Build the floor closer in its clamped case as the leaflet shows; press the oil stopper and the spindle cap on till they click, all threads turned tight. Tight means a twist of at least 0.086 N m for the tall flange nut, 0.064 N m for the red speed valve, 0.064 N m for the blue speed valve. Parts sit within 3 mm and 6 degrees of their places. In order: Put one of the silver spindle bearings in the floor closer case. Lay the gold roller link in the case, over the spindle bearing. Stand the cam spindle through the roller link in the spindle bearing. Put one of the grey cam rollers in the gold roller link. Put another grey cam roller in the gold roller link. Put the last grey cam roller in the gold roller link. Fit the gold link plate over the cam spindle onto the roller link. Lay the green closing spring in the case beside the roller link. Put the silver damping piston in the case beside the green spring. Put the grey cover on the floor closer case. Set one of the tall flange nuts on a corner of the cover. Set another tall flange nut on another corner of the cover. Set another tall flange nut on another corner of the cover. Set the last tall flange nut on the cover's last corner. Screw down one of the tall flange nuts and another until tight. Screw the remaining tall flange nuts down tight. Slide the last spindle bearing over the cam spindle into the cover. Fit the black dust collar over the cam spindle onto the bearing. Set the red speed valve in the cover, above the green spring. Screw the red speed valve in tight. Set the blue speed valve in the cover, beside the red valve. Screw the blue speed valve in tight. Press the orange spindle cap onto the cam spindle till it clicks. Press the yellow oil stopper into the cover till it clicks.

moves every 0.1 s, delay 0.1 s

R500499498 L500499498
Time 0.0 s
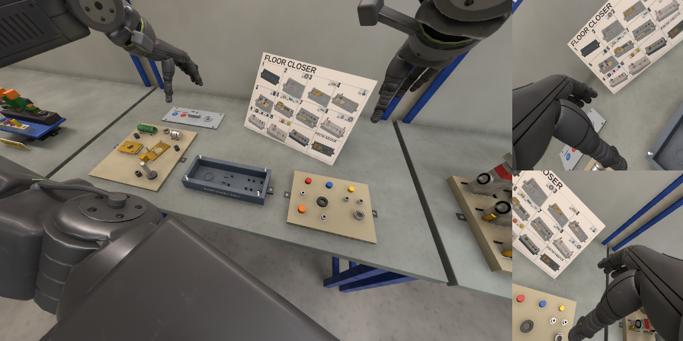C552 R552545320500600500554500584081t513490603i518589604m503590605r489590602l476588586e581494236 L452558356500600500446500416081t513510603i518411604m503410605r489410602l476412586e387527284 E533552

R500497498 L500496498
R500490498e500491501 L500490498e500491501
R501481498e500482501 L501481499e500482501
R501472498e500474501 L501472499e500474501
R501466498e499471500 L501466498e501471502
R500467498e499471500 L500466498e500472501
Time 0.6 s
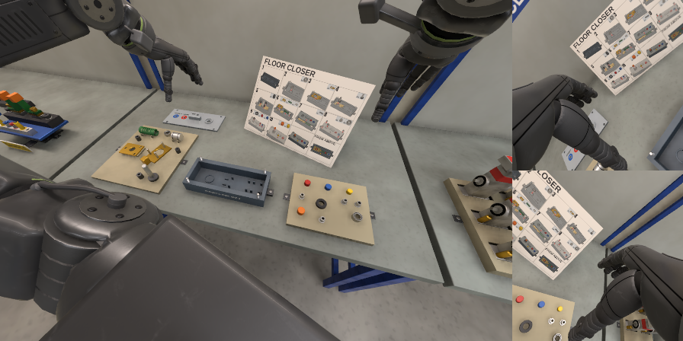C552 R552545320500600500554500584081t513490603i518589604m503590605r489590602l476588586e581494236 L452558356500600500446500416081t513510603i518411604m503410605r489410602l476412586e387527284 E533552

R500469499e499472501 L500468498e500472501
R500472499e500473501 L500471498e500473501
R500476499e500473502 L500475499e500473500
R500483498e500478502 L500483499e500478500
hold
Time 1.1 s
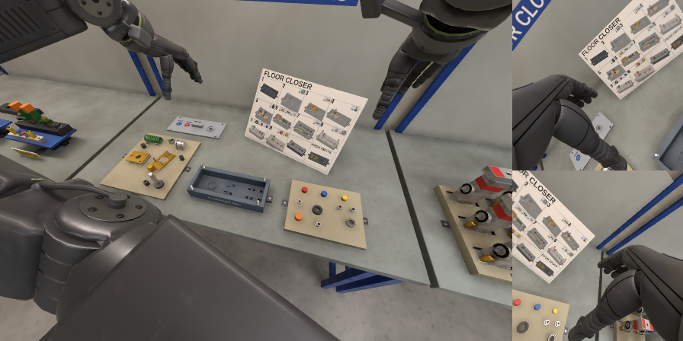C552 R552544320500600500554500584081t513490603i518589604m503590605r489590602l476588586e581493236 L452557356500600500446500416081t513510603i518411604m503410605r489410602l476412586e387527285 E533552

hold
L501498498
hold
hold
R501499498
L500499498 B500501501
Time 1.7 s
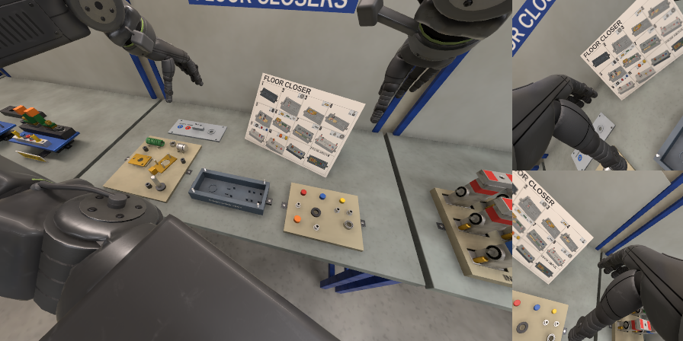C552 R552545320500600500554500584081t513490603i518589604m503590605r489590602l476588586e581494236 L453558356500600500446500416081t513510603i518411604m503410605r489410602l476412586e387528284 E533552

B499508509
B496520521
B494532533
B491542544
B490550552
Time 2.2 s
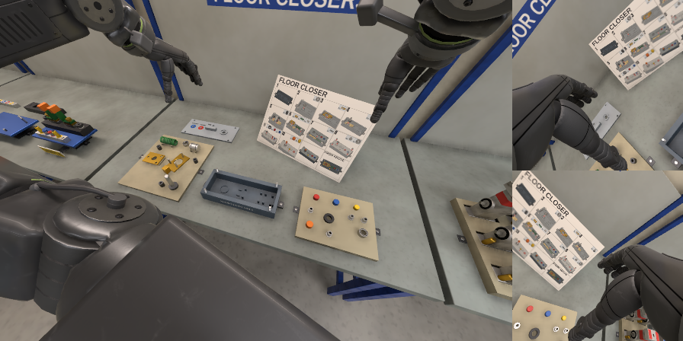C552 R551546320499600500554500584081t513490603i518589604m503590605r489590602l476588586e581494235 L452558356500600500446500416081t513510603i518411604m503410605r489410602l476412586e387528286 E533552

B488555556
B488555557
B489552554
B491545548
B492537539
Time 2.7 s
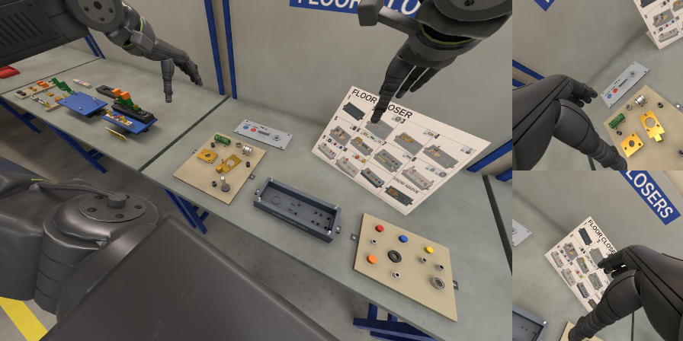C553 R552545320500600500554500584081t513490603i518589604m503590605r489590602l476588586e584494233 L453558355501600500446500416081t513510603i518411604m503410605r489410602l476412586e391527284 E533552

B495526528
B498514514
hold
hold
hold
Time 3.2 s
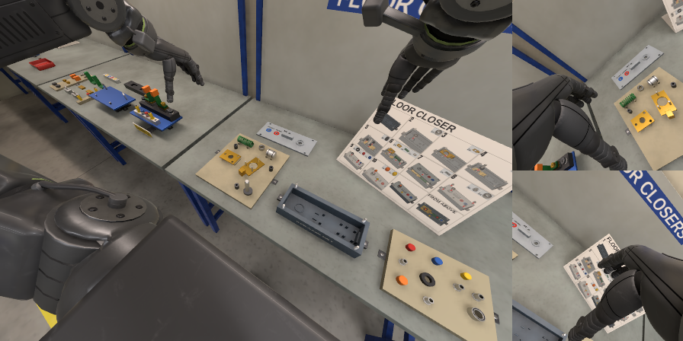C552 R553545320500600500554500584081t513490603i518589604m503590605r489590602l476588586e582494235 L453558355500600500446500416081t513510603i518411604m503410605r489410602l476412586e387527285 E533552

hold
hold
hold
hold
hold
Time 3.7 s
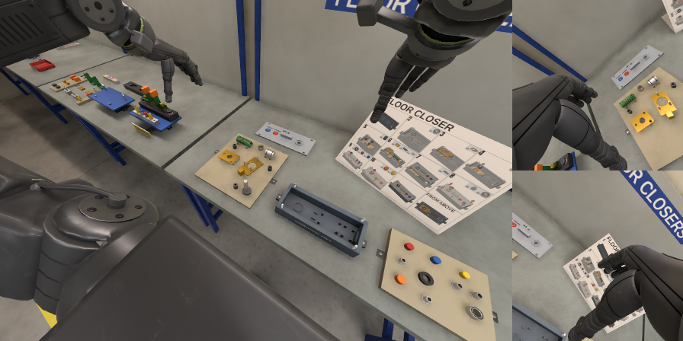C552 R552545320500600500554500584081t513490603i518589604m503590605r489590602l476588586e581494236 L452558356500600500446500416081t513510603i518411604m503410605r489410602l476412586e387528284 E533552

hold
hold
hold
hold
E488499
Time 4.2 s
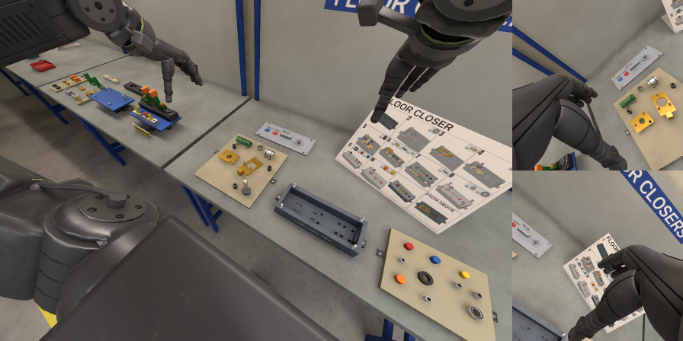C552 R552545320500600500554500584081t513490603i518589604m503590605r489590602l476588586e581494236 L452558356500600500446500416081t513510603i518411604m503410605r489410602l476412586e387528284 E533552

L501499498 E461498
E427497
E400496
E391496
E404496
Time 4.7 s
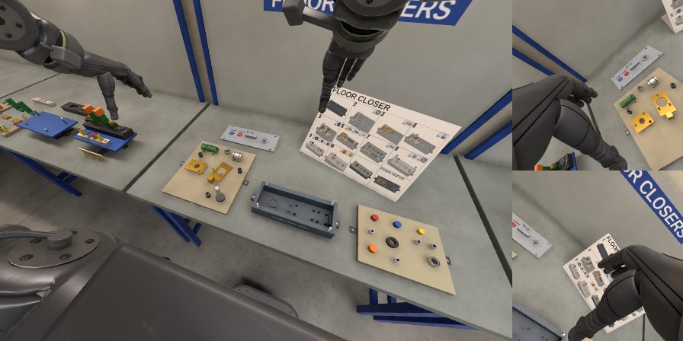C552 R524546332500600500528500596081t513490603i518589604m503590605r489590602l476588586e576494260 L418558338500600500472500404081t513510603i518411604m503410605r489410602l476412586e376528251 E516551

E435497
hold
hold
hold
hold
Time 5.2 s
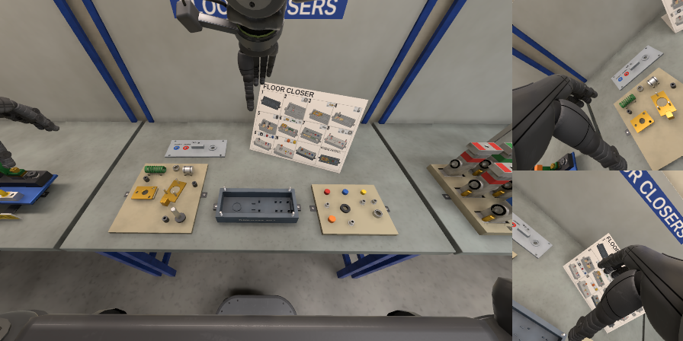C551 R494546335500600500500500600081t513490603i518589604m503590605r489590602l476588586e564495281 L391559311500600500500500400081t513510603i518411604m503410605r489410602l476412586e375528215 E500550

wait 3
R501500498
R500503497498498501500
R498507496496495501500e505509510
R495511494494491503500e509516516
R493515492492487504500e512522521
R492518490490484506500e516529525
R492519488488481507500e519536528
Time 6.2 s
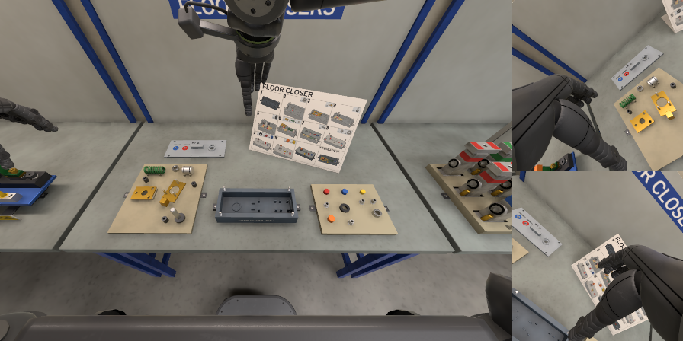C551 R492549334498600494492506599081t513490603i518589604m503590605r489590602l476588586e566499285 L391559311500600500500500400081t513510603i518411604m503410605r489410602l476412586e375528215 E500550

R494520487487479509500e522545530
R496520488487477512500e526553530
R501520490488476515500e529561528
R507519492489476517500e532569524
R514519496491477519500e534575518
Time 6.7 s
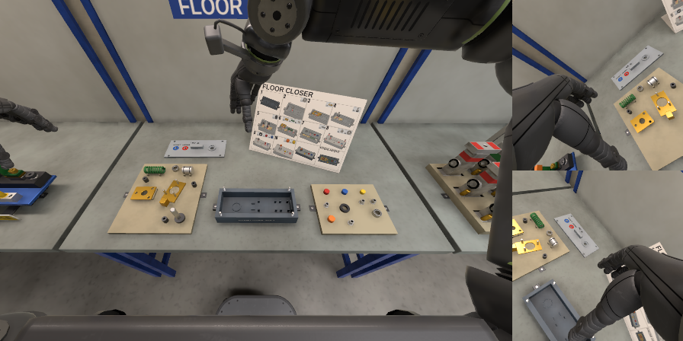C551 R489557329490597476462519590081t513490603i518589604m503590605r489590602l476588586e575516296 L391559311500600500500500400081t513510603i518411604m503410605r489410602l476412586e375528215 E500550

R522519500493479521500e535579510
R531522505496481522500e538584500
R540525508499485522500e539583490
R549530511502489520500e540582478
R558535512504492518500e539576468
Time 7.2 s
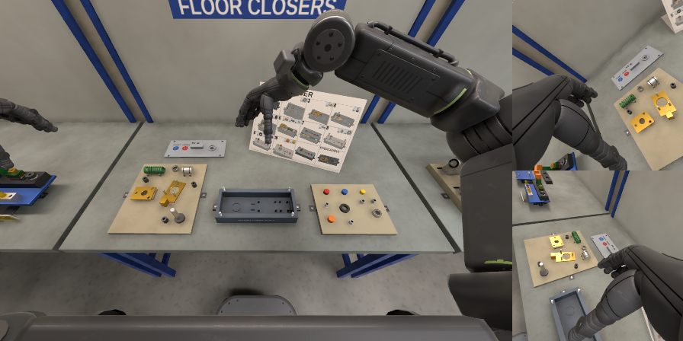C551 R496565329473589463433511573081t513490603i518589604m503590605r489590602l476588586e590547299 L391559311500600500500500400081t513510603i518411604m503410605r489410602l476412586e375528215 E500550

R566540511507495515500e538571458
R572545508509498511500e537564449
R576548503511500506500e536551443
R578549498512502501500e533540440
R578548493513502497500e530528439
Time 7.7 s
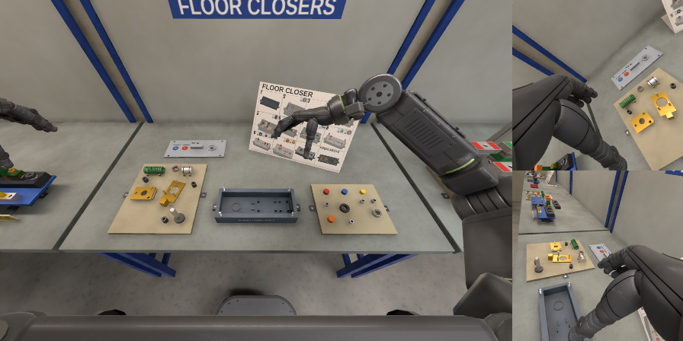C551 R521581333458585469428489568081t513490603i518589604m503590605r489590602l476588586e605575283 L391559311500600500500500400081t513510603i518411604m503410605r489410602l476412586e374528215 E500550

R577546488513501493500e527518440
R573541483513499489500e525507442
R568536480512497486500e522498448
R562530479511496484500e519491454
R555525479510494483500e516486461
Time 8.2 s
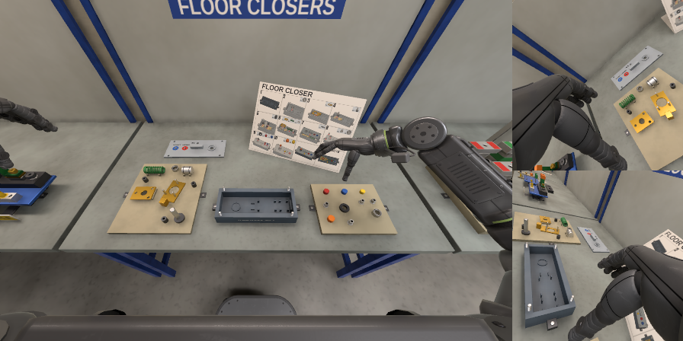C551 R552599330465593486427483566081t513490603i518589604m503590605r489590602l476588586e617582258 L391558311500600500500500400081t513510603i518411604m503410605r489410602l476412586e374528215 E500550

R548519480509493483500e513483467
R541514482507492483500e511481474
R534510484506492485500e509481479
R527507486505492486500e507483485
R521505488504492489500e505485489
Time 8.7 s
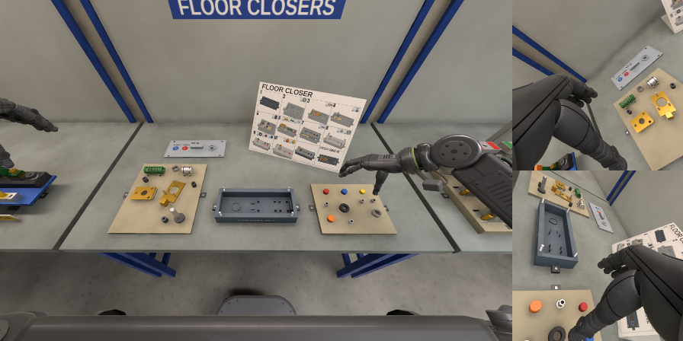C551 R572607323487599496419492558081t513490603i518589604m503590605r489590602l476588586e623576245 L391559311500600500500500400081t513510603i518411604m503410605r489410602l476412586e374528216 E500550

R516503491503493491500
R511502493502495494500
R506501496501497496500
R503500497
hold
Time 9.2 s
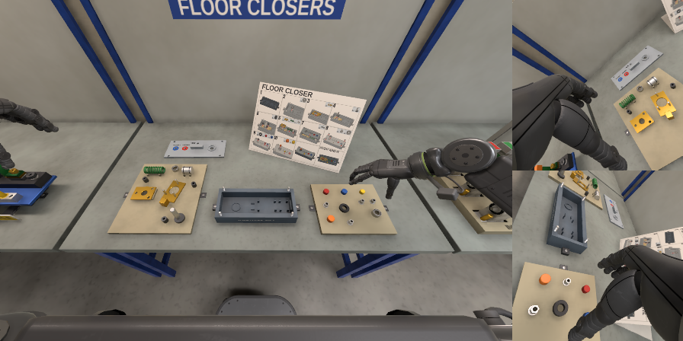C551 R579609320499600500414499550081t513490603i518589604m503590605r489590602l476588586e624572241 L391559311500600500500500400081t513510603i518411604m503410605r489410602l476412586e374528216 E500550

hold
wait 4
R500499498
hold
hold
hold
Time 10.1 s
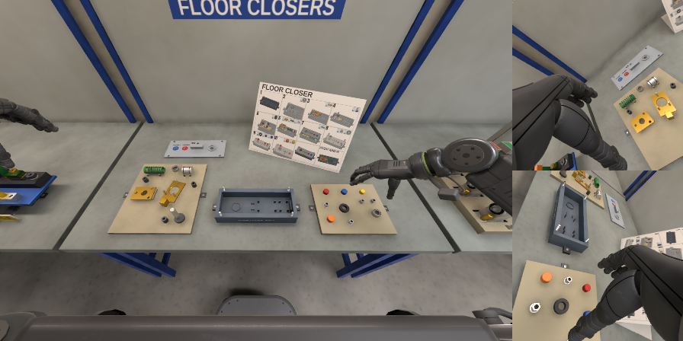C551 R579609320500600500413500550081t513490603i518589604m503590605r489590602l476588586e624571241 L391559311500600500500500400081t513510603i518411604m503410605r489410602l476412586e374528216 E500550

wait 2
Li501500500r500513501l500504502
Li502500500m501500500r500537494l502524506
Lm502500500r502553471l505549493
Lr502542456l506551470
Lr502521463l504531460
Ll501509469
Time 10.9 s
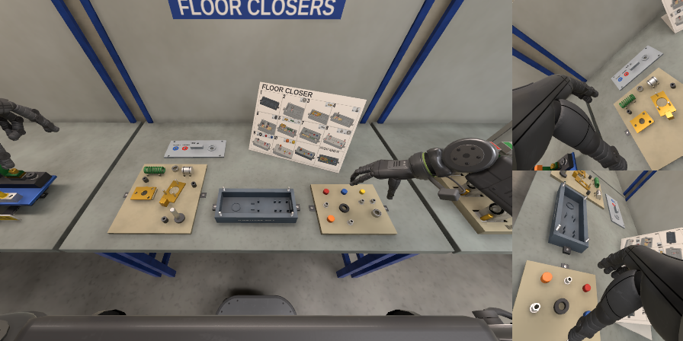C551 R579609320500600500413500550081t513490603i518589604m503590605r489590602l476588586e624571241 L391559311500600500500500400081t513510603i520411604m505410605r491462578l481459581e374528216 E500550

Ll500499488
Lr500500498l500499497
L499501500500501500500r500499497l500500499
L496506505500504498500l500500499
L491515514500509497500r500500498e490521516
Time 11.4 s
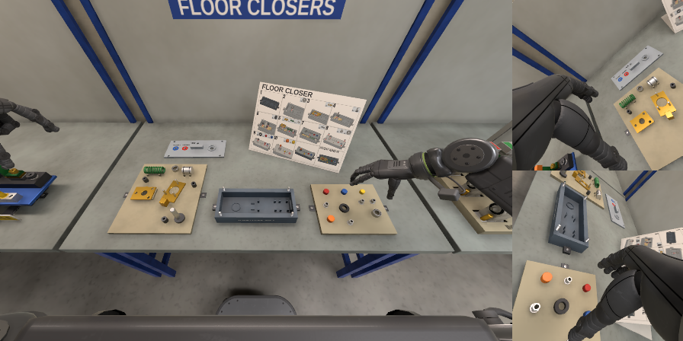C551 R579609320500600500413500550081t513490603i518589604m503590605r489590602l476588586e624571241 L391559311500600500500500400081t513511603i520411604m505410605r491466558l482467551e374528216 E500550

L487528525500515495500r500500499e485534528
L487543536500521494500e482548541
L492558547500527494500r500500499e484556554
L503571556500533495500
L517580561501538498500e499561577
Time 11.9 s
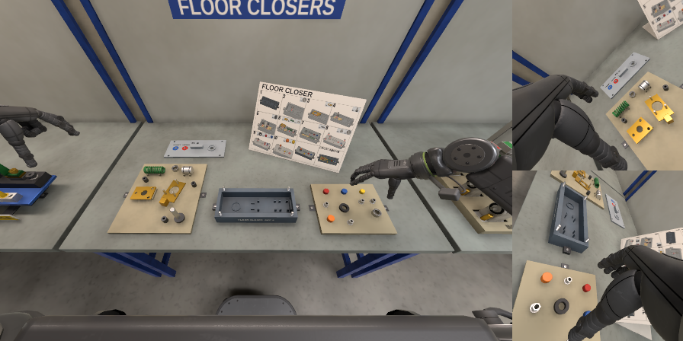C551 R579609320500600500413500550081t513490603i518589604m503590605r489590602l476588586e624571241 L387571322507600499479500402081t513511603i520411604m505410605r491466556l482467550e369542228 E500550

L532584563502540500500e509555581
L545581560504541503500e519547580
L552572554505539505500e526537576
L552558544505536507500e529528566
L545544533505529506500e527519552
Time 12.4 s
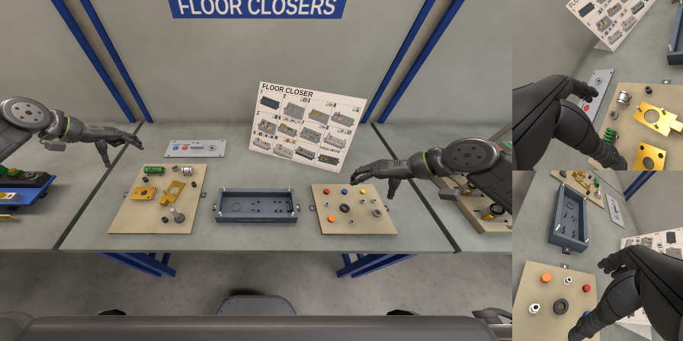C551 R579609319500600500413500550081t513490603i518589604m503590605r489590602l476588586e625571240 L398603346507600496431502427081t513511603i520411604m505410605r491466556l482467550e372563258 E500550

L533529521504521505500e521512536
L519516511503512503500
hold
hold
hold
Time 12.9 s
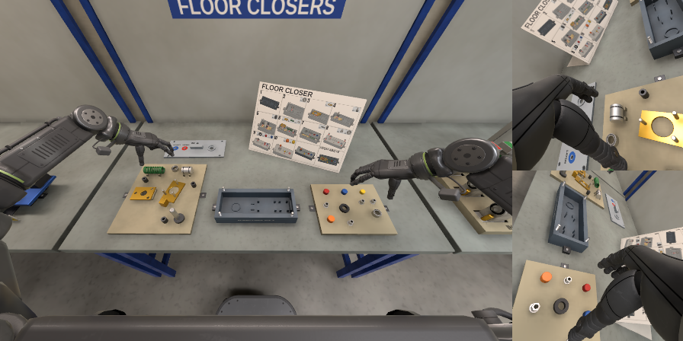C551 R579609319500600500413500550081t513490603i518589604m503590605r489590602l476588586e624571240 L410615355500600499413500450081t513511603i520411604m505410605r491466556l482467550e379569272 E500550

hold
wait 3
L500498498
hold
hold
hold
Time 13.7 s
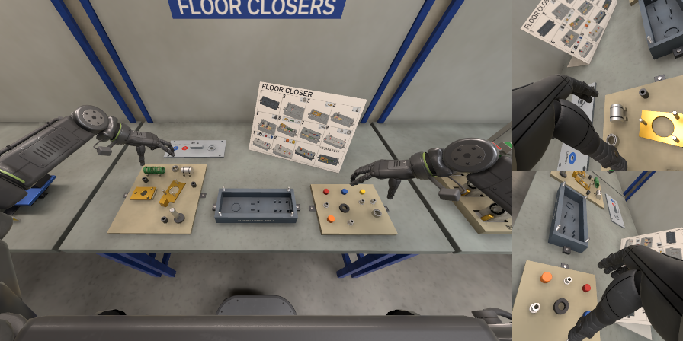C551 R579609319500600500413500550081t513490603i518589604m503590605r489590602l476588586e624571240 L411615355500600500413500450081t513511603i520411604m505410605r491466556l482467550e379569272 E500550

L499501508501495500500t500499500i500503501m500501500
L499504519501490499500t500494501i500509501m500507500
L498514531501485499500t500489501i500514501m500512500
L498525537501482499500t500485501i500512500m500512500
L498538534502483499500t500487500i500511500m500512500
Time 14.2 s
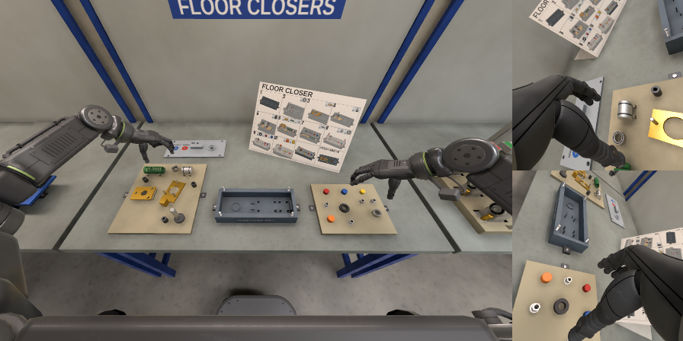C551 R579609319500600500413500550081t513490603i518589604m503590605r489590602l476588586e624571240 L410618362501600500419501441070t513503604i520422606m505419605r491466556l482467550e381570275 E500550

L499546526502487499500t500488500i500511500m500512500
L499549516502491500500t500494500i500505500m500512500
L499546509t500493500i500504500m500505500
L500538503t500499500i500501500m500500499
L500528501t500488499i500507499m500504499r500500499l501500499
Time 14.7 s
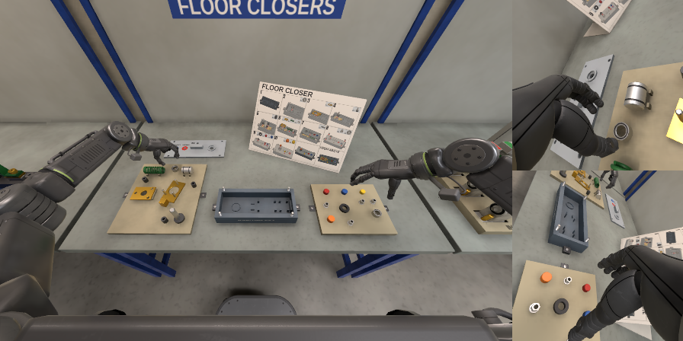C551 R579609319500600500413500550081t513490603i518589604m503590605r489590602l476588586e624571240 L410635371502600502429503429043t513489605i520433605m505434605r491466556l482467550e389578282 E500550

L500516499t500499500i500502500m500502500r501500500l501500500
Lt500491499i500505500m500505500r500500499l500500499e503501503
Lt500503500i500498500m500500501r500500501l500500501
Li500499500
hold
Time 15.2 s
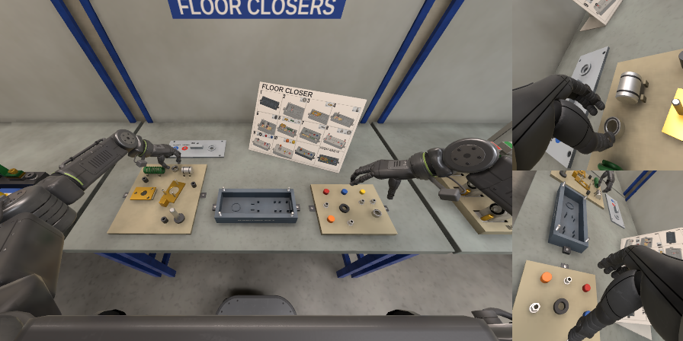C551 R579609319500600500413500550081t513490603i518589604m503590605r489590602l476588586e624571240 L410641371502600502430503429034t513483604i520437605m505436605r492466555l482468550e391580283 E500550

hold
L499505499l500500499
L499511499r500500499
L499515498500499499500
L499514498
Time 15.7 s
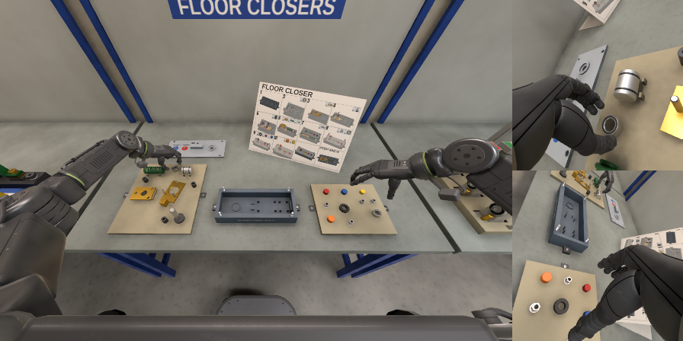C551 R579609319500600500413500550081t513490603i518589604m503590605r489590602l476588586e624571240 L409643371502600502429503429038t513486604i520436605m505436606r492466556l482468550e392581283 E500550

L500509498
hold
L500501499
hold
hold
hold
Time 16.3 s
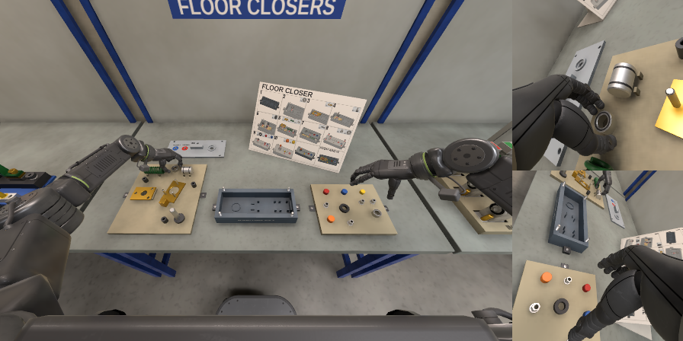C551 R579609319500600500413500550081t513490603i518589604m503590605r489590602l476588586e624571240 L409646371503600502430503429038t513486604i520436605m505436606r492466555l482468550e393583284 E500550

Lt500495500i500505500m500506500
L501498499500501501500
Li500505500
Lt500496500i500505500m500506500
L500499499500501500500t500497500i500505500m500506500
Lt500497500i500505500m500506500
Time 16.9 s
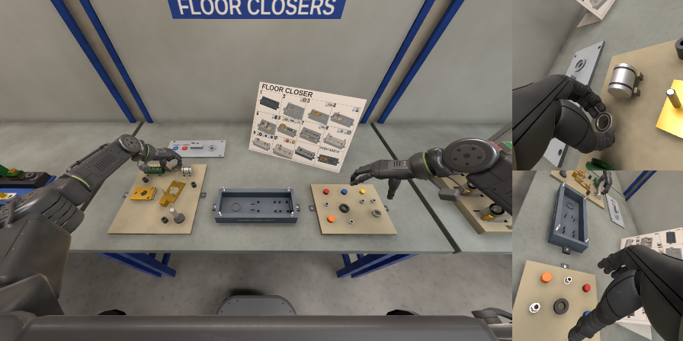C551 R579609319500600500413500550081t513490603i518589604m503590605r489590602l476588586e624571240 L410646371502600502430503429027t513481604i520441605m505442606r492466555l482468550e393583284 E500550

L499500499500502500500t500501500i500505500m500501499
L500499498t500495499i500502499m500503498
L500493498t501486497i499505498m500506497r500500498l500499499
L500485498t502480495i499506498m500508497l501500498
L502475497t501485496i499506498m500506498r500500497
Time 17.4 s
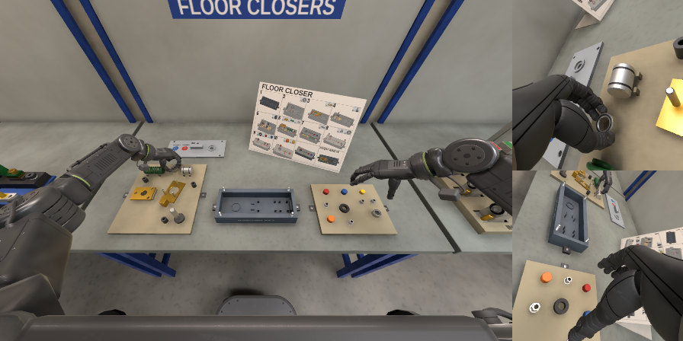C551 R579609319500600500413500550081t513490603i518589604m503590605r489590602l476588586e624571240 L410646371502600502428503430022t513480604i520445605m505446605r492466555l482467549e394583284 E500550

L505468495i499507498m500508497l501499498
L512464492500502500500r500500498l501500498
L518464487500503499500t501485496r500500498
L528469480500504499500t501483495i499508498m499509497r500500498l500500498e483484488
L537475474500505499500t501481494i499509497m499510496r500500498l500500498
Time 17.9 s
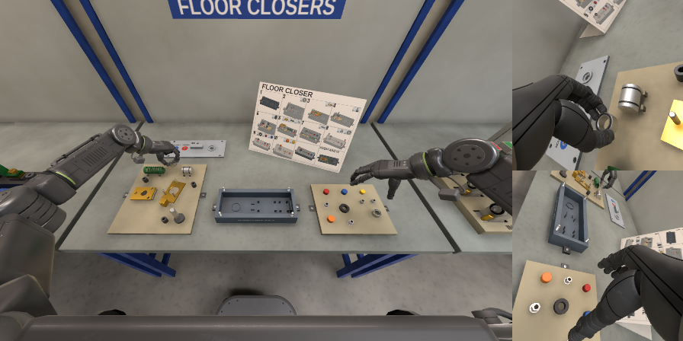C551 R579609319500600500413500550081t513490603i518589604m503590605r489590602l476588586e624571240 L413634369501600502427502431021t513479604i520445605m506446605r492466552l483467546e388578281 E500550

L546483469500506500500t501480494i499510497r500500498
L553489465500508500500r500500498l500499498
L557495462499508499500r500499498
L559498461499509499500
L560500460499509499500
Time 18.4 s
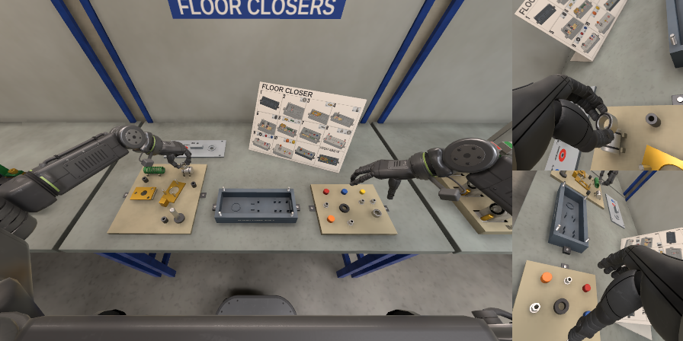C551 R579609319500600500413500550081t513490603i518589604m503590605r489590602l476588586e624571240 L430627358501600503422503438020t513479604i521446605m505446605r492466549l482466544e383574276 E500550

L560500460500509499500
L560500460500509499500r499499499l500499499e505503506
L560501461499508499500
L558504462499508499500
L556508463499508499500
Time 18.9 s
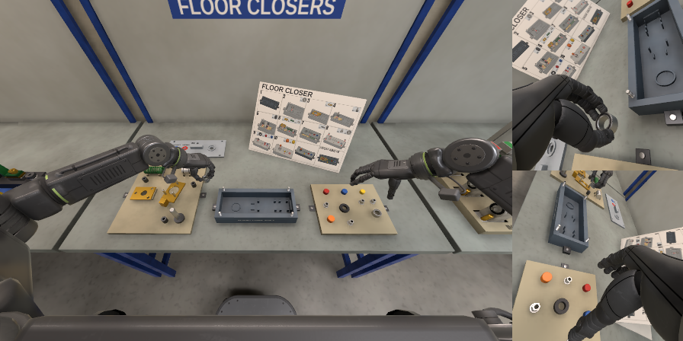C551 R579609319500600500413500550081t513490603i518589604m503590605r489590602l476588586e624571240 L454627342502600502415503447020t513479604i521446605m505446605r491465547l482465543e383575276 E500550

L551515466500508500500
L546523469500507500500
L535530476
L524533483500503499500
L513531489500502499500
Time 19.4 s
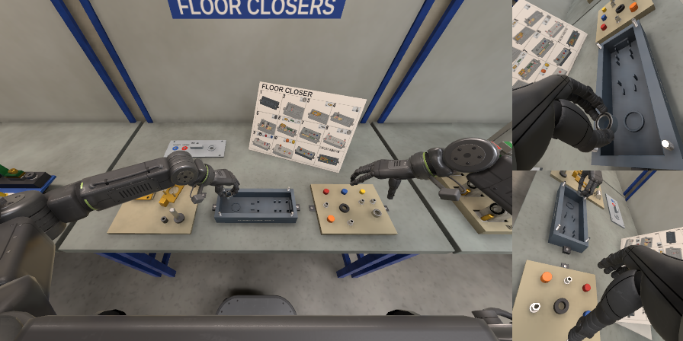C551 R579609319500600500413500550081t513490603i518589604m503590605r489590602l476588586e624571240 L475634330502600501410502456020t513479604i521446605m505446605r491465547l482465542e389581281 E500550

L506524494
L502515497
hold
L499502499
hold
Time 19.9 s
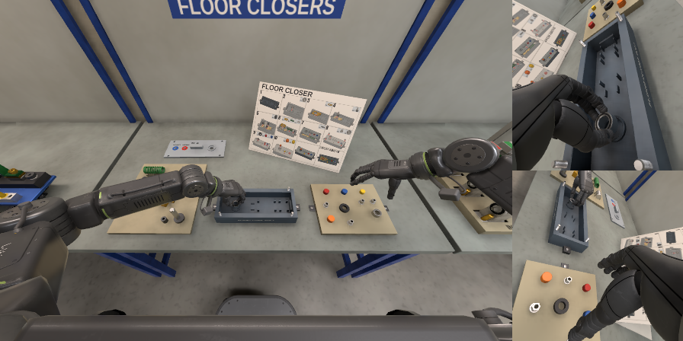C551 R579609319500600500413500550081t513490603i518589604m503590605r489590602l476588586e624571240 L478643327503600501410503457020t513479604i521446605m505446605r491465547l482465542e392586281 E500550

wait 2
L499503499501500500500
L499508500502500501500t502480493i498510497r500499500
L500511500
L500511500502500501500
L500507499
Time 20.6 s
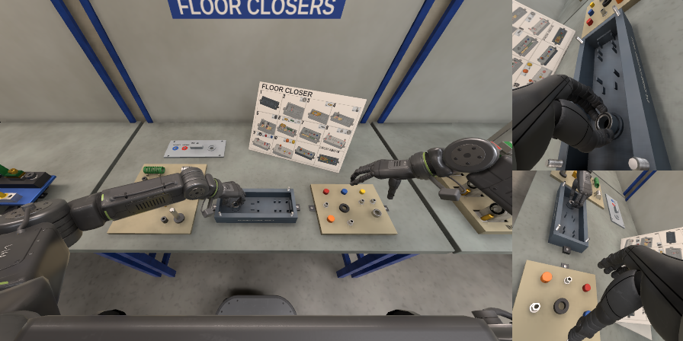C551 R579609319500600500413500550081t513490603i518589604m503590605r489590602l476588586e624571240 L478646327502600503410503457020t513478604i520445605m505446605r491464547l482465542e393587281 E500550

hold
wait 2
Lt501489498i499505499m500504499
L499501499500501500500t501500500i500501500m500501500
Lt500501500i500499500m500499500
Lt500501500i500498500m500498500
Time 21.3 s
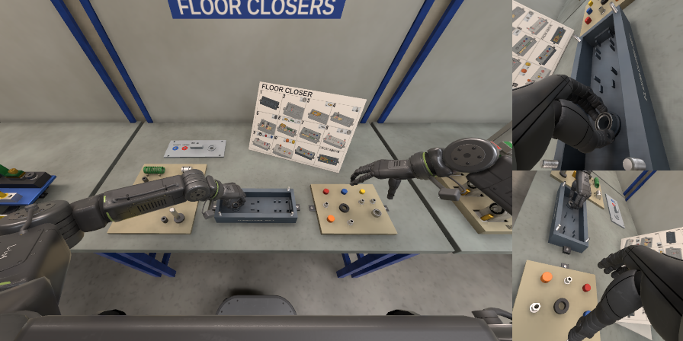C551 R579609320500600500413500550081t513490603i518589604m503590605r489590602l476588586e624571240 L478647328501600504409503458022t514480604i520445605m505446605r491464547l482465542e393588281 E500550

L499500499500501500500t500502500i500498500m500498500
L499498499t500502500i500497500m500497500
L499493499t499505500i500495500m500492500r500502502l500501503
L499485499500501500500t499503500i500495500r500502503
L497477499500503500500t499501500m500495500r500502505l501502505e495485504
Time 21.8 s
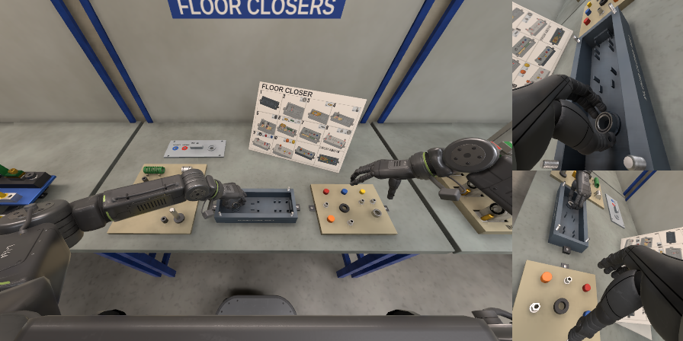C551 R579609319500600500413500550081t513490603i518589604m503590605r489590602l476588586e624571240 L478646327501600503409503459031t513484604i521440605m505440605r491465548l482465544e393588280 E500550

L493471499500507500500r500500504l500501502
L484469500499515502500i499499500r500500503
L475471500498523503500l500500501
L468478500498530504500r500500502
L465485500498534504500
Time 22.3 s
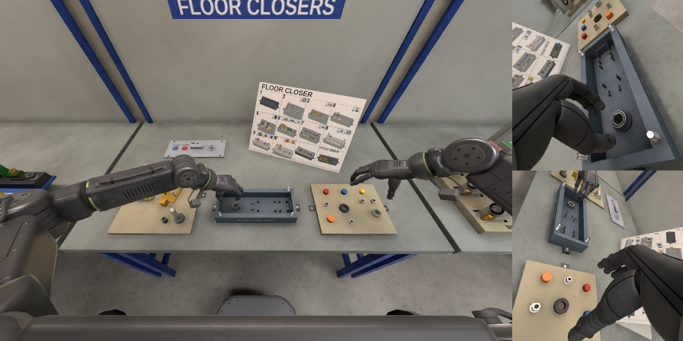C551 R579609319500600500413500550081t513490603i518589604m503590605r489590602l476588586e624571240 L473636328499600503403500475034t513484604i520438605m505437605r491466553l482467547e390580282 E500550

L464492500498536504500r500500502l500500501
L463496501498536504500l500500501
L464499500499535504500l500500501
L467500500499532504500l501500501
L473501499500526503500
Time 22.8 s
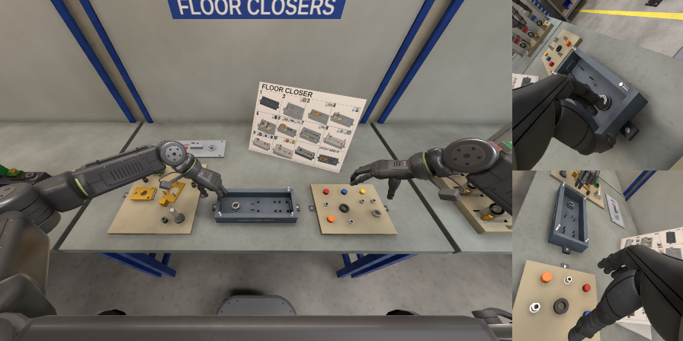C551 R579609319500600500413500550081t513490603i518589604m503590605r489590602l476588586e624571240 L458633328495600503403494523034t513484604i520437605m505437605r491466555l482467549e388576282 E500550

L479502499500520503500l501500501e503494506
L487503499500512502500e502494505
hold
hold
hold
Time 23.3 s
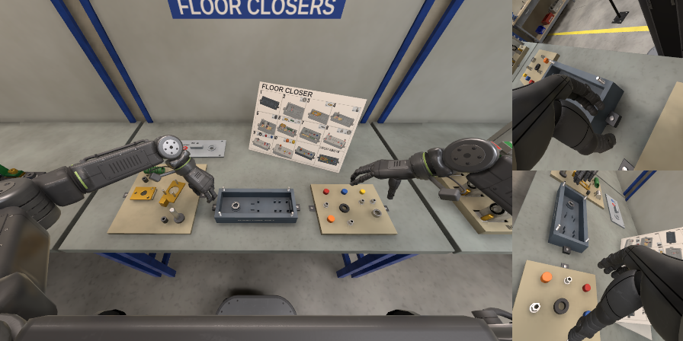C551 R579609319500600500413500550081t513490603i518589604m503590605r489590602l476588586e624571240 L452634328493600504410492544034t513484604i520437605m505437605r491466555l482467550e389574283 E500550

hold
Lt500501500i500498500m500501500
Lt500506501i499492501m499508497
Lt500516501i497483501m499521483
Lt500522500i495478499m500525466
Lt500521498i495481497m501518465
Li496489498
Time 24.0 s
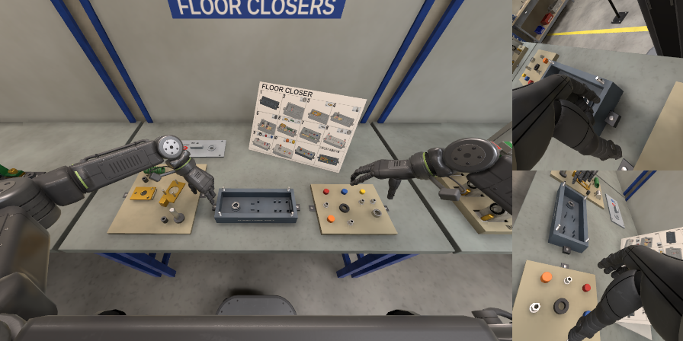C551 R579609319500600500413500550081t513490603i518589604m503590605r489590602l476588586e624571240 L452634328493600504411492544049t512501605i516418606m504461581r491466555l482467550e389574284 E500550

Lm500500489
Lm500500494
hold
L499495499500501500500t500490501i499504501
L498489499t500484501i499510501e499489503
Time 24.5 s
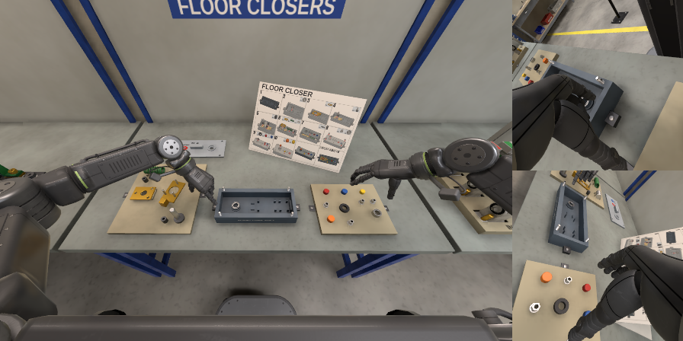C551 R579609319500600500413500550081t513490603i518589604m503590605r489590602l476588586e624571240 L452634328493600504411492544060t512510603i513413604m505463562r491466555l482467550e389574283 E500550

L493483499500507500500t500485501i499512501e498481504
L484480500501516501500t500488500i500510500e499473507
L474481500501525502500t500487500i500508499e500473507
L467485500502531503500t500493500i500509500e501473507
L464491499502535503500t500494500i500510500e504465510
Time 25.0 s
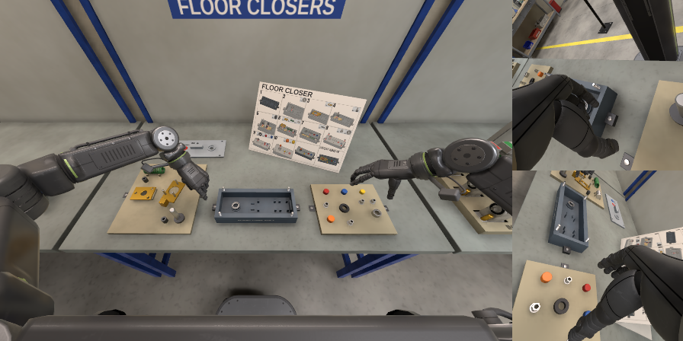C551 R579609319500600500413500550081t513490603i518589604m503590605r489590602l476588586e624571240 L447628328492600506420490559030t512489604i512428605m505464562r491466555l482467550e388567285 E500550

L463495499502536503500i500505500e506459511
Re500500501 L462497499502537502500i500504500e509455511
L461498499502536502500t501500500i500504500e510456509
L460499500503537502500t501493499i501511498m500500499r500500499l500500499e510462507
L460501500503537502500t500498500i500503500m500500501r500501500l500500501e508470504
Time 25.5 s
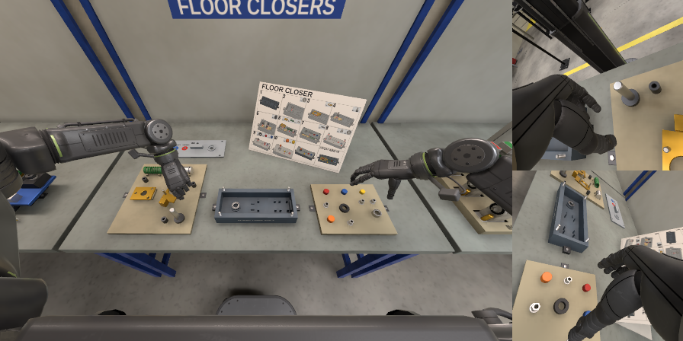C551 R579609319500600500413500550081t513490603i518589604m503590605r489590602l476588586e624571240 L432626328495599513459486590022t513485604i512437606m505464562r491466555l482467550e390552288 E500550

L460504500503537502500t500499500i500498500m500500501r500500501e505478501
L461507499503537501500r500500501l500500501e501487499
L463512499503535501500e499494498
L468518499503531501500t500501500
L475522499502523501500
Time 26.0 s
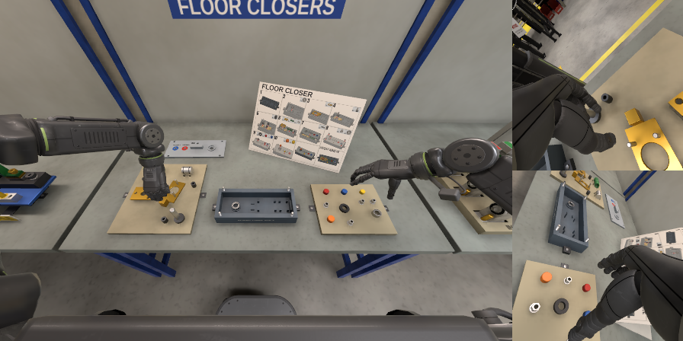C551 R579609319500600500413500550081t513490603i518589604m503590605r489590602l476588586e624571240 L417629329502598519507481598020t513483604i513437605m505464563r492466556l482467550e391543288 E500550

L485521499501514501500
L492516499501507500500
L498509499
L499504499
hold
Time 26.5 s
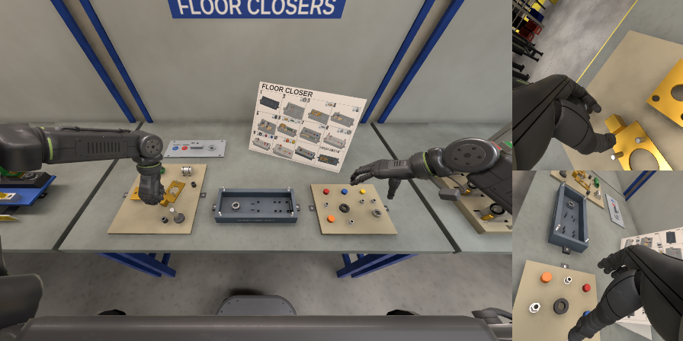C551 R579609319500600500413500550081t513490603i518589604m503590605r489590602l476588586e624571240 L412636329505598520523479595021t513484604i513437605m505464563r492466556l482467550e390546288 E500550

hold
hold
L500505499
L500510498
L499516498
L499519498500500501500
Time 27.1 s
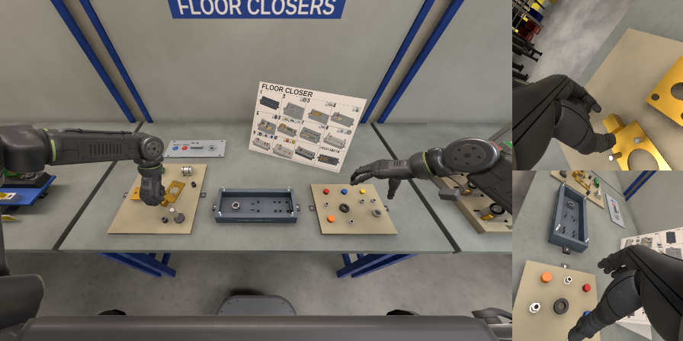C551 R579609319500600500413500550081t513490603i518589604m503590605r489590602l476588586e624571240 L412638329505598520523479595021t513484604i513437605m505464563r492466556l482467550e391547288 E500550

L499518498
L500515498
L500510499
hold
hold
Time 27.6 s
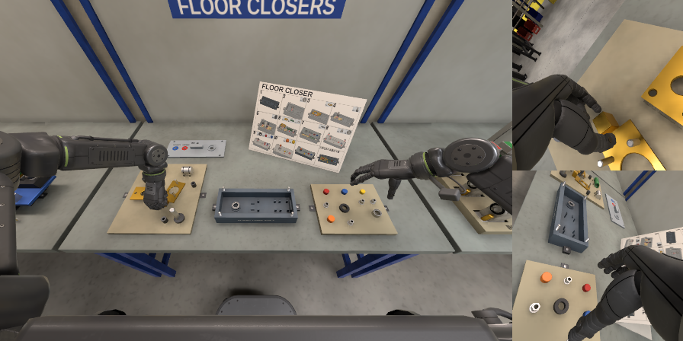C551 R579609319500600500413500550081t513490603i518589604m503590605r489590602l476588586e624571240 L412644329504598520523480595021t513484604i513437605m505464563r492466556l482467550e392551290 E500550

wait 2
L499499499500501499500t500495500i500505500
hold
Li500505500
L500499499501501500500t500496500i500506500
Lt500496500i500505500
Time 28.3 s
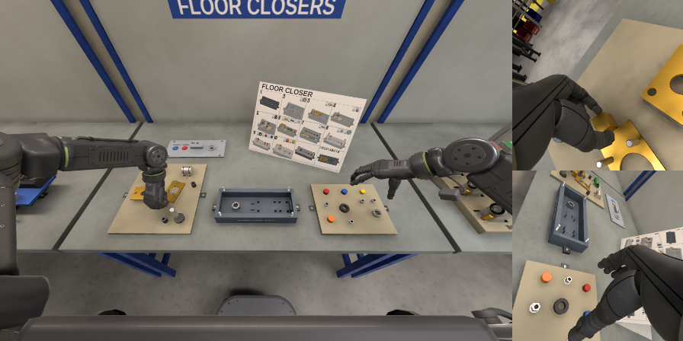C551 R579609319500600500413500550081t513490603i518589604m503590605r489590602l476588586e624571240 L412644329505598520524479595015t513480604i513441605m505464563r492466556l482467550e392551290 E500550

L500499499500501500500t500499500i500506500
L499500499500501500500t499502500i500506500
Lt500493498i501507498m500500499r500500499
L500500499500501500500t501480494i503518493m500500498r500500498l500500498
L500499499500501500500t503468487i505526486m500500497r500500497
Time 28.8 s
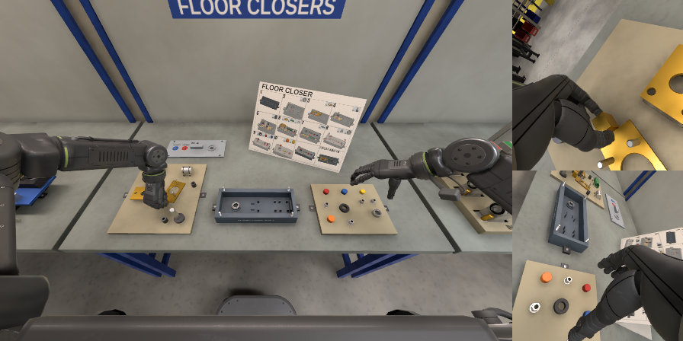C551 R579609319500600500413500550081t513490603i518589604m503590605r489590602l476588586e624571240 L412644329505598520525479594012t513480605i513447606m505464563r492466556l482467550e392551290 E500550

L500499499t504467486i506528485l501500498
L500498499500501500500t504467485m500500497r500500498l501500498
L500493499m500500497r500500498
L500488499t504468486r500500498l500500498e500491499
L500483499m500500497r500500498l500500498
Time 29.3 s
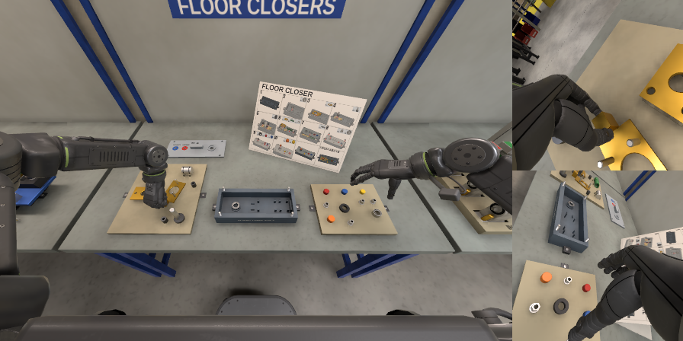C551 R579609319500600500413500550081t513490603i518589604m503590605r489590602l476588586e624571240 L412644329506598520527480594009t513477604i513448605m505463559r492466552l482467547e392551290 E500550

L500480499
L499478498m500500497r500500498l500499498
L500477498
L502476498501499500500
L506475499501497500500m500499498r500499498l500499498
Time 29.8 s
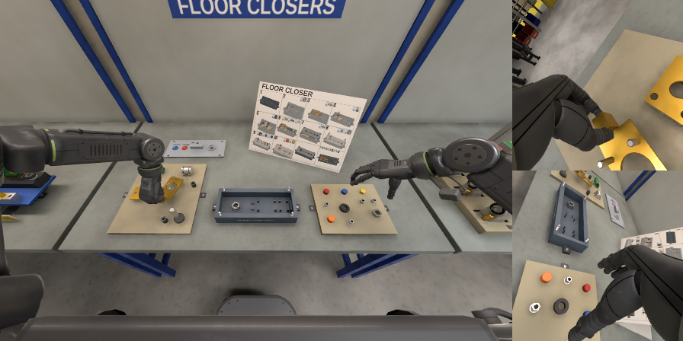C551 R579609319500600500413500550081t513490603i518589604m503590605r489590602l476588586e624571240 L412636329506598520527480594009t513477604i513448605m505463555r492466550l482466545e390546288 E500550

L516476499500490500500
L528479499500483499500e507490505
L538485498500476499500e511494510
L543491498500473500500r500499499e514494512
L545495497500471500500
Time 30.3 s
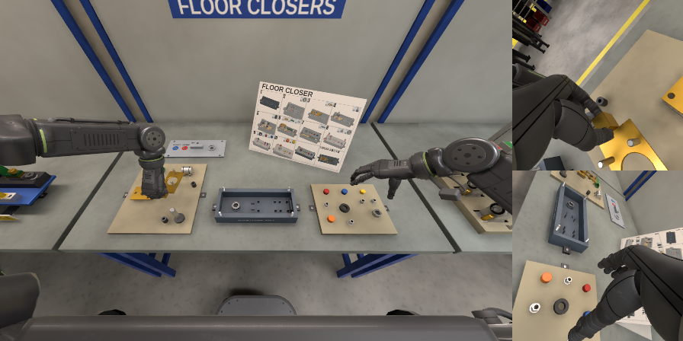C551 R579609319500600500413500550081t513490603i518589604m503590605r489590602l476588586e624571240 L419628329503598521512479597009t513477604i513448605m505462553r492466548l482465543e391542288 E500550

L545497497500471500500
L546498497500471499500
L545499498500471499500e513502511
L546499498501471499500e515501512
L546499498501471499500e512504510
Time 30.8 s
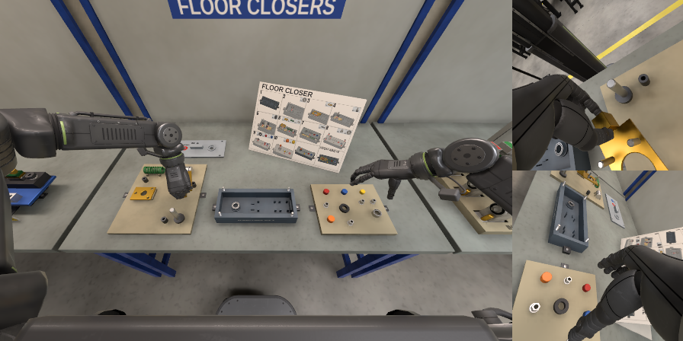C551 R579609319500600500413500550081t513490603i518589604m503590605r489590602l476588586e624571240 L439627328493598519470480593009t513477604i513448605m505462553r492465547l482465543e398542294 E500550

L546499498501471499500e509508508
L546499498500470499500e508514508
L545499498500470499500e509512508
L545499498500470499500e512506509
L545499498501471499500
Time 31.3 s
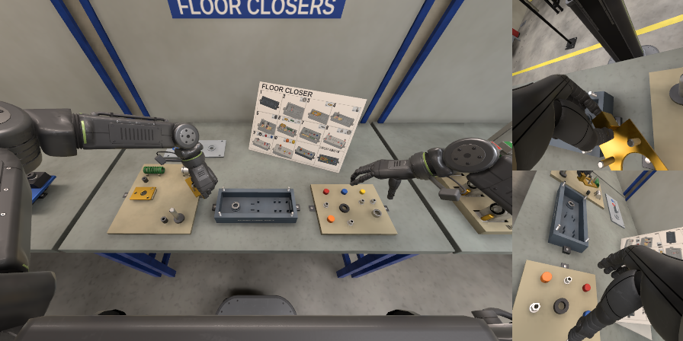C551 R579609319500600500413500550081t513490603i518589604m503590605r489590602l476588586e624571240 L455627328487598516438479576009t513477604i513448605m505462553r492465547l482465543e401545296 E500550

L546499498501471500500
L546499498501471500500
L546499498501471499500e525491512
L545499498501471499500e528488512
L544500498501471499500e530490512
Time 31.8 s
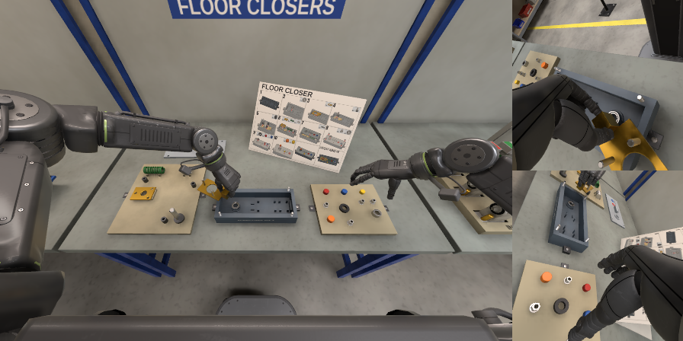C551 R579609319500600500413500550081t513490603i518589604m503590605r489590602l476588586e624571240 L474627327481598509413479545009t513477604i513448605m505462553r492465547l482465543e408544301 E500550

L544504498500471499500e531495512
L543510498500472499500e531501512
L534520499501478499500e526511511
L522528499501485499500e518521509
L510529499e509526506
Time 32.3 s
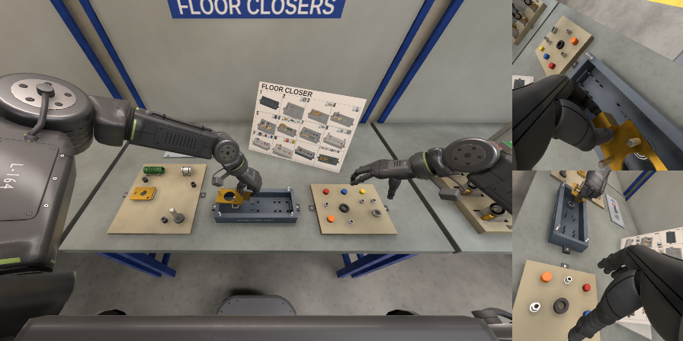C551 R579609319500600500413500550081t513490603i518589604m503590605r489590602l476588586e624571240 L491630327479598501403479509009t513477604i513448605m505462553r492465547l482465543e420542306 E500550

L503524499e505524504
L500514499e502515502
Le501509501
hold
hold
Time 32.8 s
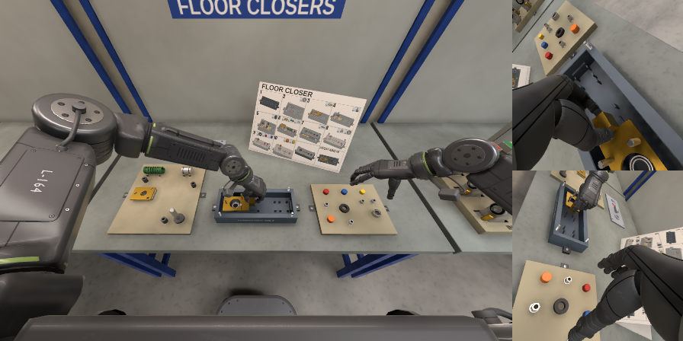C551 R579609319500600500413500550081t513490603i518589604m503590605r489590602l476588586e624571240 L494639327480598500402480503009t513477604i513448605m505462553r492465547l482465543e422550307 E500550

hold
hold
hold
L499499499500500501500
L498499499
hold
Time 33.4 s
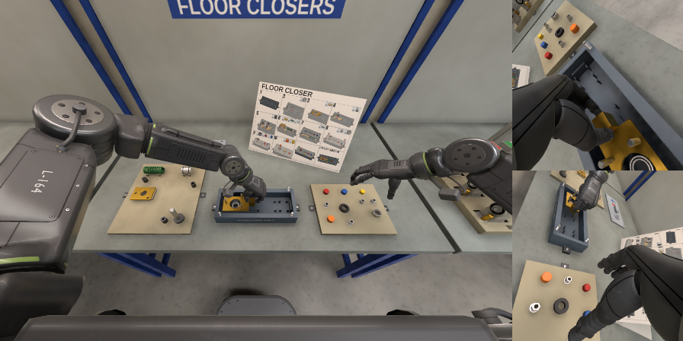C551 R579609319500600500413500550081t513490603i518589604m503590605r489590602l476588586e624571240 L494639327480598501402480503009t513477604i513448605m505462553r492465547l482465543e422550307 E500550

hold
hold
L500503498500500502500
L501507498499499503500
L501511498
L501512499499500502500
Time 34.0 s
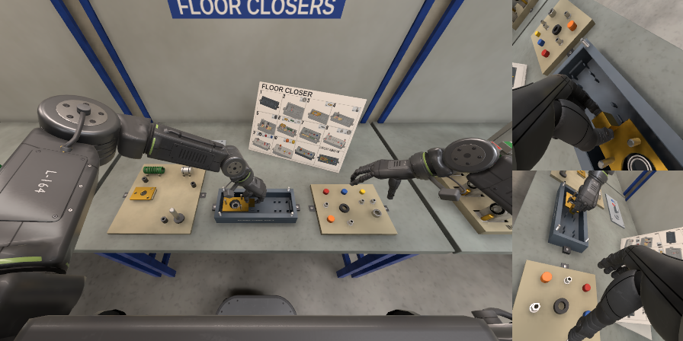C551 R579609319500600500413500550081t513490603i518589604m503590605r489590602l476588586e624571240 L494641327477597500403477502009t513477604i513448605m505462553r492465547l482465543e423550307 E500550

L500512499
L499511499
Lt503467485i505527486r499499500
hold
hold
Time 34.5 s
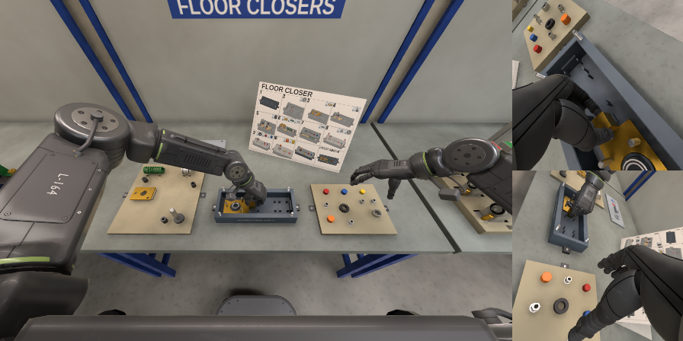C551 R579609319500600500413500550081t513490603i518589604m503590605r489590602l476588586e624571240 L494645327476597499403476503009t513477604i513448605m505462553r491464547l482465543e425554308 E500550

L499501499t502474490i503522491
Lt501491498i501508498
L499501499500501500500t500501500i499500500
Li499499500
Lt499501500i499498500
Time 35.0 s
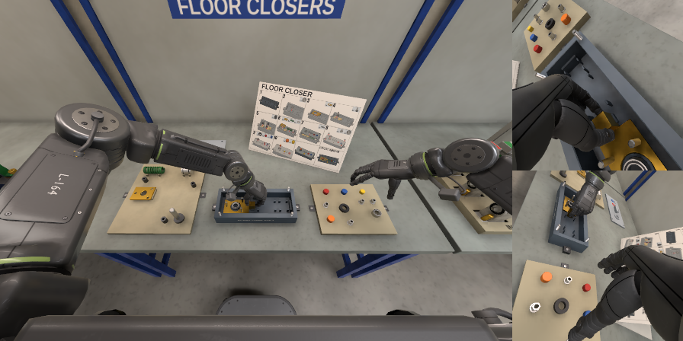C551 R579609319500600500413500550081t513490603i518589604m503590605r489590602l476588586e624571240 L494645327477597499403477503012t513479605i514447605m505462553r491464547l482465543e425554308 E500550

L499499499500501500500t500501500i500498500
L499491499t500504500i500496500m500500501r500501501l500500501
L497483498t500503500i500495500m500501505r500500503
L490474497500502498500t499501500i499496500m500500505r500501504l501502504e484484495
L479470495500503495500m500500505l500501503
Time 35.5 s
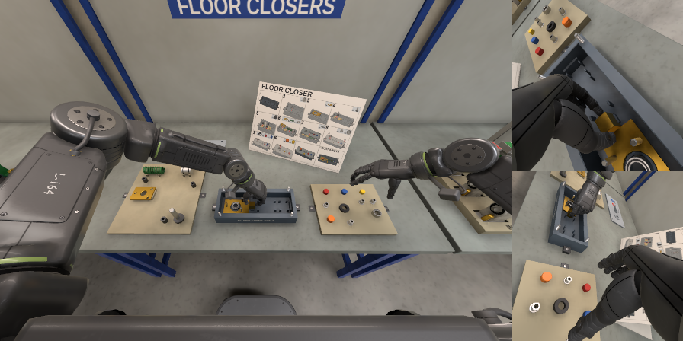C551 R579609319500600500413500550081t513490603i518589604m503590605r489590602l476588586e624571240 L494643327477597500403477504018t513483605i514442605m505463555r491465549l481465544e424553308 E500550

L463473492500506491500m500500505r501502504l501502505
L449481490500508487500t500499500
L443490489499509485500m500501503r500501503l501501503e431519465
L444496489499508486500m500500502
L455501490498507489500r500500502
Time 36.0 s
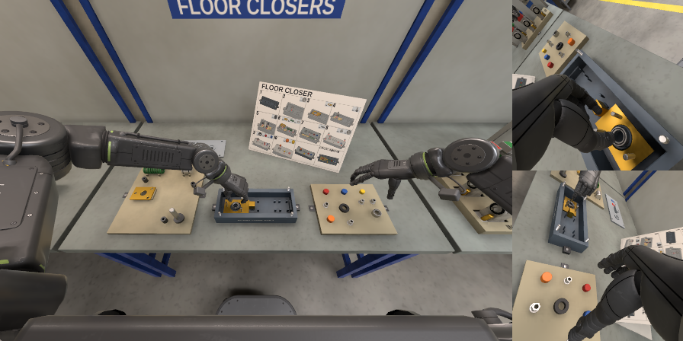C551 R579609319500600500413500550081t513490603i518589604m503590605r489590602l476588586e624571240 L478634324491600501401491513017t512481605i513440605m505464561r492467554l482468549e404552300 E500550

L467503493499505492500
L481503496
hold
hold
hold
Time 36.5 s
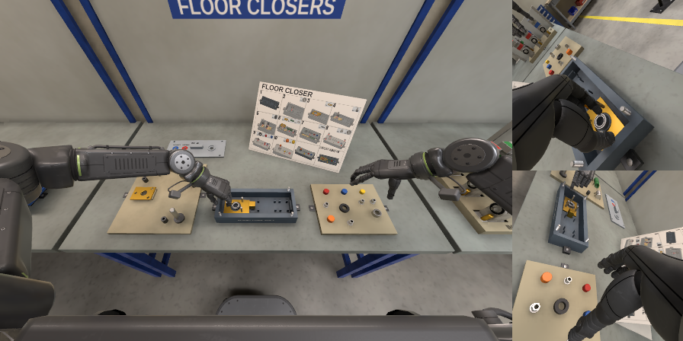C551 R579609319500600500413500550081t513490603i518589604m503590605r489590602l476588586e624571240 L468635322500600501402500518017t512481605i513440605m505463562r492467555l482468550e392558290 E500550

hold
Li500498500
Lt500507501i501491502m499499510
Lt500517501i501482501m498490527
Lt500525499i504478499m498465540
Lt500523498i504481498m500454534
Li506487498m501457517
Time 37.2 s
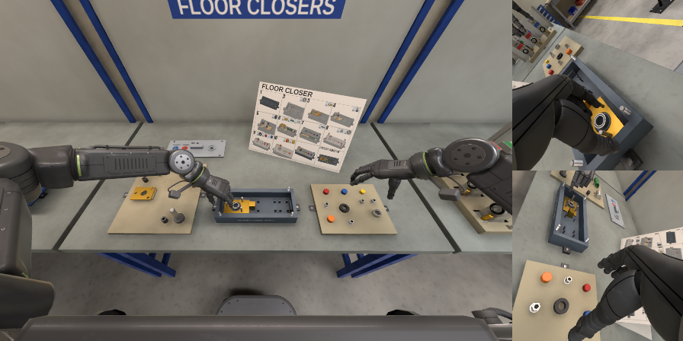C551 R579609319500600500413500550081t513490603i518589604m503590605r489590602l476588586e624571240 L468635322500600500402500518043t512495606i514424607m504455589r492467555l482468550e392558290 E500550

Lm502475502
Lm501489499
Li501499500
Lt500495501i500502500m500502500
L499494499t500489501i500507501m500509500
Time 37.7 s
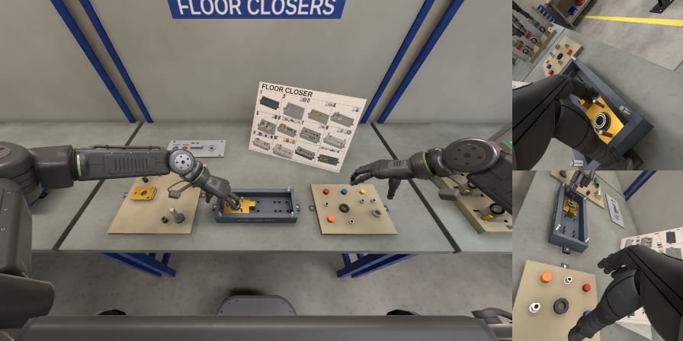C551 R579609319500600500413500550081t513490603i518589604m503590605r489590602l476588586e624571240 L468635322500600500402500518081t512510603i520411604m505411605r492467555l482468550e392558290 E500550

L498487499t500485501i500512501m500512500
L493479498500501500500t500488500m500512500
L486474496500503500500t500489500m500512500
L474474494500505499500t500488500i500505499m500512500e482490483
L462478492499507499500t500487500i500509499m500512500e477492476
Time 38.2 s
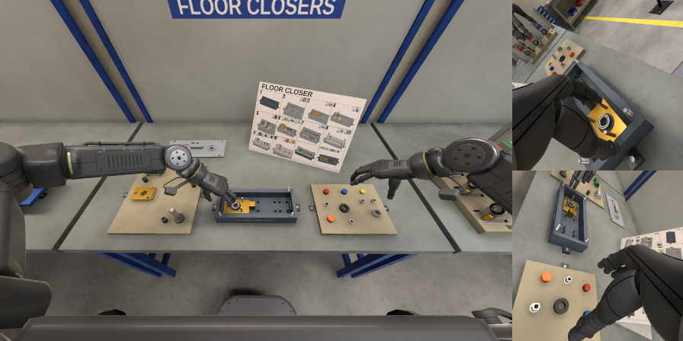C551 R579609319500600500413500550081t513490603i518589604m503590605r489590602l476588586e624571240 L466630322500600501402500519056t512494605i520425606m505426605r492467555l482468550e389556288 E500550

L451485490499509500500t500495500i500510500m500511500e476496470
L444491489499510500500t500497500i500510500m500505500e475500469
L440496488499511500500t500497500i500505500m500504500e477501468
L439499488499511500500t500497500i500506500e480501470
L445501489499510500500t501494499i500503499m500505499
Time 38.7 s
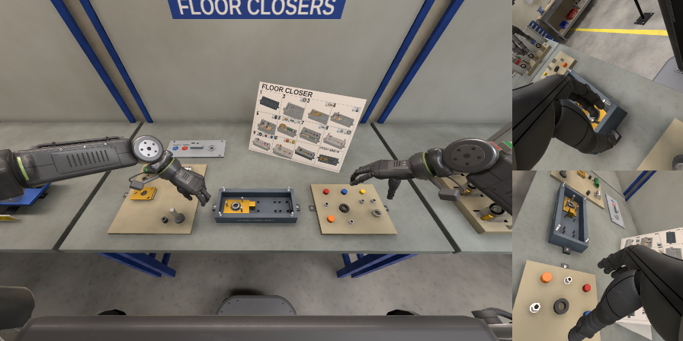C551 R579609319500600500413500550081t513490603i518589604m503590605r489590602l476588586e624571240 L448624319501600500405500531033t512483605i520437606m505439605r492467555l482468550e380554276 E500550

L452503491500509501500t500499500i500502500m500501500
L465505493i500501500
L477508495500504501500
L488507497
hold
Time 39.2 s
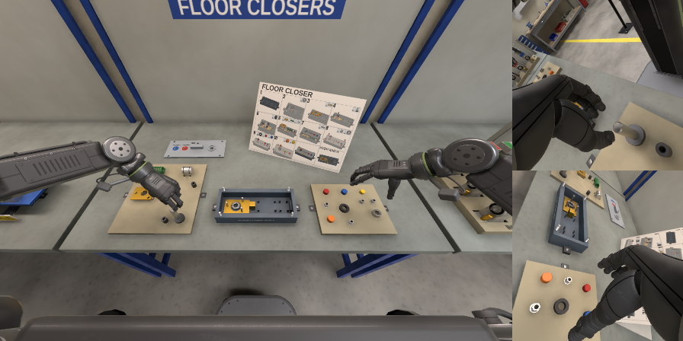C551 R579609319500600500413500550081t513490603i518589604m503590605r489590602l476588586e624571240 L430625315501600500409500541027t513481605i520440605m505441605r492467555l482468550e375555268 E500550

hold
hold
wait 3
L501500499
hold
hold
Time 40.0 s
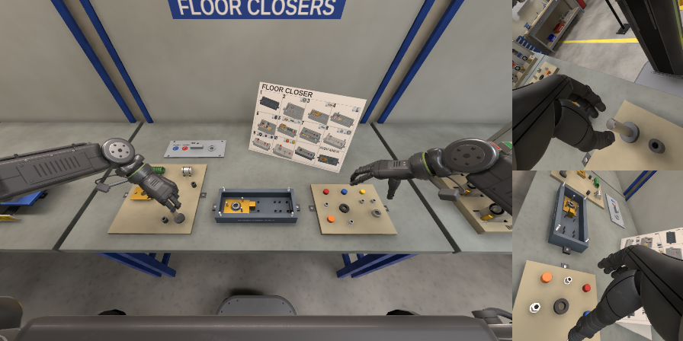C551 R579609319500600500413500550081t513490603i518589604m503590605r489590602l476588586e624571240 L429627315500600500409500542027t513481605i520440605m505441605r492467555l482468550e375556268 E500550

hold
L500505498
L500510498
L500516498
L500518498
L500517499
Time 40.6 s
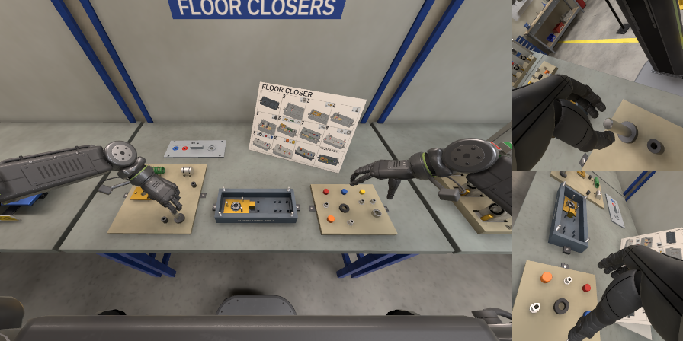C551 R579609319500600500413500550081t513490603i518589604m503590605r489590602l476588586e624571240 L429629315500600500409500542027t513481605i520440605m505441605r492467555l482468550e375557268 E500550

L500515499
L500509499
L500505498
hold
hold
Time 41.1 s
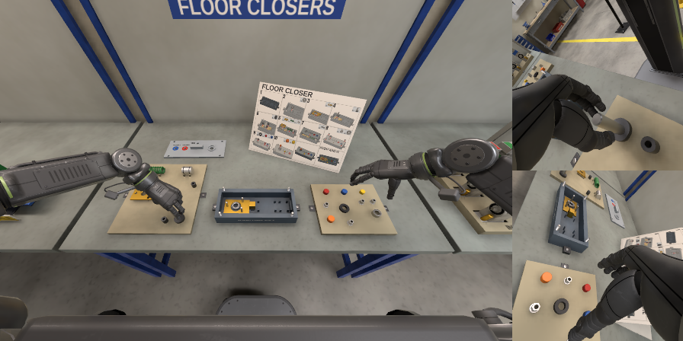C551 R579609319500600500413500550081t513490603i518589604m503590605r489590602l476588586e624571240 L429635315500600500409500542027t513481605i520440605m505441605r492467555l482468550e376559269 E500550

hold
L499499500500501500500t500497500i500503500m500503500
Lt500494500i500505500m500505500
Li500506500
L500499499500501500500t500495500i500506500m500505500
Lt500495500i500506500m500505500
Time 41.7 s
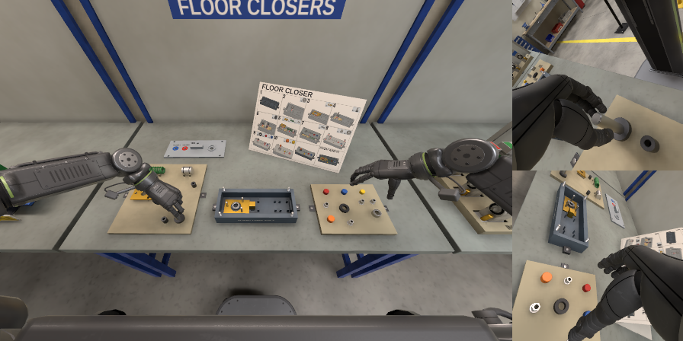C551 R579609319500600500413500550081t513490603i518589604m503590605r489590602l476588586e624571240 L429635315500600500409500542019t513476605i520445606m505445605r492467555l482468550e376559270 E500550

L500499499500502500500t500495500i500506500m500505500
Lt500495500i500506500m500505500
Lt500500499i500501500m500505500
L499500499500501500500t500494498i499504499m500502499
L499499499t501487495i499506497m500504497r500499498l500499499
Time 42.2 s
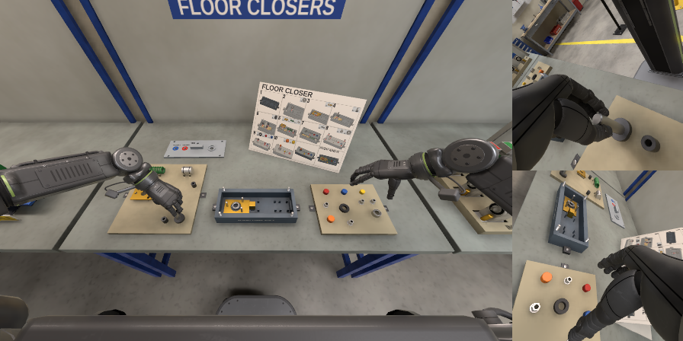C551 R579609319500600500413500550081t513490603i518589604m503590605r489590602l476588586e624571240 L429635315500600500410500544011t513473605i520450606m505451606r492467555l482468550e376559270 E500550

L499492499t502482494i499508497m500505496r500500497l500500498
L501484499t501486496i499506498m500504498l501500498e499491500
L505473500i498507498m500505498r500500498l501500498e499490498
L512468501i498508497r500500498l501500498e500488502
L523466504t502487496m500507497r500500498l500500498
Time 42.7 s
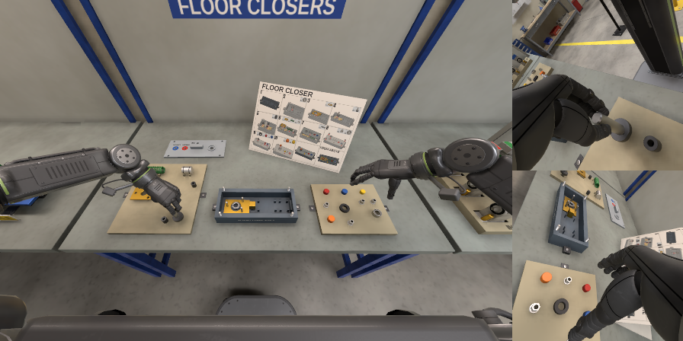C551 R579609319500600500413500550081t513490603i518589604m503590605r489590602l476588586e624571240 L429631315500600500410500544009t513471604i520450606m505450605r492466552l483467548e376557269 E500550

L535470507t502485494i498510496r500500498l500500498
L548477511t502483494m499508496r500500498l500500498
L557484513r500500498e525493537
L564491515r499499498l500499498e532494543
L567496515e537497545
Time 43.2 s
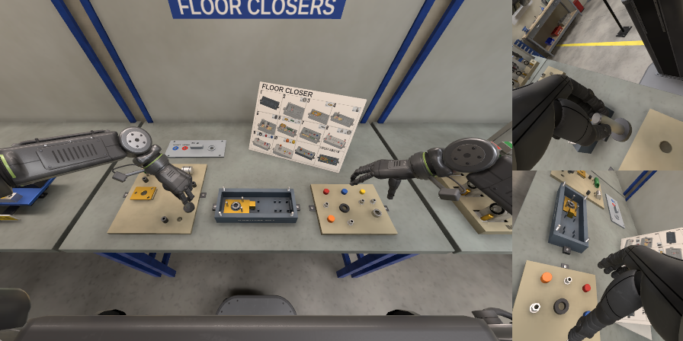C551 R579609319500600500413500550081t513490603i518589604m503590605r489590602l476588586e624571240 L446620319500600499411500545008t512471604i520450606m504451605r492467549l483467545e383552280 E500550

L568501515e540500543
L565506514e542503540
L558511512r500499499l500499499e542508536
L548516510e537510528
L532518506
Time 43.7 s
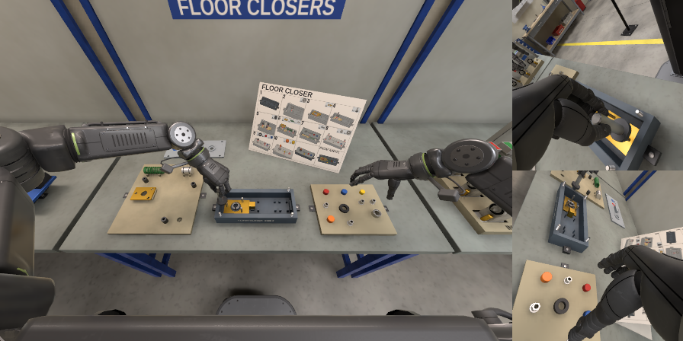C551 R579609319500600500413500550081t513490603i518589604m503590605r489590602l476588586e624571240 L470621325500600499411500545008t512471604i520450606m504451605r491465548l482466543e396553294 E500550

L517517503
L506512500
hold
hold
L499500499
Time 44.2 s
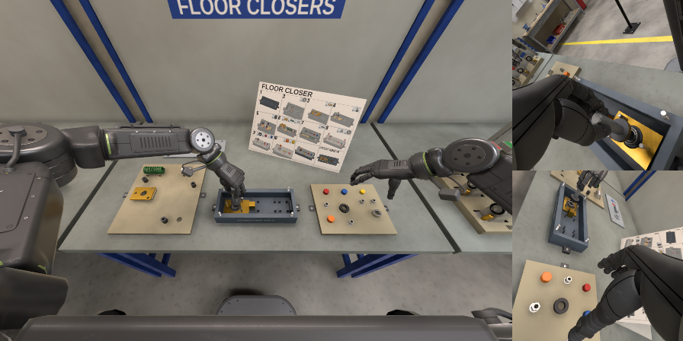C551 R579609319500600500413500550081t513490603i518589604m503590605r489590602l476588586e624571240 L478627327500600499410500545008t512471604i520450606m504451605r492465547l482465543e403556299 E500550

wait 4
L498499499
hold
hold
hold
L499503499499501500500
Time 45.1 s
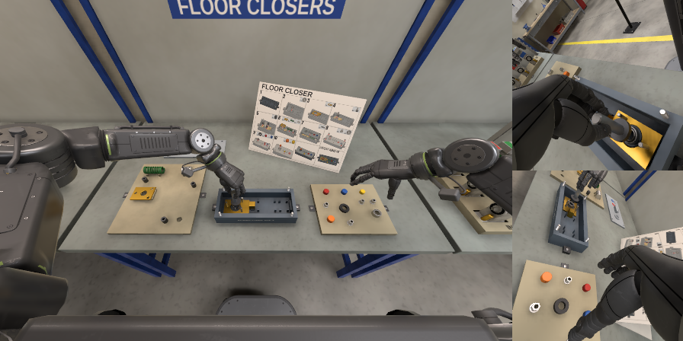C551 R579609319500600500413500550081t513490603i518589604m503590605r489590602l476588586e624571240 L478627327500600500410500545008t512471604i520450606m504451605r492465547l482465543e403557298 E500550

L499507500498502500500
L499511500
L499511500
L499511499
L499509499
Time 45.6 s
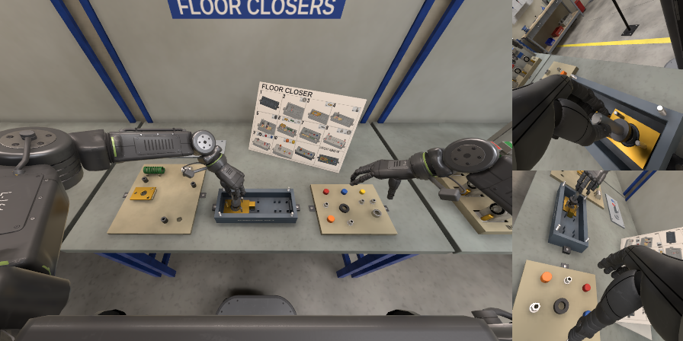C551 R579609319500600500413500550081t513490603i518589604m503590605r489590602l476588586e624571240 L478630327500600498411501546008t512471604i520450606m504451605r492465547l482465543e404559299 E500550

L499506499
hold
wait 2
L499501499t501492498i499505499m500503499
Lt500499500i500500501m500501500
L499500499500501500500t500501500i500499500m500499500
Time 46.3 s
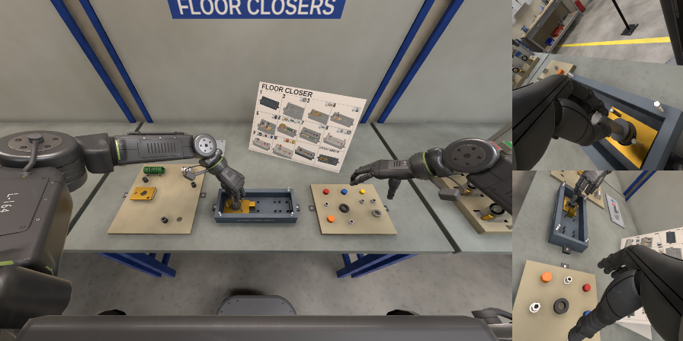C551 R579609319500600500413500550081t513490603i518589604m503590605r489590602l476588586e624571240 L478633327500600498411501546009t512472605i520450606m504451605r492465547l482465543e404561299 E500550

Lt500501500i500498500m500498500
Lt500502500i500498499m500497500
L499499499500501500500t500502500i500497500m500497500
L499492499t500507499i500493499m500493500r500501503l500500502
L499484498t500505500i500494500m501494500l500501503e500490501
L497476498r500502504l500502505e495484498
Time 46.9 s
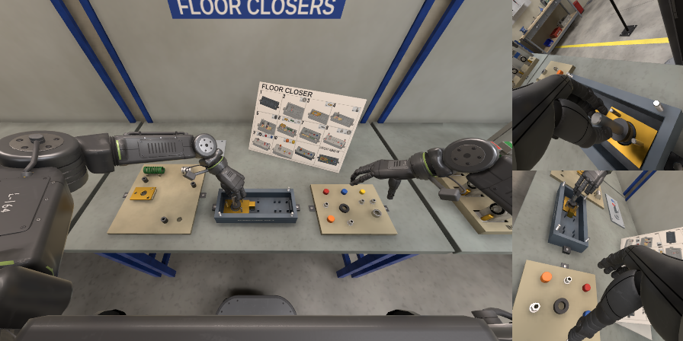C551 R579609319500600500413500550081t513490603i518589604m503590605r489590602l476588586e624571240 L478633327500600498412501547017t512475605i520446606m504446605r492465548l482465543e405561299 E500550

L493472497500497500500i500499500r500501505l500501503
L478474494500491500500r500500504l500500503
L462479490500483500500t501500500l500500502
L446487486501476500500r500500502e448489457
Re500497500 L436493483501472500500e445491447
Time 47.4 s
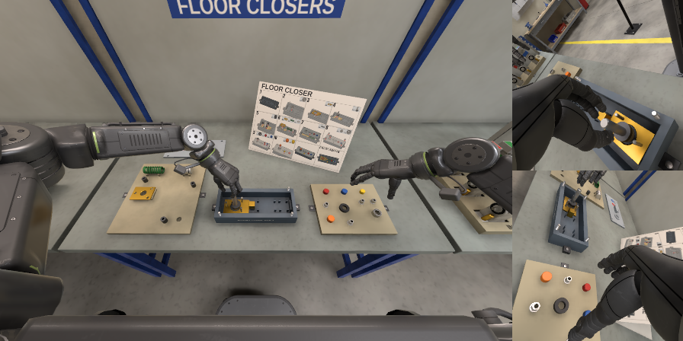C551 R579609319500600500413500550081t513490603i518589604m503590605r489590602l476588586e624571240 L472623326500600498408501540025t512479605i520442605m505442605r492466554l482467548e397554295 E500550

L431497482500470500500r500500501l501500501e446494438
L430499481500469500500e451497433
L431500482500469500500
L431500482500469500500l500500501
L432502482500469500500
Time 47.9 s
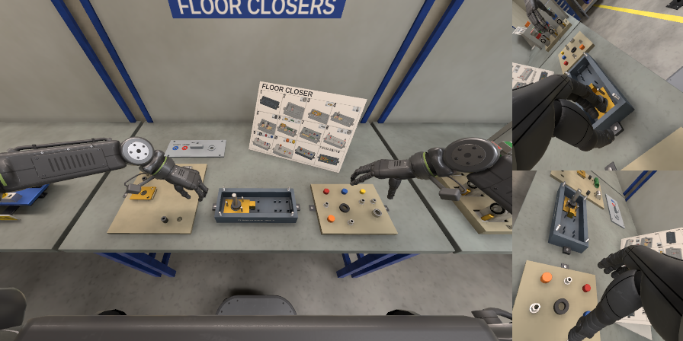C551 R579609319500600500413500550081t513490603i518589604m503590605r489590602l476588586e624571240 L446621320501600500400501500025t513479605i520442605m505442605r492466555l482467549e376552270 E500550

L434505483500471501500
L443516485500475501500
L455528489500480501500
L471537493500487501500
L485540496
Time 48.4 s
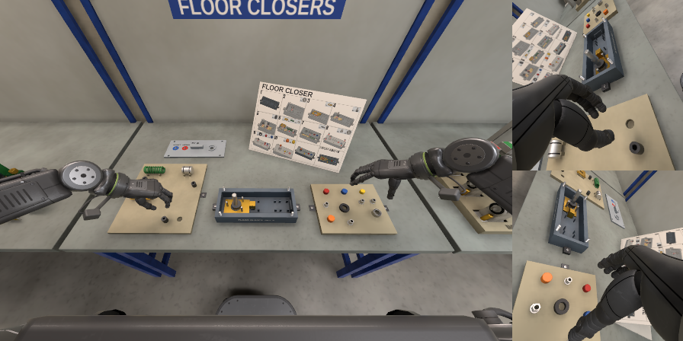C551 R579609320500600500413500550081t513490603i518589604m503590605r489590602l476588586e625571241 L421626314501600500407501462025t513479605i520442605m505442605r492466555l482467550e368556245 E500550

L495535498
L499526499
L500515498
hold
L500502499
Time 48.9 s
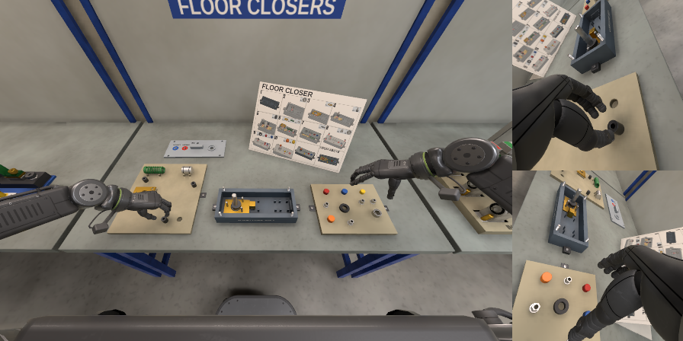C551 R579609320500600500413500550081t513490603i518589604m503590605r489590602l476588586e624571240 L418639313500600500410500457025t513479605i520442605m505442605r492466555l482467550e368558247 E500550

hold
hold
hold
hold
hold
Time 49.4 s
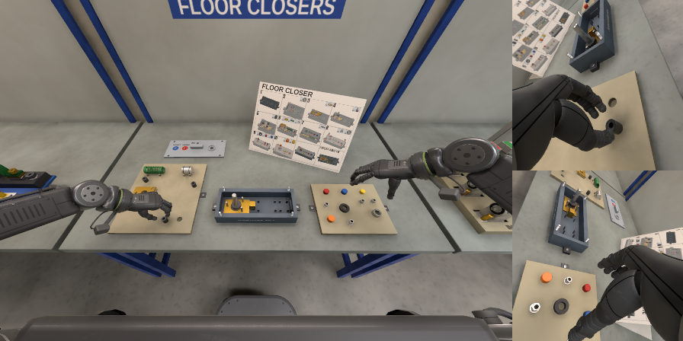C551 R579609320500600500413500550081t513490603i518589604m503590605r489590602l476588586e624571240 L418639313500600500410500457025t513479605i520442605m505442605r492466555l482467550e368558247 E500550

L501499499
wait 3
L500505499
L500511499
L500516499
L499516499
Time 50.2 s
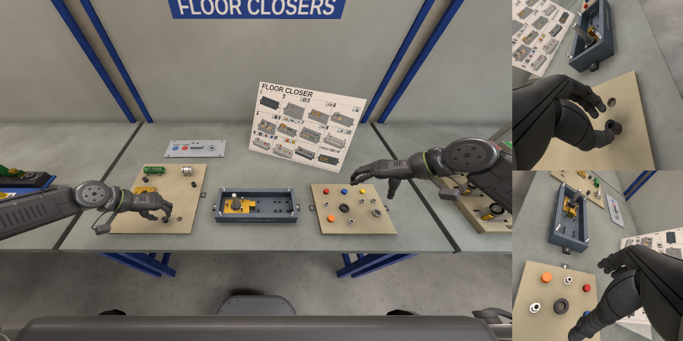C551 R579609320500600500413500550081t513490603i518589604m503590605r489590602l476588586e624571241 L418641313500600500410500457025t513479605i520442605m505442605r492466555l482467550e369558248 E500550

L499512499
hold
hold
hold
hold
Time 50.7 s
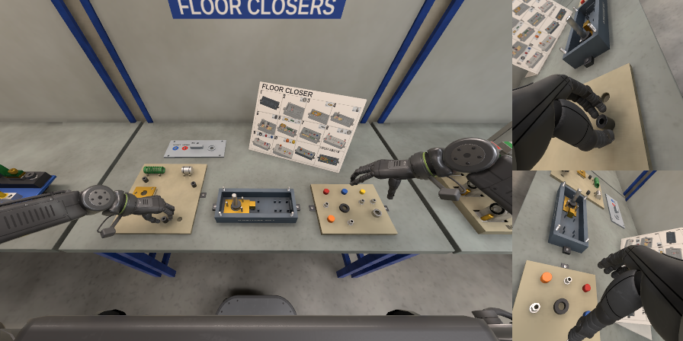C551 R579609320500600500413500550081t513490603i518589604m503590605r489590602l476588586e624571240 L418645313500600500410500457025t513479605i520442605m505442605r492466555l482467550e369559250 E500550

L500499500500501500500t500494500i500505500m500505500
hold
Li500506500m500505500
L500499499500501500500t500495500i500506500m500505500
Lt500495500i500506500m500505500
L500499499500501500500t500499500i500501500m500505500
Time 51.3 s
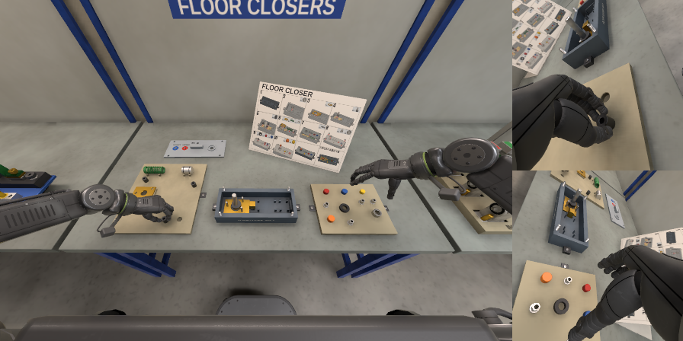C551 R579609320500600500413500550081t513490603i518589604m503590605r489590602l476588586e624571240 L418645313500600500409500458014t513474605i520447606m505448605r492466555l482467550e369559250 E500550

L500499499500501500500t500496499i499503499m500501500
L500498499t501490497i499505498m500502498r500500499l500500499
L500492499500501500500t501485495i499508497m500504497r500500497l501500498
L502484500500500500500t501488496i499506498m500504498
L508476501500497500500i499506498l501500498
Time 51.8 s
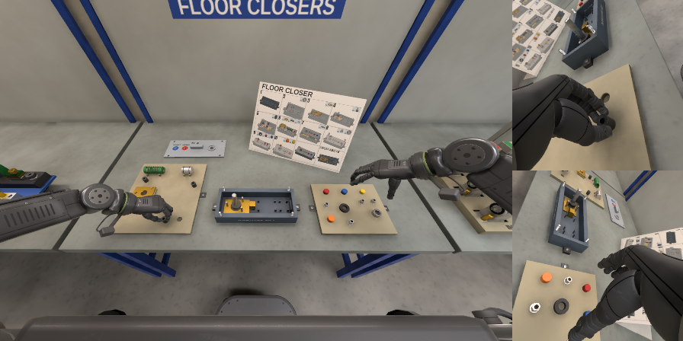C551 R579609320500600500413500550081t513490603i518589604m503590605r489590602l476588586e624571240 L418644313500600500409500459010t512472605i521449606m505450605r492466554l482467549e369559250 E500550

L516471503500493500500i498507498r500500498l500500498
L529473506499486500500t502489497r500500498
L540478510499480500500
L552485513500475500500t502488496i498508497m499505497r500500498l500500498
L560490515500471500500t502486495i498509497m499506497r500500498
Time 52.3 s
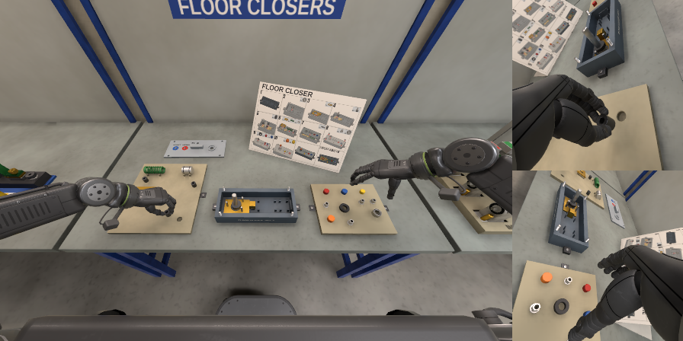C551 R579609320500600500413500550081t513490603i518589604m503590605r489590602l476588586e624571241 L425635315499600499414499448011t512472605i520449606m505449605r492467551l482467547e369557250 E500550

L566494516501469500500r500500498
L569496517501467499500m500505498r500499498l500499498
L569498517502467499500i499509497
L567499517503467498500
L561501515503470499500
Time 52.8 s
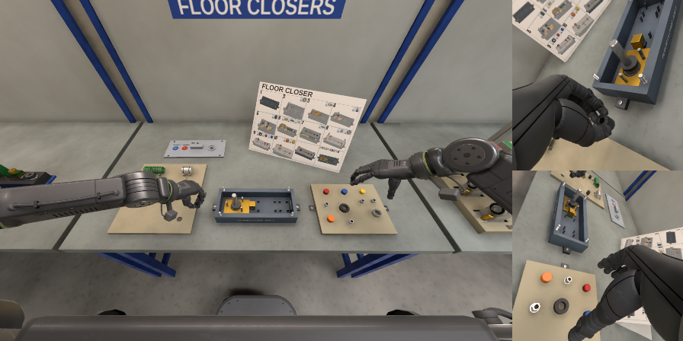C551 R579609320500600500413500550081t513490603i518589604m503590605r489590602l476588586e624571240 L450633322498600498443497418010t512472604i520449606m505450605r492466548l482466544e376560269 E500550

L552503512502475499500r500499499l500499499
L537506508501482499500
L523508504501488499500
L511507501
Lr499499499
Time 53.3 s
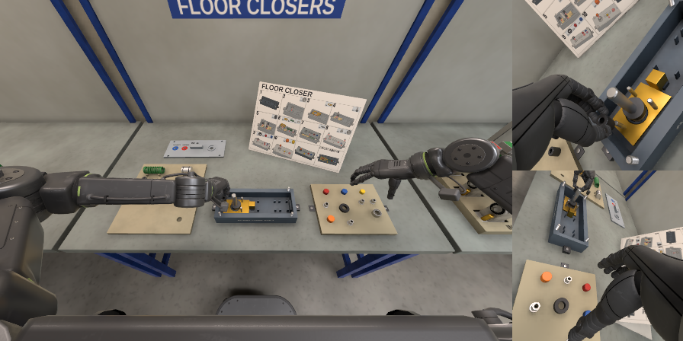C551 R579609319500600500413500550081t513490603i518589604m503590605r489590602l476588586e624571240 L469634327500600499472499404010t512472604i520449606m505450605r492465547l482465543e391570287 E500550

hold
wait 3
L499500499
L498500499
hold
L498500499
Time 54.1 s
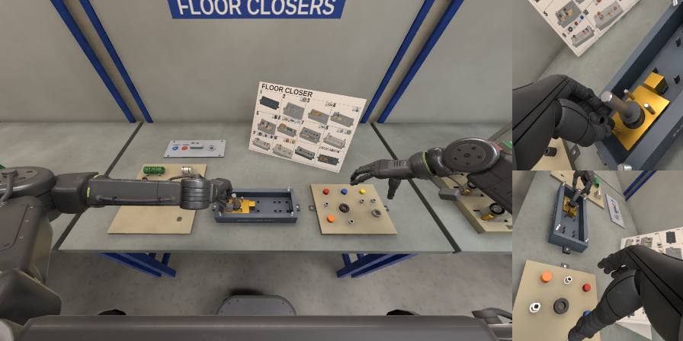C551 R579609319500600500413500550081t513490603i518589604m503590605r489590602l476588586e624571240 L471635327500600500474500403010t512472604i520449606m505450605r491464547l481465543e392571288 E500550

hold
hold
L498503500500500497500
L497505500499500495500
L496509500499500495500
L497510499
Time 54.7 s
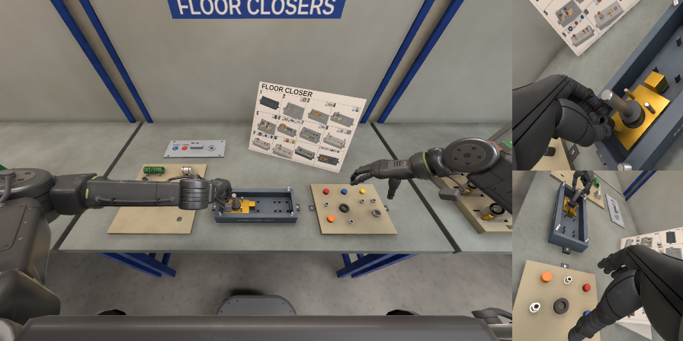C551 R579609319500600500413500550081t513490603i518589604m503590605r489590602l476588586e624571240 L470636327503600500474500403010t512472604i520449606m505450605r491464547l481465543e391571287 E500550

L498512499
L499512499e502503501
L499512499
L499512499
L500511498
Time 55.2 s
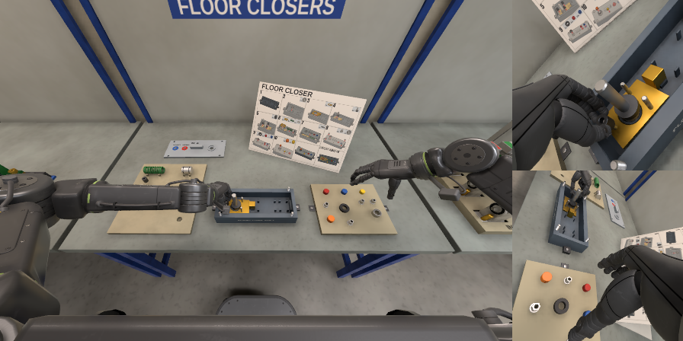C551 R579609319500600500413500550081t513490603i518589604m503590605r489590602l476588586e624571240 L470641327505600499474500403010t512472604i520449606m505450605r491464547l481465543e391573286 E500550

L499511499
L499507499
L499504499
hold
hold
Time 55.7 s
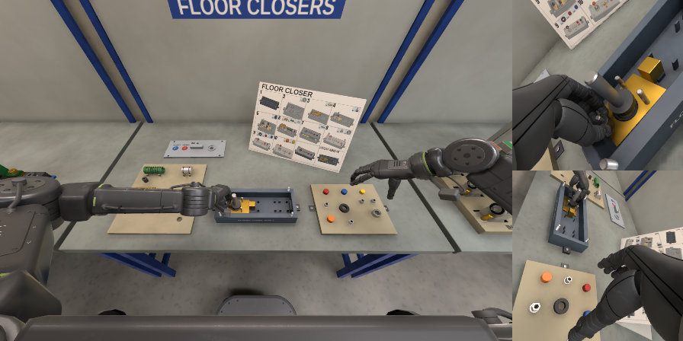C551 R579609319500600500413500550081t513490603i518589604m503590605r489590602l476588586e624571240 L470645327505600499474500403010t512472604i520449606m505450605r491464547l481465543e392575286 E500550

Lt501493498i499505498m500502499
Lt500501500i500501500m500501500
L499500499500501500500i500499500m500499500
Lt500501500i500498500m500498500
Lt500502500i500497500m500497500
L499499499501501500500t500503500i500497500m500497500
L500493499t500506500i500494500m500494500r500501503l500501503
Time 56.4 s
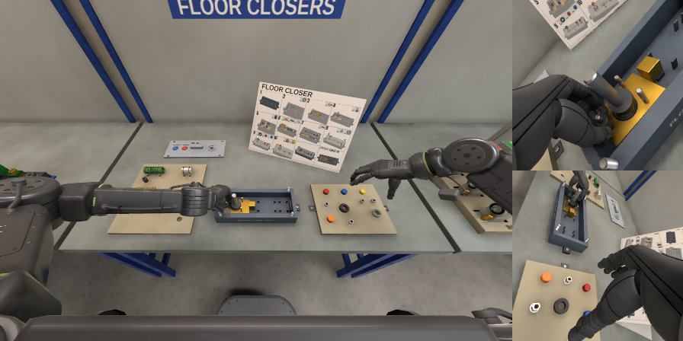C551 R579609319500600500413500550081t513490603i518589604m503590605r489590602l476588586e624571240 L470645327505600499473500404015t512475605i521446606m505447605r491464547l481465543e392575286 E500550

L500485499t500504500i499496500
L500477499r500502506l501502505
L497472501500501500500r500500504l500500503
L489470506500504500500r500500502
L479473513500509500500r500500502l500500501
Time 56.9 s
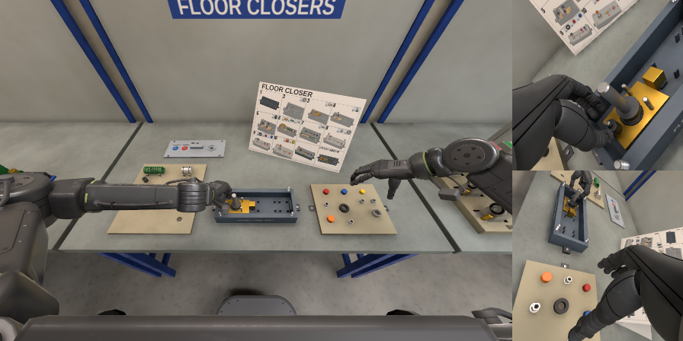C551 R579609319500600500413500550081t513490603i518589604m503590605r489590602l476588586e624571240 L469638327505600500472501404024t512479605i520442606m505442605r491466552l482466548e390573286 E500550

L465480521500514501500e478470483
L454489528500519502500l501500501
L446495533500521502500r500500502l501500501
L443497536500523502500
L443499536501522502500
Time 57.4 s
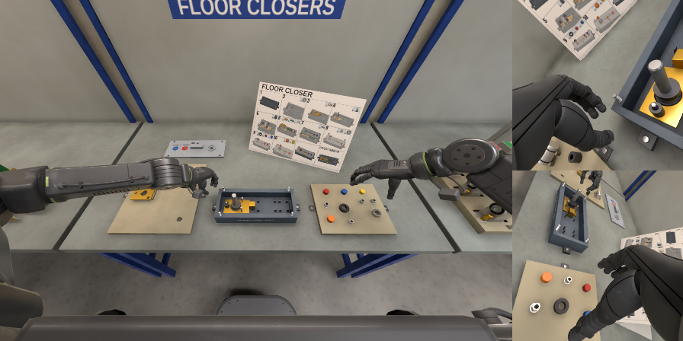C551 R579609319500600500413500550081t513490603i518589604m503590605r489590602l476588586e624571240 L454633337502600498452499413025t512479605i520442606m505442605r491466555l482466549e383562280 E500550

L446501535502521502500l500501501
L456508528502517502500
L467515521502513501500
L481519511
L491518504
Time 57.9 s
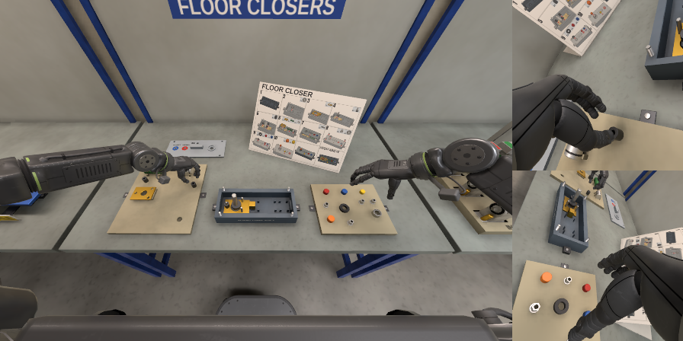C551 R579609319500600500413500550081t513490603i518589604m503590605r489590602l476588586e624571240 L436636349500600499431499427025t512479605i520442606m505442605r491466555l482467550e381558278 E500550

L497512500
hold
hold
hold
hold
hold
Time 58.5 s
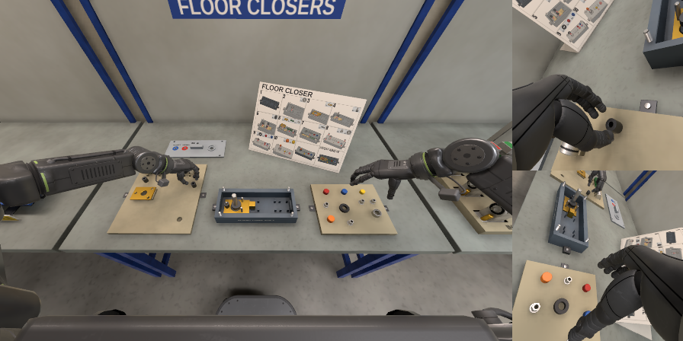C551 R579609319500600500413500550081t513490603i518589604m503590605r489590602l476588586e624571240 L434640350500600499430499429025t512479605i520442606m505442605r491466555l482467550e382560279 E500550

hold
L501499499
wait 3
L500505499
L500511499
L500515499501501500500
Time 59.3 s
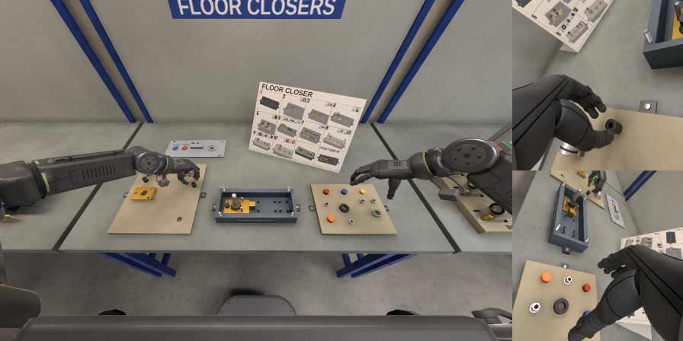C551 R579609319500600500413500550081t513490603i518589604m503590605r489590602l476588586e624571240 L434640350500600499430499429025t512479605i520442606m505442605r491466555l482467550e382560279 E500550

L499515499
L499511499
hold
hold
hold
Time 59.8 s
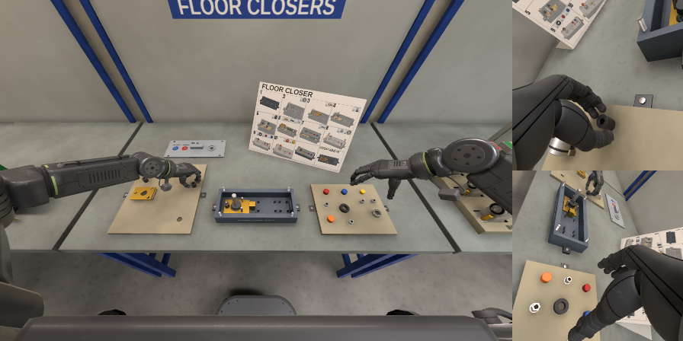C551 R579609319500600500413500550081t513490603i518589604m503590605r489590602l476588586e624571240 L434645350500600500429500429025t512479605i520442606m505442605r491466555l482467550e383563280 E500550

hold
Lt501495500i500507500m500504501
hold
L500500499500501499500t500495500i500507499m500504500
Lt500495500i500507500m500506500
Li500507500m500506500
L500499499500501500500t500501500i500501500
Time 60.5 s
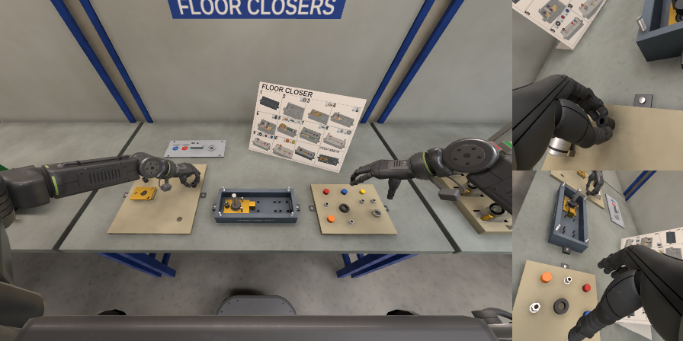C551 R579609319500600500413500550081t513490603i518589604m503590605r489590602l476588586e624571240 L434645350500600500429500430014t512475605i520449606m505447605r491466555l482467550e383564280 E500550

Lt500497499i500504498m500501499
L500498499500501500500t501491498i499506498m500502499r500500499
L500492499t502485496i499508498m500504498r500500497l501500498
L500485498t502483494i498509497m500506497e498491499
L500476498t502484495e496486497
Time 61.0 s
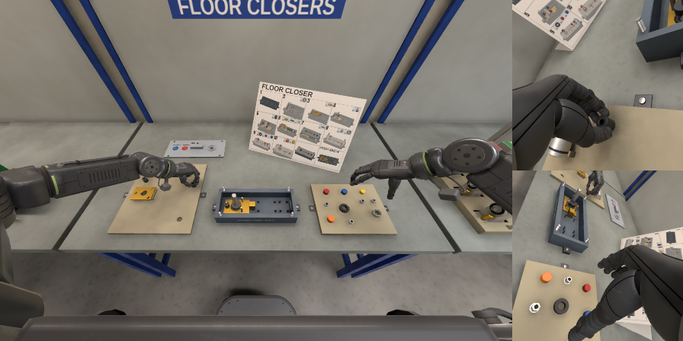C551 R579609319500600500413500550081t513490603i518589604m503590605r489590602l476588586e624571240 L434645350500600500428500431011t512474605i521451606m505449606r491466554l482467550e383564280 E500550

L500471498m500508496r500500498l501500498
L500468499i498509497r500500498
L500467499500501500500t503485495r500500498l500500498
L504465498500503500500
L510464495500506500500t504485495r500500498l500500498
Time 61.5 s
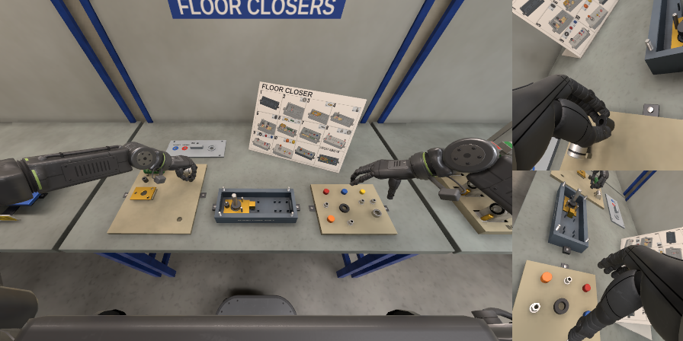C551 R579609319500600500413500550081t513490603i518589604m503590605r489590602l476588586e624571240 L434634350500600500428500431010t511473604i521452606m505449605r492466551l483467547e381558277 E500550

L523467491500514500500
L537473485500522500500
L550483481500530500500r500499498l500499499e514497520
L558491478500534500500e520499526
L562496477500536500500
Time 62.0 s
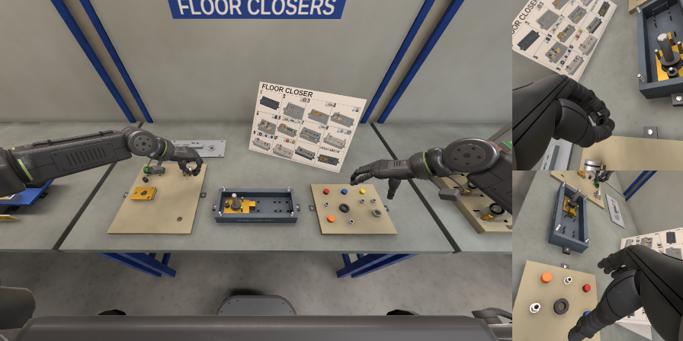C551 R579609319500600500413500550081t513490603i518589604m503590605r489590602l476588586e624571240 L444622346500600501415500447010t512473604i521452606m505450605r492466549l482467545e382555279 E500550

L564498476500537500500
L564500476499538500500r500499499l500499499
L563502476499538499500
L559509478499535499500e541512533
L552517480500531499500
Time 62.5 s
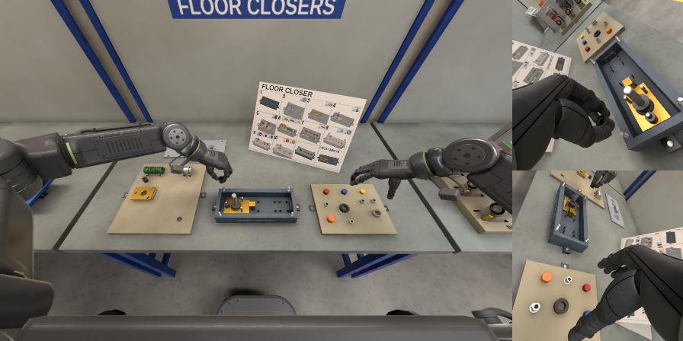C551 R579609319500600500413500550081t513490603i518589604m503590605r489590602l476588586e624571240 L470621337499600500400499496010t512473604i521452606m505450605r492465547l482466543e393557291 E500550

L536527486500521499500
L520533491500512500500
L507532496
L500525498
L498515499t504485495r500499499
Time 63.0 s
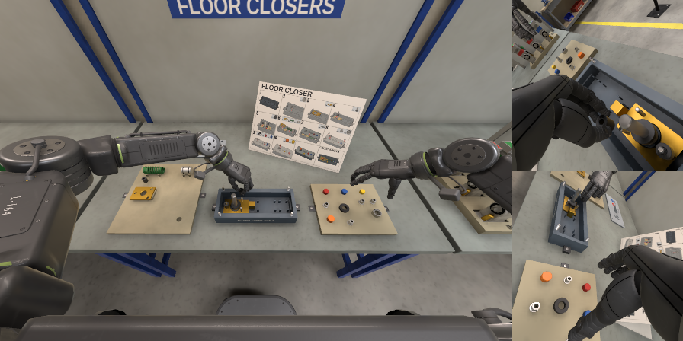C551 R579609319500600500413500550081t513490603i518589604m503590605r489590602l476588586e624571240 L484631332500600499403500525010t512473604i521452606m505450605r492465547l482465543e405564299 E500550

hold
hold
hold
hold
hold
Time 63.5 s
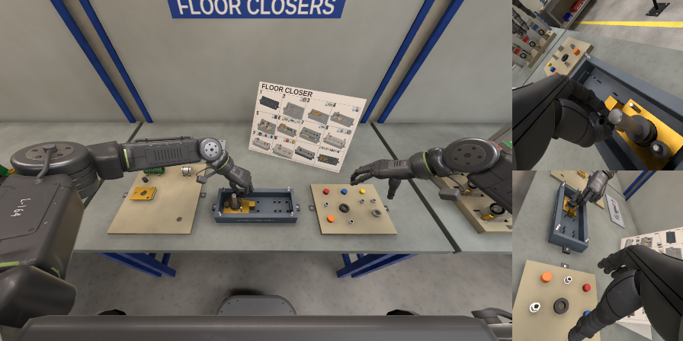C551 R579609319500600500413500550081t513490603i518589604m503590605r489590602l476588586e624571240 L484635332500600500403500525010t513473605i521452606m505450605r492464547l482465543e406567299 E500550

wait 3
L499503499
L499507498499500500500
L499510498
L499511498
L499512499
L499512499
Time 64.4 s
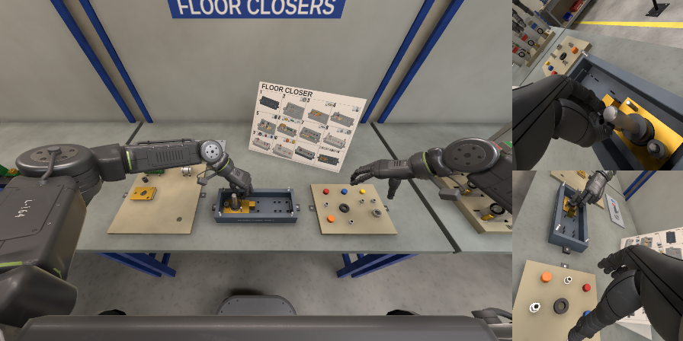C551 R579609319500600500413500550081t513490603i518589604m503590605r489590602l476588586e624571240 L484638332500600499403500525010t513473605i521452606m505450605r492464547l482465543e406568299 E500550

L499512499
L499511499e505504502
L499511499
L499510499
L499507499
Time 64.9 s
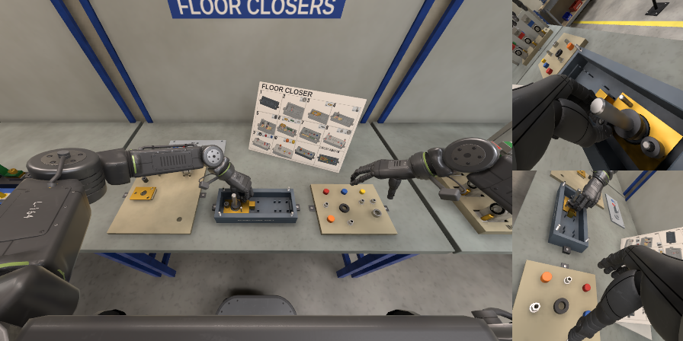C551 R579609319500600500413500550081t513490603i518589604m503590605r489590602l476588586e624571240 L484643332500600499403500525010t513473605i521452606m505450605r492464547l482465543e408571299 E500550

hold
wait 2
Lt502492498i498505499m500503499
L499500499500501500500t501500500i500500501m500501500
Lt500501500i500499500m500499500
Lt500502500i500498499m500498500
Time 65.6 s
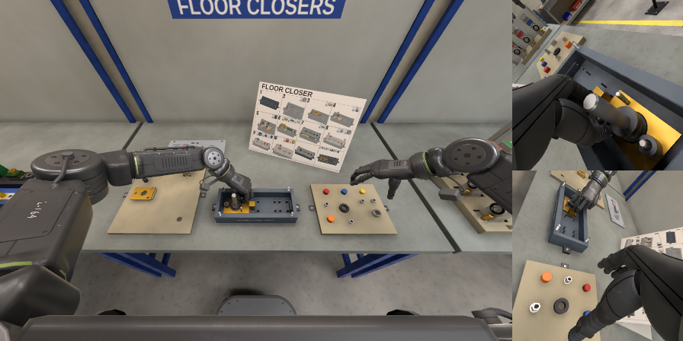C551 R579609319500600500413500550081t513490603i518589604m503590605r489590602l476588586e624571240 L484645332500600499403500525011t513474605i521451607m505450605r492464547l482465543e408572300 E500550

L499500499500501500500t500502500i500498499m500498500
L499498499t500502500i500497500m500497500
L499492499t500506500i500491500m500493500r500501503l500500502
L499485499t500504500i499492500m500495500l500501503
L499477499t499502500i499495499r500502506l501502505
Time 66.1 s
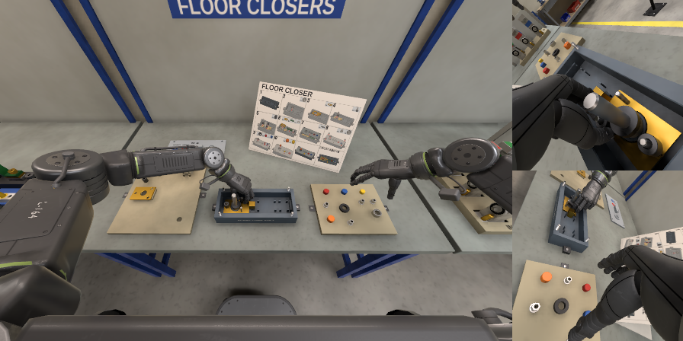C551 R579609319500600500413500550081t513490603i518589604m503590605r489590602l476588586e624571240 L484645332500600499404500527019t513477605i521447606m505445605r492464547l482465543e408571299 E500550

L499471499r500501503
L499468499l500500503
L496466499r500500502l500500501e494482500
L489466501500498500500l500500502e488480496
L478467504500495500500e481480491
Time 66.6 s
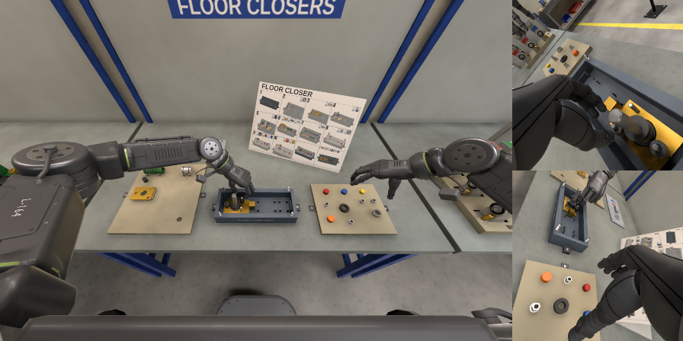C551 R579609319500600500413500550081t513490603i518589604m503590605r489590602l476588586e624571240 L484634332499600499404500527025t512480605i520442605m506442605r492466552l482467548e406566299 E500550

L462474508500490500500r500500502e473485484
L448483511500487500500e467491477
L437492513500484499500e464496472
L432497514500483499500e465497470
L431500515500483500500
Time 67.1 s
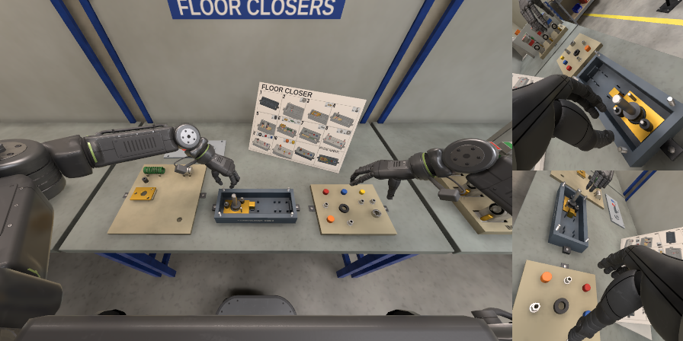C551 R579609319500600500413500550081t513490603i518589604m503590605r489590602l476588586e624571240 L469625336500600499401500514025t512479605i520442605m506442605r492466555l482467550e395561292 E500550

L431500515500483500500
L431500515500483500500
L431500515500483500500
L431500515500483501500e483499477
L431500515501482501500e486497481
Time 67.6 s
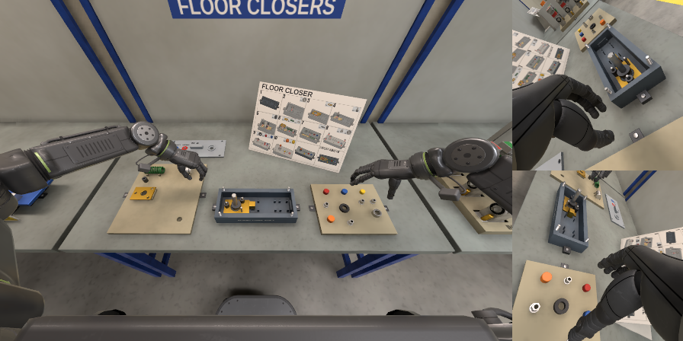C551 R579609319500600500413500550081t513490603i518589604m503590605r489590602l476588586e624571240 L441624342501600499401501490025t512479605i520442605m506442605r492466555l482467550e383560280 E500550

L431499515501482501500
L431499515501482500500
L431499515500483500500
L431500515500483500500
L431501515501483501500
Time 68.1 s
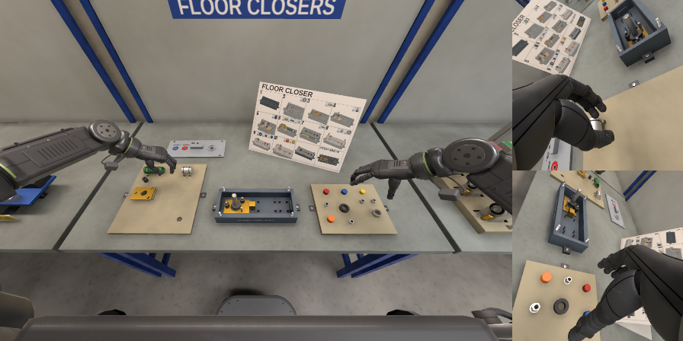C551 R579609319500600500413500550081t513490603i518589604m503590605r489590602l476588586e624571240 L414624349501600500406501466025t512479605i520442605m506442605r492466555l482467550e378560273 E500550

L433503515501483501500e503502505
L440511513501484501500
L450521512501487501500
L467531508500491501500
L483536504
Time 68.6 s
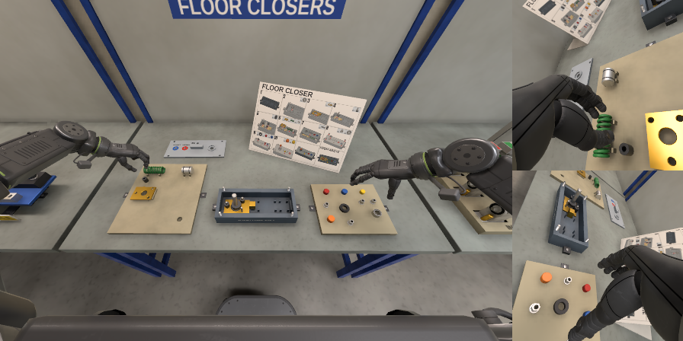C551 R579609319500600500413500550081t513490603i518589604m503590605r489590602l476588586e624571240 L388627355502600500416501446025t512479605i520442605m506442605r492466555l482467550e380563275 E500550

L494532501
L499525499
L500515499501500501500
hold
L501502499
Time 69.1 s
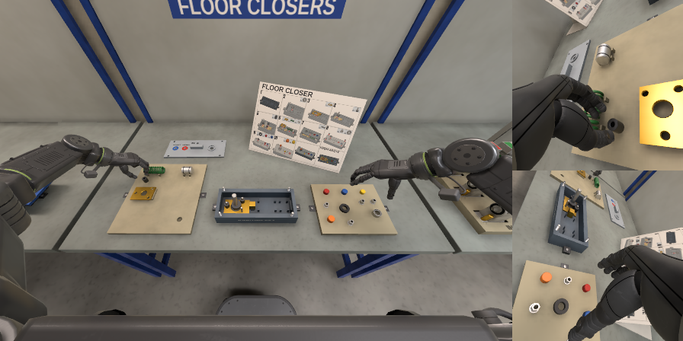C551 R579609319500600500413500550081t513490603i518589604m503590605r489590602l476588586e624571240 L383639356501600500418501442025t512479605i520442605m506442605r492466555l482467550e384570279 E500550

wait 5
L501499499
hold
hold
hold
L501505498
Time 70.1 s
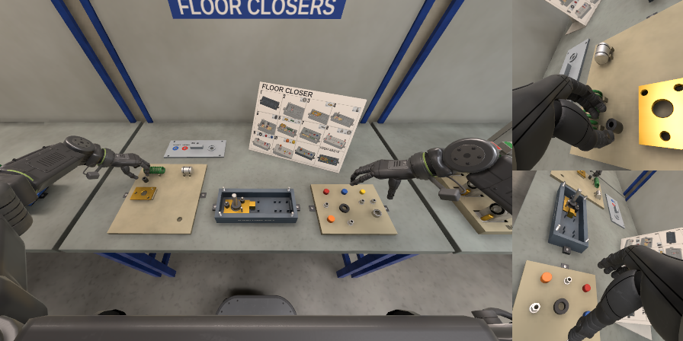C551 R579609319500600500413500550081t513490603i518589604m503590605r489590602l476588586e624571240 L384640356501600501418501442025t512479605i520442605m506442605r492466555l482467550e384570279 E500550

L501510498500500501500
L501514498
L501514498
hold
L501505499
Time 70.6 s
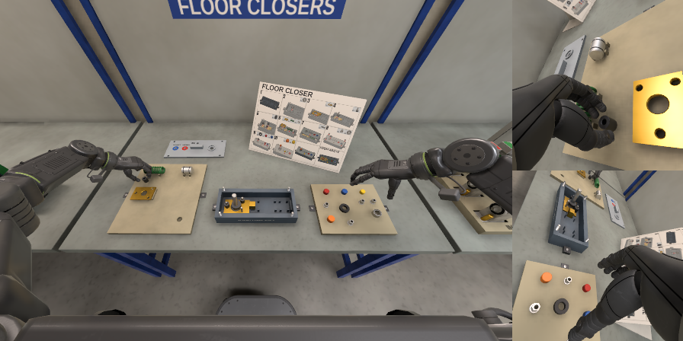C551 R579609319500600500413500550081t513490603i518589604m503590605r489590602l476588586e624571240 L384644356500600500418500442025t512479605i520442605m506442605r492466555l482467550e385572279 E500550

hold
hold
hold
L500499499499500500500t500496500i500503500m500503500
L500499499499501500500t500494500i500505500m500505500
Lt500494500m500505500
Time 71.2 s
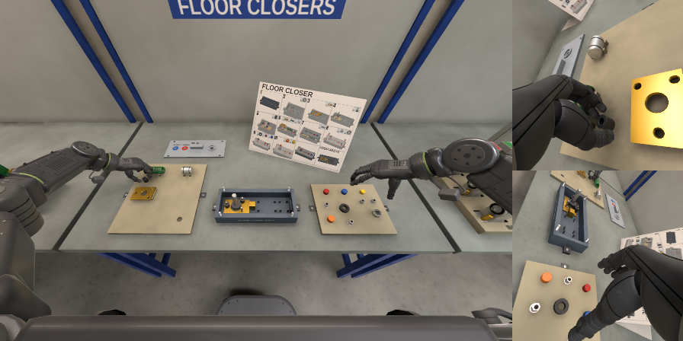C551 R579609319500600500413500550081t513490603i518589604m503590605r489590602l476588586e624571240 L384645356500600500418500442022t512478605i520443605m506443605r492466555l482467550e386573280 E500550

Lt500494500i500505500m500505500
L500499499500501500500t500494500i500505500m500505500
Lt500499500i500505500m500506500
L500499499500501500500t500497499i499501500m500502499
L501498498500501500500t501491497i499503499m500503498
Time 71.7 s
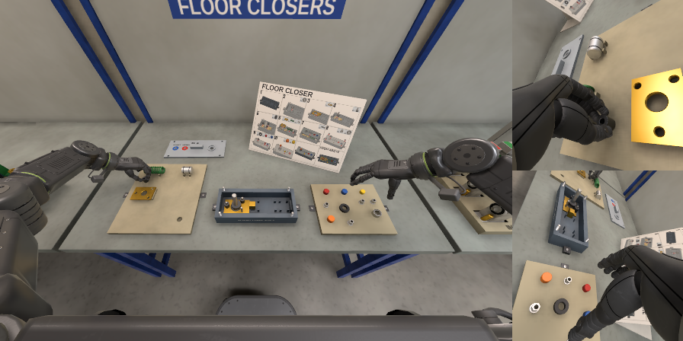C551 R579609319500600500413500550081t513490603i518589604m503590605r489590602l476588586e624571240 L384645356500600499418500443012t512474606i521449606m506449606r492466555l482467550e386573281 E500550

L501492498t502485495i499504498m499504497r500500498l500500498
L500485498t502483494i499507497m499506497l501500498
L500477499t501485495m499507497r500500498
L500471499r500500498l501499498
L500468499t500491497i499506498m500505498r500500498
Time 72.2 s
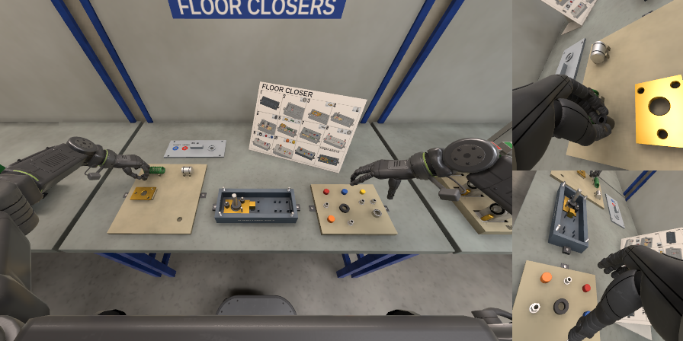C551 R579609319500600500413500550081t513490603i518589604m503590605r489590602l476588586e624571240 L384641356500600499417499444009t513471604i521449605m505449605r492466553l483467548e385571280 E500550

L501467499r500500498l500500498e492480494
L501467499r500500498l500500498
L502466498t501490497r500500498
L507464496500501500500
L514463494500502500500r500500498l500500498
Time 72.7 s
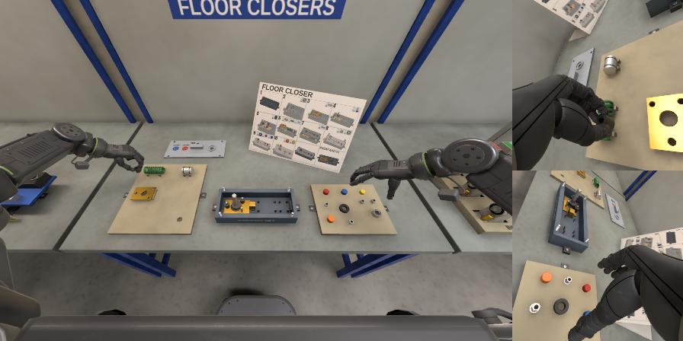C551 R579609319500600500413500550081t513490603i518589604m503590605r489590602l476588586e624571240 L384628356500600500417499444010t512471604i521449605m505449605r492466550l482466545e381564276 E500550

L529468489500503500500
L542475485500504499500t501488497l500499498
L555485480500505499500t501487496i498506498m500506498r499499499
L562492478500506499500t502486495i498507498m500507497e492492487
L566497477500506499500e495493491
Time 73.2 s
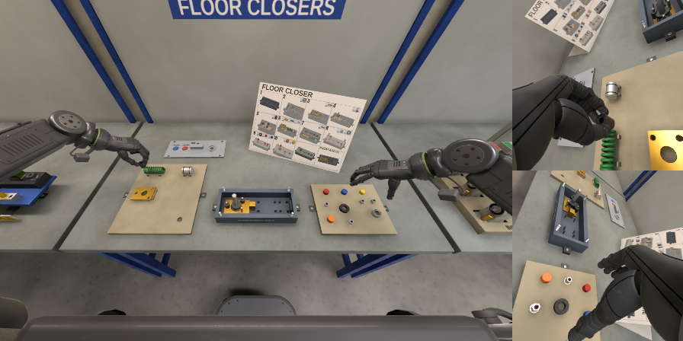C551 R579609319500600500413500550081t513490603i518589604m503590605r489590602l476588586e624571240 L398617351499600500415499448009t512471605i521449605m505449605r492465548l482466543e376558269 E500550

L567499476500506499500r500499499l500499500
L567500476499506499500t501487496i498508497
L567500476499507499500
L567500476499507499500
L567499476500507499500e507497514
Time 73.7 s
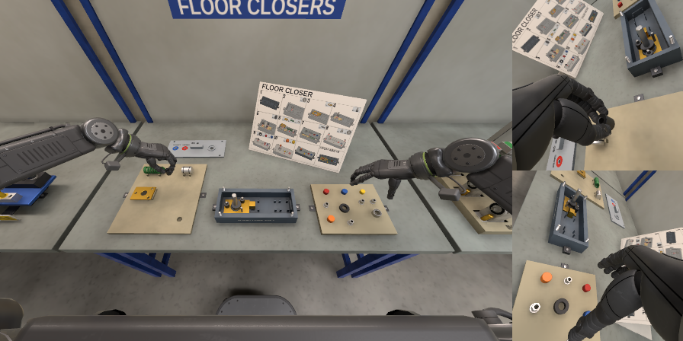C551 R579609319500600500413500550081t513490603i518589604m503590605r489590602l476588586e624571240 L427617341499600499410499456009t512471605i520449605m505449605r492464547l482465543e375556268 E500550

L567499476500506499500e509495518
L567499476500506499500e512494521
L567500476500506499500e516496526
L566500476500507499500e519497529
L566499476500506499500e522497531
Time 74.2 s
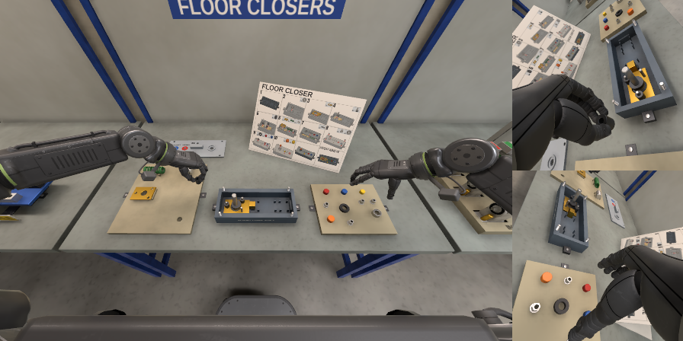C551 R579609319500600500413500550081t513490603i518589604m503590605r489590602l476588586e624571240 L452617333499600500407499463009t512471605i520449605m505449605r492464547l482465543e379554274 E500550

L565500476500506499500e527496534
L564503476500506500500e531496536
L560509478500506500500
L548521482500505499500
L534532486500504499500
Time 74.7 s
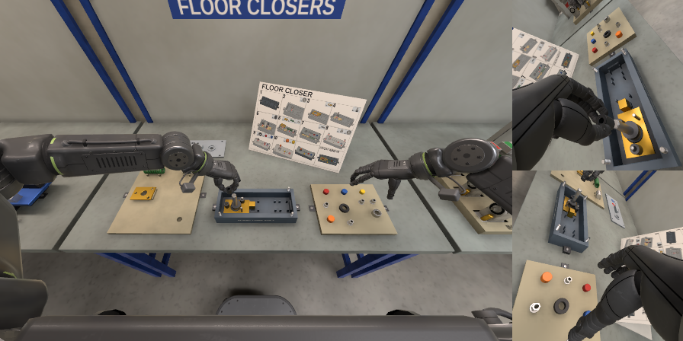C551 R579609319500600500413500550081t513490603i518589604m503590605r489590602l476588586e624571240 L479619324499600499404499472009t512471605i520449605m505449605r492464547l482465543e392553290 E500550

L519539491
L508540495
L501534497
L499526498
hold
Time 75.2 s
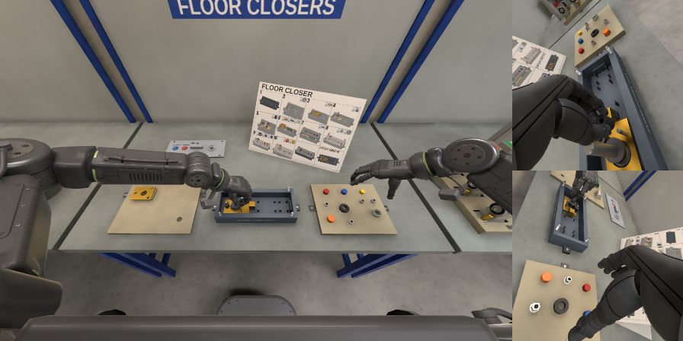C551 R579609319500600500413500550081t513490603i518589604m503590605r489590602l476588586e624571240 L484633322500600499403499474009t512471605i520449605m505449605r492464547l482465543e397560294 E500550

L499507499t500490497i499505499m500504498r500499500
hold
L499500499
Lt501490497i499506498e502496502
hold
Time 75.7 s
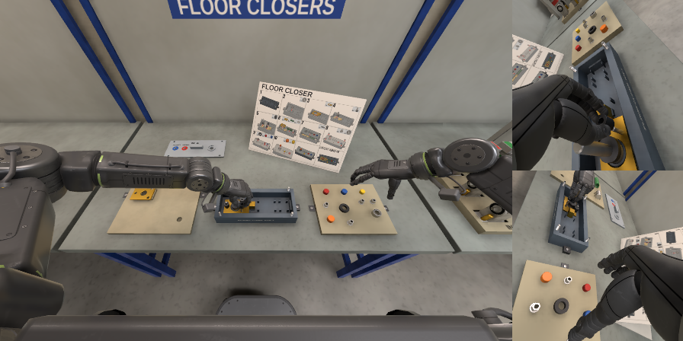C551 R579609319500600500413500550081t513490603i518589604m503590605r489590602l476588586e624571240 L484636322500600499403500474010t511471605i520449606m505449605r492464547l482465543e397563294 E500550

hold
hold
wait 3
L498500499
hold
hold
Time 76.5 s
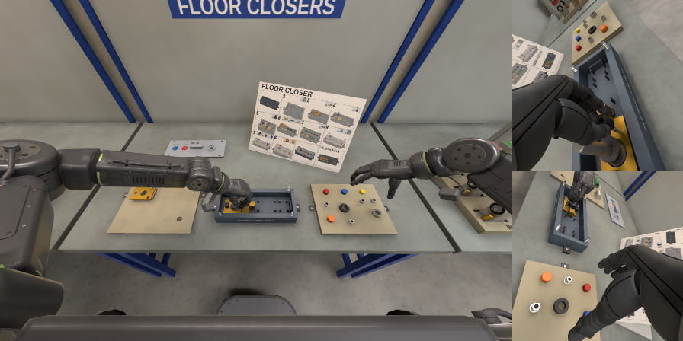C551 R579609319500600500413500550081t513490603i518589604m503590605r489590602l476588586e624571240 L484635322500600499403500474010t511471605i520449605m505449605r492464547l482465543e397561294 E500550

hold
hold
L499503499499500499500
L498507500498500499500
L498510499
L498511499
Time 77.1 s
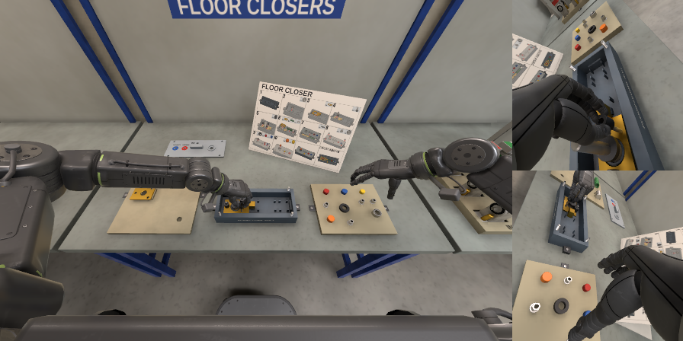C551 R579609319500600500413500550081t513490603i518589604m503590605r489590602l476588586e624571240 L484637322500600498403500474010t511471605i520449605m505449605r492464547l482465543e397562294 E500550

L498511499
L499511499
L499512499
L499512499
L499511499
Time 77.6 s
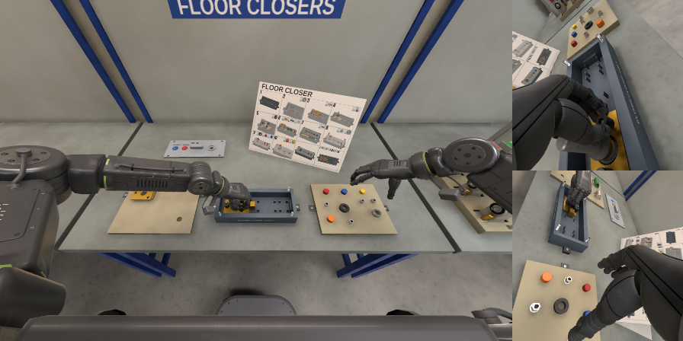C551 R579609319500600500413500550081t513490603i518589604m503590605r489590602l476588586e624571240 L484642322501600497403500474010t512471605i520449605m505449605r492463547l482465543e398565294 E500550

L499510499
L500507499
Lt503490497
hold
hold
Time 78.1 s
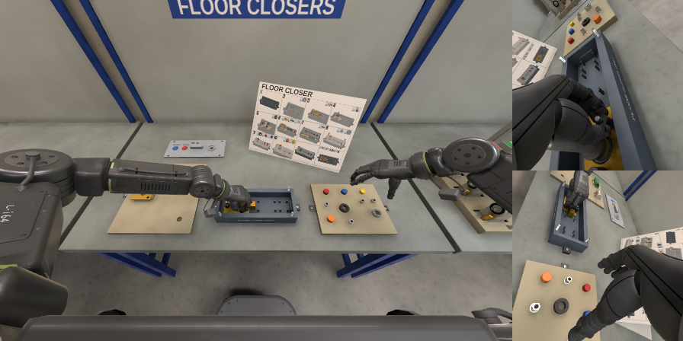C551 R579609319500600500413500550081t513490603i518589604m503590605r489590602l476588586e624571240 L484645322501600498403500474010t512472605i520449605m505449605r492463547l482465543e399567295 E500550

Lt500494498i499503499m500502499
Lt499500500i500501500m500499500
L499500499500501500500t499501500i500499500
Lt499501500i500498500m500497500
Lt500502500i500497500
L499499499500501500500t500502500i500497500m500495501
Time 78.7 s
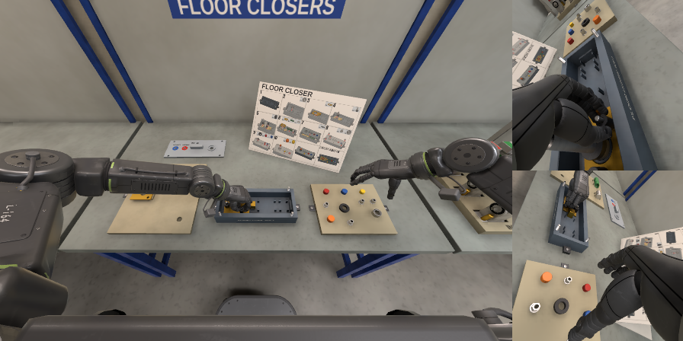C551 R579609319500600500413500550081t513490603i518589604m503590605r489590602l476588586e624571240 L484645322501600498403500475013t512474605i520448605m505449604r492463547l482465543e399567295 E500550

L499493499t500506500i500494500m500491501r500502502l500502502
L500484499i500496500m501489501r500501503l500501502
L499474499t501503500m501489501r500502505l500502504
L497467499500499500500m501495501r500501503
L493462500500497500500m500502500r500501503e489479494
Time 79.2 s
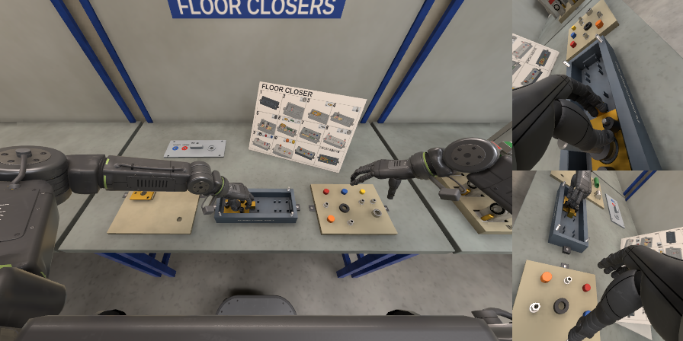C551 R579609319500600500413500550081t513490603i518589604m503590605r489590602l476588586e624571240 L483640322501600498403500475026t512479605i520442606m505438605r492465551l482466546e398565294 E500550

L488459501500495500500m500505500r500500503l500500501e484475490
L479459502500492500500r500500502l501500501
L470461504500488500500r500500502l501500501
L457468506500483500500l500500501
L447478508501478500500r500500501l500500501
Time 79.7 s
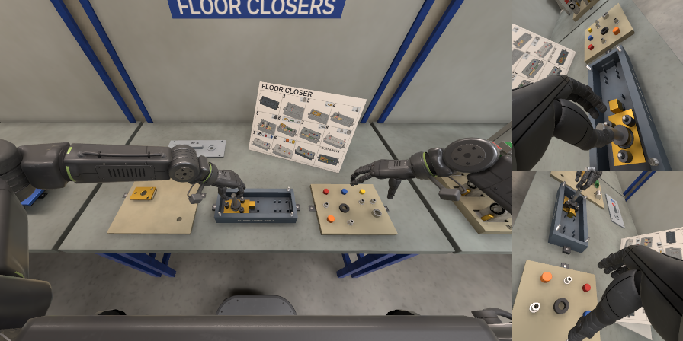C551 R579609319500600500413500550081t513490603i518589604m503590605r489590602l476588586e624571240 L476624323501600498406500465024t513479605i520442606m505442606r492466554l482467548e391556289 E500550

L439492509501475500500l500500502
L437505510501475500500
L442521509501477501500
L452534508501481501500e486512476
L466543505501486501500e494512489
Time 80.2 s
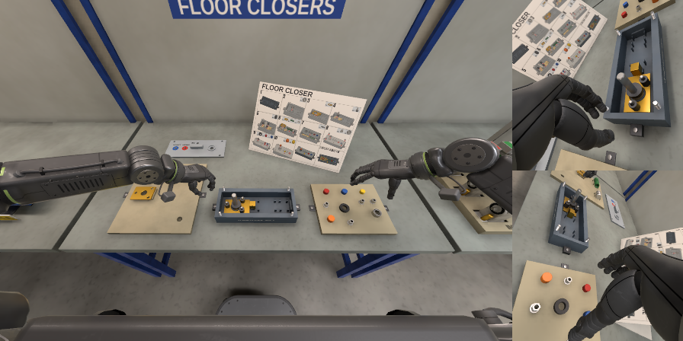C551 R579609320500600500413500550081t513490603i518589604m503590605r489590602l476588586e624571240 L453624328501600500422501437024t513479605i520442606m505442606r492466555l482467550e378556273 E500550

L478545503501491501500
L488540501
L494532500500498500500
L498519499500499500500
hold
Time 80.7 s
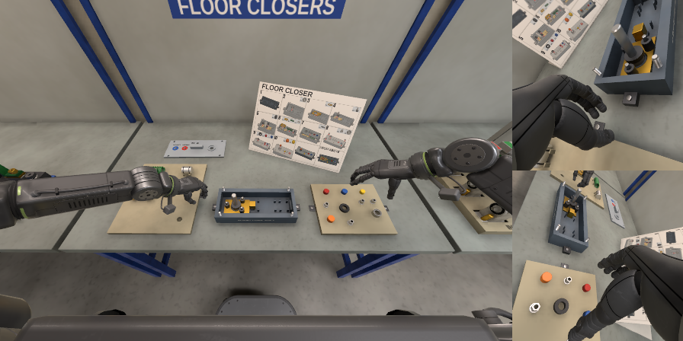C551 R579609319500600500413500550081t513490603i518589604m503590605r489590602l476588586e624571240 L446640329501600500429501429024t513479605i520442606m505442606r492466555l482467550e377561271 E500550

hold
hold
hold
hold
L498493499500499500500t500502500i500498500m500498500
L494486500500498500500t500507500i500493500m500493500
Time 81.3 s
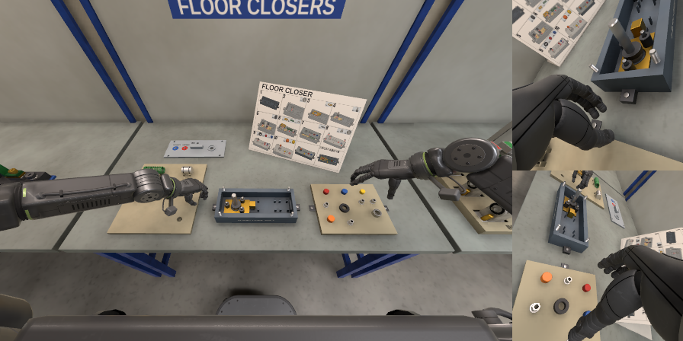C551 R579609319500600500413500550081t513490603i518589604m503590605r489590602l476588586e624571240 L446641329501600500430501429024t513479605i520442606m505442605r492466555l482467550e377562271 E500550

L482483502500493500500t500513500i500488500m500487500
L468484505500488500500t500517500i500484500m500483500
L454489508500482500500t500515500i500485500m500485500
L445492510501479500500t500510499
L439495511501476500500
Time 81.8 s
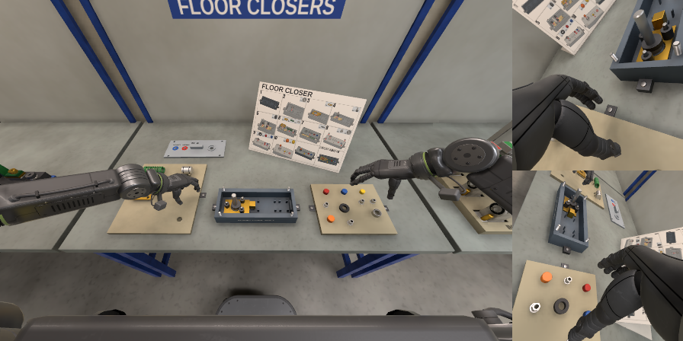C551 R579609319500600500413500550081t513490603i518589604m503590605r489590602l476588586e624571240 L435636331501600500440501420060t513497605i520424606m506424606r492466555l482467550e374560265 E500550

L435498511501475500500
L433500511500474500500
L432501512500473500500
L434502512500474500500
L437504511501475500500
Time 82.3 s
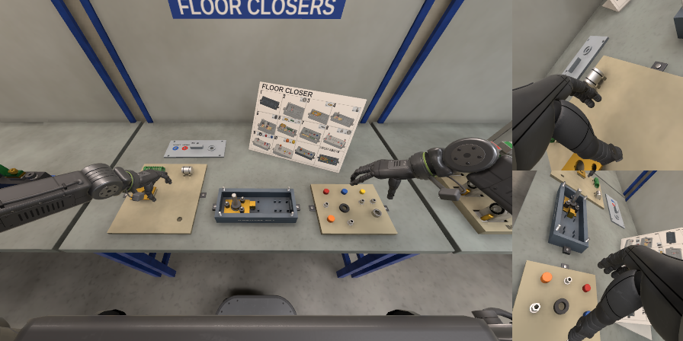C551 R579609320500600500413500550081t513490603i518589604m503590605r489590602l476588586e624571240 L409635336501600501472501404066t513500604i520421606m506421606r492466555l482467550e370559254 E500550

L445508509501478501500
L454511507501482501500
L469513505500488501500e501500506
L482513503500493501500
L492510501
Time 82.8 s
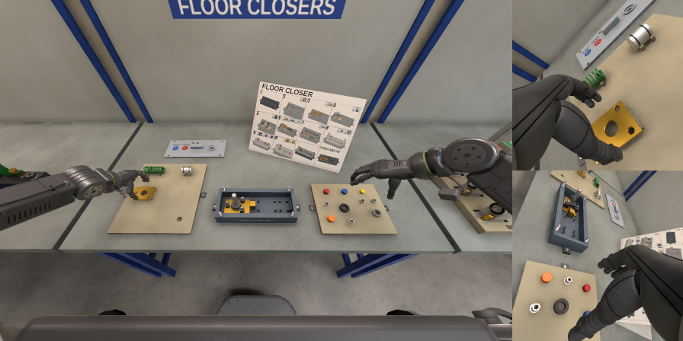C551 R579609320500600500413500550081t513490603i518589604m503590605r489590602l476588586e625571240 L390639340501600501498501400066t513500604i520421606m506421606r492466555l482467550e370560252 E500550

hold
hold
hold
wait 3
L501499500
hold
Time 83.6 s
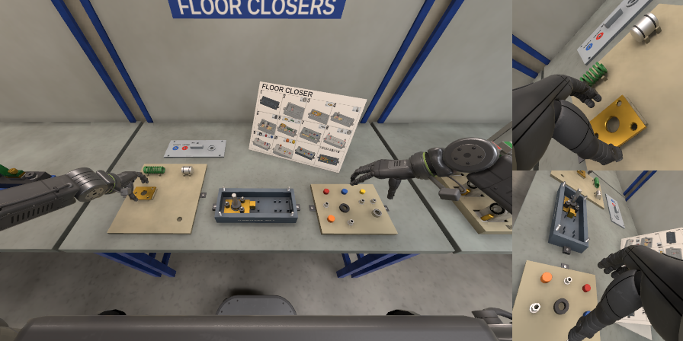C551 R579609320500600500413500550081t513490603i518589604m503590605r489590602l476588586e624571240 L389641340500600501500501400066t513500604i520421606m506421606r492466555l482467550e370560253 E500550

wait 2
L501505499
L501510499
L500514499501500499500
L499514499
L499510499
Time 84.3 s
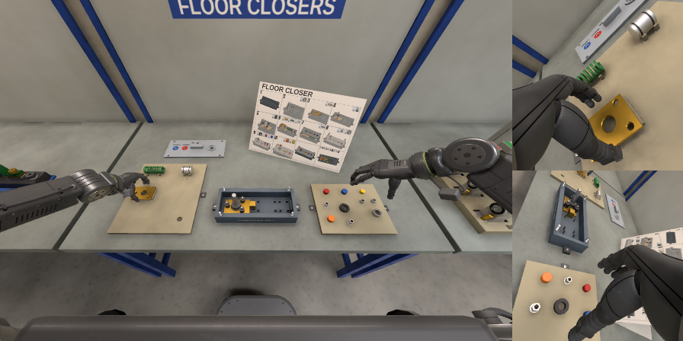C551 R579609320500600500413500550081t513490603i518589604m503590605r489590602l476588586e624571240 L389644340500600502500502400066t513500604i520421606m506421606r492466555l482467550e370561255 E500550

hold
hold
hold
hold
L500500498500500501500t500494501i500504500m500505500
L500500498499500501500t500494501
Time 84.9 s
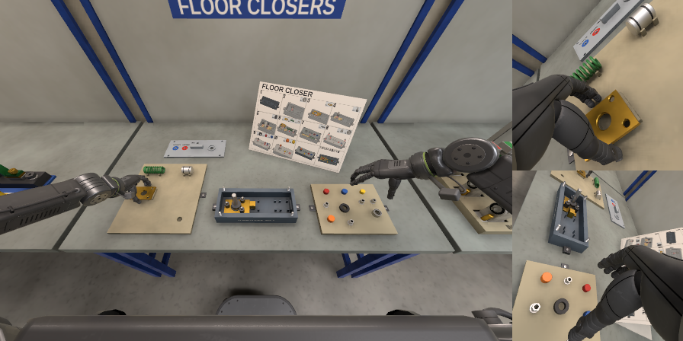C551 R579609320500600500413500550081t513490603i518589604m503590605r489590602l476588586e624571240 L389647340501600502500502400066t513500604i520422606m506421606r492466555l482467550e371561256 E500550

Lt500494500
L500499499500501501500i500504500m500505500
Lm500505500
L500499499500501500500t500502500i500504500m500505500
L500499499500501500500i500504500m500499500
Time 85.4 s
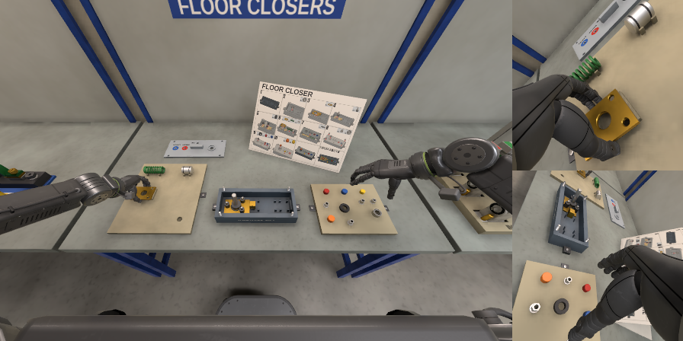C551 R579609319500600500413500550081t513490603i518589604m503590605r489590602l476588586e624571240 L389647340499600502499502400054t513494604i520427606m506428606r492466555l482467550e371561256 E500550

Li500504500
L500499499500501500500i499500500
L500498499t500493500i499502500m500505499
L500492499500501500500t501485499i499505499m500509498r500500498l500500498
L501485499t501480498i499509499m500511498l501500498
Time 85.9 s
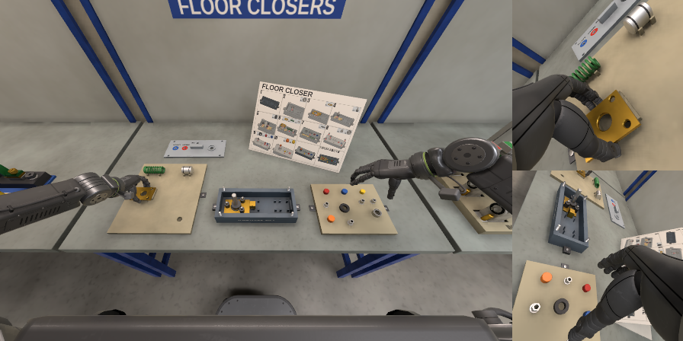C551 R579609319500600500413500550081t513490603i518589604m503590605r489590602l476588586e624571240 L388646340499600501498501400054t513495605i520429606m506429605r492466555l482467550e371561256 E500550

L502476499r500500497
L503469499t500481498i500511499m499511498l501500498
L506464498r500500498
L511462498r500500498l500500498
L519462497t501481498r500500498l500500498
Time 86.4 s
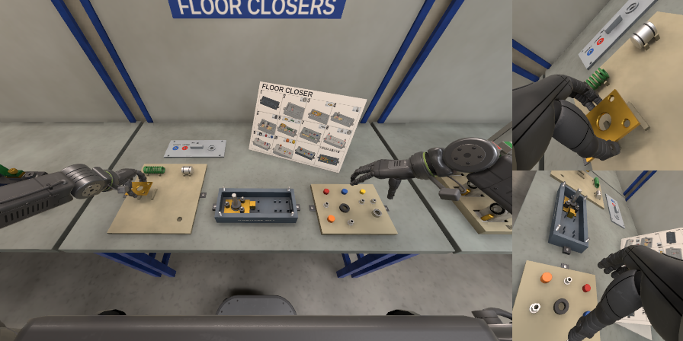C551 R579609319500600500413500550081t513490603i518589604m503590605r489590602l476588586e625571240 L390636340499600502497502400051t513494604i520430605m505430605r492466552l483467547e370559252 E500550

L527464495
L538468494i499510499r500500498l500500498
L547475492
L556483492
L562490491r500499498l500499499e505498523
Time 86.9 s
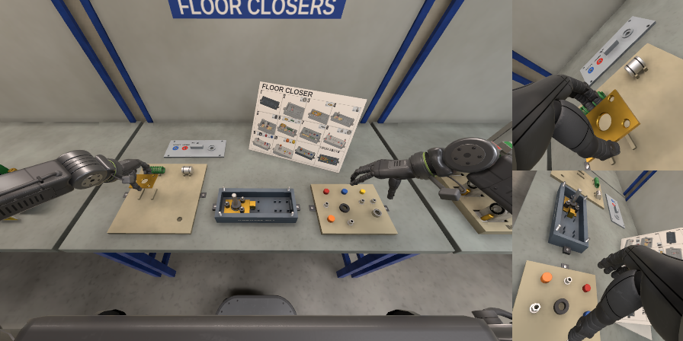C551 R579609320500600500413500550081t513490603i518589604m503590605r489590602l476588586e625571240 L403623338499600502497502400051t513494604i520430605m505430605r492466549l482467544e369557249 E500550

L566495490e508498530
L567498490500501499500
L568499489
L568499489
L568499489m500510498r499499499l500499499
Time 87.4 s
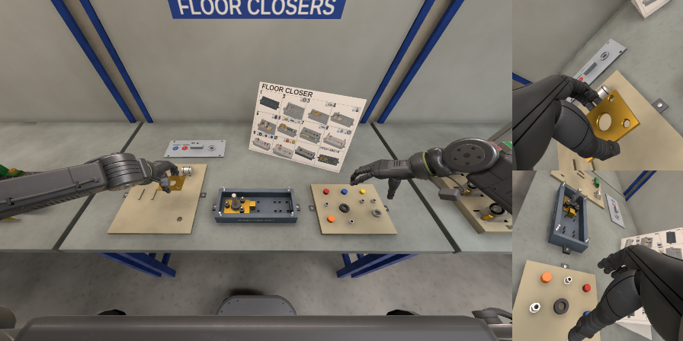C551 R579609319500600500413500550081t513490603i518589604m503590605r489590602l476588586e624571240 L429622335500600502497502400051t513494604i520430605m505430605r492465548l482466543e372557261 E500550

L568500489e530505552
L568499490500501500500e534505553
L567500490e541504554
L565500490e545502552
L562502490e551493551
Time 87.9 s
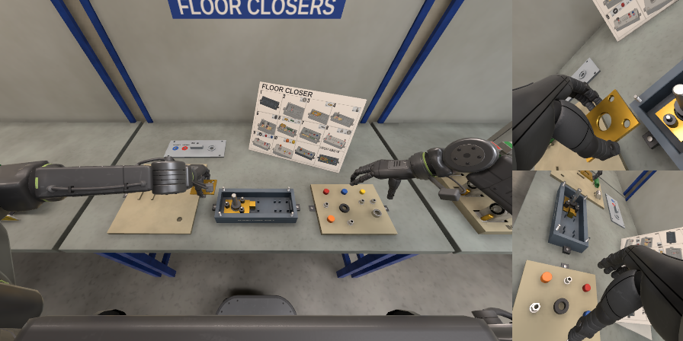C551 R579609319500600500413500550081t513490603i518589604m503590605r489590602l476588586e624571240 L459623330500600501496501400051t513494604i520430605m505430605r491464547l482465543e387560285 E500550

L554503491e551486545
L545505492e549481539
L531508494e537485527
L518509496e526491516
L508507497e513495508
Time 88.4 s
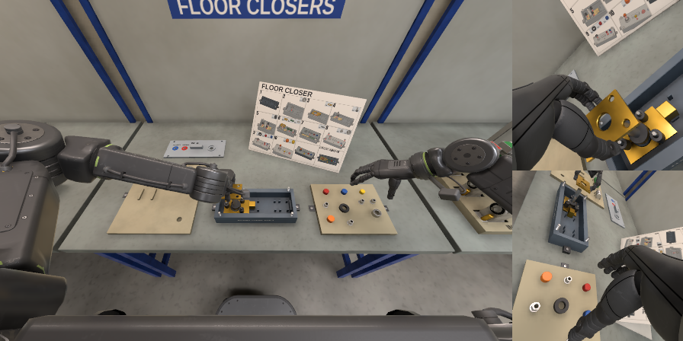C551 R579609319500600500413500550081t513490603i518589604m503590605r489590602l476588586e624571240 L476625328500600502496502400051t513494604i520430605m505430605r491464547l482465543e402555298 E500550

hold
hold
hold
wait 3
L498499499
hold
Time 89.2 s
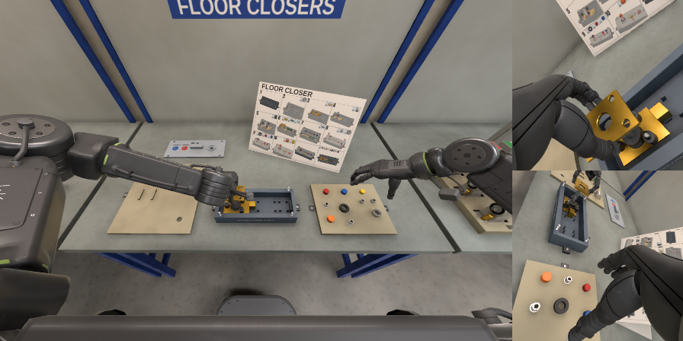C551 R579609319500600500413500550081t513490603i518589604m503590605r489590602l476588586e624571240 L478626328500600501496501400051t513494604i520430605m505430605r491464547l482465543e406554300 E500550

hold
hold
L499502498500498502500
L498505498500497504500e511496506
L499508498e513495507
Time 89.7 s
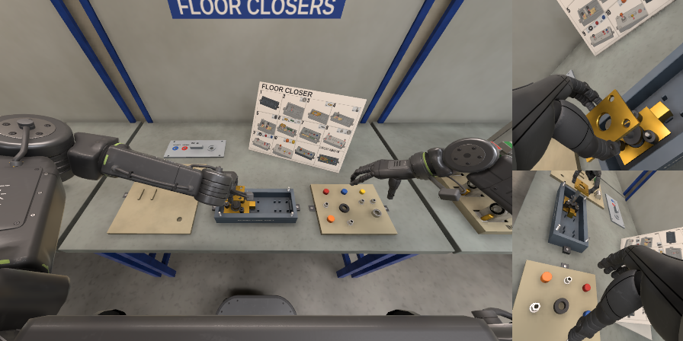C551 R579609319500600500413500550081t513490603i518589604m503590605r489590602l476588586e624571240 L477627328499600501497501400051t513494604i520430605m505430605r491464547l482465543e406554300 E500550

L499510499e512495506
L499511499e509499504
L499512499
L498512499
L499512499
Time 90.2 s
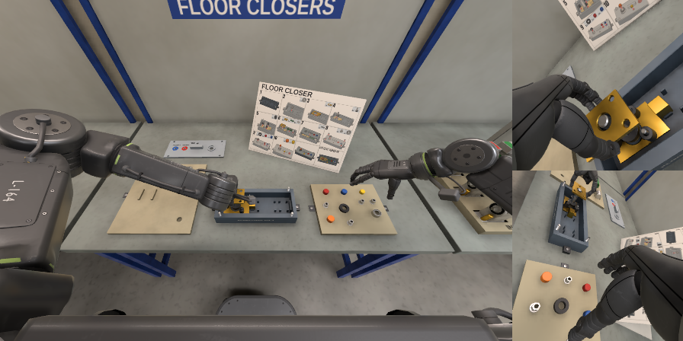C551 R579609319500600500413500550081t513490603i518589604m503590605r489590602l476588586e624571240 L477631327496600501499501400051t513494604i520430605m505430605r491464547l482465543e410553303 E500550

L499512499
L499512499
L499512499
L499512499
L499511499
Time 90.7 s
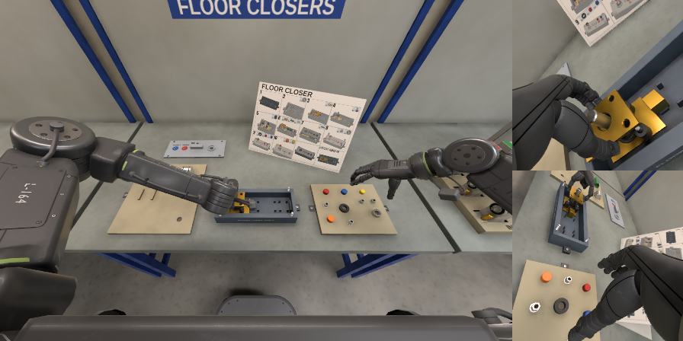C551 R579609319500600500413500550081t513490603i518589604m503590605r489590602l476588586e624571240 L477637328496600501499501400051t513494604i520430605m505430605r491464547l482465543e411557303 E500550

L499511499
L499511499
L499510499
L499507498
hold
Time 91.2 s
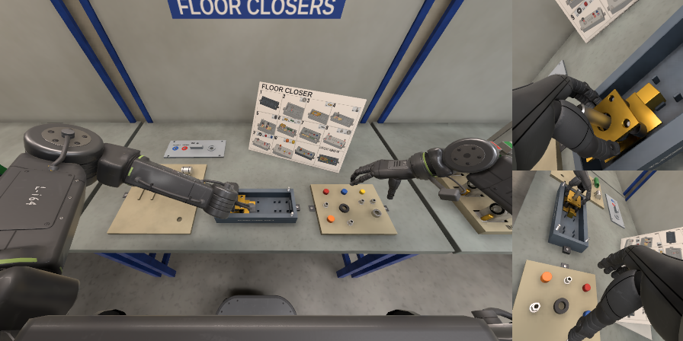C551 R579609319500600500413500550081t513490603i518589604m503590605r489590602l476588586e624571240 L477641327496600501498501400051t513494604i520430605m505430605r491464547l482465543e411560303 E500550

hold
hold
L499501500t500485499i499507500m500507499
Lt500495500i500502500m500502500
Lt500501500i500499500m500499500
L499501500499501500500t500501500i500499500m500498500
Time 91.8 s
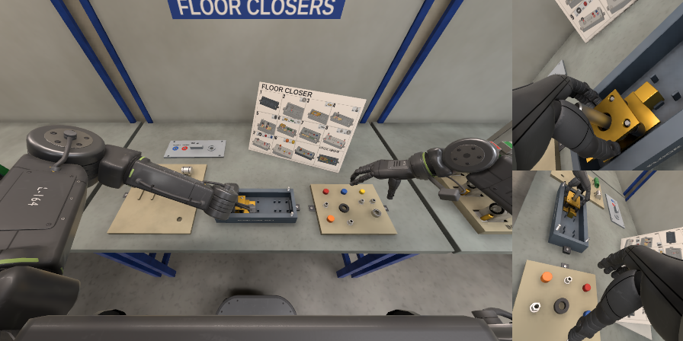C551 R579609320500600500413500550081t513490603i518589604m503590605r489590602l476588586e624571240 L477642328496600502499502400052t513494605i520430605m505431605r491464547l482465543e411561303 E500550

Lt500501500i500498500m500497500
L499500500t500502500i500497500m500496500
L499494500499501500500t500504500i500494500m500492500r500501501l500501501e500491501
L498486500m500490501r500502503
L496477501t499504500m500490501r500501505l500502504
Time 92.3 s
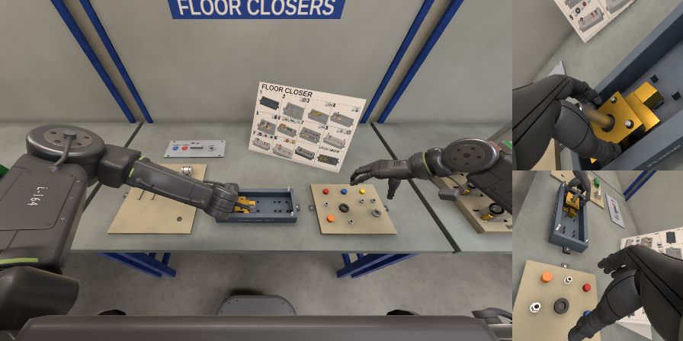C551 R579609320500600500413500550081t513490603i518589604m503590605r489590602l476588586e624571240 L477642328496600501498501400056t513497605i520427605m505430605r491465547l482465543e412561303 E500550

L491472503m500492500
L477475509500500499500t500499500m500499500r500500502l501502504
L462481515t500498500m500502500r500499503l501500504e463483479
L448489522500500498500e455488471
L440495526499500498500m500503500e452497465
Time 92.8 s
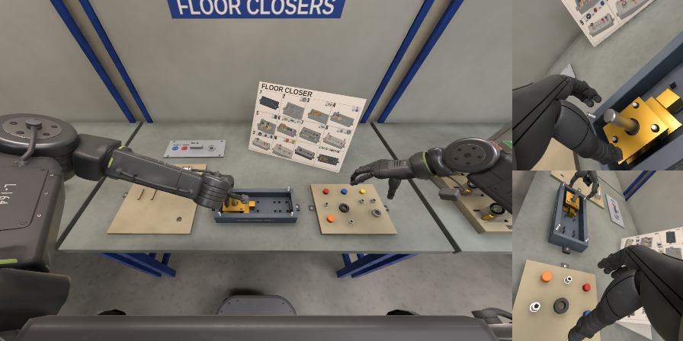C551 R579609319500600500413500550081t513490603i518589604m503590605r489590602l476588586e624571240 L471633330497600501497501400065t513499605i520423605m505421605r491466552l482468548e404553300 E500550

L437499527r500500501l500500501
L438502526500499498500m500501500
L447508522500499498500r500501501
Re500500501 L459514517e481512480
L475517510e490514489
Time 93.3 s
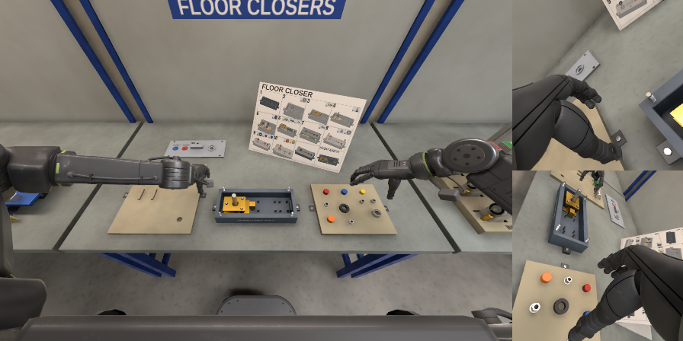C551 R579609319500600500413500550081t513490603i518589604m503590605r489590602l476588586e624571240 L448633341499600500498500400063t513499605i520423605m505423605r491465554l482467550e388553286 E500550

L487517505
L495512501
hold
hold
hold
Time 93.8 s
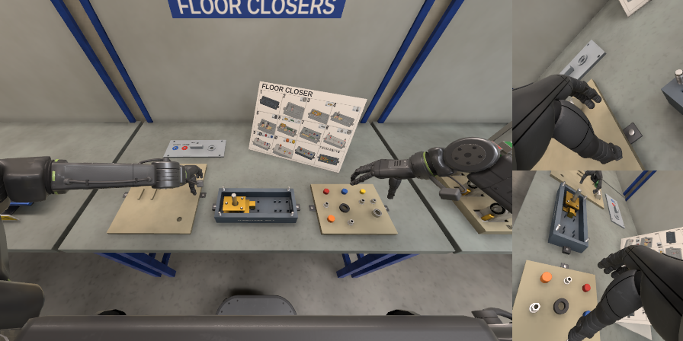C551 R579609319500600500413500550081t513490603i518589604m503590605r489590602l476588586e624570240 L442638344500600500498500400063t513499605i520423605m505423605r491466555l482467550e385557283 E500550

hold
Lm500501500
Lt500503500i498496500m499511497
Lt500507500i496492500m499529485
Lt500510499i494489499m500535469
Lt500509499i495492499m501528461
hold
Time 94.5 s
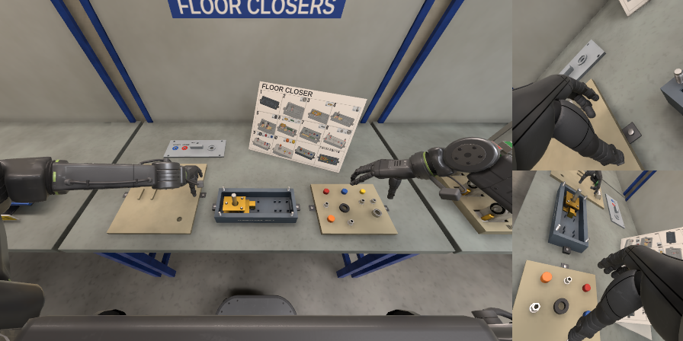C551 R579609319500600500413500550081t513490603i518589604m503590605r489590602l476588586e624570240 L442638344500600500498500400060t513505604i516415605m504450591r491466555l482467550e385557283 E500550

hold
hold
hold
L498492500t500495501i499502500
L495486501t500489501i499507501
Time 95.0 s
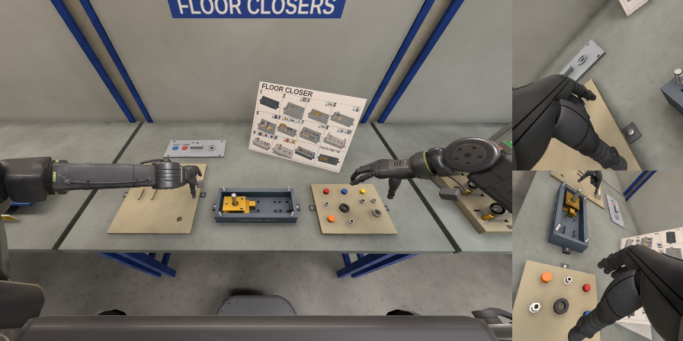C551 R579609319500600500413500550081t513490603i518589604m503590605r489590602l476588586e624570240 L442638344500600500498500400059t512510603i513413605m505463563r491466555l482467550e385557283 E500550

L484483507t500485501i499512501
L472485512t500487500
L458488518t500489500i500505499
L450492522500501500500t500495500i500505499
L444495525t500494500i500508499
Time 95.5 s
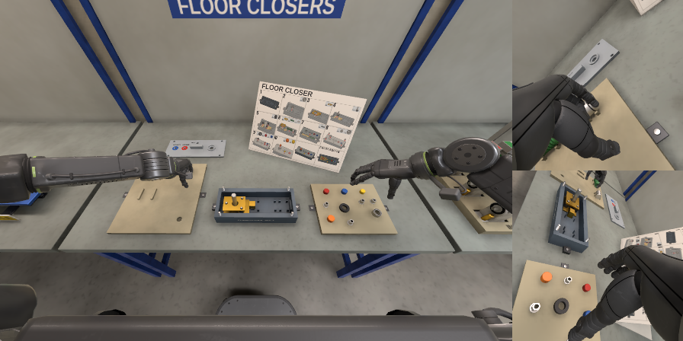C551 R579609319500600500413500550081t513490603i518589604m503590605r489590602l476588586e624570240 L433633348500600500498500400035t513492605i512426606m505463563r491466555l482467550e382554280 E500550

L440497527t500495500i500502500m500500499
L438498528t500499500
L438499528501500500500i500501500e496505495
L440500527t500495499i501510499e500508498
L442502525501501500500t500499500i500500499e502508503
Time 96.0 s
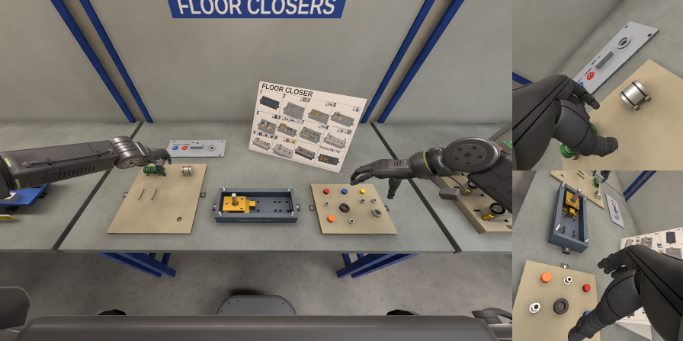C551 R579609319500600500413500550081t513490603i518589604m503590605r489590602l476588586e624570240 L409632359500600499497499400029t513489605i512431606m505463562r491466555l482467550e379553275 E500550

L448504523t500499500i500501500
L456506519
L470509513
L482510508
L491508503
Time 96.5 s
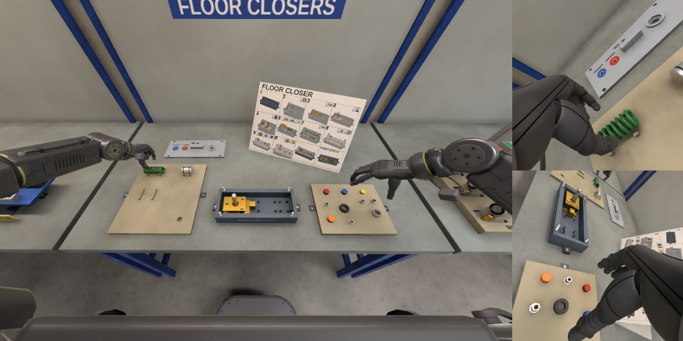C551 R579609319500600500413500550081t513490603i518589604m503590605r489590602l476588586e624571240 L391635367501600500496500400026t513487604i513434605m505463562r491466555l482467550e381557277 E500550

hold
hold
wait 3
L501500499
L502500499
hold
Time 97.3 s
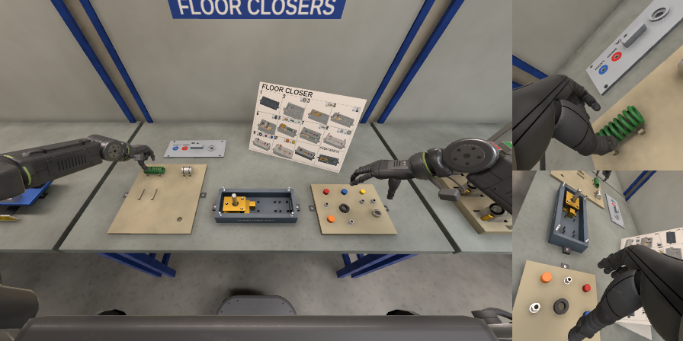C551 R579609319500600500413500550081t513490603i518589604m503590605r489590602l476588586e624571240 L389637368500600500496500400026t513487604i513434605m505463562r491466555l482467550e382559278 E500550

hold
hold
L500504498
L500510498
L500516498
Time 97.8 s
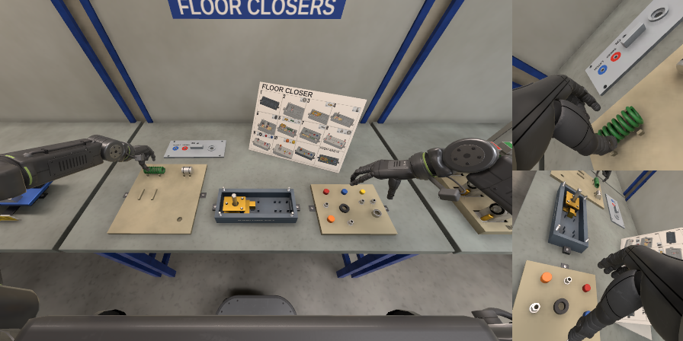C551 R579609319500600500413500550081t513490603i518589604m503590605r489590602l476588586e624571240 L390637368500600500496500400026t513487604i513434605m505463562r491466555l482467550e382559278 E500550

L500518499
L499517499
L500514499
L500509498
hold
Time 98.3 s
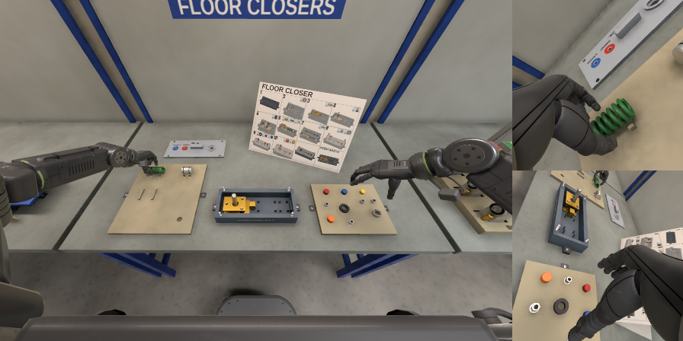C551 R579609319500600500413500550081t513490603i518589604m503590605r489590602l476588586e624571240 L389644368500600500496500400026t513487604i513434605m505463562r491466555l482467550e383563280 E500550

L500501499
hold
hold
hold
Lt500495500i500505500
hold
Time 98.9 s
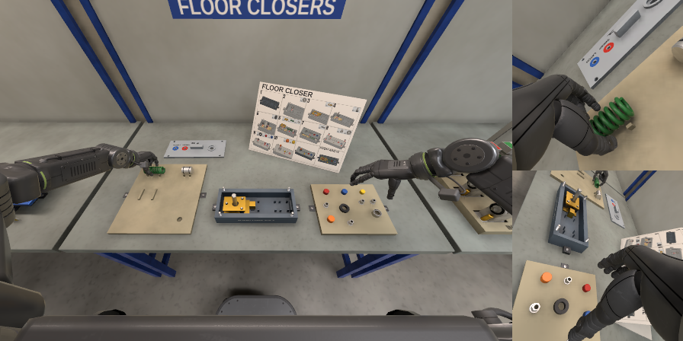C551 R579609319500600500413500550081t513490603i518589604m503590605r489590602l476588586e624571240 L389645368500600500496500400026t513487604i513434605m505463562r491466555l482467550e384563280 E500550

L500500499500501500500i500505500
Lt500496500i500505500
Lt500501500i500505500m500500501
L500499499501501500500i500506500
Lt500499500i500502500
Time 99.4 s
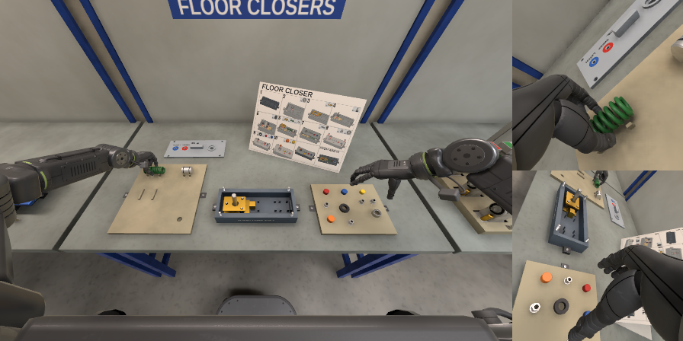C551 R579609319500600500413500550081t513490603i518589604m503590605r489590602l476588586e624571240 L389645368500600500495500400019t513484605i513441606m505464562r491466555l482467550e384564280 E500550

L500498498500501500500t501490498i501508498m500500499
R500499498 L500492498t501481496i502514496m500500497r500500498l501500498
L500484498t502476494i503520493
L502474498t501478494m500500497r500500498
L504468497i503521493m500500497r500500498l501500498e494481495
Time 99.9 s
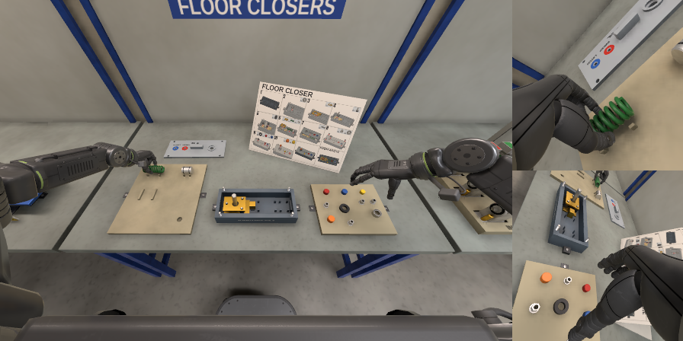C551 R579609319500600500413500550081t513490603i518589604m503590605r489590602l476588586e625571240 L389643368500600500494500400016t513481604i513443605m506464560r491466553l482467548e383563279 E500550

L509463496t502478494r500500498e493478493
L515462494m500500497r500500498l500500498
L525464490
L535467487m500500497r500500498l500500498
L546474483
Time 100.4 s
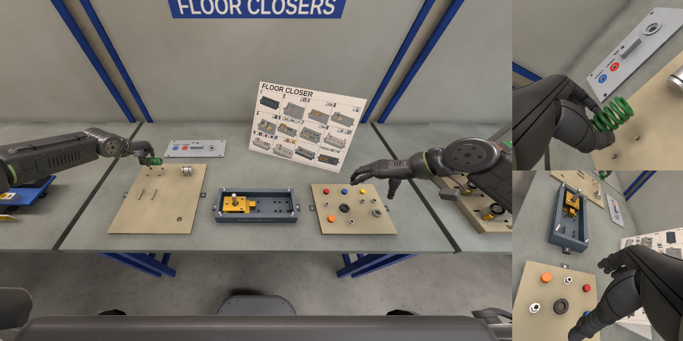C551 R579609319500600500413500550081t513490603i518589604m503590605r489590602l476588586e625570240 L395629366500600500494500400016t513481605i512443605m506463556r492466551l482467546e380555276 E500550

L554481481
L561489478m500499498r500499498l500499498
L565494477500499500500
L567498476e508497512
L567499476
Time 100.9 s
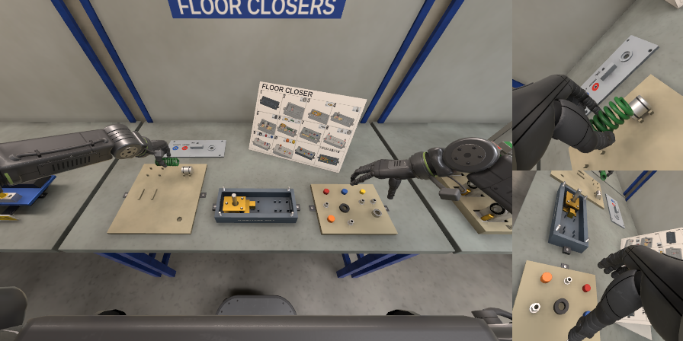C551 R579609319500600500413500550081t513490603i518589604m503590605r489590602l476588586e624570240 L417623358499600500494500400016t513481605i512443605m506463553r492465548l482466543e379551274 E500550

L567499476i504522492r500499499l500499500
L567499476
L567499476
L567499476500499499500e527502531
L567500475e531501533
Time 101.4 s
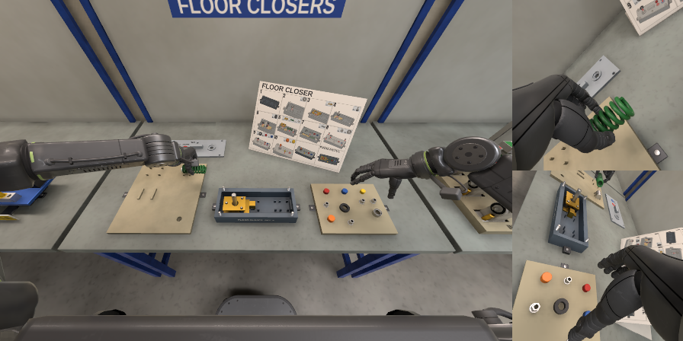C551 R579608319500600500413500550081t513490603i518589604m503590605r489590602l476588586e624570240 L444622349499600500495500400016t513481605i513443605m506462553r492464547l482465543e384551282 E500550

L567499475e537502535
L567499476e543503536
L567499476e546504535
L566500476500500500500e552504534
L566500475e560495533
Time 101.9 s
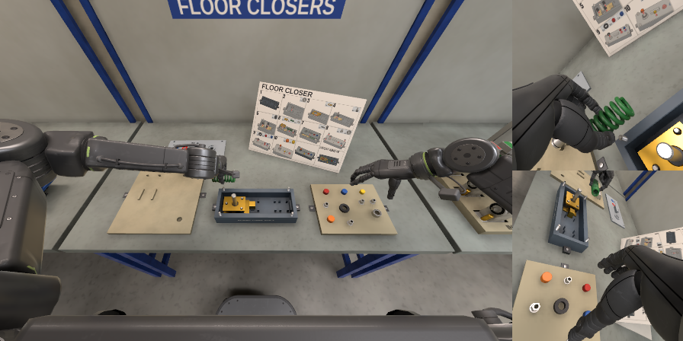C551 R579609319500600500413500550081t513490603i518589604m503590605r489590602l476588586e624571240 L471623340500600501496501400016t513481605i513443605m506462553r492464547l482465543e399553296 E500550

L564503476e569483531
L562506477500499500500e572478526
L557513479e573484520
L551520481e564500514
L540526485e551512509
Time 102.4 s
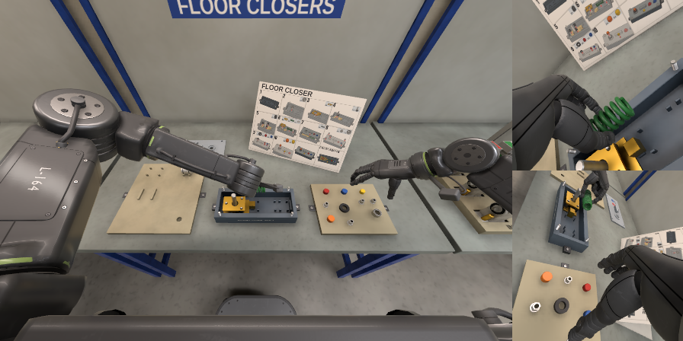C551 R579609319500600500413500550081t513490603i518589604m503590605r489590602l476588586e624570240 L497626331500600500497500400016t513481605i513443605m506462553r492464547l482465543e425548308 E500550

L528531489e537523506
L515529493e523522503
L506524496
L501514498
hold
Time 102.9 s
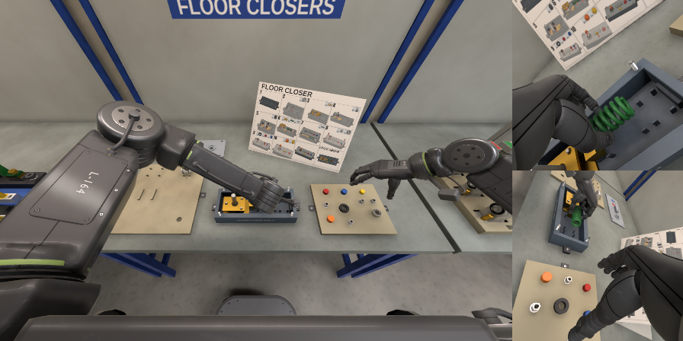C551 R579609319500600500413500550081t513490603i518589604m503590605r489590602l476588586e624570240 L507637328500600500497500400016t513481605i513443605m506462553r492464547l482465543e440554310 E500550

L499501498
L499500498
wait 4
L498499500
hold
hold
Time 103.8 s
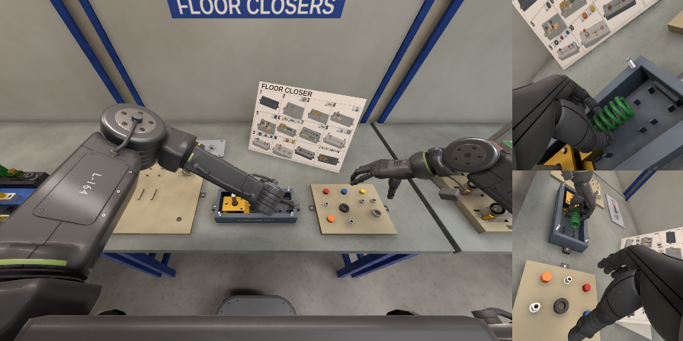C551 R579609319500600500413500550081t513490603i518589604m503590605r489590602l476588586e624570240 L507638328500600500497500400016t513481605i513443605m506462553r492464547l482465543e440556310 E500550

hold
hold
L499501496500498501500
L499504494500497503500
L500507494
L499509496
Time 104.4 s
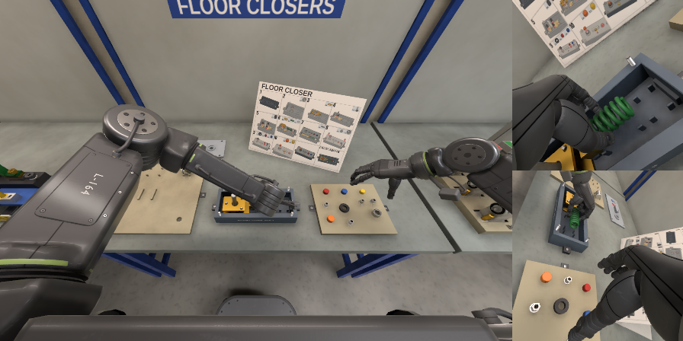C551 R579609319500600500413500550081t513490603i518589604m503590605r489590602l476588586e624570240 L506639327498600500499500400016t513481605i513443605m506462553r492464547l482465543e441556310 E500550

L499510498
L499511499
L499511499
L499509499
L499506499
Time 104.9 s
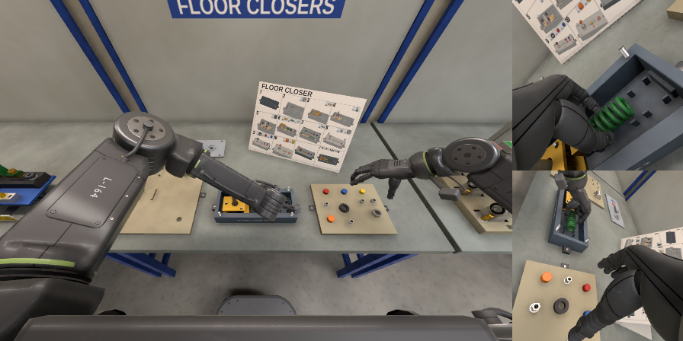C551 R579609319500600500413500550081t513490603i518589604m503590605r489590602l476588586e624570240 L506644327497600500500500400016t513481605i513443605m506462553r492464547l482465543e443559310 E500550

hold
hold
Lt504478494l500499499
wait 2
Lt502489498i501511497
L499500498500501500500t499500500i500501500l500501501
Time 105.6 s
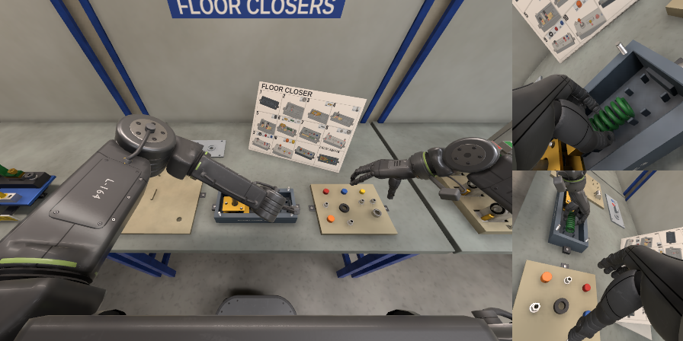C551 R579609319500600500413500550081t513490603i518589604m503590605r489590602l476588586e624570240 L506645327497600500500500400016t513481605i513443605m506462553r492464547l481464542e443561310 E500550

Lt500501500i500499500
Lt500502500i500499500
L499499499501501500500t500502500i500499500
L499498499t500503500i500498500
L499491499t500506500i500493500m500501503r500500502l501501502e499491501
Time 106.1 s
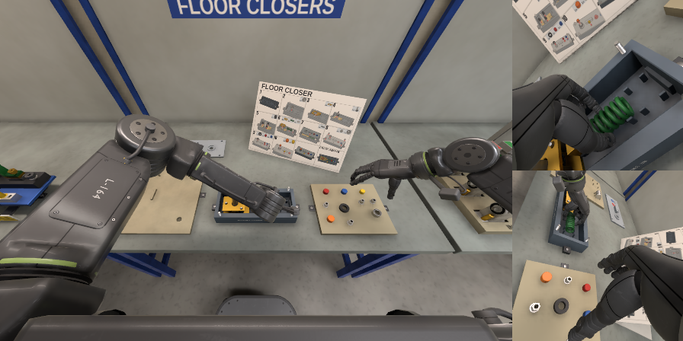C551 R579609319500600500413500550081t513490603i518589604m503590605r489590602l476588586e624570240 L506645327497600500499500400020t512483605i513440606m506462553r492464547l481465543e443561310 E500550

L498483500t500504500m500501506r500501503l500501503e497485501
L496474501i500496500m500502506r500502504e492479501
Re500497500 L492468503m500500505r500501505l501502503e487476500
L483466507m500500504r500500503l501501504e477473499
L474466511r500500503e469473497
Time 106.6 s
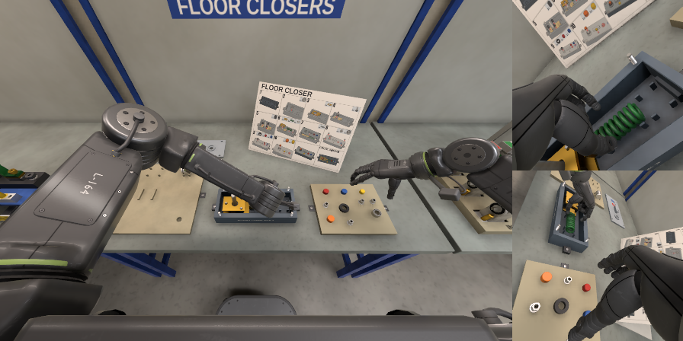C551 R579609319500600500413500550081t513490603i518589604m503590605r489590602l476588586e624570240 L505637327497600501498501400026t512488605i513433606m506464560r492466552l482467547e441556310 E500550

L462471517499500499500e461474494
Re500502500 L453478522r500500502
L444486526r500500501
L439493528m500500501
L437496530500499500500
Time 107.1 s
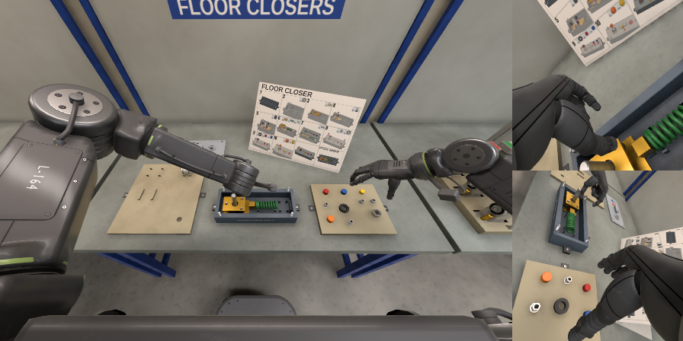C551 R579609319500600500413500550081t513490603i518589604m503590605r489590602l476588586e624570240 L488628336498600500498500400027t512488605i513434606m506464562r492466555l482467550e425546308 E500550

L435498530500499499500e446503477
L435499530
L434500531e451510473
L434500531e455511472
L434500531501499500500e464509475
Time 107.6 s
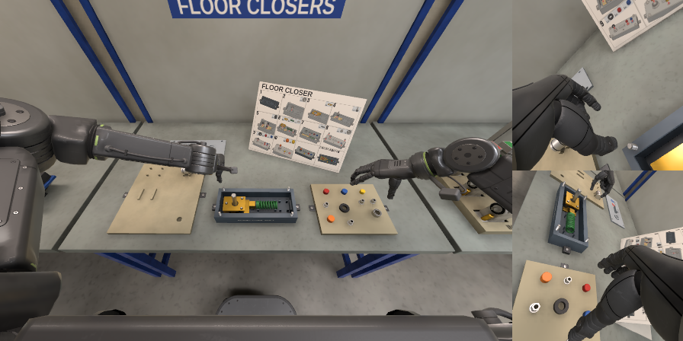C551 R579609319500600500413500550081t513490603i518589604m503590605r489590602l476588586e624570240 L463627348499600499499499400027t512488605i513434606m506464563r492466555l482467550e403546299 E500550

L435500530501499499500e469506476
L436501530e474509478
L438504529e479512482
L441508527e485511486
L448513523501499500500e493509494
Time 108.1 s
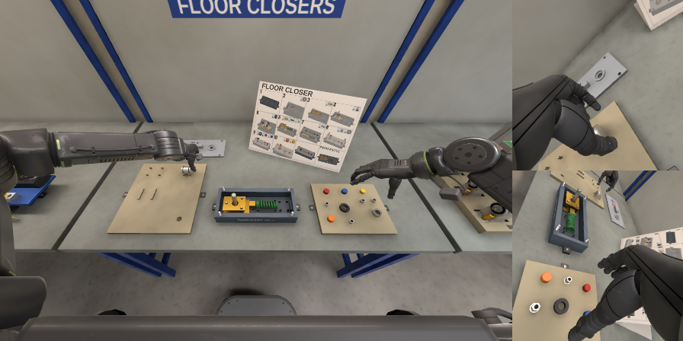C551 R579609319500600500413500550081t513490603i518589604m503590605r489590602l476588586e624571240 L438628361500600500499500400027t512488605i513434606m506464563r492466555l482467550e391550289 E500550

L458518519
L473519512
L485518506
L494512502
L498506500
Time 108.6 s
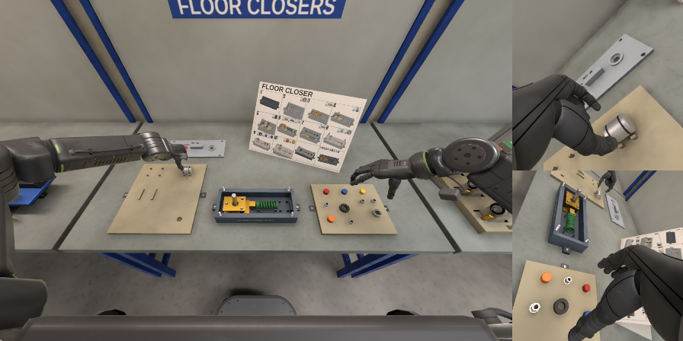C551 R579609319500600500413500550081t513490603i518589604m503590605r489590602l476588586e624570240 L424635367500600500500500400027t512488605i513434606m506464563r492466555l482467550e389554287 E500550

L500502499500500500500
hold
hold
hold
L500505499
L500510499
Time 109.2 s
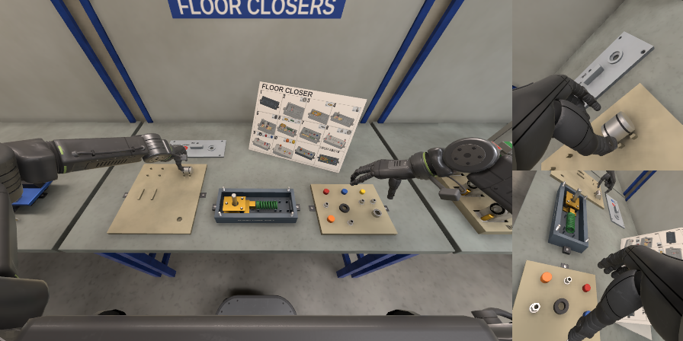C551 R579609319500600500413500550081t513490603i518589604m503590605r489590602l476588586e624570240 L424636367500600500500500400027t512488605i513434606m506464563r492466555l482467550e389555288 E500550

L500517499
L500519500
L501519500
L501515500
L501510499
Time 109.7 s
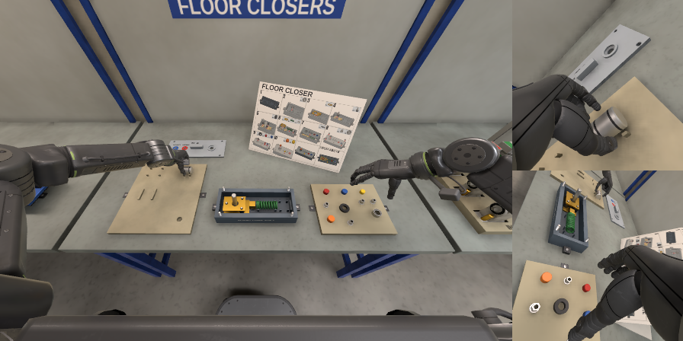C551 R579609319500600500413500550081t513490603i518589604m503590605r489590602l476588586e624570240 L424643368500600500500500400027t512488605i513434606m506464563r492466555l482467550e391558289 E500550

hold
hold
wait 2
Lt500495500i499506500
L499500499500501499500
Lt500495500i500506500
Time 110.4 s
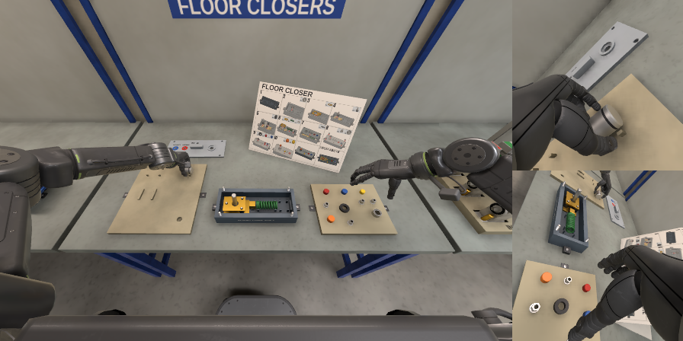C551 R579609319500600500413500550081t513490603i518589604m503590605r489590602l476588586e624570240 L424645368500600500500500400026t512487605i513434606m506464563r492466555l482467550e391560289 E500550

Lt500495500i500508500
L499499499501501500500t500495500i500508500
Lt500500499i500506500
L500499499500501500500t501492498i502510497m500500499
L500498499500501500500t501483496i503517494m500500497r500500498l500500498
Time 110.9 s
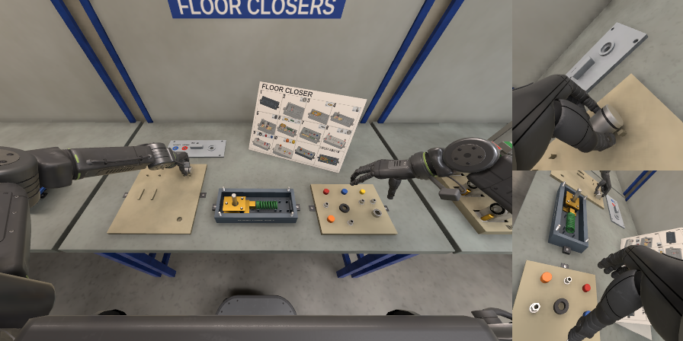C551 R579609319500600500413500550081t513490603i518589604m503590605r489590602l476588586e624570240 L424645368500600500499500400018t512483605i512442607m506464563r492466555l482467550e391560289 E500550

L500492499t502476494i504521492l501500498
L501485498m500500497r500500498
L505476496t502476493m500500497r500500498l501499498e496485497
L512471493r500500498e496483497
L524471489t503477493i501521492m500500497r500500498l500500498e499484500
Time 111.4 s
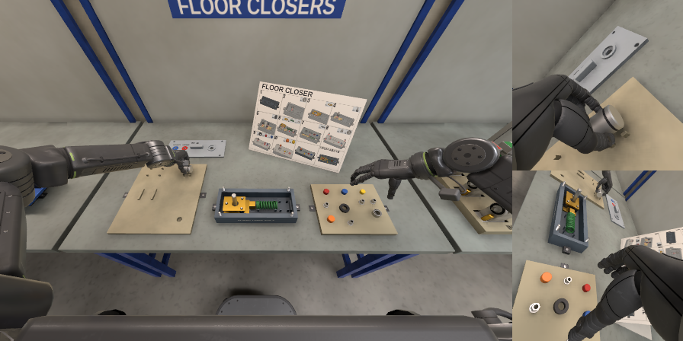C551 R579609319500600500413500550081t513490603i518589604m503590605r489590602l476588586e624570240 L425642367500600500498500400016t512482604i515444606m506464559r492466553l483467548e390558288 E500550

L535476484e502489502
L545482480t504478494m500500497r500500498l500500498e507494507
L553489477e511498511
L558493475e518500516
L562497473m500499498r500500498l500499499
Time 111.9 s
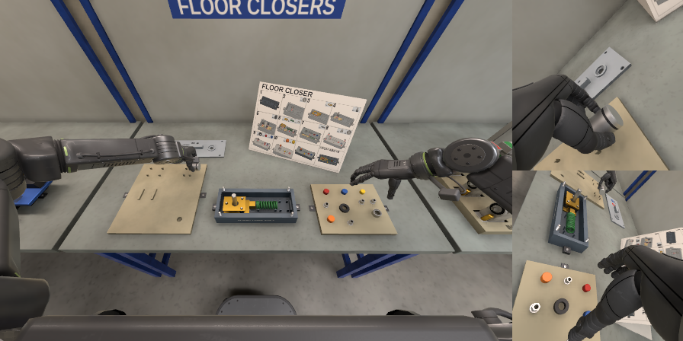C551 R579609319500600500413500550081t513490603i518589604m503590605r489590602l476588586e624570240 L441633361500600501498501400016t513482605i512444605m506464555r492466550l482467545e392554290 E500550

L563498472
L564499472
L564499472e535506524
L564499472r499499499l500499499e540504525
L564499472
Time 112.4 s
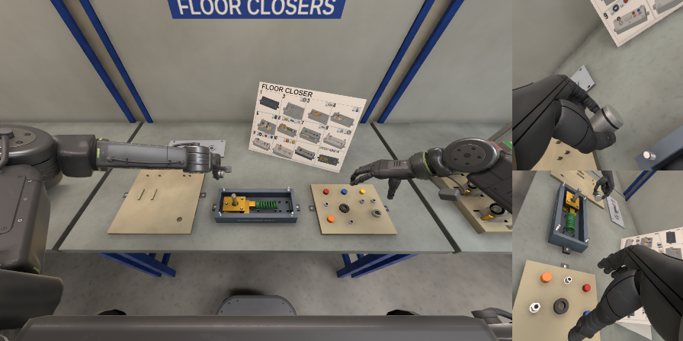C551 R579609319500600500413500550081t513490603i518589604m503590605r489590602l476588586e624570240 L464632351500600500498500400016t513482605i512444605m506463553r492466548l482466544e401556297 E500550

L564499472
L563499472e550508521
L564499472t501478494r500499499e557502520
L563500472e562495518
L562500473500501500500
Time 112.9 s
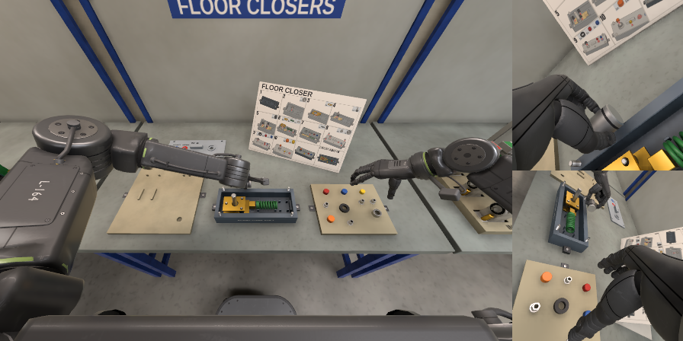C551 R579609319500600500413500550081t513490603i518589604m503590605r489590602l476588586e624570240 L490632340500600500498500400016t513482605i512444605m506463553r491465547l482465543e419558306 E500550

L559502473e560502509
L557503475e560499505
L549508478e556502501
Re499501501 L541511481e547506500
L527513487e529513498
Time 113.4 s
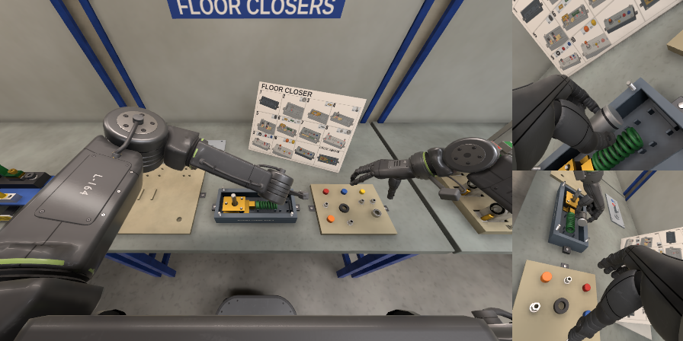C551 R579609319500600500413500550081t513490603i518589604m503590605r489590602l476588586e624570240 L514634330500600500497500400016t513482605i512444605m506463553r491464547l482465543e444557310 E500550

L515514492e515517498
L506510496e507515498
L501505498
hold
hold
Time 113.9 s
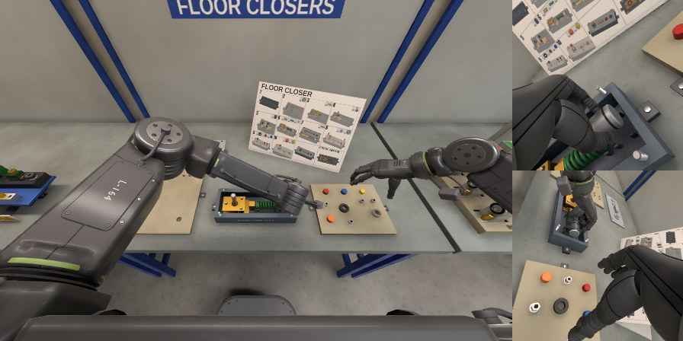C551 R578609319500600500413500550081t513490603i518589604m503590605r489590602l476588586e624571240 L521638327500600500497500400016t513482605i512444605m506463553r491464547l482465543e451562310 E500550

hold
hold
L499503500500499500500
L498508500
L498511499501499499500
L499512499
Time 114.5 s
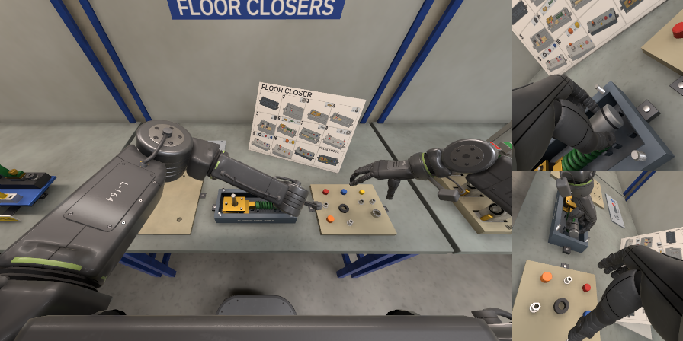C551 R578609319500600500413500550081t513490603i518589604m503590605r489590602l476588586e624571240 L521640327500600500498500400016t513482605i512444605m506463553r491464547l482465543e451564310 E500550

L499512498
L499511499e502514498
L499510499
L499509499
L499506499
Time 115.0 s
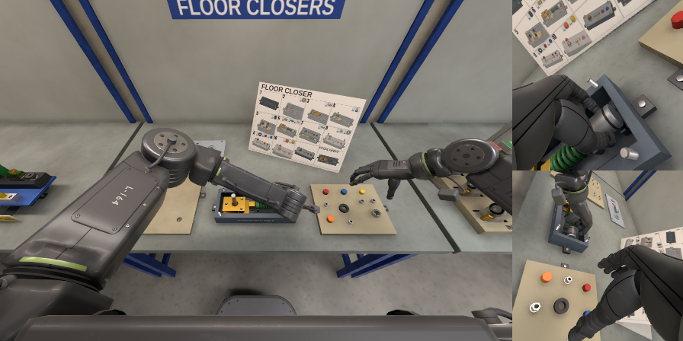C551 R578609319500600500413500550081t513490603i518589604m503590605r489590602l476588586e624571240 L521645327501600501498501400016t513482605i512444605m506463553r491464547l482465543e451568309 E500550

hold
L499501499t500478494
hold
hold
Lt501488498i502511497
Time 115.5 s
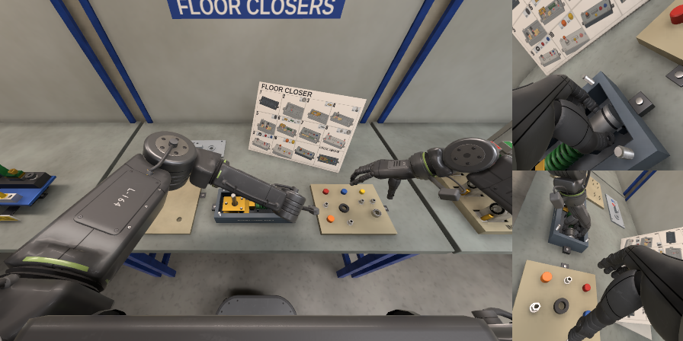C551 R579609319500600500413500550081t513490603i518589604m503590605r489590602l476588586e624571240 L521646327501600501498501400016t512482605i512444605m506463553r491464547l482465543e452569309 E500550

Lt501500500i500501500
L499500499500501500500t501501500i500499500
Lt501501500i500498500
L499500499t500502500i500498500
L499498499500501500500t500502500i500498500
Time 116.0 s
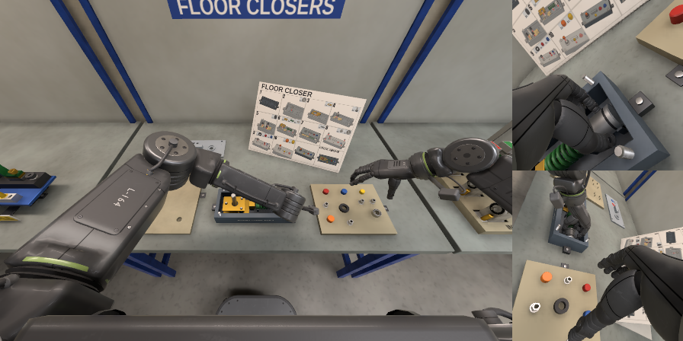C551 R579609319500600500413500550081t513490603i518589604m503590605r489590602l476588586e624571240 L521646327501600501498501400020t513484605i512442606m506463553r491464547l482465543e451569309 E500550

L499492499t500505500i500493500m500501504r500500502l500501502
L499483499t500502500i500494500m500500505r500501503l501502503
L498474499t500500499m500500505r500502506l500501504e498476504
L497468499t500498500i500499500m499500505l500501502e501468504
L496464499m499500505l500500501e499459504
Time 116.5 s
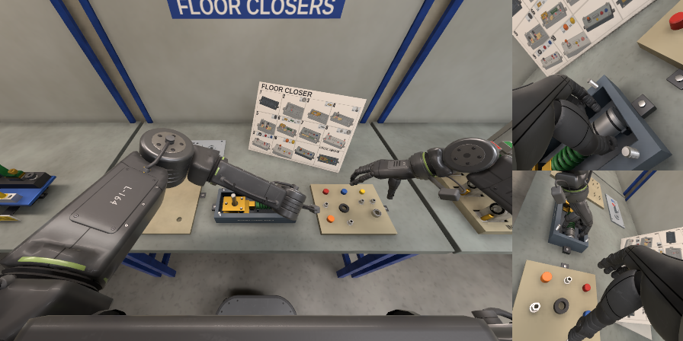C551 R579609319500600500413500550081t513490603i518589604m503590605r489590602l476588586e624571240 L521642327501600501497501400026t513487605i512435606m506463557r492465550l482467546e451566309 E500550

L494461500500501500500r500500502l500500501e498456502
L490459500m500500502r500500502e492457501
L486457500l500500501e487459499
L479457500499502501500r500500502l500500501
L472458501499503501500l500500501
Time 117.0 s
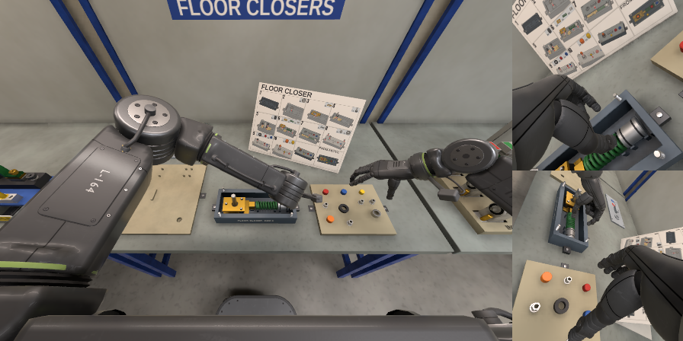C551 R578610319500600500413500550081t513490603i518589604m503590605r489590602l476588586e624571240 L519628328501600501496501400024t513486605i512435606m505463562r492466554l481467547e448550310 E500550

L461462503499505500500l500500501
L451469504500506500500l501501502
L440480504500507500500
L433489505500508501500l501500501
L429495505500508501500
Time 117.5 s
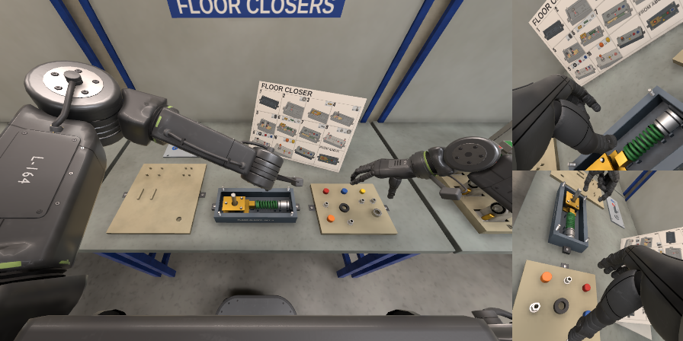C551 R578608319500600500413500550081t513490603i518589604m503590605r489590602l476588586e624570240 L503612329501600501490501401024t513486605i512435606m505463562r492466556l482467550e430538307 E500550

L428498505499508500500
L427499505499508500500e427500462
L427500505499509500500e431500456
L427500505500509500500
L428500505500508500500e440512447
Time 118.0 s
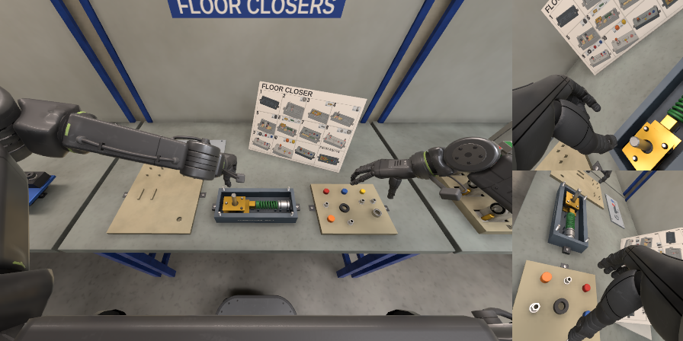C551 R579609319500600500413500550081t513490603i518589604m503590605r489590602l476588586e624571240 L475612332501600500478500402024t513486605i512435606m505463562r492466556l482467550e400538295 E500550

L429500505500508500500e444520443
L429500505500508501500e450527441
L429501505500508501500
L431502506501508501500
L437503505501507500500e478517456
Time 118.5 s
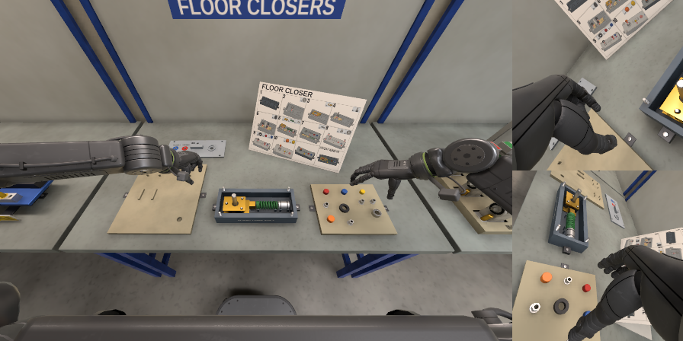C551 R579609319500600500413500550081t513490603i518589604m503590605r489590602l476588586e624571240 L446612334501600500466500406024t513486605i512435606m505463562r492466556l482467550e378546272 E500550

L446504504501506500500e484514464
L459506503500505501500
L471507502
L483506501500502501500
hold
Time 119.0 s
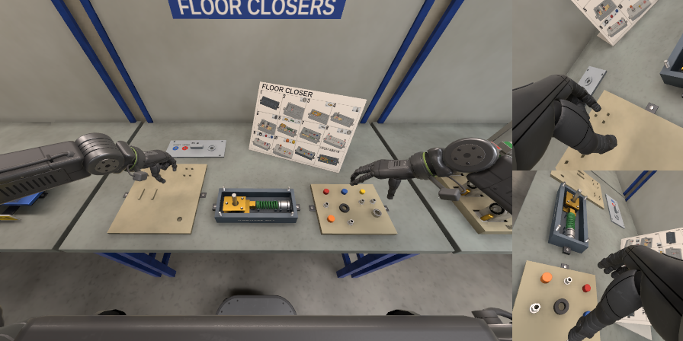C551 R579609320500600500413500550081t513490603i518589604m503590605r489590602l476588586e624571240 L426614337500600500459500409024t513486605i512435606m505463562r492466556l482467550e371551258 E500550

hold
hold
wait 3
L501499499
hold
hold
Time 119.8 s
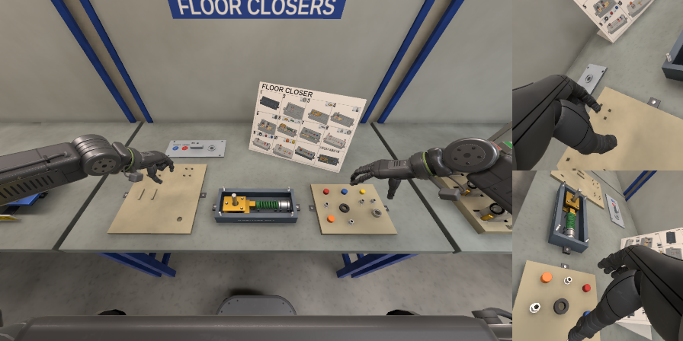C551 R579609319500600500413500550081t513490603i518589604m503590605r489590602l476588586e624571240 L424615337500600500458500409024t513486605i512435606m505463562r492466556l482467550e371551257 E500550

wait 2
Lt500503500i501497500m500500503
Lt500510501i501489501m499498518
Lt500519500i503483500m499480536
Lt500521499i505480499m500454539
Lt500516498i503487498m501454526
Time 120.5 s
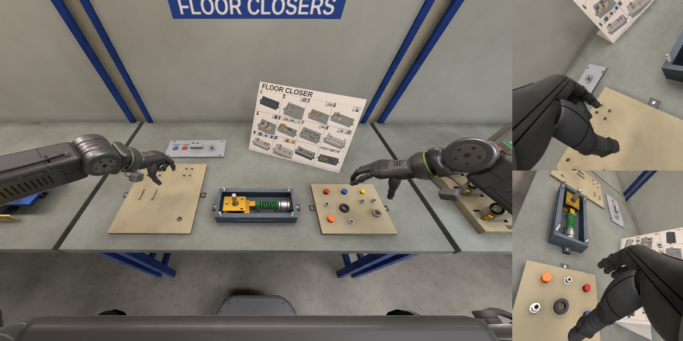C551 R579609319500600500413500550081t513490603i518589604m503590605r489590602l476588586e624571240 L424615337500600500458500409039t513495606i514425607m504462580r492466556l482467550e371551257 E500550

Li505492498m501464508
Lm501483500
hold
hold
hold
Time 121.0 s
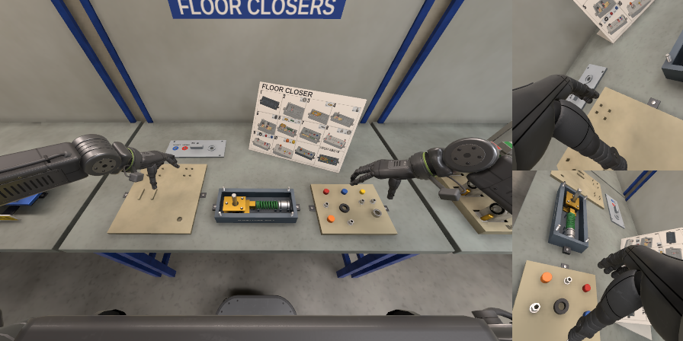C551 R579609319500600500413500550081t513490603i518589604m503590605r489590602l476588586e624571240 L424615337500600500458500409081t513510603i520414605m505411605r492466556l482467550e371551257 E500550

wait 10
B500500498
B503500489
B508501473
B514501455
B518501441
B520501434
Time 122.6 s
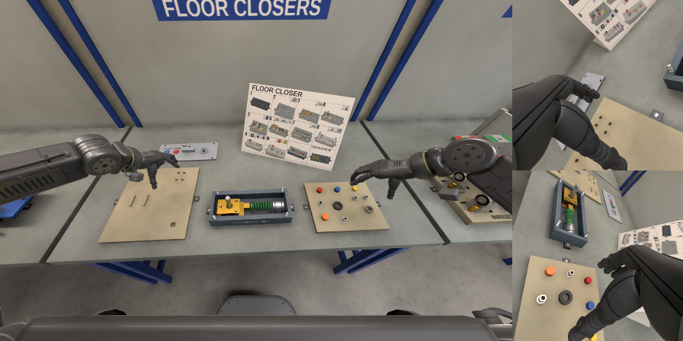C551 R579609320500600500413500550081t513490603i518589604m503590605r489590602l476588586e625571242 L424615337500600501458501409081t513511603i520414605m505411605r492466556l482467550e371551258 E500550

B520501433
B518501438
B515501448
L500499497 B511501464
B505500483
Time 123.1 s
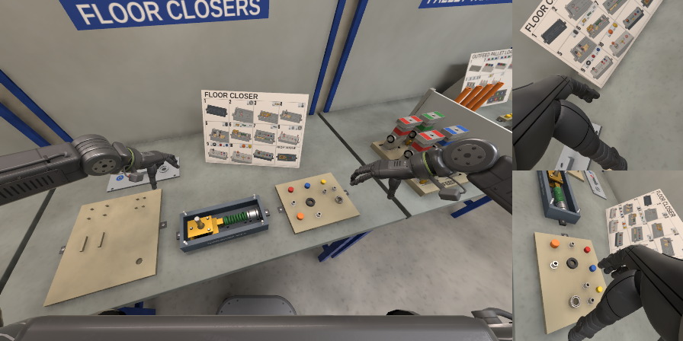C551 R579609319500600500413500550081t513490603i518589604m503590605r489590602l476588586e624571240 L424615336500600500458500409081t513511603i520414605m505411605r492466556l482467550e371551256 E500550

hold
hold
hold
hold
hold
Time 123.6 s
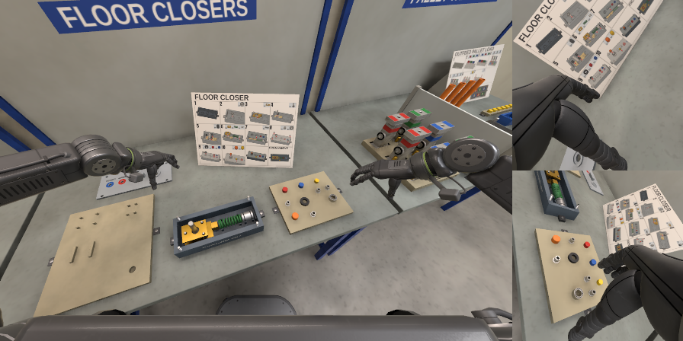C551 R579609320500600500413500550081t513490603i518589604m503590605r489590602l476588586e624571241 L424615337500600501458501409081t513511603i520414605m505411605r492466556l482467550e371551257 E500550

hold
hold
hold
hold
hold
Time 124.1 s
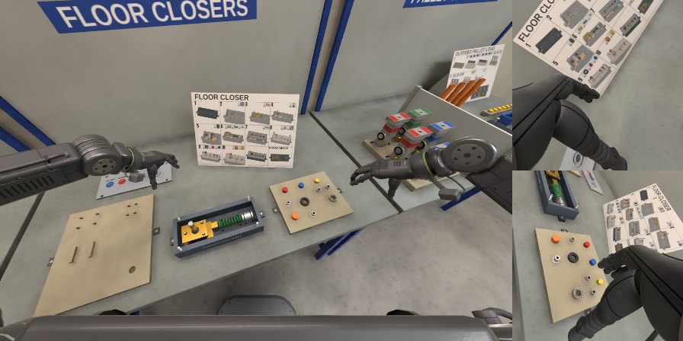C551 R579609319500600500413500550081t513490603i518589604m503590605r489590602l476588586e624571240 L424615337500600500458500409081t513511603i520414605m505411605r492466556l482467550e371551257 E500550

hold
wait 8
L493499502500497500500t500493501i500501500m500502500
L485499506500494500500t500488501i500506500m500508500
L471500512500488500500t500484501i500509500m500512500
L458500518500483500500t500487500m500512500
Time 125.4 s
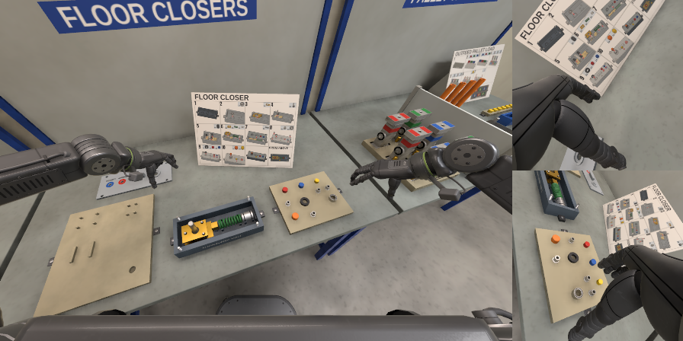C551 R579609319500600500413500550081t513490603i518589604m503590605r489590602l476588586e624571240 L422615337500600500460500408077t513505604i520417606m505413605r492466556l482467550e371551257 E500550

L448500523500478500500t500487500i500508499m500512500
L441499526500475500500t500486500i500510499m500512500
L439500527500474500500t500492500i500510500m500512500
L438501527500474501500t500494500i500511500m500511500
L439505527500475501500i500505500m500505500e506497516
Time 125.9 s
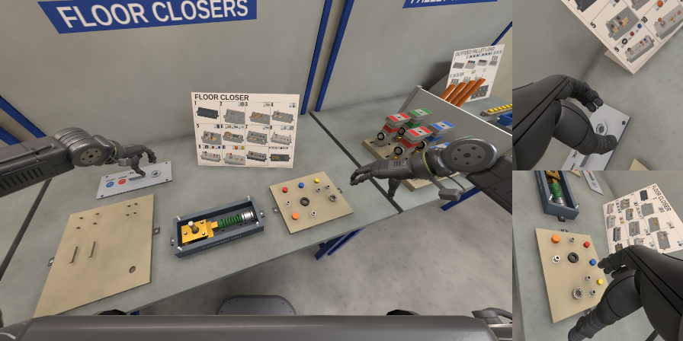C551 R579609320500600500413500550081t513490603i518589604m503590605r489590602l476588586e624571240 L403615346501600500488500401040t513485604i520432605m505432605r492466556l482467550e371552256 E500550

L441510525501475501500i500505500m500504500e507497520
L446518523501477501500t500496499m500502499
L452527521501480501500t500499500m500501500
L462536516500484501500t500495499i500503499m500503499
L471542513501488501500t500501501i501500500m500500501
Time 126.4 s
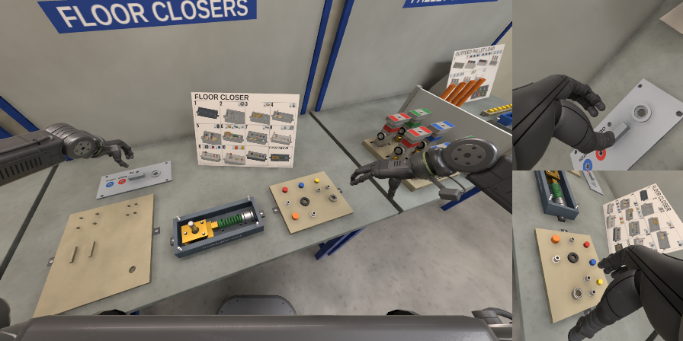C551 R579609319500600500413500550081t513490603i518589604m503590605r489590602l476588586e624571240 L380621357501600499521499402029t513481604i520439605m505439605r492466556l482467550e373551263 E500550

L481543508501491501500i500499500e511520521
L488542505m500499500
L494534502t500501500
L497525500
L499514499
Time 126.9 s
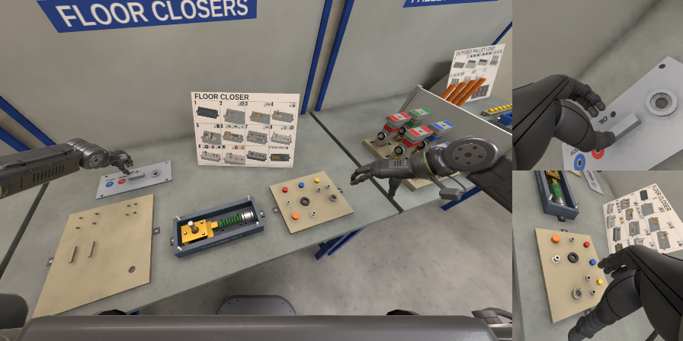C551 R579608319500600500413500550081t513490603i518589604m503590605r489590602l476588586e625570240 L371637360501600500532500405030t513482605i520439605m505440605r492466556l482467550e377558271 E500550

hold
hold
L501500499
hold
hold
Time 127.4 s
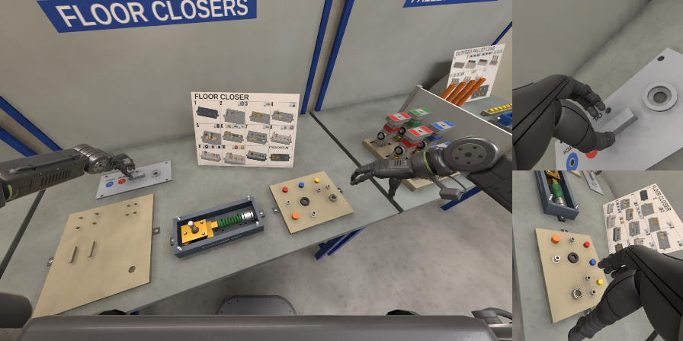C551 R579608319500600500413500550081t513490603i518589604m503590605r489590602l476588586e625570240 L371641361500600500533500405030t513482605i520439605m505440605r492466556l482467550e378559272 E500550

L500504499
L500508499
L500513499
L500515499
L500515499500499501500
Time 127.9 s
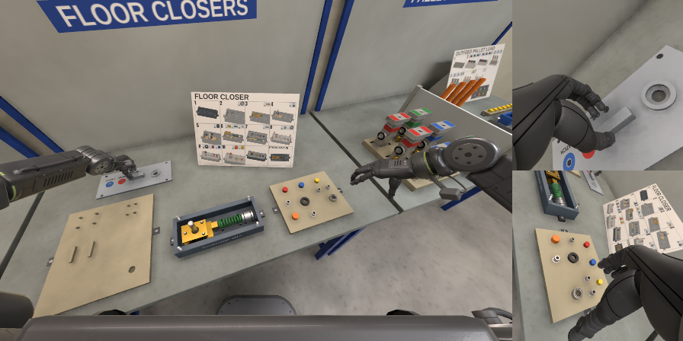C551 R579608319500600500413500550081t513490603i518589604m503590605r489590602l476588586e625570240 L371643361500600500532500405030t513482605i520439605m505440605r492466556l482467550e379561274 E500550

L500512499
L500508498
L500503499500500500500
hold
hold
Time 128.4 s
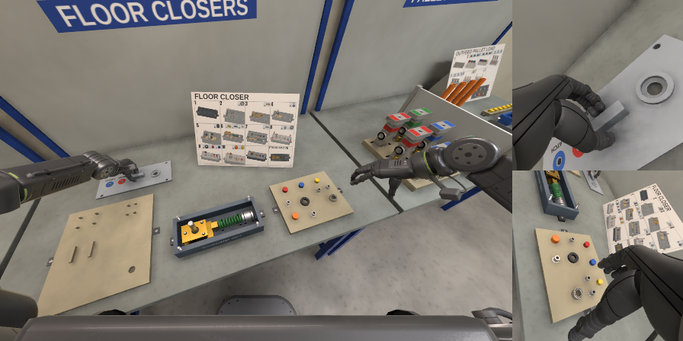C551 R579608319500600500413500550081t513490603i518589604m503590605r489590602l476588586e624570240 L371648360500600500533500406030t513482605i520439605m505440605r492466556l482467550e380563275 E500550

hold
hold
L501500498t500495500i500505500m500504500
hold
L501500498500501500500t500495500i500505500m500504500
Lt500495500i500505500m500504500
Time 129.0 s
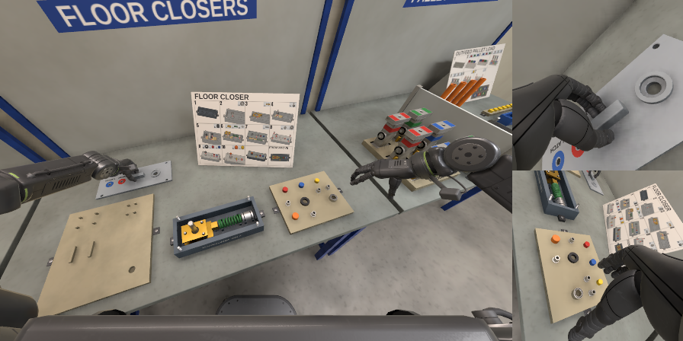C551 R579608319500600500413500550081t513490603i518589604m503590605r489590602l476588586e624570240 L371648360500600500533500406022t513478605i520443605m505443605r492466556l482467550e380563275 E500550

L500499499t500496500i500505500m500504500
L500499499500501500500t500496500i500505500m500504500
Lt500495500i500505500m500504500
L500499499500502500500t499500500i500501500m500504501
Lt500498499i500502499m499500500
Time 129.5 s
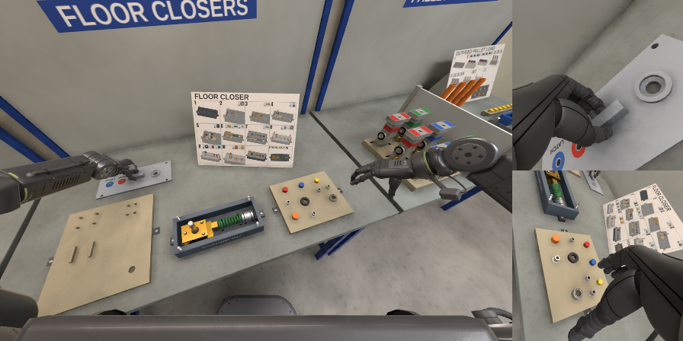C551 R579608319500600500413500550081t513490603i518589604m503590605r489590602l476588586e624570240 L371648360500600500532500405014t513474605i520448606m505448605r492466556l482467550e380563275 E500550

Lt501488496i499507498m500504498r500500499l500500499
L500499498500501500500t502478492i498511496m499508495r500500497l500500498
Lt503473488i498514495m500512494
L501493499l501500498
L501487499i498515495r500500498l501500498
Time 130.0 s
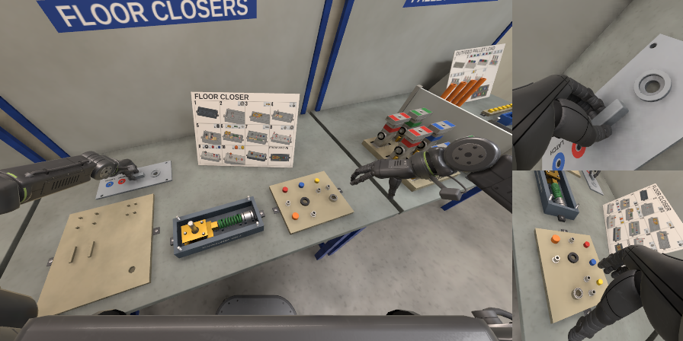C551 R579608319500600500413500550081t513490603i518589604m503590605r489590602l476588586e625570240 L371648360500600500530500405011t513472604i520449606m505449605r492466553l482467548e380563275 E500550

L501480499t502475489i497515494r500500498
L501475499501501500500r500500498l500500498
L502470498
L503468497500502500500t504475489m498512494r500500498l500500498
L505466497500503500500e494485491
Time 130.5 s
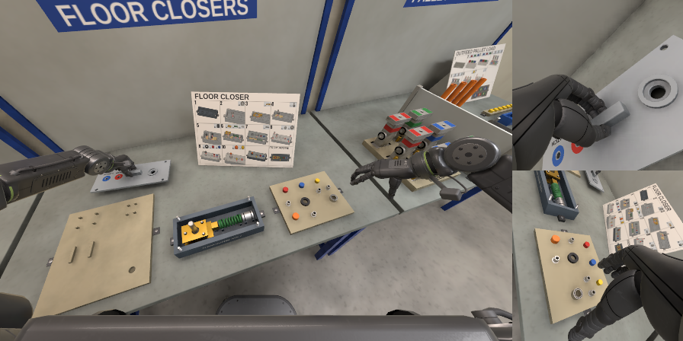C551 R579608319500600500413500550081t513490603i518589604m503590605r489590602l476588586e625570240 L371641360500600500529500404010t512472604i521450605m506448605r492467551l482467545e378560272 E500550

L506466496500505500500
L509464494500508500500t505474489r500499498l500499499
L513463492500511500500
L519461489500516500500
L524463486500521500500
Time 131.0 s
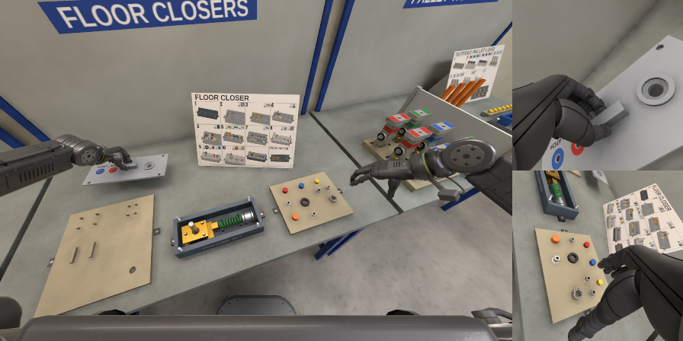C551 R579609319500600500413500550081t513490603i518589604m503590605r489590602l476588586e625571240 L375627358499600500518500402010t512472604i521449606m505448605r492466548l482466544e374555265 E500550

L528468484500526499500
L531475482500529499500
L532482482500530499500t504474488r500499499l500499499
L532488482500530500500
L532493482500530500500
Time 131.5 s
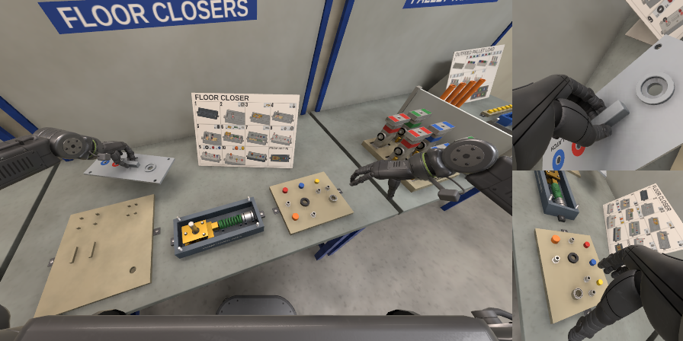C551 R579609319500600500413500550081t513490603i518589604m503590605r489590602l476588586e625571240 L385619352500600500484500401010t513472604i521449606m505449605r492465548l482465543e372554259 E500550

L532496481500530499500
L533497481500530499500r499499499
L533497481500530499500
L533497481500530500500
L532497481500530500500
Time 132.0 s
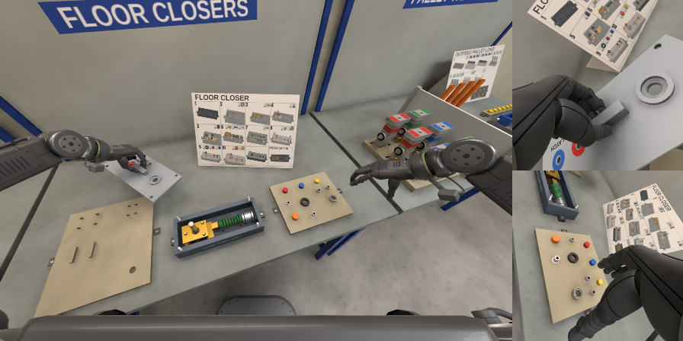C551 R579609319500600500413500550081t513490603i518589604m503590605r489590602l476588586e625571240 L398618346500600500446500416010t513472604i521449606m505449605r491464547l482465543e371555256 E500550

L532497481500530499500
Re500500502 L533497481499530499500e503499510
L533497482500530499500e504498512
L533497482500530500500
L532497481500530500500
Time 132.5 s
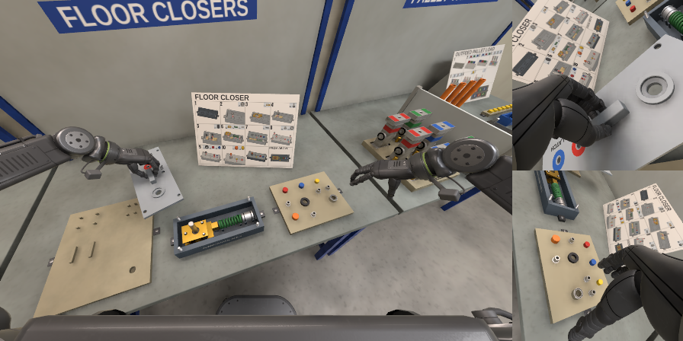C551 R579609319500600500413500550081t513490603i518589604m503590605r489590602l476588586e625570240 L410618339500600500416500445010t513472604i521449606m505449605r491464547l482465543e371555258 E500550

L532497481499530500500
L532498481499530500500
L532498481499530499500
L532498482500530499500
L532497482500530499500
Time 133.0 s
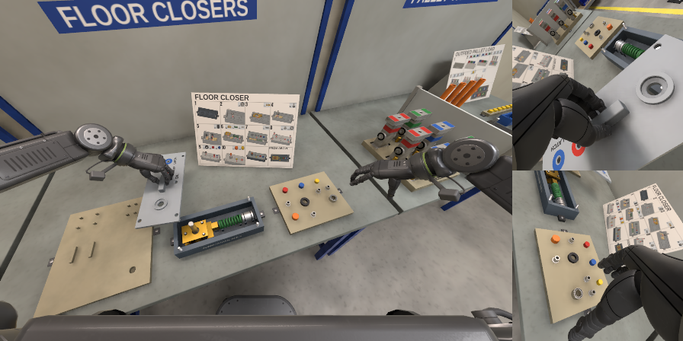C551 R579609319500600500413500550081t513490603i518589604m503590605r489590602l476588586e625570240 L423618332500600500401500484010t513472604i521449606m505449605r491464547l482465543e373555263 E500550

L532497481500530500500e510498522
L532497481500530500500e511497523
L531497481500530500500e513497524
L531497481500530500500e514499524
L531497482500530500500e516499525
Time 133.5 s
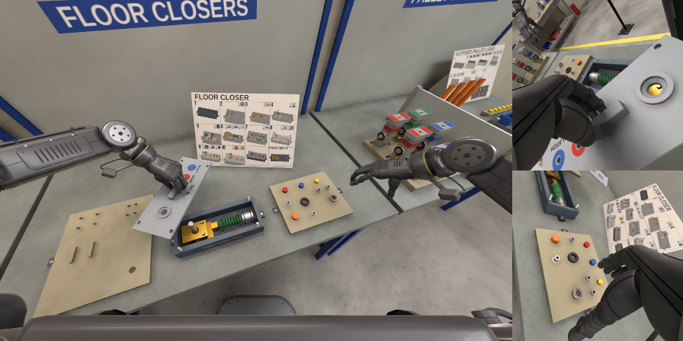C551 R579609319500600500413500550081t513490603i518589604m503590605r489590602l476588586e625570240 L436618325500600500403500526010t513472604i521449606m505449605r491464547l482465543e377555271 E500550

L531497482500529500500e517499526
L531497482499529500500e519499527
L531497481499529500500e521499527
L532498481500530500500e524492528
L532498481500530500500i496515493e526487529
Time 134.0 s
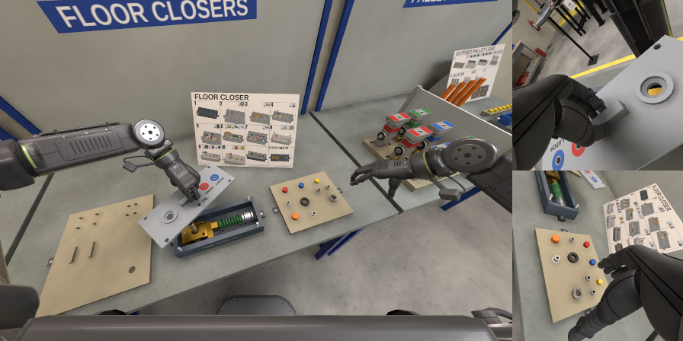C551 R579609319500600500413500550081t513490603i518589604m503590605r489590602l476588586e625570240 L448618318500600500422500563010t513472604i521449606m505449605r491464547l482465543e383554281 E500550

L531499481500530500500e531484531
L530499481500529500500e533484530
L530501481500529500500e534484528
L528502482500528500500e536488527
L522506486500522500500
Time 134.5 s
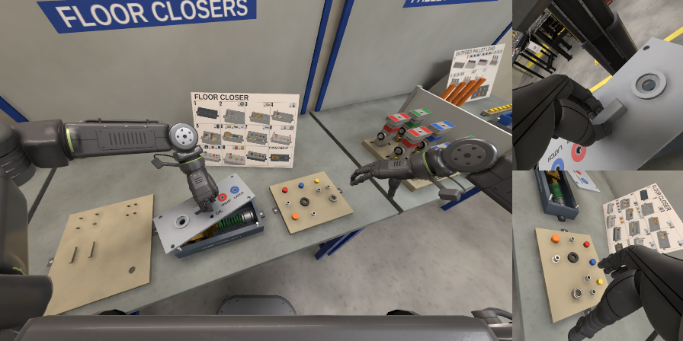C551 R579609319500600500413500550081t513490603i518589604m503590605r489590602l476588586e624570240 L461619311500600500454500589010t514472604i517448605m504450604r491464547l482465543e395549292 E500550

L515507490500515500500
L508506494
hold
L500499498500501499500t502475489i500516494
hold
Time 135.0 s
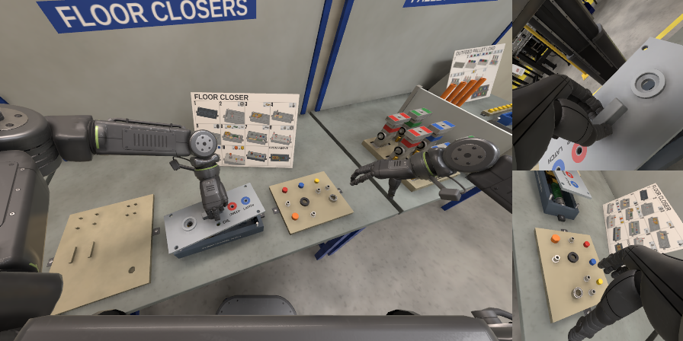C551 R579609319500600500413500550081t513490603i518589604m503590605r489590602l476588586e624570240 L466622308499600500470500595010t514472604i517448605m504450604r491464547l482465543e403548298 E500550

hold
hold
L499500499500503501500
L498503500500505502500e509495505
L498505500500507502500t501475489
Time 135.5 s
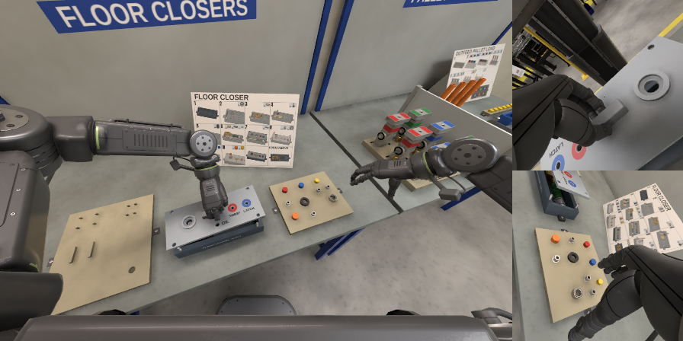C551 R579609319500600500413500550081t513490603i518589604m503590605r489590602l476588586e624570240 L466622308500600500472500596010t514472604i520449605m505449605r491464547l482465543e403549298 E500550

L499504500501507502500e513493507
Le510494505
L499499499
hold
hold
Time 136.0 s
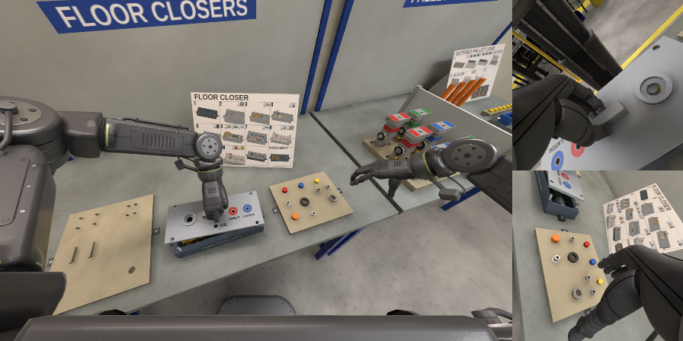C551 R579609319500600500413500550081t513490603i518589604m503590605r489590602l476588586e624570240 L466624308497600501479499598010t512472604i520449605m505449605r491464547l482465543e407546300 E500550

hold
hold
hold
hold
L499497498
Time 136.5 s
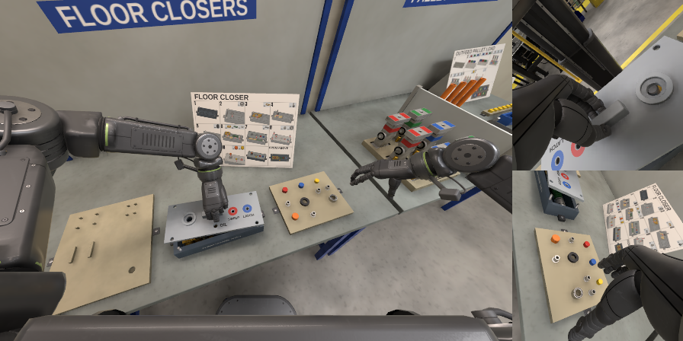C551 R579609319500600500413500550081t513490603i518589604m503590605r489590602l476588586e624570240 L466624308497600501479499598010t512472604i520449605m505449605r491464547l482465543e407546300 E500550

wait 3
L499499499499501500500
L499500499498501499500
L499502499
L499504499
L499505499
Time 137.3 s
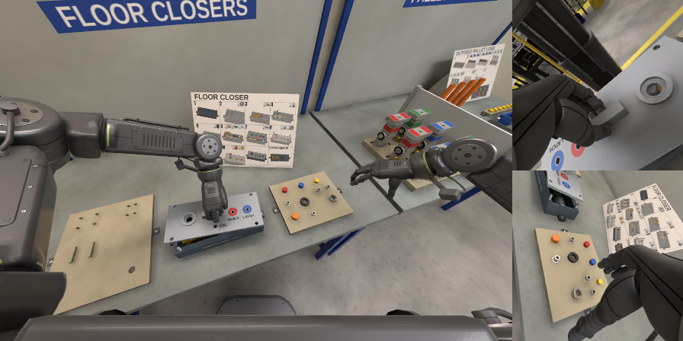C551 R579609319500600500413500550081t513490603i518589604m503590605r489590602l476588586e624570240 L465625308498600499480501598010t512472604i520449605m505449605r491464547l482465543e407547300 E500550

L500505499
L500506499
L499507499
L499508498
L499509498
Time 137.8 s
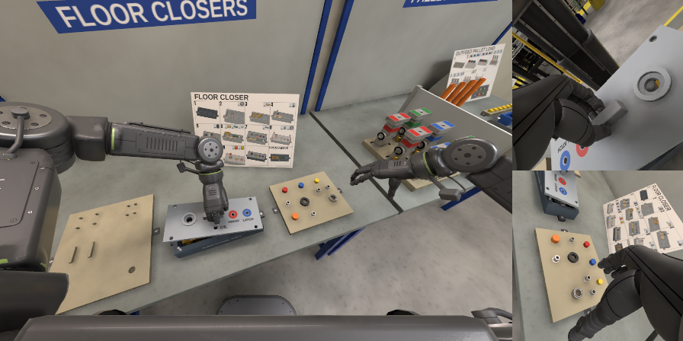C551 R579609319500600500413500550081t513490603i518589604m503590605r489590602l476588586e624570240 L465628308498600499480501598010t512472605i520450605m505449605r491464547l482465543e407549301 E500550

Lt503473488i498513495m500509495
L498508499i498510497m500507497
hold
Lt503470487m500507497
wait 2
L498504499
L498501499
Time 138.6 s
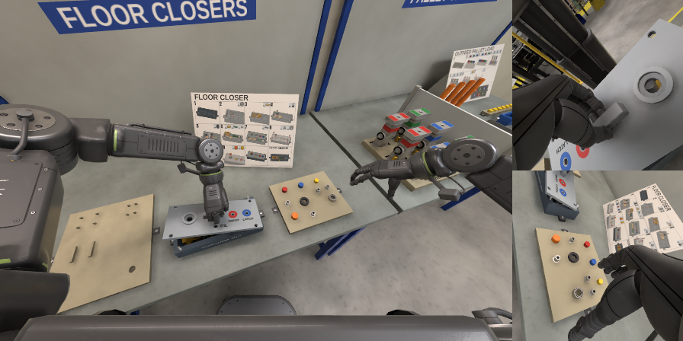C551 R579609320500600500413500550081t513490603i518589604m503590605r489590602l476588586e624570241 L465628309498600498479501598010t512476605i519453603m505452603r491464547l482465543e407550302 E500550

L499498499
L499495499e501494500
L499493499
L499491498t503472488i499512495m499509495
L499492498
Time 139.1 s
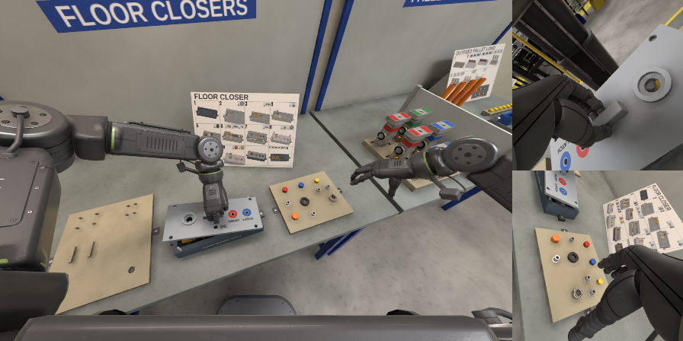C551 R579609319500600500413500550081t513490603i518589604m503590605r489590602l476588586e624570240 L465627308498600498480501598011t512473605i519450605m505450605r491464547l482465543e407549301 E500550

Lt503474489i498515493m499512493
hold
hold
L499495499501495498500
L499493498502491496500
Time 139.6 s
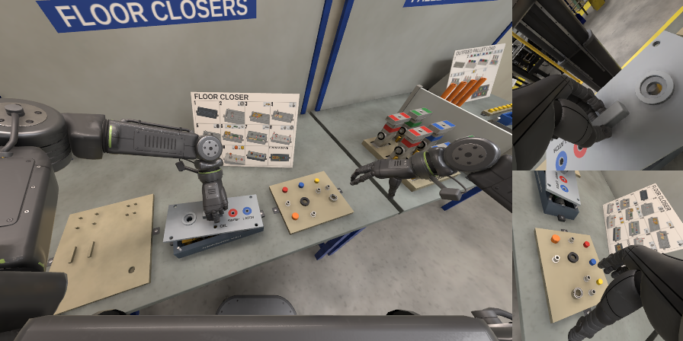C551 R579608319500600500413500550081t513490603i518589604m503590605r489590602l476588586e624570240 L465626308498600499480501598010t512474605i520451605m504450604r491464547l482465543e407548301 E500550

L498491497503488494500
L498491497504488494500
hold
L499495498501495498500
L500497499500498499500
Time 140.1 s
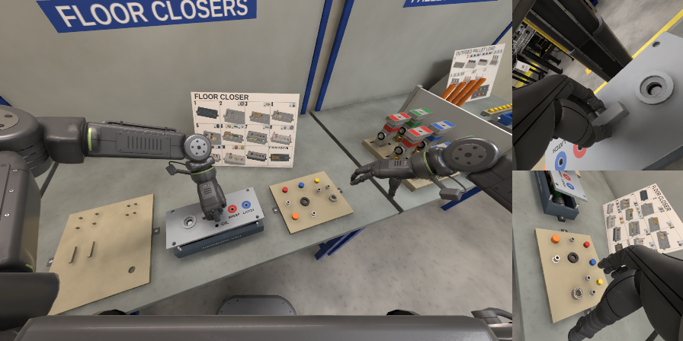C551 R579608319500600500413500550081t513490603i518589604m503590605r489590602l476588586e624570240 L465624308505600503466499594010t512474605i520451605m504451604r491464547l482465543e401547296 E500550

hold
hold
hold
L498499498501501501500
L498500498502502501500
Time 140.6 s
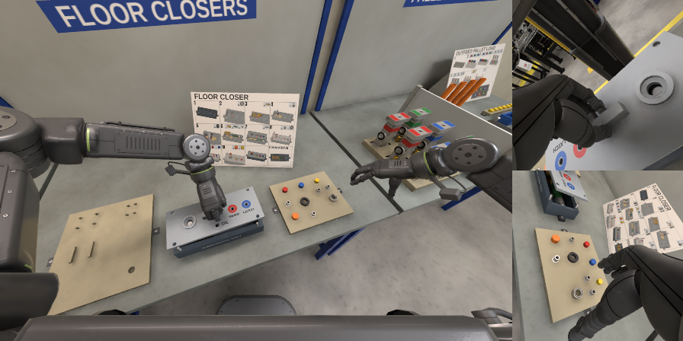C551 R579609319500600500413500550081t513490603i518589604m503590605r489590602l476588586e624570240 L465624308505600503465499594010t512474605i520451605m504450604r491464547l482465543e400548296 E500550

L499502498502502501500
L499503498
L500505498501501500500
L499505499
L499506499e504503503
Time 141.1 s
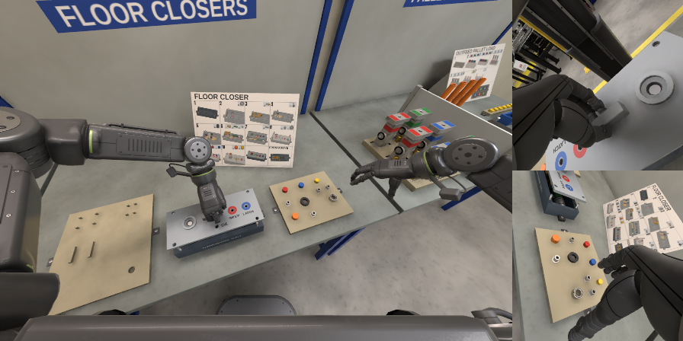C551 R579609319500600500413500550081t513490603i518589604m503590605r489590602l476588586e624570240 L465626307504600504467497594010t512474605i520451605m504451604r491464547l482465543e401548297 E500550

L499507499t504474489i497515493m501511494e504503503
L500508498e504504503
L500508498e503504502
L500505498e503503502
hold
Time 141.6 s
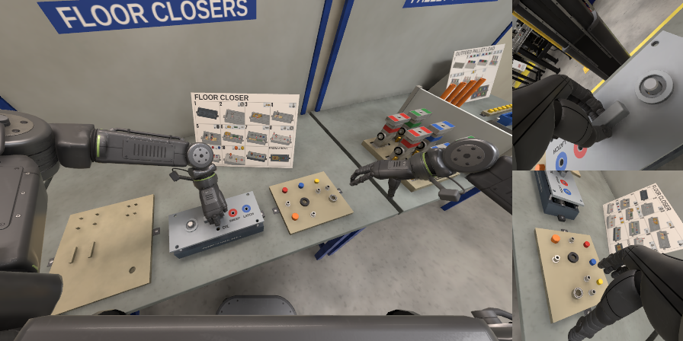C551 R579609319500600500413500550081t513490603i518589604m503590605r489590602l476588586e624570240 L465630307504600504467497594010t512474605i518451605m506451604r491464547l482465543e402550297 E500550

Lm499510495
hold
hold
L499497498500500502500
L500497498501501503500
hold
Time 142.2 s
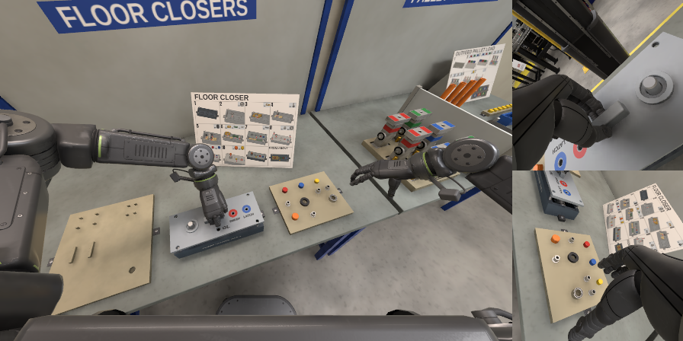C551 R579609319500600500413500550081t513490603i518589604m503590605r489590602l476588586e624570240 L465631307503600504467497594010t512474605i518451605m506451604r491464547l482465543e402550298 E500550

hold
hold
L499497499500500500500t503475490
hold
hold
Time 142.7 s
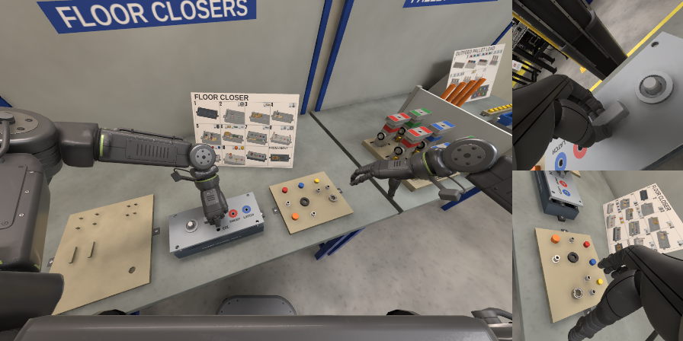C551 R579609319500600500413500550081t513490603i518589604m503590605r489590602l476588586e624570240 L465631307501600505468496595010t512474605i518451605m506451604r491464547l482465543e403550298 E500550

hold
L500498499500501500500
hold
hold
L499497498
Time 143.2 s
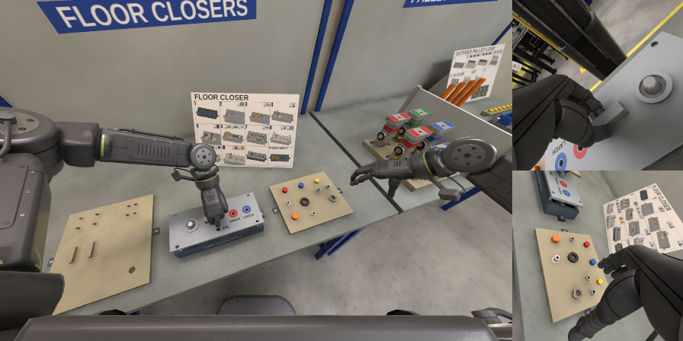C551 R579609319500600500413500550081t513490603i518589604m503590605r489590602l476588586e624570240 L465631307501600505469496595011t512474605i518451605m506451604r491464547l482465543e403550298 E500550

hold
hold
hold
L499499499
L500501499
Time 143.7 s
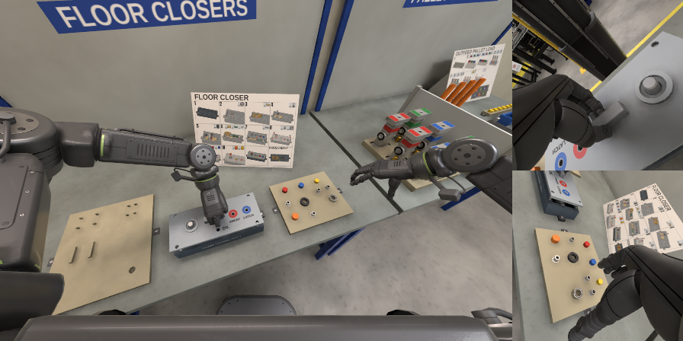C551 R579609319500600500413500550081t513490603i518589604m503590605r489590602l476588586e624570240 L465631307501600505469496595011t512474605i518451605m506451604r491464547l482465543e403550298 E500550

L500503499
L500504499
L499506499
L499508499
L499509498
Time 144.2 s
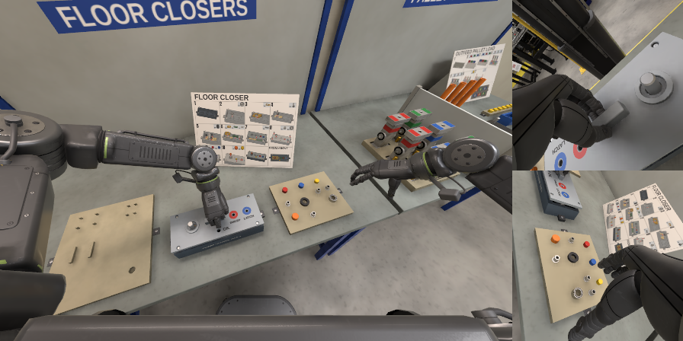C551 R579609319500600500413500550081t513490603i518589604m503590605r489590602l476588586e624570240 L465633307502600505469496595011t512474605i518451605m506451604r491464547l482465543e404551299 E500550

L499509498
hold
Lt502475490i499516492
hold
hold
L500501499500501500500t501487497i501509497m499505498
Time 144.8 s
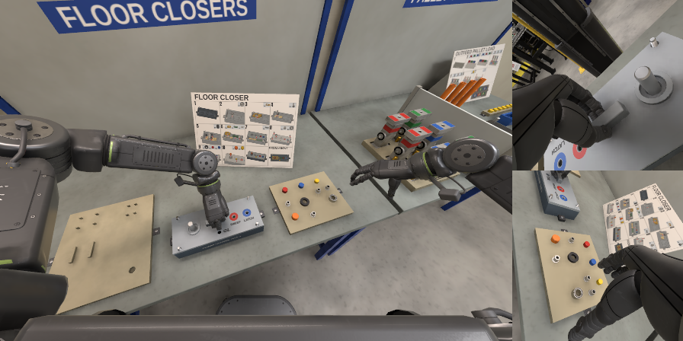C551 R579609319500600500413500550081t513490603i518589604m503590605r489590602l476588586e624570240 L465637307502600505469496595010t512474605i516451604m505451604r491464547l482465543e404554299 E500550

Lt501500500i501500500m500499500
Lt501501500i501499500
L499500500500501500500t500501499i500498500m501498500
Lt500501499i500498500m500498500
L499499499500501500500t500502499i500497500m500497500
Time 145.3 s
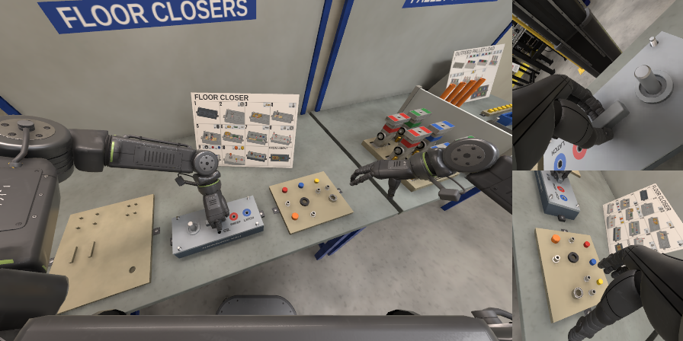C551 R579609319500600500413500550081t513490603i518589604m503590605r489590602l476588586e624570240 L465637307501600505470496595015t512477605i517449605m506449604r491464547l482465543e404554300 E500550

L499492499t500504500i501494501m500495501r500501503l500501503
L499484499t500502500e499489499
L497475499500499500500i502497500m500497501r500502506l501502505e495484496
L496469498500498500500t500499500i502499500r500501503l500500503e492482494
L492465498500495500500e486480489
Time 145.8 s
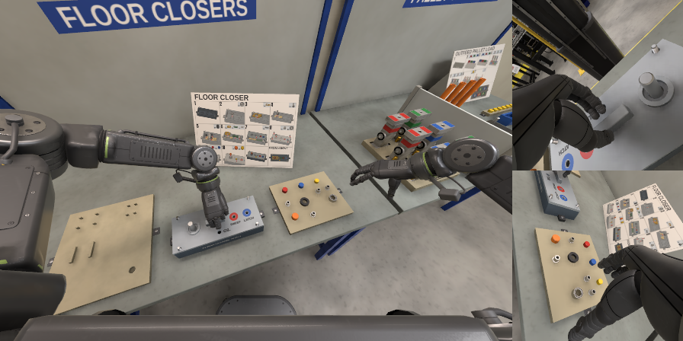C551 R579609319500600500413500550081t513490603i518589604m503590605r489590602l476588586e624570240 L465632307501600505470496595023t512479604i519444605m506444605r491466551l482466546e404551299 E500550

L487462499500492500500r500500502l500500501
L478462499499486500500l500500501
L469464499499480500500
L459470498498473500500r500500502l500500501e456490458
L451477498498467500500e452496449
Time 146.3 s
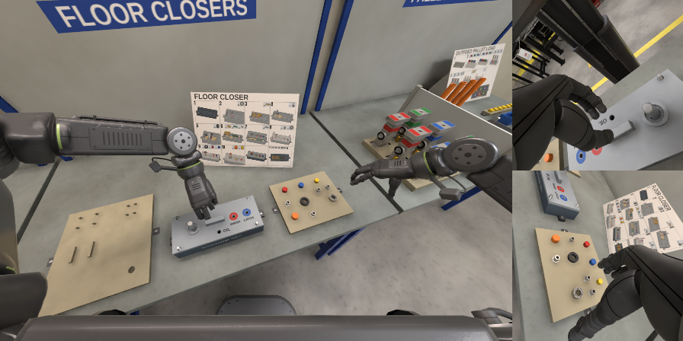C551 R579609319500600500413500550081t513490603i518589604m503590605r489590602l476588586e624570240 L458616307501600505455496589022t512478604i520443605m506444605r491466554l481466548e394543292 E500550

L446486498498463500500e453502443
L444493498499462500500e458508441
L444498498499462500500e462515438
L444499498499462500500e466522435
L444500498499461499500
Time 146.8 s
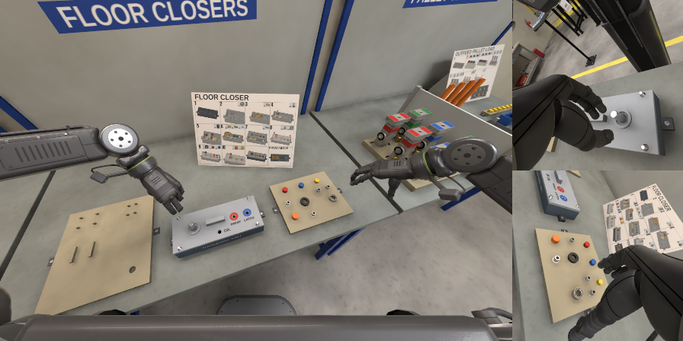C551 R579609319500600500413500550081t513490603i518589604m503590605r489590602l476588586e624570240 L436612307499600503417498555022t512478604i520443605m506444605r491466555l481466549e376544269 E500550

L443500498498461500500
L443501498498461500500
L443501499499462500500
L444501498499462500500
L444501499500462500500
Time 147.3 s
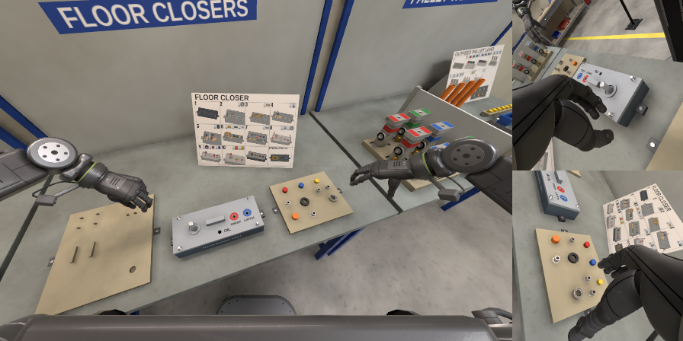C551 R579609320500600500413500550081t513490603i518589604m503590605r489590602l476588586e625571240 L413613307500600501400500504022t512478604i520443605m506444605r491466555l481466549e368555244 E500550

L447503498499464500500
L451505498500467500500
L462507498500474500500
L473507499500481500500
L485505499500489500500
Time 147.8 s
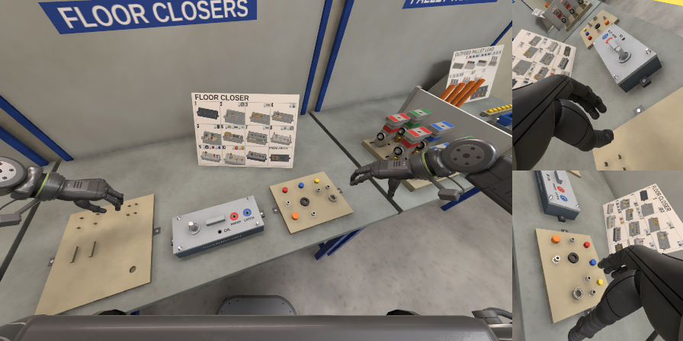C551 R579609320500600500413500550081t513490603i518589604m503590605r489590602l476588586e625571241 L394615307500600500409500459022t512478604i520443605m506444605r491466555l481466549e368561227 E500550

hold
L498501499
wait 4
L501499500
hold
hold
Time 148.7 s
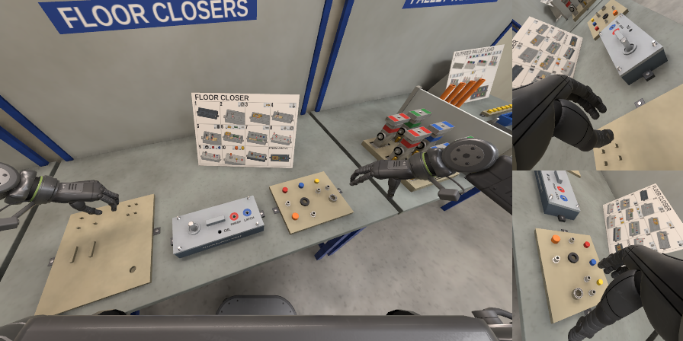C551 R579609320500600500413500550081t513490603i518589604m503590605r489590602l476588586e625570241 L391616307500600500412500453022t512478604i520443605m506444605r491466555l481466549e368561225 E500550

hold
B500500501
B497500510
B492499526
B487498544
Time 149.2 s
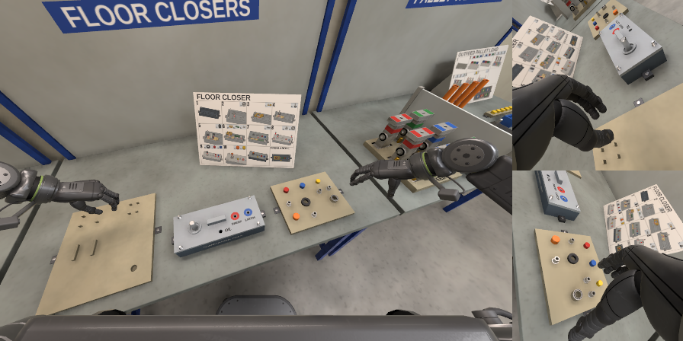C551 R579609319500600500413500550081t513490603i518589604m503590605r489590602l476588586e624570239 L391616307500600500412500453022t512478604i520443605m506444605r491466555l481466549e368561226 E500550

L500499496 B483498557
B481498565
B480498567
B482498563
B485498552
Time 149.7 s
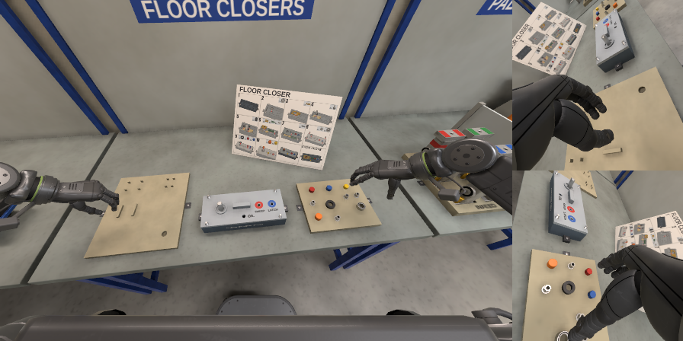C551 R579609320500600500413500550081t513490603i518589604m503590605r489590602l476588586e625570241 L391616307501600500412500453022t512478604i520443605m506444605r491466555l481466549e368561226 E500550

B490498536
B495499517
hold
hold
hold
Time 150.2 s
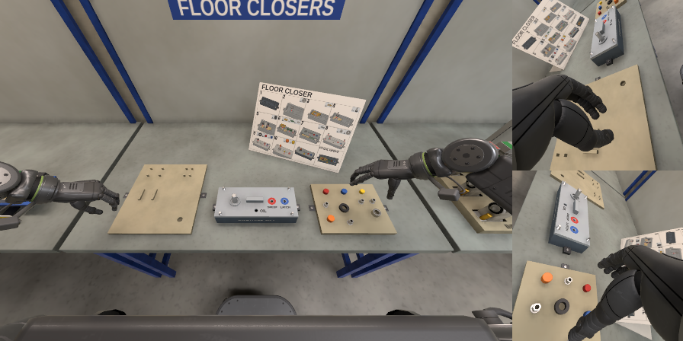C551 R579609320500600500413500550081t513490603i518589604m503590605r489590602l476588586e624570241 L391616307500600500412500453022t512478604i520443605m506444605r491466555l481466549e368561225 E500550

hold
hold
hold
Ri499500500m500496500r500499500
Ri498500500m500476497r500485501l500495502
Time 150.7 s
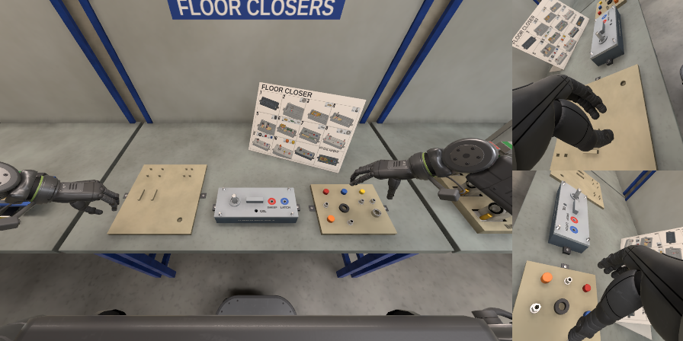C551 R579609320500600500413500550081t513490603i518589604m503590605r489590602l476588586e625571241 L391616307500600500412500453022t512478604i520443605m506444605r491466555l481466549e368561225 E500550

Ri496500500m501455480r500459492l502472506
Ri496500500m501454466r502447467l506450491
Rm501471461r502461457l506451467
Rm501489475r502482465l502472461
Rr501497484l501493472
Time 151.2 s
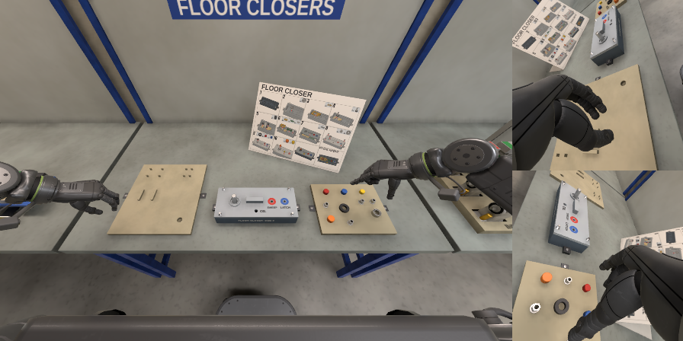C551 R579609320500600500413500550061t513490603i513588604m504538569r491535568l481533570e625570241 L391616307500600500412500453022t512478604i520443605m506444605r491466555l481466549e368561225 E500550

Rm501499497r500499494l501501490
R499500499t500502501i500498501r500500495l501500496
R493500502500501500500t500507501i500492501m500500499
R484502506500502500500t500511501i500488501
R473509512500504500500t500512501i500488500
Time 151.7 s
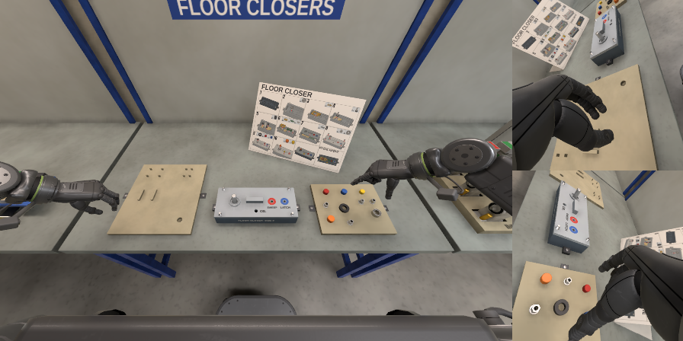C551 R578609320500600500414500550055t513492604i513582606m505536563r492533556l482533550e624571241 L391616307500600500412500453022t512478604i520443605m506444605r491466555l481466549e368561225 E500550

R463518516500505500500i500489500
R462530517501505500500i500489500
R466539515501504500500t500504498i500488500
R475546510501503500500t500507499i500489500
R482549506501503500500t500510500i500495500
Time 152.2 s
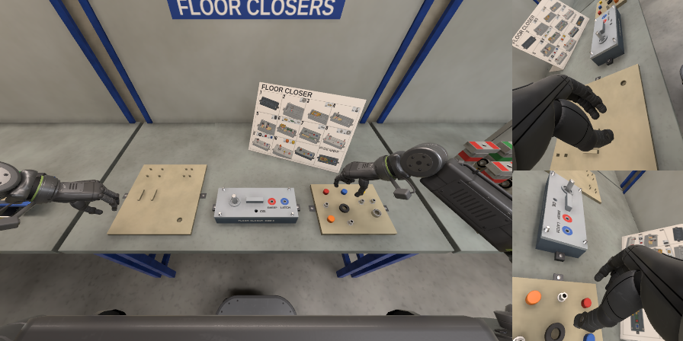C551 R565619326500600499417500555033t513505605i513564606m505537563r492533556l482533550e620583249 L391616307500600500412500453022t512478604i520443605m506444605r491466555l481466549e368561225 E500550

R489548503t500511500i500495500
R494544501t500511500
R498536500t500503500i500494499
R499527499t501516496i502481494m500500498r500501498l500501499
R500516499t500502500i499500500m500500499r500501500l500501500
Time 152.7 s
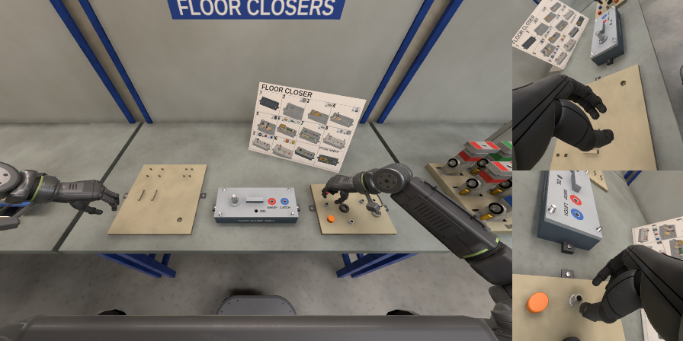C551 R561637328500600500418500557016t513518605i513556605m505537563r492533556l482533550e614593250 L391616307500600500412500453022t512478604i520443605m506444605r491466555l481466549e368561225 E500550

Rt501511498i501493498r500500499
Rt499496502i499511503m500500501r500500501l500500501
Rt499497501
hold
hold
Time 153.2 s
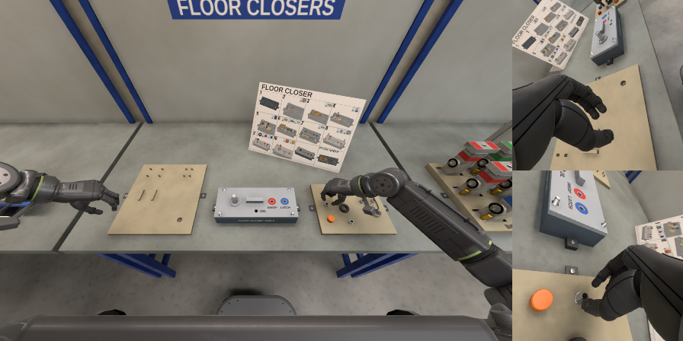C551 R561640328500600500418500557012t513522605i513556605m505537562r492534555l482533550e613595250 L391616307500600500412500453022t512478604i520443605m506444605r491466555l481466549e368561225 E500550

R501506499500497500500
R500512499500493500500
R500516499500491500500
R500516500500491500500
R500511499
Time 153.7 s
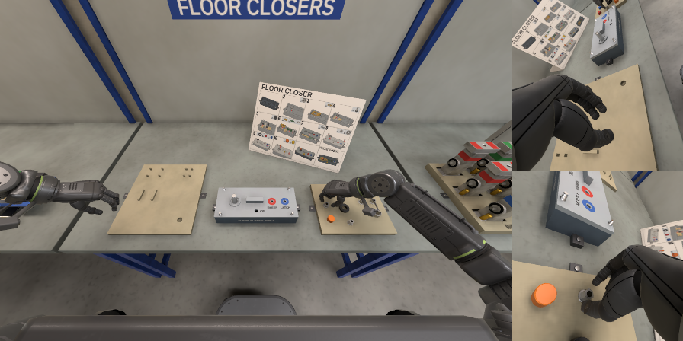C551 R561644328500600500414500551014t512521605i513558606m505537562r492534555l482533550e612596250 L391616307500600500412500453022t512478604i520443605m506444605r491466555l481466549e368561225 E500550

R500506499
R500502499500499500500
R500500499
hold
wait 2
Rt500504500i499497500
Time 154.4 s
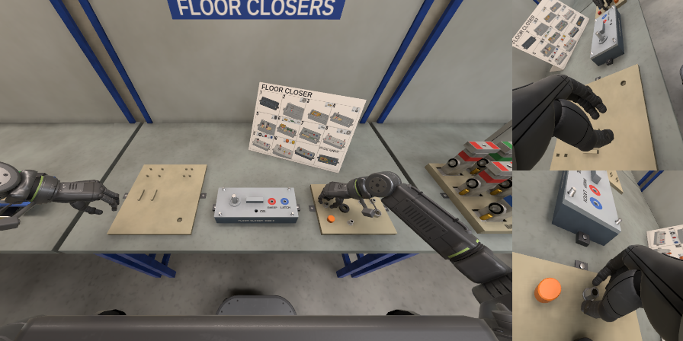C551 R561646328500600500412500548014t512521605i513558606m505537562r492534555l482533550e611597251 L391616307500600500412500453022t512478604i520443605m506444605r491466555l481466549e368561225 E500550

Rt500506500i500494500
Rt500506500
R501499500500501500500t500505500i501494500
Rt500505500i501494500
R501500500501502500500t500505500i500494500
R500500499t500503499i500496499
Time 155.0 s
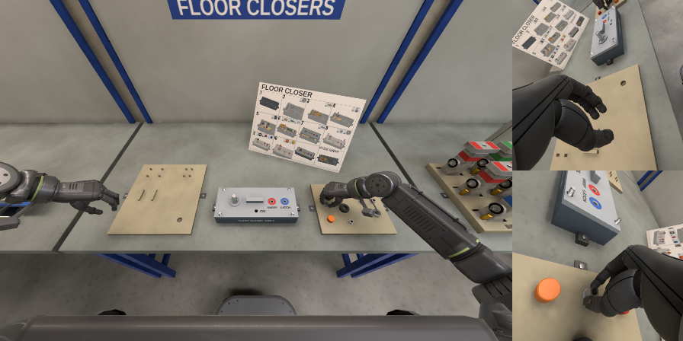C551 R561646328500600500413500548004t513527605i513551606m505537562r492534555l482533550e611597251 L391616307500600500412500453022t512478604i520443605m506444605r491466555l481466549e368561225 E500550

R500499499t501510496i501490496m500500498r500500498l500500498
R500492499t502517493i503484493m500500497
R500484499t502519492i503483492r500500497l501500498
R498474499t502519493i503482493m500500497l501501498
R494468500500499500500m500500497r500500498
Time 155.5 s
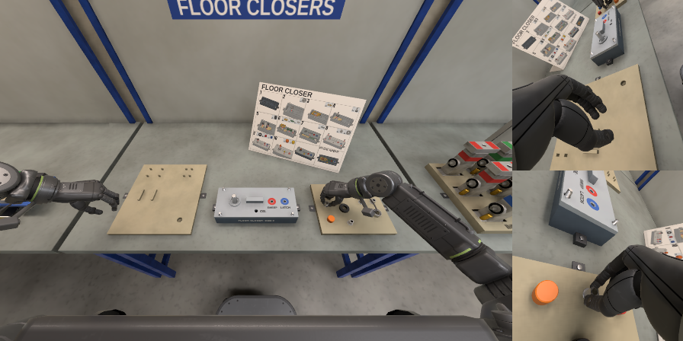C551 R561644328500600500413500550001t513529604i513549605m505537560r492534553l482533548e612596251 L391616307500600500412500453022t512478604i520443605m506444605r491466555l481466549e368561225 E500550

R485465501500497500500t502518494i503482493r500500498l500500498
R475465502499495500500m500500497r500500498l500500498
R462470504499493501500
R451476505500492501500m500500498r500500498l500500498e483505534
R441484506500490501500m500500498r500500498e479504541
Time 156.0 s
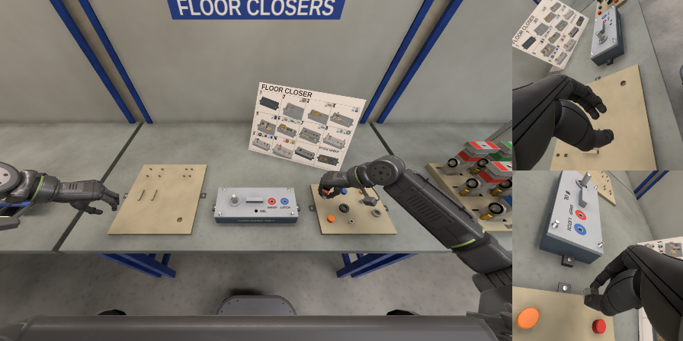C551 R554631329500600500411500546001t512529604i513549606m505537556r492534551l482534546e611595256 L391616307500600500412500453022t512478604i520443605m506444605r491466555l481466549e368561225 E500550

R435491507500489500500e475502545
R431496507500488500500i503482492m500500498r500501498l500501498e470500548
R429498507500487500500e464502548
R428499507501487501500e460498548
R428499507501487501500e455500545
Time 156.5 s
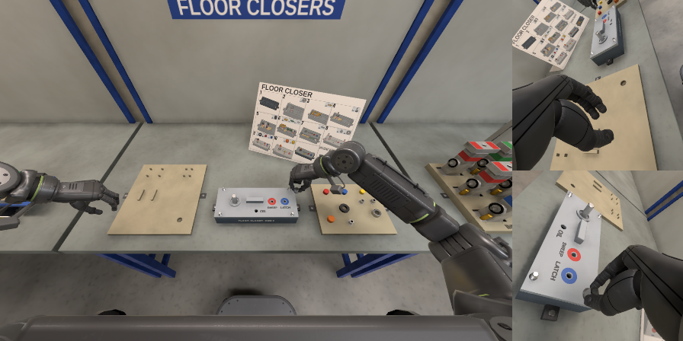C551 R528627332500600499405501532001t512529605i513549605m506537554r492534548l482535543e601596274 L391616307500600500412500453022t512478604i520443605m506444605r491466555l481466549e368561225 E500550

R427499507501487501500e450500543
R427499507500487501500m500501499r500501499e448495542
R428499508500488501500e444493539
R429499508501488500500
R431500507501488501500
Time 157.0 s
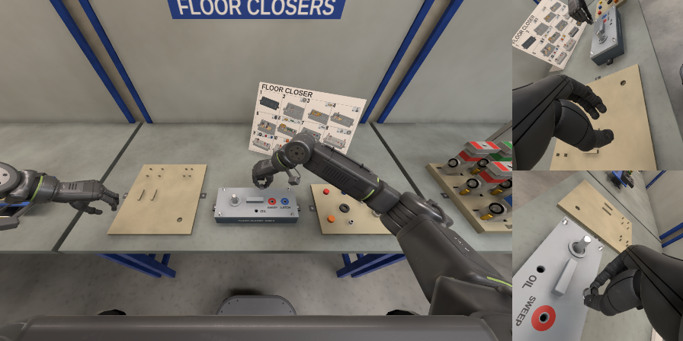C551 R496627336500600499401500513002t512529605i513549605m506538552r492535547l482535543e577594294 L391616307500600500412500453022t512478604i520443605m506444605r491466555l481466549e369561225 E500550

R433502506501488501500
R440504505501490501500e444488520
R449506504501491501500e452486516
R465508503
R479509502501496501500
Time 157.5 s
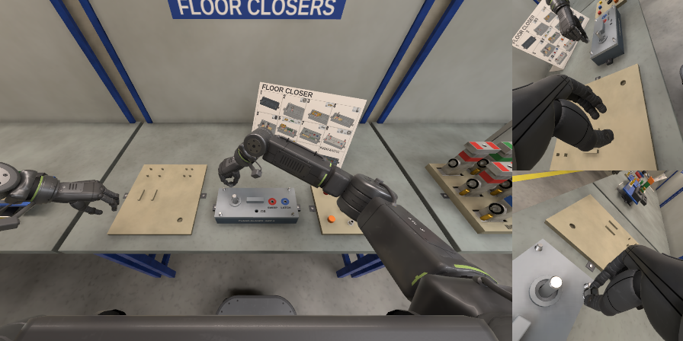C551 R473628338501600499400501498002t512529605i513549605m506538552r492535547l482535543e558591301 L392616307500600500412500453022t512478604i520443605m506444605r491466555l481466549e369561225 E500550

R490508501
hold
hold
hold
hold
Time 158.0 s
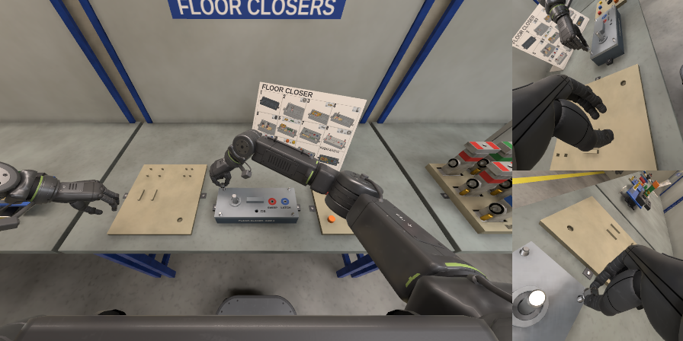C551 R467631339500600500400500495002t512529605i513549605m506538552r492535547l482535543e552590302 L392616307500600500412500453022t512478604i520443605m506444605r491466555l481466549e369561225 E500550

R502504499501503501500
R502508499502504501500
R502511499501504501500
R502511499
R501508499t504518493i503483493r499501500
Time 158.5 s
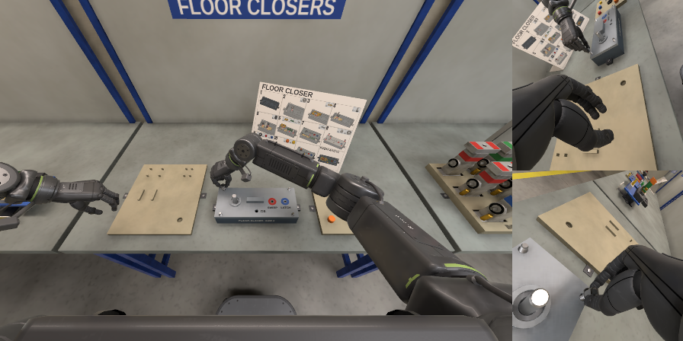C551 R467634339499600501400499498002t512529605i513549605m506538552r492535547l482535543e553592301 L392616307500600500412500453022t512478604i520443605m506444605r491466555l481466549e369561225 E500550

hold
R501501499
hold
hold
Rt501509497i500491497
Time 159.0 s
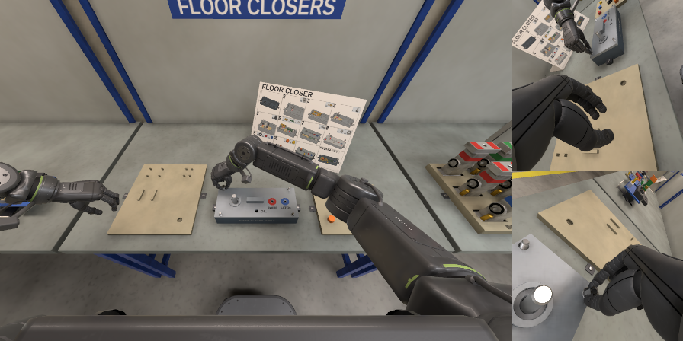C551 R467635339499600501400499499002t513529605i516549606m506538552r491536547l482535543e553593300 L392616306500600500412500453022t512478604i520443605m506444605r491466555l481466549e369561225 E500550

R501500498500501500500t500499500i500499500
Ri500501500
Rt500499500i500502500
R501500499501501500500t501498500i500502500
R501498499t501497500i500502500
R501492499500501500500t500493500i499506500m500499504r500499503l500499503
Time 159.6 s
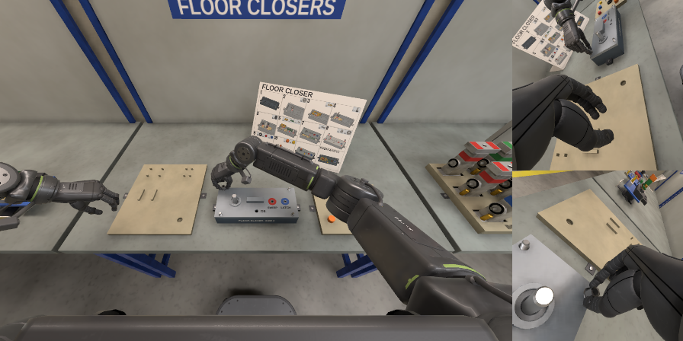C551 R467635339499600501400499500006t513526605i515552606m506538552r491536547l482535543e553593300 L392616307500600500412500453022t512478604i520443605m506444605r491466555l481466549e369561225 E500550

R503484499t500495500m500498506
R513480496i498505500m500498506r500498506l501499505
R527480493m500500505r500500503
R545486488m500501504r500500503l500500503
R559492484r500500502
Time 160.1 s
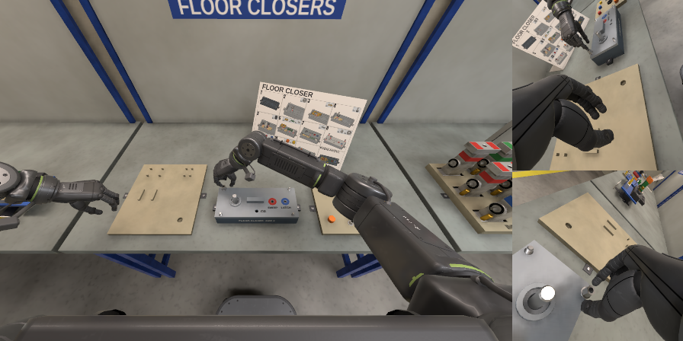C551 R472630338499600501400499501014t513521605i513558606m506536559r491535552l482534548e557591301 L392616307501600500412500453022t512478604i520443605m506444605r491466555l481466549e369561225 E500550

R568497481
R571499480m500500501
R572499480r500500501l501500501e562495473
R573500480r500500501
R573500480499499499500
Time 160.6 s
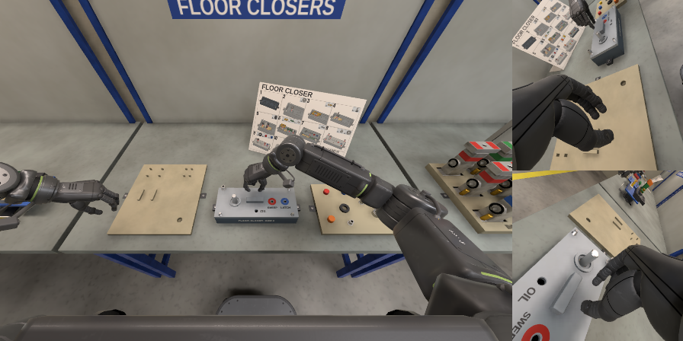C551 R498628331499600502400499501014t513521605i513558606m506537562r491534554l482534549e581592293 L391616307501600500412500453022t512478604i520443605m506444605r491466555l481466549e368561225 E500550

R573500480l500499501
R573500479r500499501
R573500480
R573500480
R573500480
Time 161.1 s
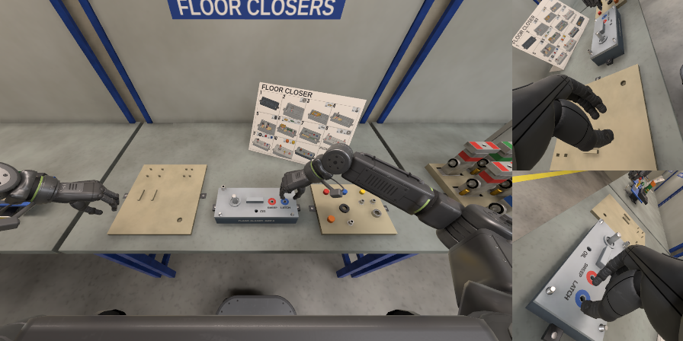C551 R527628324499600502400499500014t513521605i513558606m506537562r491534556l482533550e604587278 L391616307501600500412500453022t512478604i520443605m506444605r491466555l481466549e368561225 E500550

R573500480
R573500480499499500500
R573500480
R572501480
R570504481499500499500
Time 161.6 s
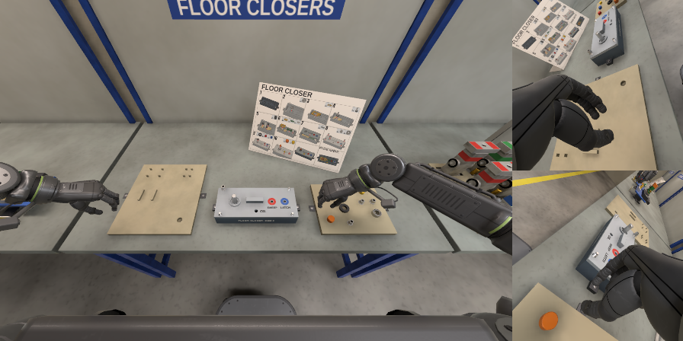C551 R555629316499600501400499500014t513521605i513558606m506537562r491534556l482533550e619577259 L391616307501600500412500453022t512478604i520443605m506444605r491466555l481466549e368561225 E500550

R565509482
R550519486
R533528491
R517530495
R507525497
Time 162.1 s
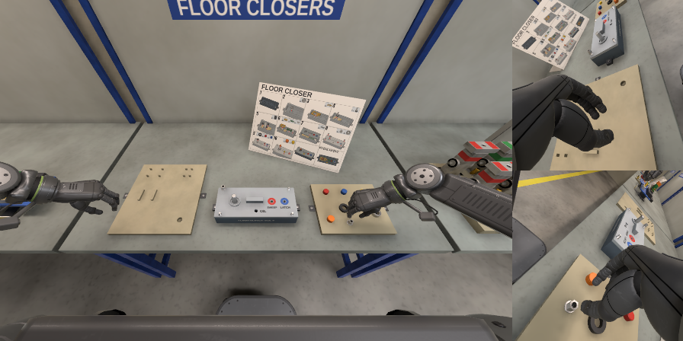C551 R577635311499600501400499500014t513521605i513558606m506537562r491534556l482533550e624567248 L391616307500600500412500453022t512478604i520443605m506444605r491466555l481466549e368561225 E500550

R503515498
hold
hold
hold
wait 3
R499506500500498500500
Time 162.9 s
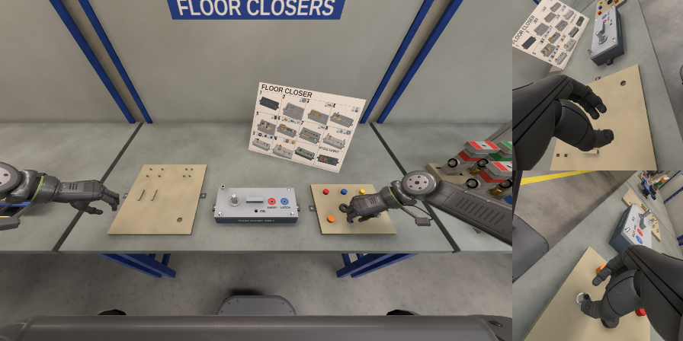C551 R578640310500600500400500500014t513521605i513558606m506537562r491534556l482533550e624570248 L391616307500600500412500453022t512478604i520443605m506444605r491466555l481466549e368561225 E500550

R499512501500497500500
R499516502499496500500
R499516502e496509509
R499511501500498500500
hold
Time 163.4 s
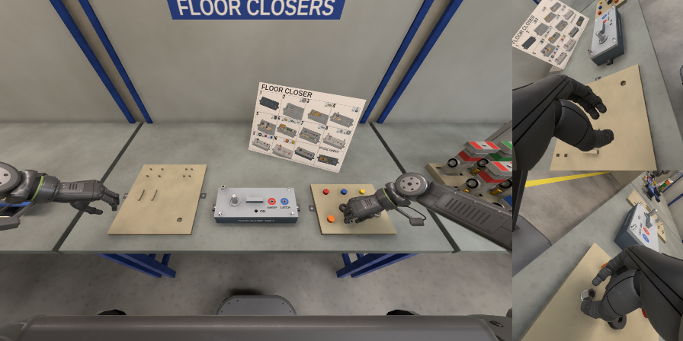C551 R577645311500600499400500496014t513521605i513558606m506537562r491534556l482533550e622573250 L391616307500600500412500453022t512478604i520443605m506444605r491466555l481466549e368561225 E500550

hold
hold
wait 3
Rt500504500i500495500
R501499500t500506500i500493500
R501499500500501500500i500492500
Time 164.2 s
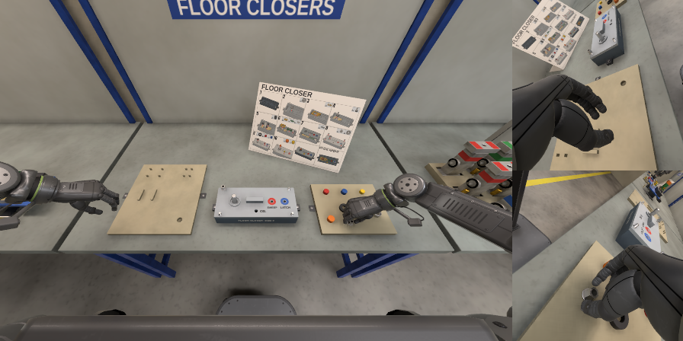C551 R577646311500600500400500495012t513522605i513556606m506537562r491534556l482533550e622573251 L391616307500600500412500453022t512478604i520443605m506444605r491466555l481466549e368561225 E500550

Rt500505500i501492500
Rt500505500i501492500
R500500499500501500500t500503500
Rt500507498i501491497r500500499l501500499
R501499499500501500500t501514495i502485494m500500497r500500498l501500498
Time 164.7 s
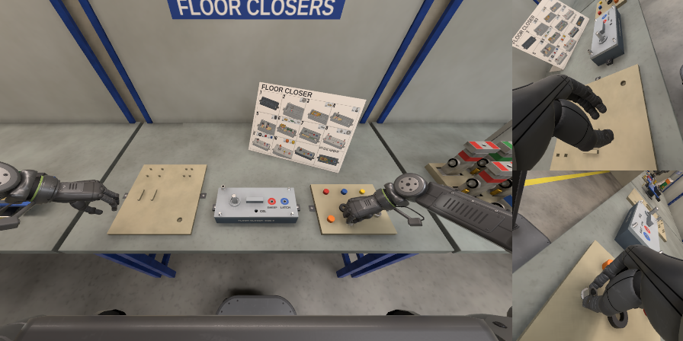C551 R577646312500600500400500497004t513527605i514549607m506537562r491534556l482533550e622573251 L391616307500600500412500453022t512478604i520443605m506444605r491466555l481466549e368561225 E500550

R501493499500501500500t502520492i503481491r500500497
R500485499l501500498
R498476499t503521492i504480491m500500497r500500498l501500498
R494469499t503519493r500500498
R486466499m500500497r500500498l500500498
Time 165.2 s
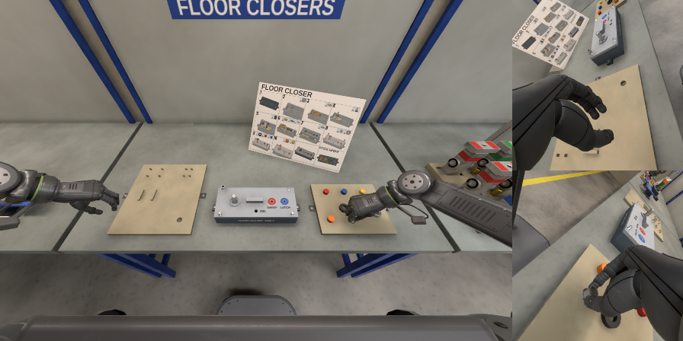C551 R577640312500600500400500498002t512528604i513548606m506537557r492533552l483533547e623570250 L391616307500600500412500453022t512478604i520443605m506444605r491466555l481466549e368561225 E500550

R478466499
R466470500i504480492m500500497r500500498l500500498
R456476500
R445484501
R439490501500499500500m500501498r500501498l500501498
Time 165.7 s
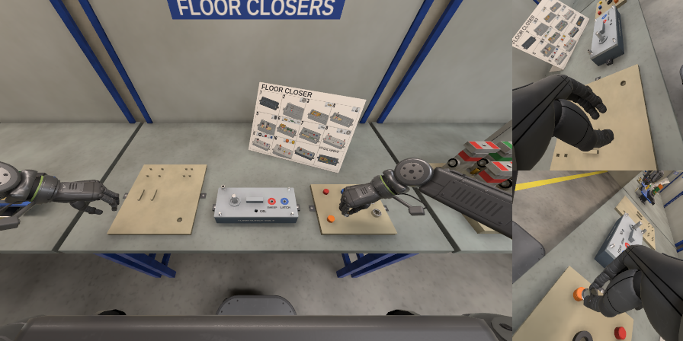C551 R566629312500600500400500498002t512528605i513548606m506537554r492533550l482533545e623569251 L391616307500600500412500453022t512478604i520443605m506444605r491466555l481466549e368561225 E500550

R434495501
R432497501
R430498501
R430499501e470527540
R430499501r500501499l500501500
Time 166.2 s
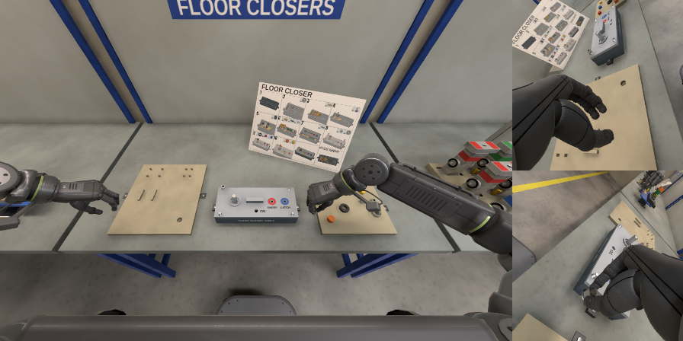C551 R539627313501600499400501497003t512528605i513548606m506538553r492534548l482534543e616580263 L391616307500600500412500453022t512478604i520443605m506444605r491466555l481466549e368561225 E500550

R431499500501499501500
R431499500
R431500500
R431499501
R431500501
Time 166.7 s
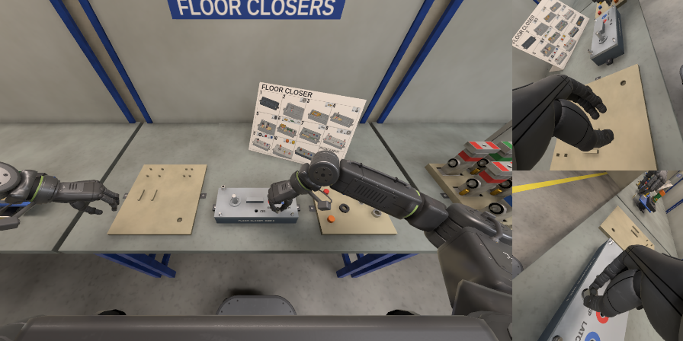C551 R511627313501600500400501496003t512528605i513548606m506538553r492535547l482535543e600590280 L391616307500600500412500453022t512478604i520443605m506444605r491466555l481466549e368561225 E500550

R431499501
R432500501500499501500
R434501500
R438502500
R445504500
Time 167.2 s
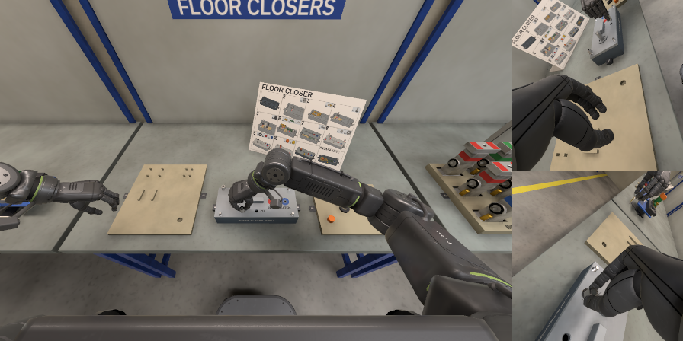C551 R483628314500600499400500495003t512528605i513548606m506538553r492535547l482535543e577596293 L391616307500600500412500453022t512478604i520443605m506444605r491466555l481466549e369561225 E500550

R454505500
R468508500501500500500
R481510500
R492508500
R498505499
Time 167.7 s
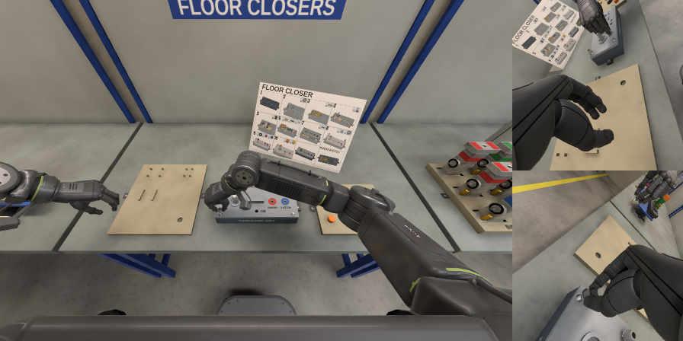C551 R467630314501600499400501495003t512528605i513548606m506538553r492535547l482535543e561598297 L392616307500600500412500453022t512478604i520443605m506444605r491466555l481466549e369561225 E500550

hold
hold
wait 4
R502499500
Rt504519493r500501499
hold
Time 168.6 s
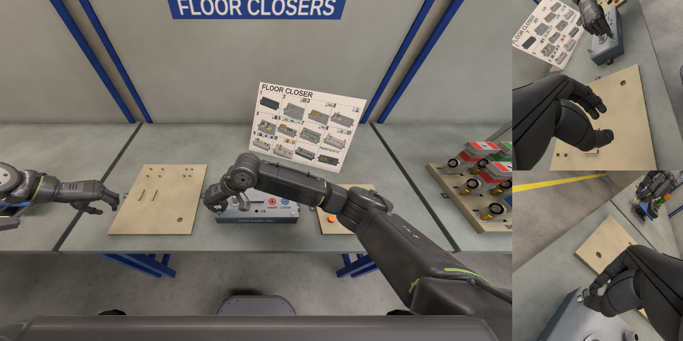C551 R467631314500600500400500495003t512528605i513548606m506538553r492535547l482535543e560598296 L392616307500600500412500453022t512478604i520443605m506444605r491466555l481466549e369561225 E500550

hold
R501503499500499503500
R501507499500499505500
R501511499
R501511499
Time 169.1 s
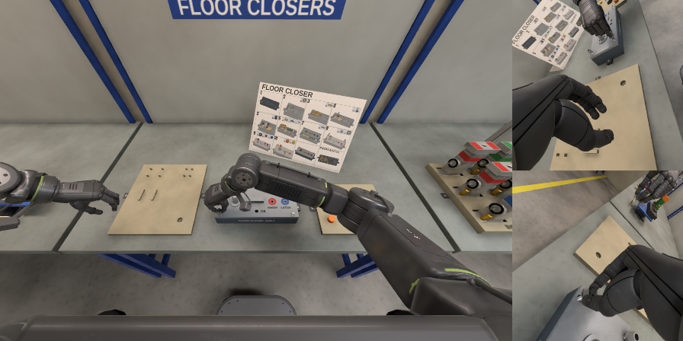C551 R467632314498600500400498494003t515528605i513547606m506538553r492536547l482535543e561599296 L392616307500600500412500453022t512478604i520443605m506444605r491466555l481466549e369561225 E500550

R501508499
hold
hold
Rt501520493
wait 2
Rt501510497i502490496
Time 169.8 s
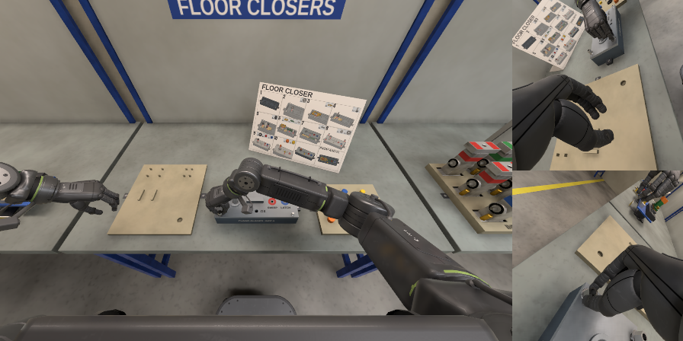C551 R467635314496600499400496494003t514527605i513548606m506538553r492536547l482535543e561601294 L392616307500600500412500453022t512478604i520443605m506444605r491466555l481466549e369561225 E500550

Rt501500500i500500501
R501500499500501500500t500499500i500501500
Rt501499500i500502500
Rt500498500i500502500
R501499499500501501500t500498500i499503500
R501493499t499492499i499509499m500498503r500500502l500500501
R503486499501501500500t499494499m500499503r500499503l501498503
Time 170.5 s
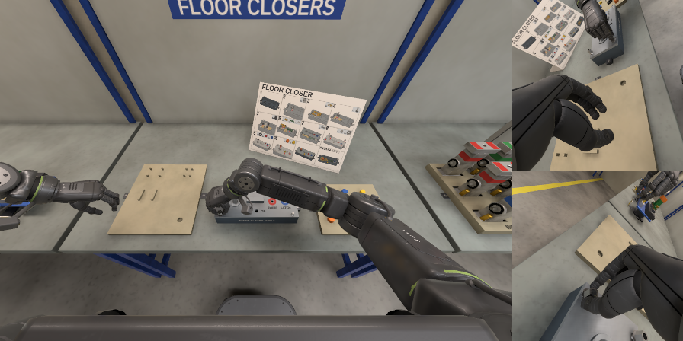C551 R467635314496600499400496495008t514524605i513551606m506538553r492536547l482535543e562601294 L392616307500600500412500453022t512478604i520443605m506444605r491466555l481466549e369561225 E500550

R512480500501503500500t499497499i500506499m500499506r500498506l501498505
R524480502500505500500t499501500m500500503r500499503l500499503
R541485504500509500500e537492495
R555491506500512499500m500500502r500500502l500500501
R564496507500514499500l501499502
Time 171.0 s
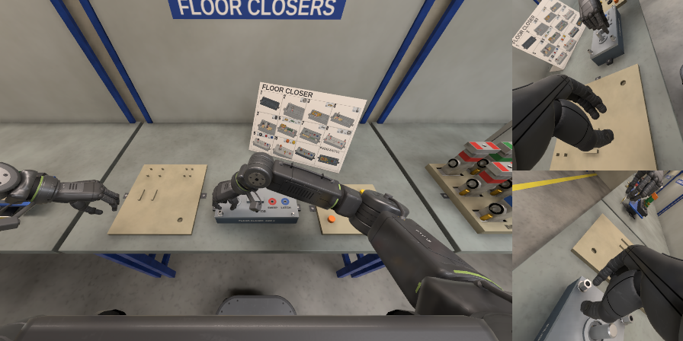C551 R475629315496600500400496502015t513520604i513558605m506536558r492534551l482533547e568599294 L392616307501600500412500453022t512478604i520443605m506444605r491466555l481466549e369561225 E500550

R569499507499515499500
R570500507499515499500m499500502r500500502
R571500508499515499500l500500501
R571500508500515499500m500500502
R571500508500515499500m500500502r500500501l500501501
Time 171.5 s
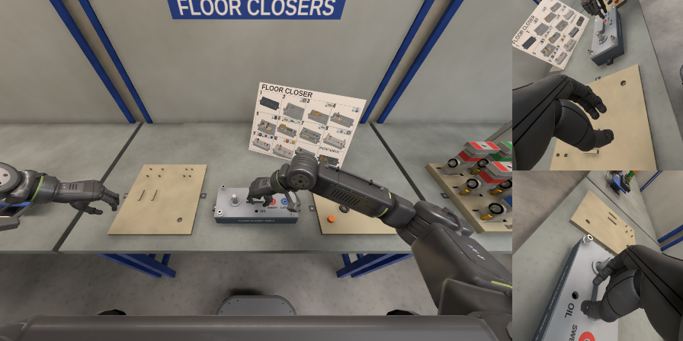C551 R502628319497600501403497523014t513521604i513558605m505536561r492534555l482532549e590596285 L391616307501600500412500453022t512478604i520443605m506444605r491466555l481466549e368561225 E500550

R571500508500515499500
R570500508499515499500
R570501508499516499500
R570500507499516499500
R571500508500516499500
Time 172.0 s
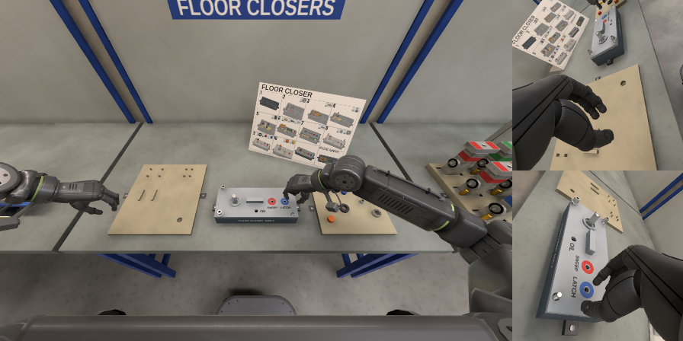C551 R530629323497600501410497543014t513521604i513558605m505536562r492534555l482533550e609587270 L391616307501600500412500453022t512478604i520443605m506444605r491466555l481466549e368561225 E500550

R571500508500515499500
R570500508500515499500
R570500508500515499500
R570500508500515499500
R570500508500516499500
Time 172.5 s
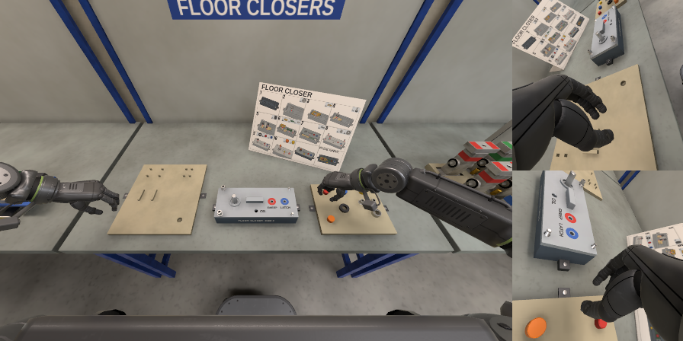C551 R558629326498600501421498561014t513521604i513558605m505536562r492534555l482533550e621575255 L391616307500600500412500453022t512478604i520443605m506444605r491466555l481466549e368561225 E500550

R570500508500516499500
R569500508499516499500
R567504507499515499500
R561510506499513499500
R545520504500510499500
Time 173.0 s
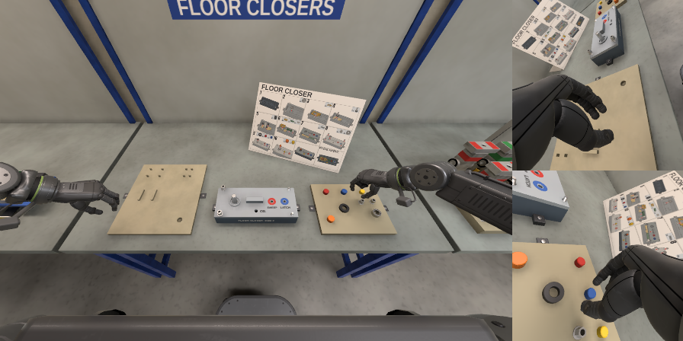C551 R585630330499600500436499577014t513521604i513558605m505536562r492534555l482533550e625565247 L391616307500600500412500453022t512478604i520443605m506444605r491466555l481466549e368561225 E500550

R528528503
R513529501
R505524500
R501515499
hold
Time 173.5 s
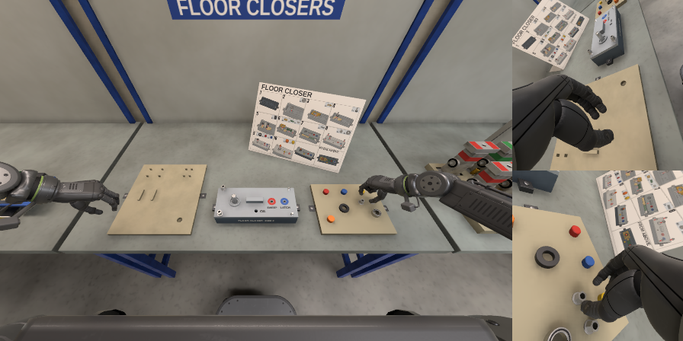C551 R595639331500600500441500581014t513521604i513558605m505536562r492534555l482533550e624567246 L391616307500600500412500453022t512478604i520443605m506444605r491466555l481466549e368561225 E500550

hold
hold
R500499499
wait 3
R499499499
hold
hold
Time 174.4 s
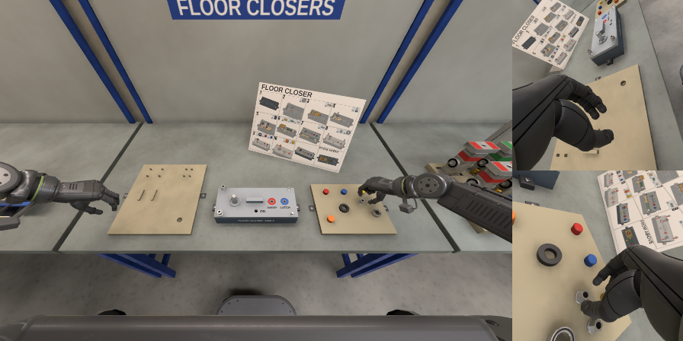C551 R595641331500600500441500581014t513521604i513558605m505536562r492534555l482533550e624568247 L391616307500600500412500453022t512478604i520443605m506444605r491466555l481466549e368561225 E500550

hold
R500505500500502500500
R500511500500503500500
R499515500500503500500
R499515500500503500500
R499511500
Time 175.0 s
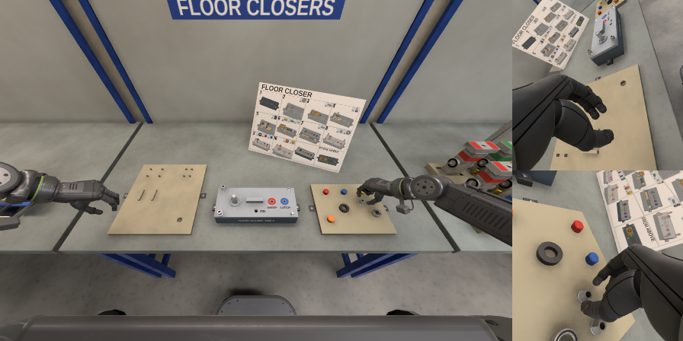C551 R595643332500600500443500582014t513521604i513558605m505536562r492534555l482533550e624570247 L391616307500600500412500453022t512478604i520443605m506444605r491466555l481466549e368561225 E500550

hold
hold
hold
hold
R501499498500501500500t500505500i500495500
hold
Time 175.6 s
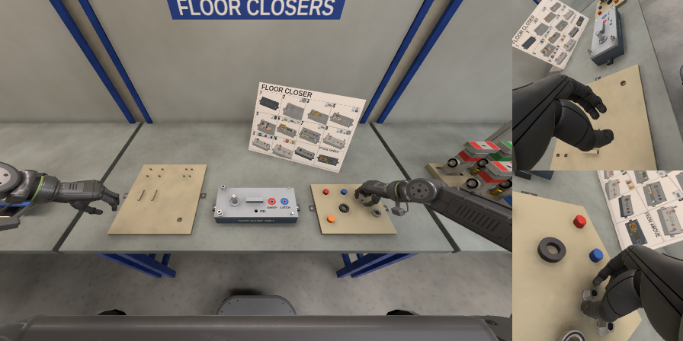C551 R594646332500600500445500583014t513521604i513558605m505536562r492534555l482533550e623571248 L391616307500600500412500453022t512478604i520443605m506444605r491466555l481466549e368561225 E500550

Rt500505500i500495500
R501500499500501500500t500504500i500495500
Rt500504500i501495500
R500500499500501500500t500504500i501495500
R500499499500501500500t499505500
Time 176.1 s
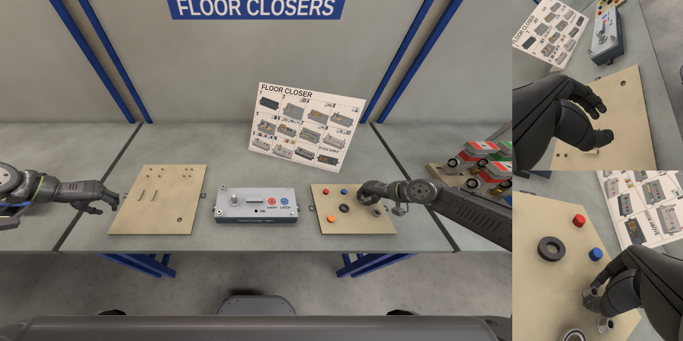C551 R595646332500600500446500584004t513527605i513551606m505536562r492534555l482533550e623571248 L391616307500600500412500453022t512478604i520443605m506444605r491466555l481466549e368561225 E500550

R500498499t500506498i500494498l500500499
R500492499500501500500t501512495i501487495m500500498r500500498l500500498
R500484499t502517493i503482492m500500497
R497475499500499500500r500500497l501500498
R493468497500497500500t502517494i503483493m500500497l501500498
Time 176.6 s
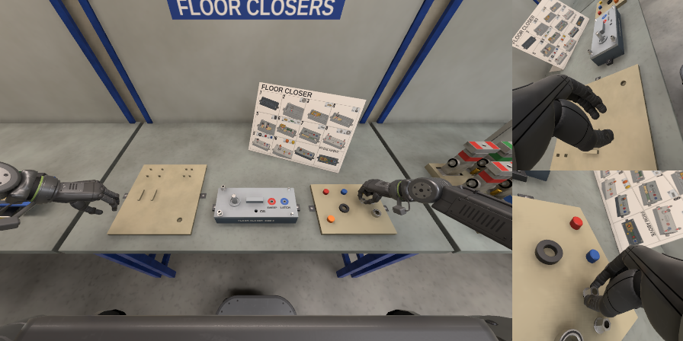C551 R594643332500600500447500585001t513529604i514549605m505536560r492534554l482533549e624570247 L391616307500600500412500453022t512478604i520443605m506444605r491466555l481466549e368561225 E500550

R485465495500493500500m500500497r500500498
R475465493500489500500t503518493r500500498l500500498
R463470490500484500500
R452477488500479500500m500500497r500500498l500500498
R443485486500475501500e497508512
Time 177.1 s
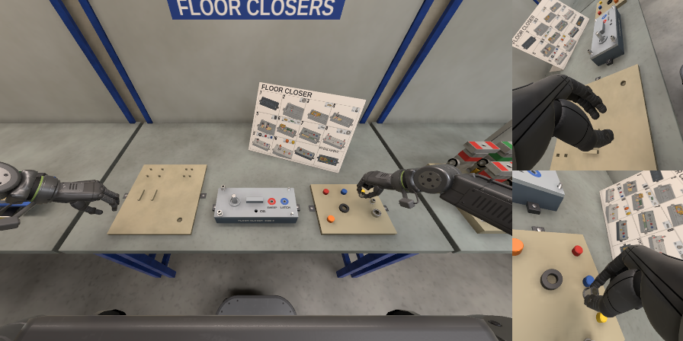C551 R586630329501600500436500577001t512529604i513549605m505536557r492534551l482533546e625565246 L391616307500600500412500453022t512478604i520443605m506444605r491466555l481466549e368561225 E500550

R436492484500471501500t503517494r499500498l500500498
R433496483500470501500m500500498r499500498l500501498
R430498482500469501500
R430499482500469501500
R430500482500469500500m500501499r500501499l500501499
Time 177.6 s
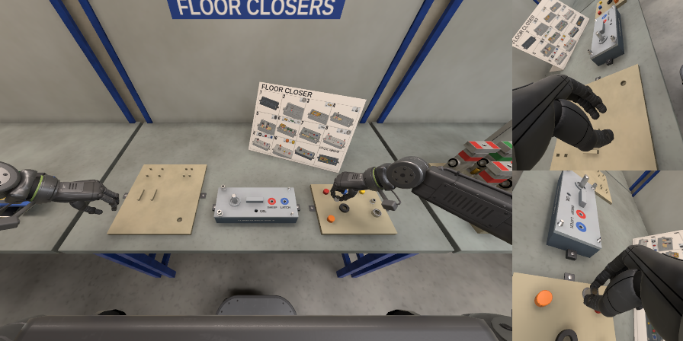C551 R560627323500600500411500546001t513529604i513549605m505537554r491534548l482534543e623570252 L391615307500600500412500453022t512478604i520443605m506444605r491466555l481466549e368561225 E500550

R433501482500469500500
R436501483500471500500
R443503485500474501500
R451505487500478501500
R465507490500484501500r500501500
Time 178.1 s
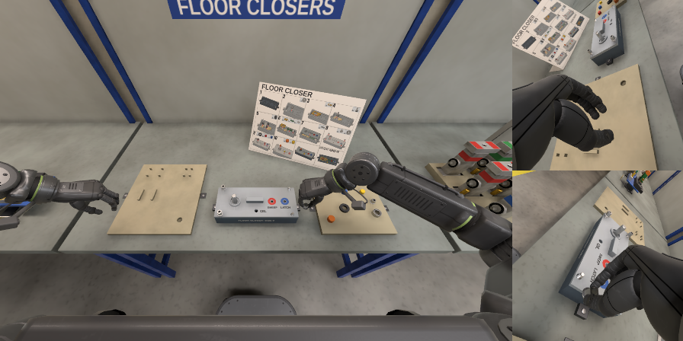C551 R534628317500600500400500507002t513529604i513549605m505538553r491535547l482535543e613583266 L391616307500600500412500453022t512478604i520443605m506444605r491466555l481466549e368561225 E500550

R478509493500490500500
R490507496
hold
hold
hold
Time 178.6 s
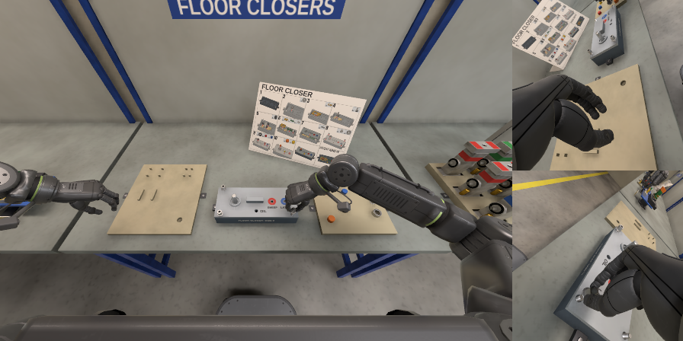C551 R526631315500600500400500496002t513529604i513549605m505538553r492535547l482535543e607588272 L391616307500600500412500453022t512478604i520443605m506444605r491466555l481466549e368561225 E500550

hold
hold
R501500499
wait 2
R502505499500498502500
R503509499501497503500
R503512499
R503511499
R501508499
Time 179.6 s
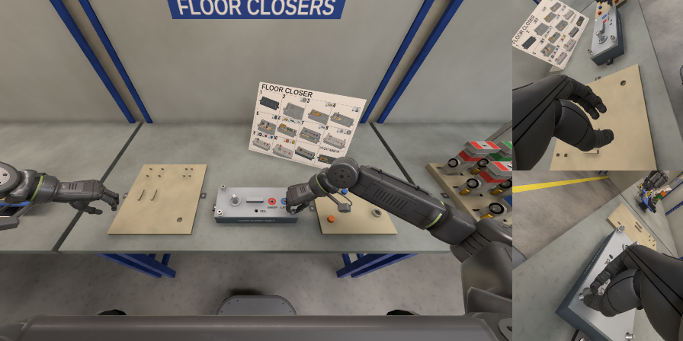C551 R527633315498600501400498493002t513529604i513549605m505538553r492535547l482535543e608589271 L391616307500600500412500453022t512478604i520443605m506444605r491466555l481466549e368561225 E500550

R501504499
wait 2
Rt501513496i502487495
Rt501504499i501495499
Rt500499500i500501500
R501500499500501500500t500499500i500501500
Rt500498500i500501500
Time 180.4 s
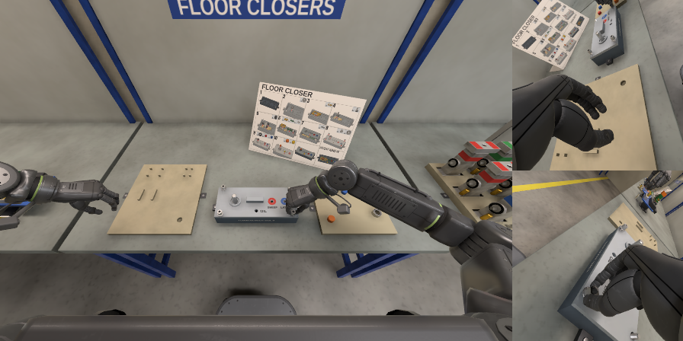C551 R527635315498600501400498493004t513528604i513551606m505538553r492535547l482535543e608590271 L391616307500600500412500453022t512478604i520443605m506444605r491466555l481466549e368561225 E500550

R501499499t500497500i500502500
R501493499500501500500t500494500i500505500m500500501r500500501l500500501
R502486499t500494500i500507499m500500503r500499504l501498502
R510481501500502500500i499505500m500499504r500499503l500499503
R521481503500503500500i499502500m500499506r500499506l501498504
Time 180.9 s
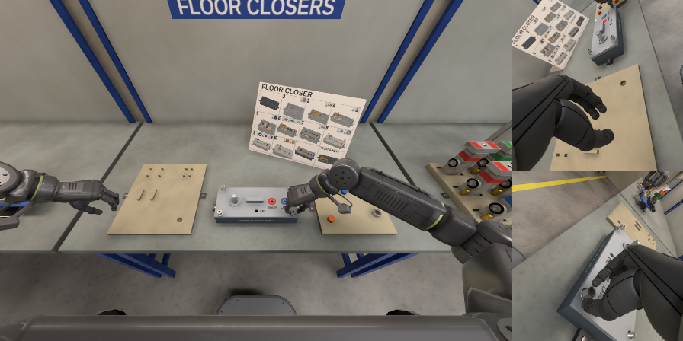C551 R527633315498600501400498495012t513522604i513557605m505537555r492535549l482534544e608589271 L391616307500600500412500453022t512478604i520443605m506444605r491466555l481466549e368561225 E500550

R537485507500506500500t499499500m500499506l500499505
R551491510500508500500m500500502
R561496512500509500500m500500502r500500502
R565499513500510499500m500500502
R567500513500510499500m500500502e519475475
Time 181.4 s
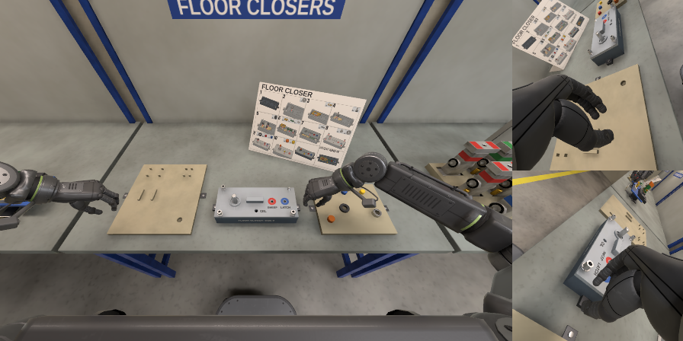C551 R544628318498600501400498504014t512521604i512558606m505536560r492534555l482532549e615582264 L391616307501600500412500453022t512478604i520443605m506444605r491466555l481466549e368561225 E500550

R567500513499511499500m500500502e515476480
R567500513499511499500
R567500513500510499500l500500501
R567500513500510499500
R567499513500510499500
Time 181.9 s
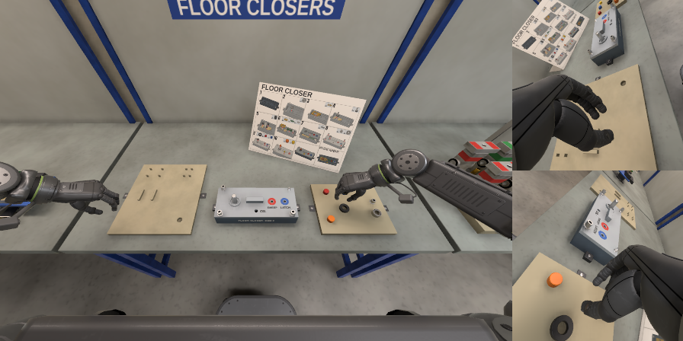C551 R571629324499600500402499518014t512521604i512558606m506536562r492534555l482532550e621573255 L391616307500600500412500453022t512478604i520443605m506444605r491466555l481466549e368561225 E500550

R566500513500511499500
R566501513500510499500
R562505512500510499500
R556511511500509499500
R540521507500507499500
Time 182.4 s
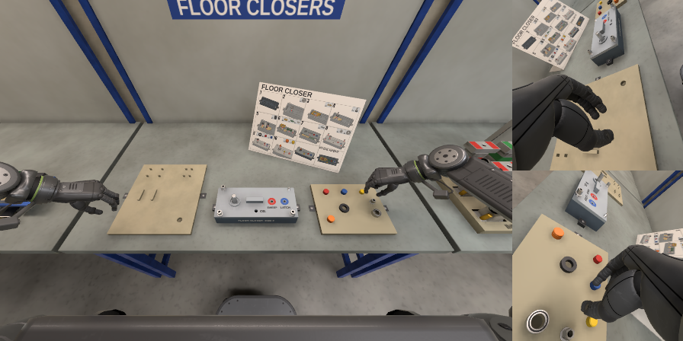C551 R597630330499600500405499532014t512521604i512558606m506536562r492534555l482532550e622571253 L391616307500600500412500453022t512478604i520443605m506444605r491466555l481466549e368561225 E500550

R524528504
R511529501
R503523500
R500514499
hold
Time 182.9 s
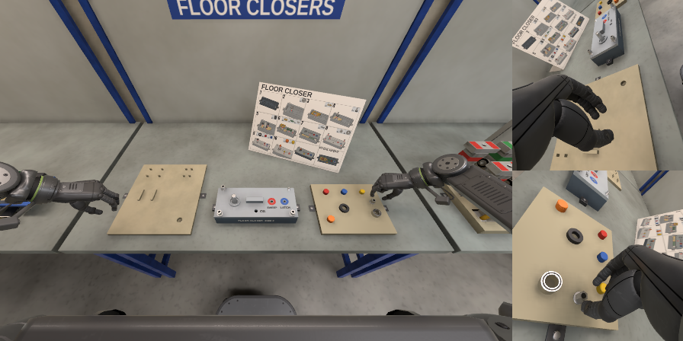C551 R606639332499600500407499537014t512521604i512558606m506536562r492534555l482532550e620576255 L391616307500600500412500453022t512478604i520443605m506444605r491466555l481466549e368561225 E500550

hold
R500500499
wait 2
R499505500500501500500
R499511500500502500500
R499515500
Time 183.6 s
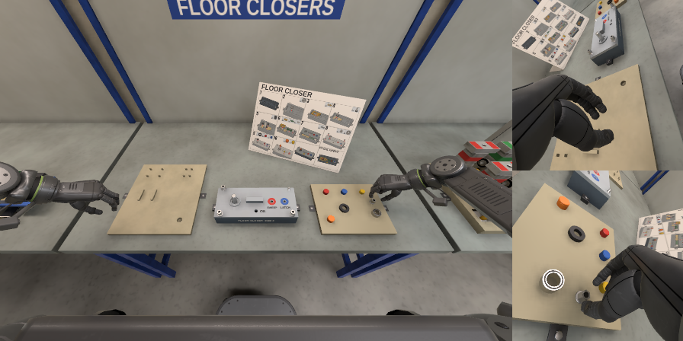C551 R606641332500600500407500537014t512521604i512558606m506536562r492534555l482532550e620576256 L391616307500600500412500453022t512478604i520443605m506444605r491466555l481466549e368561225 E500550

R499515500500502500500
R499510500
hold
hold
hold
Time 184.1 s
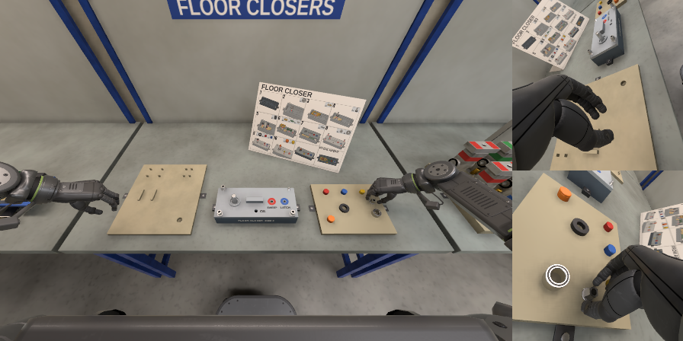C551 R605646332500600500408500539014t512521604i512558606m506536562r492534555l482532550e619579256 L391616307500600500412500453022t512478604i520443605m506444605r491466555l481466549e368561225 E500550

hold
hold
hold
R499499499
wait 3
R500500499500501500500t500503500i500496500
Rt500505500i500494500
Ri500494500
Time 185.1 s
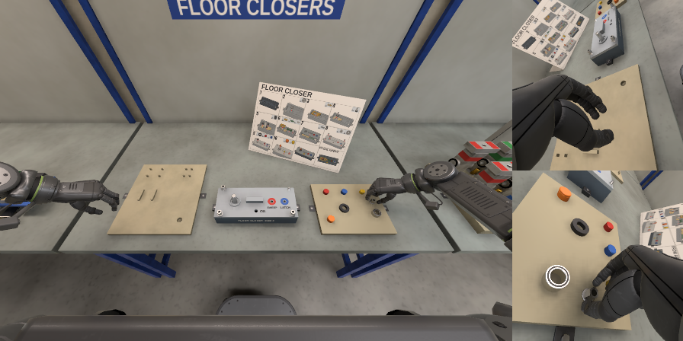C551 R605646332500600500408500539012t512522604i512556606m506536562r492534555l482532550e619579256 L391616307500600500412500453022t512478604i520443605m506444605r491466555l481466549e368561225 E500550

R500499499500501499500t500504500i501494500
Rt500504500i501494500
R500499499500501500500t500504500i501494500
R500500499500501500500t500503500i500496500
R501499499t501506498i501492497m500500499l501501499
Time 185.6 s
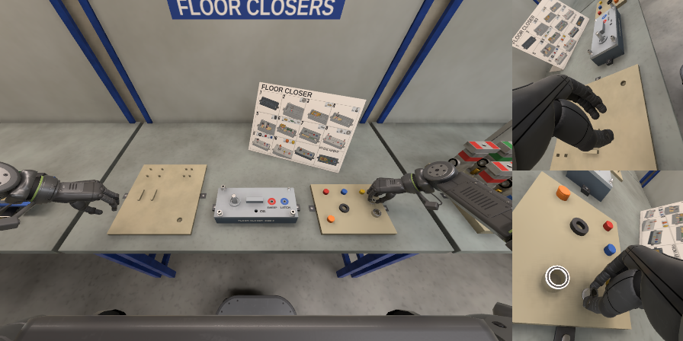C551 R605646332500600500409500541004t512527605i513549606m506536562r492534555l482532550e619579256 L391616307500600500412500453022t512478604i520443605m506444605r491466555l481466549e368561225 E500550

R501493499500501500500t501513495i502486494m500500498r500500498l501500498
R500485499t502518493i503482491m500500497
R497475499i503483492r500500497l501500498
R493468499t502519493m500500497l501500498e506484496
R486465500500499500500t506517494i495485493m500500497r500500498e506483497
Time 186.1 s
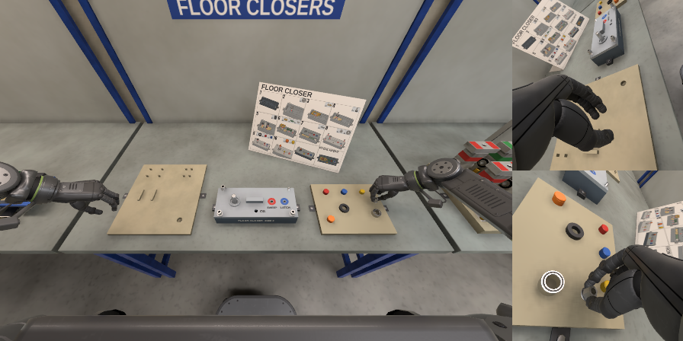C551 R604641332500600500409500541000t509530603i523544605m506536560r492534553l483533548e620577255 L391616307500600500412500453022t512478604i520443605m506444605r491466555l481466549e368561225 E500550

R476465502500497500500t510515495i494484492r500500498l500500498e504485499
R464470503500496500500t513513496m500500497r500500498l500500498
R454476504500495501500t513516494i501482492r500500498
R444484504500495501500
R437491505500494501500t504518493i502483493m500500498r500500498l500501498
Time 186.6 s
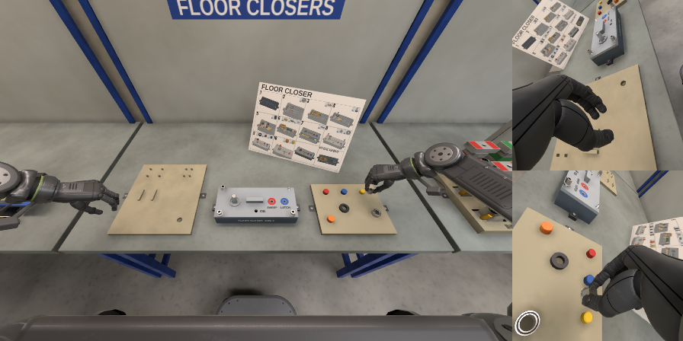C551 R592629333501600500407501537002t516527605i514547605m506536555r492534550l483533545e622572255 L391616307500600500412500453022t512478604i520443605m506444605r491466555l481466549e368561225 E500550

R432495506500494501500t499518493i503484493
R431498506500493500500
R430499506500493500500t496517494i503483493m500501499r500501499l500501499
R430499506501493500500i501481492
R430499506501493501500e477517533
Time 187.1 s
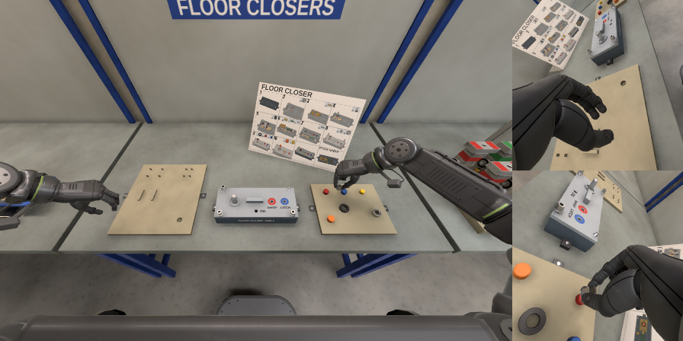C551 R565628336501600499404501529001t515529604i517549606m506537553r492534548l482534543e617577263 L391616307500600500412500453022t512478604i520443605m506444605r491466555l481466549e368561225 E500550

R431500506501493501500
R432500505500494501500t504517494i500481491m500501499r499501499l500501500
R435502505500494501500
R443503504500495500500t506517493
R452505504501495500500
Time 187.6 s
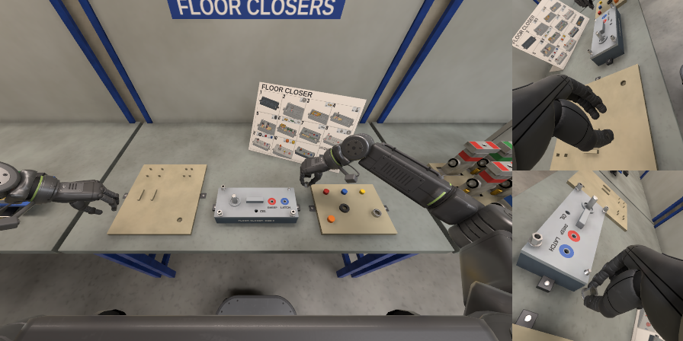C551 R536628339501600499402501519002t513528604i516547606m506538552r491536547l482535543e604586279 L391616307500600500412500453022t512478604i520443605m506444605r491466555l481466549e368561225 E500550

R466508502
R479509501501498501500
R491508499
hold
hold
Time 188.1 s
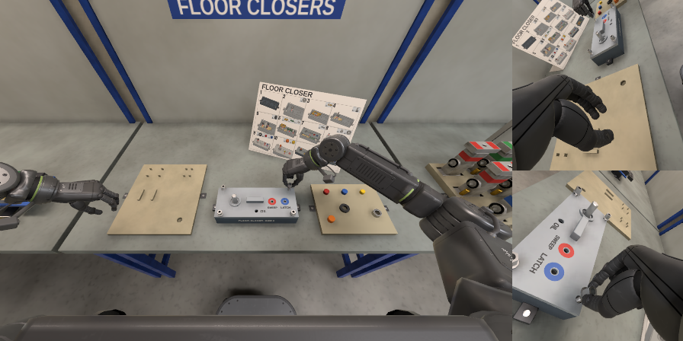C551 R526631339500600500401500516003t515528604i516547606m506538552r491536547l482535543e599589283 L391616307500600500412500453022t512478604i520443605m506444605r491466555l481466549e368561225 E500550

R501500499
hold
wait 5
R502501499502496500500
R503503500503493500500
R503505500504492501500
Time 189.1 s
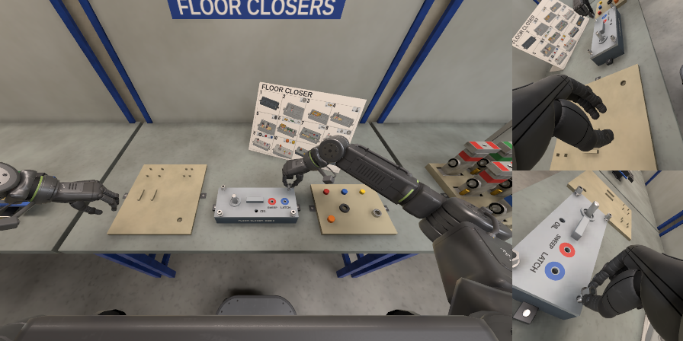C551 R526632340500600501401500515003t516528604i516547606m506538552r491536547l482535543e598589283 L391616307500600500412500453022t512478604i520443605m506444605r491466555l481466549e368561225 E500550

R502507499503493501500
R502508499
R501509499
R501506499
R501504499
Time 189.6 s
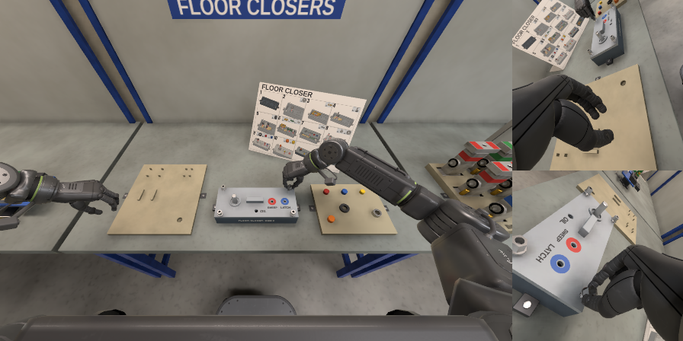C551 R527635340499600504400499507003t516528604i516548606m506538552r491536547l482535543e598590282 L391616307500600500412500453022t512478604i520443605m506444605r491466555l481466549e368561225 E500550

hold
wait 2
Lt500501500i500498500
Lt500507502i499491502m499506497
Lt500519502i497479502m499516481
Lt500527499i495473499m499518468
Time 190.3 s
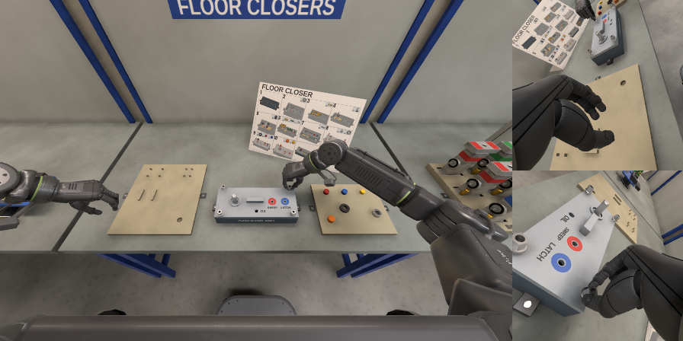C551 R527635340499600504400499507003t515528604i516548606m506538552r491536547l482535543e598590282 L391616307500600500412500453027t512482605i520438607m505447603r491466555l481466549e368561225 E500550

Lt501525497i494477496m499511465
Li495486496m500504478l501501501
Li498494498m501502488
Lt500503499i499498499m501501495
hold
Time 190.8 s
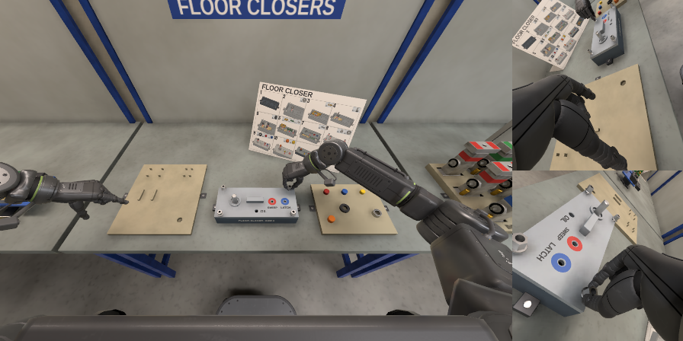C551 R527635340499600504400499507003t515528604i516548606m506538552r491536547l482535543e598590282 L391616307500600500412500453060t513510603i514411604m505463565r491466555l482467550e369561225 E500550

Li499500500
Rt501511497i500487495 L503499500500499500500t499492501i499509501
Rt500503499i499497499 L509499503500495501500t500486502i500515502
Rt500499500i500501500 L519499506499489501500t500484501i500516501
R502500499500501500500t501499500i501501500 L532499512499480502500t500487500i500513500
R501500499500495499500t501498500i501502500 L544499517498473502500t500489500i500512500
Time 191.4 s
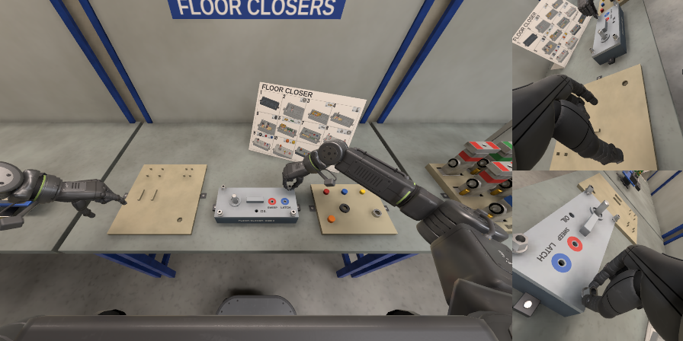C551 R527635340499600504400499507004t515527604i515549606m506538552r491536547l482535543e598590282 L393616308500600499414500449043t513499605i513424605m505463563r491466555l482467550e369561225 E500550

R501500499500475498500t500497500e487492517 L552499521499467503500t500488500i500513500
R500499498500453496500t499493500i499508499m500499502r500500501l500500501e477478534 L558498523499464502500t500487500i500511500
R500499498500438495500t498495500i498508499m500499506r500498503l500498504e469464545 L560498524499463502500t500495500i500504500m500500499
R499498498501432495500t498497500i497507499m500498506r500499505l500499503e463451550 L561498525498463501500t500502500
R500497498502430495500i498502500m500499506r500499503l501498505e457437550 L561498525498463501500t500499500i500502500
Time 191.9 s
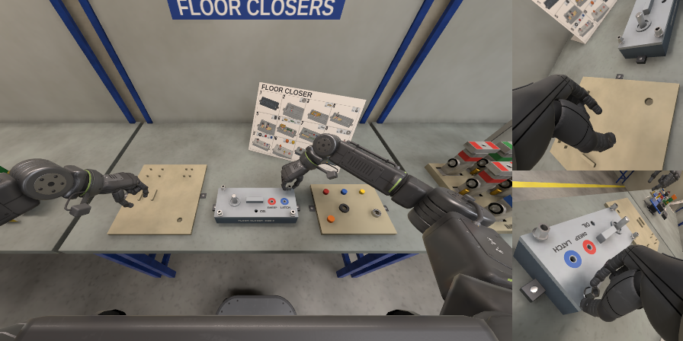C551 R526636339502600504409503460014t514521604i515558605m506537556r491534549l482534545e590582294 L415616317496600494448493415018t513482605i513440605m505463562r491466555l482467550e368557239 E500550

R501497498503430496500t499500500m500500505e449426547 L560498525499462501500t500496499i500505499
R504496498504431495500r500500502e443425540 L560498525499462501500t501484496i502515496m500500498r500500498l500500499
R506496499505432496500 L560499525499462501500t500497500i500501500m500500501r500500501l500500501
R507496500505432496500l500500501e443445520 L560500525499462500500t500495499i500504499m500501500r501500500l501500500e548486589
R506497499505435497500r500500502l500500501e453460512 L560502525498462500500t500505502i499493502m500500501r500500501l500500501e559484586
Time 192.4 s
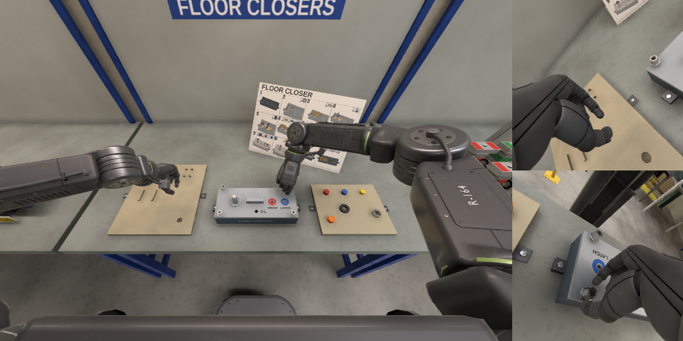C551 R526636338500599511472510404014t513521604i513559605m506537562r491534553l482533549e574560306 L436616326499599489492489401005t513474603i514450603m505463561r491466554l482467549e374551265 E500550

R505497499504446498500e466471506 L559508524498463499500t500503501e568479579
R503498498503460499500r500500502 L555515522498465499500e573479568
R502499498502477499500 L549523519499469499500e574483556
R501499498i499499500 L540530516499474500500e567491543
L528535511500482500500e551505530
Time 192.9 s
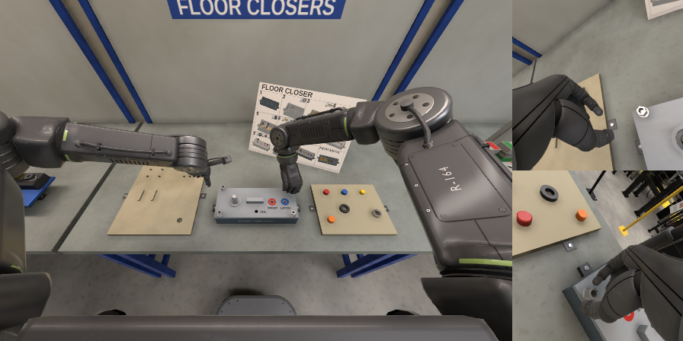C551 R527635338493599514541516410014t513521604i513558605m506537562r491534555l482533550e562548309 L459621335506599486540485410013t513479604i513443605m505463562r491466555l482467550e400544295 E500550

R500499499500499500500 L517535507500488500500
L508529503
L503521500
R500500498 L500512499
hold
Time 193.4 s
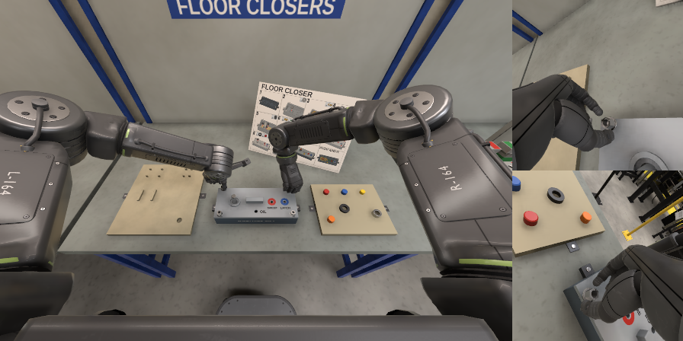C551 R527635338493599514544516411014t513521604i512558605m506537562r491534555l482533550e561547309 L467633339508599487556484418013t513479604i513443605m505463562r491466555l482467550e414547303 E500550

hold
hold
Ri500498500 Lt500498500
R500499499500499500500t499504500i500494500 Lt500494500i500504500
hold
R500499499500498500500i501494500 L501499499500499500500t500495500i500504500
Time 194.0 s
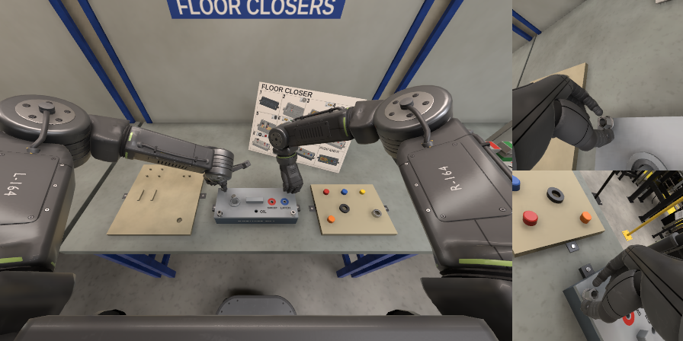C551 R527635338493599514544516411013t513521604i512556606m506537562r491534555l482533550e561547309 L467635339508599487556485418011t513477605i513443605m505463562r491466555l482467550e414548304 E500550

Rt500503501i501494500 Lt500496500i500504500
Rt500503500i501494500 Lt500495500i500504500
R500499499500499500500t500504500i500494500 L500499499500500499500t500501500i500505500
R500499499500498500500t500502499i500497499 L500499500500501499500t500499500i500502500
Rt501506499i501493498 Lt501494498i501505498l501500499
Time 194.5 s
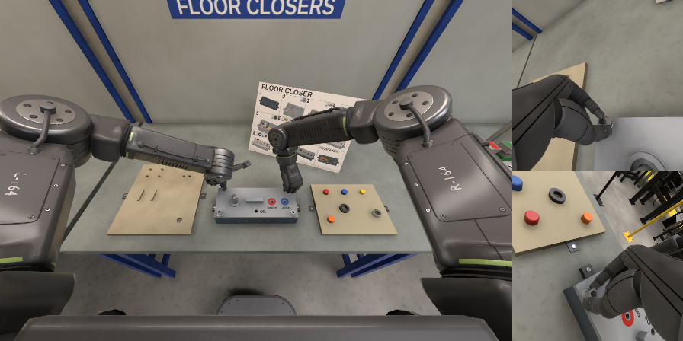C551 R527635338493599514545515412005t512525605i513549606m506537562r491534555l482533550e561547309 L467635339509599487556484419004t513472605i513449606m505463562r491466555l482467550e414548304 E500550

R499500499500502500500t501510497i502489495m500500498r500500498l500500498 L500499499500505500500t501488497i501508497m500500498r500500498l501500498
R499500499500522500500t501513496i502486494m500500497l501500498 L501499499500522500500t501486495i502511496m500500497e492494496
R498500499500544500500r500500498e511506499 L502499499500542500500r500500497l501500498e481498490
R498499499501562500500i502487495m500500497r500500498l501501498 L502500500500558500500i502511496m500500497l501500498e469503485
R498499499500570500500m500500497r500500498l501500498 L502500499500567500500t501487496r500500498e465508482
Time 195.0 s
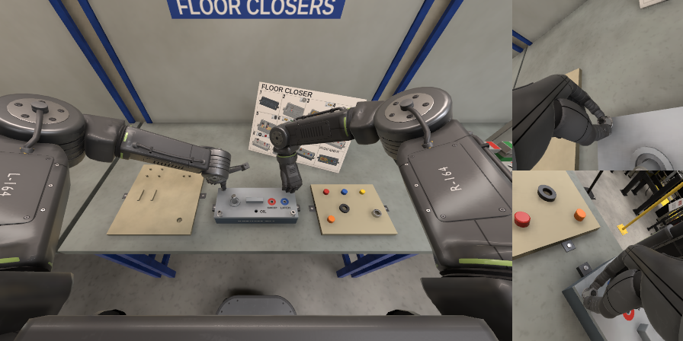C551 R527635338496599515529515406003t512527604i513548605m506537559r491534553l482533548e562548309 L467635339507599485540484410002t513471604i513450605m505463560r492466554l482467548e412547303 E500550

R498499499500573500500r500500498e540513490 L502499499500571499500m500500497r500500498l500500498e466509481
R498500500500573501500m500500497r500500498l500500498e547518486 L502499498501571499500r500500498l500500498e472509483
R499499501500570501500 L502499498501569499500e482505488
R499499501500567501500m500500498r500500498l500500498e544512483 L502499498501566499500t502488496m500500498r500500498l500500498
R499499501500565501500m500500498r500500498l500500498 L502499499501564499500
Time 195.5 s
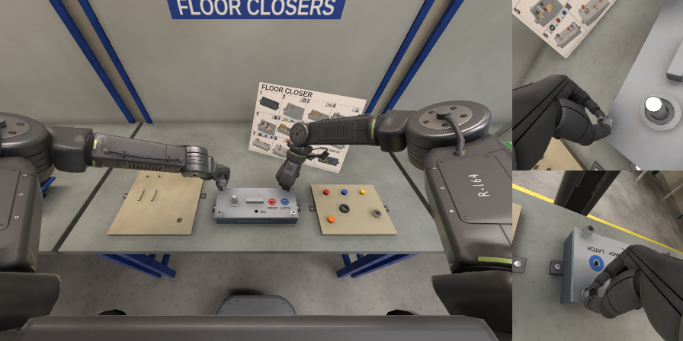C551 R526635338512599511431516429003t512527604i513548605m506537555r492534550l482533545e580552304 L467635339490599486442483421002t512470604i513449605m506463556r492467551l482467545e399550296 E500550

R500499501501563501500 L502499499501562499500e498518499
R501499501501563501500e525491486 L502499498501562499500m500500498r500499498l500499499
R501499502501564500500t502511497m500501499r500501499l500501499e521490487 L501499497500564498500
R501499502501565501500e512483491 L501499497499566498500
R502499501501563501500e506480494 L501499497499563499500
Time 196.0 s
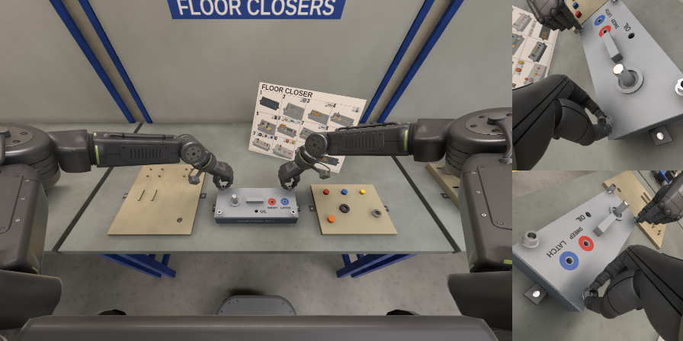C551 R526635339517599499401517501003t512527604i513548606m506537554r492534549l482534544e590550299 L467635339483599498403483485002t513471604i513450605m506463554r492466548l482466544e400556296 E500550

R502499499501559501500e506490495 L501499496500559499500
R502500499500558501500r500501499l500501500e510511494 L501499497500559499500e530507516
R502500500501563500500 L500499496500563500500e536498519
R503499500502569500500 L500499496500568500500e545484522
R504499500502572499500 L499499497501571500500e551474523
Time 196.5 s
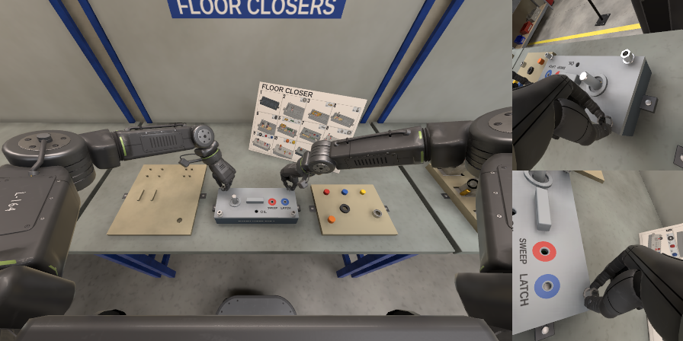C551 R526635339511598486436518575003t511528604i513549606m506538553r492535547l482535543e594549296 L467635338489599510425485564002t513471604i513450605m506463553r492466548l482466544e409561301 E500550

R504499500502574499500 L498499498501572501500e552471519
R503499499502574499500e473513517 L498498499501573501500e550474515
R503499498502566499500e467501519 L498498499500565501500e542479510
R502499497501553498500e466491518 L498499499500553501500e532483506
R502499498501535498500e472486514 L498499499500535501500
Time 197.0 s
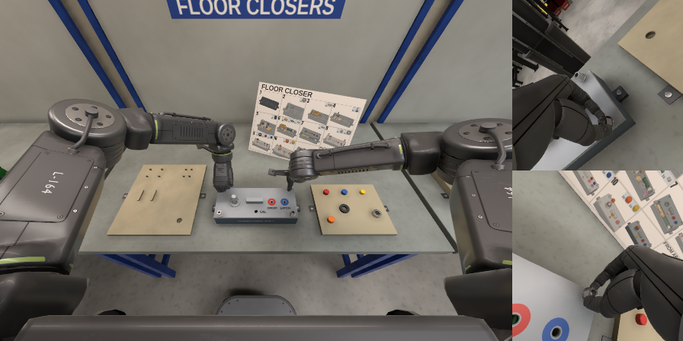C551 R527635339494599484529517594003t512527604i513548606m506538553r492536547l482535543e587555300 L467635338503599515511484598002t514472605i513451605m506463553r492466548l482466544e427551308 E500550

R501499498500519498500 L498499499501520501500
R501499498500508499500
hold
R500499498
hold
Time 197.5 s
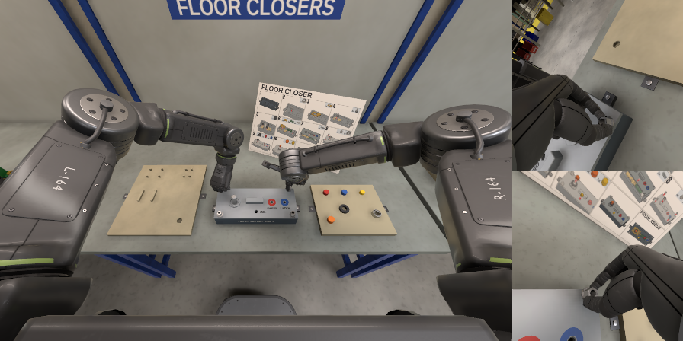C551 R527636339491599487557516581004t513527604i513548606m506538553r492536547l482535543e581552304 L467636338507599514542484590002t514472605i513451605m506463553r492466548l482466544e432549309 E500550

hold
hold
hold
L498498498
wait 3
R500499498500495500500t500506498i501493498 L499499498500495500500t500493498i501505498r500499500
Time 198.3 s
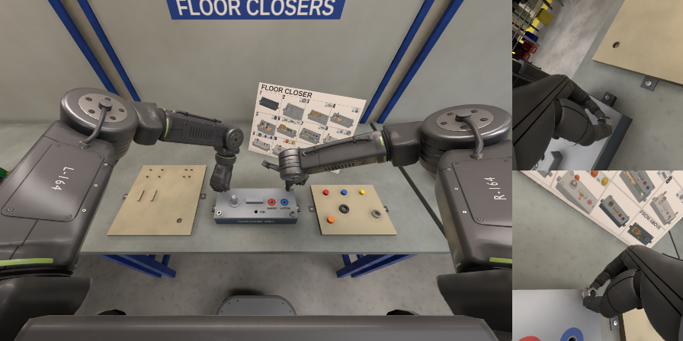C551 R527636339491599487557516581004t513527604i513548605m506538553r492536547l482535543e580552303 L467636338507599514542484590002t513472605i513451605m506463553r492466548l482466544e431548308 E500550

R500499498500488500500t500501500i500500501 L499499498500488500500t501500500i500501500r500500499
R499499499500470500500t500499500i500501500e512494494 L500499498500469500500t500501500i500499500r500501500e493505499
R498499499500451500500t500498500i500501499 L501499498500450500500t501501500i500498500r500501500
R498500499500437500500t500498500i500501499e528497485 L502499499500436500500t501501500i500498500e479503495
R497499498500430500500t500497500i500502500 L502499499500430500500t501502500i500497500e467509492
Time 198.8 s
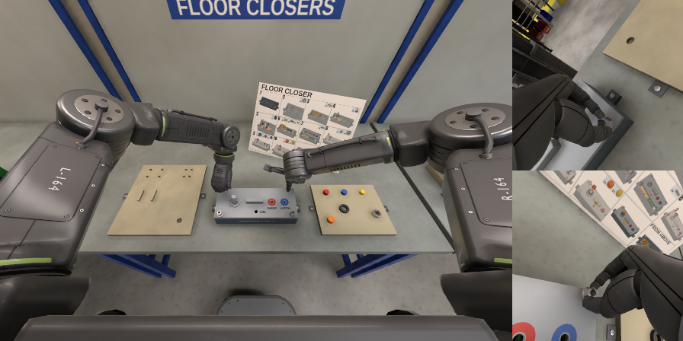C551 R527635339494599485535516592006t513525605i513550606m506538553r492536547l482535543e583550302 L467635338503599516517484597006t513474605i513450605m506463553r492466548l482466543e429549308 E500550

R498499498501428501500t500496500i500506500m500499503r500500502l500499502e528503483 L501499499500428500500t501503499i500497500e458513488
R498498498501428501500t500498500i500506499r500499503e523505485 L501499499500427499500e451517485
R498499498501431501500i500506499m500499506r500497504l501498505 L501499500500429499500t500502500m500501503r500500503l500500501
R498498499501434501500i500502500r500499505l500499502e506502496 L501499500500432498500t499501500i499499500m500500505l500501503e460506482
R498498500501436502500i500499500m499500505e506518497 L501499501500434498500i499499500m500501506r500500505
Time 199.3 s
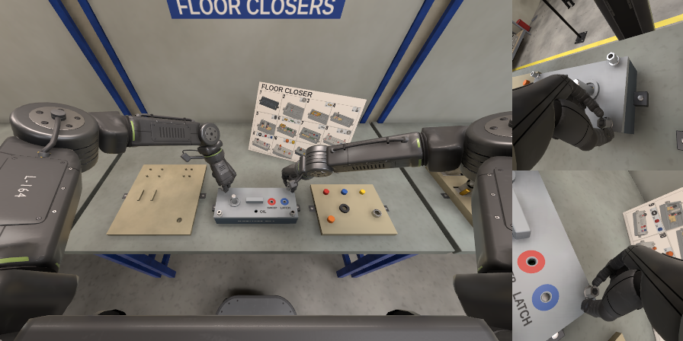C551 R527635339510598485444518581013t513522605i513557605m506537556r492534550l482534545e593550296 L467635338488599511429483568010t514477604i513446605m506463554r492466548l482466544e413552304 E500550

R499498500501436502500m499500504l500500501 L500499501500434498500i499499500m500500502r500500504l501501505e473493485
R499499498500436502500r500500502 L501499501500435499500m500500502e477492486
R500499497500438502500 L501499501500437499500i500499500m500500502r500500502e483492489
R499498497500440502500l500500501 L501498500500440498500e491485493
R499499497500442502500r500500501l500500501 L500498499500442498500r500500501l500500501e494491495
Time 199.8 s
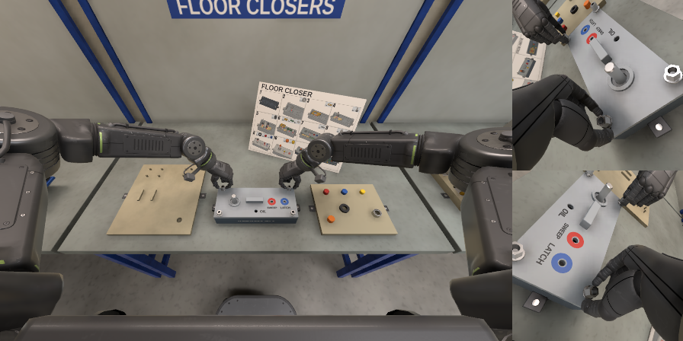C551 R527635339517598498402517508012t513522605i513557605m505537562r492534555l482533548e593557296 L467635339483598497403483485011t513478604i512444605m506464559r492467554l483467549e402549298 E500550

R499499497500444501500l500500501 L501499498500444499500m499500502r500500501e489508493
R500500497500442501500l501500502 L501499499500442499500
R501499497500438500500e464497519 L499499501501436500500
R501499498500433500500e455481522 L498498503502431500500m500499501
R502499498500430500500e447470524 L498498502502428500500
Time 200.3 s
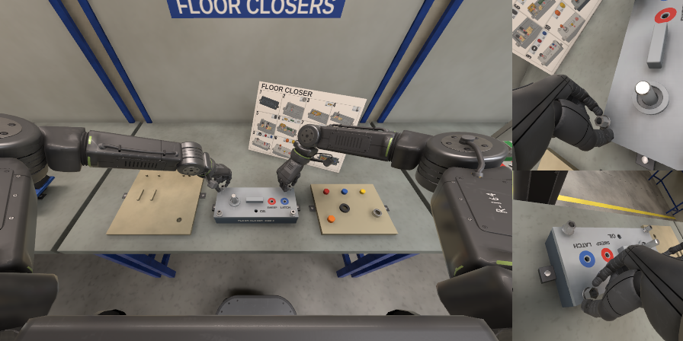C551 R526635338511599511427515434012t513522605i513557605m505537562r492534556l482533550e585562302 L467635338491598485444482419011t513478604i513443605m505464562r492467555l482467550e399551295 E500550

R502499499500429499500e449471519 L498499501502427500500e523515515
R503498500501429499500e451473515 L498499499501426501500e534501521
R504499500501435499500e458475510 L498499498501433501500e542486523
R504498500500447499500e467479506 L499499498501446502500e542477521
R503499500500463499500e477486504 L499498499501462502500e536478515
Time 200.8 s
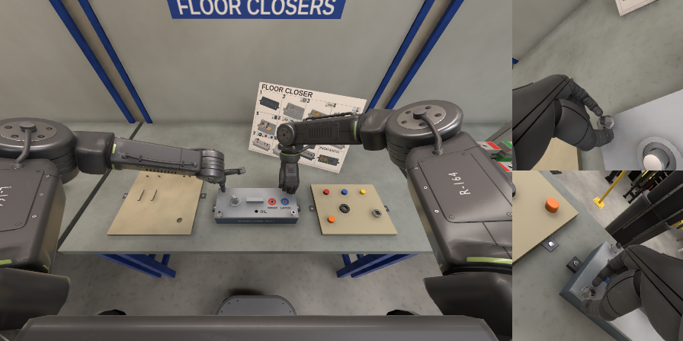C551 R527635338497599515513516402012t513522605i513557605m505537562r492534556l482533550e567552308 L467635339508599485537483409012t513478604i513443605m505463562r492467555l482467550e407554301 E500550

L499499499
R501499499500491499500 L499499499500490501500
hold
hold
hold
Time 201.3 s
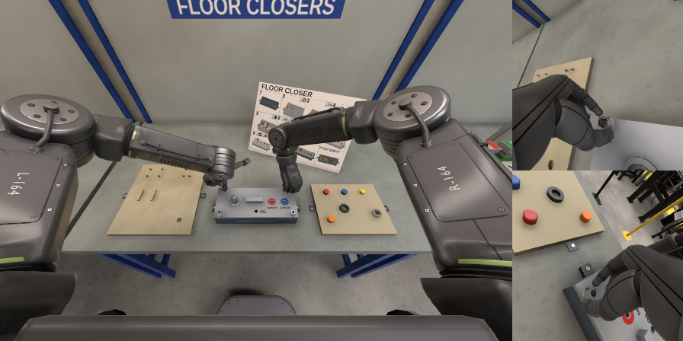C551 R527635338493599513544515411012t513522605i513557605m505537562r492534556l482533550e561548309 L466635339511599489565484426012t513478604i513443605m505463562r492467555l482467550e415548304 E500550

R500500499501499500500t500503500i500499500 Lt500498500i500501500
R500500499501498500500t500505500i500496500 L501500499499501500500t500495500i500504500
R500500499501497500500t500505500 L501500499499502500500
R500499499500497500500t500505500i500496500 Lt500496500i500504500
R501499499500497500500t500505500i500496500 L501499499500502500500t499500500i500504500
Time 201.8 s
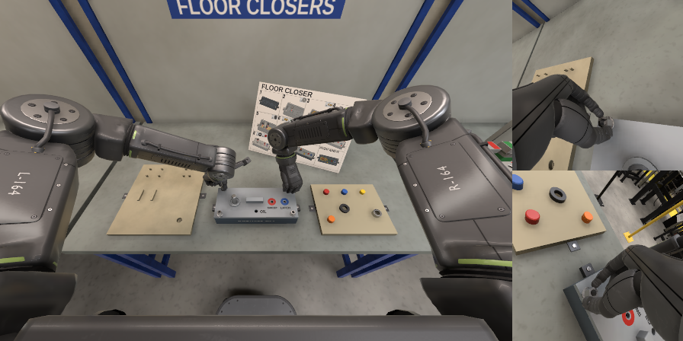C551 R527635339493599514546516413006t513526605i513553605m505537562r492534556l482533550e561547309 L467635339511599488565484426007t513474604i513447605m505463562r492467555l482467550e416548304 E500550

R501499499500497500500t499500500i500496500 Lt500501500i500504500
R501500498501497500500i500495500 L501500499500502501500i501504500
R500500498501501500500t500502499i500498500 L501500499500505501500i500504500
R499500498501520500500t501509498i501496499r500500499l500500499 L501500499500524500500t500496499i500502499
R499500499500544500500t501514496i501493497m500500497r500500498l500500498e511506498 L502500499500546499500t501492498i501507498m500500498r500499499l500500499
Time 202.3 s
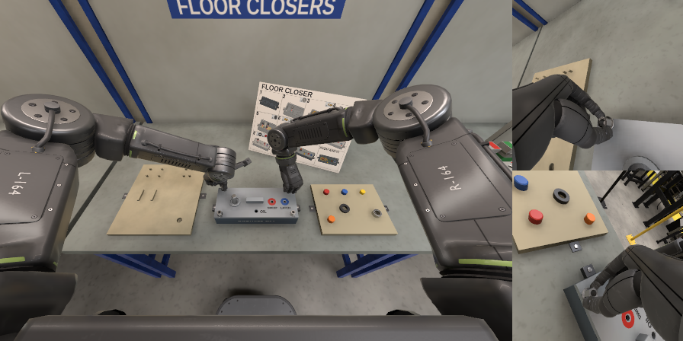C551 R527635338493599514548516414005t513526605i513550606m505537562r492534556l482533550e561547309 L467635339509599487562484423006t513475605i513450606m505463562r492467555l482467550e416548304 E500550

R498500499500562500500t502516495i502489495 L502500499500563499500t501488497i502511496m500500497r500500497l500500498e466502484
R498499499500571501500r500500497l500500498 L503499499500570499500i502511496l501500498e463507481
R498499499500573501500m500500497l500500498e539513491 L503499498500573499500t501488497i502511496m500500497l501500498e464511480
R498499499500574501500t502513496i501490497r500500498e548518486 L503499498500573499500i502512496m500500497r500500498l501500498e473507484
R499499500500572501500m500500497r500500498l501500498 L502499497500572499500i502511496r500500498l500500498e481504488
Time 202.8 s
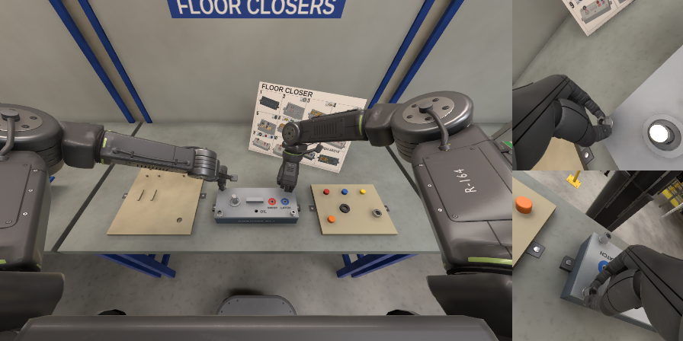C551 R527635338508599515457517411002t513528605i514549605m505537558r492534552l482533547e573551306 L467635339494598483471482406002t513472604i513450605m505463558r492467552l483467547e403549297 E500550

R500499500500570501500e543508483 L502499497501569498500t501490497m500500497r500500498l500500498e490501493
R500499500500567501500m500500498r500500498l500500498e538504483 L502499498501566498500e494508496
R499499500501564502500 L501499498501563498500m500500498r500500498l500500498
R500499501501564501500t503513496i502489496m500500498r500500498l500500498e528493484 L501499498500563498500m500500498
R500499501501565501500e521491487 L501499497500566498500
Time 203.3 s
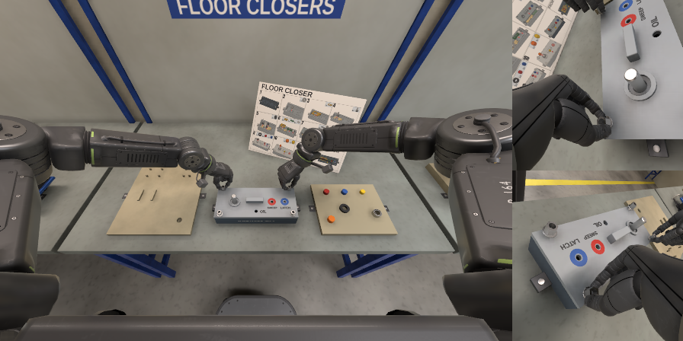C551 R526635339516599504405517474002t512529605i513550605m505537556r492534550l482533545e586552301 L467635339484598493411482458002t512471604i514450605m505463555r492467550l483467545e399551296 E500550

R500499501501566501500m500500498r500501498l500501499e514484490 L501499497499567498500m500500498r499499499l500499499
R500499501501563502500e507483494 L501499497499564498500
R500499500501559502500e507495495 L501499497499560499500
R500500499500559502500e512514493 L500499497500560499500
R501499500501564501500m500501499r499501499l500501499 L500500497500565499500i502512496m500499499r500499499l500499499e536502518
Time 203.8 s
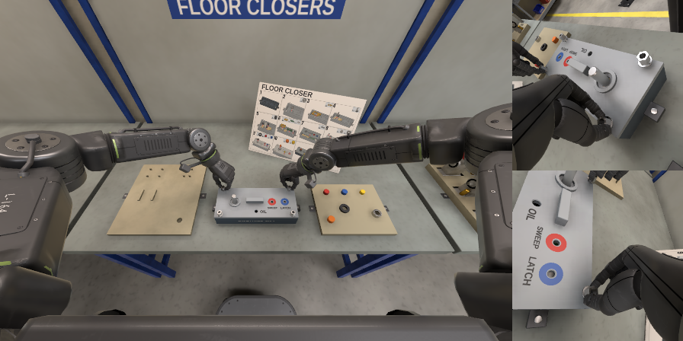C551 R527635339514599491419517556002t513529605i514550605m505537554r492534548l482534543e592547297 L467635338485599506411484542003t513472604i514450605m505463553r491466548l482466544e405561299 E500550

R502499501501570501500 L499499497500570499500e544487521
R502499501502574500500 L499499497500572500500e553473523
R502499500502575500500 L498499498500573500500e552471519
R502499499502575500500e470510518 L497499499500573501500t502487496i501509497r500499499e552471514
R502499499501566499500e465496521 L497499500500565501500e543474509
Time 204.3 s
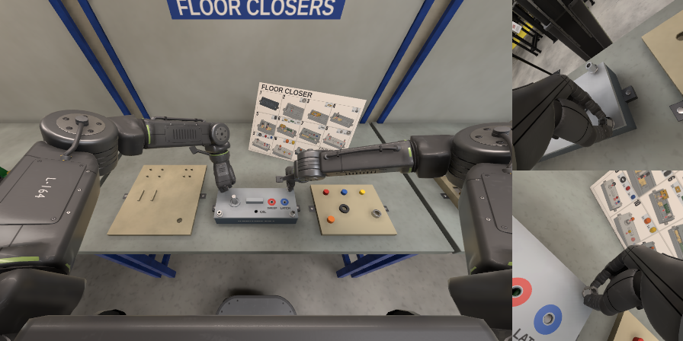C551 R527636339499599484501516599003t513529605i514550605m505538553r491535547l482535543e592555297 L467636338498599515484485598004t513473605i514452605m505462552r492465547l482465543e420556306 E500550

R501499499501552499500e464485519 L497499500500552501500e529483505
R501499499500534499500e471483514 L497498500500534501500e520488503
R501499499500519499500 L498499500501519501500
hold
hold
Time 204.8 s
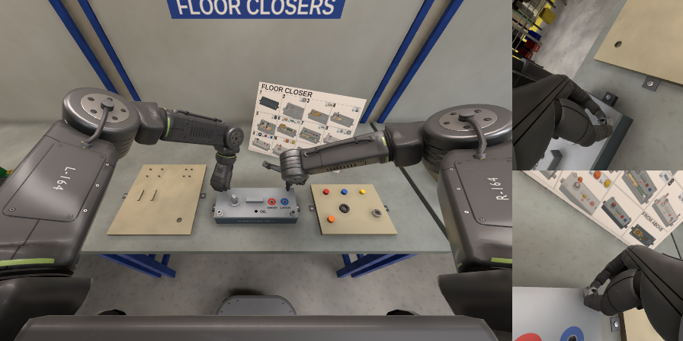C551 R527635339490599488556516582003t512528605i514549605m505538553r491535547l482535543e581551304 L467635338507599513541485590003t514472605i514451605m505462552r492464547l482465543e432548309 E500550

R500499499500500499500
hold
hold
R500499499500495499500t502510497i501493498r500501500 L500499499500495500500t500492497i501508497
R500499500500488500500t500503499i500498499r500501500 L500499499500488500500t500498499i500502499
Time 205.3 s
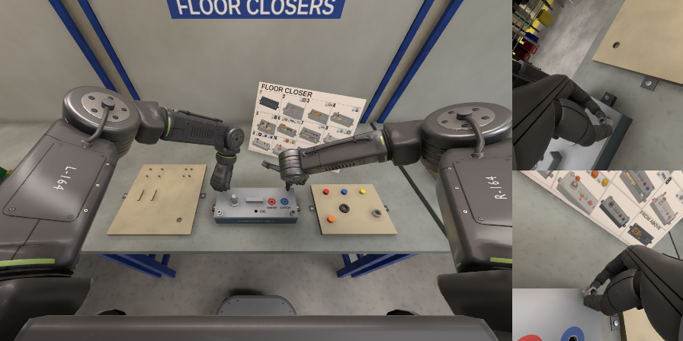C551 R527635339491599488556515581003t513528605i514549605m505538553r491535547l482535543e580551304 L467635338506599514542485590003t514472604i514451605m505462552r492464547l482465543e432548309 E500550

R499499500500470500500t500499500i500501500r500499500 L500499498500469500500t500501500i500499500e492504499
R499500500499451500500t500499500i500501500r500499500 L501499498500450500500t500502500i500499500
R498499499500437500500t500498500i500502500e530497484 L502499498500435500500t501502500i500498500
R498499498500430500500t500498500i500503500e532503482 L502500499500429500500t501502500i500498500e466509492
R498499498500428500500t500495500i500505500m500500502r500500501l500500501e529504483 L502500499500427500500t501504500i500495500m500500502r500500501l500500501e456517487
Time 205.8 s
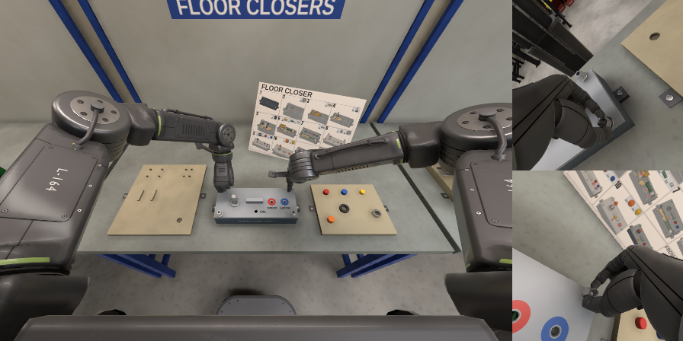C551 R526636339499599484506516599007t513525605i513552605m505538553r491535547l482535543e586550301 L467635338498599515488485598007t513475604i514448606m505462552r492464547l482465543e428549308 E500550

R499499498500427500500t499496499i499505500m500499503l500499503e520499487 L502500500500427500500t500503500i499495500m500500503r500501503l500501503
R499499498500431501500t499498499i499503500m500499506r500499505l501498505e510496493 L501499500500430499500t499502500i499497500m500501506r500502506e454513482
R498498499501435501500t500500499m500500504r500499504l500499503 L501498501501434499500m500500505l501501505
R497498499501437502500m500499505l501498503e505517497 L500499500501436499500m500500503r500500503l500500503
R498498499501436502500m500500504r500500502l501499502 L500498501501436499500m500500502r500499503e471492484
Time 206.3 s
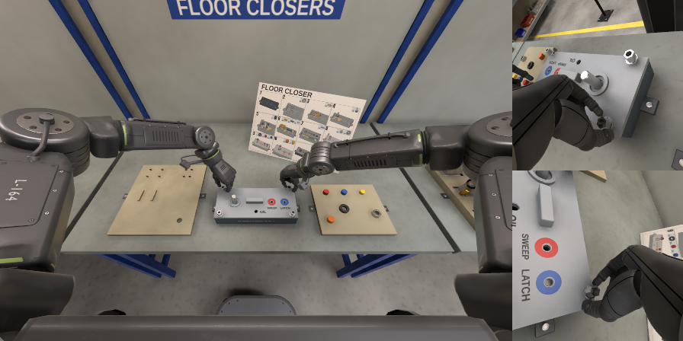C551 R527636339514598489423518561012t512522604i513557605m505537558r492534551l482534547e593549296 L467636338485599507413483546012t513478604i513444606m505462558r492466552l482467547e411553303 E500550

R499499498500436502500m500499503l501499502e500538500 L500499501501436499500m500500502r500500502l500500501e476492486
R500499497500438502500m500500502r500500502 L501499500500438499500l500500501e483490489
R499499497500441502500r500500502l500500501 L501498500501441499500m500500502r500500501e495481495
R499499497500444501500l500500501 L501498499500444499500r500500501l500500501e498484497
R500499497500445501500r500500502 L501499498500445499500e494500496
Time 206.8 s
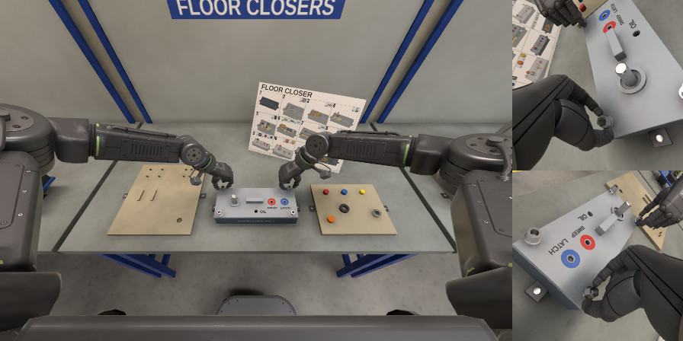C551 R526636339516599505405516475012t513522604i513557605m505536562r492534554l482532549e591561298 L467636339484598492412482456012t513478605i513444606m505463561r492466555l482466549e403546297 E500550

R500499497500444500500e470506516 L501499499500444499500m500500501l501501501e489519493
R501499497500439500500e464496519 L499499501501439500500
R500500497500434499500e454483523 L498499502502433500500
R501499498500430499500e450473522 L497499502503428500500m500501501
R502499499500429499500e448471520 L498499501503426501500e521515514
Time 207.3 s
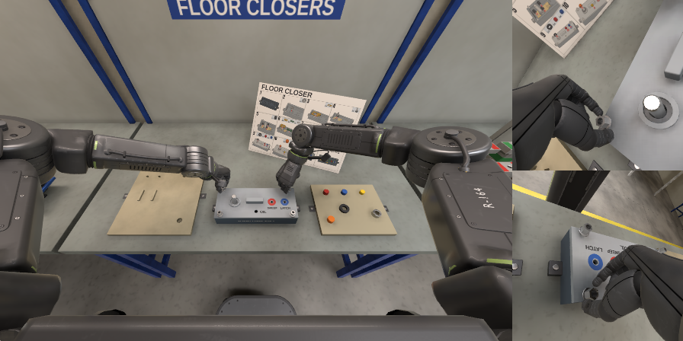C551 R526636338506599514457516411012t513522604i513557605m505536562r492534555l482532550e577559305 L467636339496598483475482405012t513478605i513444606m506463562r492466555l482467550e401553297 E500550

R504498500500428499500e451472515 L498499500502426501500e531507519
R504498500500431499500e456474510 L499498499501429501500e540492523
R504499500501442499500e466479506 L499499498501441501500e540484521
R503499500501457499500e477486504 L499498498501457502500e537480516
R503499500501475499500 L499499499500474502500
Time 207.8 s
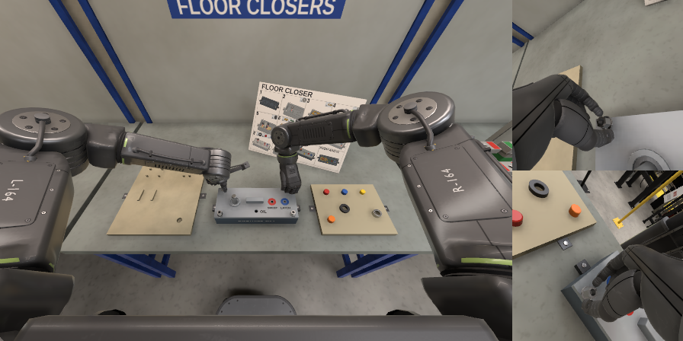C551 R527635338493599515536516408012t513522604i513557605m505536562r492534555l482532550e564550309 L467635339510599487555483418012t513478605i513444606m506464562r492466555l482467550e411553302 E500550

hold
R501499499500496499500 L500499499
R500499499
hold
hold
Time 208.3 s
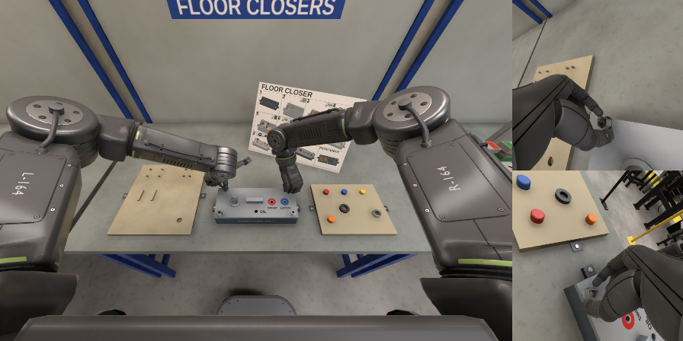C551 R527635338492599513550516415012t513522604i513557605m505536562r492534555l482532550e561548309 L467635339511599488568484428012t513478605i513444606m506464562r492466555l482467550e416549305 E500550

hold
hold
L501500499
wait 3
R500499499500499500500t500502500i500497500 L500499499501501500500t500496500i500504500e504495501
R500499499500498500500t500504500i500496500 L500499499501502500500t500495500i500506500e504493501
R500499499500497500500i500496500 L500499499501503500500t500495500e504494501
R501499499501497500500t500503500i500495500 L500499499500503500500t500495500i501506500
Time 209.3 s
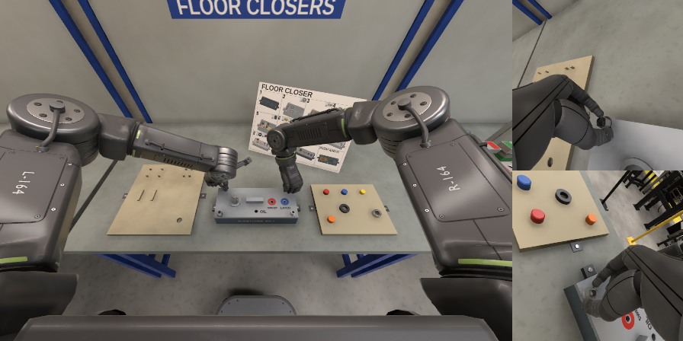C551 R527635338492599513551516415009t513524604i513555605m505536562r492534555l482532550e561548309 L467635339510599488567484427008t513475605i513447606m506464562r492466555l482467550e417548305 E500550

R501500499500497500500t500503500i501495500 L500499499500503500500t500496500i501506500
R500500499500501500500i501495500 L500499499500507500500t500499499i501503499
R499500499500521500500t500498500i501495500 L500499499500525500500t500495498i501507497m500500499r500500499l500500499
R499499498500544500500t500502499i500497499e510507499 L502500499500546500500t501490496i502511495m500500497r500500497l500500498e474503489
R498499498501563500500t501507498i501492497m500500499r500500498l500501499 L503499499500563500500t501488496i502512495e462511483
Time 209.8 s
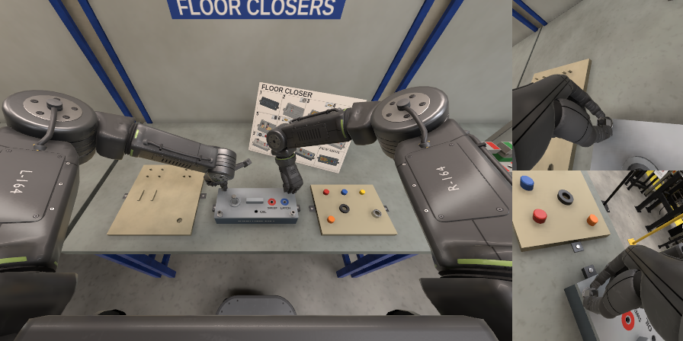C551 R527636339492599514549516414005t513526604i513550606m505536562r492534555l482532550e561548309 L467636339509599487559484421004t513473604i513450606m506464562r492466555l482467550e417547305 E500550

R498499499500571501500t501512497i502488495m500500497l501500498 L503499499500571500500m500500497l501500498e459513480
R497499499500574501500r500500497e536509492 L502499498500573499500m500500497r500500498l501500498e462513479
R498499500500574501500m500500497l501500498e544515488 L502499498501573499500r500500498e468508481
R499499500500572501500m500500497r500500498l500500498e547516483 L502499498500571499500m500500497r500500498l500500498e481502488
R500499501500569501500r500500498l500500498 L502499498500568499500
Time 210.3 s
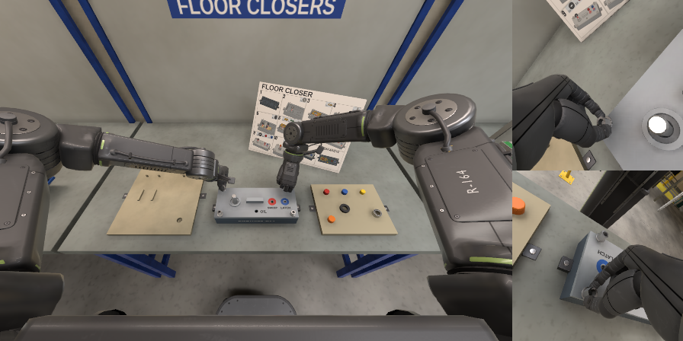C551 R526635338507599515460517410003t513527604i514549605m505536559r492534553l483533548e572551307 L467636339494599484472483405002t513472604i514450605m506463558r492466552l483467547e402550297 E500550

R500499501500566501500m500500497r500500498l500500498e539505483 L502498498501565498500m500500497r500500498l500500498e499499499
R500499501500564501500 L502498499501562498500e496519498
R500499501501564501500t502510497m500500498r500500498l500501498e527491485 L501498499501563498500
R501499502501568501500m500500498r500500498e521485487 L501499498500566499500m500499498r500499498l500499499
R500499501501568501500 L501499497500567499500
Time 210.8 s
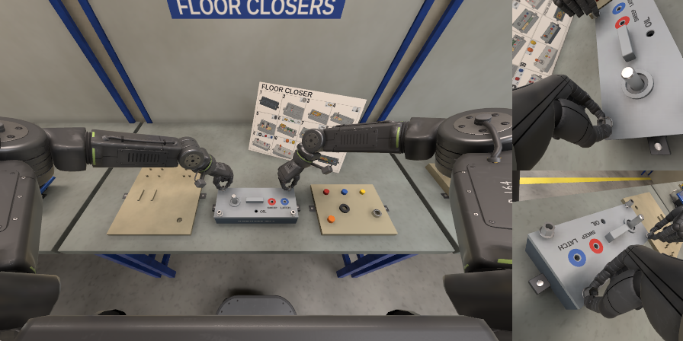C551 R526635339517599504404517478003t512528604i514549605m505537555r492533550l482533545e587551301 L467635339484599494408483464002t513472604i514451605m506463554r492466549l482467544e399553296 E500550

R501499501501561502500e493463499 L501499497500562499500
R501499500501553502500m500501499r500501499l500501499e485465503 L501499497499555499500
R501499498500549501500e497490500 L500499498500550500500
R500500498499554501500e516523494 L500499497500555500500r499499499l500499499e530503516
R501499500500564501500e523542491 L500499497500563501500e540490520
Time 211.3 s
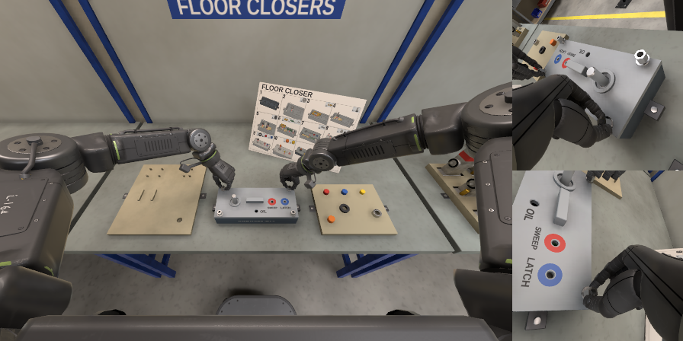C551 R527636339514599491419516556003t513528604i514549605m505537553r492534548l482534543e587540299 L468636339486599507412484544003t514472604i514451605m506462553r492465548l482466544e406562299 E500550

R503499501502572501500t504510497i501489496r499501499 L500498497500569501500e547478522
R504499501502575500500 L499498498500572501500e553471522
R503499500502576500500e481521513 L497498499500573501500e552470517
R503499499501573499500e470512517 L497498499500572501500e548474513
R502499499501562499500e468501518 L497498500500560501500e538478508
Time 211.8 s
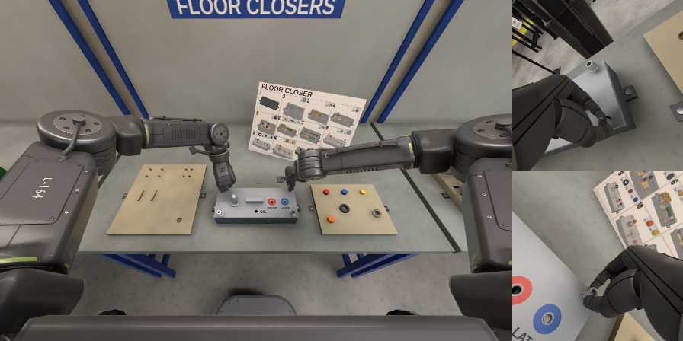C551 R527636339500599484498516599003t514528604i513549605m505538553r491535547l482535543e590553298 L467636338498599516482484597003t515473604i514452605m506462553r491465547l482465543e422555307 E500550

R501499498501546499500e468492516 L498498500500546502500
R501499498500528499500 L498498500500527502500
R501499498500514499500t501511496r500501499 L499498500501514501500
L499499499501505501500
R500499499
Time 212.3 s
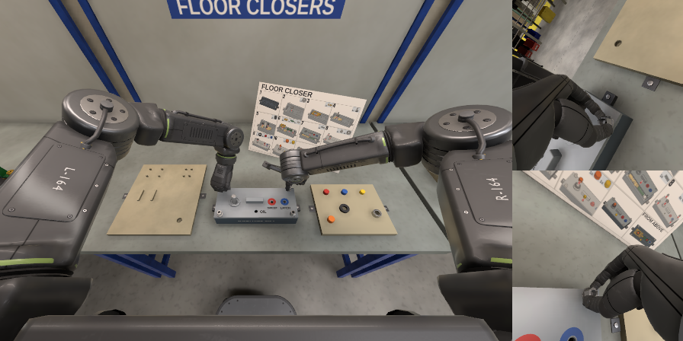C551 R527636339490599488555516582003t514527604i513548605m505538553r491535547l482535543e581552303 L467636338507599514541485590003t515472604i514451605m506462553r491465547l482465543e432549309 E500550

hold
hold
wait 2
R499499499 L499498499
hold
hold
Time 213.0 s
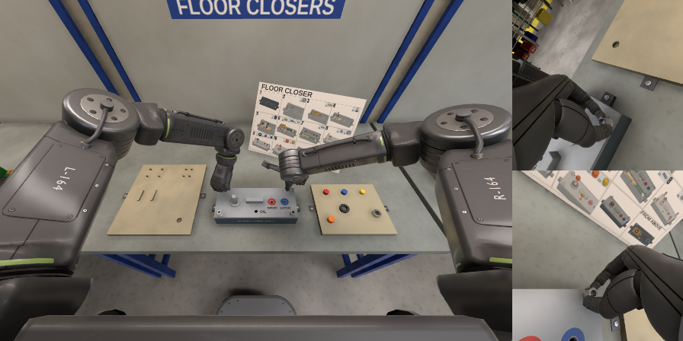C551 R527636339491599488556515581003t513527604i513548605m505538553r491536547l482535543e580552304 L467636338506599514542484589003t514472604i514451605m506462553r491465547l482465543e432549309 E500550

hold
R499498499500496500500t500506499i501495499 L500498499500495500500t500494498i501506498
R499498499500488500500t501500500i500499500e504495498 L500498499500488500500t501500500i500501500
R499499499500469500500t500499500i500501500 L501498499500469500500t500501500i500499500e493502498
R498499499500451500500t501498500i500501500 L501499498501451500500t500502500i500499500
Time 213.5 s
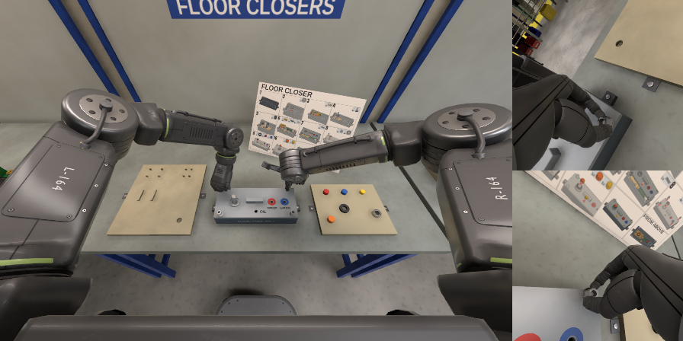C551 R526635339492599487550515585005t513526604i513550606m505538553r491536547l482535543e581551304 L467635338505599515535484592004t514473604i514450605m506462553r491465547l482465543e431549309 E500550

R498499499500437500500t500498500i500502500e529498485 L502499499501437499500t500502500i500498500e477503495
R498499498500430500500t500497500i500502500e532503482 L502500499500430499500t500503500i500498500e467507492
R498499498500428500500t500498500i500503499e529505483 L502500499500428499500i500497500e458514488
R499499498501428501500t500499499i500502499e520503487 L501500499500428499500t500501500i500498499e451517485
R499499498501431501500t499500500i500503500m500499502r500500501l500499502e510498493 L501499500500431499500t500501500m500501503r500501502l500501502
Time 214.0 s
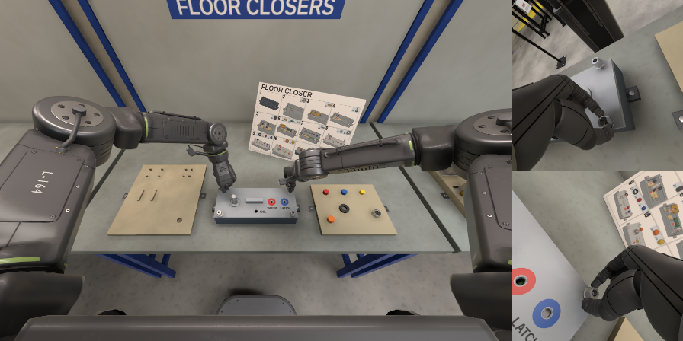C551 R526636339506599484467517593010t513523604i513553605m505538553r491536547l482535543e590550298 L467636338491599514452483586009t514476604i514446605m506462553r491465547l482465543e421550307 E500550

R498499499501435501500i499502500m500500504r500498505l500499504 L500499500500434498500t499501500i499499500m500500505r500501505l500502505
R498498499501437501500t499499501m500499503r500499504e504516498 L501499501500436498500i499499500m500500506l500501504e467496483
R498498500501437502500i500501500m500500506e504532498 L500499501501436499500m500500505l500500502e472495485
R499499498500437502500i500501500r500498503l500500501 L500499500500436499500i500499500m500501504r500500502l501500501e473496484
R500499497499437502500r500498503l500500501 L501499500501438499500l501500501e481493488
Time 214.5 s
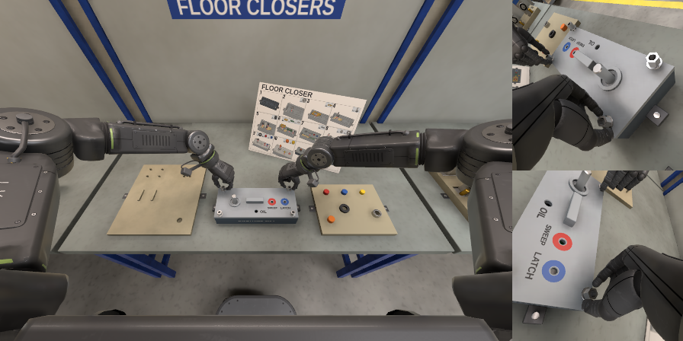C551 R526635339517599495407517531011t512522605i513556605m505536558r491535551l482534547e594553296 L467636339483598502402483513011t513477604i513445605m506463559r491466552l481467547e406551300 E500550

R500499496500439501500m500500502l500500501 L501498500501440498500m499500502r500500502e491485493
R499499496500440501500m500500502l501500501 L501499499500442498500l500500501e492492494
R500499497500441501500r500501501l501500501 L501498499500443498500r500500502l500500501e489508493
R500499497500440500500l500500501e468506517 L500499499500440499500m500500501l500500501
R501499498500436500500r500501501l500500501e461494520 L499499501502435500500l500500501e493527497
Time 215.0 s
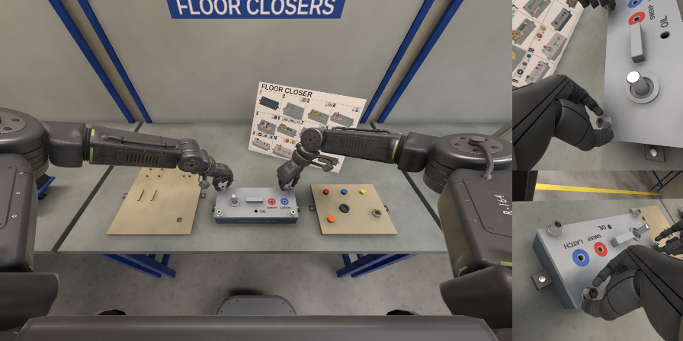C551 R526635339514599508414516451012t512522605i513556605m505537562r491533554l482533548e588562299 L467635338487599489424483437011t513477604i513444605m505463562r491466554l482467549e400548296 E500550

R501499498500432500500l500500501e454480522 L498498502502430500500l500500501
R502499498500429499500r500500501e449473522 L498498502503427500500e512524508
R503499499501428499500e450472518 L497499501502426500500e523512515
R503498500501427499500e451471514 L498499500502427500500e536498522
R504499500501433499500e457474510 L499499499501433501500e543484525
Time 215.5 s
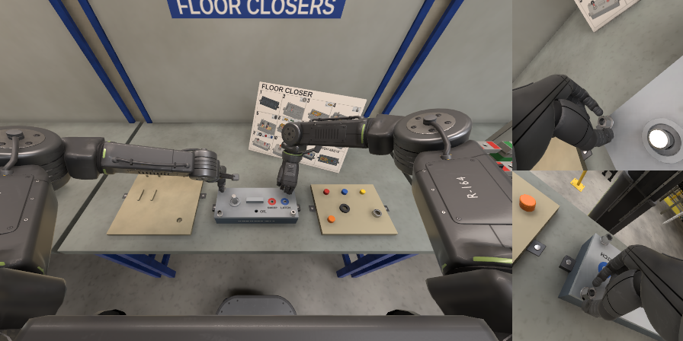C551 R526635338500599516490516402012t512522605i513556605m505537562r491533555l482533549e573556307 L467635339502599484509484402011t513477604i513444605m505464562r491466555l482467550e402557297 E500550

R504499500500446498500e467480506 L499499498501446501500e542477521
R503499500500463498500e479488503 L499498498500462502500e534478515
R502499500500479499500 L499498499500479501500
hold
L499499499500497501500
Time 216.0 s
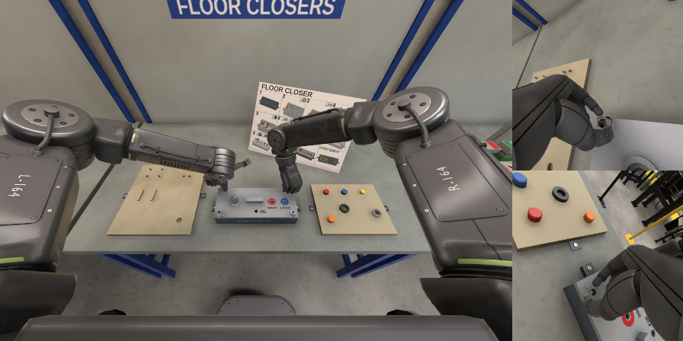C551 R526635339492599513549516414012t512522605i513556605m505537562r491533555l482533549e561548309 L467635339511599488564484425011t513477604i513444605m505464562r491466555l482467550e414550304 E500550

R500499499
L500500499
Rt500503500l501499501 Lt500499500i500501500
R501499499501499499500t500506500i500496501 Lt500496500i500504500e503497501
L500500499500501500500
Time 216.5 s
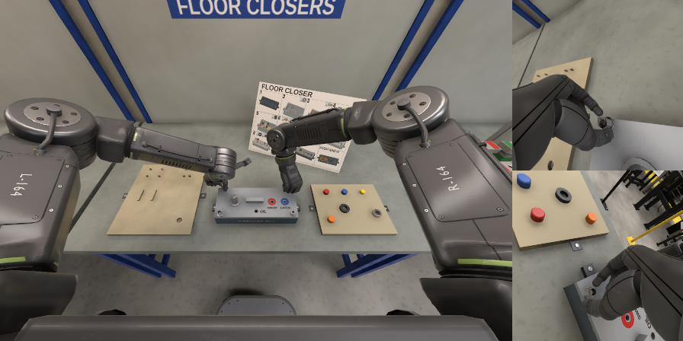C551 R527635339492599513550516415011t512523605i513556605m505537562r491533556l482533550e561548309 L467635339510599488565485426010t513477604i513444605m505464562r491466555l482467550e415550304 E500550

R501499499501498499500t500506500i500495500 Lt500496500i500504500
R501499499500497500500t500506500i501493500 L500500499500501500500t500496500i500504500
R501500498500497500500t500501500i501493500 L500500499500501500500t500501500i500504500
R501500498500500500500t500503499i500496499 L500500499500504500500i500504500e500498500
R500500498501519500500t501508497i501494497l500500499 L501500499500522500500i500504500e494493497
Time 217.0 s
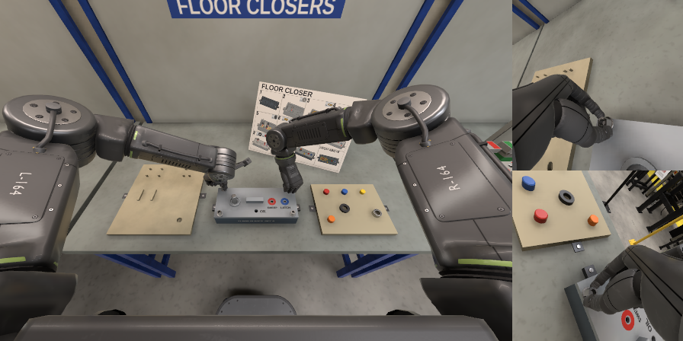C551 R527635339492599514553516417004t512527606i513550607m505537562r492533556l482533550e560547309 L467635339510599488564485425005t513474605i513450605m505464562r491466555l482467550e416549305 E500550

R499500498501542500500t501514496i501491496m500500497r500500498l500500498 L502500499499544500500t500495499i500503499e480494491
R499500499501562500500t502516495i502489496e519509497 L503499499499561500500t500490498i501507497m500500498r500500499l501500499e467504485
R499499499500571501500r500500497l501500498 L503499498500570500500t501486496i502511495m500500497r500500498l501500498e461509481
R498499499500574501500m500500497l501500498e535510492 L503499498500573499500t500488497e463510480
R498499499500574501500i502488496r500500498e543513488 L502499498501574499500i502512496m500500497r500500498l501500498e468507481
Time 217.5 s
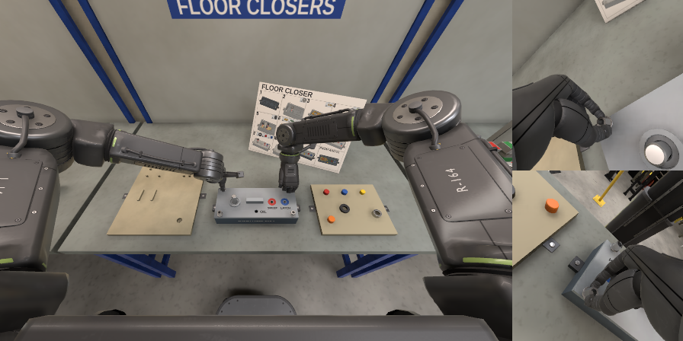C551 R527636339502599517492517402002t511529605i513550605m506537559r492533553l482533548e566549308 L467636339500599483504483401002t513472604i513450605m505463560r491466554l482467548e408549301 E500550

R499500499500573501500m500500497r500500498l500500498e547516485 L502499498500572499500t501490497i502511496m500500497r500500498l500500498e478505486
R499499500500571502500 L502499498501570499500r500500498e490499493
R499499500501568502500m500500497r500500498l500500498e540505482 L502499498501566498500m500500497r500500498l500500498e495506497
R499499501501566502500 L502498498501564498500e496518498
R500499501501565501500t504514496m500500498r500500498l500501498e529495484 L501499498500563498500m500500497r500500498l500499498
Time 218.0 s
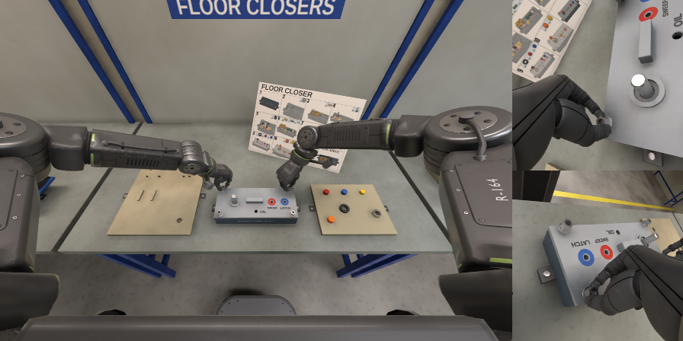C551 R526636339515598508413517453002t511529605i514550606m506537555r492533551l482533545e582552303 L467636339485598490420483442002t513471604i513450605m505463556r492466551l482467546e400550296 E500550

R500499501501567501500e527495484 L501499498500566499500
R500499501501567501500m500501498r500501498e517489489 L501499497500567498500
R500499501501565502500e511487492 L501499497499565498500m500499498r500499498l500499499
R500500500501561502500e506490495 L501499497499562499500
R500500499501562502500 L500499497500562499500e532509518
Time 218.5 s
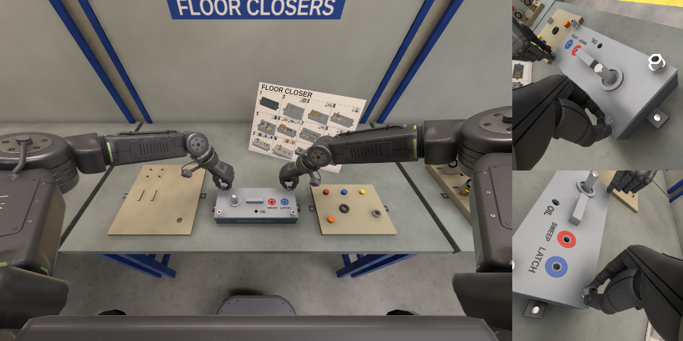C551 R527636339517598494410518541002t513530605i514550606m506538553r492534548l482534544e591548298 L467636339484599504405484526003t513471604i513450605m505463553r492465549l482465544e402560297 E500550

R501499500501566502500 L500499497500566500500e537500519
R501499500502571501500 L499499497500570500500e545486522
R502499501503574501500 L499499497500573501500r500499499l500500499e551475522
R502499500503576500500 L498498498500574501500e553469519
R502499500502576500500e473515516 L497498499500574501500e552471515
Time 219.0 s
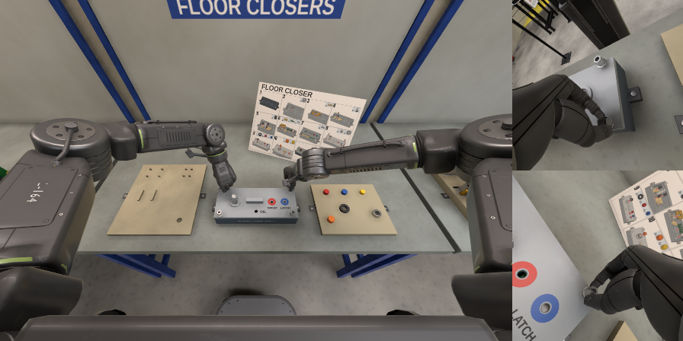C551 R527635339504599484479516596002t512529605i514550606m506538553r492534548l482534544e592551297 L467636338495599515465484592003t514473604i514452605m505462553r492465548l482465543e416559305 E500550

R501499499501567500500e466501519 L497498500500565501500t500487496i501509497e542476510
R501499499501553499500e465490518 L497498500500552501500e532483507
R501499499501535499500e473486513 L498498500500534501500
hold
R501499499500508499500t504515495i501490496r500501499l500501499
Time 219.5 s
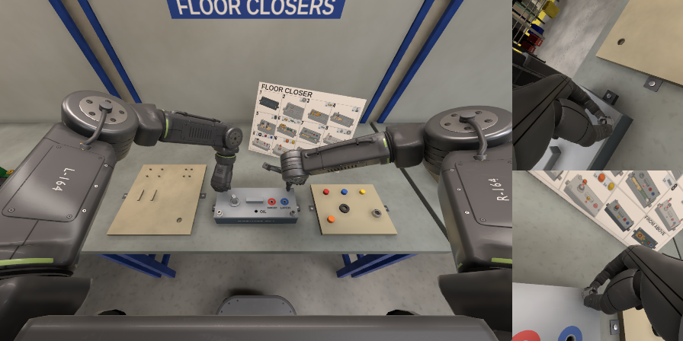C551 R527635339491599488553515583003t512529605i514549605m506538553r492534548l482534544e582552303 L467636338507599514538485591003t514472604i513451605m505462553r492464547l481465543e431549309 E500550

hold
hold
hold
R500499500500496500500t502511497i501493498r500501500 L500499499501496500500t499492498i501508498
R500499500500488500500t500503499i500498499r500501500 L500499499501488500500t500498499i500502499e499500500
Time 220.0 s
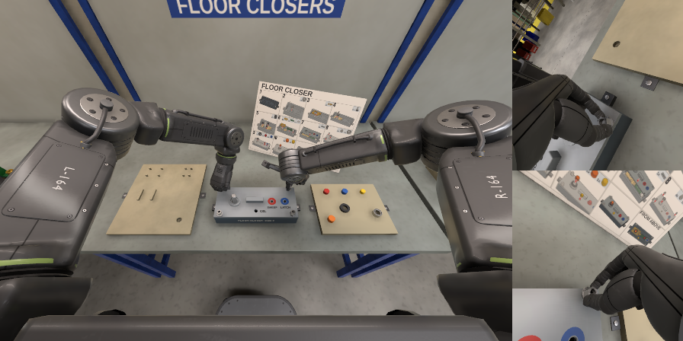C551 R527635339491599488557515581003t513528605i513549605m506538553r492535547l482535543e580550304 L467635338506599514541485590003t514472604i513451605m505462553r492464547l481465543e432548309 E500550

R499499500499470499500t500499500i500501500r500499500 L501499499501469500500t500501500i500499500
R499499500499451499500t500499500i500501500r500499500 L501499499500450500500t501502500e485503497
R498500499499437499500t500499500i500502500e528498485 L502500499500436500500t501502500i500498500
R498500498499430500500t500498500i500503500e534505481 L502500499500429500500t501503500i500498500e467507492
R499499498500428500500t499494499i499507500m500500502r500500501l500500501e532508481 L502499499500427500500t500503500i499497500e456514488
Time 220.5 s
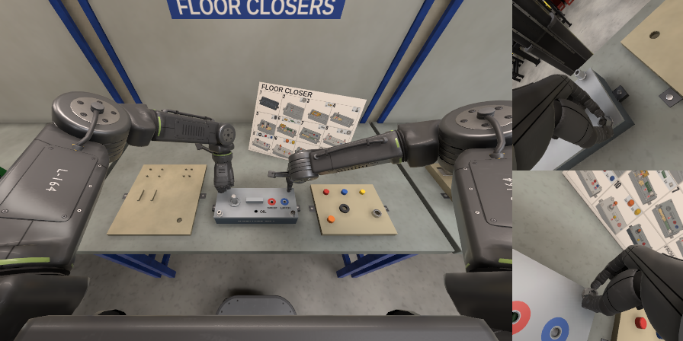C551 R526636339500599484507516599007t513525606i513551605m506538553r492534547l482535543e585549301 L467636338498599516488484598007t514475605i513448605m505462553r492464547l481465543e428549308 E500550

R499499498500428500500m500499504r500501504l501498502e522502486 L502499499500427499500i500497500e450515485
R499499497500432501500t500497499i500503500m500497505r500499504l500498504 L501499500500430499500m500500502r500501502l500500501
R498499498501436501500t500500499m500500504l500499503 L500499501500435499500t499501500m500501506r500502505l501502504e461505483
R498498499501440501500t500502500i500499500m500500504r499500502l500500502e503509499 L500499501500437499500i500499500m500500506r500500504l500501503e475503489
R498498500501440501500m500500504r500500502l500501503e504529498 L500499501501438499500m500500503r500501502l501501505
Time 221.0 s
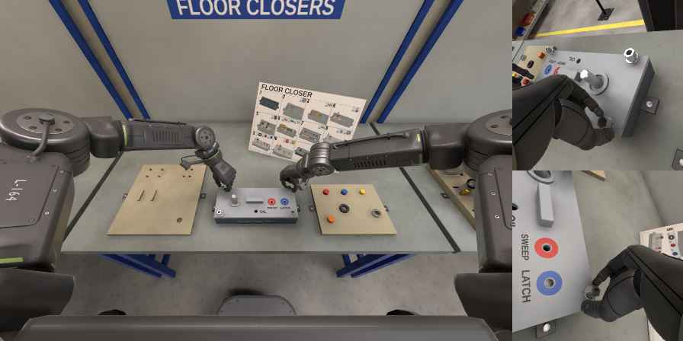C551 R527636339514599490424517563013t513521604i513557605m506536558r492533551l482533546e593549297 L467636339485599507412483545011t514477604i513444605m505463556r492466550l482466545e411553303 E500550

R499499498500440501500t500501500m500500504r500500502 L500499500501438499500t499500500m500500502r500500502e477488486
R500498497499441502500m500500502r500499502 L501497500501440498500m500500502l501501503e481489488
R500499497499443502500m499501502r500500502l500500501 L501498499501442498500l500501502e491486493
R499498497499444501500 L500499499501444498500m500500502r500500502l500500501e496486496
R499499497500445500500l501499501 L500499499500445499500m500500502l500500501e498493498
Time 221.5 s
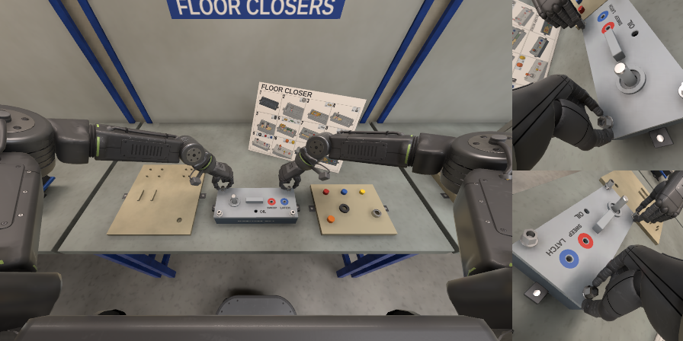C551 R526636339516599502402517488012t513522604i513557605m505537562r492533554l482534549e593559297 L467636339484599494408483465012t513477604i513444605m505463560r492466553l482467549e402548298 E500550

R500499497500446500500r500500501e472507516 L500499499500445499500r500500502
R500499497500442500500e468501517 L500499500501441500500m500500502
R501499497500436500500e458488522 L499499501502434500500
R501499498500431499500e450476523 L499499502502429500500
R502499499500429499500e449472521 L498498502502426500500
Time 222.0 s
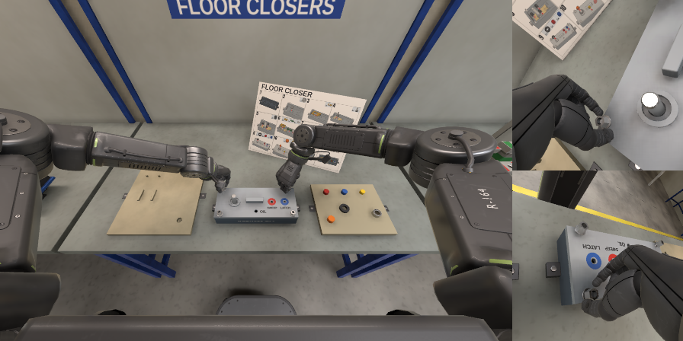C551 R526636338509599513442516420012t513523604i513557605m505537562r492533555l482533550e582561303 L467636338493598484463483409011t513477604i513444605m505463562r492466555l482467550e401549297 E500550

R503499500500429499500e451475516 L498499500502426500500e526514516
R504499500500429498500e455476511 L498499499501427501500e538500521
R504499500500439498500e463480508 L499499498501437501500e542486520
R503498500500452498500e473484505 L499498498501451502500e542478517
R502499500500470499500 L499498498500469502500
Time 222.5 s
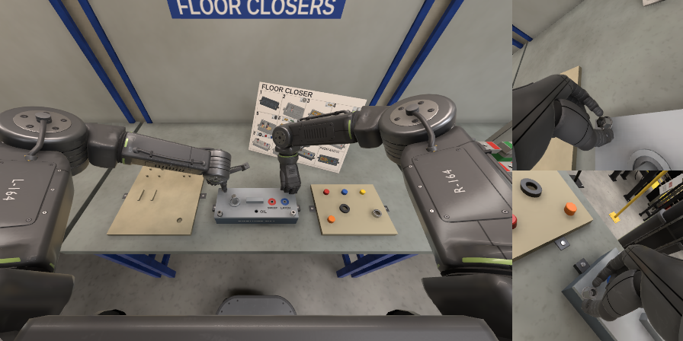C551 R527636338495599515530516406012t513523604i513557605m505537562r492533555l482533550e565551309 L467636339510599487554483418011t513477604i513444605m505463562r492466555l482467550e411552302 E500550

hold
L500499499500493501500
R500499499
hold
L500500499500500500500
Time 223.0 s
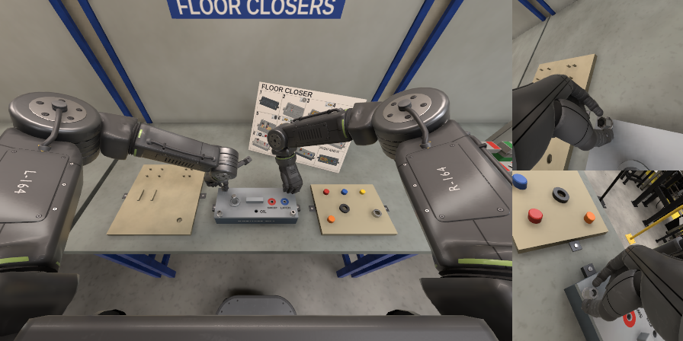C551 R527636339493599514548516414012t513523604i513557605m505537562r492533555l483533550e561548309 L467636339511599489570485431011t513477604i513444605m505463562r492466555l482467550e418548305 E500550

Rt500504500i500496500 Lt500495500i500504500
R501499499500499500500t500505500i500495500 L500500498500502500500i500505500
R501499499500498500500i500495500 Lt500495500i500505500e500498500
Rt500504500i501494500 L499499498500502500500t500495500i500505500
R500500498500498500500t500501500i501495500 Lt500499500i501505500
R500500498500498500500t500499500i501494500 L500499499499501500500i500503500
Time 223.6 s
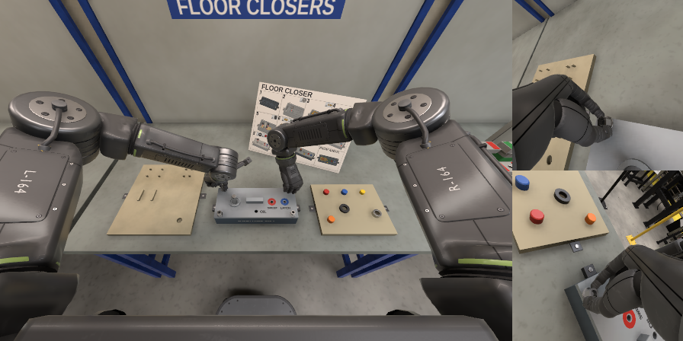C551 R527636339493599514549516414005t513527605i513551606m505537563r492533555l483533550e561548309 L467636339511599489569485429004t513473605i513449606m505463562r492466555l482467550e418548305 E500550

R500500498500506500500t500504499i500496499 L500499499499509500500t500494498i501505498m500500499
R499500498500528500500t501510497i501493497m500500498r500501498l500500499e505504500 L501500500499530500500t500489496i501509496m500500497r500500498l500500498e490495495
R498500499500550500500t501515495i501489495m500500497r500500497l500500498 L502500500500551499500t501487495i502512495e474500489
R498500499500566500500i502490496 L502499499500566499500t501487496m500500497r500500498l501500498e462509483
R498499499500572501500i502489496m500500497r500500498l501500498 L502499499500572499500m500500497r500500498l501499498e454515478
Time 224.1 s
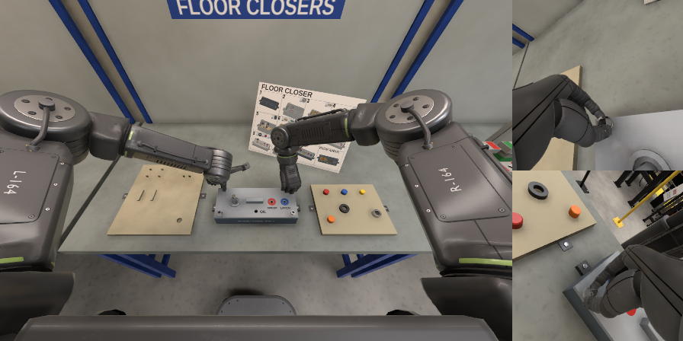C551 R527636338498599516520516403003t512528604i513549605m505537561r492534553l482533549e562549309 L467636339506599485541483410003t513472604i513451605m506463560r492466553l482467548e415547304 E500550

R498499499501573501500t502513496r500500498l501500498e540510490 L502499498500574499500r500500498
R498499499500572501500m500500497r500500498e548518484 L502499498501574499500m500500497r500500498l500500498e471508483
R499499500500570501500 L503499497501571499500
R500499501500567501500m501500497r500500498l500500498 L502499497500568498500t500489497m500500498r500500498l500500498
R499499501500564501500e534500484 L502499498501565498500m500500498r500500498e497502498
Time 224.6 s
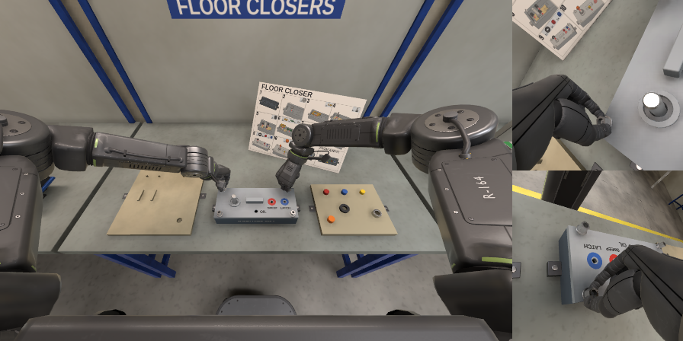C551 R526636338513599510423517438003t512528604i514549605m505537557r492533551l483533546e581553304 L467636338488598486438482423002t512470604i513449605m506463556r492466551l482467546e401549296 E500550

R500499501501561501500 L502499499501562498500e494523497
R500499501501562501500t503512496m500500498r499501498l500501498e525494486 L501499498501562498500t502490497m500500498r500499498l500499498
R501499501501564500500e523494486 L501499497500566498500
R501499501501566501500e515489490 L501499497499568498500
R501499501501563501500m500500498r500501499l500501499e508488494 L501499497499566498500
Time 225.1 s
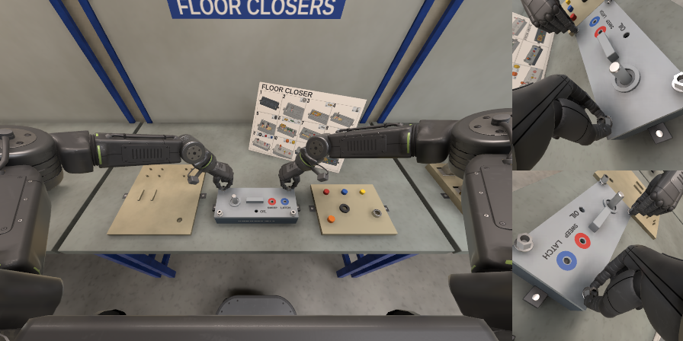C551 R527636339517598498402517511003t513529604i514550606m506537554r492534548l482534544e590550299 L467636339483599498402483490002t513471605i513450605m506463554r492465548l482466543e400556296 E500550

R501500499501560501500e509500494 L501499497499563499500m500499499r499499499l500499499
R501500499501561501500e514523492 L500499497500564499500
R502499500501567501500e509527495 L500499497500568500500e538500519
R503499501502572500500 L499499496500572500500e547486523
R503499501502574500500 L499499497500574500500e553473523
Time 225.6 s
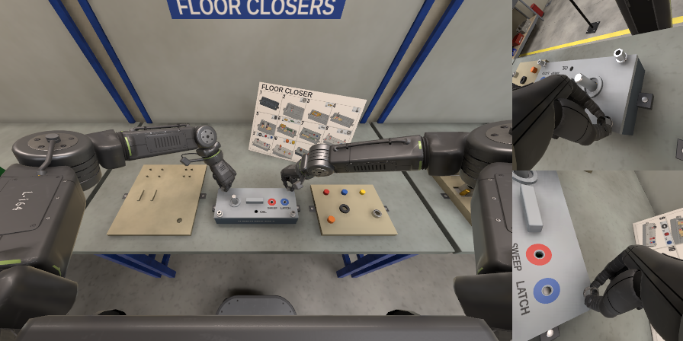C551 R526636339509598485447517583002t512529604i513550606m506537553r492535548l482535543e595553295 L467636338489599511432485572003t513472605i513451605m506462553r491464547l482465542e409562301 E500550

R502499500502574499500t503510497r500501499e478515515 L498499498500575500500e555468521
R503499499502574499500e468504520 L497499499500574500500e550471514
R502499499502563499500e463490522 L497498499500564501500e540477509
R502499498501549498500e464483520 L497499500500550501500t500486495i501509497e530483505
R501499499501531498500t501512497 L498499500501531501500
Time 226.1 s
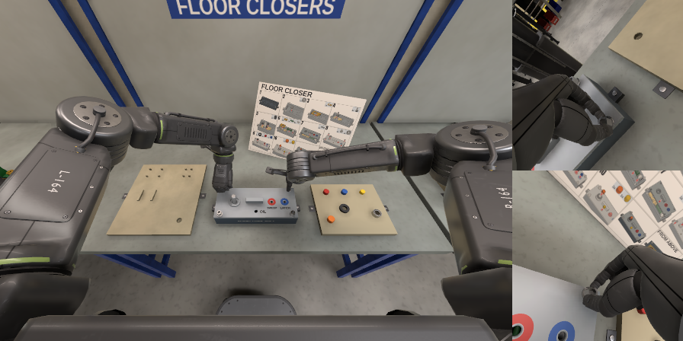C551 R527636339492599486544516588003t514528604i514549605m506537552r492536547l482535543e584555302 L467636338505599514528485595003t514472605i513451605m506462553r491464547l482465542e430550309 E500550

Re483490508 L498499499501516501500
L499499499
hold
hold
hold
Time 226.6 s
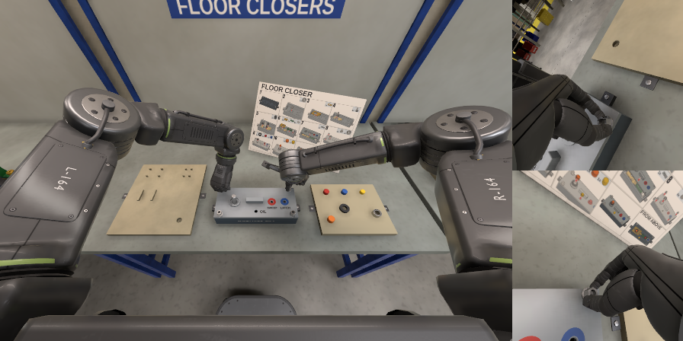C551 R527636339491599488557515581003t513528605i514548605m506537552r492536547l482535543e581552304 L467636338507599514542485590003t513472605i513451605m506462553r491464547l482465542e432549309 E500550

R500499499500495500500t501508498i501493498 L500499498500496500500t500493498i501507498
R500499499500488500500t500501500i500499500 L500499498500488500500t500499500i500501500
R499499499500470500500t500499500i500501500 L500499498500469500500t500501500i500499500e493503499
R499499499500452500500t500499500i500501500 L501499498500450500500t501501500i500498500
R498500499500438500500t500498500i500502500 L502499499500436500500t501502500i500498500
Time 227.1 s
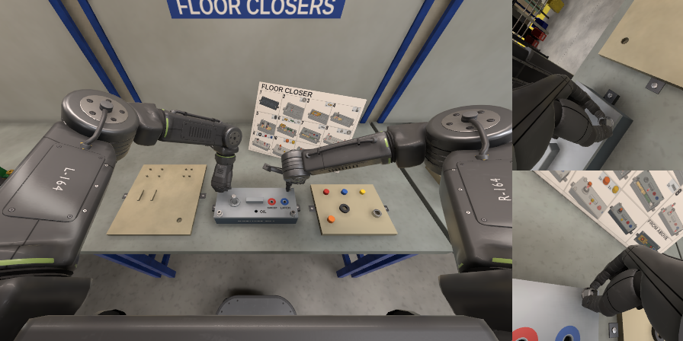C551 R527636339494599486541515590005t514526605i513550606m506537552r492536547l482535543e582552303 L467636338504599515524485596005t513474605i513450605m506462553r491464547l482465542e431549309 E500550

R498500498500431500500t500498500i500502500e527498484 L502500499500430500500t501502500i500497500
R498499498500428500500t499495499i499505499m500499502r500500501l500500501e527501484 L502499500500428500500t500504500i499496500m500501502r500500501l500501502e458514487
R498499498500428500500t499497499i499505499m500499503r500499503l500499503e523506485 L501499500500428500500t500503499m500501503r500501503e452514485
R498498498500431501500i499505499m500499507r500498506l501498504 L501498500500430500500m500501506r500503504l501502505
R498499498501436501500i500502500l500499505 L500499500500434499500t499500500i500499500m500501504r500501505l500501503e459506483
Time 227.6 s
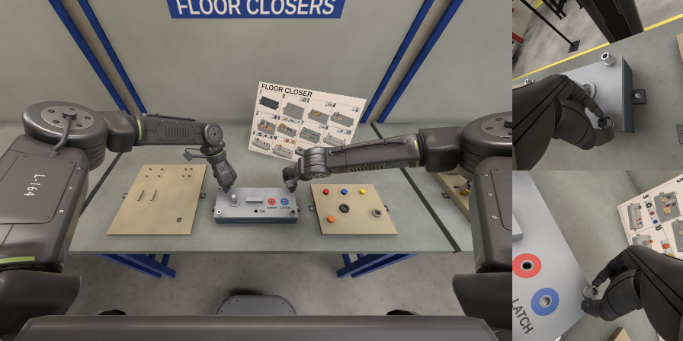C551 R527636339510598485451517585012t513522604i513556605m506536555r492535549l482534544e592550297 L467636338489599511436484575011t513478605i512445605m506463555r491465549l482466544e418552305 E500550

R498498499501438502500t500501500r500500503l500500503e504512499 L501499501501436499500
R498498500501438502500r500500502l500500502 L500499501501436499500m500501503r500500503l500500501e471492484
R499499498500437502500i500499500m500500502r500500502l500500501 L500499501501436499500r500500502l500500501e476493486
R500499497500438502500l500500501 L501498501501437499500r500500502e481492488
R499499497500440501500r500500502l500500501 L501498500501440499500i500499500m499500502r500500502l500500501e491484493
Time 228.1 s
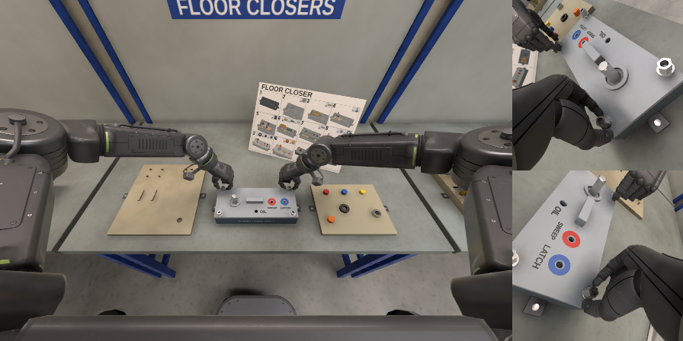C551 R527636339517599498403517517011t513523604i513557605m506536560r492534554l482533549e594555296 L467636339483598499402483496011t512478605i513444605m506464560r491466554l482467547e404551299 E500550

R499499497500442501500m499500502 L501499499500442499500l501500501e495490496
R499499497500443501500m499501501 L501499499500443498500l501500501e492505495
R500499497499442500500e469506517 L500499500501441499500m500499501l501500501e487521494
R501499497500438500500e463499520 L499499501502436500500l500500501
R501499498500434499500e455485522 L498498502502431500500
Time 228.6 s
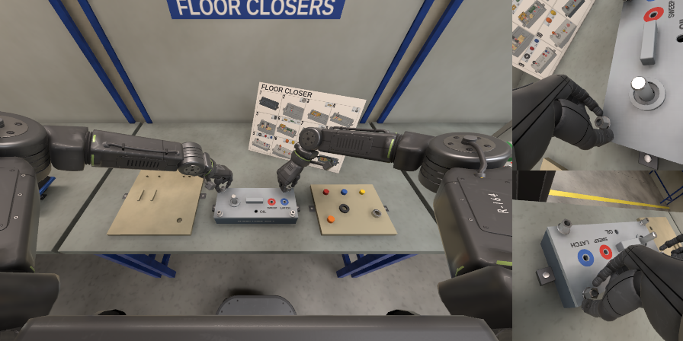C551 R526636339513599510421516441012t513523604i513557605m505537562r492534555l482533550e587562300 L467636338489598486436482426011t512478605i513444605m505464562r491466556l482467549e400550296 E500550

R502499498500430499500e450476522 L498498502502428500500
R502499499500429499500e448472519 L498498501502427500500e522514514
R503499500500428499500e453475514 L498500499501427501500e534501521
R503498500500434499500e458477510 L498499499501432501500e543485524
R504498500500446499500e468481506 L499499498501444502500e543477522
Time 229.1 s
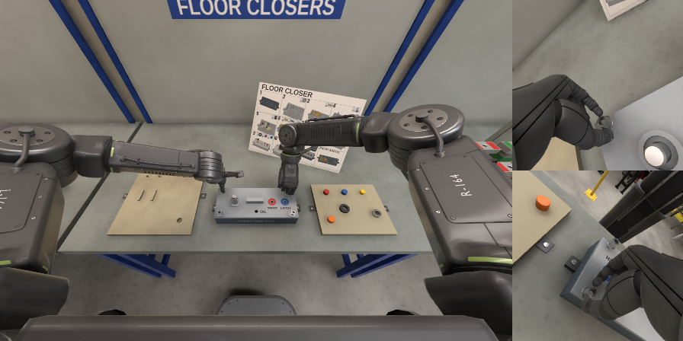C551 R527636338499599516504516401012t513523604i513557605m505537562r492534555l482533550e570554308 L467636339506598484527483405012t512478605i513443605m505464562r491466556l482467549e404557299 E500550

R503499500500461499500e478486504 L499498499501460502500e536477515
R503499499501478499500 L499498499500477502500
hold
hold
hold
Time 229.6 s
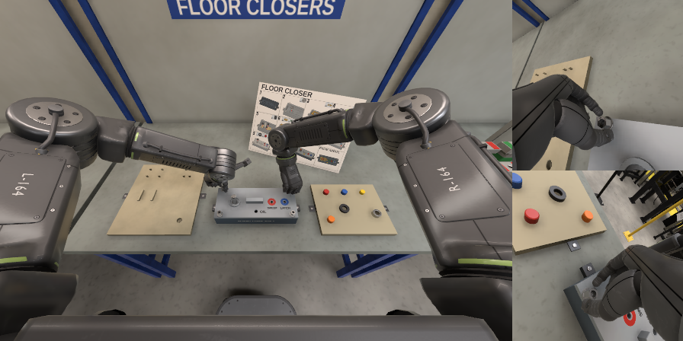C551 R527636338493599514545516412012t513523604i513557605m505537562r492534555l482533550e561548309 L467636339511599488566484426012t512478605i513443605m505464562r491466556l482467549e416550305 E500550

hold
R500499499500499500500t500501500 Lt500497500i500502500
R500500499500497500500t500504500i500496500 L500500498500501500500t500494500i500505500
R500500499500496500500 L500500498500502500500t500494500
R500500499500496500500t500504500 L500499499500503500500t500494500i500505500
R500499499499496500500t500504500i500496500 L500499499t500498500i500505500
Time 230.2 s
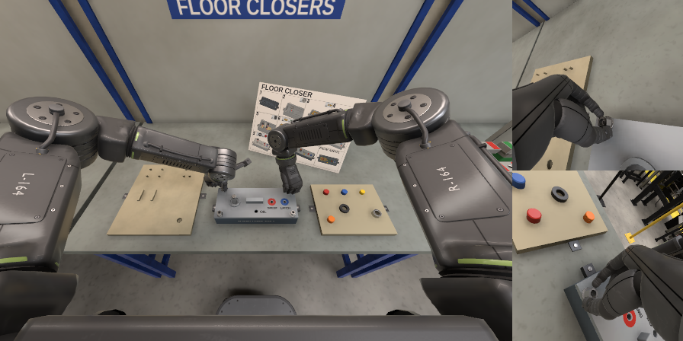C551 R527636338492599514547516413008t513525604i513554605m505537562r492534555l482533550e561548309 L467636339510599488565484426006t512473605i513447606m505464562r491466556l482467549e416550305 E500550

R500499499499500500500t499499500i500496500 L500499499501506500500t500499499i500505500
R499500499500520500500e500502500 L501500500501524500500t500496499i500502500
R498500499500544499500i500496500 L502500500500546500500t501491498i501506498r500500499
R498499499501562499500t500503500i500499500e517505497 L502499499500563500500t501486496i502510496m500500497r500500497l501500498e469501485
R498499499500571500500t501508498i501495498m500500499r500500499 L502499499500571500500t501484495i502512495e463508481
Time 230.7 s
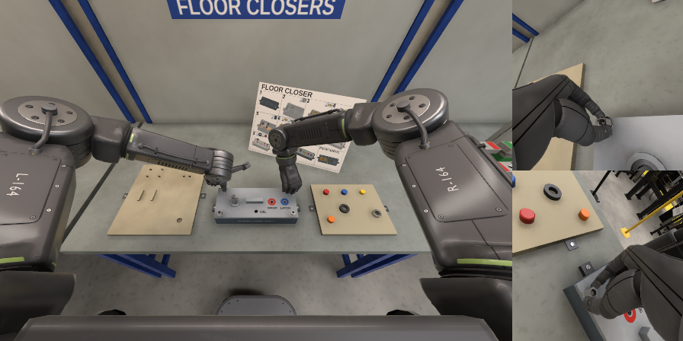C551 R527636338495599515534516407006t512525605i513550605m505537562r492534555l482533550e561549309 L467636339507599486548484413004t513473605i513450606m505464562r491466556l482467549e414549303 E500550

R498500500500573500500t502512497i502490496m500500497r500500497l500500498e536509492 L502499499500573499500e463513479
R498500500500573501500t502513496i502488496l501500498e546515487 L502499498500573499500t501487495i502513495m500500497r500500498l500500498e468510481
R499499500500571501500e548515484 L502499498500571499500r500500498e481503488
R500499500500568501500m500500497r500500498l501501498e546512483 L502499497501568499500t501487496m500500497r500500498l500500498
R500499501501565501500r500500498l500500498e530507488 L502499498501565498500e498500498
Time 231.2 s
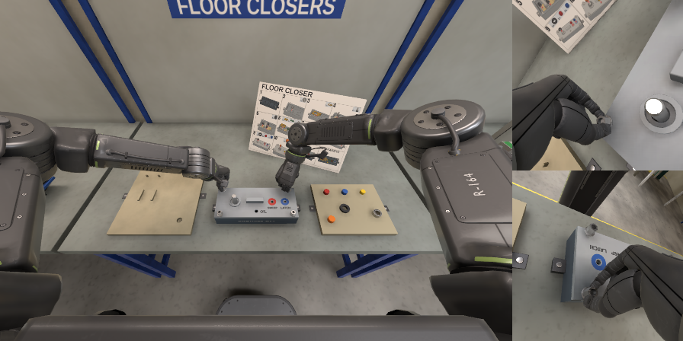C551 R526636339511599512441516421003t513527604i514549605m505537559r492534553l482533548e576552306 L467636338491598485454482413001t512470604i513449606m505463558r492466552l482467546e401551296 E500550

R500499501501563501500r500500498 L502499499501563498500t502488496m500500497r500500498l500499498e495519497
R500499501501564501500m500500498r500500498l500500498e526492486 L501499499500563498500
R501499501501566501500e524492486 L501499498500565498500
R501499501501567501500m500500498r500500498l500501498e517487489 L501499497500567498500m500499498r500499498l500499498
R501499500501563501500e507482494 L501499497500564499500
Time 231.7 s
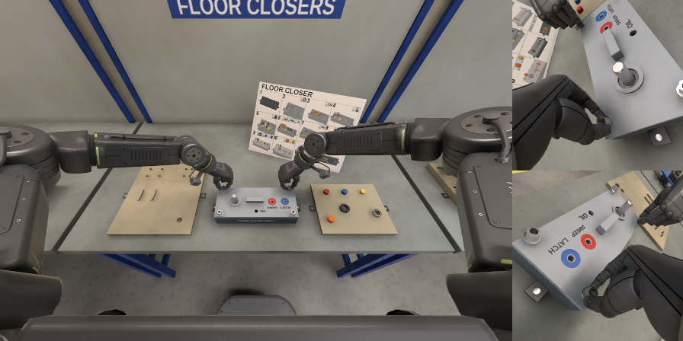C551 R527636339517598500402517498003t513528604i513550605m505537556r492534550l482534545e589550300 L467636339483599497403483481002t513470605i513449605m505463555r492466550l482466544e400556296 E500550

R500499500501559501500t501510497m500500498r500501498e501486498 L501499497500560499500
R500499499501558501500 L501499497500559500500
R501499499501562501500 L500499497499563500500e537500519
R501499500501567500500m500501498r499501499l500501499 L500499496499567500500r500499499e544488522
R502499500502572500500 L499498497500571500500e550476523
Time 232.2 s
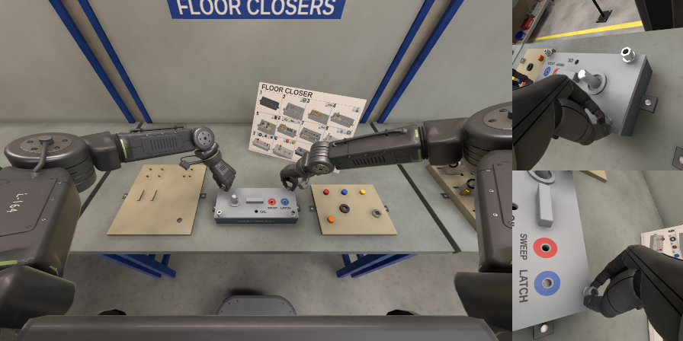C551 R527636339512598487434518573003t512528604i513550605m505537554r492535548l482534544e592547297 L467637338488599510423484562002t513471605i513450605m505462553r492466548l482465543e409563301 E500550

R502499500502574500500 L499498498500572500500e552471520
R502499499502575500500 L497498499501573501500e551471516
R502499499502568499500e469507518 L497498499500567501500t500485495i502510496r500499500e544476511
R501499498501555499500e466495517 L497498499500555501500e534480507
R500499498501538498500e471487514 L498498499500538501500
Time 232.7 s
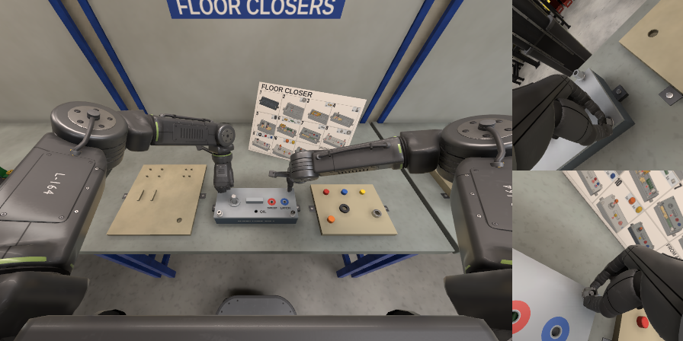C551 R527636339495599484526517595004t512527604i514549605m505538552r491535547l482535543e587554301 L467636338502599516509484598003t514472605i513451605m505462553r492465547l482465542e427552308 E500550

R500499498500521499500 L498499499501521501500
L499499499501510501500
hold
R500499499500501499500t502509498i501494498r500501500
Rt501505499i500497499m500499501
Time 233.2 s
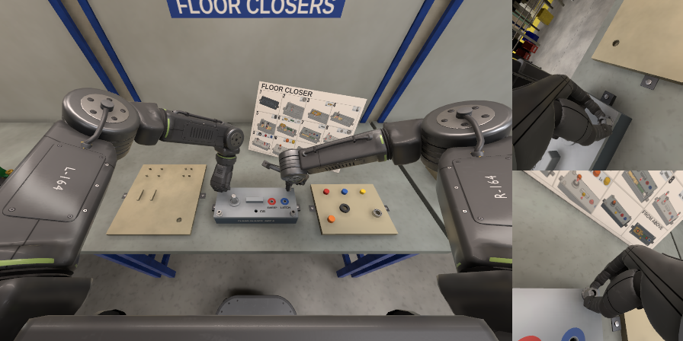C551 R527636339491599487556516581004t512527604i514549605m505538552r491535547l482535543e580550304 L467636338507599514542485590003t513472605i514451605m505462553r492464547l482465542e432549309 E500550

Rm500499502r500500501l500499501
Rt501505499i500497499m500500502 L499499499500499500500t500489497i501509497
R500499499500496500500t500502500i500499500m500501500 L499499498500496500500t500496499i500503499
R500499499500489500500t500500499i501500500r500500499l500501499 L500498498500489500500t500501500i500499500
R499499499499470500500t500499500i500501500m500500498l500501499e511493495 L501499498501472500500e493504499
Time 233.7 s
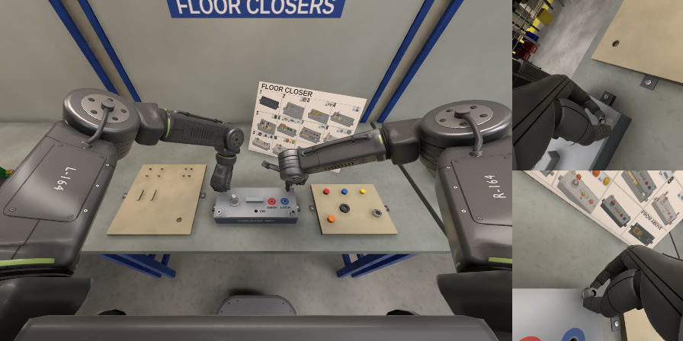C551 R527636339492599487556515582005t512526605i513550605m505538554r491535548l481534544e579550304 L467636338507599514541485590003t512472605i513451605m505462553r492464547l482465542e432549309 E500550

R498500499499450500500t500498500i500501500m500500499e523498489 L501499498501452500500t500501500i500498500
R498500499499435500500t500498500i499503500 L501499499500438500500t501502500i500498500
R498500498500428501500t500496500i499505500m500500501r500500501l501500501e534504481 L502499499500431500500t501505500i500495500m500500501r500500501l500500501
R498499498500425501500t501498500m500499504r500498502l500500501e530506482 L502500499500428500500t501505499m500502503l500501503e459513489
R498499497500425501500m500497505r500499505l500499503 L502500500500428499500t500503499i499497500m500501503r500502505l501503503e452516485
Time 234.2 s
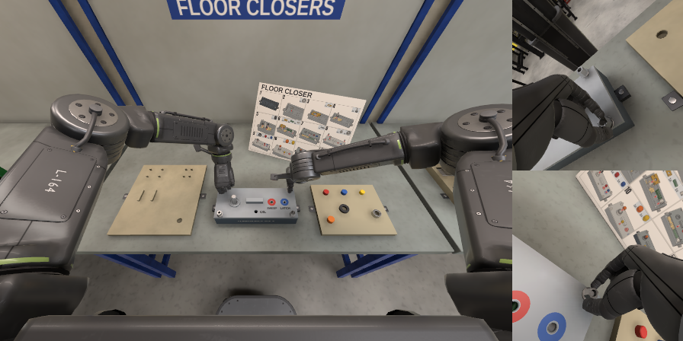C551 R526637339502599483496517598009t512523605i513553605m505538552r492535547l481535543e587550300 L467637338496599516481484597008t513476605i514447605m505462553r492464547l482465543e425551308 E500550

R498498498501429502500m500499504r500499504l501498505e507493495 L501499501500432499500t500500499m500501506r500501503l500501503
R498498499501435502500i500501500m500498504l501499503e503501498 L500499501500437499500m500500505r500503504
R498498500501438502500m500499503r500500502e508524496 L500499500500439499500t500499500r500502503l500500502e468499485
R499499499500436502500m500499503r500500502l500500501 L501499500501438499500m500499503
R500499497500433502500 L501499501501436499500m500500502r500500502e474492485
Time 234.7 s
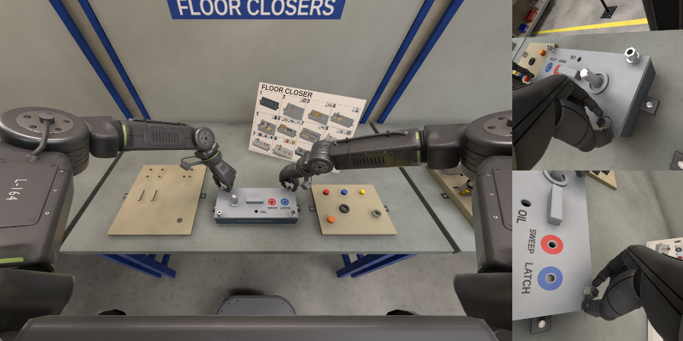C551 R527636339515598491417518552011t513522605i512557606m505535559r492534552l482534547e593551297 L467637338484599506411483543011t513478604i513444605m505464560r492467552l481466546e410552302 E500550

R499499496499434502500r500500502 L500498501501438499500l500500501e483485489
R498499493499436502500i501496499m500501501r500500502l500500501 L500498500501440498500m500500501l500500501
R497499490499440501500i501495499m500501501 L499498497501444498500i500498501r500499501l500500501e504473499
R498499487498443500500i502495499l500500501e473510515 L500498495500448499500l501500502e502487500
R501499487499446500500m500501501e471505516 L501497494500451499500e490513496
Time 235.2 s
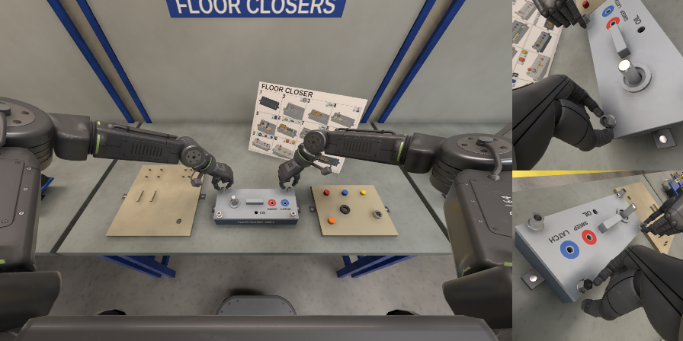C551 R526636339515599505406516470012t513522605i512557605m505535561r492534555l482534549e590562297 L467637338484599494409483461011t513478604i513445605m506464562r492467554l482467548e404544296 E500550

R501499495500443500500i500499500m500501501e462494520 L501498498500447500500e483533493
R501501500499436500500i499501500m500501501e453482522 L499501503501439500500
R501501502500430499500e448474522 L497501506502432500500
R503500501500426499500e448472518 L497499504503428500500
R504498499501425499500e450472514 L498498500502427500500e521515513
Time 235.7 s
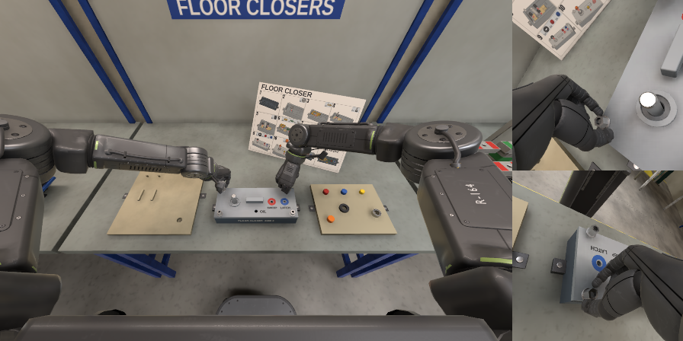C551 R526637339505599514460515410011t513522605i513555605m505537562r492534555l482534549e576559306 L467637338493598484463482409012t513478604i513444606m506463562r492466555l483467550e401552296 E500550

R505498498500424499500e454473510 L499498498502427501500e533501521
R504498499500433498500e464478506 L499499498501435501500e541489521
R504499500500447498500e475485503 L499499499501449502500e540479520
R503499501500465498500 L499499499500466502500e530481513
R502499500
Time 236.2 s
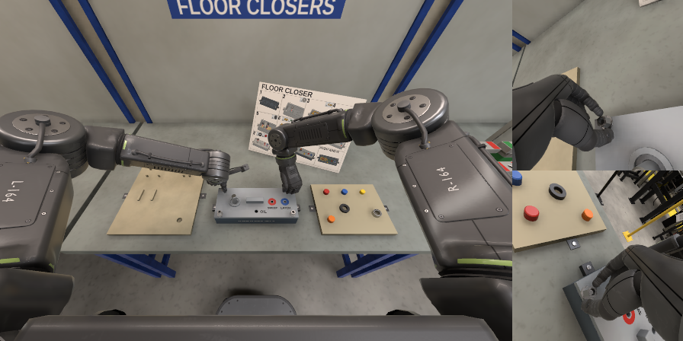C551 R527636339491599513551516415011t513522605i513556605m505537562r492534555l482534549e561548309 L467636339509599487551484416012t513478604i513443606m506463562r492466555l483467550e412553303 E500550

R501499499501492499500 L500499498500492501500
hold
R500499499 L500499499
hold
hold
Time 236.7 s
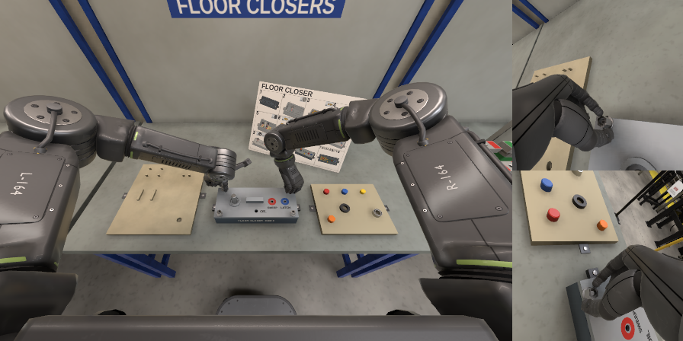C551 R527635339490599512565515425011t513522605i513556605m505537562r492534555l482534549e559546309 L467636339510599488564485425012t513478604i513443606m506463562r492466555l483467550e416549305 E500550

hold
hold
L501500499
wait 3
R500500498500499500500t500505500i500498501l501499501 L500499499500501500500t500497500i500505499
Rt500506500i500496501 L500499499500502500500t500496500i500506499
R500499498500498500500t500506500 L500499499500503500500t500496500i500506500
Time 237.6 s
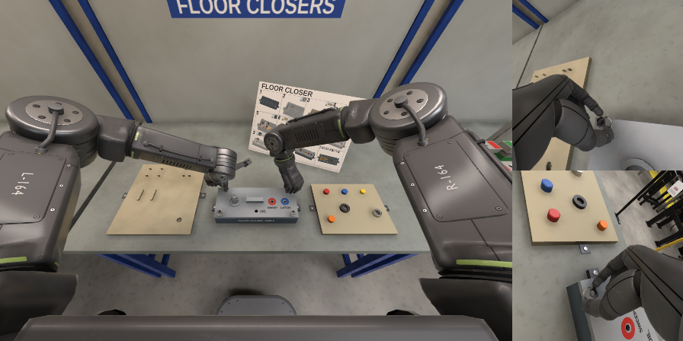C551 R527635339490599512565515425011t513523605i513556605m505537562r492534555l482534549e559546309 L467636339510599488564485425011t513477604i513444606m506463562r492466555l483467550e416549305 E500550

R501499499t500506500i501493500 Lt499496500i500504500
R501499499500498501500t500501499i501492499 L500499499500503500500i500504500
R501500499500500501500i501492499 L500499499500504500500i500501500
R501500498500511500500t500507498i501494498 L500499499500515499500t501497499i501505499
R500499498500525500500t501512497i502491497m500500498r500500498l500500498e503506500 L500499499500527499500t501492498i502509497m500500498r500500498l500500498e488492495
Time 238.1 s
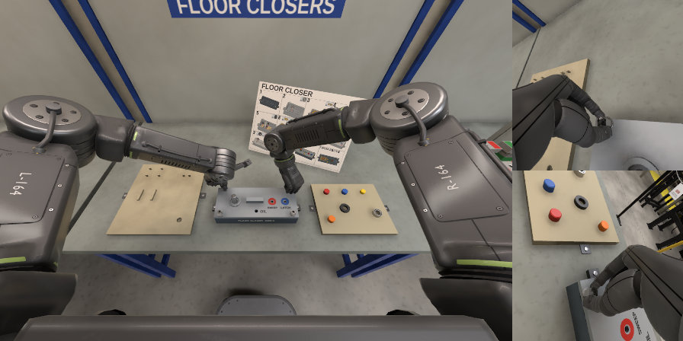C551 R527635339489599511566516427004t513526605i513550606m505537562r492534555l482533550e559546309 L467636339509599488561484422004t513473605i513450606m506463562r492466555l483467550e416549304 E500550

R499499498500535500500t501517495i502488495m500500497 L501499499500537500500t501489496i502513495m500500497e482497492
R499499498500540500500t502516495r500500497 L501499499500541500500r500500497
R499499498500541500500m500500497l501500498 L502499499500542500500t500488496i502512496m500500497l500500498e475510488
R499499498500542500500m500500497r500500498e512505498 L502499498500543499500m500500497r500500498
R499499498500541500500t504515496r500500498l501500498 L502499498501543499500r500500498l501500498e478507488
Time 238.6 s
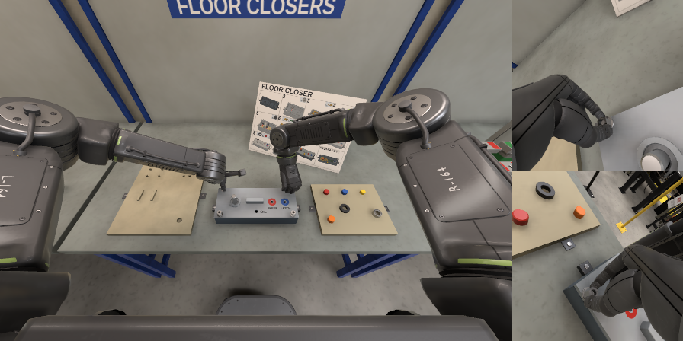C551 R527636338496599515529515406002t511528605i513549606m505537559r492534553l482533548e562549309 L467636339503599484520484403003t514472604i513451605m506463559r492466552l482467548e409548301 E500550

R499499499500541500500 L502499498501542499500t499489497m500500497r500500498l501499498e481504489
R499500499500541500500m500500497r500500498l500500498 L501499498501535500500e483507490
R499499499500540501500e522508495 L501499499500526500500m500500498r500500498l500500498
R500499499500534501500r500500498l500500498 L501499499500515500500i502513495m500500498r499500498l500500498
R500499499500525501500t503515495m500500498r500501498
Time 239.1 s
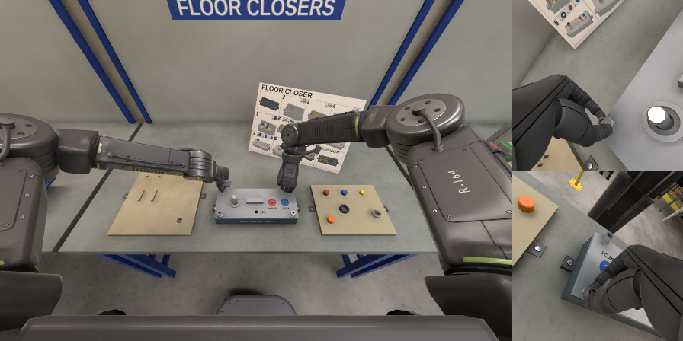C551 R527637338505599515473515405002t512528605i513549606m506537555r492534550l483533545e568550308 L467637339495599485468484406003t514472604i513450606m506463555r492466550l483466545e401552297 E500550

R500499499500515500500e511506496
Lt498489496m500499499r500499499l500499499
hold
Rt506515495m500501499r500501499l500501499
hold
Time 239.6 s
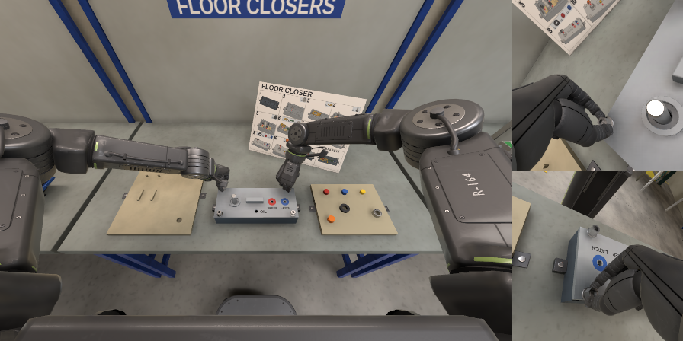C551 R527636338508599513452515414002t511528605i513549606m506537553r492534548l482533544e574551306 L467636339494599486463484409003t515472604i513451605m506462553r492466548l482465543e401551296 E500550

hold
Rt503508498i501494498 L500499498500501500500t499494498i501506498
R500499498500501500500t499500500i500499500m500499501r500499501l500499501 Lt500499500i500500501
Rt500499500i500501500 Lt500501500i500499500
R501500498501500502500t500498500i500502500 L500499499499500498500t500502500i500499500
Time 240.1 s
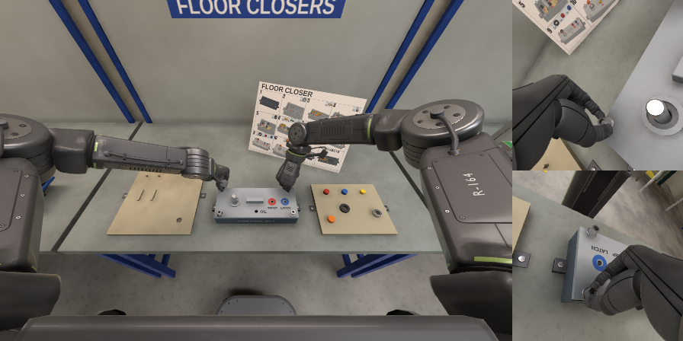C551 R526636338508599513452515414004t511527605i513550606m506538553r492535548l482533544e574551306 L467636339494599486462484409005t515473604i513449606m506462553r492466548l482465543e400551296 E500550

R502500498505495511500i500502500 L498500499497496488500t500503500i500499499
R504500498509489521500t500498500i499503500 L496500500495490477500t500503500i500498499
R506500497511484530500t501495499i499506499m500500502r500500502l500500501 L495501499494486468500t500504500i500496499
R507501498511482534500t501496499m500498503r500500503l500501503e539523480 L494501499494484464500t500502500i500497500
R507502498510482535500t502498500i500503500m500499506r500499503l500500503e535532478 L493502499494484463500t499501500i500497500m500501503r500500502l500500502
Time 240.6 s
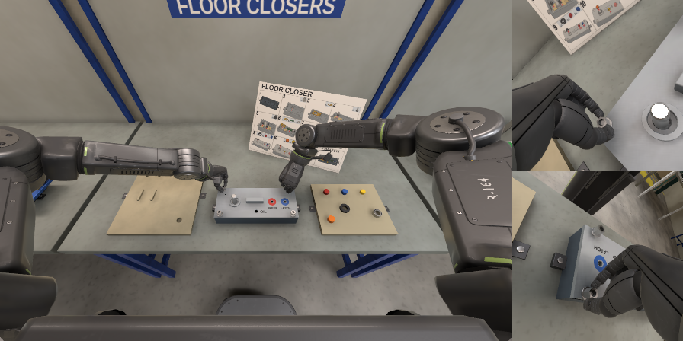C551 R527636338489597520457513411009t511524605i513553606m506537554r492534549l482533544e582554303 L467636339514597481466487407009t515476604i513447605m506462553r492466548l482465543e395554292 E500550

R506502499509483535500t501500500m500500504r500498503e527537480 L493502500495485462500m500501506r500501503l500501503
R505502499507486529500m500500503r500499502 L493503499497485462500m500502506l500501505
R505502500505490522500m500500502l500500501 L494503499498485463500t499500500m499500505r500500505l500501504
R503501500503494513500r499501503l500500503 L495502498499487469500t499500500m499500504r500500504
Rm500500502 L496502498500490477500m500500502
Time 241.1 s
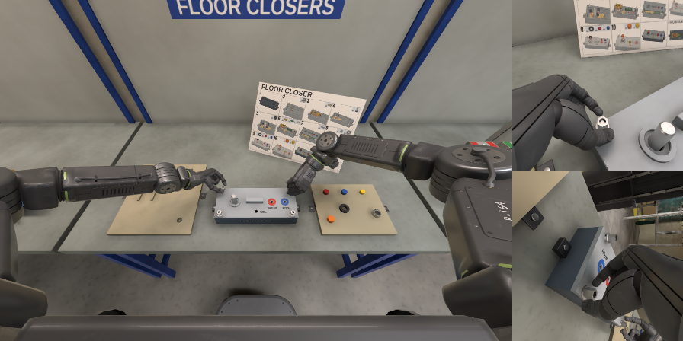C551 R527636338444580522473508404011t512522605i513556606m506536559r492533553l482533547e592566296 L466637339564575484482494402011t514477604i513444605m506464559r492466551l482466547e385565281 E500550

R500500499501499503500r500500501 L498501498500494486500m500500502r500500502l500500501
Rr500501501
Rm499501501
Lr500500501l501501501
hold
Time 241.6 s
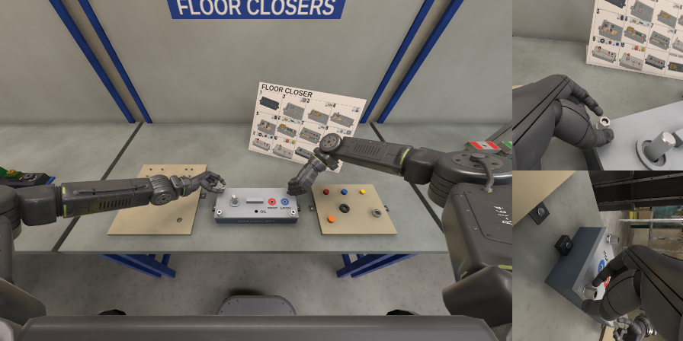C551 R527637339439576522475508403011t512522605i513556606m506536561r492534556l482533550e593568295 L466637339579560490490497401011t513478604i513444605m505464562r492466555l482467549e383570277 E500550

hold
Rm500500501
hold
L502499498
hold
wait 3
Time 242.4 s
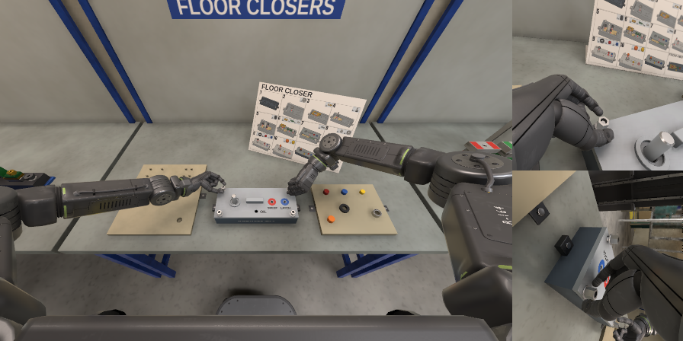C551 R527637338439576522475508403012t512522605i513556606m505536562r492534556l482533550e593568295 L466637339579560490490497401011t513478604i513444605m505464562r492466556l482467550e383570277 E500550

R500499499t500506500i500494500 Lt500495500i500504500
R500499499500501500500
Ri500493500 L500500499i500504500
Rt500505500i501493500 L500500499501499500500t500496500i500504500
R500499498500501499500t500500499i501493500 Lt499498500i500504500
Rt501507498i501493498m500500499r500500499 L500499498501500500500t499500500i500504500
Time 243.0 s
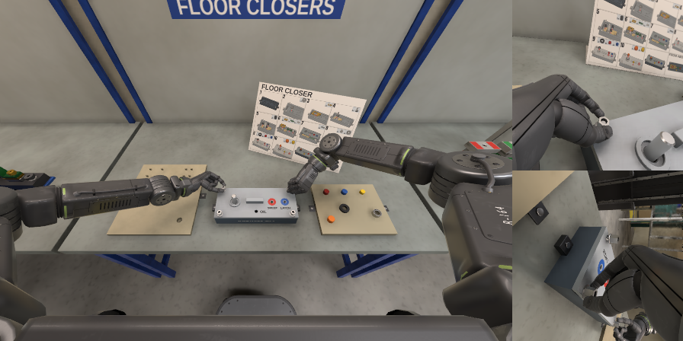C551 R527637338439576522474508404004t512527605i513549607m505536563r492534556l482533550e593568295 L466637339579560491490497401004t513473605i513449605m505464562r492466556l482467550e383571276 E500550

Rt502517493i503484492m500500498r500500497l501500498 L500499499i500505500
R500500500500502500500t503528488i505477487m500500497 L501500499500502500500t501490497i501509497m500500499r500500499
R500499499500506500500t503528487i505476486 L502500499500505500500t502480493i503518492m500500497r500500498l500500498
R500499498501511500500t503527488i505476487m500500497r500500498l501500498e511507490 L502500500500510500500t503472488i505524487r500500497
R500499497501515500500r500500498 L500499501500515500500m500500497e526462537
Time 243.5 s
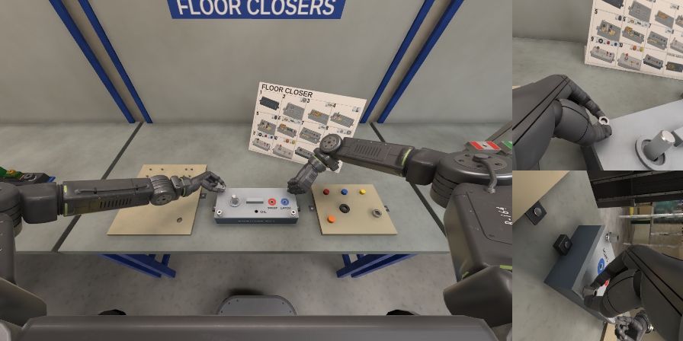C551 R527637338441577525470508405001t513528604i513548605m505536560r492534553l482533548e594568295 L466637339579560488487497401002t513472604i513451605m505463561r492466554l482467549e384569278 E500550

R500499497501518500500i505476488m500500497r500500498l501500498e518511482 L500499501500518501500m500500497r500500498l501500498
R500499497500519501500r500500498l500500498 L500499501500520501500t503473488r500500498
R500498498500520501500 L500499501500520501500m500500497r500500498l501500498e527485526
R499498498500517501500t505527488m500500497r500500498l500500498 L500498501500517501500
R499498498501513500500 L500498500499513501500m500500497r500500498l500500498
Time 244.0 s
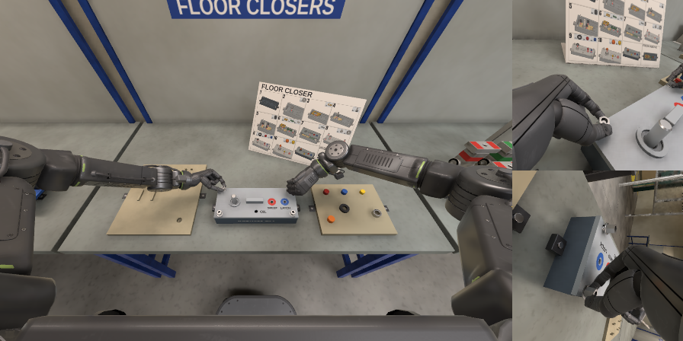C551 R527636338449577538448508415002t511528604i513548605m505537557r492534550l482533545e600571289 L466637339574560470464498407001t514472605i513452605m505463557r492467551l483467546e393556291 E500550

Rt506527488r500501498l500501498
Rm500501498 L500499499500504500500
Lm500499498r500499498l500499499
hold
Rr500501499l500501499
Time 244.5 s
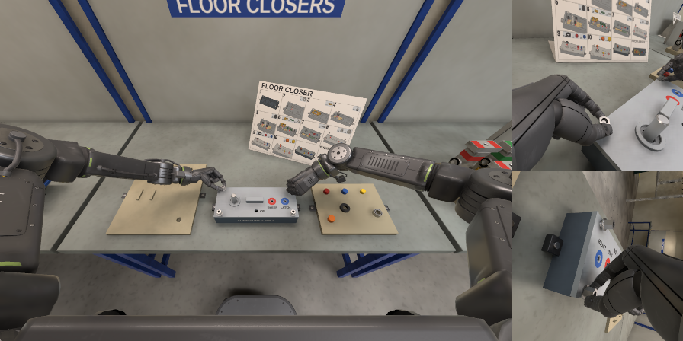C551 R527636338452576543441508420002t512528604i513548605m505538553r492535548l482534543e603570286 L466636339571560463456497410002t514472605i513452605m505462553r492466549l482467544e397554294 E500550

hold
R501499499500501500500t507534481i507470481 L500499498500501500500t503466481i507530482r499499499l500499499
R500499499500502500500t507536480i507468480r499501499 L500499499500502500500t503464479i507531480
R500499498500506500500t507536479i507468479 L500499499500504500500e504502504
R500499498500511500500e503499498 L500498500500508500500i507532480r500499499l500499499e507504505
R499499498501516500500 L501498500500512500500e509506506
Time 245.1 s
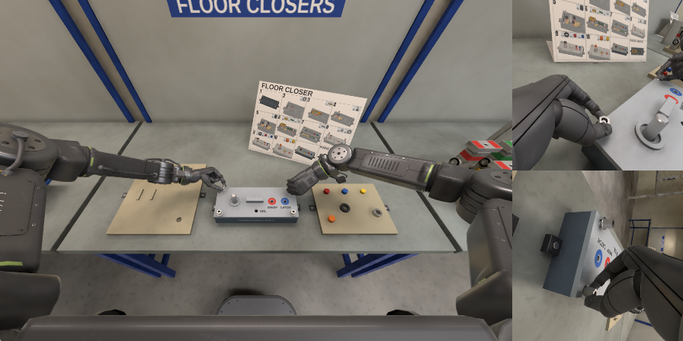C551 R527635338453577544438508422002t511528604i514547605m505538553r491536547l482535542e603570286 L466636339570560461453498412001t514471604i513452605m505462553r491465548l482465543e398554295 E500550

R499498498501519500500 L501498500500514500500
R499498498501518500500 L501499500500513500500e511508507
R499498498500514500500 L501499500500510500500
R500499498500510500500 L500499500500507500500
hold
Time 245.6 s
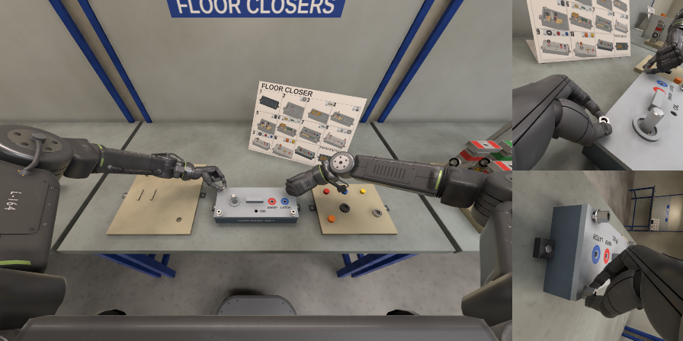C551 R527636338465577554422508438002t511528604i514547605m505538553r491536547l482535542e606568283 L466636339562560450439497421001t514471604i513452605m505462553r492464547l482465542e402557297 E500550

Rt510536480i507468480
hold
R500498499501500500500
hold
hold
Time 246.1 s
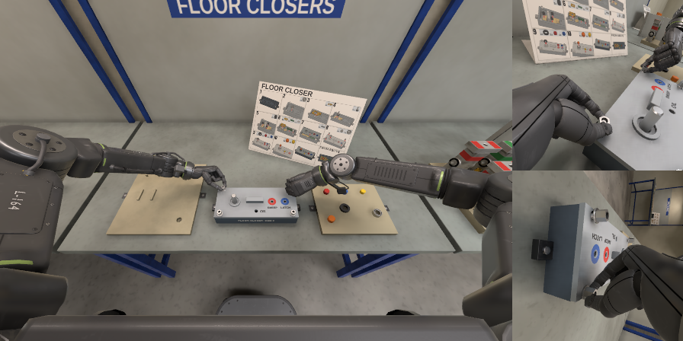C551 R527636338466577554421508439002t511528604i514547605m505538553r491536547l482535542e607568283 L466636340562560449438498421002t514471604i513452605m505462553r492464547l482465542e402558297 E500550

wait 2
Rt505520492i503483492 L500499499500501500500t500480492i503518492e499505499
R501499499500502500500t499500500i500499500 Lt500499500i500501500e499505499
Rt500499500i500501500 L500499499500502500500t500501500i499499500
R500499499499502499500t500499500i499501500 L500498498500499500500t500501500i498499500e494505495
R499498500492501492500t501499499i500501499 L500500496500484500500t500501499i499499499e475510481
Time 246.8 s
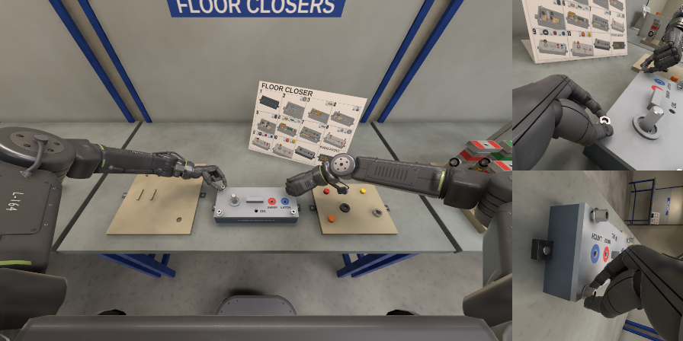C551 R527635338466577555420508440005t511526605i514549606m505538553r491536547l482535542e607568283 L466636340562560449438498422005t514473605i514450606m505462553r492464547l482465542e402558297 E500550

R497498501484501485500t501498499i500502499 L499500495500467500500t500502499i500498499e455518461
R496497502479501480500t501493500i499508500m500499503r500499503l500499503 L497499494500457500500t499507499i499492499m500501504r500500502l500501503
R496496502478502478500t501494500i499509500 L497498494501454500500i499492501m500501503r500501503
R497497502479502478500t501497500i499506500m500499506r500498506l501498505 L497499492500456500500t499504500i500495501m500501507r500502506l501502505
R498497502480502479500i500501500m500500505l500499503 L497500492499458501500i500499501m500500504r500501505l500501503e476565437
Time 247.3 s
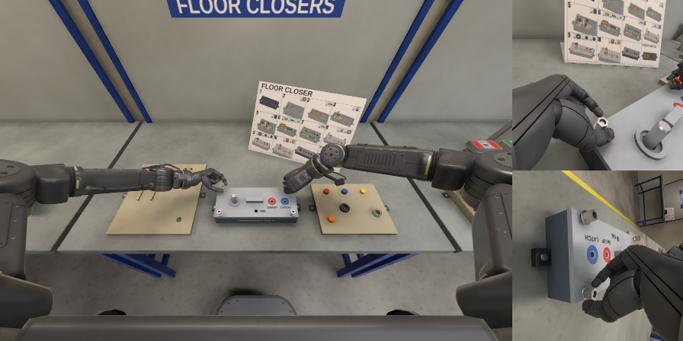C551 R527636338482590539421510439013t512521604i513556605m505537555r491535549l482534544e600561291 L467636340577560476472498404013t514479604i513444605m505463555r492465548l482465544e387565283 E500550

R498498502480502480500t500501500r500500503 L495499493499460501500t499499501m500500504r500500503l500500503e488562444
R498498502483502482500m500501503r500500502l500500501 L495498495501463501500r500500502l500500501e498551458
R498498502486502485500m500500502l501500501 L496497497502469500500m500500502r500500502l500500501
R498492500491501490500r500500502l501500501 L499497498501478501500m500500502l500500501
R500486498495499495500m500500501l501500501e490489506 L501498499499488503500r500500502l500500501
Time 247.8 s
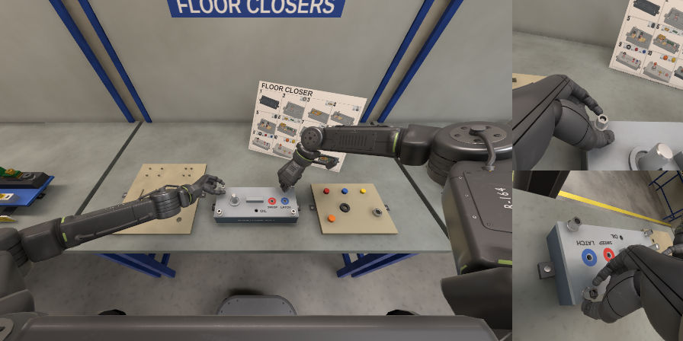C551 R526635339508599514423515438014t512521604i513558605m505537561r491534554l482533548e586557302 L466636339577561517524497403014t513479605i513442606m505464560r492466554l482466548e381587264 E500550

R500478493498491498500m500500501l500500501 L503498500495496511500
R501474488500481500500l500500501 L504497501490500520500m500500501l501501501
R501477482500471500500l500500501 L504496501486502527500
R502483479500465500500e496490501 L504496501484503531500
R502490476499462500500e490487504 L505496500483503532500
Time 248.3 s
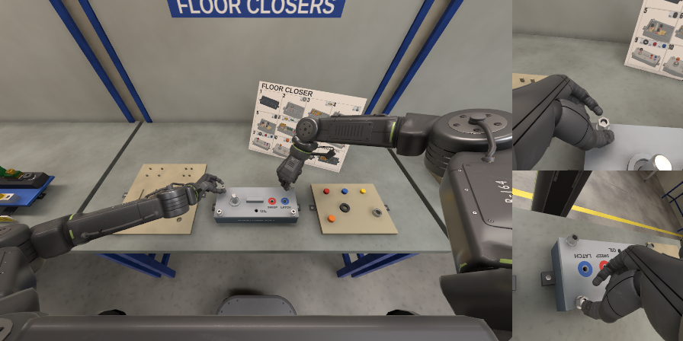C551 R526628336511599512434516426014t512521604i513558605m505537562r491534555l482533549e584552303 L466636339564574519534495406014t512479605i513442606m506464562r492466556l482467550e384586269 E500550

R502494476499461500500e488485505 L505497500483504533500e529482548
R501497475499461500500e484481505 L506497500482503533500e534477551
R502499475500461500500e484482505 L505497501483503533500e539470552
R502500475500461500500e482479505 L504497501485503528500e538466547
R502502476500461500500e483483504 L503497501488502522500e533463538
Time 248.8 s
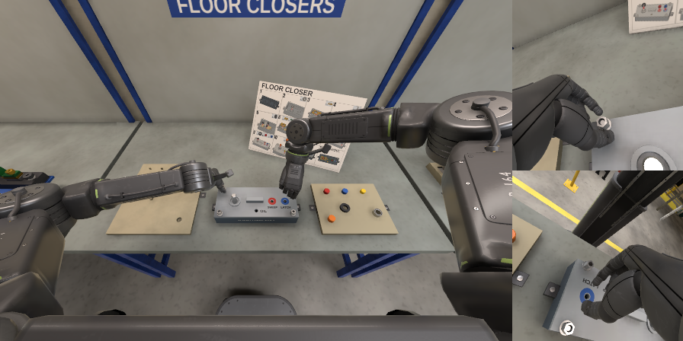C551 R527625327503599516481516403014t512521604i513558605m505537562r491534555l482533550e580546304 L467636339526596497534488407014t512479605i513442606m506464562r492466556l482467550e395579287 E500550

R502503476499461499500e484488504 L502491499493501514500e523464527
R501505476499461499500e484490504 L500484497496500508500e514465517
R501510477499463500500e481490505 L500479486499498504500e505464511
R501516478500466500500e481494505 L500478472499496501500e502459506
R501520484500475500500e484501505 L501484455500494500500e504456506
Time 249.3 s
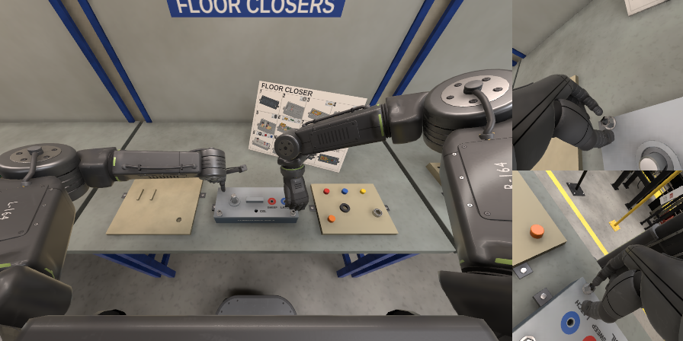C551 R527627318495599515534516407014t512521604i513558605m505537562r491534555l482533550e573540305 L467632338506599486536485408014t512479605i513442606m506464562r492466556l482467550e403564297 E500550

R501519490500485500500 L500491444499492500500e508456506
R501514495500493500500 L500501443499492500500e515462508
L499509450499493500500e517473508
L500515464499495500500e519485509
L500517478e517493508
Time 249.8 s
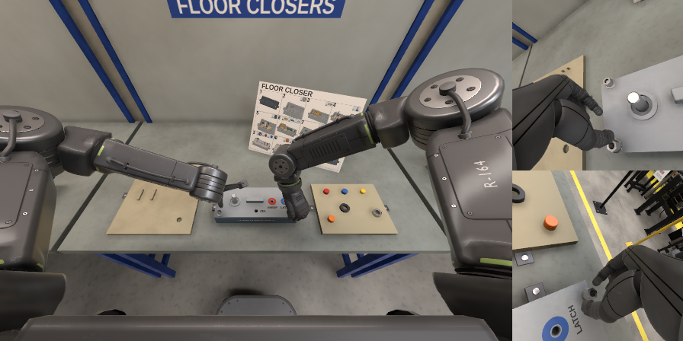C551 R527634314492599513555515418014t512521604i513558605m505537562r491534555l482533550e569541307 L467629319507599487544485411014t512479605i513442606m506464562r492466556l482467550e406549300 E500550

L500513489
hold
hold
hold
hold
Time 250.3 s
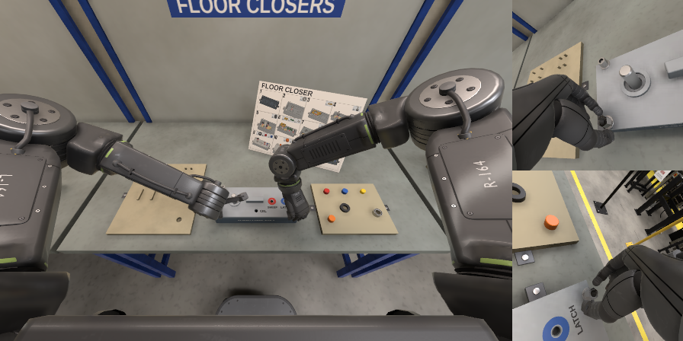C551 R527634314492599513555516418014t512521604i513558605m505537562r491534555l482533550e569541307 L467634314508599487546485413014t512479605i513442606m506464562r492466556l482467550e410547302 E500550

hold
hold
L500500500
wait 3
L500499499t500497500i500503500
R500499499500501500500t500504500i499496500 Lt500493500i500506500e504494501
R500499499500500500500 Li500506500e507490502
R500499499500499500500i500496500 L500499500t500494500i500506500
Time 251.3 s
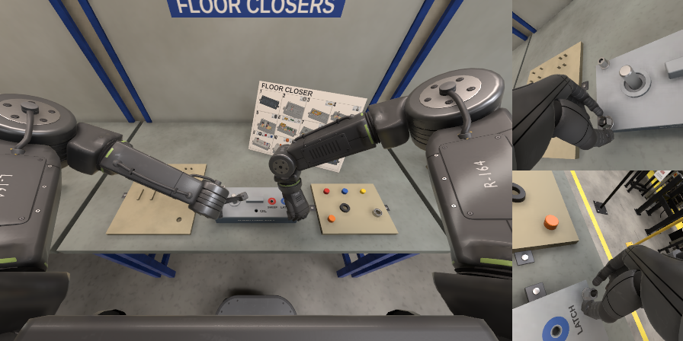C551 R527634314492599513555516418013t512521604i513557605m505537562r491534555l482533550e569541307 L467634314508599486546484413010t513477605i513445606m506464562r492466556l482467550e410547302 E500550

Rt500503500i501495500 Lt500494500i501507500
R500500499t500503500i501495500 L500499500500500501500t500498500i501507500
R500500499500501500500t500503500i500495500 Lt501495499i501504499
Rt500499500i500495500 L500499499500501501500t501490497i501508497m500500499r500500499l500500499e503496501
Rt500501500i500499500 Lt502485495i502511495m500500497r500500497l500500498
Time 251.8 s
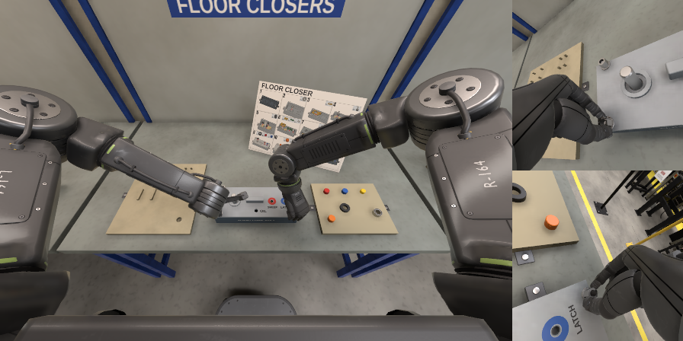C551 R527634314492599513555515418005t513526604i513550606m505537562r491534555l482533550e569541307 L467634314507599486546485413004t512473606i513451607m505464562r492466556l482467550e412544302 E500550

R500500499500504500500t500505499i501495498m500500499 L500499499500505500500t502484494i502512495
R499500499500522500500t501510497i502491496m500500497r500500498l501500498 L501499500500521500500t501485495m500500497l501500498
R498500499500543500500t501512496i502489495e517505496 L502499500499540500500t501486495m500500497r500500498l501500498e476498488
R498500499500561500500m500500497r500500498 L502499500499557500500r500500498e460507479
R498499499500570500500i501489496m500500497r500500498l501500498e541518487 L503499499499565499500m500500497r500500498l500500498e449518471
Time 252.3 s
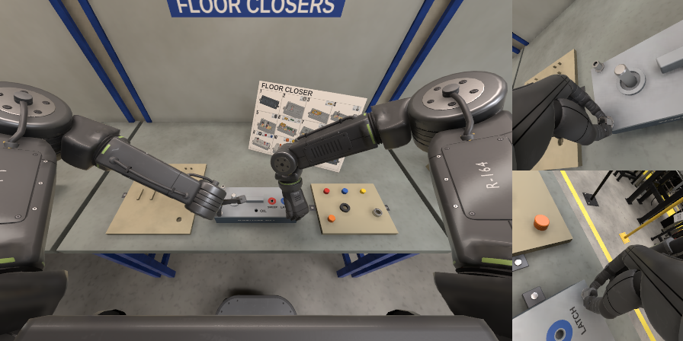C551 R527634314494599514538515409003t512527604i514548605m505537560r491534554l482533548e571542306 L467634314504599485529484406002t513472605i513451606m506463559r492466553l483467547e410543301 E500550

R498499499500574500500r500500498e551526481 L502499498500569499500e448524467
R498499500500575500500t502510497m500500497r500500498l500500498 L502499498501570499500m500500497r500500498l500500498e454524467
R499499501500575500500e546515476 L502499498501570499500e465521472
R499499501501575500500m500500498r500500498l500500498e541509475 L502499497500570498500e478512481
R500500501501575501500m500500498r500500498e539509473 L501499497500570498500t502488496m500499498r500499498l500499499e491505492
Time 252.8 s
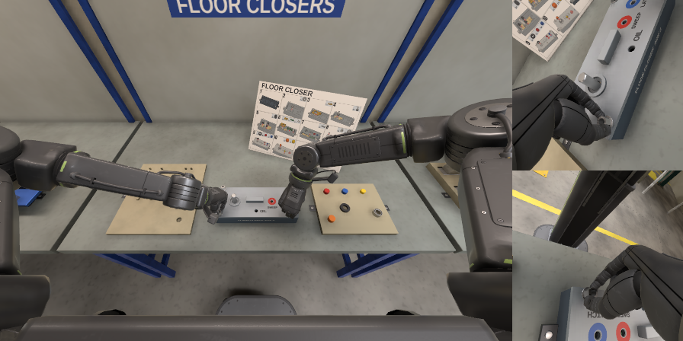C551 R526634314510599513444516419003t512527604i513549605m505537556r492534551l482533546e588548300 L467634314489598487442483421002t512471605i513450606m506463555r492466550l482467545e392551290 E500550

R500500501501575501500e536509473 L501499497500570498500
R500499501500575501500m500500498r500501498l500501499e534515473 L501499498500570498500
R500499501500575501500 L501499498500570499500
R501500501501575501500 L501499497499570499500t502490497i502515495r499499499l500499499
R501500501502575501500e515531483 L501499496498571499500
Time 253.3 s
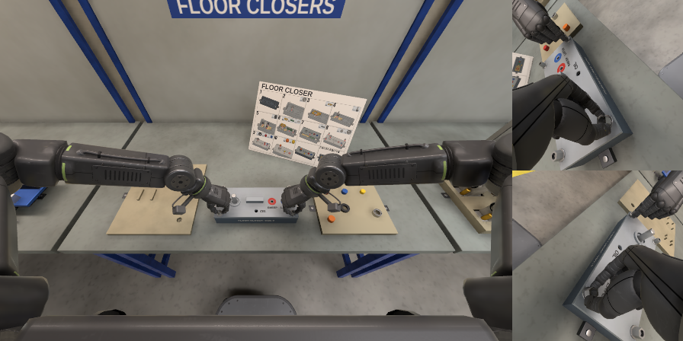C551 R526634314517598497402518508003t512528604i513549605m505537554r492535549l482534544e602553290 L467635314483599502402483504002t513470604i513449606m506462553r492466548l482466544e392551290 E500550

R501499501502575501500i502488496m500501499r500501498l500501499 L500499496498571500500
R502499501502576500500e497531500 L499499496498571500500e530508524
R502499501502576500500e485523512 L499498496499571500500e535500524
R502499500502576499500e473510525 L498499497499570500500e539490525
R501500499502575499500e457485539 L498499497499570500500e543481523
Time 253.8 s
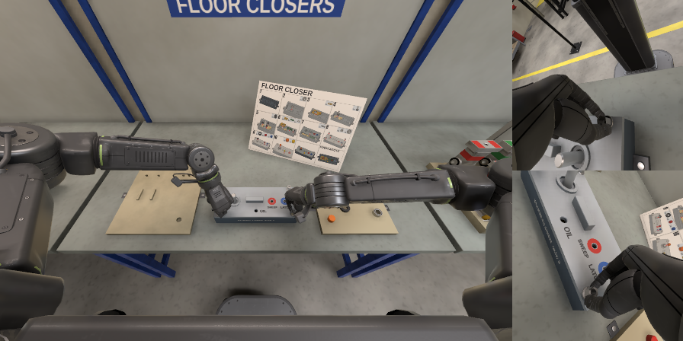C551 R526634314507598484458518589003t512528604i513550605m506538553r492536547l482535543e604563286 L467634314492599514449484584002t513471605i513450606m506462553r491465547l482465543e402555297 E500550

R501500498501573499500e440456548 L497499498500568501500t501488496r500499499e547470521
R502499499502561498500e439446544 L497499499500557501500e542471516
R503499499501547497500e448455531 L497498499500543501500
R502499499501528497500t504509498 L497498499500526501500
hold
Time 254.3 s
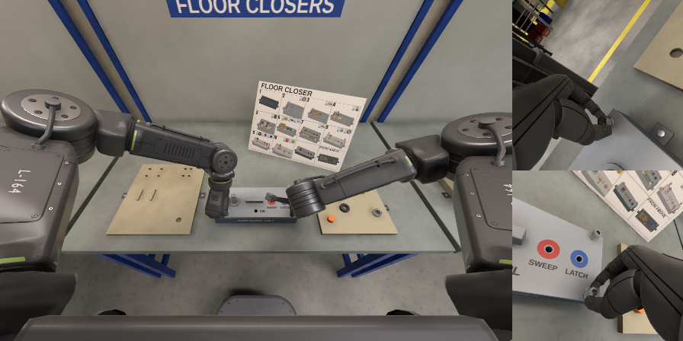C551 R526634314491599486546517587003t512528604i513549605m506538553r492536547l482535543e586551301 L467634313505599515531484594003t513472605i513451606m506462553r491464547l482465543e418546305 E500550

L499499499
hold
R500499499500500499500
hold
R499499499500498500500t501506498i501495498e496494501 L499499499500497500500t501493498i501506498
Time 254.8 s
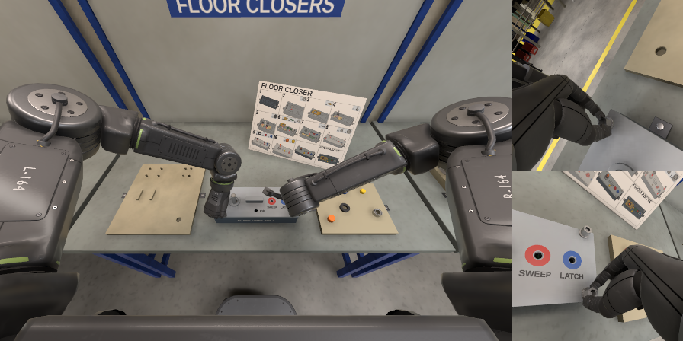C551 R527634314491599487556516581004t513527604i513548605m506538552r492536547l482535543e582548303 L467634313506599514542485589003t512472605i513451606m506462553r491464547l482465543e420545306 E500550

R499499499500493500500t499500500i500501500e495487501 L499499499500493500500t501500500i500500501
R499499499500480500500t500499500e496479499 L500499499500479499500t500501500i500499500
R498500499500460500500t500498500i500501500e511483492 L501499499501460499500t500502500i500499500e483502495
R498500499500443500500t500498500i499502500e528494484 L501499499501443499500t500502500i500498499
R498500498500433500500t500497500i499503500e547511474 L502499499500433500500t500503500i499497500e467508487
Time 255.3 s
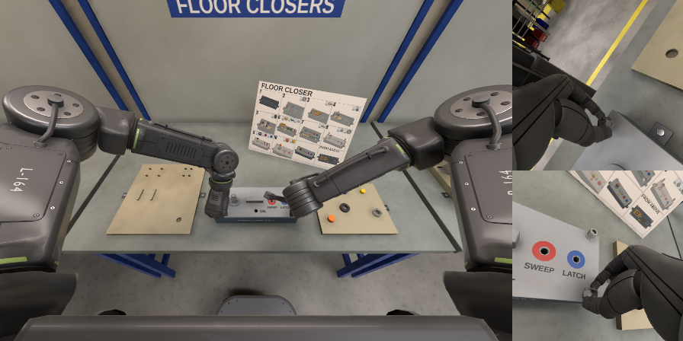C551 R527634315495599485533516593007t513525604i513551605m506538552r492536547l482535543e584543301 L467634313502599516517484597006t512474605i513449606m506462553r491464547l482465543e416546304 E500550

R499499498500430500500i499503500e553523468 L503499499500429500500t500504499i499494499m500501503r500501503l500500502
R499499498500429501500i500502500e552528465 L503500499500428500500t501503499i500494499m500502504l500501502e457514478
R499499499501428501500i500502500m500500502r500500501l500500501e542524468 L502499500500428499500i500497499m500501506r500502506l501502505
R499499499501428502500i500502500m500497504r500497503l501498502e530518475 L501500500500428499500t501500500m500500503l500501503e461509475
R499498499501429502500m500500505r500498505l500498504e517511485 L501499501500429499500m500499505r500500503e465508475
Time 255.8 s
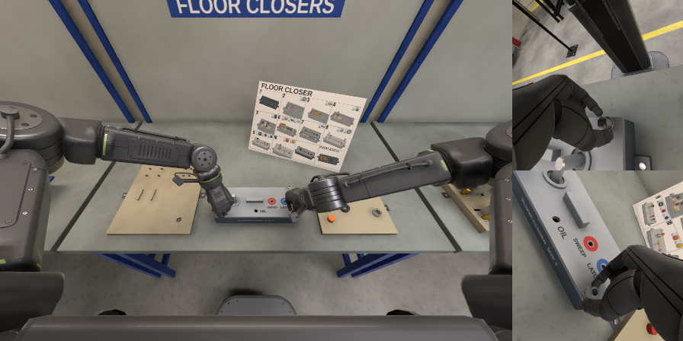C551 R526634314509598485450518585011t513523605i513554605m506538553r492536547l482535543e599550292 L467634314488599512436483575012t512478604i513443605m506464557r492465550l482466545e403548298 E500550

R499498499500430502500m500498504r500499503l500499503 L501499501501430499500m500500502r500500502l500500501e467508475
R499499499500431502500m500500505r500500502l500500502 L501499501501430498500r500500502l500500501e471512476
R499498499500430502500m500500504r500501503l500501503 L501499501501430498500m499500502e475517478
R498498498500429502500 L501499500501429498500l500500501
R498498497499428502500m500500502r500501503 L501499500501428499500r500500501l500500501
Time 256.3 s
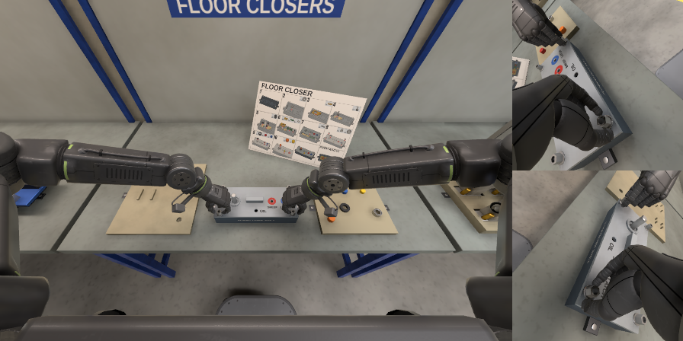C551 R527634314518598499402518506011t513522605i513556605m506536560r492534552l482533547e601550290 L467634314482598498402482489012t513478604i513443605m506464560r492466554l482467548e391552289 E500550

R499498496498428502500m500500502r500500502 L500498501502427499500
R500499496498428501500r500499502l501499501 L500498502503427499500l501500501
R501499497498428501500r500499501e465503524 L499498503503427499500e513523510
R501499498499428500500e460493525 L499498501503428500500e526509523
R501499498499428500500e455481525 L499499501502428500500l500500501e539488535
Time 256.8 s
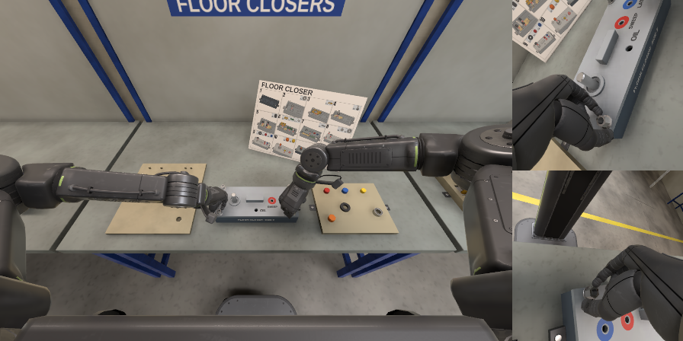C551 R527634314508599514450516415011t513522605i513556605m506536562r492534556l482533550e590555299 L467634314494598484466483408012t513478604i513443605m505464562r492466555l482467549e391563288 E500550

R502499498499428500500e451472523 L499499499501428501500e556461545
R502499499500434499500e453469519 L498498500502434501500e564447544
R503498499500447499500 L497498500502446502500e558450534
R502498499500463499500 L497497500502462502500e542466520
L498498499501479502500
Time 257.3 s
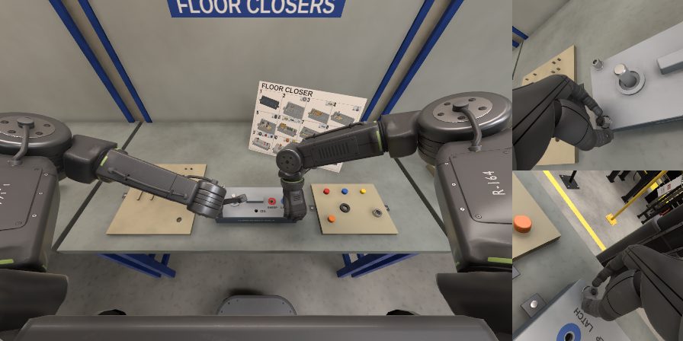C551 R527634314494599515536516408011t513522605i513556605m506536562r492534556l482533550e574546306 L467634314509599486550483415012t513478604i513443605m505464562r492466555l482467550e411548302 E500550

R500499499500491499500
L500499499500497501500
L500499500
hold
Rt500502500i500497500 Lt500498500
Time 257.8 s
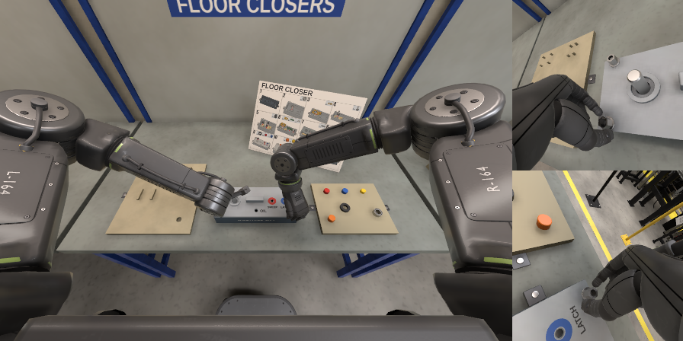C551 R527634314493599514547515413011t513522605i513556605m506536562r492534556l482533550e573545306 L467634314509599488561484422012t513478604i513443605m505464562r492466555l482467550e413546303 E500550

Rt499505500i500495500 Lt500495500i500503500e503496501
R500500499500501500500i500495500 L501500499500501500500
Rt500505500i501494500 Lt500496500e507490502
Rt500505500i501494500 L500500499500502500500t500501500i500503500
R500500499500501500500t500501500i500497500 L500499499t500501500i500503501e507489501
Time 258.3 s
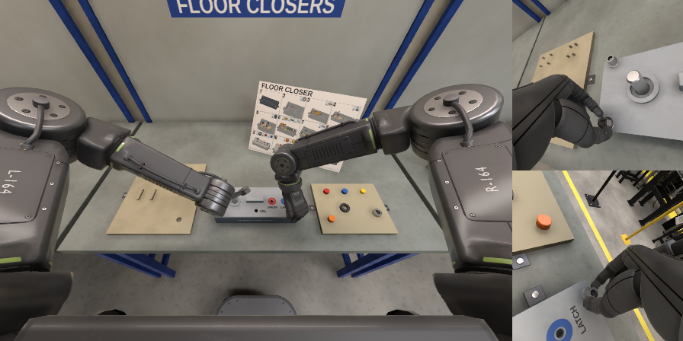C551 R527634314493599514547515413005t512526605i513551606m506536563r492534556l482533550e573546306 L467634314509599488561484422007t513474605i513445605m505464562r492466555l482467550e414545304 E500550

R500500499500504500500t501505498i501495498m500500499 L500499499500504500500i500503501e508487501
R500500499501521500500t501510496i501491496m500500498r500500498l500500498e507501498 L501499500500521500500i500505500e502484498
R499500498501541500500t501513495i502488495m500500497 L502500500500543500500i501507500e485489492
R499500498500559500500t501512496r500500497 L503500499500561500500i501507500e461503483
R498499499500568500500t503512497m500500497l501500498 L502500498500569500500t500497499i500503499e444518474
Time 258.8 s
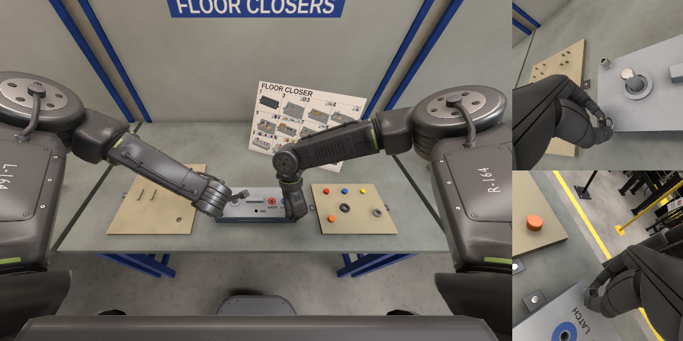C551 R527634314496599515530516406002t512528604i513549605m506536561r492534554l482533548e575546306 L467634314507599486544484412006t512475605i513450606m505464562r492466555l482467550e415540303 E500550

R497499499500572501500m500500497r500500498e539510482 L502499497500572499500t500493498i501508496m500500499r500500499l500500499e438528467
R497499500500573501500r500500498l501500498 L501499497500573499500t501489497i502512494m501500497r500500497l500500498e444528465
R498499500500574501500m500500497r500500498l500500498e543512476 L501499498501573499500t501488497i503514494l501500498e455524468
R499499500500574501500e540510475 L501499498501573499500t500490497m500500497l501500498e470515476
R500499500500571501500t502512496m500500497r500500498l500500498e538512474 L501499498500570498500i502513495m500500497r500500498l501499498e488500489
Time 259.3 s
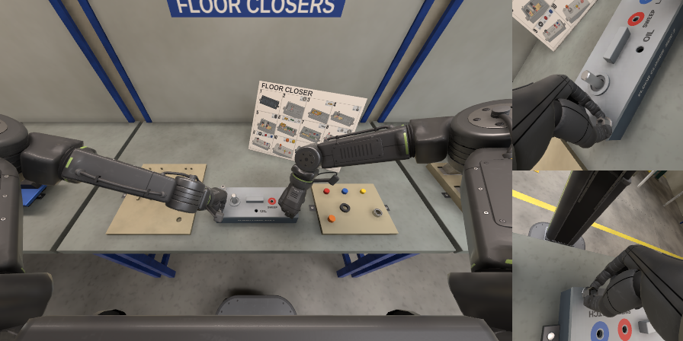C551 R526634314510599513439517422002t512528604i513549605m506537557r492534551l483533546e589548299 L468634314491598485451482414003t514472604i513451606m505463560r492466553l482467548e395548292 E500550

R500499501500567501500e531510476 L501499498500566498500r500500498
R500499501500563501500e525508479 L501499499500562498500m500500497r500500498l500500498e507490506
R499499501500561501500m500501498r500501498l500501499e523512481 L501498500501560498500e503508504
R500500500501562501500 L500498499500561498500m500500497r500500498l500500498
R500500500501565501500 L500499498499565498500
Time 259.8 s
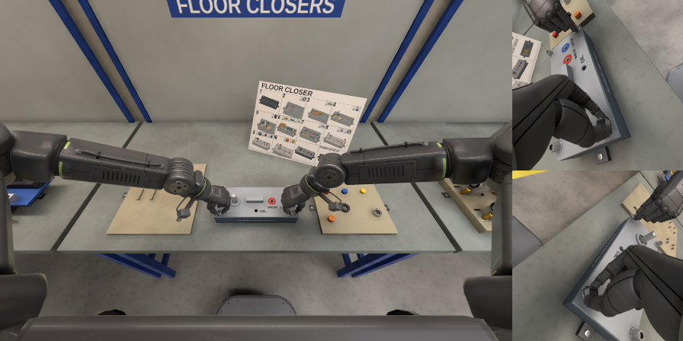C551 R526634314517599499401517502002t513529604i513550605m506537554r492534549l482533544e601551290 L467634314483598498402482487003t514472604i513451606m505463556r492466551l482466546e393547291 E500550

R500500501501569501500 L499499497499569499500
R501499501501572501500 L500499497499571499500t498492497m500499498r500499498l500499498e525514520
R502499501502574501500t503510497r499501499l500501499e494527503 L499498498499573499500
R502499501502575500500e484523513 L499499498499573500500e537500524
R501499500502575500500e471509526 L499498498499573500500e540494524
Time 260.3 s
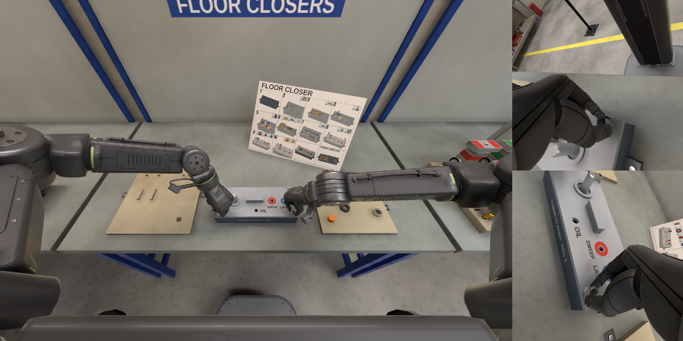C551 R527634314510598485444518581002t512529604i513550605m506538553r492534548l482534543e605561286 L467634314489599512432483571003t514472604i513451605m505462553r492465548l482465543e399554296 E500550

R500500499501574500500e455482540 L499499499499573500500r500499499e546482524
R501500499501570499500e441456547 L498498499499570501500e547474521
R503499499502559498500e441448541 L498498500499558501500e542470516
R503499499502544498500e452459528 L498498500500543501500
R502499499501526498500 L499498500500526501500
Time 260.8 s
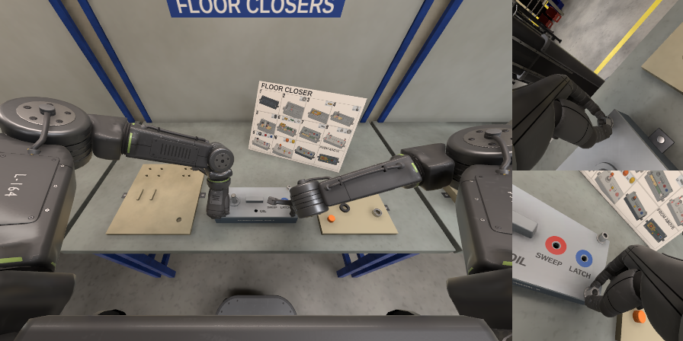C551 R526634314493598484536517592002t511529604i513550605m506538553r491535547l482535543e589554299 L467634313504599515521484597003t514472604i513451605m505462553r492464547l482465543e415548304 E500550

hold
R501499499500505499500
hold
hold
R500499499500499500500i502489496r500501500e496495501 L501499499500499500500
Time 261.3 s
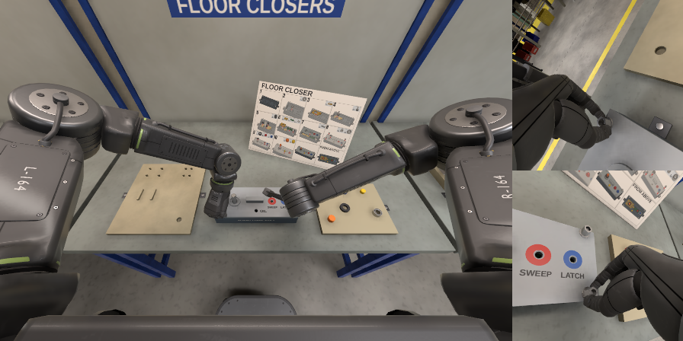C551 R527634314491599487557516581003t513528604i513549605m506538553r491535547l482535543e582549303 L467634314507599514542484589003t513472604i513451605m505462553r492464547l482465543e420545306 E500550

R500499499500495500500t501505498i501495498e495489501 L501499499500495500500t500496499i501506498
R500499500500488500500t500499500i500501500r500499500e495483501 L501499499500488500500t500501500i500499500e497499498
R499500500500470500500r500499500 L501498499500470500500
R499499500500451500500t500499500i500502500 L502498499500452500500t500502500i500499500e481500493
R498499499500437500500t500498500i499502500e539502479 L502499498500438500500t500502500i500499500e469508488
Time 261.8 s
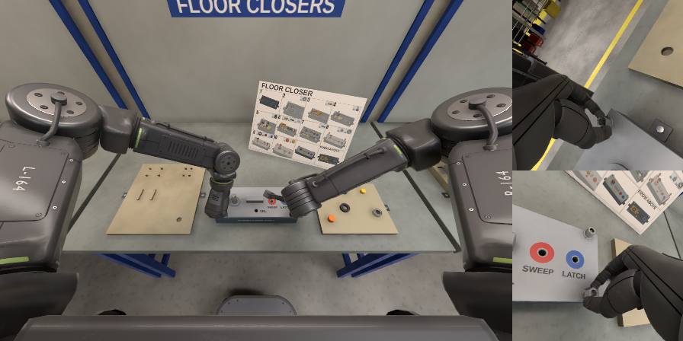C551 R527634315492599486547516587005t513526605i513550605m506538553r491535547l482535543e581545303 L467634314505599515531484594005t513473604i513449606m505462553r492464547l482465543e419545305 E500550

R498499498500430500500t500497500i499503500e553517470 L502500499500431500500t500503500i499497500
R499499498500428500500t500496500i500504500m500500502r500500503l500500502e556527465 L503500499500429500500t500503500e455516479
R500499498501428500500t500498500m500499506r500499503l500499503e548525466 L502499500500428499500t500501500
R500499498501428501500m500499504r500499506l501498505e537519471 L502499500500429499500i500497499m500501504r500500502l500500502e458510475
R499499498501428502500i500501500m499499506l500499503e523514480 L500499501500429499500r500501503l500501503e463508475
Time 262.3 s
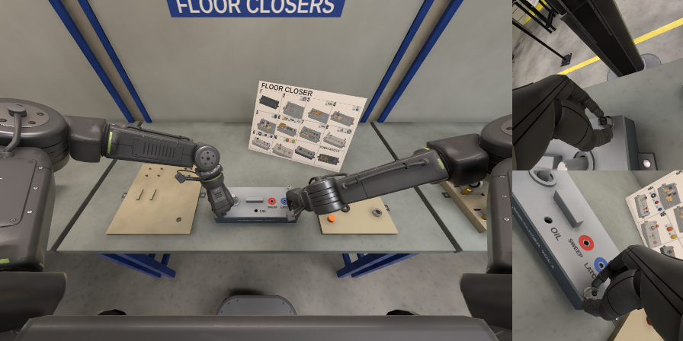C551 R526634314508598484459517589011t513522605i513555605m506537555r492534549l482535544e598549293 L467634314490599513444484581010t512477604i513446606m505462553r492464547l482465543e405548299 E500550

R499499499500429502500m499500504e508503492 L500500500500430499500t500500501m500501507r500501506l500502505e467510476
R498499500500430502500m500500504r500500502l500500501e498501502 L500499501500431499500r500501505e470512476
R498499500500430502500m500500502r500500502l500500501 L501499500501431499500t500501501m500499503l500500503e473516477
R498499498500429502500m500500502 L501499500501430499500t500501500m500500502l500500501
R499498497499428502500l500500501 L501499500501429499500m500500502r500500502l501500501
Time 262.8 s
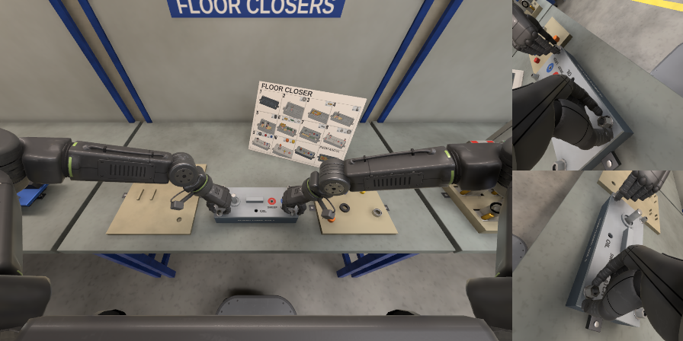C551 R527635314518598498403518515011t513522605i513556605m505536561r492534554l482533548e602552290 L467634314483598499402483500011t512477605i513443605m506464560r492466553l482467548e392552290 E500550

R499498496499428502500l500500501 L500499501501429499500m500500502
R500498496498428502500 L500499502502428499500l500500501e500528497
R500499497499427501500l501500501e467506524 L499499502503428500500l500500501e508524506
R501499497499427500500e463499525 L499498502503428500500e517518515
R501499498499427500500e457487526 L499498501502428500500e529505526
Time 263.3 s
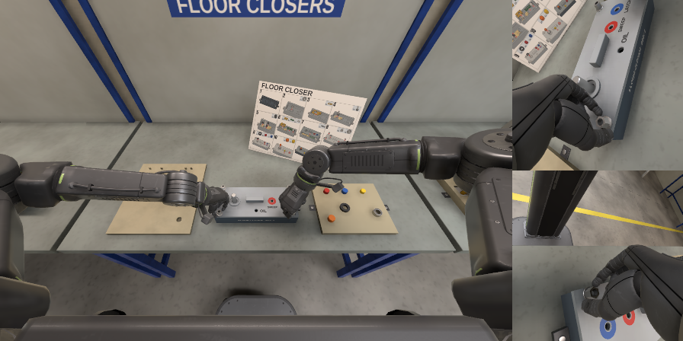C551 R527634314510599513435516426011t513522605i513556605m505536562r492534555l482533549e594556296 L467634314491598485446482418012t512478604i513443605m506463562r492466555l482467549e389561286 E500550

R502499498499428499500e452475525 L499499500502428500500e544482538
R502499499500429499500e450468522 L499499499501430501500e559457546
R503499499500440499500e459473516 L497499500502440502500e560449540
R503499500500454499500e468479510 L496497500502454503500e551455529
R502499499500472499500 L497497500501472503500e534472516
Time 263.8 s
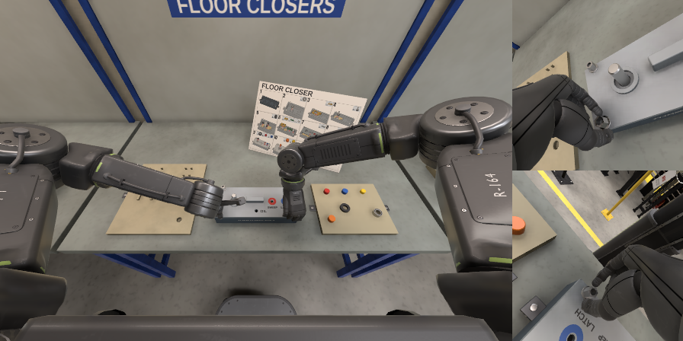C551 R527634314495599516526516405011t513522605i513556605m505536562r492534555l482533549e577548305 L468635314508598484537482409012t512478604i513443605m506463562r492466555l482467550e405554299 E500550

R501499499500486499500 L498498499501486502500
hold
hold
hold
hold
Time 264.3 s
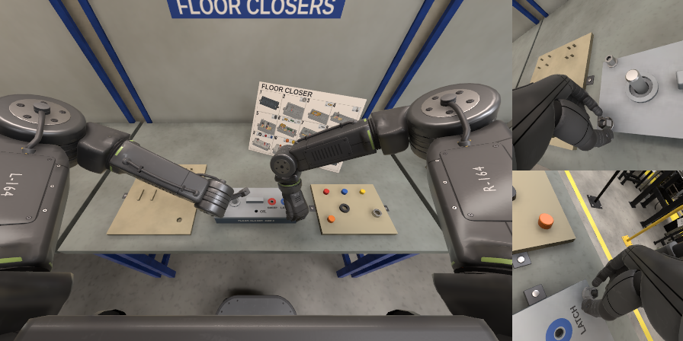C551 R527635314492599514548516414011t513522605i513556605m505536562r492534555l482533549e572545307 L467635314510599488559484421012t512478604i513443605m506463562r492466555l482467550e413548303 E500550

Rt500506500i500496500 L501499499t500495500i500503500
R500499499500499500500 L501499499499501500500e506493501
Ri500496500 Le507491501
Rt500505500i500495500 L500499499499502500500t500495500i500503500e508489501
R500499498500499500500t500500499i500495500 L500499499500502500500t501500500i500503501e507490501
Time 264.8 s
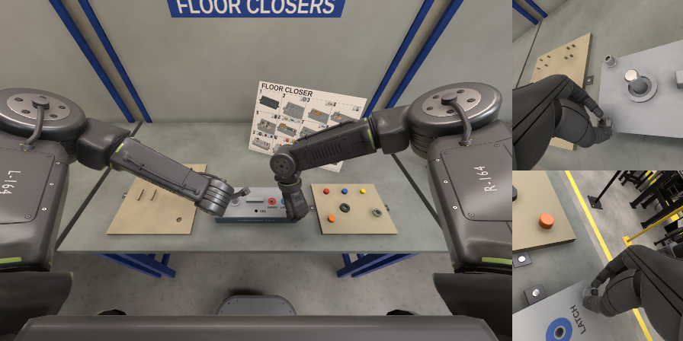C551 R527634314492599514549516414005t513527605i513552605m505536562r492534555l482533549e572545306 L467634314509599487558484420007t512474605i513446605m506463562r492466555l482467550e414545303 E500550

R500499498500502500500i501495500 L500499499500506501500t500501500i500503501e506490501
R500500498500521500500t500505499i500497499e507501498 L501500499500524500500i500504500e499487497
R499500499500544500500t501511497i501494497m500500498r500500499l500500499 L502500499500545500500i501507500e483490491
R498500499500562500500t501516496i501490496m500500497r500500497l500500498 L502500499499561499500i501507500e460505481
R498499499500571500500i502489496e537512486 L503499498500569499500t501495499i501505498e444520472
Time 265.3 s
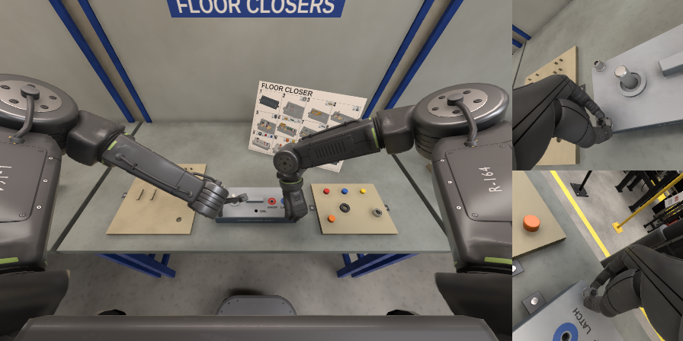C551 R527634314498599516516516403002t512528604i513550605m505536561r492534554l482533549e576545305 L467634314503599484523483404006t512475605i513449607m506463562r492466555l482467550e411541301 E500550

R498499499500574500500m500500497l500500498 L502499497500571499500t501490497i502510495m500500498r500500498l500500499e439529466
R498499499500574500500t503513496m500500497r500500498l501500498e545515478 L501499497501572499500t501486496i502512494m500500497l501500498e446529465
R498499500500574501500r500500498 L500499497501572499500r500500497e458522469
R498500500500574501500m500500497r500500498l500501498e540509475 L500499498501572498500t499489497m500500497l501500498e473516477
R499500501500573501500e537508474 L500499499500571498500t498491497i502512496r500500498l500500498e486507488
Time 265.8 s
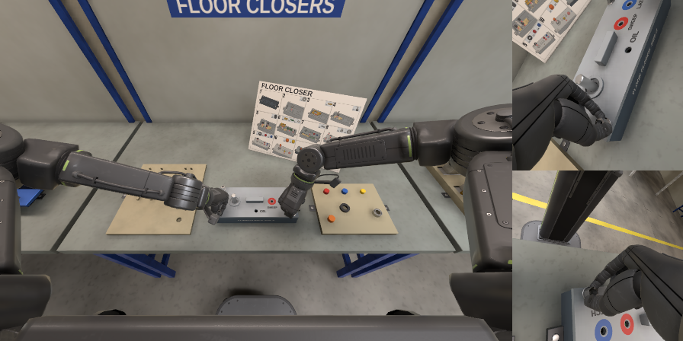C551 R526634314512599511432516429002t512529605i514550605m505537557r492533551l483533546e589549299 L468634314489598486440482422001t515471604i513451605m506463559r492466553l483467548e394549291 E500550

R499500501500572501500m500500497r500500498l500500498e534511474 L500499500500570498500m500500497r500500498l500500498e499500499
R499499501500571501500e531514475 L500499500500569498500r499500498l500500498e504505504
R499499501501570501500m500500498r500501498l500501498 L500499500500569498500
R500499501501571501500 L500499500499570498500i502511496m500500498r500500498l500500498
R500499501501572501500e518535480 L500499500499571498500
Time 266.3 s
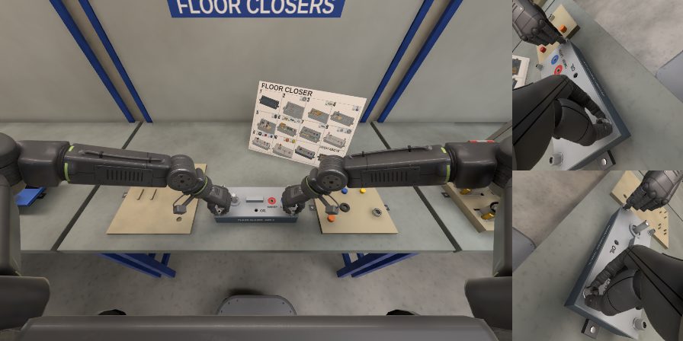C551 R527634314517598496403517519002t512530604i513551605m505537554r492534549l482534543e602552290 L467634314482598501402482506001t515471604i513451605m506463556r491466550l482467545e392552290 E500550

R500500502502574501500t504512496m500501499r500501499 L500499499498572498500
R501500502502575501500e499536497 L500499499499572498500t496491497m500500498r500499498l500499499e531508523
R502499502503575500500e486524510 L500499499499572499500e535501526
R502499501502575500500e474508524 L500499499499573499500e542490526
R501499500502574500500e460487538 L500499500499573500500e546479527
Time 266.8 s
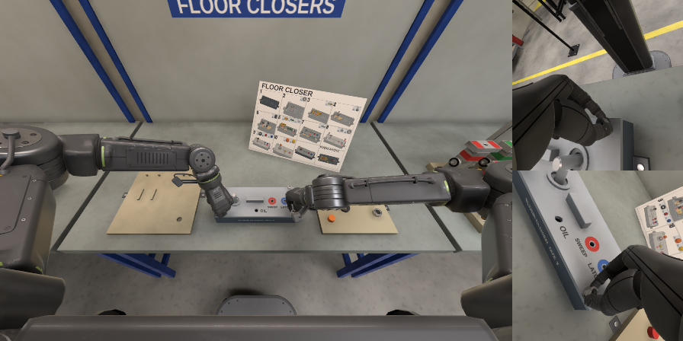C551 R527634315506598484465517592002t512529605i513550605m505538553r492535547l482535543e605564286 L467635314492599514451484586001t515471604i514452605m506463553r492465548l482466543e401556297 E500550

R501500499501573500500r499501499e442457549 L501498500499572500500e551470524
R503499500502563499500e439446545 L501498500499561501500e544471518
R504499500502549498500e445451534 L501498499499548501500
R503499500501531497500e463469520 L501499499500530501500t495490496m500499499r499499499l500499499
hold
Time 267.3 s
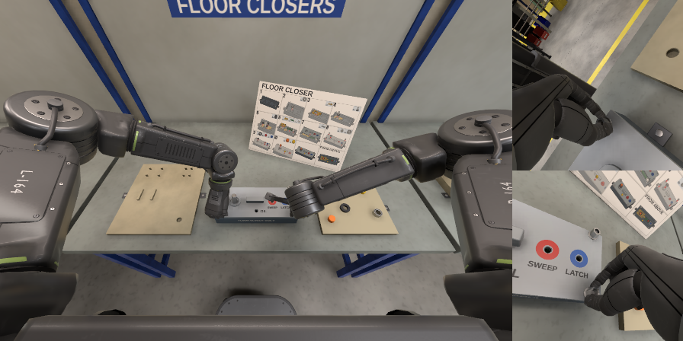C551 R527635314491599486549516586002t512529605i513550605m505538553r491536547l482535543e587552301 L467635314505599514534485593001t515471604i514451605m506463553r492465547l482466543e418548305 E500550

hold
hold
R502499499
hold
R501499499500499500500t502508498i501493498 L503498497499499500500t498494498i501507498
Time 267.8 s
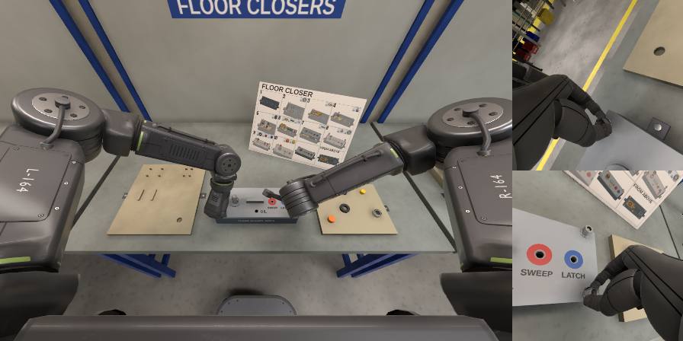C551 R527635314491599487556516581003t513528605i514549605m505538553r491536547l482535543e582549303 L467635314506599514542484590002t514471604i514452605m506462552r491464547l482465542e420547306 E500550

R501499499500495500500t500501500i500499500e496489501 L503498497499495500500t500499500i500501500
R500499499500483500500t500499500i500501500e497483499 L504498497500484500500t500501500i500499500
R500499500500463500500t500499500i500502500 L504499497500466500500t500501500i500499500
R499499499500445500500t500498500i500502500e526491485 L504499498500449500500t499502500i500498500e479504492
R499499499500434501500t500498500i500503500e545507476 L503499498500438500500t499502500e474502488
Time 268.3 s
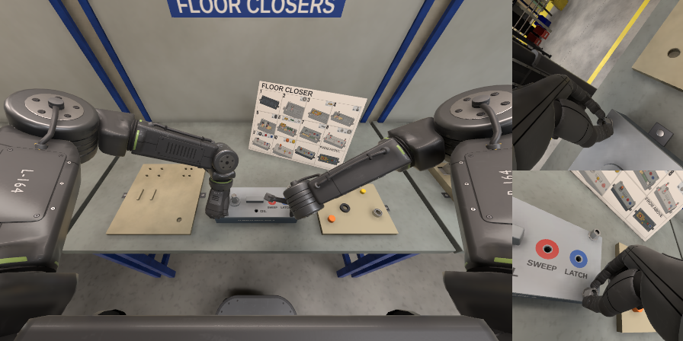C551 R527634314495599485536516592006t513526605i513551605m505538553r491536547l482535543e581544303 L467634313503599515522485596006t515473604i514449606m506462552r491464547l482465542e418547305 E500550

R499500498500429501500t499495500i499504500m500499502r500500501l500499502e554519469 L503499499500434500500t499504499i499497499e466507484
R499500498500428501500t499497500i499504500m500500504r500499503l500499503e554525465 L503499499500432500500t500503499
R499500498501427501500i499502500m500498505r500498506l501498505e543523468 L502500500500432500500t499501500i499496500m500501503r500501502l500500501
R499499498501427501500t500500499i500501500m500500506r500499504l500499503e531517475 L501500500500432500500t499501500m500502506r500502505l501502504e464506478
R499498499501427502500m500500504l500500503e518511485 L500500500500433500500t499500501m500502506r500501504l500501503e463509475
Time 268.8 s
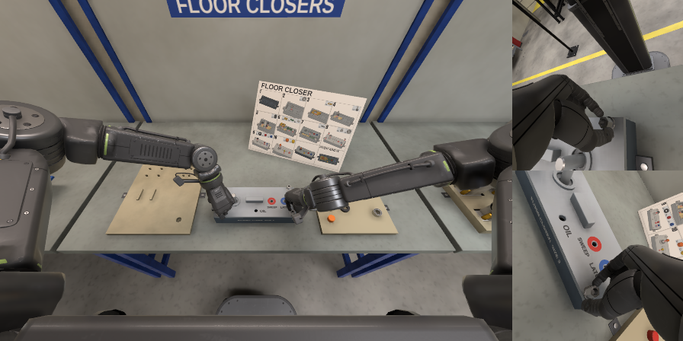C551 R526635314510598486444518581011t513522605i513556606m505536557r491534551l482533546e599549292 L467634314489599512437484576010t514477604i513445605m506463554r491465548l481465543e405548300 E500550

R498498499501428502500m500501503r500500502l500500501 L501499500500434499500m500500505r501502504l501502505e465513475
R498498499501430502500m500500502l501500501e496501504 L500499501500434499500t500501501m499500504r500500504e469511476
R498498499500430502500m500500502l501500501 L500499501501434499500m499499503l501501503e474507479
R498499498499429502500r500500502e489519512 L500499500501433499500r500499503
R499499497499427502500m500500501l500500501 L501499500501433499500m500500502r500500502l500500501
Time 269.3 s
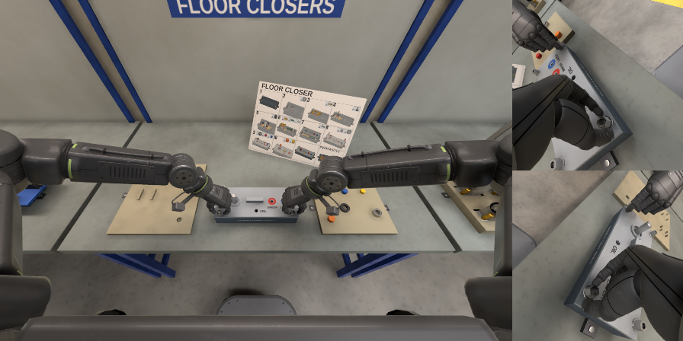C551 R527635314518598501402518497011t513523604i513556606m506536561r491534554l482533549e602551290 L467635314482598499402482495011t513478605i513444606m505464561r491466554l482468549e393552291 E500550

R499499497499426502500e476518519 L501499500501432499500l500500501e490514492
R500498497499426501500e470509523 L500498501501432499500e496525494
R501498497499427501500e464501525 L500498502502432500500
R501499497499427500500e460493525 L499499502502432500500e511527508
R502499498499427500500e455482525 L498499501502435500500e519518515
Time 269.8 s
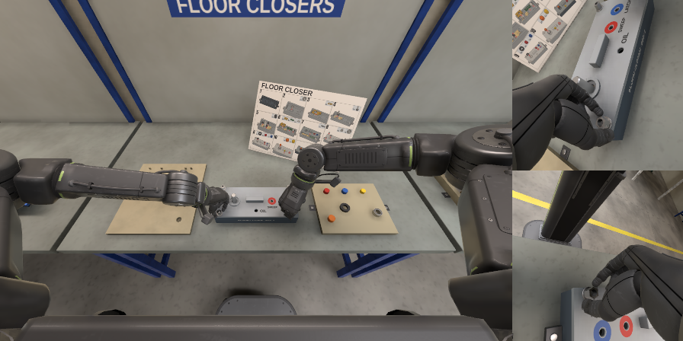C551 R527634314507599514451516415011t513523604i513556606m506536562r491534555l482533549e593556297 L467634314491598485446482418012t513478605i513444606m505464562r492466556l482468550e389558287 E500550

R502499499500427499500e450472524 L499499500502447500500e523505519
R503500500500431499500e452470520 L499499499502461501500e521497519
R503499500500443499500 L499499499501478501500
R502499500500459499500e473482508
R501499499500476499500 L500499499
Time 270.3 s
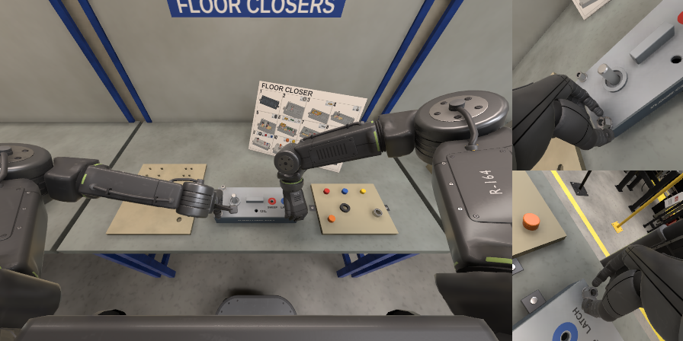C551 R527634314493599514539516409011t513523604i513556606m506536562r491534555l482533549e576547305 L467634314501599484503484401012t513478605i513444606m505464562r492466556l482468550e396561292 E500550

L501500499500499501500
hold
hold
hold
hold
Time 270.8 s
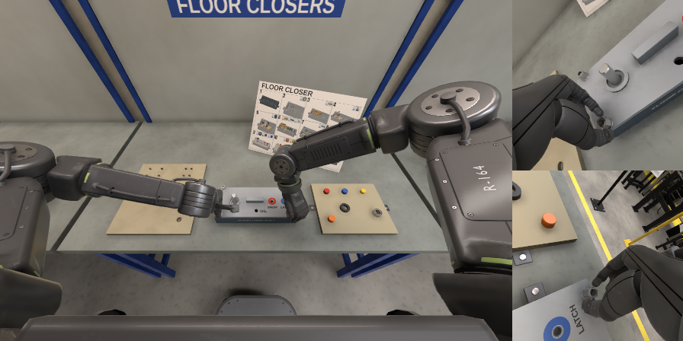C551 R527634314492599513552515416011t513523604i513556606m506536562r491534555l482533549e572545307 L467634314501599484505484401012t513478605i513444606m505464562r492466556l482468550e396561293 E500550

R501499499i500498500l501499501 L500499499501498500500t500497500i500502500e502497502
R501499499501501500500t500504500i500494500 L499499499501496500500t500494500i500506500e503495503
L499499499501495500500t499494500e505494504
Rt500504500i500494500 L499499499500494500500t499494500i500507500
R501500499500501500500t500504500i501494500 L500499499500494500500i501507500
R500500499500505500500t500499500i501494500 L500500499501498500500t500497499i500504499
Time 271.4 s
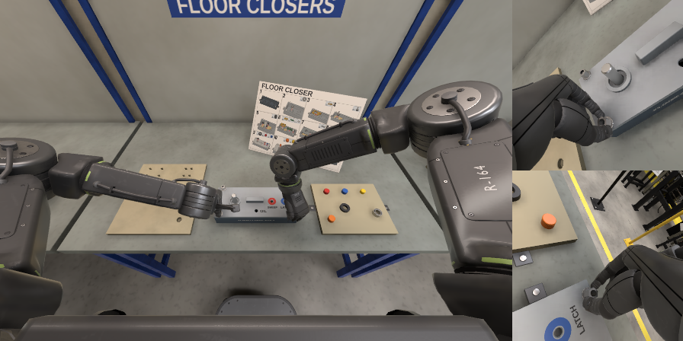C551 R527634314492599514551516416005t513526604i513551606m506536562r491534555l482532550e572545307 L467634314501599484509484402004t513473605i513449606m505464562r492466556l482468550e397560294 E500550

R499500499500523500500t500502499i501496498 L501500499501518500500t501492497i501507497m500500499r500500499
R499500499500544500500t501507498i501492497m500500499r500500499l500501498e516505495 L501500498500541500500t501487495i502511495m500500497r500500497l501500498
R498500499501561500500t501512496i502488495m500500497r500500497l500500498 L502500498500559500500t501486495i502513495
R498499499500569500500l501500498e536510486 L502499498500568500500m500500497
R498499500500573501500t502511497m500500497l501500498e527510489 L502499498500571499500t501488496m500500497r500500498l501500498e484481486
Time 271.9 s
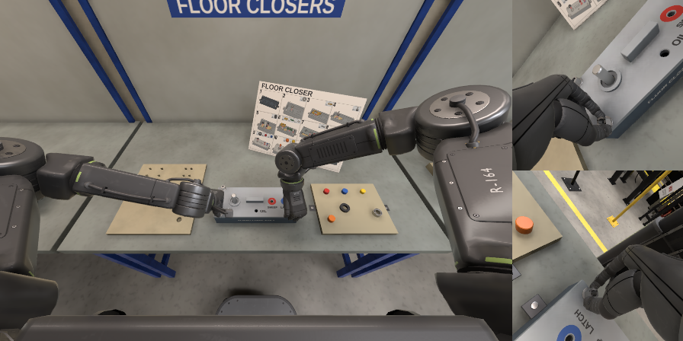C551 R527635314498599516517516403003t512527604i513549606m506537561r491534554l482533549e576546305 L467635314496599485479484403002t513471604i513450606m505464560r492466553l483468548e394558291 E500550

R499499500500574501500i502488495m500500497r500500498e544514478 L502499498500571499500r500500498e489487491
R499499501501574501500r500500498l500500498 L501499497500571499500m500500497r500500498l500500498
R499499501501575501500m500500497r500500498l500500498e543510473 L501499497500571499500e503494504
R500499501501575501500e538509473 L501499498500571499500t501489497m500500497r500500498l500500498e505506507
R500499501500575501500t503510497m500500497r500500498l500501498e534510474 L501499498500571499500
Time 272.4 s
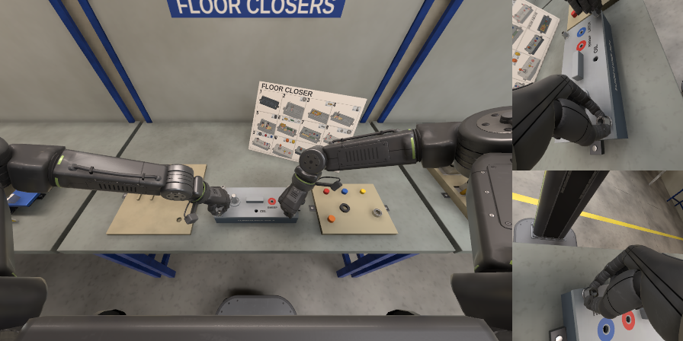C551 R527635314513599511426517435003t512528604i514549605m506537557r492534551l482533546e592549297 L467635314484598494408483464002t512470604i513449606m505463556r492467551l483468546e391551288 E500550

R499499501500574502500e533518473 L500499497499571498500
R500499501501574502500 L500499497499572498500m500499498r500499498l500499499
R501499501501574502500t503509497m500501499r500501498l500501498 L500499497499572499500
R501499501502574501500e515533483 L500499497499572500500e533506523
R501499502502574501500 L499499497499572500500
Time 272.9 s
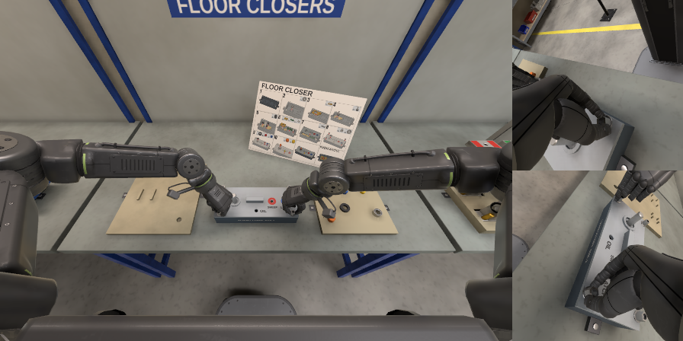C551 R527635314516598494406517531002t513529604i514550606m506537554r492534549l482534544e604554288 L467635314487599510420483557002t512471605i513449606m505463553r492466549l482467544e396556293 E500550

R502499501502575501500e495533500 L499499497499571501500e541487527
R502499501502575501500e485523512 L499499498499571501500e545476526
R502499500502575500500m500500499r500501499e472506526 L498499498500569501500e550466523
R501499499502575500500e456481541 L498499499500558501500e542471517
R501499499501572499500e441456550 L498499499500543501500
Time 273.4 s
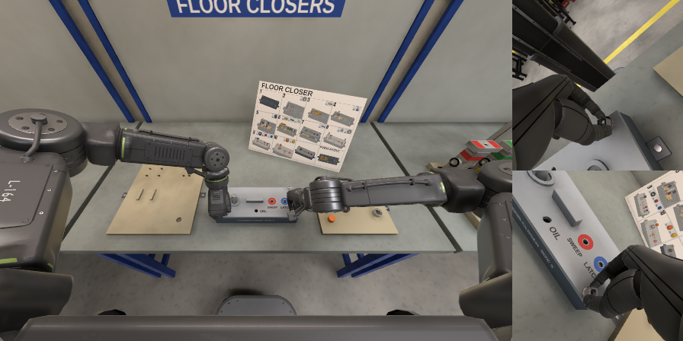C551 R527635314503599483478517596003t514528604i514549605m506538553r492535547l482535543e603565288 L467635313501599516504484599003t513472605i513451606m505462553r492466548l482467544e412551303 E500550

R502499499502561498500e439446544 L498499499500526501500
R502498499502546497500e447453532
R502498499501528497500
hold
R501499499500505499500
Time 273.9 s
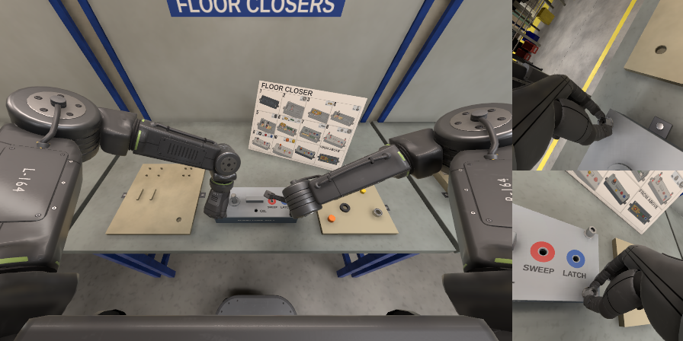C551 R527634314491599487553516583003t513528604i514549605m506538552r492535547l482535543e583549302 L467634313507599514542484589003t513472605i513451606m505462553r492466548l482467544e419546305 E500550

hold
hold
hold
hold
R500499499500495500500t502509498i501491498r500501500e495489501 L500499499500496500500t501490497i502509497r500499499l500499499
R500499499500488500500t500503499i500497499r500501500e495483500 L500499499500488500500t500497499i500503499l500499500
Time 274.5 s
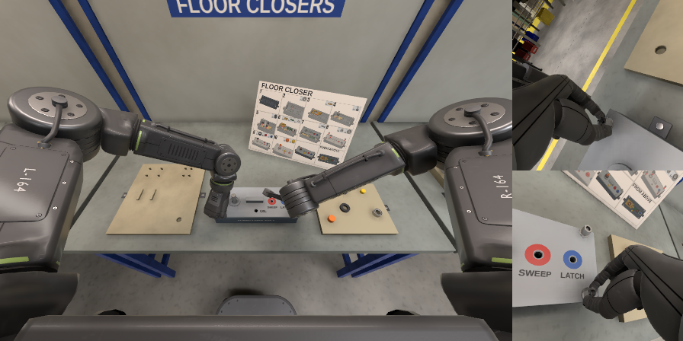C551 R527635314491599488557515581003t514527604i514548605m506538552r492535547l482535543e582549303 L467635313507599515542484589003t513472605i513451606m505462553r492466548l482467544e419546305 E500550

R499499499500469500500t500499500i500501500r500499500 L501499498500469500500t500501500i500499500r500501500l500500501
R498499499500451500500t500499500r500499500 L501499498500451500500t500501500r500501501l500501501e478505492
R498499499500436500500t500498500i500502500e538500479 L502499499500437499500t501502500i500498500
R498499498500430500500t500498500i500502500e551516471 L502500499500430499500t501502500i500498500e464508483
R499500498500428500500t500497500i500503500e556527465 L502500499500428499500t501505500i500494500m500500501r500500501
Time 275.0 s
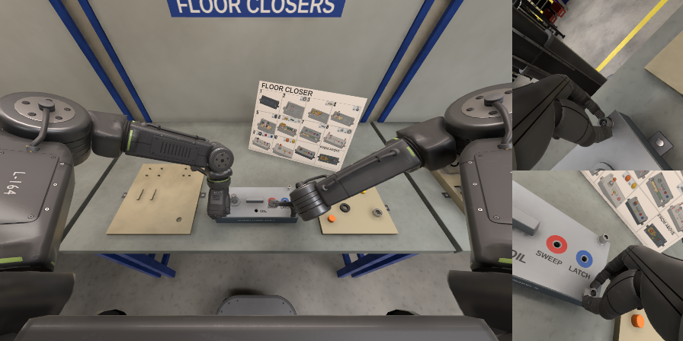C551 R527635315497599485516516597007t514525604i514551606m506538552r492535547l482535543e585543301 L467635313500599516499484599006t512474605i513449606m505462553r492466548l482467544e414548303 E500550

R499499498501428500500t500498500i500502499e548526466 L502499500500427499500i499494499m500500503r500500503l500500501e461506478
R500499499501427500500t500500499e535518472 L502499501500427499500t500502499i500496499m500501503r500501503l500499503e461505476
R499499498501428501500t499500500i499502500m500499504r500500501l500500502e522511481 L501499501500428499500m500501506r500501503l500500503e465507476
R499499499500429502500e507501493 L500499501500429499500i500501500m500500504r500499503l500500503e466510475
R498499499500432502500i500501500l500500502e497497502 L501499500500431498500m500500504r500499503e470511477
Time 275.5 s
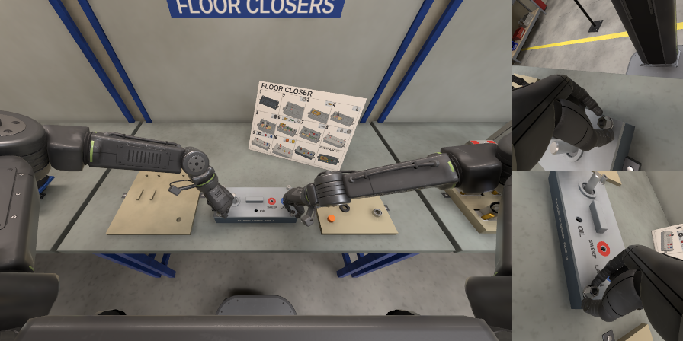C551 R527635314514598489426518565010t514523604i514554605m506537553r492535547l482535543e602551290 L467635314485599509416483552012t513478604i513443605m505463556r492467552l482466547e398550295 E500550

R498498499500432502500r500500502e492504508 L501499500500432498500m500499503r500499503e471519477
R498498499500431502500m500500502r500499503l500500501 L501499500501431498500m500500502l501501502
R499498498499429502500i500501500m500500504l500500502 L500499501501429499500m500500502
R499499496499427502500i499501500m500500505l501498503 L500498502502427499500
R500499496499427501500r500500502e473511521 L500498502502427499500
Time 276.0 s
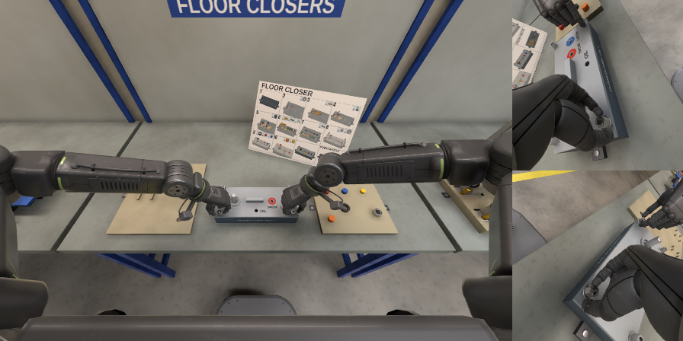C551 R527635314517598505404518477011t513523604i514556605m506536558r492534550l481535545e600553292 L467635314484598493410482461012t513478604i513444605m505463561r492466555l482467550e388556286 E500550

R500499496499427500500l500500502e466504525 L499498502503427499500e509527505
R501499497499427500500m499500501r500500502l500500501e462498526 L499498501502427499500e520519516
R501499498499427499500l500500501e458490525 L499499501502427500500e531505528
R502499499499427499500m500500501r500500502l501499502e453479524 L500499499501427500500e550470544
R502499499500428499500l500500501e450469522 L499499499502428501500e566445551
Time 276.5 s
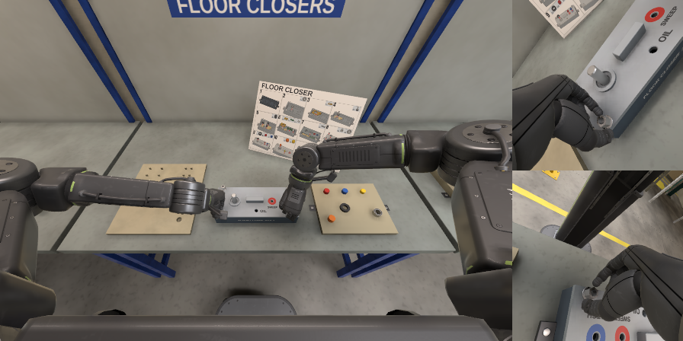C551 R527635314504599516469517406011t513523604i513556605m505536561r492534553l482533548e588555300 L467635314498599483485483403012t513478604i513444605m506463562r492466555l482468550e392565289 E500550

R503499499500438499500r500500502l500500501e456471517 L497498500502438502500e567439543
R503499499500452499500 L496497501502451503500e553455528
R502499499500470498500 L496497501501469503500e534473515
R501499499 L498498500501484502500e517488507
hold
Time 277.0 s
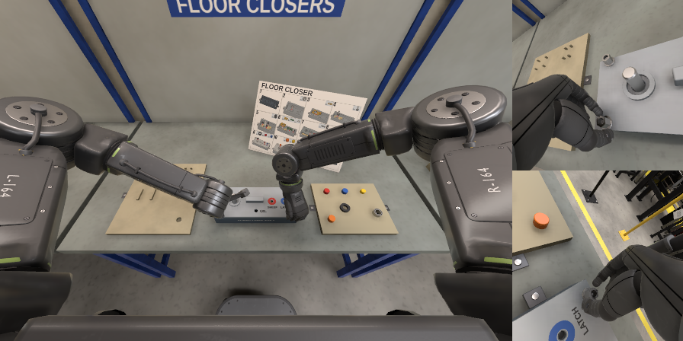C551 R527634314492599514546516413011t513523604i513556605m506536562r492534555l482533550e573545306 L467634314510599488560484421012t513478604i513444605m506463562r492466555l482468550e412548303 E500550

hold
L500499499
R500500499500500500500
Rt500504500i500497500 Lt500497500i500503500
Ri500496500 L500499498500501500500t500496500i500504500e504494501
Rt500504500 Le505492501
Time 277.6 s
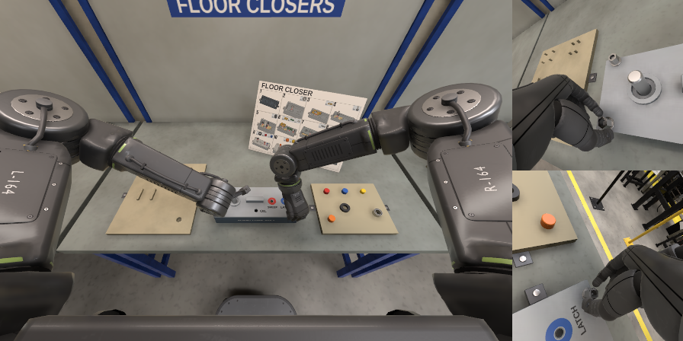C551 R527634314492599514551516415008t513525604i513554605m506536562r492534555l482533550e572545307 L467634314510599489564485424009t513476604i513446605m506463562r492466555l482468550e415546304 E500550

Rt500504500i501496500 L501499499499502500500t499497500i500504500e508488502
Rt500504500i501496500 Lt499497500i500504500e506491501
Rt500499500 L501499499499502500500t500497500i501504500e507489501
R500500498500509501500i500496500 L500500499500510500500t500496500i500503500e503490499
R499499498500529501500t500504499i500498499 L501500500500531500500t501497499i501503499e496485496
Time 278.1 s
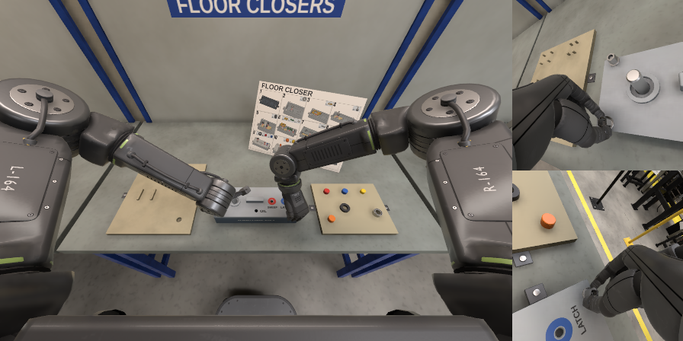C551 R527634314492599514549516414005t513526605i514550605m506536562r492534555l482533550e573545306 L467634314510599487561484422004t512473605i513449606m506463562r492466555l482468550e417542304 E500550

R498500498500550501500t501510498i501494498m500500499r500500499l501500499 L502500500500551500500t501493498i501508497m500500499r500500498l500499499e476494489
R498499499500565500500t501514496i502490496m500500497r500500497l501500498 L503500499500565499500t501489496i502512495m500500497l500500498e454509480
R497500499499571500500e536511485 L503499498500571499500i502511496r500500497l501500498e439524471
R498499499499573500500t502513496i501489496m500500497l501500498 L502499498500573499500i502512496m500500497l501500498e439529466
R498499500499574501500m500500497r500500498l500500498e542512478 L502499498501573499500m500500497r499500498l501500498e447526466
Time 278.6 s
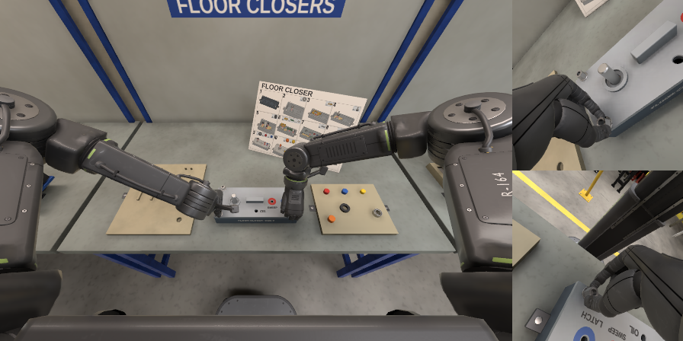C551 R527635314503599516481516403002t512528604i514549605m506536560r492534553l483533548e581547304 L467635314499599483494483402002t512472604i513450605m506463559r492466553l483467548e407543299 E500550

R499499500500574501500r500500498 L502499497501573499500r499500498l500500498e459521470
R499499501500573501500i502490497m500500497r500500498l500500498e539508475 L501499497501572498500m500500497r500500498l500500498e474514478
R499499501500571501500e535508475 L501499497500571498500e490500491
R499499501500569501500t502512496m500500497r500500498l500501498e532512475 L501499498500568498500m500500498r500500498l500500498e503492502
R500499500500567501500e528513477 L502499499500565498500m500500498r500500498e505503505
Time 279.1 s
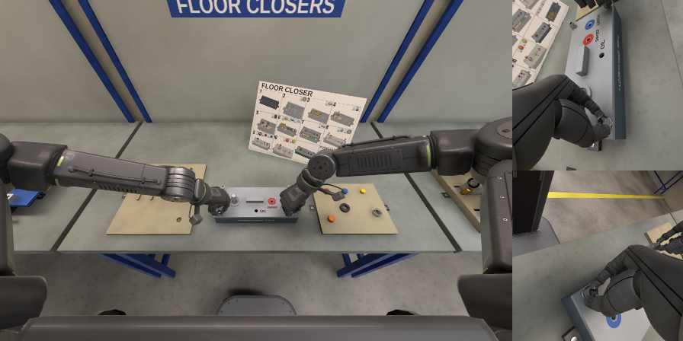C551 R526635314516599505408517466002t512529604i514550605m506537556r492534550l482533546e596550295 L467635313484598492413482453002t512471604i513450605m506463556r492466550l483467545e391550289 E500550

R499499500500566501500e527527475 L501499498500564498500e505518506
R500500500500567501500t502511497i501488496m500501498r499501498l500501499 L501499498499566498500
R500500501501570501500 L500499497499570498500m500499498r500499499l500499499
R501500502502573500500 L500499497499573498500e524514519
R501499502502574500500t504511497i501489496r500501499l500501499e496528500 L499499496499574499500
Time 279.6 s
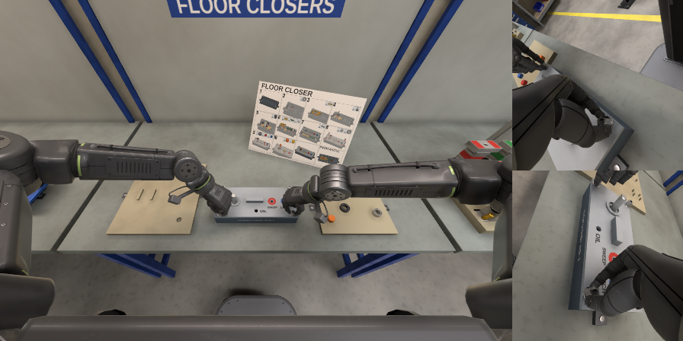C551 R526635314514599490418517554002t511529604i513550605m506538553r491535548l482535544e606559286 L467635314485599506410483541003t513472604i513450605m506462553r492466548l482467544e394554292 E500550

R502499502502575500500e486522511 L499499497500574499500e536501525
R502499501501575500500e473509524 L499499498500573500500t501489497i502511496r499499499l500499500e540494525
R501500499501575500500e458487539 L499499498500573500500e544484526
R501500498501573499500e442455550 L498499499500573501500e549474523
R502499499501563498500e438445547 L498499499500563501500e546471519
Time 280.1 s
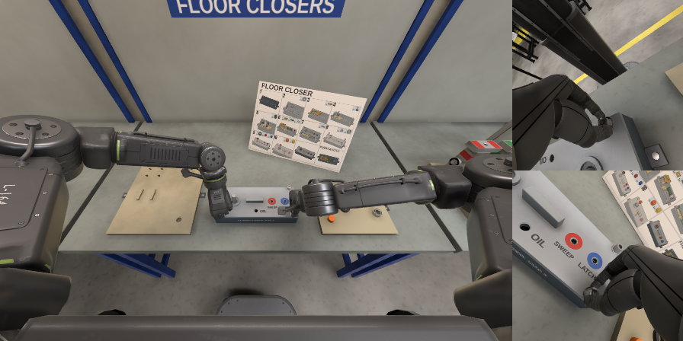C551 R526635314497598483505517598003t512529605i513550605m506538553r492535547l482536543e600565290 L467635313499599515488485598004t514473604i514452605m506462552r491465547l482465543e407555301 E500550

R503499500501549497500e445451535 L497499500500549501500
R503499500501531497500 L498499499500530501500
R502499499501516497500e479486510 L499499499501516501500
hold
R501499500500502499500 Lt498488496r500499499l500499499
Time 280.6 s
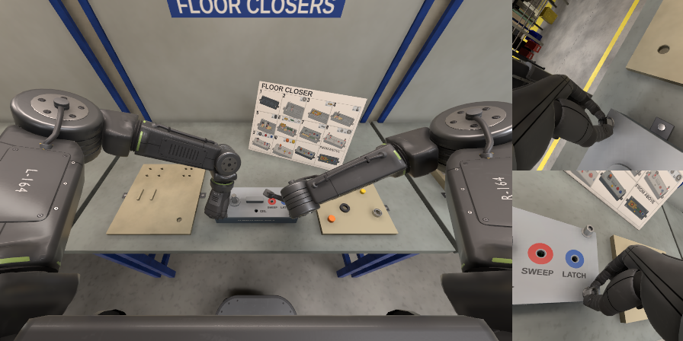C551 R527635314490599487556516581003t514528605i513550605m506538552r492535547l482536543e582549303 L467635313507599514541485590004t514473604i514451605m506462552r491465547l482465543e419547306 E500550

hold
hold
R500499499500496500500t501508498i501494498e496491501 L500499499500495500500t500493498i501506498
R500499499500488500500t500502500i500499500e495484501 L500499499500488500500t501499500i500501500l500501501e497498498
R500499499500469500500t500499500i500501500 L501499499500469500500t501501500i500499500r500501500
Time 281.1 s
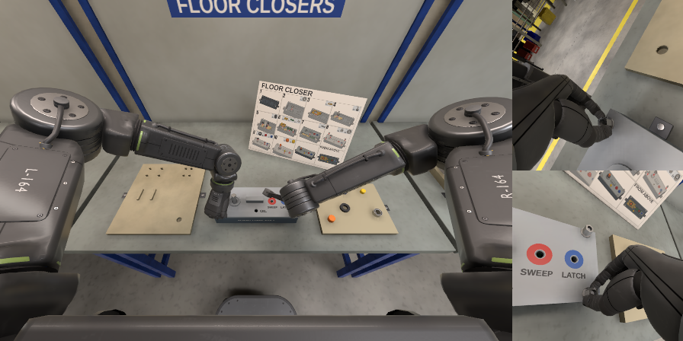C551 R527635314491599487553516583004t514527605i513549605m506538552r492535547l482536543e581547303 L467635313506599514538485591004t513473604i514451605m506462552r491464547l481465542e419547306 E500550

R499499499500451500500t500499500i500502500e519487489 L502499499500450500500t501502500i500499500e480502491
R498500499500437500500t500498500i500502500e538503479 L503499499500436500500t501502500i500498500
R498499499500431500500t500498500i500503500e550516471 L502500499500430500500t501502500i500497500e462510483
R498500498501428500500t500495499i500505500m500499502r500500501l500499502e554524466 L502500500500428500500t501503500i500496500
R499499498501427501500t499496499m500499503r500499503e546523466 L502500500500427500500t500503500e457512477
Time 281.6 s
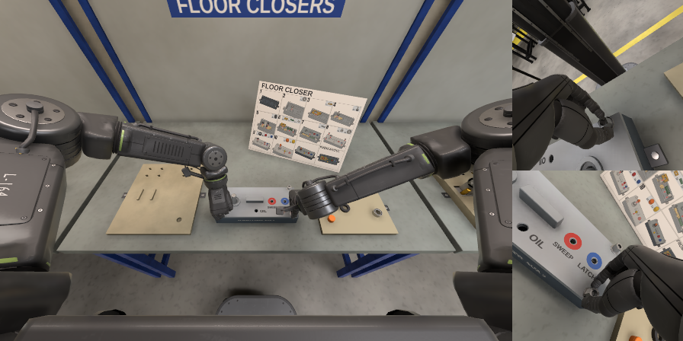C551 R526635314502599483487517598008t514525605i513553605m506538552r492535547l482536543e590546298 L467635313495599515469484594009t514476605i514448605m506462552r491465547l481465543e412547303 E500550

R499499498501427501500t499498499i499502500m500499507r500499506l501498505e532514474 L501499501501426500500t499501500i499498500m500501504r500500501l500500502
R499499498501428501500m499500507l500499502e519506483 L501499501501427499500i499498500m500501505r500501505l501500503e461507474
R499499498501431502500l501498503 L500499501501429499500l501501502e467507475
R499499499501434502500m500500504r500500502l500499502e495491504 L500499500500433498500m500502504l501501504e470512476
R499498500501435502500i500501500m500500502r500500502e495506505 L500499500500433498500m500502504e473517477
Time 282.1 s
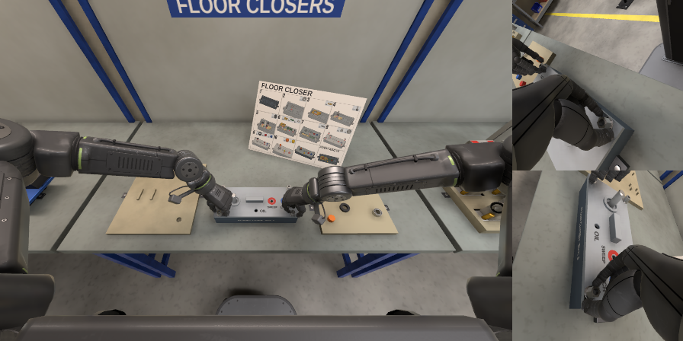C551 R526635314516598493411517542011t513522604i512555605m505536560r492534553l482533547e602550290 L467635314483598504404483524012t513478605i513444605m506463557r491466551l482466546e396550294 E500550

R499498499500433502500 L501499500500431499500r500500502
R499499497499430502500r500500502l500500501 L501499501501429499500
R499499496499427502500l500500501 L501498502502427500500m499499501r500500502l500500501
R499499497499427502500 L499498502502426500500r500500502
R500499497499427501500e468507524 L498498502503426500500m500499501e508527505
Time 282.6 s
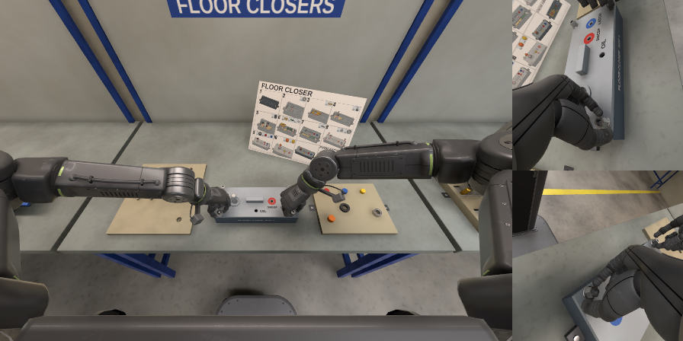C551 R527635314514599508414516452012t513522604i513557605m505536562r492534555l482533549e599555293 L467635314487598487426482435011t513478605i513444605m505465561r491466554l482467549e388558286 E500550

R501499497500427500500e463499525 L498498502503426500500m500499501e520517517
R502499498500427500500e459489526 L499499501503426500500r500500501l501500501e532500530
R502499499500428499500e454479525 L500499500502427500500m500499501e549472543
R502499500500428499500e450471523 L499499499501427501500e565448548
R503499500501437499500e455470517 L497498500502436502500l500501500e566442542
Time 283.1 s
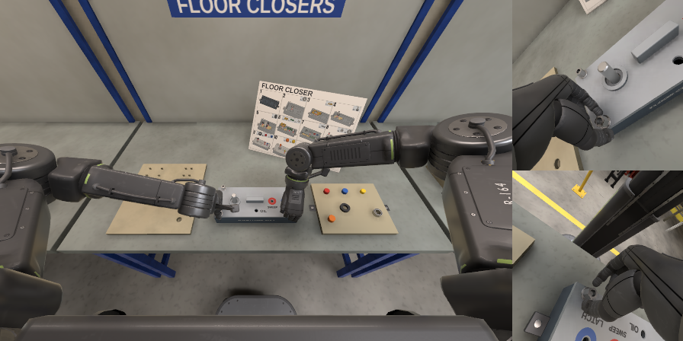C551 R526635314500599516494515401012t513522604i513557605m505536562r492534556l482533550e585554302 L468635314504598483516482403011t513478605i513444605m505464562r491466555l482467550e396562293 E500550

R503499500501450499500 L496497500502449503500e555455528
R503499499501468499500 L496497500501467503500e536472515
hold
hold
hold
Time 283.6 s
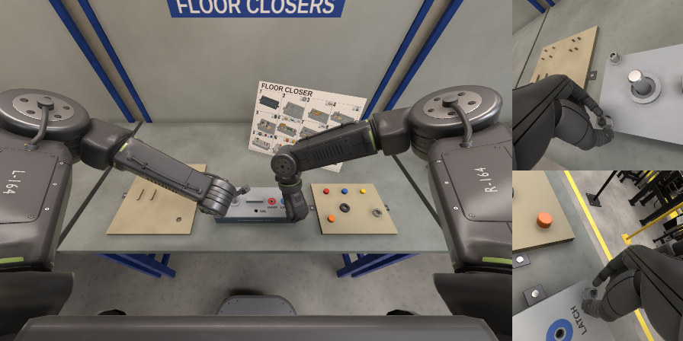C551 R527635314492599514548516414012t513522604i513557605m505536562r492534556l482533550e573546306 L467635314511599488567484427011t513478605i513444605m505463562r492466555l482468550e415546304 E500550

hold
hold
R500500499500500500500t500503500i500496500 L500500499501501500500t500495500i500504500e505496501
R500500499500499500500t500504500i500495500 L500500499501502500500t500494500i500505500e506493501
Rt500504500 L500500499501503500500e507491501
Rt500504500i501495500 L501499499500503500500t500495500i501505500e507491501
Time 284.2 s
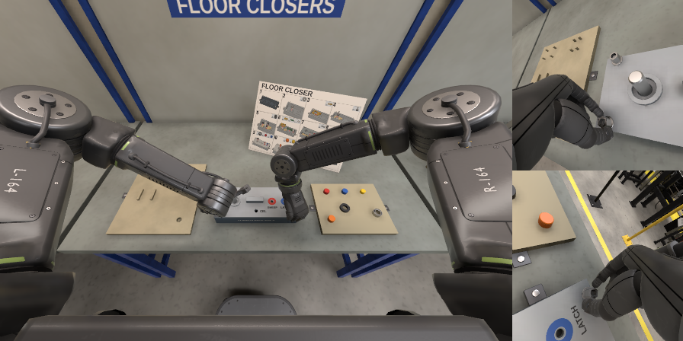C551 R527635314492599514548516414009t513524604i513554605m505536562r492534556l482533550e573546306 L467635314511599488566484427007t513474605i513446605m505463562r492466555l482468550e416545304 E500550

R500499500500499499500t500504500i501495500 L500499500500503501500t500500499i501505500
Rt500499500i501495500 L500499500500503501500i501505500
Rt500501499i500498499 L500500500500503500500t500494498i500504498
R500500499500502500500t501506498i501494497m500500499r500500499 L500500499500507500500t501489497i501507497m500500498r500500498l500499498
R500500499500522500500t501511497i502489496m500500497r500500497l501500498 L501500500500525500500t501485496i501511496m500500497l501500498
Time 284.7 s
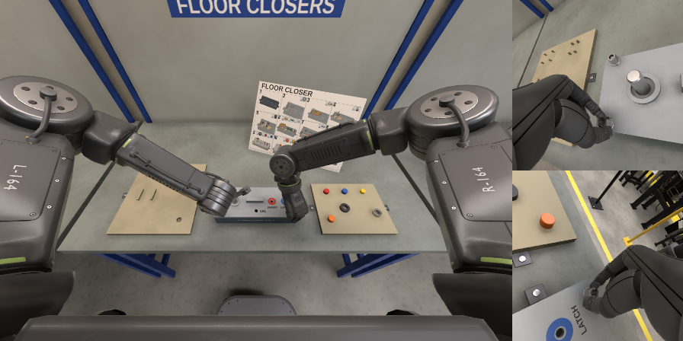C551 R527635314493599513550515415005t513526604i513550606m505536562r492534556l482533550e572546307 L467635314510599488563485424004t513474604i513450606m505463562r492466555l482468550e418542305 E500550

R499500499500544500500t501511497i502488496e518505494 L501500500500546500500i502511496r500500497e478495490
R498499499500563500500m500500497 L502499500500562500500m500500497l501500498e459505482
R497499499500571500500t502511497m500500497r500500498l501500498 L503499499500570500500m500500497r500500498e445518474
R497499500500573500500r500500498e540510482 L503499498500573500500r500500498l500500498e440527468
R498499500500574500500m500500497r500500498l501500498 L502500498500574499500e445528465
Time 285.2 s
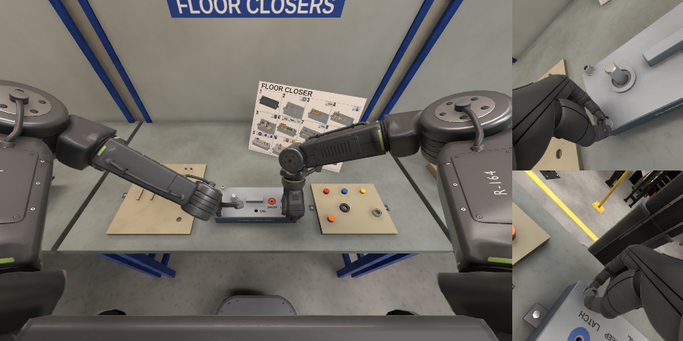C551 R527635314501599516496516401003t512528604i514549605m505536558r492534553l482533548e579547304 L467635314501599484511484402002t512472604i513451605m506463558r492466552l483467547e408543300 E500550

R499500501501574501500e543511476 L502500498500574499500m500500497r500500498l500500498e455522468
R499500501501574501500m500500497r500500498l500500498e540508475 L502500498500573499500e470515476
R499499501501571501500e537509475 L502499498500570498500e488499489
R500499501500568501500e532508476 L501499498500567498500t503488496m500500498r500499498l500499498e497496497
R500499501500565501500t502510497m500501498r500501498l500501499e527510478 L501499499500564498500e509488507
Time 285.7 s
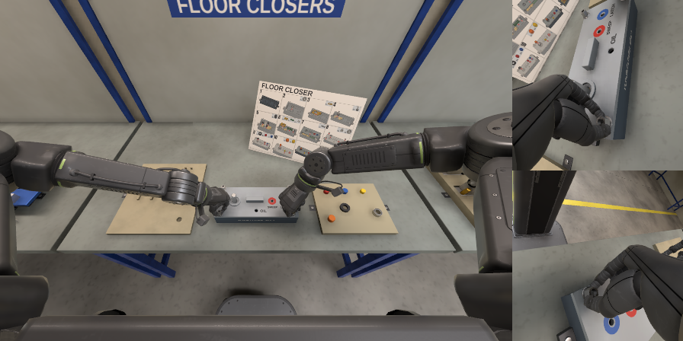C551 R527635314516598506410517461002t512528604i514549605m505537554r492534550l483533545e598551294 L467635314484598491417482448002t512471604i513449605m506463554r492466550l482467545e392549290 E500550

R500499501501563501500e523515478 L501499499500562498500e507504507
R500500501501563501500 L501499498500563499500
R501500501501566501500 L501499497500566499500m500499499r500499499l500499500
R501500501502570501500t502510497r499501499l500501499 L500499496499570499500t500489497i502512496
R501499501502573500500 L500500496499573499500
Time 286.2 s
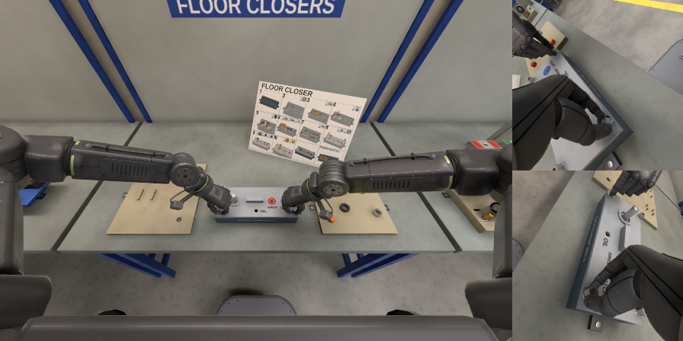C551 R526635314516598493409518538003t512528604i514549605m505538553r492535548l482534544e604556288 L467635314483598504404482523002t514471604i513449605m506463553r492465548l482466543e394551292 E500550

R502499501502575500500e492526505 L500500497499574499500e532509522
R502499501502575500500e481522515 L499500497499574500500e537500525
R502499500502575500500e469505528 L498499498499573500500e541490526
R501500499501574499500e451476543 L498499498500573501500e547479524
R501499499502569498500e439451548 L498499499500568501500e545477520
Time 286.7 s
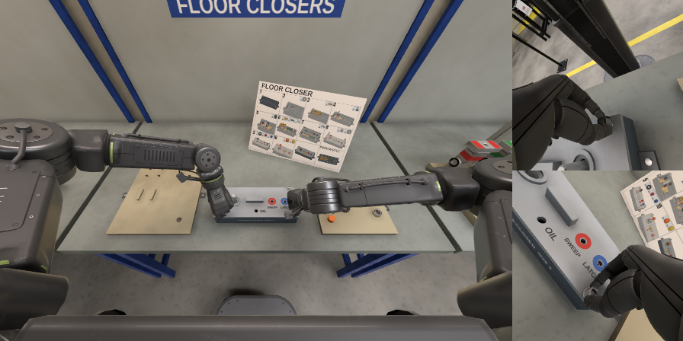C551 R527635314502598483485517597003t513528604i514549605m505538552r491536547l482535543e601565289 L467635313495599515469484594003t514472605i513451605m506462552r492464548l482465543e406554300 E500550

R503499499502556497500e441448541 L498499499500556501500e540476515
R503499499502540497500t505510497i501489496r500501499e454460526 L497499500500540501500t499487495e530480510
R502499499501523498500 L498499500500523501500
hold
hold
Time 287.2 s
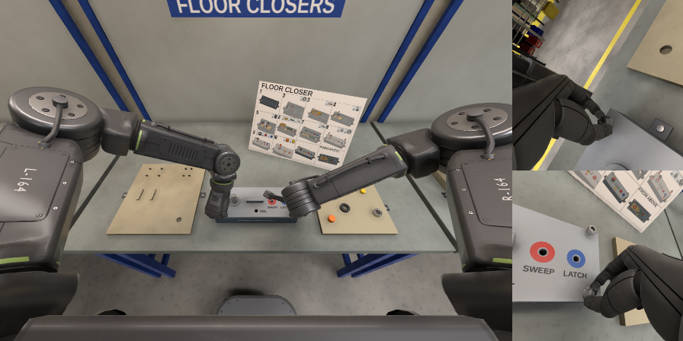C551 R527635314491599487554516583003t513528604i513549605m505538552r491536547l482535543e583550303 L467635313506599514539484591003t513472605i513451605m506462552r492464548l482465543e420546306 E500550

hold
hold
Rt501512496
Rt501510497i502491497l500501500 Lt500489496i501510496r500499499
R500499499500497500500t501505499i501496499l500501500e496492501 L500500499501497500500t500495499i500505499
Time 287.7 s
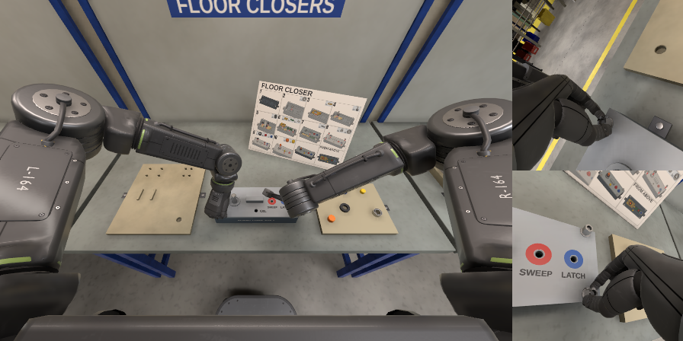C551 R527635315491599487557516581003t514527604i513549605m505538552r491536547l482535543e582549303 L467635314506599514542485590003t513471604i513450605m506462552r492464548l482465543e421545306 E500550

R500499499500492500500t501500500i500501500l500499500e494486501 L500500498501492500500t500501500i501500500r500501500
R499499500500476500500t500499500l500499500 L500500498501475499500i500499500r500501501e491501497
R498500500500457500500t500498500i499502500 L501499498500456499500t500502500i500499500
R498499500500441500500t500498500i500502500e533497482 L502499499500440499500t500502500i499498500
R498499498500433500500t500496500i499504500e548513474 L502499499500432500500t501503500i500496500e463511484
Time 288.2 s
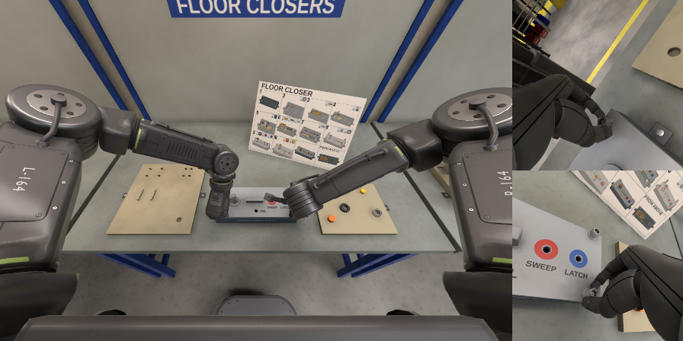C551 R527635315494599485538516591006t514525605i513550605m505538552r491536547l481534543e582545303 L467635313503599516521484596006t513474605i513449605m506462552r492465548l482465543e418545305 E500550

R498499498500430500500i500503500e554523467 L502499500500428500500t501504500i500496500m500501504r500500502l500500502e457514481
R499499498500429500500t500498500i500503500m500500501r500499501l501500501e549527466 L502500500500427499500t500503500m500501503r500501503l500500503
R499499498500429501500t499500500i500502500m500499504r500499504e540523469 L502500500500427499500m500501507l500501503e457511475
R499499498500429502500e527514477 L501500500501427499500t499500500r500502503l501503503e462507475
R499499499501430502500m500500503l500499504e514505488 L501499501500428499500r500502503l501502503e465507475
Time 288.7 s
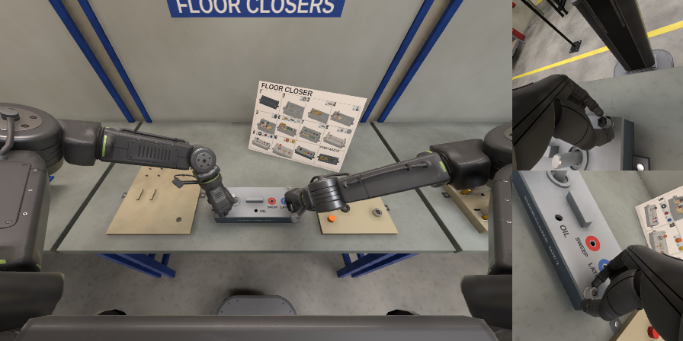C551 R526635314510598485448518584011t514522605i513554605m505537554r491536548l482534543e600551292 L467635314488599512432483572012t513478605i513444606m506463556r492466551l482465546e403549298 E500550

R499499499501431503500i500501500m500500502e500495500 L500499501501430498500e469508475
R499499499501432502500m500500502r500500501l500499503e494501505 L501499501501430498500m500500502r500500502e472515478
R499499499500432502500r500499501 L501499500501429498500l500500501
R499499498499431502500 L500499501501428498500i499499500l500500501
R499499497499429502500i499501500m500500501 L500499501501428498500m499500501r500499501l500500501
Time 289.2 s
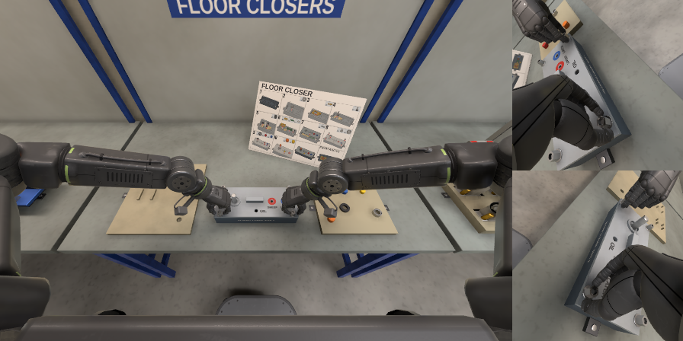C551 R527635314518598501402518496011t513522605i513556605m505536558r491535551l482533547e601554291 L467635314483598495405482473011t513478605i513445605m506463561r492467554l482467549e389555287 E500550

R499499497499428501500 L500499502502427499500
R500499497499428501500m500500501r500500501e470510522 L499499502502427499500e507526504
R501499497499429500500m500500502r500500502l501500501e465501525 L498499502503426500500m500500501r500500501e517521514
R502499497499429500500e462495524 L498499501503427500500e528506526
R502499498499429500500i500499500m500500502r500500502l500500501e455482525 L500499500502427500500e546481540
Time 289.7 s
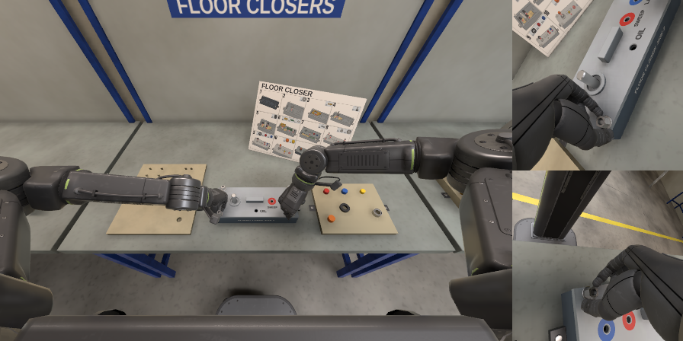C551 R527635314509599513441516421012t513522605i512557605m505536559r491534552l482533547e593557297 L467635314493598484462483409011t513478605i513444605m505463562r492466555l482467550e390564287 E500550

R502500499500429499500m500500502l500500501e451471524 L499499499502428501500e561457548
R503499500500437499500l500500502e454469520 L497498500502436502500e566444543
R503499500500450499500m500500502r500500501 L496498500502448503500e555453531
R502499500500467499500 L496498500501465502500i500499500e537470517
R501499499r500499501 Le521485508
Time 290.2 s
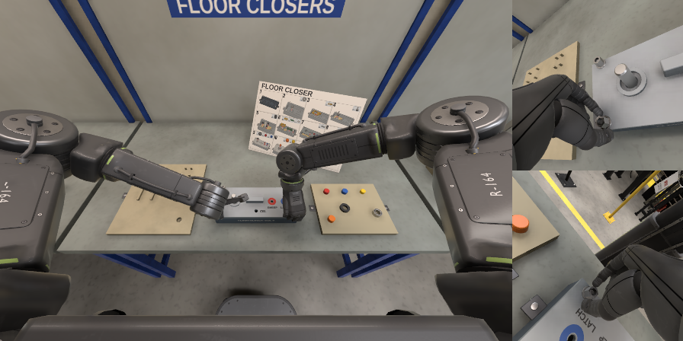C551 R527635314495599515527516405011t513522605i512556605m506536561r491534554l482533550e576548305 L467635314509599486550484415011t513478605i513444605m505463562r492466556l482467550e410551302 E500550

hold
L500499499500498501500
hold
hold
Rt499504500i500497500 Lt500496500i500503500e503496501
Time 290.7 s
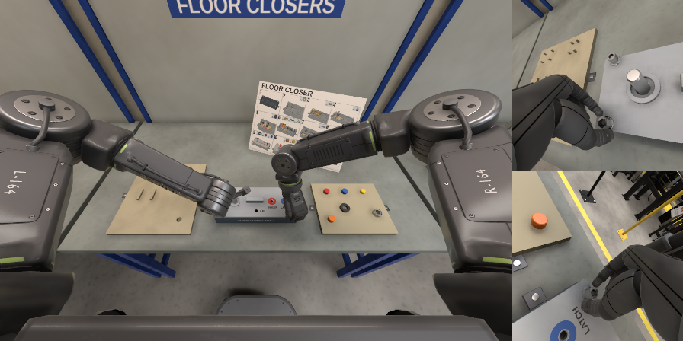C551 R527635314494599514541515410011t513522605i512556605m506536562r492534555l482533550e574547306 L467635314510599488564485425011t513478605i513444605m505463563r492466556l482467550e415547304 E500550

Rt500506500i501495500 L500500499500501500500t500494500i500505500
L500500500500502500500e505491501
Rt500506500i501495500 Lt500494500i500505500e505491501
Rt500501500i500496500 L500499500500502500500t500499500i501505500
R500499498501502500500i500495500 L500499499500505500500i501505500
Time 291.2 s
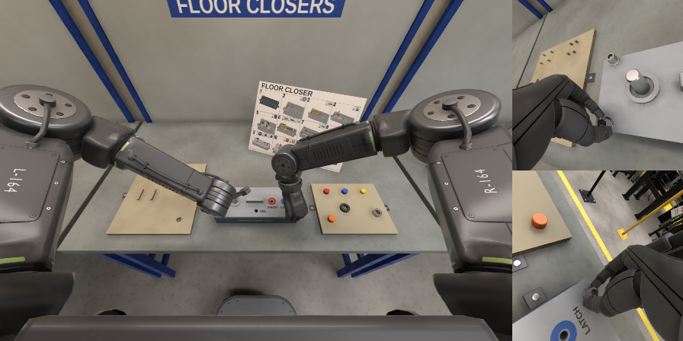C551 R527635314494599514541515410004t513527605i513551605m506536562r492534555l482533550e574547306 L467635314510599488563485424005t512473605i513449605m505463563r492466556l482467550e416544304 E500550

R500500498501513500500t500506498i500497499 L500500499500517500500t500495498i500502499e497492498
R499500499500525500500t501511496i501493497m500500498r500500498l500500498 L500500499500530500500t501490497i501506498m500500499r500500499
R499500499500536500500t501515495i502490495m500500497l501500498e514502495 L501500499500540500500t501485495i501510496m500500497r500500497l500500498e484493492
R499500499500541500500r500500497 L501499499500545500500t501485495i502512496l501500498e474498488
R499499499500544500500t502513496m500500497l501501498 L501499499500547500500m500500497e463510483
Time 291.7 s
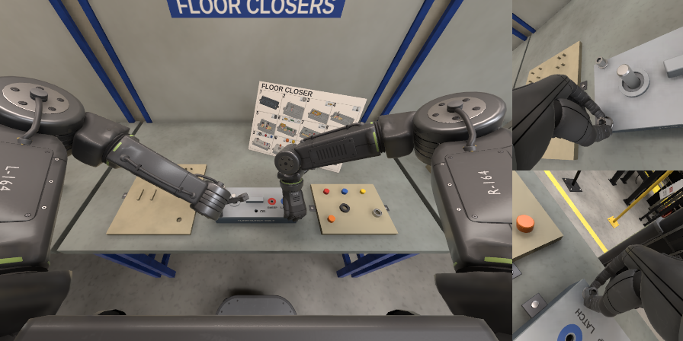C551 R527636314497599515521516403002t512528604i513549605m506536561r492534554l482533549e576548305 L467635314506599486541484410003t513472605i513451605m505463562r492466555l482467549e415542303 E500550

R498499499500543500500i501491497m500500497r500500498 L501499499500548499500m500500497r500500498l501499498e459517479
R498499499500536501500r500500498l500500498e520506491 L501499499500548499500t501486496r500500498l500500498e457521476
R499499499500527501500e518509492 L502499499500548499500m500500497r500500498e461519476
R499499499500516501500t504513496i502490497m500500497r500500498l500500498 L501500499500547499500r500500498l500500498e464518476
R500499499 L501499499501547499500e471516478
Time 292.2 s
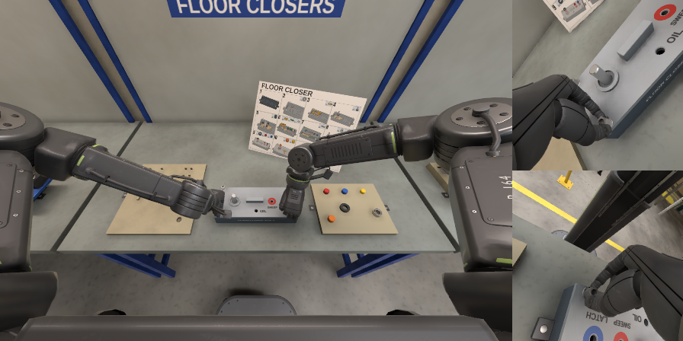C551 R527635314505599515468516407002t511528604i513549605m506536557r492533551l482533546e584549302 L467635314496599484477484404002t513472605i513451605m505463557r492467551l483467546e400546296 E500550

Rr500500498l500501498 L501499499501547499500m500500498r499500498l500499498e476513481
Rm500501498r500501498 L501499499501547499500e484509486
L501500498500547499500e492506492
L501500498500547500500m500500498r500499499l500499499e497503497
L501499498500548500500e499505499
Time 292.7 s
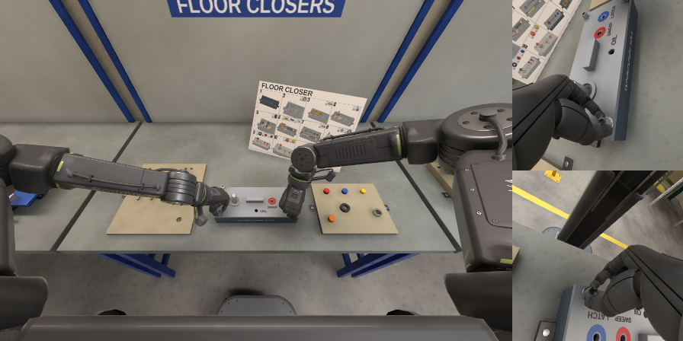C551 R527635314506599514462515409003t511528604i514549605m506537554r492534549l482534544e586550301 L467635314487599490423484438002t513472605i513451605m505463555r492467549l482466544e391551289 E500550

Rt505513496m500501499r500501499l500501499 L501499498500546499500
L501499498500539499500
L501499498500530499500t500487495m500499499r500499499l500499499
hold
L501499499500509500500
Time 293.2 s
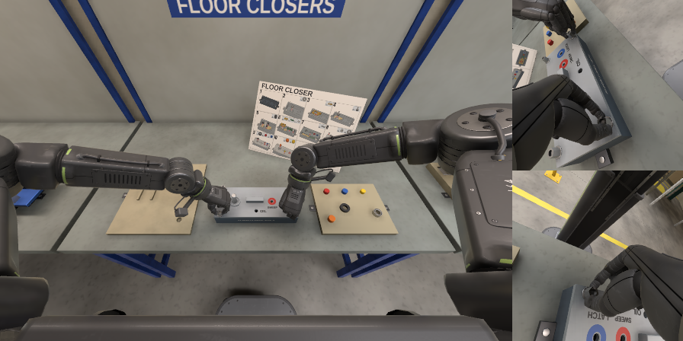C551 R527635314506599514462515409003t512528604i514549605m506538553r492535548l482535543e586550301 L467635314484599499402484491002t513472605i513451605m505463553r492466548l482465543e391552289 E500550

hold
hold
hold
Rt506513496r500501499
Rt503507498i500495498r500501500 L500499499501498500500t500493498i501506498
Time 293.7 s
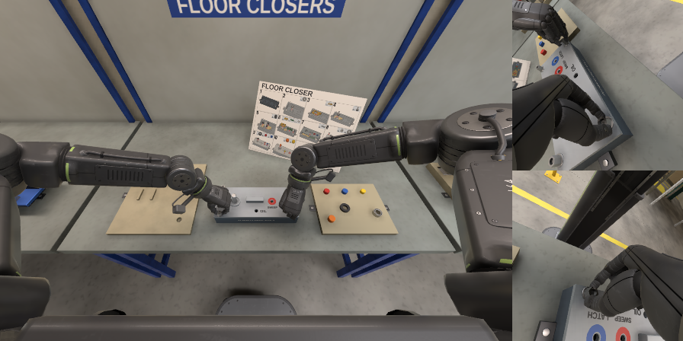C551 R527635314506599514462515409003t512528605i514549605m506538553r492535547l482535543e586550301 L467635314484599500401484499003t513472605i513451605m505462553r492465547l482464543e392552290 E500550

R500499499500501500500t499500500i500499500r500499500 L500499499501495500500t499500500i500501500
Rt500499500i500501500r500499500 L500500499500485500500t500501500i500499500
R500499499501502500500t500498500i500502500 L500500500500472500500t500502500i500498500
R501500499502498506500t501498500i500502500 L500500500500459500500t500502500i500498500
R503500498505490516500t501498500i500503500 L500500500500452500500t500503500i499497500
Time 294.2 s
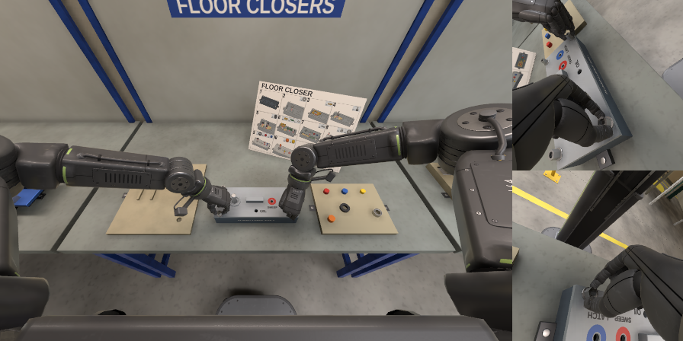C551 R526635314506599514461515409006t511526605i514551605m506538553r492535547l482535543e586550301 L467635314484599498402484485006t513474605i513449606m505462553r492465547l482464543e391552289 E500550

R505501497507484527500t500497500i500504500 L500499500500449500500t500504500i499494500m500502503r500501503l500501503
R507501498507480533500t500497500i500503500m500499501r500500501l500500501 L500499500501448500500t500503500m500501503
R508502499506480536500i499502500m500499505r500498502 L500499501500449498500m500501506r500501506l500501503
R507502500505480536500t501499500m500498506r500499505l500498504 L499499501499450496500l501501504
R506502500504482533500m500499506l500499503e520526480 L497500501497453490500i500500499l500501503e496519492
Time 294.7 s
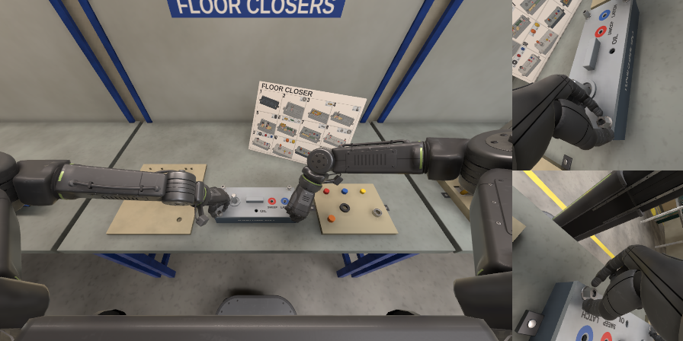C551 R527635314470594519475511404011t512523605i514555605m506537554r492534548l482535544e598557294 L467635314489599488434484427012t513478605i512443606m505463556r492466550l481466545e388560286 E500550

R504502500502486526500m499500505r500500503l501498505 L495500500496457482500i500501500m500500502r500500502
R503501500502491518500r500500502 L494500499497461475500m500500502r500500502l500500501
R501500499501495510500r500500502l500500501 L494501498498463471500i500501500l500500501
Rm500500502l500500502 L494501497501464470500m500500502l501501502
Rr500500502 L494502496503464470500m500500502
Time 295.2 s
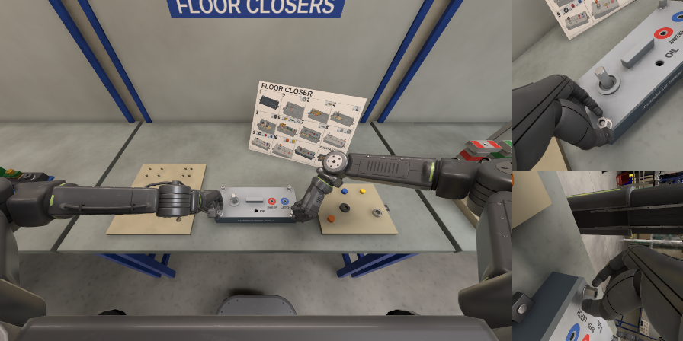C551 R528636314438577513490508401011t513522605i513556605m505537561r492533553l482533549e604565287 L467635314522596485483489402012t513478605i512443606m505464560r492466555l482466549e383568278 E500550

Rl500500501 L495502495506465471500
L496502495509465471500e492525470
L497503494512465472500e497529475
L498503494514464473500
L499502493514467477500
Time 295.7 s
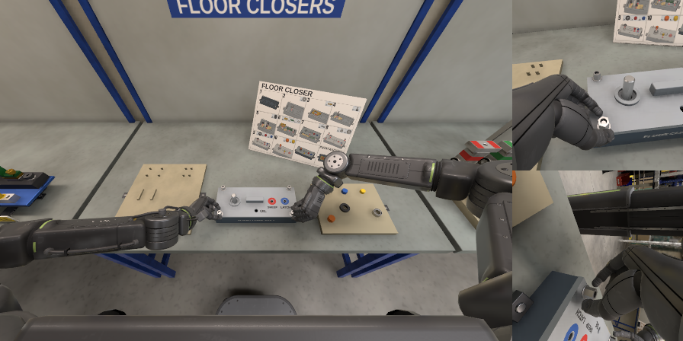C551 R528636314437576513490508401011t513522605i513556605m505536562r492533555l482533550e604565287 L466636314559579513529494404012t513478605i512444605m506464562r492466555l482467550e378577265 E500550

L501500494512473483500e512537487
L501500496508481490500e511529490
L501500497504489495500
hold
L500500499501498499500
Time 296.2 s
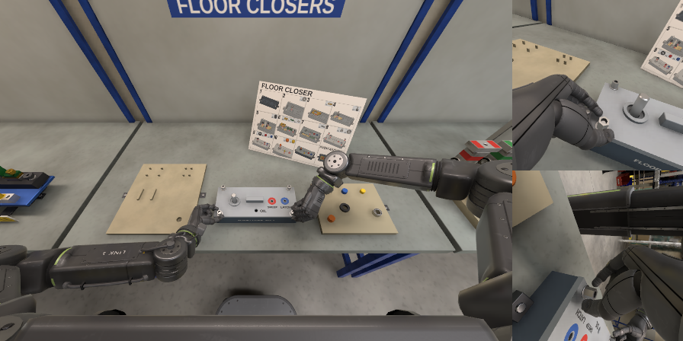C551 R528636314437576513490508401011t513522605i513556605m505536562r492533555l482533550e604565287 L466636314565561546559497419012t513478605i512444605m506464562r492466555l482467550e381590259 E500550

hold
hold
R499500499500502500500t500504500i499498500 L500500499500501500500t499496500i500502500
R499500499500503500500t500506500i500496500 L500500499500503500500t500494499i501505500e498500495
Lt500494499e498500494
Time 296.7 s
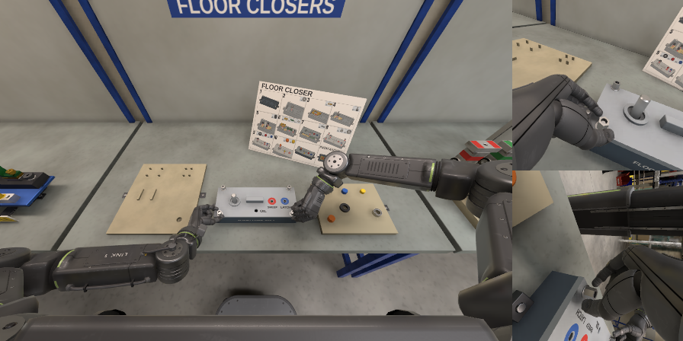C551 R528636314437576513490508401011t513523605i513556605m505536562r492533555l482533550e604565287 L466636314565560547560497420011t513478605i513444605m506464562r492466555l482467550e381591259 E500550

R500499499500502500500t500506500i501495500 Lt500494500i500505500
Rt500501500i500495500 L499499499500501501500t499500500i500505500
R500499499500501500500i500495500 L499499499500501501500t500501500i500505500
R500500499500501500500t500507498i500496499 L500499499500502500500t500499500i500503500
R499500499500502500500t501518494i502487495m500500498r500501499l501500499 L500500499500502500500t501487496i501509496m500500499r500500499l500500499
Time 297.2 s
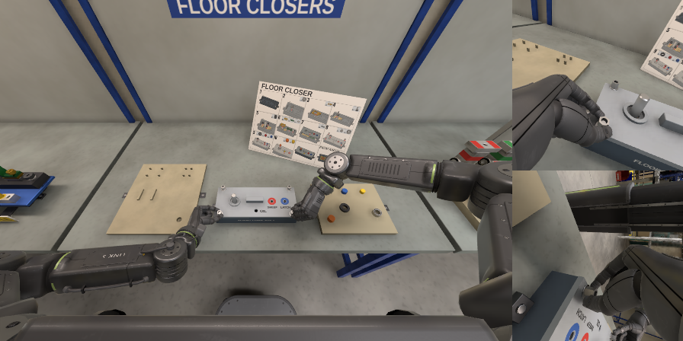C551 R527636314437576515487508401004t513527605i513550606m505537563r492533555l482533550e604565287 L466636314566560545558497419004t512474605i513450606m506464562r492466555l482467550e381591257 E500550

R499500498500506500500t503526489i504478489m500500497r500500497l501500498 L500500499500506500500t502478492i503518491m500500498r500500497l500500498
R499499497500511500500t503528487i505475487 L499499500500510500500t503472488i505525487m500500497
R499499497500515500500t503528487m500500497r500500498l500500498 L499499501500515500500l501500498
R500499497500518500500m500500497r500500498l500500498 L498499501500518500500t503474489i505524488m500500497r500500498l501499498
R499499497500519500500t504528487r500500498 L498499501500520500500t503474488r500500498
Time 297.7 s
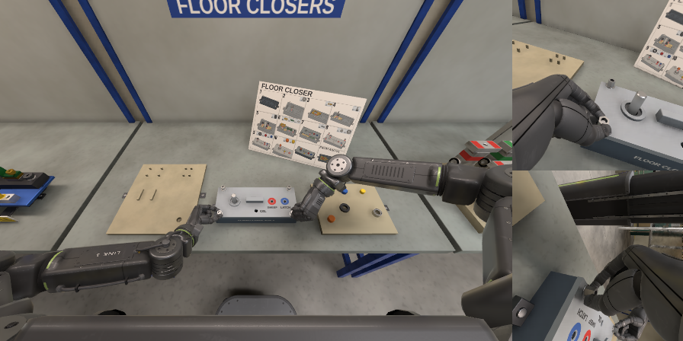C551 R527636314439577521477508403001t512529605i514548605m505537560r492534552l482533548e606566285 L466636314570560539550497414001t513471604i513452605m506464559r492466553l482467548e379587256 E500550

R499499497500519501500i504477488m500500497r500500498l500500498e511497487 L498499501500519500500m500500497r500500498l500500498
R499499498500516501500 L498499501500516500500
R499499498500512501500m500500498r500500498l500501498 L499499501500512500500m500500497r500500498l500500498
R500499498500508500500t506529487i504478489m500500498 L499499500500508500500
hold
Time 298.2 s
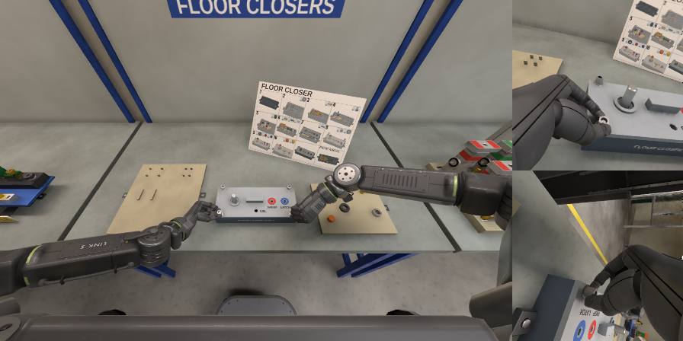C551 R527636314445576534455507411001t511529605i514548605m505537556r492534550l482533545e610565280 L466636314577561521528497404001t513471604i513451605m506463556r492466550l482467546e375581255 E500550

R500499499m500500498r499501499l500501499 Lm500499498r500499498l500499498
hold
hold
R500499499501501500500t508537480i507471483m500501499r500501499l500500499 L499499499500501500500t505467482i507530481r499499499l500499499
R500499499501503500500t508538478i507470481 L499499500500503500500t505466481i507532480
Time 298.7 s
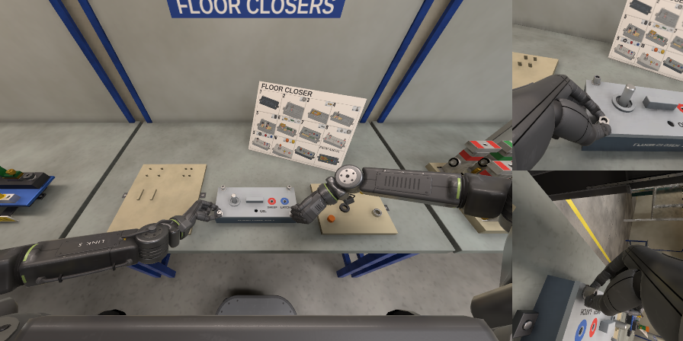C551 R527636314446576536452507413002t511528605i513548605m505537553r491534548l482535544e611565279 L466636314578561518524497403001t513471604i513451605m506462553r492465548l482466543e375580255 E500550

R499499498501508500500i507469481r500501499 L499499500500508500500t505466480i507532479
R499499498500513500500r500501499 L499499501500513500500t505465480r500499500
R499498498500516500500 L499499502500517500500
R499499498500517500500 L499499502500518500500
R499499498500515500500 L499499502500519500500
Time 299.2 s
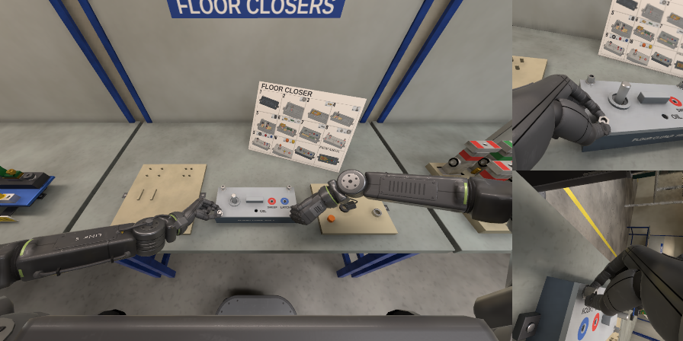C551 R527636314452576543441508420002t511529605i514548605m505538553r492536547l482535543e612564277 L466636314579561506510497401001t512470604i514452605m506462553r492464547l482465543e374578255 E500550

R499499498501511500500 L500499502500519499500
L500499502500519499500
R499499499501503500500t510538478 L500499502501518499500
L500499502501515500500
L500499501500512500500
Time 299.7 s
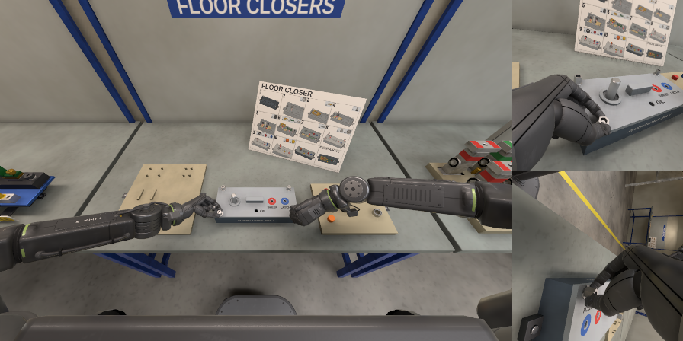C551 R527636314457576548432508428002t511529605i514548605m505538553r492536547l482535543e614563275 L466636315579560486485497401001t512471604i514452605m506462553r492464547l482465543e374574260 E500550

R500499499
hold
hold
hold
hold
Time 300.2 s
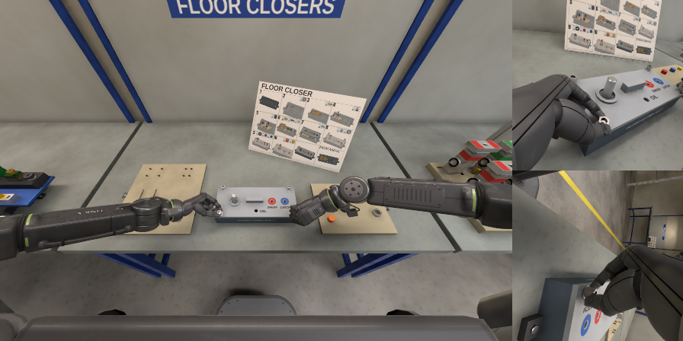C551 R527636314457576549431508428002t511528605i514548605m505538553r492536547l482535543e614563275 L466636315577560479477497403001t512471604i514452605m506462553r492464547l482465543e375571263 E500550

L499499500501502500500
L499499500501504500500
L500499501500508500500
L500499501500513500500
Rt510539477i507470482 L500499502500517500500t506465479i507531480
L500499502500519500500
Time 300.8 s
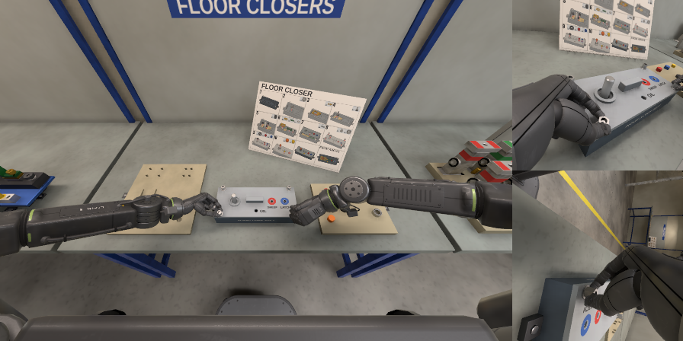C551 R527636314457576549431508428002t511528605i514548605m505538553r492536547l482535543e614563275 L466636315576560474470497405001t513471604i514452605m506462553r492464547l482465543e376569266 E500550

L501499502500519500500
L501498502500519501500
L501498502500519501500
L501498501500519501500
L501499501500516500500
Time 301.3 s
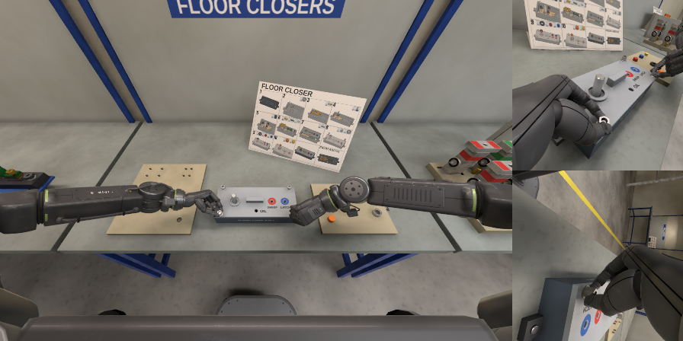C551 R527636313457576549431508428002t512528605i514548605m505538553r492536547l482535543e614563275 L466636315565560454444497417001t514471604i513452605m506462553r492464547l482465543e381566276 E500550

R500499499 L500499500500512500500
L500498500500507500500
L500498500500504500500
hold
hold
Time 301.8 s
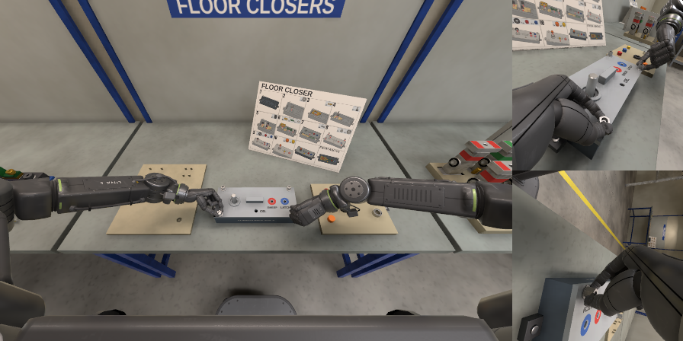C551 R527636313457576549431508428002t512529605i514548605m505538553r492536547l482535543e614563275 L466636315559560446434497425001t515471604i513452605m506462553r492464547l482465543e383566279 E500550

hold
R500499499500501500500t508531485i505477488 L499498499500497500500t502472486i505524487
Rt503511497i502492497 L499498498500492500500t500490497i501509497
R500499499500502500500t500499500i500501500 L498499497500480500500t500501500i500499500
Rt500499500 L498499496500467500500t500501500i500499500
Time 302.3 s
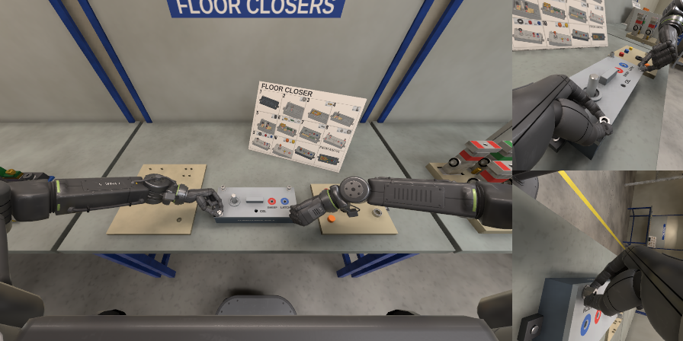C551 R527636313458576549431508428003t512528605i514549605m505538553r492536547l482535543e614563275 L466636315561560449438497422003t514472605i513452605m506462553r492464547l482465543e383566278 E500550

Rt500498500i499501500 L498499494500458500500t501501500i500498500
Rt500498500i499501500 L498499492500453500500t501501499i500497500
R500500499500501500500t500494499i499505500m500500501r500499501l500500501 L497500492500452501500t501504499i500494500m500500501r500501501l500501501e485536445
Rt501494499i499508500m500501503r500498503 L497501492500451501500t500504499m500500503r500501504e493538454
Rt501497499m500500504r500499505l501498504 L497500493501451501500t498503500i499496500m500501504r500501503l500501503
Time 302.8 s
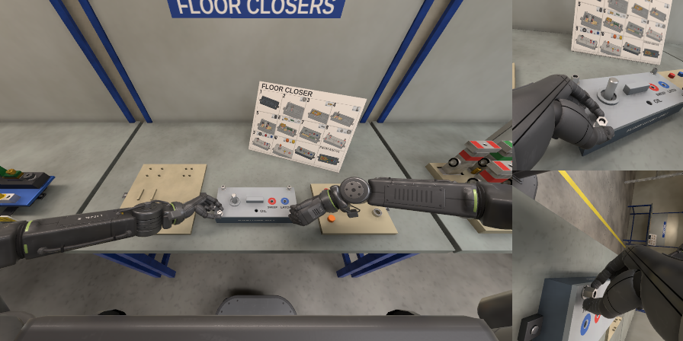C551 R527636314458576549430508429010t511523605i513553605m505538553r492535547l481535543e614563275 L466636315579561490491496401009t515476604i513447605m506462553r492465548l482466543e375573261 E500550

Rt501500500i500502500m500499507l500499503 L499498494501452499500t498500500m500501506r500501506l500501503
Rr500500502l501499505 L500497495501459499500m500501506l501501505
Rm500500503r500501503 L501498496501469499500m500501503r500501504
Rt500501500m500500502l501499503 L501499497501481499500m499500502r500500502l501500503
Rr500500502l500500501 Lm499500502
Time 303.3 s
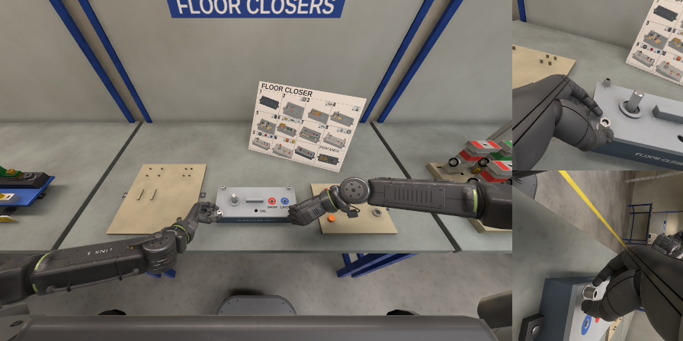C551 R527636314459576549430508429013t512522605i513557605m505537560r492535553l482533549e614563275 L465636314571561535546497411011t513478604i513444605m506464560r492466555l482467548e377586253 E500550

R500499499r500500501l500500501 Ll500500501
Rm500500501r500499501 Ll500500501
Rm500500501
hold
Rr500500501 Lt500496500i500503500
hold
L501499499t500496500
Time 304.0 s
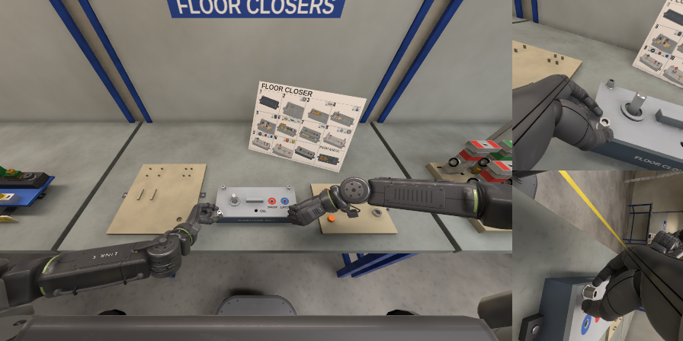C551 R527636314459576549430508429012t512522605i513556605m505537562r492534555l482533550e614563275 L465636314570560539550497414008t513475604i513445605m505464562r492466555l482467550e378589253 E500550

Lt500496500i500503500
L501500498t500501500i500503500
Lt500502500i500503500
Li500504500
L500499499500501500500
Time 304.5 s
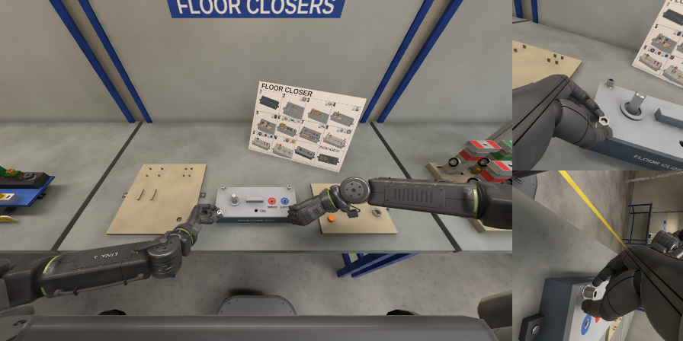C551 R527636314459576549430508429012t512522605i513556605m505537562r492534555l482533550e614563275 L466636314570560539550497414006t513475604i513449605m505464562r492466555l482467550e379589254 E500550

L500499499500504500500i500504500
L499499500500510500500t501494498i501505498
L499499500500515500500t501484495i502513494m500500498r500500498l500500498
L499500501500520500500t502476491i504521489m500500497
L499499501500520500500t503476490i505523488r500500497
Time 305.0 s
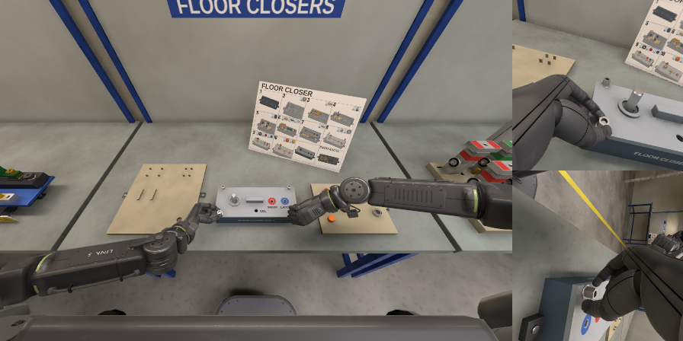C551 R527636314459576549430508429012t512522605i513556605m505537562r492534555l482533550e614563275 L466636314574560531540497409002t513472603i513451605m505464562r492466554l482467549e377587253 E500550

L499499501500517500500t502478491m500500497l501500498
L499498500500511500500i504522489r500500498
Lt501477490m500500497r500500498l501500498
Lr500500498l500500498
hold
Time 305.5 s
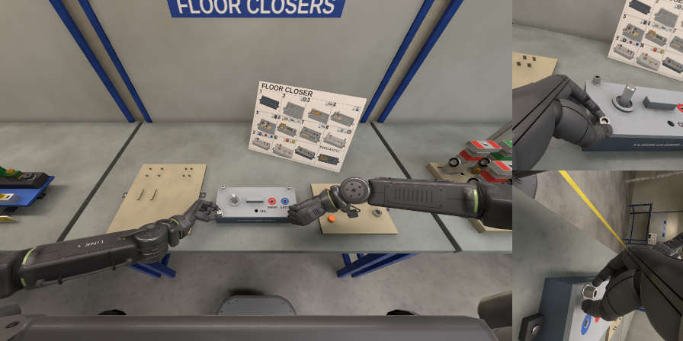C551 R527636314459576549430508429012t512522605i513556605m505537562r492534555l482533550e614563275 L466636314578560517523497403002t514473604i514452604m505464557r492466551l483467546e375582252 E500550

Lm500500497r500500498l500500498
L501499499t501480492i503519492r500500498
Rt500497500i500503500 Lt501484494i502515494m500500499
L503499499501501500500t503498500i500504499m500500501r500500501l500500501
L504500499t504505502i500498500
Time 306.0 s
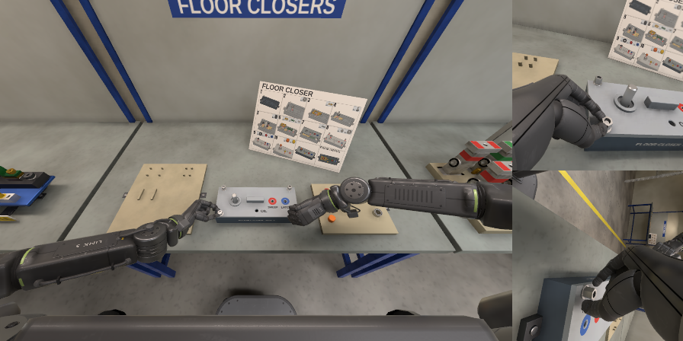C551 R527636314459577549430508429014t512521605i513558605m505537562r492534555l482533550e615563275 L465636314578560517523497403000t509468602i514453604m505464555r492466549l482467544e375581252 E500550

R502500499500501500500e500495502 L504500499500502500500t504506502i500498500m500500502
R501499499499501499500e497495505 L504500499499501502500t504505501i500498500m500500501
R499498499493501491500 L504498501496501511500t502504500i500498500
R497497501486501483500 L504497501493500521500t501506500i500494500m500500501r500500501l500500501
R497497502481501475500e471475540 L504496501489501530500t500506500i500491500m500501503r500500503e510491538
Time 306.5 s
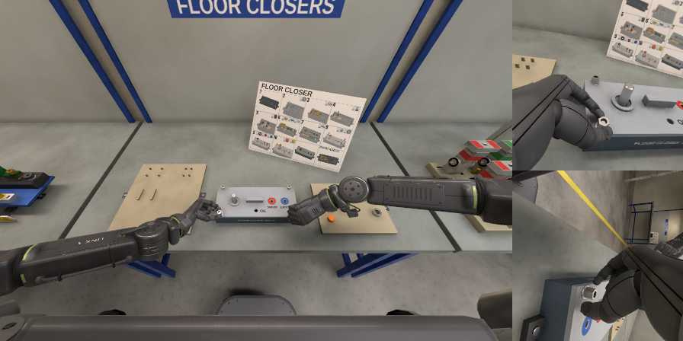C551 R527636314462580547429508430016t512519605i513559605m505537562r492534555l482533550e613561277 L466636315575565515522497402007t513475604i514449605m505464556r492466550l482467545e375581254 E500550

R497497503479502472500 L503497500487502534500i499493500r500500503l500500501
R497497503478503470500 L504497499486504536500m500501503r500500503l500500501
R496497503479503471500 L504497498486504536500m500499503l500500501
R497497501483503477500 L505497499487504534500m500500502r500500502l500500501e532497553
R498498501488502483500 L506497499488503530500m500499501l500500501e538476562
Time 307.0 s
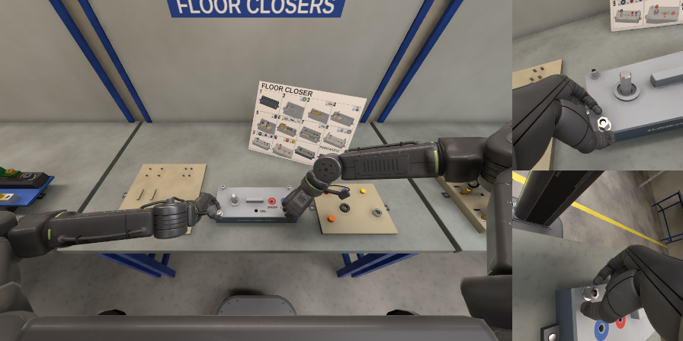C551 R527635314498598521432514428016t512519605i513559605m505537562r492534555l482533550e599552292 L466635314539592499522490403016t513481604i513441605m505464561r492466554l482467547e381579270 E500550

R499496500492501489500 L506498500489503527500m500499501l500500501e544450568
R500490499 L504498501492502523500m500499501l500500503e544439562
R504483499498502498500 L500496502494501519500e539442547
R514478500499506500500 L498490501i500500501e530452529
R525476500499511501500 L498482500e517459516
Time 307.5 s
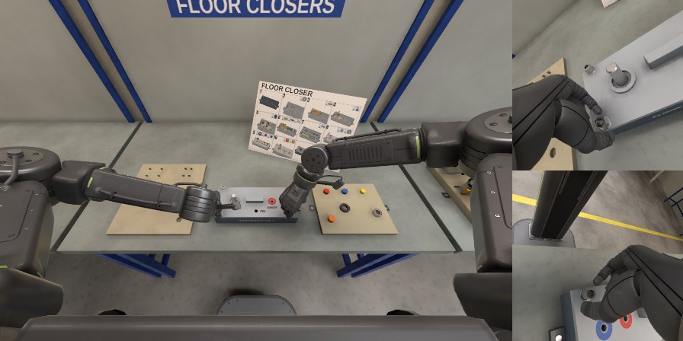C551 R527632314511599511432516429016t512519605i513559605m505537562r492534555l482533550e592548297 L467635314507599486522485404016t513481604i513441605m505463562r492466555l482467550e396564293 E500550

R538479501499517502500e538497468 L498474499499501503500e509460507
R548485502499521502500e545507459 L496469499500503501500e501458499
R558491503498525503500e547512451 L493465500500506501500e494458492
R564495504498527503500e544511448 L488463500501510500500e484462482
R567498504498529503500e539512446 L480463500502517500500e469471469
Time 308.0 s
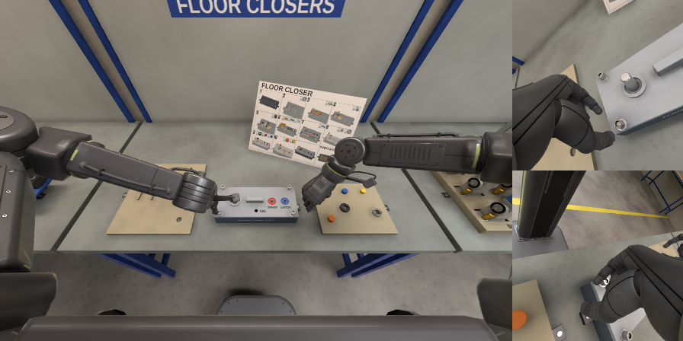C551 R544625315510599507415512448016t512519605i513559605m505537562r492534555l482533550e607547284 L465624314503599485519485403016t513481604i513440606m505463562r492466555l482467550e400547296 E500550

R568499503498530503500e534515444 L471466499503524500500e454485454
R569500503498530503500 L463473499503530500500e443501440
R569499503499530503500 L459480499504534500500e442517430
R569500503500530503500 L457488500504536499500e447528425
R568500504500529503500 L456493501505537499500e457530425
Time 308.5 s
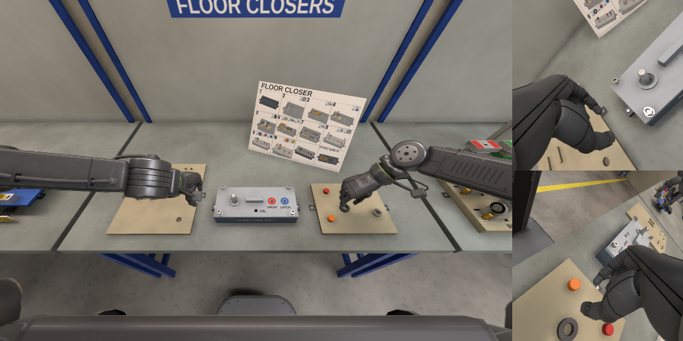C551 R572625317506600501401506487017t512519605i513559605m505537562r492534555l482533550e621553262 L452613315498599489483489402016t513481604i513440606m505463562r492466555l482467550e382542277 E500550

R566502504500528503500 L455497501505537499500e468528429
R562503504500527503500 L454500501505537498500e478523437
R555505503501524503500 L454501501504537497500
R545506502501520502500 L455501501504537497500
R531509501501513501500 L458502501504535497500
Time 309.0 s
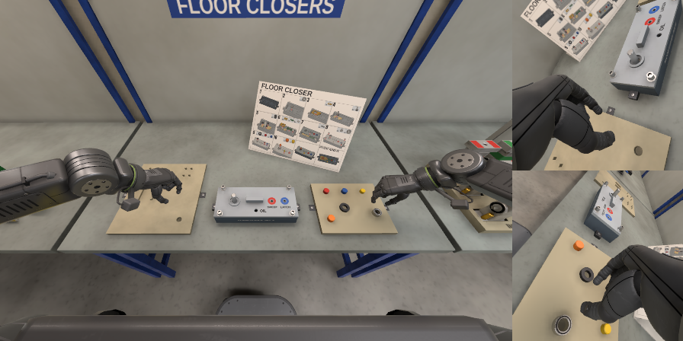C551 R597626319500600500403500525017t512519605i513559605m505537562r492534555l482533550e625556248 L434612316497600495437494423016t513481604i513440606m505463562r492466555l482467550e369552250 E500550

R518510500500508500500 L463503501504531497500
R508507500 L473505501503522498500
R503504500 L483506500502514498500
L492505499501507499500
hold
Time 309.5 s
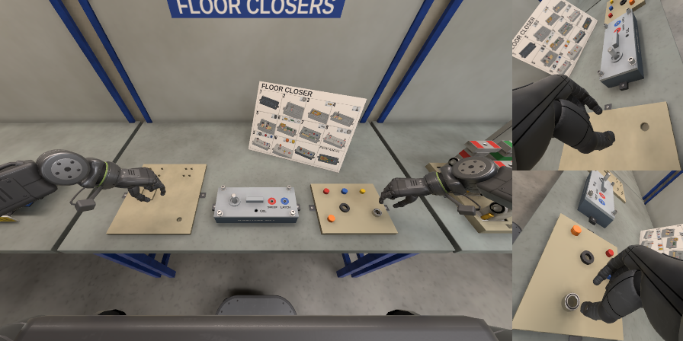C551 R603629319500600500406500534017t512519605i513559605m505537562r492534555l482533550e625556246 L422614316500600500414500448016t513481604i513440606m505463562r492466555l482467550e368556242 E500550

L499501499
hold
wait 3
Ri500501500
Rt500495501i500506502m499500506
Rt500486502i500516502m499506524
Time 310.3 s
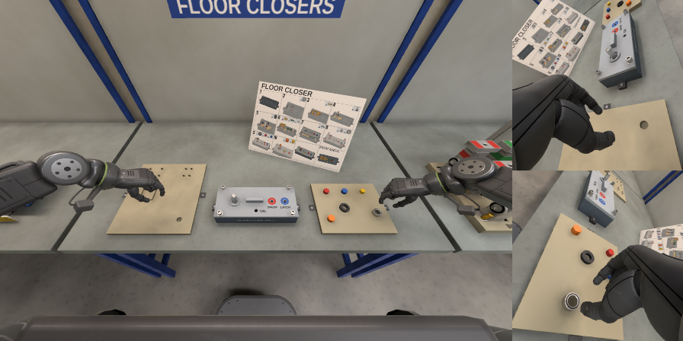C551 R603629319500600500406500534017t512519605i513560605m505537562r492534555l482533550e625556246 L422615316500600500414500450016t513481604i513440606m505463562r492466555l482467550e368556242 E500550

Rt500476500i503523500m498529539
Rt500475498i506522498m500550536
Ri505515497m501541521
Ri504508498m501527504
Rm501512500
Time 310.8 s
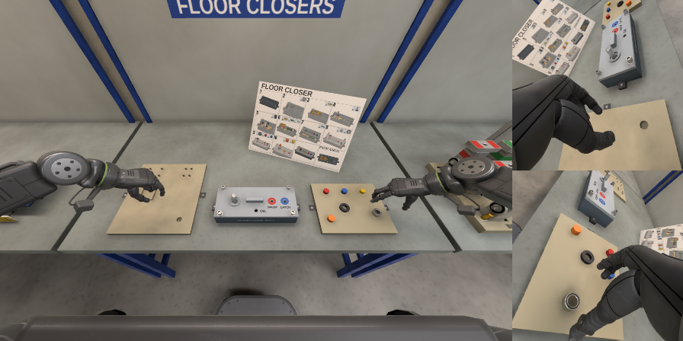C551 R603629319500600500406500534080t512491604i518588605m505581606r492534555l482533550e625556246 L422615316500600500414500450016t513481604i513440606m505463562r492466555l482467550e368556242 E500550

hold
Rt500504501i501499500m500498500
R500503499501503501500t500511501i501493501m500490500
R500508499501507502500t500516501i500488501m500489500
R500516498501508503500i500486501m500488500
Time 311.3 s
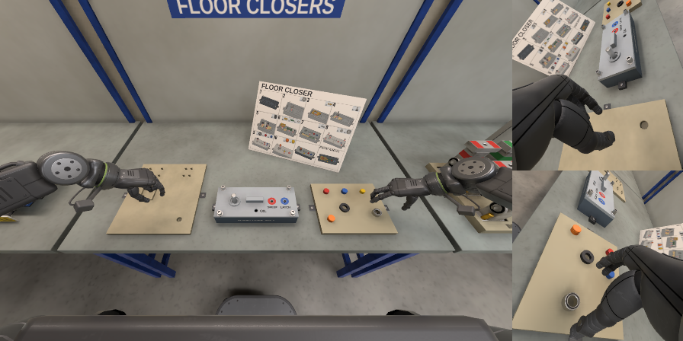C551 R603630319500600500406499535075t512497605i520585605m505582605r492534555l482533550e625557246 L422615316500600500414500450016t513481604i513440606m505463562r492466555l482467550e368556242 E500550

R500522498501507502500t500511500i500488500m500488500
R500523499t500506500i500488500m500488500
R500520499t500507500i500490500m500495500
R500513499t500505500i500495500m500495500
Rt500503500i500499500m500498500
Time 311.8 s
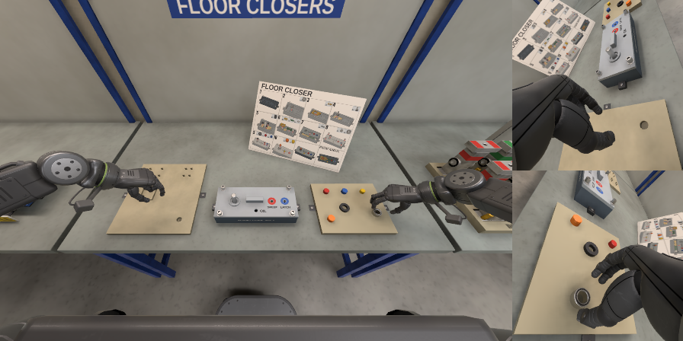C551 R603638319497600501409497542043t512511605i520566605m505567606r492534555l482533550e625558248 L422615316500600500414500450016t513481604i513440606m505463562r492466555l482467550e368556242 E500550

Rt501513498i500495499m500492498r500500499l500500499
Rt500501500i500499500m500499500r500499500l500499500
hold
Rr500500501l500500501
R500502499m500501500
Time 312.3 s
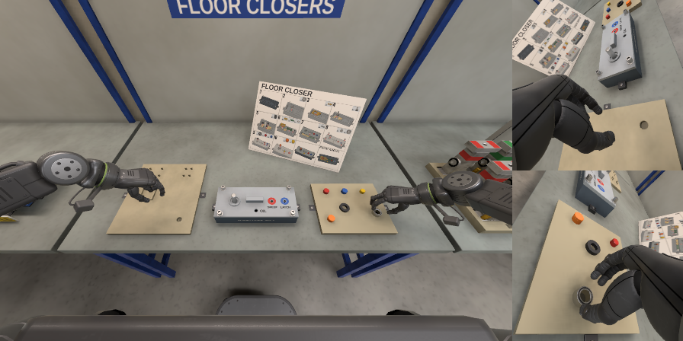C551 R603639319497600501409497542036t512515604i520564605m505564605r492533555l482532550e625558248 L422615316500600500414500450016t513481604i513440606m505463562r492466555l482467550e368556242 E500550

R499507500
R499512500
R499514501
R499513501
R499509500
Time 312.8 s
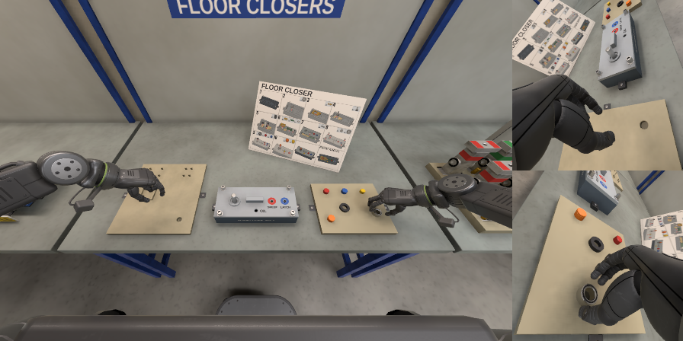C551 R603643320497600501409497542038t512514605i520565605m505564605r492534556l482533550e625559250 L422615316500600500414500450016t513481604i513440606m505463562r492466555l482467550e368556242 E500550

hold
R500501499
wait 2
Rt500504500i500496500m500496500
R500498499500501500500t500506500i500495500m500495500
Ri500495500m500495500
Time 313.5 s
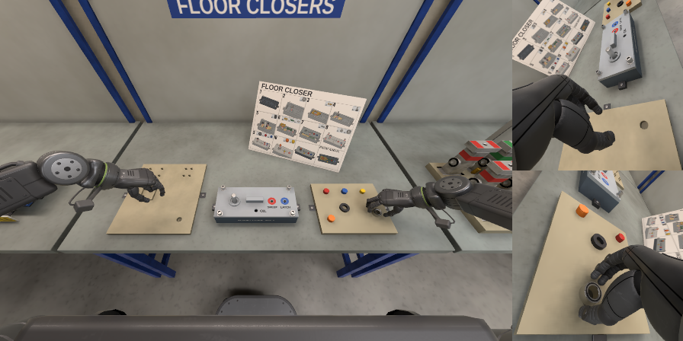C551 R603645320497600501409497542037t512514605i520564605m505564605r492534556l482533550e624559252 L422615316500600500414500450016t513481604i513440606m505463562r492466555l482467550e368556242 E500550

Rt500505500i500495500m500495500
R500499499500501500500t500504500i500495500m500495500
Rt500504500i500495500m500495500
R500499500500502500500t501500500i500499500m500495500
R500498499t501508498i499496499m500497499r500500499l500500499
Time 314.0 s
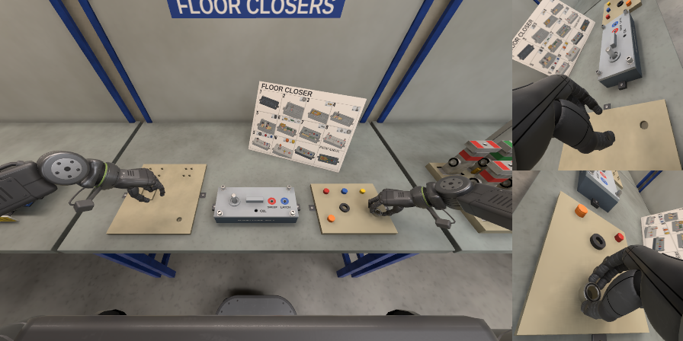C551 R603644320497600501410497543024t512520605i520557606m505557606r492534556l482533550e624559251 L422615316500600500414500450016t513481604i513440606m505463562r492466555l482467550e368556242 E500550

R500492499t502516495i499493498m500494497r500500497l500500498
R500485499t502523492i499490497m500492496l501500498
R499476499t501521493l501500498
R497470499i498488496m500490496r500500498l501501498
R493465499r500500498
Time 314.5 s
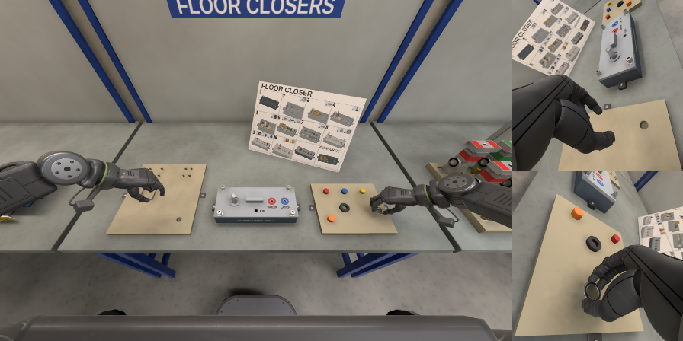C551 R603641320497600501410497544021t513523604i520556605m505556605r492534553l482533548e625558249 L422615316500600500414500450016t513481604i513440606m505463562r492466555l482467550e367556242 E500550

R489462500r500500498l500500498
R481462500
R473463501t502521493i499489497r500500498l500500498
R461468502
R452474502
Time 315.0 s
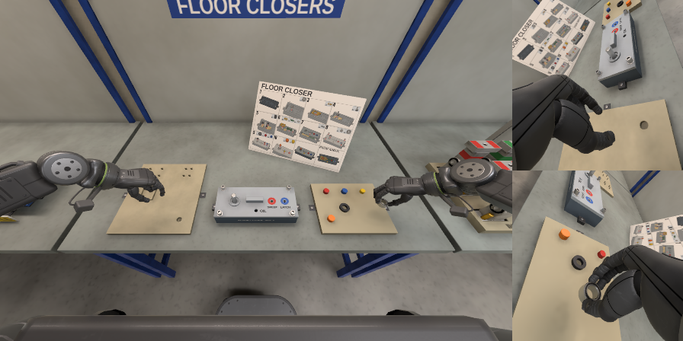C551 R598626320498600502410497544021t512523604i520556605m506555605r492534551l482533546e626557243 L422615316500600500414500450016t513481604i513440606m505463562r492466555l482467550e368556242 E500550

R442483502m499490496r500501498l500500498
R436490503
R432496503500499501500
R431497503
R430498503r499501499l500501499
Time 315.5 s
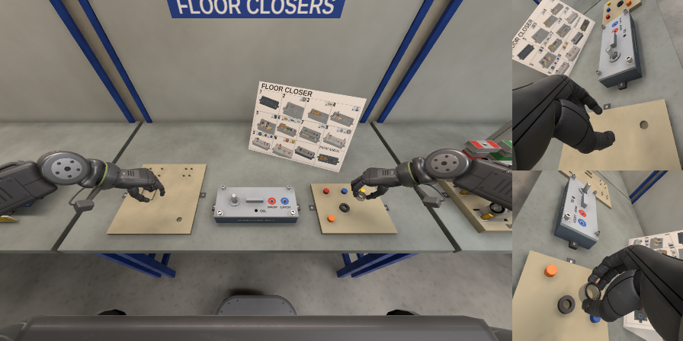C551 R576620322498600501410498544020t513523604i521556605m505555605r492535548l482534543e625556247 L422615316500600500414500450016t513481604i513440606m505463562r492466555l482467550e368556242 E500550

R429499502
R429500502e484494547 Le500500500
R429500502e480493551
R429499503501499501500e475490554
R429499503
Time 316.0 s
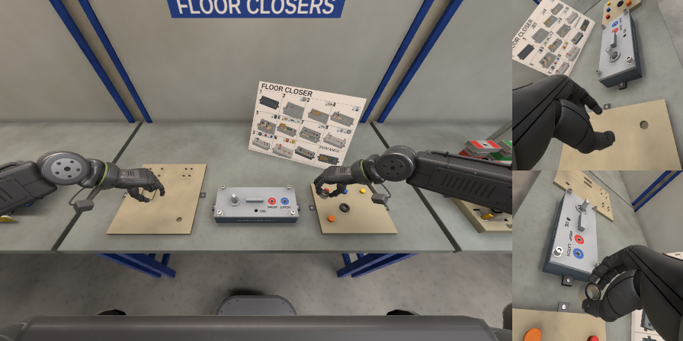C551 R548619323498600501410498544020t513523604i521556605m505555605r491535547l482535543e620554264 L422615316500600500414500450016t513481604i513440606m505463562r492466555l482467550e368556242 E500550

R430499503
R430500502
R430500502
R429499503
R430500503e448504546
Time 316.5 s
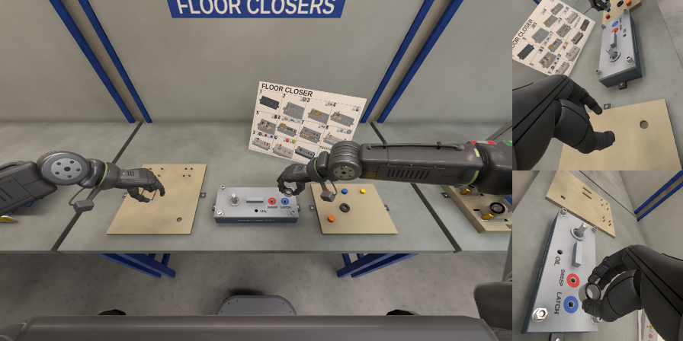C551 R519619325498600501410497543020t513523604i521556605m505555605r491535547l482535543e606553286 L422615316500600500414500450016t513481604i513440606m505463562r492466555l482467550e368556241 E500550

R431500503
R433501503
R436502503
R444504502
R453506501500499501500
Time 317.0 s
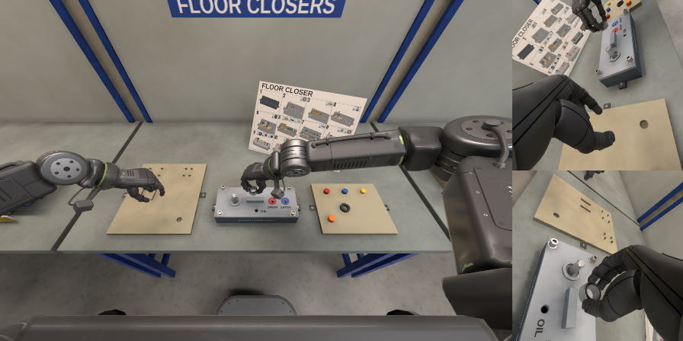C551 R492619326498600501410497543020t513523604i521556605m505555605r491535547l482535543e585555302 L422614316500600500414500450016t513481604i513440606m505463562r492466555l482467550e368556241 E500550

R467508501
R480510500
R491508500501500500500
hold
hold
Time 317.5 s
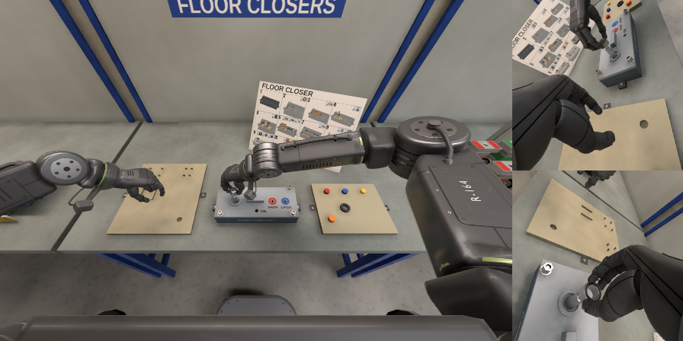C551 R478623327497600501409497542020t513523604i521556605m505555605r491535547l482535543e573559307 L422614316500600500414500450016t513481604i513440606m505463562r492466555l482467550e368556241 E500550

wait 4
R502500499
hold
hold
hold
R502502499500500501500
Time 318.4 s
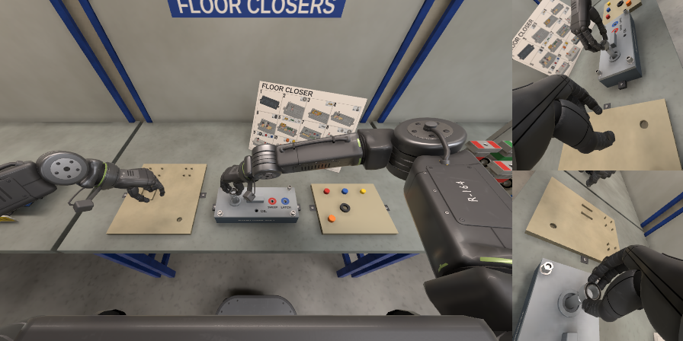C551 R478623327497600501409497542020t513523604i521556605m505555605r491535547l482535543e572560307 L422614316500600500414500450016t513481604i513440606m505463562r492466555l482467550e368556241 E500550

R502505499499500502500
R502508499e502505499
R502509498e499503500
R501511498500500501500
R501512498
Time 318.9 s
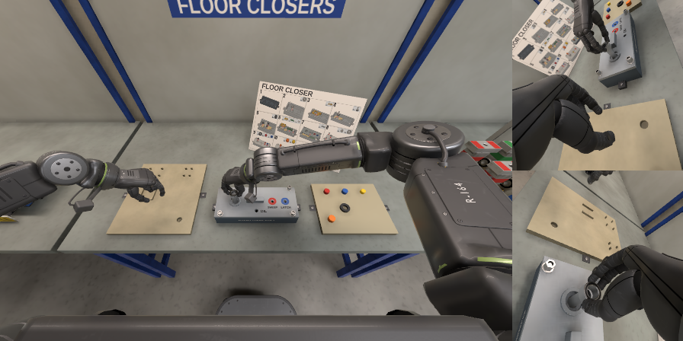C551 R479626327496600501409496542020t513523604i521556605m505555605r491535547l482535543e573561307 L422615316500600500414500450016t513481604i513440606m505463562r492466555l482467550e368556241 E500550

R501512498
R501513499
R501513498i497488496r500501499
R501513498
R501511499
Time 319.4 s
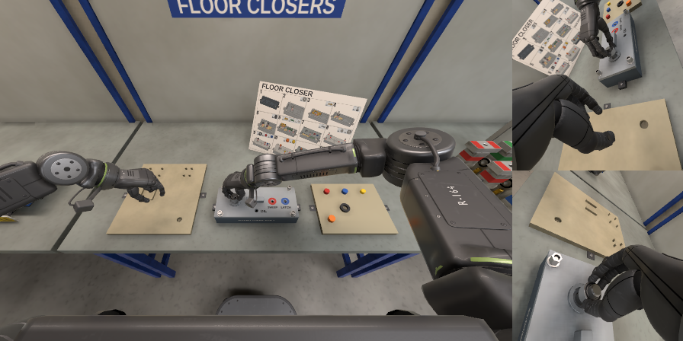C551 R478632326495600501409495542020t513523604i520556605m505555605r491536547l482535542e572565307 L422615316500600500414500450016t513481604i513440606m505463562r492466555l482467550e368556241 E500550

R501509499
R501506499t501514497i499491498m501494498
hold
Rt501514496
Rt501515496m500494498
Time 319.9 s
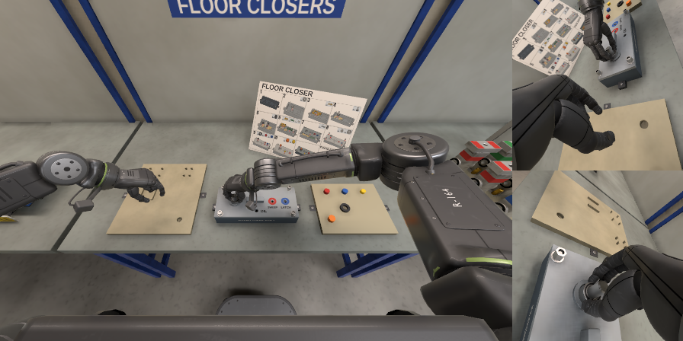C551 R479635326495600501409495542021t512522605i520556606m506555605r491536547l482535542e572567306 L422615316500600500414500450016t513481604i513440606m505463562r492466555l482467550e368556241 E500550

hold
hold
Rt501508498i499496499m500497499
R501499499500501500500t500499500i500499500m501500500
Ri500501500m500501500
Rt500498500i500502500m500502500
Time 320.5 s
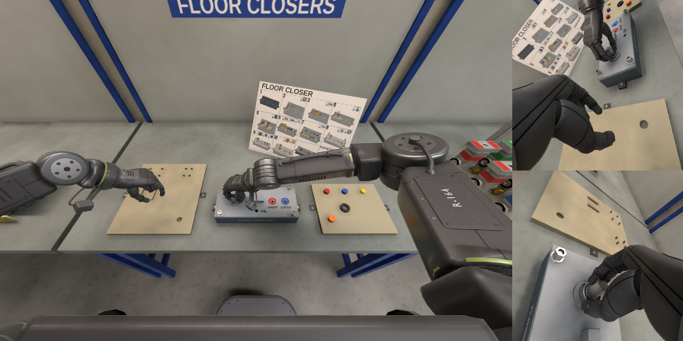C551 R479635326495600501410495543023t512521605i520556606m506556605r491536547l482535542e572567306 L422615316500600500414500450016t513481604i513440606m505463562r492466555l482467550e368556241 E500550

R501499499500501500500t500499500i500503500m500502500
R501498499t500498500i500503500m500503500
R501492499t500493500i500508500m500508500r500499503l500500501
R501484498t500491500i500509500m500509500l500499504
R503475498t500493500m499507500r500498506
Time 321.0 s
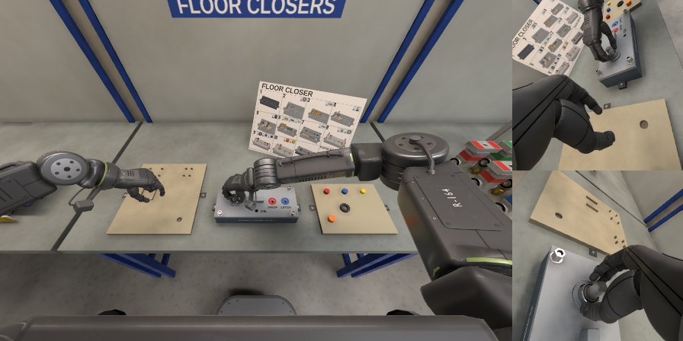C551 R479633326495600500410496544034t512516605i520563606m506562605r491536548l482535543e572567306 L422615316500600500414500450016t513481604i513440606m505463562r492466555l482467550e368556241 E500550

R508470499r500500504l501499505
R522472499r500500503
R539478498r500500502l501499503e535479488
R556487498l500500501e547482480
R567494497r500500501l500500501e553484473
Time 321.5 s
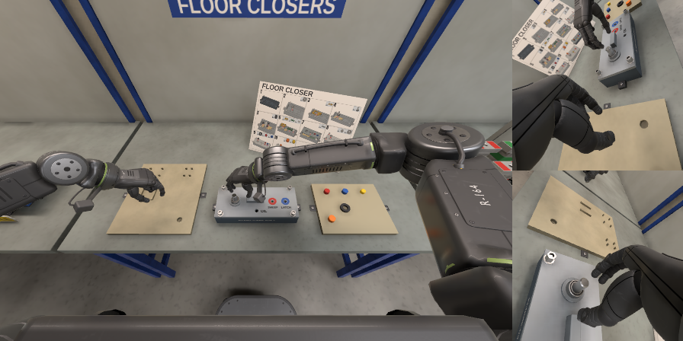C551 R486623326495600501410495544044t512511605i520568606m505567605r492535553l482533549e579560305 L422615316500600500414500450016t513481604i513440606m505463562r492466555l482467550e368556241 E500550

R572498497500500499500r500500501l500500501e556485467
R574499497
R575500496
R575500497r500499501
R575500497500499499500
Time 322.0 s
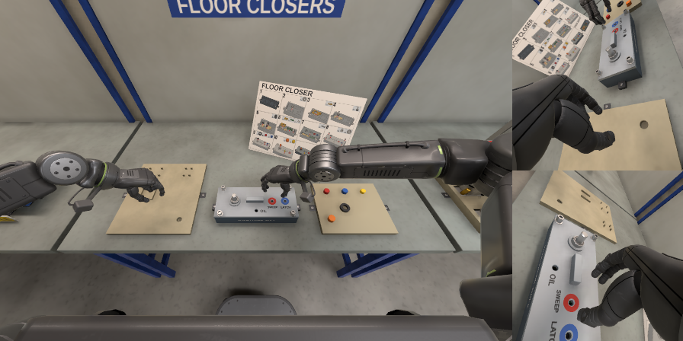C551 R517622326496600501410496544044t512511605i520568606m505567605r492534555l482533550e605554288 L422614316500600500414500450016t513481604i513440606m505463562r492466555l482467550e368556241 E500550

R575500497
R574500497
R574500497e531503449
R575501497e526504450
R575501497e522503453
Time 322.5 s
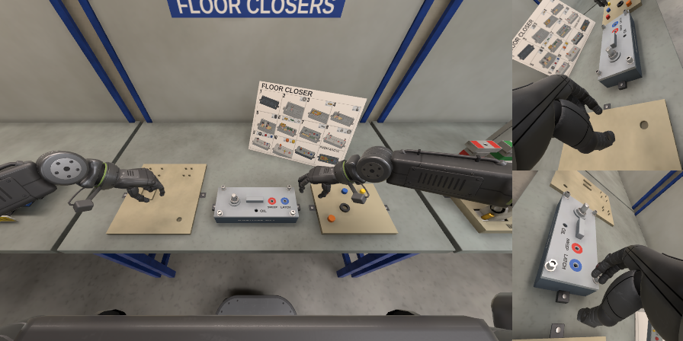C551 R544622325496600502410496543044t512511605i520568606m505567605r492534555l482533550e617554271 L422615316500600500414500450016t513481604i513440606m505463562r492466555l482467550e368556241 E500550

R574503497499499499500
R571506497
R562516497 L500499499
R549528497
R531538498500500499500
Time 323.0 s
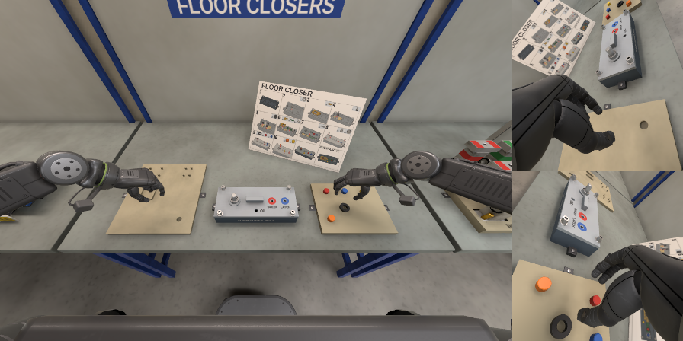C551 R571625325496600501409496542044t512511605i520568606m505567605r492534555l482533550e624556254 L422614316500600500414500450016t513481604i513440606m505463562r492466555l482467550e368556242 E500550

R516541499
R506536499
R502527499
R500516499
hold
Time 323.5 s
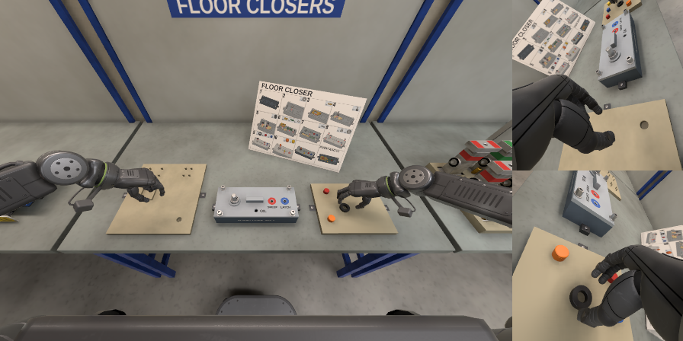C551 R577639324497600501409497542044t512511605i520568606m505567605r492534555l482533550e623559256 L422614316500600500414500450016t513481604i513440606m505463562r492466555l482467550e368556241 E500550

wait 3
R500499499
hold
R499499499
hold
R499499499
hold
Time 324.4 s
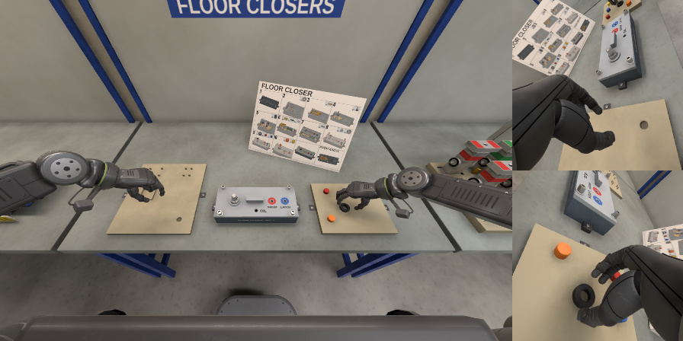C551 R577641324497600501409497542044t512511605i520568606m505567605r492534555l482533550e623560257 L422614316500600500414500450016t513481604i513440606m505463562r492466555l482467550e368556242 E500550

hold
R500504499
R499510500
R499513500
R499513500
R500509500
hold
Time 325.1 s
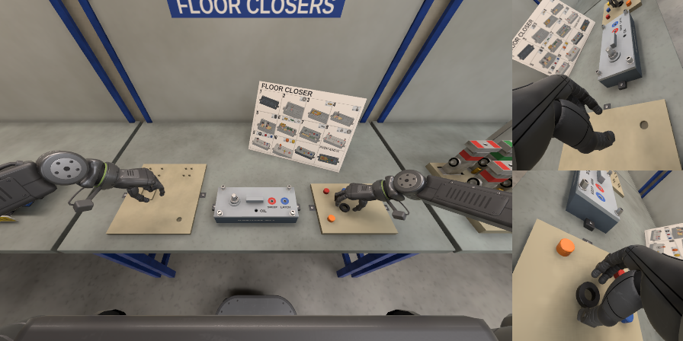C551 R577644325497600501409497542044t512511605i520568606m505567605r492534555l482533550e622561259 L422614316500600500414500450016t513481604i513440606m505463562r492466555l482467550e368556241 E500550

hold
hold
Rt501503500i500497500m500497500
R500500499t501505500i500495500m500495500
R500500499501501499500i500494500m500495500
Rt500505500i500494500m500495500
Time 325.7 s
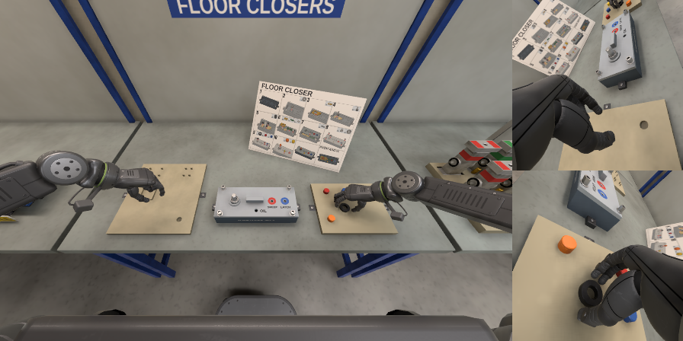C551 R577645325497600501409497542041t512512605i520566606m505565605r492534555l482533550e622562259 L422614316500600500414500450016t513481604i513440606m505463562r492466555l482467550e368556242 E500550

Rt500505500i500493500m500495500
R500500499500501500500t500505500i500493500m500495500
Rt500505500i500493500m500495500
R500499499t500501500i500497500m500495500
R500493499t500502499i500497499m500499499
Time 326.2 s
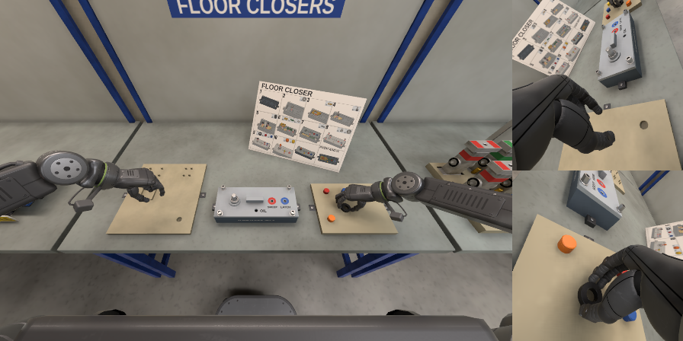C551 R577645325498600501410498543029t512516605i520557606m505558606r492534555l482533550e622561259 L422614316500600500414500450016t513481604i513440606m505463562r492466555l482467550e368556242 E500550

R499484499t501508498i499495498m500497498r500500499e502492497
R498474499t501515497i499493498m500496498r500500498l500500498
R497467499t502519496i499491498m500494498r500500497l501500498
R493463498
R487461499t501516496m500493497r500500498l501501498
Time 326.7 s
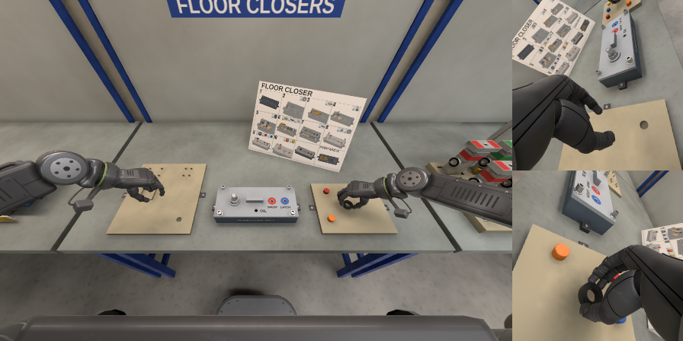C551 R576637325498600502410498544025t513518604i521555606m505557605r492534553l482533548e623558256 L422614316500600500414500450016t513481604i513440606m505463562r492466555l482467550e368556241 E500550

R478461500i498491497r500500498
R468463500r500500498l500500498
R455469500
R445477500m500493498r500500498l500500498
R436486500e487491535
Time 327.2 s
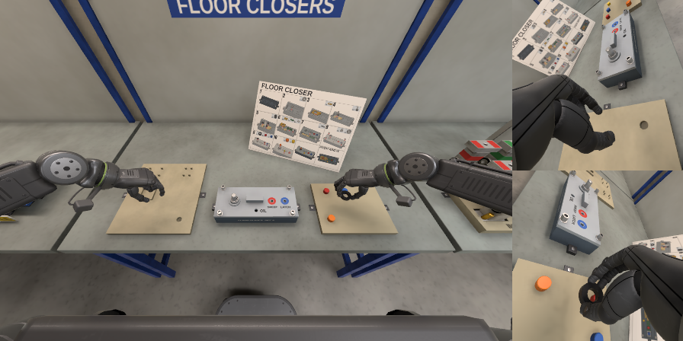C551 R567624325499600501410498544025t512518604i520555605m505556604r492534551l482533546e623556256 L422614316500600500414500450016t513481604i513440606m505463562r492466555l482467550e368556242 E500550

R431493500e482490544
R428497500r500501498l500501498e476488551
R426499500500499501500e472490553
R426500499e465493555
R426500499e459496555
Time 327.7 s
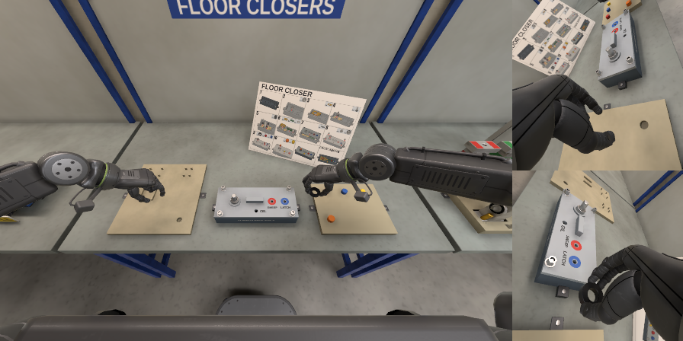C551 R540621325499600501410499544025t512518604i520555605m505557605r492534548l482534543e616552273 L422615316500600500414500450016t513481604i513440606m505463562r492466555l482467550e368556242 E500550

R426499499501499501500r500501499l500501499
R426499500
R427500500
R427500500
R429501500e442510538
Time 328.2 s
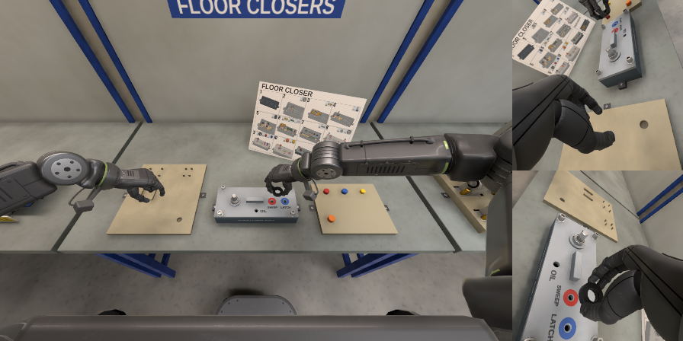C551 R510621326499600501409498542025t512518604i520555605m505557605r492535547l482535542e599552293 L422615316500600500414500450016t513481604i513440606m505463562r492466555l482467550e368556241 E500550

R432502500e442508534
R439504500e445509526
R448506499501499501500
R464509499
R478510499
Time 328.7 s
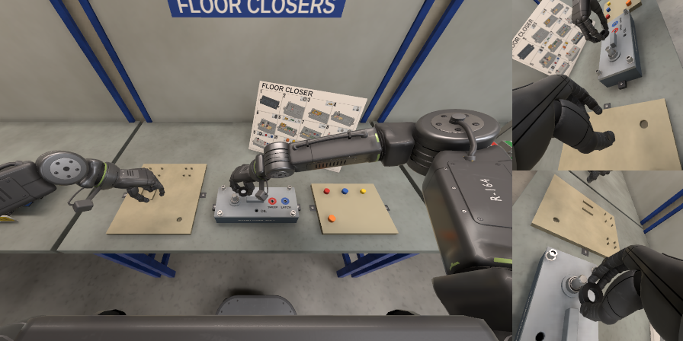C551 R484622326499600501409498542025t512518604i520555605m505557605r492535547l482535542e577555306 L422614316500600500414500450016t513481604i513440606m505463562r492466555l482467550e368556241 E500550

R490508500
hold
hold
hold
hold
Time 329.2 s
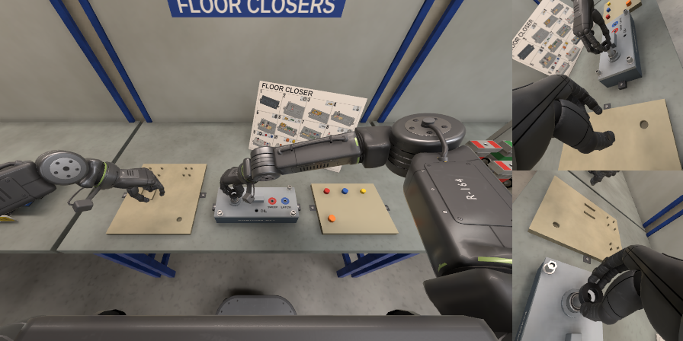C551 R478625326498600502409497541025t512518604i520555605m505557605r492535547l482535542e571558308 L422614316500600500414500450016t513481604i513440606m505463562r492466555l482467550e368556241 E500550

hold
hold
R502500499
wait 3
R501503499499500500500
R501507500498500500500
R500510500
R500511500
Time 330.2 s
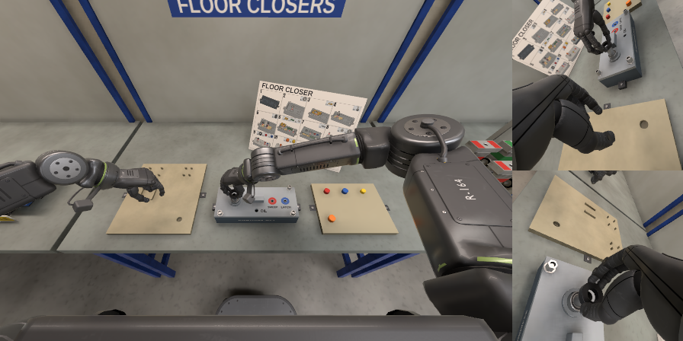C551 R478626326498600501409498541025t512518604i520555605m505557605r492535547l482535542e571558308 L422614316500600500414500450016t513481604i513440606m505463562r492466555l482467550e368556241 E500550

R501512499
R501512499
R501511499
R501510498
R501507498
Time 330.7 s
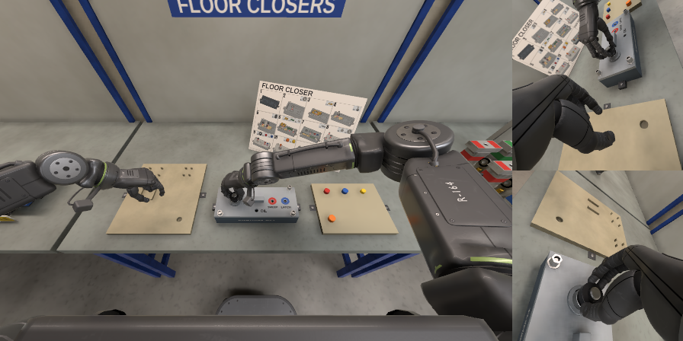C551 R478631326498600500409498541025t512518604i520555605m505557605r492535547l482535542e570562308 L422614316500600500414500450016t513481604i513440606m505463562r492466555l482467550e368556241 E500550

hold
hold
hold
Rt501508499i499496499m500497499
R501500499500501500500t501500500i500500501m500499500
Rt500499500i500501500m500501500
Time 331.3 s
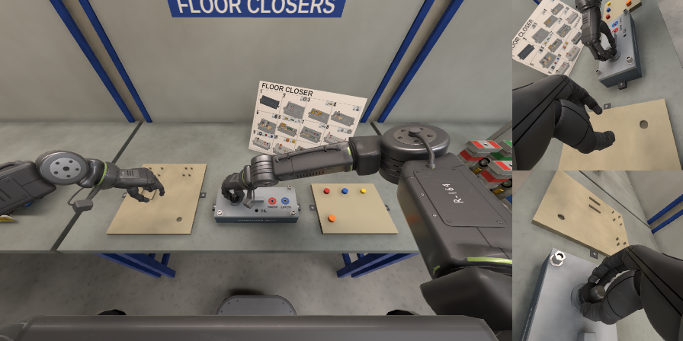C551 R478632326498600500409498542027t513517604i520555606m505557605r492535547l482535542e570563308 L422614316500600500414500450016t513481604i513440606m505463562r492466555l482467550e368556241 E500550

Rt500499500i500501500m500502500
R501500499500501501500t500498500i500502499m500503500
R501498499t500497500i500503500m500503500
R502492499500501500500t500494500i500510500m500506500r500500502l500499503
R504484500t500497500i500508500m500506500r500499503
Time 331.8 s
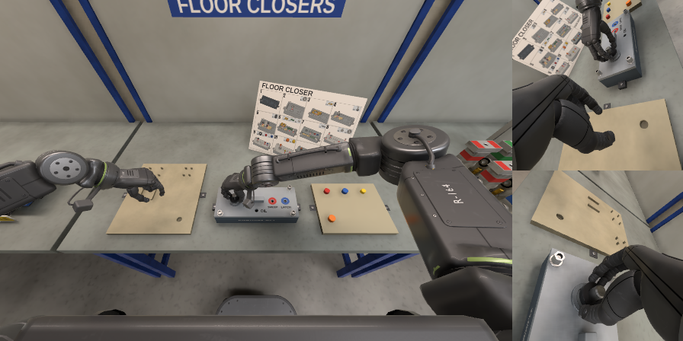C551 R478632326497600500410498543033t513514604i520558606m505560605r492535547l482535542e570564307 L422614316500600500414500450016t513481604i513440606m505463562r492466555l482467550e368556241 E500550

R512476501500499500500t500499500r500499507l501498505
R523473503500497500500t500501500r500499505l500499502e521475495
R538476505500495500500l501498503e530473491
R551483508500494499500t500501500r500500502l500499502e538474485 Le500499503
R560491509500493499500
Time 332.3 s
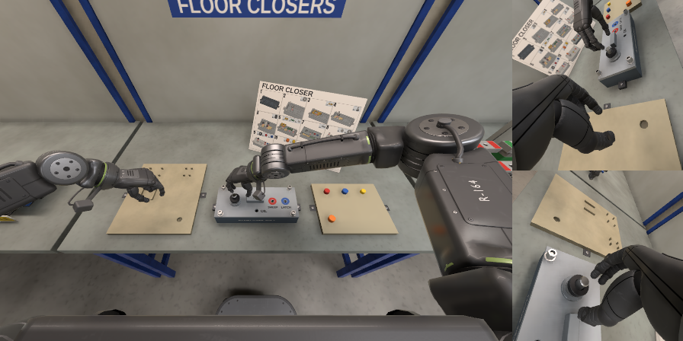C551 R486624328498600500408498540041t513512605i520565606m505566605r492534554l482533547e576557306 L422614316500600500414500450016t513481604i513440606m505463562r492466555l482467550e368556241 E500550

R564498510500492499500r500500502l500500501
R560506509500492499500l500500501
R552512507499493499500
R537516505l500500501
R523517503500497499500
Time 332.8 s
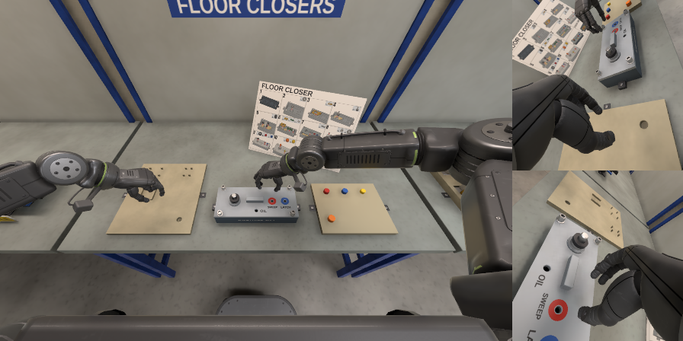C551 R508625332499600500405499531040t513513604i520565606m505566605r492534556l482532549e593553298 L422614316500600500414500450016t513481604i513440606m505463562r492466555l482467550e368556241 E500550

R512513501
hold
hold
hold
hold
Rt500499500i499501500m500499500
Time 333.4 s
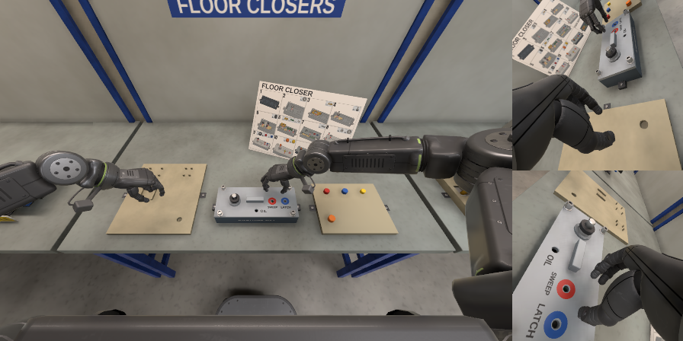C551 R513629332500600500404500529040t513513604i520565606m505566605r492534556l482532550e596556295 L422614316500600500414500450016t513481604i513440606m505463562r492466555l482467550e368556241 E500550

Rt500495501i498507501m499492497
Rt500486501i496516501m499478484
Rt500480499i495520499m500473467
Rt500482498i494516497m501480463
Rm501492477
Rm501498491
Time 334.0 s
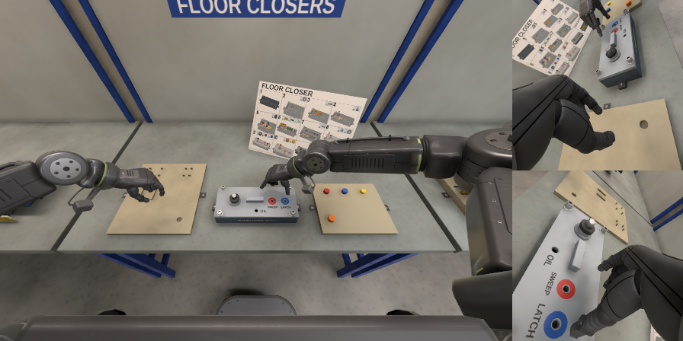C551 R513629332500600500404500529057t512493604i514587605m505537570r492534556l482532550e596556295 L422614316500600500414500450016t513481604i513440606m505463562r492466555l482467550e368556241 E500550

Rm500500495
Rm500500496
R502496499t500505501i500494501
R504489500t500510501i500489501
R513484501500499500500t500513501i500488501
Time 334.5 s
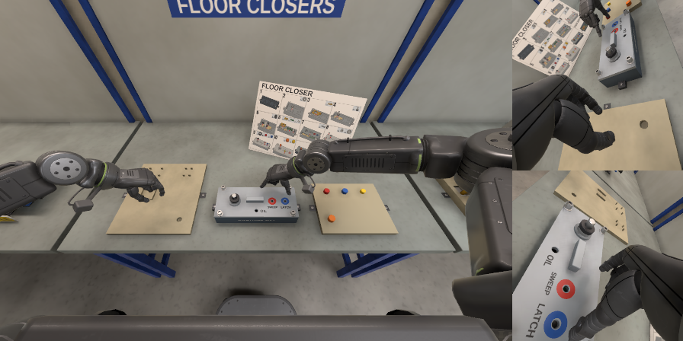C551 R513629332500600500404500529056t513492604i513584605m505537563r492534556l482532550e596556295 L422614316500600500414500450016t513481604i513440606m505463562r492466555l482467550e368556241 E500550

R526483503500497500500t500513500i500492499
R541487505500495500500t500511500i500492499e524498480
R553491508500494500500t500512500i500490500
R560495510500493500500t500512500i500488500
R565498510499493500500t500503500i500497500m500500499
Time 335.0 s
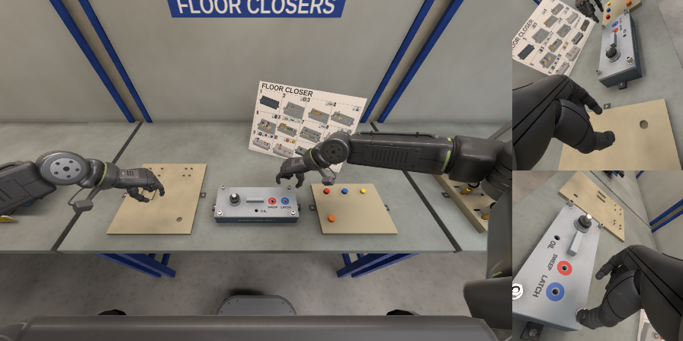C551 R526623335500600500403500524029t513511605i513568605m505537563r492534556l482532550e603555289 L422614316500600500414500450016t513481604i513440606m505463562r492466555l482467550e368556241 E500550

R567501511500492500500t501508499i501493499m500500498r500500498l501501499
R568505510500492500500t500499500i500497500m500499500r499500500l501500500e516508480
R564511510500492500500t500503500m500500501
R559519509500493500500t500502500i500497500m500500501
R549526508500495499500t501510498i501491498m500500498r500500498l500501499
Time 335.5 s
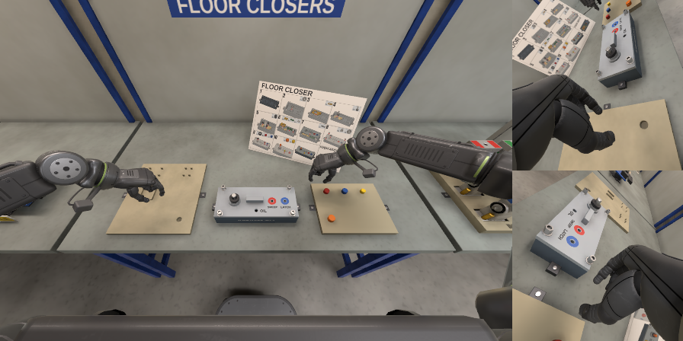C551 R552625339499600500401499513020t513516604i513561605m505536562r491534555l482532550e612558279 L422614316500600500414500450016t513481604i513440606m505463562r492466555l482467550e368556241 E500550

R537533505500496499500t500501500i500498500m500501500r501500500l500501500
R524533503i499502500m500500501
R512529500m500500501r500500501l500500501
R505520499
R501511499
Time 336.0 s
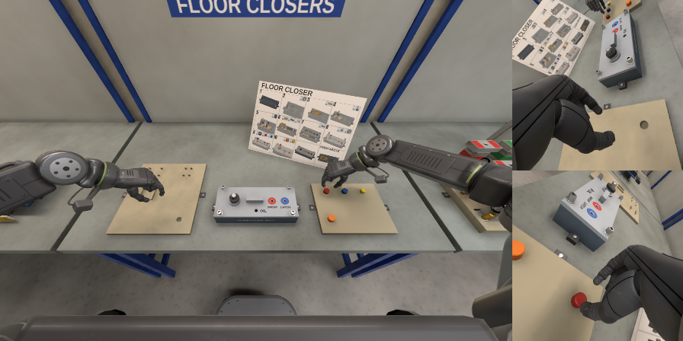C551 R564637341500600499400500509017t513518604i513560605m505537562r492534555l482533550e611564278 L422614316500600500414500450016t513481604i513440606m505463562r492466555l482467550e368556241 E500550

hold
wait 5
R499499499
hold
hold
hold
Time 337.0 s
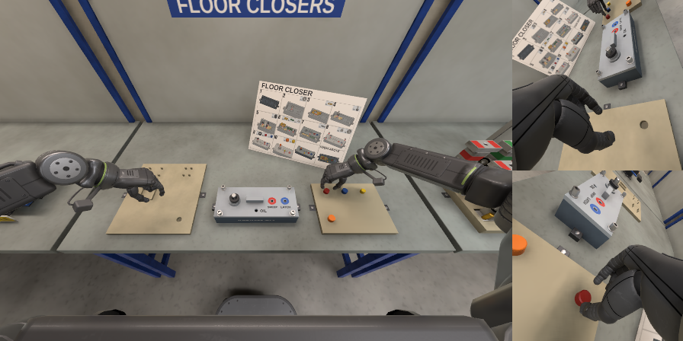C551 R564639341500600500400500509018t513518604i512560605m505537562r492534555l482533550e611566279 L422614316500600500414500450016t513481604i513440606m505463562r492466555l482467550e368556241 E500550

R500505500
R500511500
R500516500
R500515500501499500500e494505507
R500511500
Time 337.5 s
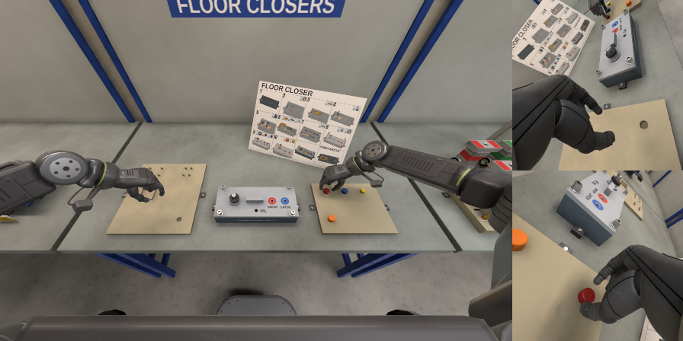C551 R564642342500600499400500509018t513518604i512560605m505537562r492534555l482533550e610567279 L422614316500600500414500450016t513481604i513440606m505463562r492466555l482467550e368556241 E500550

hold
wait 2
R500499499
hold
Rt500506500i500496500
R500499499500501500500
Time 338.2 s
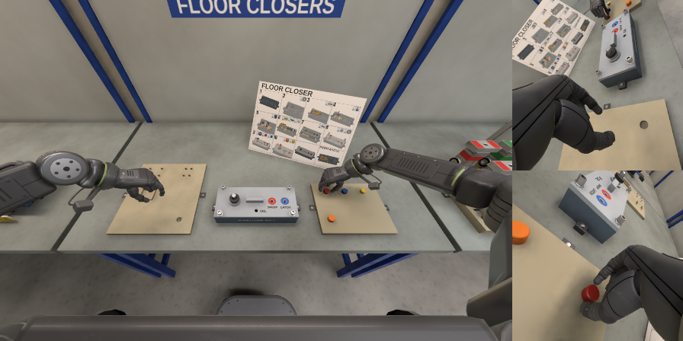C551 R564645342500600500400500508018t513518604i512560605m505537562r492534555l482533550e609568280 L422614316500600500414500450016t513481604i513440606m505463562r492466555l482467550e368556241 E500550

hold
R500499499t500504500i500496500
R500499499500501500500t499504500i500496500
Rt499499500i500496500
R500499499500501500500t500501500i500499500
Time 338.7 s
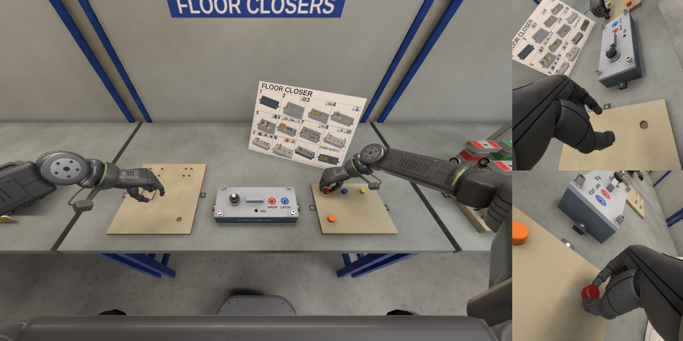C551 R564645342500600500400500509009t512524605i513555605m505536562r492534555l482533550e609568280 L422614316500600500414500450016t513481604i513440606m505463562r492466555l482467550e368556241 E500550

R500500499500501500500t501507498i501494498m500500499r500500499l500500499
R500496499t502514496i502490497m500500497r500500497l500500498
R500489499500501500500t502517495i502487496l501500498
R499480499t502515495m500500497l501500498
R496472498500499500500i502486495m500500497r500500498l501500498
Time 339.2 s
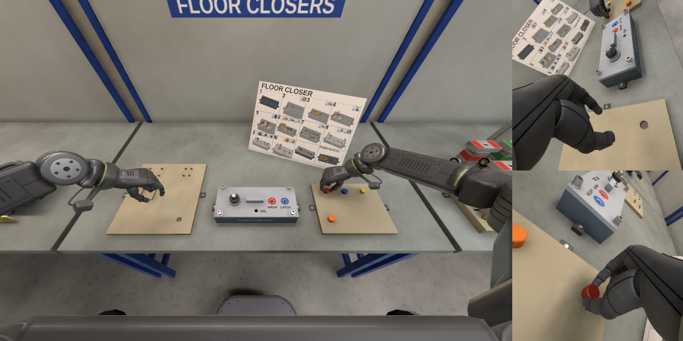C551 R564643342500600500401500510007t513526604i513554605m505537560r492534553l482533548e610567280 L422614316500600500414500450016t513481604i513440606m505463562r492466555l482467550e368556241 E500550

R489468496500496500500r500500498
R480467493500492500500m500500497r500500498l500500498
R469470490500488501500
R459476487500484501500i502487496m500500497r500500498l500500498e490491515
R449483485500481500500e484494521
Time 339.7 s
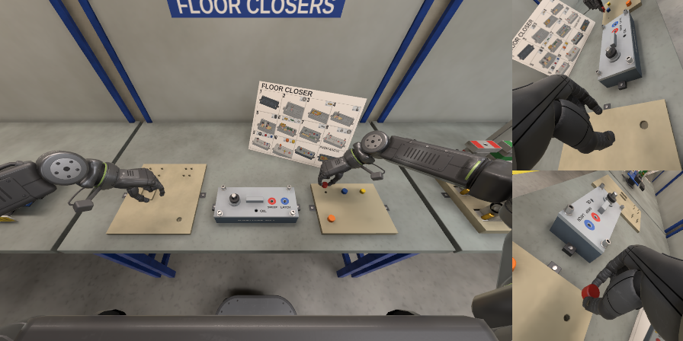C551 R555630340500600500400500499007t513526604i513554605m506537555r492534550l482533545e610562280 L422614316500600500414500450016t513481604i513440606m505463562r492466555l482467550e368556241 E500550

R442490483500478500500e479496525
R438495481500476500500m500501499r500501498l500501499e472500531
R436498480500475500500e468502532
R437499480499475500500e464505532
R438500480500476501500e462505531
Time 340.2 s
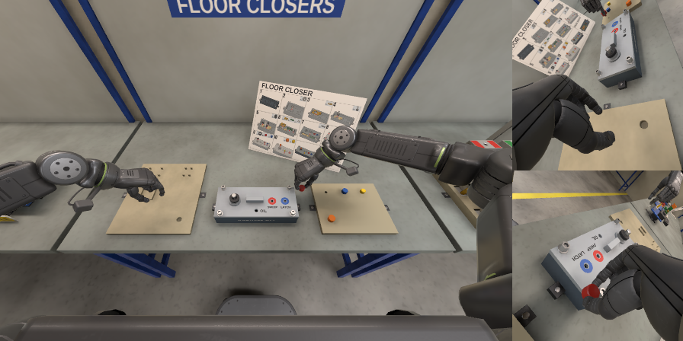C551 R533628333501600500404501470007t513526604i513554605m506537553r492534548l482534544e603561289 L422614316500600500414500450016t513481604i513440606m505463562r492466555l482467550e368556241 E500550

R443501482500478501500m500500499r500501499l500501499e461506528
R450503484500481501500e462506525
R462505488500485501500
R475508491500490500500
R487507494
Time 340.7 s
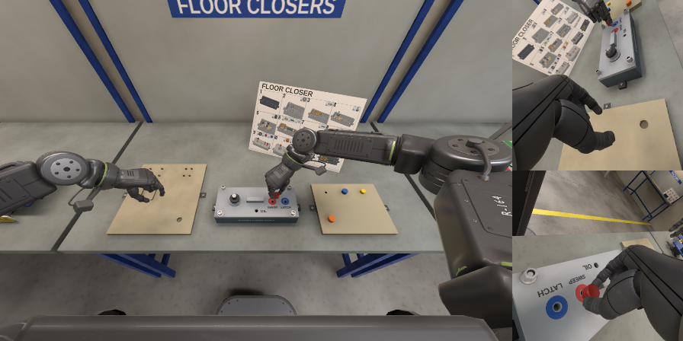C551 R513629327500600500416500445007t513526604i513554605m506537552r492535547l482535543e588563300 L422615316500600500414500450016t513481604i513440606m505463562r492466555l482467550e368556241 E500550

R494505497
R499502498
R500500499500500501500
R501500499
hold
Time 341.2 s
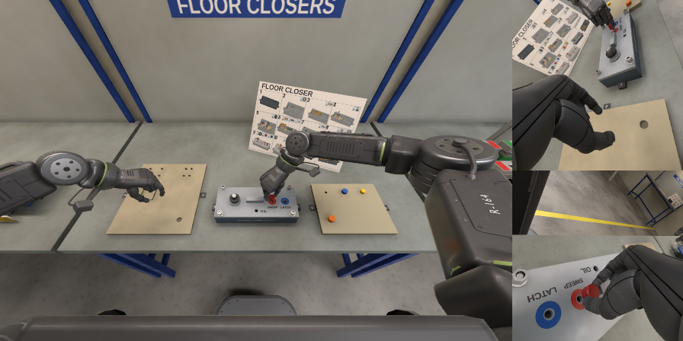C551 R510631326500600500418500443007t513526604i513554605m506537552r492535547l482535543e585565302 L422615316500600500414500450016t513481604i513440606m505463562r492466555l482467550e368556241 E500550

hold
hold
R501499499
hold
R502499499
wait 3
R502503499
R503508500500500501500
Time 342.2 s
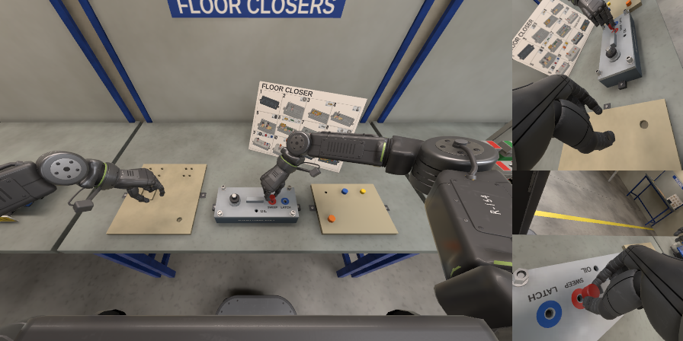C551 R510631326500600500418500443007t513526604i513554605m506537552r492535547l482535543e585565301 L422615316500600500414500450016t513481604i513440606m505463562r492466555l482467550e368556241 E500550

R504511500
R503511500
R502508499
hold
hold
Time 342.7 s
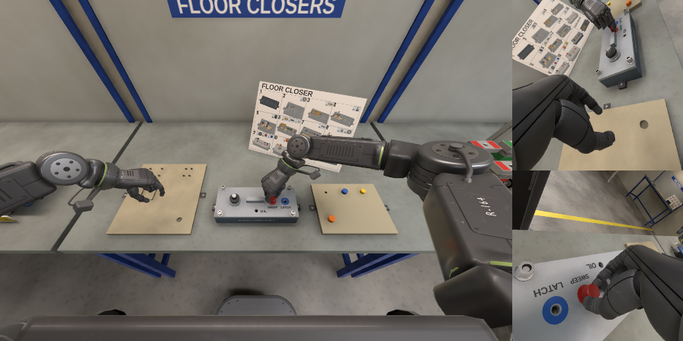C551 R511635327499600500418499443007t513526604i513554605m506537552r492535547l482535543e585567301 L422615316500600500414500450016t513481604i513440606m505463562r492466555l482467550e368556241 E500550

hold
R501500499500504500500
R501500499500512500500
R502501499500531500500e520492490
R502501499501550500500
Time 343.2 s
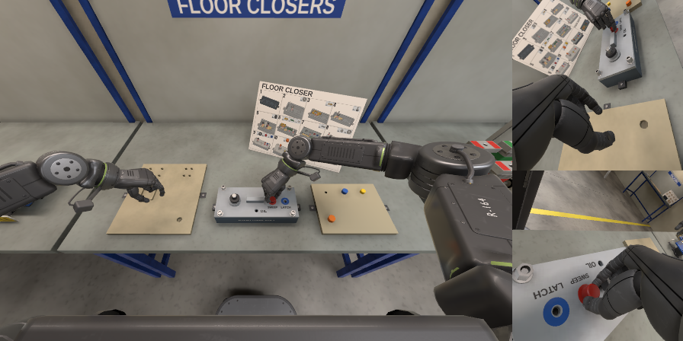C551 R511635327499600500414499449007t513526604i513554605m506537552r492535547l482535543e586567301 L422615316500600500414500450016t513481604i513440606m505463562r492466555l482467550e368556241 E500550

R502501499501557500500e526475487
R502500498501556501500
R502500498500551502500e512480493
R501500497499550502500t501512497i502485495r499501500e515501489
R500500497500552502500
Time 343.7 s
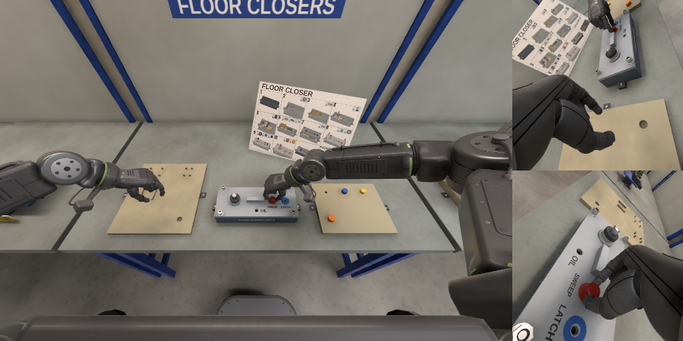C551 R511635327501600501402500519007t514527604i513555605m506537552r492535547l482535543e594558297 L422615316500600500414500450016t513481604i513440606m505463562r492466555l482467550e368556242 E500550

R500501497501556502500
R501500499502563501500e500545491
R501500500502567501500
R501499500502562501500
R500500500502554501500e474526511
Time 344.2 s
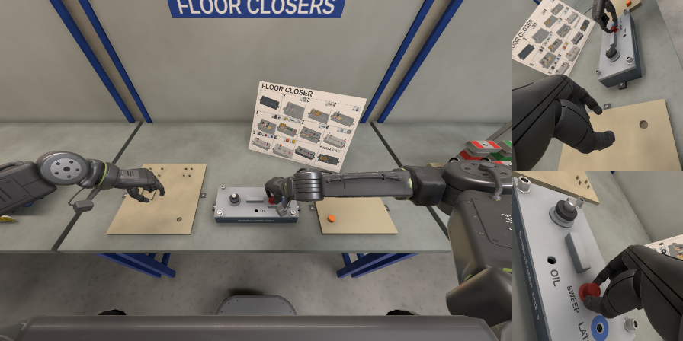C551 R511635326501600500446500584007t513527604i513555605m506537552r491536547l482535543e597571293 L422614316500600501414500450016t513481604i513440606m505463562r492466555l482467550e368556241 E500550

R499500498502547501500e465495525
R498501497501546501500e444446544
R499501498501548500500e422412550 Le500500502
R502500500501552498500e407405542
R504499501501560497500t506511496e400420525
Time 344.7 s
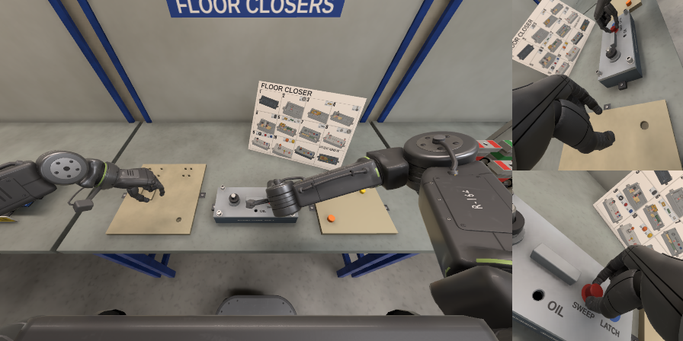C551 R509635326499600501510499600006t511528604i512556605m506537552r491536547l482535543e580564303 L422614316500600500414500450016t513481604i513440606m505463562r492466555l482467550e367556241 E500550

R505498500501566497500e408443511
R504498500501560498500e426464502
R503498499501548499500t500511497e451482499
R502499499500530499500e471490498
hold
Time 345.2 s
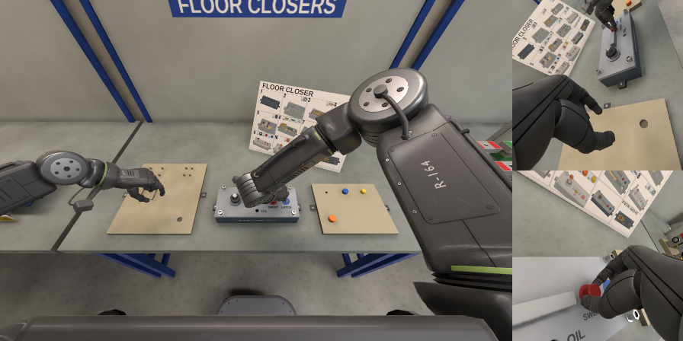C551 R511635326502600501579498561007t516526604i513553605m506537552r491536547l482535543e547541309 L423614316500600500414500450016t513481604i513440606m505463562r492466555l482467550e369556241 E500550

Rt498514496
hold
hold
R502499498500495500500t499511497i502489497e497495499
R502499498500488500500t500504499i501496499e498491498
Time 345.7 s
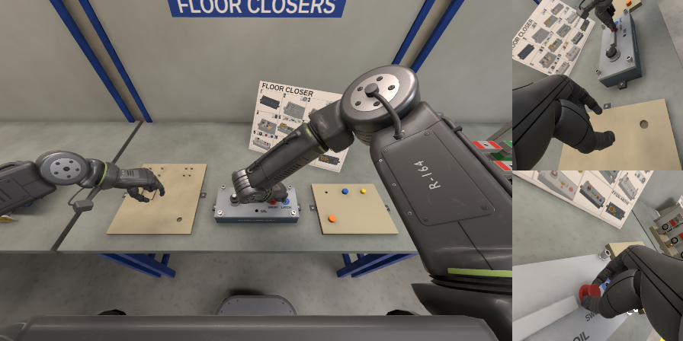C551 R511635326502600501582498557007t515526605i513553605m506537552r491536547l482535543e545540309 L422614316500600500414500450016t513481604i513440606m505463562r492466555l482467550e368556241 E500550

R502499498500469501500t500499500i500501500
R502499498499449501500t500499500e528492499
R501499499498434501500t499498500i499502500e556504500
R501499499498428501500t499498500i500502500e573514497
R501499499498426501500t499497500i500503500e585521490
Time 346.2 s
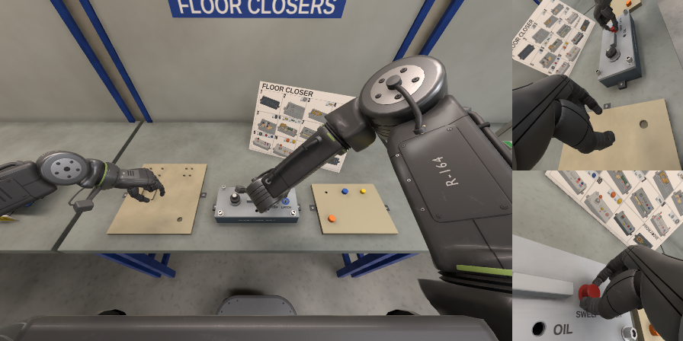C551 R511635327501600499539500592011t515523605i512556605m506537552r491536547l482535543e552538309 L423615316500600501414500450016t513481604i513440606m505463562r492466555l482467550e369556241 E500550

R500499499499426501500i500501500e585525483
R500498498499425501500t500497500m500500502r500499501l500499501e579526477
R501498499499425501500t499498500m500499505r500500503l500500502e565518476
R502499498499424501500i500501500m500499507r500499504l500499503e537501483
R500499498499426502500t498500500m500499506l501498504e498473496
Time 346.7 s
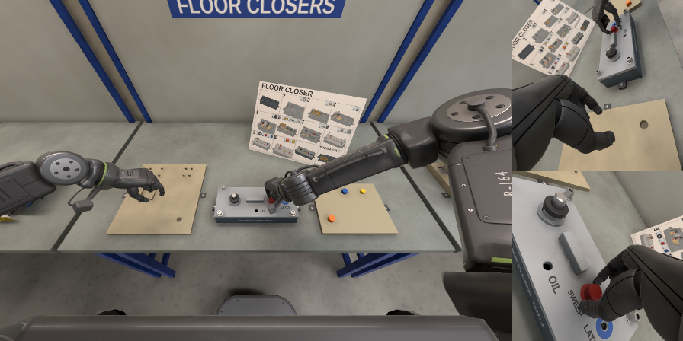C551 R510635326504600497442505582015t515520605i512557605m506537555r491535549l481535544e581546303 L422614316500600501414500450016t513481604i513440606m505463562r492466555l482467550e368556241 E500550

R500497499500440502500m500499503r501498503l501498504e469456505
R499496502502461503500m500500502r500499504e468462506
Rr500499503e478478504
R500497503i500502501l500500501e489492502
Rm500501501e495496501
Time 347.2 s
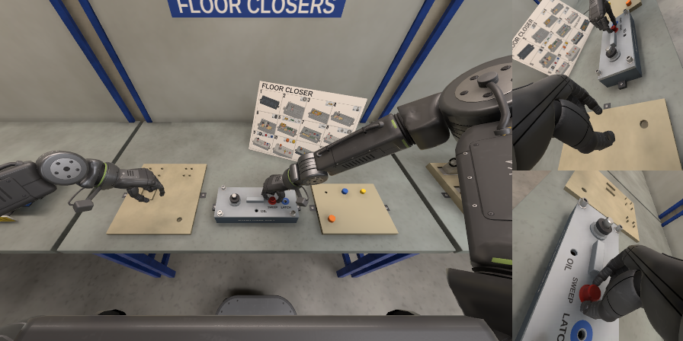C551 R511635326504600499405504530014t513520605i513557605m506536560r491534554l482533549e578535303 L422615316500600500414500450016t513481604i513440606m505463562r492466555l482467550e368556241 E500550

R501499499e497499501
Re497499501
Re497500501
Re497501501
hold
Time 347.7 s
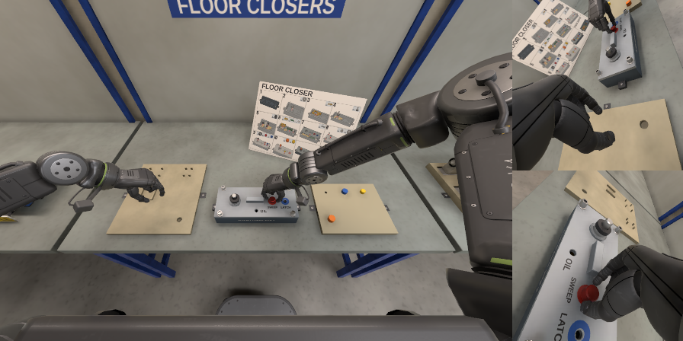C551 R510635327504600500404504529015t513520605i513559606m506537561r491534554l482533549e577534303 L422615316500600500414500450016t513481604i513440606m505463562r492466555l482467550e368556241 E500550

hold
R501500499500496500500e505508500
R500500498500490499500e524527496
R499501498500477499500
R500500497499464499500e540571490
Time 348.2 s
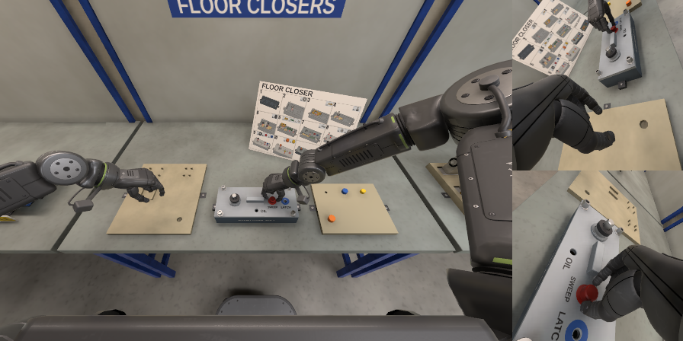C551 R510635327505600500403504524015t513520605i512558605m506537561r491534554l482533549e579536303 L422614316500600500414500450016t513481604i513440606m505463562r492466555l482467550e368556241 E500550

R502500497499452500500i500503500
R503500497499443500500e499551502
R501500497499437500500i500504500
R500499497500433499500
R500499497500432499500i501500500m500500501r500500501l500500501e456511519
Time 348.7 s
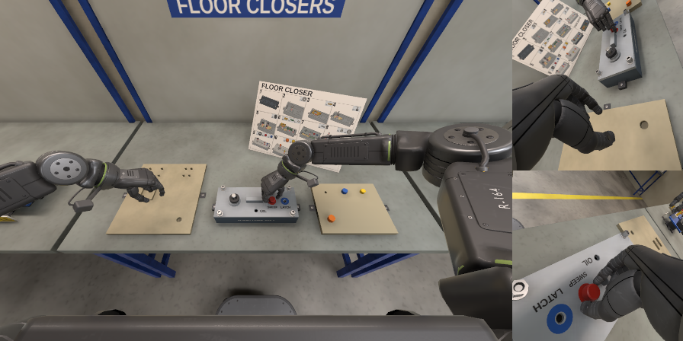C551 R510635326505600503411506456016t513520605i513560605m506537561r491534554l482533549e586558301 L422614316500600500414500450016t513481604i513440606m505463562r492466555l482467550e368556241 E500550

R501499498501431499500i500499500e451498519
R501499498501431499500e442481520
R502499498501431499500e439472518
R502498499501437499500l501500500e443473513
R503498500501448499500e457479507
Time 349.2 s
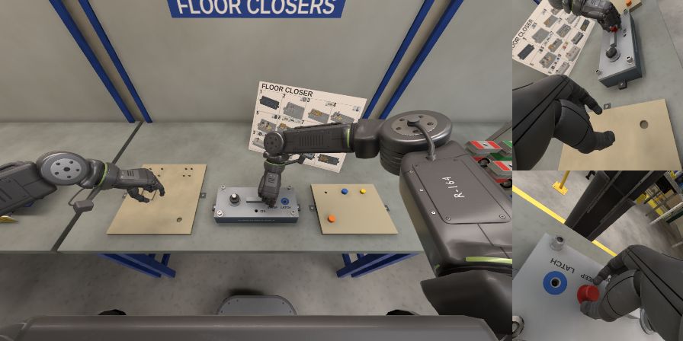C551 R510635326500600507484507401016t513520605i513559605m506537562r491534555l482533550e567557309 L422615316500600500414500450016t513481604i513440606m505463562r492466555l482467550e368556241 E500550

R503499500501463499500
R503499500501479499500e481492502
hold
R502499500501497499500
hold
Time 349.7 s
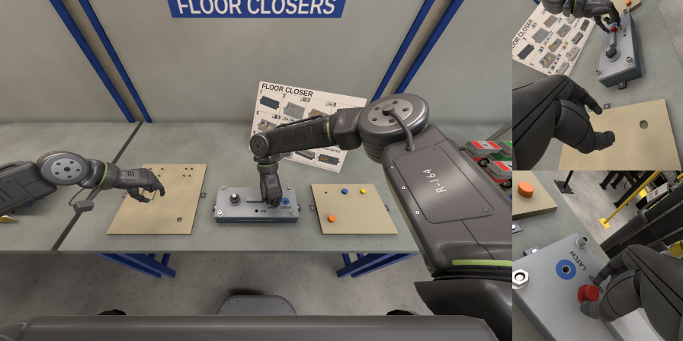C551 R511635326497600508525508404016t513520605i513559605m506537562r491534555l482533550e556551310 L422615316500600500414500450016t513481604i513440606m505463562r492466555l482467550e368556241 E500550

R501500499
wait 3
R501500498
hold
hold
R501500499
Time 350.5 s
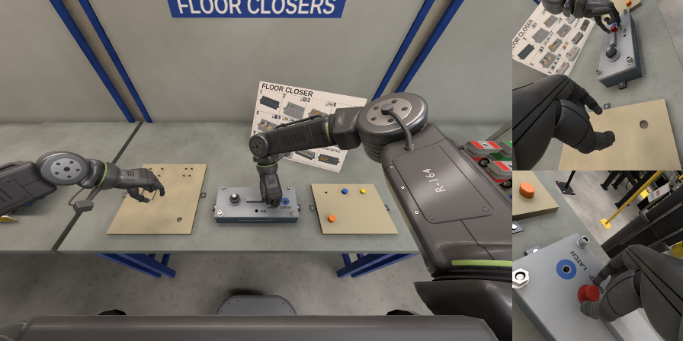C551 R511635326498600508526508404016t513520605i513559605m506537562r491534555l482533550e556551310 L422615316500600500414500450016t513481604i513440606m505463562r492466555l482467550e368556241 E500550

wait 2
Rt500506500i500496500
R501499499500501500500i500495500
Rt500506500i500495500
Rt500500499i500495500
R501499499500501500500t500500499i501495500
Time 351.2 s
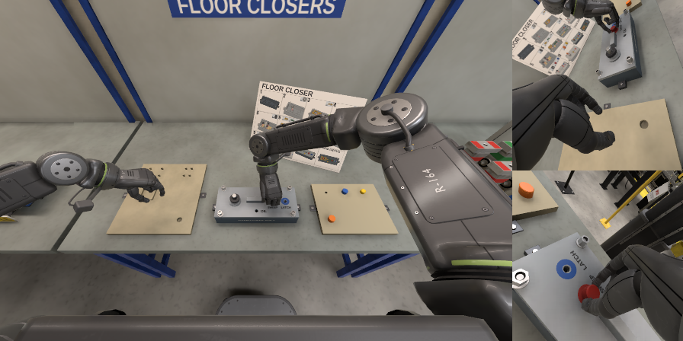C551 R511635326498600508525508404010t513523605i513555605m506537562r491534555l482533550e556551310 L422615316500600500414500450016t513481604i513440606m505463562r492466555l482467550e368556241 E500550

R501499499501505500500t500504499i500498500
R501499499501522500500t501511498i501494498m500500499r500500499l500500499
R500499499501543500500t501516496i501489496m500500497r500500497l500500498e524501497
R500500499500560501500t502518495i502485495
R500499499500568501500m500500497l501500498e547507491
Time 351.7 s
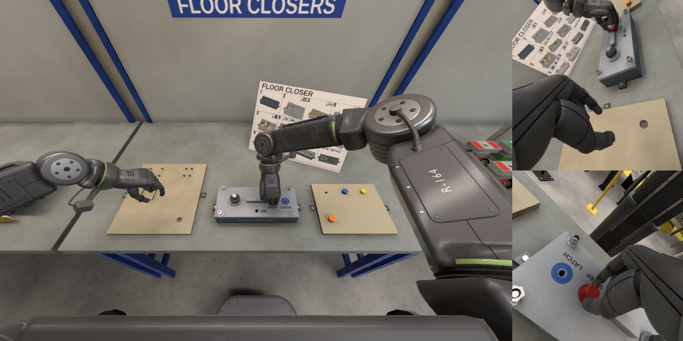C551 R511635326501600509498509400008t512525605i513553605m506537560r491534554l482533549e559551310 L422615316500600500414500450016t513481604i513440606m505463562r492466555l482467550e368556241 E500550

R500499499500571501500m500500497r500500498l501501498
R500499499500572501500r500500498
R500499500500572501500m500500497r500500498l500500498e547498483
R500499500500572501500
R501499501500570502500m500500498r500500498l500500498e529485486
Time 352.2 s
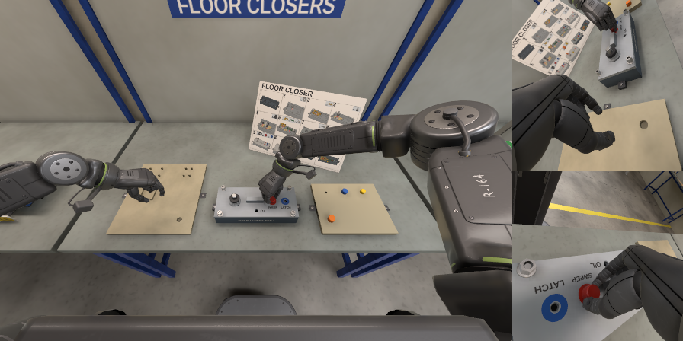C551 R511635326509599505416510446007t512525605i513553605m506537556r492534551l482533546e577551306 L422614316500600500414500450016t513481604i513440606m505463562r492466555l482467550e368556241 E500550

R500499501500567502500m500500498r500501498e508469493
R500499500500556502500
R500499500501543502500e469449503
R501499499500531502500i503485495m500501498r500501498l500501499
R500499498499525501500e498494499
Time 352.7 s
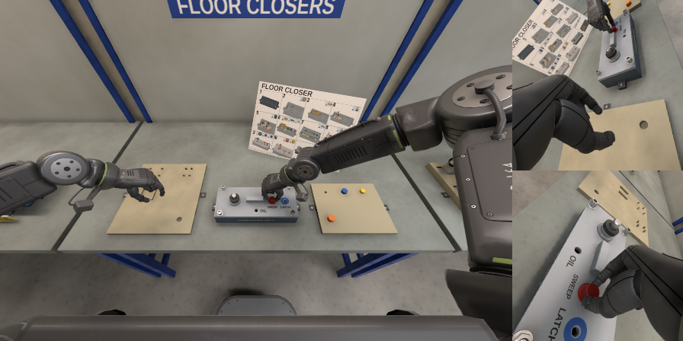C551 R510635327509600499403509524007t514525605i513553606m506537554r492534549l482534544e578538304 L422614316500600500414500450016t513481604i513440606m505463562r492466555l482467550e368556242 E500550

R500499498499523501500e520518496
R501499499500524501500e526528495
R501499499500533500500
R501499500501549500500e525546494
R501499501501562500500
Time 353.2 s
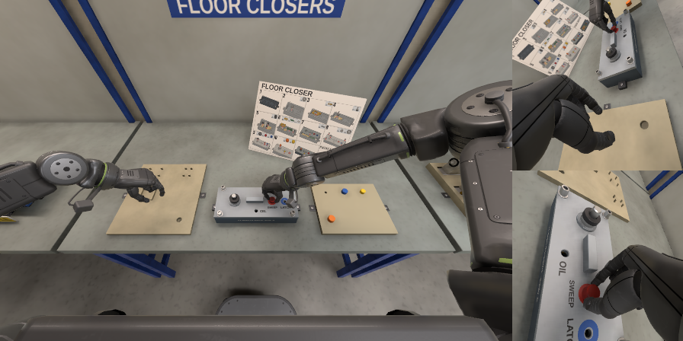C551 R510635326508600494418510557008t511526605i514554606m506538552r492535547l482534543e583542302 L422615316500600500414500450016t513481604i513440606m505463562r492466555l482467550e368556241 E500550

R502499501501570500500e495542504
R502499501501573500500t505516495r500501499l500501499e479531511
R502499500501573500500e461511518
R502500499501573499500e444488522 Le500499501
R502499499501572499500e433471521
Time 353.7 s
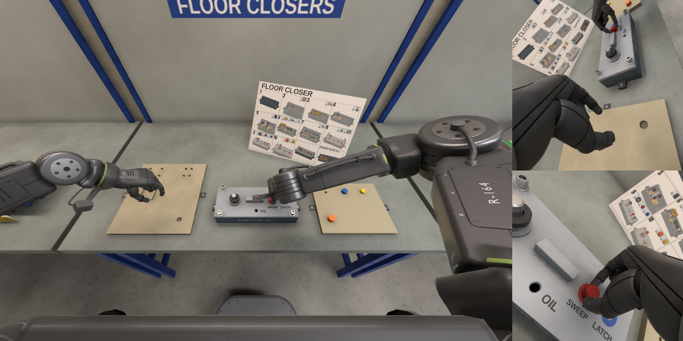C551 R511635327499599490499510599008t512525605i514553606m506538552r492536547l482535542e582556304 L422614316500600501414500450016t513481604i513440606m505463562r492466555l482467550e368556241 E500550

R502499499501564498500e434467516 Le500499502
R502499499501552498500e445471510
R502498499500534498500e462480505
R502499499500519499500
hold
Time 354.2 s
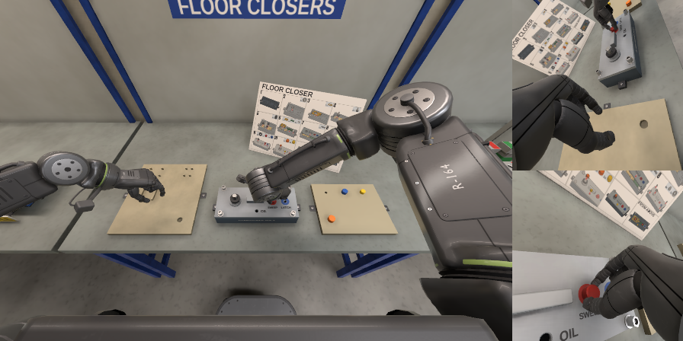C551 R511636327494600494567509574008t512525605i514553606m506538552r492536546l482535542e560546310 L422615316500600500414500450016t513481604i513440606m505463562r492466555l482467550e368556242 E500550

hold
hold
Rt504516495i501486495
R501499500500496500500t502508498i500493498
R501499500500488500500t500499500i501500500
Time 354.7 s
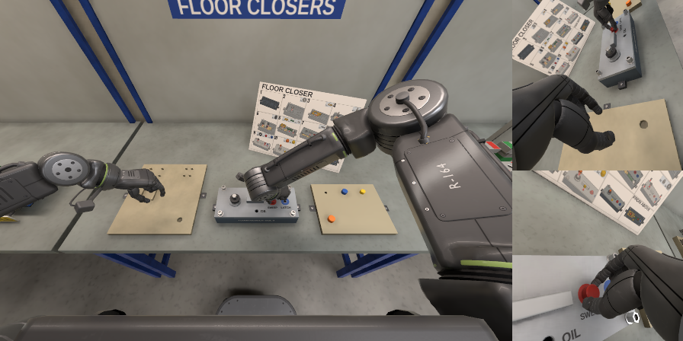C551 R511636327493600494570509571008t513525605i513553605m506538552r492536546l482535542e558545310 L422615316500600500414500450016t513481604i513440606m505463562r492466555l482467550e368556242 E500550

R501499500500469500500i501501500e510490497
R501499500500451500500t500499500i501502500
R500500499499437500500t500499500i500503500e535493492
R500499498499430500500t499498500i500504500e554508488
R501499498500428500500t499496499i499504500m500499504r500500503l500499501e566524483
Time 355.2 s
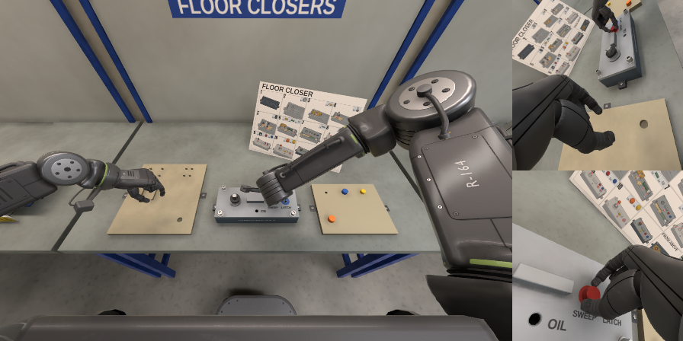C551 R511635327498600491524509597013t513522605i514556606m506538552r492536546l482535542e564542309 L422615316500600500414500450016t513481604i513440606m505463562r492466555l482467550e368556241 E500550

R501499498501428500500t499497499m500499505r500499503l500498504e567528479
R501499499501428501500i499501500m499500506r500498506l501497504e554520479
R501500499501429501500t501500500m499500505r500499503l501499505e537509483
R500499499501439502500t500501500m499500505e516496491
R500498499501450502500m500500502r500500502l500500503
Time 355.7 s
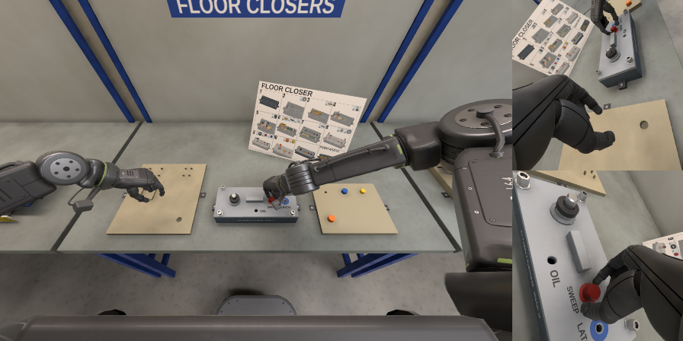C551 R510635326508599492432511572017t513519604i513559606m505537559r492534552l482533547e585548302 L422614316500600501414500450016t513481604i513440606m505463562r492466555l482467550e368556241 E500550

R500498499500460502500m500500502e481469505
R500498500500464501500e480474506
R500498501501464501500r500500502l500500501e497503502
R499499500501462501500m500500501e514534497
R500499498500458501500
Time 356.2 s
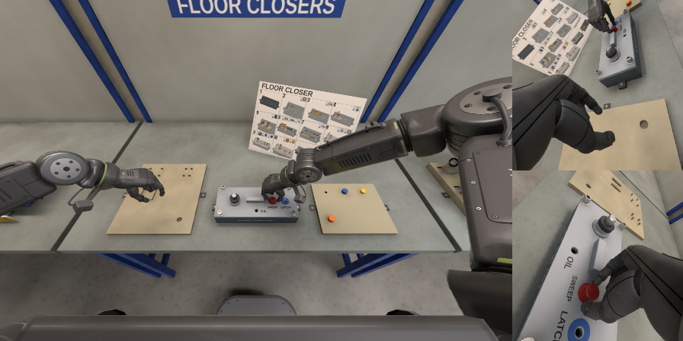C551 R511635327510600498403510524015t512520604i513557605m505537562r492534554l482533550e582541302 L422615316500600500414500450016t513481604i513440606m505463562r492466555l482467550e368556241 E500550

R501499497499452501500i499504500r500500501
R501499497499442501500
R500500497499434501500i499504500
R500500497499429501500e467522514
R501500497499428501500e456509518
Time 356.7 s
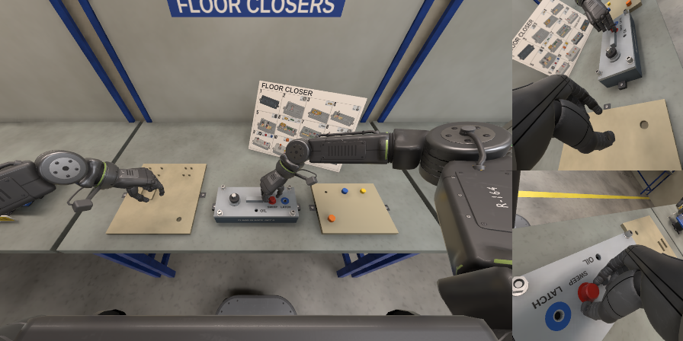C551 R510634327508600505413510452016t512520604i512559605m505537562r492534555l482533550e585558302 L422614316500600501414500450016t513481604i513440606m505463562r492466555l482467550e368556241 E500550

R501499497500428500500i500499500e447491520
R502499497500427500500e441479519
R502498498500427499500e440476516
R503498499500434499500e446475510
R503498500500448498500e454477506
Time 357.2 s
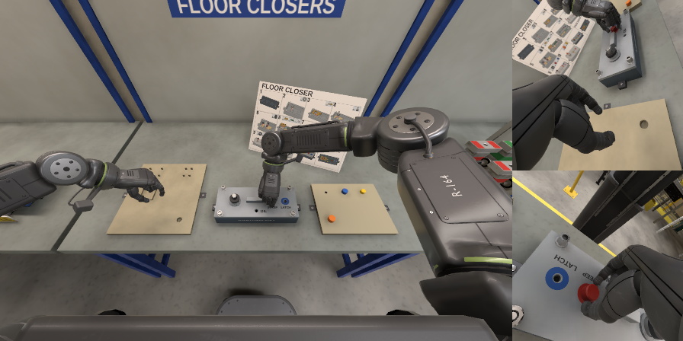C551 R510635326499600509493509401016t512520604i512559605m505537562r492534555l482533550e566556309 L422615316500600500414500450016t513481604i513440606m505463562r492466555l482467550e368556241 E500550

R503499500500465498500
R503499500500481499500
hold
hold
hold
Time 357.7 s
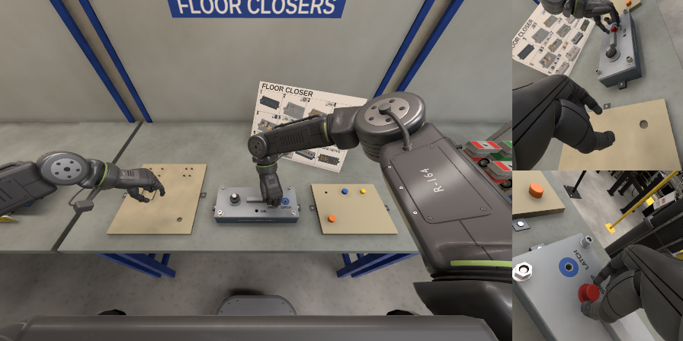C551 R511635326496600508533508406016t512520604i512559605m505537562r492534555l482533550e555551311 L422615316500600500414500450016t513481604i513440606m505463562r492466555l482467550e368556241 E500550

hold
Rt500502500i500498500
R501499498501500499500t500505500i500495500
R501499498501501499500
Rt500504500i500495500
R501499498t500499500i500495500
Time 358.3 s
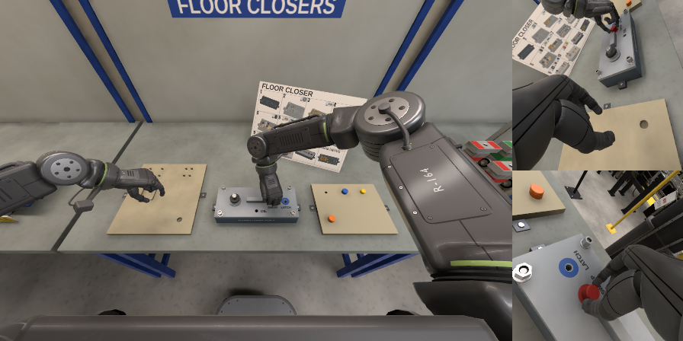C551 R511635326497600509533509406011t512523604i512555605m505537562r492534555l482533550e554550310 L422615316500600500414500450016t513481604i513440606m505463562r492466555l482467550e368556241 E500550

R501499498500505500500t500501500i500499500e498497500
R500499498500523500500t501507498i501494498m500500499r500500499l500500499
R500500498500544500500t502514496i502489496m500500497r500500497l501500498
R500500499501562500500t501516495i502487495
R500500499501570501500i502488496m500500497l501500498e550511492
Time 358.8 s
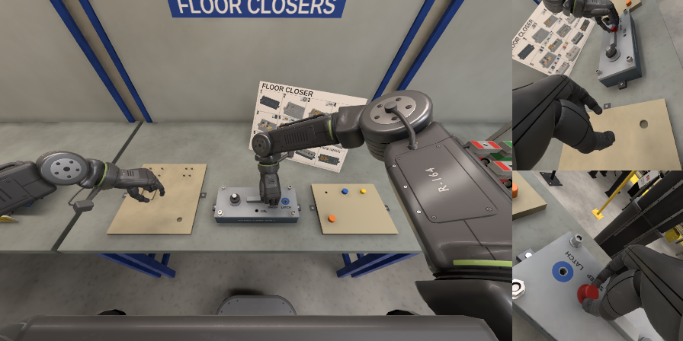C551 R511635326501600509505509401009t512524604i513553605m505537561r492534554l482533549e557550310 L422615316500600500414500450016t513481604i513440606m505463562r492466555l482467550e368556241 E500550

R500499499500574501500t502515495i502488496m500500497r500500498l501500498e557516488
R500499499500575501500t503515496r500500498
R500499500500576501500m500500497r500500498l500500498
R500499500501575501500
R501499500501571502500m500500498r500500498l500500498e529481486
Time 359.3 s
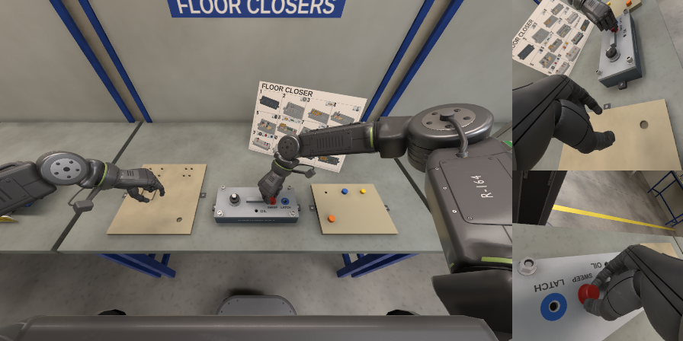C551 R510635326510599505412511453008t511525604i513553605m505537556r492534551l483533546e579551305 L422615316500600500414500450016t513481604i513440606m505463562r492466555l482467550e368556241 E500550

R500499500501567502500m500500498r500500498
R500499499501556503500
R501499499500542502500e468449503
R501499498500529502500t503515495m500501498r499501499l500501499e477468502
R501499497499522501500
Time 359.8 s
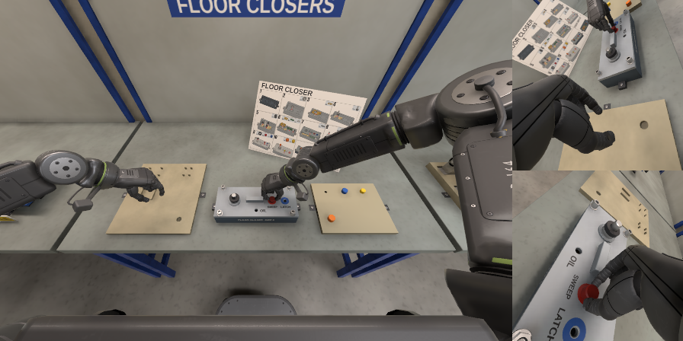C551 R510635327510600499403510522008t512525604i513553605m505537554r492534549l483533544e577537304 L422614316500600500414500450016t513481604i513440606m505463562r492466555l482467550e368556241 E500550

R500499497500520501500
R501499498500520501500
R501499499501521501500t506515495r500501499l500501499
R501499499501525500500
R501500499501539500500
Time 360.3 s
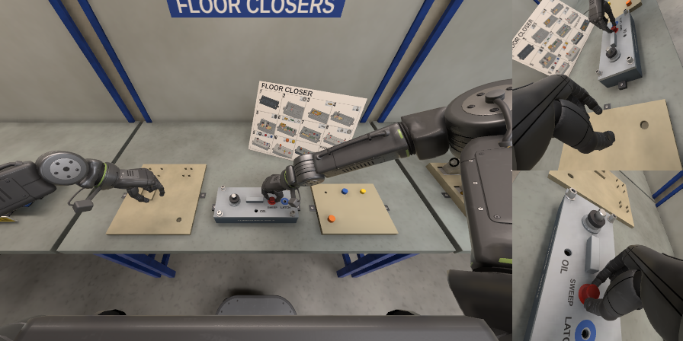C551 R510635326508600496413509548008t511525604i513553605m505538553r491535548l482534543e583541302 L422614316500600500414500450016t513481604i513440606m505463562r492466555l482467550e368556241 E500550

R501500500500556500500e511545497 Le500499501
R502499500501568500500
R502499500501574500500e479530511
R501499499501576500500e461511519
R501499499501576500500e445489525
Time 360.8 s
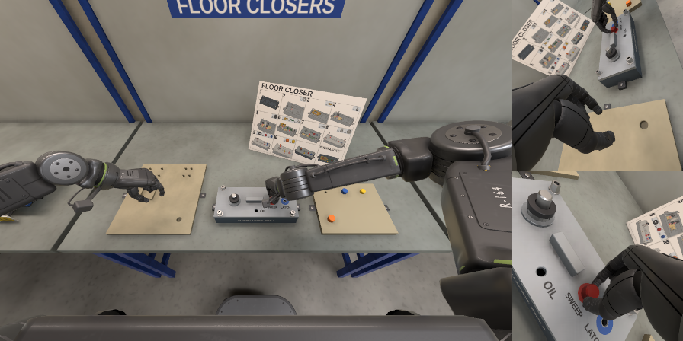C551 R511635327503600491473510596008t513525604i513554605m505538552r492535547l482535543e586557301 L422614316500600501414500450016t513481604i513440606m505463562r492466555l482467550e368556241 E500550

R501499499501575499500e431471524
R502499499501572498500e426461519
R502499499501560498500e436464512
R502498499501545498500e452476506
R502498499501527498500
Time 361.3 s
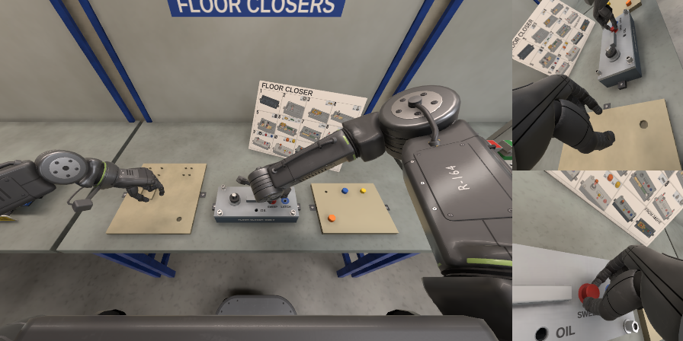C551 R511634327494600493563509577008t513525604i513553605m505538552r492535547l482535543e563547310 L422614316500600501414500450016t513481604i513440606m505463562r492466555l482467550e368556241 E500550

R502499499
hold
hold
R501499499499501500500
hold
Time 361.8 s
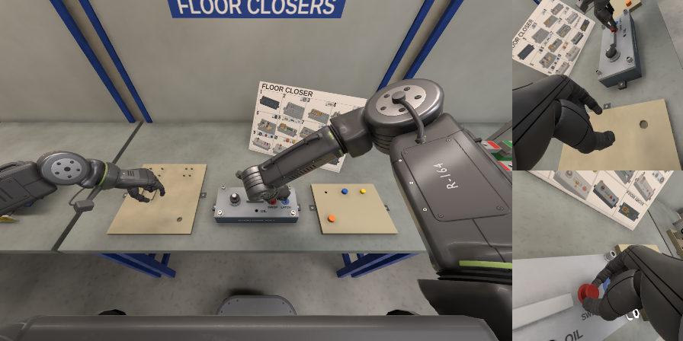C551 R511635327494600495575508565008t513525604i513553605m505538552r492535547l482535543e556545310 L422615316500600500414500450016t513481604i513440606m505463562r492466555l482467550e368556242 E500550

Rt504514496r500501499
R501499500500497500500t502507499i501494499e496493499
R501499500500493500500t500499500i500501500r500499500e496491499
R500499500500477500500r500499501
R500499500499457499500t500499500i500502500
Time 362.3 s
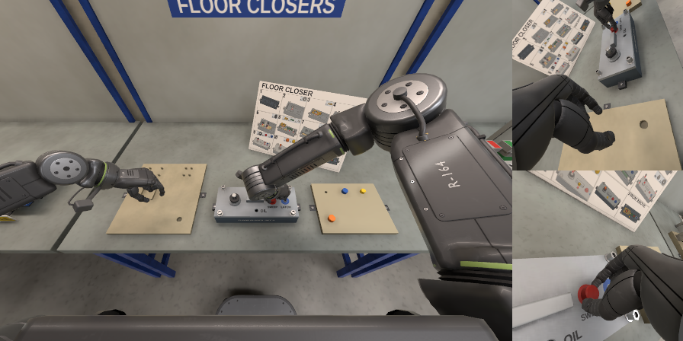C551 R511635327494600495573508568011t513523604i513554605m505538552r492535547l482535543e556543310 L422614316500600501414500450016t513481604i513440606m505463562r492466555l482467550e368556241 E500550

R500500499499440499500t500499500i500502500
R500500498499430500500t500498500e549501491
R500499497499427500500e565517487
R501499497499426500500e573529482
R501499499500426500500i500501500m500499504r500500502l500500502e566530479
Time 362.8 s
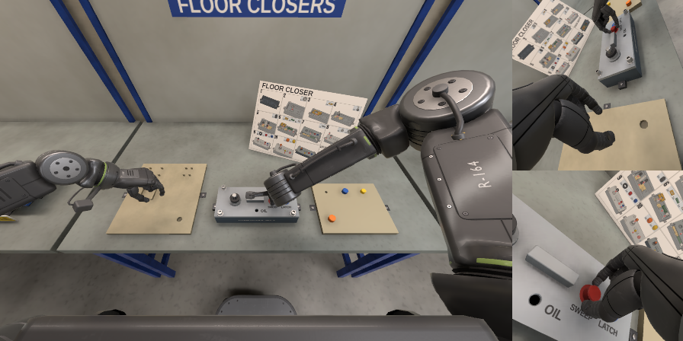C551 R510635327501600490497510599014t513521604i513556605m505538552r492535548l482535543e568541308 L422614316500600501414500450016t513481604i513440606m505463562r492466555l482467550e368556241 E500550

R502500499501425501500t500499500i500502500m500498506r500499505l500499503e550518480
R501499499501433501500m500498506e532509485
R500498499501446502500m500500505l501498503
R500498500500458502500m500500504r500500502l500499502
R500499499500465502500m500500502r500500502
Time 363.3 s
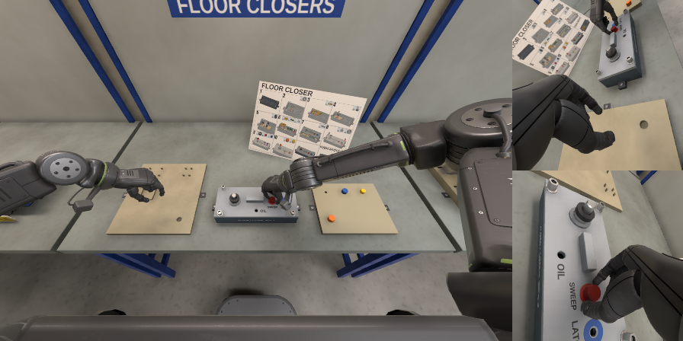C551 R510635326509599495419510558015t513520604i513558605m505536559r492534552l482533547e586548301 L422614316500600500414500450016t513481604i513440606m505463562r492466555l482467550e368556241 E500550

R501499500500467501500m500500502l500500501e473466507
R500499500500467501500i500501500r500500502l500500501
R499498501501467500500l501500501e510526499
R499499499500465500500i499503501l500500501e523549495
R500499497499462501500i499505501l500500501
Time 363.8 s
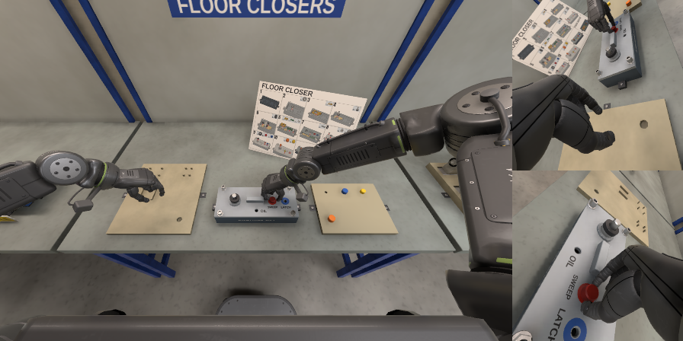C551 R510635327510599500402510515013t513520604i513555604m505536562r492534555l482533548e582541303 L422614316500600500414500450016t513481604i513440606m505463562r492466555l482467550e368556241 E500550

R501499497499452500500i499507501l500500502
R501499497499441500500
R500499497499432500500i500506501e475529511
R500500497499427500500e461517516
R501500497499425500500i500501500e451503519
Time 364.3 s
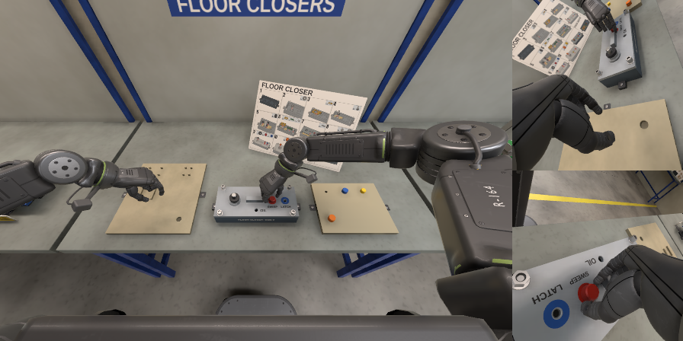C551 R510634327508599506417510445017t513520604i512561606m505536562r492534555l482533550e584558303 L422614316500600501414500450016t513481604i513440606m505463562r492466555l482467550e368556241 E500550

R502500497499425500500i500498499e442487520
R503499497499425499500i500497499e439477518
R503498498499427499500e439473513
R503498499499438498500i500499500e447476508
R503498500499452498500e457479504
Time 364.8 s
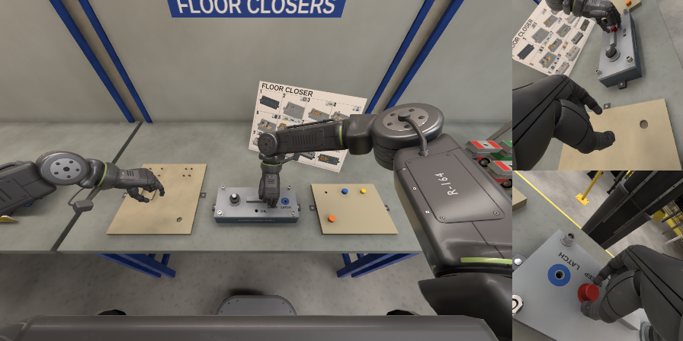C551 R511635326498600509512510401016t513520604i513559605m505536562r492534555l482533550e559553310 L422614316500600500414500450016t513481604i513440606m505463562r492466555l482467550e368556241 E500550

R503498499500471498500
R503499499500485499500
R502499499
hold
hold
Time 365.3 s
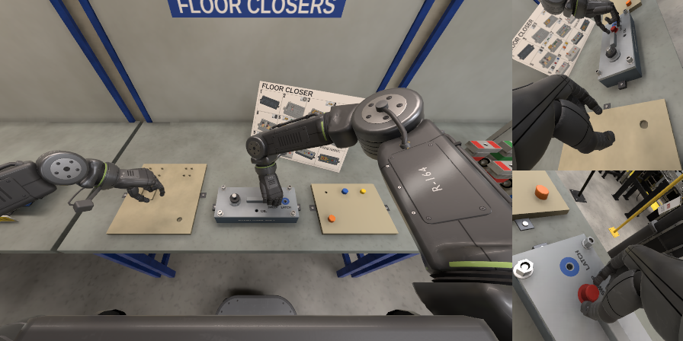C551 R511635326497600508538509408016t513520604i513559605m505536562r492534555l482533550e553549310 L422614316500600500414500450016t513481604i513440606m505463562r492466555l482467550e368556241 E500550

hold
Rt500504500i500496500
hold
R502499499500501500500t500504500i500495500
Rt500504500i500495500
Rt500499500i500495500
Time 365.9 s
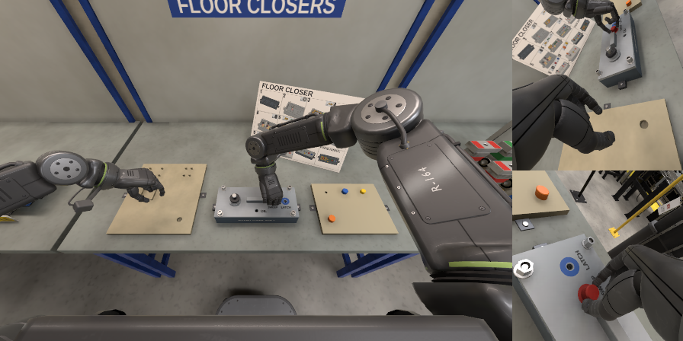C551 R511635326497600508537509408011t513523604i513555605m505536562r492534555l482533550e553549310 L422614316500600500414500450016t513481604i513440606m505463562r492466555l482467550e368556241 E500550

R501500498500505500500t500501500i500499500
R501500498501524500500t501506498i501494498l500500499e511500499
R500500498501546500500t502513496i502489496m500500498r500500497l501500498
R500500499501563500500t502516495i502486495m500500497
R500499499500572501500l501500498e553515492
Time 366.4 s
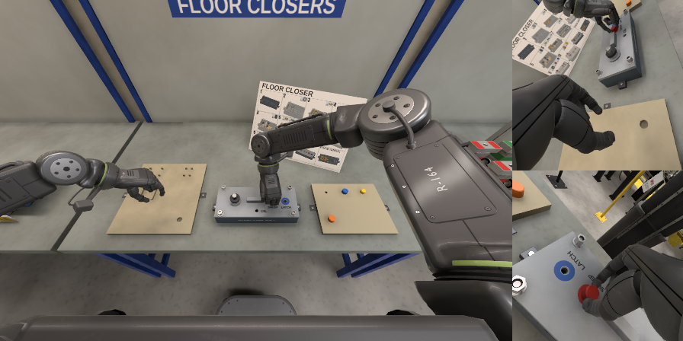C551 R511635326500600510509510401008t512524604i513553605m505536561r492534554l482533549e556549310 L422614316500600500414500450016t513481604i513440606m505463562r492466555l482467550e368556241 E500550

R500499499500575501500m500500497r500500498l501500498e560519488
R500499500500577502500m500500497r500500498
R500499500500577501500r500500498l500500498e550498483
R500499501500577501500m500500497r500500498l500500498
R501499501500574501500e529478486
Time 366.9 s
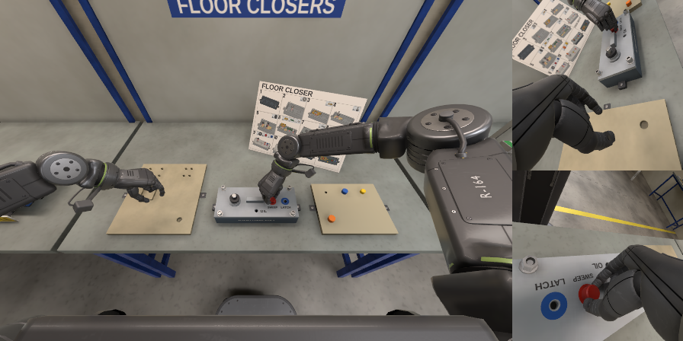C551 R510635326509599506419511442008t512525604i513553605m506537557r492534551l483533546e576553306 L422615316500600500414500450016t513481604i513440606m505463562r492466555l482467550e368556241 E500550

R500499501501570502500t503514496m500500497r500500498l500500498
R500499500501558503500
R501498500501543503500e469448502
R502499498500530502500m500501499r500501499l500501499e476468502
R501499497499524501500
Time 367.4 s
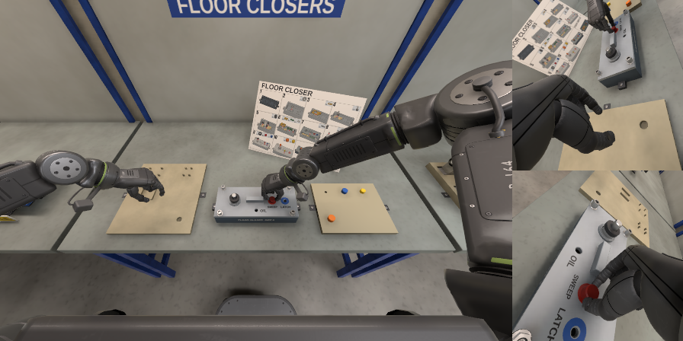C551 R510635327509600499403509522008t513525604i513553605m506537554r492534549l482533544e577537304 L422614316500600501414500450016t513481604i513440606m505463562r492466555l482467550e368556242 E500550

R500499498499522501500
R501499499500522501500
R501499500501522500500r499501499l500501499e531539492
R501499499501533500500
R501499500501549500500
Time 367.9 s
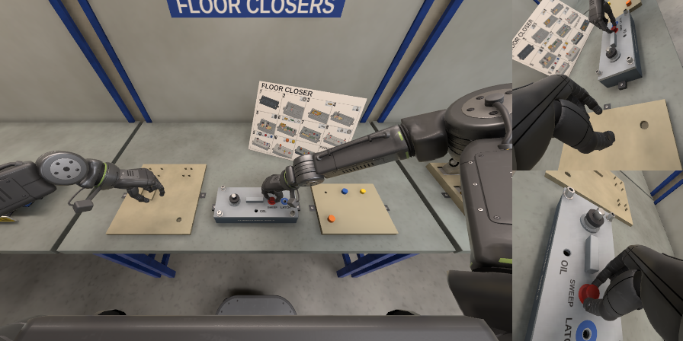C551 R510635326508600495414509550008t512525604i513553605m506537553r492535548l482534543e584543302 L422614316500600500414500450016t513481604i513440606m505463562r492466555l482467550e368556241 E500550

R502499501501565500500e507547498
R503499501501574500500e486537507
R503499500501577500500e468518516
R502499499501577500500e447493524
R502499499501577499500e433473526 Le500499503
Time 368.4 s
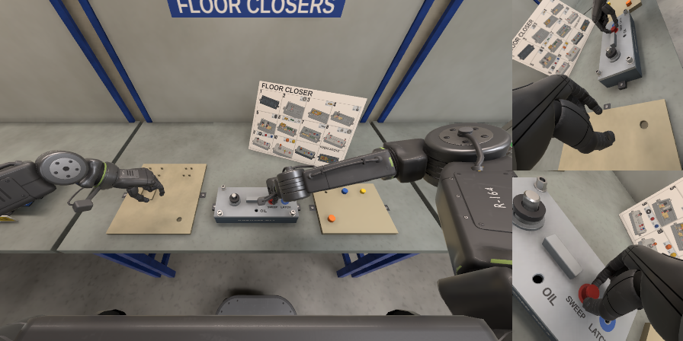C551 R511635327500599490496510599008t512525604i513553605m506537553r491535547l482535543e581558304 L422614316500600500414500450016t513481604i513440606m505463562r492466555l482467550e368556241 E500550

R502499498501577499500e422460523
R503499498502568498500e429462515
R503498498501555498500e444471508
R502498499501536498500
R502499499500520499500e480491501
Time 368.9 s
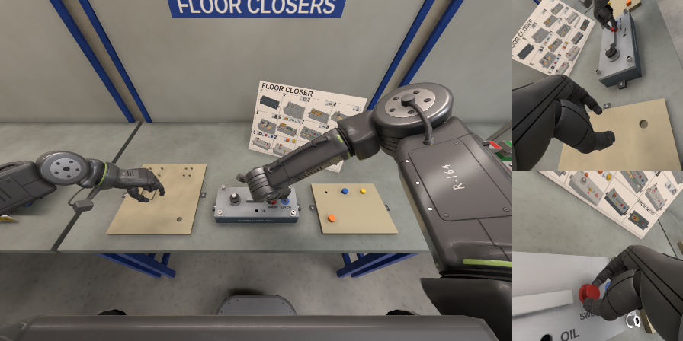C551 R511635327493600494570509571008t512525604i513553605m506537553r491535547l482535543e561547310 L422614316500600500414500450016t513481604i513440606m505463562r492466555l482467550e368556241 E500550

hold
Rt504514496r500501500
R501499499499501499500
hold
hold
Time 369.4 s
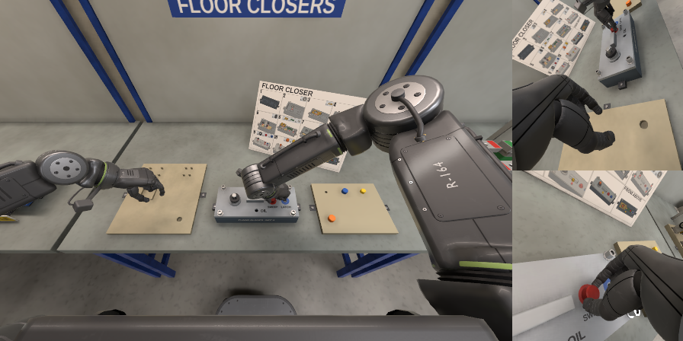C551 R511635327493600496578508562008t512524604i513553605m506537553r491536547l482535543e555544310 L422614316500600501414500450016t513481604i513440606m505463562r492466555l482467550e368556241 E500550

R501499499499496499500t503511497i501491497e498496500
R501499499500488500500t501503499i500497499
R501499499500470500500t500499500i500501500e506486497
R501499500499452500500t500499500i500501500
R500499499499439499500t500498500i500502500e529489494
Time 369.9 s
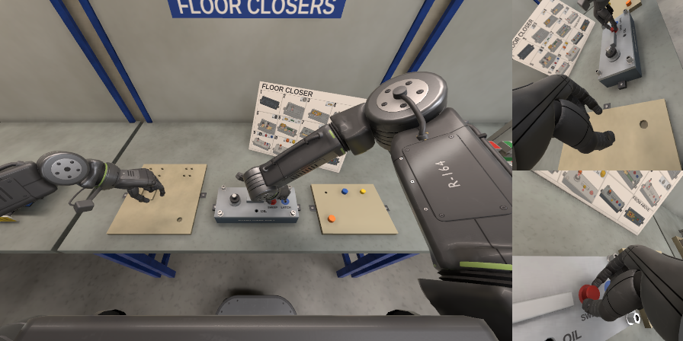C551 R511635327494600494566508575011t512523604i513554605m506537553r491536547l482535543e556542310 L422615316500600500414500450016t513481604i513440606m505463562r492466555l482467550e368555241 E500550

R500499498499433499500t499498500i500503500e550504492
R500499497500431500500e563520489
R501500498500430501500t500499500i500502500m500500502r500500501l500500501e571532483
R501499499500430501500i500502500m500500505r500498503l500499503e567531479
R502500499501430501500r500497504l500498505e553522479
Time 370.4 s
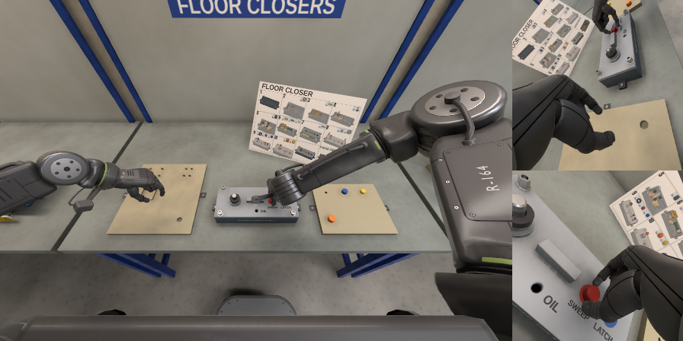C551 R510635327503600490480510597014t512521604i513557605m506537554r491536548l482535543e574544306 L422615316500600500414500450016t513481604i513440606m505463562r492466555l482467550e368556241 E500550

R501499499501431501500m500500505r500499505l500499503e534508484
R500500498500433501500t500499500m500500504e512490493
R500499499500441502500m500499503r500500503l501500501
R500498501501451502500m499499503r500500502e484477505
R499498503501459502500i500501501e497503502
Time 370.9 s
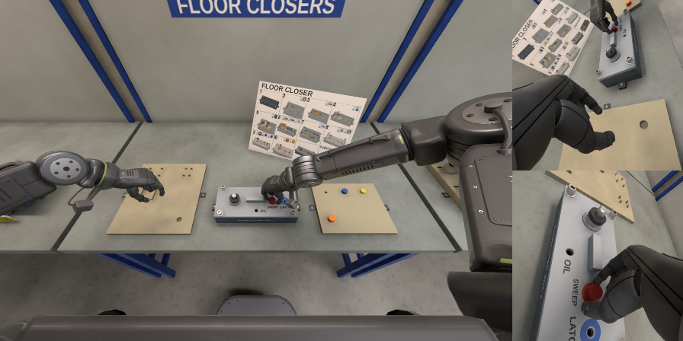C551 R511636326510599495410511542015t512520604i512558605m506537561r492534554l482533547e585546302 L422614316500600501414500450016t513481604i513440606m505463562r492466555l482467550e368556241 E500550

R499498502501459501500r500500501l500500501
R499498498500450501500i500503501l500500501
R500499496499440501500i500504500l500500501
R500499496498433501500i500505500l500500501
R500499496498431501500l500500501e473529512
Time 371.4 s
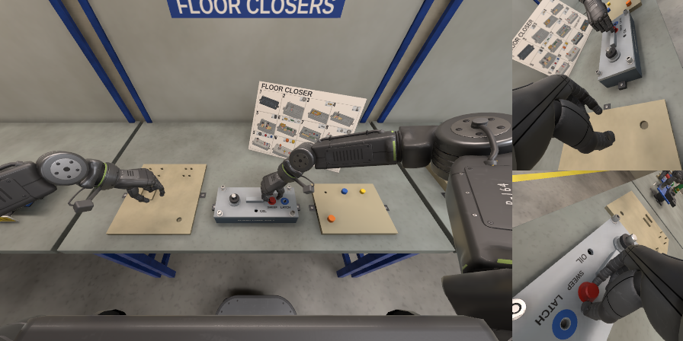C551 R510635327510599504403511477015t512520604i513557605m505536562r492534555l482533549e586554302 L422614316500600501414500450016t513481604i513440606m505463562r492466555l482467550e368556241 E500550

R500499497498430501500e460515517
R501499497499430500500i499500500e454502518
R501498497499430500500i500498500e445486519
R502498498499430499500r500500501e441477517
R502498498499430499500e441476513
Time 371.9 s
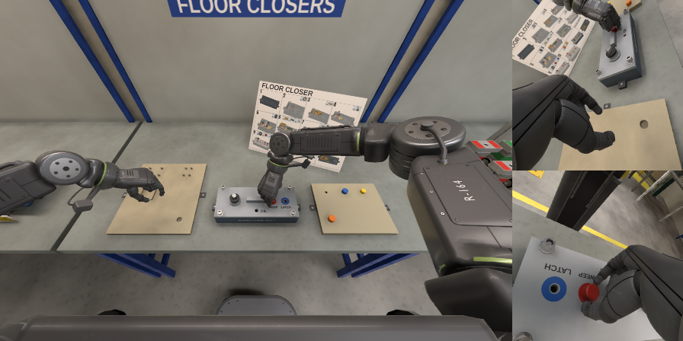C551 R510635326502600509464509407016t512520604i513560605m505536562r492534555l482533549e573559307 L422614316500600500414500450016t513481604i513440606m505463562r492466555l482467550e368556241 E500550

R503498499500433498500e445474508
R503498499500445498500e454476504
R503498499500460498500l500500501e464481502
R502499499500477499500
R502499499
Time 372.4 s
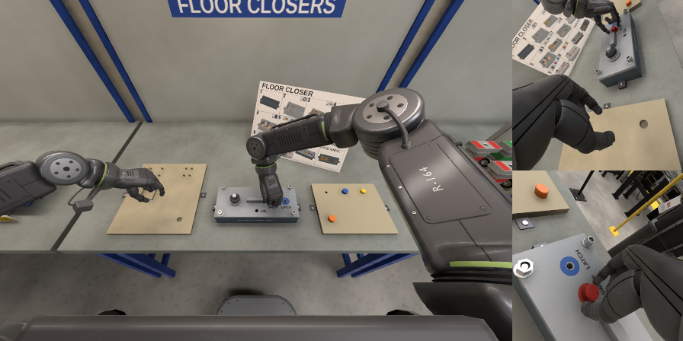C551 R511635326496600509540509409016t512520604i513559605m505536562r492534556l482533550e553549310 L422614316500600500414500450016t513481604i513440606m505463562r492466555l482467550e368556241 E500550

hold
hold
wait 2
R501500499500501500500t501504500i500495500
hold
R501500498499501500500t501504500
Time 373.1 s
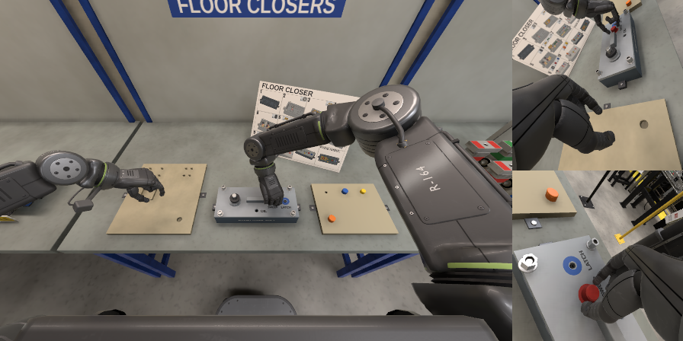C551 R511635326496600508545509411015t512520604i513559605m505536562r492534556l482533550e551548310 L422614316500600500414500450016t513481604i513440606m505463562r492466555l482467550e368556241 E500550

R501499498499501500500t500504500i500495500
R501499498499505500500t500501500i500495500
R501500498500521500500t499500500i500498500e507502500
R500500499501540500500t500506498i500494498r500500499l501500499
R500500499501556500500t501512497i501490496m501500498r500500497l501500498e533509498
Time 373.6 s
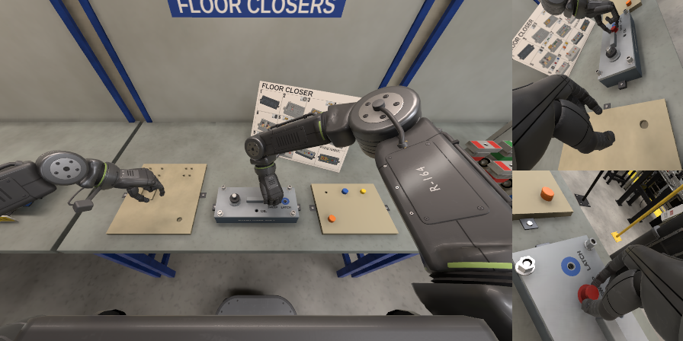C551 R511635326497600507539508408010t513522605i513554606m505536562r492534556l482533550e552548310 L422614316500600500414500450016t513481604i513440606m505463562r492466555l482467550e368556241 E500550

R500499499500565500500t502516495i502486495m501500497
R500499499500568500500l501500498e552516492
R500499500500568500500m500500497r500500498l500500498
R500499500500568501500t503515496i502486495m500500497r500500498
R500499500500569501500r500500498l500500498e549504484
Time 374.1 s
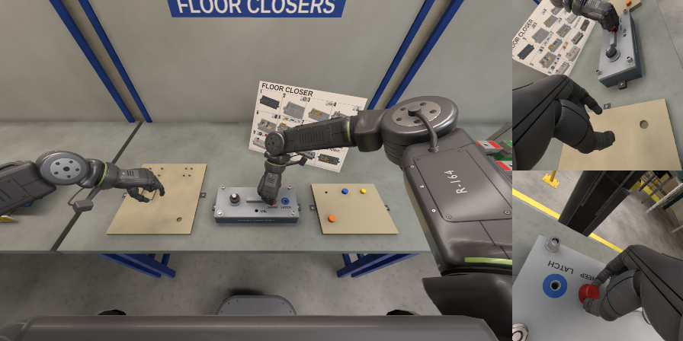C551 R511635326506600508449510415008t512524604i513553605m506536559r492534552l482533547e572552307 L422614316500600500414500450016t513481604i513440606m505463562r492466555l482467550e368556241 E500550

R500499500500569501500m500500497r500500498
R501499500500568501500e532488486
R501499500501564501500m500500497r500500498l500501498e521479489
R500500500501559501500
R500499500502551501500e472444502
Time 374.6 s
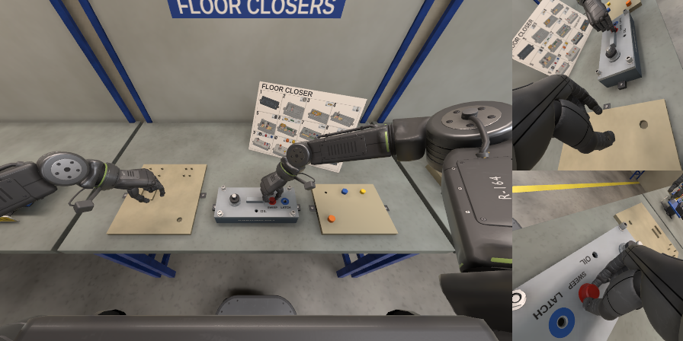C551 R510636327511599501402511482007t512525604i513553605m506536555r492534550l482533545e583549303 L422615316500600500414500450016t513481604i513440606m505463562r492466555l482467550e368556241 E500550

R501499499500539502500m500501499r500501498l500501498
R501499497499530502500
R500499497499525502500
R501499498500524501500e538540492
R502499499501524500500e537542491
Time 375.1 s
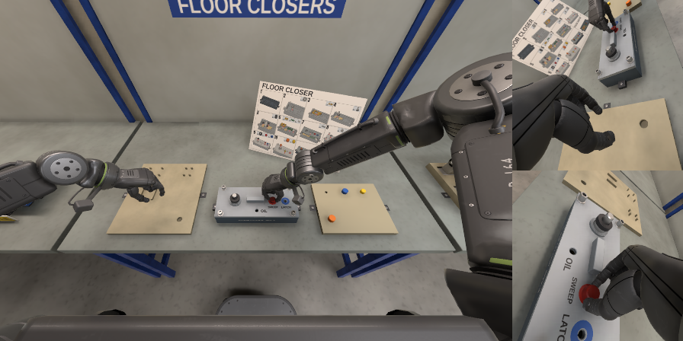C551 R511635326509599496408510537008t511524604i513552605m506537553r492535548l482535543e578536303 L422615316500600500414500450016t513481604i513440606m505463562r492466555l482467550e369556241 E500550

R502499499501530500500m500501499r500501499
R501499500501543499500
R502499500501552500500e508539497
R502499500501553500500
R502499500501548500500
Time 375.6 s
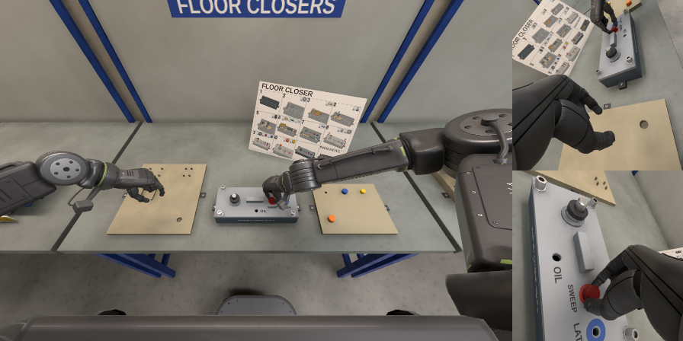C551 R510635326507599492435510575008t511525604i513553605m506538552r492535547l482535543e588553300 L422614316500600500414500450016t513481604i513440606m505463562r492466555l482467550e368556241 E500550

R502499499501543500500e484514508
R502499499501541500500e479509510
R502499499501541500500e473498513
R502499499500541499500t506514495r499501500e465487516
R502499499500540499500e460477516
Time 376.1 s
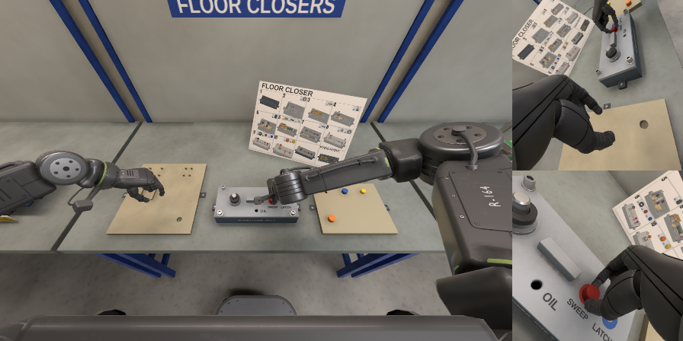C551 R511635327500600491490509599008t509525604i513553605m506538552r492535547l482535543e583559303 L422614316500600500414500450016t513481604i513440606m505463562r492466555l482467550e368556241 E500550

R502499498500540499500e455473515
R502499498500540499500t509514496e454471512
R501499498500541499500e452471510 Le500498503
R502499498500541499500e454474507
R502498498500541499500e458478504
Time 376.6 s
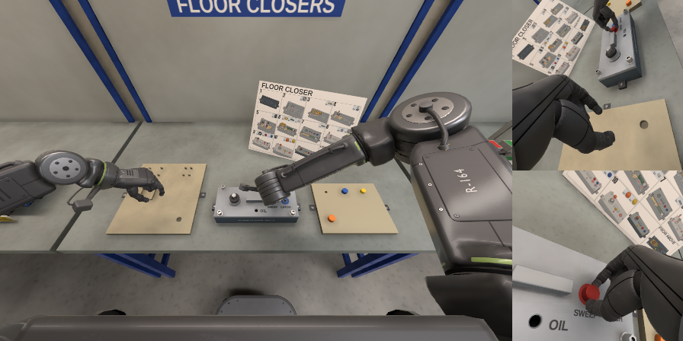C551 R511635327495600492544509590008t509525604i513552605m506538552r491536547l482535543e566548309 L422614316500600500414500450016t513481604i513440606m505463562r492466555l482467550e368556241 E500550

R501499498499540499500t510515496i502487496e460483502
R500499499499535499500e469487500
R499498500499523499500
hold
Rt513514496
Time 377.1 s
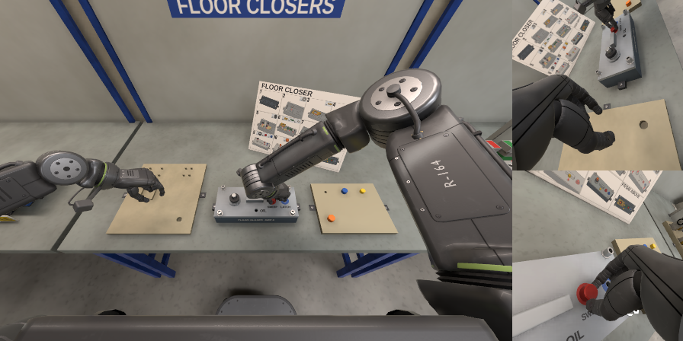C551 R511635327493600495582508556006t507526604i513552605m506538552r491536547l482535543e551541310 L422614316500600501414500450016t513481604i513440606m505463562r492466555l482467550e368556242 E500550

hold
hold
R499499500500497500500t508508498i501493498
R499499500500491500500t501501500i500499500
R499499501500477501500t500499500i500501500
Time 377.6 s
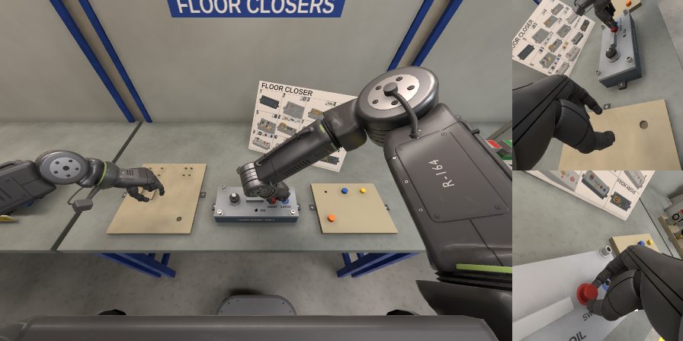C551 R511635327494600495581508558007t507526604i513552605m506538552r491536547l482535543e551541310 L422614316500600501414500450016t513481604i513440606m505463562r492466555l482467550e368556242 E500550

R499499500499462501500t501498500i500501500
R499499499499451500500t501498500i500502500e529499498
R500499498499447500500t501498500i500502500e538506497
R500499498500455500500t501497500i500504500
R501499498500466501500
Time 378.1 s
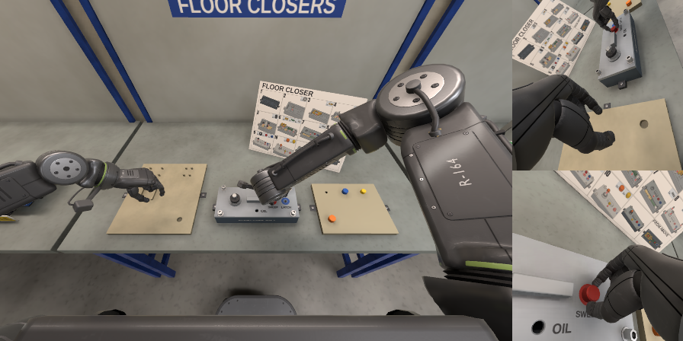C551 R511635327497600491540509591012t507523604i513556605m506538552r491536547l482535543e559540309 L422614316500600500414500450016t513481604i513440606m505463562r492466555l482467550e368556241 E500550

R501499498501479501500t502498500m500499503r500500501l500500501
Rt504499501m500498506r500498505l500498504
Rt504499501m499499507r500499504l500499503
R501500499t504500501m499499506r500499506l501498505
Rt502500500m500500502r500499504
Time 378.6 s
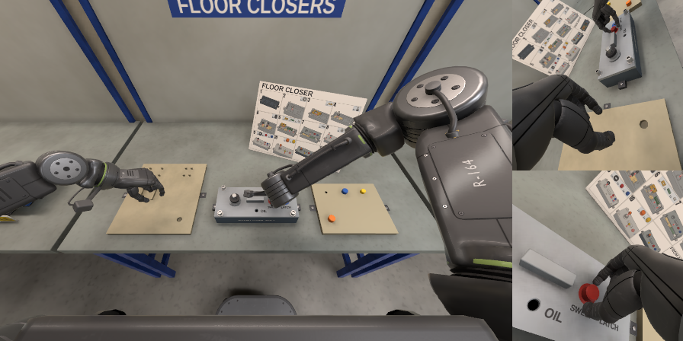C551 R511635327499600492517509598015t511520605i513558605m505536558r491535551l481534546e565540308 L422614316500600500414500450016t513481604i513440606m505463562r492466555l482467550e368556241 E500550

Rm500500502r500499504l501499503
Rt501506500i500495500m500500503l500500502
R501499499500501500500
R501500500i500495500
Rt500505500i500496500
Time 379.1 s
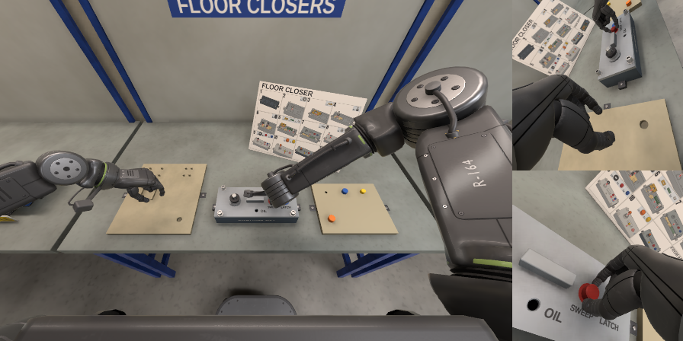C551 R511635327499600491517509598009t512524605i513555606m505536562r491534555l482533550e565540308 L422614316500600500414500450016t513481604i513440606m505463562r492466555l482467550e368556241 E500550

R501500500500501500500t501509497i501490497m500501499
Rt502519493i503481493m500500497r500500498l501500498
R501500500500505500500t503527488i505475488
R502499499500511500500m500500497r500500497
R502499499500517500500t503527489i505476489m500500497l501500498
R502499499500521500500r500500498
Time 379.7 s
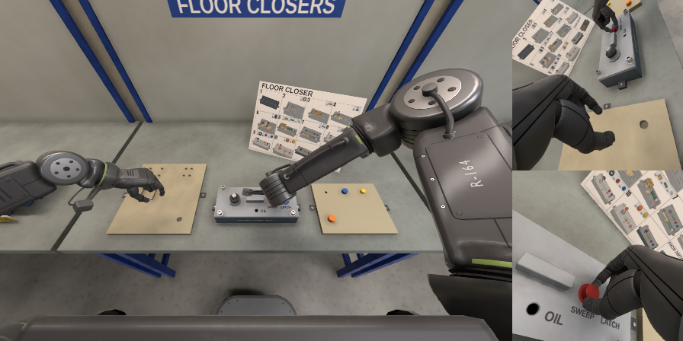C551 R511635327498600491527509596007t512525604i513552605m505537559r491534553l482533548e564542308 L422614316500600500414500450016t513481604i513440606m505463562r492466555l482467550e368556241 E500550

R502499499500524500500m500500497r500500498l501500498
R502499499500525500500e488507503
R502499498500525500500t507528488m500500497r500500498l500500498
R503499498500525500500e486502502
R503499498500522500500t510527489m500500498r500500498l500500498e485500502
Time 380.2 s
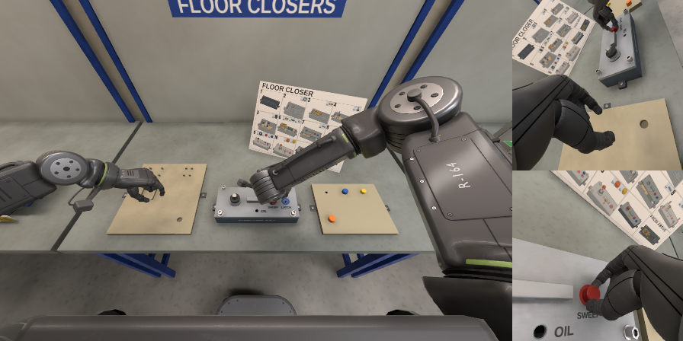C551 R511635327495600492554509584006t507525604i513552605m505537555r492534550l483533545e562544309 L422614316500600500414500450016t513481604i513440606m505463562r492466555l482467550e368556241 E500550

R502499498500518500500e484494501
R501499498500512500500
R501499499500507500500t512527488i504478490m500501499r500501499l500501499
hold
hold
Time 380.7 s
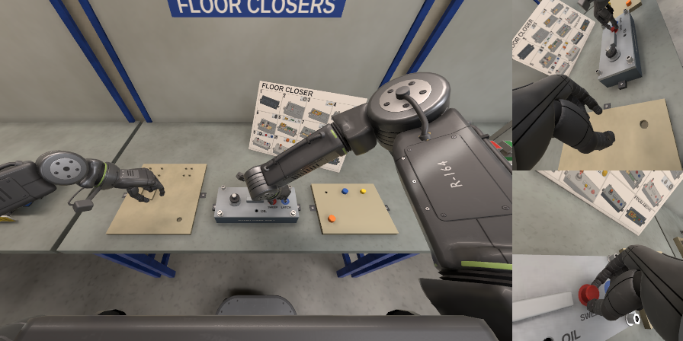C551 R511635327494600493570509571006t507526604i514551605m505537553r492534549l482533543e557543309 L422614316500600500414500450016t513481604i513440606m505463562r492466555l482467550e368556241 E500550

R501499499
Rt513527489r500501499l500501500
hold
Rt514527488
Rt508514496i501488496
Rt499500500i500499500r500499500l500499500
R500499500500501500500t500499500i500501500
Rt500499500i500502500
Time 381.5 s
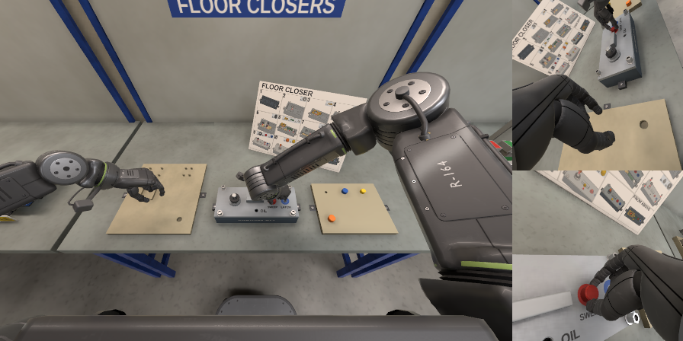C551 R511635327494600494570509571008t507524604i515552605m505538553r492535548l482534543e556543310 L422614316500600500414500450016t513481604i513440606m505463562r492466555l482467550e368556241 E500550

R501500499500502500500t501499500i500502500
Rt501498500i500503500
R502496499t504493500i499507500m500499503r500500503l501500501
R503489499500500500500t506493500i498506500m500499506r500499503l501499504
R510484501500496500500t505496500i498504500m500499506r500500506l500500503
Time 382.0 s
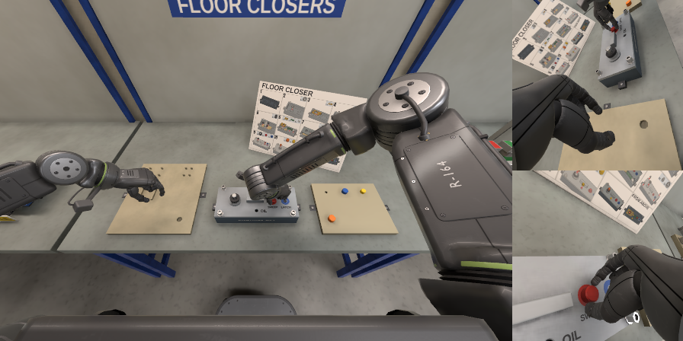C551 R511635327494600494572509569015t508520604i515558605m505537554r492534549l482534544e556543310 L422614316500600500414500450016t513481604i513440606m505463562r492466555l482467550e368556241 E500550

R521482503500491500500m500500505l500499503e521478493
R535485506501485499500t501501500m500500504e530474490
R546488508501481499500r500500502l500500501e540474486
R555493510502477499500l500500501e551482482
R560496510502475499500l500500501e569495475
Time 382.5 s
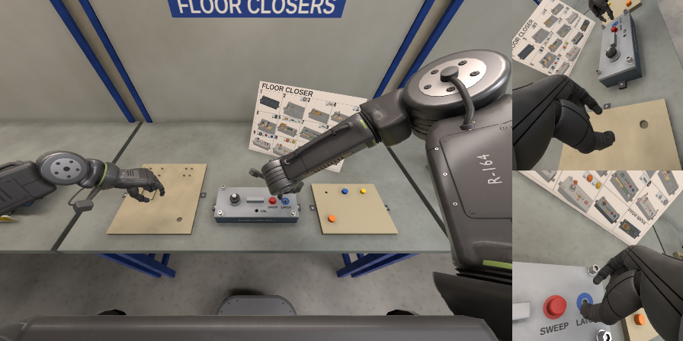C551 R522629329496600494559508580018t512518604i513560605m505536562r492534554l482533547e565535307 L422614316500600500414500450016t513481604i513440606m505463562r492466555l482467550e368556241 E500550

R563498510502473499500i499500500r500500501l500500501e583511466
R565499511502472499500l501500501e588523456
R567500511502472499500l501500501e588530445
R567500512503472499500l500500502e581532436
R567501511503473500500l500500501e568533433
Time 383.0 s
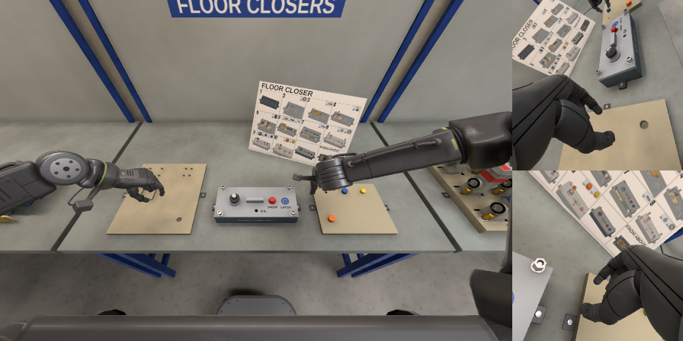C551 R547628334499600495525506597018t512518604i512560605m505536562r492534556l482533549e596538293 L422614316500600501414500450016t513481604i513440606m505463562r492466555l482467550e368556241 E500550

R566502511503473500500e555531433
R564505511503474500500e540529442
R560510511503475500500e530526450
R553515510503478500500e518521466
R543521507503482500500e509517481
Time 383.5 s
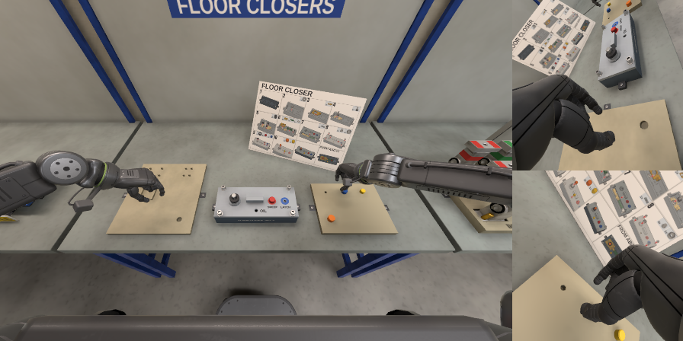C551 R572631340500600497488503599018t512518604i512560605m505536562r492534556l482533550e618551268 L422614316500600501414500450016t513481604i513440606m505463562r492466555l482467550e368556242 E500550

R530523505502488500500e504514491 Le500501501
R516521502502493500500e500512499
R507515500e499508502
R502508499e499505502
Re499502502
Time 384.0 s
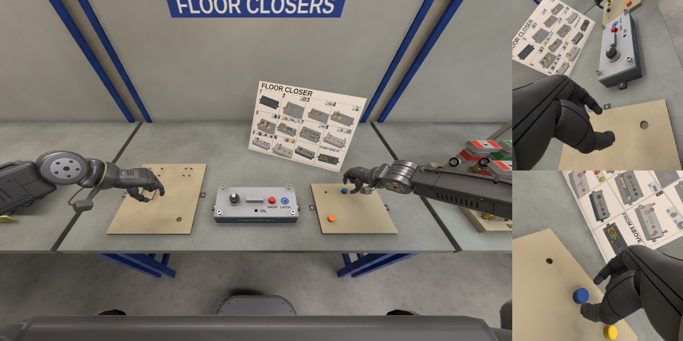C551 R582639341500600500474500597018t512518604i512560605m505536562r492534556l482533550e621556263 L422614316500600500414500450016t513481604i513440606m505463562r492466555l482467550e368556241 E500550

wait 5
R499499499
hold
R499499500
hold
hold
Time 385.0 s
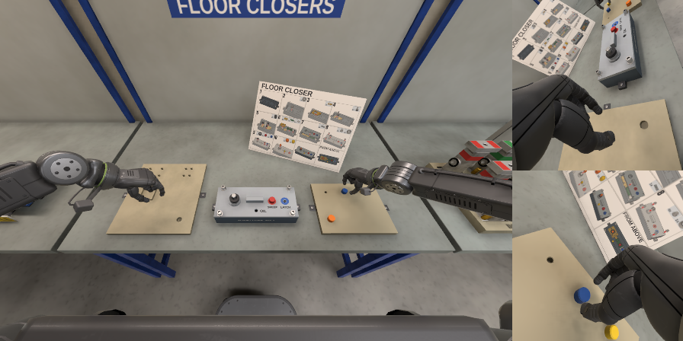C551 R582639342500600500475500597018t512518604i512560605m505536562r492534556l482533550e620557264 L422614316500600500414500450016t513481604i513440606m505463562r492466555l482467550e368556242 E500550

hold
R499505499
R499511500
R499515500500499499500
R499515501
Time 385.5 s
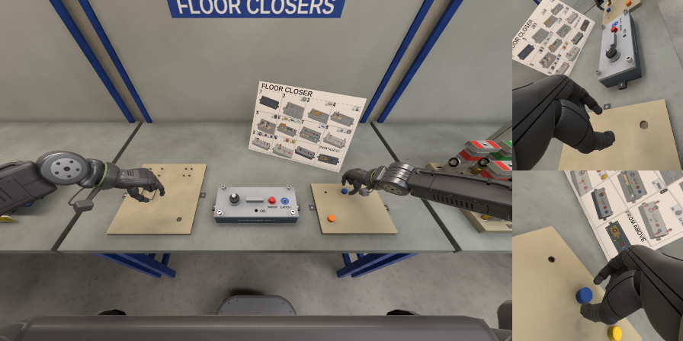C551 R582641342500600500474500597018t512518604i512560605m505536562r492534556l482533550e620557264 L422614316500600500414500450016t513481604i513440606m505463562r492466555l482467550e368556242 E500550

R499511500
hold
hold
hold
hold
R501499499t500504500i500495500
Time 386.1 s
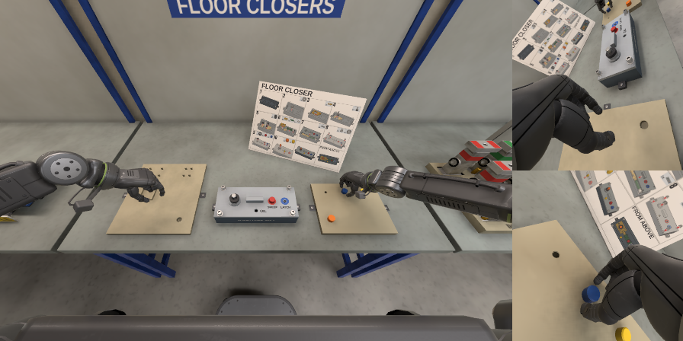C551 R581645342501600500474500596018t512518604i512560605m505536562r492534556l482533550e619559266 L422614316500600500414500450016t513481604i513440606m505463562r492466555l482467550e368556241 E500550

R501499499501501501500
Rt500504500i500495500
Rt500504500i500495500
R500499500500501500500i500495500
Rt500503500i500495500
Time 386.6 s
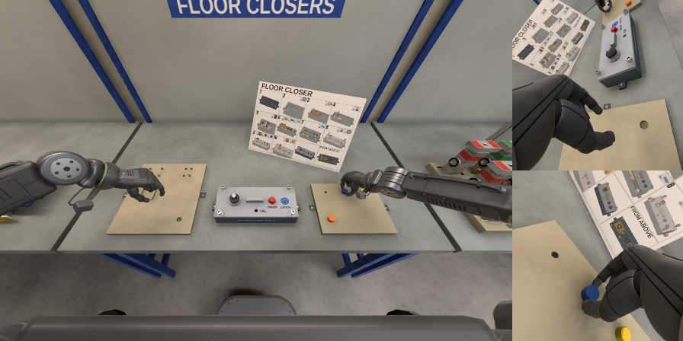C551 R582645342500600500475500597010t512523604i513555605m505536562r492534556l482533550e619559266 L422614316500600500414500450016t513481604i513440606m505463562r492466555l482467550e368556241 E500550

R500500500500501500500t500501500i500497499
R500499499500501500500t501508498i501492497m500500499r500500499l500500499
R500492498t501514496i502488495m500500497r500500497l501500498
R500484498t502515495i502487495
R497474498500499500500t501515496i502487496m500500497l501500498
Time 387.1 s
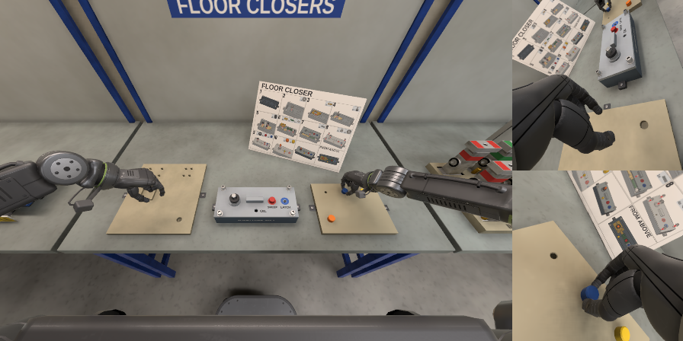C551 R582644342500600500476500597008t512523604i513552605m506536560r492534554l482533548e619559266 L422614316500600500414500450016t513481604i513440606m505463562r492466555l482467550e368556241 E500550

R491467497500497500500t502515496m500500497r500500498l500500498
R481465494500492500500r500500498
R470467491500487500500t502514496m500500497r500500498l500500498
R458474488500482500500
R448481486500478500500i502485495m500500497r500500498l500501498
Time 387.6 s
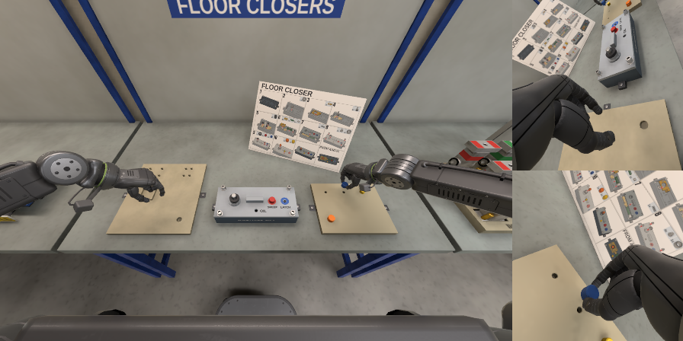C551 R575631341500600500467500594008t513525604i513553605m506537556r492533551l482533546e621555263 L422614316500600500414500450016t513481604i513440606m505463562r492466555l482467550e368556242 E500550

R439488484500474501500e490492522 Le501500501
R433494482500471501500
R430497481500470501500m500501499r500501498l500501499
R429499481500470500500
R431501481499471500500
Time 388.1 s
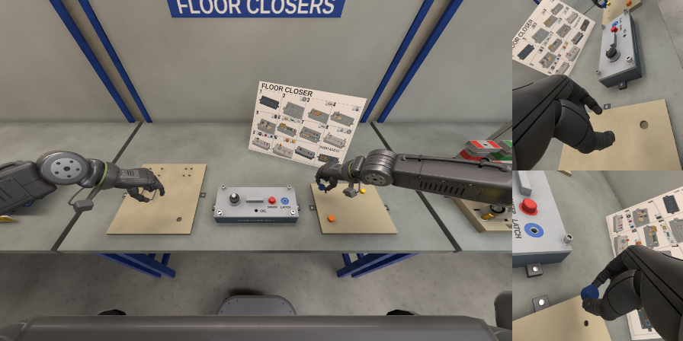C551 R550627334500600501435500576008t513524604i513552605m506537554r492534549l482534544e617553270 L422614316500600500414500450016t513481604i513440606m505463562r492466555l482467550e368556242 E500550

R434502482500472500500e470493542
R441503484500474501500m500500499r499501499l500501499e469495539
R449504486500478501500e469496535
R463507489500484501500
R477509492500490501500
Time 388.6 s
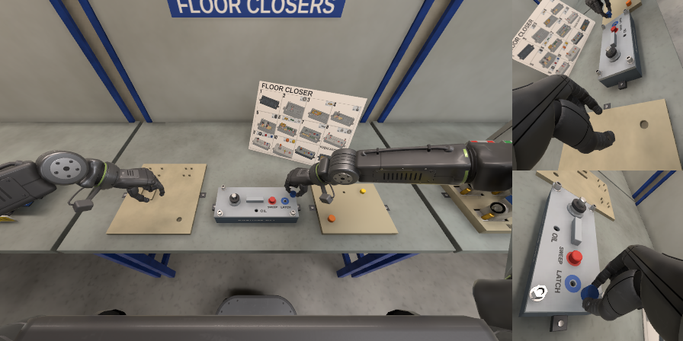C551 R526628328500600500412500548008t513524604i513552605m506538553r491535547l482535543e606550286 L422614316500600500414500450016t513481604i513440606m505463562r492466555l482467550e368556241 E500550

R489507495
R496504497
hold
hold
hold
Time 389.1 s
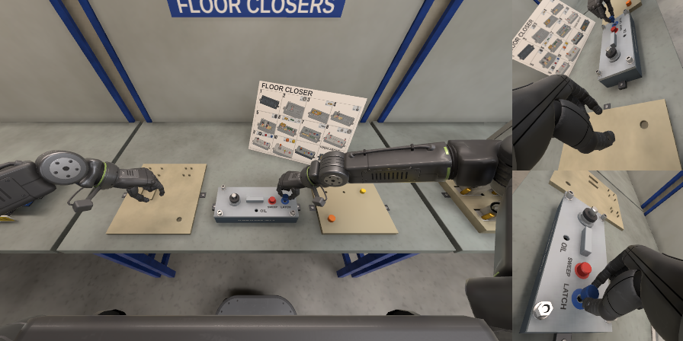C551 R521631327500600500409499542008t513524604i513552605m506537552r491535547l482535543e602551290 L422614316500600500414500450016t513481604i513440606m505463562r492466555l482467550e368556241 E500550

hold
hold
hold
R502500499
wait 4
R500503499
R500507498501500500500
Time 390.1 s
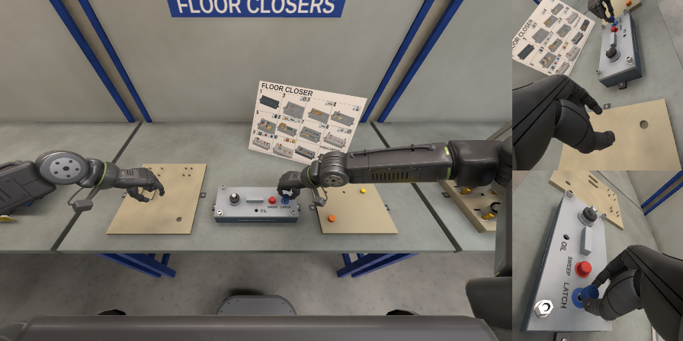C551 R522631327500600500409499543008t513524604i513552605m506537552r491535547l482535543e603551290 L422614316500600500414500450016t513481604i513440606m505463562r492466555l482467550e368556241 E500550

R500511498
R500511499
hold
hold
R500501499
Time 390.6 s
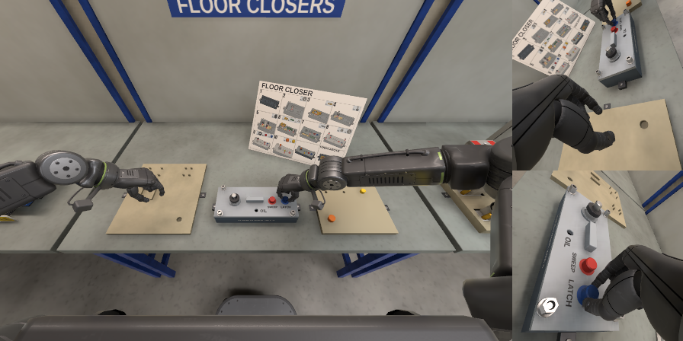C551 R522634327500600501409499542008t513524604i513552605m506537552r491535547l482535543e602554290 L422614316500600501414500450016t513481604i513440606m505463562r492466555l482467550e368556241 E500550

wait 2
R501501499500504500500
R501501498500510500500
R501502498500527499500
R501502498500545499500
R501501499501560500500
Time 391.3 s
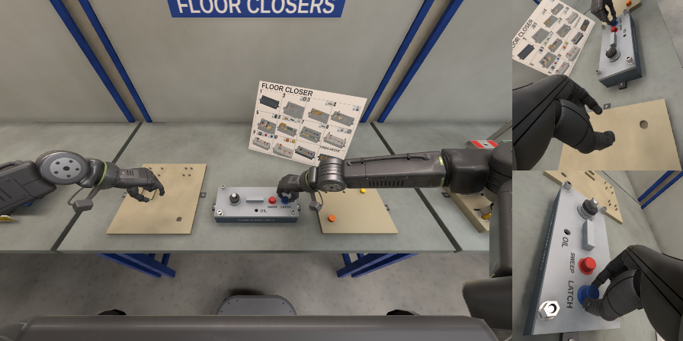C551 R522634327500600501414500551008t512524604i513552605m506537552r491535547l482535543e603557289 L422614316500600500414500450016t513481604i513440606m505463562r492466555l482467550e368556241 E500550

R502500500502567501500e488541503
R502500500503569501500e475535514
R500501499502567501500e458503534
R499501498501561500500e437457552
R500501498501556499500e421424556 Le500500502
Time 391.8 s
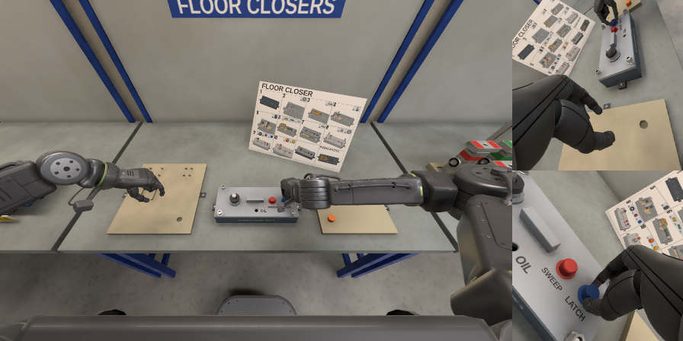C551 R522635327501600500483500599008t512525604i513553605m506537552r491535547l482535543e598571291 L422614316500600500414500450016t513481604i513440606m505463562r492466555l482467550e368556242 E500550

R503500499501553498500e412418547
R504500499501557497500e409431532
R504499499501559497500t506511497r500501500e418451519
R504499499501552498500e437470510
R503499499501539499500e458483504
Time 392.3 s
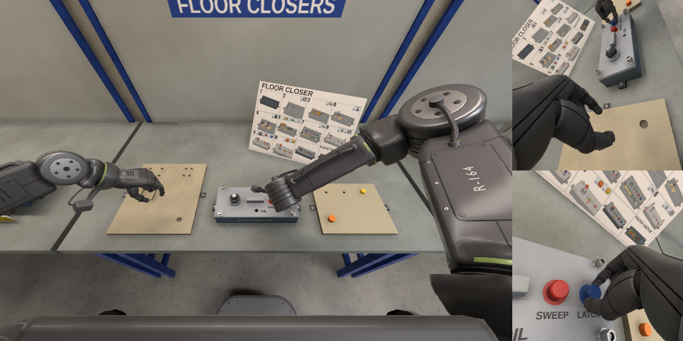C551 R522635327501600500557500582007t512526604i513553605m506537552r491535547l482535543e567544308 L422614316500600500414500450016t513481604i513440606m505463562r492466555l482467550e368556241 E500550

R502500499500522499500t501512496
hold
hold
R501500498500501500500
hold
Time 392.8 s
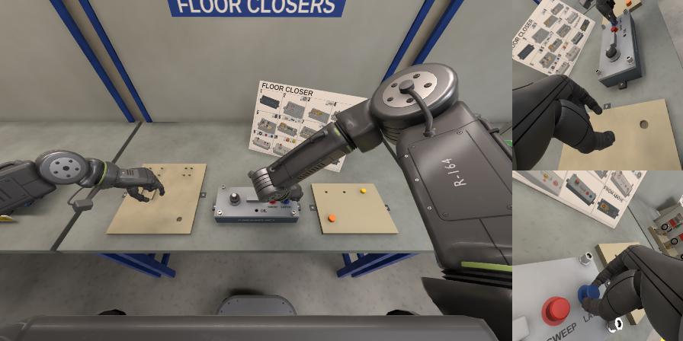C551 R522634327502600500581499558008t514524604i513552605m506537552r491536547l482535543e557540309 L422614316500600500414500450016t513481604i513440606m505463562r492466555l482467550e368556241 E500550

hold
R501500498500496500500t500512497i502487496
R501500499500489500500t500506499i501494499
R501500499499471500500t500499500i500501500
R501500499499453501500e525491495
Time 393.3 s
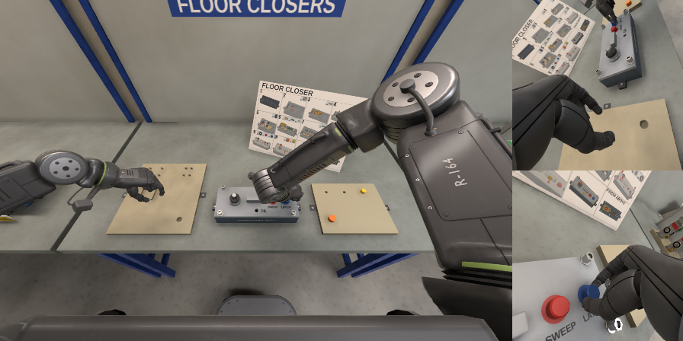C551 R522634327502600500578499563009t514524604i513553606m506537552r491536547l482535543e557539309 L422614316500600500414500450016t513481604i513440606m505463562r492466555l482467550e368556241 E500550

R501500499499439501500t500498500i500501500e540493492
R501500499498433502500t500498500i500502500e559504487
R500499498498431501500t500497500i500503500e576517480
R500499498498430501500e581525473
R501499499499430501500t499499500i500503500m500499502r500500501l500500501e575527468
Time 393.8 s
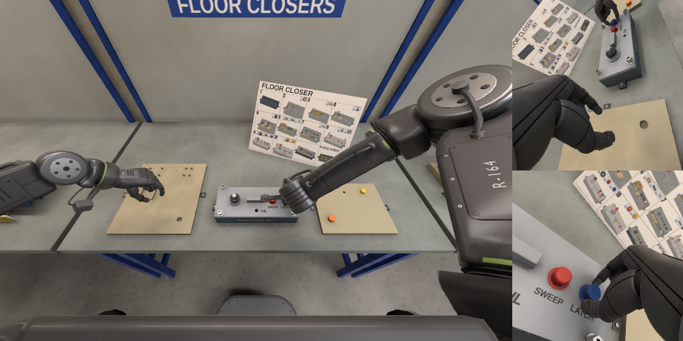C551 R522635327502600497505503600014t514521604i513556606m506537552r491536547l482535543e573539306 L422614316500600500414500450016t513481604i513440606m505463562r492466555l482467550e368556241 E500550

R502498500500430501500m500499504r500499504e561520468
R502499499500430501500m500499506r500499503l501498504e539507476
R501498499499432502500m500499506r500497504l500499503e511485490
R500498500500446502500m499500505r500498503l501498505
R499497502500461503500m499501504e479471508
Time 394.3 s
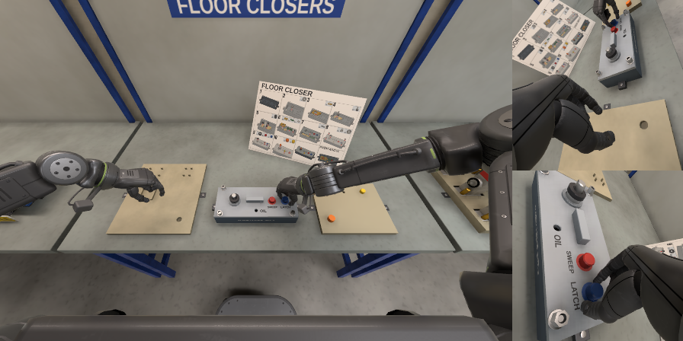C551 R522636326506600497421506561015t513520604i512559606m506536559r492534551l482534546e594544296 L422614316500600501414500450016t513481604i513440606m505463562r492466555l482467550e368556241 E500550

R500497503501474502500t500499500m500500502r500500502e482480507
R500497503501480501500m500500502e496498502
R500498501501481500500m500500501r500500501l500500501
R500499499500481500500r500500501l500500501
R500499498500479500500e524541490
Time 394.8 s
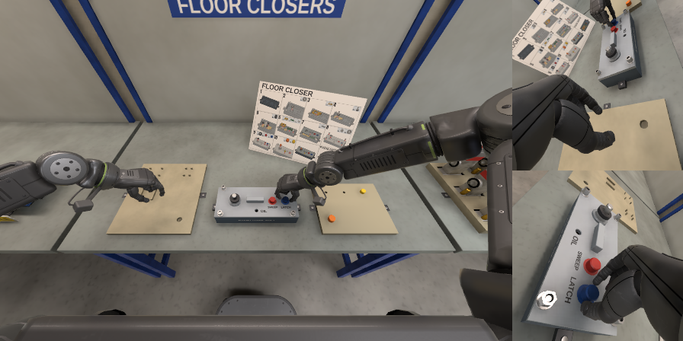C551 R522635327505600500404505528016t513520604i513559606m505536562r492533554l482533549e591539297 L422614316500600500414500450016t513481604i513440606m505463562r492466555l482467550e368556241 E500550

R501499498500468500500r500501501
R501500498500453499500
R501499498499440499500
R500499498499433500500e476528516
R500499498499430500500e464515522
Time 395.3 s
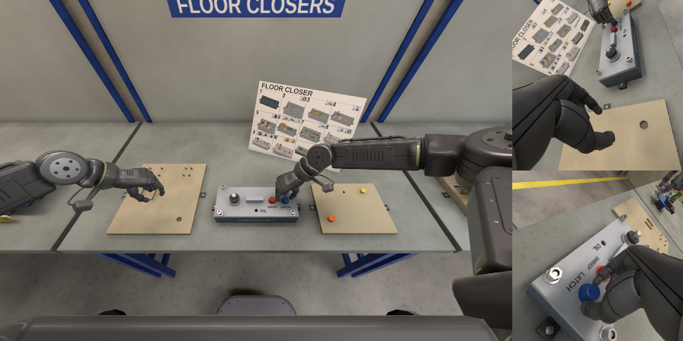C551 R522635327507600502404507473016t513519604i513559606m505536562r492534555l482533550e595555296 L422614316500600501414500450016t513481604i513440606m505463562r492466555l482467550e368556241 E500550

R500499498500430500500e458506524
R500499498501430500500e450493526
R500499498501430499500e445482525
R501498499502430499500e442473522 Le500498502
R502499499502431498500e444469517
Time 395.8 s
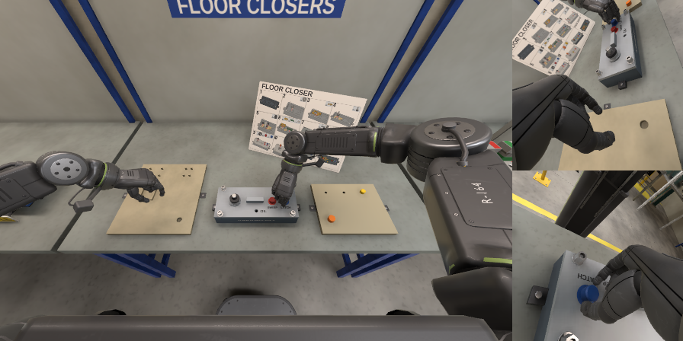C551 R521635326501600507468507405016t513519604i513559606m505536562r492534555l482533550e580558305 L422615316500600500414500450016t513481604i513440606m505463562r492466555l482467550e368556241 E500550

R503499500502441499500e455474511
R503499500502454499500
R503499500501471499500e480489503
R503499500
R503499500501494499500
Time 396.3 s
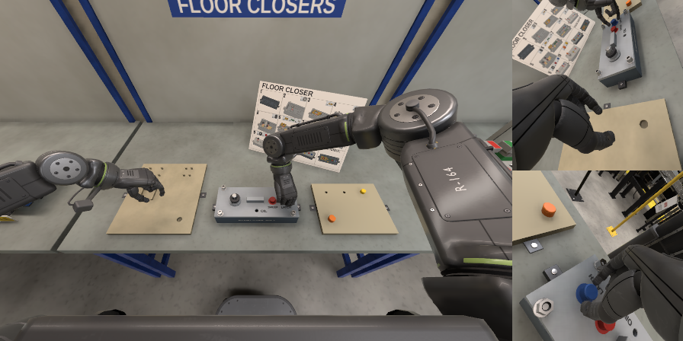C551 R522634326496600507536508407016t513519604i513559606m505536562r492534555l482533550e564549309 L422614316500600500414500450016t513481604i513440606m505463562r492466555l482467550e368556241 E500550

hold
hold
hold
R501500499t500504500i500494499
R501500499500501500500
Ri500494500
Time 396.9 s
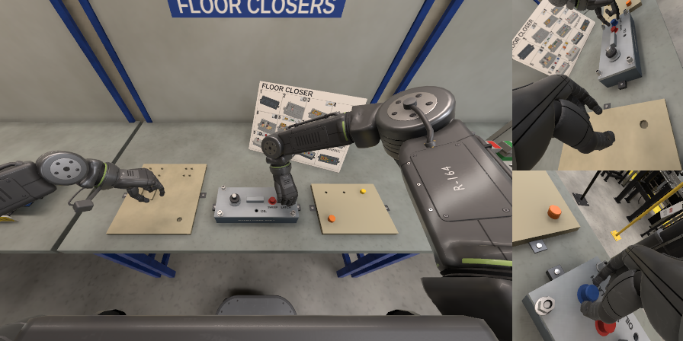C551 R522634326497600508538509408015t513520604i513558606m505536562r492534555l482533550e562548309 L422614316500600500414500450016t513481604i513440606m505463562r492466555l482467550e368556241 E500550

Rt499503500i500496500
R501500499500501500500t500503500i500501500
R501500499500505500500t500504499i501495498
R501500499501524500500t501509498i502490497m500500498r500500498l500500498e509503499
R500500498501546500500t501513496i502485495m500500497
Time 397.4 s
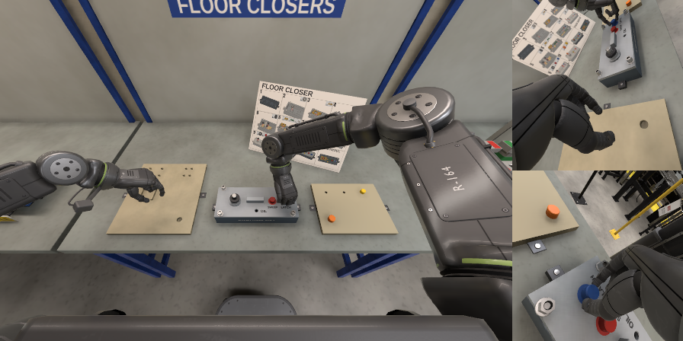C551 R522635326497600508535508407009t513524604i513554605m505536562r492534555l482533550e563548309 L422614316500600500414500450016t513481604i513440606m505463562r492466555l482467550e368556241 E500550

R500500499501564500500r500500497l501500498e532504493
R500500499500572500500t502514496m500500497l501501498e544509488
R500500500500575501500m500500497r500500498e554515482
R500499500500576501500r500500498l500500498e558516477
R500499500500577501500m500500497r500500498l500500498
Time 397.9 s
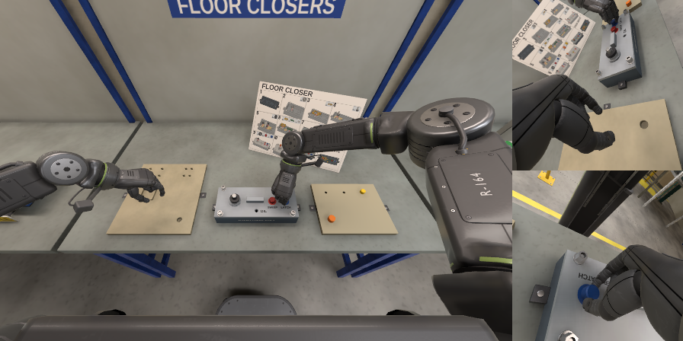C551 R522635326506599508451510414008t512524604i513552605m505536558r492534552l483534547e576550306 L422615316500600500414500450016t513481604i513440606m505463562r492466555l482467550e368556241 E500550

R501499500500577501500
R501499500500573502500m500500497r500500498l500500498e536495478
R501500500501568502500e530493480
R501500500501562502500e521493485
R501499500501557502500m500501499r500501498l500501499e513491490
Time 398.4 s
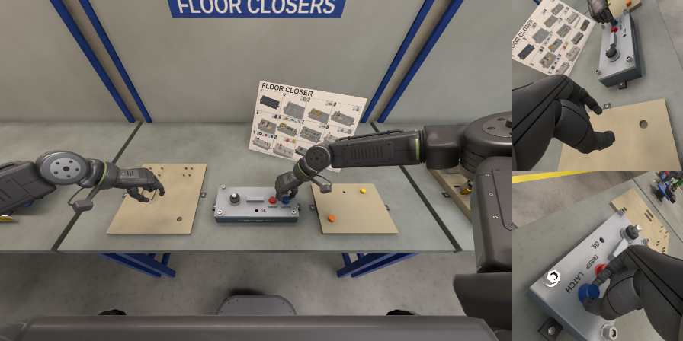C551 R522635327511599500401511505007t513525604i513553605m505536554r492534549l482533544e595549296 L422614316500600501414500450016t513481604i513440606m505463562r492466555l482467550e368556241 E500550

R500499499500553502500
R500500498500555501500
R500500499501563501500
R501500500502571501500
R502499501503576501500e492539504
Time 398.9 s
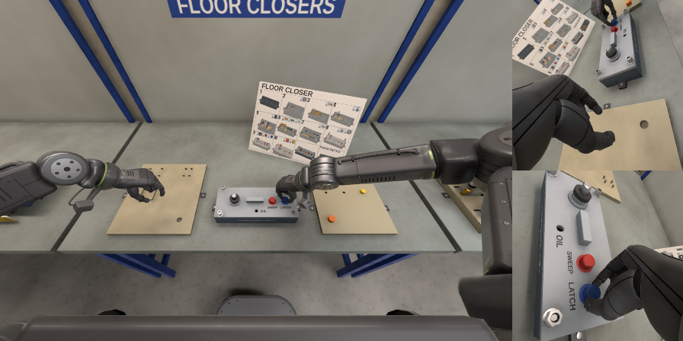C551 R522635326508599492428512569008t511525604i513553605m505537553r492535547l482534543e598553293 L422615316500600500414500450016t513481604i513440606m505463562r492466555l482467550e368556241 E500550

R502499501503578500500t504512496r500501499l500501499e476528516
R502499500502578500500e458503529
R501500499502577499500e439476539
R501500499502577499500e421448541
R502499499502569498500e421445533
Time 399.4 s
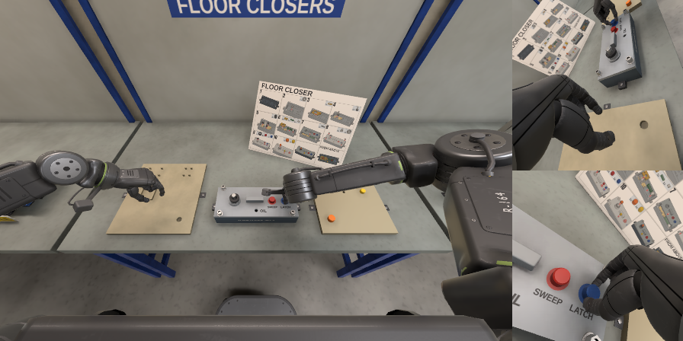C551 R522635327496599490526511596008t512525604i513553605m505537553r492536547l482535542e589560300 L422614316500600500414500450016t513481604i513440606m505463562r492466555l482467550e368556241 E500550

R502498499502556497500e434455521
R502498499501538497500e457472510
R502499499500521498500
hold
hold
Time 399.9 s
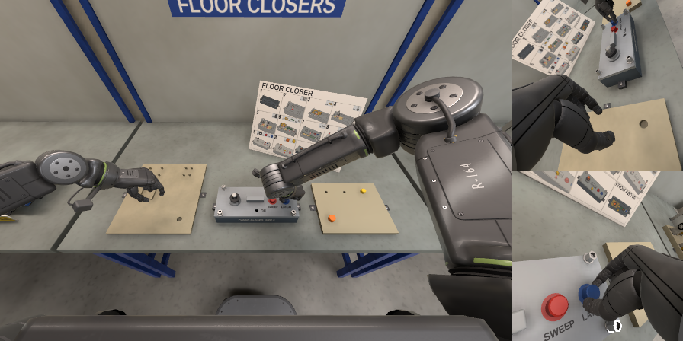C551 R522634327493600495578509562008t512525604i513553605m505537553r492536547l482535542e567544308 L422614316500600501414500450016t513481604i513440606m505463562r492466555l482467550e368555241 E500550

hold
hold
R500499499501495500500t502510497i501490497e496491500
R500499500501488500500t501504499i501497499e494483499
R500499500500469500500t500499500i500501500
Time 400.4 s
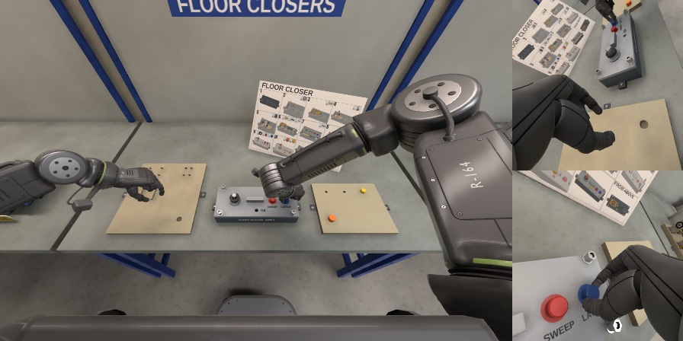C551 R522634327494600495577508563008t513524604i513553605m505537553r492536547l482535542e566543308 L422614316500600500414500450016t513481604i513440606m505463562r492466555l482467550e368556241 E500550

R500499500499449500500t500499500i500501500e520487493
R500500499499434500500t500498500i500502500e545502488
R500500499499428501500t500498500i500502500e565518481
R501500498500426501500e573529474
R501499499501425501500i500502500m500499502r500500501l500499501e570531469
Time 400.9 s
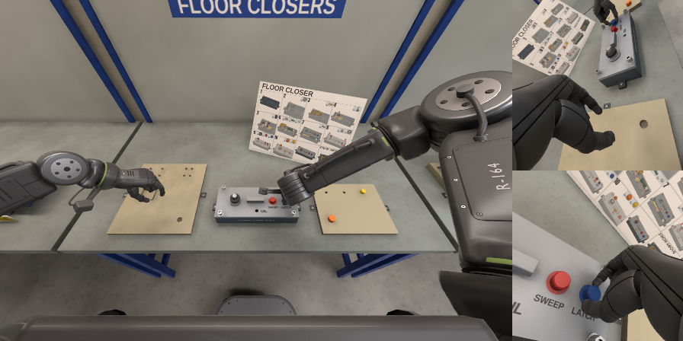C551 R522635327500599490514510599013t513522604i513556605m505537553r492536547l482535542e575541305 L422615316500600500414500450016t513481604i513440606m505463562r492466555l482467550e368556241 E500550

R501498499501425501500i500502500m500500505r500499503l500498504e557528469
R500499499501427501500t500499500m500499506r500498506l500499503e541516475
R500499499501436502500i500502500m500499506r500500504l501499505e522502485
R500499499501446503500m500500502r500500503
R500498500500454503500m500500502r500500502l500500503e486473506
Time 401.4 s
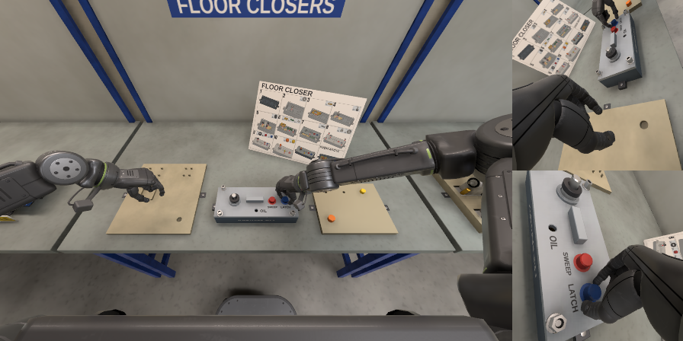C551 R522635326509599493425511566014t513520604i513559605m505536560r492534552l482534547e595549295 L422614316500600501414500450016t513481604i513440606m505463562r492466555l482467550e368556241 E500550

R500498501501458501500m500500502e489485506
R500498502501458501500m500500502r500500502l500500501e502514500
R500498501500456501500r500500502l501499501e511537496
R501499498499452501500m500501501
R501499497499443502500
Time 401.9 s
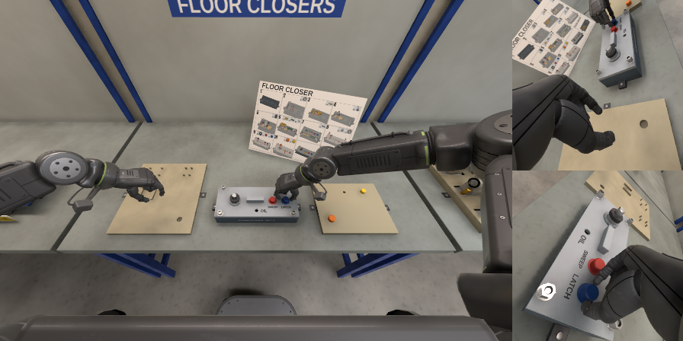C551 R522635327511599499401511511015t513520604i513559605m505536562r492534554l482533549e595548296 L422614316500600501414500450016t513481604i513440606m505463562r492466555l482467550e368556241 E500550

R501499497499435501500
R500499497499428501500e469522519
R500499497499426501500e460509523
R500499498499425501500e451495526
R501499498499428500500e446482526
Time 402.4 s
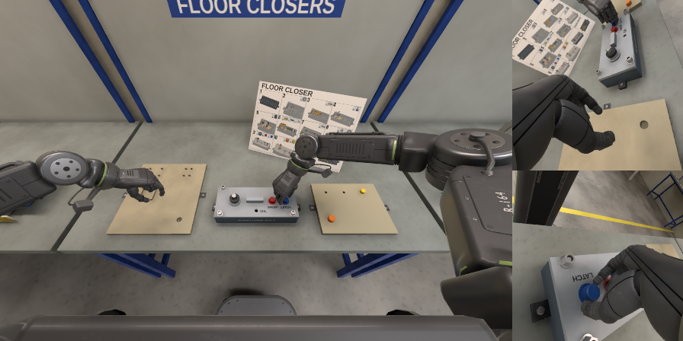C551 R522635326506600507431509428015t513520604i513559605m505537562r492534555l483533550e588560300 L422615316500600500414500450016t513481604i513440606m505463562r492466555l482467550e368556241 E500550

R501499499500440500500e450475521 Le500501501
R502499500500456499500
R502499500501474499500
hold
hold
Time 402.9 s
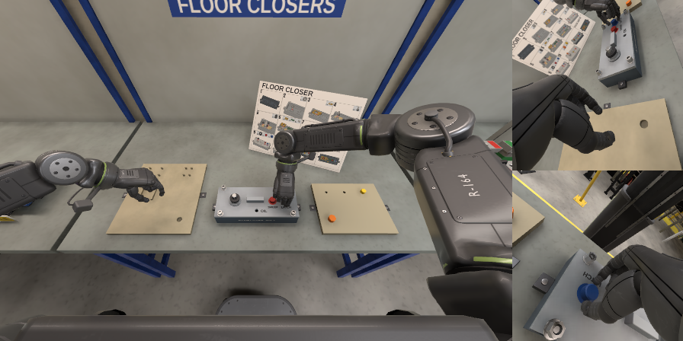C551 R522635326500600508493508401015t513520604i513559605m505537562r492534555l483533550e572553307 L422614316500600500414500450016t513481604i513440606m505463562r492466555l482467550e368556241 E500550

hold
hold
Ri500501500
R501499499t500504500i500497500
hold
R502499499500501500500
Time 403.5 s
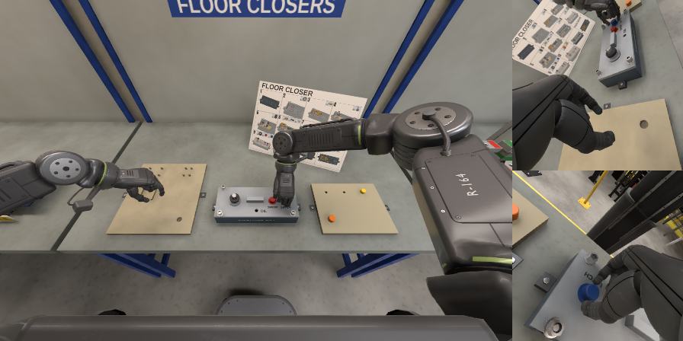C551 R522635326501600509495509401015t513521604i513559605m505537562r492534555l483533550e571553308 L422614316500600500414500450016t513481604i513440606m505463562r492466555l482467550e368556241 E500550

Rt500503500i500497500
Ri500497500
R501499498500505500500t500498500i500497500e500498500
R500499498500523500500i500498500e511496496
R500500498500545500500t500505499i500496499
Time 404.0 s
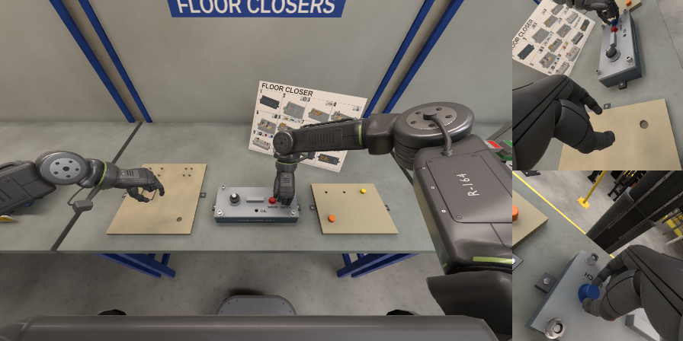C551 R522634326501600509492509401011t513523604i513555605m505537562r492534555l483533550e572552307 L422614316500600500414500450016t513481604i513440606m505463562r492466555l482467550e368556241 E500550

R500500499500563500500t501511497i501491497m500500497r499500498l500500498
R501500500500572501500t502516496i502487496
R501499500500575501500r500500498
R501499500501576501500m500500497r500500498l501500498e542494477
R501499500501575501500i502487496r500500498e536494478
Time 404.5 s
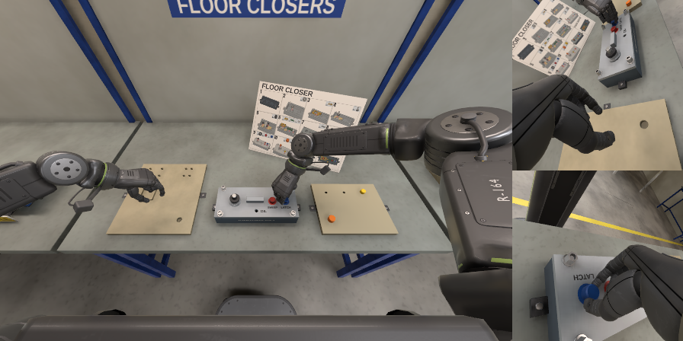C551 R522635326508599506425510434008t511525604i513553605m505537560r491534553l482533548e585552302 L422615316500600500414500450016t513481604i513440606m505463562r492466555l482467550e368556241 E500550

R501499500501572501500m500500497r500500498l501500498e526485482
R501499500501564502500i501487496m500500497r500500498l500500498e511476490
R500499498500555502500e504482495
R499499497500547503500t502512497m500500498r500500498l500500498e513505491
R500500498500548502500m500500498r500500498l500501498e522535486
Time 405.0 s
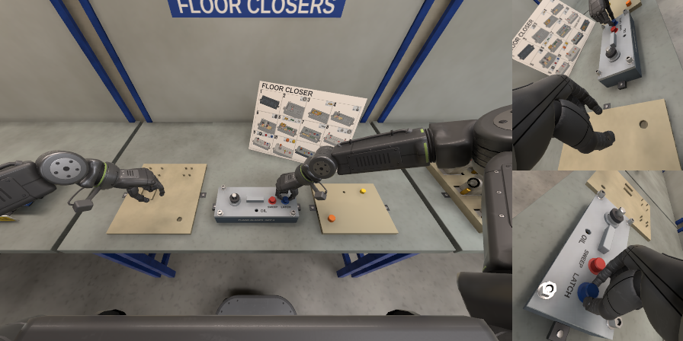C551 R522635327511599498403511524007t513526604i513554605m506537555r492534550l482533545e594545297 L422614316500600501414500450016t513481604i513440606m505463562r492466555l482467550e368556242 E500550

R501500499501557501500
R502499501502567500500t505513496m500501498r500501499e510547492
R502499501502574500500e494537503
R502499501503577500500e477523516
R501499500502577500500e461503528
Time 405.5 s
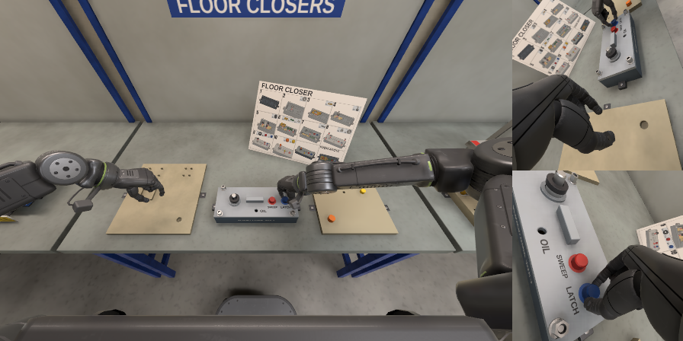C551 R522635327506599491449511586008t512526604i513554605m506538553r492534548l482534543e599559293 L422614316500600501414500450016t513481604i513440606m505463562r492466555l482467550e368556241 E500550

R501499500502572500500r499501499l500501499e449485534
R501499500502558499500e448473532
R502499500502542498500e457471523
hold
hold
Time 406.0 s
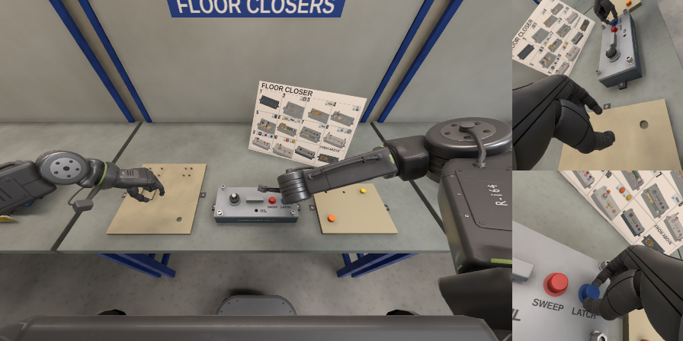C551 R522635327496600491537509593008t512525604i513553605m506538553r491535547l482535543e583555303 L422614316500600500414500450016t513481604i513440606m505463562r492466555l482467550e368556241 E500550

R501499499500504499500
hold
hold
Rt503512497i502490497r500501499
Rt502508498i501494498
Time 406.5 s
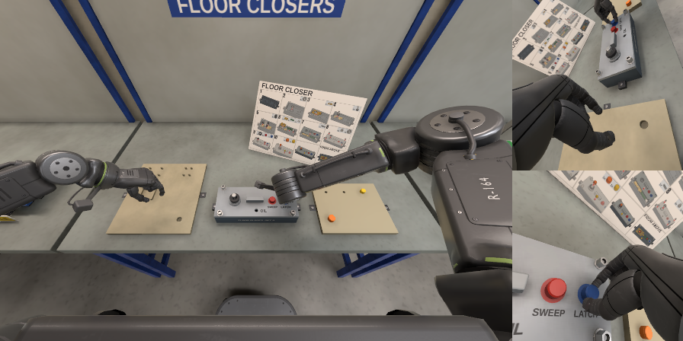C551 R522635327496600492546509588008t512525604i513553605m506538552r491535547l482535543e579553305 L422614316500600500414500450016t513481604i513440606m505463562r492466555l482467550e368556241 E500550

R501499500500496500500t501503499i501497499r500501500e496491501
R501499500500491500500t500499500i499500500r500499501e495483501
R500499500500475500500i500501500
R500499499500457500500t500499500i500502500
R500500499499443500500t500499500i500503500e538501481
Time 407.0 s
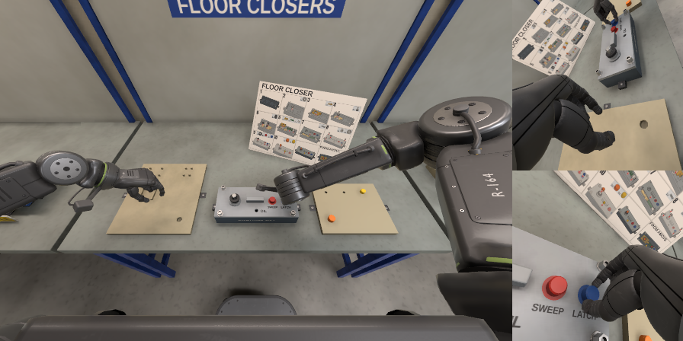C551 R522635327498600492532509594012t512522605i513554605m506538552r491535548l482535543e579549305 L422614316500600500414500450016t513481604i513440606m505463562r492466555l482467550e368556241 E500550

R501499498499436500500t500498500e548513474
R501499498500433501500e549517471
R501499499501432501500m500500501r500500501l500500501e540511474
R501499499500432501500i500501500m500499505r500500503l500499503e525503482 Le500499501
R500499498500433501500r500499503l500498505e510491492
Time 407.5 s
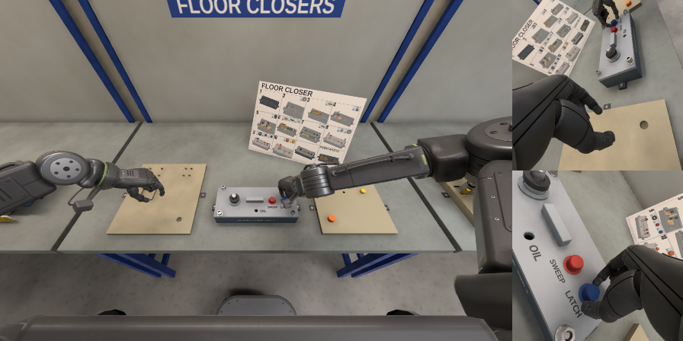C551 R522635327506599491447511584015t512520604i513557605m506538553r491535548l482535543e594551296 L422614316500600501414500450016t513481604i513440606m505463562r492466555l482467550e368556241 E500550

R500498499500438502500i500501500m500500505r500499506l500499503e497484501
R499498501501445503500i500501500m500500505l500500503e497499502
R499498502501449503500m500499503r500500503l501500501e501517500
R499498500500446502500m500499503l501500501
R500498498499440502500r500500501l500500501
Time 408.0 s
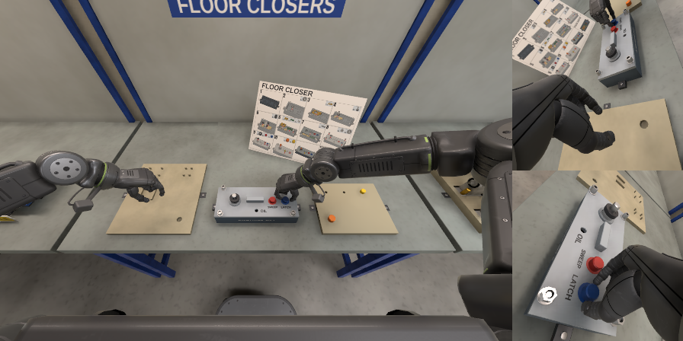C551 R522635327511599498402511519015t512520604i513559605m506536560r492534554l482533548e597550295 L422614316500600501414500450016t513481604i513440606m505463562r492466555l482467550e368556241 E500550

R500499497499434502500
R500499497499432502500m500501501l500500501e472520518
R500499497499432501500e464510522
R500499498499432501500l501500501e458501524
R500499498500432500500e452488525
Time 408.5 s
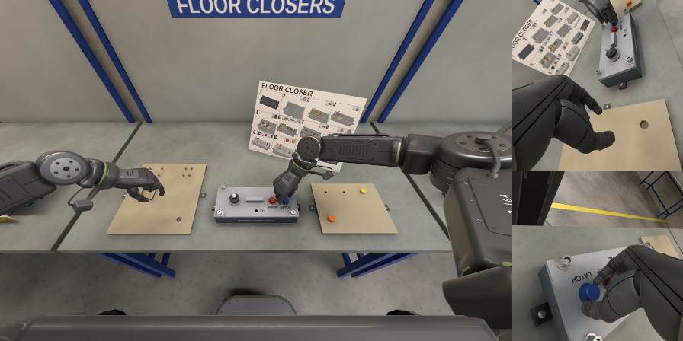C551 R522635327507600506424509435015t512520604i513559605m506537562r492534555l482533549e590560299 L422614316500600500414500450016t513481604i513440606m505463562r492466555l482467550e368556241 E500550

R501499498500433500500e447476525
R502499499500443499500e452474519
R503499499500456499500e460477514
R503499500500473499500
hold
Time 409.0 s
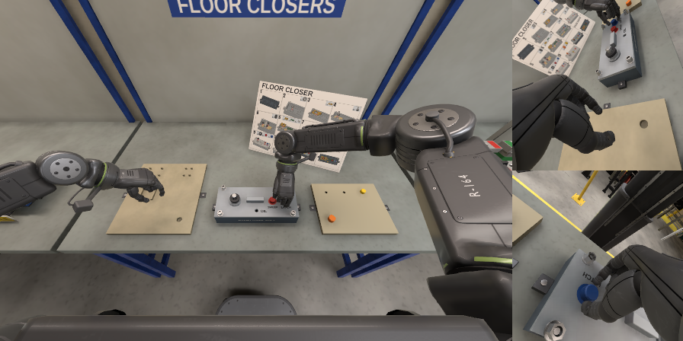C551 R522635326500600508494508401015t512520604i513559605m506537562r492534555l482533549e573554307 L422614316500600500414500450016t513481604i513440606m505463562r492466555l482467550e368556241 E500550

hold
hold
hold
hold
Rt501505500i500496500
R501500498500501500500
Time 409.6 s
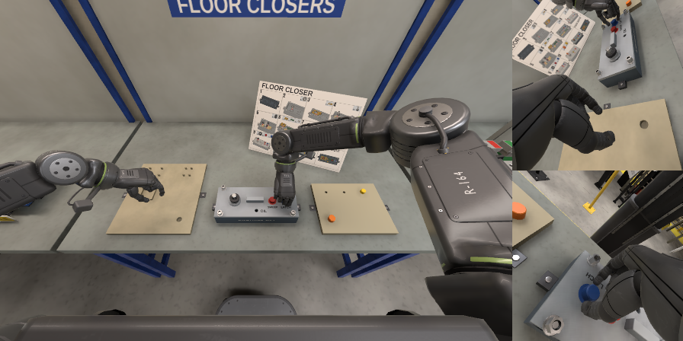C551 R522634326500600508501508400015t512520604i513559605m506537562r492534555l482533549e569552308 L422614316500600500414500450016t513481604i513440606m505463562r492466555l482467550e368556241 E500550

Rt500505500i500496500
R501500498t500504500i500496500
R500500498501501500500t500499500i500496500
R500500498501505500500t500501500i500499500e500498500
R500500498501522500500t501508498i501495498
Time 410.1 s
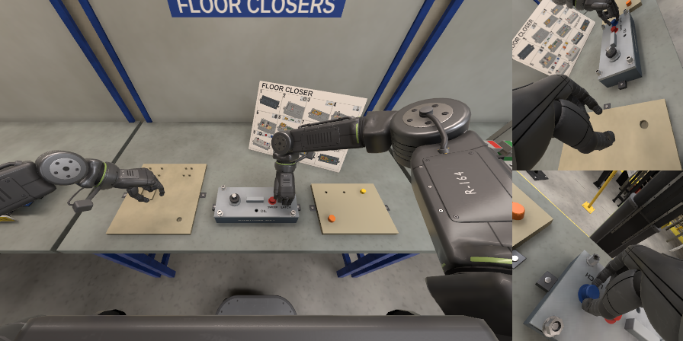C551 R522635326500600509500509400010t513523605i513554606m506537562r492534555l482533549e570552308 L422614316500600500414500450016t513481604i513440606m505463562r492466555l482467550e368556241 E500550

R500499499500542500500t501514496i502490497m500500497r500500498l500500498e522499493
R500500499500558500500t501513496i501491497
R501499499500566501500t501513496i501491497r500500497e544506483
R501499499500569501500t502514496i501489497m500500497l501500498
R500499499501570501500t503516495i502488496r500500498
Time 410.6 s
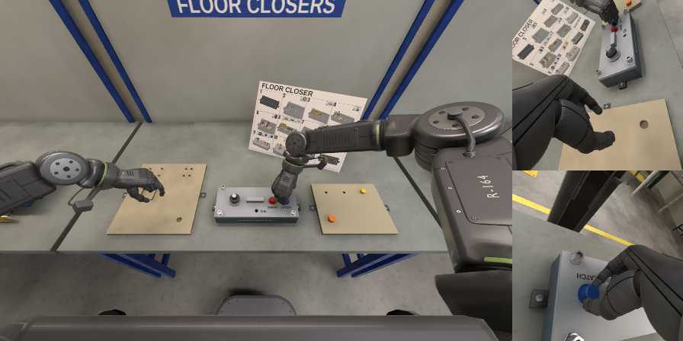C551 R522635326506599508441510420008t512525604i513553605m506537559r492534553l482533548e579551305 L422614316500600500414500450016t513481604i513440606m505463562r492466555l482467550e368556241 E500550

R500499500501570501500m500500497r500500498l501500498e537495479
R500499500501569501500m500500497r500500498l500500498e532494480
R501499500500563502500r500500498e525492483
R501499500501556502500e511484491
R501499499500551502500m500500498r500501498l500501498e508486493
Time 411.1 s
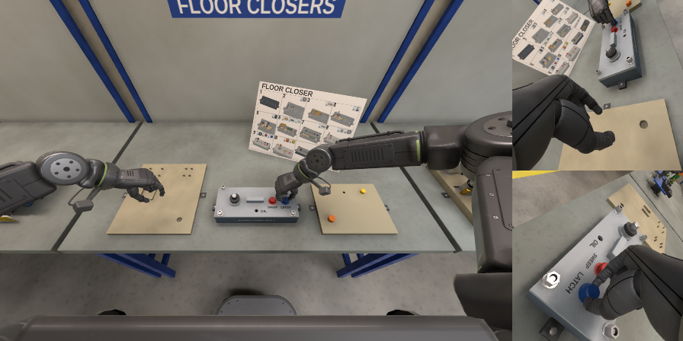C551 R522635327511599500401511501007t512526604i513554605m506537555r492533550l482533545e593550297 L422615316500600500414500450016t513481604i513440606m505463562r492466555l482467550e368556241 E500550

R499499498500549502500e514510490
R499499498500551502500e521534485 Le500500501
R500499499501555501500
R502499501502562500500t505514496m500501499r500501499l500501500
R502499501503567500500
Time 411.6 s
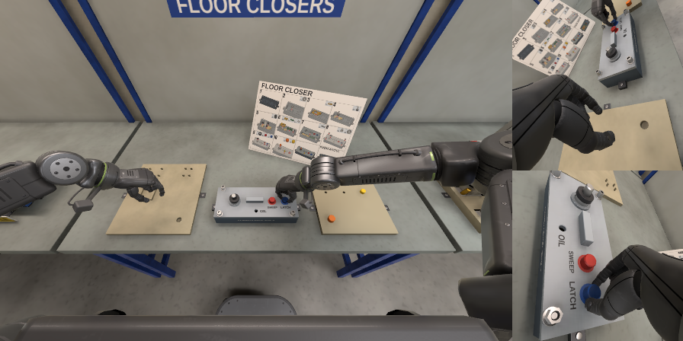C551 R521635326508599492425511565007t510526604i513554605m506537553r492534548l482534543e599554292 L422614316500600500414500450016t513481604i513440606m505463562r492466555l482467550e368556241 E500550

R501499501503570500500e483528511
R501499500502571500500e469509523
R501499500502571500500e453487534
R501499500502565499500t504514496r499501499e444467537 Le500499501
R501499500502552499500e445460532 Le500499500
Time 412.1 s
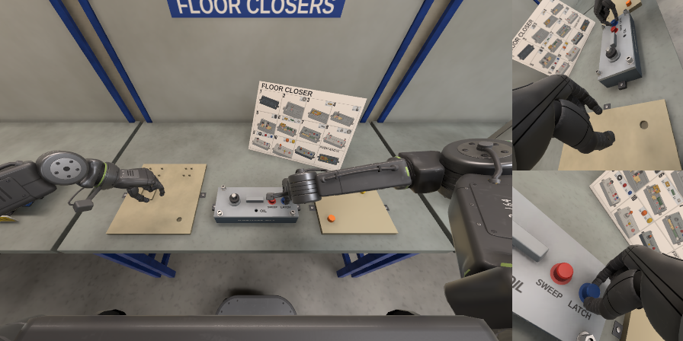C551 R522635327498599490511510599008t512526604i513554605m506538552r492535548l482535543e592563297 L422614316500600500414500450016t513481604i513440606m505463562r492466555l482467550e368556241 E500550

R502498500502536498500e455465522
R502498500501521498500
hold
hold
hold
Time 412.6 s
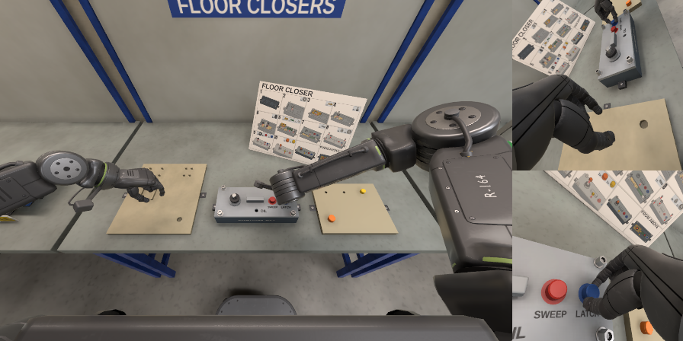C551 R522635327496600493550508586008t512525604i513553605m506538552r491536547l482535543e578551306 L422614316500600500414500450016t513481604i513440606m505463562r492466555l482467550e368556241 E500550

hold
R500499500500495500500t503512496i501490497e496490501
R500499500500488500500t501505499i500496499e497484500
R500499500500470500500t500499500i500501500
R500499500499453500500t500499500i500501500e528494487
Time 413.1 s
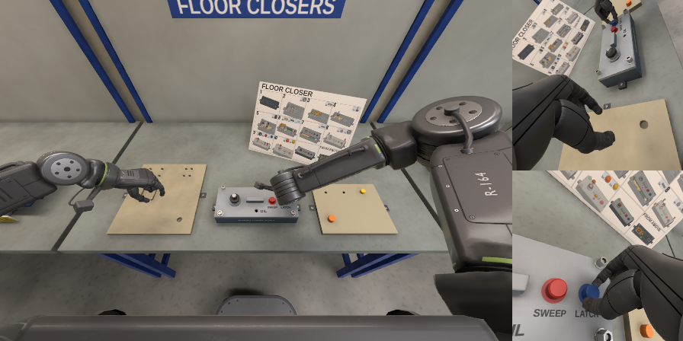C551 R522635327496600493544508589009t513525605i513554605m506538552r491536547l482535543e577549306 L422615316500600500414500450016t513481604i513440606m505463562r492466555l482467550e368556241 E500550

R500499499499440500500t500498500i500502500e546509478
R501499499500434500500t500498500i500502500e555521471
R501499498501431500500t500498500i500503500e550516471
R502499499501431500500t500497500i500502500m500499502r500500501l500500501e538509475
R501499499501432501500m500499505r500499504l500498502e523498483
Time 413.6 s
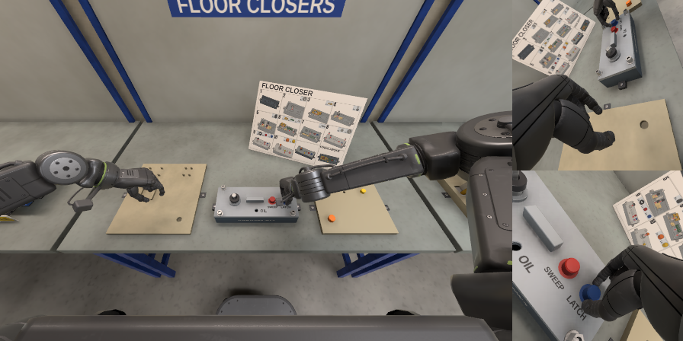C551 R521635327504600491464510593014t512521605i513557605m506538552r491536547l482535543e592551298 L422614316500600501414500450016t513481604i513440606m505463562r492466555l482467550e368556241 E500550

R500500498500435501500i500501500m500498506r500499503l501498505e511495491
R499499499500440502500m499499506r500498505l500499503e497486501
R499498501501445502500m499500505e497496502
R499498502501448502500m500500502r500499504l500500501e500515501
R500498501500444502500m500500502r500500502
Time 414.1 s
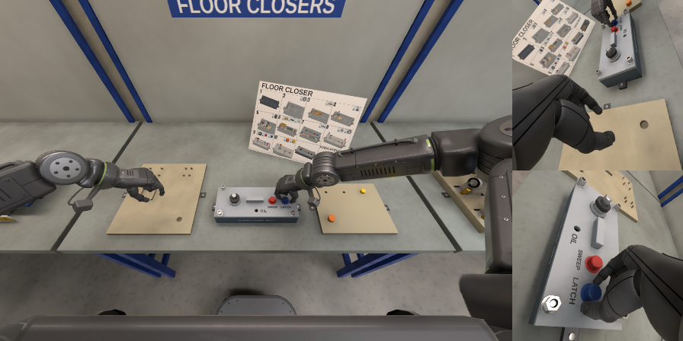C551 R522635326510599497406511533015t512520605i513559605m505536560r491534553l481534547e596548295 L422614316500600500414500450016t513481604i513440606m505463562r492466555l482467550e368556241 E500550

R500498498499439501500r500500502l500500501
R501498497499434502500l500500501
R500499497499431502500m500501501l500500501e473521517
R500499497499431501500e464511522
R500499498499430501500l501500501e458501524
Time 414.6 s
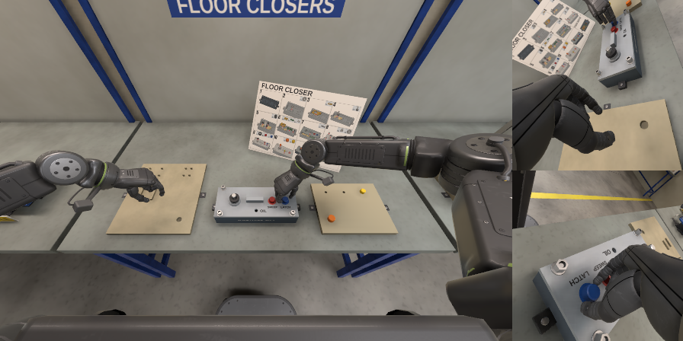C551 R522635327508600505414510450016t512519605i513559605m505536562r491534555l481534549e593560297 L422614316500600500414500450016t513481604i513440606m505463562r492466555l482467550e368556241 E500550

R500499498500431500500e451487526
R501499498500433500500e447475525
R502499499500444499500e450473520
R502499500500458499500l500499501e459475514
R503499500500474498500
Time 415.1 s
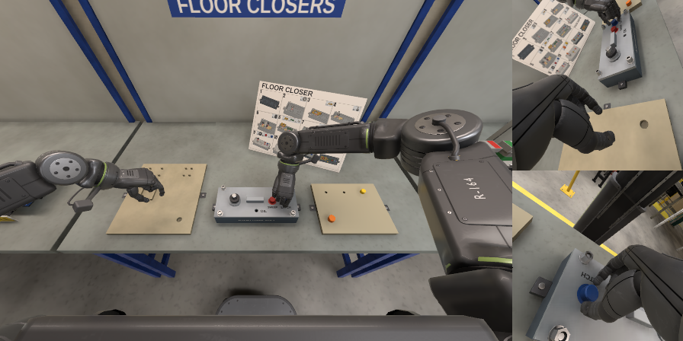C551 R522635326500600508489508401016t512519605i513559605m505537562r491534555l482533549e573554307 L422614316500600500414500450016t513481604i513440606m505463562r492466555l482467550e368556241 E500550

hold
hold
hold
hold
hold
Rt500506500i500497501
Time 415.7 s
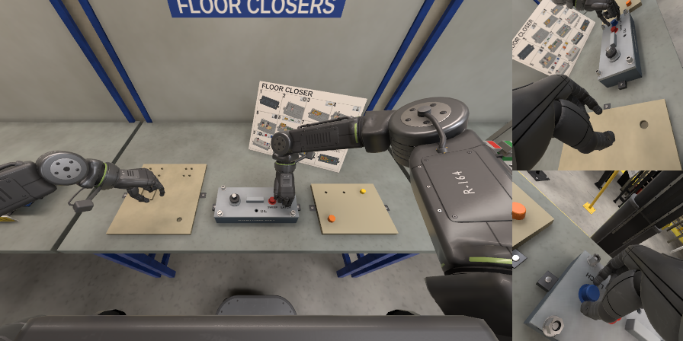C551 R522635326501600509501509400016t512519605i513559605m505537562r491534555l482533550e569551308 L422614316500600500414500450016t513481604i513440606m505463562r492466555l482467550e368556241 E500550

R501499499501501501500
R501499498i500496500
Ri500493500
R501500498500501500500t500500499i500493500
R500500498500505500500t500502499i500498499
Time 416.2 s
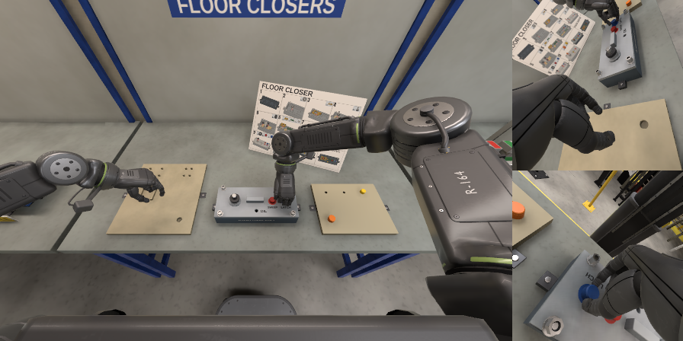C551 R522635326500600509500509400010t512523605i513554606m505537562r491534555l482533550e570551308 L422614316500600500414500450016t513481604i513440606m505463562r492466555l482467550e368556241 E500550

R500500499500522500500t501509498i501494498m500500499l501500499
R500500499500542501500t501515496i502490496m500500497r500500498l501500498e523501493
R500500500500558501500t502518495i503486495e537504487
R500499499500566501500i502486495m500500497r500500497l501500498
R500499499500569501500m500500497l501500498e545506480
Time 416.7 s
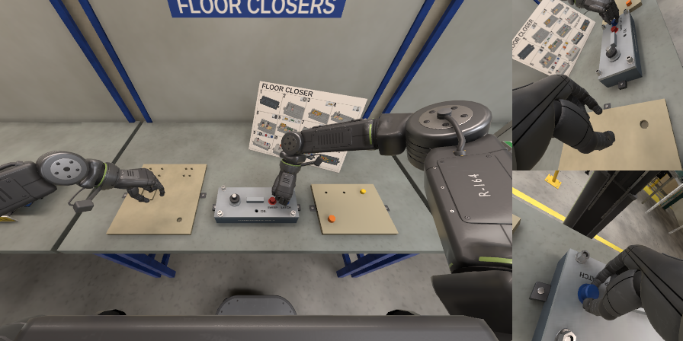C551 R522635326504600509457510410008t512525604i514553605m505537560r491533554l482533548e576552306 L422615316500600500414500450016t513481604i513440606m505463562r492466555l482467550e368556241 E500550

R500499500500570501500t503517495r500500498
R501499500500570501500m500500497r500500498l500500498e538494478
R501499500500569501500e533492479
R501499500500563502500m500500498r500500498l500500498e525492483
R500499500501556502500t504515495m500500498r500500498e511484491
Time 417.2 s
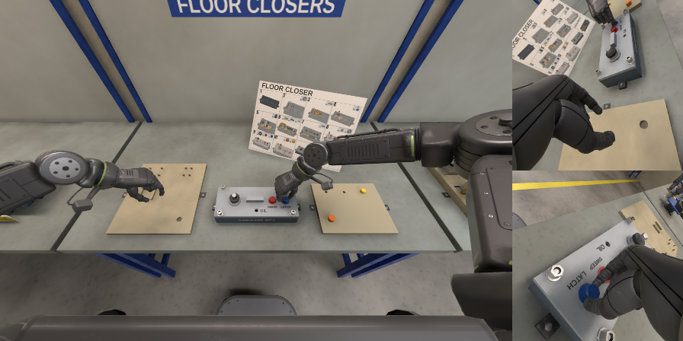C551 R522635327511599502402511485007t511526604i513553605m506537556r492533551l482533546e591550298 L422614316500600501414500450016t513481604i513440606m505463562r492466555l482467550e368556241 E500550

R500499499500551502500e507487494
R499500498500549502500e514510490
R499500498500551502500t502515495m500501498r500501498l500501499e521534485 Le500502501
R501499499501555501500
R502499500502562501500
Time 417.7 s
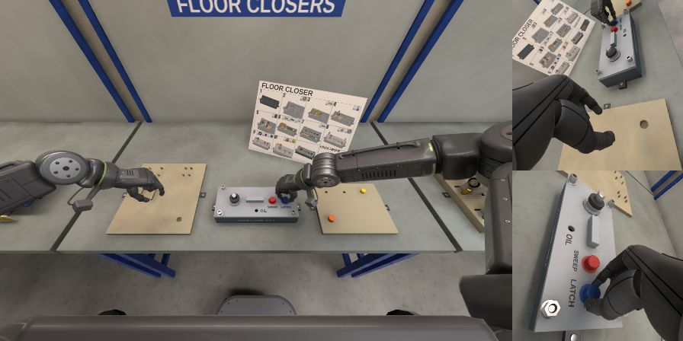C551 R522635326508599494416510553008t510525604i513553605m506538553r492534549l482533544e598550294 L422614316500600500414500450016t513481604i513440606m505463562r492466555l482467550e368555241 E500550

R502499501502567501500
R501499501502570501500e482528511
R501499500501571500500e468511523
R501499499501571500500e453487534
R501499499501565499500e443467538
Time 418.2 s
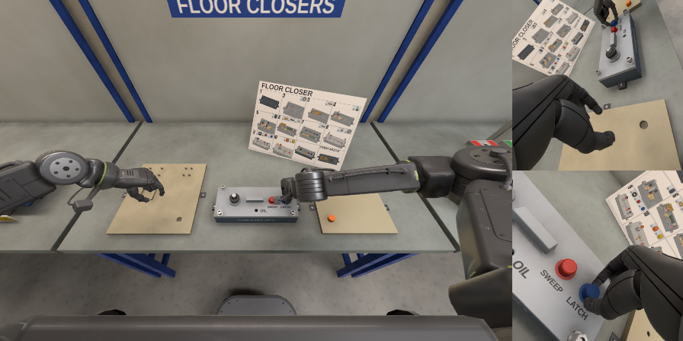C551 R522635327500600490492510599008t511526604i513554605m506538553r492534548l482534544e596564294 L422614316500600500414500450016t513481604i513440606m505463562r492466555l482467550e368556241 E500550

R502499499501552499500e445459532 Le500501501
R502499500501536498500t505515496r500501499l500501499e457465522
R502499500501521498500
hold
hold
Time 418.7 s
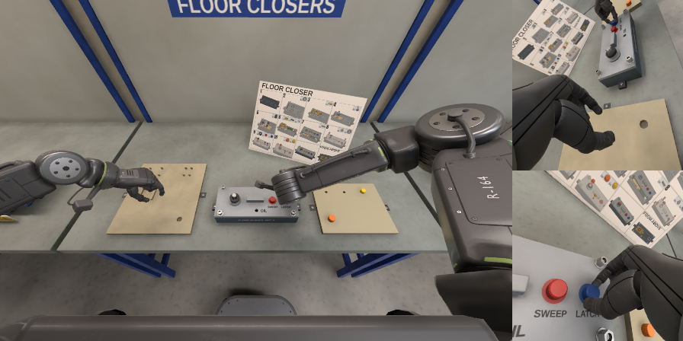C551 R522635327495600493549508587008t512525604i513553605m506538553r492535547l482535543e579552305 L422614316500600501414500450016t513481604i513440606m505463562r492466555l482467550e368556241 E500550

Rr500501500
hold
Rt504513496i502489496
R500499499499496500500t501505499i500496499e496490501
R500499499499489500500t500499500i500501500r500499500e497484500
R500499500500472500500t500499500i500501500
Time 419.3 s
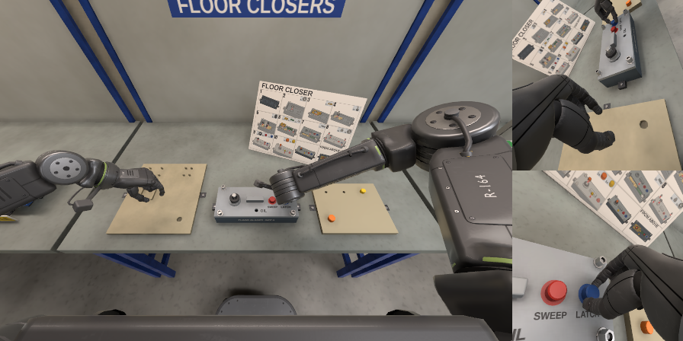C551 R522635327495600493550508586009t512525605i513553605m506538552r492536547l482535543e577551306 L422614316500600500414500450016t513481604i513440606m505463562r492466555l482467550e368556241 E500550

R500499500500453499500t500498500i500501500e526491488
R500499499500439500500t500498500i500502500e544506479
R501499498500432500500t500496500i500504500e553517472
R501500498500429500500i500503500e552518470
R502500498501429500500m500499503r500500502l500499502e539511474
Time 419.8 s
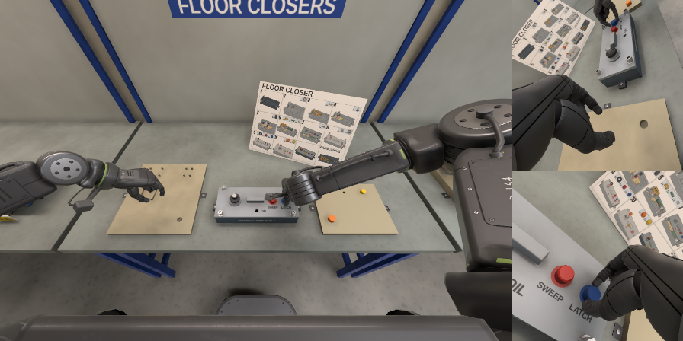C551 R522636327501600491492510599014t512521605i513556605m506538552r492535547l482535543e588549301 L422615316500600500414500450016t513481604i513440606m505463562r492466555l482467550e368556241 E500550

R501499499501431501500t501499500i500501500m500500505r500499505l500499504e524503482
R499499498501434502500t501500500m500500505r500499504
R499499499500440502500m500500505e486468507
R500498501501449502500m500500502r500500502l500500501e486479508
R500498503502456501500l500500501e498506502
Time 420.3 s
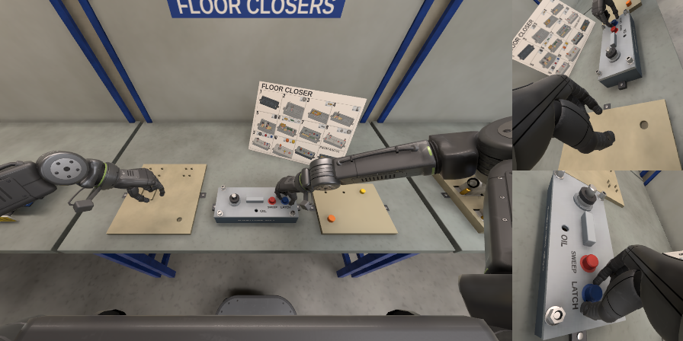C551 R521636326509599494415510551016t513519605i513558605m506538558r492534551l481534546e596548295 L422614316500600501414500450016t513481604i513440606m505463562r492466555l482467550e368556242 E500550

R500498502501457501500m500499501
R500499499500449501500m500499502r500500502l501499502
R501499497499439501500m500499503l501499502
R501499497499432501500t500501500r500500502e479530514
R500499497499429501500l500500501
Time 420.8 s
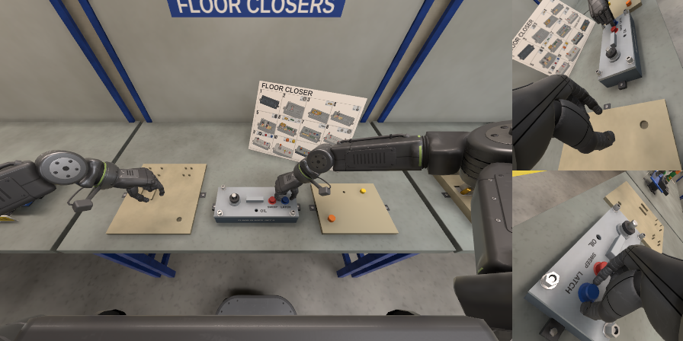C551 R522635327510599502401510486016t513519605i513559605m506536561r492534554l482533549e595554296 L422614316500600501414500450016t513481604i513440606m505463562r492466555l482467550e368556241 E500550

R500499498500429501500l500500501e462508522
R500499498500429501500e453497525
R501499498500429500500e446483526
R502499499500432499500e444475523 Le500498501
R502499499500443499500e451475517
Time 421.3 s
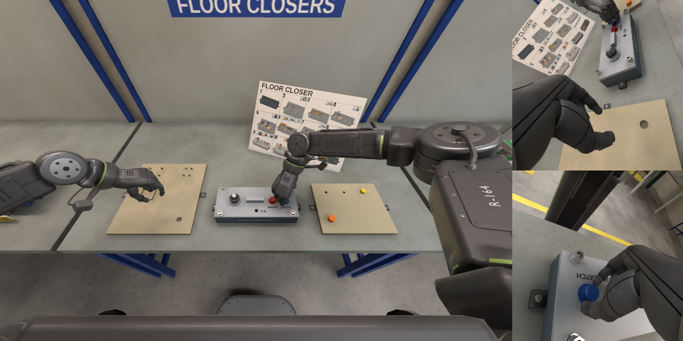C551 R522635326503600508457509410015t513520605i513559605m506536562r492534555l482533550e581558304 L422614316500600500414500450016t513481604i513440606m505463562r492466555l482467550e368556241 E500550

R503498500500458499500e462478511
R503499500501475499500
R503499500
hold
hold
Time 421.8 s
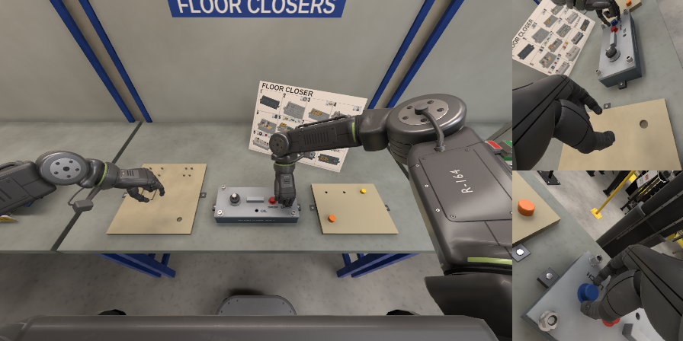C551 R522635326498600509511509401015t513520605i513559605m506536562r492534555l482533550e568550309 L422614316500600500414500450016t513481604i513440606m505463562r492466555l482467550e368556241 E500550

hold
Rt500502500
Rt500506500i500495500
R501500499500501499500
Rt500506500
Rt500501500i500495500
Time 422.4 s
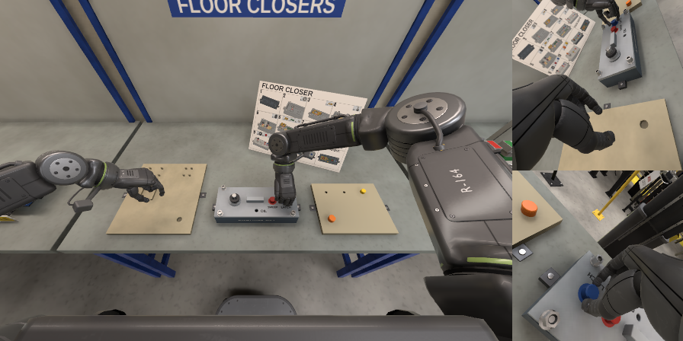C551 R522635326499600509512509401010t513524605i513556605m506536562r492534555l482533550e567550309 L422614316500600500414500450016t513481604i513440606m505463562r492466555l482467550e368556241 E500550

R501500498500501500500t501506498i501495499
R501500498500504500500t501512496i502490497m500500498r500500498l500500498
R501500498500522500500t502517494i503486495m500500497l501500498e509500498
R500500499500542500500i502487495r500500497
R500499499500558500500t502517495i501487496m500500497l501500498e537507489
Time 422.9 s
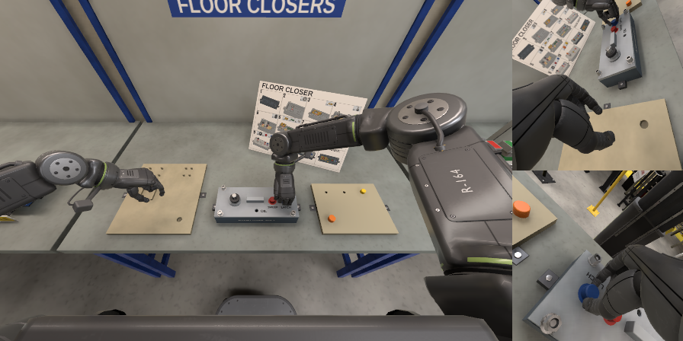C551 R522635326501600509500509400008t512525604i514553605m506536560r492534553l482533548e568550308 L422614316500600500414500450016t513481604i513440606m505463562r492466555l482467550e368556241 E500550

R500499499500566500500t502516495m500500497r500500498e547513484
R501499499500570500500r500500498l500500498
R500500499500571501500
R500499500501571501500m500500497r500500498l500500498e543497477
R500499500501570501500e537494478
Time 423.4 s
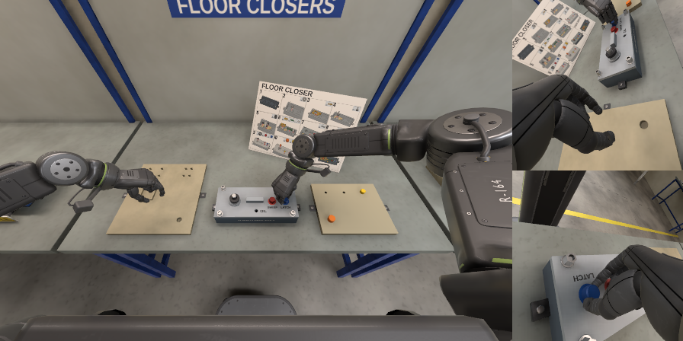C551 R522635326509599505421510439008t512525604i513553605m506536556r492533551l483533546e584552303 L422615316500600500414500450016t513481604i513440606m505463562r492466555l482467550e368556241 E500550

R501499500501566501500t503516495r500500498l500501498e531494480
R501499500501562501500e520491486
R501500500501557502500i502486495m500501499r499501498e513492490
R500500498500553502500e515506489
R499500498501551502500e520527485 Le500501502
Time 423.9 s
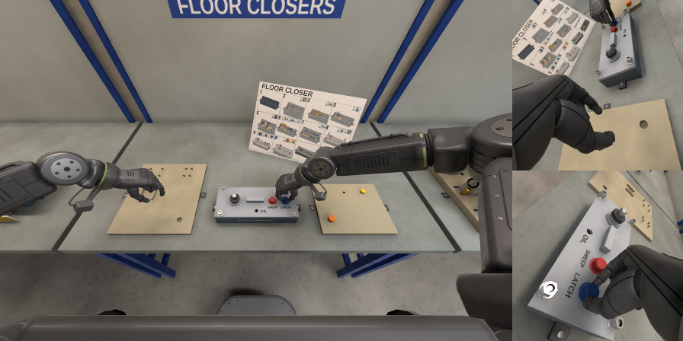C551 R522636327511599498403511523007t513526604i513554605m506537553r492534548l482534544e595549296 L422615316500600500414500450016t513481604i513440606m505463562r492466555l482467550e368556241 E500550

R500499499501549502500
R501499501502546501500
R501499501502543501500
R501499501502541500500t507516496r500501499l500501499
R501499500501541500500
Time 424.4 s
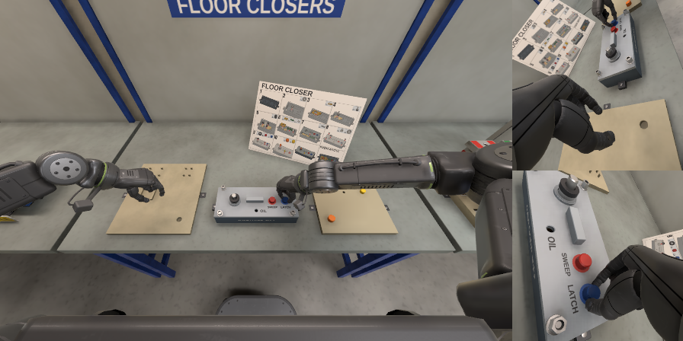C551 R522635327506600492436510576007t509526604i513553605m506538553r491534548l482534544e601559292 L422614316500600500414500450016t513481604i513440606m505463562r492466555l482467550e368556241 E500550

R502499500501541500500t509516495e489515507
R502499500501540500500e485509511
R501499499501540500500e481506514
R499499498501540500500e475498519
R498499498501540500500e470488523
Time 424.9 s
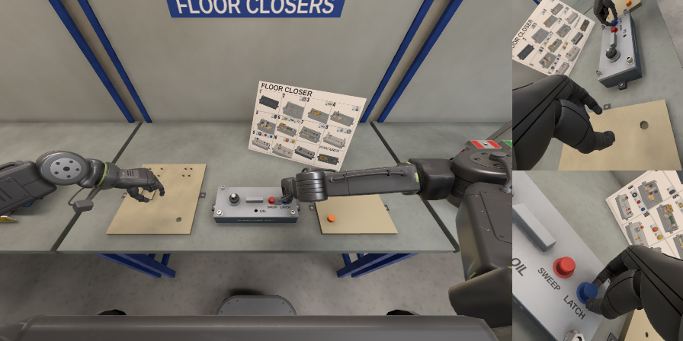C551 R522635327501600491487509599005t509527604i513552605m506537553r492535547l482535543e597565293 L422614316500600500414500450016t513481604i513440606m505463562r492466555l482467550e367556241 E500550

R498499498500540499500t511514495i502488496r500501500e465478526
R498499498500539499500e456468528
R497499499500539499500e451459527 Le500500501
R497498499500539499500e447458524
R497498500500532499500e456467517
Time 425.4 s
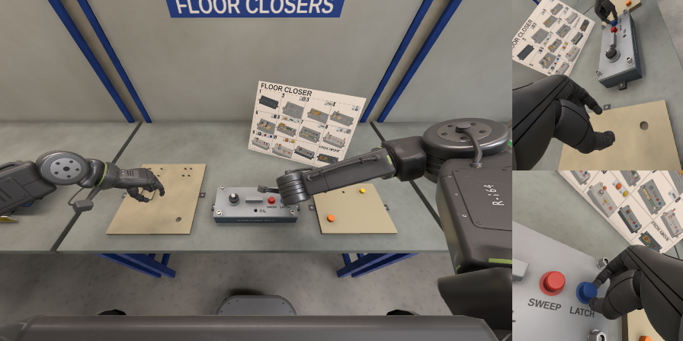C551 R522636327496600492540509591002t506530603i513552604m506537553r492536547l482535543e583557303 L422614316500600500414500450016t513481604i513440606m505463562r492466555l482467550e367556241 E500550

R497498501500521499500
hold
hold
hold
hold
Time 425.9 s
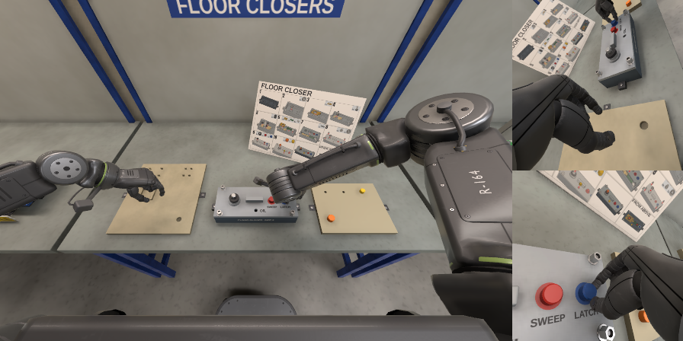C551 R523636327495600493561508579001t505531602i513550604m506537553r492536547l482535543e573549307 L422614316500600501414500450016t513481604i513440606m505463562r492466555l482467550e367556242 E500550

R496498501500496500500t511508499i501493498e495493501
R495498501500490500500t503502500i500498500e497490500
R495498501500475500500t500499500i500501500e505487497
R496498500499462500500t501498500i500501500e514485493
R497498499499459500500t502498500i500501499e517487492
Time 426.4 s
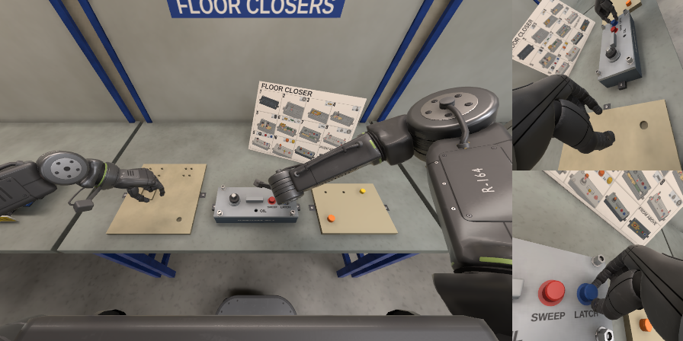C551 R522635327496600493548508587004t502529602i513553605m506537553r492536547l482535543e573547307 L422614316500600500414500450016t513481604i513440606m505463562r492466555l482467550e368556242 E500550

R499499498500465500500t503499500i500501500e519494492
R500499498500478500500t503498500i500502500
Rt503498500i501502500
hold
hold
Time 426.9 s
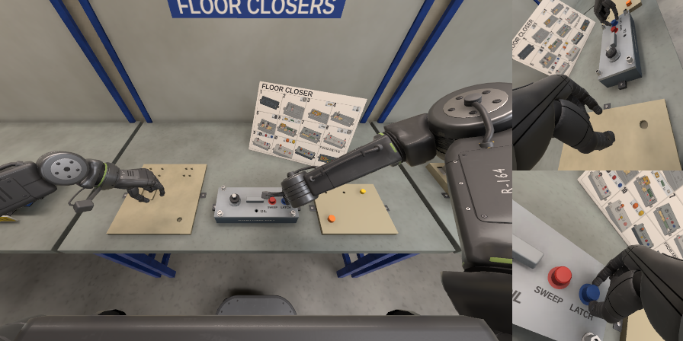C551 R522635327500600491513508599010t505525603i513556605m506537553r492536547l482535543e579544304 L422615316500600500414500450016t513481604i513440606m505463562r492466555l482467550e368556241 E500550

Ri500499500
Rt500501500i500498500
Rt507502502i499498501m499499509r500498509l501498507
Ri499498501
R502500500500501501500t506498501i499501500
Rt502507498i501493498r500500501
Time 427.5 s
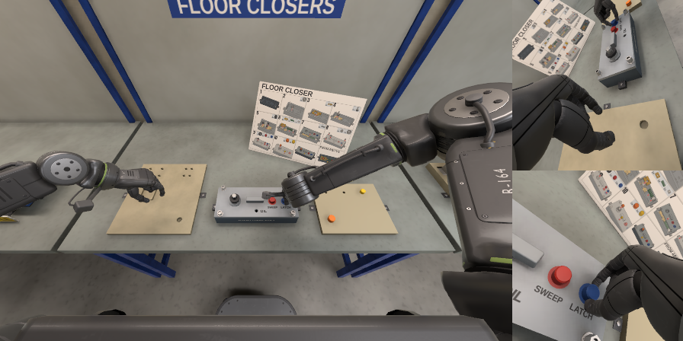C551 R522635327500600491513509599009t511524605i513556606m505536561r492534555l483533549e580544304 L422615316500600500414500450016t513481604i513440606m505463562r492466555l482467550e368556241 E500550

Rt500515494i502485494m500500498r500500498l500500498
R501499499500501501500t503523492i503479492
R501499499500505500500t504522492i503480492m500500497r500500497
R502499499500511500500t505523491i504479492m500500497l501500498
R502499499500517500500t504524491r500500498
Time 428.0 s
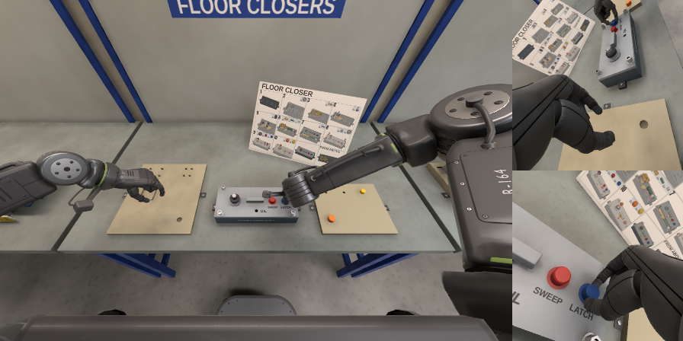C551 R522636327498600491516509598007t511525604i513553604m505536559r492534553l482533547e580544304 L422615316500600500414500450016t513481604i513440606m505463562r492466555l482467550e368556241 E500550

R502499499500521500500i504479491m500500497r500500498l501501498
R501499499500524500500t505525490i502478490r500500498l500500498e486504506
R501499499500525500500m500500497r500500498e480497507
R501499499500525500500t507522492i503481493r500500498l500500498e477492507
R502499499500525500500t508514496i501489496m500500498r500500498e476489506
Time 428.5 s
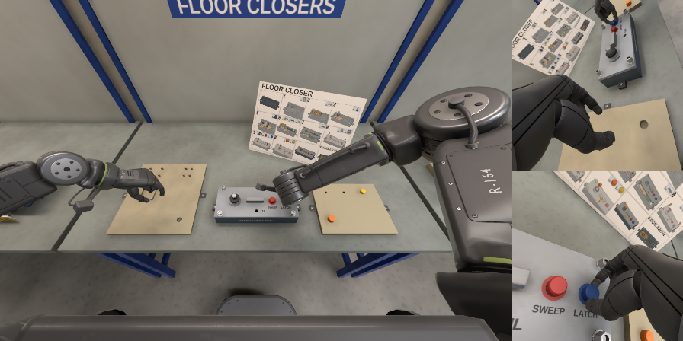C551 R522636327496600492544509589006t508526604i515552605m505536555r492534550l482533545e576546306 L422615316500600500414500450016t513481604i513440606m505463562r492466555l482467550e368556241 E500550

R501499499500522500500t509516495i499487495m500501498r500501498l500501499e478490505
R501499499500518500500t510519493i498484493e480491504
R501499499500512500500t511522492i501482492
R501499499t512524490i503480491r499501499l500501500
Rt512525489i501479490
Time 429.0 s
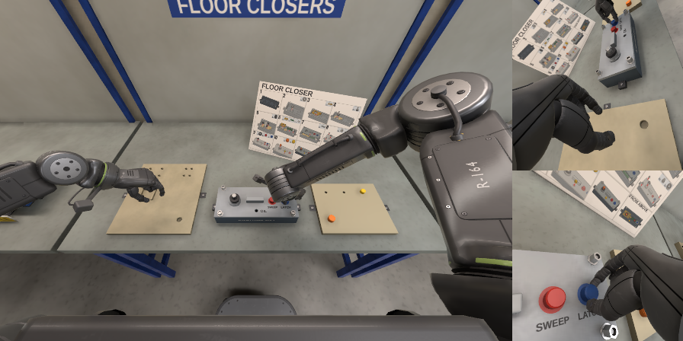C551 R523635327494600493566509575006t508526604i516552605m505537553r492534548l482534543e568542308 L422614316500600500414500450016t513481604i513440606m505463562r492466555l482467550e368556241 E500550

hold
Rt513525489i500479490r500501499
R499499501500500500500
hold
Rt514525489i503480491
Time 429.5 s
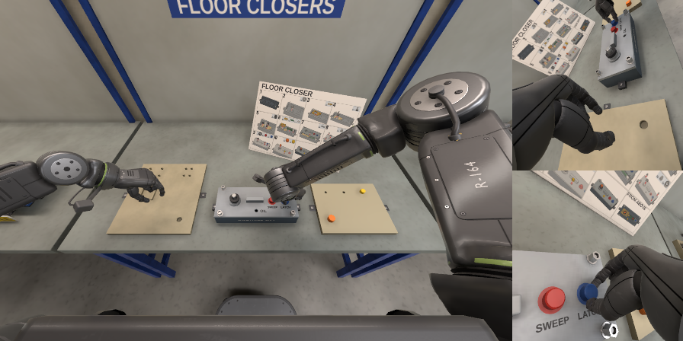C551 R523636327494600493567509574006t508526604i513551604m505537552r491536547l482535543e567542308 L422615316500600500414500450016t513481604i513440606m505463562r492466555l482467550e368556242 E500550

Rt511519493i502485495
R500499500500496500500t504507499i501495499
R499499500500490500500t500499500i501500500
R499499501500474500500t500499500i500501500e509491496
R499499500500459501500t500498500i500501500
R499499499500456501500t501498500i500502500e529501491
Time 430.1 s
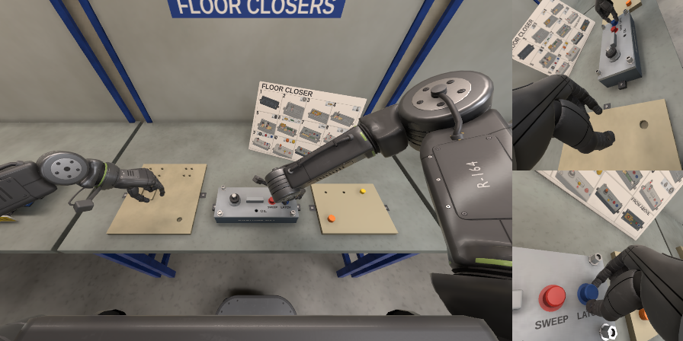C551 R522635327495600493559509580009t507524604i513554605m505537552r491536547l482535543e568541307 L422615316500600500414500450016t513481604i513440606m505463562r492466555l482467550e368556241 E500550

R500499497500463500500t501498500i500503500e536512490
R501499498501477500500t501498499i500503499
hold
Rt501498500i500501500m500500501r500500501l500500501
Rt503498501m500499505r500499503
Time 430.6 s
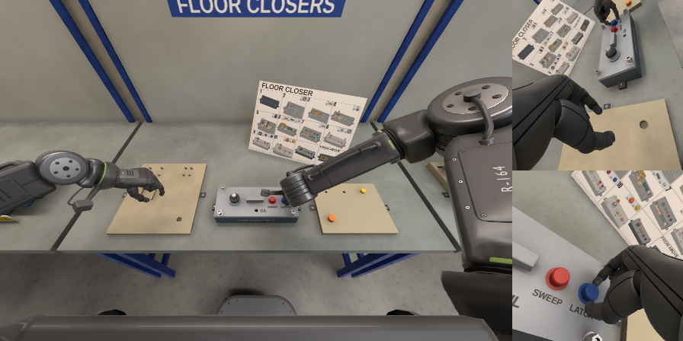C551 R522635327499600491518509598013t508521603i513557604m505537552r491536547l482535543e578542304 L422614316500600500414500450016t513481604i513440606m505463562r492466555l482467550e368556241 E500550

Rm500498506r500497504l500499504
Rt503500501i500501501m500499506r500499505l500499503
Rt502505501i499498501m500500506r500499506l501498506
Rt502505500
R501500499500501500500t501506500i500495500m500501503
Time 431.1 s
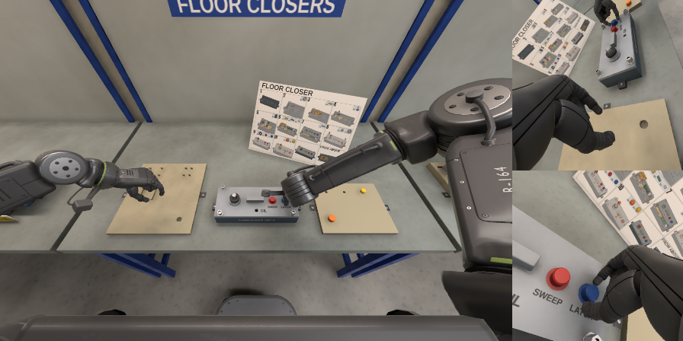C551 R522635327498600492517508598014t511520605i513558605m505536560r492534552l482533547e579543304 L422614316500600500414500450016t513481604i513440606m505463562r492466555l482467550e368556241 E500550

Rt501506500i501494500
Rt501500500i501494500
R501500500500501500500t501505498i501494498
R501500500500505500500t502515495i502485495m500500498r500501498l500500498
R501500499500511501500t503525490i504477490m500500497r500500497
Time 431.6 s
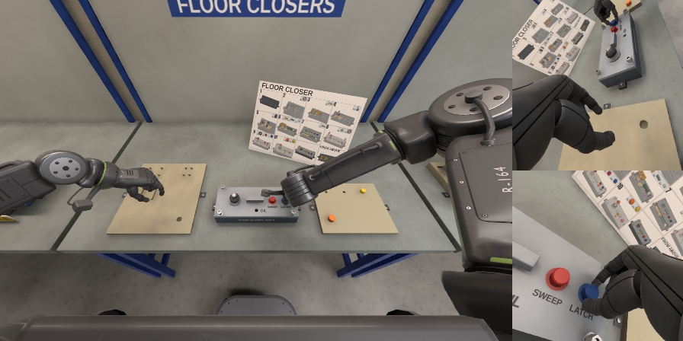C551 R522635327498600492518508598009t512524605i513554606m505537562r492534555l482532550e579543304 L422614316500600500414500450016t513481604i513440606m505463562r492466555l482467550e368556241 E500550

R501499498500517501500t503527489i504476489l501500498
R501499498500521500500t504528489i505476489m500500497r500500498l501500498
R501499499500523500500t504524491i504479491m500500497r500500498e489506505
R501500499499524500500t505525490i504477490r500500498l500500498e484502506
R502499498500525500500t506519494i503484494m500500497r500500498l500500498e481496506
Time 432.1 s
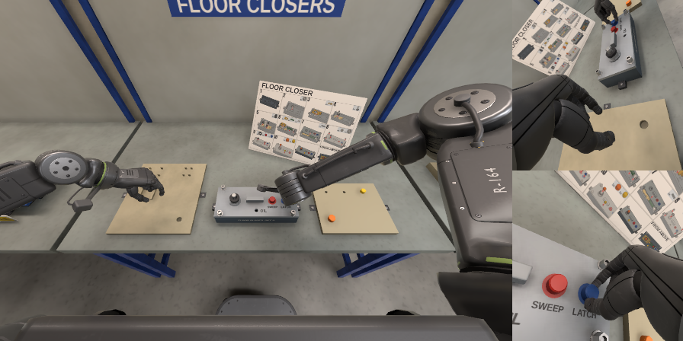C551 R522635327496600492539509592007t510525604i513552605m505537558r492534552l483532547e576545305 L422614316500600500414500450016t513481604i513440606m505463562r492466555l482467550e368556241 E500550

R502499498500525500500t507516495i502487495r500500498e478492506
R502499498500523500500t509518494i502485494m500500497r500500498l500501498e478491505
R501499499500518500500t510521493i503482493r500500498e481491504
R501499499500512500500t510523491i503480492m500500498r500501498l500501498
Rt511525490i504478491m500501498
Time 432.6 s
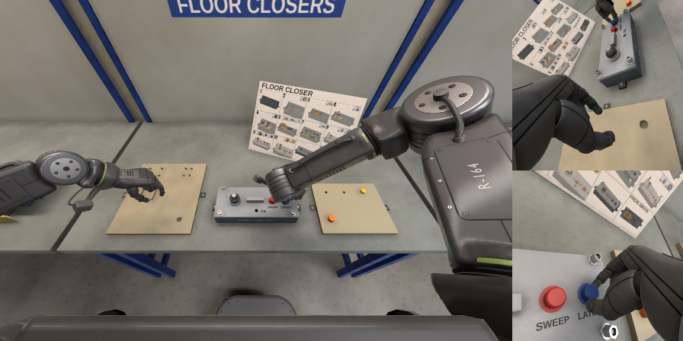C551 R523635326493600493566509574006t508526604i513552605m505537555r492534549l482533545e569543308 L422614316500600500414500450016t513481604i513440606m505463562r492466555l482467550e368556241 E500550

Rt511526489i503476489l500501499
R500499500500501500500i504477490r500501499
hold
hold
R499499501500497500500t509520493i501482493
R498500501500493500500t502507498i499494498
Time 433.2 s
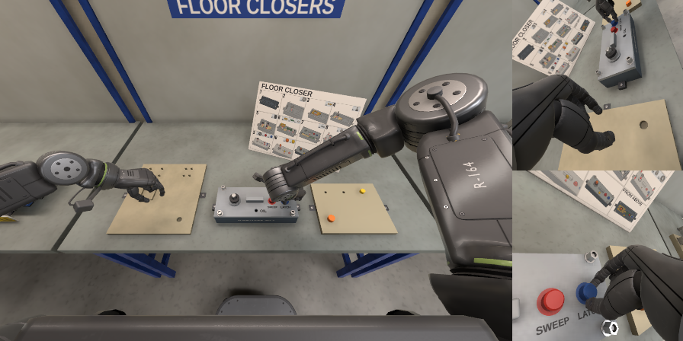C551 R523635327493600494571509570006t509527604i515552605m505538553r492535547l482534543e567543308 L422614316500600501414500450016t513481604i513440606m505463562r492466555l482467550e368556242 E500550

R498499501500482500500t500499500i499500500e504493498
R499499500500471500500t500499500i501501500
R499499499500462501500t501498500i501501500
R500499499500460501500t501498500i501501500e525499492
R500499498500466500500t502495500i501504500m500500502r500499501l500500501e529508492
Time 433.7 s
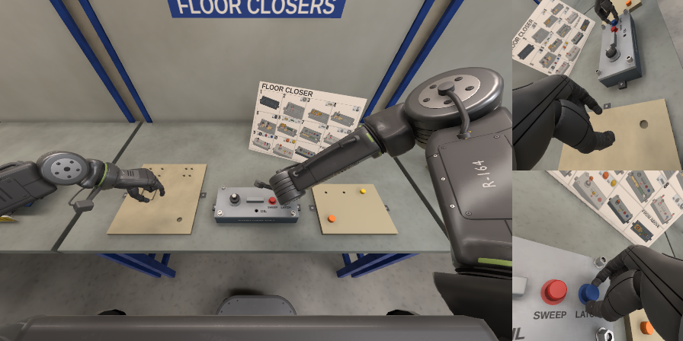C551 R522635327496600492545509589010t508523604i514555605m505538553r492535547l482534543e569540307 L422615316500600500414500450016t513481604i513440606m505463562r492466555l482467550e368556241 E500550

R501499498500474500500t503496500i500505500m500499505r500498503l500499503e528512492
Ri499505500m500498506r500499505
R501500499500492501500t503499500i499501500m500499506l500499505
Rm500500505r500500503
Ri499499500l501500503
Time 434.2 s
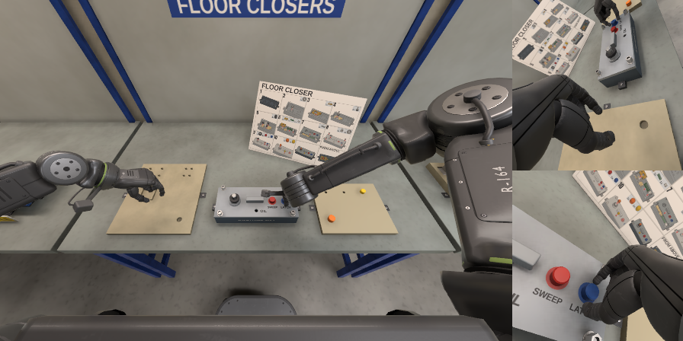C551 R522635326498600491517509598016t511519604i513560605m505536559r492534552l482533547e578543304 L422614316500600500414500450016t513481604i513440606m505463562r492466555l482467550e368556241 E500550

Rr500500502
Rm500500501
R501499499501501500500t501504501i500495500r500500502l500500501
hold
Rt500504500i500495500
R501500500500501500500t500505500i500496500
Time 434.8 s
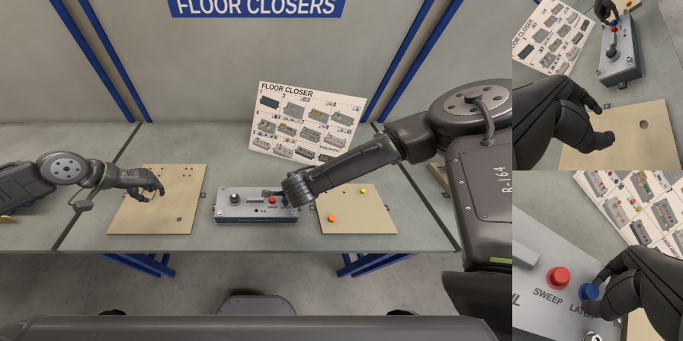C551 R522635327498600491517509598011t513522605i513556606m506536562r492533555l482533550e579543304 L422614316500600500414500450016t513481604i513440606m505463562r492466555l482467550e368556241 E500550

Rt500506500i500499500
R501500500500501500500t500502500
R501500500501505500500t501509497i502489497m500500499l500500499
R501500500501511500500t502519493i504479492m500500497r500500498l500500498
R502500499500517500500t503527489i505473488
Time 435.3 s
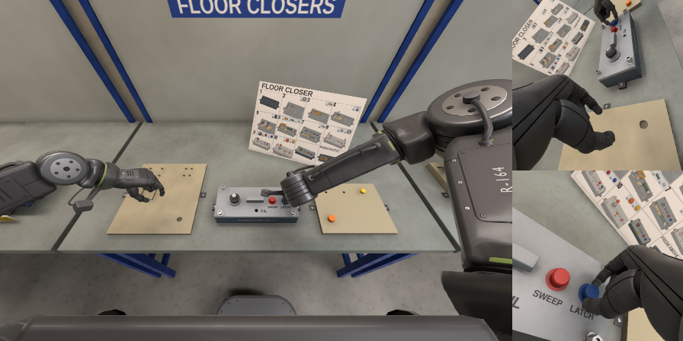C551 R522635327498600492520508598008t512524605i513554606m506536562r492533555l482533550e578543305 L422614316500600501414500450016t513481604i513440606m505463562r492466555l482467550e368556241 E500550

R501499499500521500500m500500497r500500497l501500498
R501499499500523500500t504527489m500500497l501500498e487504505
R501499498500524500500r500500498e482498506
R502499498500525500500t507524490i504479491m500500497r500500498l500500498e478492506
R502499498500525500500t508521492i503482493r500500498l500500498e474489506
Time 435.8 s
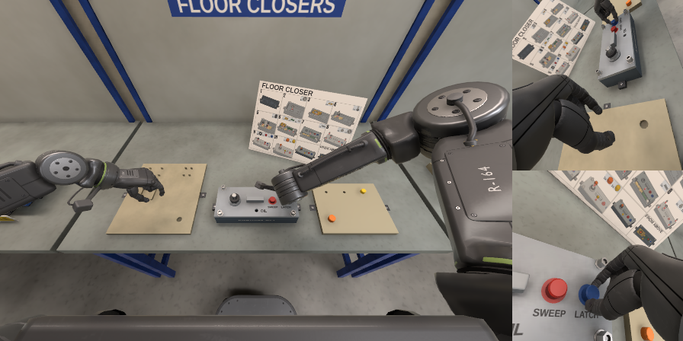C551 R522635327495600493548509587006t508525604i513552605m506537557r492533552l483533547e575545306 L422614316500600500414500450016t513481604i513440606m505463562r492466555l482467550e368556241 E500550

R502499498500523499500t510523491i504479492m500500497r500500498e477489505
R502499498500518499500t511526489i504477490r500500498l500500498e479492504
R502499498500512500500t511527489
R501499498500507500500i505476489m500501499r499501498l500501498
R501499499t512527489m500501499
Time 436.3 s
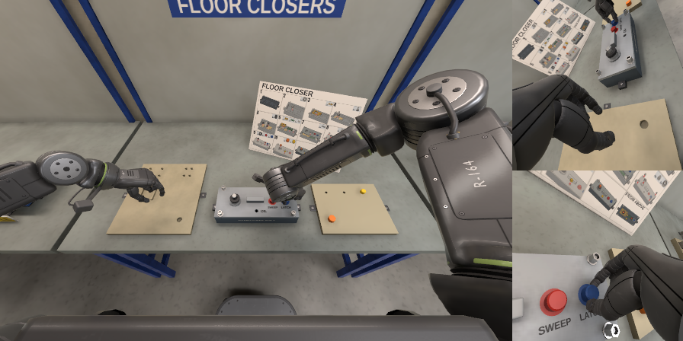C551 R523635327494600494569508572006t508526604i515552605m506537554r492533549l482533544e566541308 L422614316500600500414500450016t513481604i513440606m505463562r492466555l482467550e368556241 E500550

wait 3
Rt507514496i502488496r500501500
Rt499500500i500499500r501500500
R500499499500501500500t500499500i500501500r500499500
Rt501498500i500501500r500499500
R501500499500502500500t501498500i500502500r499500500
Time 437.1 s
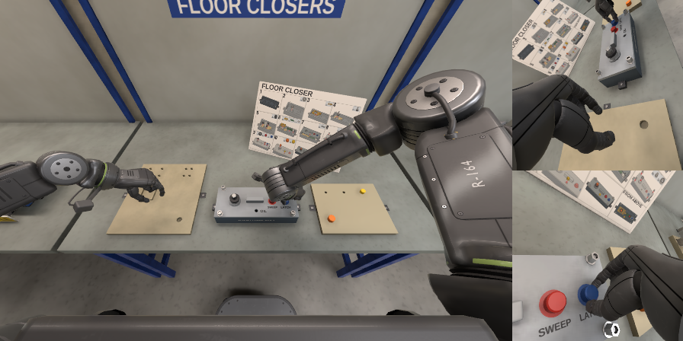C551 R522635327494600494571508570009t507524604i513553606m506538553r492534548l482534543e565541308 L422615316500600500414500450016t513481604i513440606m505463562r492466555l482467550e368556241 E500550

R501499499t501498500i500502500
R502494499500500500500t502496500i500505500m500499504r500500502l500499503e500494499
R505488498501497500500t503497500m500499506r500501504e504488497
R516485494502488499500t504498500m500499506r500500504l500499505e516482492
R528487489503479498500m500500505e527481488
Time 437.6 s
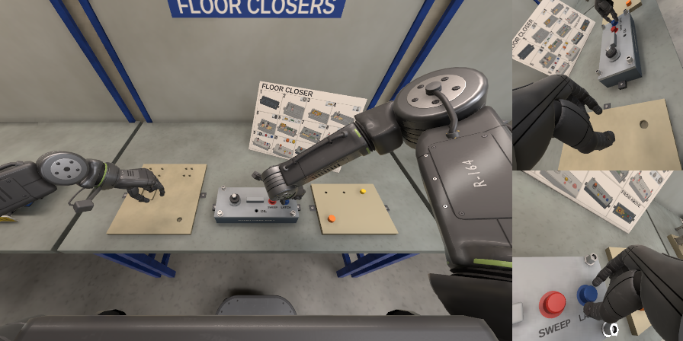C551 R523634327494600495571508570015t510520604i513558606m506537556r492534549l482533545e566540308 L422615316500600500414500450016t513481604i513440606m505463562r492466555l482467550e368556241 E500550

R536492486504473497500m500500504r500500502l500500503
R537497485505472497500r500500502
R531501487504476497500
R523503489503481498500r500500502l501500501e528501488
R514502493r500500502e519503492
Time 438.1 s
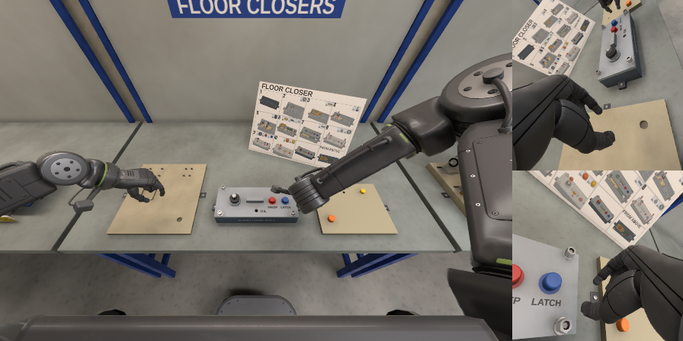C551 R535631323499600499545502589016t512520604i513559606m506536562r492534553l482533549e578534303 L422615316500600501414500450016t513481604i513440606m505463562r492466555l482467550e368556241 E500550

hold
hold
R501500499
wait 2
Rt500499500i500501500m499500501
Rt500493501i501509501m499501510
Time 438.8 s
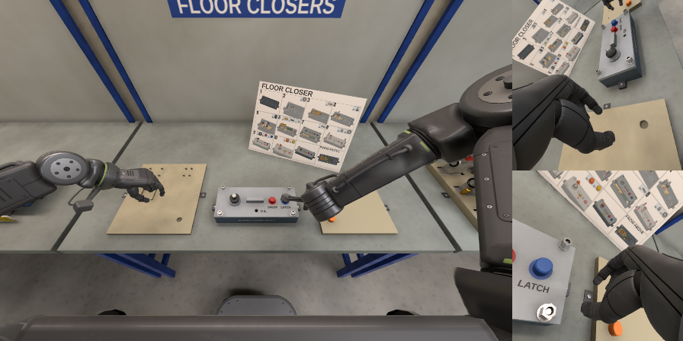C551 R538632321500600500536500593016t512520604i513559606m506536562r492534555l482533550e583535300 L422614316500600500414500450016t513481604i513440606m505463562r492466555l482467550e368556241 E500550

Rt500482502i503519501m498509527
Rt500475500i506525499m499534540
Rt501476498m500550533
Ri504513498m501541517
Rm502526503
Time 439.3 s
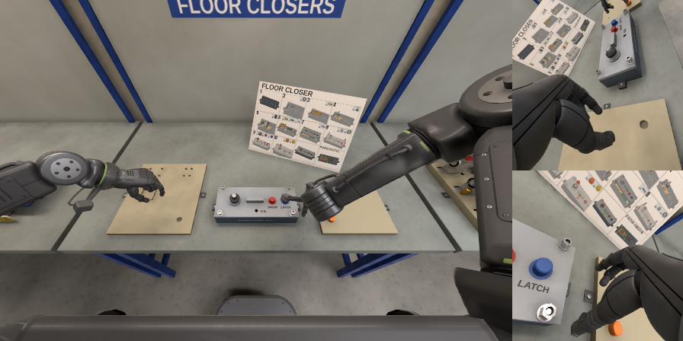C551 R538632321500600500536500593073t513494605i518585605m504573605r492534555l482533550e583535300 L422614316500600500414500450016t513481604i513440606m505463562r492466555l482467550e368556241 E500550

Rm501510499
Ri501501500
R502496499500499500500t500505501i501491501m500493500
R503490499500498500500t500511501i500485501m500488500
R511486496500492500500t500516501m500488500e522492485
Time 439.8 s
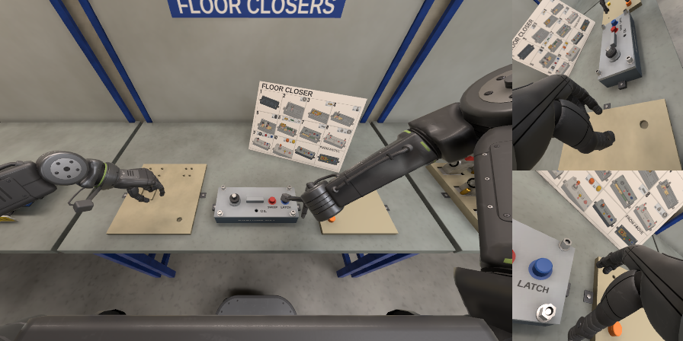C551 R538631321500600500536500593081t513492604i520584605m505585605r492534555l482533550e583535300 L422615316500600500414500450016t513481604i513440606m505463562r492466555l482467550e368556241 E500550

R523486492500483500500t500513500i500489500m500488500e552503467
R535489487500474500500t499512500i500488500m500488500e581520443
R544495484500468500500t499513500i500488500m500488500e594536420
R547502483500466500500t500506500i500495500m500495500e586546406
R546511484501466500500t500504500i500496500m500495500e568548403
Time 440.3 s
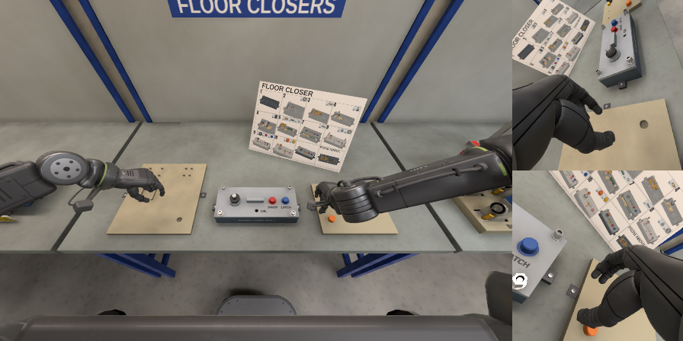C551 R549627318500600499508501600041t512512605i520564605m505566605r492534555l482533550e604538285 L422614316500600500414500450016t513481604i513440606m505463562r492466555l482467550e368556241 E500550

R538520487501471500500t500503500m500497500e546542419
R528527490501479500500t500505499i500496499m500497499e524534448
R517528494501487500500t500501500i500499500m500498500e511522475
R509525496t501505500i500497500m500497500e503513493
R504517498t501512498i499494499m500493499r500500498l500500498e500507501
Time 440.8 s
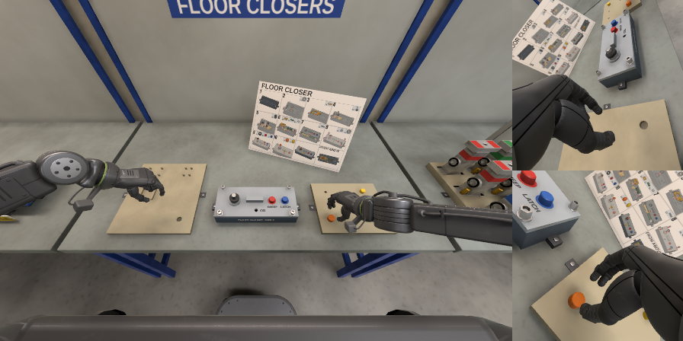C551 R561635314500600500475500597033t513517604i520561605m505562605r492534555l482533550e623553257 L422614316500600501414500450016t513481604i513440606m505463562r492466555l482467550e368556242 E500550

Rt500500501i500501500m500501500r500500501l500500501e499505502
Rt500497500m500502500r500500501l500500501
Rr500500501l500500501
R500500499
hold
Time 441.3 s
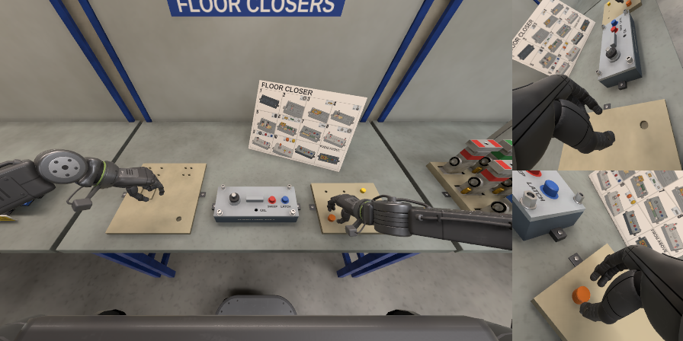C551 R562638314500600500474500596032t513518604i520562605m505562605r492534556l482533550e623554257 L422613316500600501414500450016t513481604i513440606m505463562r492466555l482467550e368556241 E500550

R500501499
R499506499
R499511500e498507506 Le500499501
R498515500e497510507
R499515500e496510508
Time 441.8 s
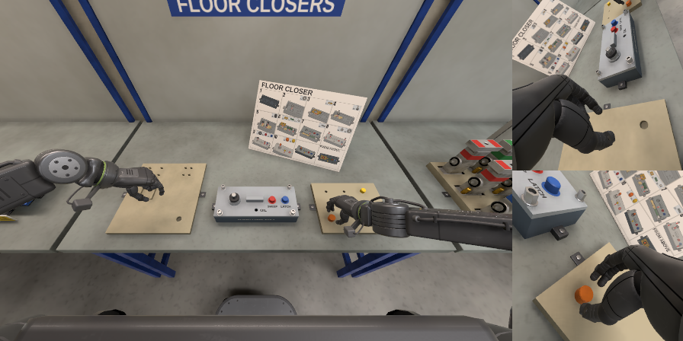C551 R562640314500600500474500596032t513517604i520562605m505562605r492534555l482533550e623555258 L422613316500600500414500450016t513481604i513440606m505463562r492466555l482467550e368556242 E500550

R499511499e497507506
Re499503503
R500502499
hold
hold
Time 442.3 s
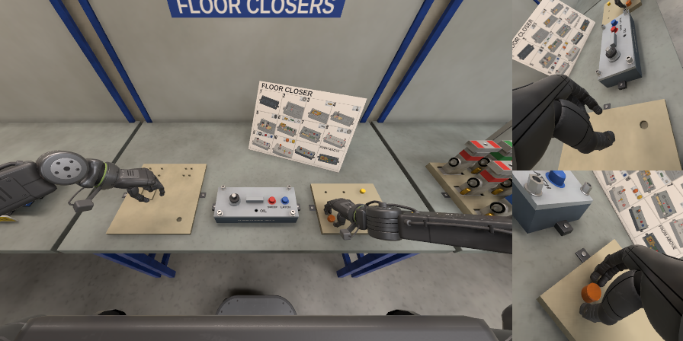C551 R561645314500600500474500596032t513517604i520562605m505562605r492534555l482533550e622558260 L422614316500600500414500450016t513481604i513440606m505463562r492466555l482467550e368556242 E500550

R500499500499500500500t500503500i500498500m500498500
R501499500499501500500t500505500i500496500m500496500e501503497
Ri500496500
R501499499t500504500i500496500m500496500
R500499499500501500500t500503500i500496500m500496500
Rt500503500i500496500m500496500e501504497
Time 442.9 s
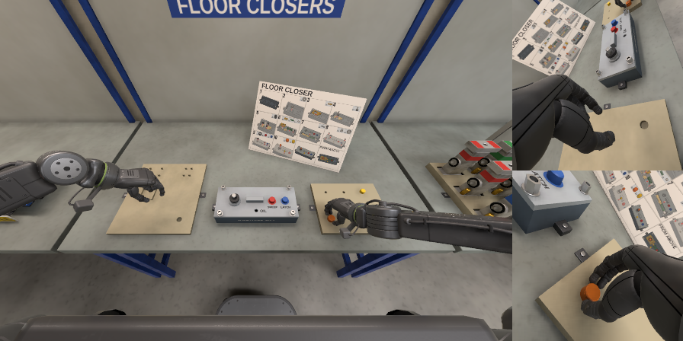C551 R561645314500600499475501597024t513522604i520558605m505558605r492534555l482533550e622559259 L422614316500600500414500450016t513481604i513440606m505463562r492466555l482467550e368556242 E500550

R500499499500501501500t500503500i500496500m500496500
Rt500499500i500495500m500496500
R500492499500501500500t499500500i500499500m501500500e502503493
R500484499t500510498i499496499m500497499r500500499l500500499
R499475499t502521493i499493497m500494497r500500497l500500498
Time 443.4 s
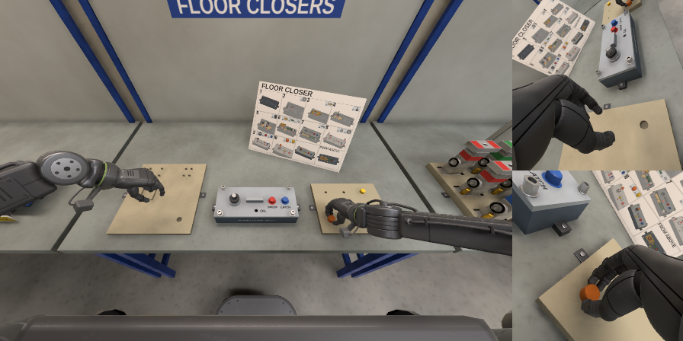C551 R561644314500600499476501597019t513521605i520553606m505553605r492534555l482533550e622561258 L422614316500600500414500450016t513481604i513440606m505463562r492466555l482467550e368556242 E500550

R498468499501499500500t503526490i498489496m499489495l501500498
R494463500501498500500t503523491l501500498
R489461501500497500500t503523491i498487495m499487494r500500498l501500498
R481461503500494500500r500500498
R472462504500491500500m500488495r500500498l500500498
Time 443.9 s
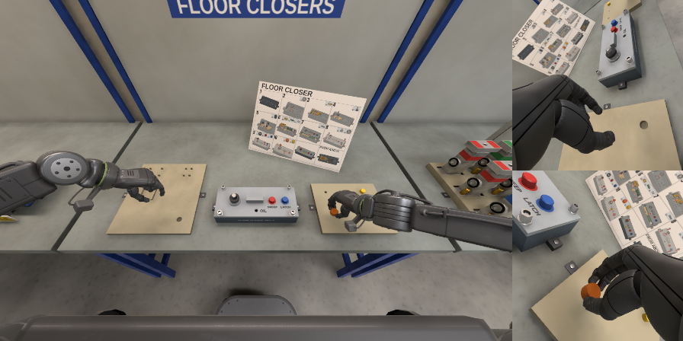C551 R559630315500600500474500597015t513526604i520554605m505553605r492534552l483533547e624558254 L422614316500600500414500450016t513481604i513440606m505463562r492466555l482467550e368556242 E500550

R460467506500487501500i498488496r500500498l500500498
R450474507500485500500
R441483508500482500500r500500498l500500498e477491557
R434491509500480500500e468490564
R430496510500478501500e461492565
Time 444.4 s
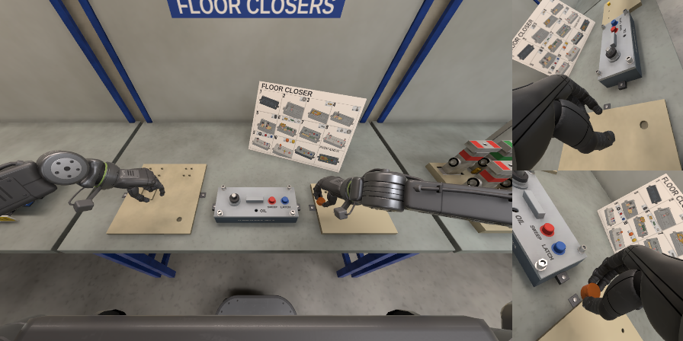C551 R544620317500600499459501591015t513526604i519554605m505553605r492534550l482533545e620555265 L422614316500600500414500450016t513481604i513440606m505463562r492466555l482467550e368556242 E500550

R428498510500478501500e456492563
R428499510500478501500r500501499l500501499
R428499509500478501500
R429500509500478501500
R429500510501478501500e441495543
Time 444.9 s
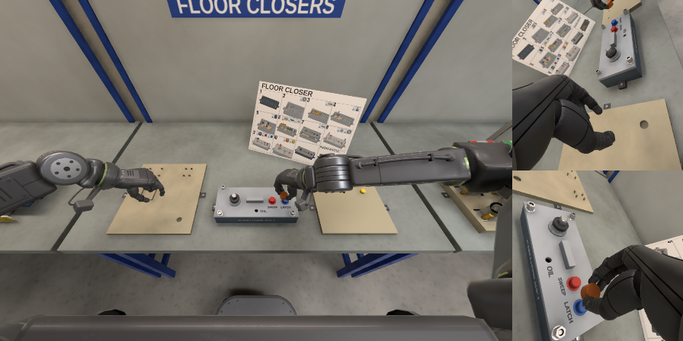C551 R515619321501600499433501574015t513526604i519554605m505553605r492534548l482534543e602552290 L422614316500600500414500450016t513481604i513440606m505463562r492466555l482467550e368556241 E500550

R431500510501478501500r500501499l500501500
R434501510501479501500
R441503508501481502500
R450505507501485502500
R465508505501489502500
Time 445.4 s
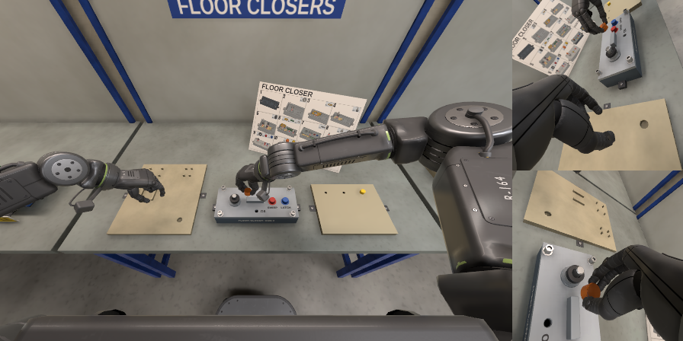C551 R488620325501600499414501551015t513526604i519554605m505553605r492535547l482535543e578551305 L422615316500600500414500450016t513481604i513440606m505463562r492466555l482467550e368556241 E500550

R479510503501493501500
R491508501
hold
hold
hold
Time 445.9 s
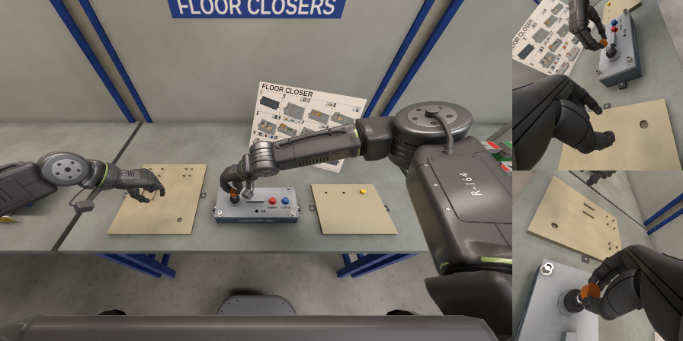C551 R478623327500600500409500542015t513526604i519554605m505553605r492535547l482535543e569553308 L422615316500600500414500450016t513481604i513440606m505463562r492466555l482467550e368556241 E500550

hold
R501503498503500498500
R502506498506500496500
R502510497506500496500e492502502
R502511498
R502512498
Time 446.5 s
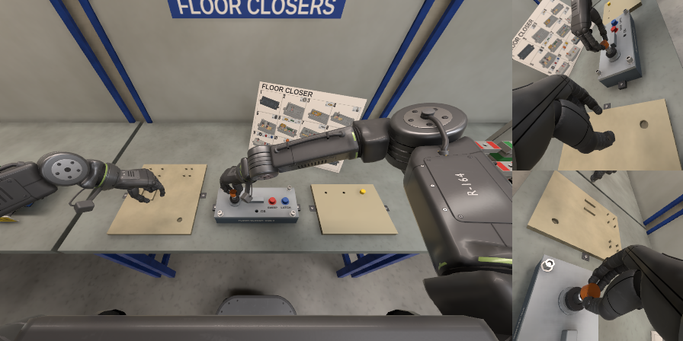C551 R478625327503600504409501542015t513526604i519554605m505553605r492535547l482535543e568554309 L422615316500600500414500450016t513481604i513440606m505463562r492466555l482467550e368556241 E500550

R501511499
R501508499
hold
hold
hold
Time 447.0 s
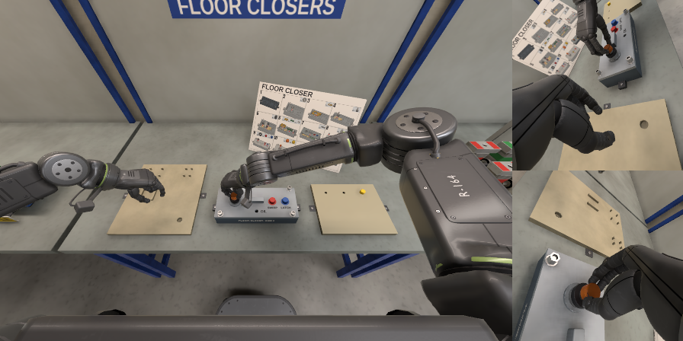C551 R478629326504600505409501542015t513526604i519554605m505553605r492535547l482535543e567556309 L422615316500600500414500450016t513481604i513440606m505463562r492466555l482467550e368556241 E500550

R501502499t502525490i499487496m499487495r499501500
R501504499t502527488i499486495m499487494
R501506499
R501507499m500487494
R501508499
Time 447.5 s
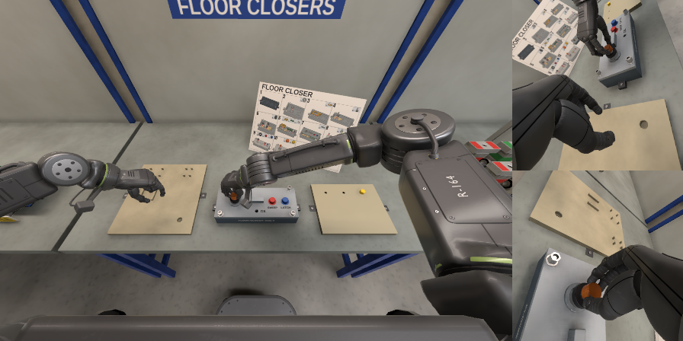C551 R478630327504600506409501542014t513526604i521552605m504552605r491536547l482535543e567557309 L422615316500600501414500450016t513481604i513440606m505463562r492466555l482467550e368556242 E500550

R501509499
hold
hold
hold
Rt503521492i497491497m500491496
R502507499499501499500t501508498i499497499m500497499
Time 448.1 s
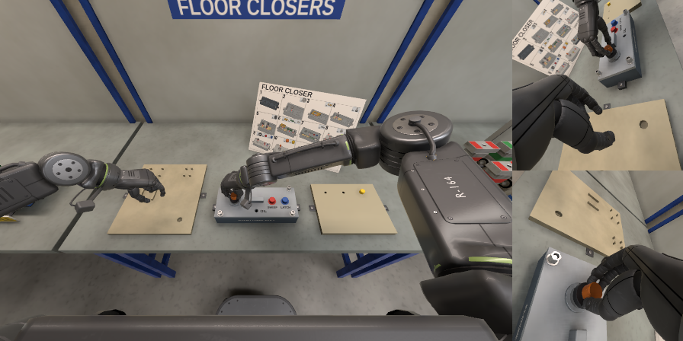C551 R478630327503600506409501542014t512525604i521552604m505552604r491536547l482535543e567557309 L422615316500600501414500450016t513481604i513440606m505463562r492466555l482467550e368556242 E500550

Rt500499500i500501500m500501500
Rt500499500i501501500
R502504498500501500500t500499500i500502500m500502500
R502502498t500499499i500503500m500503500
R503496498t500497500i501505501m500505501
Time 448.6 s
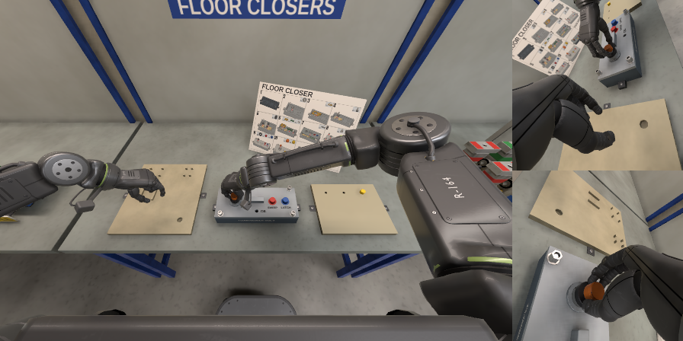C551 R478631327504600505410501543018t512523604i521553604m505554604r491536547l482535543e567558309 L422615316500600500414500450016t513481604i513440606m505463562r492466555l482467550e368556242 E500550

R504488499500501500500t500496500i501506501
R513480501500502500500m500502500
R524476502500503500500i500502500m500501500r500499502l500499502
R538479503500505500500i499500500r500498503l501498502
R549484505499506500500e540483485
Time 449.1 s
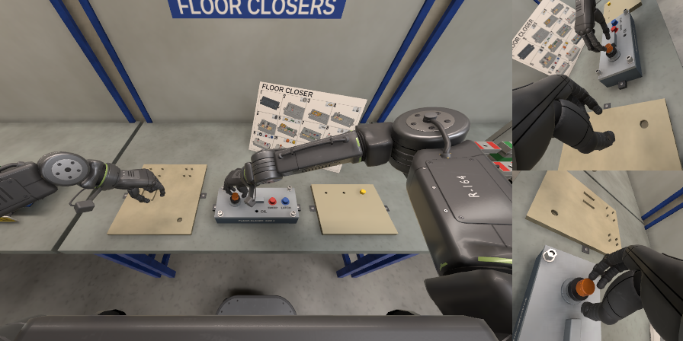C551 R483626327504600505411501546028t512519604i522560605m505558605r491535548l481534544e571555308 L422615316500600500414500450016t513481604i513440606m505463562r492466555l482467550e368556241 E500550

R558490506499507500500r500498503l501499502e546486480
R564494507499507500500m500501500l501499502e549488475
R567497507499508500500i499501500r500499503l500501503
R569499506499508500500l500500503
R570499506499508501500
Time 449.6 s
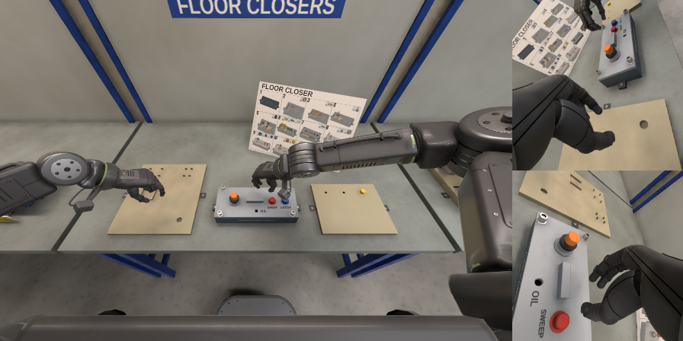C551 R506622330504600504416501554028t512519604i520559605m505559605r491533552l482533547e590550299 L422615316500600500414500450016t513481604i513440606m505463562r492466555l482467550e368556241 E500550

R571500507499508500500r500500502
R570500507499508500500m500500501l500500501e540495460
R570500507499509500500
R569499508499509501500r500501501e534503457
R570499508499509501500e531507457
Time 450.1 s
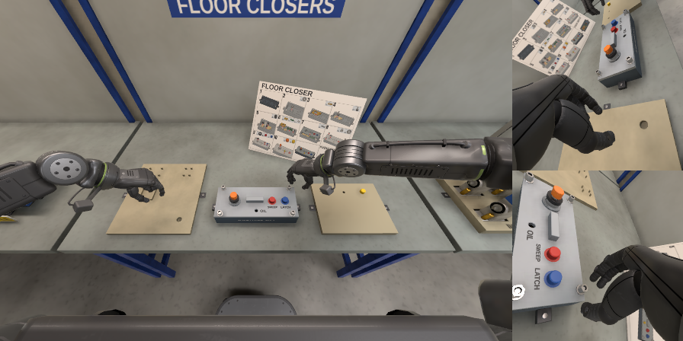C551 R534621333503600503423501563029t512519604i520560605m505559606r491533555l482533550e608548284 L422614316500600500414500450016t513481604i513440606m505463562r492466555l482467550e368556241 E500550

R570499507499508500500e526508459
R571500507499508500500
R570500507499508500500
R569499507499508500500
R569500507499508500500
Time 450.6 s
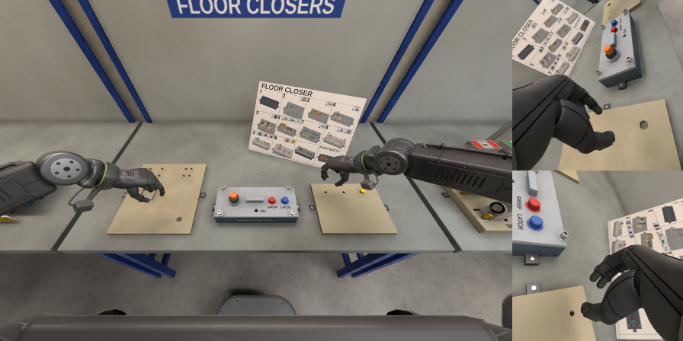C551 R562621337502600501430501572029t512519604i520560605m505559606r491534555l482533550e619551266 L422614316500600500414500450016t513481604i513440606m505463562r492466555l482467550e368556241 E500550

R568502507499508500500
R565507506500508500500
R562513506500508500500
R555523505500507500500
R547531504500506500500
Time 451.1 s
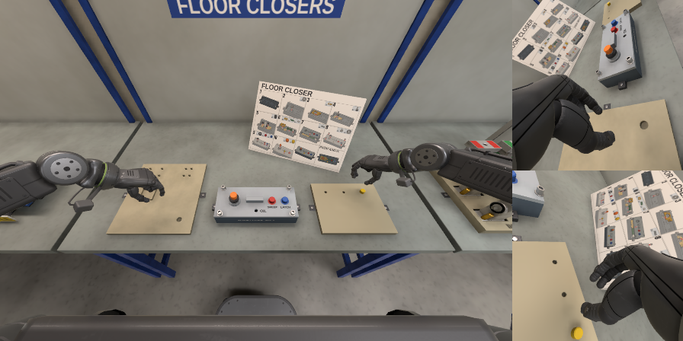C551 R588624340501600500439501579029t512519604i520560605m505559606r491534555l482533550e623554256 L422614316500600501414500450016t513481604i513440606m505463562r492466555l482467550e368556242 E500550

R534536503500504500500e497508511
R522538502e495508514
R512532500
R505525499
R502514499
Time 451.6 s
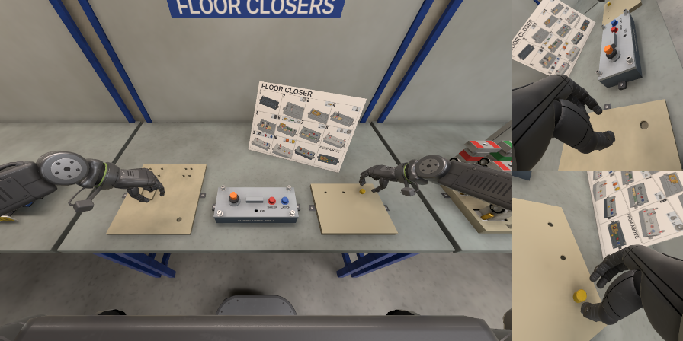C551 R600638341500600499442501582029t512519604i520560605m505559606r491534555l482533550e622558259 L422615316500600500414500450016t513481604i513440606m505463562r492466555l482467550e368556241 E500550

R500507499
hold
hold
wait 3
R499498499
hold
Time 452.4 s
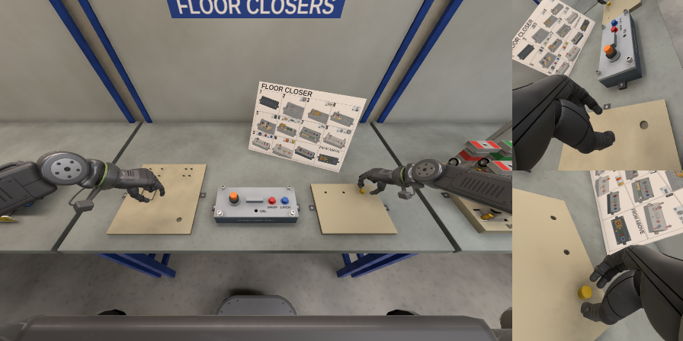C551 R600641341501600499442501582029t512519604i520560605m505559606r491534555l482533550e622559260 L422615316500600500414500450016t513481604i513440606m505463562r492466555l482467550e368556242 E500550

hold
R499499499
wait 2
R499504500
R499509501500501501500
R498512501
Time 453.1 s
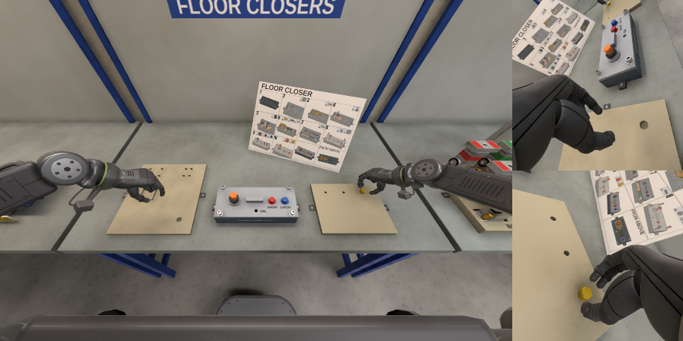C551 R600641341501600499442501582029t512519604i520560605m505559606r491534555l482533550e621559261 L422615316500600500414500450016t513481604i513440606m505463562r492466555l482467550e368556242 E500550

R498512501501501501500
hold
R499504499
hold
hold
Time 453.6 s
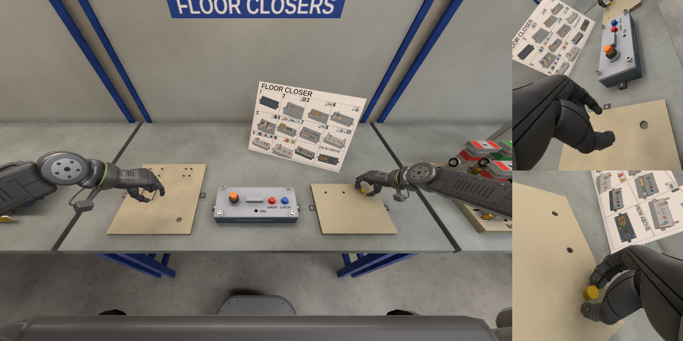C551 R599645342500600500443500582029t512519604i520560605m505559606r491534555l482533550e621561262 L422615316500600500414500450016t513481604i513440606m505463562r492466555l482467550e368556241 E500550

hold
R500499500t501504501i500497501m500494500
hold
R500499500500501500500t501504500i500496500m500494499
Rt500505500i500494500m500494500
Rt500505500i500494500m500494500
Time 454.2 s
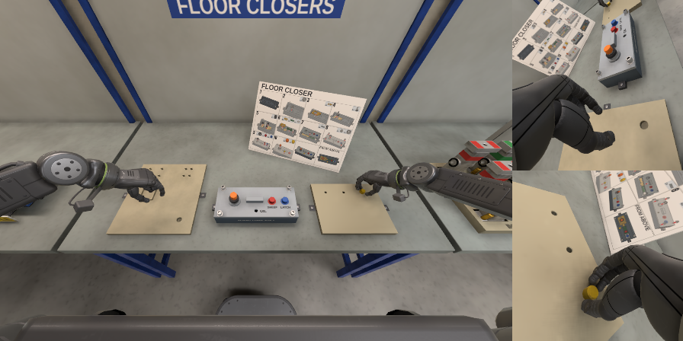C551 R599645342500600500443500582020t513522605i520556605m505553605r491534555l482533550e621561262 L422615316500600500414500450016t513481604i513440606m505463562r492466555l482467550e368556242 E500550

R500499499500501500500i500495500
Ri500494500m500499500
R500498499500501500500t500500499i500494500m500500499
R500492498t500506498i500497499m500496498
R499484498t501515495i499494497m500491496r500500498l501500499
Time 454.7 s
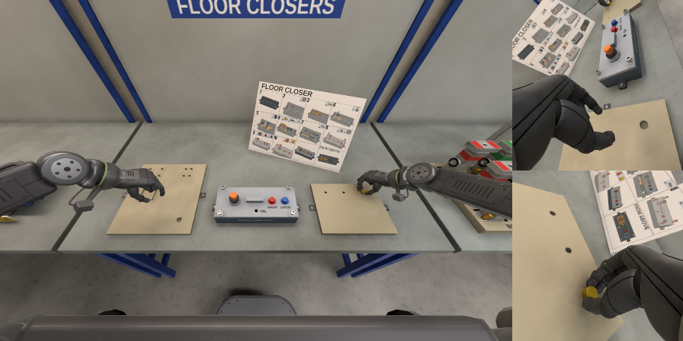C551 R599645342500600500444500583014t513524605i520550606m505551606r491534555l482533550e621561262 L422615316500600500414500450016t513481604i513440606m505463562r492466555l482467550e368556241 E500550

R497474498t502520493i498493496m500490496l501500498
R494467498500499500500t502519494i498492497r500500497
R486463496500497500500l501500498
R478462494500494500500t502518494i498491497m499490496r500500498l501500498e504487491 Le500501501
R465467491500491500500t502520493i498489496m499489495r500500498
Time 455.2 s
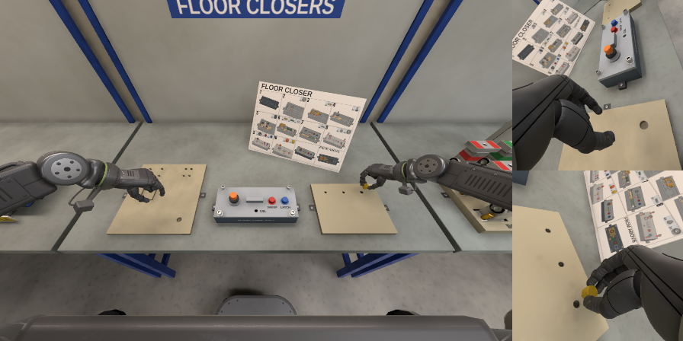C551 R597634342500600500443500582010t513527604i520550606m506550606r492534552l483533547e622557259 L422615316500600500414500450016t513481604i513440606m505463562r492466555l482467550e368556242 E500550

R454473488500488500500t503522491i498488495m499487493r500500498l500500498
R443482486500486500500t503523491r500500498l500500498
R436489484500484500500i497488495r500500498
R431495482499483500500r500501498l500500498
R429498481499482501500
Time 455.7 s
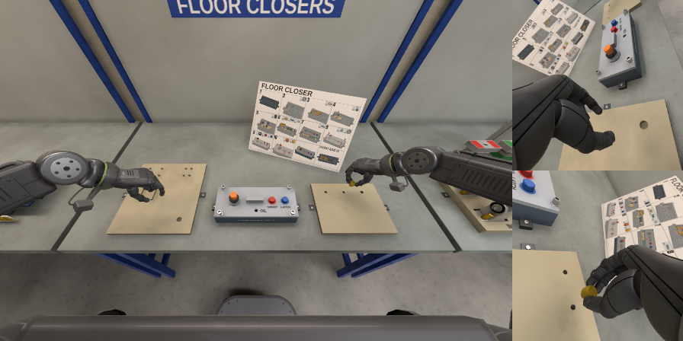C551 R574625336501600500428500569010t513527604i520550605m507549606r492533549l482533545e622553260 L422614316500600500414500450016t513481604i513440606m505463562r492466555l482467550e368556242 E500550

R428499481499481501500
R427499482500481501500
R427499482500481501500t504524490i498489496r500501499l500501500
R427500481500482501500
R428500481500482501500e472495544
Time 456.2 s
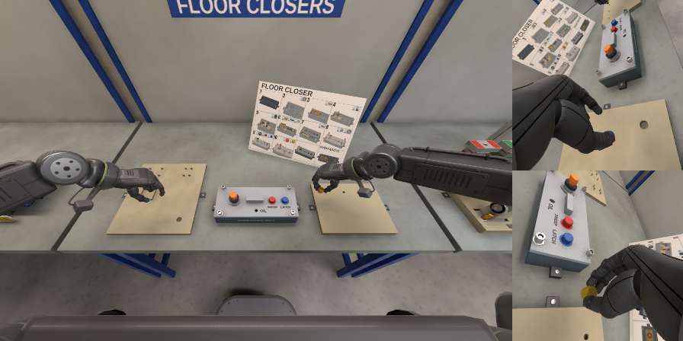C551 R548625330501600500414501551010t513527604i520550605m507549606r492535548l482534544e618553270 L422614316500600500414500450016t513481604i513440606m505463562r492466555l482467550e368556242 E500550

R428500481500482501500
R428500481500482500500
R429500482500482501500t503523491m497486493r500501499l500501499
R431502482500482501500e454500544
R434504483500483501500
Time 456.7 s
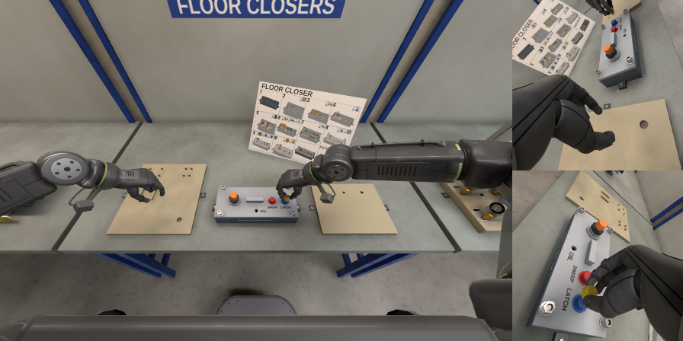C551 R519625323501600500404501528009t514527604i521550605m505548605r492536547l482535543e605552287 L422615316500600500414500450016t513481604i513440606m505463562r492466555l482467550e368556241 E500550

R441508485500485501500i497488495m501489494
R451511487500488501500t501522491i497486494m502493496
R467514490500492501500
R481515493501495501500t499521491i496484493
R493511497
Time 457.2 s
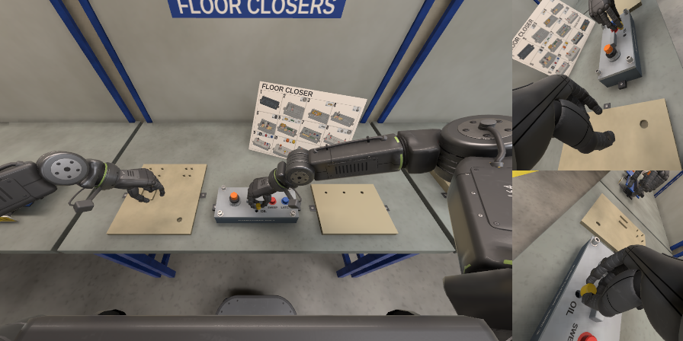C551 R498629318501600499400501510007t516529604i522552606m504545604r492536547l482535543e588554301 L422615316500600500414500450016t513481604i513440606m505463562r492466555l482467550e368556241 E500550

R498506498
hold
R501500499500500500500t497520492
hold
hold
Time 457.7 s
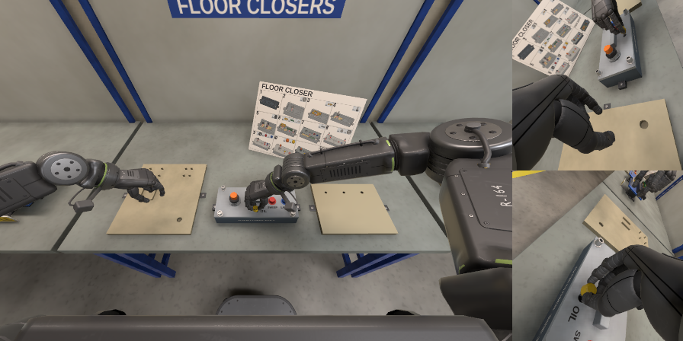C551 R497632317500600500400500508007t516529604i520553606m504545604r492536547l482535543e586556302 L422615316500600500414500450016t513481604i513440606m505463562r492466555l482467550e368556241 E500550

hold
R503502500503500501500t496520492i497483494m500494497
R504504501505500502500
R504506501505500502500
R503508500
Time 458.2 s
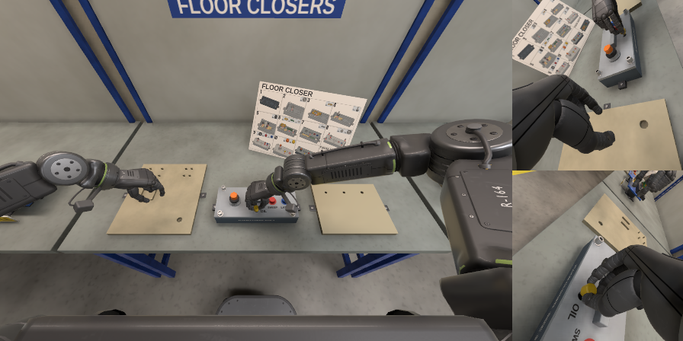C551 R497632318499600503400499508008t515529604i520553606m504545604r492536547l482535543e586556302 L422615316500600500414500450016t513481604i513440606m505463562r492466555l482467550e368556241 E500550

R502508500502500501500
R501508499
R501506499t496520491i497483493
hold
hold
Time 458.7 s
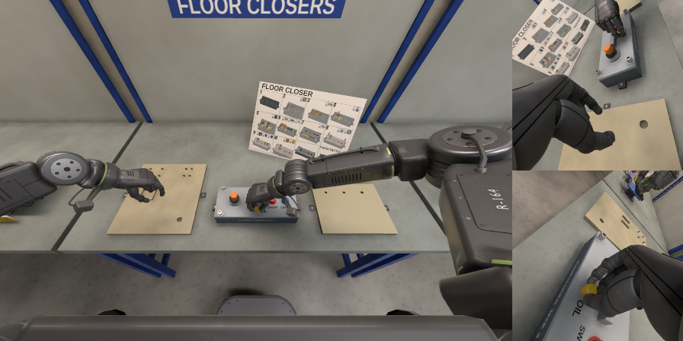C551 R498635318498600505400498508008t513529604i521552606m504546605r492536547l482535543e587559301 L422615316500600500414500450016t513481604i513440606m505463562r492466555l482467550e368556241 E500550

hold
Rt500519492m501490495
hold
R501501500t501523490i496483493m500488494
R501503499t501524489i495482492
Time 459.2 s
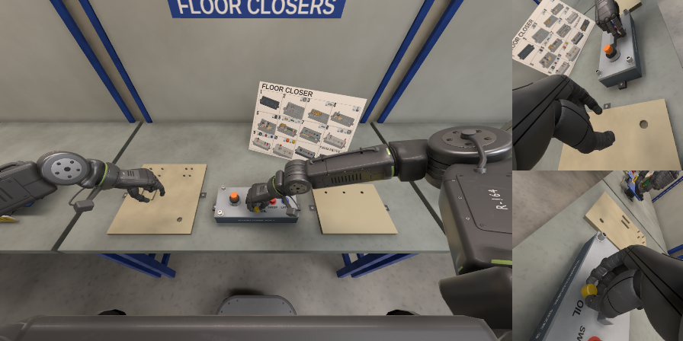C551 R498635318498600505400497508008t512529604i522551605m505548605r492536547l482535543e587559301 L422615316500600500414500450016t513481604i513440606m505463562r492466555l482467550e368556242 E500550

R502505499t501525489
R502506500t502525489m500487493
R502508500i498482493
R502509500i499482493m501488494e496502502
R502510500i498481492m500489495
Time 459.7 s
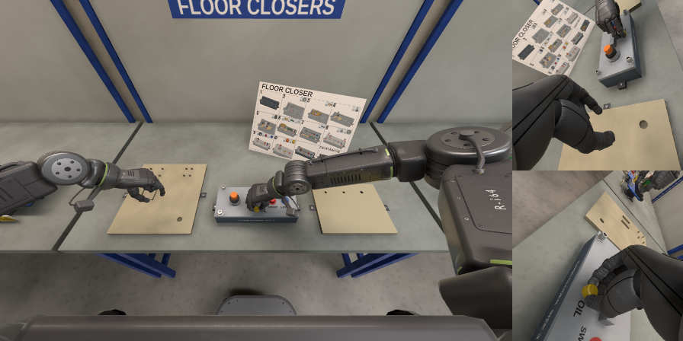C551 R498636319498600506400497508008t512529604i520551605m504547605r492536547l482535543e587560302 L422615316500600501414500450016t513481604i513440606m505463562r492466555l482467550e368556242 E500550

R502512499t504527487i496485494m499487493
hold
R502511500
hold
Rm503493496
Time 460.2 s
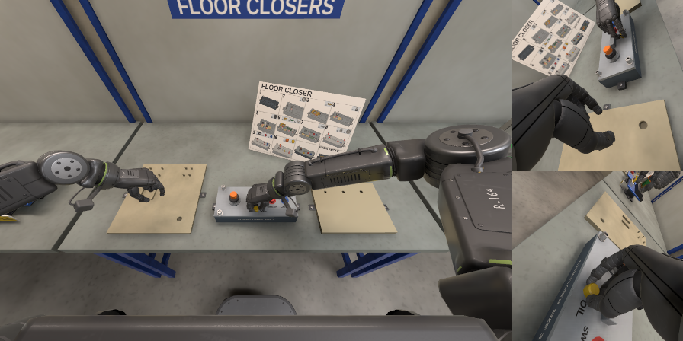C551 R497636319497600506400497508004t511530603i521551605m501543603r492536547l482535543e586559303 L422614317500600501414500450016t513481604i513440606m505463562r492466555l482467550e368556243 E500550

hold
hold
R501507499
R501503499
R501500499
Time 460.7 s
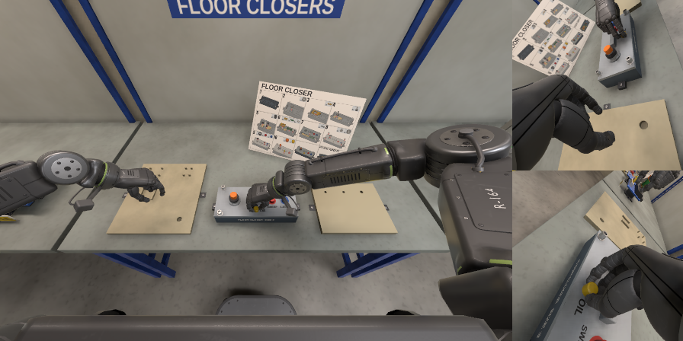C551 R497636319497600506400497508005t513530603i522552605m504544603r492536547l482535543e586559302 L422614317500600501414500450016t513481604i513440606m505463562r492466555l482467550e368556242 E500550

R501497499m500491494
R500496498
R500497498
hold
hold
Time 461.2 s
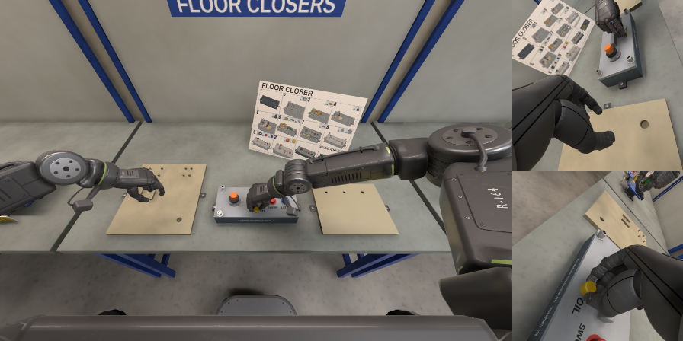C551 R498635318498600505400498508006t515530603i522554606m507544604r492536547l482535543e586558301 L422614316500600500414500450016t513481604i513440606m505463562r492466555l482467550e368556240 E500550

Rt500519492i496486495m498492495 Lt500503501i500497500
Rt500507498i499495499m499497499 Lt500508501i500492500
R500497497500501500500t500499500i500501500m500501500 Lt500513500i500487499
Rt500499500i500501500m501502500 Lt500517500i500483500
R500498497t500498500i500502500m501502500 Lt500519500i500482500
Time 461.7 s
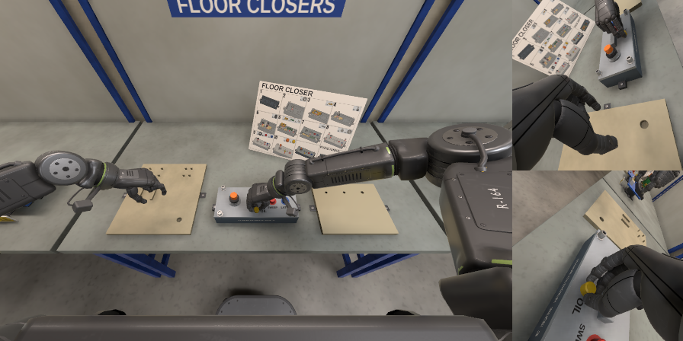C551 R498635318498600505400498509009t515529604i522555606m506545605r492536547l482535543e587558301 L422614316500600500414500450030t513490605i513431605m505463562r492466555l482467550e368556240 E500550

R500497497500501500500t500498500i500502500m501502500 Lt500518498i500483498
R500491496t500494500i500505500m501508500r500499501l500500501
R500484496t499489500i499509499m501518499r500498503
R500476496t498484501i498512499m499526499r500498505l500499503
R501472498t498482500i498515499m498524499l501498505
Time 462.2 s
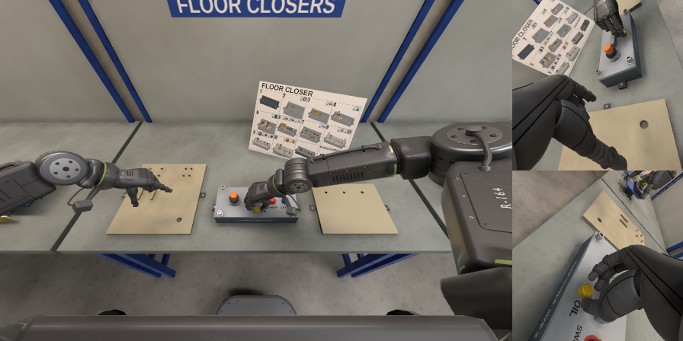C551 R498632318499600505401498510026t514521604i522562606m508557604r492534549l481535543e587557301 L422614316500600500414500450058t513510603i513415605m505463562r492466555l482467550e368556241 E500550

R502468499t499481501i499517500m498519501 Lt500501500
R504466499t500481500i499518500m499515501r500500502l500500503
R507463498500501500500t500482499i500514499m500515501l500500501e509476493
R510462497i500508498r500500502l500500501
R515461495500502500500i500503499l500500501
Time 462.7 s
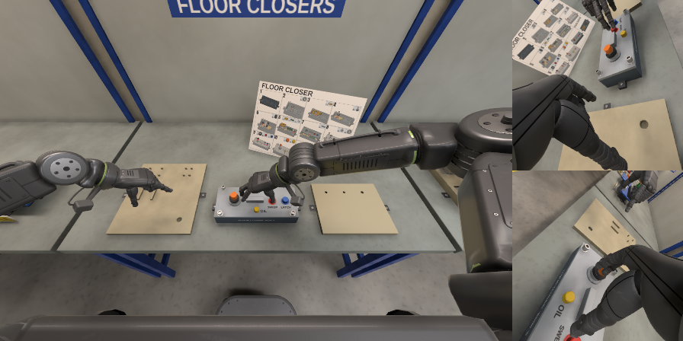C551 R499619318499600506401498511081t513493604i520587605m506586605r492534553l482533548e590550299 L422614316500600500414500450059t513511603i513415605m505463562r492466555l482467550e368556241 E500550

R520461494499502500500r500500502l500500501
R529463492499503500500
R538467491498504500500l501499501
R549476489498505500500e541494460
R557484487498506500500
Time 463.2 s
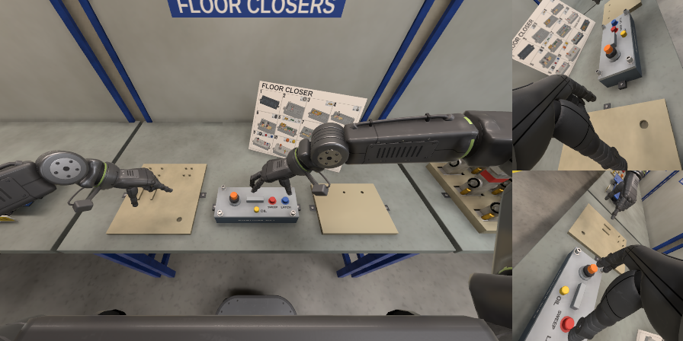C551 R509605316499600505401498515081t513489603i520589604m506590605r492534555l482533550e600542291 L422614316500600500414500450059t513511603i513415605m505463562r492466555l482467550e368556241 E500550

R563492486498506499500
R566497485498507499500
R567499485498507499500
R567500484498507499500
R565501485498507499500
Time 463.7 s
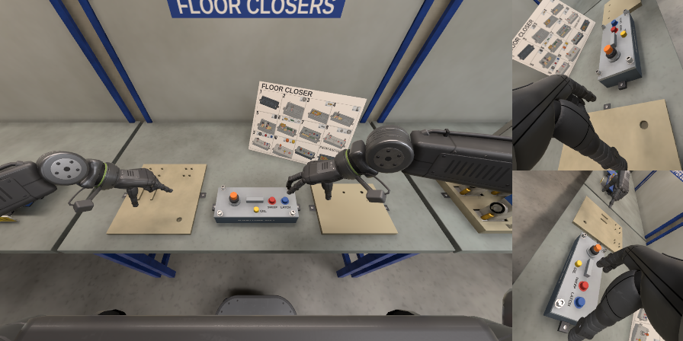C551 R534602311499600503403498524081t513489603i520589604m506590605r492534555l483532550e617546269 L422615316500600500414500450059t513511603i513415605m505463562r492466555l482467550e368556241 E500550

R562502485498507499500
R556504487498506499500
R549505488498505499500
R538507491498504499500
R527507493
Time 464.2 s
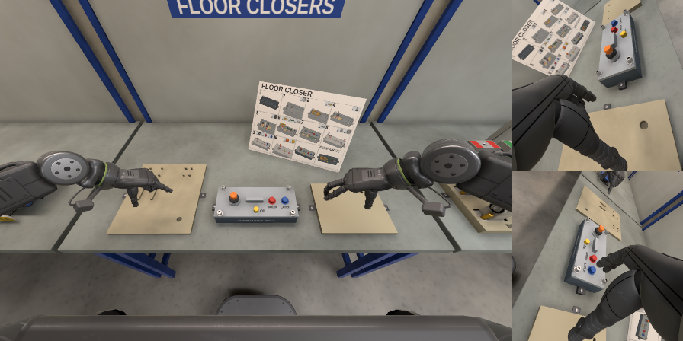C551 R557603306499600501405499532081t513489603i520589604m506590605r492534555l483532550e626554244 L422614316500600500414500450059t513511603i513415605m505463562r492466555l482467550e368556242 E500550

R516506496
hold
hold
hold
hold
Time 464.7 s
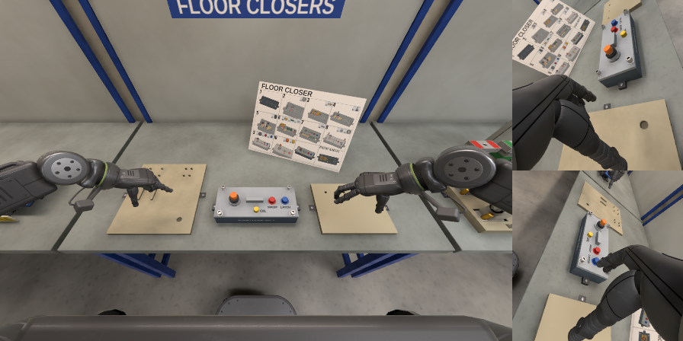C551 R562605305500600500406500534081t513489603i520589604m506590605r492534555l483532550e626556238 L422615316500600500414500450059t513511603i513415605m505463562r492466555l482467550e368556242 E500550

hold
hold
hold
hold
hold
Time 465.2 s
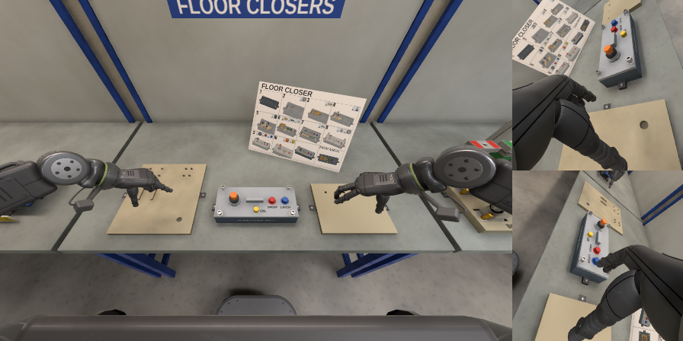C551 R562605305500600500406500534081t513489603i520589604m506590605r492534555l483532550e626556238 L422615316500600500414500450059t513511603i513415605m505463562r492466555l482467550e368556242 E500550

hold
hold
hold
hold
hold
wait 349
done
